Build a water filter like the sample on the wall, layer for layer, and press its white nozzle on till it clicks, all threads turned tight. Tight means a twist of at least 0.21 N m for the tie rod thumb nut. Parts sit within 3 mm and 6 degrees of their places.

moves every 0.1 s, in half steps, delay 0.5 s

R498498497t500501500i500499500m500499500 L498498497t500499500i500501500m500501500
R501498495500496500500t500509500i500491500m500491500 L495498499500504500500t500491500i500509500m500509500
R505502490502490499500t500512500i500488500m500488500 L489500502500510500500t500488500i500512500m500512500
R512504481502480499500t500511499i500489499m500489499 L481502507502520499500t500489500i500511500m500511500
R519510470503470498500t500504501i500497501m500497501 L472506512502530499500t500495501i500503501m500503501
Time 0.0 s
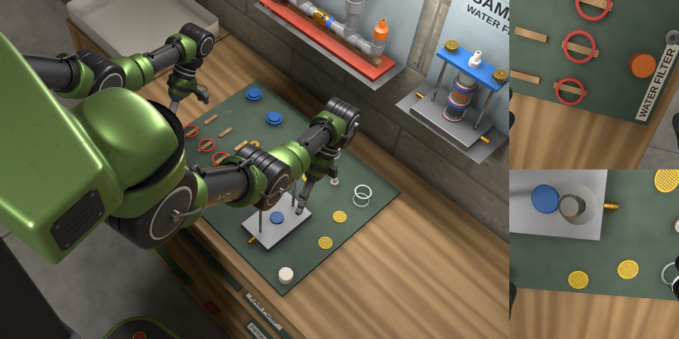C554 R544814456500600500561500580126t500425646i512574647m488574647e505727405 L456814523500600500439500420126t500575645i512426647m488426647e417727472

R522510463503462498500t500523502i500483502m500483502 L464506515501538497500t500478502i500517502m500517502
R522510459503458498500t500508501i500494501m500494501 L461504517501542497500t500495500i500504500m500504500
R519508458503454498500t500524499i500481500m500481500 L460500515502546499500t500479500i500517501m500517501
R516506457503454498500t500491498i500506498m500506498 L462498514502546499500t500508498i500495498m500495498
R512502458503454498500t500488498 L461496512502548499500
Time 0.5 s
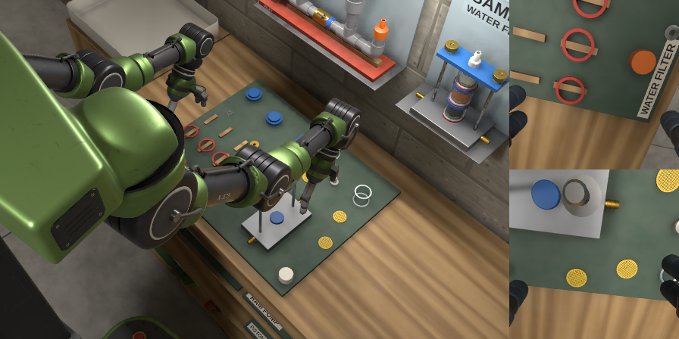C554 R545814456500600500558500581111t500435646i512563647m488563647e505728405 L455814524500600500437500422112t500565646i512436647m488436647e417728472

R507498458503454498500 L461492509502546499500
R504494456501452497500 L461488509502548499500
R501490455501452497500 L460484508502546499500
R496486451499452498500 L458482504500548500500
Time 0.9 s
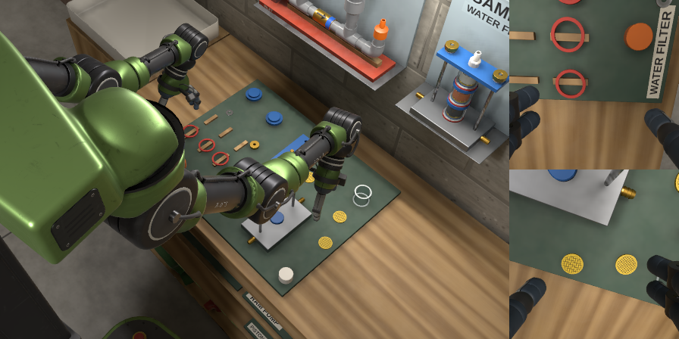C554 R549816449500600503536497593080t500453647i512550648m488550648e503732400 L449815527502600500420502440085t500550647i512448648m488448648e414730471

R491482450499454498500 L456478501501546502500
R489478446499454498500 L454474497501548502500
R485474444499454498500 L453470496501546502500
R482468439499454498500 L450466491501546502500
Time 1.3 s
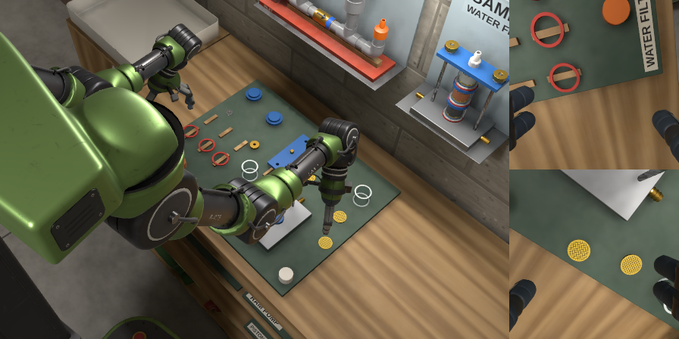C554 R551817443500600505509495599098t500442646i512557647m488557647e498739393 L443814529503600500406503465098t500558646i512443647m488443647e410735466

R478464436498454497500 L449464489500546500500
R474460434496452498500 L445460486500548500500
R473456432496452498500 L444460485500548500500
R472454430497452499500 L443458483501548502500
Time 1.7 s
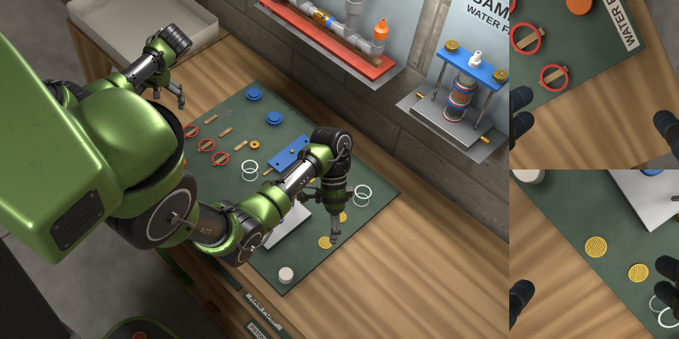C554 R550814435500600505482495598099t500441645i512558647m488558647e491745384 L436811530503600500400503492099t500559646i512443646m488443646e404741460

R472452430497454499500 L442458481501546502500
R472452430497454499500 L443458483501546502500
R473450432497454499500 L443458483501546502500
R477452435497454499500 L447462485501546502500
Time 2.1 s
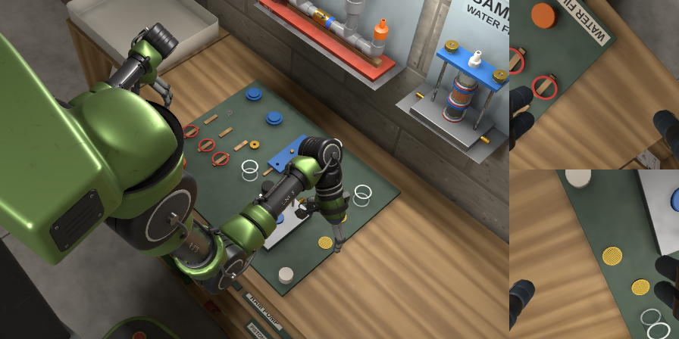C554 R547808424500600504456497590099t500441645i512558647m488558647e482751372 L428805529502600499402503519099t500559646i512443646m488443646e398746452

R479456438497456499500 L449464489502544503500
R482464448497462499500 L458472493501540502500
R488472461497470499500 L467478496503532501500
R493482474499480498500 L480486498503520501500
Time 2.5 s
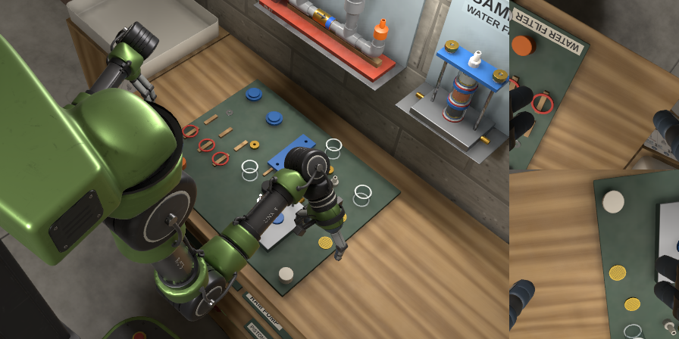C554 R542801413500600502433498574099t500441645i512558647m488558647e473754361 L418798526502600499411502545099t500559646i512443646m488443646e391750444

hold
hold
R499498498500498500500
L499500498500500500500
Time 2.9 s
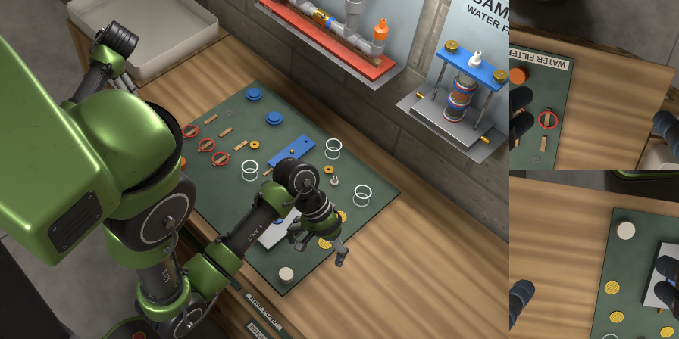C554 R539793402499600501416499554099t500441645i512558647m488558647e464755352 L409792524500600499425501567099t500559646i512443646m488443646e385753437

hold
B501501499
B506507495
B514518487
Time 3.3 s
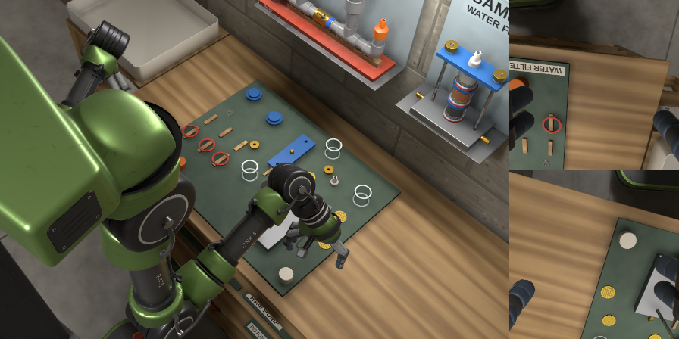C554 R538791399500600500412500547099t500441645i512558647m488558647e461754349 L407791524500600500432500573099t500559646i512443646m488443646e384753434

B524530478
B532540471
B538546466
B540548464
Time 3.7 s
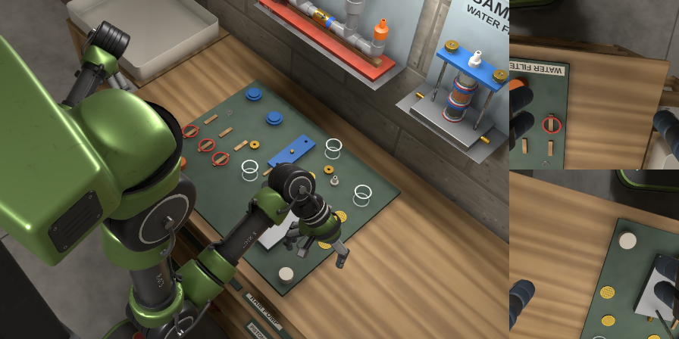C554 R538791399500600500411500546099t500441645i512558647m488558647e461754349 L407791524500600500432500573099t500559646i512443646m488443646e384753434

B538547465
B534542469
B527534475
B519523482
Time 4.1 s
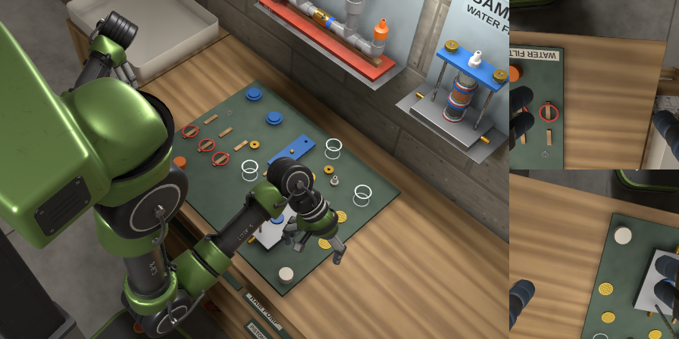C554 R536791404500600501414500551099t500441645i512558647m488558647e457754360 L412790536500600501436499577099t500559646i512443646m488443646e384753449

R499500490 B509511491
hold
hold
hold
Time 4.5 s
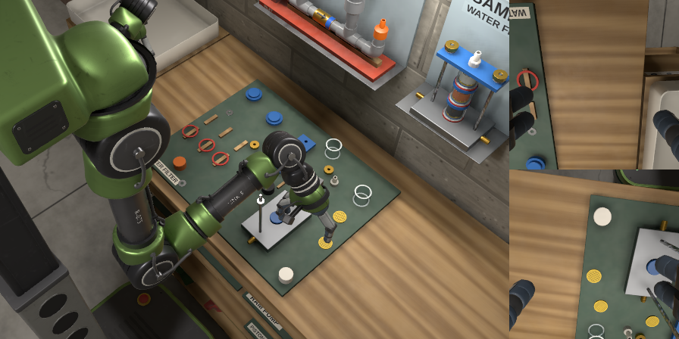C554 R533791418500600500419500559099t500441645i512558647m488558647e450754379 L423792562500600500444500583099t500559646i512443646m488443646e387753475

hold
hold
hold
Rt500498500i500502500m500502500
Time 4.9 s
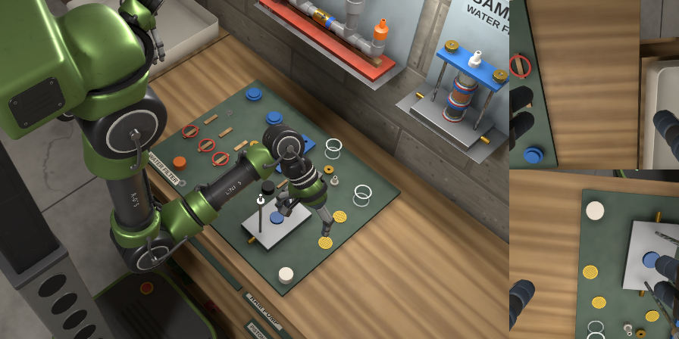C554 R533791421500600500421500562099t500441645i512558647m488558647e448754386 L428791568500600500447500585099t500559646i512443646m488443646e388753483

Rt500493501i500507501m500507501
Rt500488501i500512501m500512501
Rt500487500i500513500m500513500
Rt500491499
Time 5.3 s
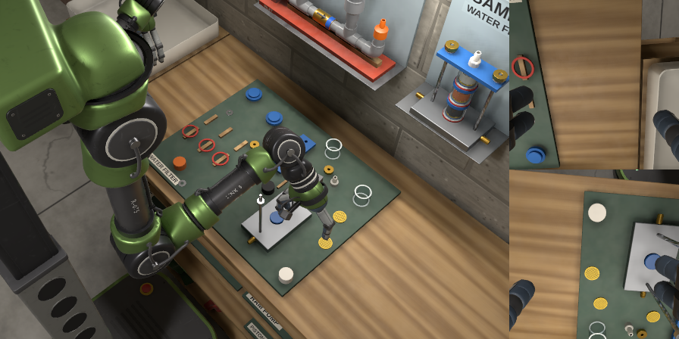C554 R533791420500600500421500562099t500441645i512558647m488558647e449754385 L428791567500600500446500584099t500559646i512443646m488443646e388753484

hold
hold
hold
R488500511500498500500t500503500i500498500m500498500 L496486498t500498500i500503500m500503500
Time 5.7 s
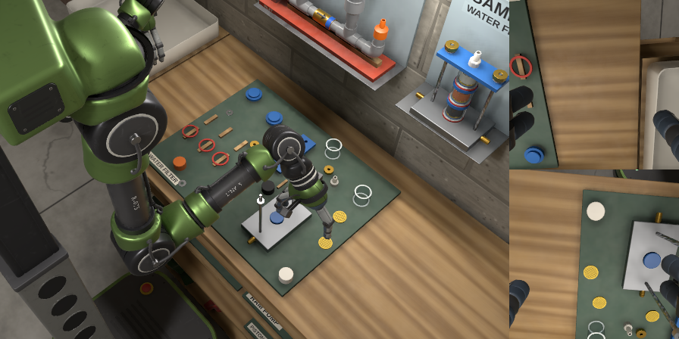C554 R533791421500600500421500562114t500434646i512565647m488565647e449754386 L428791568500600500446500584099t500559646i512443646m488443646e388753484

R477500528500496500500t500511500i500489500m500489500 L493472501t500489500i500511500m500511500
R460504557500492500500t500512500i500489500m500489500 L488448505t500488500i500513500m500513500
R447504582500488500500t500511499i500490499m500490499 L487430509t500488500i500512500m500512500
R435506601500486500500t500511499i500490499m500490499 L484416512t500488500i500512500m500512500
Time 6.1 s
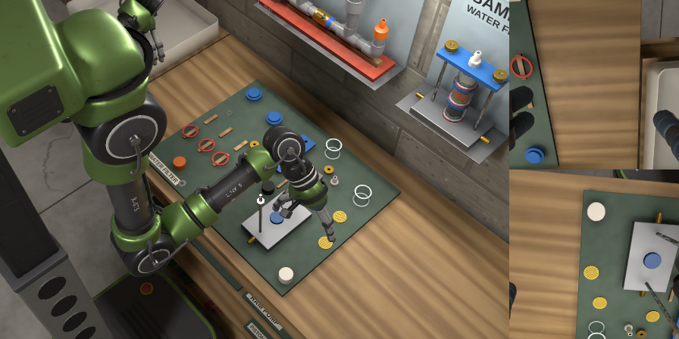C554 R533791421500600500421500562126t500425645i512574647m488574647e449754386 L428791568500600500446500584099t500559646i512443646m488443646e388753484

R427506611500486500500t500512500i500489500m500489500 L484412512t500488500i500512500m500512500
R424506613501486501500t500513500i500488500m500488500 L487424509t500488500i500512500m500512500
R424506613501484501500t500513496i500488498m500488498 L490442507t500489498i500509499m500509499
R426506615501484501500t500512491i500488494m500488494 L493466501t500497500i500502500m500502500
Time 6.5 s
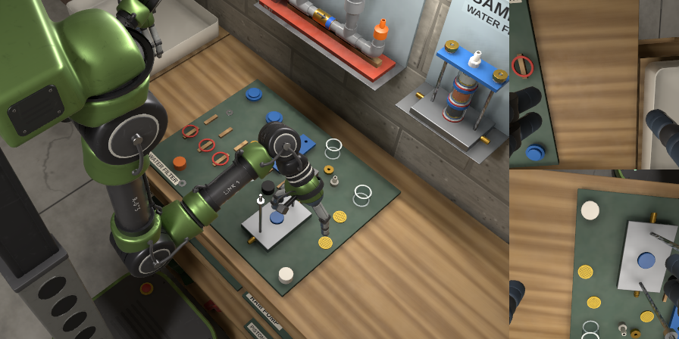C554 R530791425500600500420500560112t500435646i512564647m488564647e449754385 L427787568500600500446500584082t500550646i512451646m488451646e389753484

R426506615501484501500t500507494i500491493m500491493 Lt500490498i500508499m500508499
R426506615501484501500t500504495i500495493m500495493 Lt500501501i500500501m500500501
R426506615501484501500t500505499i500497500m500497500 L499498499
R426508615503484500500t500514496i500491499m500491499
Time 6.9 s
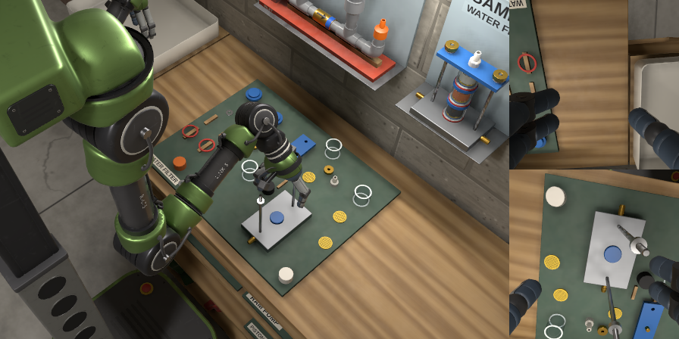C554 R519792443501600499416501554085t500449645i512551647m488551647e451754386 L425773570500600501446500584054t500536646i512465646m488465646e391752489

R426508615501484501500t500500499i500499498m500499498 Li500499500m500499500
R424510613501484501500
R426508615501484501500
R424508613501486501500
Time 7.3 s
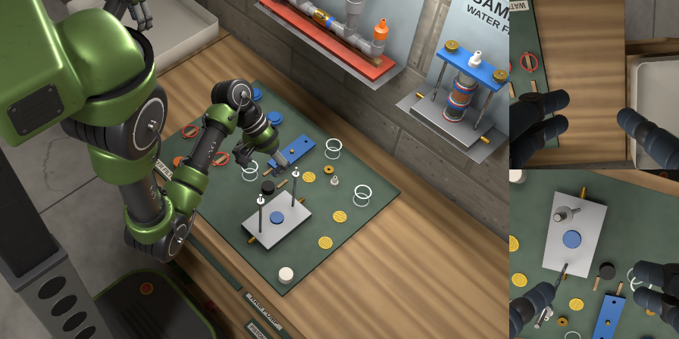C554 R507794462500600499411501545060t500461638i512538639m488538639e455754394 L424769571500600500446500584038t500527645i512472646m488472646e392752490

R426506615501484501500i500501500m500501500
R426504612501484501500
R426502612503484500500
R429500609503486500500
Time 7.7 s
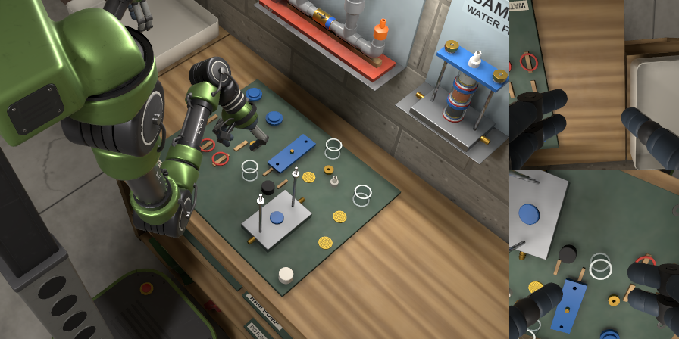C554 R494795482500600499407501537052t500465636i512535638m488535638e457753406 L424769571500600500446500584045t500532646i512470647m488470647e392752490

R432500604501486501500
R444504585501488501500
R458508561
R477508531503496500500
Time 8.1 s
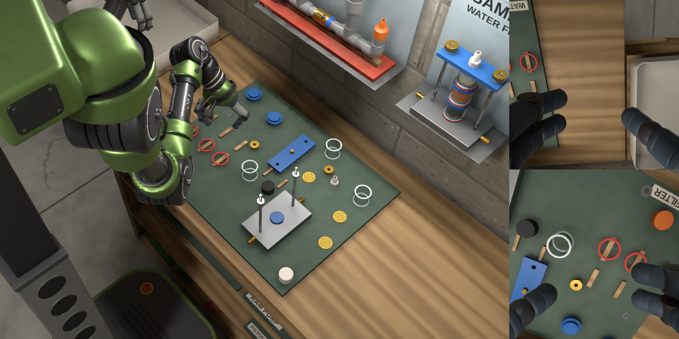C554 R482797502500600499404501528057t500463636i512536637m488536637e456748422 L424769571500600500446500584045t500532646i512470647m488470647e392752490

R489502512
hold
hold
R500498497500500500500
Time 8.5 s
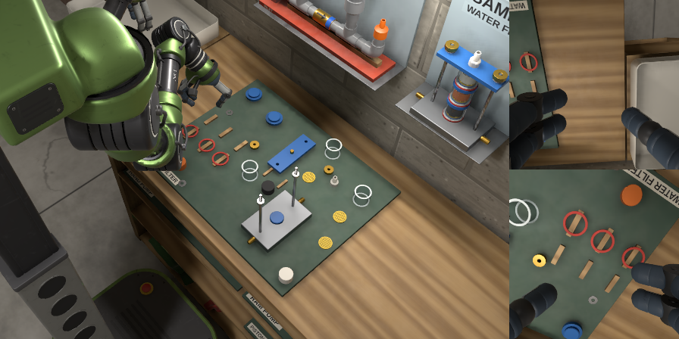C554 R470797520500600499402500520057t500462636i512536637m488536637e453741437 L424769571500600500446500584045t500532646i512470647m488470647e392752490

hold
hold
hold
hold
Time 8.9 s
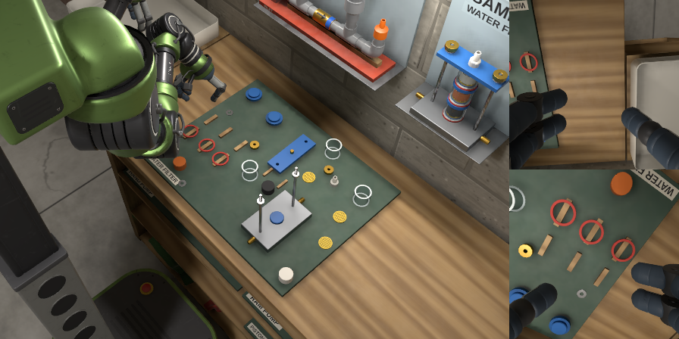C554 R467798525500600500402500518057t500462636i512536637m488536637e452738441 L424769571500600500446500584045t500532646i512470647m488470647e392752490

hold
R502498493 L500496492
R500498492 L500496492
hold
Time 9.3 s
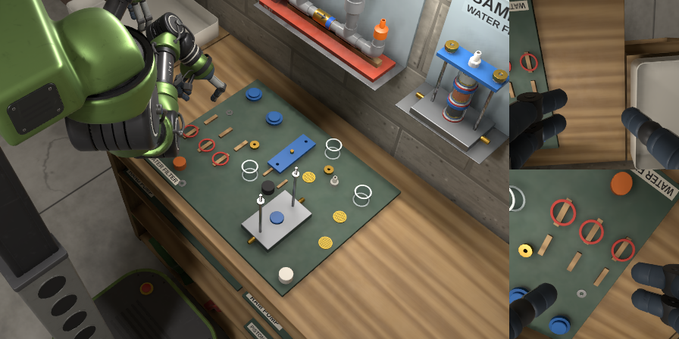C554 R467798525500600500402500518057t500462636i512536637m488536637e452738441 L424769571500600500446500584045t500532646i512470647m488470647e392752490

hold
hold
R500498497
R500504497e500504503 L500504497e501504504
R500514497e500516503 L500514497e501516504
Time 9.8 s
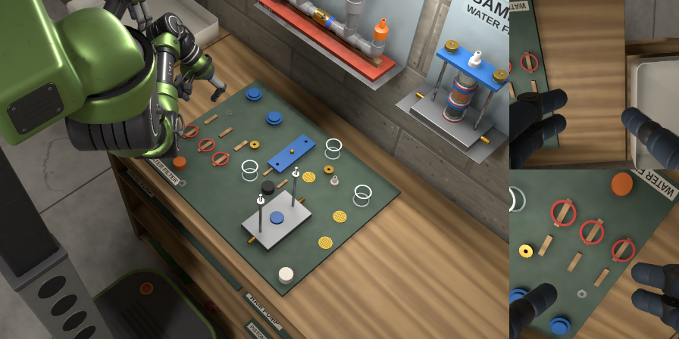C554 R467798524500600500402500518057t500462636i512536637m488536637e452739441 L424769570500600500446500584045t500532646i512470647m488470647e392752490

R500530497e500530503 L500528497e501530504
R500544497e500542503 L500542497e503544503
R500556497e500550503 L500556497e500550500
R500564497e500552503 L500564497e499554499
R500560497e500552503 L499562496e499554499
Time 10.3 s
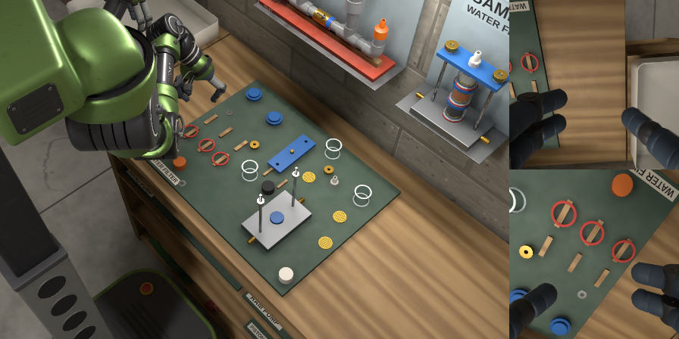C554 R467799524500600500402500518057t500462636i512536637m488536637e452739441 L424770570500600500446500584045t500532646i512470647m488470647e392752490

R500554497e500552503 L499554496e501554501
R500550497e500552503 L499550496e503554503
R500552497e501552501 L500550497e501554504
R500554497e500552503 L500552497e503552503
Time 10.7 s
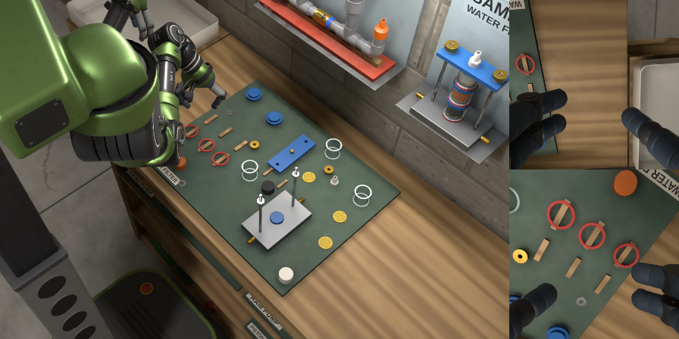C554 R467807524500600500402500518057t500462636i512536637m488536637e452745441 L424777570500600500446500584045t500532646i512470647m488470647e392758490

R500550497e501552501 L500550497e503552503
R500550497e501552501 L500550497e503552503
R500550497e501552501 L499550496e503552503
R499554496e500552503 L499552496e501552501
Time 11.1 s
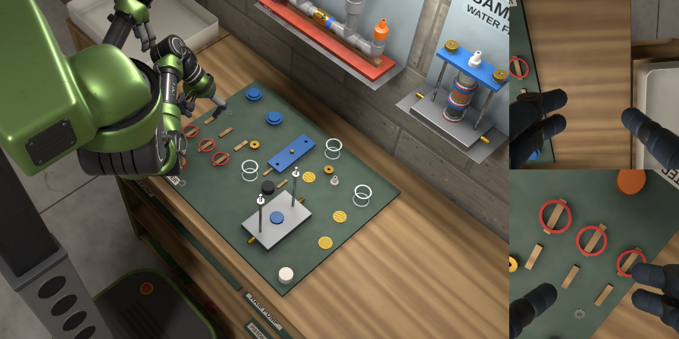C554 R467817524500600500402500518057t500462636i512536637m488536637e452754441 L424787570500600500446500584045t500532646i512470647m488470647e391767489

R500550497e500552503 L499552496e503552503
R500550497e500552503 L500550497e501552504
R500548497e500552503 L500550497e503552506
R500550497e500552503 L500550497e501552504
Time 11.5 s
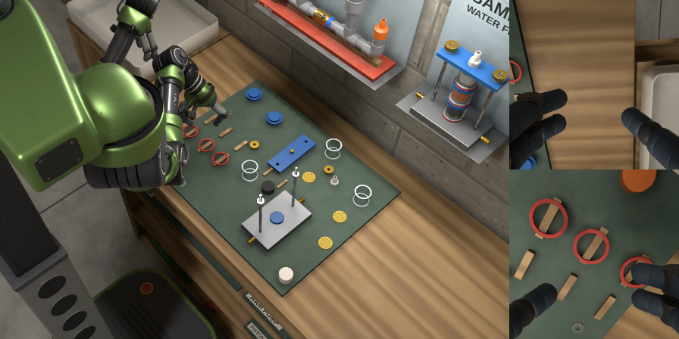C554 R467826524500600500402500518057t500462636i512536637m488536637e452763441 L424796570500600500446500584045t500532646i512470647m488470647e391776489

R500548497e500552503 L500546497e503552506
R500538497e501552501 L500538497500500500500e505550509
R499524499e501536501 L500524497e505536509
hold
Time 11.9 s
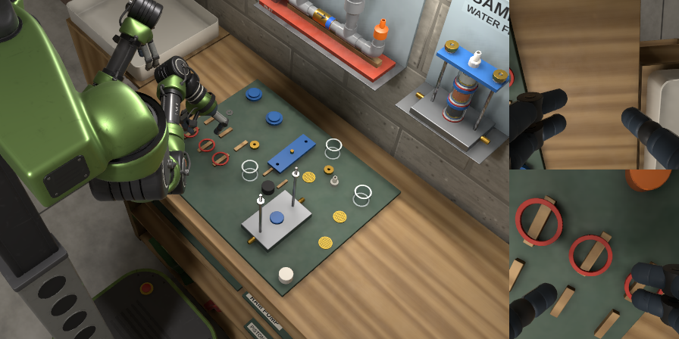C554 R467835524500600500402500518057t500462636i512536637m488536637e452772441 L424805570500600500446500584045t500532646i512470647m488470647e391785489

hold
hold
hold
R503510492
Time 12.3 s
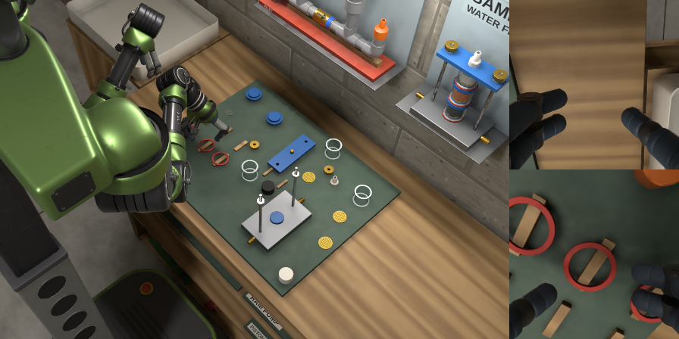C554 R467842524500600500402500518057t500462636i512536637m488536637e452781441 L424813570500600500446500584045t500532646i512470647m488470647e391794490

R506520486
R508528485
R506530489
R502530493
R502528496
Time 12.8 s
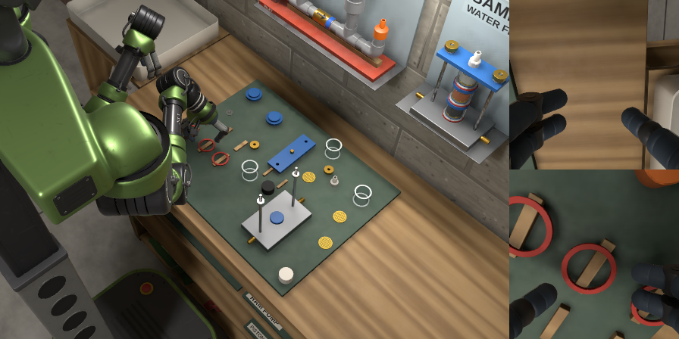C554 R467843524500600500402500518057t500462636i512536637m488536637e452784441 L424814570500600500446500584045t500532646i512470647m488470647e392797490

R500522497
R500514497
R500512497t500499500
hold
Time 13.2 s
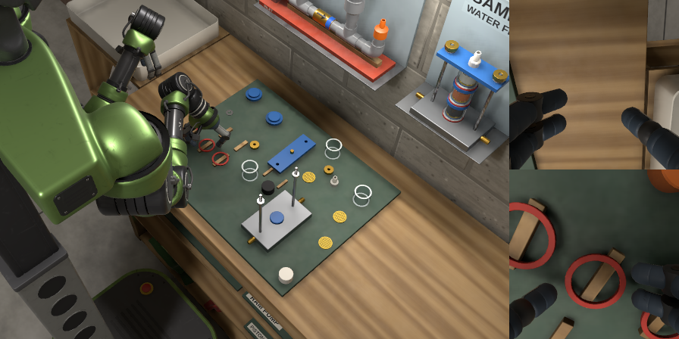C554 R468848522500600500402500518057t500462636i512536637m488536637e452785439 L424814570500600500446500584045t500532646i512470647m488470647e392797490

Ri500501501m500501501
Rt500499501
hold
Ri500502501m500502501
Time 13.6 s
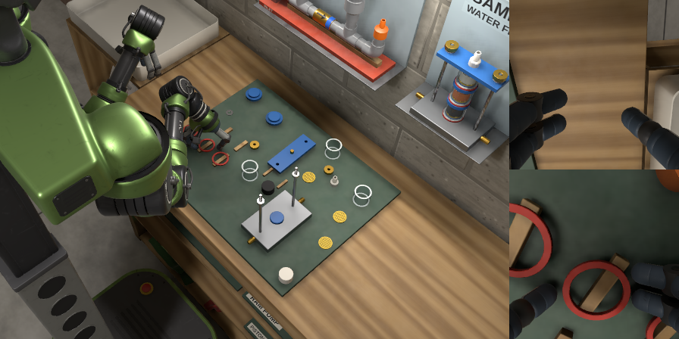C554 R468850522500600500402500518057t500462636i512536637m488536637e452784440 L424814570500600500446500584045t500532646i512470647m488470647e392797490

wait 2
R500498497
R500488497t500504495i500496495m500496495
R500486497t500502500i500498500m500499500
Rt500505499i500497500m500497500
Rt500507498i500495499m500495499 L499496496
Rt500499500i500501500m500500499
Rt500499499i500500499m500500499
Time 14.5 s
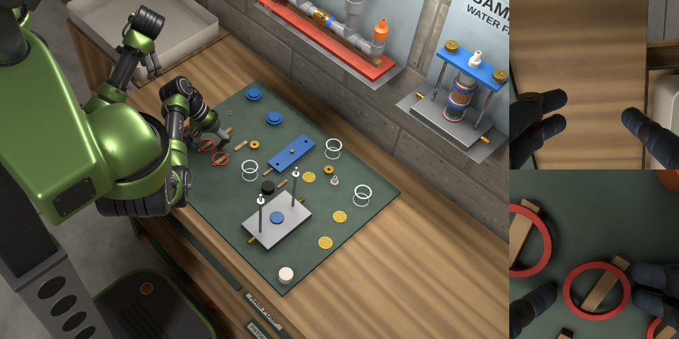C554 R469850522500600500402500518057t500463636i512537637m488537637e452784440 L424814570500600500446500584045t500532646i512470647m488470647e392797490

Rt500502499i500498499m500498499
Rt500505498
Ri500497499m500497499
Rt500497498i500501497m500501497
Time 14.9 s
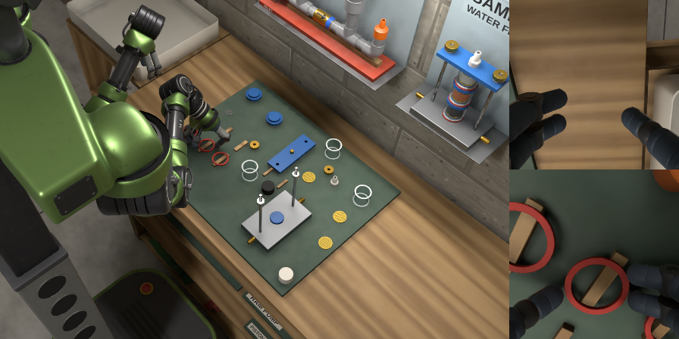C554 R469849522500600500402500518045t500469633i512532635m488532635e452785439 L424814570500600500446500584045t500532646i512470647m488470647e392797490

Rt500496498i500502497
hold
hold
R499504499
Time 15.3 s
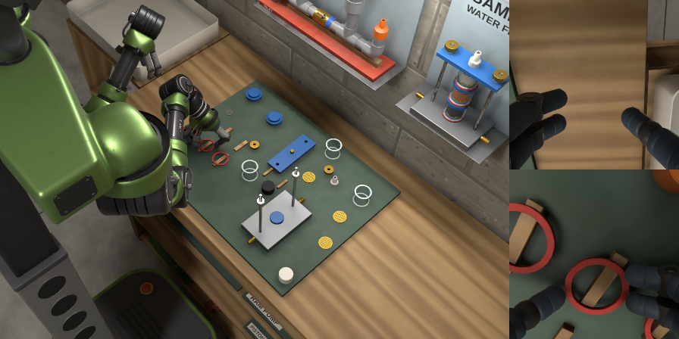C554 R469849522500600500402500518042t500471632i512530634m488530634e452785439 L424814570500600500446500584045t500532646i512470647m488470647e392797490

R499508499
hold
R500504497
hold
Rt500504500i500496500m500496500
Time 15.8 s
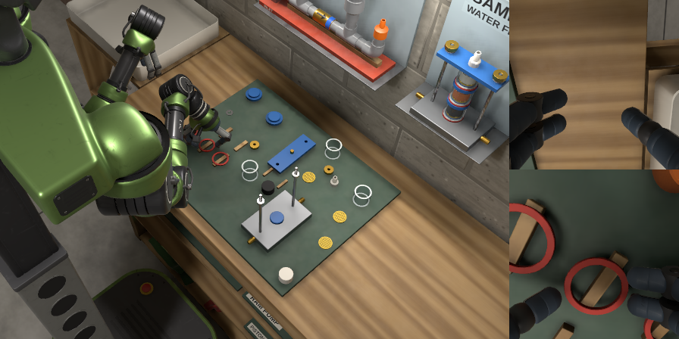C554 R469849522500600500402500518047t500467630i512532631m488532631e452785439 L424814570500600500446500584045t500532646i512470647m488470647e392797490

Ri500495500m500495500
Rt500505500i500495500m500495500
Rt500501499i500499499m500499499
Rt500503499i500497499m500498499
Rt500503499m500498499
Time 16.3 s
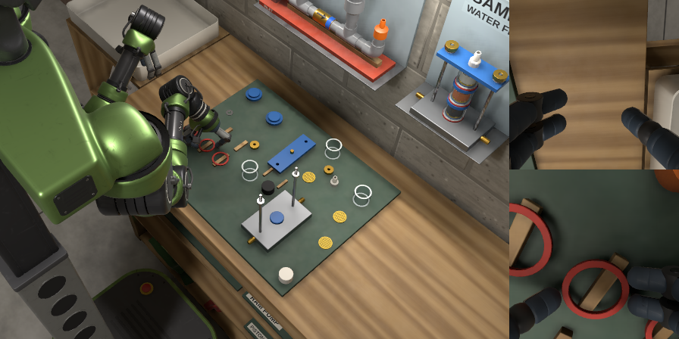C554 R468850522500600500402500518048t500467630i512532631m488532631e452785439 L424814570500600500446500584045t500532646i512470647m488470647e392797490

R500496497t500504498i500497499m500497499
R500484497t500504498i500496499m500496499
R502472493t500504499i500497499m500497500
R514464474
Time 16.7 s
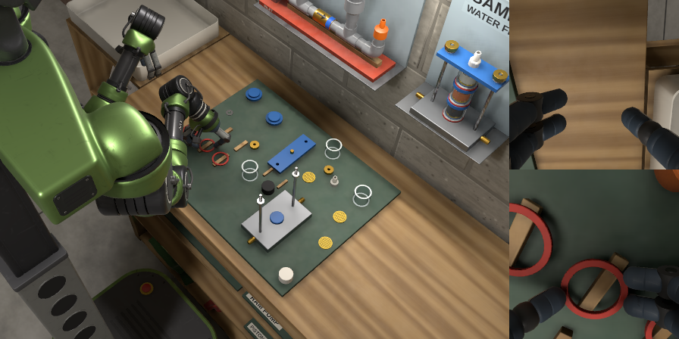C554 R468850522500600500402500518041t500471630i512529631m488528631e452785439 L424814570500600500446500584045t500532646i512470647m488470647e392797490

R531462451
R548460425m500497499
R560460406
R568460396t500505498i500497499m500496499
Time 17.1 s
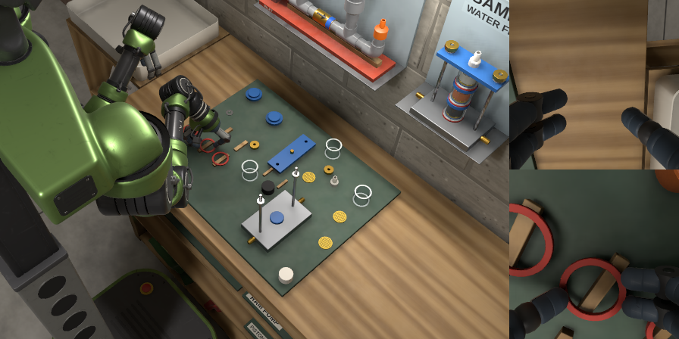C554 R469849522500600500402500518037t500473629i512527630m488527630e452785439 L424814570500600500446500584045t500532646i512470647m488470647e392797490

R571462391i500496499
R571462391t500506498m500496499
R570462389
R568458390
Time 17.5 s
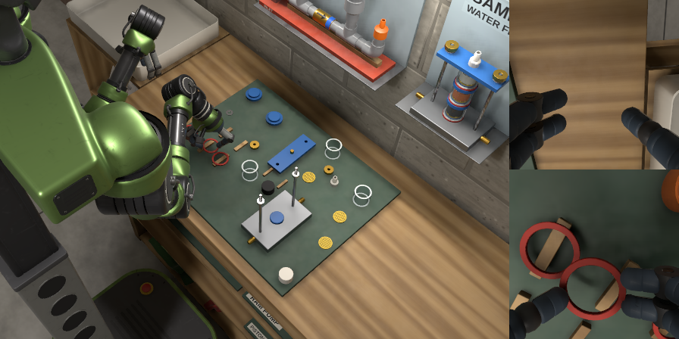C554 R473843516500600500402500518037t500473629i512527630m488527630e454789433 L424814570500600500446500584045t500532646i512470647m488470647e392797490

R568458390i500496499
R567456392
R567456392
R570456392
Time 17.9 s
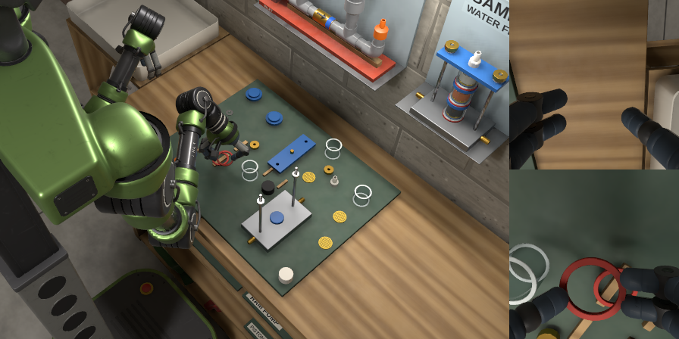C554 R484837498500600500402500518037t500473629i512527630m488527630e456795417 L424814570500600500446500584045t500532646i512470647m488470647e392797490

R571462393
R575478404
R575500416
R570536440
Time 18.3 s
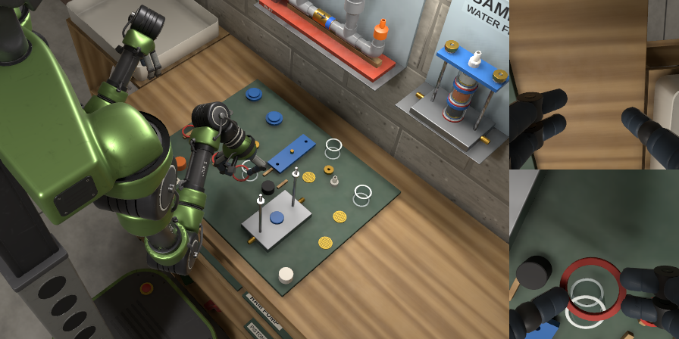C554 R496830480500600500402500518037t500473629i512527630m488527630e457798403 L424814570500600500446500584045t500532646i512470647m488470647e392797490

R557564462t500504498i500497499m500497499
R536574481t500505498i500497500
R517564492m500496499
R506540497t500506497i500496499
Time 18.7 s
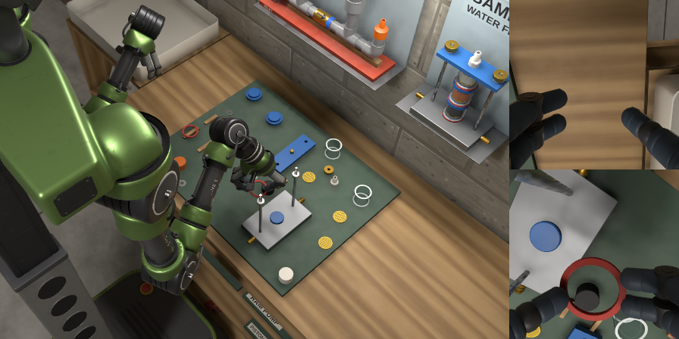C554 R508823463500600500402500518037t500473629i512527630m488527630e456799394 L424814570500600500446500584045t500532646i512470647m488470647e392797490

Rt500505498
Rt500504498i500497499m500497499
hold
hold
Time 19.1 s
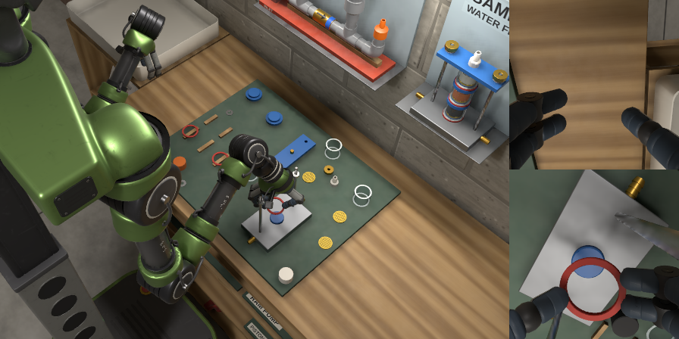C554 R518830455499600500402500518037t500473629i512527630m488527630e454800390 L424814570500600500446500584045t500532646i512470647m488470647e392797490

hold
hold
R497500500
hold
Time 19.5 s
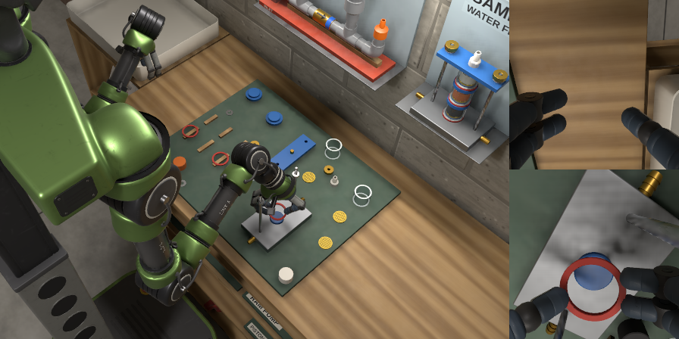C554 R519837455500600500402500518037t500473629i512527631m488527630e453800389 L424814570500600500446500584045t500532646i512470647m488470647e392797490

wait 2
R499498501492498497500
R499498501482498492500
R498498504475500490500
R498498504474500489500
R497498503481500493500
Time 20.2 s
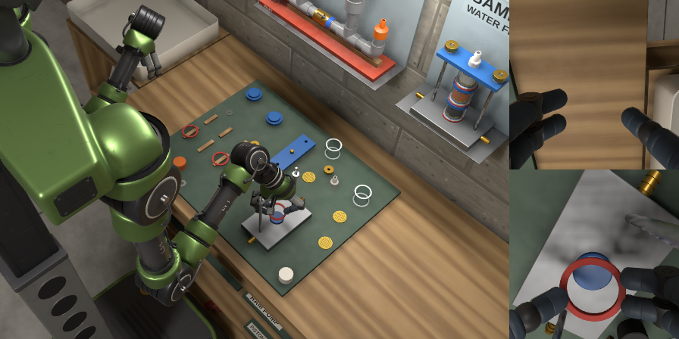C554 R519837455500600500402500518037t500473629i512527631m488527630e453800389 L424814570500600500446500584045t500532646i512470647m488470647e392797490

hold
R499498499
hold
Rt500505498
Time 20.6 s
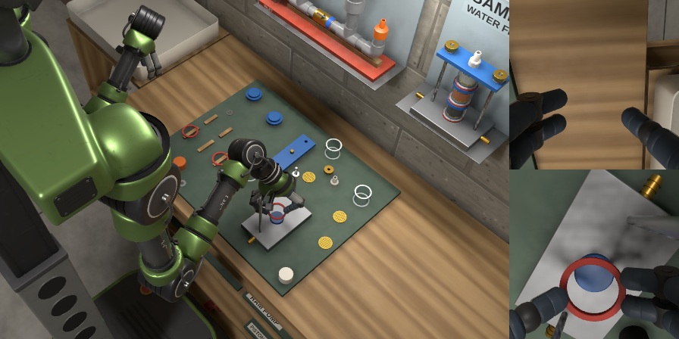C554 R519837455504599490402506518037t500473629i512527631m488527630e455800391 L424814570500600500446500584045t500532646i512470647m488470647e392797490

R499500499i500496499m500496499
Rt500506498
hold
R499502499t500505498
Rt500506498
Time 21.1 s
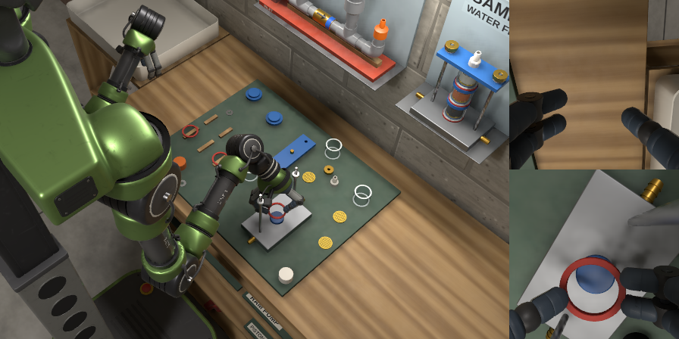C554 R519837455506598484402509517037t500473629i512527631m488527630e456799394 L424814570500600500446500584045t500532646i512470647m488470647e392797490

hold
Rt500505498
Rt500506498
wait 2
R500514497
R500526497
R500536497t500505498
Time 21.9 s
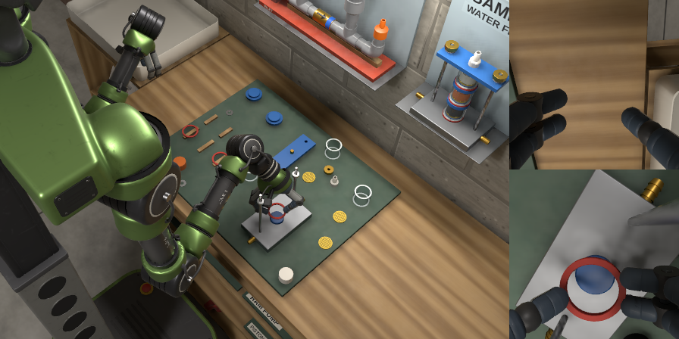C554 R519837455506598483402509517037t500473629i512527631m488527630e456799394 L424814570500600500446500584045t500532646i512470647m488470647e392797490

R500536497i500497499m500497499
R500530497t500504498
R500524497
R499514499
R499508499
hold
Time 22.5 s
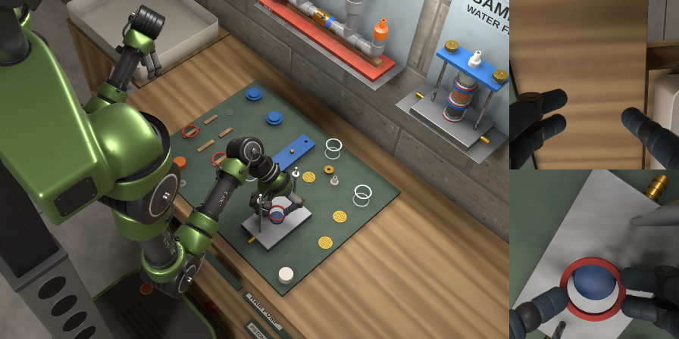C554 R519841455506598483402509517037t500473629i512527631m488527630e456799393 L424814570500600500446500584045t500532646i512470647m488470647e392797490

hold
hold
Rt500502499i500499499m500499500
R500498500t500501500i500500501m500500501
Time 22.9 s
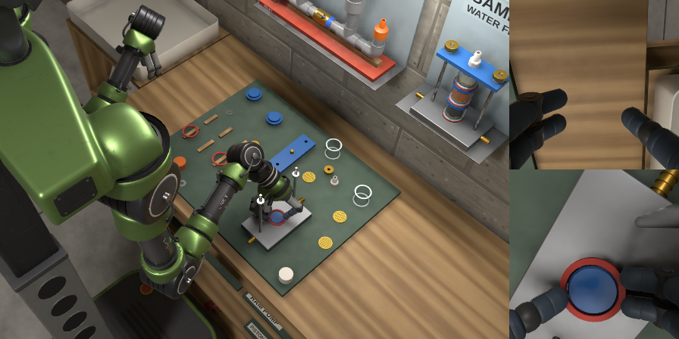C554 R519845455506598483402509517037t500473629i512527631m488526630e455800393 L424814570500600500446500584045t500532646i512470647m488470647e392797490

Rt500499500i500502500m500502500
Rt500497500i500503500m500503500
Rt500495500i500505500m500504500
Rt500496500
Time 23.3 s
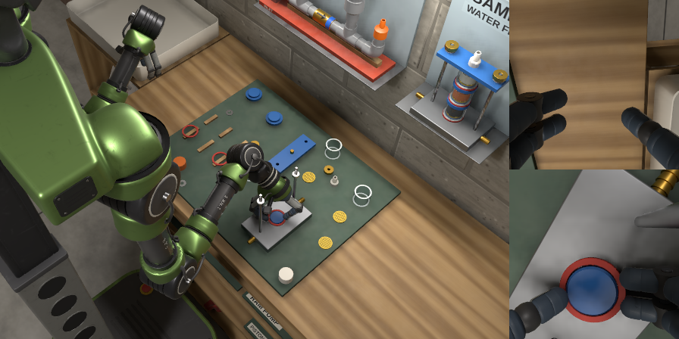C554 R519846455506598483402509517037t500472629i512526630m488526630e455799393 L424814570500600500446500584045t500532646i512470647m488470647e392797490

Rt500498500m500503500
R500496497i500501500
R500486494500502500500m500502501
R506472489501504499500t500503500i500497500m500498501
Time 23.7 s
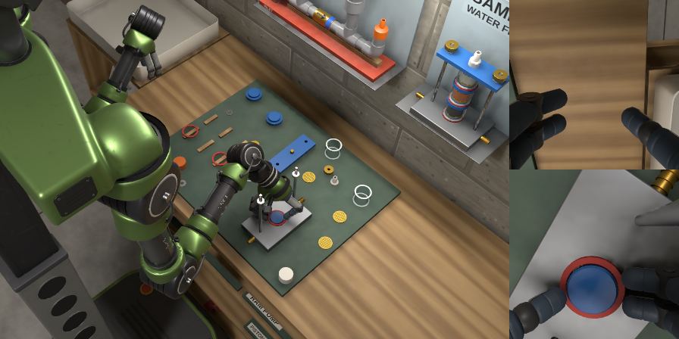C554 R519846455506598483402509517041t500470629i512529631m488528630e455800393 L424814570500600500446500584045t500532646i512470647m488470647e392797490

R521458473503514497500t500502500i500498500m500499501
R541450455504524496500t500503500i500497500m500497500
R565450444507528499500m500499500
R581458444510524499500t500504499i500497499m500497499
R592480455514508504500t500501500i500499500m500499500
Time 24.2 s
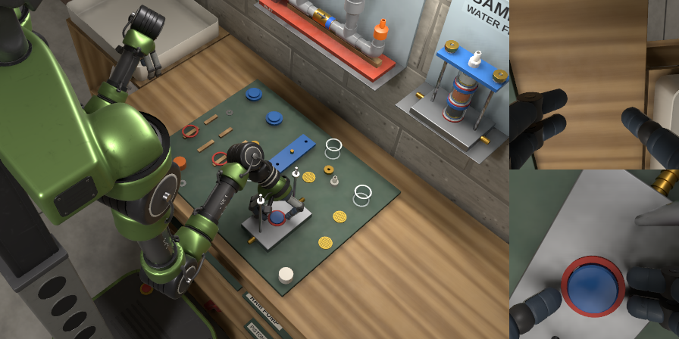C554 R519845455506598483402509517047t500468629i512532631m488531630e455800393 L424814570500600500446500584045t500532646i512470647m488470647e392797490

R595502466515490505500
R597522464517480507500t500499501
R596532457517476507500
R580538460512480505500
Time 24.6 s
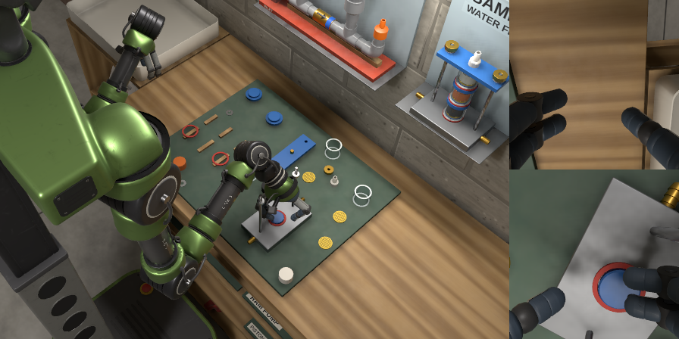C554 R525838449506599485404510528041t500471629i512529631m488529631e456799393 L424814570500600500446500584045t500532646i512470647m488470647e392797490

R558536472510486502500
R532524485504492499500
hold
hold
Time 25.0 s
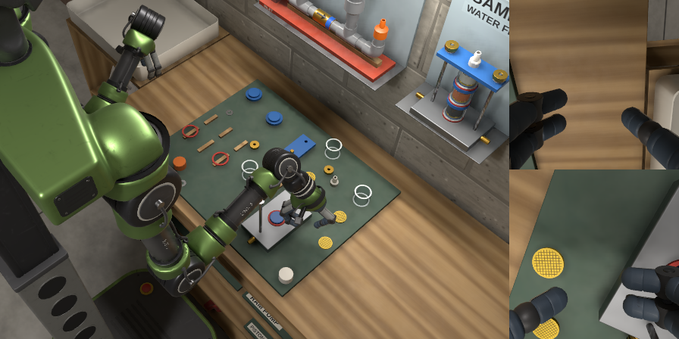C554 R541836443502600494404504528039t500472629i512528631m488528630e460799395 L424814570500600500446500584045t500532646i512470647m488470647e392797490

hold
hold
hold
hold
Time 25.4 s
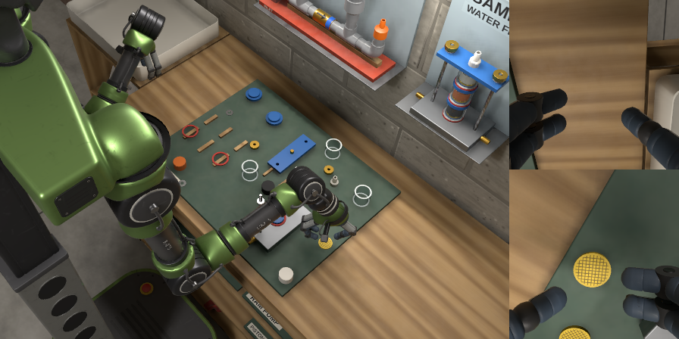C554 R552842438500600500402500519040t500471630i512528631m488528630e463799395 L424814570500600500446500584045t500532646i512470647m488470647e392797490

R500498500
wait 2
R497514503
R497528503
R497540503
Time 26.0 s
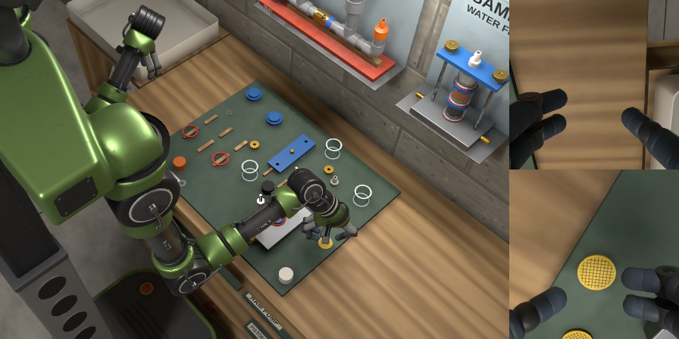C554 R553843438501600500402501518040t500471630i512528631m488528630e463799395 L424814570500600500446500584045t500532646i512470647m488470647e392797490

R497540503501500501500
R499532501
R497522500
R499512499
R499506499
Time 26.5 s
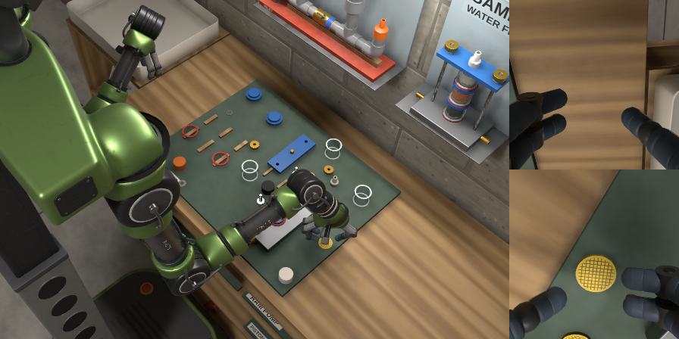C554 R553845438501600500402501518040t500471630i512528631m488528630e463799395 L424814570500600500446500584045t500532646i512470647m488470647e392797490

hold
hold
Rt500504500i500496500m500496500
Rt500505500i500495500m500495500
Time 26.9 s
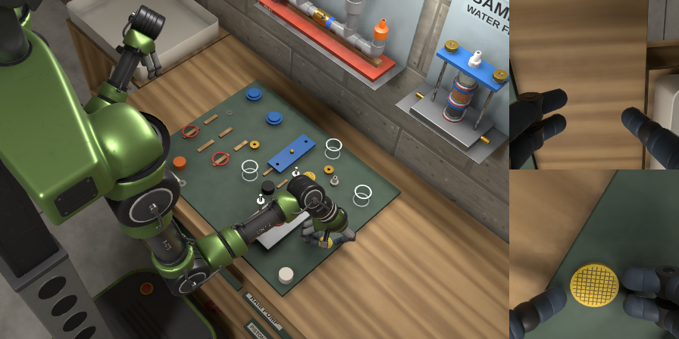C554 R553851439500600500402500518040t500471630i512528631m488528630e463799395 L424814570500600500446500584045t500532646i512470647m488470647e392797490

Rt500505500i500495500m500495500
Rt500505500i500495500m500495500
Rt500505500i500495500m500495500
Rt500500499i500500499m500495500
Rt500501500i500499500m500499500
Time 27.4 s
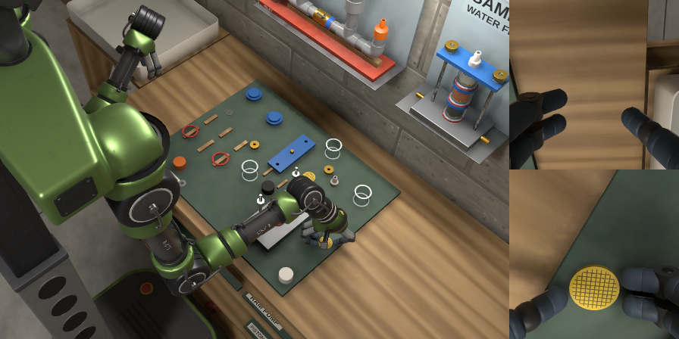C554 R553852439500600500402500518036t500473630i512526631m488526630e463799395 L424814570500600500446500584045t500532646i512470647m488470647e392797490

Rt500502499i500498499m500499499
Rt500505498i500496499m500498498
Rt500506497m500496498
R499498499
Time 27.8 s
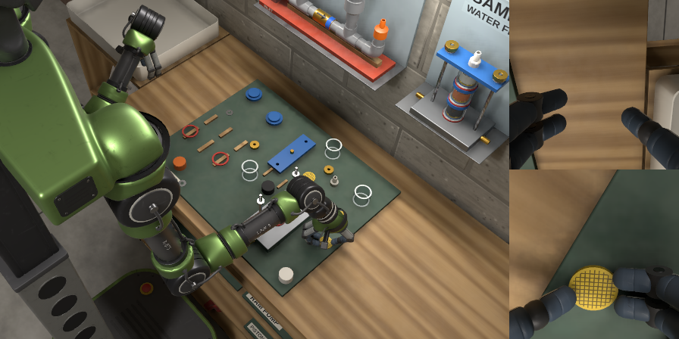C554 R553851439500600500402500518025t500479630i512521631m488521631e463799395 L424814570500600500446500584045t500532646i512470647m488470647e392797490

R499486499i500496498
R494472500t500506498
R477454507
R454446517500502500500
R428438530
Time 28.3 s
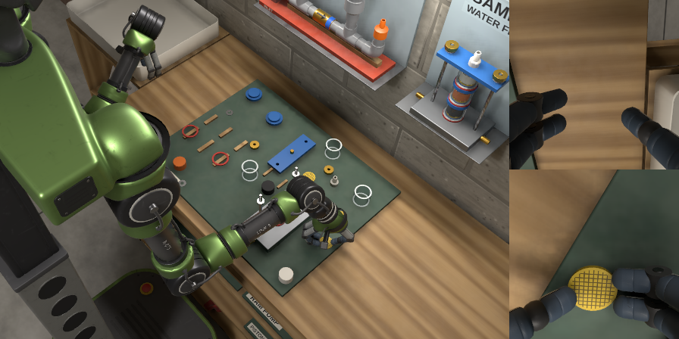C554 R553851439500600500402500518025t500479629i512521631m488521631e463799395 L424814570500600500446500584045t500532646i512470647m488470647e392797490

R410436538500504500500
R403438544500504500500
R404448546
R405466550
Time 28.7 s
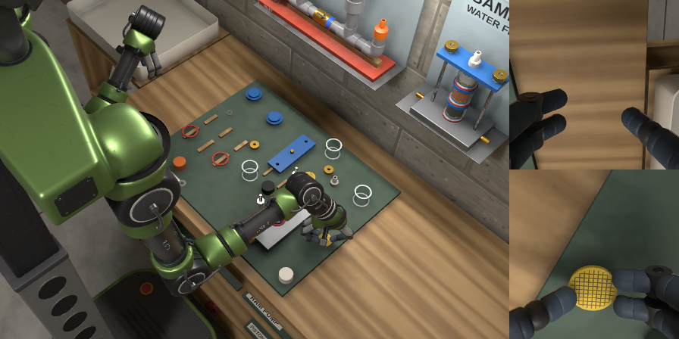C554 R551847439500600500402500518025t500479629i512521630m488521631e462799395 L424814570500600500446500584045t500532646i512470647m488470647e392797490

R408482550500498503500
R423502542500496503500
R443514529500494503500
R469514517500496500500
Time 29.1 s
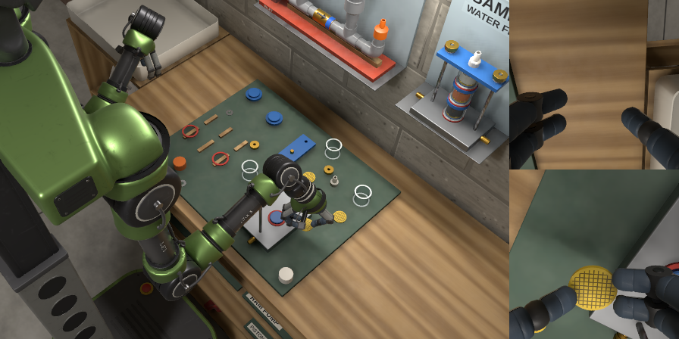C554 R536836446501600500402501521025t500479629i512521630m488521631e457799392 L424814570500600500446500584045t500532646i512470647m488470647e392797490

hold
R496502501
R499500499501500501500
hold
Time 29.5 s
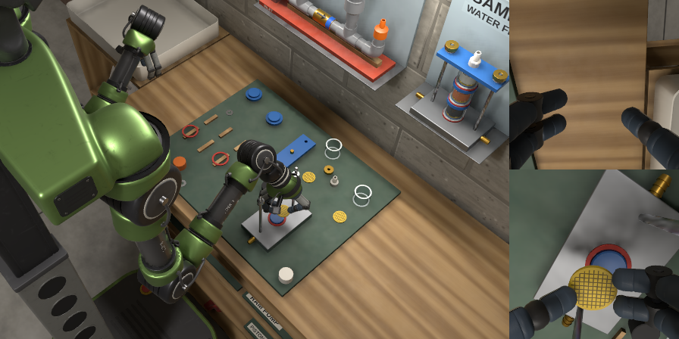C554 R522834454500600500402500520025t500479629i512521630m488521631e455800390 L424814570500600500446500584045t500532646i512470647m488470647e392797490

hold
hold
R500514497
R500528497
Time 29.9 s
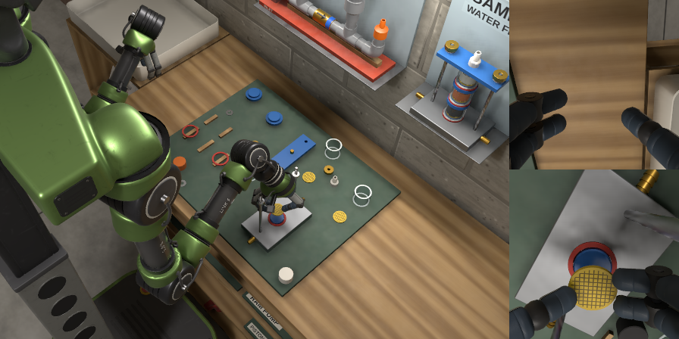C554 R519835455500600500402500518025t500479629i512521630m488521631e454800390 L424814570500600500446500584045t500532646i512470647m488470647e392797490

R499538496
R499536496
R499530496
R500522497
R499514499
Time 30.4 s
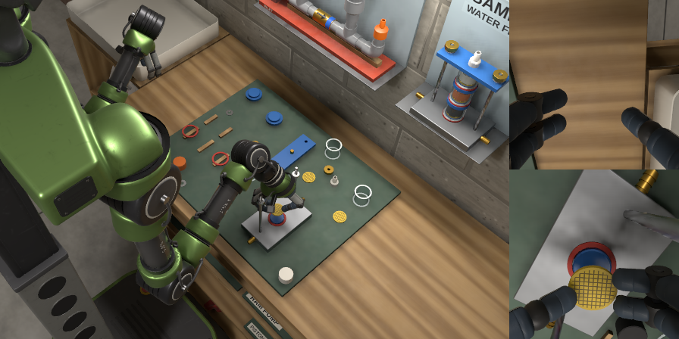C554 R519836455500600500402500518025t500479629i512521630m488521631e454800390 L424814570500600500446500584045t500532646i512470647m488470647e392797490

R500508500t500504498i500497499m500497499
Rt500501500i500499500m500499500
R499498499t500499500i500501500m500501500
R499498499t500497500i500502500m500502500
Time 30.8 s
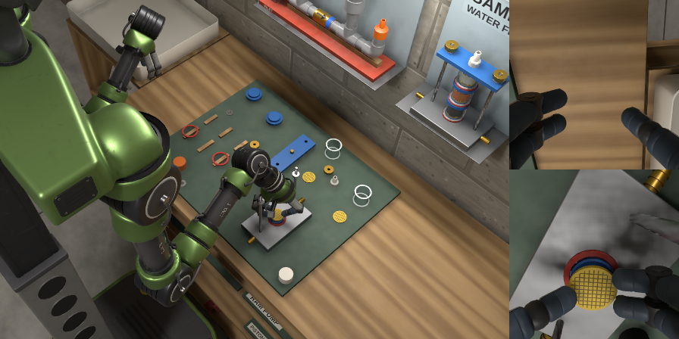C554 R519842455500600500402500518025t500479629i512521630m488521631e453800388 L424814570500600500446500584045t500532646i512470647m488470647e392797490

Rt500496500i500504500m500504500
Rt500495500i500504500m500505500
Ri500503500
hold
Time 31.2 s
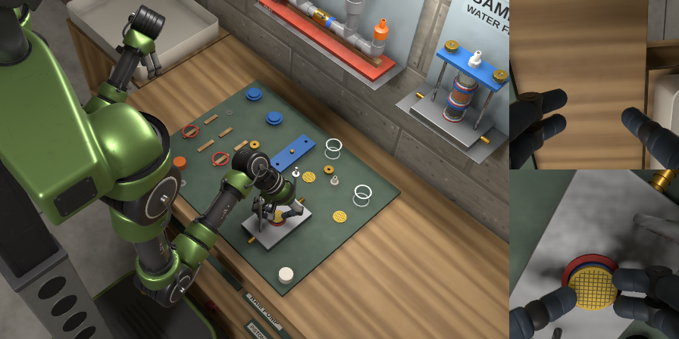C554 R519844455500600500402500518025t500479629i512521631m488521631e453800388 L424814570500600500446500584045t500532646i512470647m488470647e392797490

R500496497t500496500i500504500m500503500 L502498496
R502482496t500490505i500510505m500509505 L511502485500504500500
R507464493 L527506470500510500500
R528444483500504500500i500506503m500506503 L550512447500520500500
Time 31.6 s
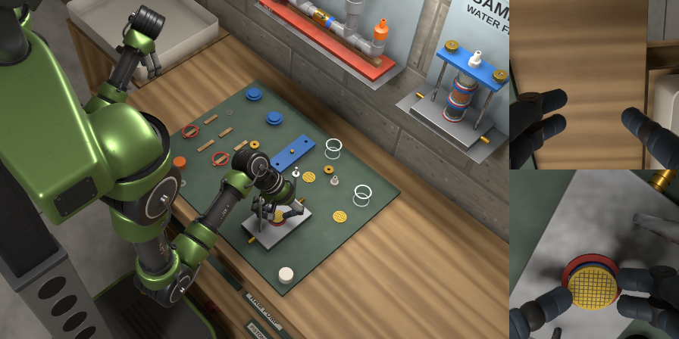C554 R519844455500600500402500518033t500475629i512525631m488525631e453800388 L424814570500600500446500584045t500532646i512470647m488470647e392797490

R553430466500508500500t500498501 L572516427500528500500
R574428445500510500500 L589520410500532500500
R583432425 L596522403499536499500
R577442407 L599524401499536499500
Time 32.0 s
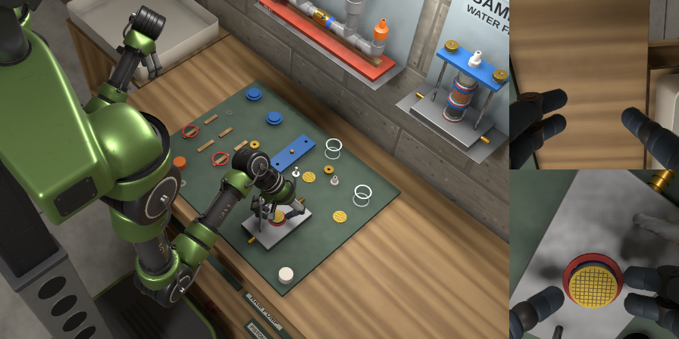C554 R519843455500600500402500518043t500469631i512530632m488529632e453800388 L424814570500600500447500585045t500532646i512470647m488470647e392797490

R571450393499500499500 L599524401499536499500
R561454386499496499500 L599524401499536499500
R559456383 L599524401499536499500
R559456383499496499500 L599524401499538499500
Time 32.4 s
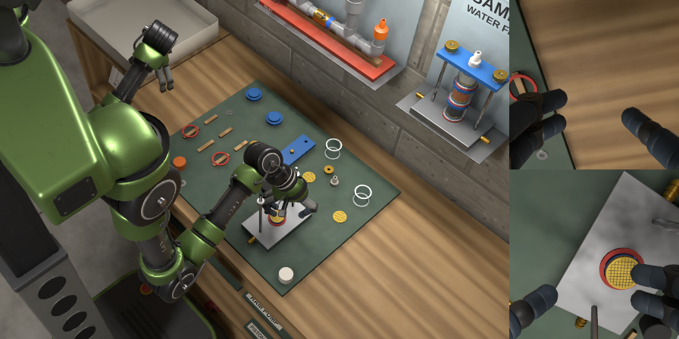C554 R528831449500600501402499522055t500463634i512536635m488535635e455800391 L437817557499600500461499592045t500532646i512470647m488470647e391798484

R560456384499496499500 L599524401499538499500
R560456387 L600524402499536499500
R555458394499496499500 L600524402499536499500
R545464412 L600524402499536499500
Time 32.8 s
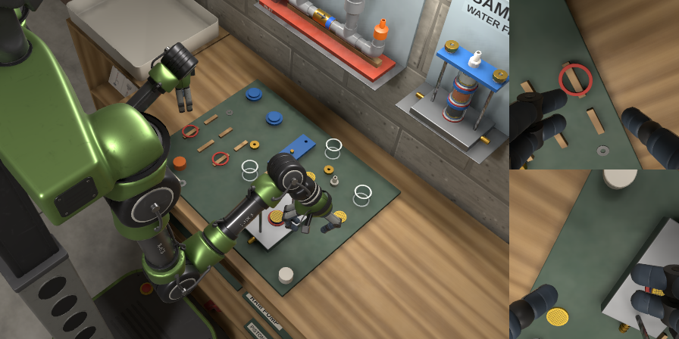C554 R541823432499600501402499522055t500463634i512536635m488535635e457800391 L454821541499600500482500598045t500532646i512470647m488470647e391798479

R533472432 L599524401499536499500
R518484460 L597524402499536499500
L597524402500536497500
L597522402500536497500
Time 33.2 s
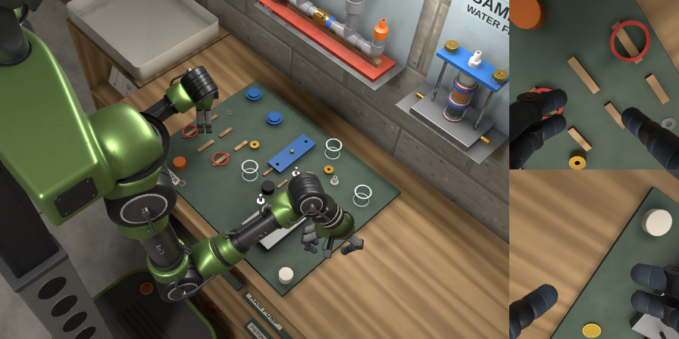C554 R551816412500600500402499520055t500463634i512536635m488535635e460799391 L471826524499600500503500600045t500532646i512470647m488470647e394798477

L597522402499536499500
L596522403499536499500
R497498500 L590522409499534499500
L572522425499528499500
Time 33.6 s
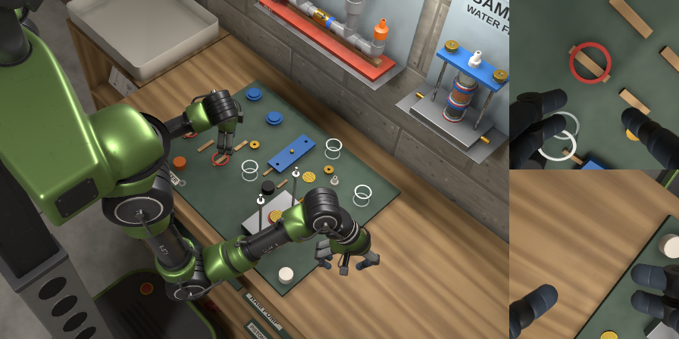C554 R557812401500600500402500519055t500463634i512536635m488535635e466799391 L488830508499600500524500597045t500532646i512470647m488470647e401797475

L553520445499520499500
L527514470499512499500
hold
L500500497
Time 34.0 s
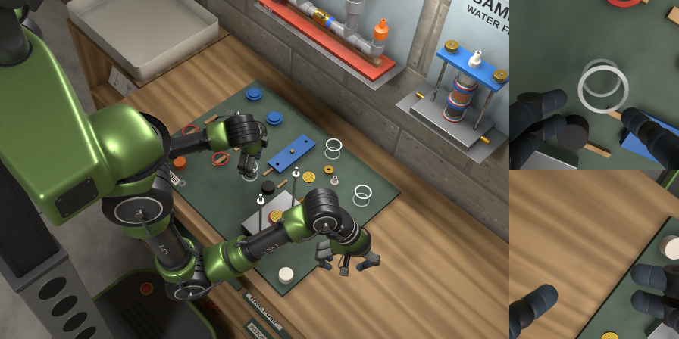C554 R557812401500600500402500519055t500463634i512536635m488535635e466799391 L505834491499600500544500590045t500532646i512470647m488470647e412794472

hold
hold
hold
hold
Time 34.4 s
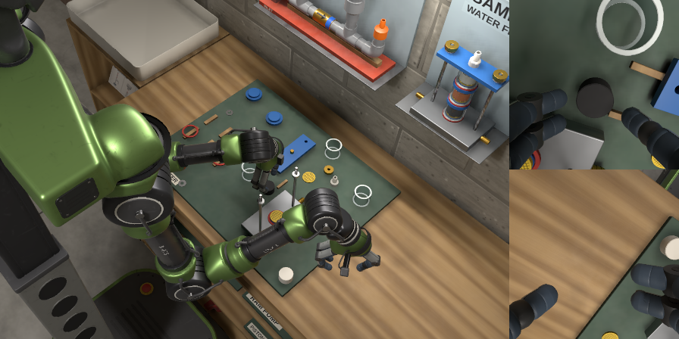C554 R557812401500600500402500519055t500463634i512536635m488535635e466799391 L514838482499600500554500584045t500532646i512470647m488470647e419791469

L497500503
L497500505
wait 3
L496514501
L497528503
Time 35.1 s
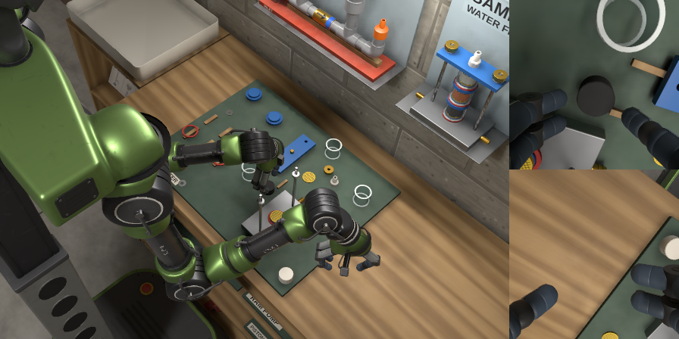C554 R557812401500600500402500519055t500463634i512536635m488535635e466799391 L514838482500600500554500584045t500532646i512470647m488470647e419791469

L497538503
L499538501
L497530500
L497520500
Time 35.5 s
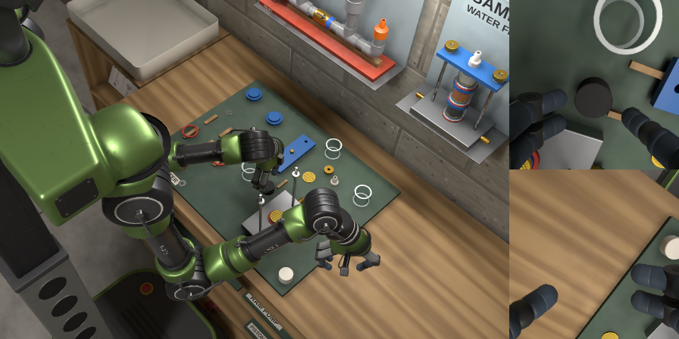C554 R557812401500600500402500519055t500463634i512536635m488535635e466799391 L514838483500600500554500584045t500532646i512470647m488470647e419791470

L497512500
hold
hold
hold
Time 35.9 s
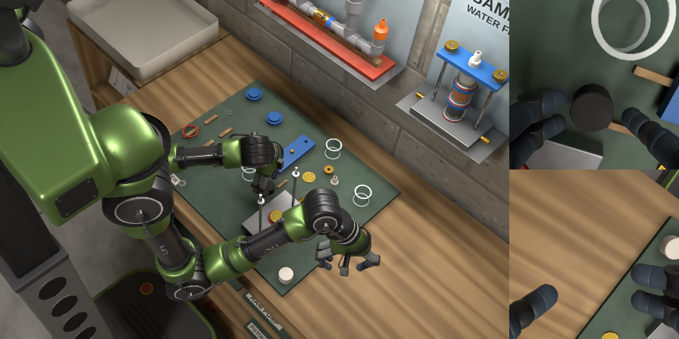C554 R557812401500600500402500519055t500463634i512536635m488535635e466799391 L514844483499600500554500584045t500532646i512470647m488470647e418791470

Lt500495500i500504500m500504500
Li500505500m500505500
Lt500494500i500505500m500505500
Lt500494500i500505500m500505500
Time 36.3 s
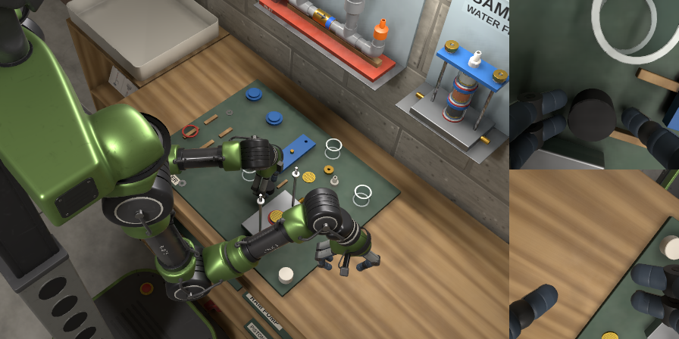C554 R557812401500600500402500519055t500463634i512536635m488535635e466799391 L514846483500600500554500584045t500532646i512470647m488470647e418791470

Lt500494500i500505500m500505500
Lt500499500i500505500m500501500
Lt500497499i500502499m500503499
Lt500493497i500504498m500505498
Lt500489496i500506498m500507498
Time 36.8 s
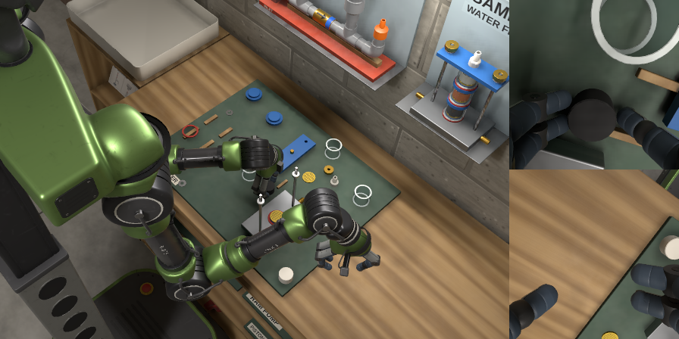C554 R557812401500600500402500519055t500463634i512536635m488535635e466799391 L514846483500600500554500584036t500527646i512474647m488474647e418791470

hold
L497496500t500492498i500507498m500508498
L497484500
L497472497501498499500
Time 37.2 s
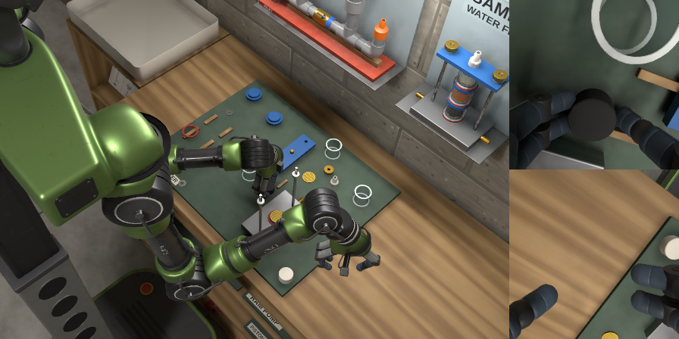C554 R557812401500600500402500519055t500463634i512536635m488535635e466799391 L514846483500600500554500584032t500525646i512476647m488475647e418791470

L499462487501490499500
L500460473500480500500
L501458459500468500500
L500460446500462500500
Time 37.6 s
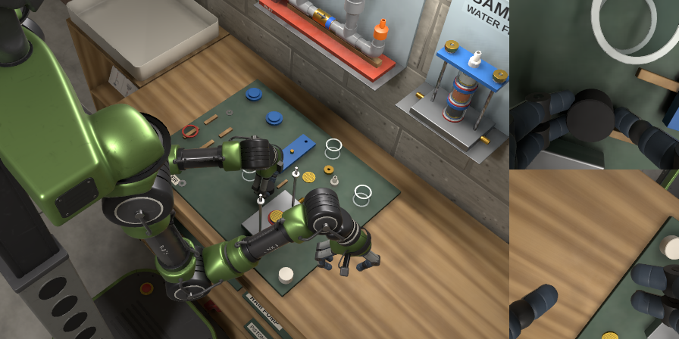C554 R557812401500600500402500519055t500463634i512536635m488535635e466799391 L514846483500600500554500584030t500523645i512476647m488475647e418791470

L501460438500458500500
L505460434500456500500
L511464434500454500500
L515468436500454500500
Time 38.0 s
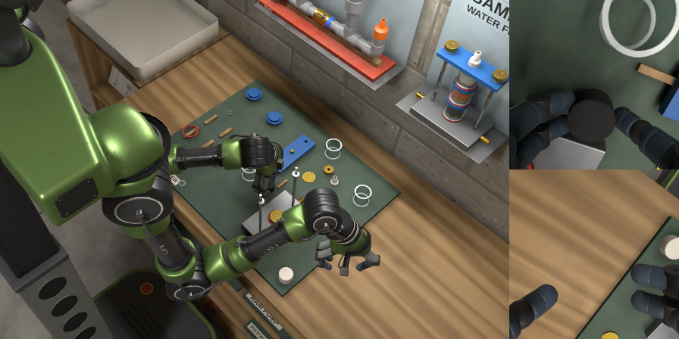C554 R557812401500600500402500519055t500463634i512536635m488535635e466799391 L514841481500600500550500586031t500523645i512476646m488475647e419791469

L518472436500456500500
L516474437500460500500
L513482448499468501500
L508492461499476501500
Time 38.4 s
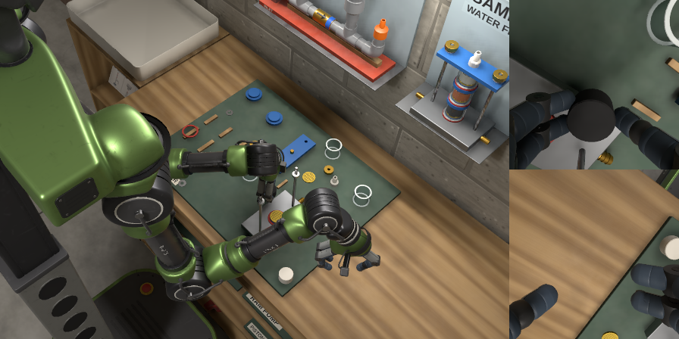C554 R557812401500600500402500519055t500463634i512536635m488535635e466799391 L515835472500600500529500596031t500523645i512476646m488475647e424788465

L503500479499486501500
hold
L497500497500498500500
hold
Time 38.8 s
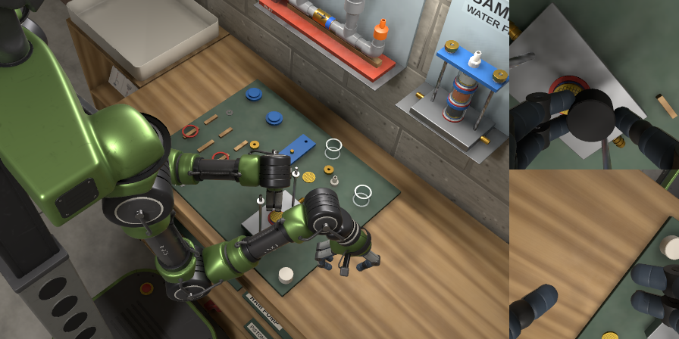C554 R557812401500600500402500519055t500463634i512536635m488535635e466799391 L518830461501600501503499600031t500523645i512476646m488475647e433782460

hold
hold
L497514500
L496528501
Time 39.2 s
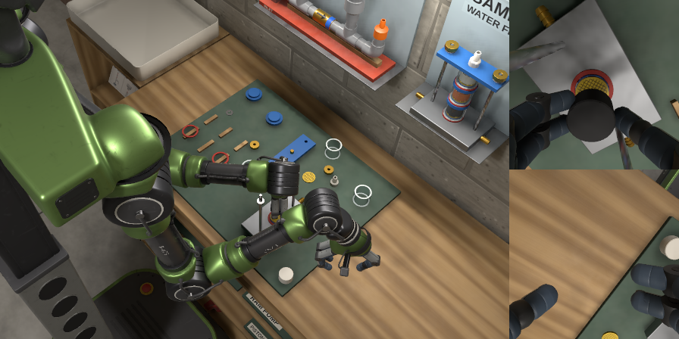C554 R557812401500600500402500519055t500463634i512536635m488535635e466799391 L519829455500600500492500600031t500523645i512476646m488475647e437779457

L496538501
L496536501
L497528500
L497520500
L497514500
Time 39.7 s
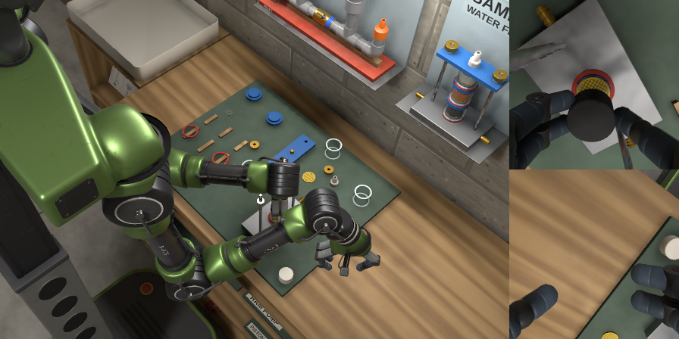C554 R557812401500600500402500519055t500463634i512536635m488535635e466799391 L520830455500600500492500600031t500523645i512476646m488475647e437779457

L497508500t500494499i500505499m500506499
L497504500t500498500i500502500m500502500
Lt500501500i500499500m500499500
Lt500502500i500498500m500498500
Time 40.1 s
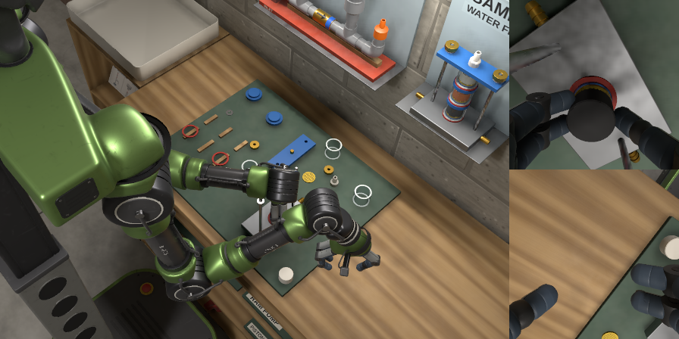C554 R557812401500600500402500519055t500463634i512536635m488535635e466799391 L519837455500600500492500600031t500523645i512476646m488475647e436779457

Lt500503500i500496500m500496500
Lt500504500i500495500m500496500
Li500497500
Lt500503500
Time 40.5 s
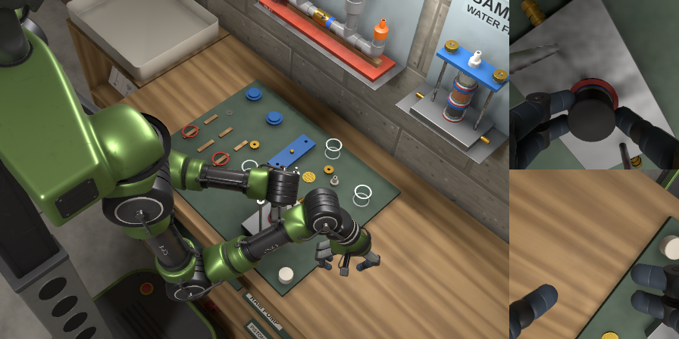C554 R557812401500600500402500519055t500463634i512536635m488535635e466799391 L519838455500600500492500600032t500524646i512476647m488475647e436779457

R497498503 L497496500
R502502514 L497482500
R508508530500504500500 L497468503t500504500i500496500m500497500
R518518556500508500500 L494454511t500509500i500490500m500491500
R525528579500512500500 L489452523500502500500i500491500
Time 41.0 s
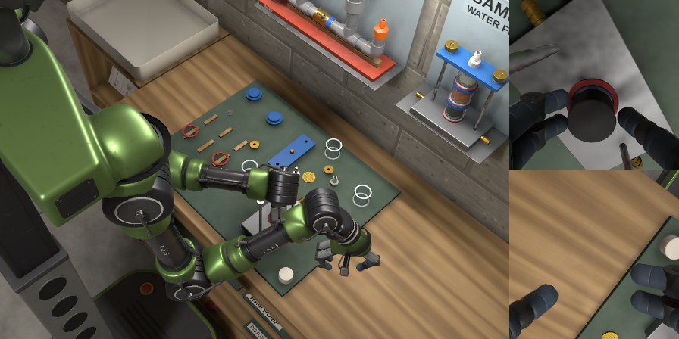C554 R557812401500600500402500519055t500463634i512536635m488535635e466799391 L519838455500600500492500600041t500529646i512471647m488471647e436779457

R531534598500516500500 L481462554500506500500
R535536608500516500500 L477478585500510500500
R538536614501518499500 L480492612500512500500t500501500
R537536617501518499500 L486500625500512500500
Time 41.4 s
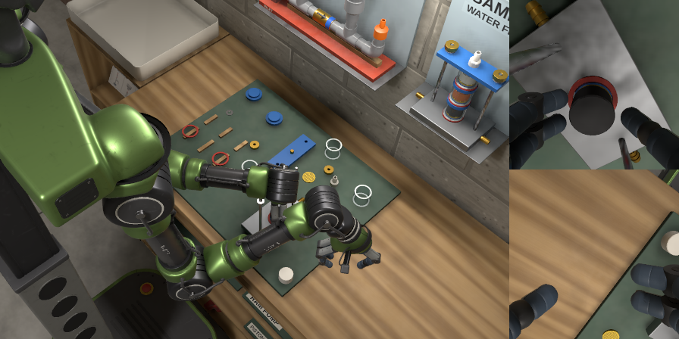C554 R558813404500600500402500520055t500463634i512536635m488535635e466799391 L519835455500600500492500600046t500532646i512469647m488469647e436779457

R538538614501518499500 L497506632500510500500
R538540614500518500500 L504508633500510500500
R539540613500518500500 L506512632501508499500
R538540614501518499500 L506512632501508499500
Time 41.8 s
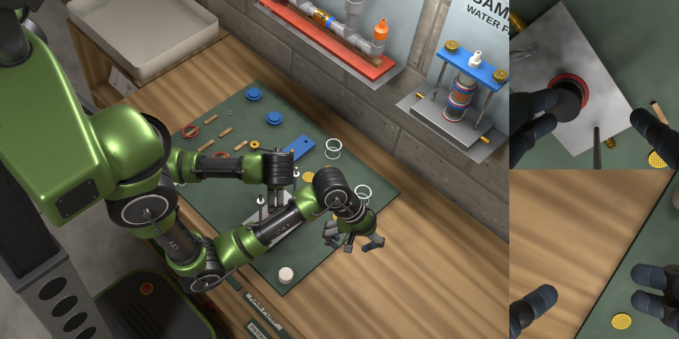C554 R564819420499600500404500528055t500463634i512536635m488535635e472797395 L517830465500600500496500600060t500539646i512462647m488462647e433782460

R538538614501518499500 L503512632501508499500
R535536614501518499500 L501512633501510499500
R534532612500516497500 L501510633501510499500
R530530605500514497500 L503510635501510499500
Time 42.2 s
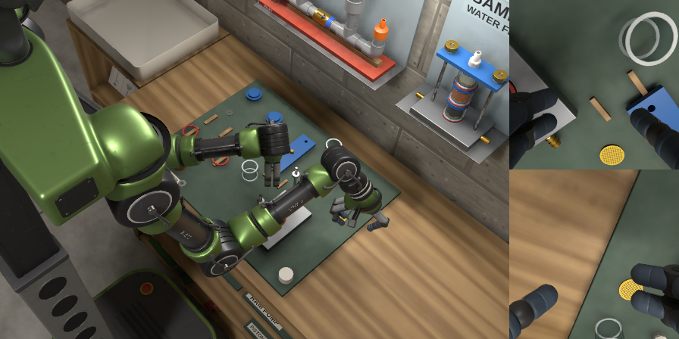C554 R570825437499600500407500537055t500463634i512536635m488535635e481794404 L516830484500600499501501600060t500539646i512462647m488462647e430784469

R522528585501512499500 L504508633501510499500
R515524559500510500500 L506510632500510500500
R507516532 L507512628501510499500
L508512619501510499500
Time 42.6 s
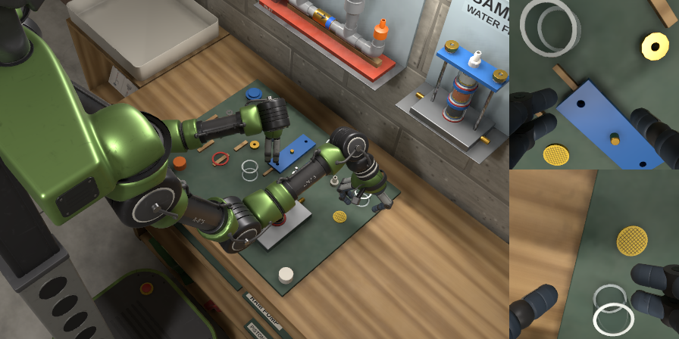C554 R577833459499600500412499548055t500463634i512536635m488535635e491787415 L518833509500600500507500600060t500539646i512462647m488462647e431784477

L505514595501508499500
L503514570501506499500
L501510540
hold
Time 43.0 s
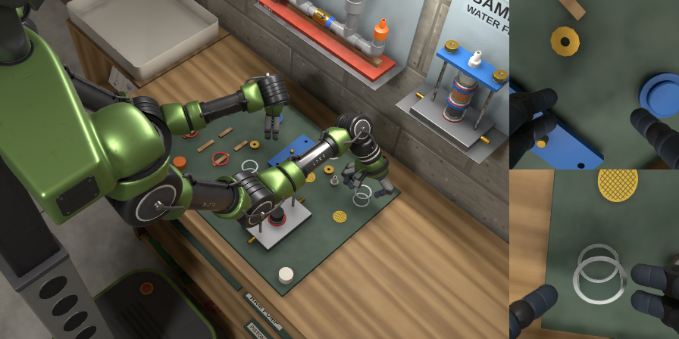C554 R582838473500600500416500554055t500463634i512536635m488535635e499778426 L519835532500600500513501599060t500539646i512462647m488462647e433781487

hold
hold
R497498500
hold
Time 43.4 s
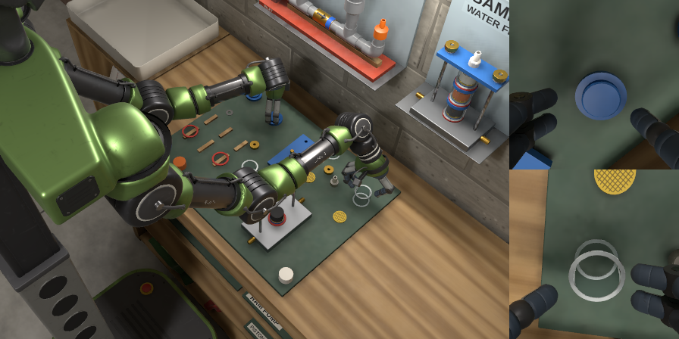C554 R582838474500600500416500554055t500463634i512536635m488535635e500777428 L520838548500600500518500598060t500539646i512462647m488462647e437775495

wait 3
R497496500 L497498497
hold
hold
L497498500
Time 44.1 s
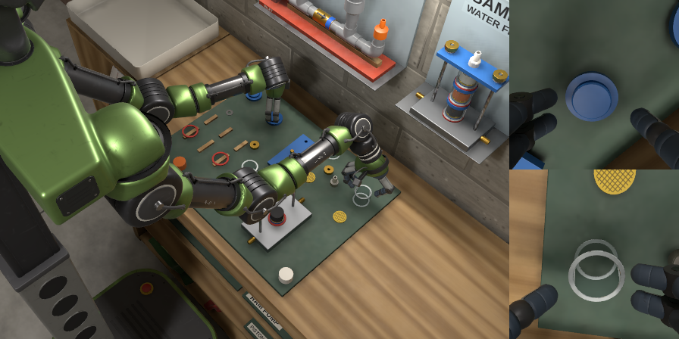C554 R582838474500600500416500554055t500463634i512536635m488535635e500777428 L520838549500600500518500598060t500539646i512462647m488462647e438774496

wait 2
R497502497
R496506496501500499500
R495520494
R495532497
R495538497
R496538498
R497528500
R497520500
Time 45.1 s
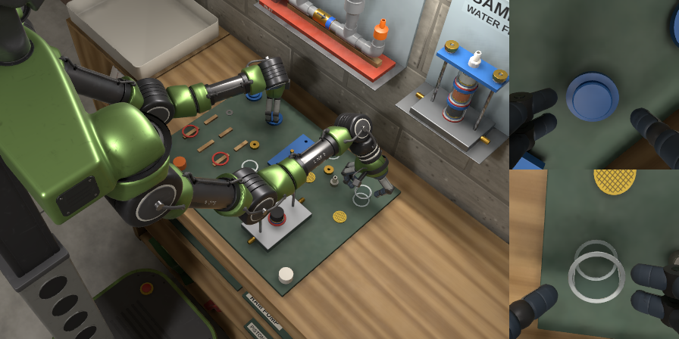C554 R582839473500600500416500554055t500463634i512536635m488535635e500777428 L520838549500600500518500598060t500539646i512462647m488462647e438774496

R497512500
hold
hold
R499498499
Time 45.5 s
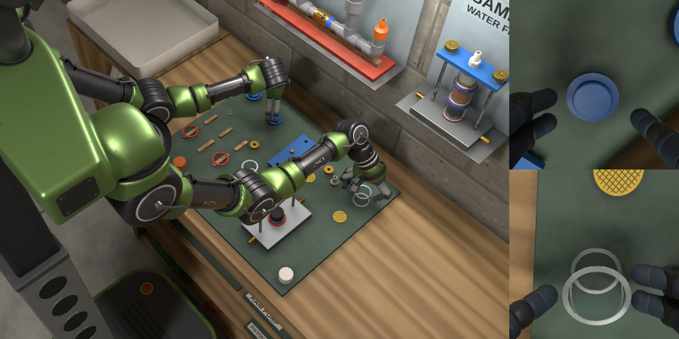C554 R581845473500600500416500554055t500463634i512536635m488535635e500777428 L520838549500600500518500598060t500539646i512462647m488462647e438774496

Rt500504495i500496495m500496495
Rt500505495i500495495m500495495
Rt500505497i500495497m500495497
Rt500504499i500496499m500496499
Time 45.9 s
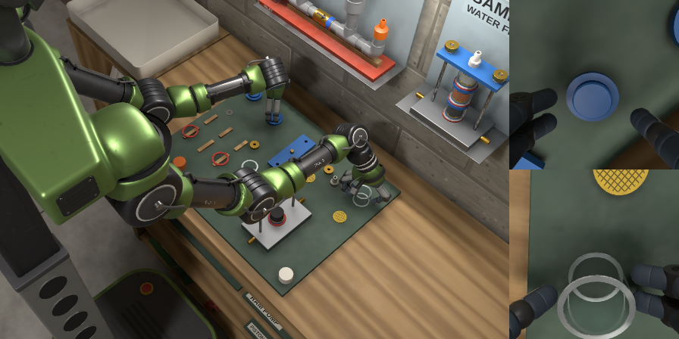C554 R581848473500600500416500554055t500463634i512536635m488535635e500777428 L520838549500600500518500598060t500539646i512462647m488462647e438774496

Rt500505500i500495500m500495500
Rt500501500i500499500m500499500
Rt500503498i500498499m500498499
Rt500506497i500497498m500497498
R497496500t500507497i500496498m500496498
R497484497t500506498 L497498500500498500500
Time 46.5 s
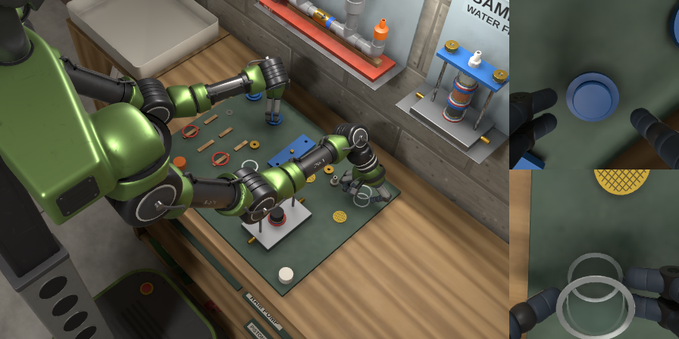C554 R581848473500600500416500554044t500469630i512530631m488530631e500777428 L520838549500600500518500598060t500539646i512462647m488462647e438774496

R496468493500498500500i500495499m500495499 L497498500500494500500
R494450473500494500500 L496498498500486500500
R491436449500490500500 L496498498500482500500
R480430424500484500500 L496498498500482500500
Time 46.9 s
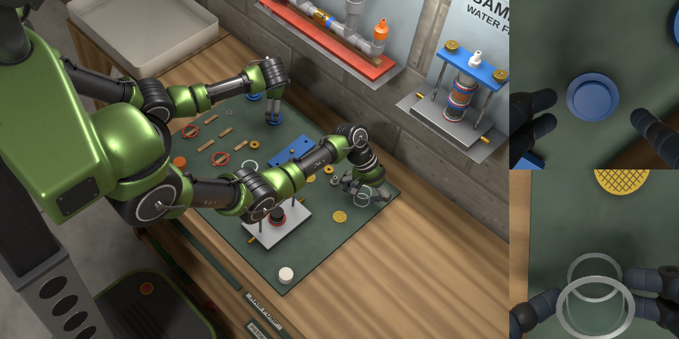C554 R581848473500600500416500554042t500470629i512529631m488529631e500777428 L520838549500600500518500598060t500539646i512462647m488462647e438774496

R464428414500480500500 L496498498500486500500
R434438420500476500500
R407452435499476501500 L497498500500496500500
R384468454499478501500
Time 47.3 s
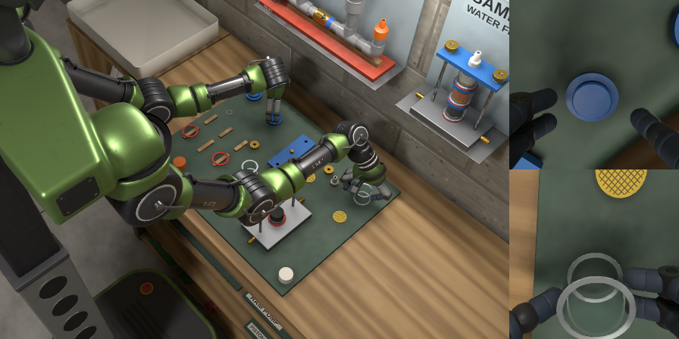C554 R581844472500600500415500553041t500470629i512529630m488529630e499778426 L520838549500600500515500599060t500539646i512462647m488462647e438774496

R371478467499480501500
R367482474500482500500
R367482477500484500500
R365482484499484501500
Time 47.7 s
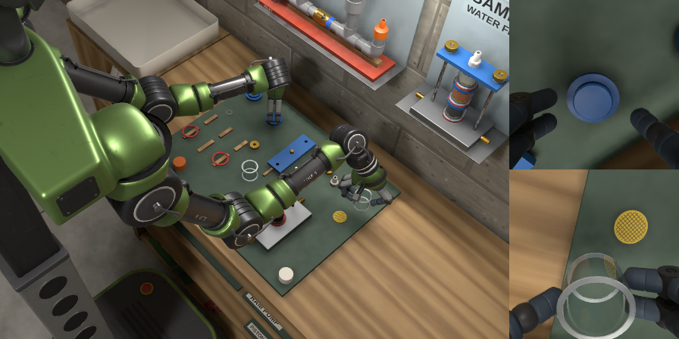C554 R576832459500600501410500544041t500470629i512529630m488529631e490787416 L520838549500600500506500600060t500539646i512462647m488462647e440773497

R366484494499484501500
R371490508499484501500
R380498522500486503500 L497498500
R402508526501488501500
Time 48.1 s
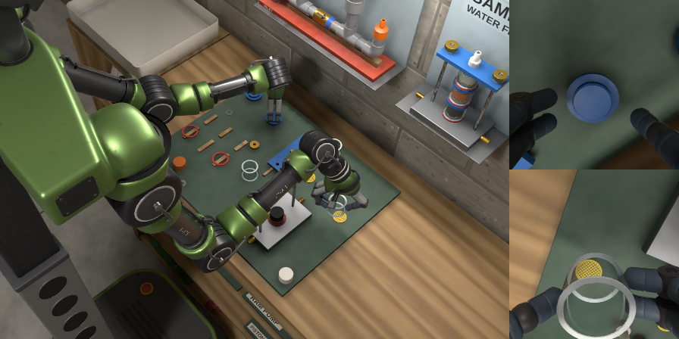C554 R556828452501600501406500533041t500470629i512529630m488529631e474796406 L520838549500600500505500600060t500539646i512462647m488462647e440772497

R429512523501492501500
R460512515
hold
R493502501
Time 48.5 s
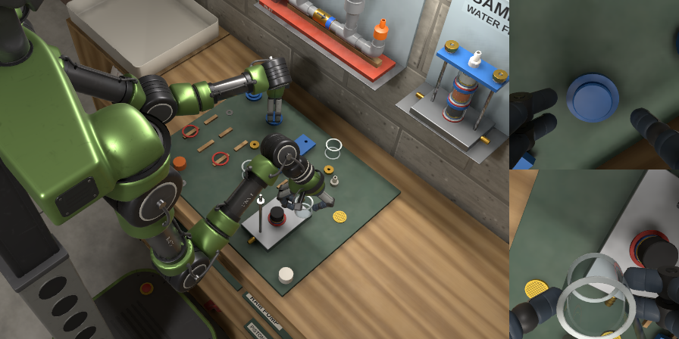C554 R534825451501600500403501524041t500470629i512529630m488529631e460799396 L520838549500600500505500600060t500539646i512462647m488462647e440772497

hold
hold
hold
R497514500 L497512497
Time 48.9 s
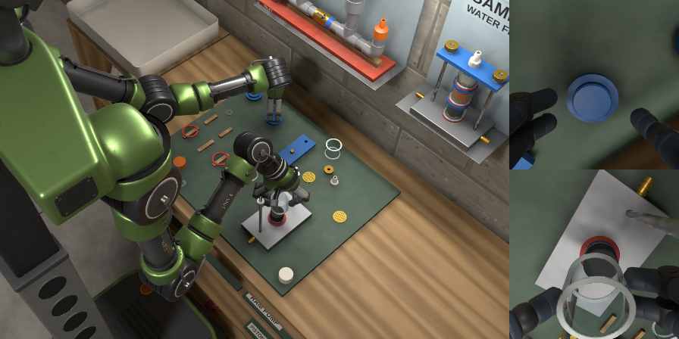C554 R521827455501600500402500518041t500470629i512529630m488529631e455800391 L520838549500600500505500600060t500539646i512462647m488462647e440772497

R497528500 L499528499
R497536500 L500538497
R497534500 L500538497
R497534500 L497530497
R497534500 L497520500
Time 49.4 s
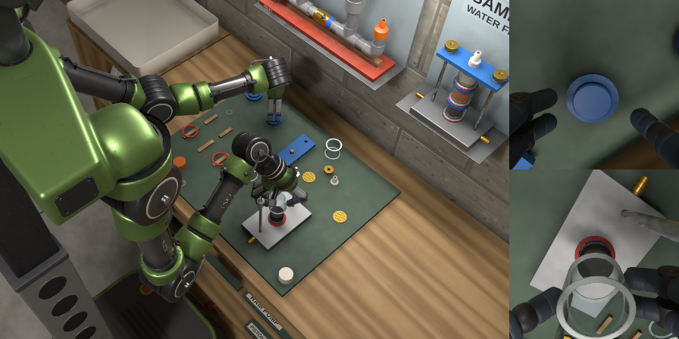C554 R520827455500600501402500518041t500470629i512529630m488529631e455800391 L520838549500600500506500600060t500539646i512462647m488462647e440772497

R497534500 L497510500
R499530499 L497506500
R499524499
R499518499
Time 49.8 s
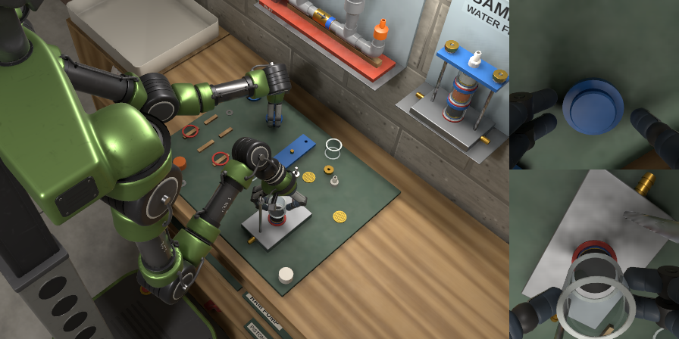C554 R520833455500600501402500518041t500470629i512529630m488529631e454800390 L520845549500600500505500600060t500539646i512462647m488462647e441771497

R497516500
R497514500
hold
hold
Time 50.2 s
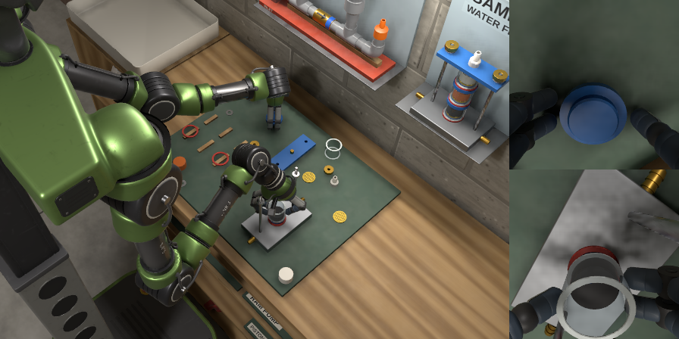C554 R520839455500600500402500518041t500470629i512529630m488529631e453800389 L520847549500600500505500600060t500539646i512462647m488462647e442770498

hold
R499502499t500503499i500498499m500498499 Lt500495500i500505500m500505500
Rt500501500i500499500m500499500
Rt500499500i500502500m500502500 Lt500495500i500505500m500505500
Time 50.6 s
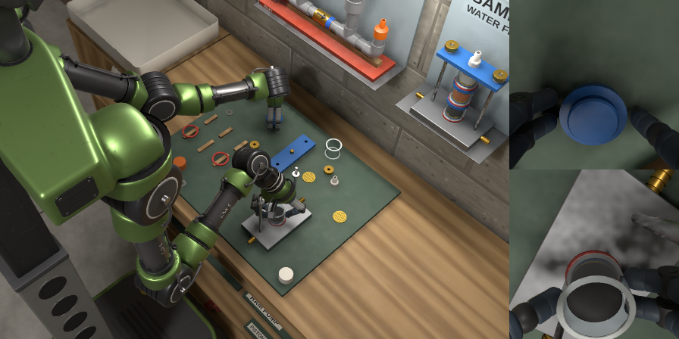C554 R520842455500600501402500518041t500470629i512529630m488529631e453800388 L520847549500600500505500600060t500539646i512462647m488462647e442770498

Rt500497501i500503501m500503501 Lt500495500i500505500m500505500
Rt500496502i500504502m500504502 Lt500495500i500505500m500505500
Rt500497502i500502502 Lt500499500i500501500m500501500
Ri500501501 Lt500496499i500502499m500503499
Lt500492498i500505499m500505499
Lt500490498i500507499m500507499
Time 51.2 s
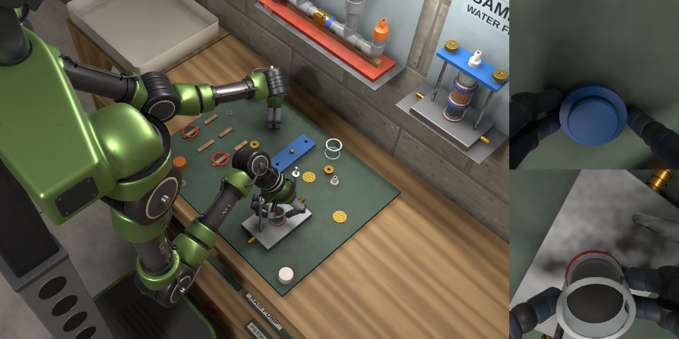C554 R520842455500600501402500518043t500469629i512530630m488530630e453800388 L520847549500600500505500600052t500535646i512466647m488466647e442770498

hold
R497490500 L499490499i500508499m500508498
R497474500 L497476497
R500456500 L498466480
R503442497 L498462453
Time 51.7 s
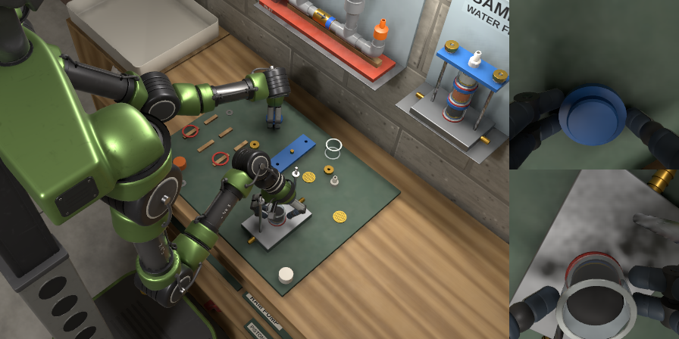C554 R520842455500600501402500518050t500466631i512533632m488533632e453800388 L520847549500600500505500600048t500533646i512468647m488467647e442770498

R521440487500502500500t500505498i500495498m500495498 L500464419
R545444473500504500500 L500466390
R568452453t500499500i500501500m500501500 L498466372
R577458431t500503499i500498499m500497499 L498466362
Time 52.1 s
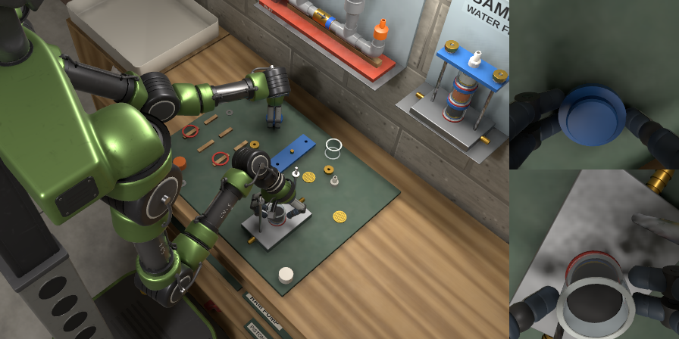C554 R520841455500600501402500518050t500466631i512533632m488533632e453800388 L520846549500600500506500600047t500532645i512468647m488468647e442770497

R574460409t500501500i500499500m500499500 L498464362
R567460395t500504498i500497499m500497499 L498462362
R560460387499500499500t500505498i500496499m500496499 L498460362499498499500
R557462387t500501500i500499500m500499500 L498460362
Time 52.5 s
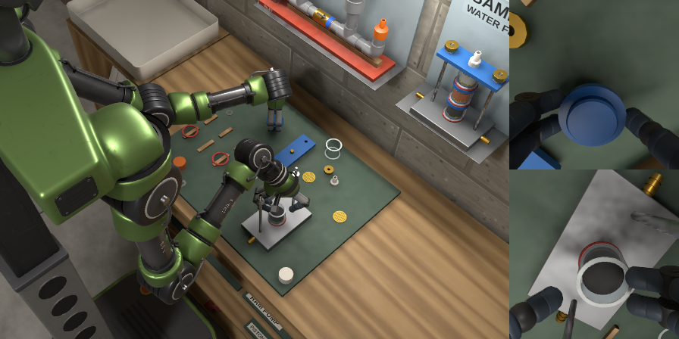C554 R523831453500600501402500519044t500469630i512530631m488530631e455800390 L520840538500600500506500600047t500532645i512468647m488468646e438776491

R559462386t500499501 L498462362
R561462389499498499500 L498464362499500501500
R560462390 L498466362
R558462394t500499500 L496468361
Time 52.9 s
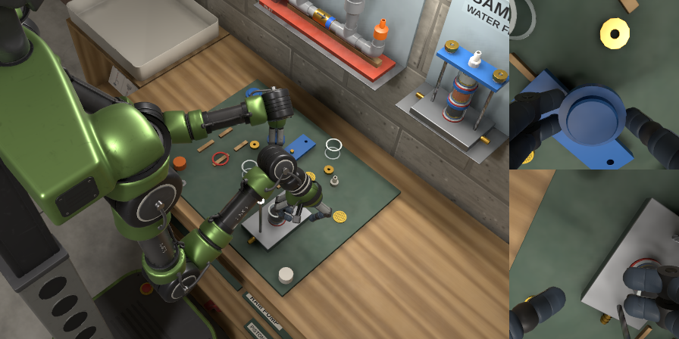C554 R536825440499600501402499520041t500471629i512529631m488529631e456800391 L521834515500600501505499600047t500532645i512468647m488468646e434781481

R550466406499498499500 L495472362
R538472426 L495476365
R524482452 L494482382
R510488475 L494492406
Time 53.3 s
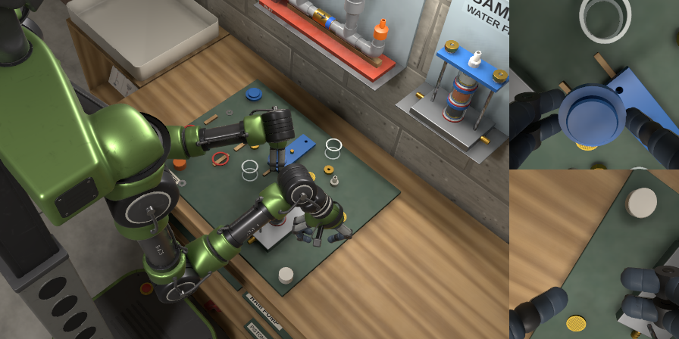C554 R546818421499600501402499520038t500472629i512527630m488527630e458799391 L520828492501600500505500600047t500532645i512468647m488468646e433783472

L495498437
L496500469
L498500489
hold
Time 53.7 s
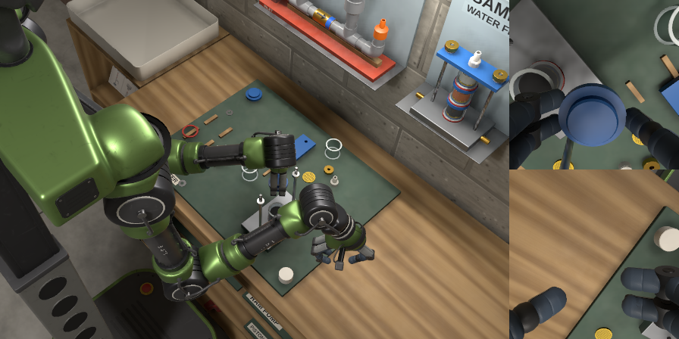C554 R555813404500600501402500518039t500471629i512527630m488527631e464799391 L520823468500600500505500600047t500532645i512468647m488468646e434781462

hold
L497498500
L497500500
L496514501
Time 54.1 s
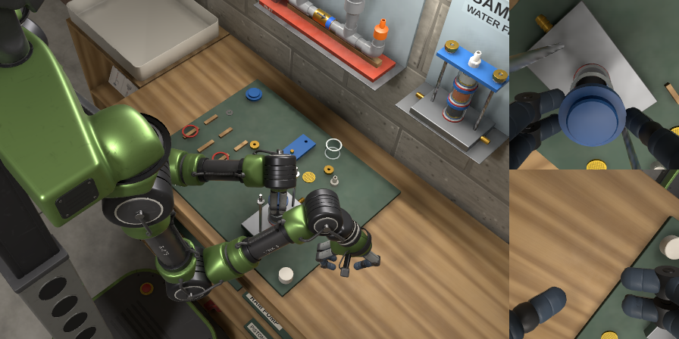C554 R557812401500600501402500518039t500471629i512527630m488527631e466799391 L520823455500600500505500600047t500532645i512468647m488468646e435780457

L494530503
L493538504
L494536503
L496530501
L497522500
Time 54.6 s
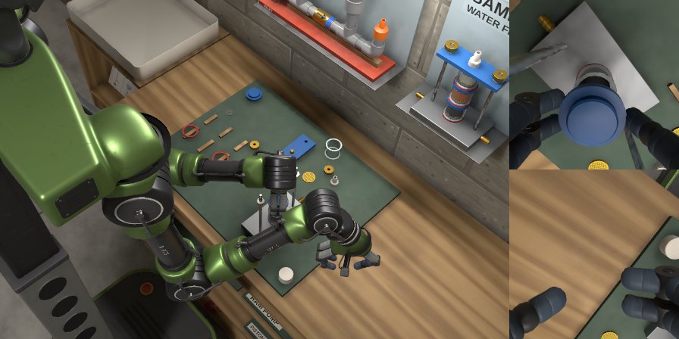C554 R557812401500600500402500518039t500471629i512527630m488527631e466799391 L520823455500600500505500600047t500532645i512468647m488468646e435780457

L497518500
L497514500
hold
hold
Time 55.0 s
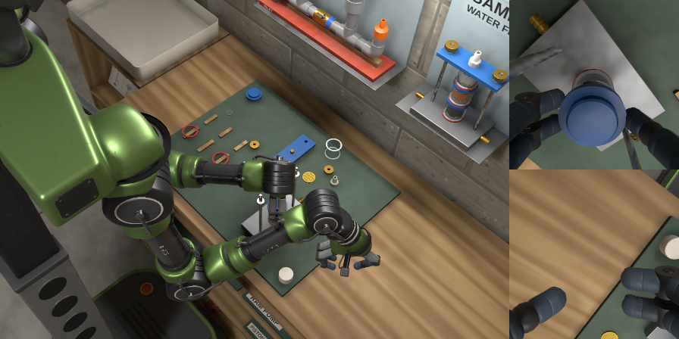C554 R557812401500600500402500518039t500471629i512527630m488527631e466799391 L519829455500600500505500600047t500532645i512468647m488468646e434781457

hold
Lt500496499i500504499m500504499
Lt500501500i500501500m500501500
Lt500501500i500498500m500498500
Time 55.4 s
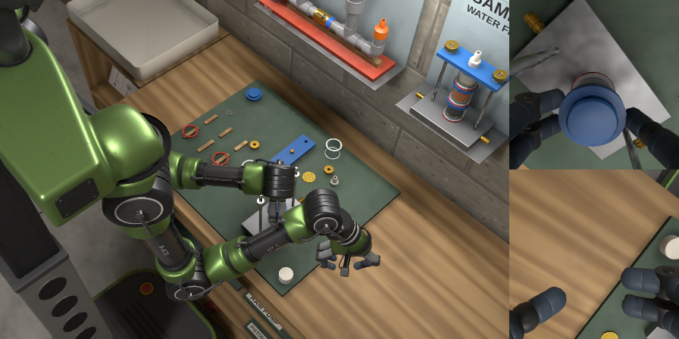C554 R557812401500600500402500518039t500471629i512527630m488527631e466799391 L519832455500600500505500600047t500532645i512468647m488468646e434781457

Lt500502500i500497500m500497500
L497500500t500503500i500496500m500496500
Lt500504500i500496500m500496500
Lm500498500
Lt500502500m500499500
L497490500
L497474500
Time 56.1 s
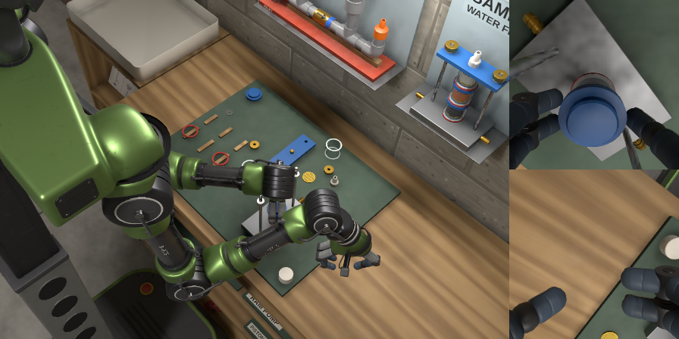C554 R557812401500600500402500518039t500471629i512527630m488527631e466799391 L519833455500600500505500600052t500535645i512466647m488466646e434781457

L498458504
L501448510500498500500
L494452529500494500500
L480466556500488500500
L454482581500484500500
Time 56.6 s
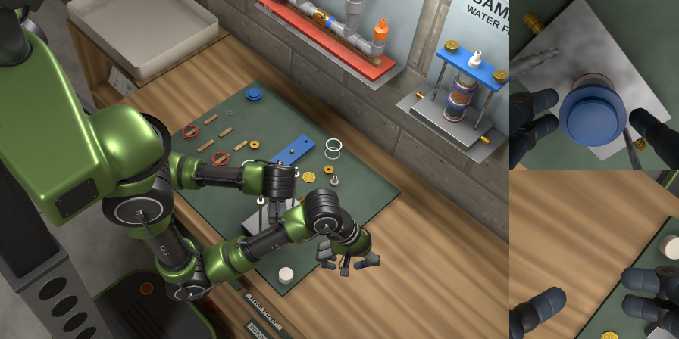C554 R557812401500600500402500518039t500471629i512527630m488527631e466799391 L519832455500600500505500600058t500538645i512463647m488463646e434781457

L432498595500484500500
L415508600500484500500
L410516600500484500500
L408526598501482501500
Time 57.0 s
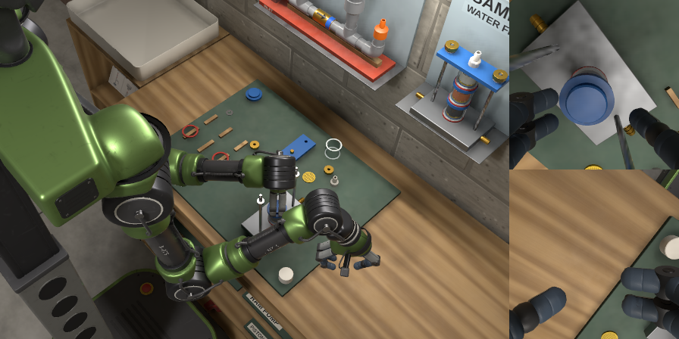C554 R557812401500600500402500518039t500471629i512527630m488527631e466799391 L519824458500600500503500600058t500538645i512463647m488463646e435780458

L413534597501480501500
L417542599501478501500
L420544599500476500500
L420542599500476500500
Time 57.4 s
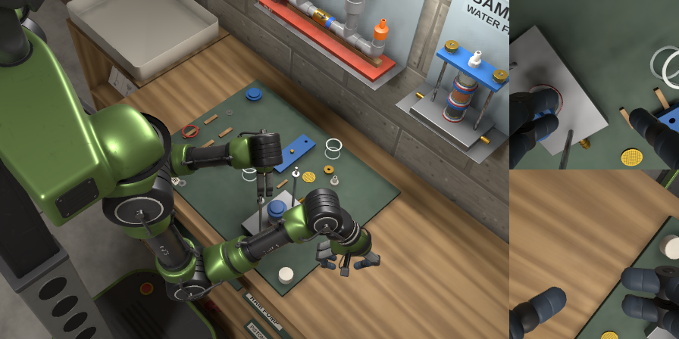C554 R557812401500600500402500518039t500471629i512527630m488527631e466799391 L509824473501600499494501600058t500538645i512463647m488463646e427786464

L421538598501478499500
L430532584503482500500
L445528565501486501500
L464520541501490501500
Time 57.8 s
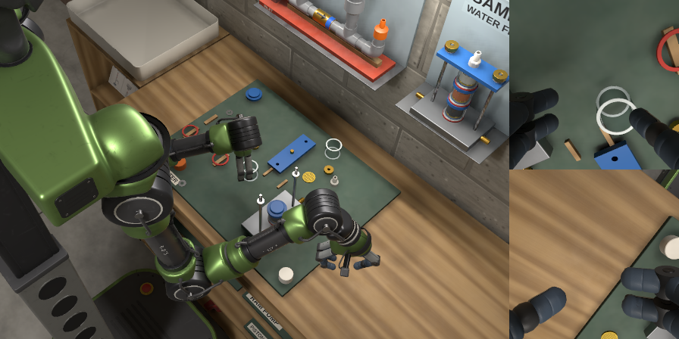C554 R557812401500600501402500518039t500471629i512527630m488527631e466799391 L494830490500600500482500598058t500538645i512463647m488463646e414793471

L480512520
hold
hold
hold
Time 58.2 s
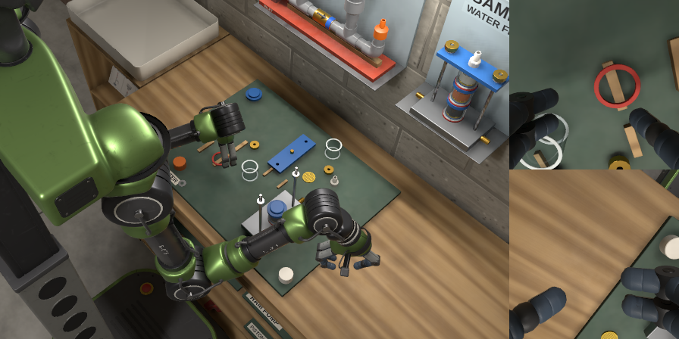C554 R557812401500600500402500518039t500471629i512527630m488527631e466799391 L482836506500600500470500595058t500538645i512463647m488463646e404796474

L497514500
L499530501
L499542501
L499540501
L497532500
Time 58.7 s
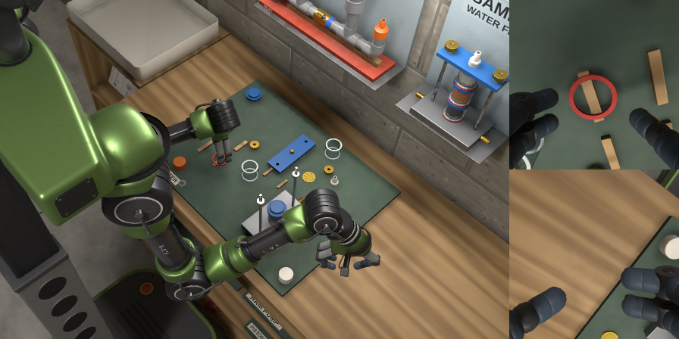C554 R557812401500600500402500518039t500471629i512527630m488527631e466799391 L479839510500600500467500594058t500538645i512463647m488463646e401797475

L497522500
L499514499
hold
hold
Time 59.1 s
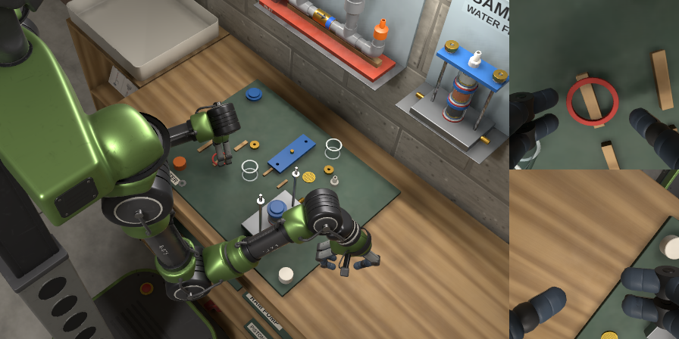C554 R557812401500600500402500518039t500471629i512527630m488527631e466799391 L479843510500600500467500594058t500538645i512463647m488463646e401797475

L497500500
Lt500496500i500504500m500504500
Lt500495500i500505500m500505500
Lt500495500m500505500
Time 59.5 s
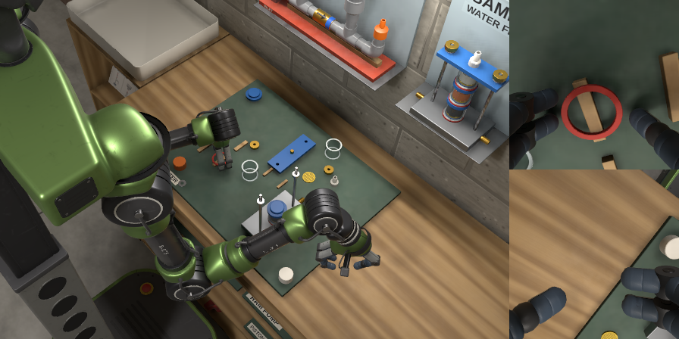C554 R557812401500600500402500518039t500471629i512527630m488527631e466799391 L479847510500600500467500594058t500538645i512463647m488463646e400797475

Lt500495500i500505500m500505500
Lt500495500i500505500m500505500
Lt500498500i500505500m500501500
Li500501500
Lt500496499i500502499m500503499
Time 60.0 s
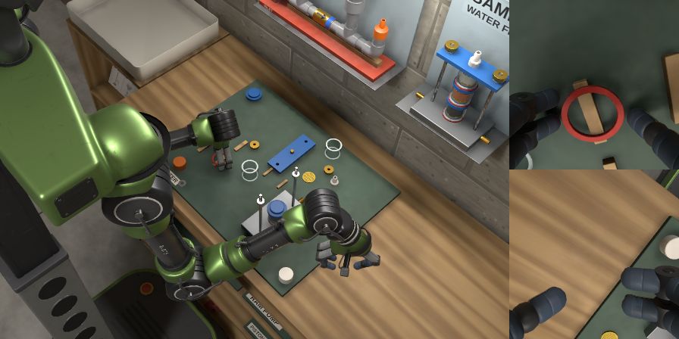C554 R557812401500600500402500518039t500471629i512527630m488527631e466799391 L479848510500600500467500594053t500535645i512465647m488466646e400797475

Lt500492498i500505499m500506499
Lt500490498i500507499m500507499
L499496501t500491498m500507499
L500486500m500508499
L502472496
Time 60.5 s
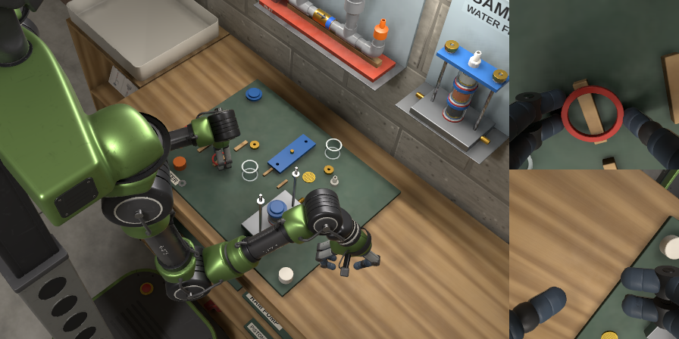C554 R557812401500600500402500518039t500471629i512527630m488527631e466799391 L479848510500600500467500594047t500532646i512469647m488468647e400797475

L511462479501504499500
L523456460500508500500
L542452436500514500500
L554448419500516500500
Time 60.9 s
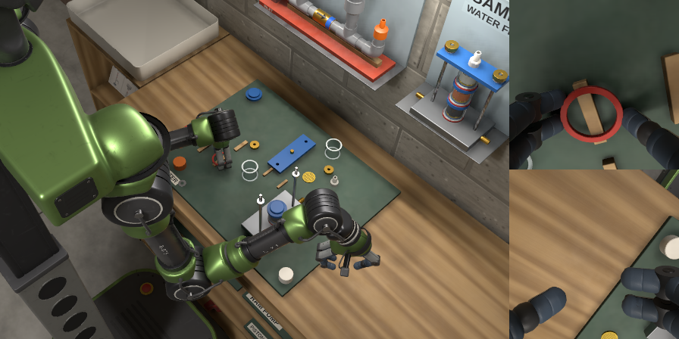C554 R557812401500600500402500518039t500471629i512527630m488527631e466799391 L479848510500600500467500594045t500530645i512469646m488469646e400797475

L564448410500518500500
L570446408499518499500
L574446409499520499500
L579448411499520499500
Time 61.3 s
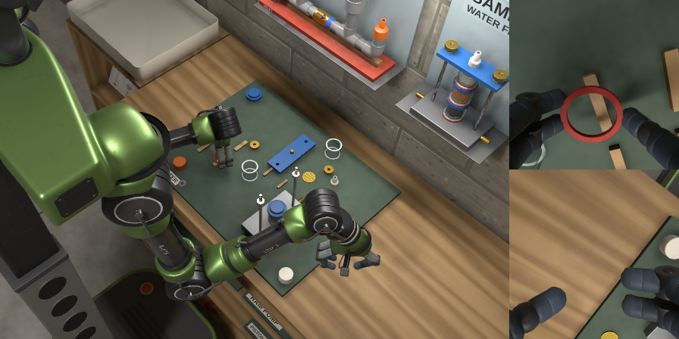C554 R557812401500600500402500518039t500471629i512527630m488527631e466799391 L480843507500600500468500595044t500530645i512469647m488469647e401797475

L581456411500520500500
L583462410500518500500
L584468408499518499500
L580472407499518499500
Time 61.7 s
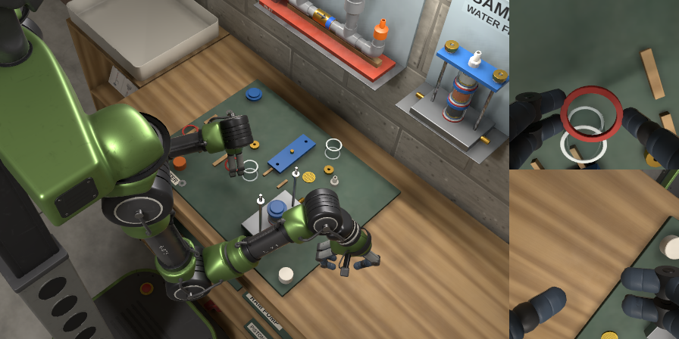C554 R557812401500600500402500518039t500471629i512527630m488527631e466799391 L491834493500600501478499598044t500530645i512469647m488469647e410794472

L570474408499518499500
L556476410499518499500
L534482427499516499500
L514492447499512499500
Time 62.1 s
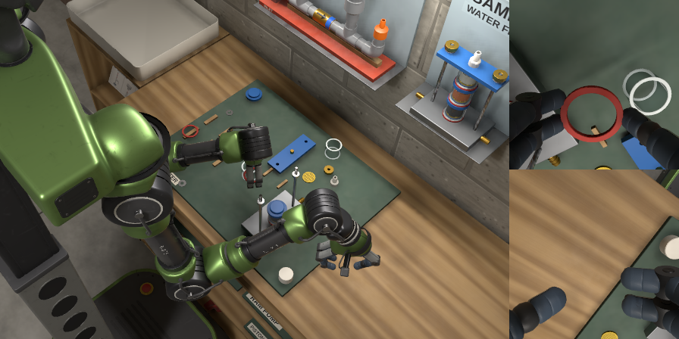C554 R557812401500600500402500518039t500471629i512527630m488527631e466799391 L505826478500600501489499599044t500530645i512469647m488469647e422789467

L500498470
hold
hold
hold
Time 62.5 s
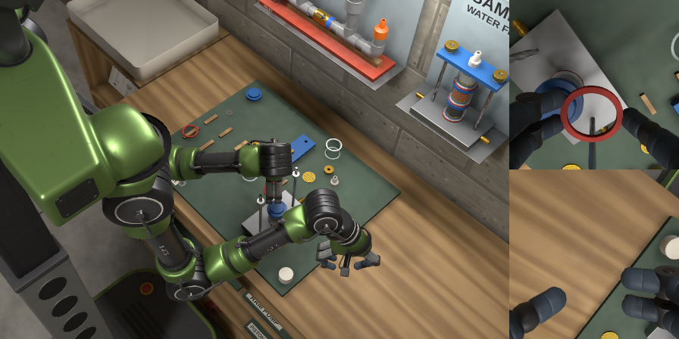C554 R557812401500600500402500518039t500471629i512527630m488527631e466799391 L517823464500600501498499600044t500530645i512469647m488469647e434781460

L496516501
L496530501
L493540501
L496536501
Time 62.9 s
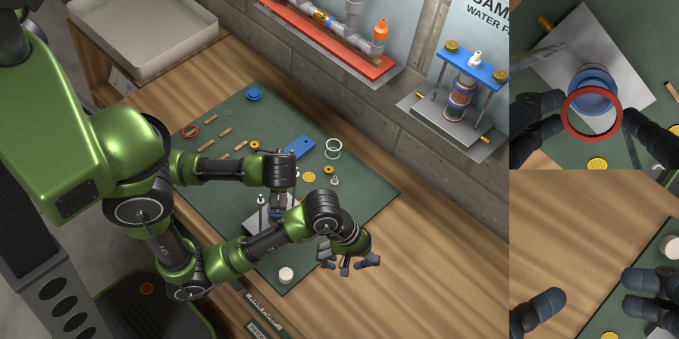C554 R557812401500600500402500518039t500471629i512527630m488527631e466799391 L520821455500600500505500600044t500530645i512469647m488469647e435780457

L496530501
L497522500
L497516500
hold
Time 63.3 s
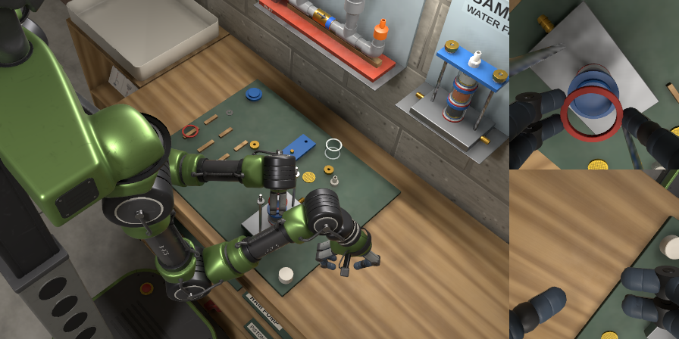C554 R557812401500600500402500518039t500471629i512527630m488527631e466799391 L520823455501600500505500600044t500530645i512469647m488469647e435780457

L497504500
hold
hold
L497500500t500496499i500504499m500504499
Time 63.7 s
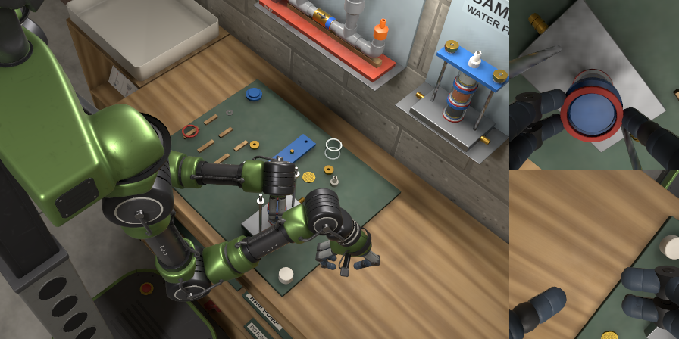C554 R557812401500600500402500518039t500471629i512527630m488527631e466799391 L519829455501600500505500600044t500530645i512469647m488469647e434781457

L497498500t500501500i500501500m500501500
Lt500501500i500498500m500498500
Lt500502500i500497500m500497500
Lt500503500i500496500m500496500
hold
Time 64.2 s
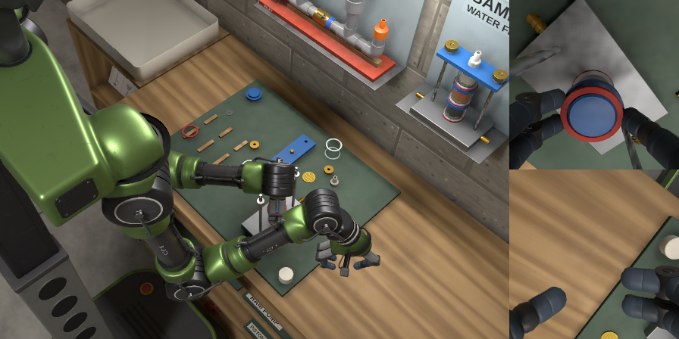C554 R557812401500600500402500518039t500471629i512527630m488527631e466799391 L519830455501600500505500600044t500530645i512469647m488469647e434781457

Lt500503500
R497500503 L497496500
R501506516500496500500 L497482500
R501516534500490500500 L498468504t500496500i500504500m500504500
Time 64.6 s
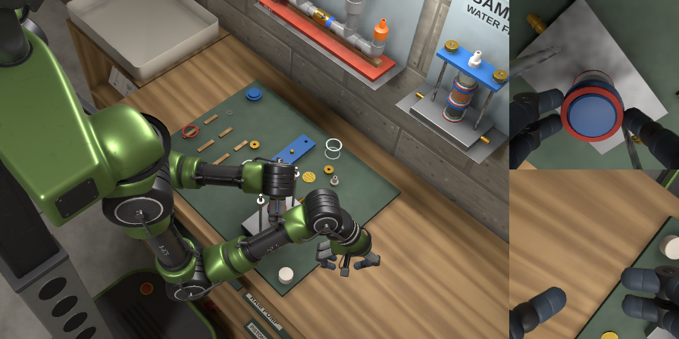C554 R557812401500600500402500518039t500471629i512527630m488527631e466799391 L519830455501600500505500600049t500533645i512467647m488467647e434781457

R505530563500482500500 L499460520t500497500i500502500m500502500
R506544588500476500500 L495464539500498500500t500494499i500505499m500505499
R511554608500472500500 L470476562t500499500i500501500m500501500
R512560618500470500500 L438490577500496500500t500497500i500503500m500503500
R513562623500468500500 L405502580t500501501i500501501m500501501
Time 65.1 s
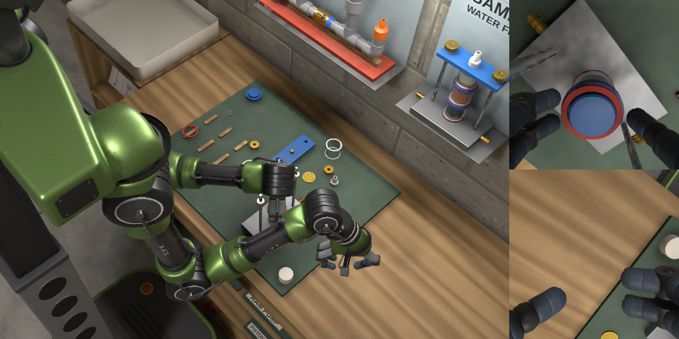C554 R557812402500600500402500518039t500471629i512527630m488527631e466799391 L519830455501600500505500600054t500536645i512465646m488465647e434781457

R513564623501468499500 L387510575501500501500t500498500i500502500m500502500
R513564620501468499500 L379514568t500501500i500501500m500501500
R515562621501468499500 L376518565
R513558620501468499500 L376522565
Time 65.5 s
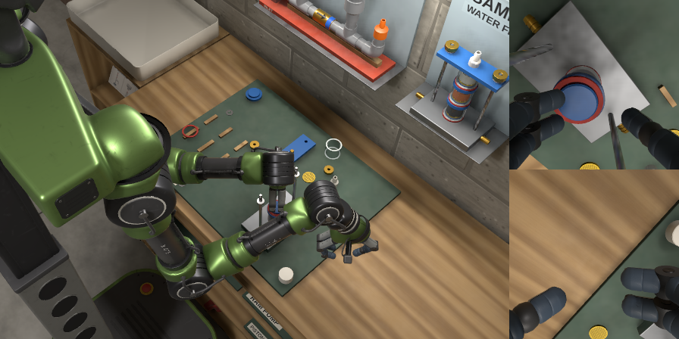C554 R559819414500600500400500506039t500471629i512527630m488527631e466799392 L519824460501600500504500600046t500531645i512468646m488468646e434782460

R512554615501470499500 L376528565
R508546592501476499500 L377530567
R503538567501484499500 L379532568500502500500
R501524537501490499500 L380530570
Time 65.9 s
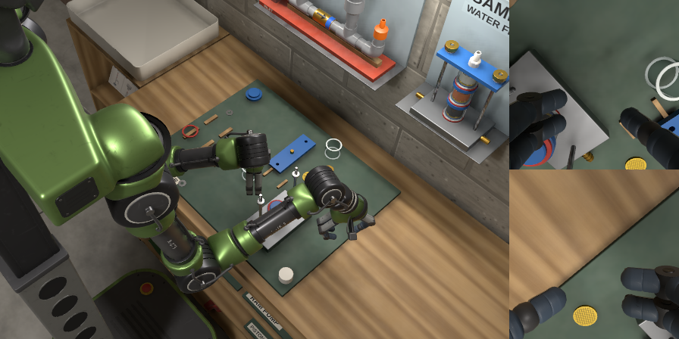C554 R561828433499600499401499490039t500471629i512527630m488527631e470798397 L504825472501600500504500600044t500531645i512470647m488470647e418791466

L380528570
L383524567
L390520563
L409520552501502501500
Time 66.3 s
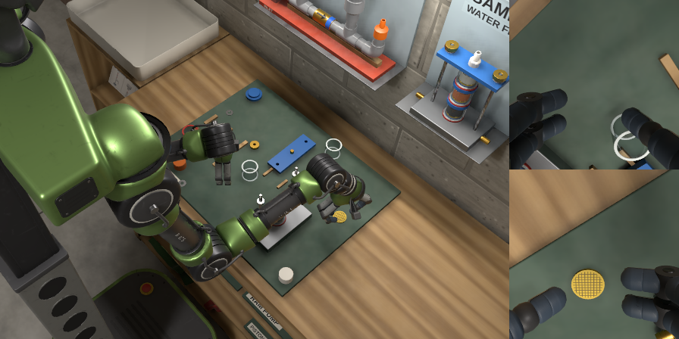C554 R564840454499600499405499470039t500471629i512527630m488527631e475796403 L481829485500600500504500600045t500532645i512470647m488470647e397798470

L434520537
R500498500 L462514521
hold
hold
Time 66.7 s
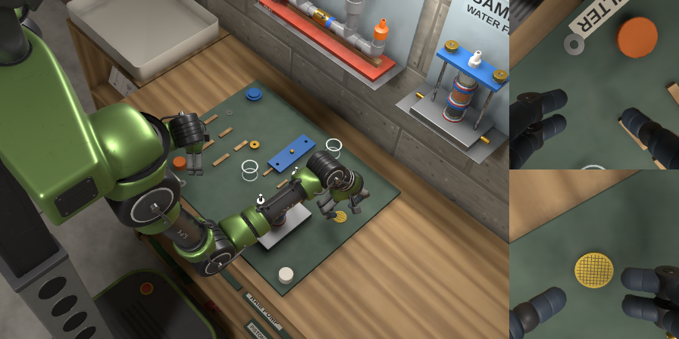C554 R564843459500600499406500466039t500471629i512527630m488527631e477795405 L461834496501600500505500600045t500532645i512470647m488470647e377800470

L497500500
hold
hold
hold
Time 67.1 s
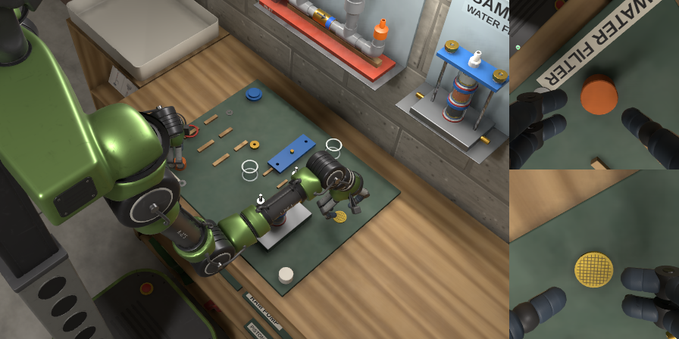C554 R564843459500600500406500466039t500471629i512527630m488527631e477795405 L449837504500600500506500600045t500532645i512470647m488470647e365799467

R499514499
R499530499
R497540497
R497540497
R499530499
R499522499
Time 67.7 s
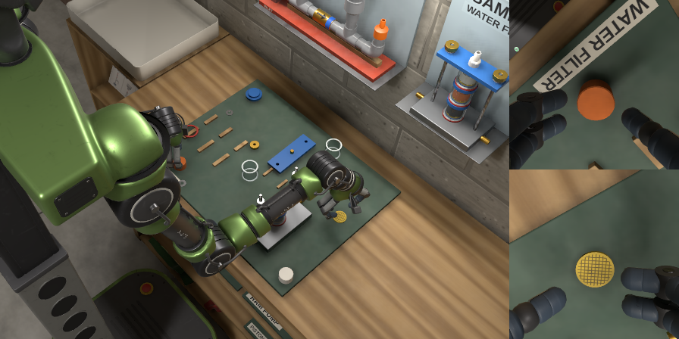C554 R564843459500600500406500466039t500471629i512527630m488527631e477795405 L448838504500600500506500600045t500532645i512470647m488470647e365798467

R497512500
R497506500
hold
R499500499
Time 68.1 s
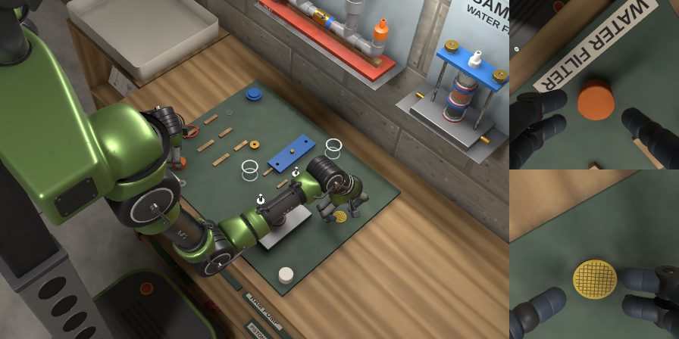C554 R564848459500600500406500466039t500471629i512527630m488527631e476795404 L448838504500600500506500600045t500532645i512470647m488470647e365798467

Rt500504500i500496500m500496500
Rt500505500i500495500m500495500
Ri500495500m500495500
Rt500505500i500495500m500495500
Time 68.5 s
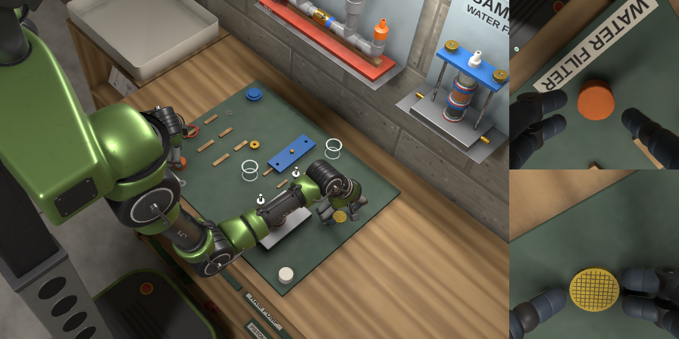C554 R564852459500600500406500466039t500471629i512527630m488527631e476795404 L448838504500600500506500600045t500532645i512470647m488470647e365798467

Rt500505500i500495500m500495500
Rt500499500i500495500m500499500
Rt500501500i500499500
Rt500502499i500499499m500498499
Rt500505498i500498498m500497498
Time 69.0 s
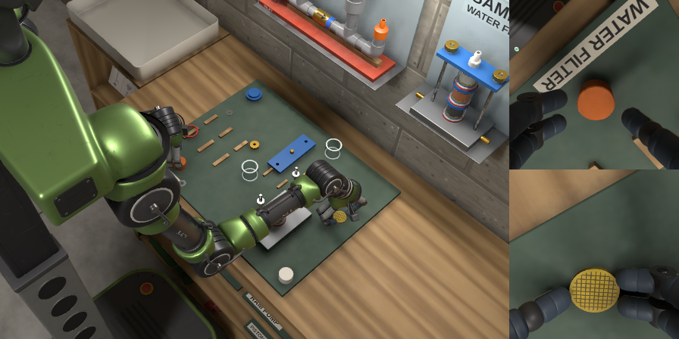C554 R564852459500600500406500466031t500475629i512523630m488523630e476795404 L448838504500600500506500600045t500532645i512470647m488470647e365798467

Ri500497498m500496498
R497498500t500505498i500496498
R497486500
R493470498500502500500
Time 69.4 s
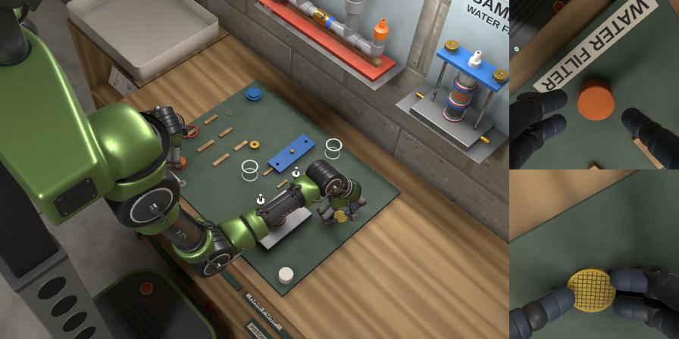C554 R564852459500600500406500466026t500477629i512520631m488521631e476795404 L448838504500600500506500600045t500532645i512470647m488470647e365798467

R476454494500510500500
R451442487500518500500
R425434482500528500500
R406426476500534500500
R399420475500536500500
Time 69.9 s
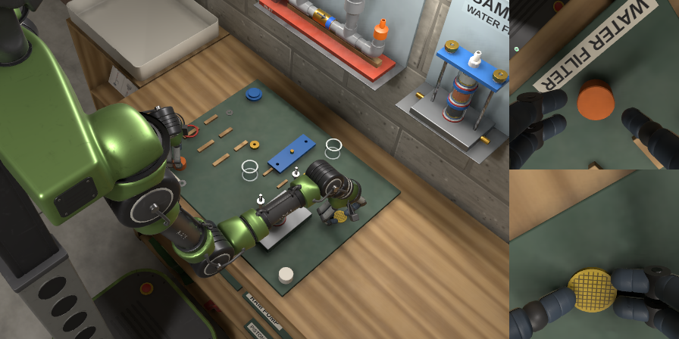C554 R564851459500600500406500466025t500478628i512520630m488521630e476795404 L448838504500600500506500600045t500532645i512470647m488470647e365798467

R398416473500538500500
R399422480500536500500
R399430486499536501500
R397448499499534501500
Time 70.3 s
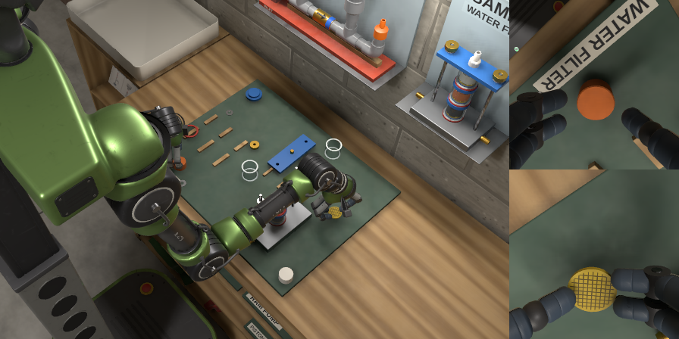C554 R558843457500600500403500474025t500478629i512520630m488521630e471797402 L448838504500600500506500600045t500532645i512470647m488470647e365798467

R396462510500530503500
R410480513500524503500
R431490513499518501500
R460498506499512501500
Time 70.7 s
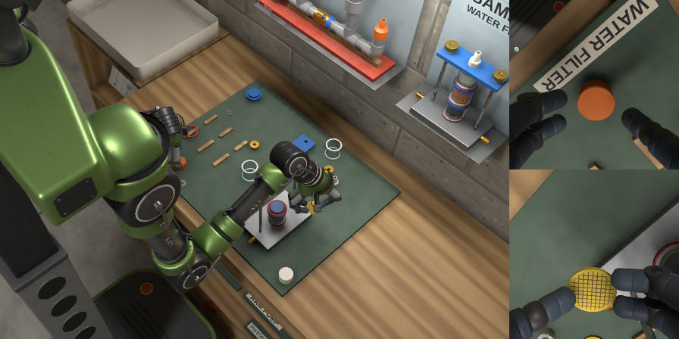C554 R541829453501600501400501495025t500478629i512520630m488521630e462799397 L448838504500600500506500600045t500532645i512470647m488470647e365798467

hold
hold
hold
R499500499
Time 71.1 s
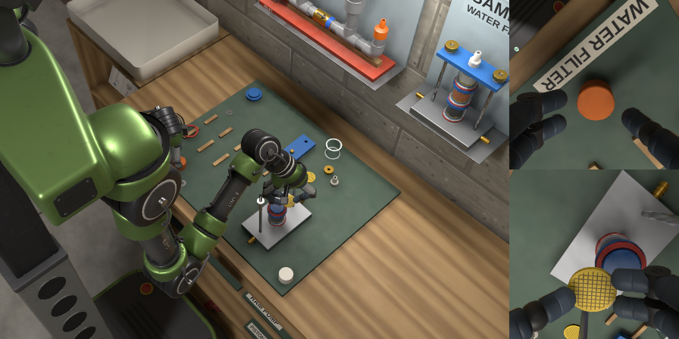C554 R524822454501600501401501513025t500478629i512520630m488521630e457799394 L448838504500600500506500600045t500532645i512470647m488470647e365798467

hold
hold
R499502499
hold
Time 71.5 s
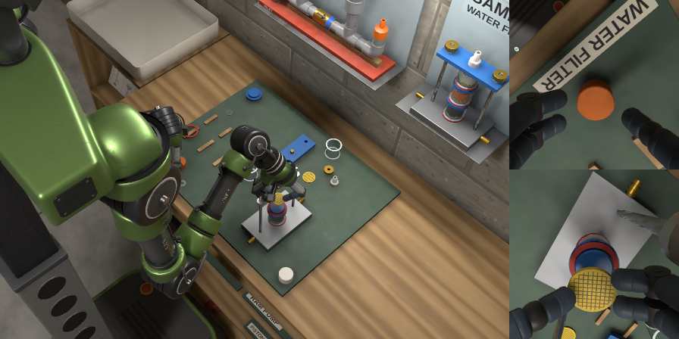C554 R519822455500600500402500519025t500478629i512520630m488521630e456799393 L448838504500600500506500600045t500532645i512470647m488470647e365798467

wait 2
R496512498 L501508501
R495526497 L504518504
R495536497 L504528504
R497536497 L503530503
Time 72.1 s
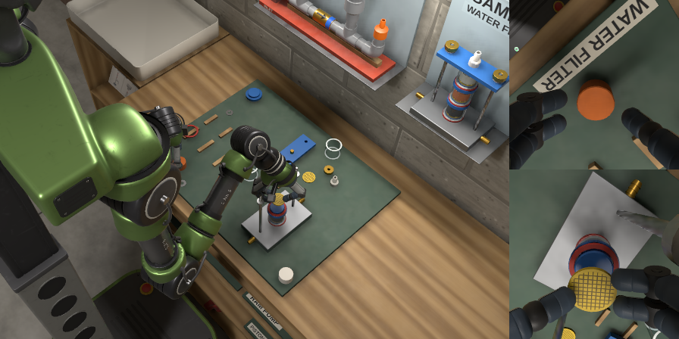C554 R519822455500600500402500518025t500478629i512520630m488521630e456799393 L448838504500600500506500600045t500532645i512470647m488470647e365798467

R499530499 L500530500
R499522499 L499528499
R499514499 L499522499
Rt500504499i500497499 L499514499
Rt500501500i500499500m500499500 L499508499
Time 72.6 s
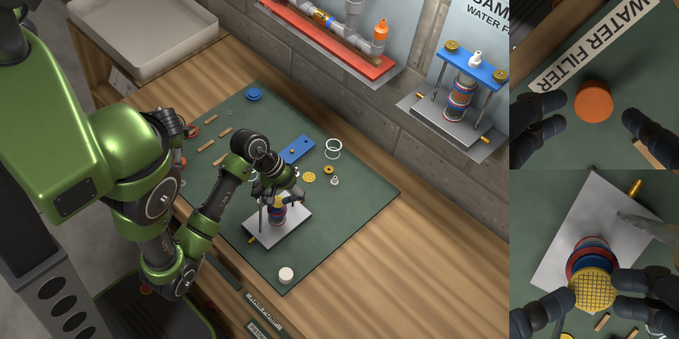C554 R519826455500600500402500518025t500478629i512520630m488521630e455800392 L449840505500600500506500600045t500532645i512470647m488470647e365799467

Rt500499500i500501500m500501500
hold
hold
Rt500499500i500501500m500501500 Lt500496500i500505500m500505500
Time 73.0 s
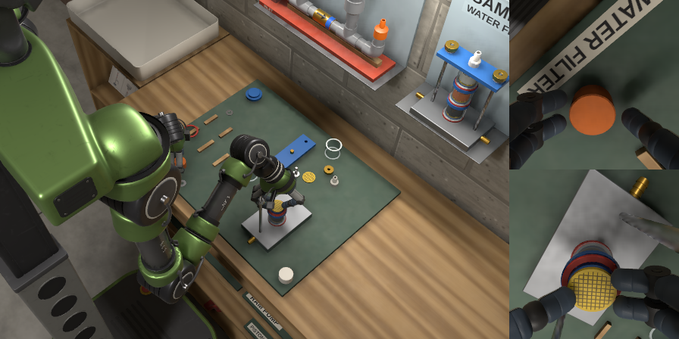C554 R519830455500600500402500518025t500478629i512520630m488521630e454800390 L449845505500600500506500600045t500532645i512470647m488470647e365798467

Rt500495500i500504500m500504500
Rt500494500 Lt500496500i500505500m500505500
Lt500496500i500505500m500505500
Rt500499501i500502500m500502500 Lt500496500i500505500m500505500
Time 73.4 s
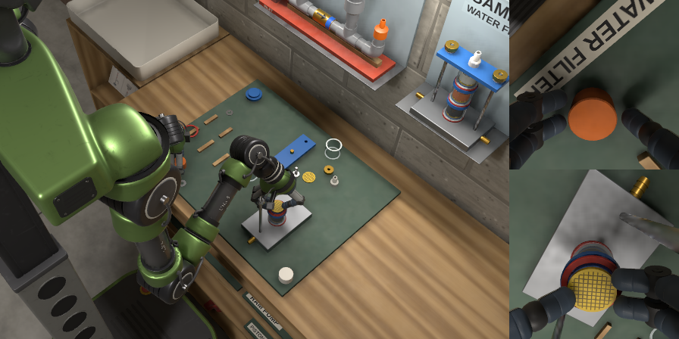C554 R519831455500600500402500518026t500478628i512521631m488521630e454800390 L449846505500600500506500600045t500532645i512470647m488470647e364798467

Ri500502500 Lt500496500i500505500m500505500
Lt500499500i500501500m500501500
Lt500496499i500503499m500503499
Lt500492498i500505498m500505498
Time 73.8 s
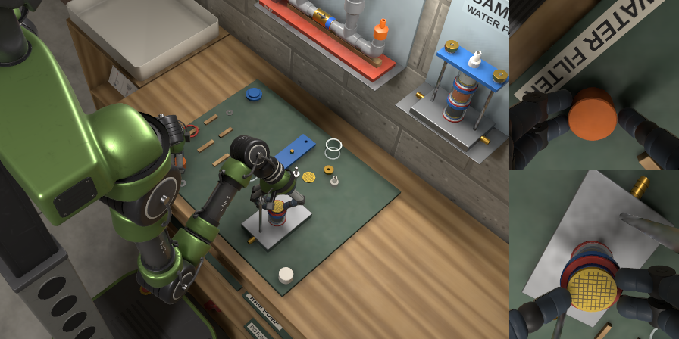C554 R519831455500600500402500518033t500474628i512524631m488524630e454800390 L449846505500600500506500600037t500528645i512474646m488474647e364798467

Li500506498m500506498
R500492500t500491504i500508504m500509504 L500492500t500491497i500507498m500507498
R504478499t500491505i500509505m500509505 L500478500
R523464493500502500500 L513468491t500492498
R551456482500504500500 L535462476
R573452462500506500500i500501500 L564462461
R584448435m500501500 L589462447500498500500
R580444412 L606462435
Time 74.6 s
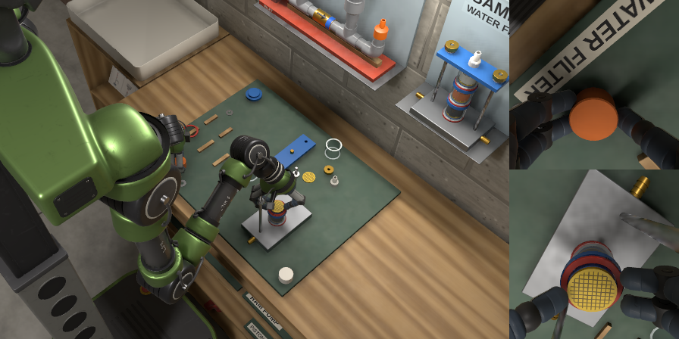C554 R519830455500600500402500518040t500471630i512528632m488528632e454800390 L449846505500600500506500600031t500525645i512477646m488478646e364798467

R570442395 L612460430
R559440386499498499500 L612458427
R553440380 L610454428
R552440381499496499500 L610454428
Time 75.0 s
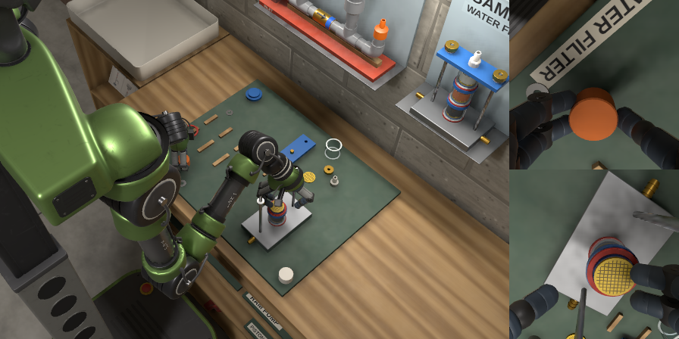C554 R526824452500600500402500520054t500464634i512535636m488535635e457799394 L454841502500600500506500600031t500525645i512477646m488478646e369799469

R556440383 L610452431
R559440388 L613454434
R558440391500498500500 L613454437499498499500
R549446402 L615456437
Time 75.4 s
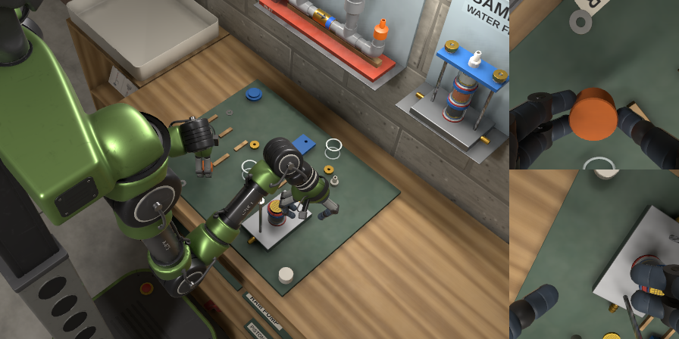C554 R539815437500600500402500521054t500464634i512535635m488535635e460799394 L472834491500600501505499600031t500525645i512477646m488478646e387799471

R538456420 L613456437
R524470446 L606456429
R510484472 L591456421
L568466420
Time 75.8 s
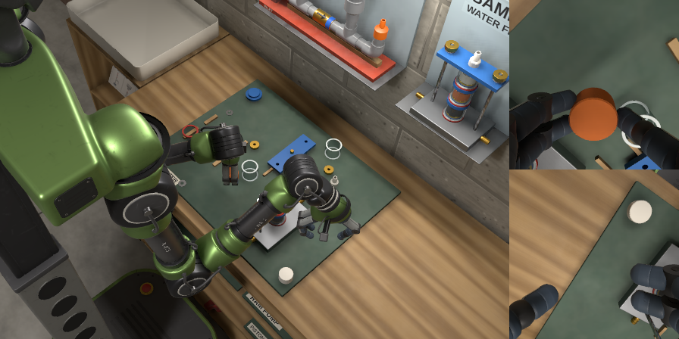C554 R548805417500600500402500519054t500464634i512535635m488535635e466799394 L491827480500600501505499600031t500525645i512477646m488478646e408795468

R497496500499500499500 L536480430499502499500
L514494450
hold
R497498500
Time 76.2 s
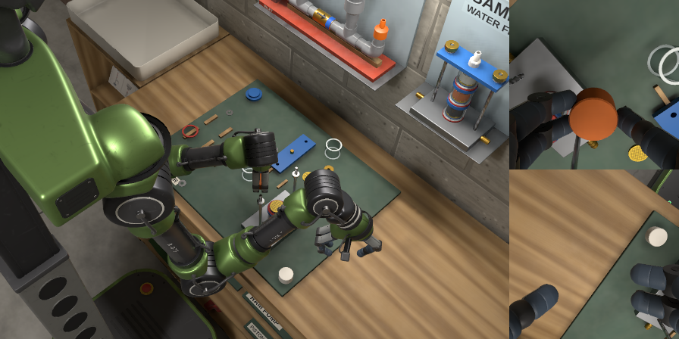C554 R556797402499600501402499519054t500464634i512535635m488535635e474797393 L511820469500600500504500600031t500525645i512477646m488478646e427786463

hold
L497498500
hold
hold
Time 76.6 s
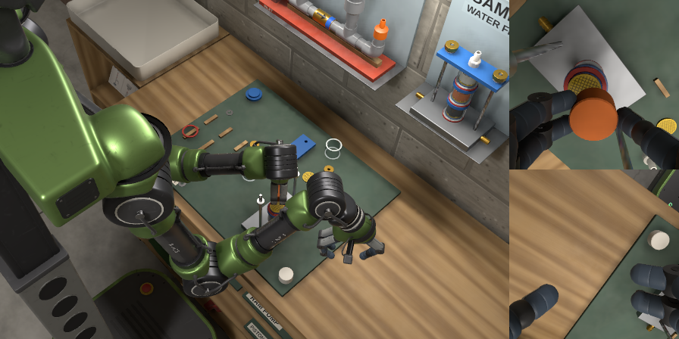C554 R557797401500600500402500518054t500464634i512535635m488535635e475797392 L520816456500600500505500600031t500525645i512477646m488478646e437779457

hold
R496496501
L496498501
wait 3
Rt500499500
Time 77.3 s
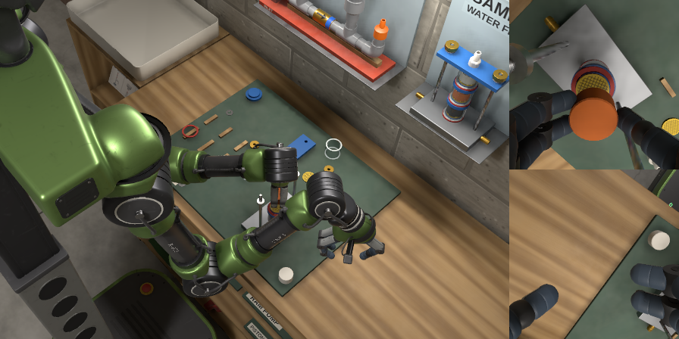C554 R557797401500600500402500519054t500464634i512535635m488535635e475797392 L520816455500600500505500600031t500525645i512477646m488478646e437779457

Rt500494504i500505504m500505504
Rt500482510i500517510m500517510
Rt500474511i500529511m500528511
Rt500469506i500526507m500526507
Rt500479502i500520502m500520502
Ri500511500m500511500
hold
Rt500499500
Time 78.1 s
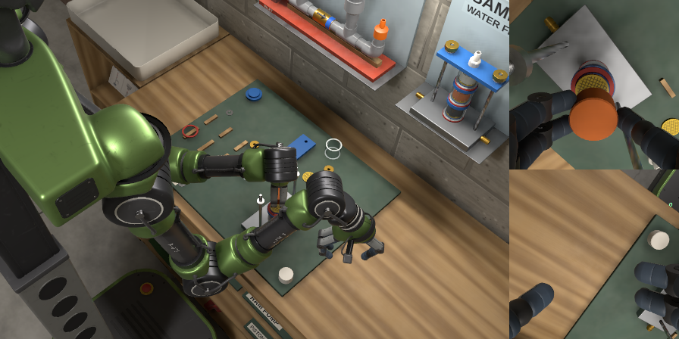C554 R557796401500600500402500519069t500456639i512542640m488543640e475797392 L520816455500600500505500600031t500525645i512477646m488478646e436779457

Rt500504500i500495500m500496500 L497500500
Rt500512500i500487500m500488500 L494512500
L493526498
Rt500510499i500491499m500490499 L493536498
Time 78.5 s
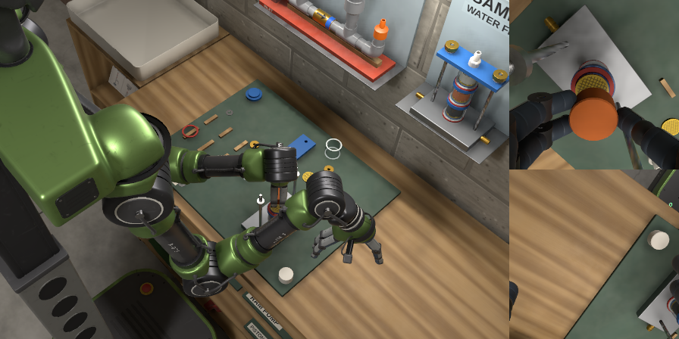C554 R557796401500600500402500519126t500425646i512574647m488574647e475797392 L520816455500600500505500600031t500525645i512477646m488478646e436779457

Rt500510499i500490499m500490499 L496536498
Rt500511500i500489500m500489500 L497530500
Rt500512500i500489500m500488500 L497520500
Rt500512500i500488500m500488500 L499514501
Rt500512500i500489500m500488500 L499508501t500494499i500505499m500505499
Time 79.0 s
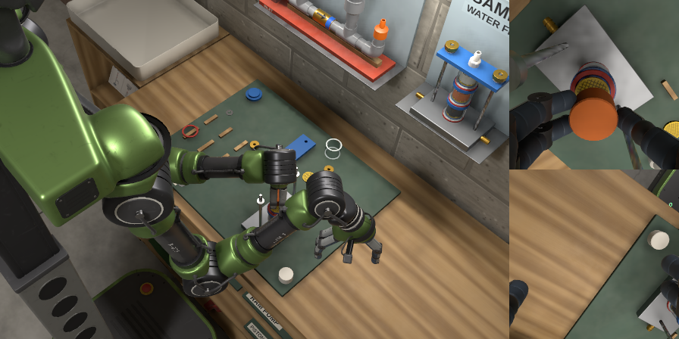C554 R557796401500600500402500519109t500436646i512562647m488563647e475797392 L519819455500600500505500600031t500525645i512477646m488478646e436779457

Rt500511500i500488500m500489500 L497504500t500498500i500502500m500502500
Rt500503500i500498500m500498500 Lt500501500i500499500m500499500
Rt500502500i500498500m500498500 L497500500t500502500i500498500m500498500
Rt500502500i500498500m500498500 Lt500503500i500496500m500496500
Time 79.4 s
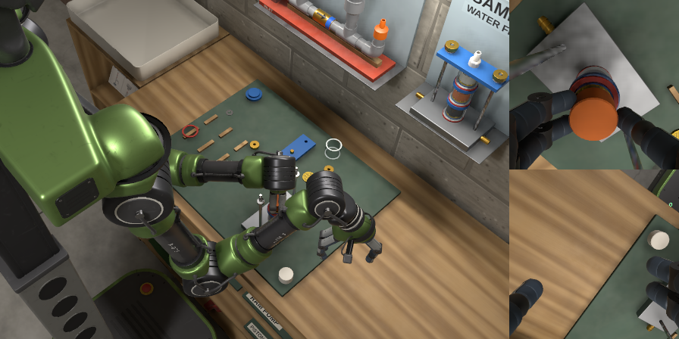C554 R557796401500600500402500519082t500450646i512549647m488549647e475797392 L519824455500600500505500600031t500525645i512477646m488478646e435780457

Rt500506499i500495499m500495499 Lt500504500i500496500m500496500
Rt500501500i500499500m500499500 Lt500502500i500496500m500496500
Rt500504500i500496500m500496500 Li500497500m500497500
Rt500499500i500499500m500499500 L497496500
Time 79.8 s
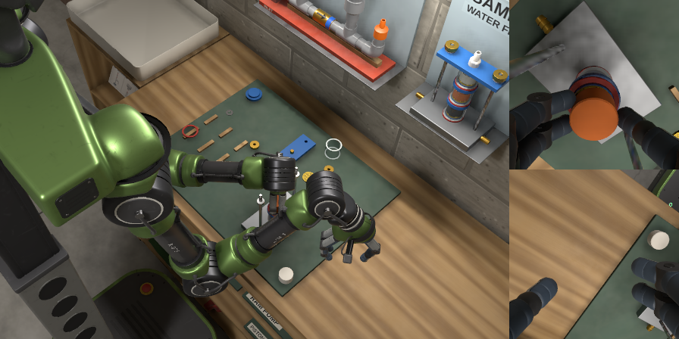C554 R556796401500600500402500519062t500460646i512539647m488539647e475797392 L519825455500600500505500600033t500527645i512476647m488477647e435780457

L497482500t500501500
R497498503t500499500 L497466500t500504500i500496500m500496500
R499502517500498500500 L500454508t500510500i500491500m500490500
R501506537500494500500 L502452520m500491500
R505514568500490500500 L499464550500502500500
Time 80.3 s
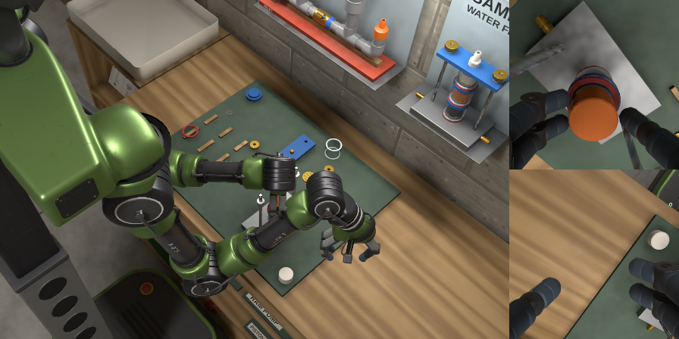C554 R557796401500600500402500519055t500464645i512536647m488536646e475797392 L520825455500600500505500600041t500530645i512472647m488472647e435780457

R509520597500488500500 L493480579501504501500t500502500
R511526617500486500500 L481496608501506501500
R513528628500484500500 L473504623500508500500i500499500
R511530632501484499500 L467510629500508500500
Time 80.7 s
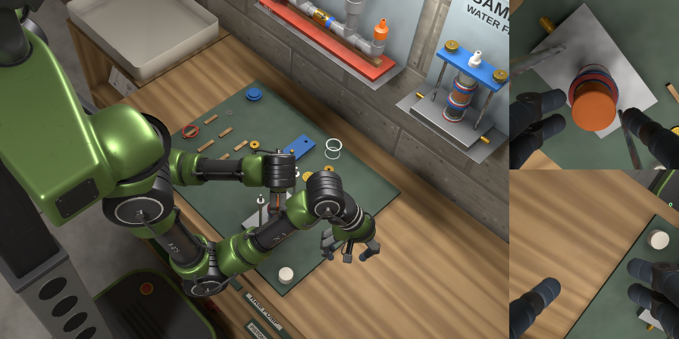C554 R557796402500600500402500518055t500463645i512535646m488535646e475797393 L520821455500600500505500600050t500534645i512467647m488467647e435780457

R511530632501484499500 L466512627500508500500
R508530632501484499500 L469516627501508499500
R510530631501482499500 L472518627501506499500
R511532632501482499500 L473520629501506499500
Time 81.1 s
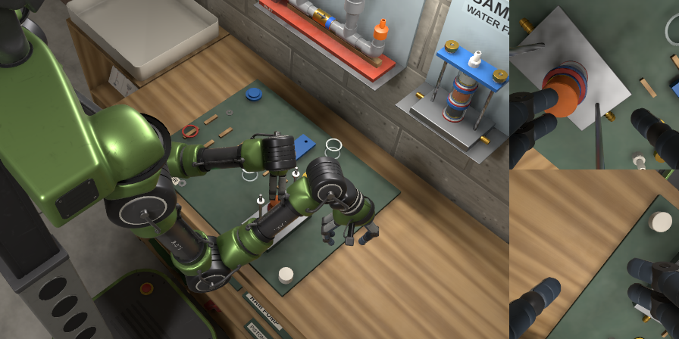C554 R558800415500600500401500512055t500463645i512535646m488535646e476796396 L519816466500600500507500600061t500540645i512462647m488462647e435781462

R511532632501482499500 L472520627500506500500
R511534632501484499500 L472520625500508500500
R508534632501484499500 L471518617501508499500
R507536631501484499500 L475514598501506499500
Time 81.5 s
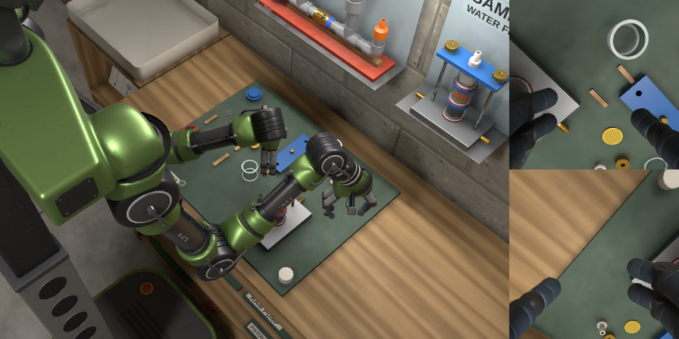C554 R561805438500600499400500503055t500463645i512535646m488535646e479795403 L514818488500600499511501599061t500540645i512462647m488462647e429785470

R506538629501484499500 L479508572501504499500
R504542628503482500500 L488504540
R503546626503482500500
R500550626503482500500
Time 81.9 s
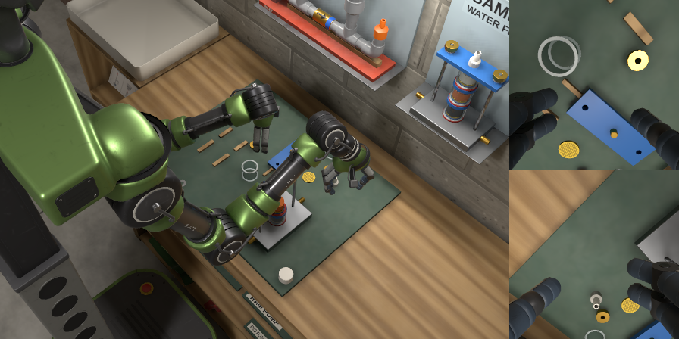C554 R563811460500600499400500492055t500463645i512535646m488535646e483792411 L510822509500600499515501599061t500540645i512462647m488462647e425787478

R499552625501482499500
R496554619501482499500
R495554612501484499500
R495548588501488499500
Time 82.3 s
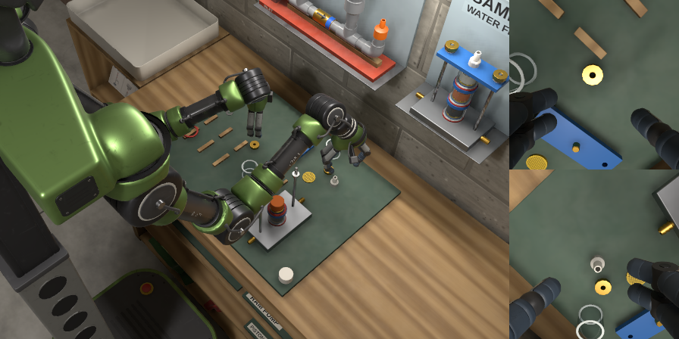C554 R565818482500600499401500483055t500463645i512535646m488535646e487786422 L507824524500600499518500598061t500540645i512462647m488462647e422788483

R497538562501490499500
R497524532
hold
hold
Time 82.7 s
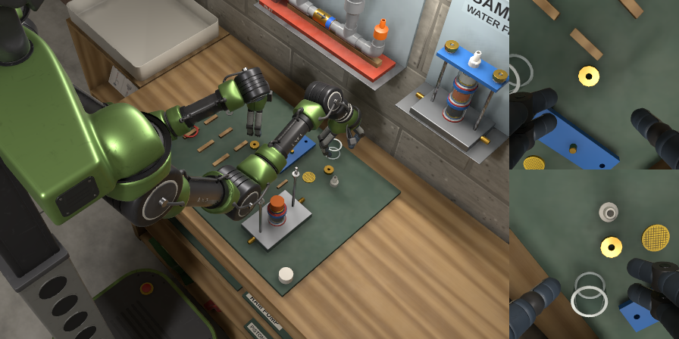C554 R565827504500600499404500473055t500463645i512535646m488535646e492779434 L507824524500600500518500598061t500540645i512462647m488462647e422788483

hold
hold
hold
hold
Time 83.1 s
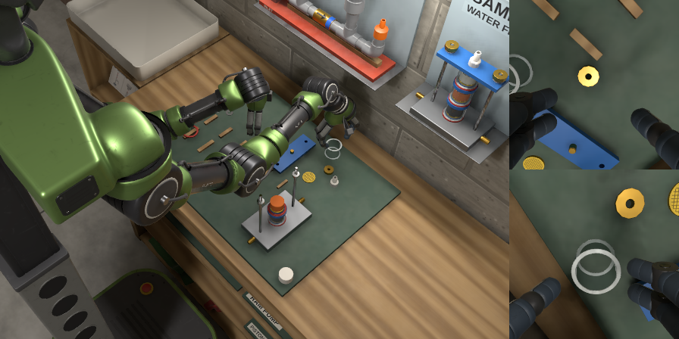C554 R564834516500600499406500466055t500463645i512535646m488535646e495771442 L507824524500600500518500598061t500540645i512462647m488462647e422788483

R501498499 L500498500
hold
hold
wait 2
R496502496 L499498499
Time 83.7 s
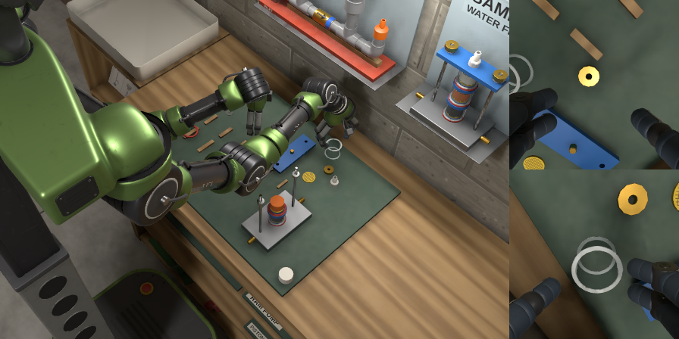C554 R564835517500600500406500466055t500463645i512535646m488535646e495771442 L507824524500600500518500598061t500540645i512462647m488462647e422788483

R495510494
R495520494
R496530496
R496534496
R497532497
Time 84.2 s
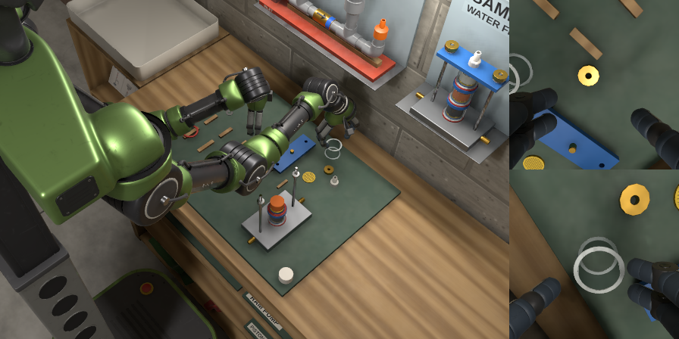C554 R565835517500600500406500466055t500463645i512535646m488535646e495770443 L507824524500600500518500598061t500540645i512462647m488462647e422788483

R497524497
R499516499
R499510499
hold
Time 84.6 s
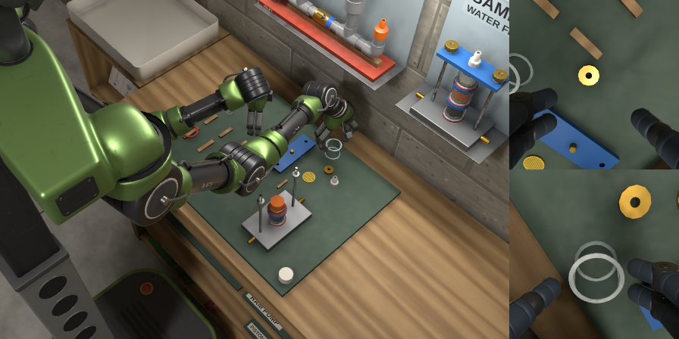C554 R564839516500600500406500466055t500463645i512535646m488535646e495771442 L507824524500600500518500598061t500540645i512462647m488462647e422788483

hold
hold
Rt500504500i500496500m500496500
Rt500505500i500495500m500495500
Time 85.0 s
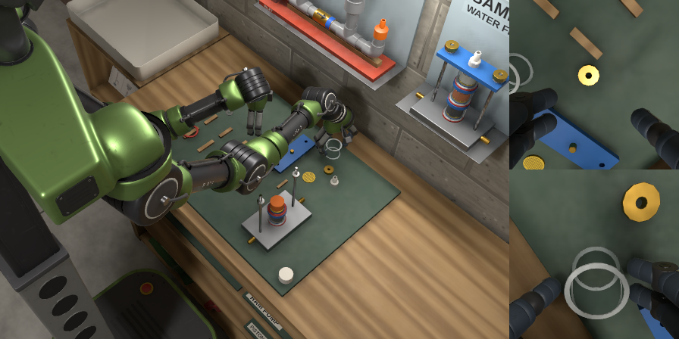C554 R564843516500600500406500466055t500463645i512535646m488535646e495770443 L507824524500600500518500598061t500540645i512462647m488462647e422788483

Rt500505500
Rt500505500i500495500m500495500
Rt500505500i500495500m500495500
Rt500501500i500495500m500495500
Rt500502500i500499500m500499500
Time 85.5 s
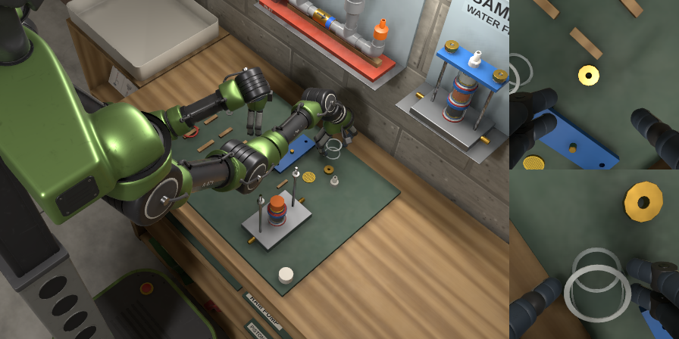C554 R564844516500600500406500466051t500465645i512534646m488534646e495769443 L507824524500600500518500598061t500540645i512462647m488462647e422788483

Rt500506498i500497499m500497499
Rt500510498i500495499m500495499
hold
R497496497t500509498i500493498m500493498 L499500501
R496484496 L498502515
R491468492500502500500 L497508535
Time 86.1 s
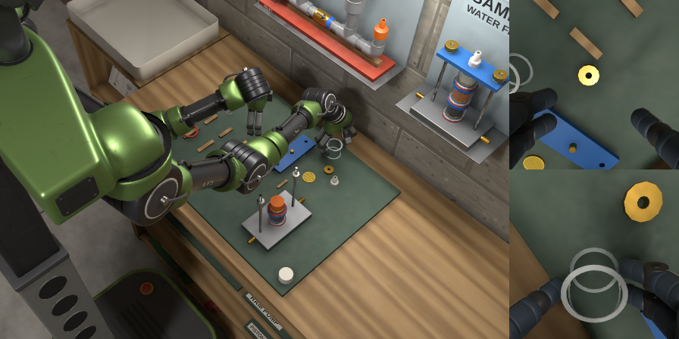C554 R564844516500600500406500466043t500469646i512529647m488529647e495769443 L507824524500600500518500598061t500540645i512462647m488462647e422788483

R474454477500506500500 L495516566
R451444458500510500500 L492524593
R427440437500516500500 L491528616
R412436423500520500500 L489530625
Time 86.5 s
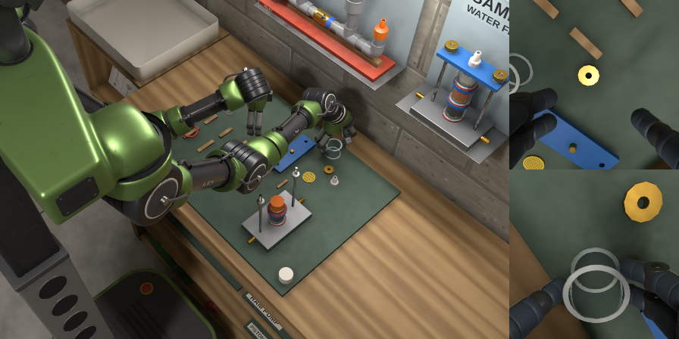C554 R564844516500600500406500466041t500471645i512529646m488529646e495769443 L507824524500600500518500598061t500540645i512462647m488462647e422788483

R404434414499522501500 L490530630
R403432410499522501500 L490532630
R406432410499522501500 L493530627
R407430411499522501500 L493528621
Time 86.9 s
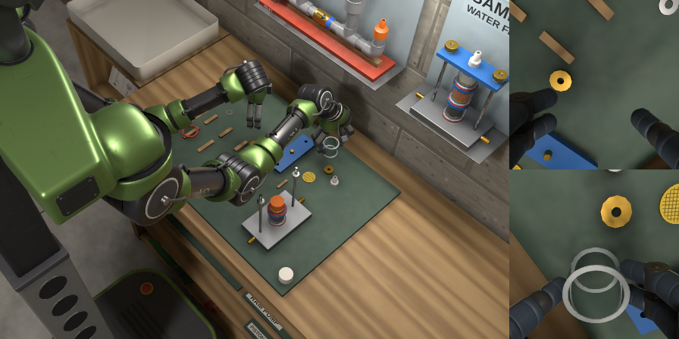C554 R560836512500600500405500470041t500471645i512529646m488529646e491775439 L506828536500600500518500598061t500540645i512462647m488462647e423787487

R409430410499524501500 L495526599
R409428410499524501500 L495522572
R410426411499524501500 L496514538
R413426412499522501500 L498506515503500500500
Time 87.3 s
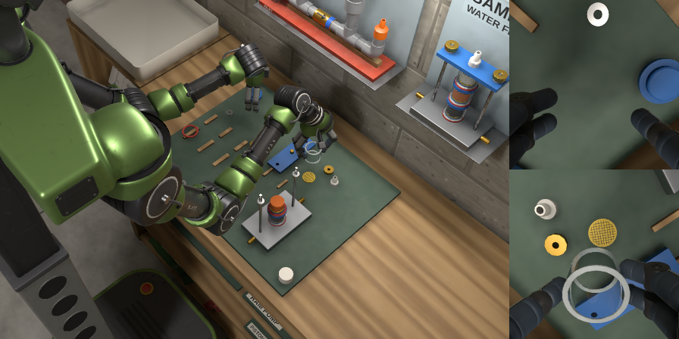C554 R544825498501600501402501482041t500471645i512529646m488529646e480788426 L505833558500600499518501598061t500540645i512462647m488462647e426783496

R420436413499520501500
R435454413499520501500
R468484408499522501500
R499512406499522501500
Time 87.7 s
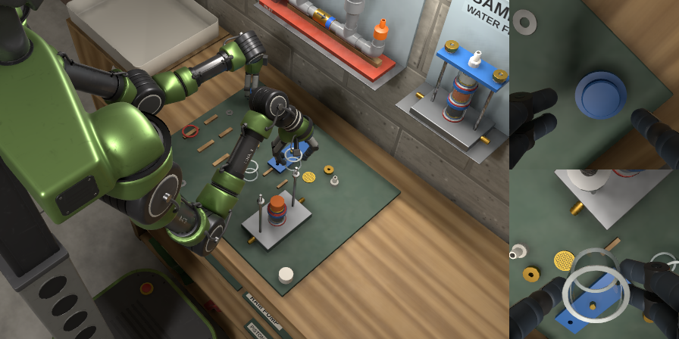C554 R529814483501600501400501495041t500471645i512529646m488529646e470794416 L504838574500600499518501598061t500540645i512462647m488462647e430776506

R519532419499520501500
R522536440499514501500
R516526467
R508512485
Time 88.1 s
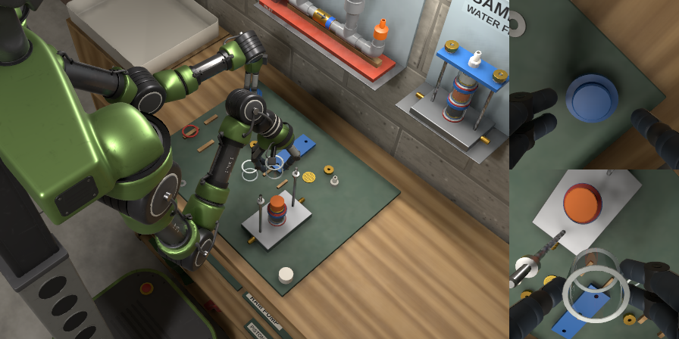C554 R517804468501600501400501507041t500471645i512529646m488529646e464797408 L504838575500600500518500598061t500540645i512462647m488462647e431775507

hold
R499500499
hold
hold
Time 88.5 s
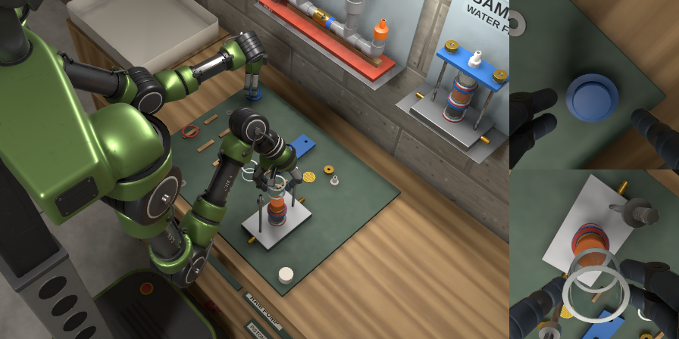C554 R519808456500600501402500518041t500471645i512529646m488529646e460799399 L504838575500600500518500598061t500540645i512462647m488462647e431775507

hold
R499512499 L499512499
R497526500 L499528499
R497536500 L499538499
R497536500 L499538499
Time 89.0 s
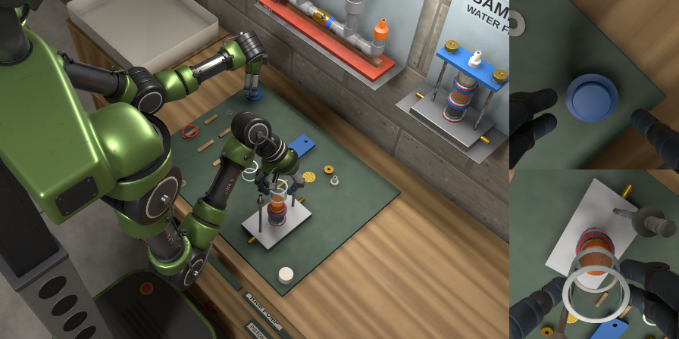C554 R520810455500600500402500518041t500471645i512529646m488529646e460799398 L504838575500600500518500598061t500540645i512462647m488462647e431775507

R499534499 L499528499
R499534499 L497520497
R499530499 L497512497
R497528497
R497522497 L499502499
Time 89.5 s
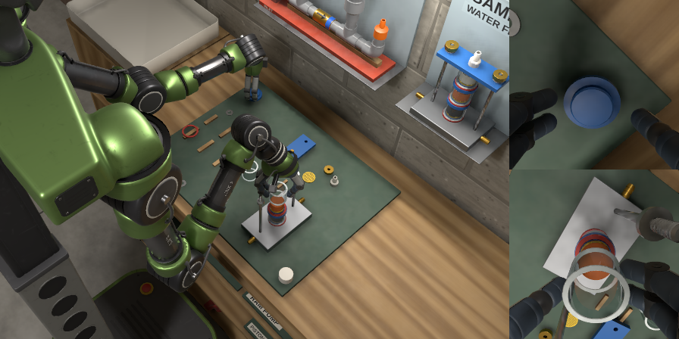C554 R520813455500600500402500518041t500471645i512529646m488529646e459799396 L504842575500600500518500598061t500540645i512462647m488462647e431774508

R497516497
R499508499
R500504500
R500502500
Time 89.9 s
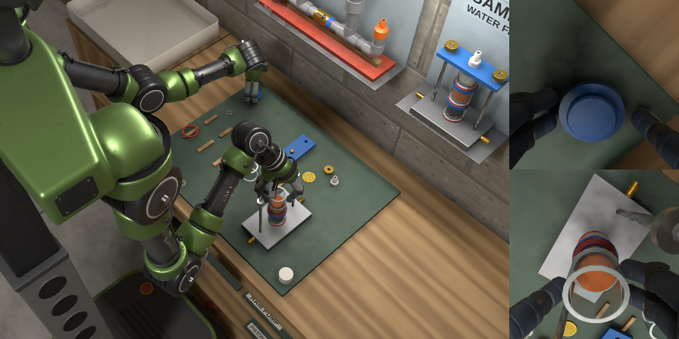C554 R520819455500600500402500518041t500471645i512529646m488529646e457799394 L504847575500600500518500598061t500540645i512462647m488462647e432774508

R500504500
R499506499
R499506499
hold
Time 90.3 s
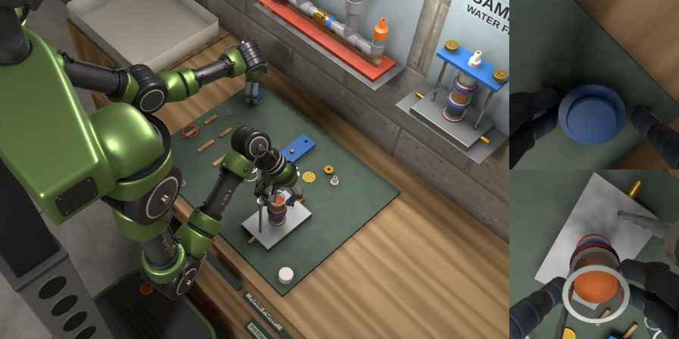C554 R520822455500600500402500518041t500471645i512529646m488529646e456799393 L505847575500600500518500598061t500540645i512462647m488462647e432773508

R500502500
R500502500
R500502500
hold
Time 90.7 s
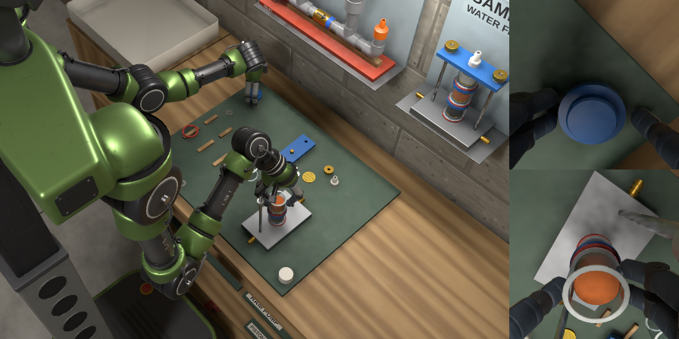C554 R520823455500600500402500518041t500471645i512529646m488529646e456799392 L505847575500600500518500598061t500540645i512462647m488462647e432773508

R499502499
hold
hold
Rt500506499i500495499m500495499 Lt500496500i500504500m500504500
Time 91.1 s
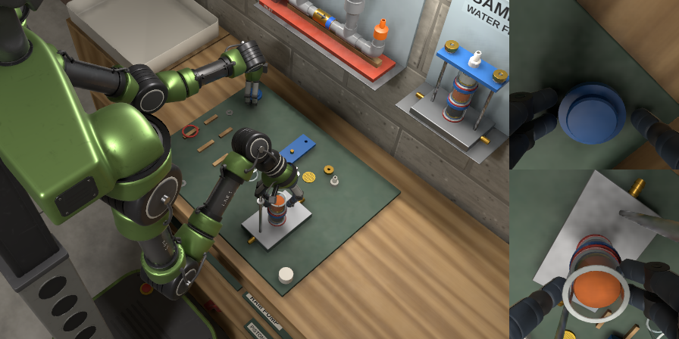C554 R520824455500600500402500518041t500471645i512529646m488529646e456800392 L505847575500600500518500598061t500540645i512462647m488462647e432773508

Rt500502500i500498500m500498500 Lt500495500i500505500m500505500
Rt500499500i500501500m500501500 Lt500495500i500505500m500505500
Rt500498500i500502500m500502500 Lt500495500i500505500m500505500
Rt500497500i500503500m500503500 Lt500495500i500505500m500505500
Rt500496500i500504500m500504500 Lt500499500i500505500m500505500
Ri500503500m500502500 Lt500498499i500502499m500502499
Rt500497500m500502500 Lt500494499i500504499m500504499
Lt500489498i500506499m500506499
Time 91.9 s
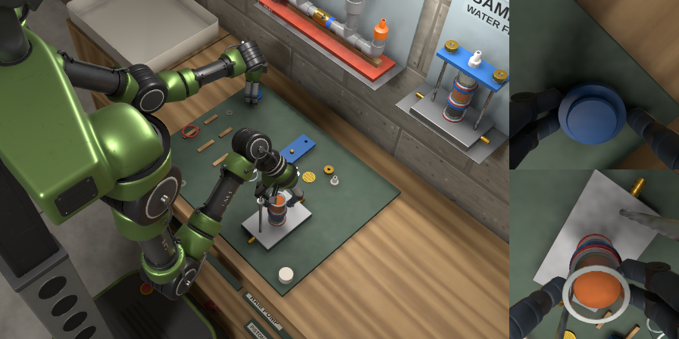C554 R520824455500600500402500518042t500470645i512530646m488530646e456799392 L505847575500600500518500598053t500535645i512466647m488466647e432773508

Lt500490498i500506499m500506499
R499496499 L499496499i500507499m500507499
R499480499 L497484497
R499462499t500497500i500503500m500503500 L499472493
R506444497 L503464470
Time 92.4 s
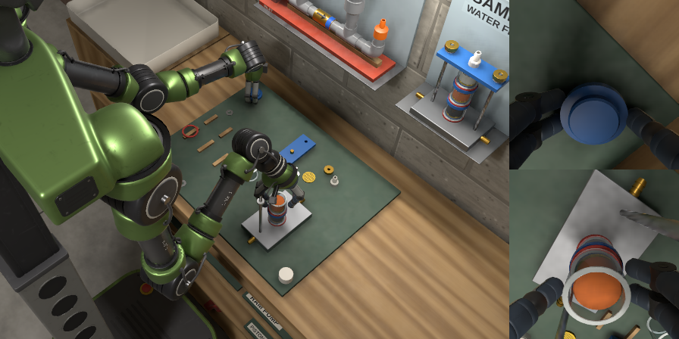C554 R520824455500600500402500518051t500466645i512534646m488533646e456800392 L505847575500600500518500598048t500534645i512468647m488468647e432773508

R516440491500502500500 L506464444
R544448468 L511466410
R567464443 L515466387
R579480411 L517466372
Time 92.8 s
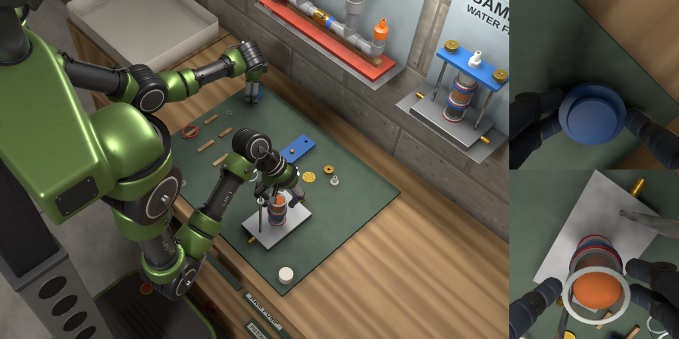C554 R520824455500600500402500518052t500465645i512534646m488534646e456800392 L505847575500600500518500598047t500532645i512468647m488468647e432774508

R578490390 L517464369
R572498376 L514462369
R568498372 L514460369
R568498372 L513458370
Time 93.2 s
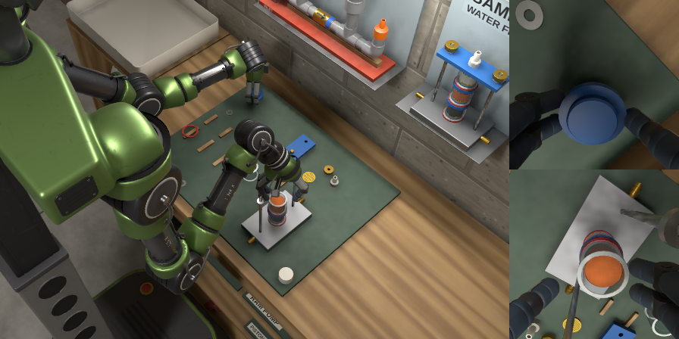C554 R523815454500600500402500519057t500462645i512536646m488537646e459799396 L506841568500600500518500598047t500532645i512468647m488468647e430778503

R571496375 L513458370
R570496378 L514456372
R567496383 L516458371497498500500
R555496402 L517460369
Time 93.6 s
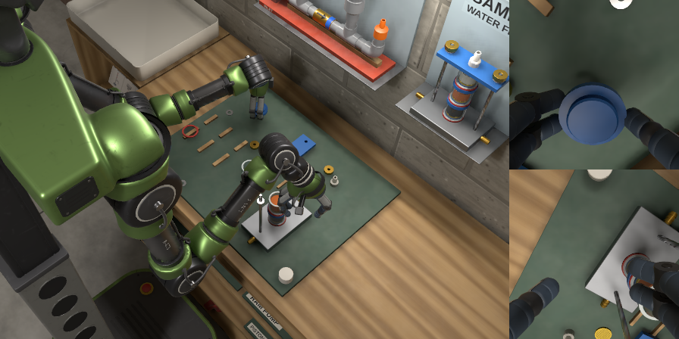C554 R536812437499600501402499519057t500462645i512536646m488537646e460799394 L509835546500600501518499598047t500532645i512468647m488468647e427784492

R539496427 L518460371
R522496459499498499500 L520460372
L520462372
L520462372
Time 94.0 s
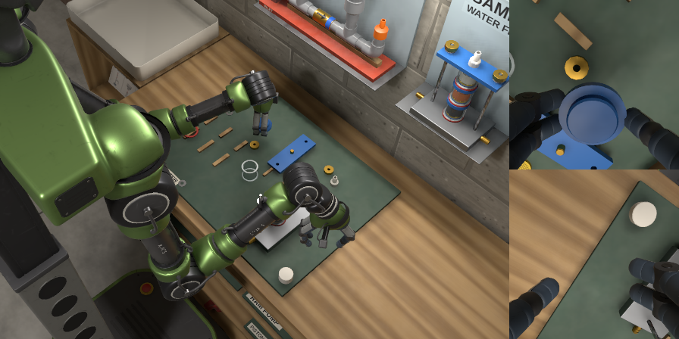C554 R548812416499600501402499519057t500462645i512537646m488537646e461799392 L511828524500600501518499598047t500532645i512468647m488468647e426786483

R497498500 L521462371
L520462369
L516462371
L511460375
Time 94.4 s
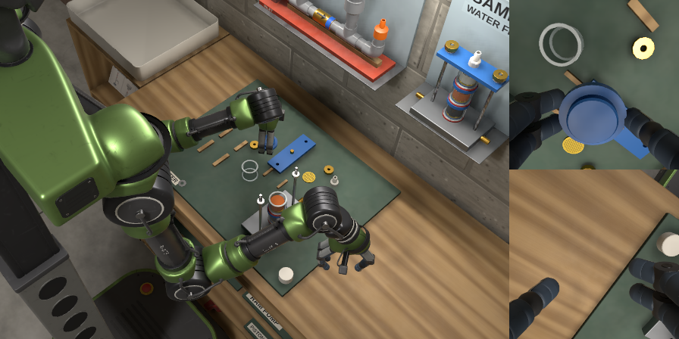C554 R556812402499600501402499519057t500462645i512537646m488537646e466799391 L515822502500600500517500598047t500532645i512468647m488468647e428786476

L507462381500502500500
L500472404
L494486430
L492494461
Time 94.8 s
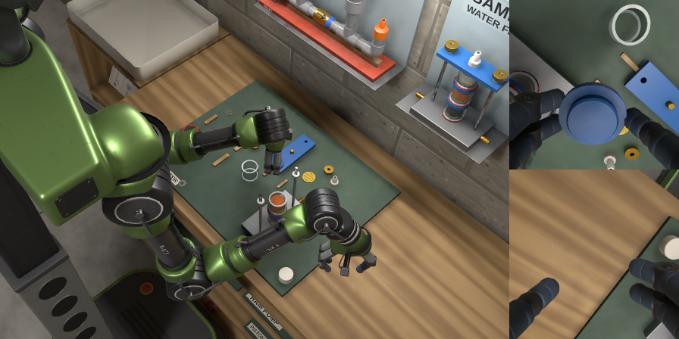C554 R557812401500600500402500518057t500462645i512537646m488537646e466799391 L519816480500600500517500598047t500532645i512468647m488468647e432783467

hold
L496498496
hold
hold
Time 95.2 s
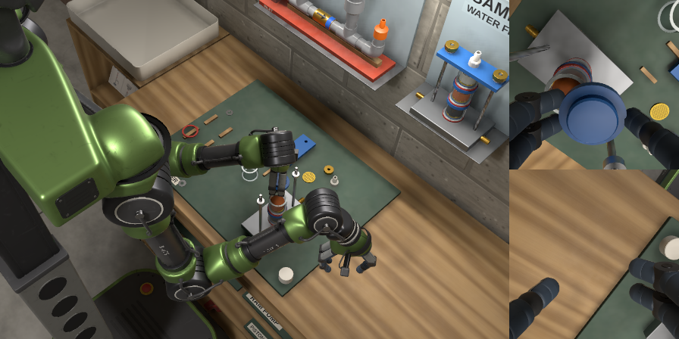C554 R557812401500600500402500518057t500462645i512537646m488537646e466799391 L521810460500600500518500598047t500532645i512468647m488468647e436779459

hold
hold
hold
R496498501
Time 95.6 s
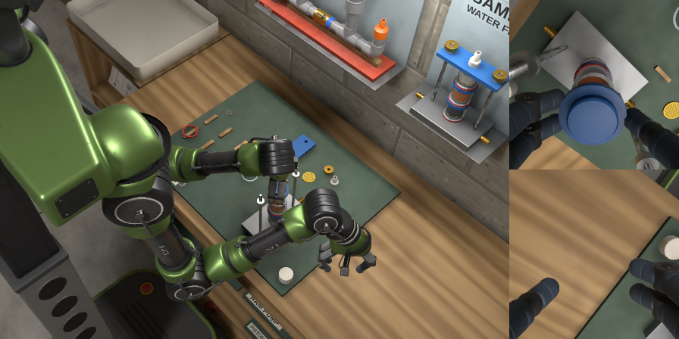C554 R557812401500600500402500518057t500462645i512537646m488537646e466799391 L520809455500600500518500598047t500532645i512468647m488468647e436779457

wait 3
L497514500
L496530501
L496540501
L496538501
L497528500
L497522500
L497516500
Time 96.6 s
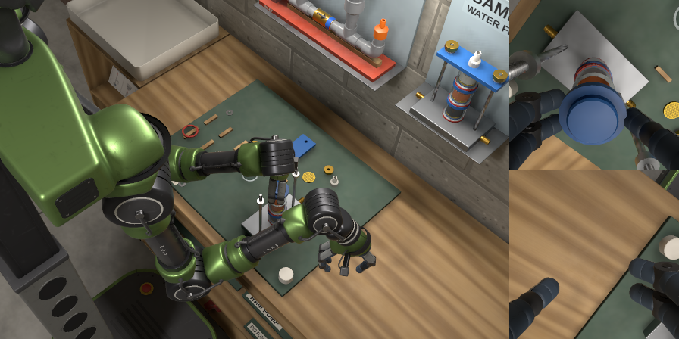C554 R557812401500600500402500518057t500462645i512537646m488537646e466799391 L520809455500600500518500598047t500532645i512468647m488468647e436779457

L497514500
hold
hold
hold
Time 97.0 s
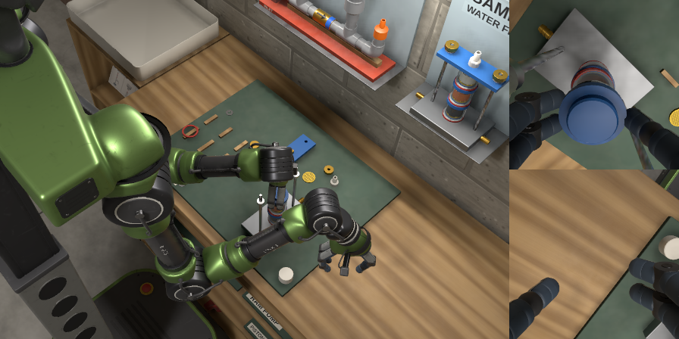C554 R557812401500600500402500518057t500462645i512537646m488537646e466799391 L520816455500600500518500598047t500532645i512468647m488468647e435780457

Lt500494499i500506499m500506499
Lt500498500i500502500m500502500
Lt500501500i500499500m500499500
Lt500502500i500498500m500498500
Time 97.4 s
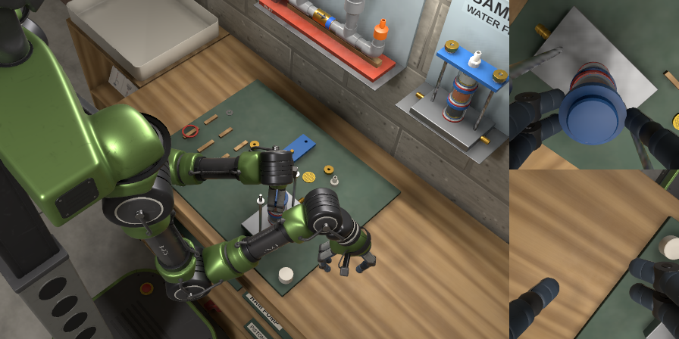C554 R557812401500600500402500518057t500462645i512537646m488537646e466799391 L520819455500600500518500598047t500532645i512468647m488468647e434781457

Lt500503500i500496500m500496500
Lt500504500i500496500m500496500
Li500496500m500496500
Li500498500m500498500
L497496500
L497482500t500501500
L499466501t500496500i500504500m500504500
L501452507t500495500i500505500m500505500
R497498503 L502450517500498500500i500505500m500505500
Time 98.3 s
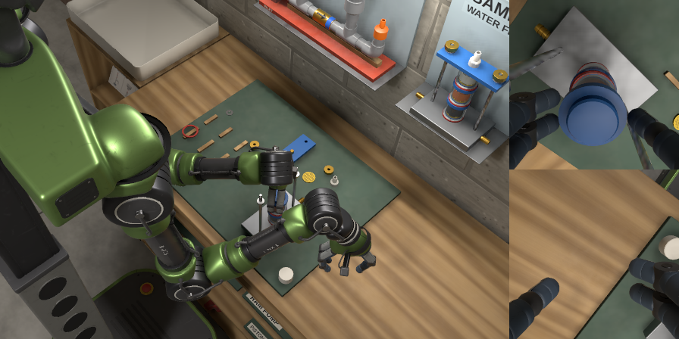C554 R557812401500600500402500518057t500462645i512537646m488537646e466799391 L520819455500600500518500598057t500537645i512463647m488463647e434781457

R491496516 L491460543500496500500t500495500i500505500m500505500
R481494536500502500500 L472474568500494500500t500495500i500505500m500505500
R467490568 L441488587500494500500t500497499i500503499m500503499
R452486594500504500500 L416496592500494500500t500498500i500502500m500502500
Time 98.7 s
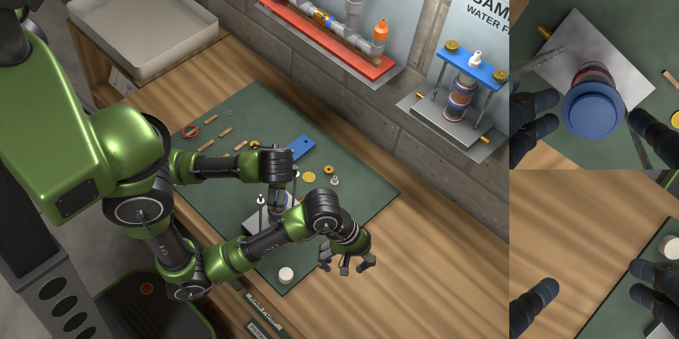C554 R557812401500600500402500518057t500462645i512537646m488537646e466799391 L520816455500600500518500598055t500536645i512465647m488464647e434781457

R443484613500504500500 L399502591t500498500i500502500m500502500
R435482620500504500500 L390504587500496500500t500500501i500501500m500501500
R428482621500504500500 L388504584500496500500
R423482618 L388504582
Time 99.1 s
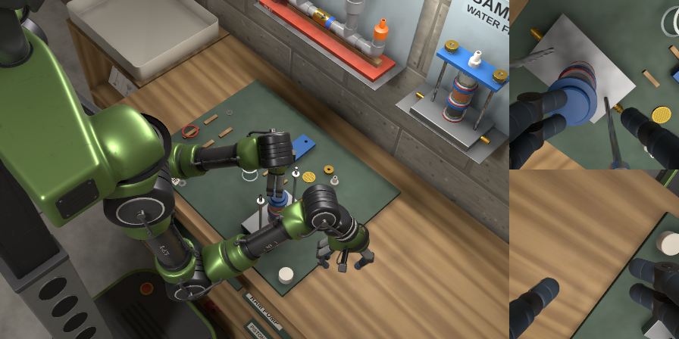C554 R555811405500600500402500519057t500462645i512537646m488537646e465799391 L518810463500600500516500599043t500530645i512470647m488470647e435780459

R417484614 L387504580501496501500
R412484611501502499500 L387504580501496501500
R406488608 L385504579501494501500
R404494605 L385504579
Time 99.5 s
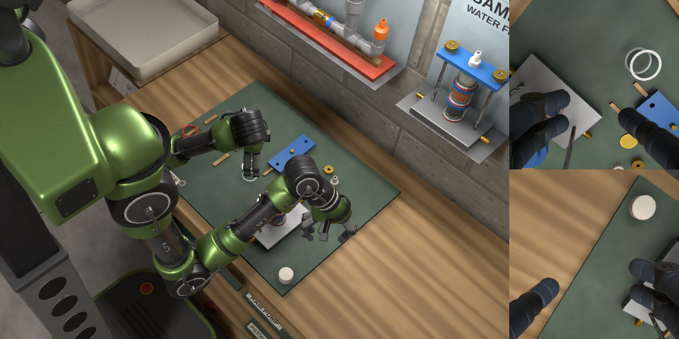C554 R548809421500600500402500520057t500462645i512537646m488537646e464799393 L504810476500600500514500599040t500529645i512472647m488472647e423789466

R402504604501500501500 L385504579501494501500
R402512601501498501500 L387502580501494501500
R404522602 L387502580501492501500
R405528601501496501500 L387502580500492500500
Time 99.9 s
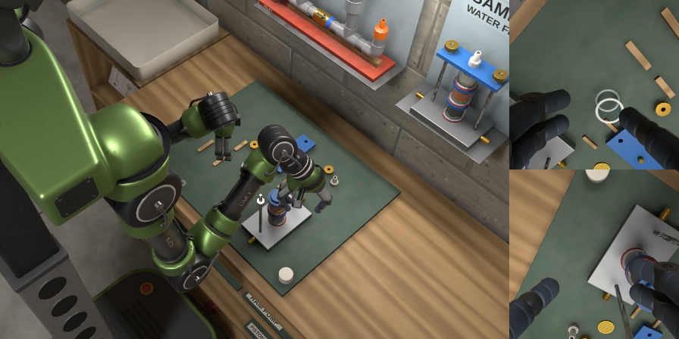C554 R533807443501600499402501522057t500462645i512537646m488537646e463799397 L483811492501600500511500599040t500530646i512472646m488472646e407795471

R408536601 L387500580500492500500
R411540601501496501500 L388500579500492500500
R412544600 L388498579501490501500
R414546601501496501500 L388498579501490501500
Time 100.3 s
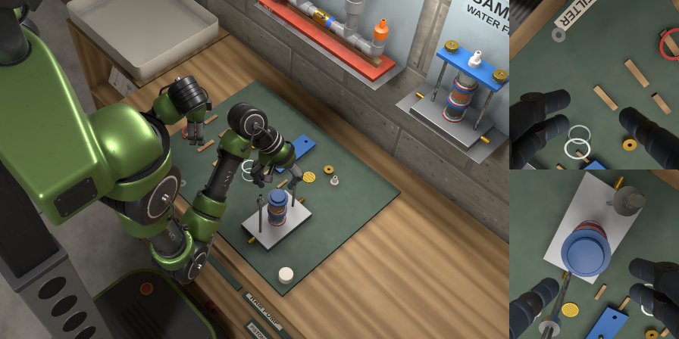C554 R518807458501600500403501522057t500462645i512537646m488537646e461798401 L466812504500600500508500600040t500530646i512472646m488472646e391799473

R415548600 L388498579501490501500
R417548602501496501500 L388498579503490500500
R417548602 L388496579503488500500
R417546602 L388496579501488501500
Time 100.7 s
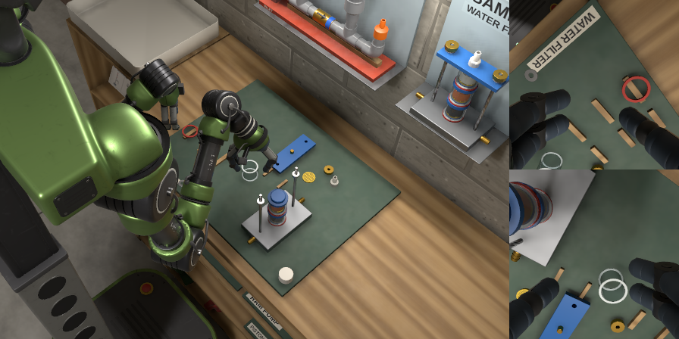C554 R501814478501600500402501520057t500462645i512537646m488537646e460797407 L445812519501600499503501600040t500530646i512472646m488472646e379800470

R417544602 L391496579501488501500
R416542604 L397498574501490501500
R416538604 L415498560501492501500
R416536604 L434500543501494501500
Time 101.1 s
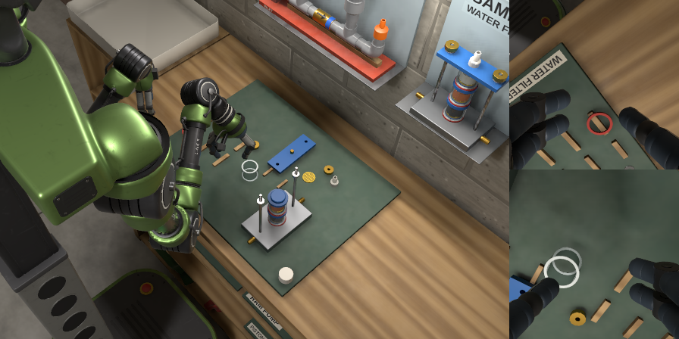C554 R487822495500600499402501518057t500462645i512537646m488537646e458795417 L426812533501600499497501600040t500530646i512472646m488472646e373799465

R418534603 L462498523
R422532596
R436528579
R454524557 L500498497
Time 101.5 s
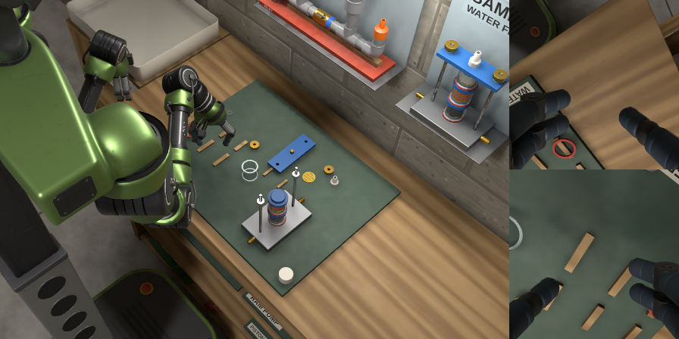C554 R474829511500600499402500518057t500462645i512537646m488537646e454790430 L410811545501600499491501600040t500530646i512472646m488472646e375799463

R474516531
hold
hold
L500498497
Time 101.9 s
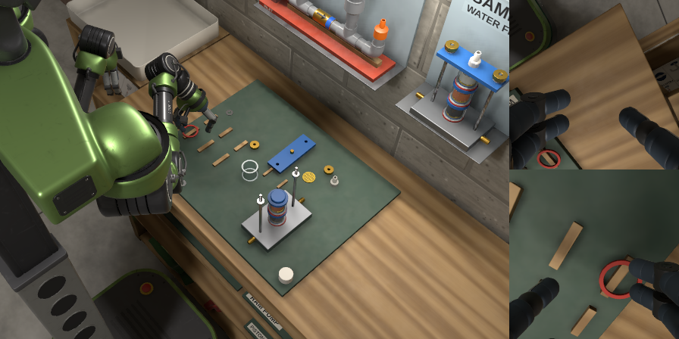C554 R459836531500600499402500518057t500462645i512537646m488537646e449780446 L402811551500600499489501599040t500530646i512472646m488472646e377799464

hold
hold
hold
hold
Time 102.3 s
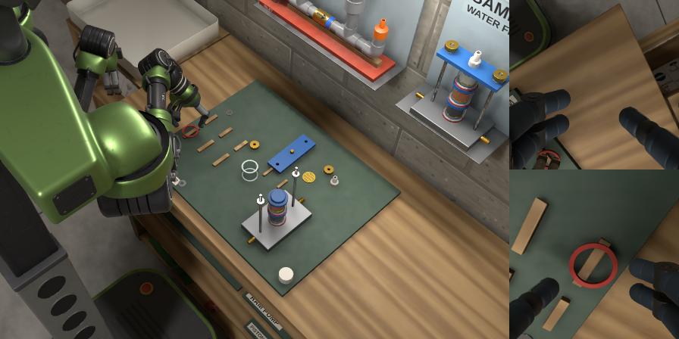C554 R454839537500600500402500518057t500462645i512537646m488537646e446772454 L402811551500600500489500599040t500530646i512472646m488472646e377799464

R502498496 L502498496
R503498495
hold
hold
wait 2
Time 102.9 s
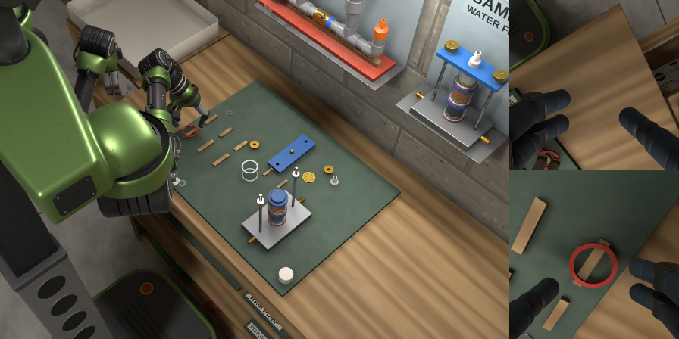C554 R454839537500600500402500518057t500462645i512537646m488537646e446772454 L402811551500600500489500599040t500530646i512472646m488472646e377799464

Lt500506502i500493502m500493502
Lt500519504i500478504m500483503
Lt500535502i500469502m500466502
Lt500536498i500463498m500465499
hold
Lt500513497i500485497m500487497
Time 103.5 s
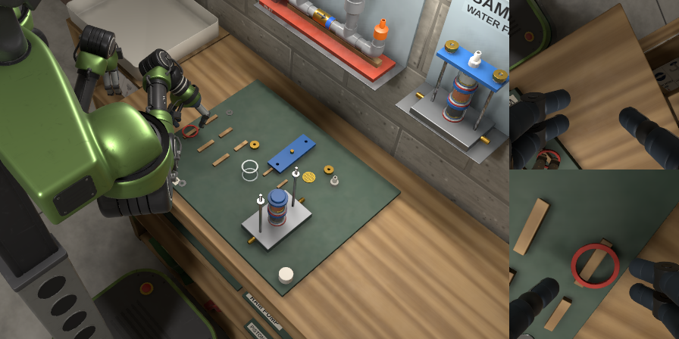C554 R455839536500600500402500518057t500462645i512537646m488537646e446773454 L402811551500600500489500599040t500530646i512472646m488472646e377799464

Lt500506498m500492498
hold
R500502497 Lt500497499i500503499m500503499
R500514497 Lt500488500i500512500m500512500
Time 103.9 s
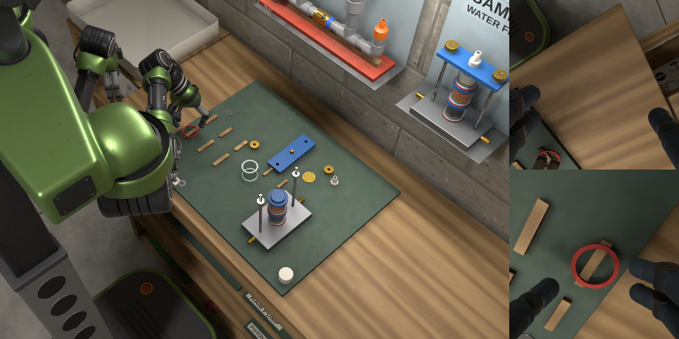C554 R455839536500600500402500518057t500462645i512537646m488537646e446773454 L402811551500600500489500599104t500562649i512441650m488441650e377799464

R500530497 Lt500488500m500512500
R500538497 Lt500488500i500511500m500511500
R501540499 Lt500489500i500510500m500511500
R500532497 Lt500489500i500510500m500511500
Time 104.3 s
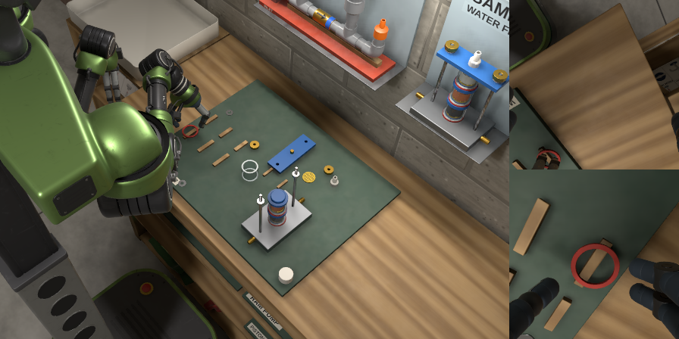C554 R455839536500600500402500518057t500462645i512537646m488537646e446773454 L402811551500600500489500599126t500575646i512426647m488427647e377799464

R500522497 Lt500489500i500510500m500511500
R500512497 Lt500489497i500511499m500511496
R500506497 Lt500489493i500511495m500511492
Lt500487487i500511490m500513486
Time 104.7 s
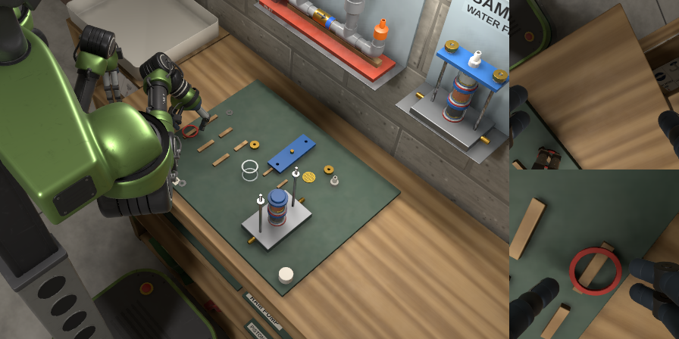C554 R455843536500600500402500518057t500462645i512537646m488537646e446772455 L402811551500600500489500599105t500562646i512439647m488440647e377799464

Lt500488487i500513485m500512488
Rt500504500i500496500m500496500 Lt500490491i500511489m500504494
Rt500505500i500495500m500495500 Lt500497496i500503494m500503497
Rt500505500 Lt500497498i500502498m500503498
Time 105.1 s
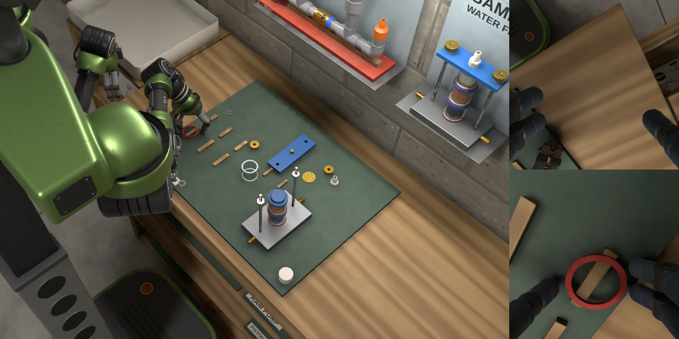C554 R455847536500600500402500518057t500462645i512537646m488537646e446771456 L402811551500600500489500599077t500547645i512452647m488454646e377799464

Rt500505500i500495500m500495500 Li500502499
Rt500505500i500496500m500496500 Lt500496499i500504499m500499500
Rt500505500i500496500m500496500 Lt500500501i500501500m500501500
Rt500501500i500499500m500499500 Lt500500501
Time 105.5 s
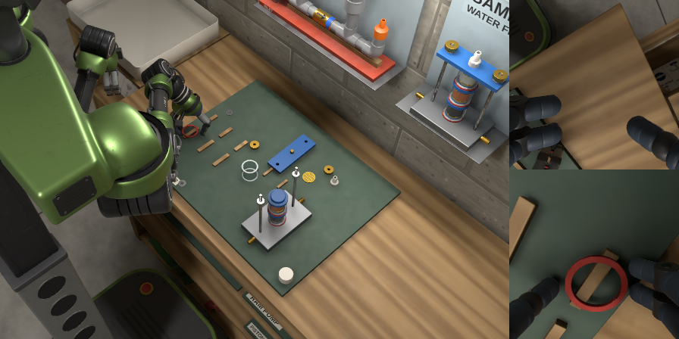C554 R455848536500600500402500518056t500463645i512536646m488536646e446771456 L402811551500600500489500599046t500532631i512469633m488469632e377799464

Rt500504499i500497500m500497500 Lt500501500
Rt500507498i500495499m500495499
Rt500509498i500494499m500494499
R500496497i500493499m500493499
R502484496
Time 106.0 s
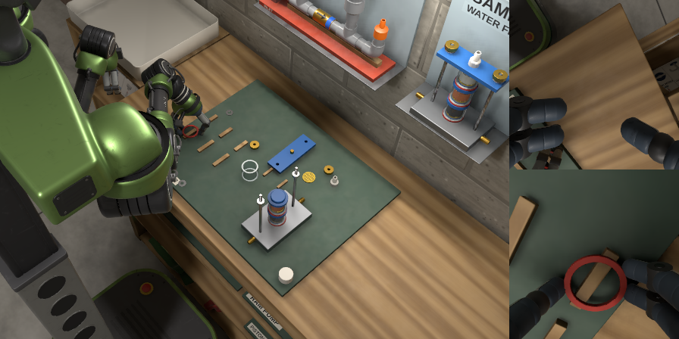C554 R455848536500600500402500518046t500468645i512531646m488531646e446771456 L402811551500600500489500599040t500528629i512472630m488471631e377799464

R505470490 L502498496
R520458471 L516502491500504500500
R538454447500502500500 L533506483500508500500
R561450421 L558510472500516500500
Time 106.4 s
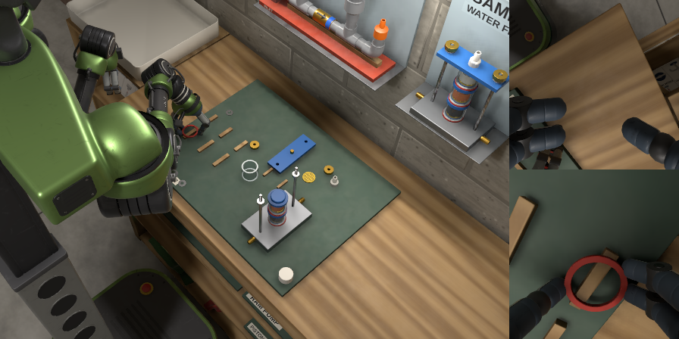C554 R455848536500600500402500518044t500470645i512531646m488531646e446771456 L402811551500600500489500599040t500529629i512472631m488472631e377799464

R576450402 L578514465501522499500
R582450391 L597520459501526499500
R585452389 L609524454500530500500
R584452390 L615524451500530500500
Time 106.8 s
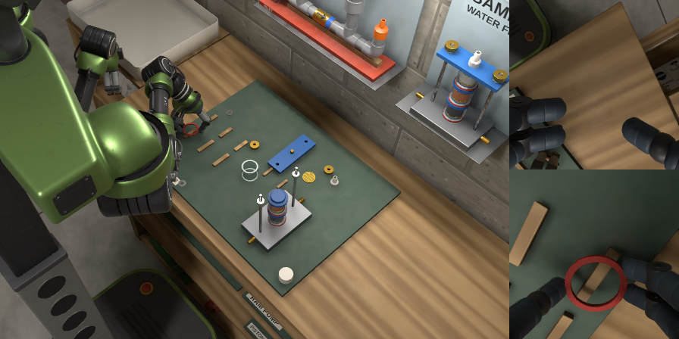C554 R457843534500600500402500518044t500470645i512530646m488530646e447773453 L403812550500600500490500599040t500529629i512472631m488472631e376799464

R584452390 L615524451500532500500
R584452390 L616524450500532497500
R584450390 L616524450500532497500
R581450390 L617522451500532497500
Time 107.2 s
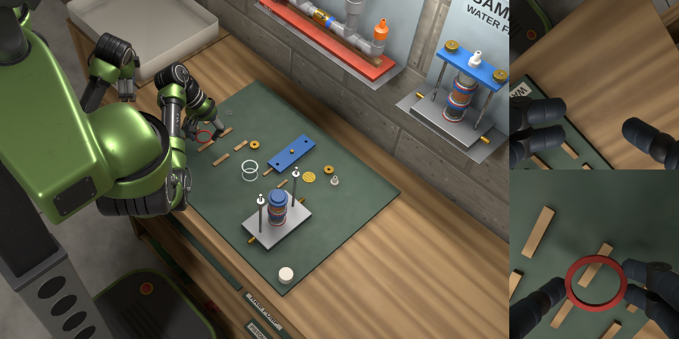C554 R469835519500600501402500519044t500470645i512530646m488530646e452786438 L416815545500600500502500600040t500529629i512472631m488472631e375799463

R581450390 L616522450499532499500
R581452390 L617522451499532499500
R581452390 L616524450499532499500
R581452390 L616524453499532499500
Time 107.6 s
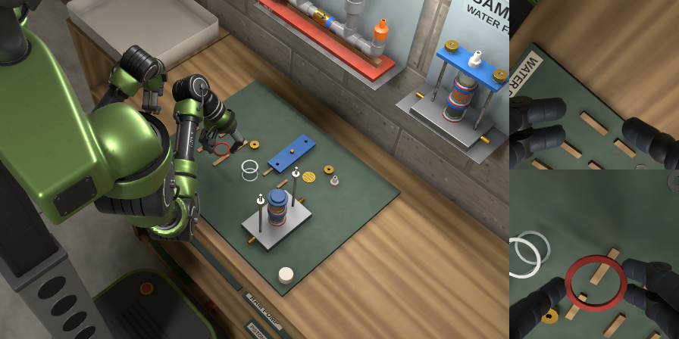C554 R483827501500600501402499519044t500470645i512530646m488530646e456793422 L436819537500600500520500598040t500529629i512472631m488472631e375799466

R582452391 L616522453500532497500
R584454396 L615522451501532499500
R582456403 L615522451501530499500
R568470420 L615524451500530500500
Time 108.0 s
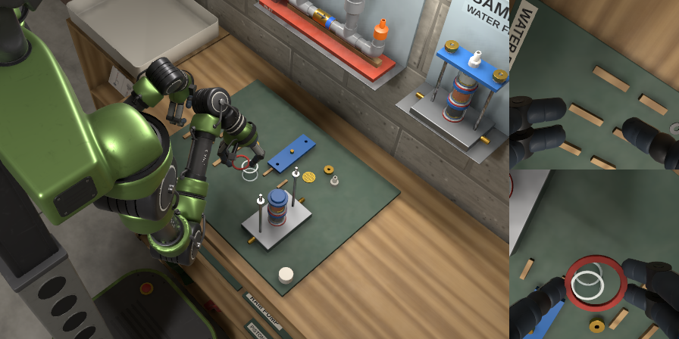C554 R497819482499600501402499519044t500470645i512530646m488530646e459797410 L456823529500600500538500592040t500529629i512472631m488472631e380800471

R551482441 L616524453499532499500
R529494466 L615526451499532499500
L613526452499532499500
R502498496 L613526452500532497500
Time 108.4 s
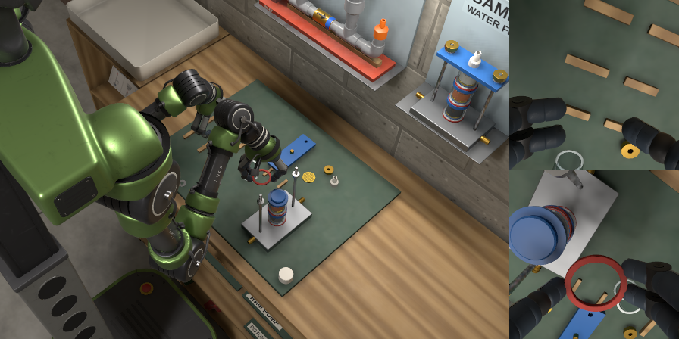C554 R511811464499600501402499519043t500470645i512530646m488530646e460798402 L476827521499600500555500584040t500529629i512472631m488472631e389799475

R499498499499500499500 L613524452500532497500
L615524451500532497500
L615522451499532499500
L615520451499532499500
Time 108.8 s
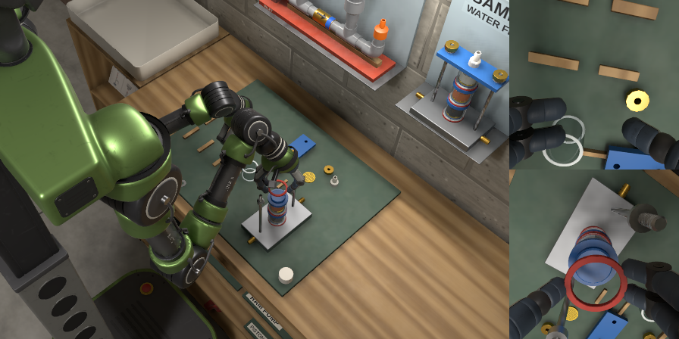C554 R520808455499600500402499519043t500470645i512530646m488530646e461799399 L496832513499600500569501572040t500529629i512472631m488472631e401797477

L614518454499530499500
L610516455500530497500
L603516459500528497500
L583516466500524497500
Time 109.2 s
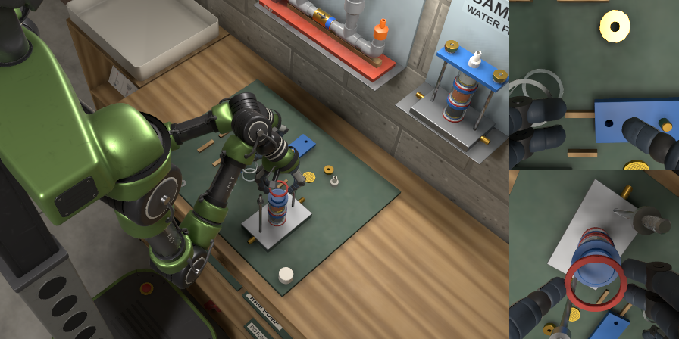C554 R520808455500600500402500519043t500470645i512530646m488530646e461799399 L515836505499600500582500558040t500529629i512472631m488472631e415792478

L559516476500516497500
L531512486
L513506494499504499500
hold
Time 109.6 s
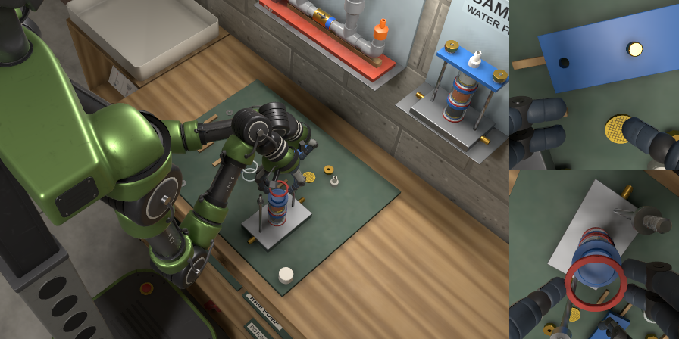C554 R520808455500600500402500519043t500470645i512530646m488530646e461799399 L535840497499600500591501542040t500529629i512472631m488472631e431783478

hold
hold
hold
hold
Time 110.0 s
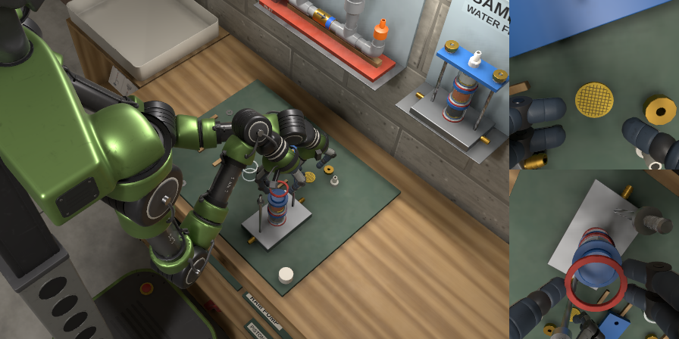C554 R520808455500600500402500519043t500470645i512530646m488530646e460799399 L545843493500600500594500534040t500529629i512472631m488472631e443775477

R496500501 L496498501
R496500504
hold
L496498501
R497498500
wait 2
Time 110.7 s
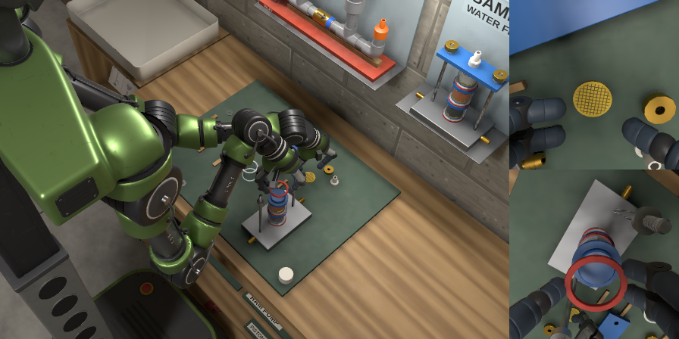C554 R520808455500600500402500519043t500470645i512530646m488530646e460799399 L545843493500600500594500533040t500529629i512472631m488472631e443774478

R497514497 L497512500
R497528497 L497528500501500499500
R497538497 L497540500
R496536498 L497540500
R497530500 L497530500
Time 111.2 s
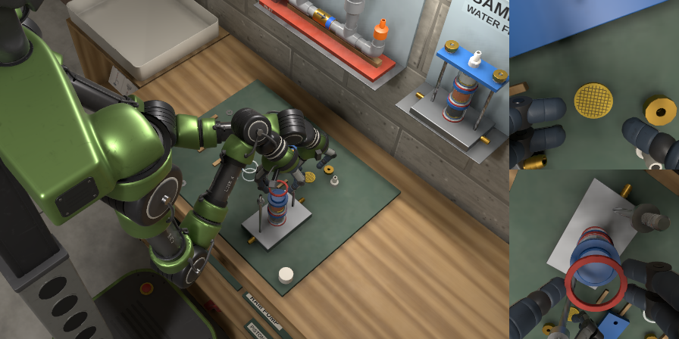C554 R520808455500600500402500519043t500470645i512530646m488530646e460799399 L545843493500600500594500533040t500529629i512472631m488472631e443774478

R497524500 L497522500
R497516500 L497512500
R497508500
L497500500
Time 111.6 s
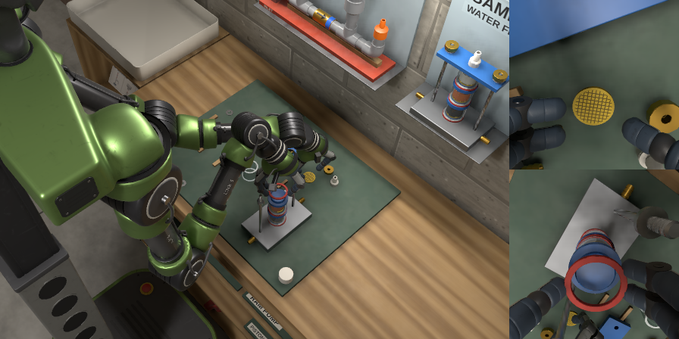C554 R520812455500600500402500519043t500470645i512530646m488530646e459799397 L545847493500600500594500533040t500529629i512472631m488472631e443774478

hold
hold
Rt500504499i500496499m500496499 Lt500499500i500501500m500501500
R499498499t500499500i500499500m500499500 Lt500497499i500502499m500502499
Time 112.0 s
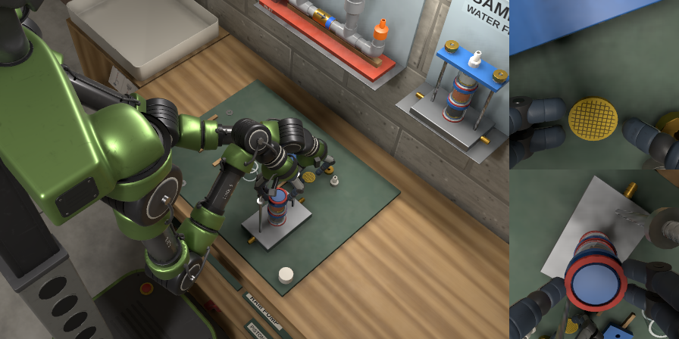C554 R520816455500600500402500519043t500470645i512530646m488530646e458799395 L545851493500600500594500533040t500529629i512472631m488472631e445773478

Rt500499500i500502500m500502500 Lt500495498i500504499m500504499
Rt500498500i500503500m500503500 Lt500494498i500505499m500505499
R497498500t500497500i500504500m500504500 Li500504499m500504499
Rt500497500 Lt500497502i500504501m500504501
Rt500497500 Lt500498502i500504501m500504501
Lt500497502i500504501m500504501
R499498501i500501500m500501500 Lt500496501i500499500m500499500
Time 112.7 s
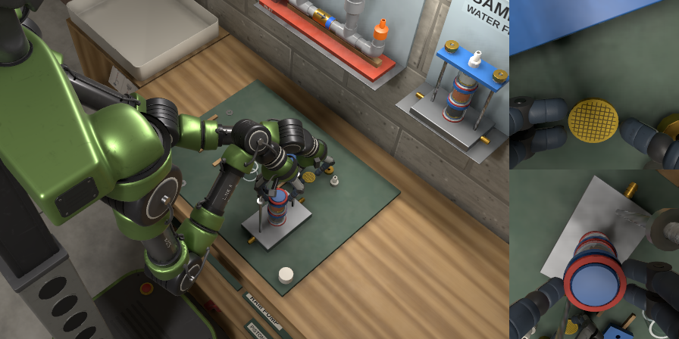C554 R520817455500600500402500519046t500468645i512531646m488531646e458799395 L545852493500600500594500533036t500526628i512474630m488474630e445772478

Lt500498501
Lt500499499i500503499m500503499
Lt500498498i500505498m500506498
Lt500496497i500507498m500507498
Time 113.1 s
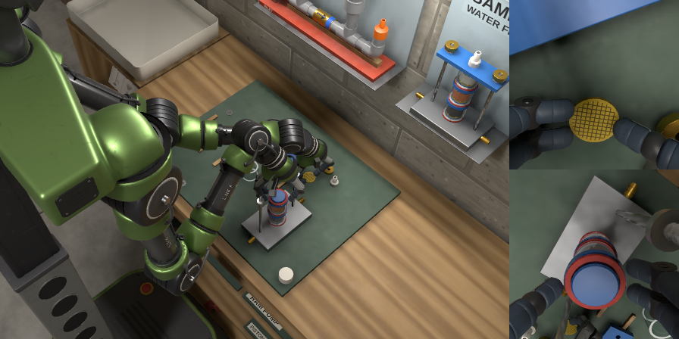C554 R520817455500600500402500519052t500465645i512534646m488534646e458799395 L545851493501600500594499533027t500522629i512478631m488478631e445773478

R497496500 Li500506498m500506498
R497482500 Li500505498m500505498
R500466497t500504500i500496500m500496500 L497498500
R516458488500508500500t500502500i500498500m500498500 L496486498
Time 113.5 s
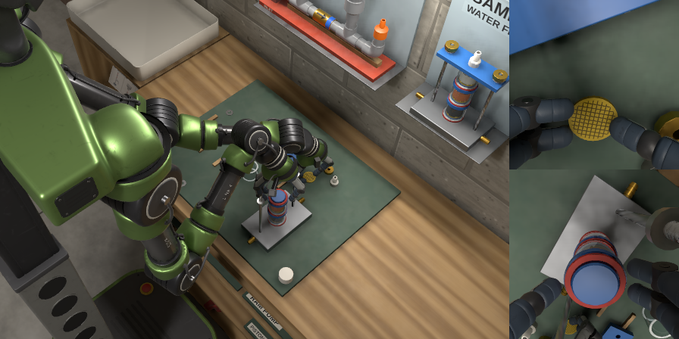C554 R520816455500600500402500519054t500464645i512535646m488535646e458799395 L545851493501600500594499533026t500520629i512477631m488477631e445773478

R536462471500516500500t500506500i500495500m500495500 L492468494
R548478443500526500500t500500501i500499500m500499500 L477440480500502500500
R548498416500530500500t500504500i500497500m500497500 L459420464500504500500
R531530397500534500500t500500501i500500501m500500501 L442406447500506500500
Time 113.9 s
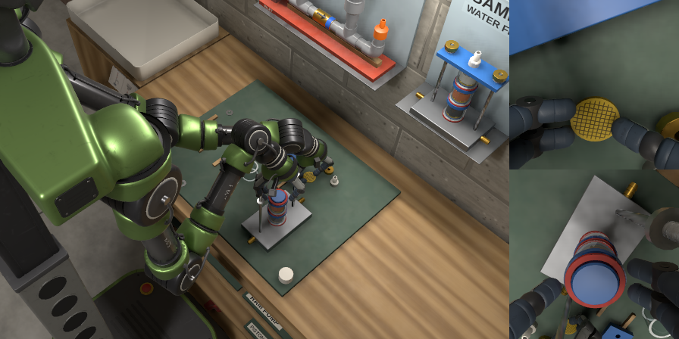C554 R520816455500600500402500519054t500464645i512535646m488535646e458799395 L545851493501600500594499533026t500521629i512479631m488479631e445773478

R509560390499534499500i500499500m500499500 L431398438500508500500
R492582392499534499500t500499500 L426394435500510503500
R482592396499536499500 L424392436500510503500
R479592398499536499500 L426392438500510503500
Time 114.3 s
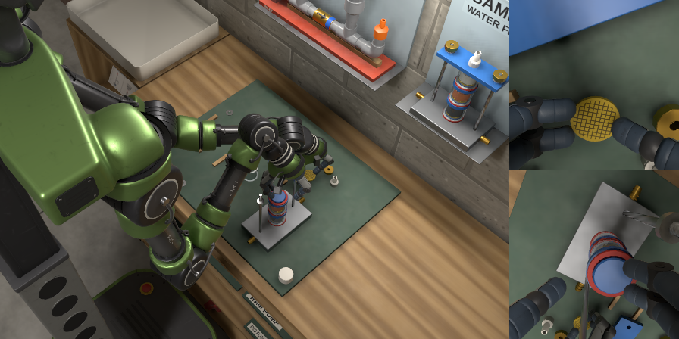C554 R525810451500600500403500526046t500468645i512532646m488532646e461799398 L544847492501600500594499533026t500521629i512479631m488479631e442775477

R480588403499534499500 L428394438499512501500
R485574420499528499500 L431398435499512501500
R488558441500520500500 L439408431499514501500
R492534467 L460436423501516501500
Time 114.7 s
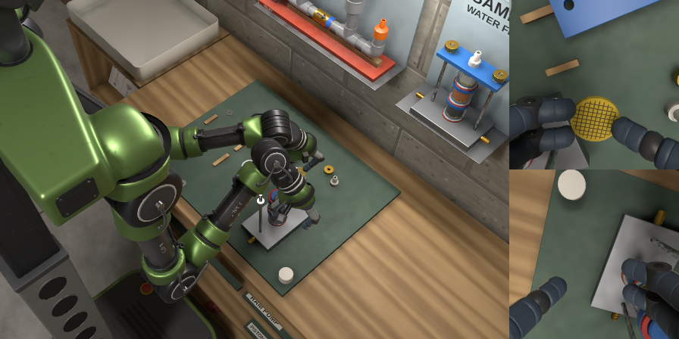C554 R529818433500600500410500544045t500468646i512531647m488531647e454800390 L534831483501600501596499529025t500521629i512479631m488479631e430784473

L485470417501520501500
R497504497 L506502425500520503500
L513518443499518501500
L510518467
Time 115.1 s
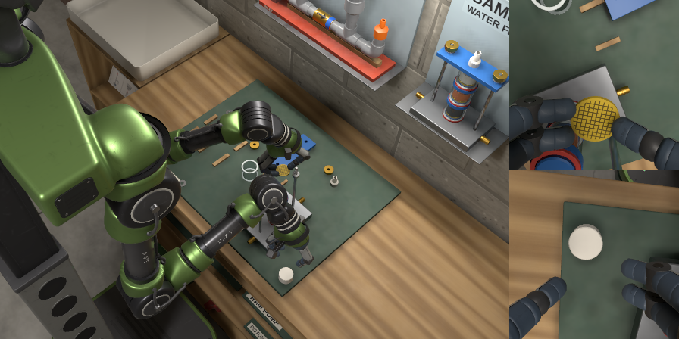C554 R526833417500600500421500561045t500468646i512530647m488530646e442799381 L522813472501600500597499523025t500521629i512479631m488479631e423789470

hold
L499502496
hold
hold
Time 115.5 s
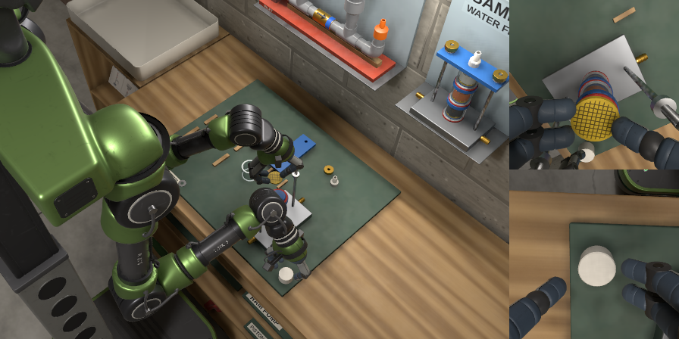C554 R525838412500600500424500565045t500468646i512530647m488530646e439798380 L518806459500600501599500513025t500521629i512479631m488479631e423789465

R497514500 L499514499
R496530501 L499530499
R496540501 L499540499
R496538501 L497538500
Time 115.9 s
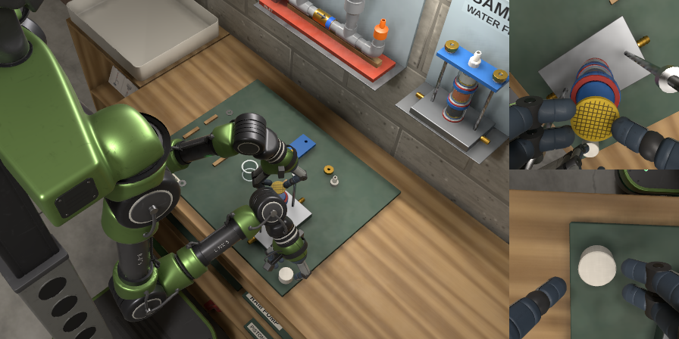C554 R525838413500600500424500565045t500468646i512530647m488530646e439798380 L519808455500600500600500508025t500521629i512479631m488479631e424788464

R497530500 L497530500
R497522500 L497520500
R497514500 L497512500
Rt500504500i500497500m500497500 L497508500t500496498i500504498m500504498
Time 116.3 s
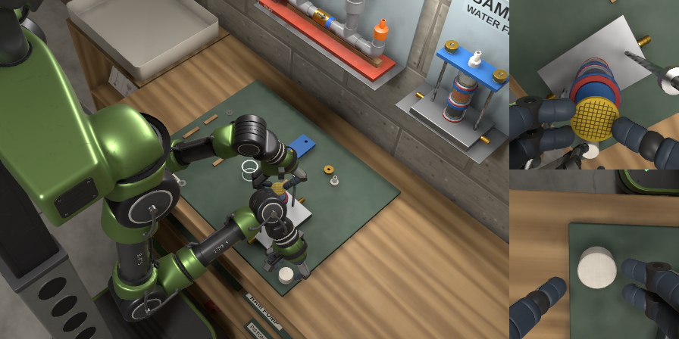C554 R525840413500600500424500565045t500468646i512530647m488530646e439798380 L519810455500600500600500508025t500521629i512479631m488479631e423788464

Rt500503500i500498500m500498500 L497502500t500499500i500501500m500501500
Rt500503500i500497500m500497500 Lt500501500i500499500m500499500
Rt500503500i500498500m500498500
Rt500503500i500497500m500497500 Lt500502500i500497500m500498500
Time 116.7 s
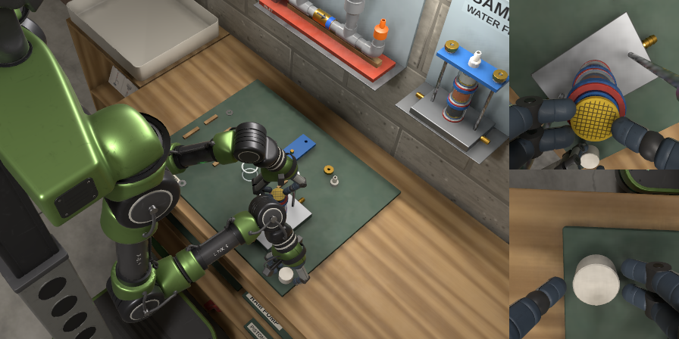C554 R525845413500600500424500565045t500468646i512530647m488530646e438798379 L520816455500600500600500508025t500521629i512479631m488479631e421789464

Rt500505500i500495500m500495500 Lt500504500i500496500m500496500
Rt500505500i500495500 Lt500506501i500496500m500495500
Rt500502500i500495500m500495500
Rt500502499i500499499m500499499 Lm500498500
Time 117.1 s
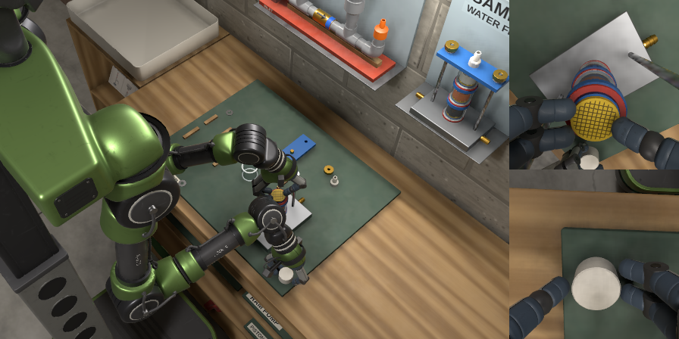C554 R525847413500600500424500565040t500471646i512528647m488528646e438798379 L520817455500600500600500508026t500521629i512478631m488479631e421790465

Rt500506498i500497499m500497499
Rt500510497i500495498m500495498
Ri500494498m500494498 L497496500t500504500i500496500m500496500
Ri500493498m500493498 L494484503t500509505i500491504m500491504
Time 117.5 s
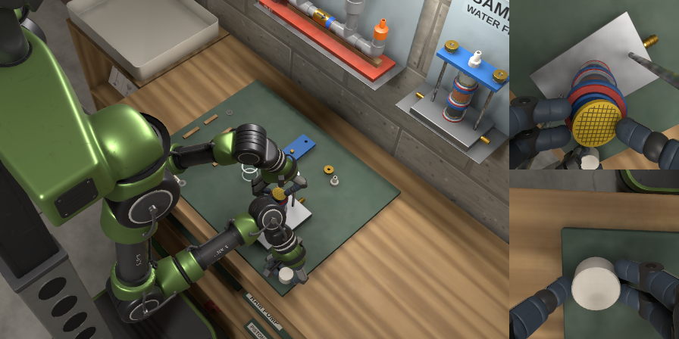C554 R525847413500600500424500565033t500475646i512525647m488525647e438798379 L520817455500600500600500508031t500524629i512475631m488476631e421790465

L488468505500498500500
L469452520500490500500m500495503
R497496500 L451448533500482500500
R497486500 L442468546500472500500
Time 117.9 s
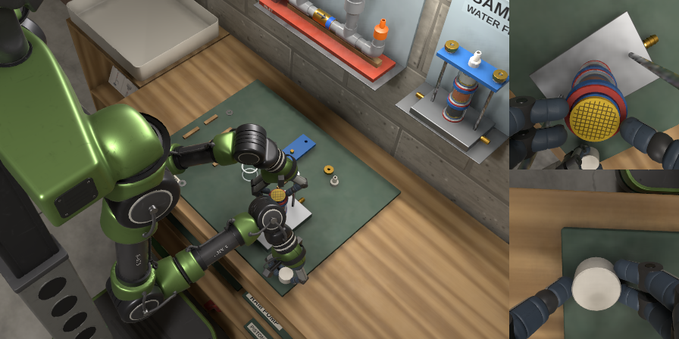C554 R525847413500600500424500565031t500476645i512524646m488524646e438798379 L520817455500600500600500508037t500527629i512474631m488473631e421790465

R498470504 L448496552500466500500
R500452521499494499500 L461530559500460500500
R503438543499486499500 L474554564500456500500
R505426563500478500500 L482562570500454500500
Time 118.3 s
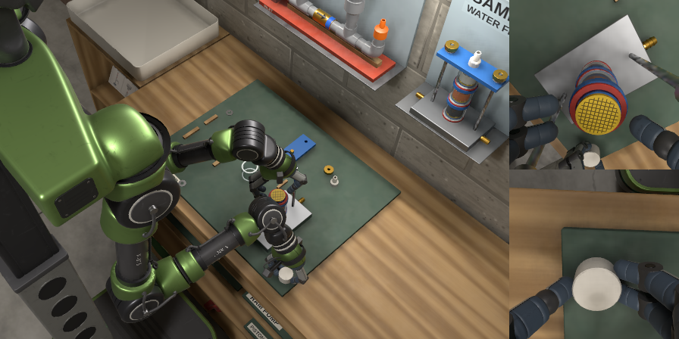C554 R525847413500600500424500565030t500477645i512524646m488524646e438798379 L518813456500600500600500510054t500536634i512465635m488465635e421790465

R510416577500474500500 L482562575501454501500
R510412583500472500500 L480556577503454500500
R511408587500470500500 L477554577503454500500
R511406584500470500500 L477552577501454499500
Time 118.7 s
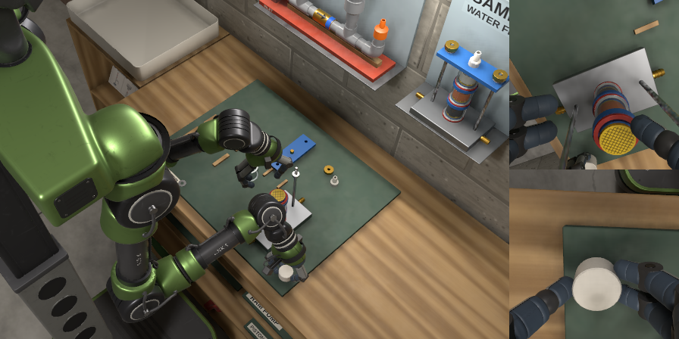C554 R525843414500600500423500564030t500477645i512524646m488524646e439798380 L510811464500600500596500527055t500537634i512465635m488465635e415792467

R508406581501470501500 L476552575500454500500
R500412581501470501500 L479552572500456500500
R489418580501472501500 L479552567500458500500
R470428578500472500500 L483548553501466499500
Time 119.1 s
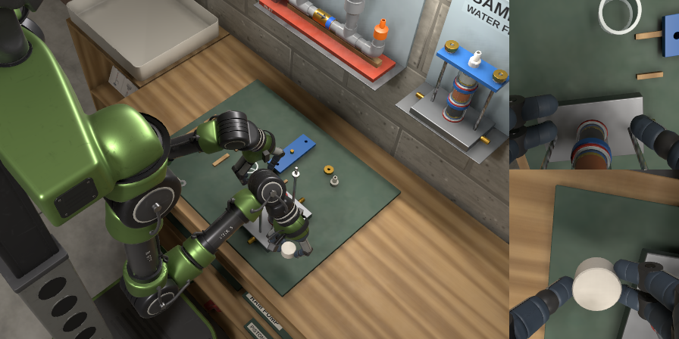C554 R527830425500600499415501553030t500477645i512524646m488524646e447799383 L507821476500600500585500552055t500537634i512465635m488465635e410794469

R456438574500474500500 L487540539501474499500
R454456560500478500500 L492526521
R462474545501484499500
R478490523500490500500
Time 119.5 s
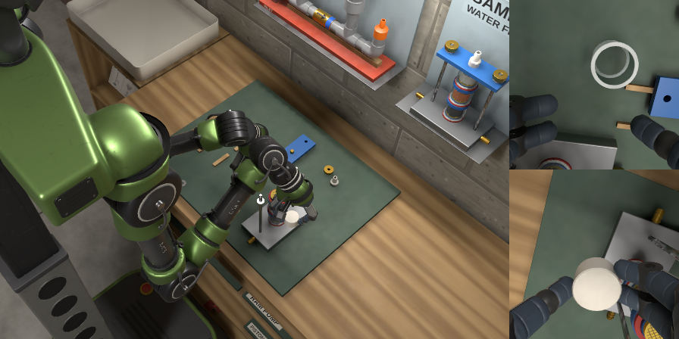C554 R528816437500600499408500540030t500477645i512524646m488524646e457799393 L504829487500600500571500571055t500537634i512465635m488465635e408795472

R490496509
R496498501501498501500
hold
hold
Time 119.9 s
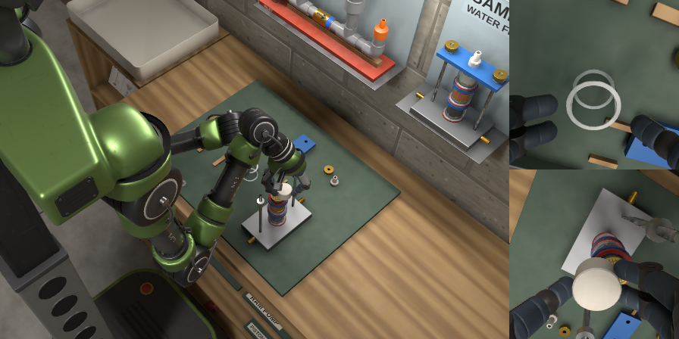C554 R523804452500600499403500523030t500477645i512524646m488524646e462798401 L501838497500600500555500583055t500537634i512465635m488465635e406796473

hold
R499514499 L499516499
R499530499 L497532497
R497540497 L497544497
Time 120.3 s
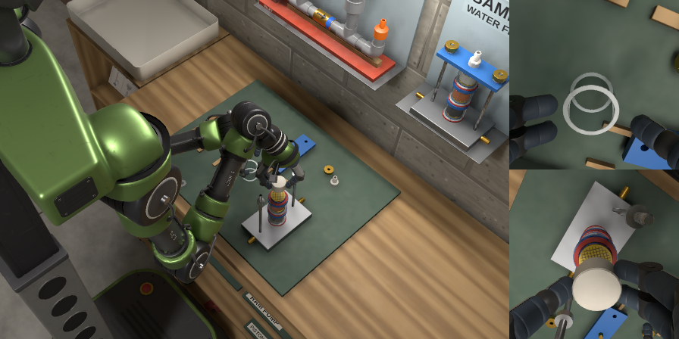C554 R520802455500600499402500518030t500477645i512524646m488524646e463798402 L501838497500600500555500584055t500537634i512465635m488465635e406796473

R497538497 L499542499
R499530499 L497534500
R499522499 L497524500500498500500
R497516500 L497514500
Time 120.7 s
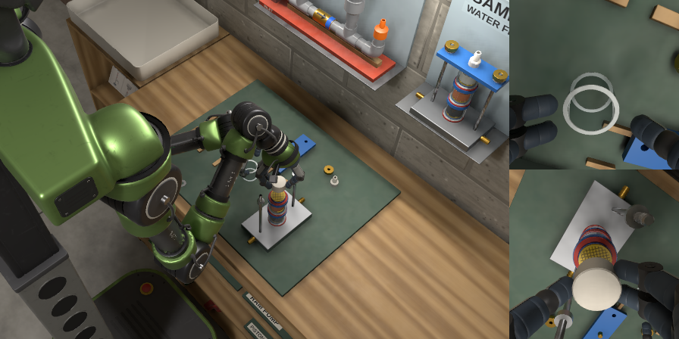C554 R520803455500600500402500518030t500477645i512524646m488524646e462798402 L501839497500600500555500584055t500537634i512465635m488465635e406796473

R497510500
L500502500500500500500
hold
Rt500506498i500495499m500495499 Lt500496495i500504495m500504495
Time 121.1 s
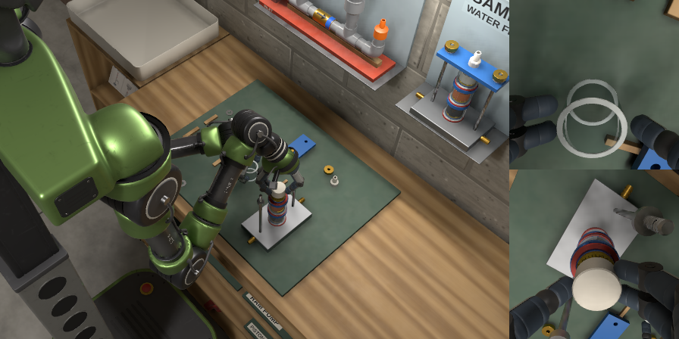C554 R520809455500600500402500518030t500477645i512524646m488524646e460799398 L501846497500600500555500584055t500537634i512465635m488465635e406796473

Rt500502500i500498500m500498500 Lt500495495i500505495m500505495
Rt500499500i500501500m500501500 Li500505497m500505497
Rt500498500i500502500m500502500 Lt500496499i500504499m500504499
Rt500497500i500504500m500504500 Lt500495500i500505500m500505500
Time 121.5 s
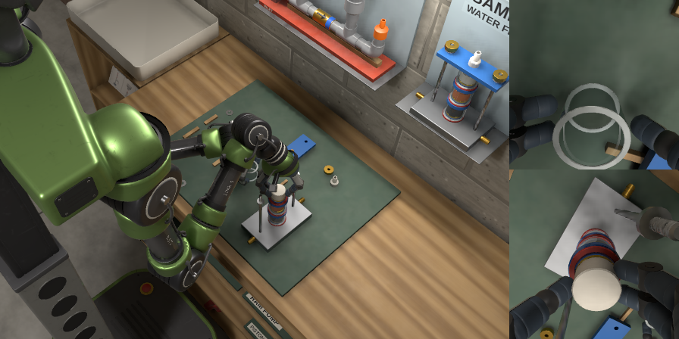C554 R520811455500600500402500518030t500476645i512524646m488524646e459799397 L501848497500600500554500584055t500537634i512465635m488465635e406796473

Rt500497500i500504500m500504500 Lt500499500i500502500m500505500
Rt500496500i500502500m500502500 Lt500498499m500501500
Ri500501500m500501500 Lt500496498i500502499m500502499
R499496499i500501500 L497496500t500493497i500504498m500503498
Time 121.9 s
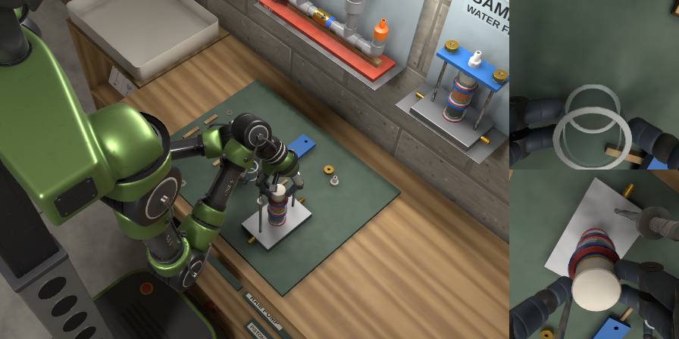C554 R520811455500600500402500518033t500475645i512525646m488525646e459799397 L501848497500600500554500584045t500532630i512470631m488470631e406796473

R499480499t500499500m500501500 L497486500m500504498
R500464497t500496500i500505500m500505500 L499472496i500505499m500505499
R507452493t500488500i500512500m500512500 L505454485500496500500t500494498m500505499
R520452480 L510440469500492500500
R541464453 L518426454500488500500
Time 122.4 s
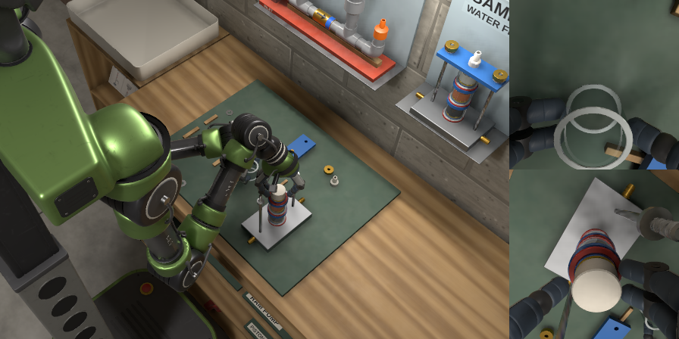C554 R520812455500600500402500518041t500470645i512529646m488529646e459799397 L501848497500600500554500584042t500530629i512471631m488471631e406796473

R561482424 L525418440500484500500
R572502401 L528412432500480500500
R574514388 L529410428500480500500
R573520384 L528410429500480500500
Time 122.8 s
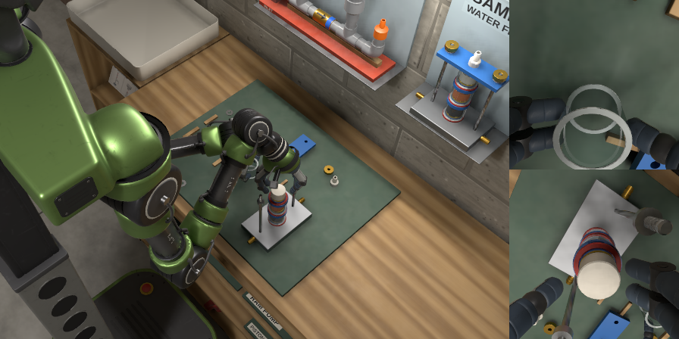C554 R521806454500600500402500518056t500463645i512536647m488536646e461799399 L502843496500600500553500585041t500530629i512472631m488472631e406796473

R570524383 L529408431500480500500
R570524383 L528408435500480500500
R570522383 L528408435499480501500
R570520386 L525416438499482501500
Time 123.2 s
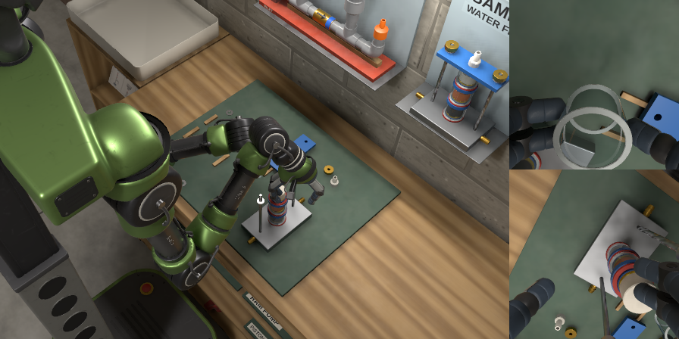C554 R531804442500600500402500518065t500458645i512541646m488540646e463799398 L506830486500600500545500589041t500530629i512472631m488472631e412794471

R567518392 L526426436499482501500
R556516410 L528442432500484500500
R541510431 L531454429500484500500
R522506462 L526472436500486500500
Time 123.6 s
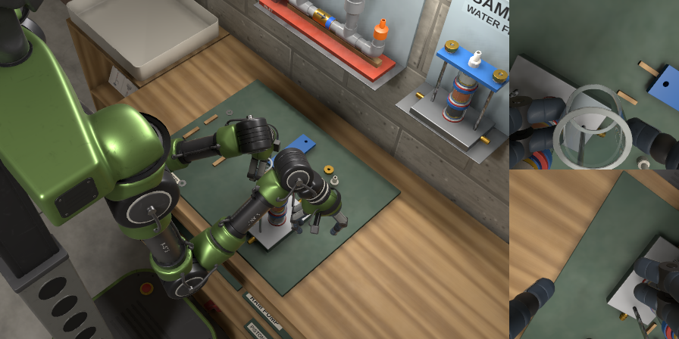C554 R542807425499600500402499518065t500458645i512541646m488540646e462799393 L510816476500600500536499593041t500530629i512472631m488472631e423789466

L518486451500488500500
L510496472
L502498487
hold
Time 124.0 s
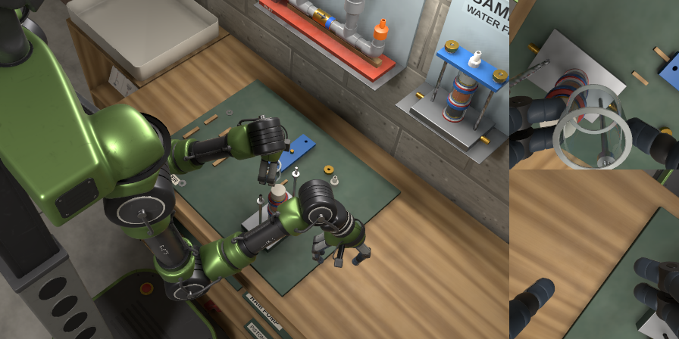C554 R555811405499600500402499518065t500458645i512541646m488540646e465799391 L516803463500600500524500597041t500530629i512472631m488472631e433782461

R497498500
hold
hold
L497512500497500503500
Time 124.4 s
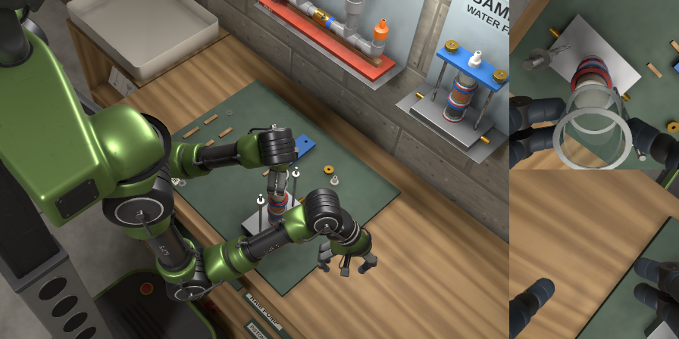C554 R557812401500600500402500518065t500458645i512541646m488540646e466799391 L520800455500600500518500598041t500530629i512472631m488472631e438777456

L496526501494500503500
L496536501
L496536501
L497534500
L497534500
L497532500
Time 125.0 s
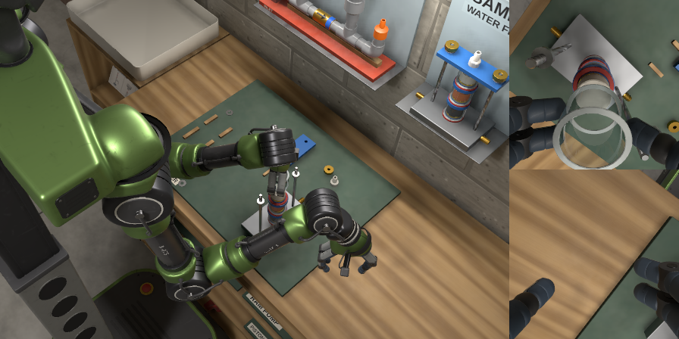C554 R557812401500600500402500518065t500458645i512541646m488540646e466799391 L520801455500600500518500598041t500530629i512472631m488472631e439777456

L497530500
L497524500
L497520500
L497514500
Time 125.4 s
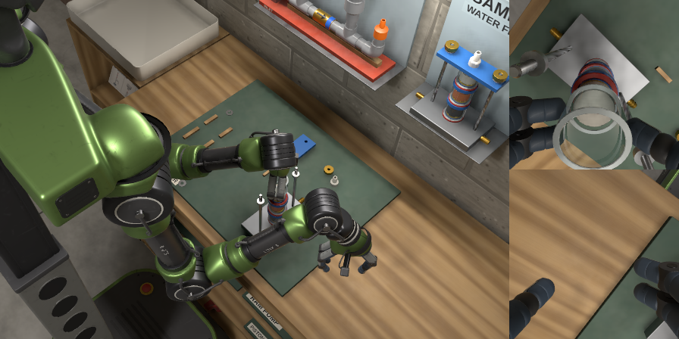C554 R557812401500600500402500518065t500458645i512541646m488540646e466799391 L520807455498600498518503598041t500530629i512472631m488472631e437778457

hold
L496504501
Lt500495499i500505498m500505498
L497502503
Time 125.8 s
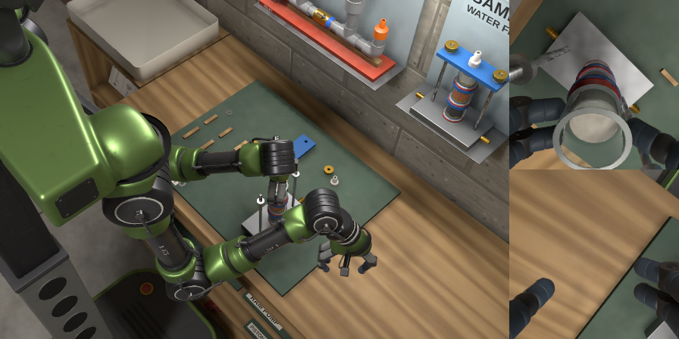C554 R557812401500600500402500518065t500458645i512541646m488540646e466799391 L520812455499600498518503598041t500530629i512472631m488472631e436779457

L499502501
hold
hold
Lt500496499i500503499m500503499
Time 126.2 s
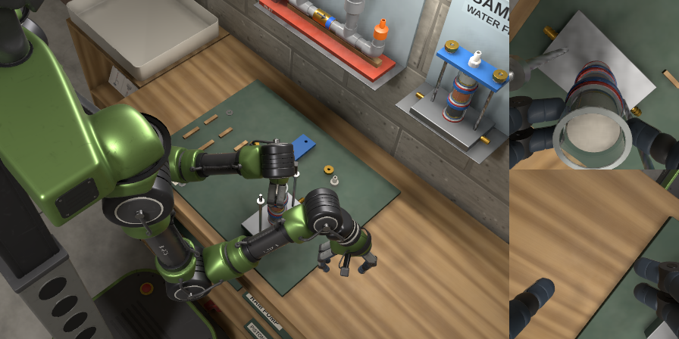C554 R557812401500600500402500518065t500458645i512541646m488540646e466799391 L520814455499600498518503598041t500530629i512472631m488472631e435780458

Lt500499500i500501500m500501500
Lt500501500i500499500m500499500
Lt500502500i500498500m500498500
Lt500503502i500497500m500497500
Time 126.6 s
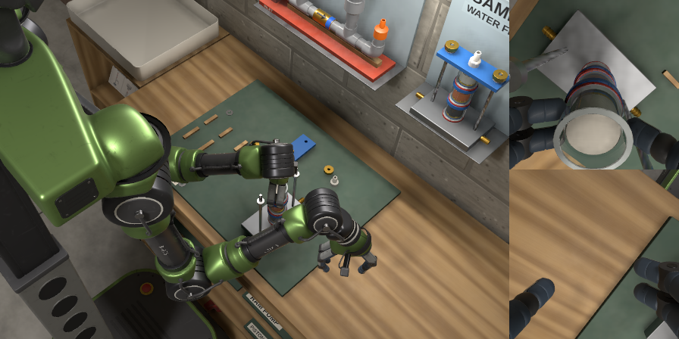C554 R557812401500600500402500518065t500458645i512541646m488540646e466799391 L520815455499600498518503598041t500530629i512472630m488472630e435780458

Lt500503503i500497501m500497501
Lt500502502i500497502m500497502
hold
L497496500
L497482500
R497498503 L497466500t500496498i500504498m500504498
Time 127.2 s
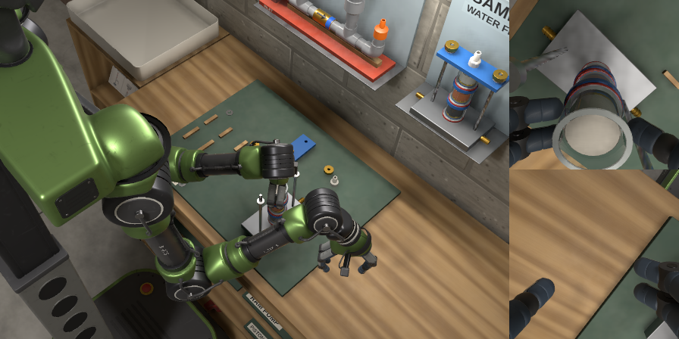C554 R557812401500600500402500518065t500458645i512541646m488540646e466799391 L520815455499600498518503598047t500533630i512469630m488469631e435780458

R496498517500502500500 L498446504t500489498i500512498m500512498
R495500537500506500500 L498440510t500489498
R493502568500512500500 L491446526500504500500t500498499i500501500m500501500
R492504596500516500500 L476462543500508500500t500496497i500501498m500501498
R492502620500520500500 L446486551501512499500t500493496i500503498m500503498
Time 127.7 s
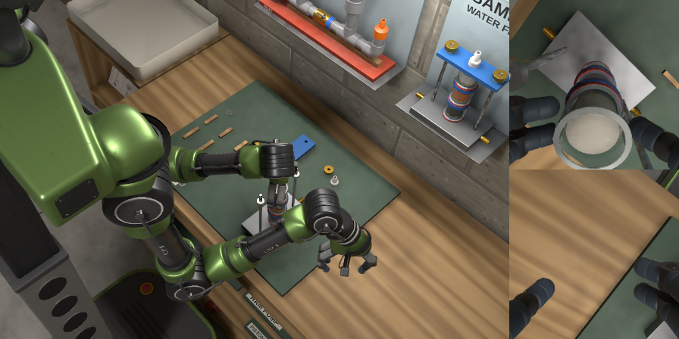C554 R557812401500600500402500518065t500458645i512541646m488540646e466799391 L520814455499600498518503598050t500534632i512467632m488467632e435780458

R493502633500520500500 L414506548501514499500i500505498m500505498
R493500636500522500500 L386522538501514499500
R494500637501522499500 L374530530503512500500i500505498m500505498
R494498634501522499500 L370536523503510500500
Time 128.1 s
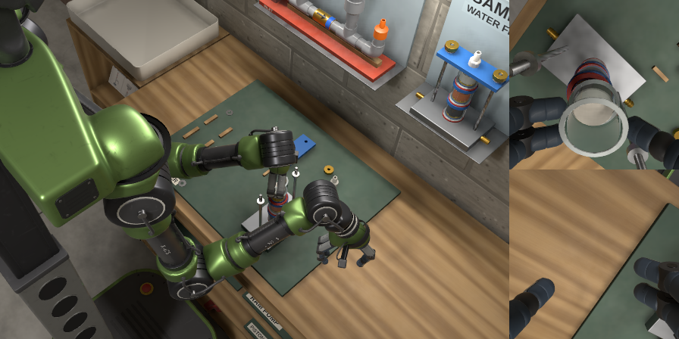C554 R557812408500600500403500522065t500458645i512541646m488540646e466799392 L519805457499600498519503598042t500530631i512471632m488471632e437778458

R493500636501522499500 L370540520
R486504634500522500500 L372544518500504500500
R478508635500520500500 L372544518
R469514633500520500500 L372544518
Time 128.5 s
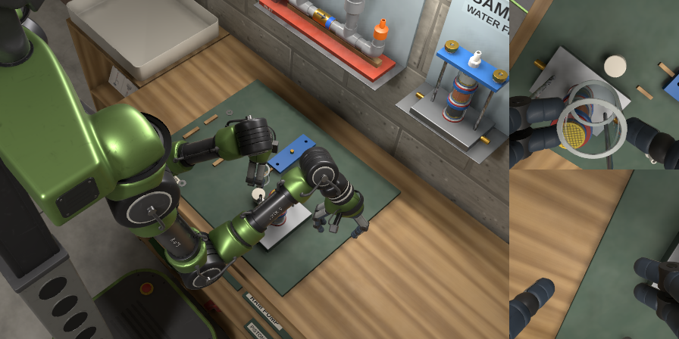C554 R556813430500600499406500534065t500458645i512541646m488540646e471797398 L506806465500600498527502596041t500529629i512471631m488471631e427786462

R462520628501518499500 L372544518501500501500
R454530622501518499500 L374542519
R450536618501518499500 L381538518503500500500
R448544616501518501500 L402530513
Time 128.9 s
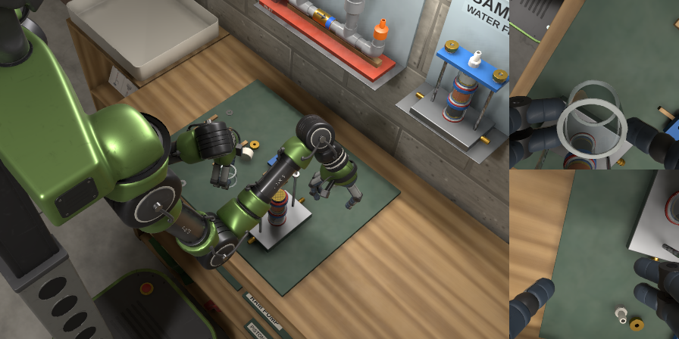C554 R555814453500600500411500546065t500458645i512541646m488540646e478794409 L484813469500600499531501595041t500529629i512471631m488471631e406796466

R448548616501518501500 L426520510
R451552613501518501500 L457512506
R454556614501518499500
R457556608501518499500
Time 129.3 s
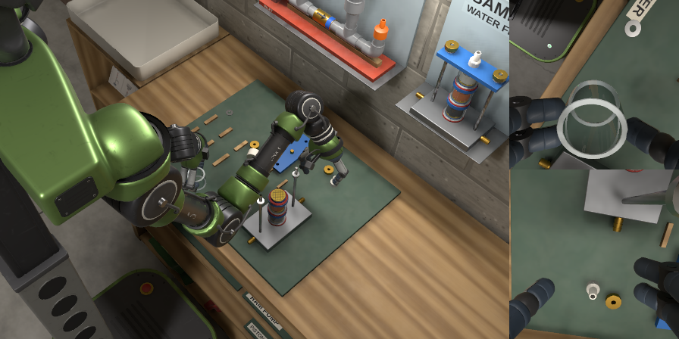C554 R548818474501600499417501556065t500458645i512541646m488540646e481790420 L463820472500600500531500595041t500529629i512471631m488471631e383800470

R459556601501518499500
R467548580501514501500
R476540557501510501500
R486524529
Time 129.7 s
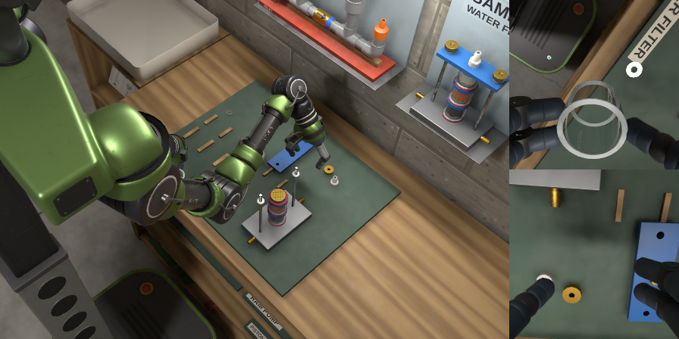C554 R540826494500600499423500564065t500458645i512541646m488540646e481784432 L451824474500600500531500595041t500529629i512471631m488471631e367799473

hold
R497502500
hold
hold
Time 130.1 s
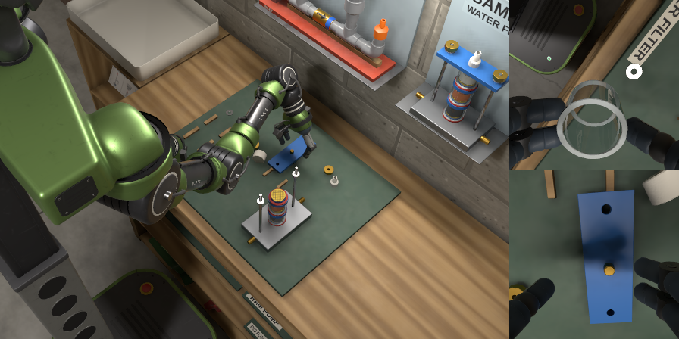C554 R534835511500600499430501571065t500458645i512541646m488540646e482775445 L451824474500600500531500595041t500529629i512471631m488471631e366799473

hold
hold
R500498497
L499500496
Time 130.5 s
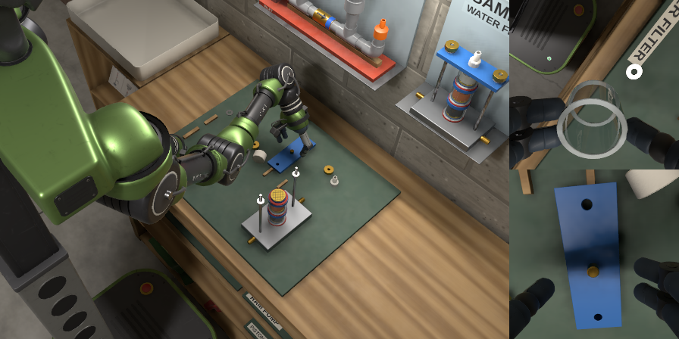C554 R533838513500600500431500572065t500458645i512541646m488540646e483771449 L451824474500600500531500595041t500529629i512471631m488471631e366799473

hold
R500498497
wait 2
R500514497
R500530497501502499500
R500542497
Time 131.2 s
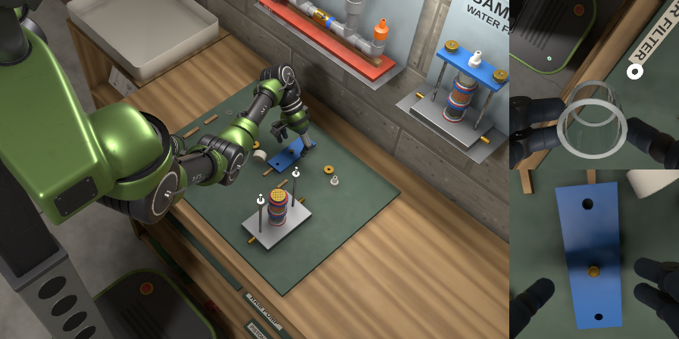C554 R533838513500600500431500572065t500458645i512541646m488540646e483771449 L451824474500600500531500595041t500529629i512471631m488471631e366799473

R499540499
R499530499500500500500
R497522497
R497512497
R497508497
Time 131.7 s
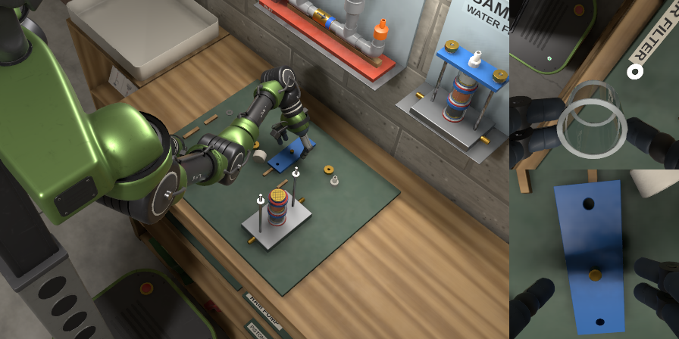C554 R533841513500600500431500572065t500458645i512541646m488540646e483771449 L451824474500600500531500595041t500529629i512471631m488471631e366799473

R499502499
hold
hold
Rt500504500i500496500m500496500
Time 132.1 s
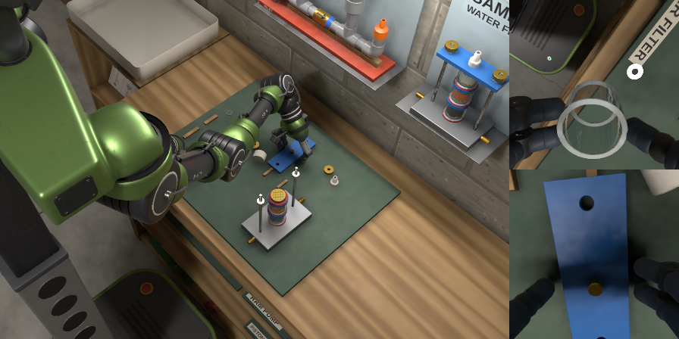C554 R533846513500600500431500573065t500458645i512541646m488540646e484769451 L451824474500600500531500595041t500529629i512471631m488471631e366799473

Rt500505500i500495500m500495500
Rt500505500i500495500m500495500
Rt500505500i500495500m500495500
Rt500505500i500495500m500495500
Rt500505500i500495500m500495500
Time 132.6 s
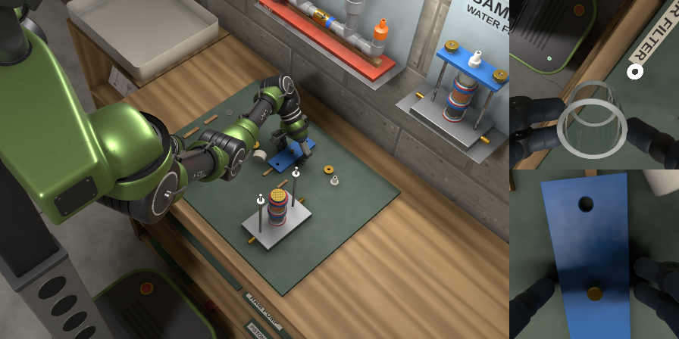C554 R533847513500600500431500573065t500458645i512541646m488540646e484769451 L451824474500600500531500595041t500529629i512471631m488471631e366799473

Rt500501500i500499500m500499500
Rt500507499i500496500m500496500
Rt500513497i500491498m500491498
Rt500517495i500487497m500487497
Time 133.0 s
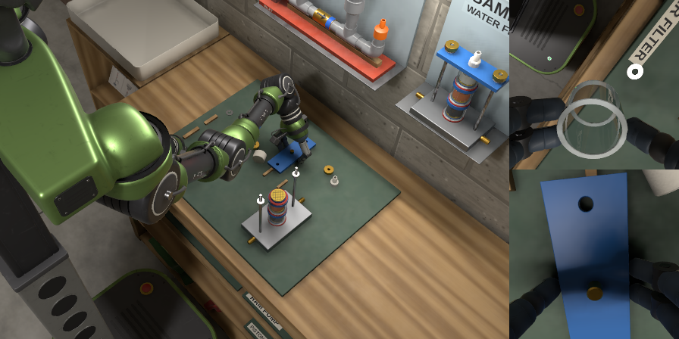C554 R533847513500600500431500573053t500465645i512535646m488535646e484769451 L451824474500600500531500595041t500529629i512471631m488471631e366799473

Rt500516496
R499492499t500516496i500486497m500486497
R499486499
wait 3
R500496497
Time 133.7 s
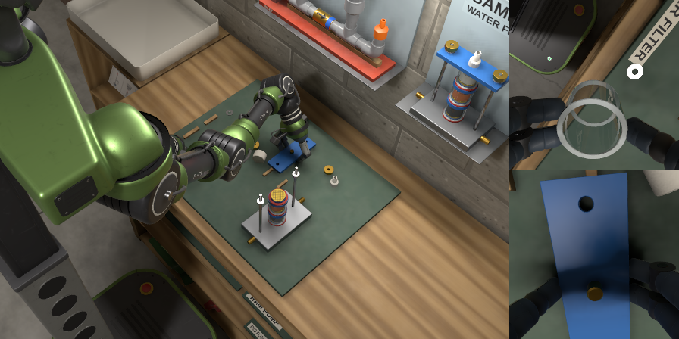C554 R533847513500600500431500573049t500467645i512533646m488533646e484769451 L451824474500600500531500595041t500529629i512471631m488471631e366799473

Lt500495499i500505498m500505498
hold
R497494497 L499496499
R497488497e501486501 L499488499e501490499
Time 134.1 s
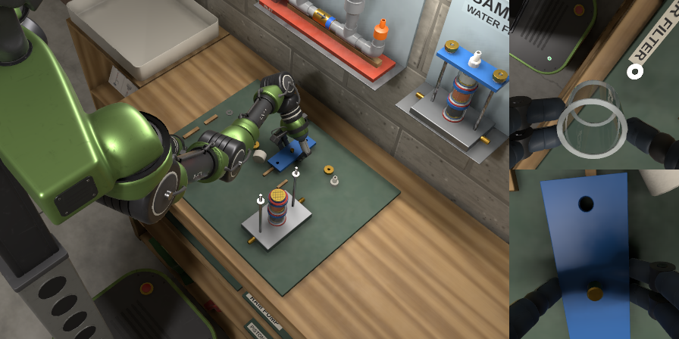C554 R533846513500600500431500573048t500467645i512533646m488533646e483769451 L451824474500600500531500595041t500529629i512471631m488471631e366799473

R499476499e501472501 L500476497e501476499
R499460499e501454504 L500462497e501460499
R499446499e503448503 L500450497e501452499
R499436499e500446500 L499438499e504448499
R499432499e500448500 L499432499e506448497
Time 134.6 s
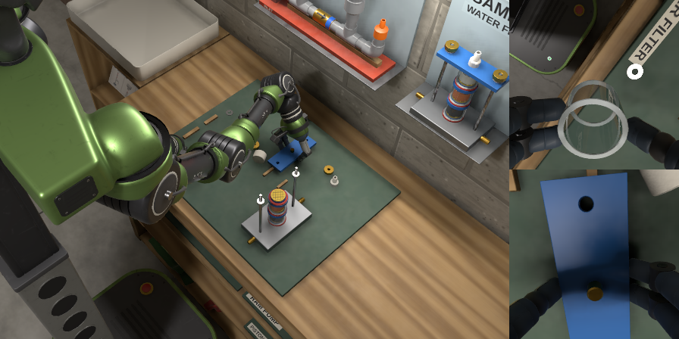C554 R533845513500600500431500573048t500467645i512533646m488533646e484769450 L451824474500600500531500595041t500530630i512472630m488472630e366799473

R499436499e500448500 L499436499e506448497
R499444496e501446501 L499444499e503448497
R499446496e501444501 L499448499e501448499
R500446497e501444501 L499448499e501446499
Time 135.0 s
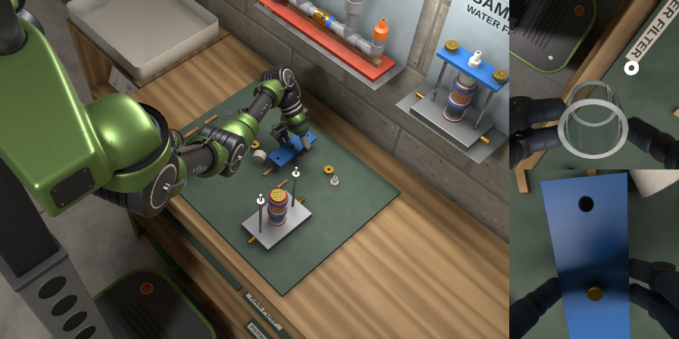C554 R533839513500600500431500573048t500467645i512533646m488533646e483764450 L451817474500600500531500595041t500530630i512472630m488472630e367793473

R499446499e503442503 L499448499e501448499
R499444499e503444503 L499446499e501448499
R499444499e501444501 L500446497e501448499
R499446499e503444503 L500448497e501448499
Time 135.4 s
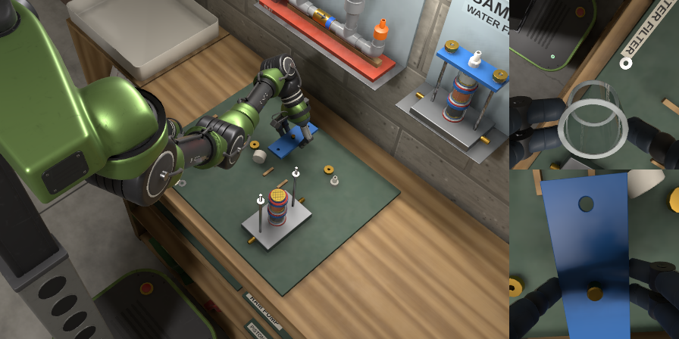C554 R533829513500600500431500573048t500467645i512533646m488533646e483756450 L451807474500600500531500595041t500530630i512472630m488472630e367785473

R497448497e503444503 L500448497e501448499
R497446497e501444501 L499446499e501448499
R497446497e501444501 L499446499e500446500
R499444499e503442503 L499446499e501446499
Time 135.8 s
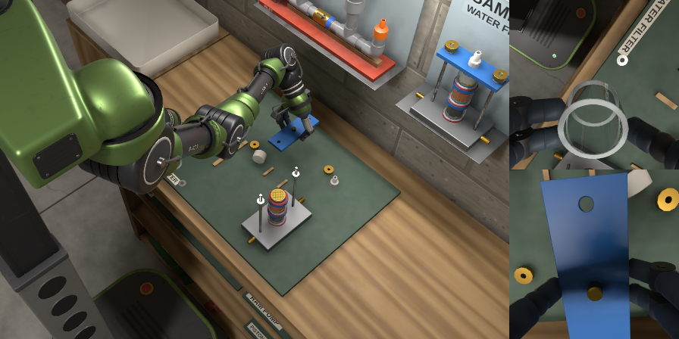C554 R533820513500600500431500573048t500467645i512533646m488533646e483747450 L451798474500600500531500595041t500530630i512472630m488472630e367776473

R500444497e503442503 L499446499e500446500
R500444497e503442503 L499446499e500446500
R500448497e503440503 L499452499e499446499
R499458499e504440507 L497462497e496448501
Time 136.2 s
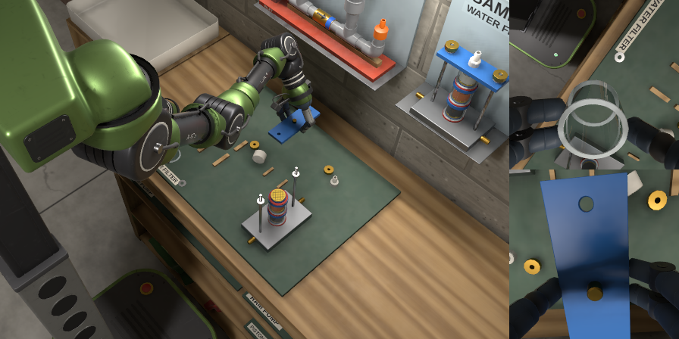C554 R533812513500600500431500573048t500467645i512533646m488533646e483738450 L451791474500600500531500595041t500530630i512472630m488472630e367767473

R499472499e504456507 L497474497e497464500
hold
hold
hold
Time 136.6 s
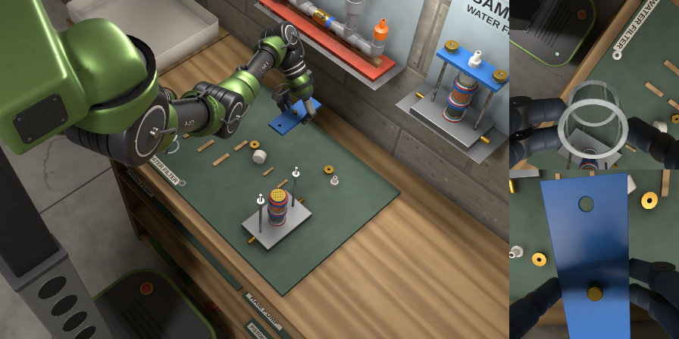C554 R533802513500600500431500573048t500467645i512533646m488533646e483729450 L451780474500600500531500595041t500530630i512472630m488472630e367758473

R497488484 L500516503
R493482468 L500536506
R489480434 L499572514
R485484406 L499598520
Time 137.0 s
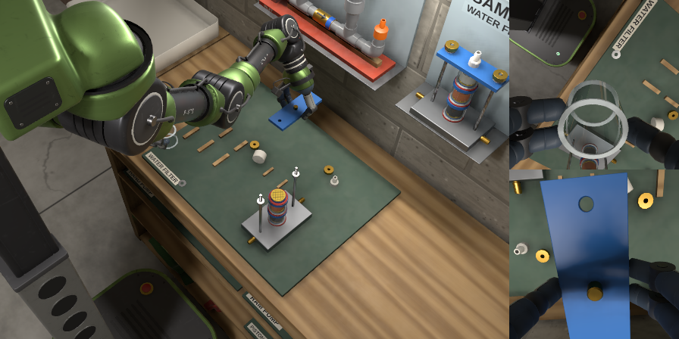C554 R533798513500600500431500573048t500467645i512533646m488533646e484721451 L451776474500600500531500595041t500530630i512472630m488472630e366751473

R483490379 L499622525
R482490369500502500500 L500630530
R482488366 L498636531
R482484366 L500636533
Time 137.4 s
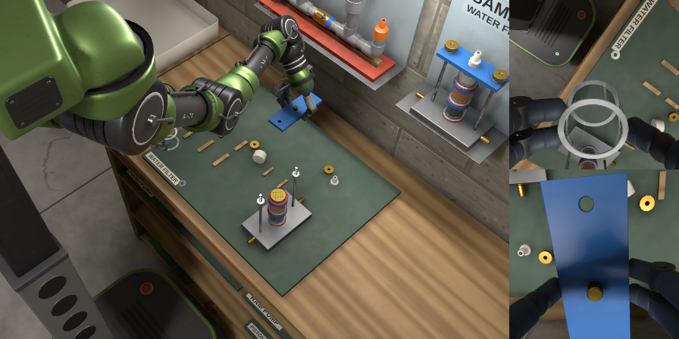C554 R533796511500600500431500573048t500467645i512533646m488533646e483724448 L451780475500600500531500595041t500530630i512472630m488472630e366751473

R482486366499502501500 L499636535
R482488366 L499636535
R481494364 L500634533
R481498364500502500500 L499628525
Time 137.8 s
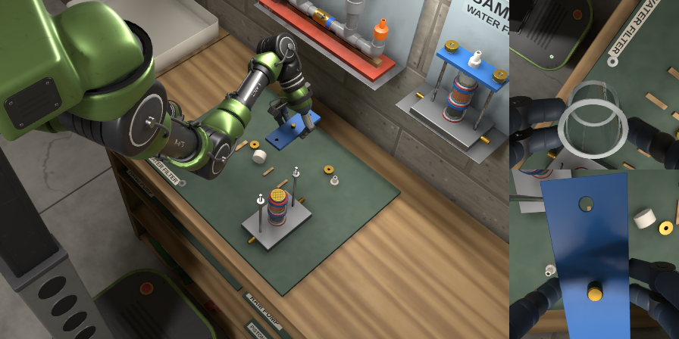C554 R530795491500600500432500573048t500467645i512533646m488533646e476738431 L451800479499600500531500595041t500530630i512472630m488472630e361750473

R480502367 L499606517
R483504376499502499500 L498578510
R486504397 L498544504
R489502424 L499520501
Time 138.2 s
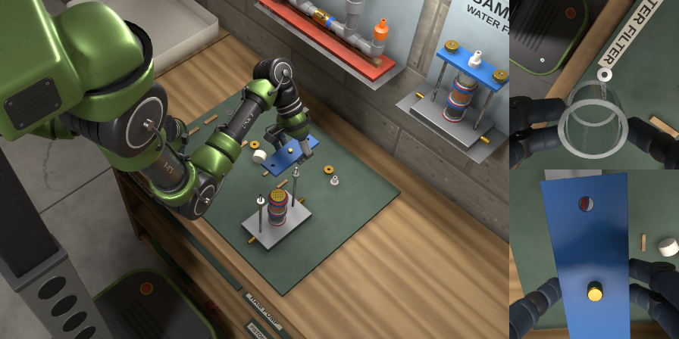C554 R527793469500600500432500574048t500467645i512533646m488533646e469747413 L451824485499600500531500595041t500530630i512472630m488472630e361750471

R493500456
hold
hold
hold
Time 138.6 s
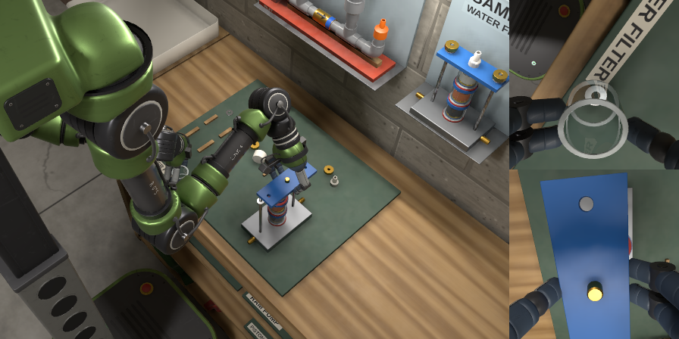C554 R524793447500600501433499574048t500467645i512533646m488533646e459751396 L451841488500600500531500595041t500530630i512472630m488472630e367751470

hold
hold
R496498498 Lt500493498m500504499
hold
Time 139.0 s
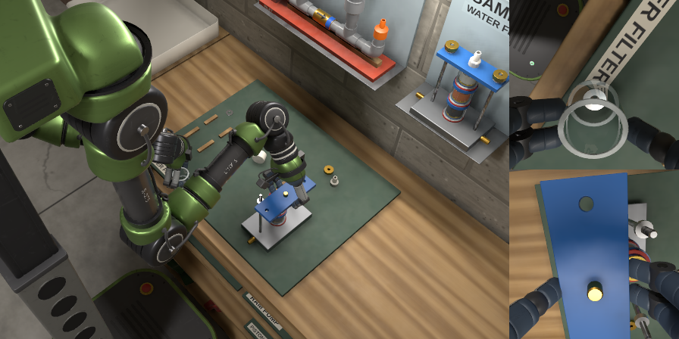C554 R523794440500600500433500574048t500467645i512533646m488533646e454752390 L452843489500600500531500595041t500530630i512472630m488472630e368751470

hold
hold
hold
hold
hold
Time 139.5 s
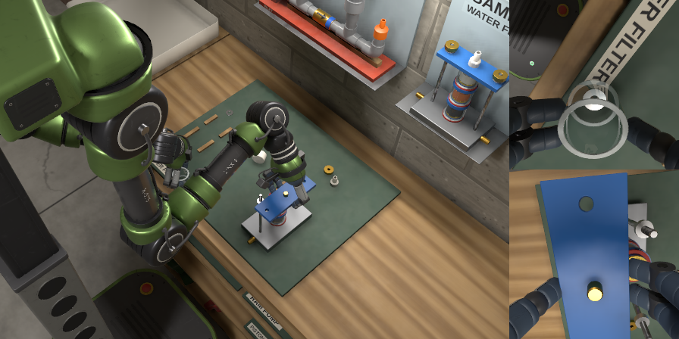C554 R523794440500600500433500574048t500467645i512533646m488533646e454752390 L452843489500600500531500595041t500530630i512472630m488472630e368751470

R494498514 L497514500
R490500531501502501500 L497530500
R486500553 L499542501
R485502567 L500540500
R485502567501500501500 L499536501
R487502557 L497530500
R489510539 L497520500
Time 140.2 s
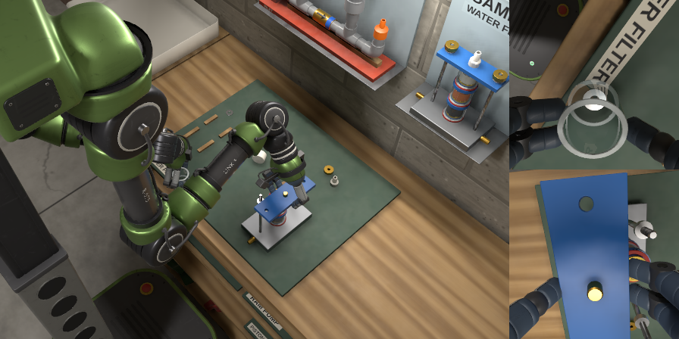C554 R523794440500600500433500574048t500467645i512533646m488533646e454752390 L452843489500600500531500595041t500529630i512472630m488472630e368751470

R492520521501500501500 L497514500
R495522507
R499518501
R499512499
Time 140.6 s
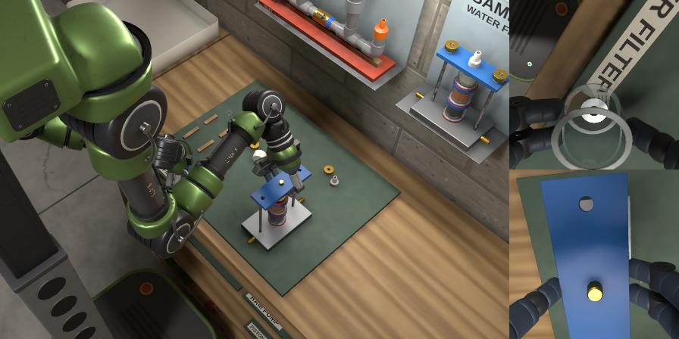C554 R521794450500600500434500575048t500467645i512533646m488533646e458751395 L452849489500600500531500595041t500529630i512471630m488471630e371751470

R500510500
hold
Rt500515497m500485497
hold
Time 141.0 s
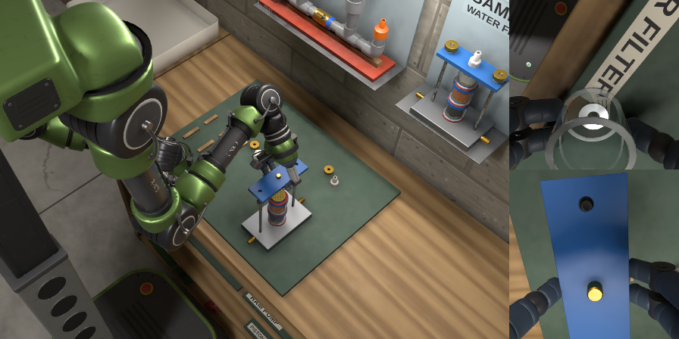C554 R520797455499600501434499575048t500467645i512533646m488533646e459751397 L452851489500600500531500595041t500528629i512471630m488471630e372752470

hold
R499504499
R497512500
R497518500
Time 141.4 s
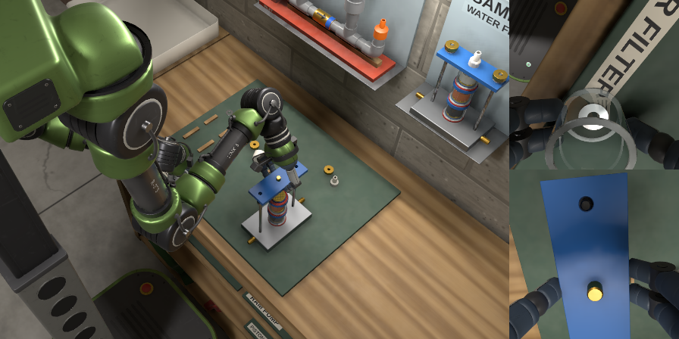C554 R520799455499600501434498575048t500467645i512533646m488533646e459751397 L452851489500600500531500595041t500528629i512471630m488471630e372752470

R497518500
R499516499
R499514499
R499514499
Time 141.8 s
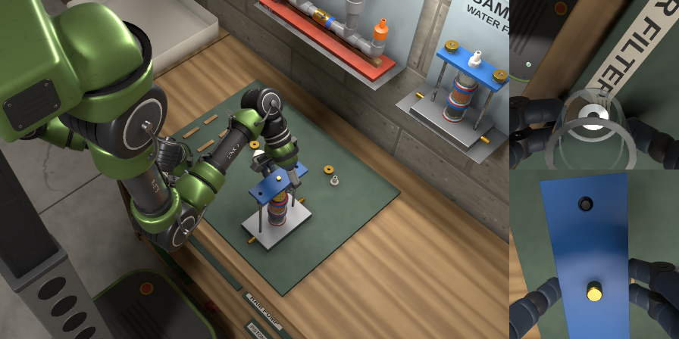C554 R520800455499600501434498575049t500467645i512533646m488533646e459751397 L452851489500600500531500595041t500528629i512471630m488471630e372752470

R497512500
R497508500
hold
hold
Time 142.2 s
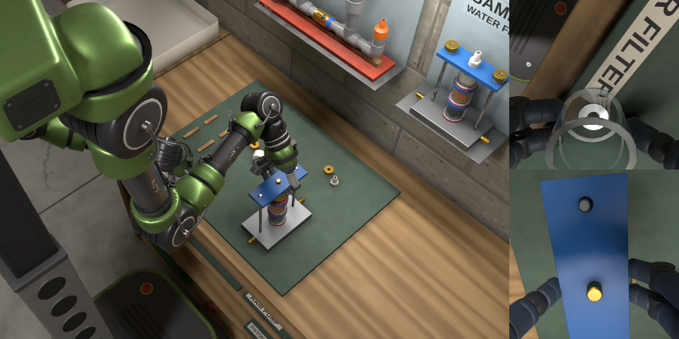C554 R520803455499600501434498575049t500467645i512533646m488533646e459751397 L452851489500600500531500595041t500528629i512471630m488471630e372752470

R499500499t500512498i500489498m500489498
Rt500504500i500496500m500496500
Rt500499500i500501500m500501500
Rt500498500i500502500m500502500
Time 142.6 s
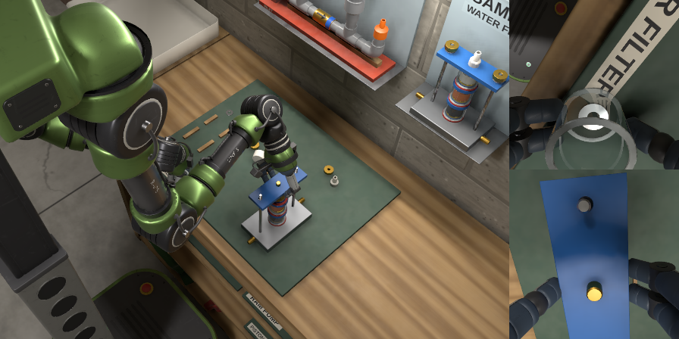C554 R520805455499600501434498575049t500467645i512533646m488533646e459751397 L452851489500600500531500595041t500528629i512471630m488471630e372752470

Rt500497500i500503500m500503500
Rt500496500i500504500m500504500
Rt500495500i500505500m500505500
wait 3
R497496500 L496504498
R497482500 L499492499
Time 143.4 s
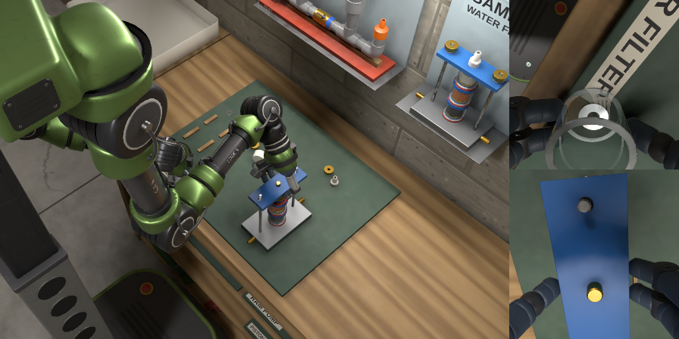C554 R519805455499600501434498575055t500464645i512536647m488536647e459751397 L452851489500600500531500595041t500528629i512471630m488471630e372752470

R500466497t500504500i500496500m500496500 L503476497
R504452480500494500500t500512500i500488500m500488500 L522456491
R509448457500488500500t500512500i500488500m500488500 L543438485499498499500
R521454422500476500500t500501500i500499500m500499500 L568424477
R534464394499470499500t500505499i500496499m500496499 L584416473500496500500
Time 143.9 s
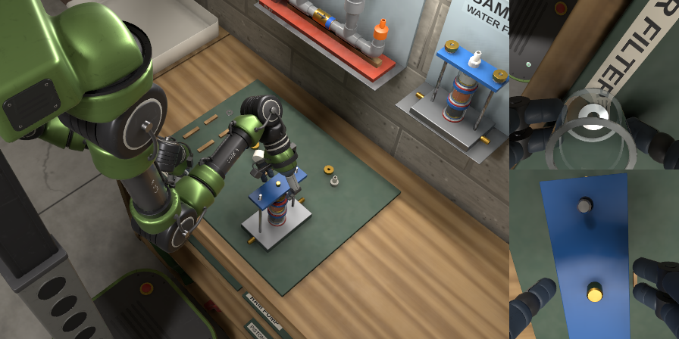C554 R519805455499600501434498575063t500460645i512540646m488540647e459751397 L452851489500600500531500595041t500528629i512471630m488471630e372752470

R547474375499464499500t500501500i500499500m500499500 L594410470500496500500
R552482370499464499500t500505499i500495499m500495499 L594408470
R554486368499464499500t500506499i500495499m500494499 L592406471499496501500
R554488368500464497500t500500501i500500501m500500501 L592406471500496500500
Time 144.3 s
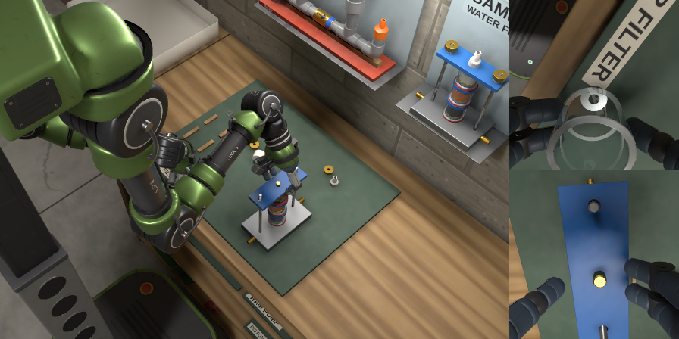C554 R520799453499600501432498573045t500469645i512531647m488531647e458751395 L455845488500600500530500595041t500529630i512471630m488471630e372752470

R554486368500464497500t500502500i500498500m500498500 L591406472500494500500
R551486368499464496500t500498501i500500501m500500501 L591406472
R551484371497464497500i500499500 L592406471500496500500
R548484377497466497500 L592408471500496500500
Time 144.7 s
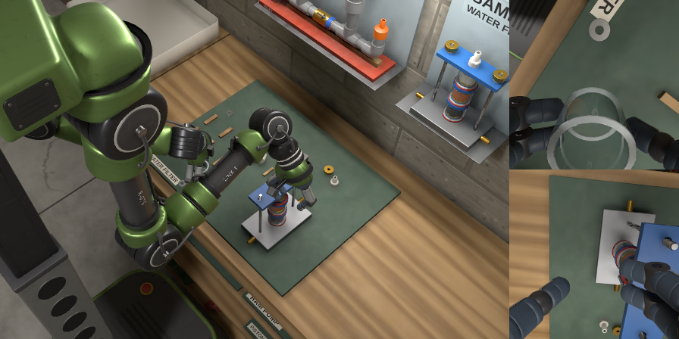C554 R526794437498600501421498561041t500471645i512529646m488529646e451752387 L467833484501600500529500596041t500529630i512471630m488471630e381752470

R540486397499472499500 L592410471500496500500
R530490422499478499500 L594410473500494500500
R517494456 L594408473
R505496479499494499500 L591406472500496500500
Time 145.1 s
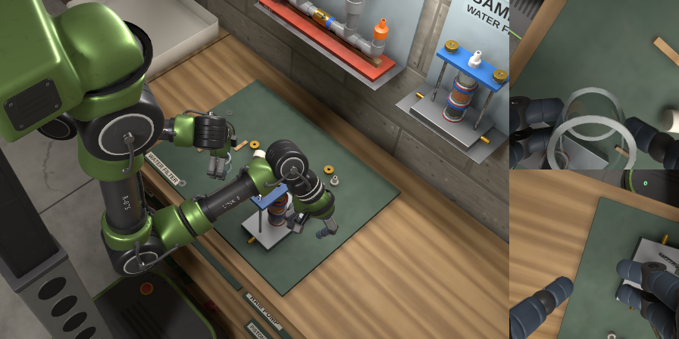C554 R537791412498600501409498540035t500474645i512526646m488526646e444751384 L485815479500600500526500597041t500529630i512471630m488471630e395750469

L589404474500496500500
L588404472500496500500
L585404475500496500500
L579410475500496500500
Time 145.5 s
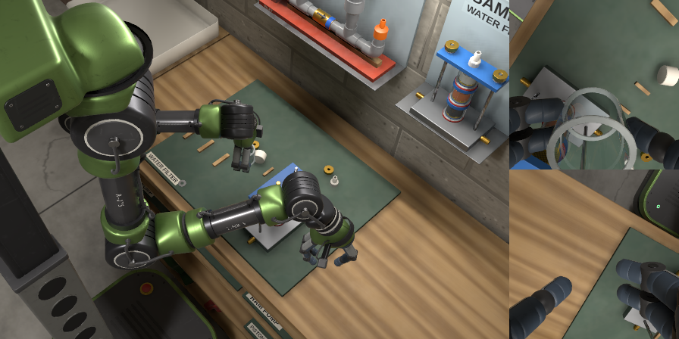C554 R544789394499600500403499524036t500473646i512526646m488526647e444751387 L501800474500600500523500597041t500529630i512471630m488471630e411746467

L565428479499496499500
L550450484
L527472492
hold
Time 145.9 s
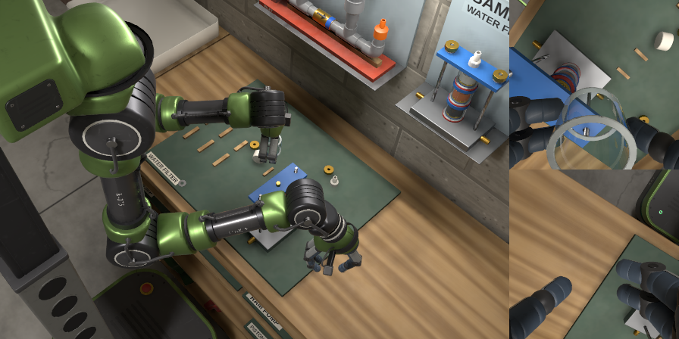C554 R545789391500600500402500521036t500473646i512526646m488526647e444751388 L517784469500600500521500598041t500529630i512471630m488471630e428738464

Lt500494497i500505500
hold
hold
hold
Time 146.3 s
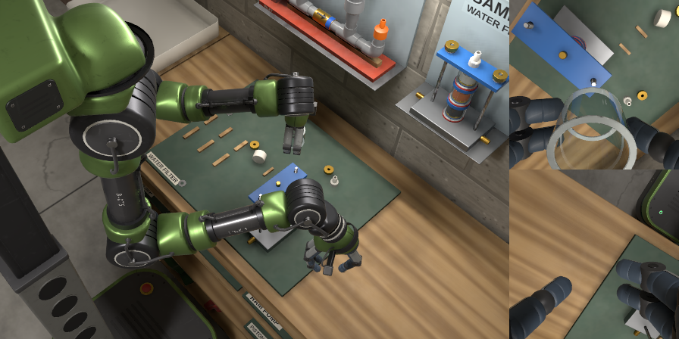C554 R545789391500600500402500521036t500473646i512526646m488526647e444751388 L530772465500600500519500598041t500529630i512471630m488471630e441728461

hold
hold
L496498501
hold
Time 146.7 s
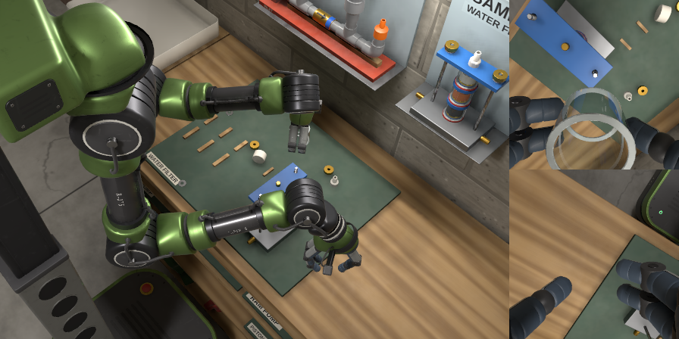C554 R545789391500600500402500521036t500473646i512526646m488526647e444751388 L531770465500600499519501598041t500529629i512471631m488471630e443726461

hold
R497502500 L496502501
R497514500e503516500 L496514501e503512500
R497532500e501532501 L496532501e503530500
R497550500e500548500 L497550500e503544500
R497560500e500552500 L497560500e503550500
R497558500e500552500 L497558500e503550500
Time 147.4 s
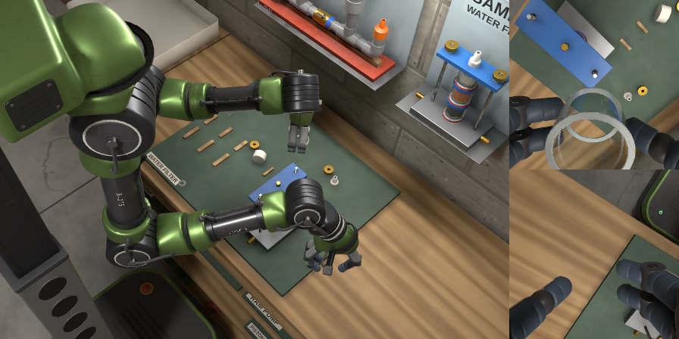C554 R545789391500600500402500521036t500473646i512526646m488526647e444751388 L531770465500600499519501598041t500529629i512471631m488471630e443726461

R497554500e500552500 L497554500e503550500
R497550500e500552500 L497550500e503550500
R497548500e503552500 L497548500e503550500
R497548500e503552500 L497548500t500495499i500506498e503550500
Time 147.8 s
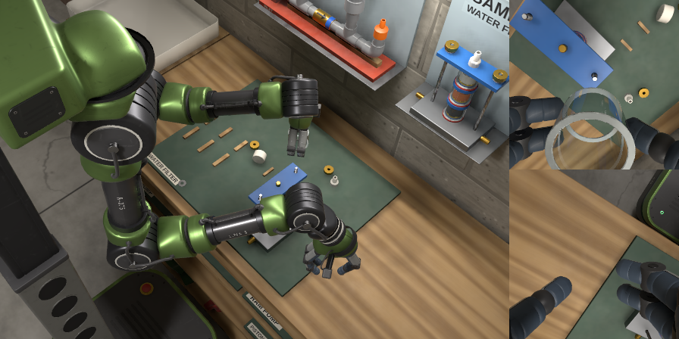C554 R545794391500600500402500521036t500473646i512526646m488526647e444755388 L531775465500600499519501598041t500529629i512471631m488471630e443730461

R497540500e503552500 L496540501e504548499
R497526500e504544502 L496526501e504540499
hold
L497502500
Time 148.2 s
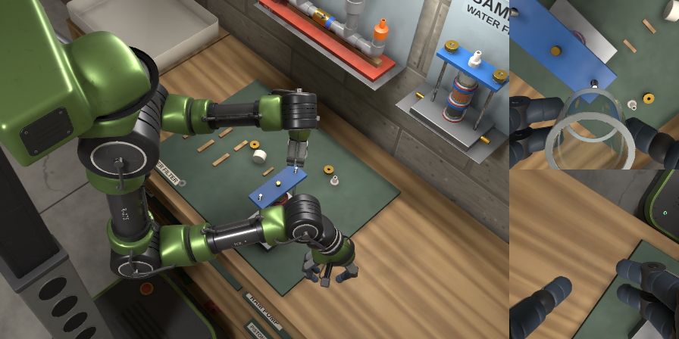C554 R545804391500600500402500521036t500473646i512526646m488526647e443764388 L531785465500600499519501598041t500529629i512471631m488471630e443739461

hold
hold
hold
hold
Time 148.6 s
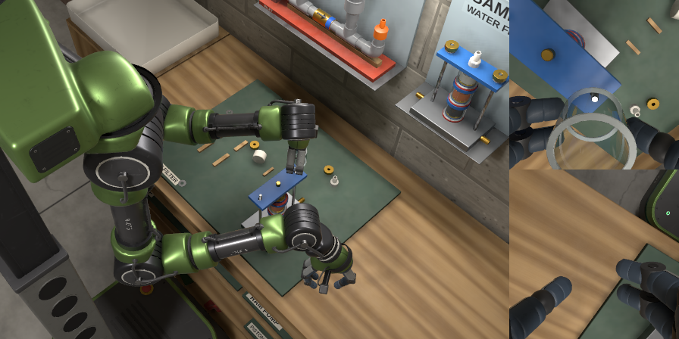C554 R545811391500600500402500521036t500473646i512526646m488526647e444773388 L531792465500600499519501598041t500529630i512471631m488471630e443748461

R495496518t500494500i500506500m500506500 L483506508
R489492539501502499500t500490500i500510500m500510500 L465518518500502500500
R482484573507502496500 L437536532500504500500
R476476599512504495500i500505500 L414550545500506500500
R474468620516504494500 L397560552501506501500
R472464630519504494500 L388564555501506501500
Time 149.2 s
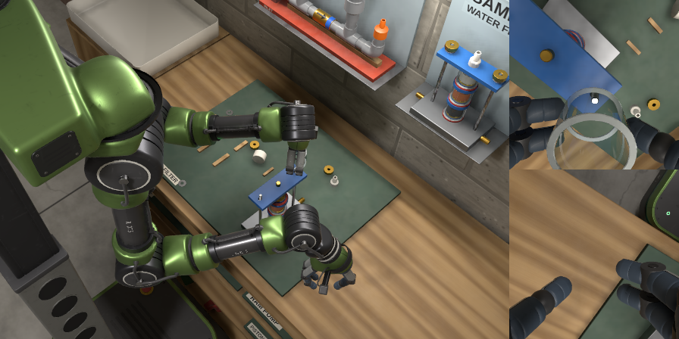C554 R545811391500600500402500521036t500473646i512526646m488526647e444774388 L531793465500600499519501598041t500529630i512471631m488472630e443749461

R471462633520504495500 L386568556501506501500
R471462633520502495500 L386570556500506500500
R471462633520502495500 L386570556500506500500
R469462633520502495500 L386570556500506500500
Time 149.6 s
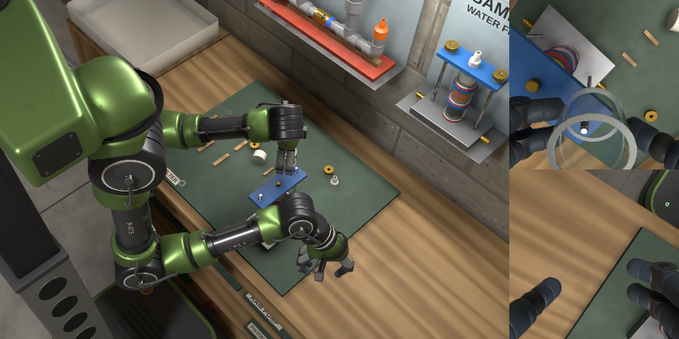C554 R544810400501600503403500523054t500463645i512535646m488535647e443774386 L523798469500600499520501598041t500529630i512471631m488472630e435756463

R467466634522504494500 L385570557500506500500
R467470634522504494500 L386572556501506501500
R467480634523504493500 L386572556501506501500
R466492636526502493500 L386570556501506501500
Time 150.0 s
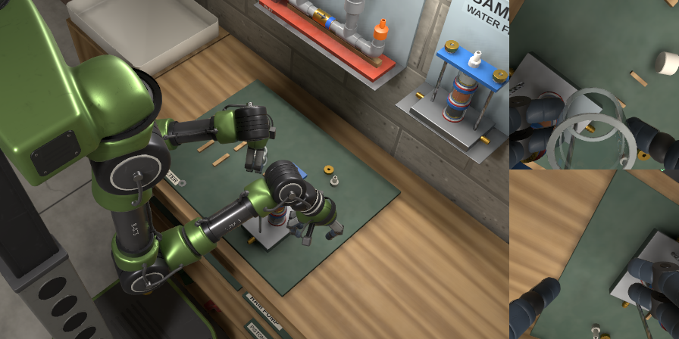C554 R539804423505599513403501525056t500463645i512536646m488536647e445774385 L505809479500600500524500597041t500529630i512471631m488472630e416767468

R463510633527502492500 L385568557501508499500
R459530628529502493500 L385566557501508499500
R454550619529502493500 L386564556501506499500
R450568609527500492500 L394562552500506500500
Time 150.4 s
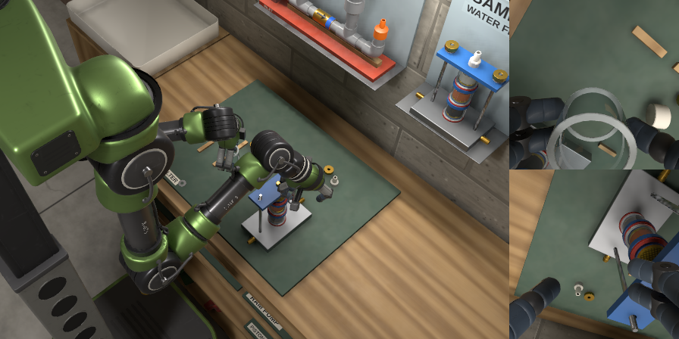C554 R534798446508597524404502527056t500463645i512536646m488536647e450774386 L486821489500600500527500596041t500529630i512471631m488472630e395773471

R448580601523500493500 L413554541
R445588595522502494500 L437544529500504500500
R445592592519502497500 L464526516
R446594589516502497500
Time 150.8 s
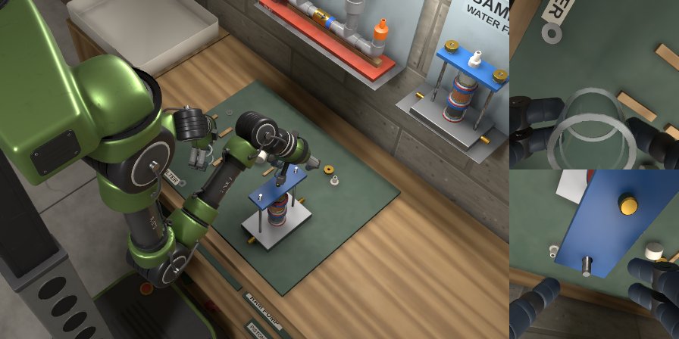C554 R529798469513592538404502529056t500463645i512536646m488536647e453774389 L467833498500600500531500595041t500529630i512471631m488472630e376774470

R446594586514502498500
R446590578511502498500 L499500499
R456576561
R466558543506500500500
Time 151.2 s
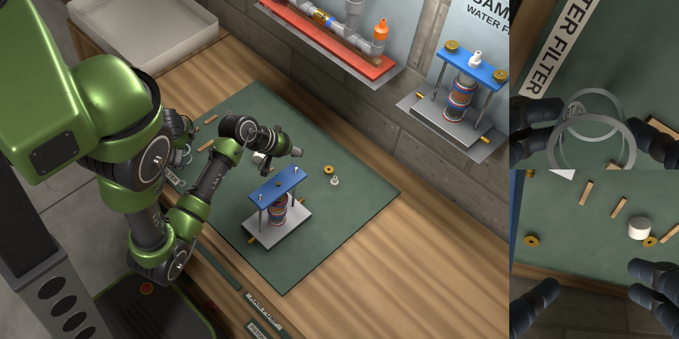C554 R521811487517585550405502530056t500463645i512536646m488536647e454774389 L452843506500600500534500594041t500529630i512471631m488472630e364773466

R482534524
hold
hold
hold
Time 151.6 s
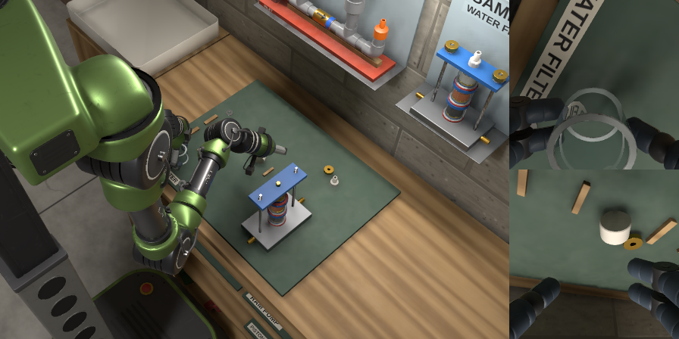C554 R512827503520580556405501532056t500463645i512536646m488536647e455774396 L450844507500600500535500594041t500529630i512471631m488472630e363773465

hold
hold
hold
R500500497 L501500499
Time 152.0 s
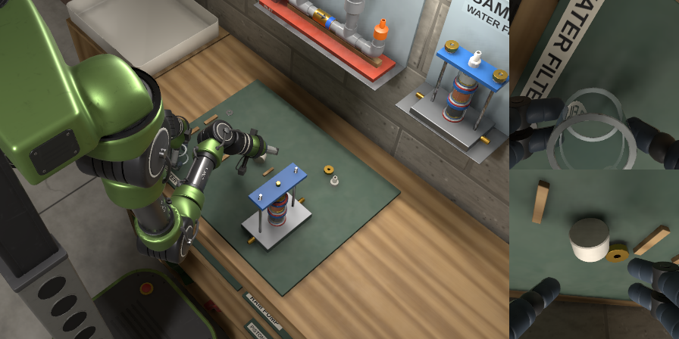C554 R508834509520579558405500532056t500463645i512536646m488536647e456773400 L450844507500600500535500594041t500529630i512471631m488472630e363773465

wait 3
R502510496 L499508499
R503522495500502500500 L499516499
R504536496 L499522499
R503542497 L500522497
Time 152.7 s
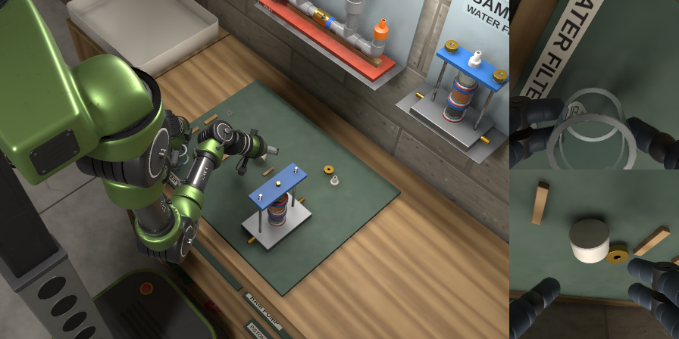C554 R508835509519579558405500532056t500463645i512536646m488536647e456773400 L450845507500600500535500594041t500529630i512471631m488472630e363773466

R500540497 L499520499
R499534499t500503500i500497500m500497500 L499516499
R499524499 L499512499
R499518499i500498500 L500508497
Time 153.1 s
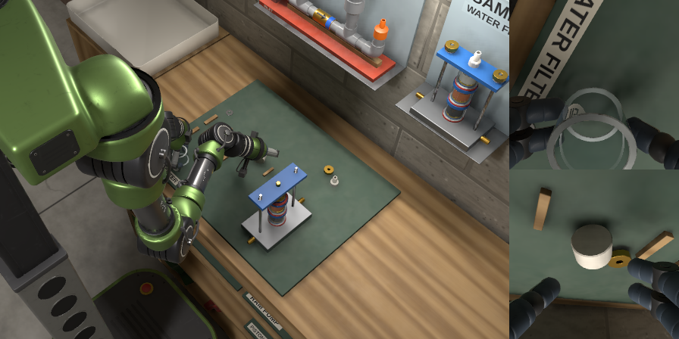C554 R508837508520579558405500532056t500463645i512536646m488536647e456773400 L450846507500600500535500594041t500529630i512471631m488472630e363773466

Rt500503500i500498500m500497500
R499504499t500501500i500499500m500499500 L499502499
hold
R499500499t500504500i500496500m500495500 Lt500496499i500504498m500503499
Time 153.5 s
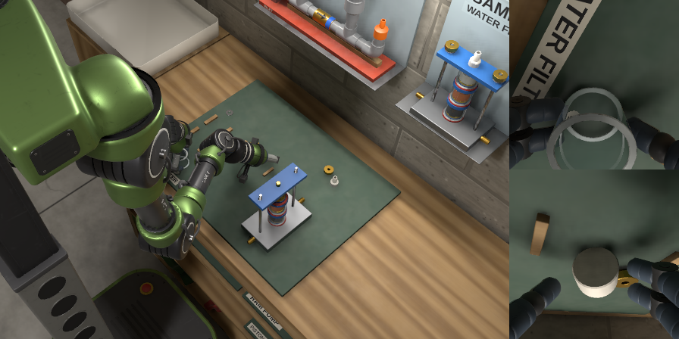C554 R508844508520579558405500532053t500464646i512535647m488535647e457773402 L450850507500600500535500594041t500529630i512471631m488472630e364773466

Rt500505500i500495500m500494500 L499500499t500499500i500502500m500501500
Rt500505500i500495500 Lt500501500i500499500m500499500
Rt500505500i500495500m500494500 Lt500502500i500498500m500498500
Rt500505500i500495500m500494500 Lt500503500i500496502m500496501
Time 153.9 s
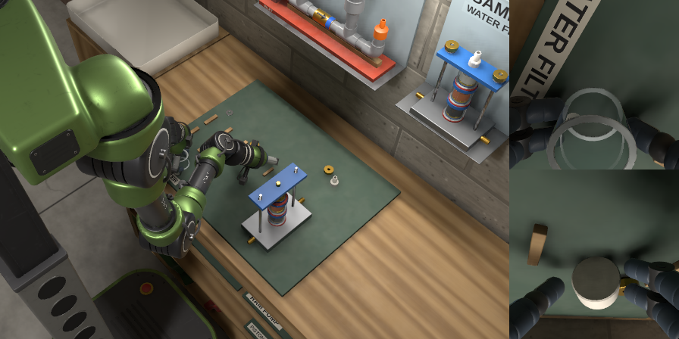C554 R508845508520579558405500532049t500467646i512533647m488532647e457773403 L450851507500600500535500594041t500529630i512471631m488472630e364773466

Rt500505500i500495500m500494500 Lt500504502i500496504m500495503
Rt500500499i500495500m500499500 Li500497502m500497502
Rt500503499i500498500m500497499
Rt500507498i500497499m500494498
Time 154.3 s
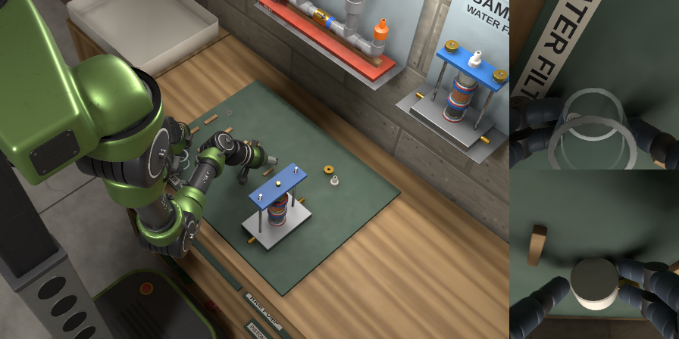C554 R508846508520579558405500532039t500471646i512528647m488527647e457773403 L450851507500600500535500594043t500531630i512470631m488471631e364773466

Rt500511497i500495498m500492497
R500496497i500494498m500493498 L499496499
R499482499m500492498 L499484499
R499466499t500509498 L499466499
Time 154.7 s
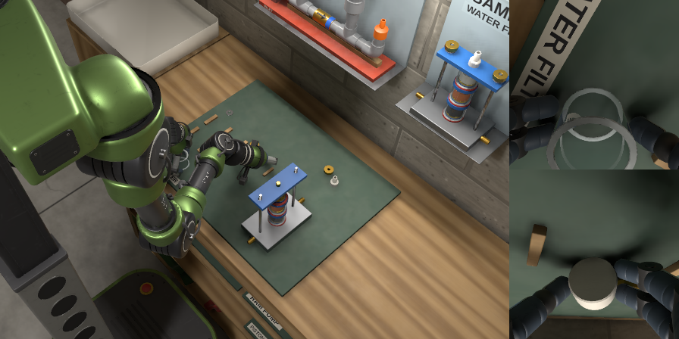C554 R508846508520579558405500532034t500473646i512524647m488524647e457773403 L450851507500600500535500594051t500535632i512466633m488467633e364773466

R495454494499498499500 L499444499
R489456488495494497500 L499430499
R480468478485490492500 L483434499
R471484467475486490500 L465446499
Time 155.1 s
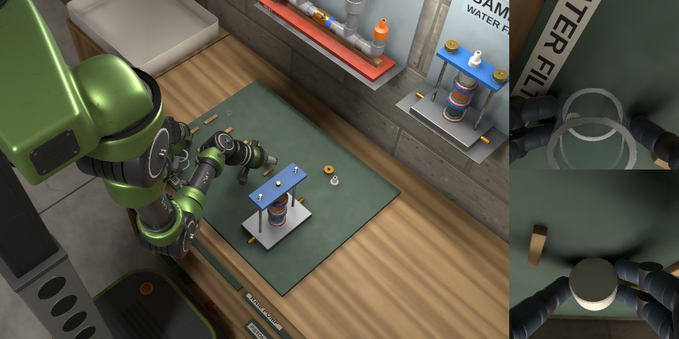C554 R508846508520579558405500532032t500475645i512524647m488524647e457773403 L450851507500600500535500594052t500535632i512466633m488467633e364773466

R465496461467482490500 L440462502
R465500461461482492500 L425470503
R471500467458484495500 L422476503
R476500473455488498500 L429480502
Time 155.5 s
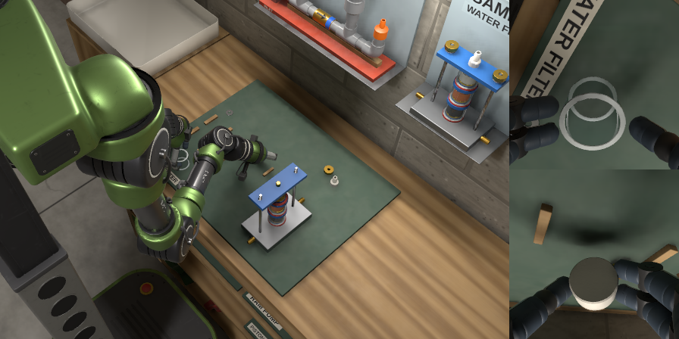C554 R507839507520580557405502531032t500475645i512524647m488524647e457773401 L450842507500600500535500594052t500535632i512466633m488467633e362773465

R481498482453492499500 L439482501
R486498488452494500500 L449484503
R489498491453496502500 L466488501
R492498494452498503500
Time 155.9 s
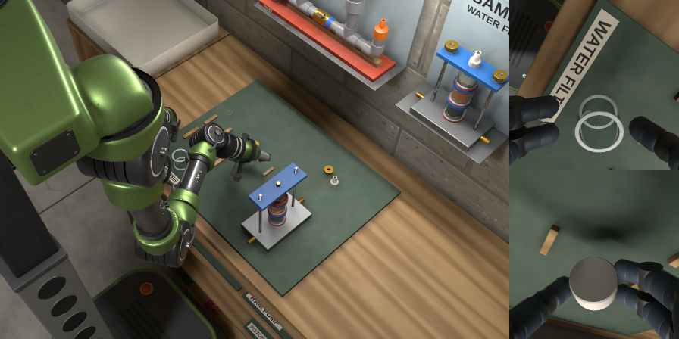C554 R502838501519588543403512520032t500475645i512524647m488524647e455774398 L440835508500600500535500594052t500535632i512466633m488467633e355771462

R492498494453498505500
R493498495452498503500
R492500494453498505500
R491500492453498505500
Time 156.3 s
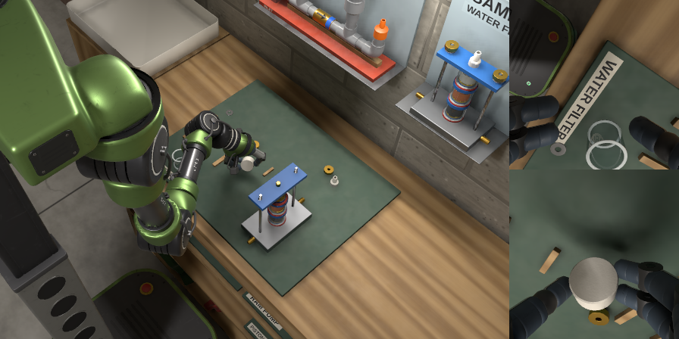C554 R499838497519597518402517511032t500475645i512524647m488524647e456773404 L430832508500600500535500594052t500535632i512466633m488467633e347767456

R486500488453496505500
R482498483454494506500
R477498478456490507500
R473496470458486510500
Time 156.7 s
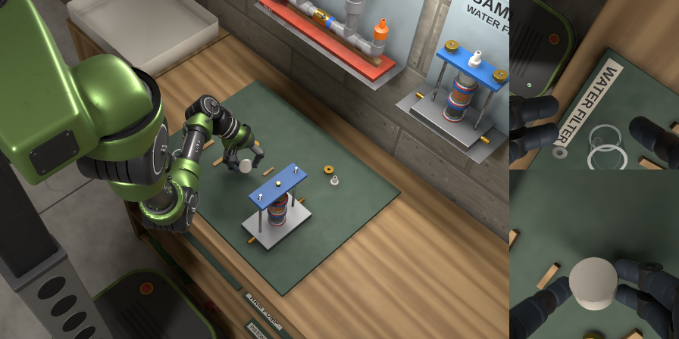C554 R498838496517598491402517505032t500475645i512524647m488524647e457770416 L429832508500600500535500594052t500535632i512466633m488467633e346767454

R468496461461482513500
R465496458464480514500
R468502461472482514500
R475506469478486512500
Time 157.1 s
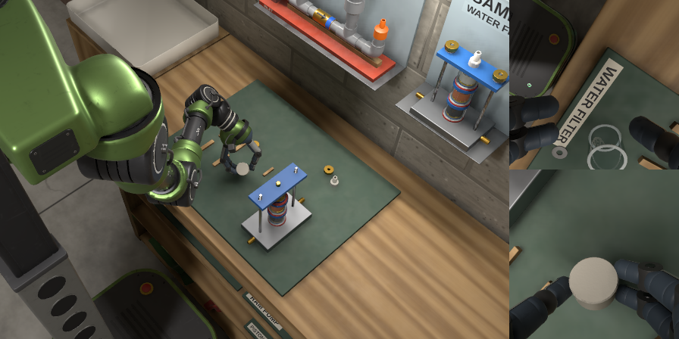C554 R496839494515594468401515499032t500475645i512524647m488524647e459765429 L429832508500600500535500594052t500535632i512466633m488467633e346767454

R485506481
R493502490
hold
hold
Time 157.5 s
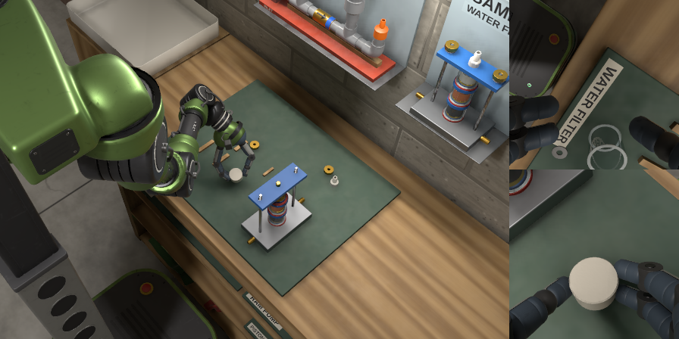C554 R490838487513584446401506485032t500475645i512524647m488524647e458763434 L429832508500600500535500594052t500535632i512466633m488467633e346767454

hold
R499512499
R499526499
R499534499
R500532497
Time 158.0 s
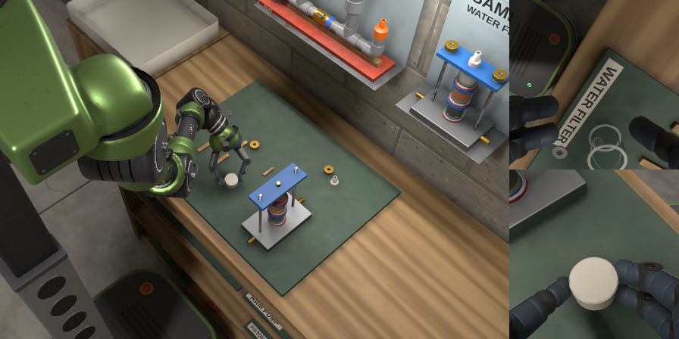C554 R488839484512580441402500480032t500475645i512524647m488524647e457763433 L429832508500600500535500594052t500535632i512466633m488467633e346767454

R500526497
R500520497
R500514497
Rt500506499i500495499m500494499
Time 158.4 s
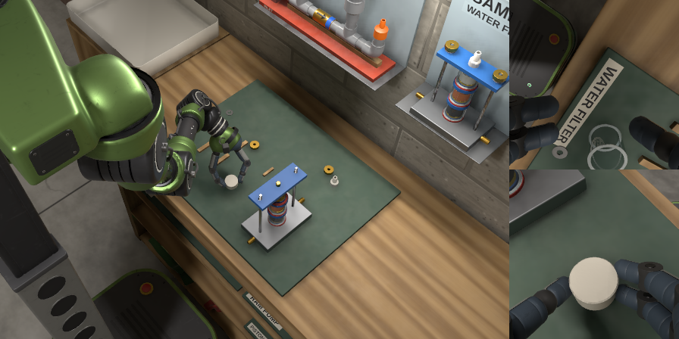C554 R488841484512580441402500481032t500475645i512524647m488524647e457762434 L429832508500600500535500594052t500535632i512466633m488467633e346767454

Rt500502500i500498500m500498500
R499502499t500499500i500501500m500501500
Rt500498500i500502500m500503500
Rt500497500i500504500m500504500
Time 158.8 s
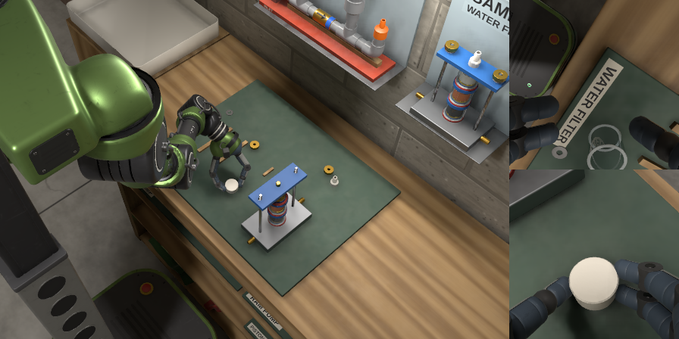C554 R488846484512580441402500481032t500475645i512524647m488524647e457761437 L429832508500600500535500594052t500535632i512466633m488467633e346767454

Rt500497500i500505500m500506501
Rt500493500i500507500m500511501
Rt500495500i500505500m500512501
Rm500513501
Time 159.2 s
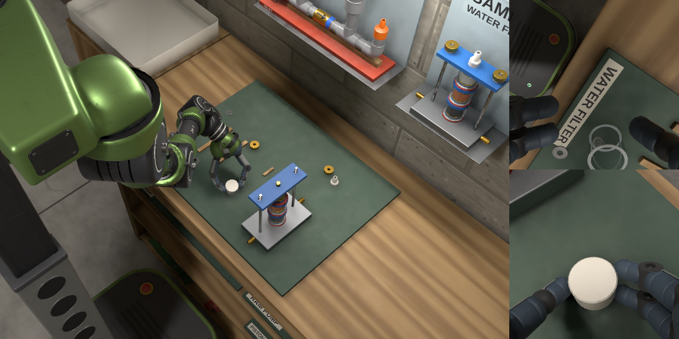C554 R488846484512580441402500481034t500473646i512525647m488524647e457760438 L429832508500600500535500594052t500535632i512466633m488467633e346767454

Rm500511501
hold
R500496497m500508501
R499492496
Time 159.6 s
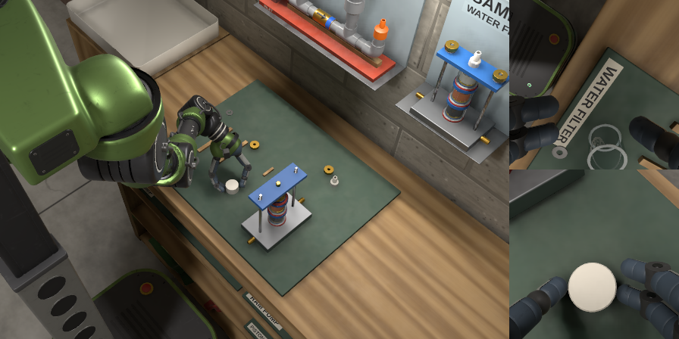C554 R488846484512580441402500481044t500468646i512531647m488527646e457760438 L429832508500600500535500594052t500535632i512466633m488467633e346767454

R499490496
Rm500498500
R500496497m500494500
hold
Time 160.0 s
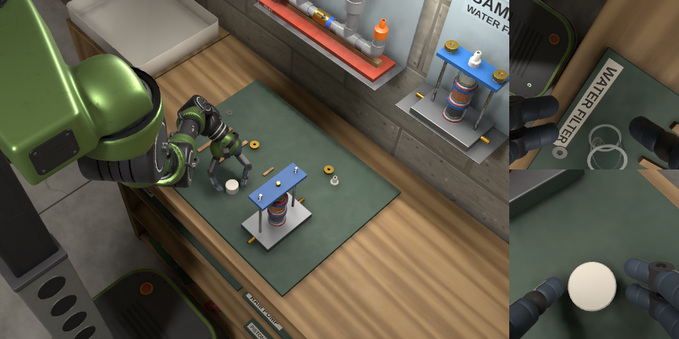C554 R488846484512580441402500481050t500466646i512533647m488534646e457760438 L429832508500600500535500594052t500535632i512466633m488467633e346767454

hold
hold
R500494497 L499494499
R500482497e500484500 L499482499e500484500
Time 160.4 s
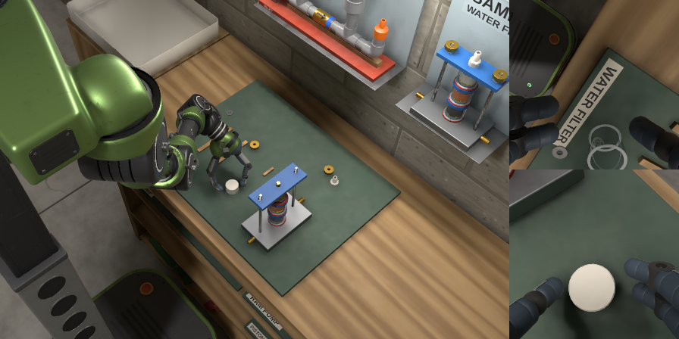C554 R488845484512580441402500481052t500466646i512533647m488538647e457761437 L429832508500600500535500594052t500535632i512466633m488467633e346767454

R500466497e500466500 L497464497e500466500
R499448499e499452499 L500446497e500450500
R499438499e500450494 L500438497e499446501
R500436497e499450493 L500438497e500446500
R500440497e500448497 L500442497e500446500
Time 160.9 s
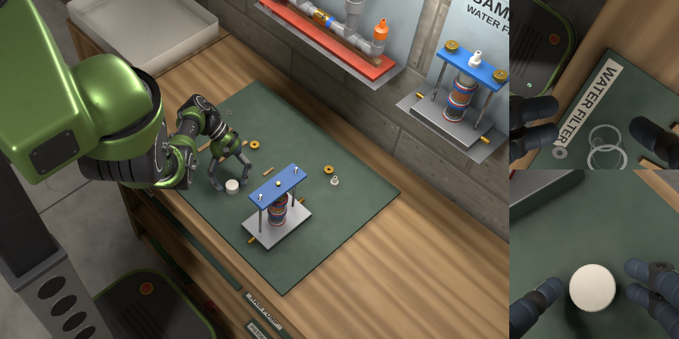C554 R488845484512580441402500481050t500466646i512533647m488534647e457761437 L429832508500600500535500594052t500535632i512466633m488467633e346767454

R500444497e500446500 L500444497e500446500
R499446499e501446501 L500446497e500446500
R499452499e501444504 L500452497e500448500
R499464499e501444510 L499464499e501452501
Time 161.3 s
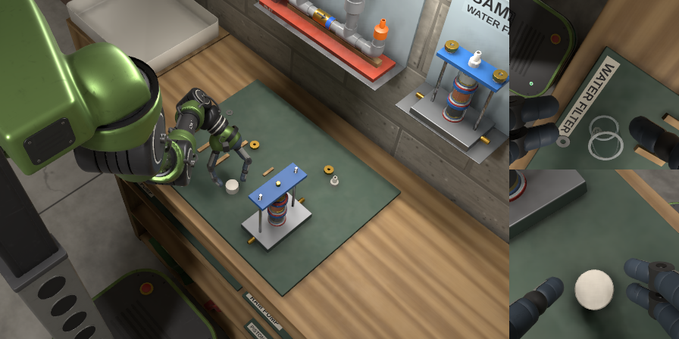C554 R488838484512580441402501481050t500466646i512533647m488534647e457755436 L429824508500600500535500594052t500535632i512466633m488467633e345760454

R500480497
hold
L500498497
hold
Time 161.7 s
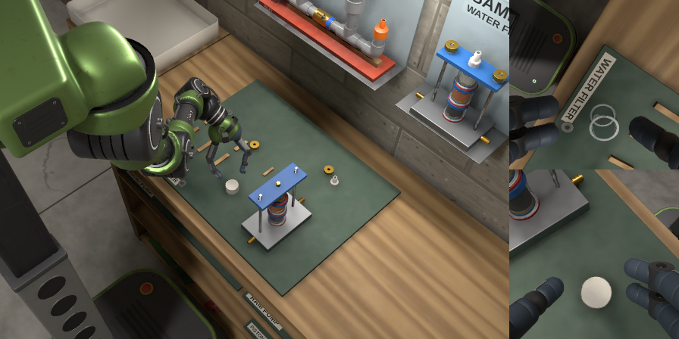C554 R488828484512580441402500481050t500466646i512533647m488534647e457746436 L429814508500600500535500594052t500535632i512466633m488467633e345751454

hold
hold
R505486493501502499500t500493500i500507500m500506500 Lt500499500i500501500
R509474489504506496500t500492500i500508500m500507500 L502498496t500497499i500503499m500502499
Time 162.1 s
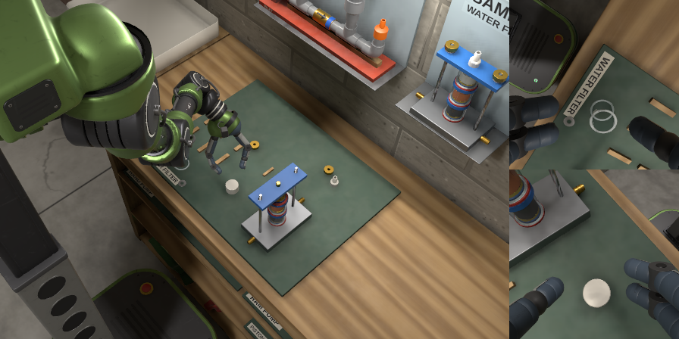C554 R488824484512580441402500481050t500466646i512533647m488534647e457739437 L429810508500600500535500594052t500535632i512466633m488467633e346745454

R520464480508514491500 L510502493t500497498i500503498m500503498
R530458473512524486500 L523510487t500498500i500501500m500501500
R537454467517530482500 L544522480t500497498i500502499m500502499
R542452463518534481500 L563532471t500501500i500499500m500499500
R542452460521534481500 L580540466t500499499i500501499m500502499
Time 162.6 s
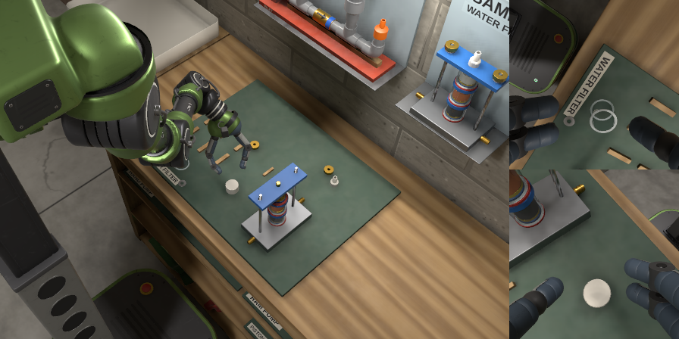C554 R488823484512580441402500481051t500466646i512533647m488534647e457740436 L429810508500600500535500594052t500535632i512466633m488467633e345745454

R545450460519536483500 L589544461500498500500t500501499m500501499
R542450460521536484500 L594546458i500501499
R542450460521536484500 L596548457501498499500
R541452458522536486500 L596550457
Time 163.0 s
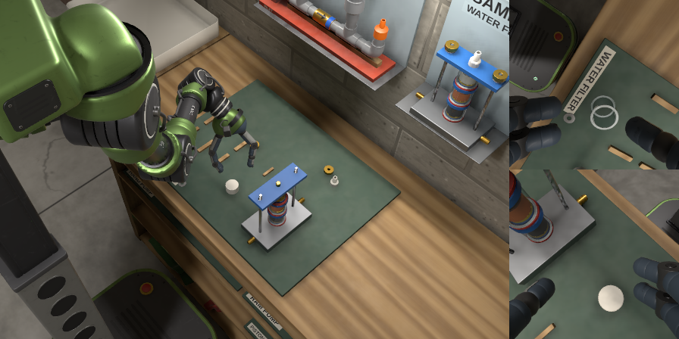C554 R492817480511583445401508492065t500458646i512540647m488540647e458744429 L432812507500600500535500594046t500532631i512468632m488468632e347746457

R540452461523536487500 L594550458501498499500
R539456460526534490500 L594550458
R538460461527534492500 L594548458499498499500
R538468461529532496500 L594546458499498499500
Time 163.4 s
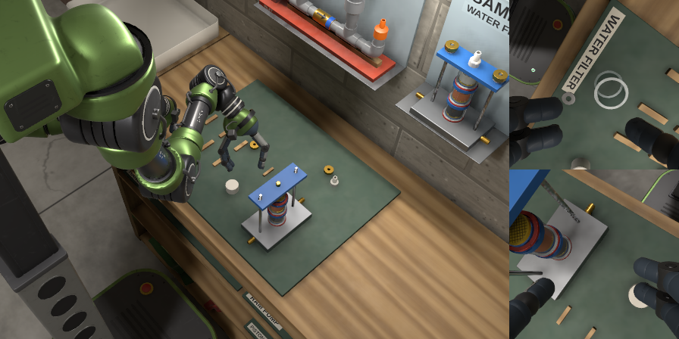C554 R499809475509588454403517514065t500458646i512540647m488541647e459747420 L446819501499600500534500594045t500532629i512469631m488470631e357750466

R535476461530532497500 L594544458
R535484461531530499500 L590542460500498500500
R533488459533530500500 L583538463
R533490459531530502500 L565532471
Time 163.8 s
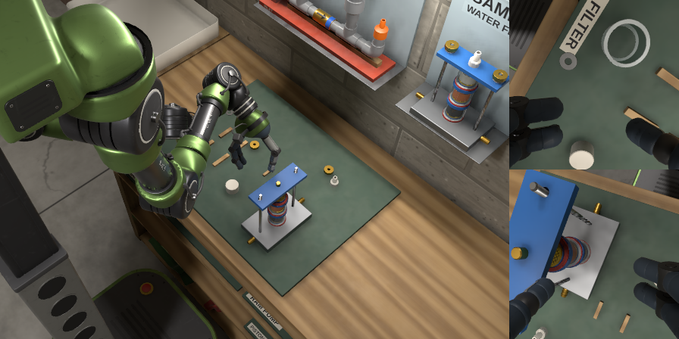C554 R505802469507593463408521534065t500458646i512540647m488541647e460749412 L460827495500600501533499594045t500532629i512470631m488470631e373753470

R532490461527530503500 L544526480
R524494467520526501500 L522518488
R518500476513520502500
R508502485506512500500
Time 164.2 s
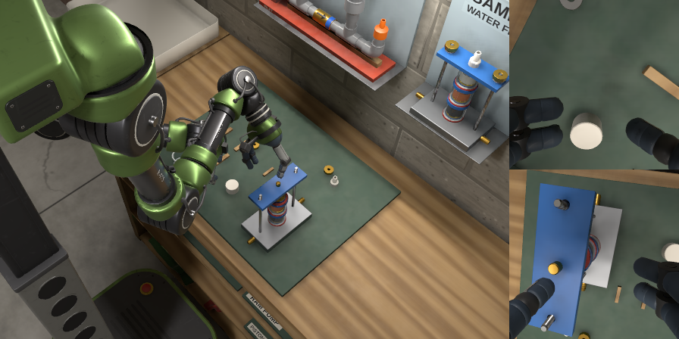C554 R512797463504598479417515554065t500458646i512540647m488541647e460751405 L477835489500600501532499595045t500532629i512470631m488470631e391752470

R503502495503506500500
R499500499
hold
hold
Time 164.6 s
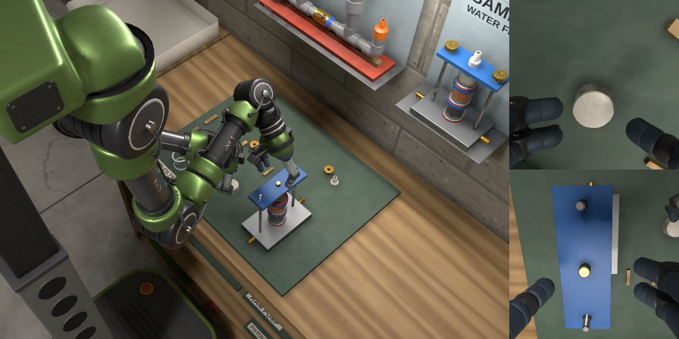C554 R518795456500600497430502571065t500458646i512540647m488541647e459752398 L488841484500600501532499595045t500532629i512470631m488470631e404749469

R497514500 L500514500
R496530501 L500530503
R496542501 L500540503
R499540501 L500540503
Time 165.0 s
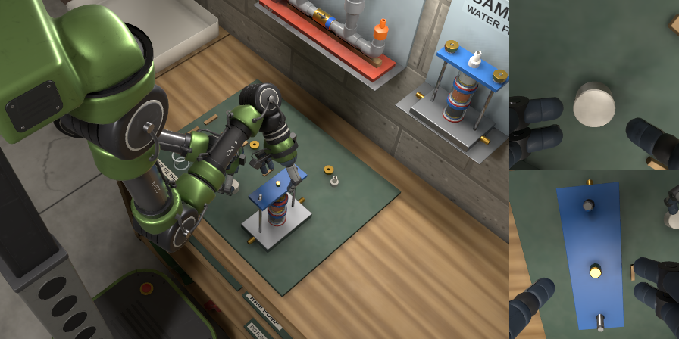C554 R520796455500600500434500575065t500458646i512540647m488541647e459752397 L488842484500600500532500595045t500532629i512470631m488470631e404749469

R500532500 L499532501
R499522499 L499522499
R497512500 L499512499
R496506498 L499506499
hold
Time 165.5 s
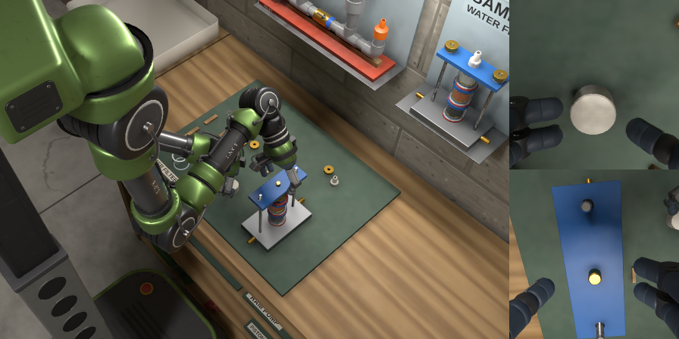C554 R519800455500600500434500575065t500458646i512540647m488541647e459752397 L488845484500600500532500595045t500532629i512470631m488470631e407749469

hold
hold
Rt500504500i500496500m500496500 Lt500496500i500504500m500504500
Rt500505500i500495500m500495500 Lt500495500i500505500m500505500
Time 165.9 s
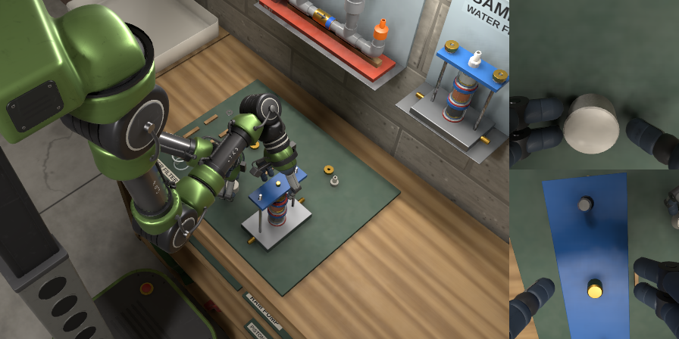C554 R520805455500600500434500575065t500458646i512540647m488541647e459752397 L488850484500600500532500595045t500532629i512470631m488470631e410747469

Rt500505500i500495500 Li500505500m500505500
Rt500505500i500495500m500495500 Lt500495500i500505500m500505500
Rt500505500i500495500m500495500 Lt500495500i500505500m500505500
Rt500505500i500495500m500494500 Lt500495500i500505500m500505500
Rt500501500i500499500m500499500 Lt500499500i500501500m500501500
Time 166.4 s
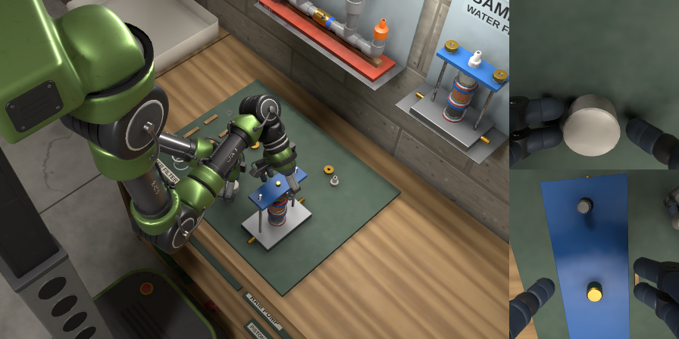C554 R519805455500600500434500575064t500459646i512540647m488540647e459752397 L489851484500600501532500595044t500531629i512470631m488471631e411747469

Rt500504499i500497499m500497499 Lt500497498i500502498m500502498
Rt500508498i500494499m500494498 Lt500495497i500504498m500503498
Rt500510498i500493499m500492498 Lm500504498
Lt500494498
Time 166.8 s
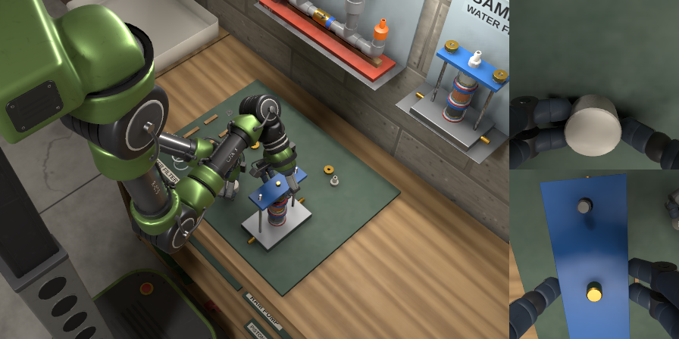C554 R519805455500600500434500575052t500465646i512534647m488534647e459752397 L489851484500600500532500595032t500525630i512476631m488477631e411747469

Ri500492499 L497496500t500495498i500505498
R497494500 L497494500
R497490500 L497490500
R497486500 L499484499
R499480499 L497476500
R499476499 L497468500
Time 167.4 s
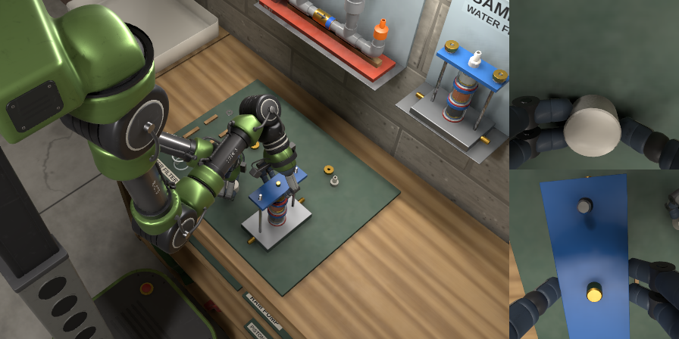C554 R519805455500600500434500575050t500467645i512533647m488533647e459752397 L489851484500600500532500595031t500525629i512476631m488477630e411747469

R499474499 L497462500
R497472500 L497458500
R497472500 L499456499
R497470500 L497456500
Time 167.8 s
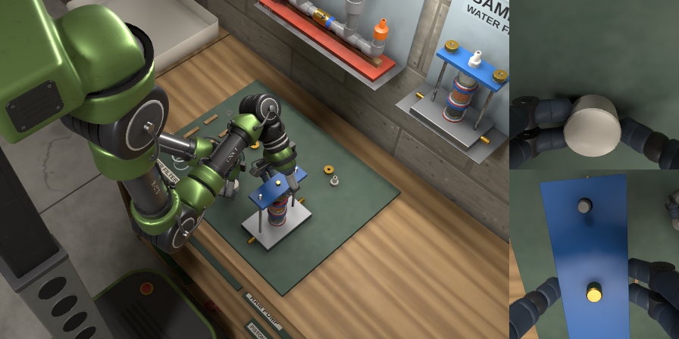C554 R519804455500600500434500575049t500466645i512533647m488533647e459752397 L489849484500600500532500595031t500524629i512476631m488477630e410748469

R499474501 L499460499
R497478500 L497466500
R497486500 L497478500
hold
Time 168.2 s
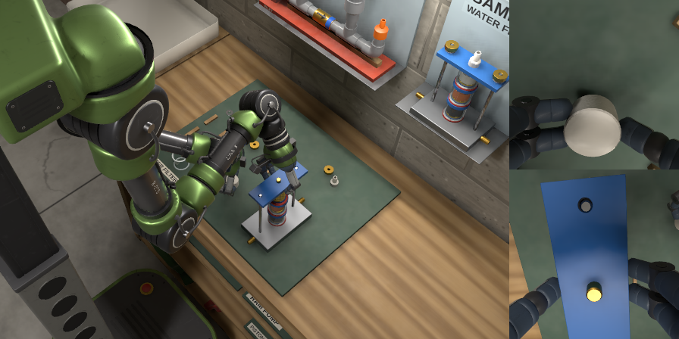C554 R520800455500600500434500575049t500466645i512533647m488533647e459752397 L489844484500600500532500595031t500524629i512476631m488477630e406749469

hold
hold
hold
hold
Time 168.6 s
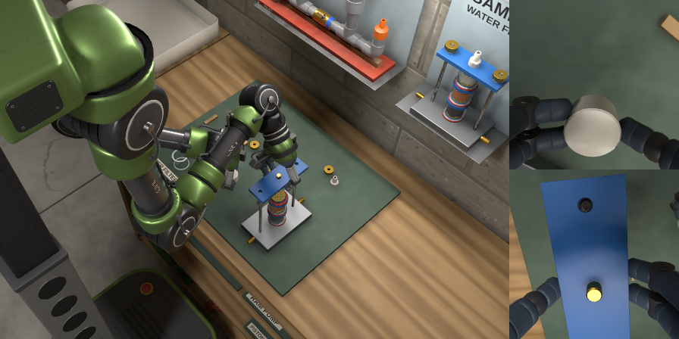C554 R519796455500600500434500575049t500466645i512533647m488533647e459752397 L488837484500600500532500595031t500524629i512476631m488477630e402750470

hold
R497498500
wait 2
R491494492500494500500
R482490483500486500500
R469486469500474500500
R459484454500466500500
R449486443500458500500
R447492438500454500500
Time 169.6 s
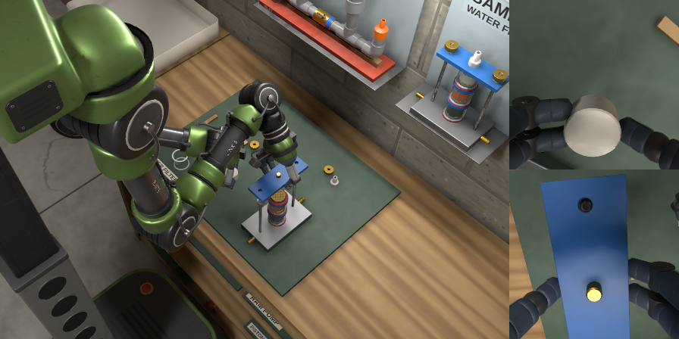C554 R519795455500600500434500575049t500466645i512533647m488533647e459752397 L488836484500600500532500595031t500524629i512476631m488477630e402750470

R444496437500452500500
R440500439500452500500 L501496499499498499500
R435504440500452500500 L512488492499496499500
R435510443500452500500 L525474483500494500500
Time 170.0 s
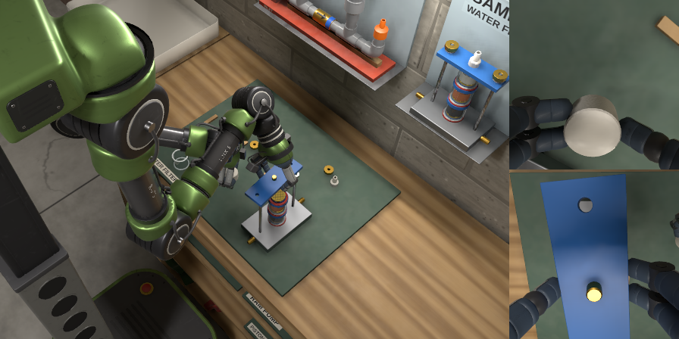C554 R516794451500600500425500566049t500466645i512533647m488533647e455753392 L488836484500600500532500595031t500524629i512476631m488477630e402750470

R441526449500452500500 L546454467500490500500
R450544453500452500500 L563436454500486500500
R464570463500452500500 L578422443500482500500
R475590469500452500500 L584416438500480500500
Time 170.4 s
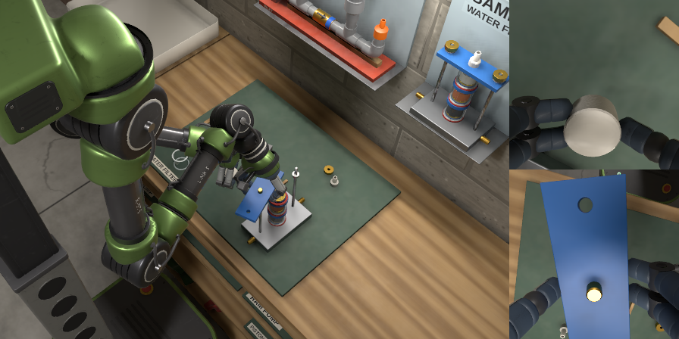C554 R507793440500600500410500544049t500466645i512533647m488533647e445752376 L488836484500600500531500595031t500524629i512476631m488477630e402750470

R487608477501454499500 L587412438500480500500
R494612481503456500500 L586414437500480500500
R498600486503464500500 L576422432500480500500
R499576490501472499500 L563434427500482500500
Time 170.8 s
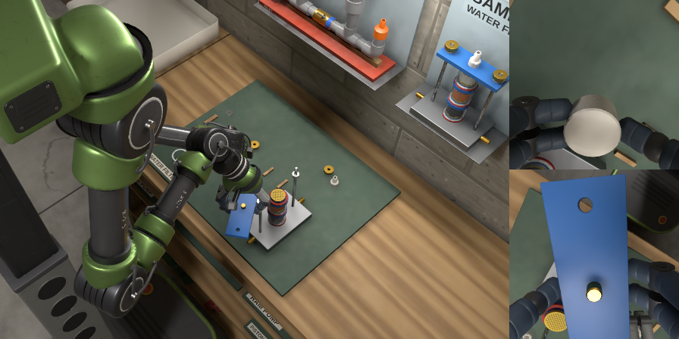C554 R497797432500600500401500517049t500466645i512533647m488533647e437747360 L495829480500600500526500596031t500524629i512476631m488477630e408748468

R499544496501484499500 L545456430500486500500
L527474441500490500500
R497504500500498500500 L512490462
hold
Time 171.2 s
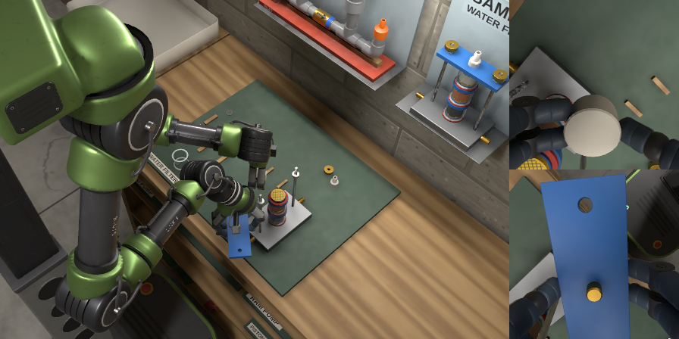C554 R494814427500600500401500489049t500466645i512533647m488533647e431743353 L510815469500600500515500599031t500524629i512476631m488477630e423742464

hold
hold
hold
hold
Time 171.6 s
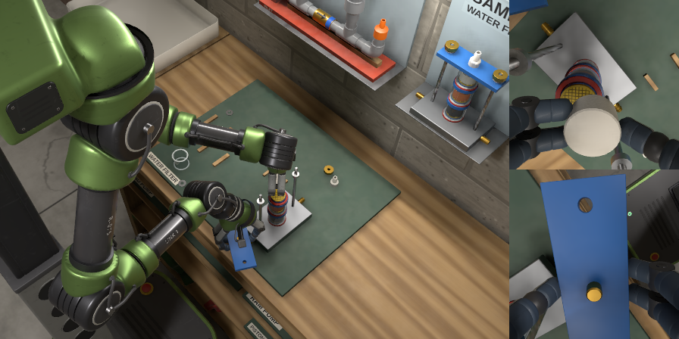C554 R494824426500600500403500477049t500466645i512533647m488533647e429743355 L519807457500600501506499600031t500524629i512476631m488477630e435733458

hold
hold
hold
L496514498
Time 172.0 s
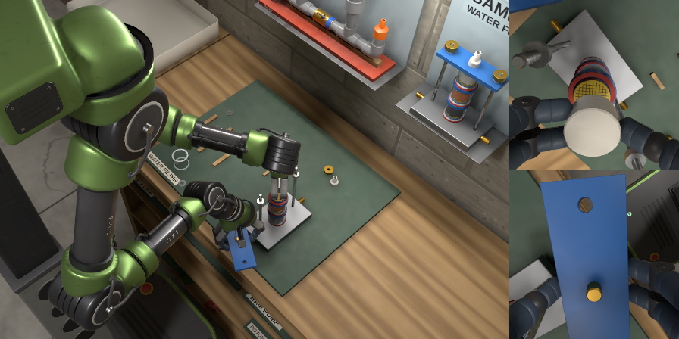C554 R494824426500600500403500477049t500466645i512533647m488533647e429743355 L520806455500600501505499600031t500524629i512476631m488477630e437732457

L495530497
L495538497
L496536498
L497528500
L497522500
L497514500
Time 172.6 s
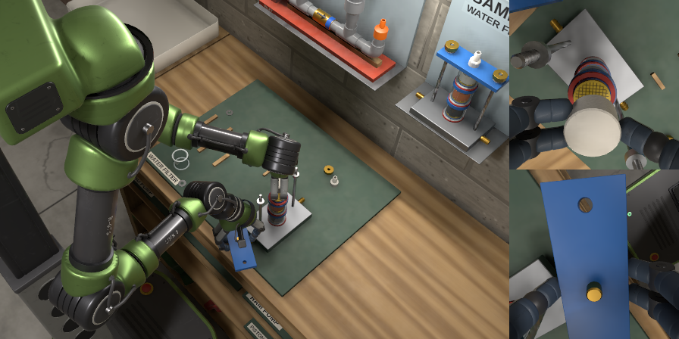C554 R494824426500600500403500477049t500466645i512533647m488533647e429743355 L520808455500600500505500600031t500524629i512476631m488477630e437732457

L499508501t500497499i500504499
Lt500499500i500501500m500501500
Lt500501500i500499500m500499500
L496500501t500502500i500498500m500498500
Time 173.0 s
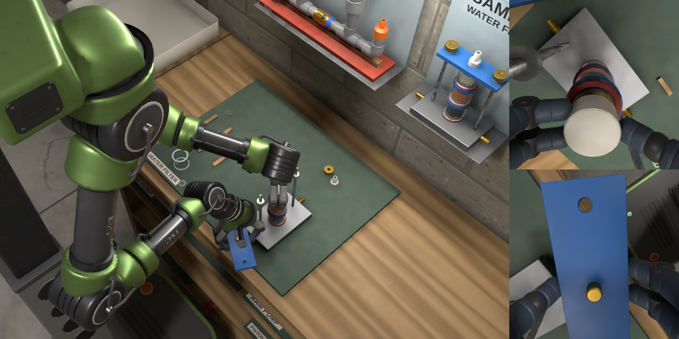C554 R494824426500600500403500477049t500466645i512533647m488533647e429743355 L520814455500600501505499600031t500524629i512476631m488477630e439730456

Lt500503500i500496500m500496500
Lt500504500i500496500m500496500
Li500496500m500496500
hold
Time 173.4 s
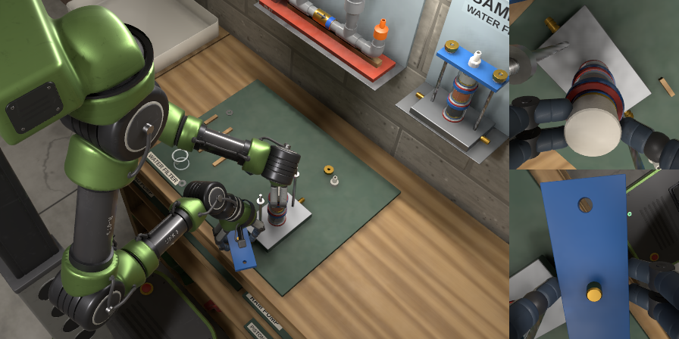C554 R494824426500600500403500477049t500466645i512533647m488533647e429743355 L520815455500600500505500600031t500525629i512476631m488477630e440729456

L497496500
L497482500
L496468501t500504502i500496502m500496502
L494454508t500507505i500494505m500494505
L487450522500498500500i500495504
L468460548
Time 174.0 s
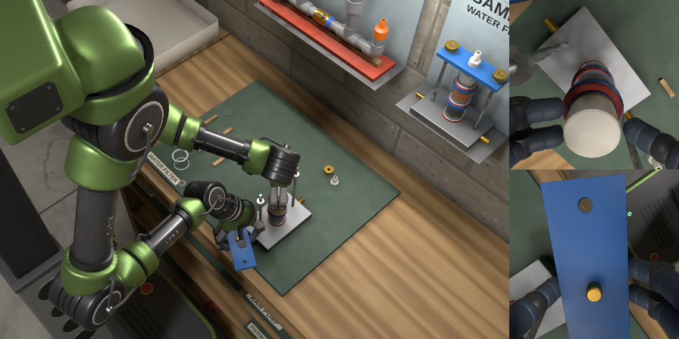C554 R494824426500600500403500477049t500466645i512533647m488533647e429743355 L520816455500600500505500600042t500530629i512471631m488471631e440729456

L445478571
L420506582500498500500
L404526578
L394542571500500500500
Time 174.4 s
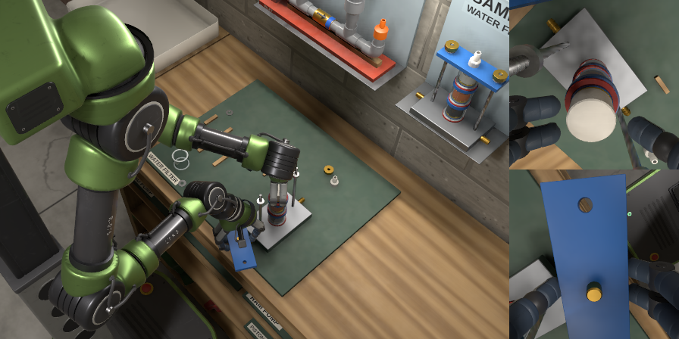C554 R494824426500600500403500477049t500466645i512533647m488533647e429743355 L519810456500600500505500600052t500535633i512466634m488466634e438731456

L392548565
L393552564
L394552565
L396552567
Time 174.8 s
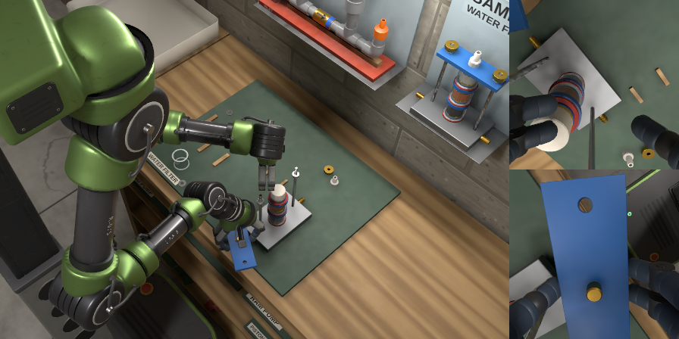C554 R494824426500600500403500477049t500466645i512533647m488533647e429743355 L511808467500600500504500600055t500537634i512465635m488465635e427739462

L397552568
L396550569
L396550569500500500500
L396548569
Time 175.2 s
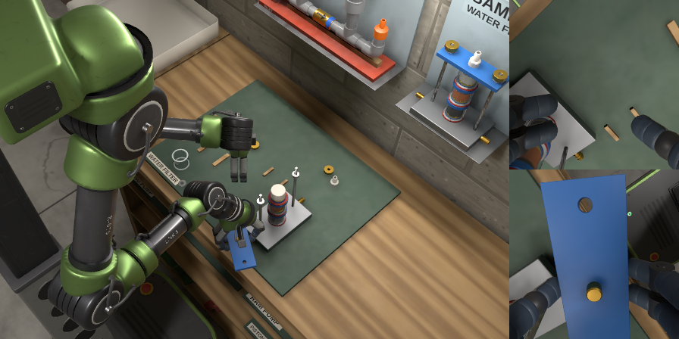C554 R494824426500600500403500477049t500466645i512533647m488533647e429743355 L493816478500600500504500600055t500537634i512465635m488465635e409748467

L396546569
L399544567
L405544561
L424540550501502499500
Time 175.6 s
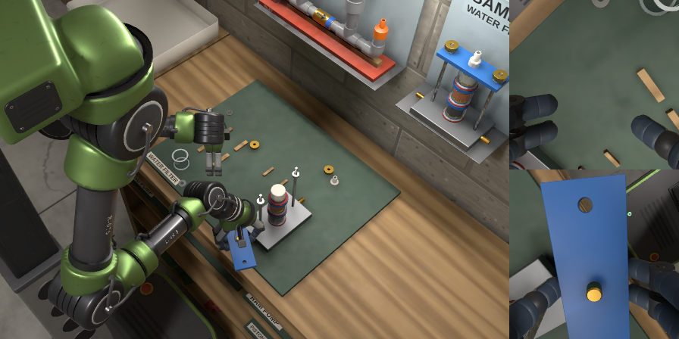C554 R494824426500600500403500477049t500466645i512533647m488533647e429743355 L476825490500600500504500600055t500537634i512465635m488465635e392752470

L443534535
L468522518
L485510508
hold
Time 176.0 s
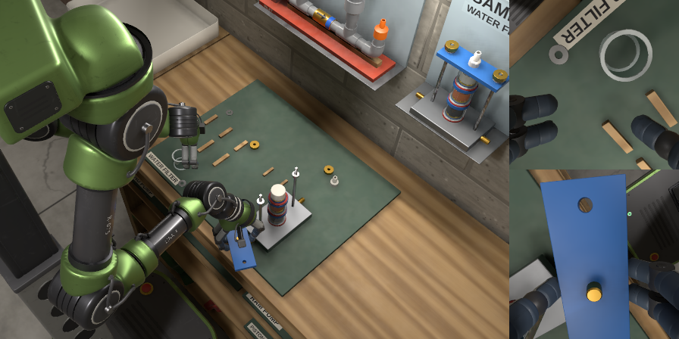C554 R494824426500600500403500477049t500466645i512533647m488533647e429743355 L459833501500600499504501600055t500537634i512465635m488465635e378753470

Ri500492498
hold
hold
hold
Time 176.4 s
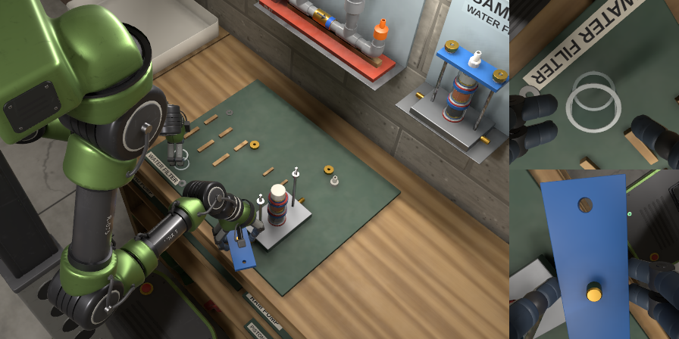C554 R494824426500600500403500477049t500466645i512533647m488533647e429743355 L449838507501600500505500600055t500537634i512465635m488465635e371752468

L499516499
L499532499
L501544499
L501544499
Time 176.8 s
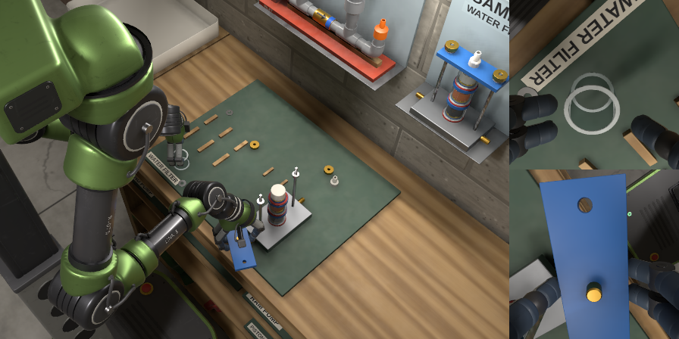C554 R494824426500600500403500477049t500466645i512533646m488533647e429743355 L450838507501600500505500600055t500537634i512465635m488465635e370752468

L500534500
L499524499
L497514500
L499508499
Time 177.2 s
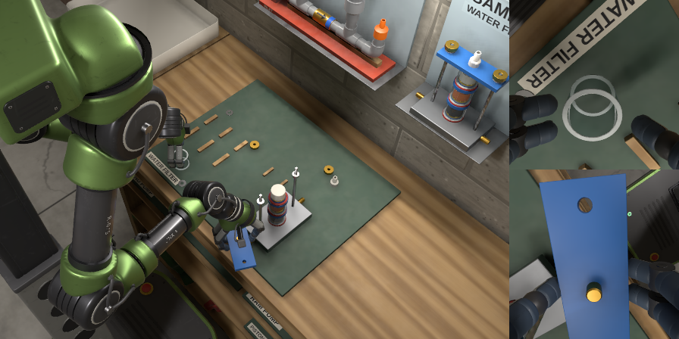C554 R494824426500600500403500477049t500466645i512533646m488533647e429743355 L450841507501600500505500600055t500537634i512465635m488465635e371752468

hold
hold
hold
L497500500t500494495i500505495m500505495
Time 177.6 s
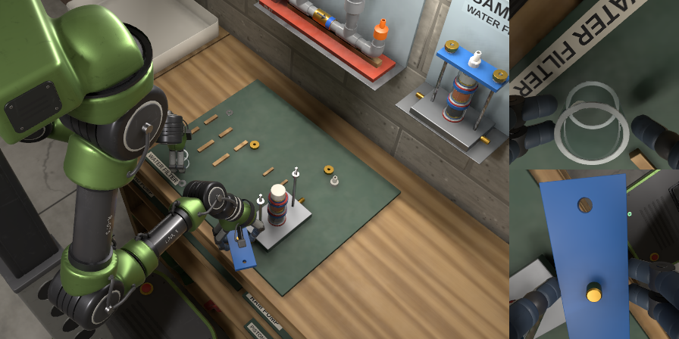C554 R494824426500600500403500477049t500466645i512533646m488533647e429743355 L450847507500600500505500600055t500537634i512465635m488465635e374753469

hold
Li500504496
Lt500496499i500504499m500503499
Lt500495500i500505500m500505500
Lt500501500i500500501m500505500
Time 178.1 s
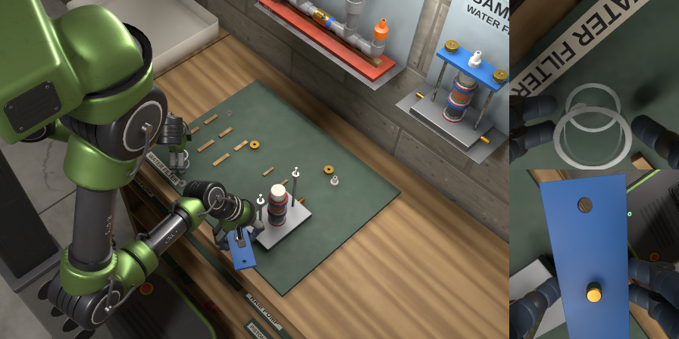C554 R494824426500600500403500477049t500466645i512533646m488533647e429743355 L450848507501600500505500600055t500537634i512465635m488465635e375753469

Lt500498499i500501499m500501499
Lt500495498i500502499m500502499
L500500500t500492497i500504498m500503498
hold
L501492499i500505499m500505499
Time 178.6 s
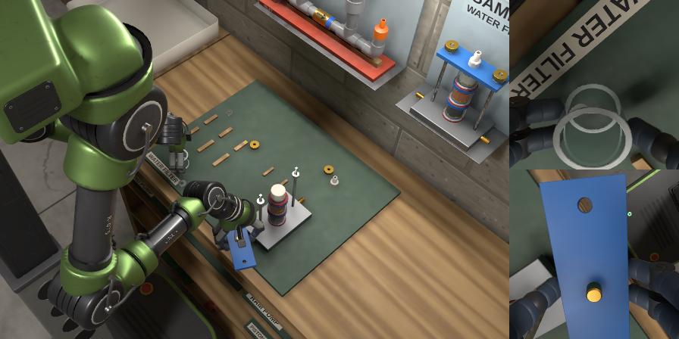C554 R494824426500600500403500477049t500466645i512533646m488533647e429743355 L450848507501600500505500600043t500530630i512471631m488471631e374753469

L501476499
L515462487m500505499
L537450472
L566444454
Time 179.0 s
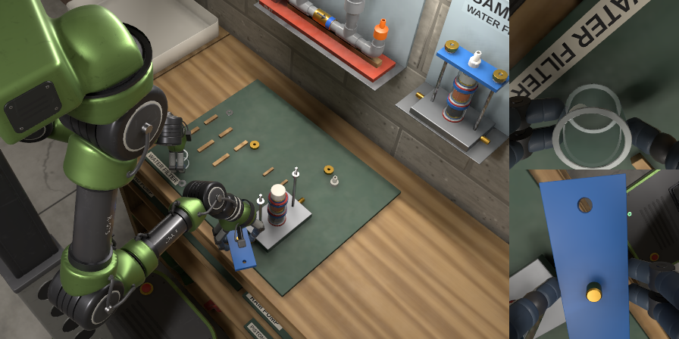C554 R494824426500600500403500477049t500466645i512533646m488533647e429743355 L450848507501600500505500600041t500529629i512471630m488471631e374753469

L587438441
L600436432499500501500
L605434428
L605434425
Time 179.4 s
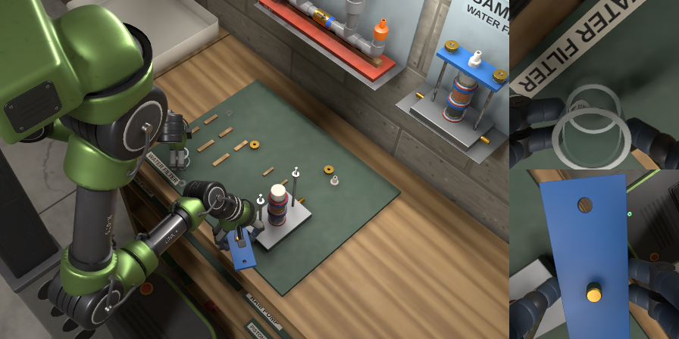C554 R494824426500600500403500477049t500466645i512533646m488533647e429743355 L451844506501600500505500600041t500529629i512471631m488471631e374753469

L602434425
L602432425
L602430428
L604430431
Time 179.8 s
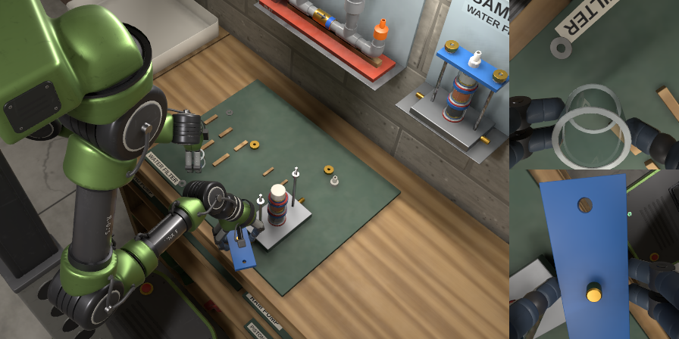C554 R494824426500600500403500477049t500466645i512533646m488533647e429743355 L465834497500600500505500600041t500529629i512471631m488471631e380753471

L604430433
L604430433500498500500
L602430431
L598432423
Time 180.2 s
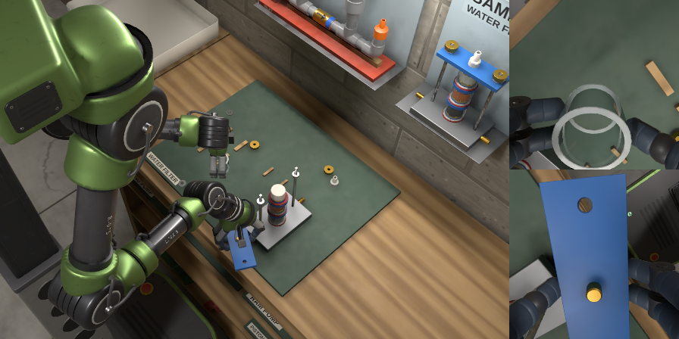C554 R494824426500600500403500477049t500466645i512533646m488533647e429743355 L483823484500600500505500600041t500529629i512471631m488471631e395751470

L591436419
L575448422499502499500
L556466434
L535484455
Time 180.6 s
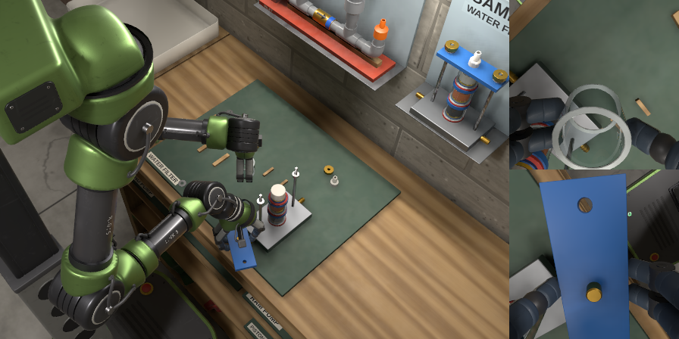C554 R494824426500600500403500477049t500466645i512533646m488533647e429743355 L501811473500600500505500600041t500529629i512471631m488471631e413746466

L517494477
hold
hold
hold
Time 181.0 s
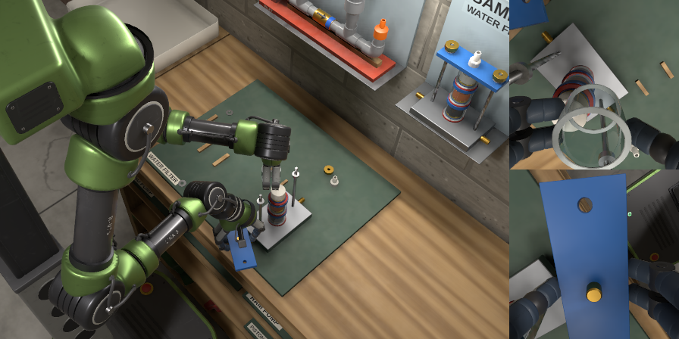C554 R494824426500600500403500477049t500466645i512533646m488533647e429743355 L516802460500600500505500600041t500529629i512471631m488471631e430737460

L497498500500500500500
hold
hold
L496512498
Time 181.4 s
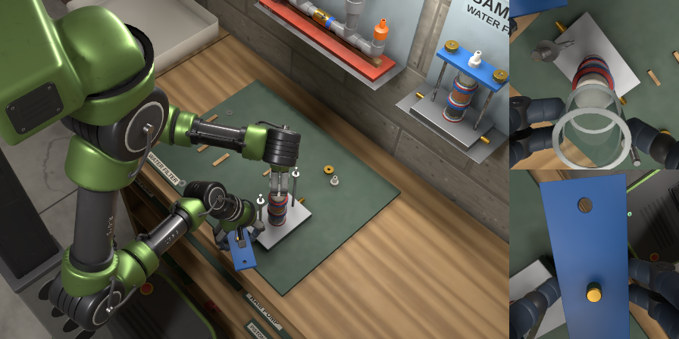C554 R494824426500600500403500477049t500466645i512533646m488533647e429743355 L520800455500600500505500600041t500529629i512471631m488471631e435733457

L496524498
L496534498
L494534500
L497534500
L497534500t500495499i500505498m500505498
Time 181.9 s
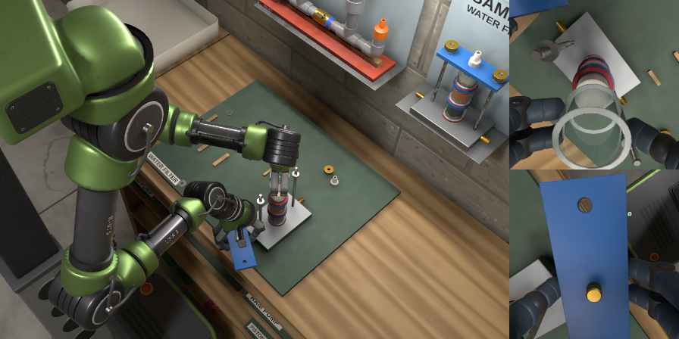C554 R494824426500600500403500477049t500466645i512533646m488533647e429743355 L520800455500600500505500600041t500529629i512471631m488471631e435733457

L497532500
L496528501
L499524501
L499518501
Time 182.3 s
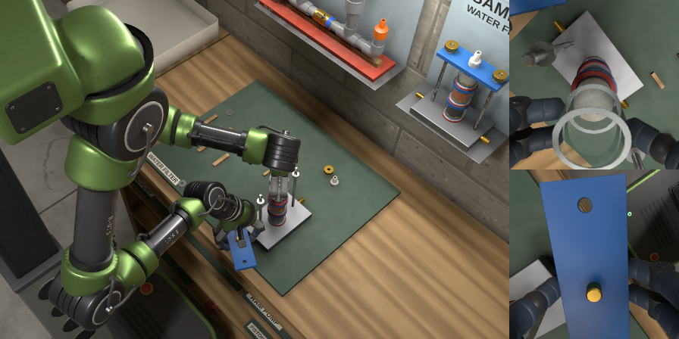C554 R494824426500600500403500477049t500466645i512533646m488533647e429743355 L520805455500600500505500600041t500529629i512471631m488471631e436732457

L497516500
L497512500
L497508500
hold
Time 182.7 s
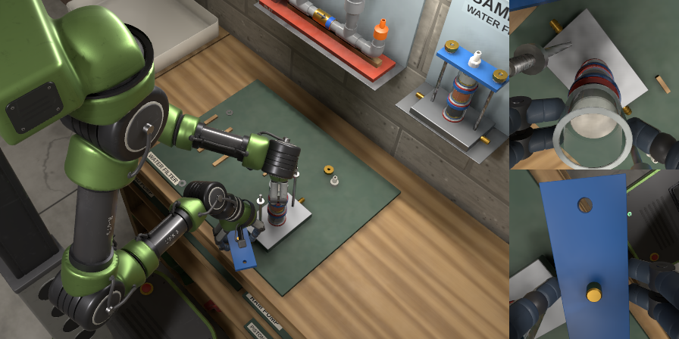C554 R494824426500600500403500477049t500466645i512533646m488533647e429743355 L520811455500600500505500600041t500530629i512471630m488472630e438731456

hold
hold
Lt500497499i500502499m500502499
Lt500501500i500501500m500501500
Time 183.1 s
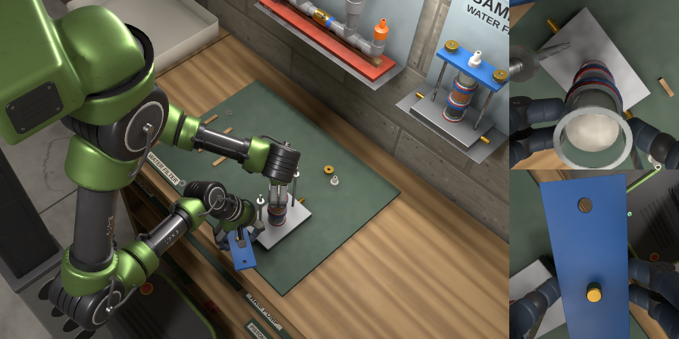C554 R494824426500600500403500477049t500466645i512533646m488533647e429743355 L520814455500600500505500600041t500530629i512472630m488472630e439729456

Lt500502500i500499500m500499500
Lt500503500i500497500m500497500
Lt500503502i500496502m500496502
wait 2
Li500499501m500499501
L497490500
L497474500
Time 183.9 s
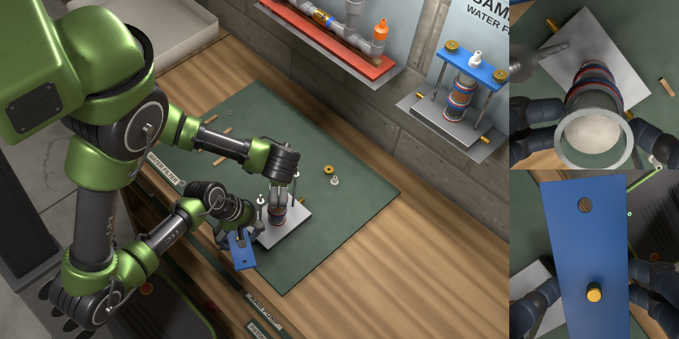C554 R494824426500600500403500477049t500466645i512533646m488533647e429743355 L520815455500600500505500600045t500532629i512470630m488470630e440729456

L497458503
L497442505
L488442519
L472450541
L450474558500502500500
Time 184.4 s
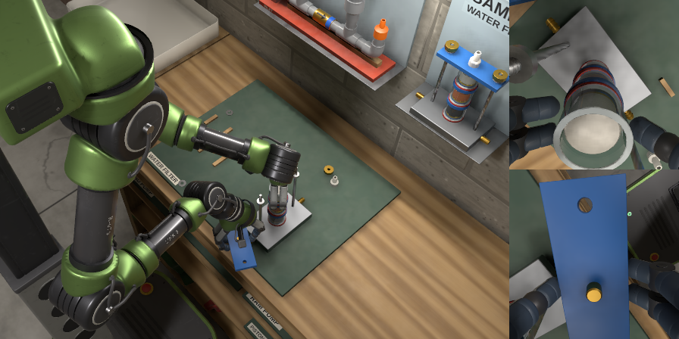C554 R494824426500600500403500477049t500466645i512533646m488533647e429743355 L520814455500600500505500600051t500535631i512467632m488467633e440729456

L423500564
L402524556501506501500t500492498i500508498m500508498
L388542546501506501500t500488498i500512498m500512498
R496490501500502500500 L387554539501508501500
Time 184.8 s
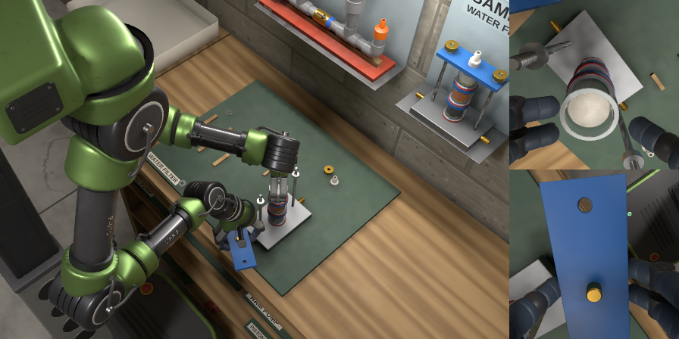C554 R494824426500600500403500477049t500466645i512533646m488533647e429743355 L519806457500600500505500600051t500534631i512467632m488467633e436732457

R496480504500508500500 L389564538500506500500
R497460511500516500500 L393570539500506500500t500499500i500501500m500501500
R496436517500524500500 L396572542500506500500t500497499i500502499m500502499
R497418521499532499500 L397572544500506500500t500497500i500503500m500503500
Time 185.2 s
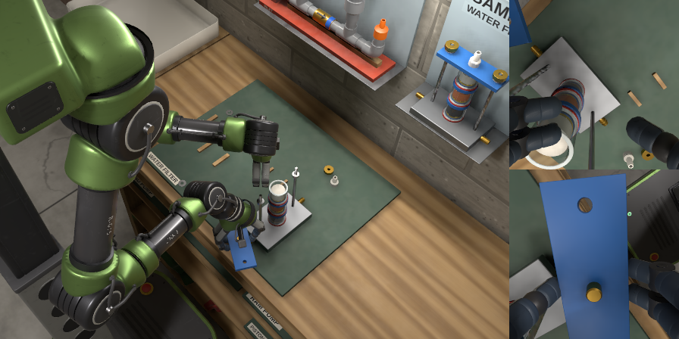C554 R494824426500600500403500477049t500466645i512533646m488533647e429743355 L507806467500600500507500600043t500530630i512471632m488471632e423742463

R497406524499538499500 L397572544500506500500t500498499i500501499m500502499
R501404526500542500500 L396570545t500499500i500502500m500502500
R504408526500544500500 L394568544501506499500t500498500
R514420525500544500500 L394566544501506499500t500501500i500499500m500500501
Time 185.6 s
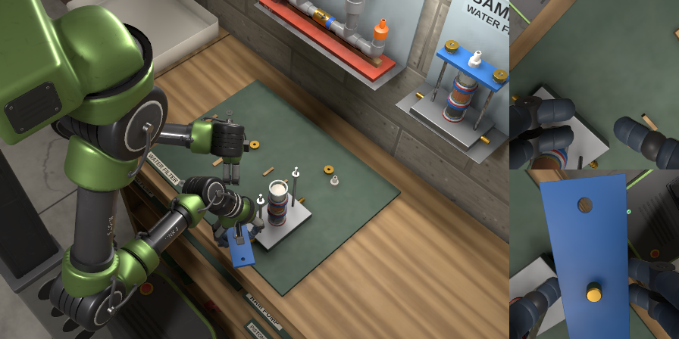C554 R494820427500600500402500482049t500466645i512533646m488533647e430743354 L489817473500600500511500599028t500523629i512478631m488478631e404749467

R527436521500544500500 L397564541501506499500t500500501i500500501
R543456518500544500500 L412556533500504500500
R556474514499544501500 L432548523500504500500i500501500
R563486513497542500500 L457534515m500501500
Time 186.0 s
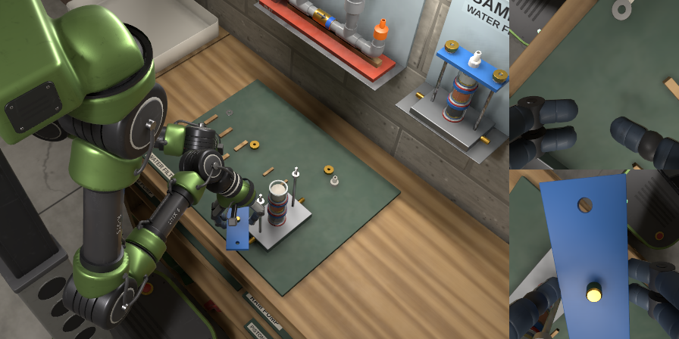C554 R494805431500600500400500504049t500466645i512533646m488533647e435745355 L472829481500600500514501599023t500520629i512480630m488481630e388752470

R567492515497542500500
R567492515500542500500
R566492516500544500500
R563494513500542500500
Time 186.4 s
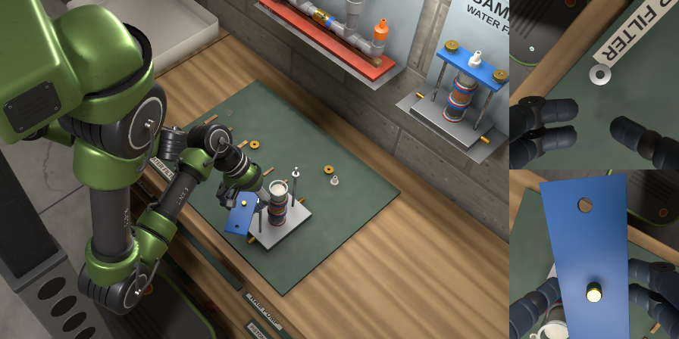C554 R499795434500600501404500529049t500466645i512533646m488533647e439748363 L455839487500600500517500599023t500520630i512480631m488480631e373753471

R560500513499540499500
R550502511499536499500
R539504508500528497500
R525502504501518499500
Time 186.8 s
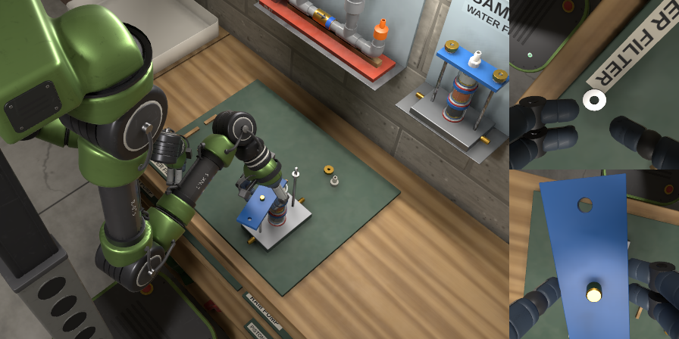C554 R510793437500600500415500552049t500466645i512533646m488533647e444752376 L452843489500600500518500598022t500520630i512481630m488481631e369752470

R513502502500510500500
R503500500500504500500
hold
L497500500
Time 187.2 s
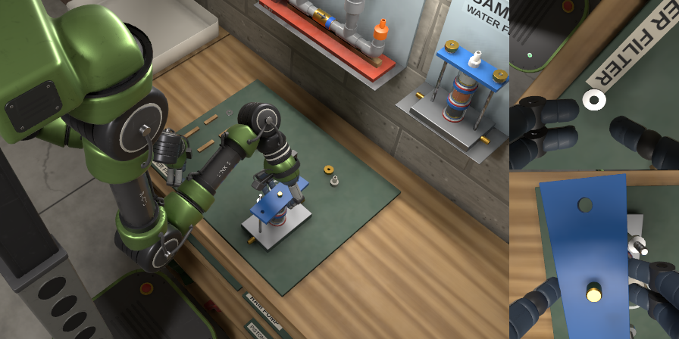C554 R520794439500600500429500570049t500466645i512533646m488533647e452753387 L452843489500600500518500598022t500520630i512481630m488481631e369752470

hold
R499498501 L497502500
R495498512 L499516499
R491500529 L499530499
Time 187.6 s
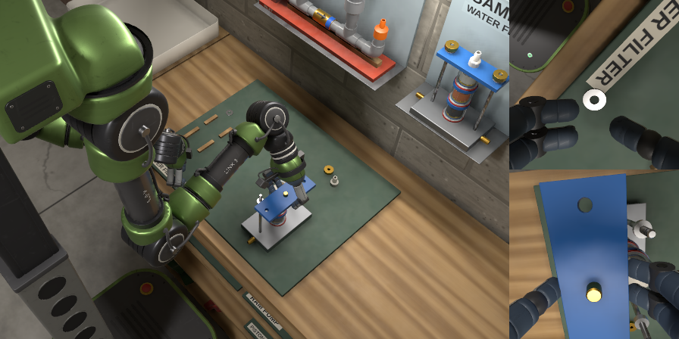C554 R523794440500600500434500575049t500466645i512533646m488533647e454753390 L452843489500600500518500598022t500520630i512481630m488481631e369752470

R486500550 L499540499
R482502564 L500540500
R482502564 L497534500
R486502556 L497524500
R490508536 L499514499
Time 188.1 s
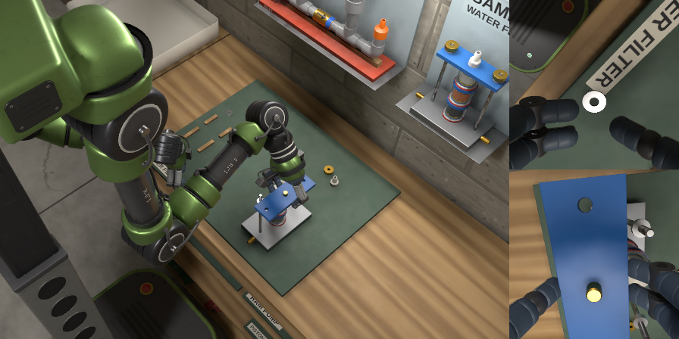C554 R523794440500600500433500575049t500466645i512533646m488533647e454753390 L451843489500600500518500598022t500520630i512481630m488481631e369752470

R493516519 L499506499
R495518507
R499516501
R499512499
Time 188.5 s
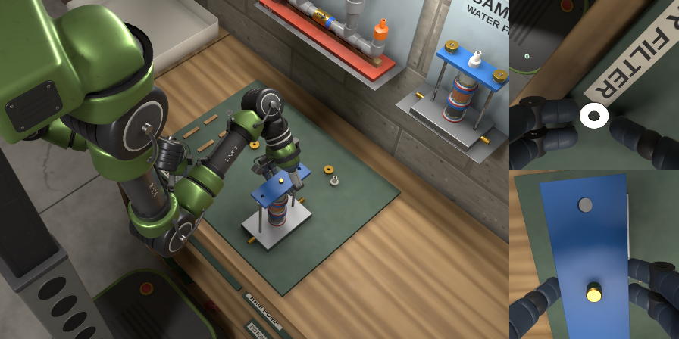C554 R520795451500600500433500575049t500466645i512533646m488533647e458752395 L451851489500600500518500598022t500520630i512481630m488481631e373753470

R499510499
hold
Lt500501500
hold
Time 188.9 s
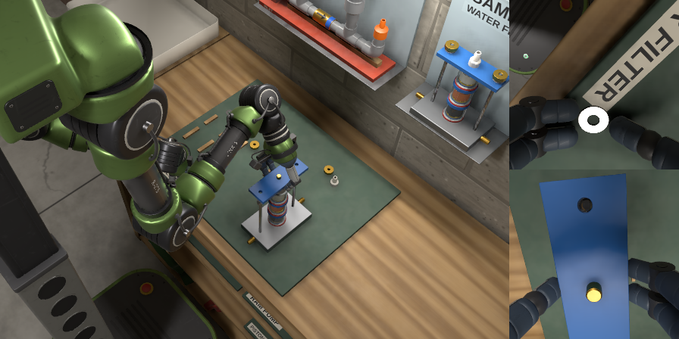C554 R520797455500600500433500575049t500466645i512533646m488533647e459752398 L451852489500600500518500598022t500520629i512481630m488481631e374753470

hold
R499506499
R499512499
R499518499
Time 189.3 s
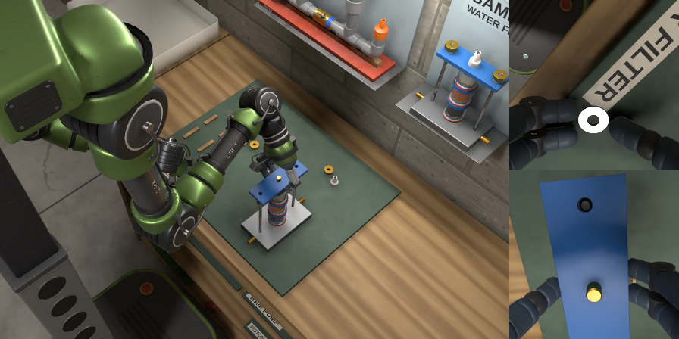C554 R520799455500600500433500575049t500466645i512533646m488533647e459752397 L451852489500600500518500598022t500520629i512481630m488481631e374753470

R499516499 Lt500501501
R499516499
R499514499
R499514499
R499512499
R499508499
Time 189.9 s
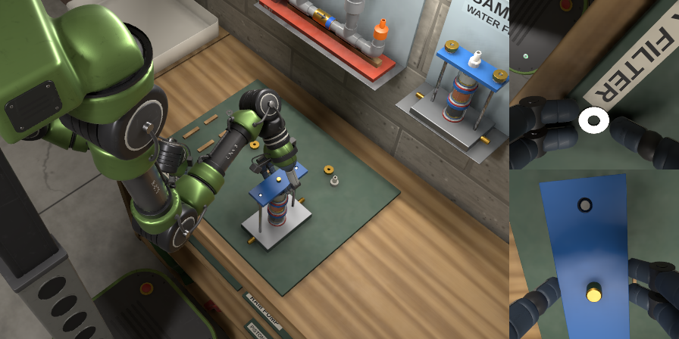C554 R520801455500600500433500575049t500466645i512533646m488533647e459752397 L451852489500600500518500598022t500520629i512481630m488481631e374753470

Lt500501501
R499500499 Lt500501502
hold
hold
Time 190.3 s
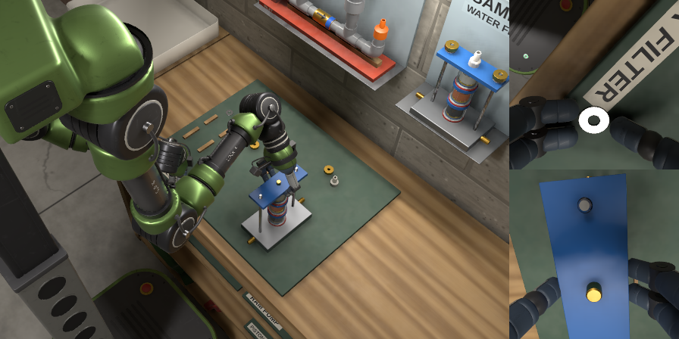C554 R520804455500600500433500575049t500466645i512533646m488533647e459752397 L451852489500600500518500598022t500520629i512481630m488481631e374753470

Rt500505499i500496499m500497500 Lt500495500i500505500m500506499
Rt500499500i500500501m500500501
Rt500498500i500501500m500501500 Lt500495500i500505500m500505500
Rt500497500i500503500m500503500 Lt500495500i500505500m500505500
Rt500497500i500504500m500504500 Lt500495500i500505500m500500501
Rt500495500i500505500m500505500 Lt500499500i500501500m500501500
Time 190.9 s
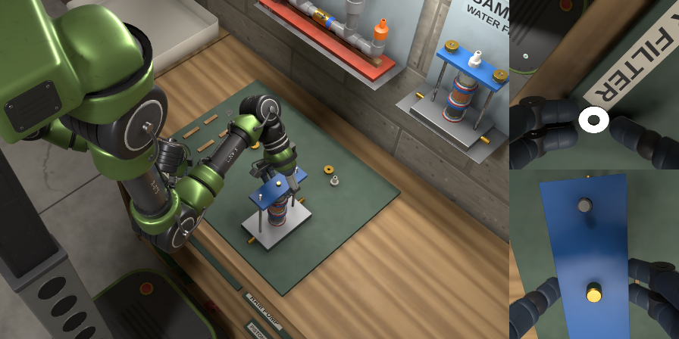C554 R520805455500600500433500575049t500466645i512533646m488533647e459752397 L451852489500600500518500598022t500520630i512481630m488481631e374753470

Lt500498498i500502498m500503498
Lt500496497i500504497m500504497
Lt500495497i500505497m500505497
Ri500501500
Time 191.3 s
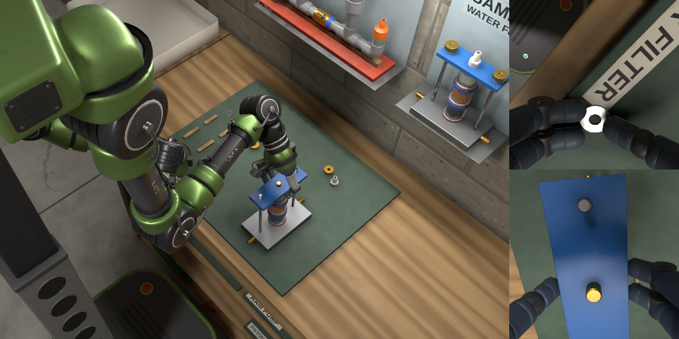C554 R520805455500600500433500575054t500464645i512535647m488535647e459752397 L452852489500600500518500598012t500515629i512486631m488487631e374753470

R497490500 L499494499i500504498
R497474500 L499480499
R501458489500496500500 L512462495
R506448471500490500500 L533444489
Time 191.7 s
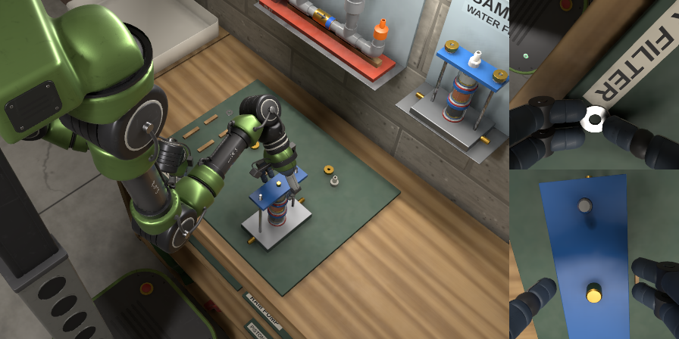C554 R520805455500600500433500575062t500460645i512539647m488539647e459752397 L452852489500600500518500598011t500515629i512486631m488487631e374753470

R516450440500482500500 L558432481
R529458410500474500500 L578420476
R542470385500468500500t500508500i500492500m500491500 L589414471
R548478371500464500500t500512500i500488500m500488500 L595408471
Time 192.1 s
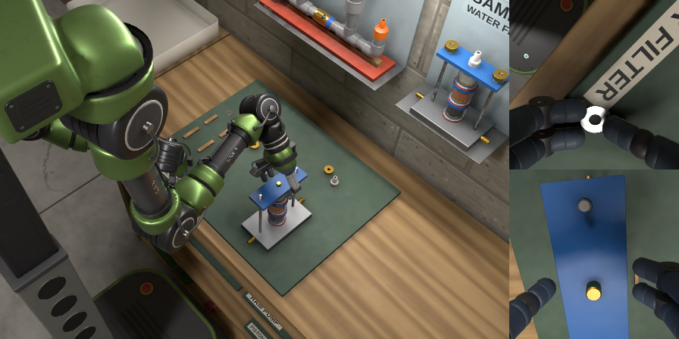C554 R520804455500600500433500575063t500459645i512540647m488539647e459752397 L452851489500600500518500598011t500515629i512486631m488487631e373753470

R553484367499464499500t500512500i500488500m500488499 L594408470
R554486368499464499500t500503499i500498499m500497499 L592406471
R552486370499464499500t500506499i500495499m500495499 L591406472
R552484370499464499500t500501500i500499500m500499500 L591406472
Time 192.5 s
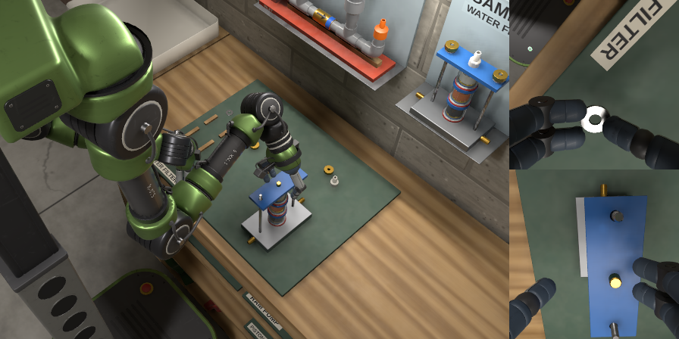C554 R522796447500600500427500569063t500459645i512540647m488539647e456753392 L459841487500600500518500598011t500515629i512486631m488487631e376753471

R551484371500464497500t500504500i500496500m500497500 L591406472
R552484373500464497500t500500501i500499501m500499501 L592408471
R546486386500468497500t500502500i500499500m500498500 L592408471
R536488409499474499500t500499500m500501500 L592408471
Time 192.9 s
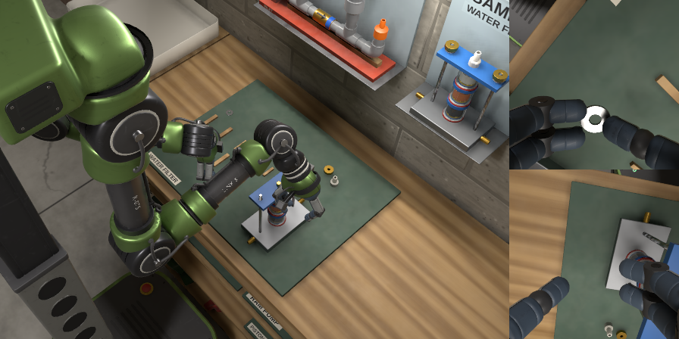C554 R531793425499600500415499552040t500471645i512529647m488528646e448752384 L475825482500600500518500598011t500515629i512486631m488487631e388752470

R523492439499484499500t500499500m500501500 L592408471
Rm500501500 L591408472
R501498489499496499500 L591406472
L589404474
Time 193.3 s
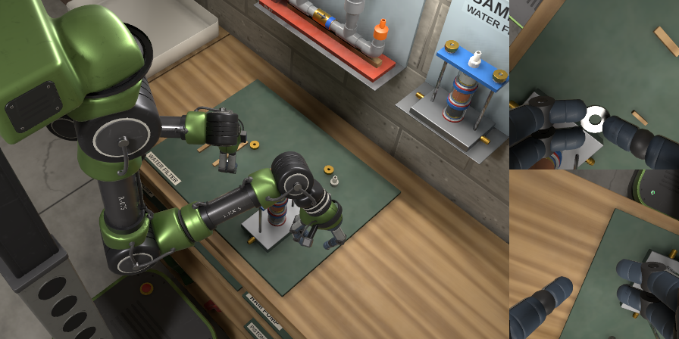C554 R539791407499600501406499535035t500474645i512526646m488526646e443752385 L489812478500600500518500598011t500515629i512486631m488487631e402750468

L586404474
L582406475
L573420477
L559438482
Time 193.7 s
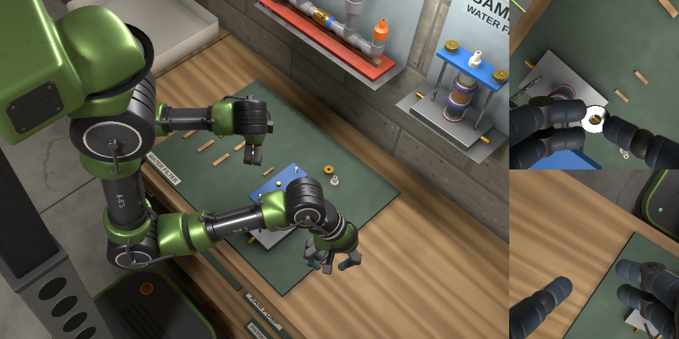C554 R546789391500600501402499522036t500473645i512526646m488526647e444752388 L507795472500600500518500598011t500515629i512486631m488487631e418744465

L537462488
L519480494
hold
hold
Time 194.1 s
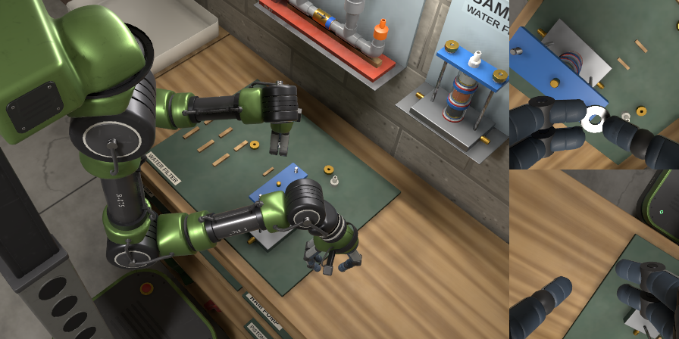C554 R545789391500600500402500521036t500473645i512526646m488526647e444752388 L523779468500600500518500598011t500515629i512486631m488487631e435734462

hold
hold
hold
R500506500e503508500 L496508501e500508500
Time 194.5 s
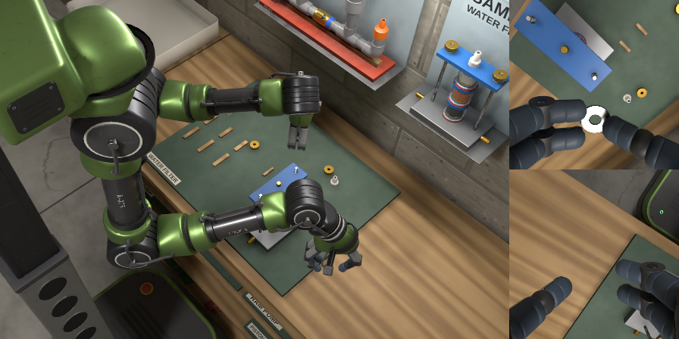C554 R546789391500600500402500521036t500473645i512526646m488526647e444752388 L531771465500600500518500598011t500515629i512486631m488487631e443727461

R499522501e503524500 L494522500e500522500
R497540500e503540500 L494542500e500538500
R496556501e500550500 L497558500e501548499
R497562500e500554500 L497562500e503552500
R497558500e500554500 L497558500e503552500
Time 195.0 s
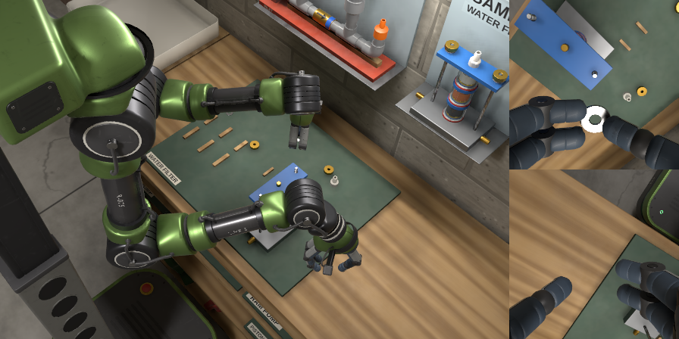C554 R545789391500600500402500521036t500473645i512526646m488526647e444752388 L531771465500600500518500598011t500515629i512486631m488487631e443727461

R497554500e503554500 L497552500i500505497e503552500
R497550500e503554500 L497550500e503552500
R497552500e503554500 L497550500e503552500
R497546500e503554500 L496546501e503552500
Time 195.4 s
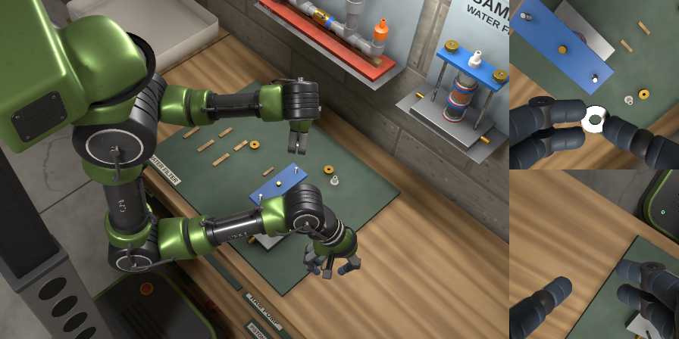C554 R546795391500600500402500521036t500473645i512526646m488526647e444757388 L531777465500600500518500598011t500515629i512486631m488487631e443732461

R497532500e506548500 L497532500e503544500
hold
hold
hold
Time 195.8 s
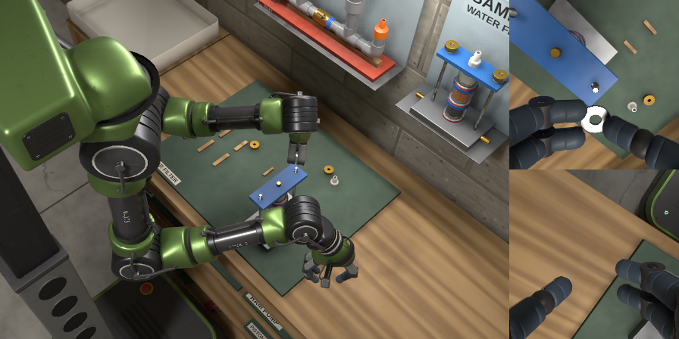C554 R546805391500600500402500521036t500473645i512526646m488526647e444766388 L531787465500600500518500598011t500515629i512486630m488487631e443741461

L496500501
L496500501
hold
L497500500
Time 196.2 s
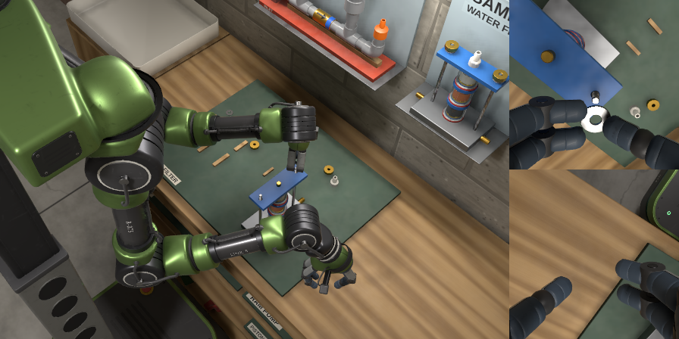C554 R546811391500600500402500521036t500473645i512526646m488526647e444775388 L531793465500600500518500598011t500515629i512486630m488487631e443749460

L497514500
L496528501
L496538501
L497536503
L499528501
L497520500
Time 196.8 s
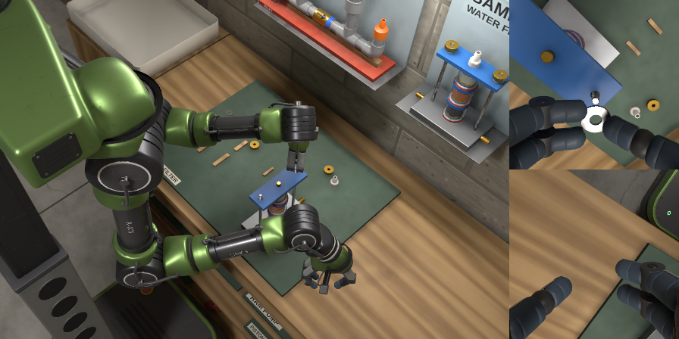C554 R546811391500600500402500521036t500473645i512526646m488526647e444775388 L531793465500600500518500598011t500515629i512486630m488487631e443749461

L497512500
L497510500
hold
hold
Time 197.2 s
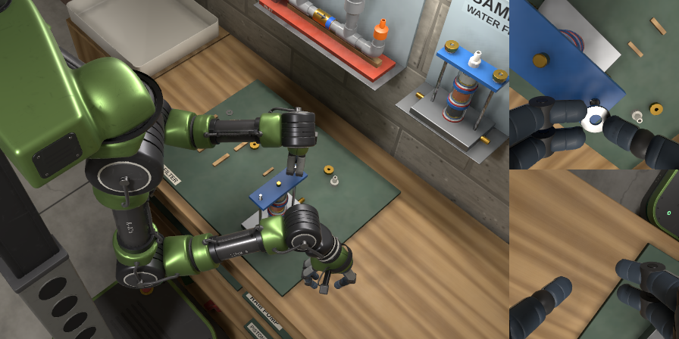C554 R546811391500600500402500521036t500473645i512526646m488526647e444775388 L531798465500600500518500598011t500515629i512486630m488487631e443750461

hold
L497504500
L497510500
L496516501
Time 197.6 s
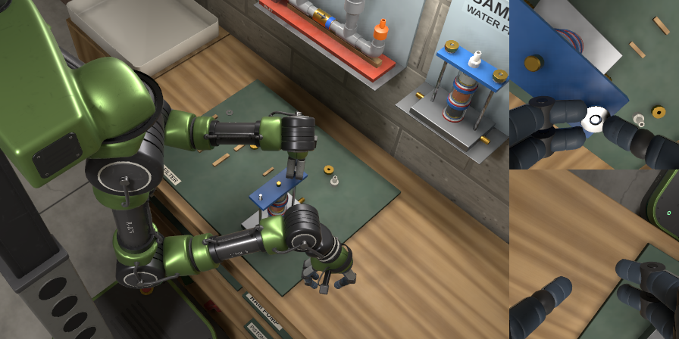C554 R546811391500600500402500521036t500473645i512526646m488526647e444775388 L531802465500600500518500598011t500515629i512486630m488487631e443750461

L496516501
L496512501
L497508500t500496498i500503498m500503499
Lt500499499i500501499m500501499
Lt500501500i500499500m500499500
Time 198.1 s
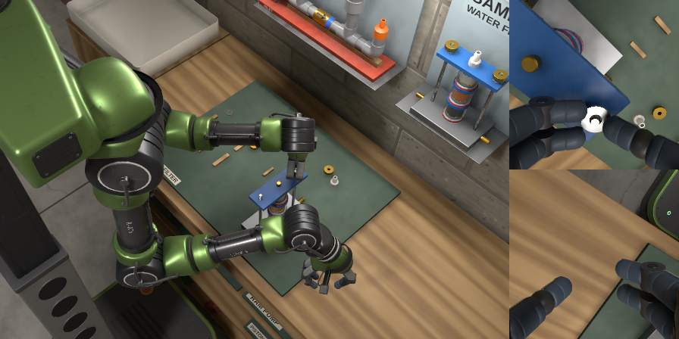C554 R546811391500600500402500521036t500473645i512526646m488526647e444775388 L531803465500600500518500598011t500515629i512486630m488487631e443750461

Lt500503500i500498500m500498500
Lt500504501i500496500m500496500
Lt500506501i500495500m500495500
hold
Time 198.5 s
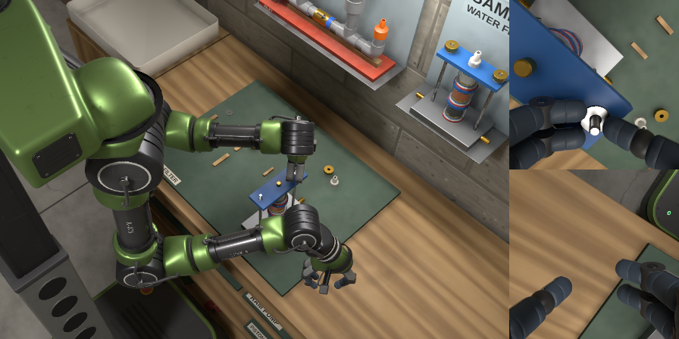C554 R546811391500600500402500521036t500473645i512526646m488526647e444775388 L531805465500600500518500598011t500515629i512486630m488487631e442750461

Lt500505501i500498500
L496498501t500504502
L494484503t500504502
L490470504
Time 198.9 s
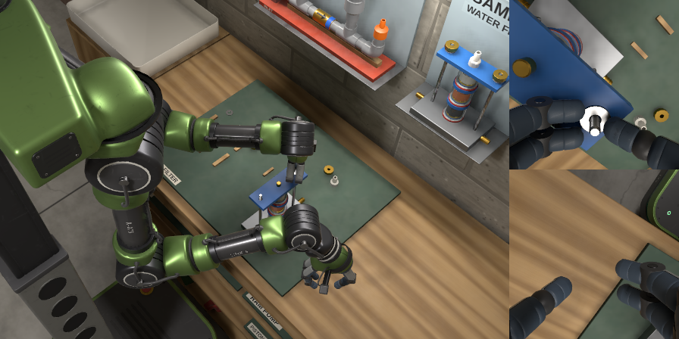C554 R546811391500600500402500521036t500473645i512526646m488526647e444775388 L531805465500600500518500598013t500516628i512485630m488486631e442750461

L472464514t500501501m500499500
L452472530t500499500
L434496559500498500500t500498499
L429518582m500501500
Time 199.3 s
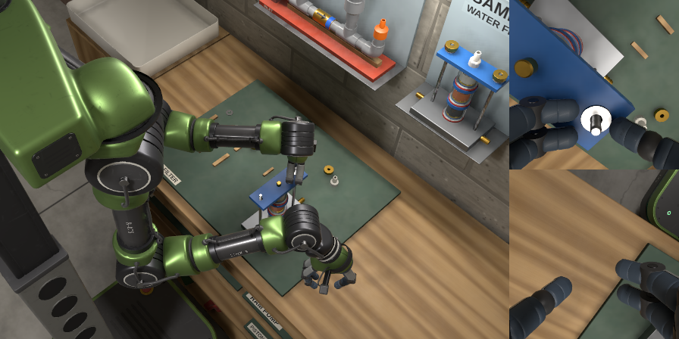C554 R546811391500600500402500521036t500473645i512526646m488526647e444775388 L531805465500600500518500598022t500520628i512481630m488481631e442750461

L433538603500496500500m500501500
L441550612t500499500
L451554616500496500500
L453556615501496501500
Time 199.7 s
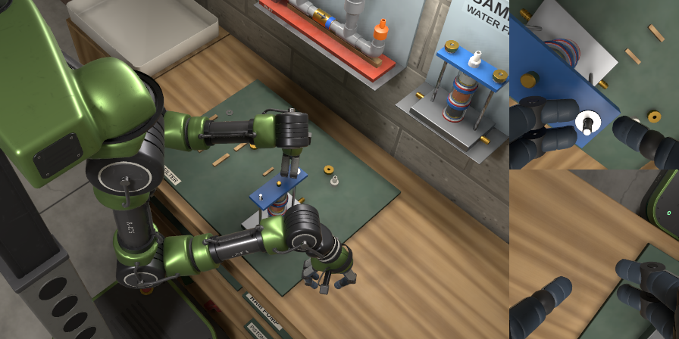C554 R546812391500600500402500521036t500473645i512526646m488526647e444775388 L527800468500600500518500598024t500522630i512481630m488480631e439753462

L453556615501494501500
L450558615
L450558615501494499500
L446558613
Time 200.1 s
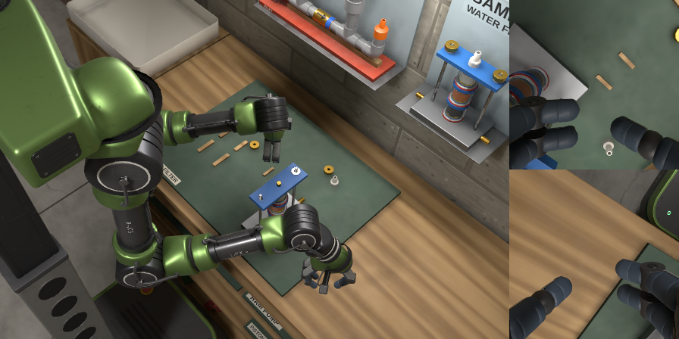C554 R545811391500600500402500521036t500473645i512526646m488526647e444775388 L516807485500600500516500599023t500521629i512481630m488481631e429761468

L444556612501494499500
L443554613500494500500
L443552613500494500500
L443552613500494500500
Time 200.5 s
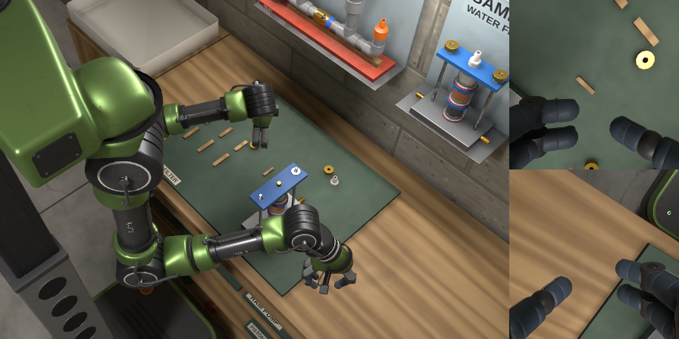C554 R546811391500600500402500521036t500473645i512526646m488526647e444775388 L509816504499600500513500599022t500520629i512481630m488481631e422765475

L443552613
L446550613501496499500
L447548612501496499500
L452546605501494499500
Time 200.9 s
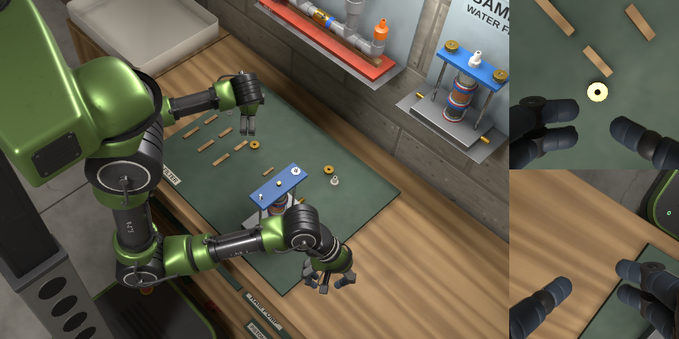C554 R546811391500600500402500521036t500473645i512526646m488526647e444775388 L500826524500600500510500599022t500520629i512481630m488481631e416767481

L461542586
L473534562
L484520533
L491510514
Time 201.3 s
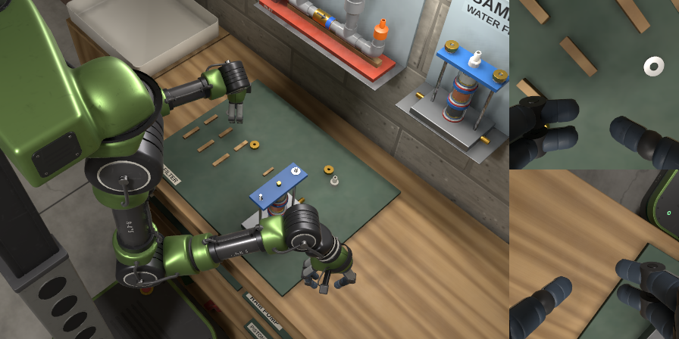C554 R546811391500600500402500521036t500473645i512526646m488526647e444775388 L491835543500600499508501600022t500520629i512481630m488481631e413767487

hold
hold
hold
L499514499
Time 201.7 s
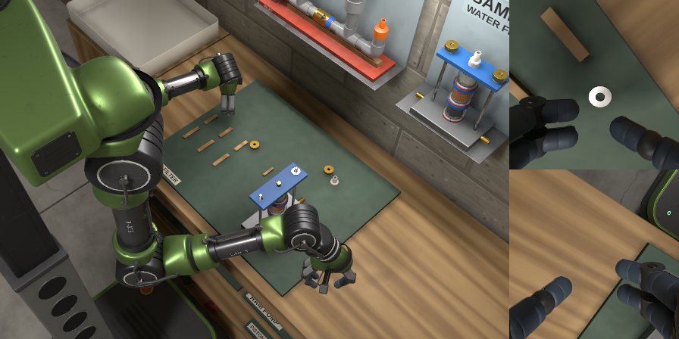C554 R545811391500600500402500521036t500473645i512526646m488526647e444775388 L485842557500600499505501600022t500520629i512481630m488481631e414766493

L500528497
L500540497
L503538497
L500530497
L499522499
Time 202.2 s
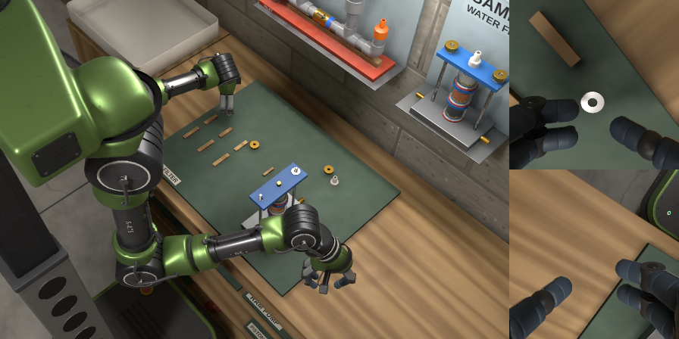C554 R545811391500600500402500521036t500473645i512526646m488526647e444775388 L484843558500600500505500600022t500520629i512481630m488481631e414765494

L497512500
L499506501
hold
L499500499
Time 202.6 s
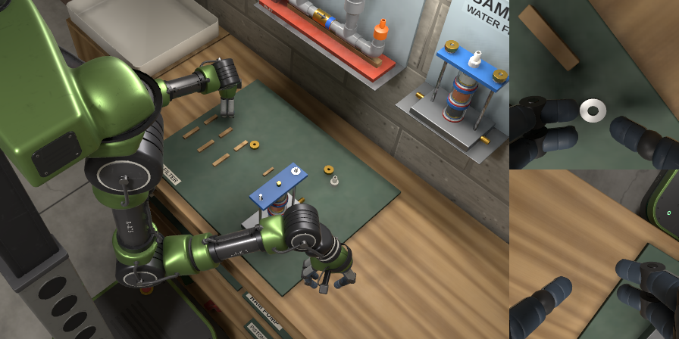C554 R545811391500600500402500521036t500473645i512526646m488526647e444775388 L485849558500600500505500600022t500520629i512481630m488481631e416764495

hold
Lt500496500i500504500m500504500
Lt500495500i500505500m500505500
Li500505500m500505500
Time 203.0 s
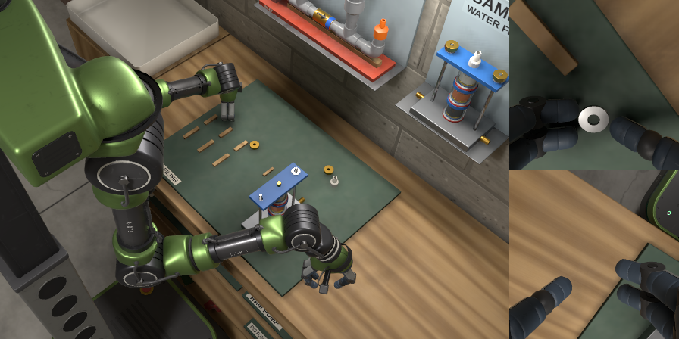C554 R545811391500600500402500521036t500473645i512526646m488526647e444775388 L485852558500600500505500600022t500520629i512481630m488481631e417763496

Lt500496500i500505500m500505500
Lt500496500i500505500m500505500
Lt500500501i500501500m500505500
Lt500498499i500502499m500502499
Lt500496497i500503497m500503497
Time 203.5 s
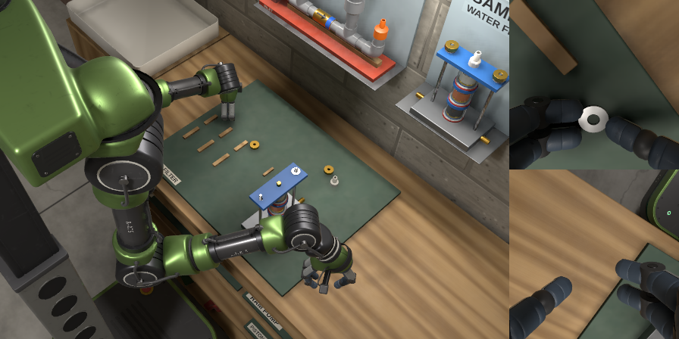C554 R545811391500600500402500521036t500473645i512526646m488526647e444775388 L485852558500600500505500600015t500516629i512484630m488485631e417763496

L497500500t500494496i500504497m500504496
L499486499m500504497
L499472493i500504498
L503458470500502500500
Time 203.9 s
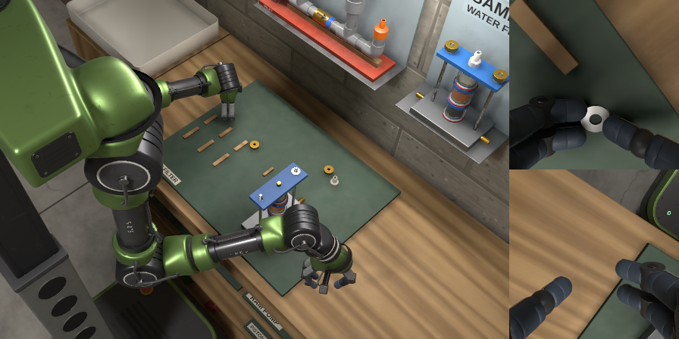C554 R545811391500600500402500521036t500473645i512526646m488526647e444775388 L485852558500600500505500600011t500515630i512486631m488488632e417763496

L509454444500504500500
L515450412500506500500
L521446392500506500500
L524444379500508500500
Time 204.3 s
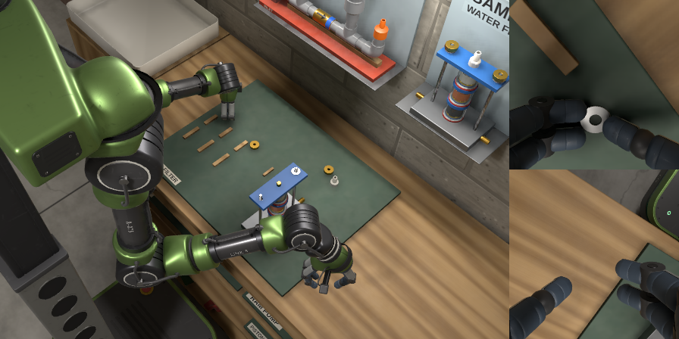C554 R546811391500600500402500521036t500473645i512526646m488526647e444775388 L485851558500600500505500600011t500515629i512486630m488487631e417764495

L524444377500508500500
L524442377500508500500
L524440379500508500500
L524438379497508500500
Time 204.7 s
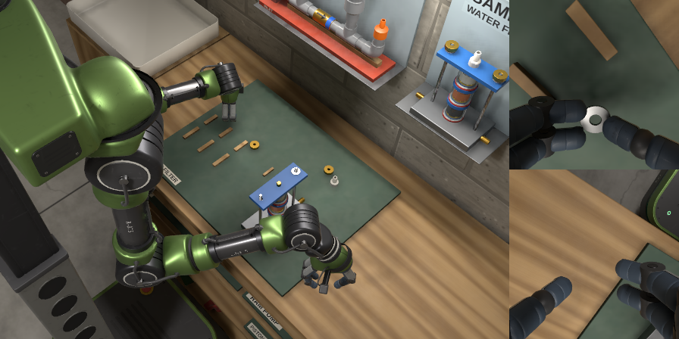C554 R545811391500600500402500521036t500473645i512526646m488526647e444775388 L487843548500600500507500600011t500515629i512486631m488487631e413767490

L521438379497508500500
L524436379497508500500
L524436379499508501500
L524438379499508501500
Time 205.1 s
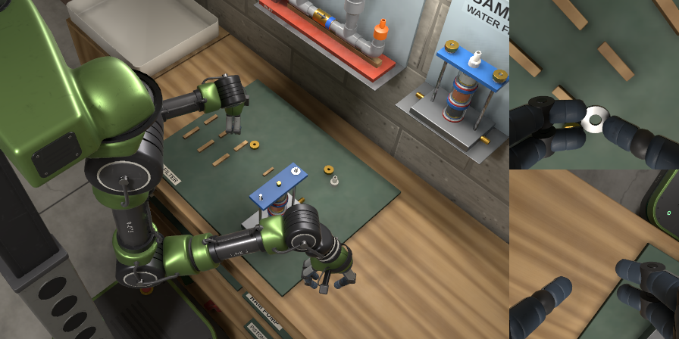C554 R546811391500600500402500521036t500473645i512526646m488526647e444775388 L491834527500600501512499599011t500515629i512486631m488487631e408770481

L522440378500508500500
L522440378500508500500
L522442378500508500500
L524440377499508501500
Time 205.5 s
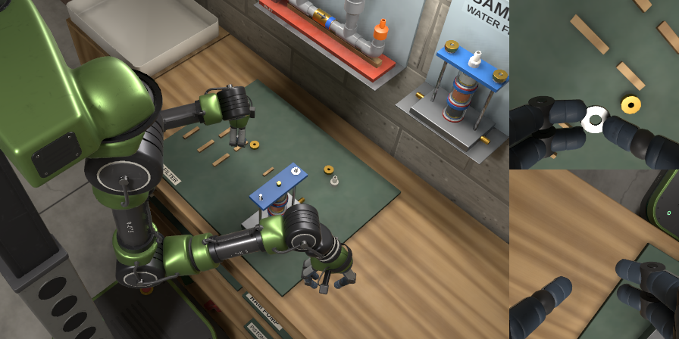C554 R546811391500600500402500521036t500473645i512526646m488526647e444775388 L495823507500600501517499599011t500515629i512486631m488487631e407771476

L522440378497508500500
L522438378497508500500
L522436381497508500500
L522436384500508500500
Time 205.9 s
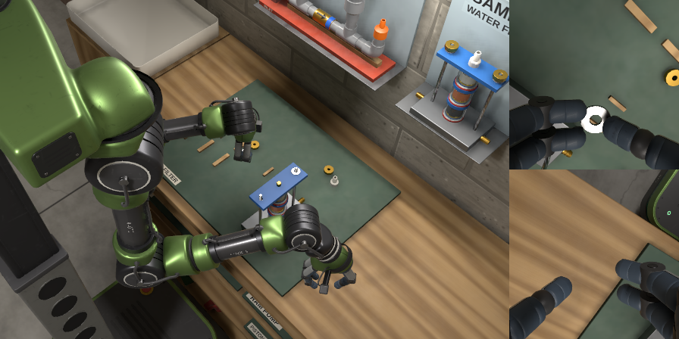C554 R546811391500600500402500521036t500473645i512526646m488526647e444775388 L499813486500600501521499598011t500515629i512486631m488487631e409770471

L519440392500508500500
L515454409500506500500
L511468431
L505484461499502501500
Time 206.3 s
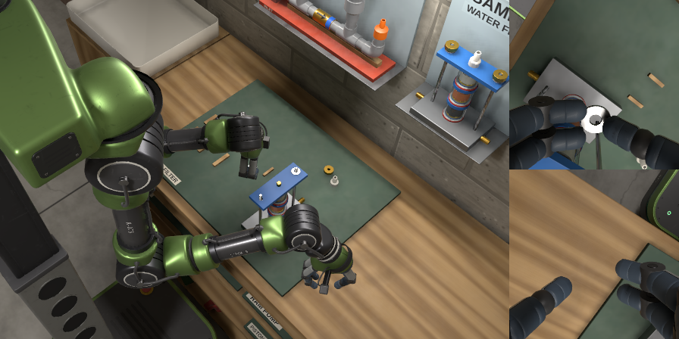C554 R546812391500600500402500521036t500473645i512526646m488526647e444775388 L504803466500600500526500597011t500515629i512486631m488487631e415768464

hold
L499498496
hold
hold
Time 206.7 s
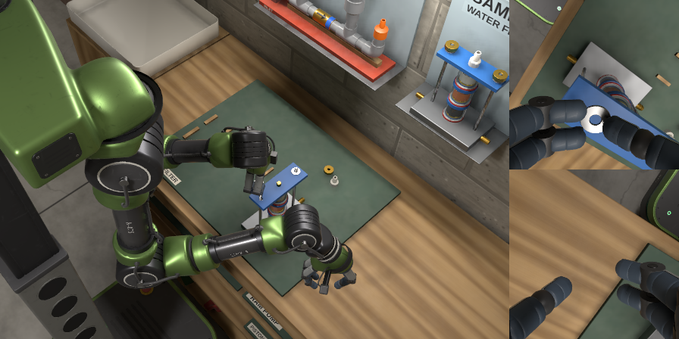C554 R546812391500600500402500521036t500473645i512526646m488526647e444775388 L507794448500600501530499595011t500515629i512486631m488487631e423763457

hold
L497514500
L496530501
L496540501
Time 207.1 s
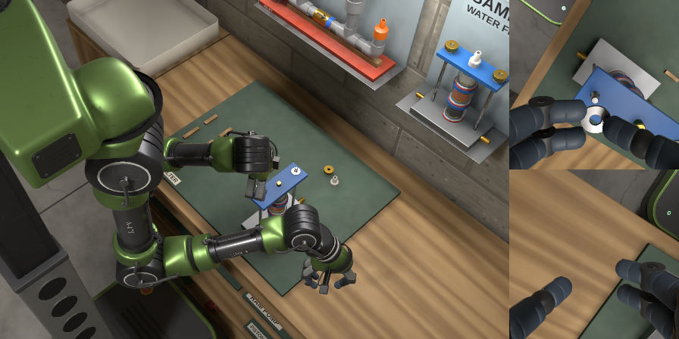C554 R546811391500600500402500521036t500473645i512526646m488526647e444775388 L508793444499600500530500595011t500515629i512486631m488487631e425762454

L496538501
L497528500
L497520500
L497512500
L497508500
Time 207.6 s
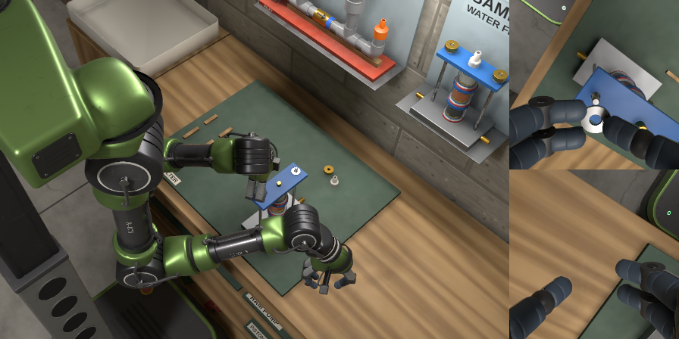C554 R546812391500600500402500521036t500473645i512526646m488526647e444775388 L508795444499600500530500595011t500515629i512486631m488487631e424762455

hold
hold
hold
L499506501
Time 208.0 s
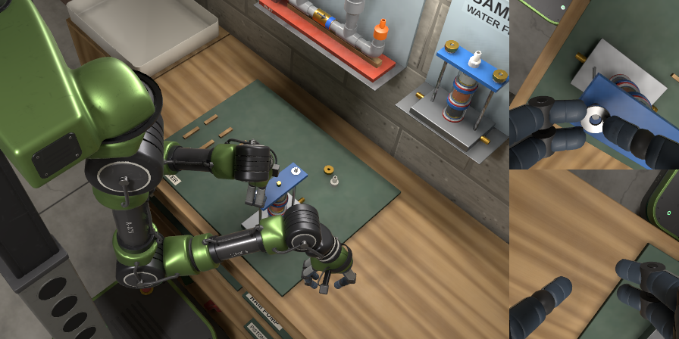C554 R546811391500600500402500521036t500473645i512526646m488526647e444775388 L508800444499600500530500595011t500515629i512486631m488487631e423763455

L497512500
L496516501
L496516501
L497512500
L497508500t500495497i500503499m500503498
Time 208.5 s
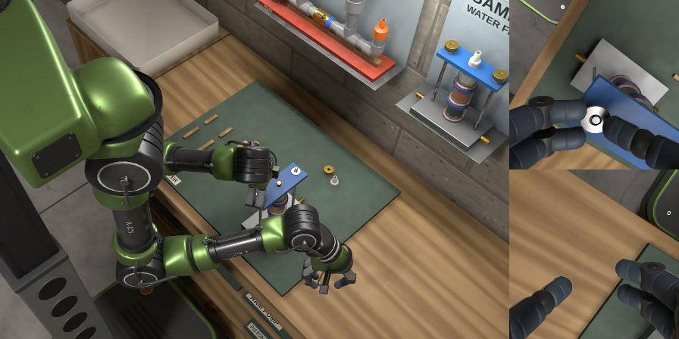C554 R546811391500600500402500521036t500473645i512526646m488526647e444775388 L508802444499600500530500595011t500515629i512486631m488487631e423763455

Lt500498499i500501499m500501499
Lt500501500i500499500m500499500
Lt500503500i500498500m500498500
Lt500504500i500496500m500496500
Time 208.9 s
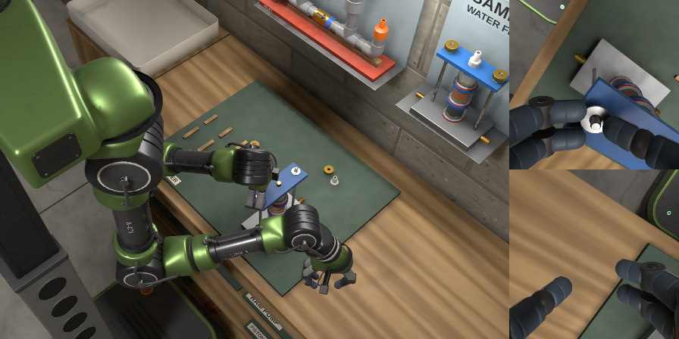C554 R546811391500600500402500521036t500473645i512526646m488526647e444775388 L508804444499600500530500595011t500515629i512486631m488487631e422763455

Lt500505500i500495500m500495500
Lt500505501
Li500498500
R497498503 L499496501t500506501i500496500m500495500
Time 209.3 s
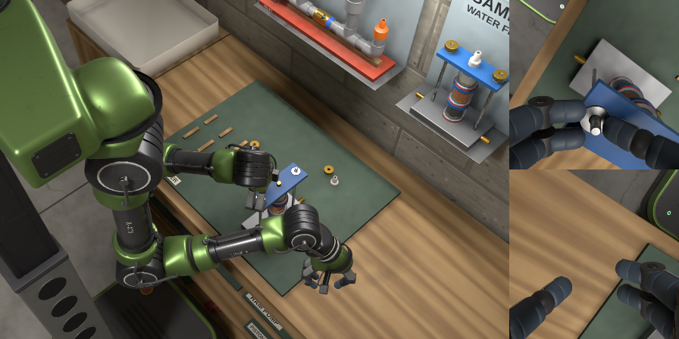C554 R546811391500600500402500521036t500473645i512526646m488526647e444775388 L508805444500600500530500595012t500515629i512486630m488487631e422763455

R499502517500498500500 L497484503t500511501i500493500m500492500
R501508537500492500500 L500468508t500511501i500494500
R508516568500486500500 L500458527t500504500
R510522595500480500500 L504458553500498500500t500499500
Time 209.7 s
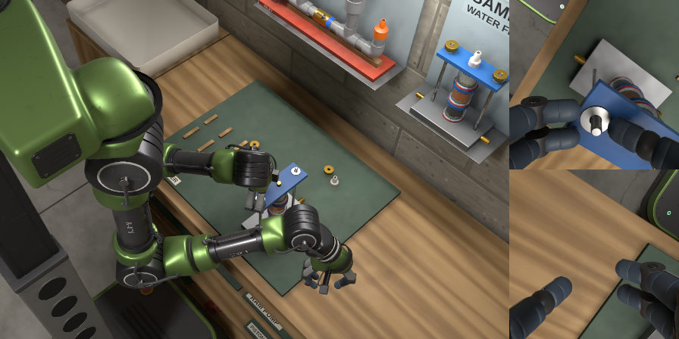C554 R546811391500600500402500521036t500473645i512526646m488526647e444775388 L508805444499600500530500595019t500519628i512482631m488483631e422763455

R513526617500474500500 L502482584500496500500t500497500
R514530630500472500500 L500510608500494500500
R515530634501470499500 L492538620500494500500
R514530635501472499500 L488554621500494497500
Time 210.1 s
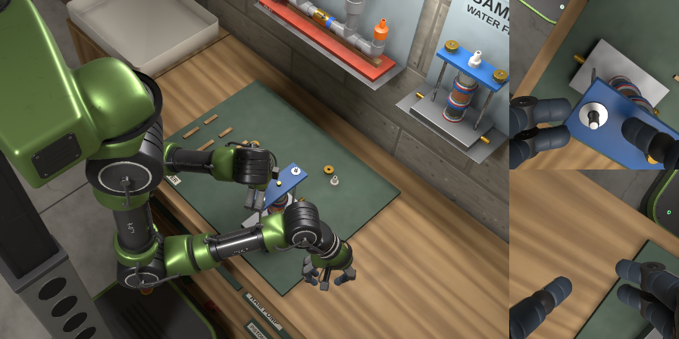C554 R546812395500600500402500518036t500473645i512526646m488526647e444775388 L508802445500600500530500595038t500530630i512475631m488475631e423763455

R514530632501472499500 L485564618
R514530632501472499500 L485568615501496499500
R517530633501470499500 L487570614500494500500
R515532634503470500500 L490570611500494500500
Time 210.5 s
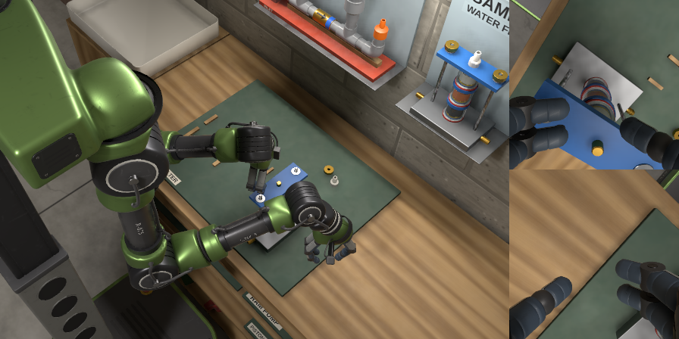C554 R549817414500600499400500504036t500473645i512526646m488526647e449775387 L509800459499600500528500596037t500527630i512474631m488474631e423764460

R515532634503472500500 L491572613501494499500
R514534632503472500500 L492570614501494499500
R514532632501472499500 L492568617501494499500
R515532631500470500500 L492564617501494499500
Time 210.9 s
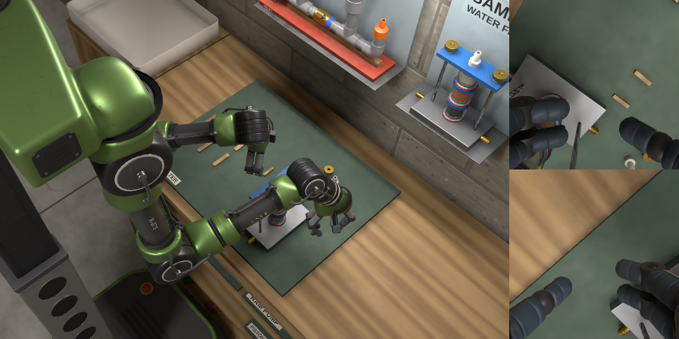C554 R552823436500600499401500487036t500473645i512526646m488526647e458775391 L507811479500600500526500597036t500527630i512474631m488474631e418767467

R515530634500470500500 L492562614501494499500
R517528633501470499500 L491560607
R514524630501472499500 L491552586
R513522623501474499500 L492542560501498499500
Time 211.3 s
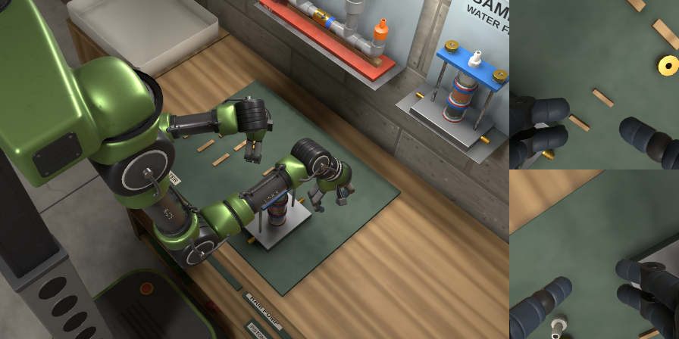C554 R555829459500600500404500471036t500473645i512526646m488526647e468773400 L506823498500600500522500598036t500527630i512474631m488474631e416768473

R510520598503478500500 L494526532
R506520573503484500500
R502512538
hold
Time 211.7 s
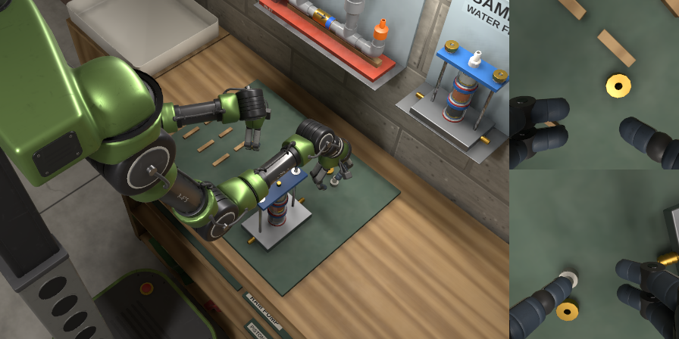C554 R558834482500600499411500455036t500473645i512526646m488526647e479768413 L505834517500600500519500598036t500527630i512474631m488474631e418766479

hold
hold
R499500499
hold
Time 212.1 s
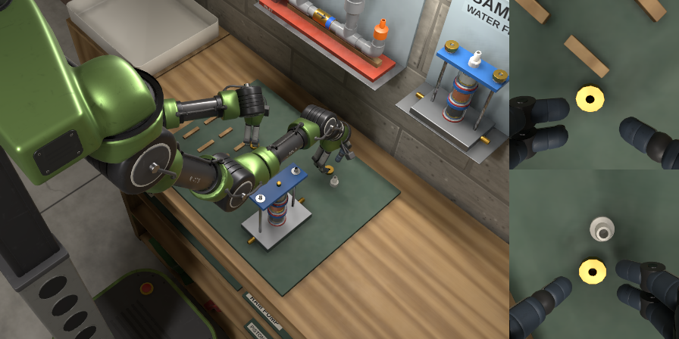C554 R560838498500600500417500444036t500473645i512526646m488526647e488760426 L505839523500600500518500598036t500527630i512474631m488474631e420765482

hold
hold
Lt500502502i500498502m500498502
Lt500513511i500488510m500488510
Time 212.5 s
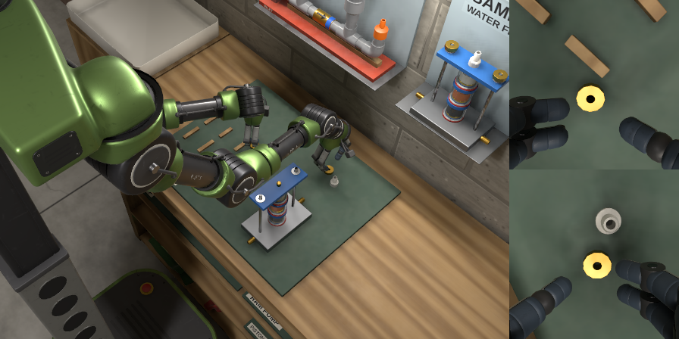C554 R560839499500600500417500444036t500473645i512526646m488526647e489759428 L505839523500600500518500598036t500527630i512474631m488474631e420765482

Lt500530516i500471516m500471516
Lt500539513i500464513m500465513
Lt500532505i500470506m500470506
Lt500519499i500482500m500482500
Lt500508499i500490499m500490499
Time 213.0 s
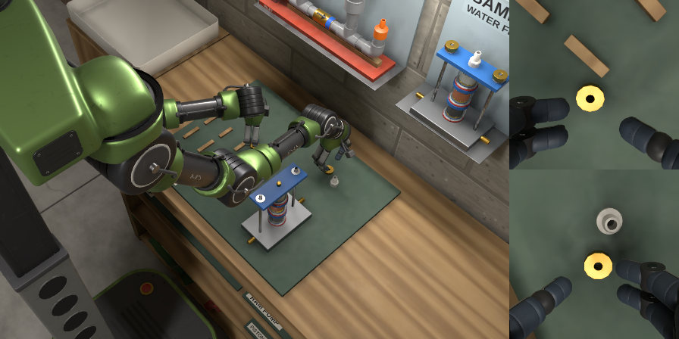C554 R560839499500600500417500444036t500473645i512526646m488526647e489759428 L505839523500600500518500598037t500528630i512474631m488473631e420765482

hold
hold
R499512496 Lt500491500i500509500m500509500
R497528494 Lt500488500i500512500m500512500
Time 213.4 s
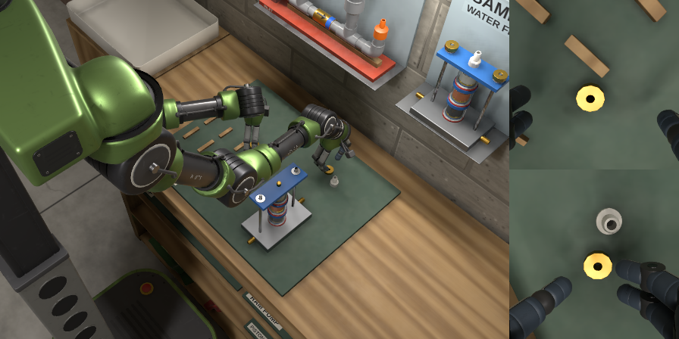C554 R560839499500600500417500444036t500473645i512526646m488526647e489759428 L505839523500600500518500598114t500567647i512436648m488436648e420765482

R499538493 Lt500489499i500511499m500511499
R499538496 Lt500490499i500510499m500510499
R499528499 Lt500489500i500511500m500511500
R497520500 Lt500488500i500513500m500512500
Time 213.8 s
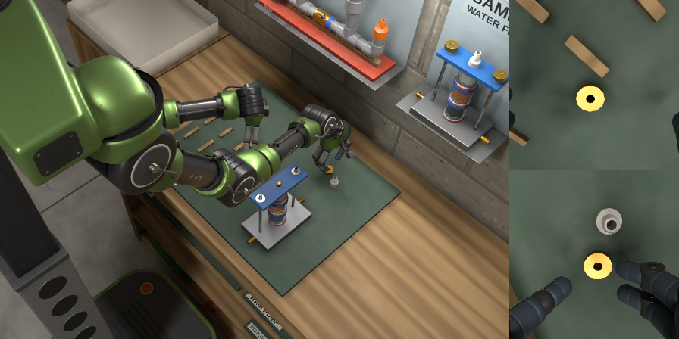C554 R560839499500600500417500444036t500473645i512526646m488526647e489759428 L505839523500600500518500598126t500575646i512426647m488427647e420765482

R496512498 Lt500488500i500513500m500512500
Lt500489500i500512500m500512500
R499500499 Lt500488500i500512500m500512500
Lt500488500i500512500m500512500
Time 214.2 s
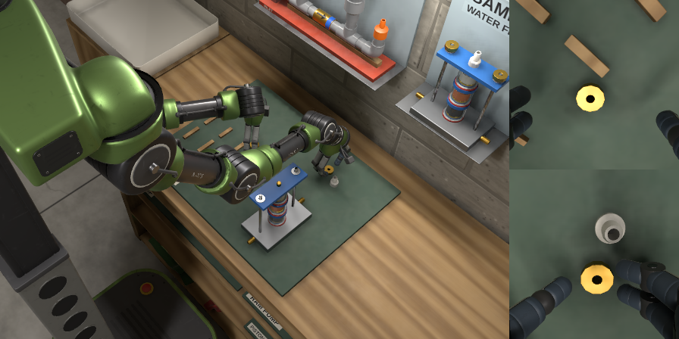C554 R560845498500600500417500444036t500473645i512526646m488526647e490757429 L505839523500600500518500598100t500559645i512442646m488443646e420765482

Lt500488500i500512500m500512500
Rt500504500i500496500m500496500 Lt500488500i500511500m500511500
Rm500495500 Lt500496500i500503500m500503500
Rt500504500i500496500m500495500 Lt500497500i500502500m500503500
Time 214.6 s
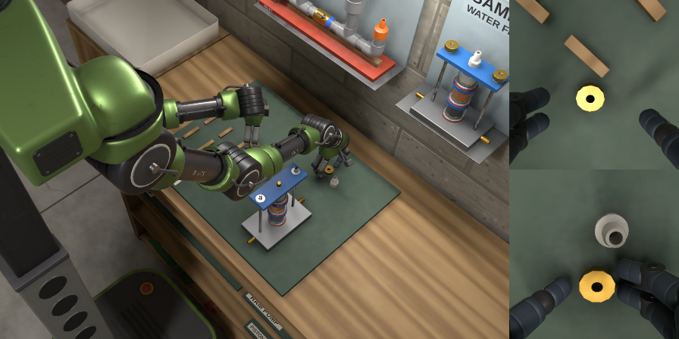C554 R560848498500600500417500444036t500473645i512526646m488526647e491756430 L505839523500600500518500598071t500545646i512457646m488457647e420765482

Rt500504500i500496500m500495500 Lt500497499i500502499m500503499
Rt500504500i500496500m500495500 Lt500491498i500506499m500507499
Rt500504500i500496500m500495500 Lt500498500i500501500m500501500
Rt500499500i500496500m500500499 Lt500494499i500504500m500504500
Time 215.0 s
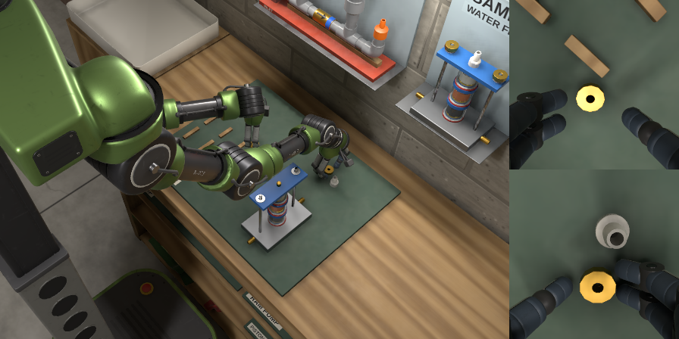C554 R560848498500600500417500444032t500475645i512524646m488524647e492756430 L505839523500600500518500598043t500530646i512471647m488471647e420765482

Ri500496500 Lt500503501i500500501m500499501
Rt500504499i500499500m500496499
Rt500510497i500497498m500492498
R499494499t500511496i500496498 Lt500501500m500499500
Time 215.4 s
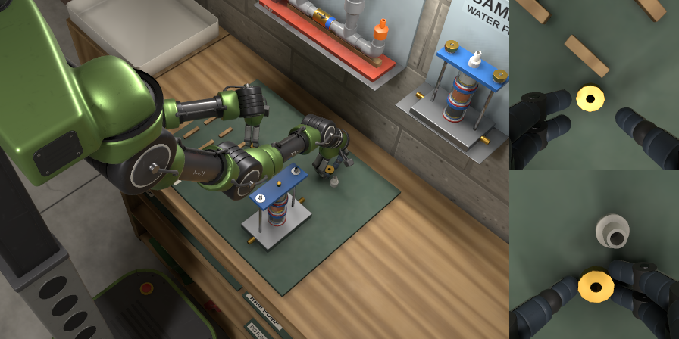C554 R560848499500600500417500444024t500479645i512520646m488520647e492756430 L505839523500600500518500598036t500527645i512473646m488474646e420765482

R496480498t500509497i500495498m500492498 L499498499
R492460494
R480432483499502499500m500491497
R463408468i500494498m500490497
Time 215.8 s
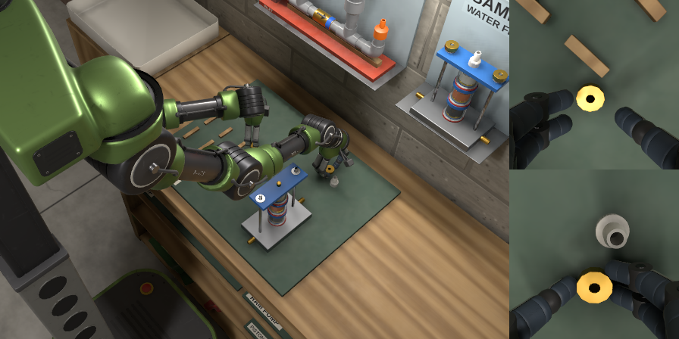C554 R560848499500600500417500444022t500479645i512518647m488519646e492756430 L505839523500600500518500598035t500527645i512474647m488475647e420765482

R449390458500504500500t500509497 L497498497
R442382450500504500500t500510497i500493498m500489497
R438378448499506501500t500511496m500488496
R438378448499506501500i500492497
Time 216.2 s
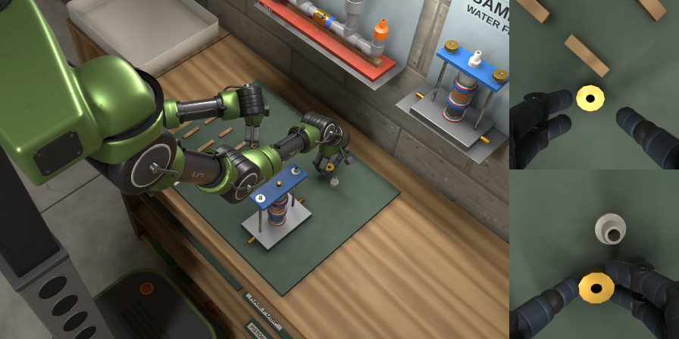C554 R560844498500600500417500444020t500481645i512518646m488519647e490757429 L505839523500600500518500598036t500527645i512474647m488474647e420765482

R436378450499506501500i500493498
R434382447499506501500
R428390441499506501500
R422402431
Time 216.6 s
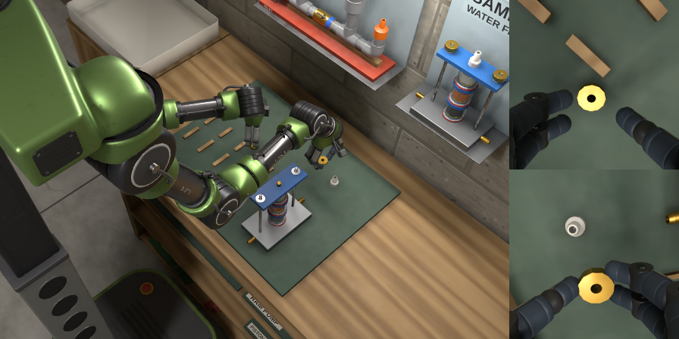C554 R552826491501600500416501446020t500481645i512517646m488519647e480766418 L505839523500600500518500598036t500527645i512474647m488474647e420765482

R415422417499506501500
R412442405
R411460395499506501500
R410472390
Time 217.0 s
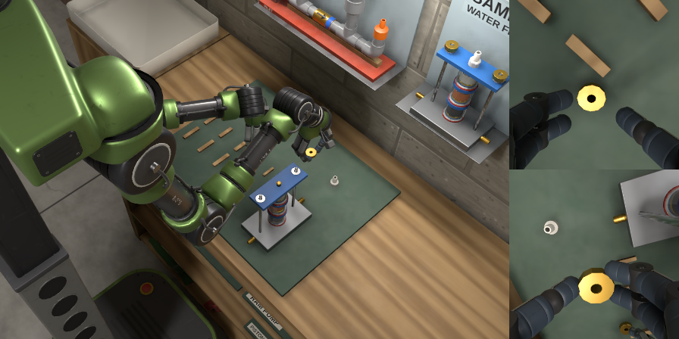C554 R541806483501600500414501449020t500481644i512517646m488519647e472771410 L505839523500600500518500598036t500527645i512474647m488474647e420765482

R413474390499506501500
R418472396
R434478414499504501500
R451486436
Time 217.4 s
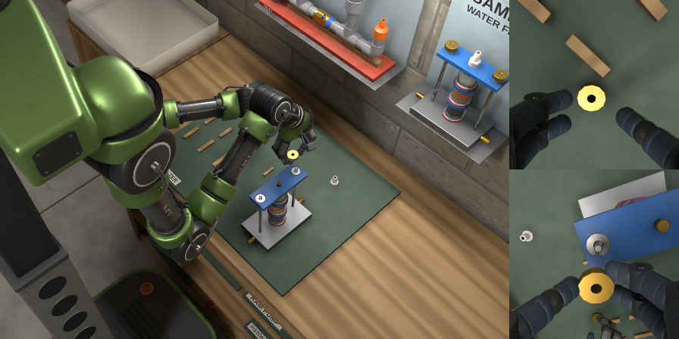C554 R528793469501600500413501451020t500481644i512517646m488519647e463774401 L505839523500600500518500598036t500527645i512474647m488474647e420765482

R471494464499502501500
R485498484
hold
hold
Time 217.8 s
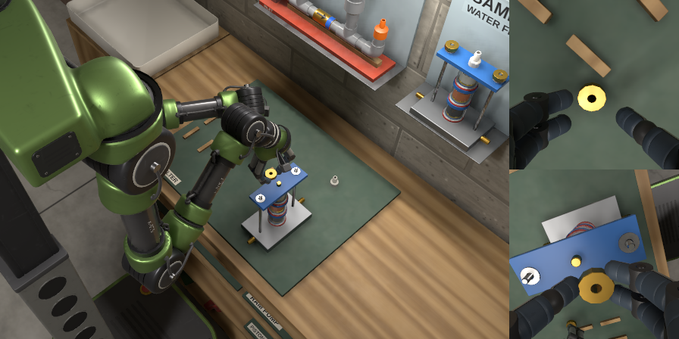C554 R513789451501600500411501454020t500481644i512517646m488519647e451775386 L505839523500600500518500598036t500527645i512474647m488474647e420765482

hold
hold
R496516498t500510497m500487495 L497514500
R496534498 L499528499
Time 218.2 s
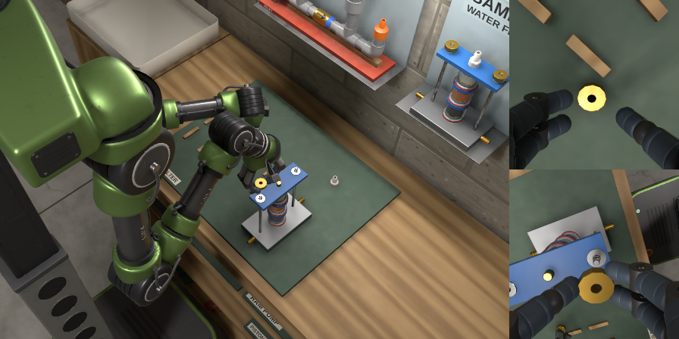C554 R509788445500600500411500454020t500481644i512517646m488519647e445774379 L505839523500600500518500598036t500527645i512474647m488474647e420765482

R496546498 L499540499
R497542497 L499538499
R499532499 L497532500
R499522499 L497522500
R497514500 L497512500499500499500
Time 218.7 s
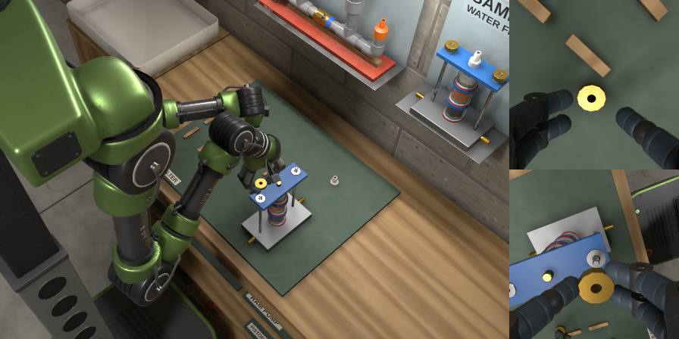C554 R509788445500600500411500455020t500481644i512517646m488519647e445774379 L505839523500600500518500598036t500527645i512474647m488474647e420765482

R496510498 L497506500
hold
R497502500
hold
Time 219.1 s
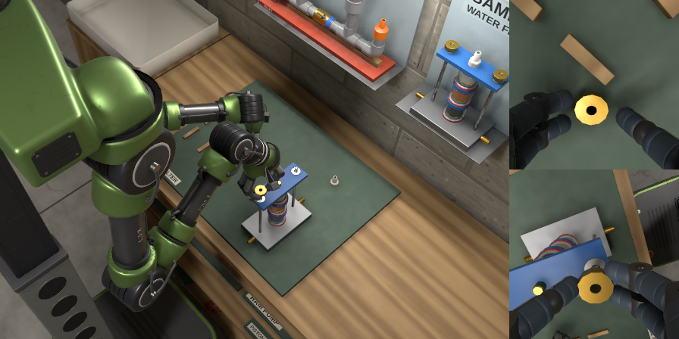C554 R508795444500600500411500455020t500480645i512517646m488518646e442774375 L505846523500600500518500598036t500527645i512474647m488474647e422764483

hold
R499502499
R499506499 Lt500496500i500505500m500505500
R499510499 Lt500495500
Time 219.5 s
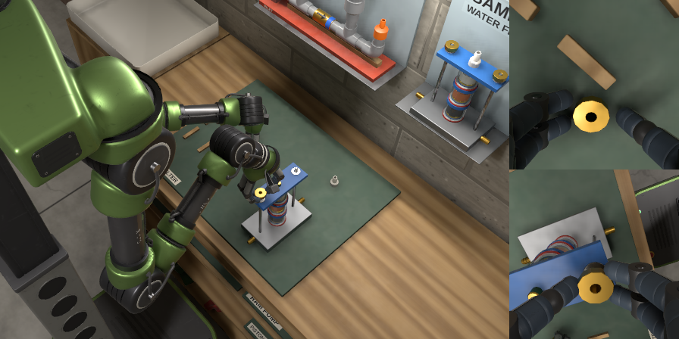C554 R508798444500600500411500454020t500480645i512517646m488518646e441773374 L505848523500600500518500598036t500527645i512474647m488474647e423763483

R497510500500506500500 Li500506500m500505500
R497506500500538500500 Lt500495500i500506500m500506500
R497502500500576500500 Lt500496500i500506500m500506500
R497502500500606500500 Lt500498500i500506500m500506500
R497502500500612497500t500509498i500496499m500491497 Lt500497499i500502499m500503499
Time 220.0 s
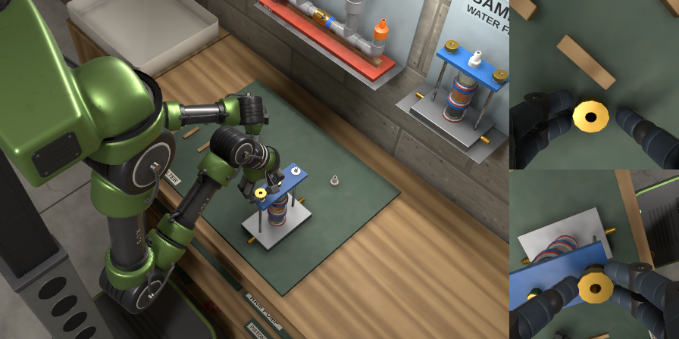C554 R508798444500600500411500454020t500480645i512517646m488518646e441773374 L505848523500600500518500598034t500526645i512475647m488475647e423763483

R497500500500582497500t500503499i500499499m500497499 Lt500492497i500505497m500505497
R499500501499546499500t500499500i500501500m500501500 Lt500487495i500508496m500508496
Rt500498500i500502500m500502500 Lt500487495i500509496m500510496
Rt500497500i500503500m500503500 L499498499i500509497
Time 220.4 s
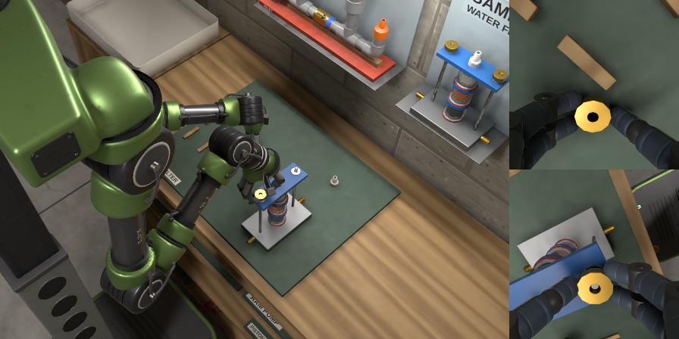C554 R508800444499600500404499470020t500480645i512516646m488518646e443774375 L505848523500600500518500598023t500521646i512482647m488481647e423763483

R499500499t500496500i500504500m500504500
Rt500491500i500512500m500509500
hold
hold
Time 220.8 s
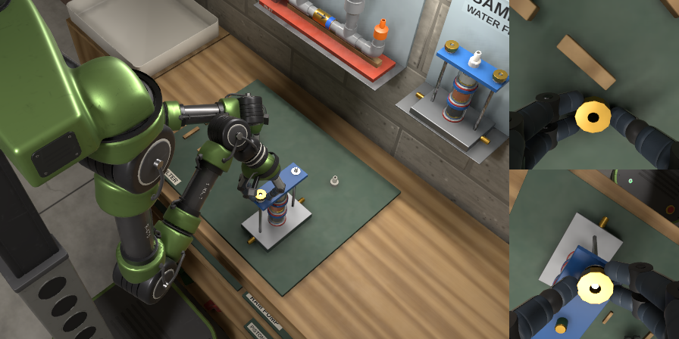C554 R508800444500600500402500520022t500479645i512517646m488519646e447775380 L505848523500600500518500598021t500520645i512483646m488482646e423763483

hold
hold
Rm500501500
hold
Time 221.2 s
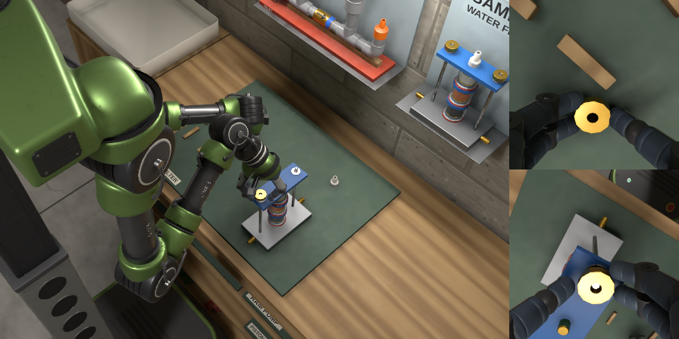C554 R508800444500600500403500523033t500474645i512523646m488524646e448775380 L505848523500600500518500598020t500519644i512483646m488482646e423763483

R497500500500494500500
R497498500500490500500
R491498502
R486496502
R481498503 L497496500
R482498500 L497492500
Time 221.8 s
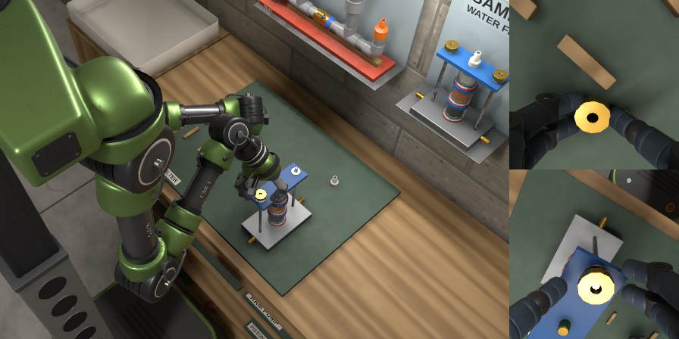C554 R508800444500600500403500523044t500469645i512531646m488530646e448775380 L505848523500600500518500598020t500519644i512483646m488482646e423763483

R479498489 L497482500
R474498475 L499470499
R463498471 L499454499
R456500478 L499442499
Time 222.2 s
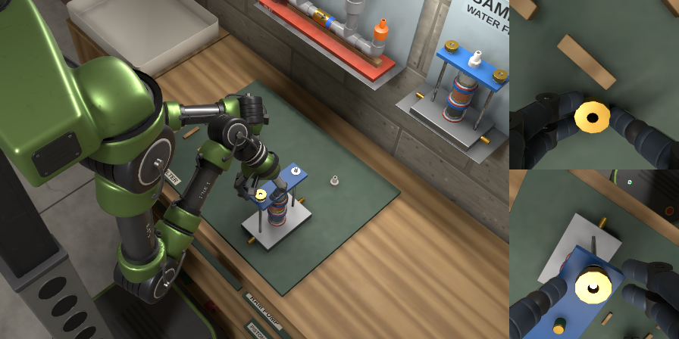C554 R508800445500600500402500518045t500469645i512531646m488530646e447775380 L505848523500600500518500598020t500519644i512483646m488482646e423763483

R452500497t500503500i500500501 L497452500
R457500515t500503500 L497472500
R467498532
R482498546t500503500
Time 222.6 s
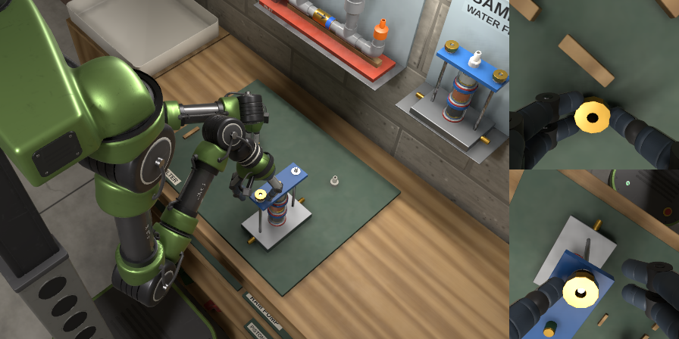C554 R505800443500600500402500518046t500467645i512531646m488530646e446774377 L505846523500600500518500598020t500519644i512483646m488482646e422764483

R499498552
R516500550
R529500538t500496501 L499498501
R540500523t500494501
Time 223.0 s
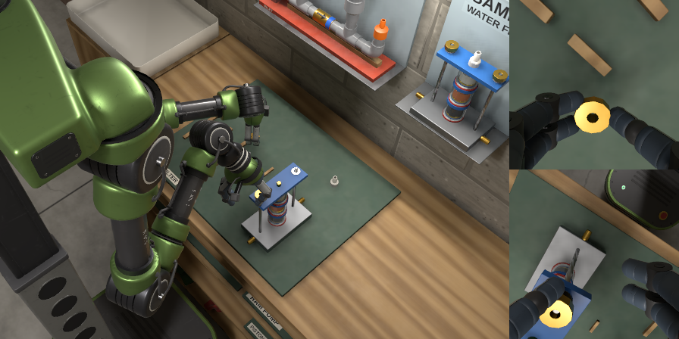C554 R498800441500600499402500519047t500467646i512531646m488530646e445773372 L505838523501600500518500598020t500519644i512483646m488482646e420765482

R544500501t500493501
R542500484t500493501
R532500466501500499500t500494501
R518500454t500495500
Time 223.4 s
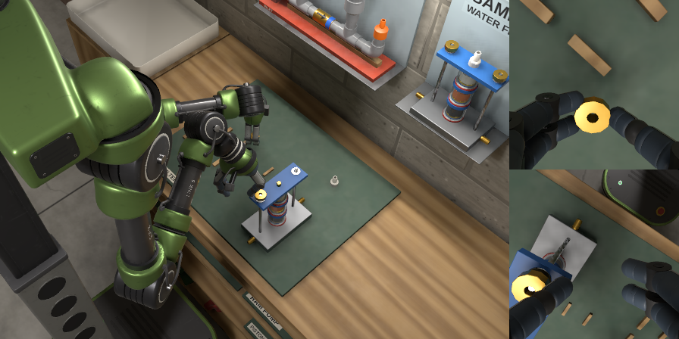C554 R496799448500600499402500519040t500474645i512531647m488530646e448774377 L505838523500600500518500598020t500519644i512483646m488482646e420765482

R500500449
R486500451
R469498463t500501500
R460498479t500503500
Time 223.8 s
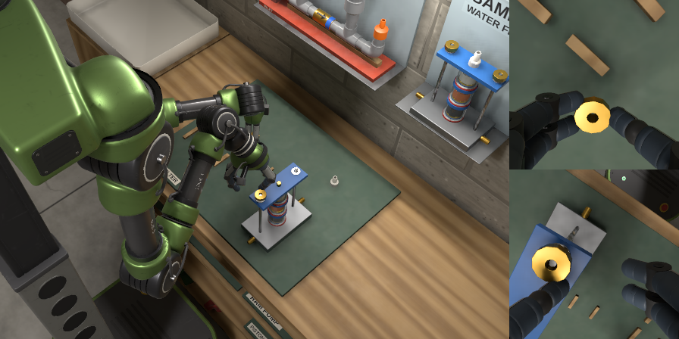C554 R502800451500600499402500518044t500470646i512531647m488530646e450775382 L505838523500600500518500598020t500519644i512483646m488482646e420765482

R456498499t500503500
R457500515t500504500
R467500532t500504499
R479500543t500504499
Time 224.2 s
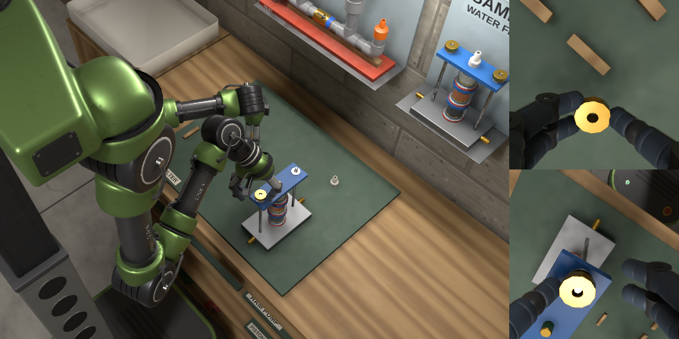C554 R504800443500600500402500518049t500464646i512531647m488530646e446774376 L505838523500600500518500598020t500519644i512483646m488482646e420765482

R499498552t500503499
R514500552
R530500540t500497501
R540500523t500495502
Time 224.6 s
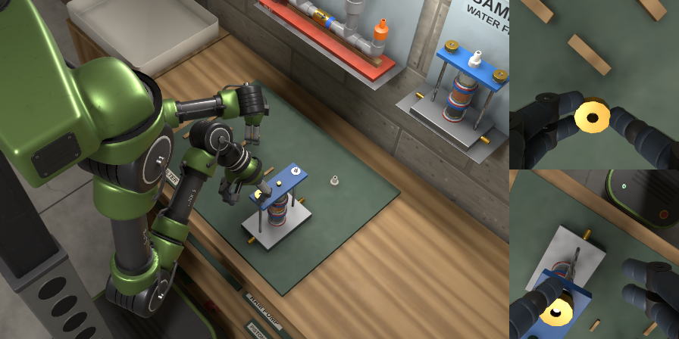C554 R498800441500600500402500519048t500466646i512531647m488530646e445773372 L505838523500600500518500598020t500519644i512483646m488482646e420765482

R544500501t500494502
R541500482t500494501
R530498465
R517498456t500497500
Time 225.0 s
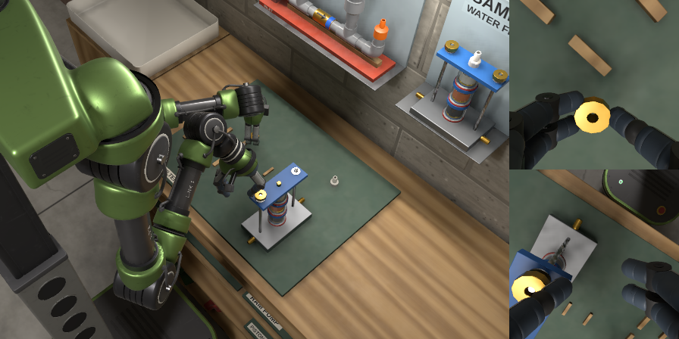C554 R496800448501600500402501519040t500473644i512531647m488530646e448774377 L505837523500600500518500598020t500519644i512483646m488482646e420765482

R500498452
R483500454
R468500464t500502500
R459500478t500503500
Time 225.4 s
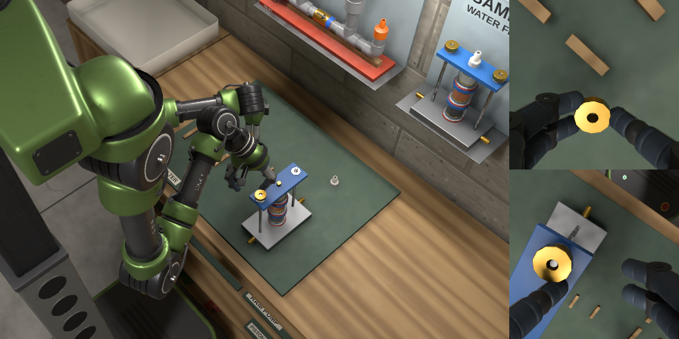C554 R503800451500600500402500518045t500469646i512531647m488530646e450775381 L505838523500600500518500598020t500519644i512483646m488482646e420765482

R456498499
R457500515t500504499
R467498532
R479500543t500503499
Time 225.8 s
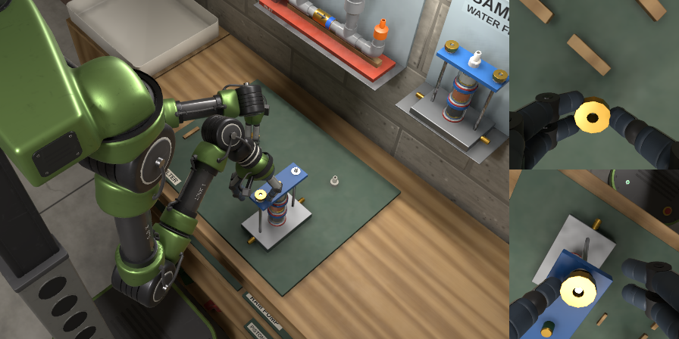C554 R504800443500600500402500518049t500465646i512531647m488530646e446774376 L505838523500600500518500598020t500519644i512483646m488482646e420765482

R497498551t500502500
R516500550
R532500539t500496501
R541500522t500495501
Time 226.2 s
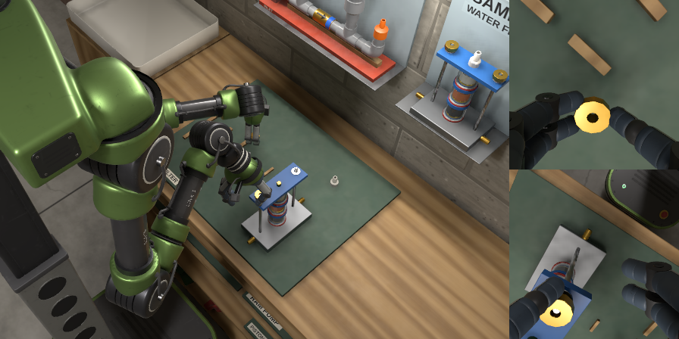C554 R498800441500600500402500519047t500467646i512531647m488530646e445773371 L505837523500600500518500598020t500519644i512483646m488482646e420765482

R544500501t500494501
R542500484t500493501
R530500465t500493501
R519500456t500494501
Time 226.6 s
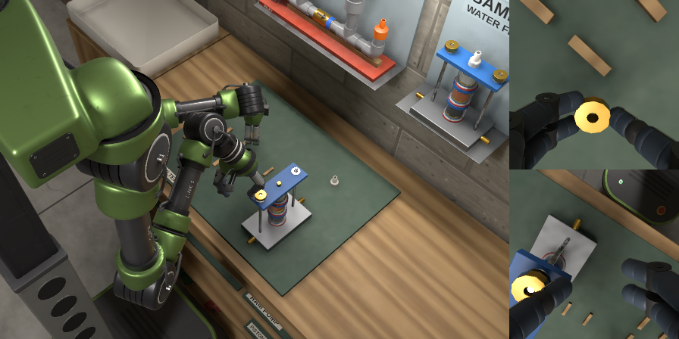C554 R496800448501600500402501519040t500474644i512531647m488530646e448774377 L505837523500600500518500598020t500519644i512483646m488482646e420765482

R508500464
R503500479
Rt500502500
Rt500503500
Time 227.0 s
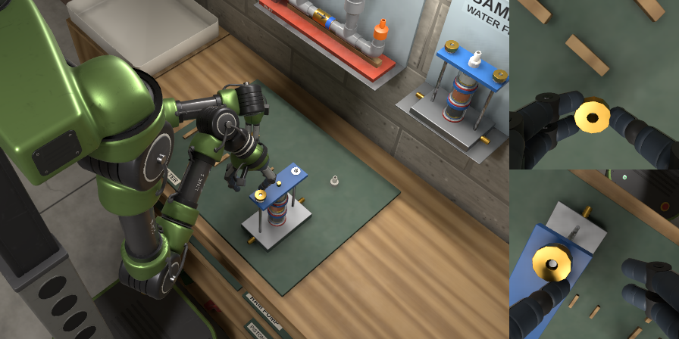C554 R503800451500600500402500518043t500470645i512531647m488530646e450775381 L505838523500600500518500598020t500519644i512483646m488482646e420765482

Rt500503500
hold
R492498491t500502499
R486496478
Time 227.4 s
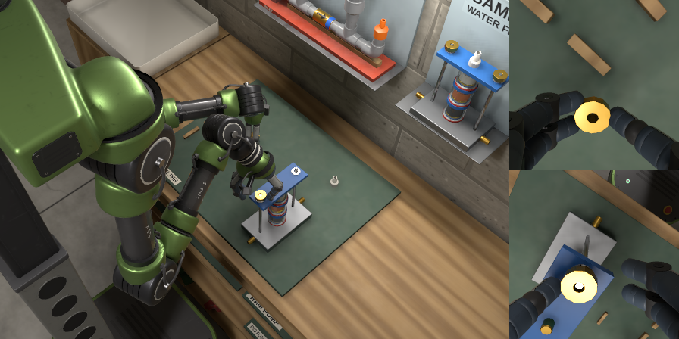C554 R505800445500600500402500518049t500464646i512531647m488530646e447774378 L505837523500600500518500598020t500519644i512483646m488482646e420765482

R473496470
R463498474
R454500488t500504500
R454500506
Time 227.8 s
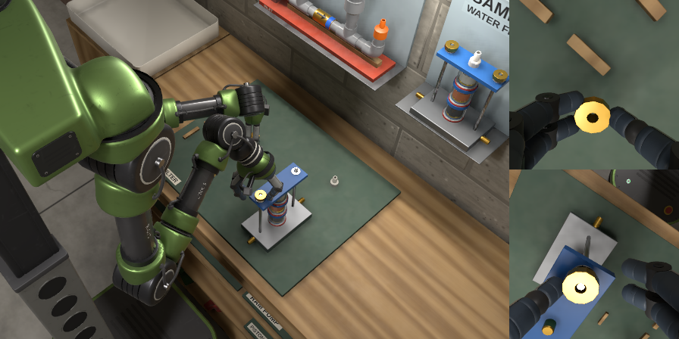C554 R505800445500600500402500518046t500467646i512531647m488530646e447774378 L505838523500600500518500598020t500519644i512483646m488482646e420765482

R460500525
R471498539t500505499
R487498549
R507498553
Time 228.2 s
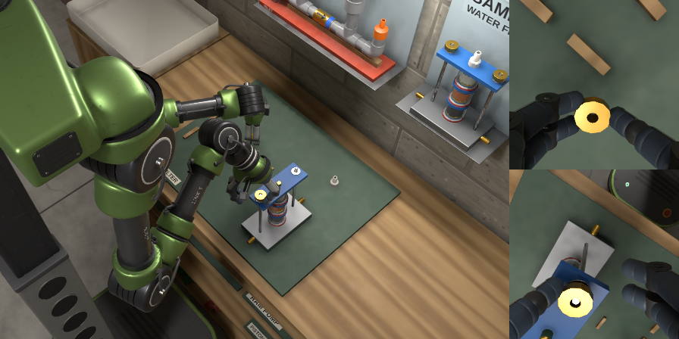C554 R503800442500600500402500518047t500466646i512531647m488530646e445774374 L505838523500600500518500598020t500519644i512483646m488482646e420765482

R524500545t500498501
R536500532t500496501
R542500511t500494501
R543500491t500494501
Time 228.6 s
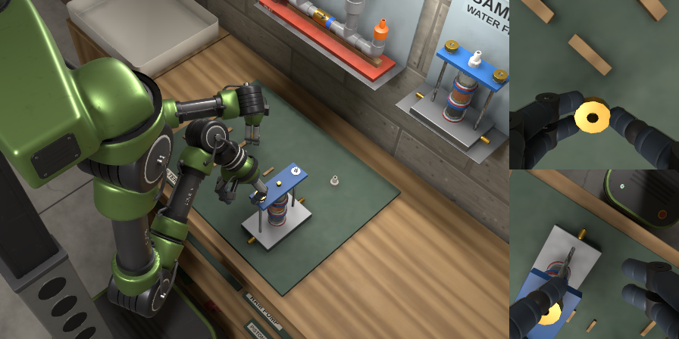C554 R496800443500600500402500519043t500470645i512531647m488530646e446773372 L505837523500600500518500598020t500519644i512483646m488482646e420765482

R535500474t500495501
R523500460
R507498454t500498500
R490498453
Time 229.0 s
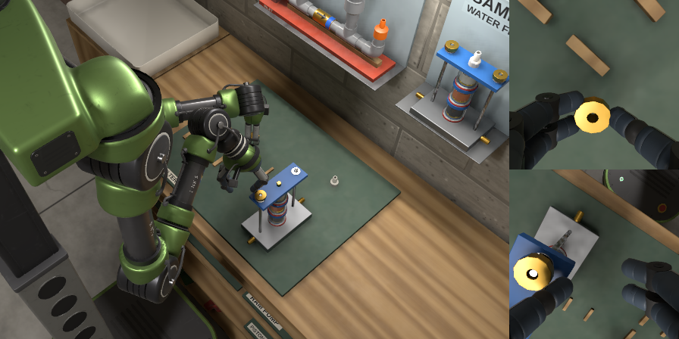C554 R498800451500600500402500518040t500473645i512531647m488530646e449775380 L505838523500600500518500598020t500519644i512483646m488482646e420765482

R475498460t500501500
R462500472
R455500489t500502500
R454500506t500504499
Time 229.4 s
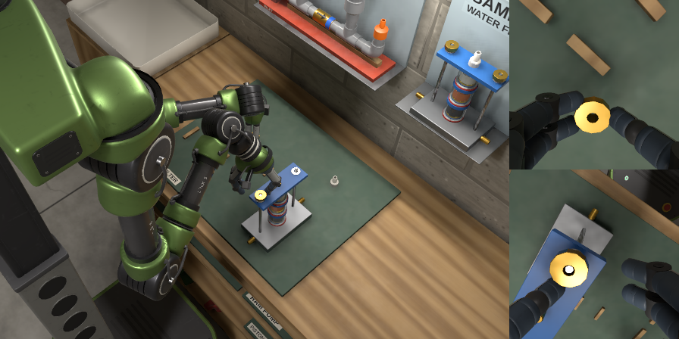C554 R505800449500600500402500518047t500467646i512531647m488530646e449775381 L505838523500600500518500598020t500519644i512483646m488482646e420765482

R462498523
R472498538t500505499
R487498549
R507498556
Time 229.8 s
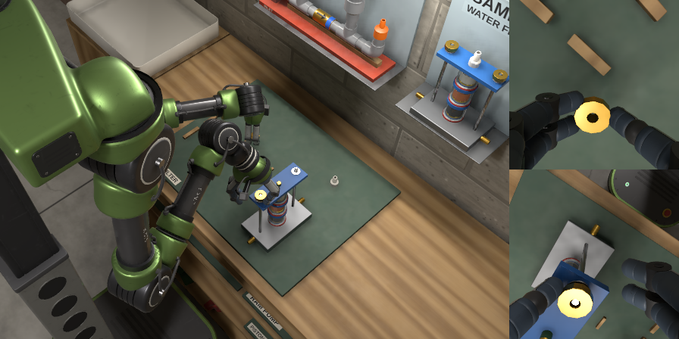C554 R502800441500600500402500518048t500465646i512531647m488530646e445774374 L505838523500600500518500598020t500519644i512483646m488482646e420765482

R524500548
R538502533t500495501
R543500512t500494501
R543500491t500493501
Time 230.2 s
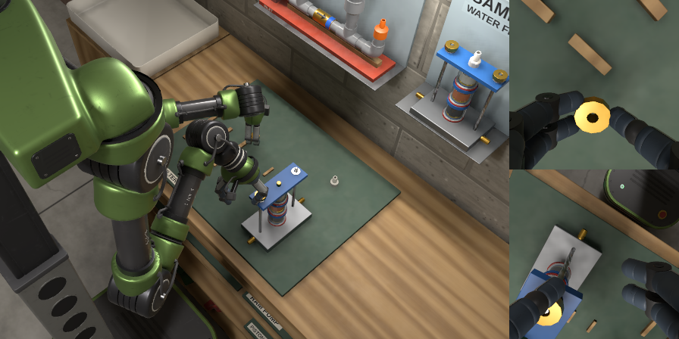C554 R496800442500600500402500519046t500467645i512531647m488530646e446773372 L505837523500600500518500598020t500519644i512483646m488482646e420765482

R535498474t500496501
R523498460
R507498454
R490500453t500501500
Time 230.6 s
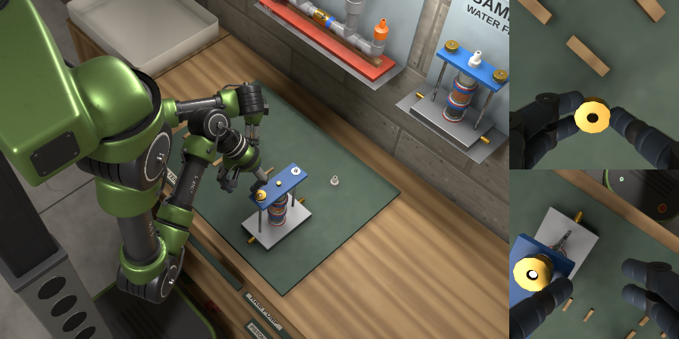C554 R497800450500600500402500519040t500474644i512531647m488530646e449775380 L505838523500600500518500598020t500519644i512483646m488482646e420765482

R475500460
R463500471
R457498488t500503499
R454498506
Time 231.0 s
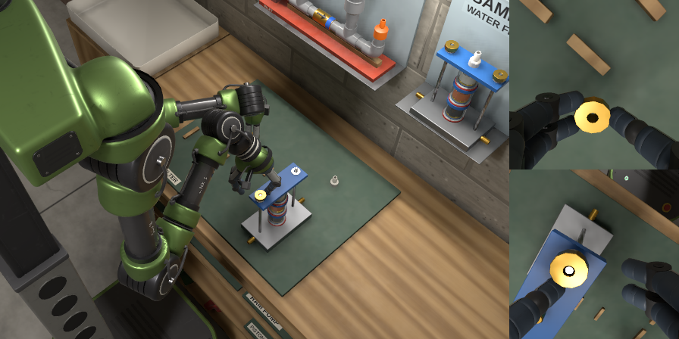C554 R505800449500600500402500518046t500467646i512531647m488530646e449775380 L505838523500600500518500598020t500519644i512483646m488482646e420765482

R460498525t500504499
R471500539
R487500549
R507500553
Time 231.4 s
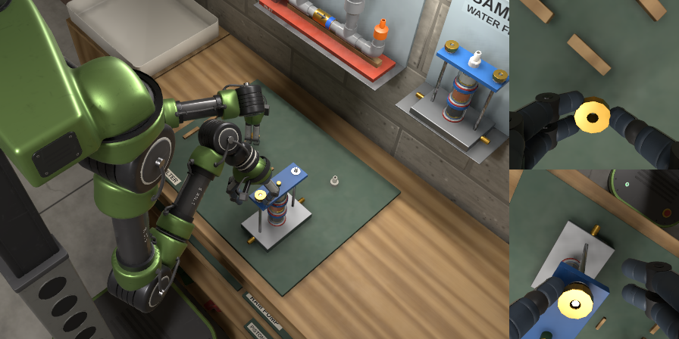C554 R502800441500600500402500518047t500466646i512531647m488530646e445774374 L505838523500600500518500598020t500519644i512483646m488482646e420765482

R524500545t500497501
R537500532t500495502
R543500512t500494502
R544500493t500493502
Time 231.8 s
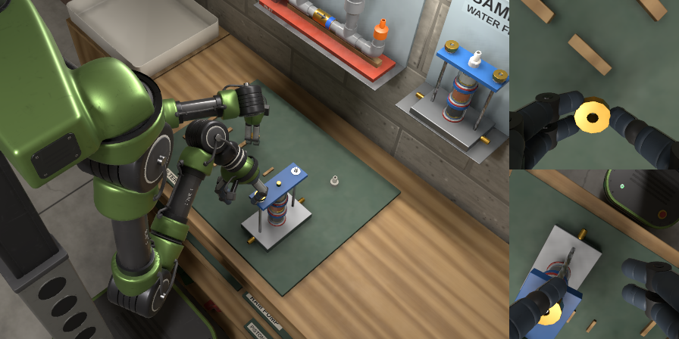C554 R496800443500600500402500519043t500470645i512531647m488530646e446773372 L505837523500600500518500598020t500519644i512483646m488482646e420765482

R537500472t500493501
R525500459
R513498461
R504498475
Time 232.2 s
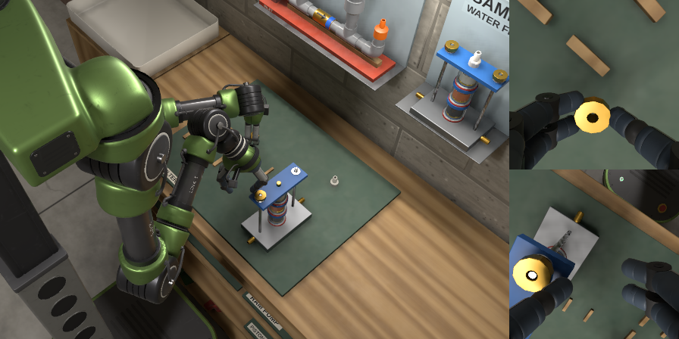C554 R498800451500600500402500518040t500473645i512531647m488530646e449775380 L505838523500600500518500598020t500519644i512483646m488482646e420765482

Rt500502499
Rt500503499
hold
hold
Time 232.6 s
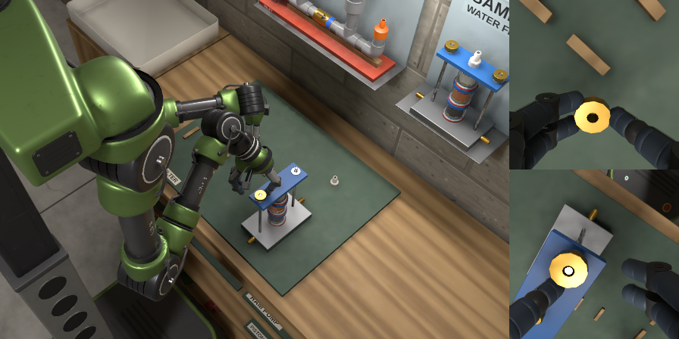C554 R505801448500600500402500518048t500466646i512531647m488530646e449775380 L505838523500600500518500598020t500519644i512483646m488482646e420765482

R488498484
R477498472t500502500
R465498470
R457498479
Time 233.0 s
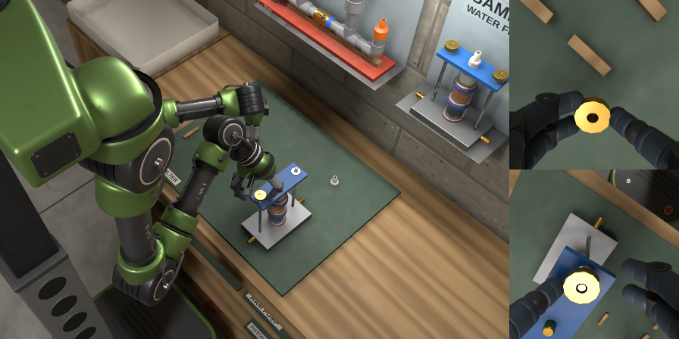C554 R506801445500600500402500518047t500467646i512531647m488530646e447774378 L505838523500600500518500598020t500519644i512483646m488482646e420765482

R453498496
R455500513t500504500
R466500534t500505500
R479500546
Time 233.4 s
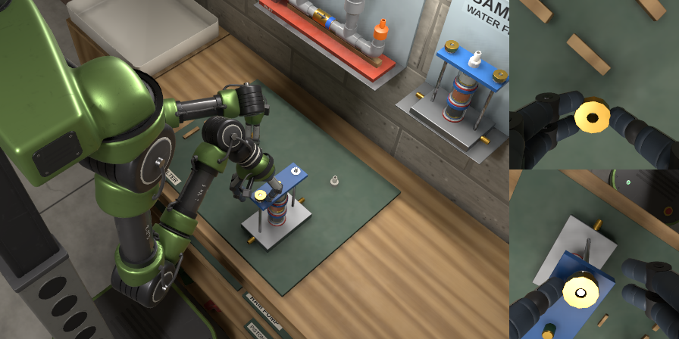C554 R505801443500600500402500518046t500467645i512531647m488530646e446774376 L505838523500600500518500598020t500519644i512483646m488482646e420765482

R497498551t500501500
R514500549t500498500
R531500537t500496500
R541500522t500494500
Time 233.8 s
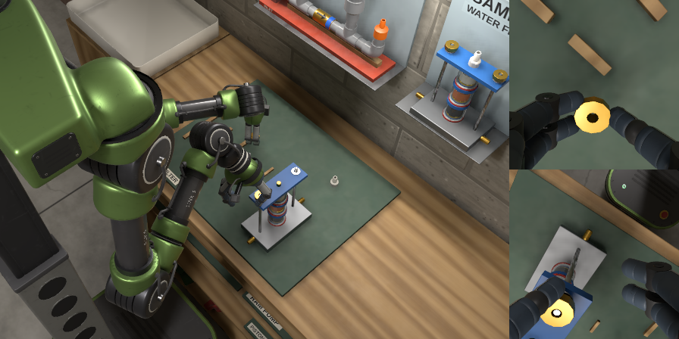C554 R498800441500600500402500518045t500468646i512531647m488530646e445773371 L505837523500600500518500598020t500519644i512483646m488482646e420765482

R544500501t500493501
R542498484t500493501
R530500465t500494501
R519500456t500496500
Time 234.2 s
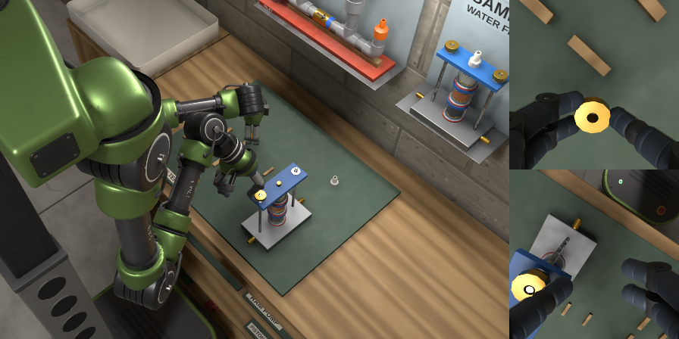C554 R495800448500600500402500519040t500474645i512531647m488530646e448774377 L505837523500600500518500598020t500519644i512483646m488482646e420765482

R509500465
hold
Rt500502500 Lt500489497m500511496
R497498500t500503500
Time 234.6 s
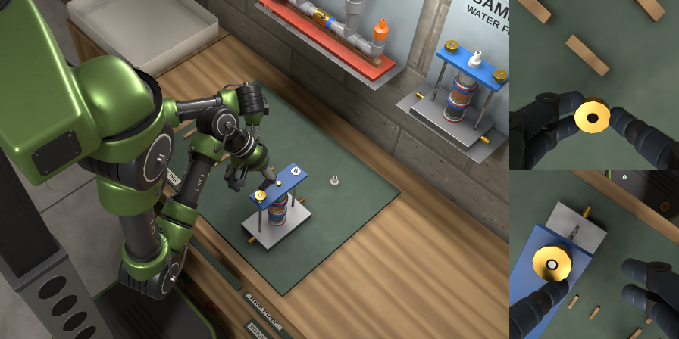C554 R503801451500600500402500518044t500469645i512531647m488530646e449775381 L505838523500600500518500598020t500519644i512483646m488482646e420765482

hold
Rt500502500
R492498491t500502500
R486498478
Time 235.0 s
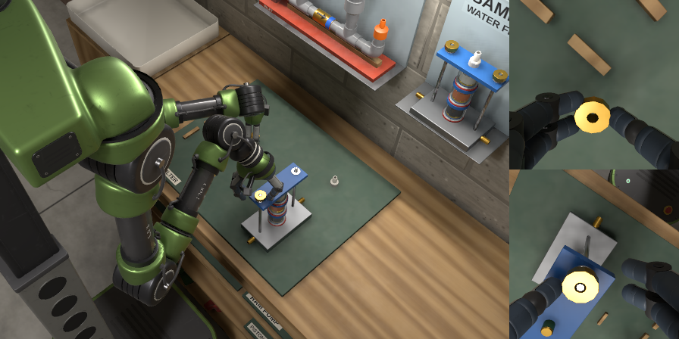C554 R505801445500600500402500518048t500465646i512531647m488530646e447774378 L505837523500600500518500598020t500519644i512483646m488482646e420765482

R473498470
R462498472t500503500
R454500488
R454500506t500504499
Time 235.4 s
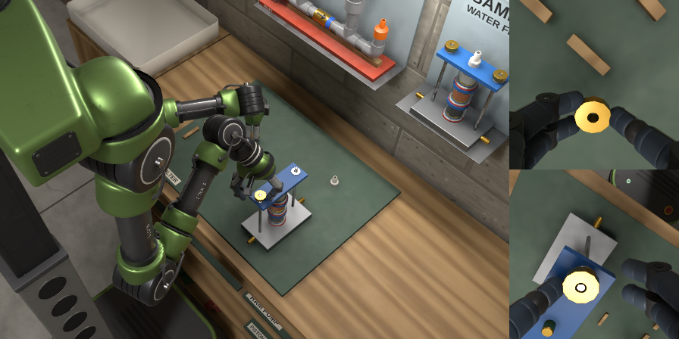C554 R505801445500600500402500518046t500467646i512531647m488530646e447774378 L505838523500600500518500598020t500520645i512483646m488482646e420765482

R460500525t500505499
R472498538
R481498541
R486498532
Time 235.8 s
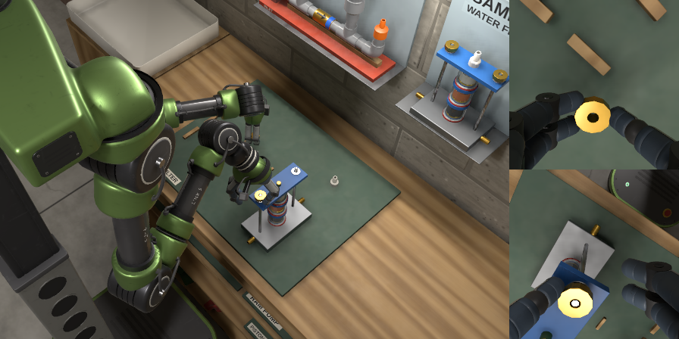C554 R502801442500600500402500518047t500466646i512531647m488530646e445774374 L505838523500600500518500598020t500520645i512483646m488482646e420765482

R490500507t500498500
R496500474t500497500
R510500454
R528498451t500498501
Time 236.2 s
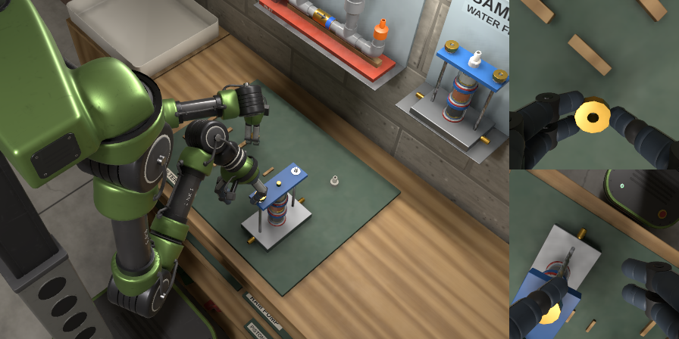C554 R496801443500600500402500519043t500471645i512531647m488530646e446773372 L505837523500600500518500598020t500520645i512483646m488482646e420765482

R542498465
R553498487
R556500512
R558500531
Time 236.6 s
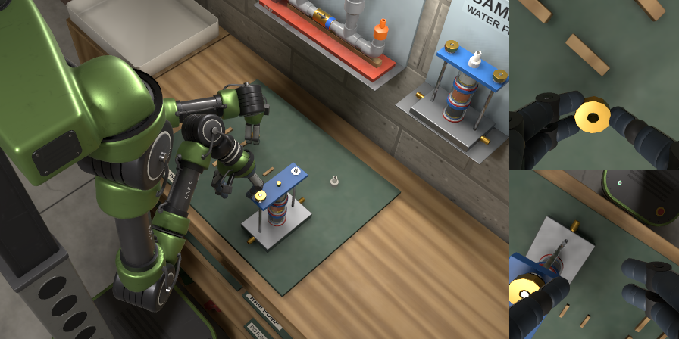C554 R494801446500600500402500518043t500471645i512531647m488530646e447774373 L505838523500600500518500598020t500520645i512483646m488482646e420765482

R545498535500476500500t500505500i500494500m500496501
R524498524500434500500
R507498510500396500500m500495500
R499498501501374499500t500505499i500497499
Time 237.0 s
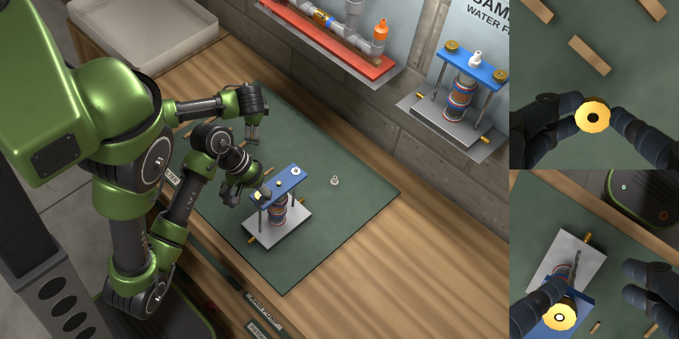C554 R500801439500600500402500518045t500469646i512531647m488530646e444773371 L505837523500600500518500598020t500520645i512483646m488482646e420765482

R497498500503392497500t500501500i500499500
R499496501503430497500
hold
hold
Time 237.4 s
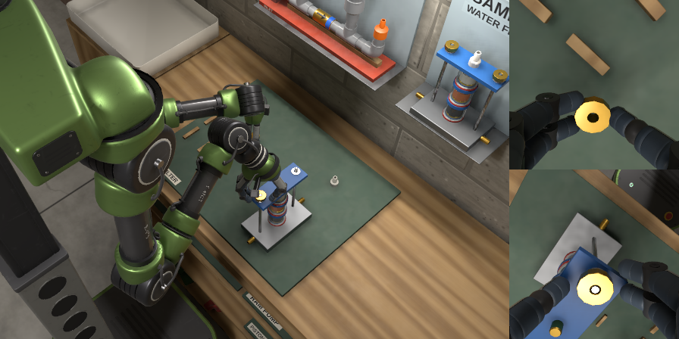C554 R508801445499600500400499506038t500472646i512527647m488528647e446774378 L505838523500600500518500598020t500520645i512483646m488482646e420765482

R499500499
hold
Rt500501500i500499500
Rt500508498i500494499m500495499
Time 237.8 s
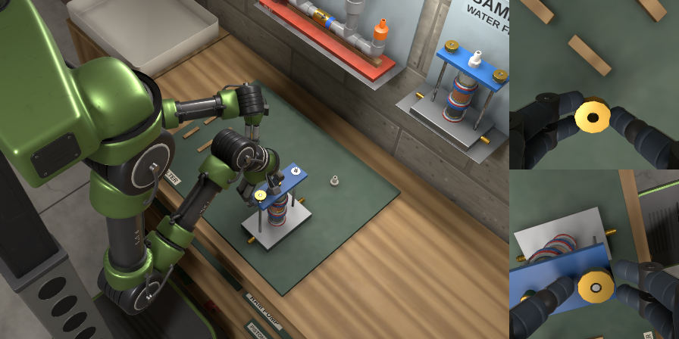C554 R508801445500600500416500446033t500475646i512525647m488525647e440773374 L505837523500600500518500598020t500520645i512483646m488482646e420765482

Rt500504500i500496500m500497500
Rt500505500i500495500m500496500
Rt500504500i500495500m500496500
Rt500505500i500495500m500496500
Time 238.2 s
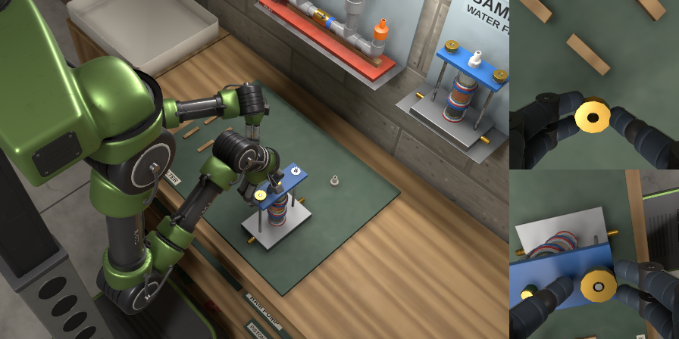C554 R509801445500600500418500443033t500474646i512525647m488525647e440773374 L505838523500600500518500598020t500520645i512483646m488482646e420765482

Rt500506498i500495498m500496499
Rt500517492i500486494m500487495
Rt500527485i500478490m500478491
Rt500528484i500477489m500477490
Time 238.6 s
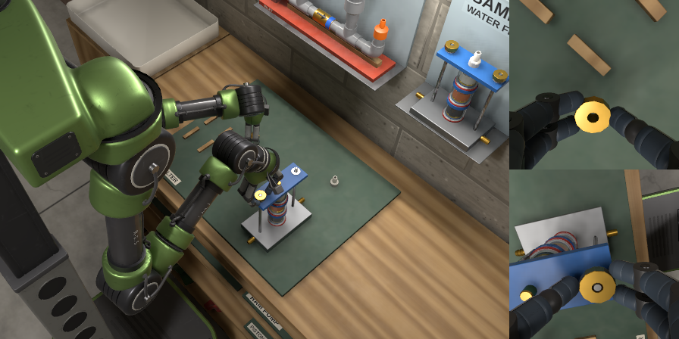C554 R509801445500600500418500443024t500480645i512520647m488522646e440773374 L505838523500600500518500598020t500520645i512483646m488482646e420765482

R497498500500508500500i500477490m500476490
R496498498500544500500t500527486
R496498498500586500500
R496498498499618499500
R497496500500632497500
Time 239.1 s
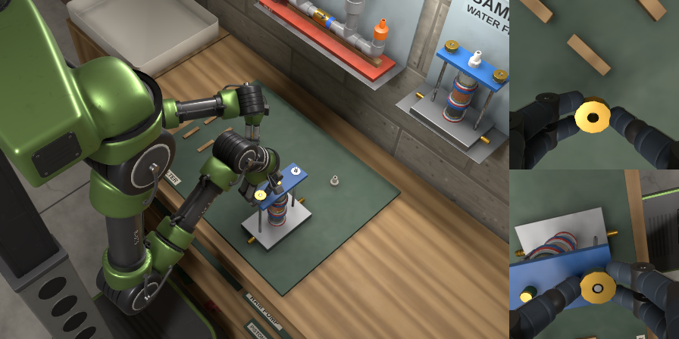C554 R509801445500600500418500443019t500483644i512518646m488520646e440773374 L505838523500600500518500598020t500520645i512483646m488482646e420765482

R497496500500636497500
R497496500500630497500
R497496503499594499500
R497496503
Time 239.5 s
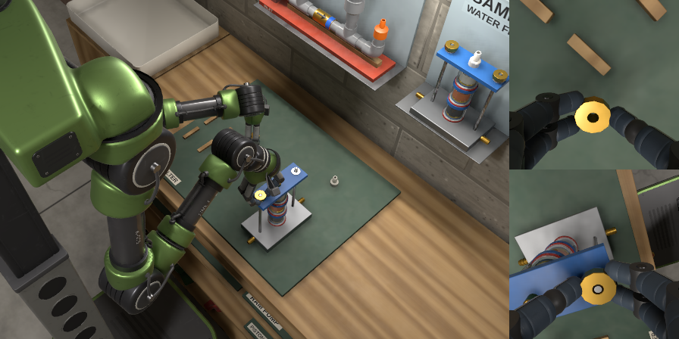C554 R509801445499600500408499461018t500483644i512517646m488520646e442773374 L505838523500600500518500598020t500520645i512483646m488482646e420765482

R499496501499518499500
hold
hold
hold
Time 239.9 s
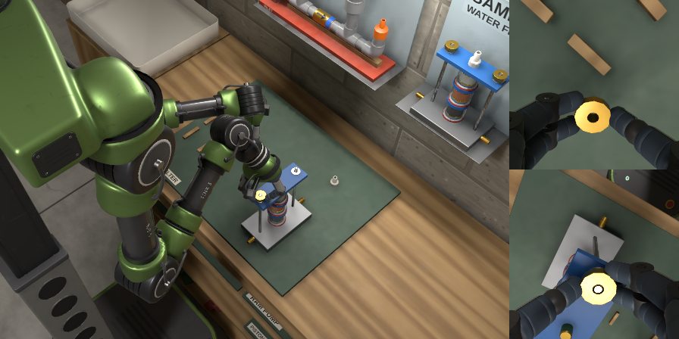C554 R509801444499600500403499526018t500483644i512517646m488520646e449775382 L505838523500600500518500598020t500520645i512483646m488482646e420765482

Rt500514494i500488496m500487496
Rt500501500i500499500m500499500
Rt500499500i500501500m500501500
Rt500498500i500502500m500503500
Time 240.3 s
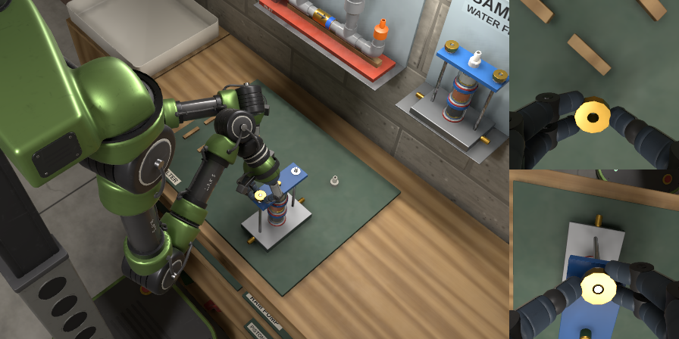C554 R508801444500600500416500554018t500483644i512517646m488520646e451775385 L505838523500600500518500598020t500520645i512483646m488482646e420765482

Rt500497500i500503500m500503500
R499498501i500503500m500503500
Rm500501500
Ri500502500
Rt500498500i500502500
Rt500497500i500502500
Rt500497501m500501500
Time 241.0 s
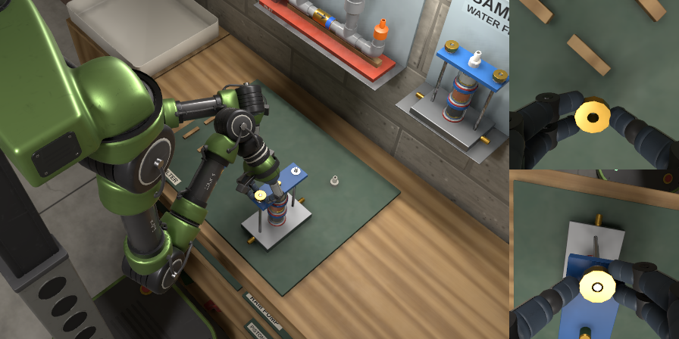C554 R508801444500600500416500554024t500480645i512520646m488522646e451775385 L505838523500600500518500598020t500520645i512483646m488482646e420765482

hold
R499500499500476500500
R497500500500434500500t500499500
R497500500500396500500
R497498500500374500500
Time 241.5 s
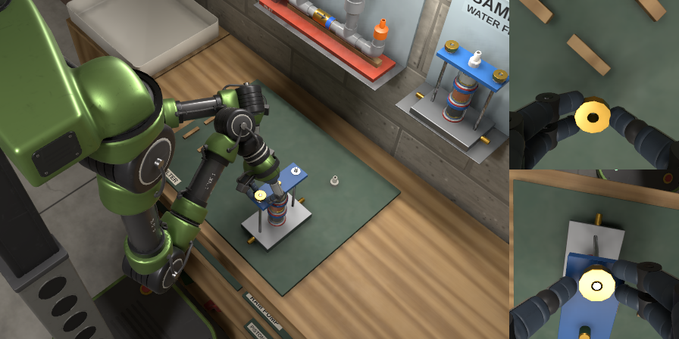C554 R509801445500600500416500554030t500477645i512524646m488524646e451775385 L505838523500600500518500598020t500520645i512483646m488482646e420765482

R497498500501368499500t500503499i500498499m500498499
R499498501501366499500t500512497i500491498m500492498 Lt500488496i500508498m500510497
R500498503503390497500t500505499i500496500m500497500
R500498503503430497500t500512496i500490498m500490498
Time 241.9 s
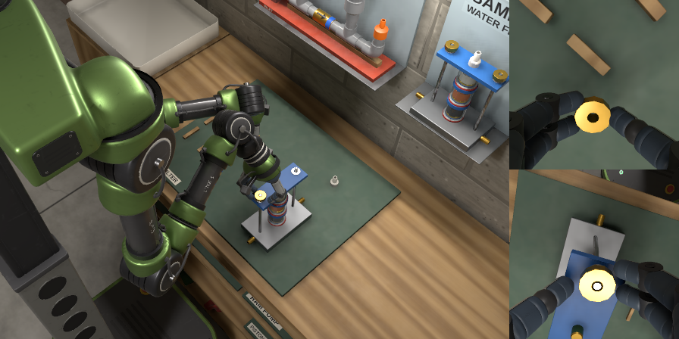C554 R509801445500600500407500536033t500474646i512524647m488525646e450775383 L505838523500600500518500598020t500520645i512483646m488482646e420765482

R499498501t500496501i500503501m500502501
Rt500493502i500503501m500503501
Rt500507498i500492498m500494499
Rt500522492i500482494m500483495
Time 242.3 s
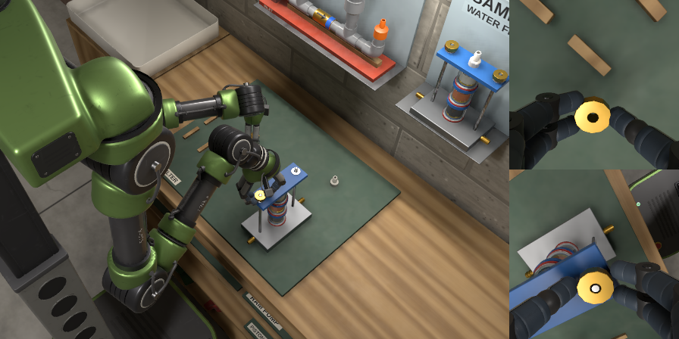C554 R508801445500600499408499462024t500479644i512520645m488521645e443774375 L505838523500600500518500598020t500519645i512483646m488482646e420765482

Rt500530485i500475490m500477491
Rt500526487
R499498499500524500500t500526487i500476490m500478491
R497498497499566501500
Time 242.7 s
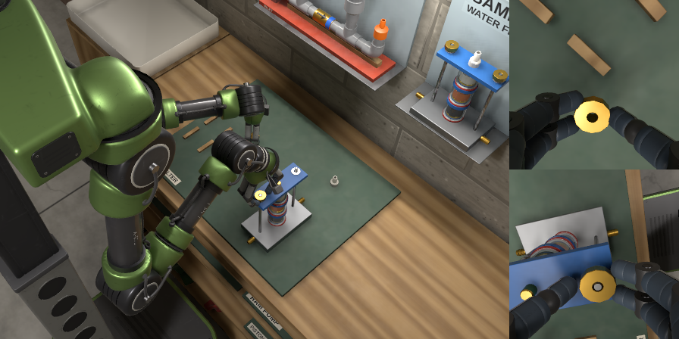C554 R509801445501600500418501443028t500477645i512522647m488522646e440773373 L505838523500600500518500598020t500519645i512483647m488481646e420765482

R497498497500604500500
R497498497500626500500
R497498497500634497500
R497498497499636499500
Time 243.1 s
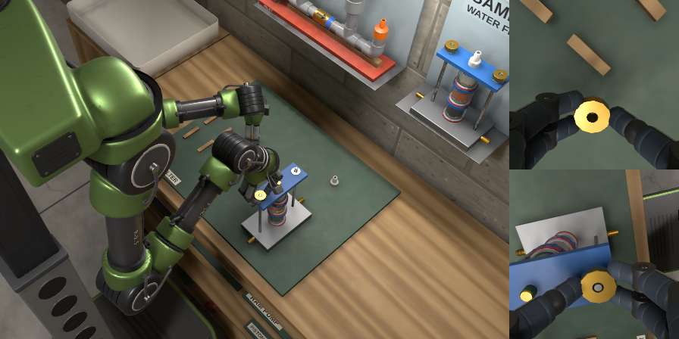C554 R509801445500600500418500443018t500483643i512519646m488518646e440773373 L505838523500600500518500598020t500519645i512483647m488481646e420765482

R497496497499614499500
R497496500499572499500
hold
hold
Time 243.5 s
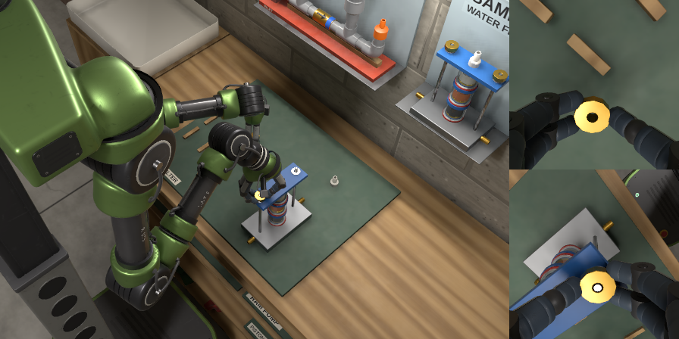C554 R509801445499600500400499496018t500483643i512518646m488518646e444774376 L505838523500600500518500598020t500519645i512483647m488481646e420765482

hold
hold
hold
hold
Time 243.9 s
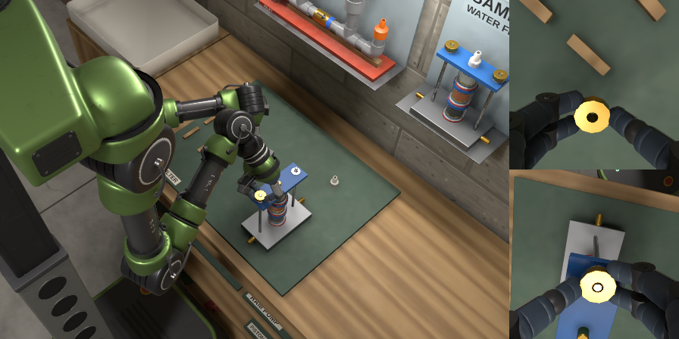C554 R508801444500600500415500553018t500483643i512518646m488518646e450775384 L505838523500600500518500598020t500519645i512483647m488481646e420765482

Rt500514495i500488496m500488496
Rt500499500i500499500m500499500
Rt500499500i500501500m500501500
Rt500498500i500502500m500503500
Rt500498500i500503500m500504500
hold
Rt500499499i500502499
Li500509497
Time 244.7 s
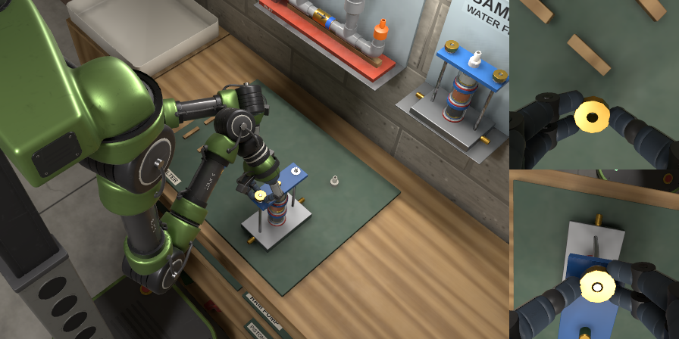C554 R508801444500600500416500554020t500482644i512519646m488518646e451775385 L505838523500600500518500598020t500519645i512483647m488481646e420765482

Rt500497501i500501500m500501500
Rm500502500
Rt500496501i500501500
Rt500497501i500501500
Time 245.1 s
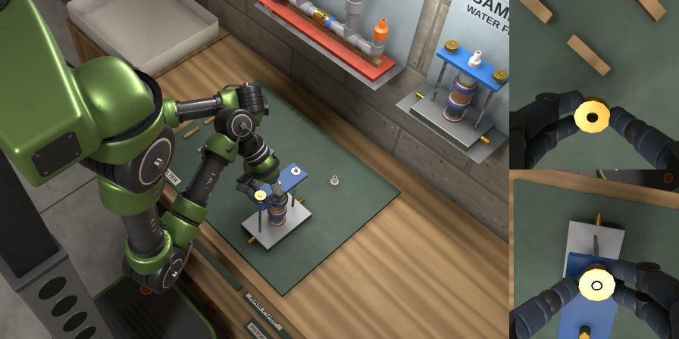C554 R509801445500600500416500554027t500479644i512523647m488522646e451775385 L505838523500600500518500598020t500519645i512483647m488481646e420765482

R497500500500476500500
R497500500500434500500
R497500500500396500500
R499498499500374500500
R499498501500368500500t500503499i500499500m500498500
R499498501501366499500t500513496i500491498m500491498
R500498503503390497500t500504499i500497500m500497500
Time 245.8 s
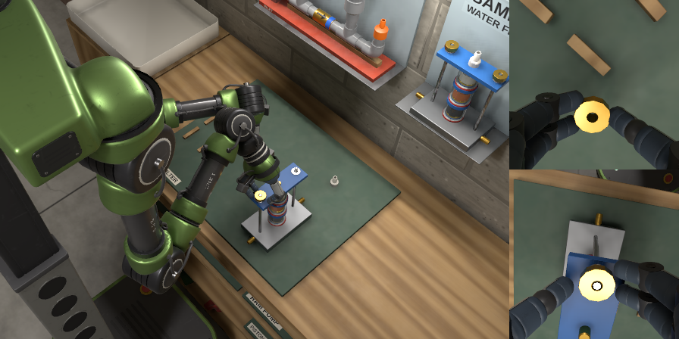C554 R509801445500600500415500553033t500474645i512525646m488525646e451775385 L505838523500600500518500598020t500519645i512483647m488481646e420765482

R499498501503430497500t500513496i500489497m500489497
Rt500495502i500503501m500503501
R499498499t500493503
Rt500507499i500494499m500493499
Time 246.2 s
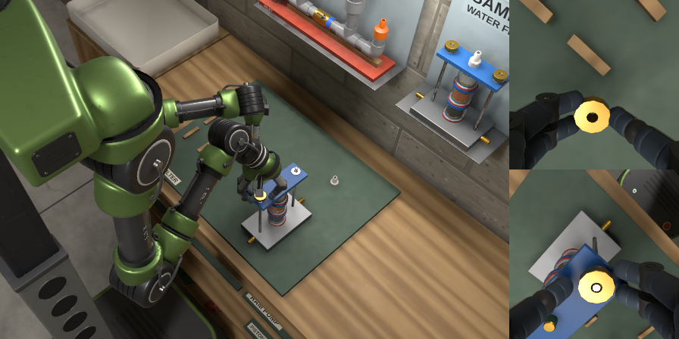C554 R508801445499600499401499490033t500474645i512525646m488524646e445774377 L505838523500600500518500598020t500519645i512483647m488481646e420765482

Rt500522491i500483495m500483494
Rt500530484i500477491m500476490
Rt500526486m500477490
R497498500500524500500t500526487i500478491m500475490
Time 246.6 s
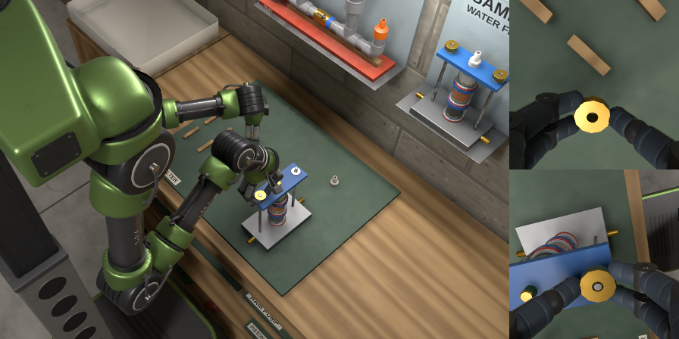C554 R508801445501600500417500444022t500481644i512520645m488520646e440773373 L505838523500600500518500598020t500519645i512483647m488481646e420765482

R496498498500566500500
R497498497500604500500
R497498497500626500500t500523489i500481493m500478491
R499498499501634499500t500526487i500480492m500476490
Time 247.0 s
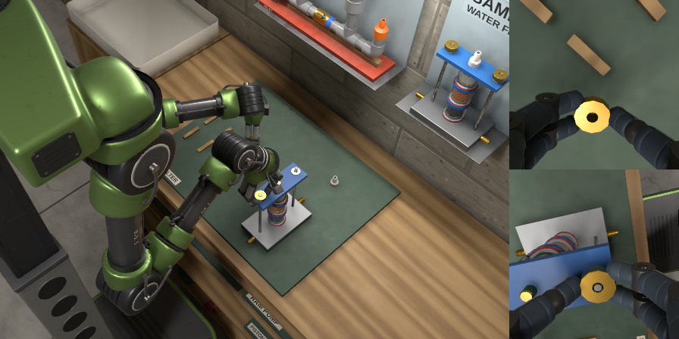C554 R509801445500600500418500443019t500483644i512518646m488520646e440773373 L505838523500600500518500598020t500519645i512483647m488481646e420765482

R497498500500636497500m500475490
R497496500499614499500
R499496501499574499500
hold
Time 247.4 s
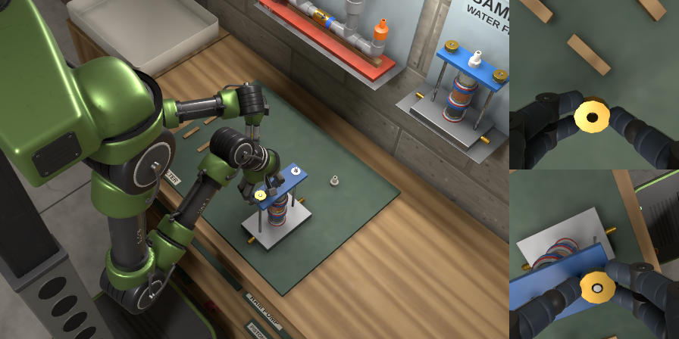C554 R509801445500600500405499469018t500483644i512517645m488519646e442773375 L505838523500600500518500598020t500519645i512483647m488481646e420765482

hold
hold
hold
Rt500513495i500490497m500486496
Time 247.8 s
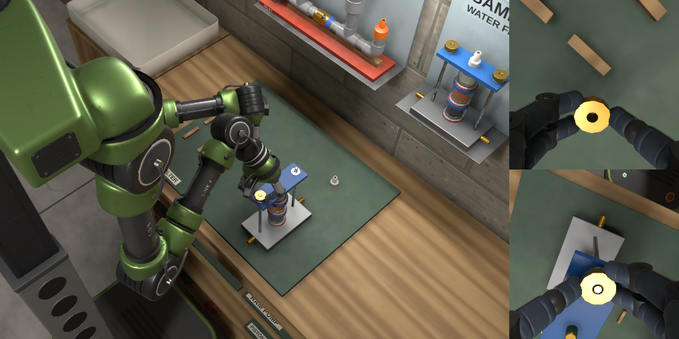C554 R508801444500600500409500541017t500483644i512516645m488519646e449775383 L505838523500600500518500598020t500519645i512483647m488481646e420765482

Rt500499500i500499500m500499500
Rt500499500i500501500m500501500
Rt500498500i500503500m500502500
Rt500497500i500503500m500503500
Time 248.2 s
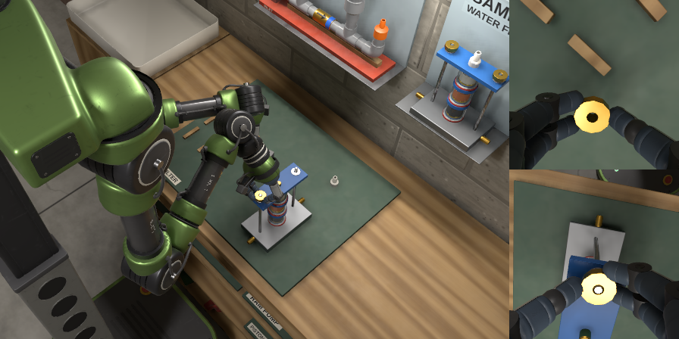C554 R508801444500600500416500554017t500483644i512516645m488520646e451775385 L505837523500600500518500598020t500519645i512483647m488481646e420765482

Rt500495500i500506500m500504500
Rt500494501i500506500
Ri500506500
Ri500503500
hold
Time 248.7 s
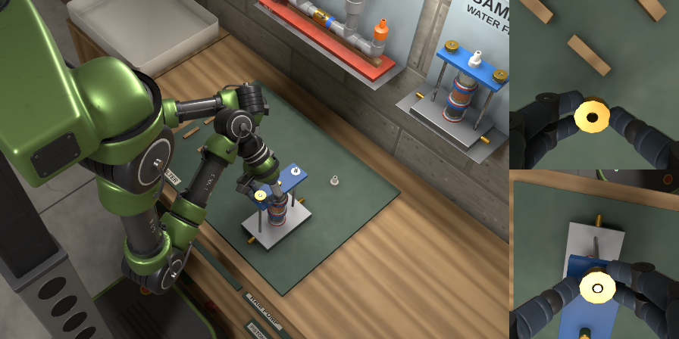C554 R508801444500600500416500554024t500480644i512519646m488522647e451775385 L505838523500600500518500598020t500519645i512483647m488481646e420765482

R496492498i500499500 L500492492
R497478500 L507482481
R495468497500498500500 L518462460
R488468489500492500500 L529440436
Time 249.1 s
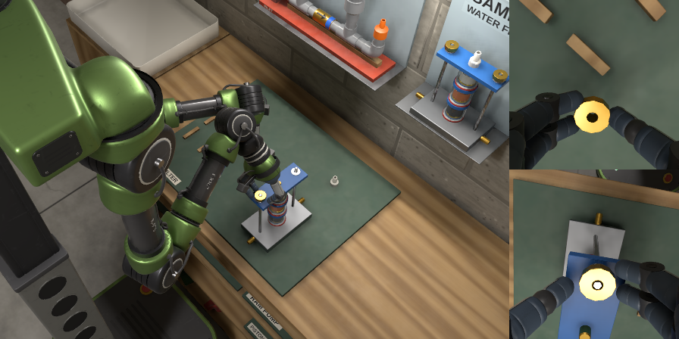C554 R509801445500600500416500554034t500474645i512526646m488526647e451775385 L505838523500600500518500598020t500519645i512483647m488481646e420765482

R477482475500486500500 L537422416
R468504456500480500500 L541412405
R471530440500478500500t500504501i500496501m500494500 L544408399
R480556429500478500500 L544406399
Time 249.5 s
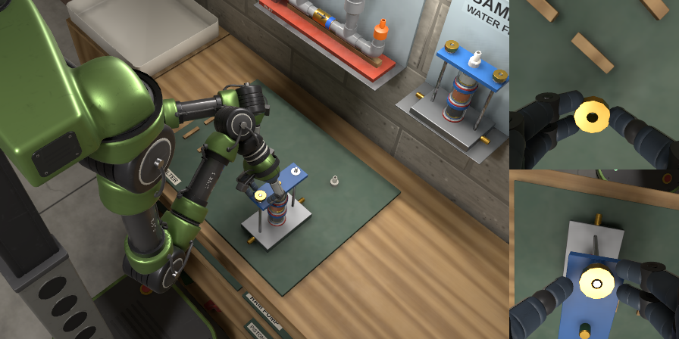C554 R508799444500600500416500554035t500474645i512526646m488526647e451775386 L505836521500600500518500598020t500519645i512483647m488481646e420765482

R493576423500478500500t500505500i500495500m500494500 L544406399
R497588419500476500500t500501500i500498500m500499500 L544408399
R499592418500474500500t500509497i500493498m500493498 L545408398
R499590421501474499500t500503500i500497500m500498500 L545410398i500510496
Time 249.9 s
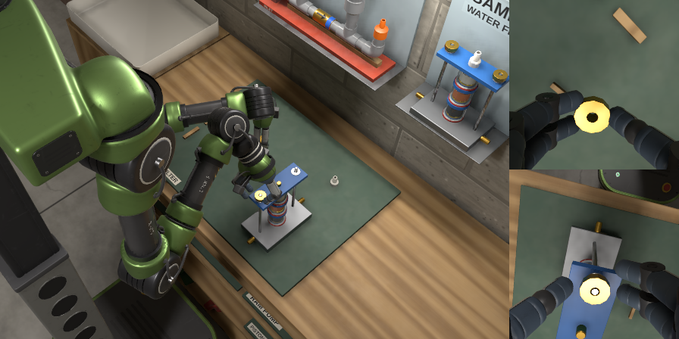C554 R506796441500600500413500549035t500474645i512526646m488526647e449775382 L511826510501600500518500598020t500519645i512483647m488481646e422764478

R500580431501478499500t500510496i500492497m500492497 L545412398
R499562445500482497500t500498501i500500501m500501500 L544414402
R498540464i500501501m500502501 L540424413
R498520483499494499500 L532444431
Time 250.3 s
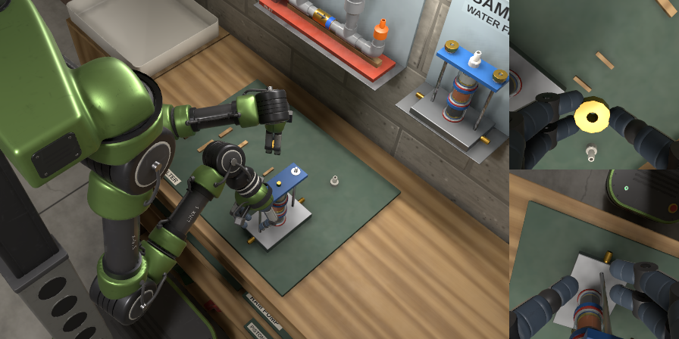C554 R504809427499600500406500535025t500478646i512521647m488520647e438772368 L520808491501600500518500598020t500519645i512483647m488481646e429761472

L521466452
hold
hold
hold
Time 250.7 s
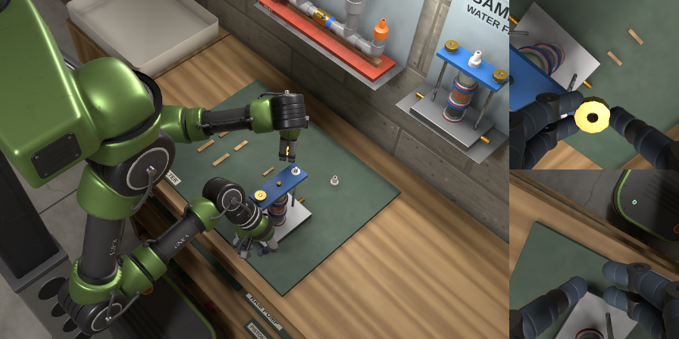C554 R504822416500600500403500523014t500484644i512516646m488515645e425767361 L528794474500600500518500598020t500519645i512483646m488482646e438754465

hold
hold
L496514498
L493530498
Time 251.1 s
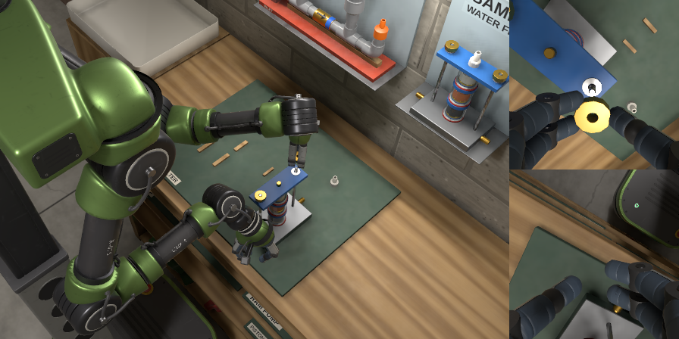C554 R504824414500600500402500521019t500481645i512517647m488518647e422766361 L532788466500600500518500598020t500519645i512483646m488482646e444748461

L493542498
R497498500 L494540500
L497532500
L497522500
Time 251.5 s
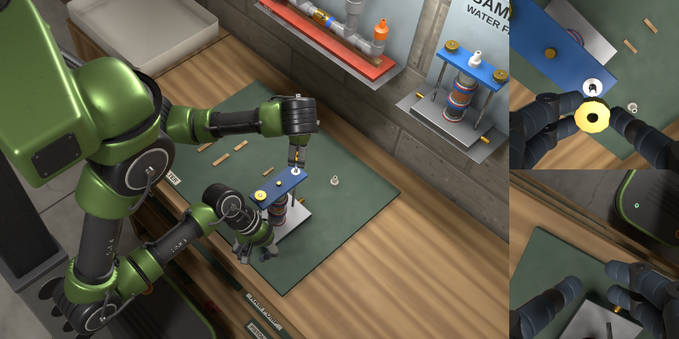C554 R504824414500600499402500521019t500481645i512517647m488518647e422766361 L532788466500600500518500598020t500519645i512483646m488482646e444748461

L497514500
L497508500
L497504500
hold
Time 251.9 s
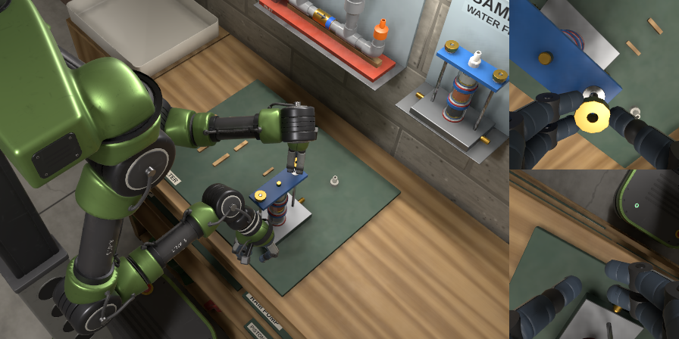C554 R504824414500600499402500521019t500481645i512517647m488518647e422766361 L531795465500600500518500598020t500519645i512483646m488482646e443750461

hold
hold
L497498500
hold
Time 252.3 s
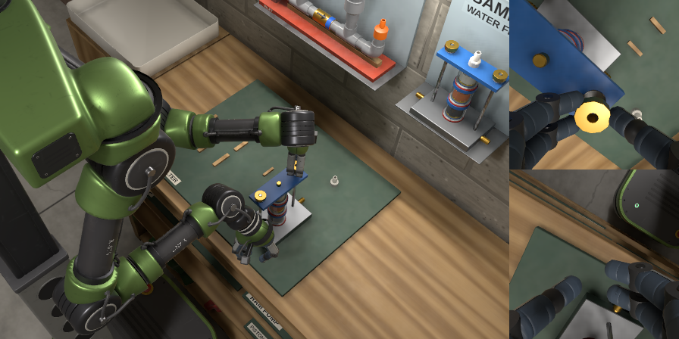C554 R504824414500600499402500521019t500481645i512517647m488518647e422766361 L531797465500600500518500598020t500519645i512483646m488482646e443750461

L497500500
L497504500
L497508500
L497510500
L497508500500520500500
L497504500500558500500
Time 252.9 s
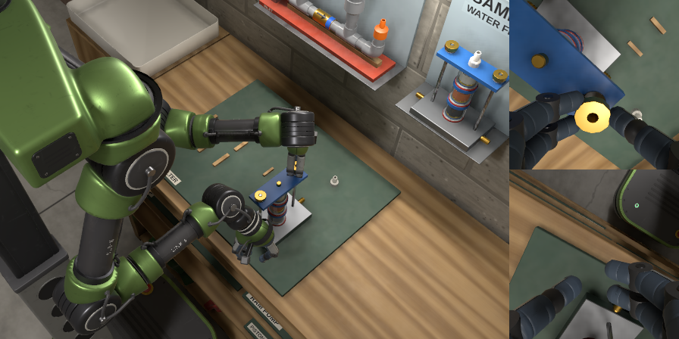C554 R504824414500600499402500521019t500481645i512517647m488518647e422766361 L531798465500600500518500598020t500519645i512483646m488482646e442750461

L497502500500592500500
L497502500500612500500
L497502500501598499500t500494498i500504499m500504499
L497500500501564499500t500499500i500500501m500501500
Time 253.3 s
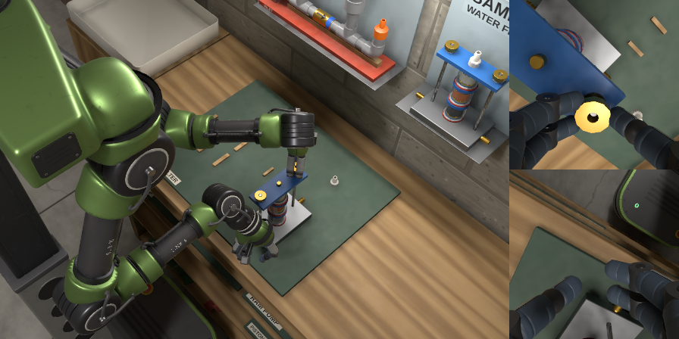C554 R504824414500600499402500521019t500481645i512517647m488518647e422766361 L531799465500600500518500598020t500519645i512483646m488482646e442750461

Lt500501500i500499500m500499500
Lt500503500i500498500m500497500
L497502500t500504500i500496500m500496500
L497500500t500508500i500490500m500491500
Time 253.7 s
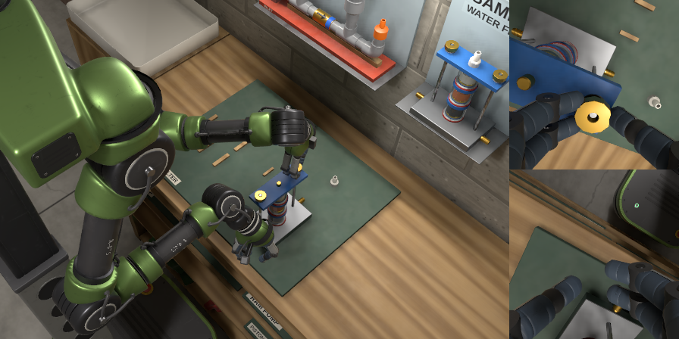C554 R504824414500600500402500521019t500481645i512517647m488518647e422766361 L531799465500600500557501582020t500520645i512483646m488482646e437755463

Lt500508500i500489500m500490500
Lt500506500m500493500
hold
hold
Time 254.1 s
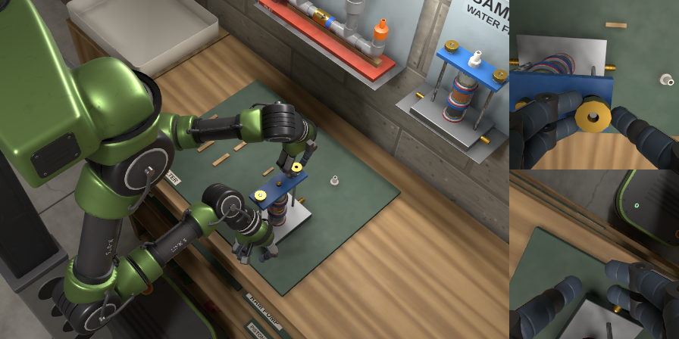C554 R504824414500600499402500521019t500481645i512517647m488518647e422766361 L531800465500600500577500564024t500522645i512481647m488480647e433758464

hold
hold
L497498500500480500500
L497498500500446500500
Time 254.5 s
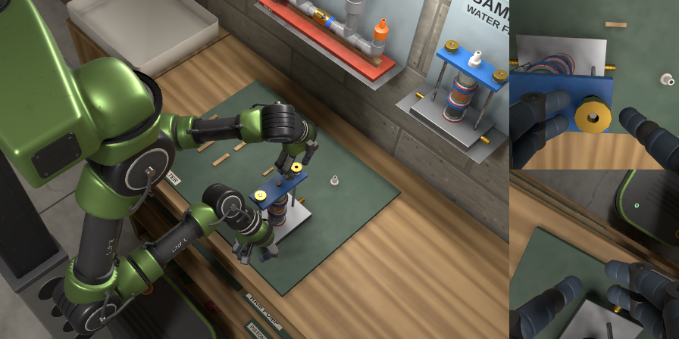C554 R504824414500600499402500521019t500481645i512517647m488518647e422766361 L531800465500600500577500564041t500530645i512472647m488472647e433758464

L497498500500414500500
L497498500500398500500
L497498500500392500500
L497498500500390500500
L497496497501410499500
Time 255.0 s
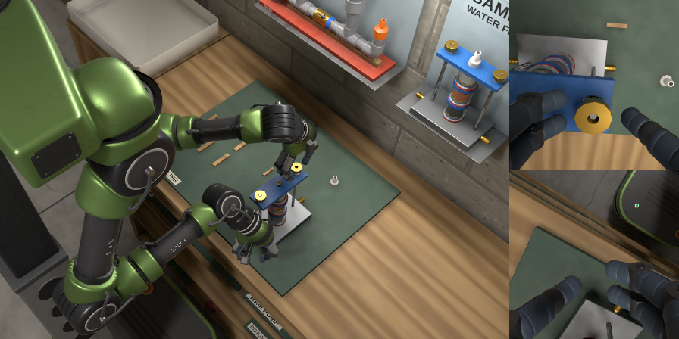C554 R504824414500600499402500521019t500481645i512517647m488518647e422766361 L531800465500600500576500565044t500531645i512470647m488470647e433758464

L498496491503444500500
L498496486
L498496486
L506496486
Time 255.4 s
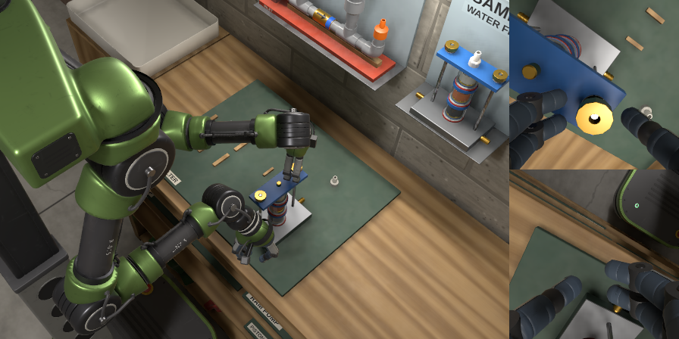C554 R504824414500600499402500521019t500481645i512517647m488518647e422766361 L531800465500600499525501597044t500531645i512470647m488470647e440752461

L522498486
L532498479
L533498468
L519498459
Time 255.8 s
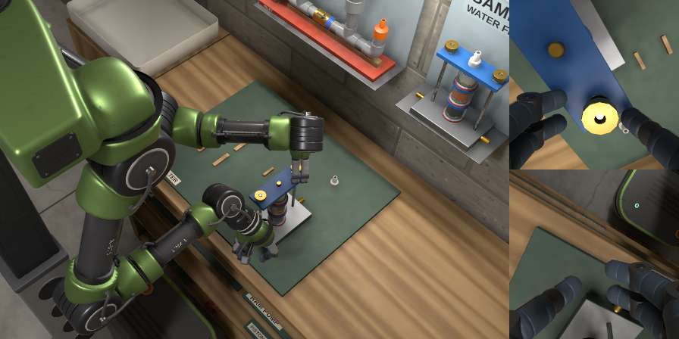C554 R504824414500600499402500521019t500481645i512517647m488518647e422766361 L531800464500600501492499600044t500531645i512470647m488470647e447745460

L502498455
L481498458t500497500
L465498467
L453500480t500498500
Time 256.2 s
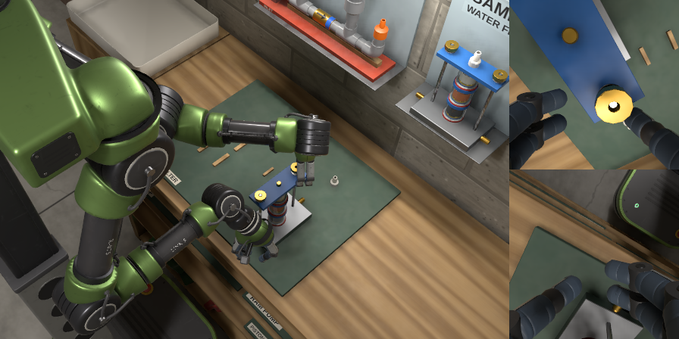C554 R504824414500600499402500521019t500481645i512517647m488518647e422766361 L535800461500600501492499600047t500534646i512470647m488470647e451741458

L446500497t500499500
L448500514499498501500t500501500
L457502530t500503500
L475502541t500504500
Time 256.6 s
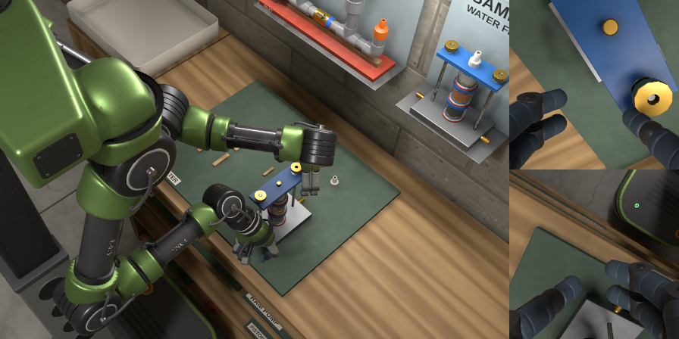C554 R505824414500600500402500521019t500481645i512517647m488518647e422766361 L536799454500600501492499600045t500532646i512470647m488470647e453737455

L493500546t500504501
L512500546t500506501
L528498537t500506501
L541498525
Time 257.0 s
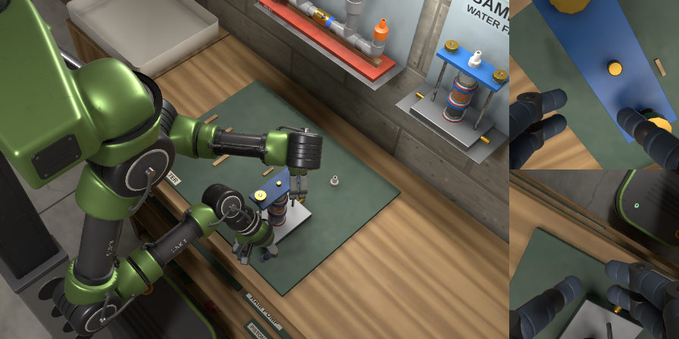C554 R504824414500600500402500521019t500481645i512517647m488518647e422766361 L529799453500600500492500600041t500527645i512469647m488470647e447745455

L548496508t500502500
L544498490t500499500
L534498472t500498500
L518498460t500497500
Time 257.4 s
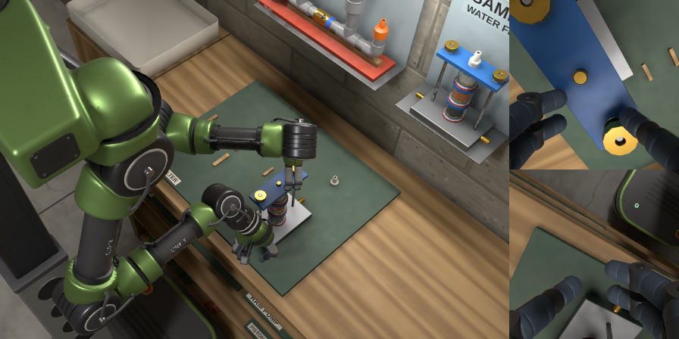C554 R504824414500600500402500521019t500481645i512517647m488518647e422766361 L527800460499600500492500600044t500531645i512470647m488470647e444748458

L501496456
L482498459t500496499
L465498467
L452500479t500496499
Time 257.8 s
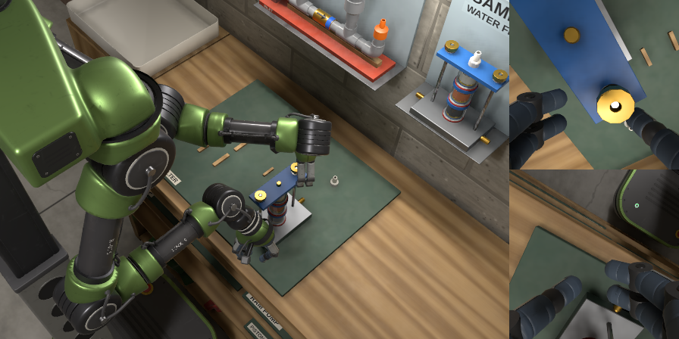C554 R505824414500600499402500521019t500481645i512517647m488518647e422766361 L535800461499600500492500600049t500535646i512470647m488470647e451741458

L445500496t500498500
L448500514
L457500530t500502501
L475500541t500503501
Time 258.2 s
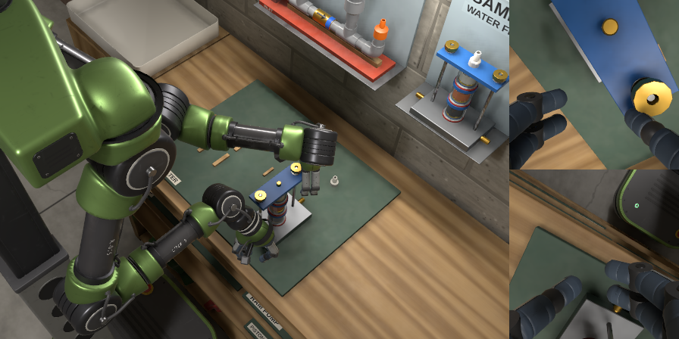C554 R504824414500600499402500521019t500481645i512517647m488518647e422766361 L537800454500600500492500600046t500533646i512469647m488470647e454736455

L493500546t500505501
L510502544t500506501
L528500537t500506501
L541498525t500505501
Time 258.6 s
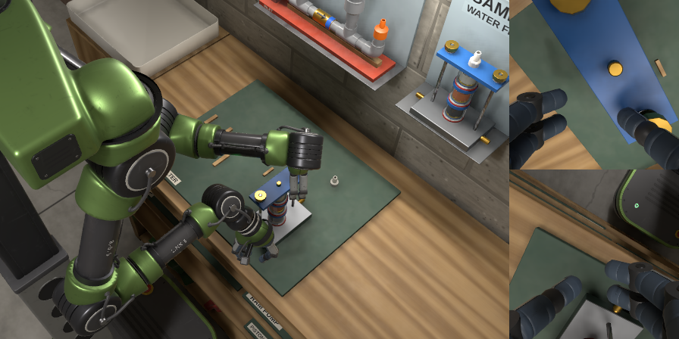C554 R504824414500600500402500521019t500481645i512517647m488518647e422766361 L529800453500600500492500600041t500528645i512469647m488470647e447745455

L549496507
L546498488
L534498472t500499499
L516498461t500498499
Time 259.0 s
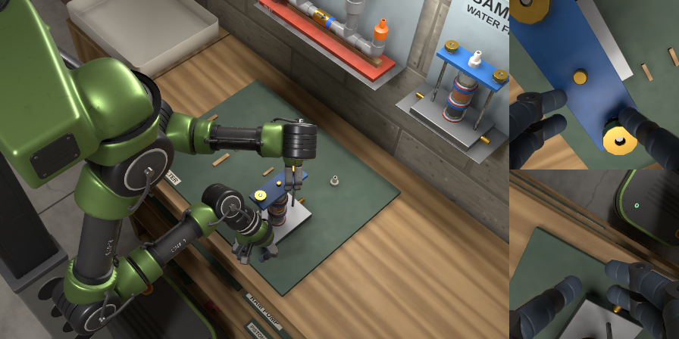C554 R504824414500600500402500521019t500481645i512517647m488518647e422766361 L527800460499600500492500600044t500531646i512469647m488470647e444748458

L499496457t500497499
L482498459
L466498466t500495499
L453500478t500495499
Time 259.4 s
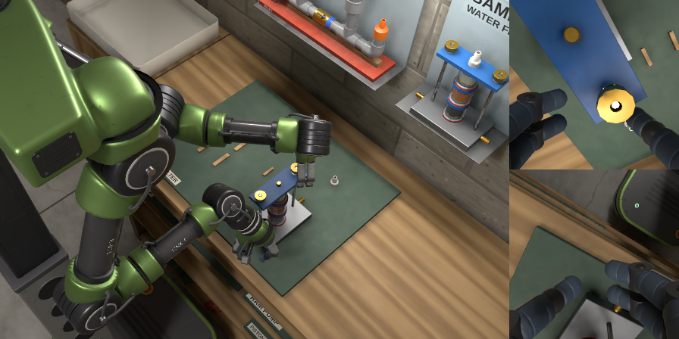C554 R505824414500600499402500521019t500481645i512517647m488518647e422766361 L535800461499600500492500600049t500535646i512469647m488470647e451740458

L442500495
L445500514
L457500530t500502501
L475500541t500503501
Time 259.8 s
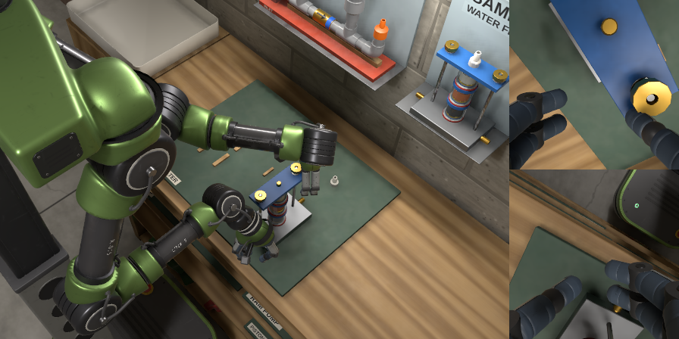C554 R505824414500600499402500521019t500481645i512517647m488518647e422766361 L537800454500600500492500600047t500534645i512469647m488470647e454736455

L493500546t500504501
L510502544
L528500537t500506502
L532498527t500505501
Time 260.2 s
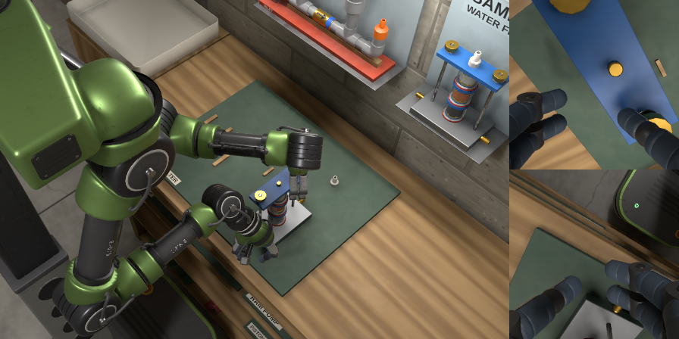C554 R504824414500600500402500521019t500481645i512517647m488518647e422766361 L529800453500600500492500600042t500528644i512469647m488470647e447745455

hold
hold
L500498500t500499500
Lt500498500
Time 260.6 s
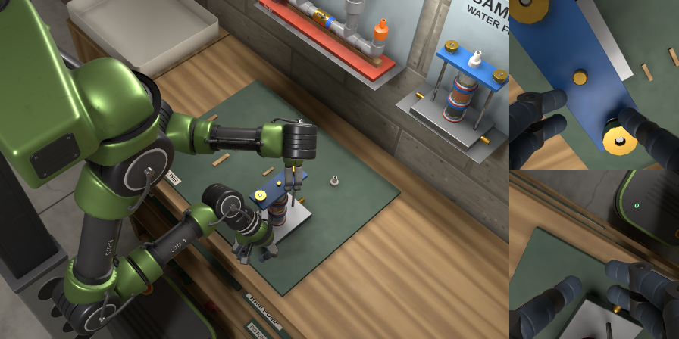C554 R504824414500600500402500521019t500481645i512517647m488518647e422766361 L527800460499600500492500600044t500530645i512469647m488470647e444748458

hold
Lt500497499
Lt500497499
L506498497t500497499
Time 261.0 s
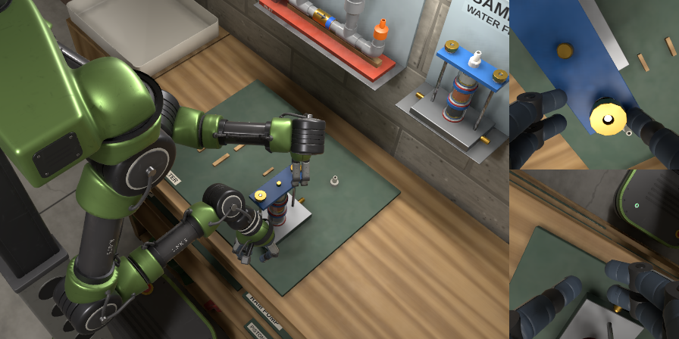C554 R505824414500600499402500521019t500481645i512517647m488518647e422766361 L532800463499600500492500600047t500534646i512469647m488470647e448744459

L520498493
L531496483t500497500
L530496470
L521498460
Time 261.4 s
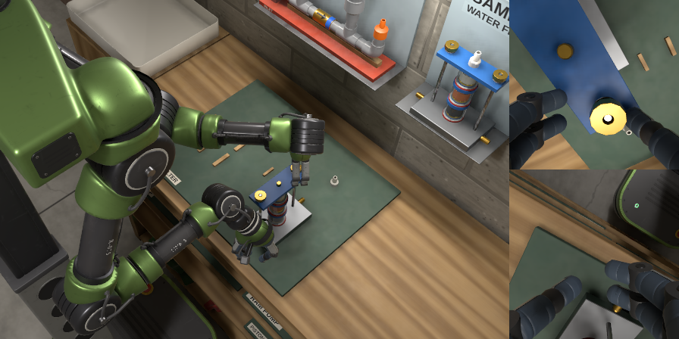C554 R504824414500600499402500521019t500481645i512517647m488518647e422766361 L531800463499600500492500600047t500533646i512469647m488470647e448744459

L504498453t500495499
L483498457
L465498464t500495499
L452500479
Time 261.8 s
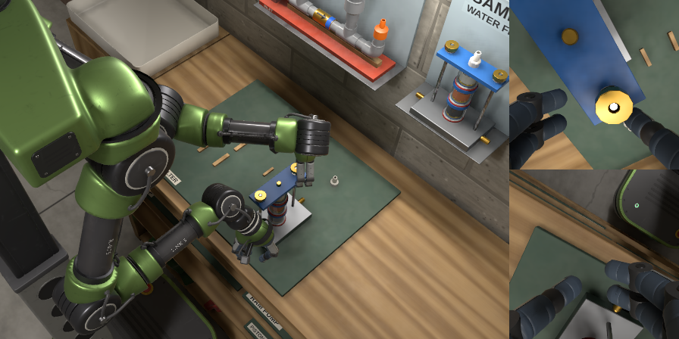C554 R504824414500600499402500521019t500481645i512517647m488518647e422766361 L535800461499600500492500600047t500534646i512469647m488470647e451741458

L445500496
L450502513t500501501
L460500528t500503501
L477500540t500504501
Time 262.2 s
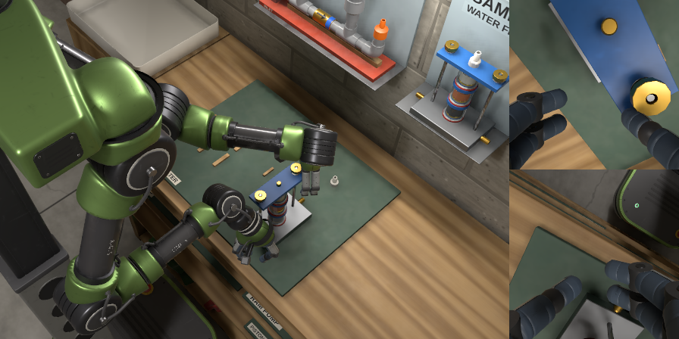C554 R505824414500600500402500521019t500481645i512517647m488518647e422766361 L536800454500600500492500600044t500531645i512469647m488470647e454736455

L492500545t500505501
L510500544t500506501
L528498537t500506501
L541498522t500505500
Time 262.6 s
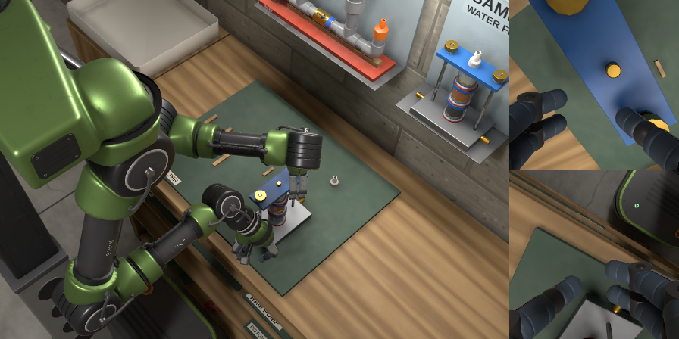C554 R504824414500600500402500521019t500481645i512517647m488518647e422766361 L528800453500600500492500600040t500527645i512469647m488470647e446745455

L548496505
L545498487
L534498472t500499500
L519498461t500498500
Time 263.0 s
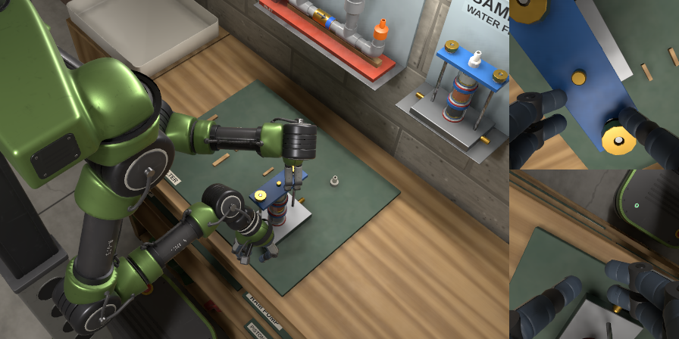C554 R504824414500600500402500521019t500481645i512517647m488518647e422766361 L527800460499600500492500600044t500530646i512469647m488470647e444748458

L501496456t500497500
L482498459
L465498467t500496500
L452500479t500496499
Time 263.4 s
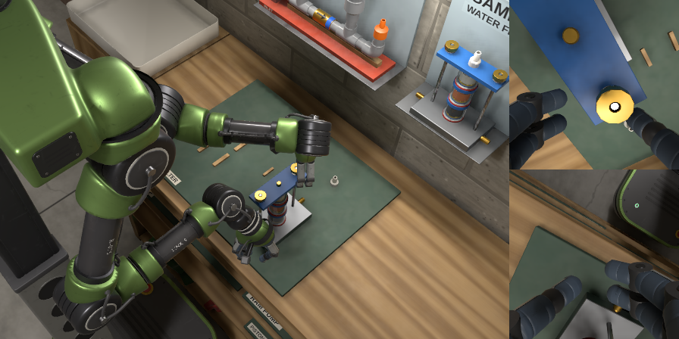C554 R505824414500600499402500521019t500481645i512517647m488518647e422766361 L535800461499600500492500600048t500535646i512469647m488470647e451741458

L442500495
L445502514t500501500
L457502530t500503501
L475502541t500504501
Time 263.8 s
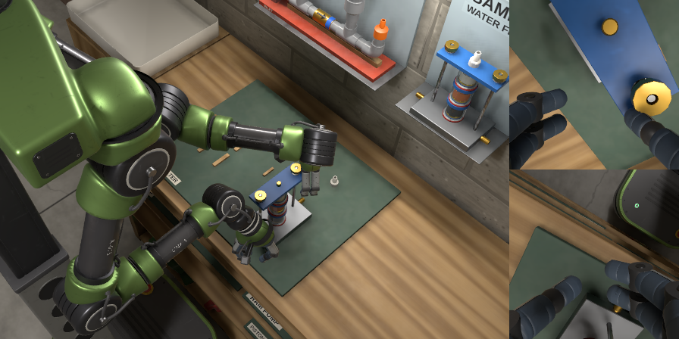C554 R504824414500600499402500521019t500481645i512517647m488518647e422766361 L537800454500600500492500600046t500533646i512469647m488470647e454736455

L493500546t500504501
L510500544t500505501
L528498537t500506501
L531496526
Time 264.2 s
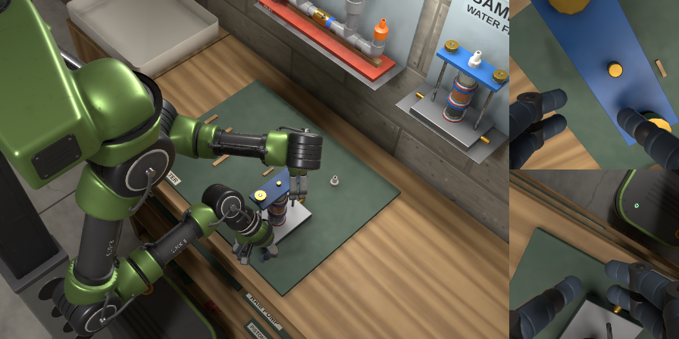C554 R504824414500600500402500521019t500481645i512517647m488518647e422766361 L529800452500600500492500600041t500528645i512469647m488470647e447745455

L525496516
hold
Lt500498500
Lt500497500
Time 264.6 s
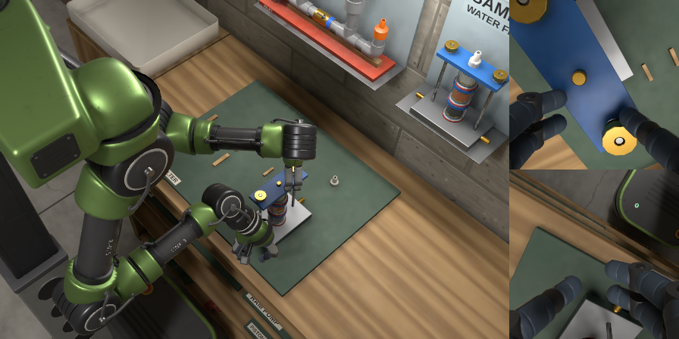C554 R504824414500600500402500521019t500481645i512517647m488518647e422766361 L527801460499600500492500600044t500531646i512469647m488470647e444748458

hold
Lt500498499
hold
L504498496t500498499
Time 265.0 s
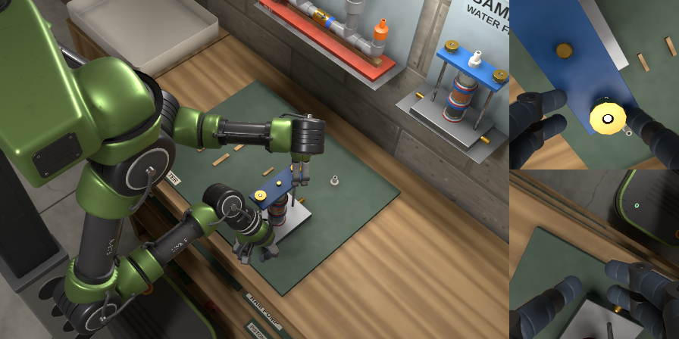C554 R505824414500600499402500521019t500481645i512517647m488518647e422766361 L532800463499600500492500600048t500534646i512469647m488470647e448744459

L520498490
L529496482
L531496472
L521498460t500496500
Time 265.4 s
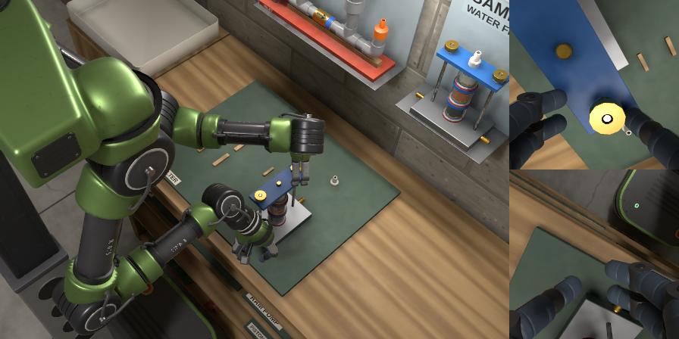C554 R504824414500600499402500521019t500481645i512517647m488518647e422766361 L531800463499600500492500600046t500533646i512469647m488470647e448745459

L504498453t500495500
L484498455
L465498464t500495499
L452500479
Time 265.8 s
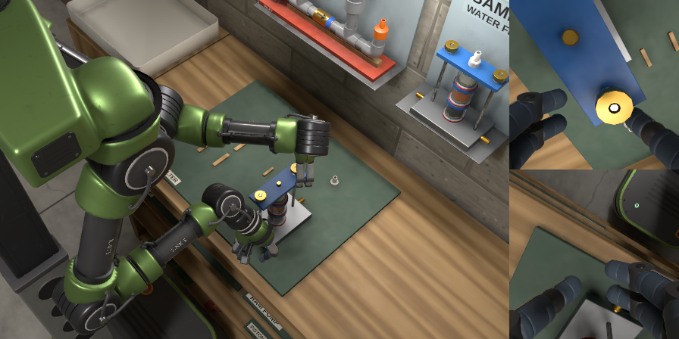C554 R504824414500600499402500521019t500481645i512517647m488518647e422766361 L535800461499600500492500600047t500534645i512469647m488470647e451741458

L445500496
L448502514
L460500528t500502501
L475500538t500504501
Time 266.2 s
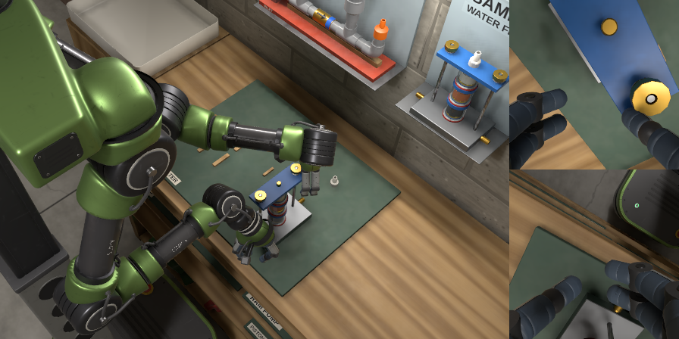C554 R505824414500600499402500521019t500481645i512517647m488518647e422766361 L537800455500600500492500600045t500532646i512469647m488470647e454736455

L493500544
L512500543t500505501
L528498537t500506501
L531498526t500505501
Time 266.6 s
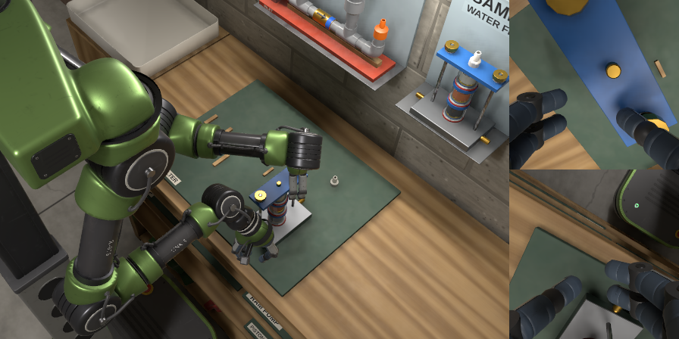C554 R504824414500600500402500521019t500481645i512517647m488518647e422766361 L528800453500600500492500600040t500527644i512469647m488470647e446745455

hold
L511498503
Lt500499500
Lt500498500
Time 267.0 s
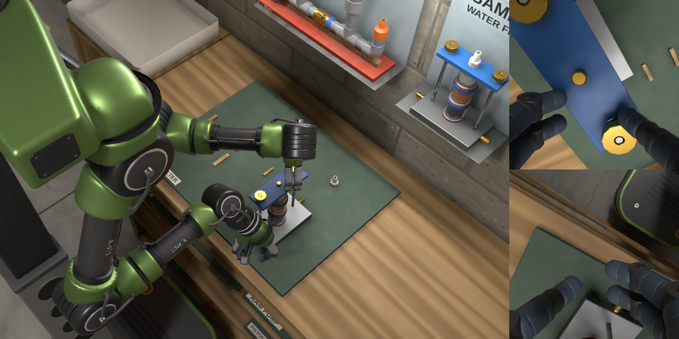C554 R504824414500600500402500521019t500481645i512517647m488518647e422766361 L527801460499600500492500600043t500530645i512469647m488470647e444748458

hold
Lt500498499
Lt500497499
L506498497
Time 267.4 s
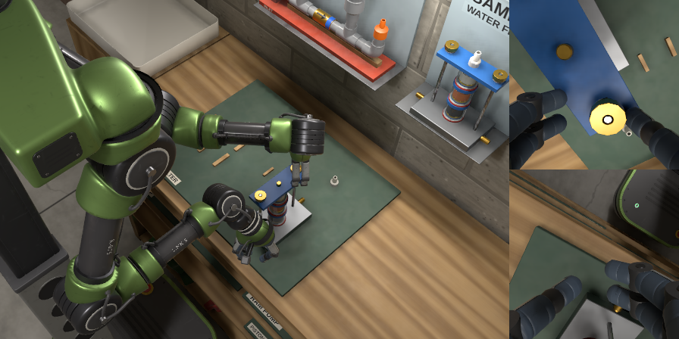C554 R505824414500600499402500521019t500481645i512517647m488518647e422766361 L531801463499600500492500600047t500534646i512469647m488470647e448745459

L520498493
L531498483
L533498471
L521498460t500496500
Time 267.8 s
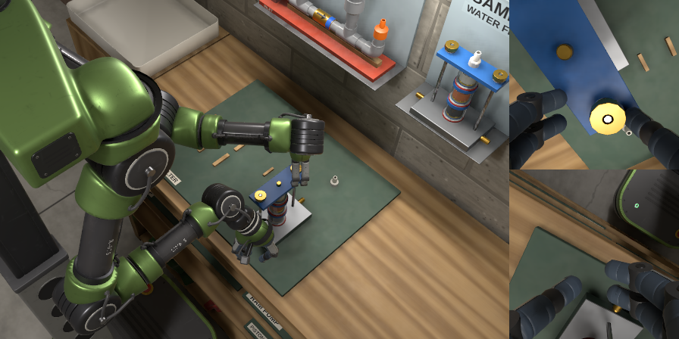C554 R504824414500600499402500521019t500481645i512517647m488518647e422766361 L531800463499600500492500600046t500533646i512469647m488470647e448745459

L504498453
L483498457t500495499
L465498464t500495499
L452500479
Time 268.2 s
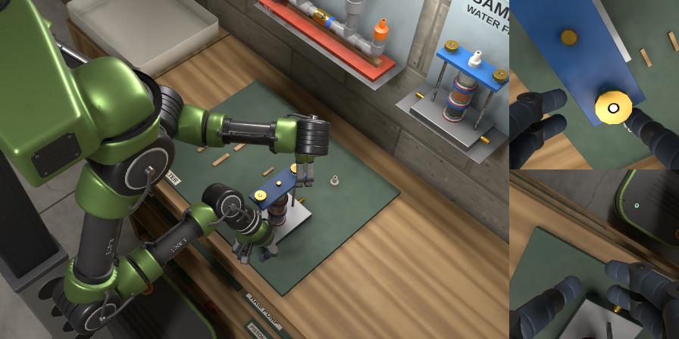C554 R504824414500600499402500521019t500481645i512517647m488518647e422766361 L535801462499600500492500600047t500534646i512469647m488470647e451741458

L445500496t500499500
L450502513t500502501
L460500528t500503501
L469500531t500504501
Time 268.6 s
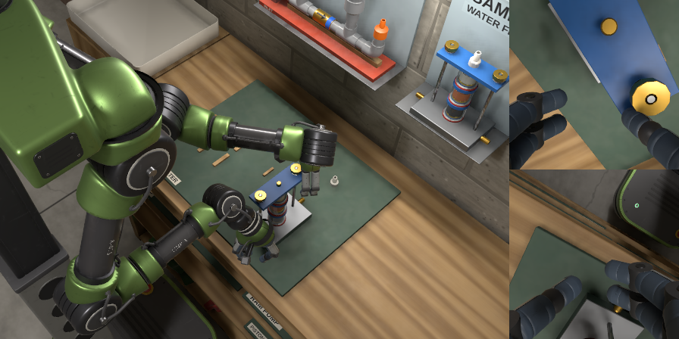C554 R505824414500600500402500521019t500481645i512517647m488518647e422766361 L536800454500600500492500600044t500531645i512469647m488470647e454736455

L475500523t500505501
L485500522t500505501
L498498531t500503500
L516498545t500501500
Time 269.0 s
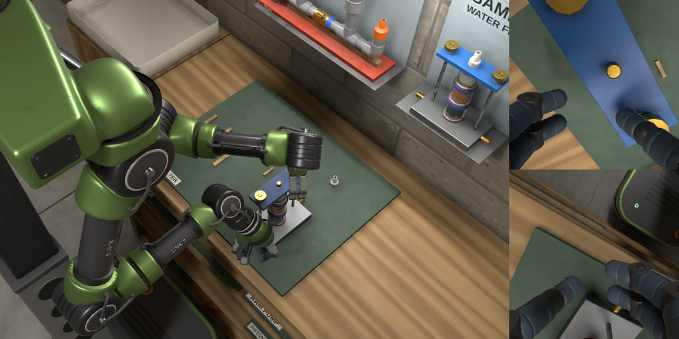C554 R504824414500600500402500521019t500481645i512517647m488518647e422766361 L529800453500600500492500600040t500526645i512469647m488470647e446745455

L534498550
L536498543500476500500t500495500i500505500m500505500
L524498524500434500500
L507498510501420499500t500499500i500501500m500501500
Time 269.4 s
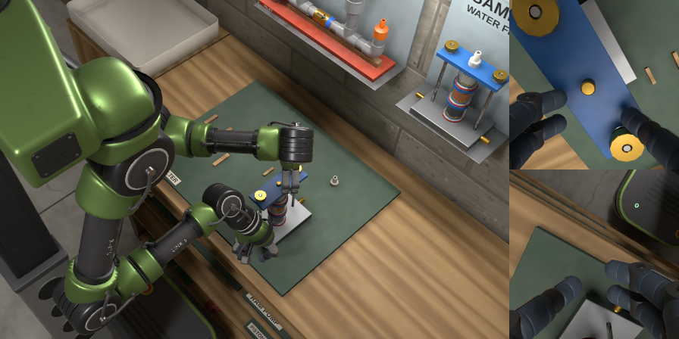C554 R504824414500600499402500521019t500481645i512517647m488518647e422766361 L525801458500600500492500600045t500532646i512469647m488470647e442750457

L497496503501440499500t500495499i500504499m500503499
L494496500501472499500t500499500i500501500m500501500
Lt500494498i500504499m500504499
Lt500500501i500501500m500500501
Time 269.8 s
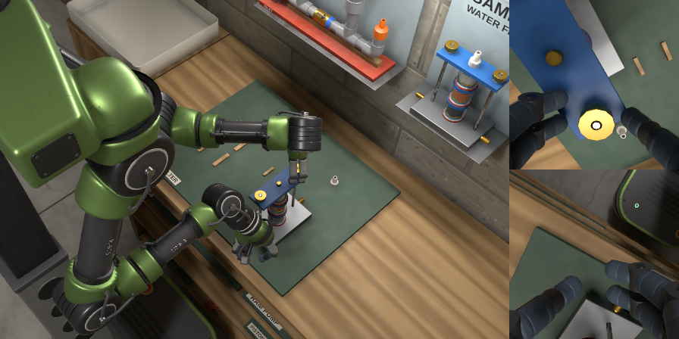C554 R504824414500600499402500521019t500481645i512517647m488518647e422766361 L530801465499600500486500599041t500530646i512472647m488472647e446746460

Lt500501500
L499500501t500499501i500502501m500502501
Lt500492498i500505499m500506498
Lt500498500i500502500m500502499
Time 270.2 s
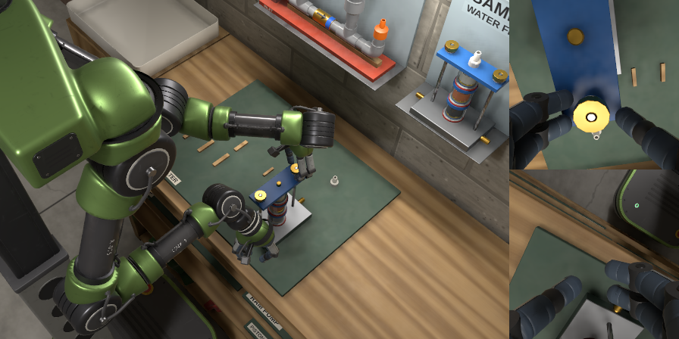C554 R504824414500600500402500521019t500481645i512517647m488518647e422766361 L531801466500600500454500589035t500526645i512475646m488475646e453738461

L497498500
Lt500498501i500503501m500503501
Lt500496500i500504500
Lt500495500i500505500m500504500
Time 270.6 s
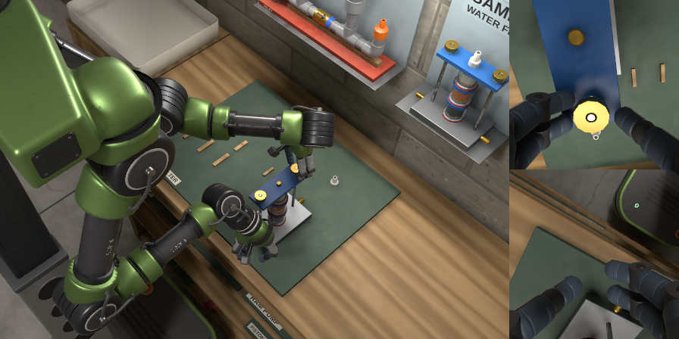C554 R504824414500600499402500521019t500481645i512517647m488518647e422766361 L531801466500600500454500589031t500525645i512477647m488476647e453738461

Lt500499500i500501500m500501500
Lt500489496i500509497m500509497
Lt500477489i500518493m500518493
L497500500500506500500t500470483i500524489m500525489
L497498500500536500500t500472485
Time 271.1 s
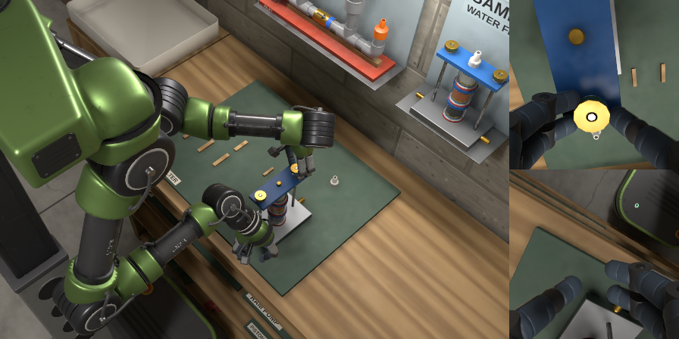C554 R504824414500600499402500521019t500481645i512517647m488518647e422766361 L531801466500600500454500589023t500520646i512481647m488480647e453738461

L499498499500570500500i500524490
L499496499500596500500
L499496499500608500500
L499496499500610500500
L499496499501606499500
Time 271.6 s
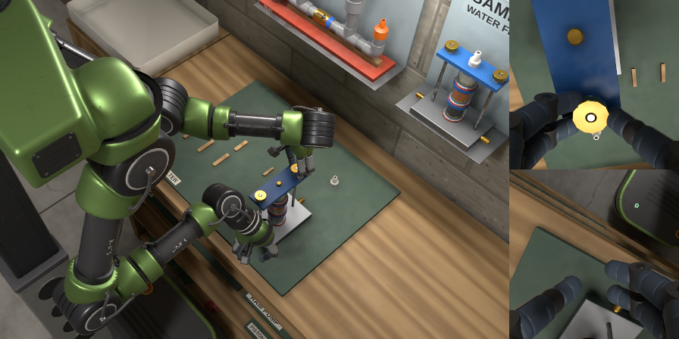C554 R504824414500600499402500521019t500481645i512517647m488518647e422766361 L531801466500600500456500590018t500517644i512482646m488482646e453738461

L499496499501576499500
hold
hold
hold
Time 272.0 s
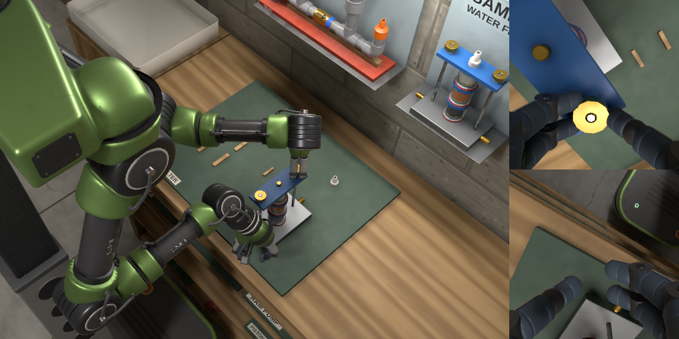C554 R504824414500600499402500521019t500481645i512517647m488518647e422766361 L531801466499600499507501600018t500517644i512482646m488482646e446747461

hold
hold
hold
L496496498
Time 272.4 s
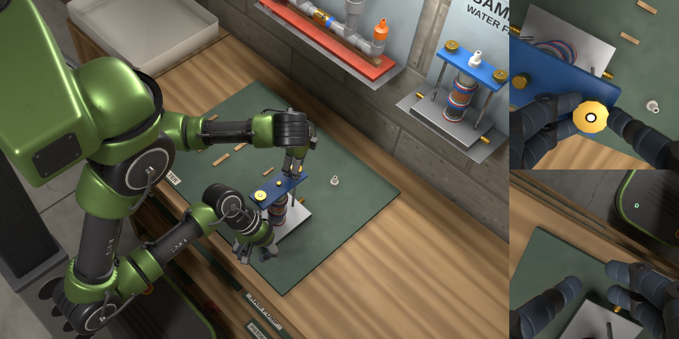C554 R504824414500600499402500521019t500481645i512517647m488518647e422766361 L532801466499600500545500589018t500517644i512482646m488482646e439753462

L496494498
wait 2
L496494498500532500500
L496494498500560500500
L496494498499584499500
L496494498500586497500
L496494498500562497500
hold
L497494500501514499500
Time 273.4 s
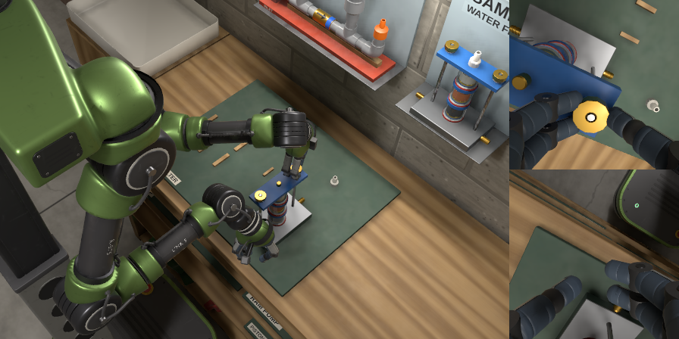C554 R504824414500600499402500521019t500481645i512517647m488518647e422766361 L532801466499600500549500587018t500517644i512482646m488482646e438754462

hold
hold
hold
L496494498499542499500
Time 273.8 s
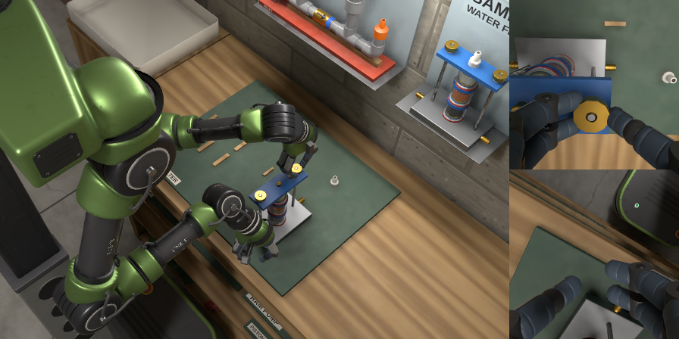C554 R504824414500600499402500521019t500481645i512517647m488518647e422766361 L532801466500600500581500558018t500518644i512483646m488482646e432758465

L496494498499574499500
L497494500499572499500
hold
hold
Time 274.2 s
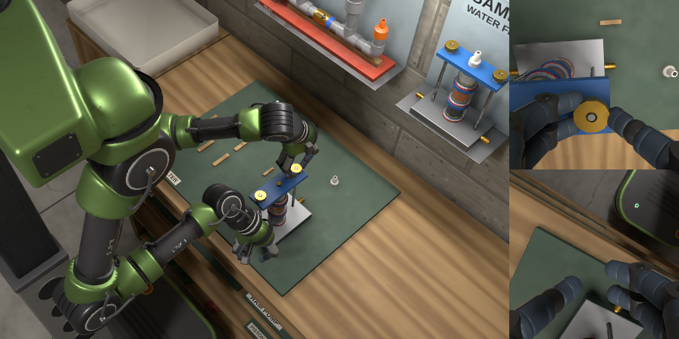C554 R504824414500600499402500521019t500481645i512517647m488518647e422766361 L532801466500600501584500554018t500518644i512483646m488482646e432759465

hold
hold
Lt500478490i500516493m500519493
Lt500492497i500505498m500507498
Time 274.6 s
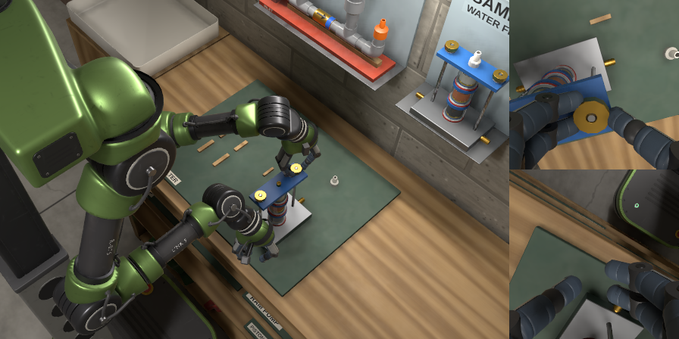C554 R504824414500600499402500521019t500481645i512517647m488518647e422766361 L532801466500600500596500529019t500518644i512483646m488482646e430760467

Lt500501500i500499500m500499500
Lt500502500i500498500m500498500
L497496497t500502500i500497500m500497500
Lt500503500i500496500m500496500
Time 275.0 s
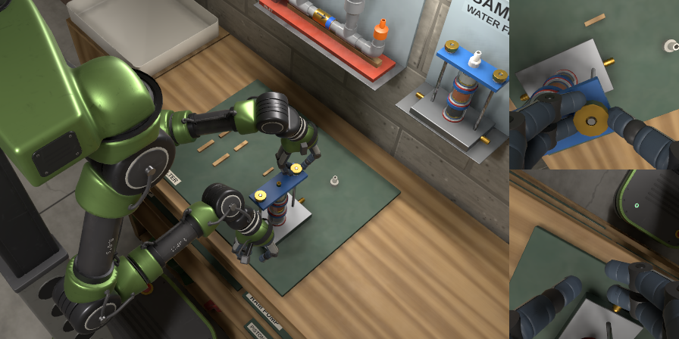C554 R504824415500600499402500521019t500481645i512517647m488518647e422766361 L532801466500600500597500522018t500518644i512485646m488481646e429760467

Lt500506500i500492500m500496500
Lt500506500
Lt500503501i500496500m500498500
hold
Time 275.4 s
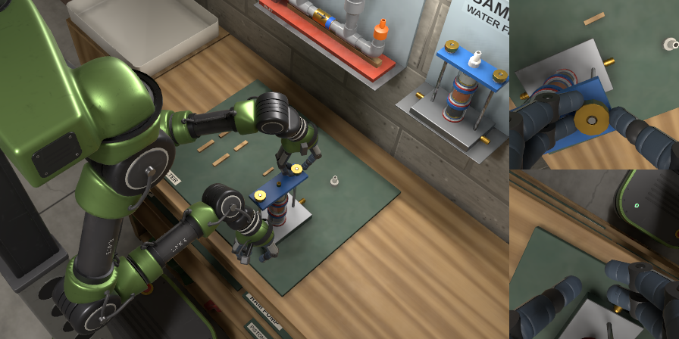C554 R504824414500600499402500521019t500481645i512517647m488518647e422766361 L532800466500600500598500522023t500521645i512482646m488479647e430760467

R499498501 L497496500
R511500509500496500500 L497484500
R527500521500492500500 L496470501t500502500i500498500m500498500
R551502542500488500500 L489466512500494500500
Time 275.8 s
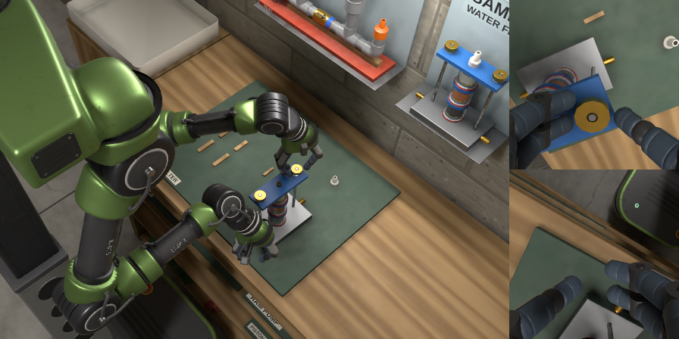C554 R504824414500600500402500521019t500481645i512517647m488518647e422766361 L532800465500600500598500522034t500526645i512475646m488475647e430760467

R572504559500484500500 L482470524500488500500i500498500m500498500
R589506573501480501500 L469484544500476500500
R599506581500476503500 L459494559500466500500
R602506583500476503500 L449502569500458500500
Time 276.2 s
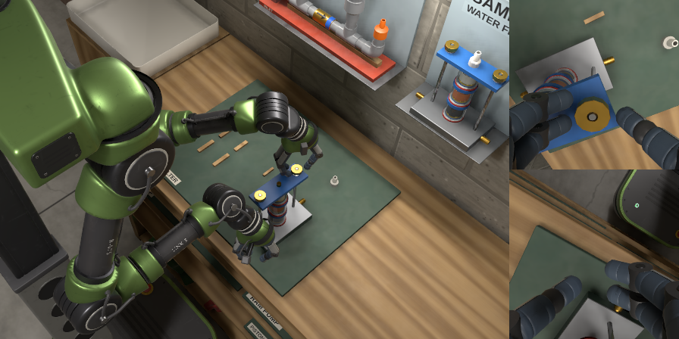C554 R505824415500600499402500520019t500481645i512517647m488518647e423766362 L532799465500600500598500522036t500527646i512474646m488474647e430760467

R603506585500476503500 L442504573501456501500
R600508585500476506500 L441502575501454501500
R599512589500476506500 L439500573501454501500
R591514596498476507500 L439498576500454500500
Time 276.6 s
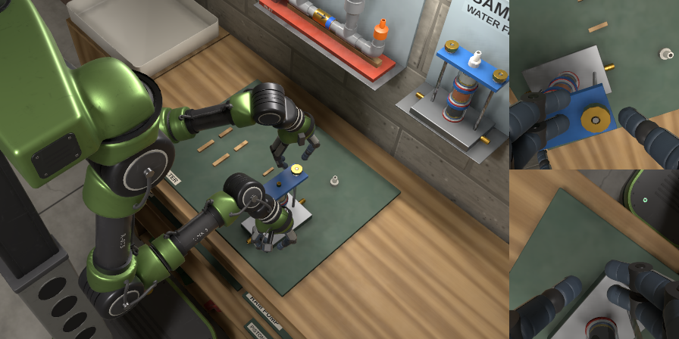C554 R518825425499600500401499511019t500481645i512517647m488518647e432771371 L529795470500600500595500530040t500529646i512472647m488472647e429761468

R582518604500478506500 L439500576500456500500
R570518612500480506500 L439500576500454500500
R562518617501480507500 L441500575501454501500
R556516619500480506500 L439502573501454501500
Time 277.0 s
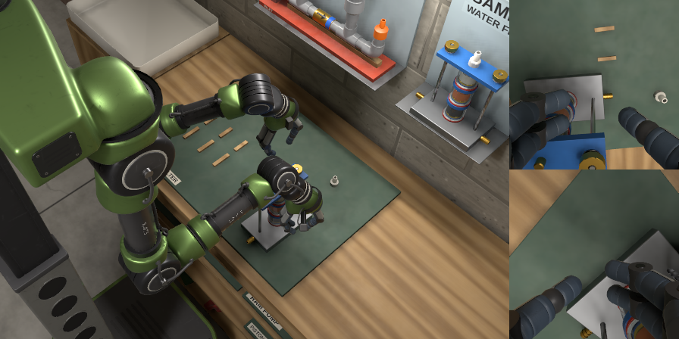C554 R535827439496600499400496497019t500481645i512517647m488518647e449775385 L520795482500600500585500553040t500529646i512472647m488472647e423764471

R553514619501480504500 L441502575501456501500
R552512618501482504500 L441502572501456501500
R548510610503482503500 L445500568500460500500
R539510591503486503500 L456500556500466500500
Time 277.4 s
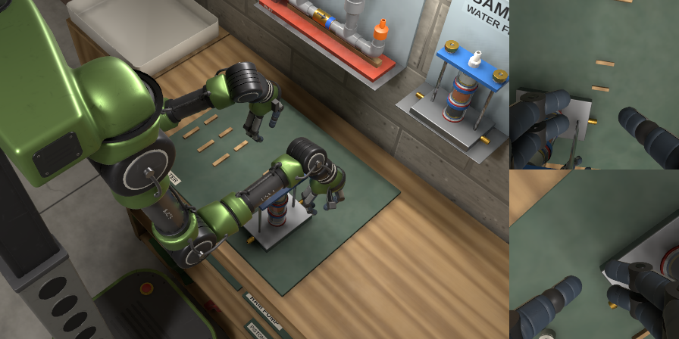C554 R549831457492600497402492484019t500481645i512517647m488518647e467773400 L510796495500600499568500574040t500529646i512472647m488472647e417767474

R526512565501490501500 L467500541500474500500
R514510536503494500500 L480500523
hold
L494498500501498501500
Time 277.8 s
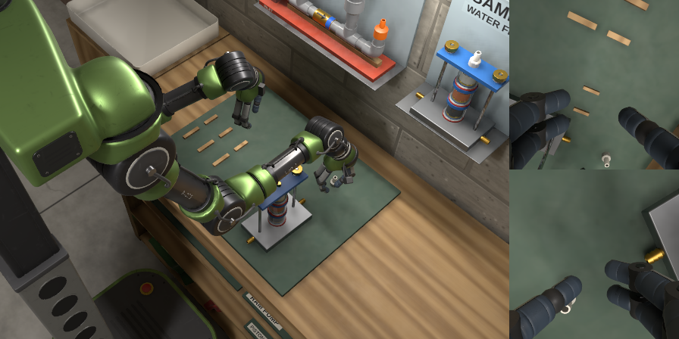C554 R559834477489599496405488473019t500481645i512517647m488518647e483766415 L500796507500600500546500589040t500529646i512472647m488472647e412769476

hold
hold
R499498499
L499500501
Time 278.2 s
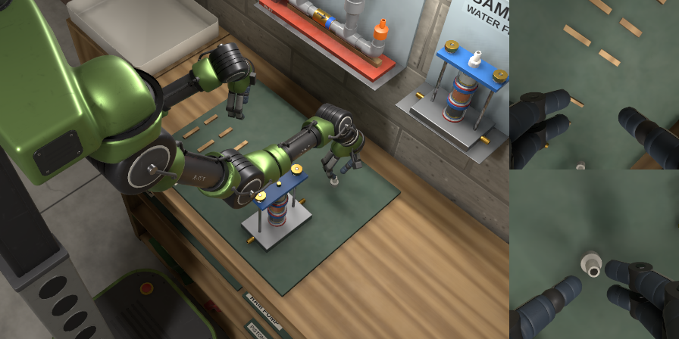C554 R564836488488599495407487467019t500481645i512517647m488518647e493758426 L495796514500600499533500594040t500529646i512472647m488472647e410770478

hold
L499502501
L499502501
hold
hold
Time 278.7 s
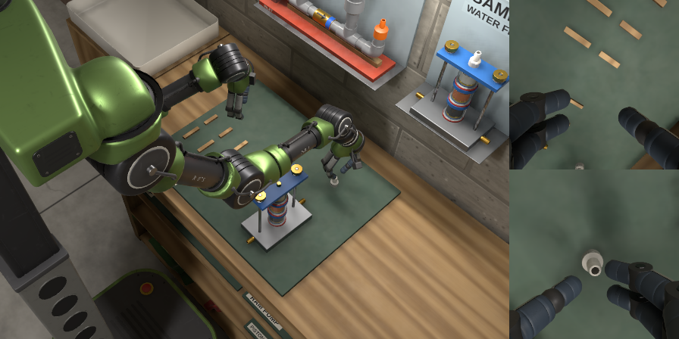C554 R564836488488599496407487467019t500481645i512517647m488518647e493758426 L495796514500600500532500595040t500529646i512472647m488472647e410769478

hold
R496514498
R496528498499500501500
R496540498
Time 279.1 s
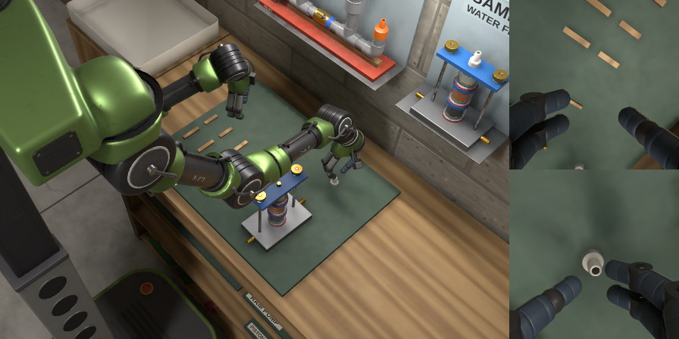C554 R564836488488599496407487467019t500481645i512517647m488518647e493758426 L495797515500600500533500595040t500529646i512472647m488472647e410769478

R496538498
R497530497
R499520499
R497510497
R496506498
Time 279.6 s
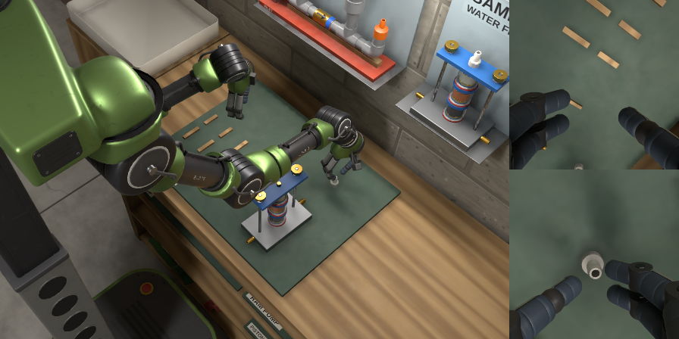C554 R564838488488599496407487467019t500481645i512517647m488518647e493757427 L495797515500600500533500595040t500529646i512472647m488472647e410769478

R496502498
hold
hold
Rt500504500i500495500m500496500
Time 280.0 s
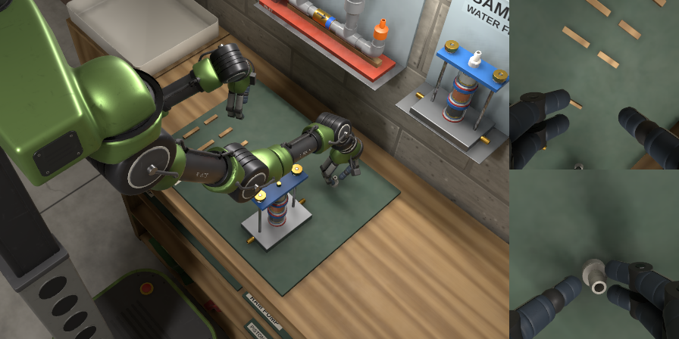C554 R564844488487599495407486467019t500481645i512517647m488518647e495755429 L495797515500600500533500595040t500529646i512472647m488472647e410769478

Rt500505500m500495500
Rt500505500i500494500m500495500
Rt500505500i500494500m500495500
Rt500505500i500494500m500495500
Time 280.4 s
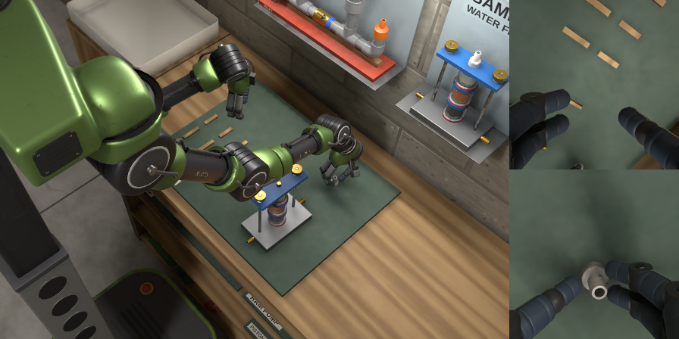C554 R563845488487599495407486467019t500481645i512517647m488518647e496755429 L495797515500600500533500595040t500529646i512472647m488472647e410769478

Rt500505500i500499500m500495500
Rt500500499i500500499m500497500
Rt500504498i500495498m500497498
Rt500506497i500493497m500494497
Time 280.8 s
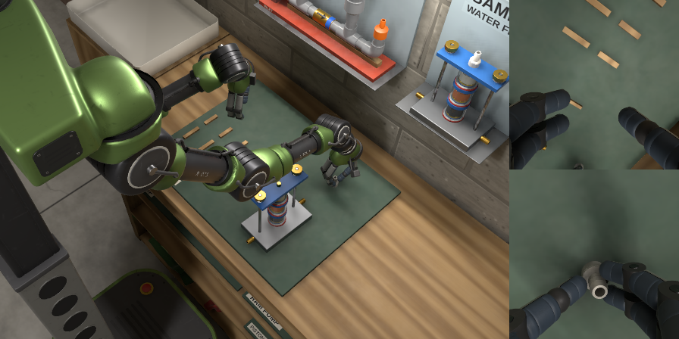C554 R563845488487599496407486467009t500486645i512512647m488513647e496755429 L495797515500600500533500595040t500529646i512472647m488472647e410769478

R499498499i500494498
R499496499i500496499m500495498
R497482497i500497499
R493462495
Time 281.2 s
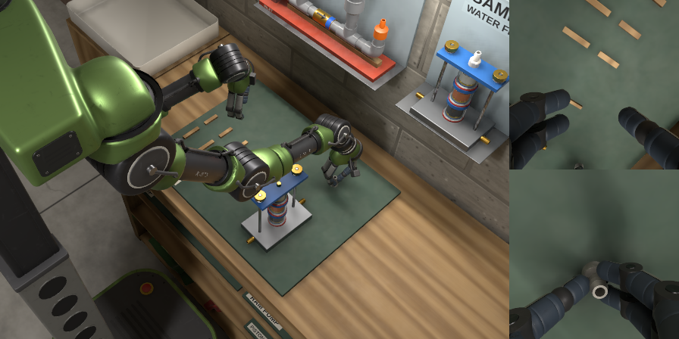C554 R563845488487599496407486467006t500488646i512511647m488510647e496755429 L495797515500600500533500595040t500529646i512472647m488472647e410769478

R482434483
R468410470
R453394456
R446384449t500507498i500496499m500494498
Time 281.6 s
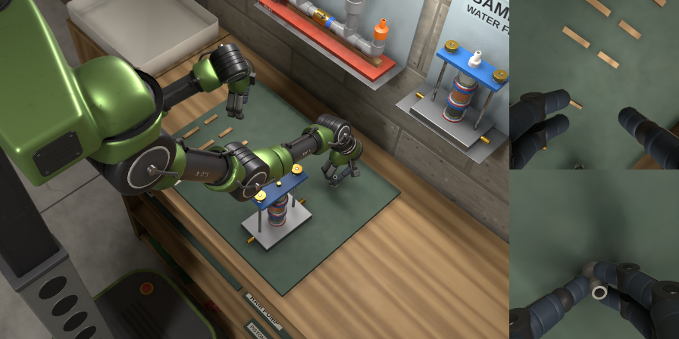C554 R563845488487599495407486467003t500489645i512508646m488510647e496755429 L495797515500600500533500595040t500529646i512472647m488472647e410769478

R445382447t500508497m500493497
R445380447i500495498
R446380446
R445380447t500508497
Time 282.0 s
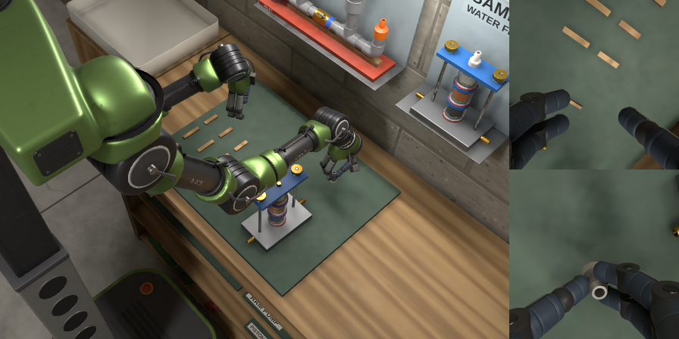C554 R561834485488599496407487467003t500489645i512508646m488510647e490760424 L495797515500600500533500595040t500529646i512472647m488472647e410769478

R445384447
R441392449
R431416449
R418440450
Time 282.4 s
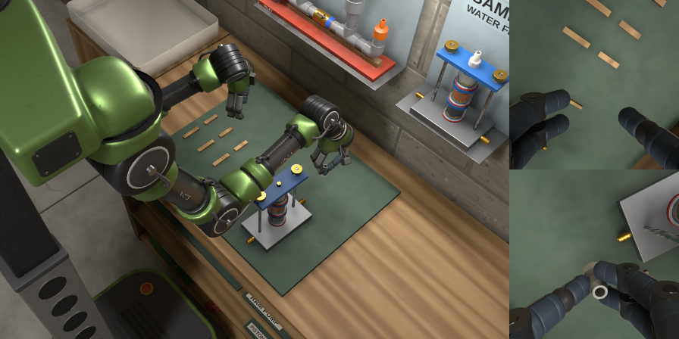C554 R552814476488599496407487467002t500489645i512508647m488510646e480767414 L495797515500600500533500595040t500529646i512472647m488472647e410769478

R404458449
R397466448
R410476454
R430488464
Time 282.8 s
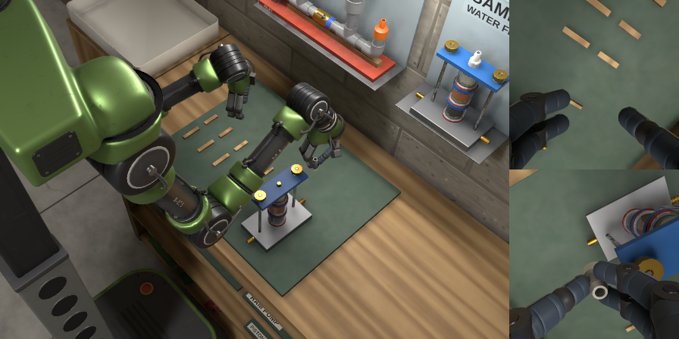C554 R543795467488599496407487467002t500490645i512508646m488510646e475770409 L495797515500600500533500595040t500529646i512472647m488472647e410769478

R460496479
R481500490t500506497i500496498
Rt500505498i500497499m500494498
hold
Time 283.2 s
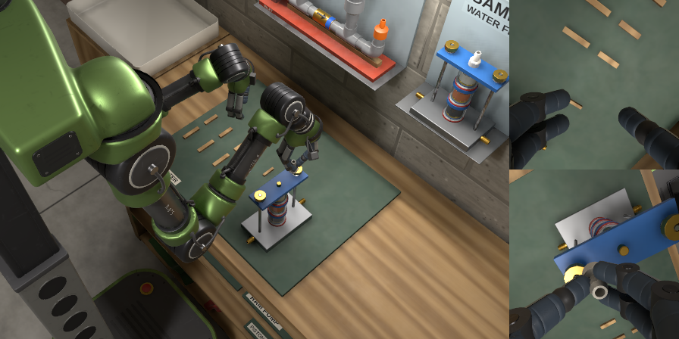C554 R527788459488599496407487467002t500490645i512508646m488510646e467773402 L495797515500600500533500595040t500529646i512472647m488472647e410769478

hold
hold
R499514496
R500530494
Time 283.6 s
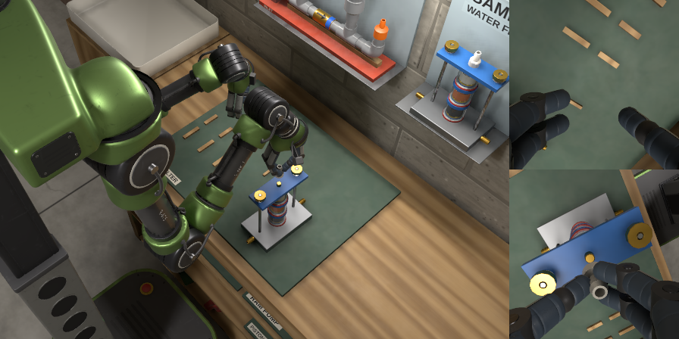C554 R520787455488599496407487467002t500489645i512508646m488510646e461774397 L495797515500600500533500595040t500529646i512472647m488472647e411769478

R500542494
R500538497
R499530499
R497520500
R499514501
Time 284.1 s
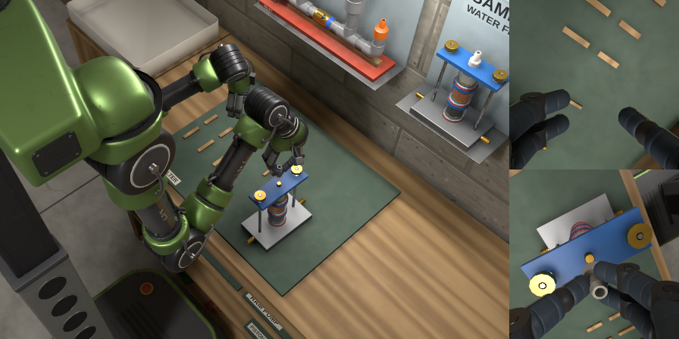C554 R521788455487599496407487467002t500489645i512508647m488510647e461774397 L495797515500600500533500595040t500529646i512472647m488472647e410769478

R499510501
R497508500
R497506500
R497506500t500506498m500493497
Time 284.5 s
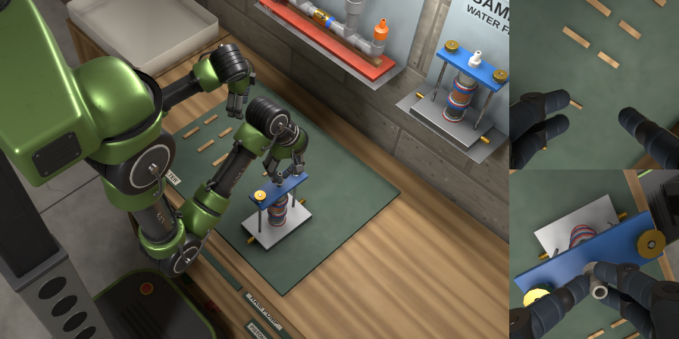C554 R521794455487599495407486467002t500489645i512508647m488510647e459775395 L495797515500600500533500595040t500529646i512472647m488472647e410769478

Rt500507497i500496499m500492497
Rt500508497
hold
hold
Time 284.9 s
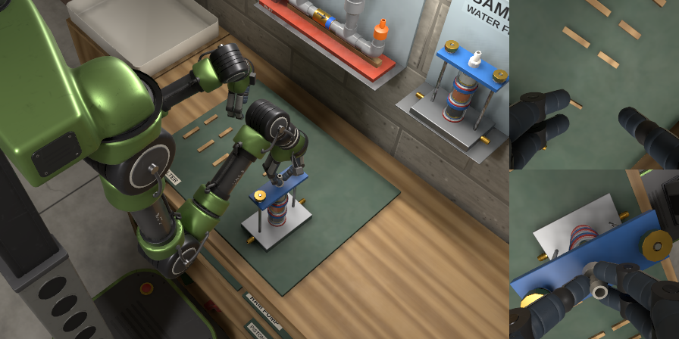C554 R521796455487599495407486467002t500489645i512508647m488510647e458775394 L495797515500600500533500595040t500529646i512472647m488472647e410769478

R499506499m500492496
R499510499
R499514499
R497516500i500493497m500493498
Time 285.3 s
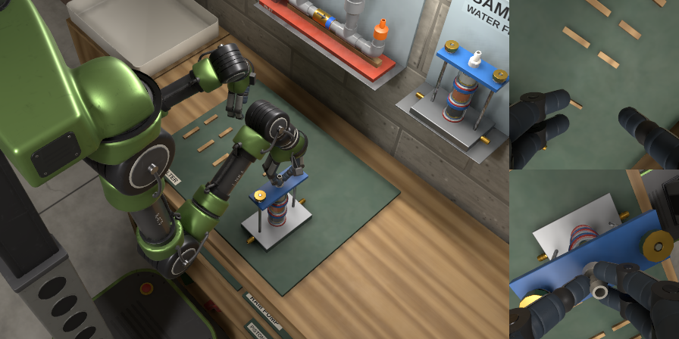C554 R521797455487599496407486467002t500490645i512508647m488510647e458775394 L495797515500600500533500595040t500529646i512472647m488472647e411769478

R497520500
R497522500
R499524499
R499520499
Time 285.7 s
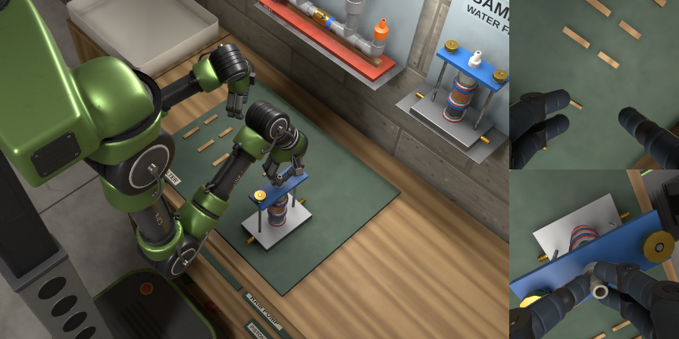C554 R521797455487599496407487467002t500490645i512508647m488509646e458775394 L495797515500600500533500595040t500529646i512472647m488472647e411769478

R497520497
hold
R499520499500500500500
hold
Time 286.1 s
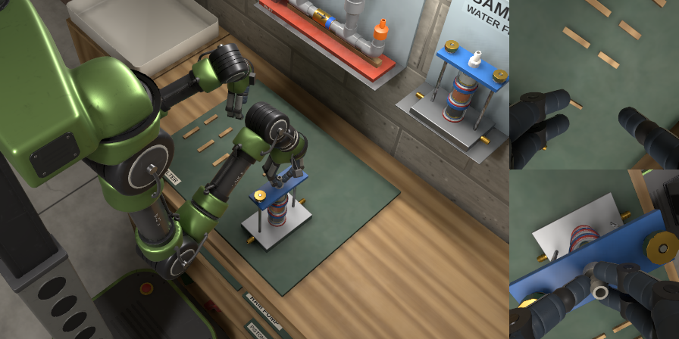C554 R521798455487599496407487467002t500490645i512509646m488510646e458775394 L495797515500600500533500595040t500529646i512472647m488472647e411769478

hold
R497512497
R497506497
R499502499
R497498497i500493498m500493498
Rt500502499i500497499m500497499
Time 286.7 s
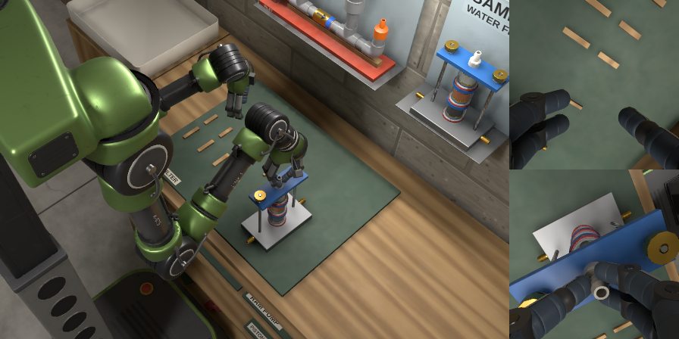C554 R521798455488599496407487467002t500490644i512509646m488510646e458775393 L495797515500600500533500595040t500529646i512472647m488472647e411769478

R496498498t500494500i500505500m500504500
Rt500489501i500511500m500509500
Rt500489501i500511500m500510500
Rt500493500i500508500
Rt500498500
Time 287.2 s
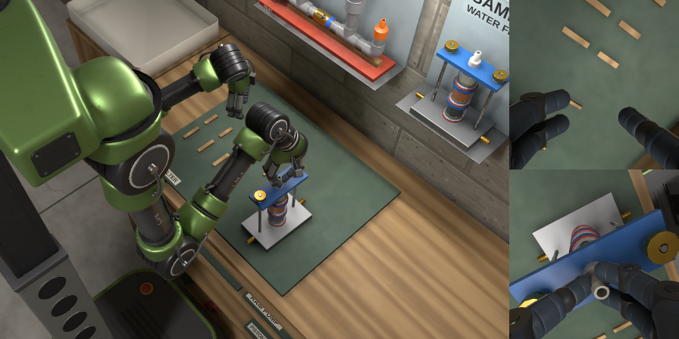C554 R521798455487599496407487467002t500491645i512509646m488510646e458775393 L495797515500600500532500595040t500529646i512472647m488472647e411769478

Ri500501500m500501500
R499496499
R499484499
R499466499t500495500i500504500m500504500
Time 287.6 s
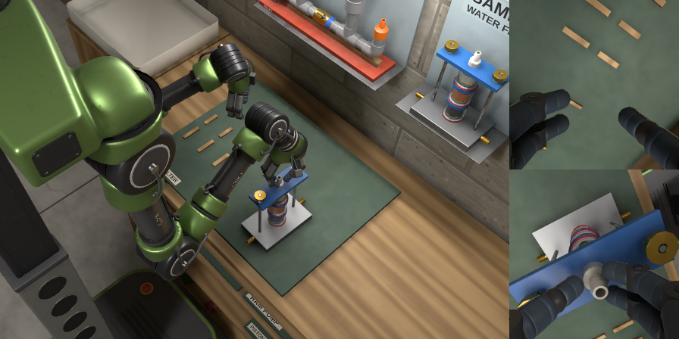C554 R521798455488599496407487467019t500481645i512517646m488517646e457775393 L495797515500600500533500595040t500529646i512472647m488472647e410769478

R502450490t500487500i500513500m500513500
R504438480t500479500i500521500m500520500
R510424464t500482500i500518500m500518500
R514412455
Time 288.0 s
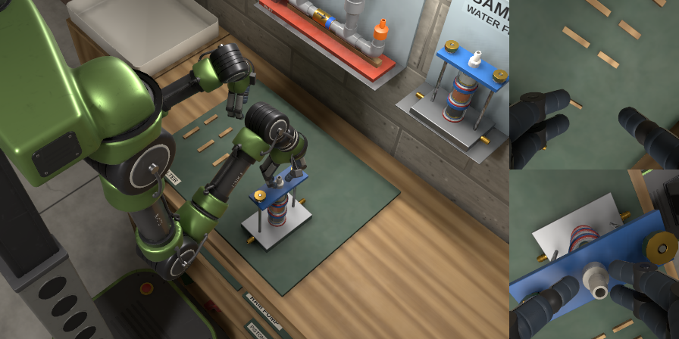C554 R521798455488599496407487467024t500479645i512520646m488520647e457775393 L495797515500600500533500595040t500529646i512472647m488472647e411769478

R514418455i500505500
R510434464
R504460478
hold
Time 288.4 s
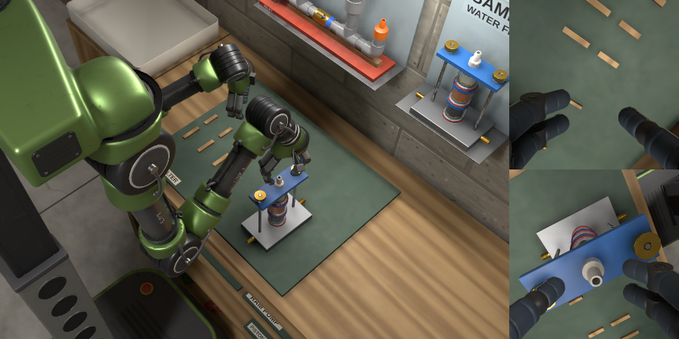C554 R521790453488599496407487467055t500463646i512535647m488535647e459775395 L495797515500600500533500595040t500529646i512472647m488472647e410769478

hold
R499498499
hold
hold
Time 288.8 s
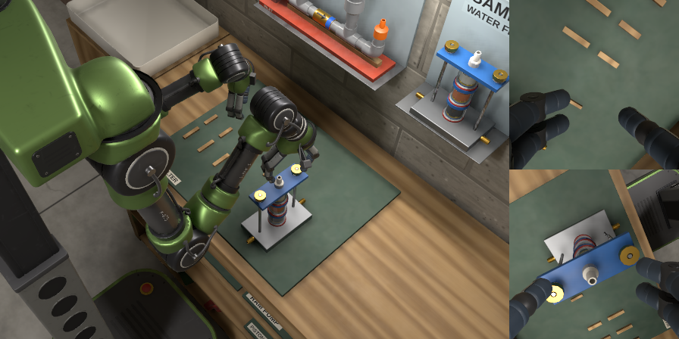C554 R524778447488599496407487467069t500456646i512542646m488542647e463774398 L495797515500600500533500595040t500529646i512472647m488472647e410769478

hold
hold
hold
hold
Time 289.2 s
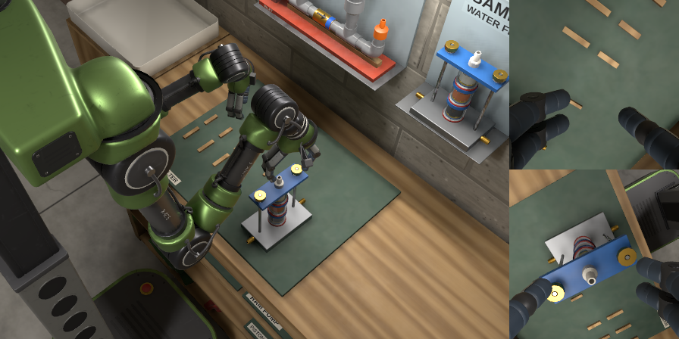C554 R524776445488599496407487467069t500456646i512543646m488542647e465774399 L495797515500600500533500595040t500529646i512472647m488472647e410769478

hold
hold
hold
hold
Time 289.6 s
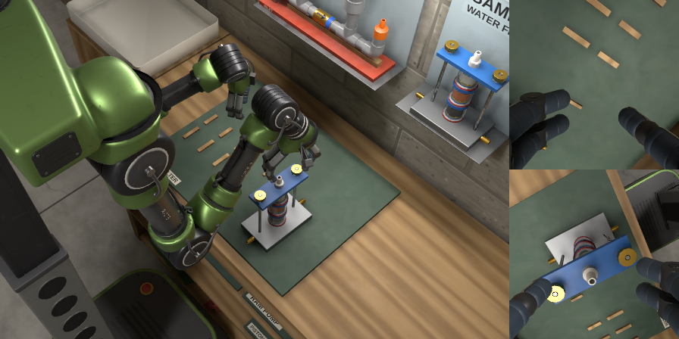C554 R524776445488599496407487467069t500456646i512543646m488542647e465774399 L495797515500600500533500595040t500529646i512472647m488472647e410769478

hold
hold
hold
hold
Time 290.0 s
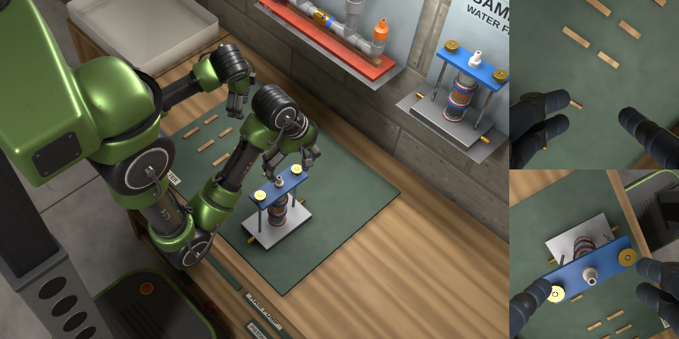C554 R524776445488599496407487467069t500456646i512543646m488542647e465774399 L495797515500600500533500595040t500529646i512472647m488472647e410769478

done
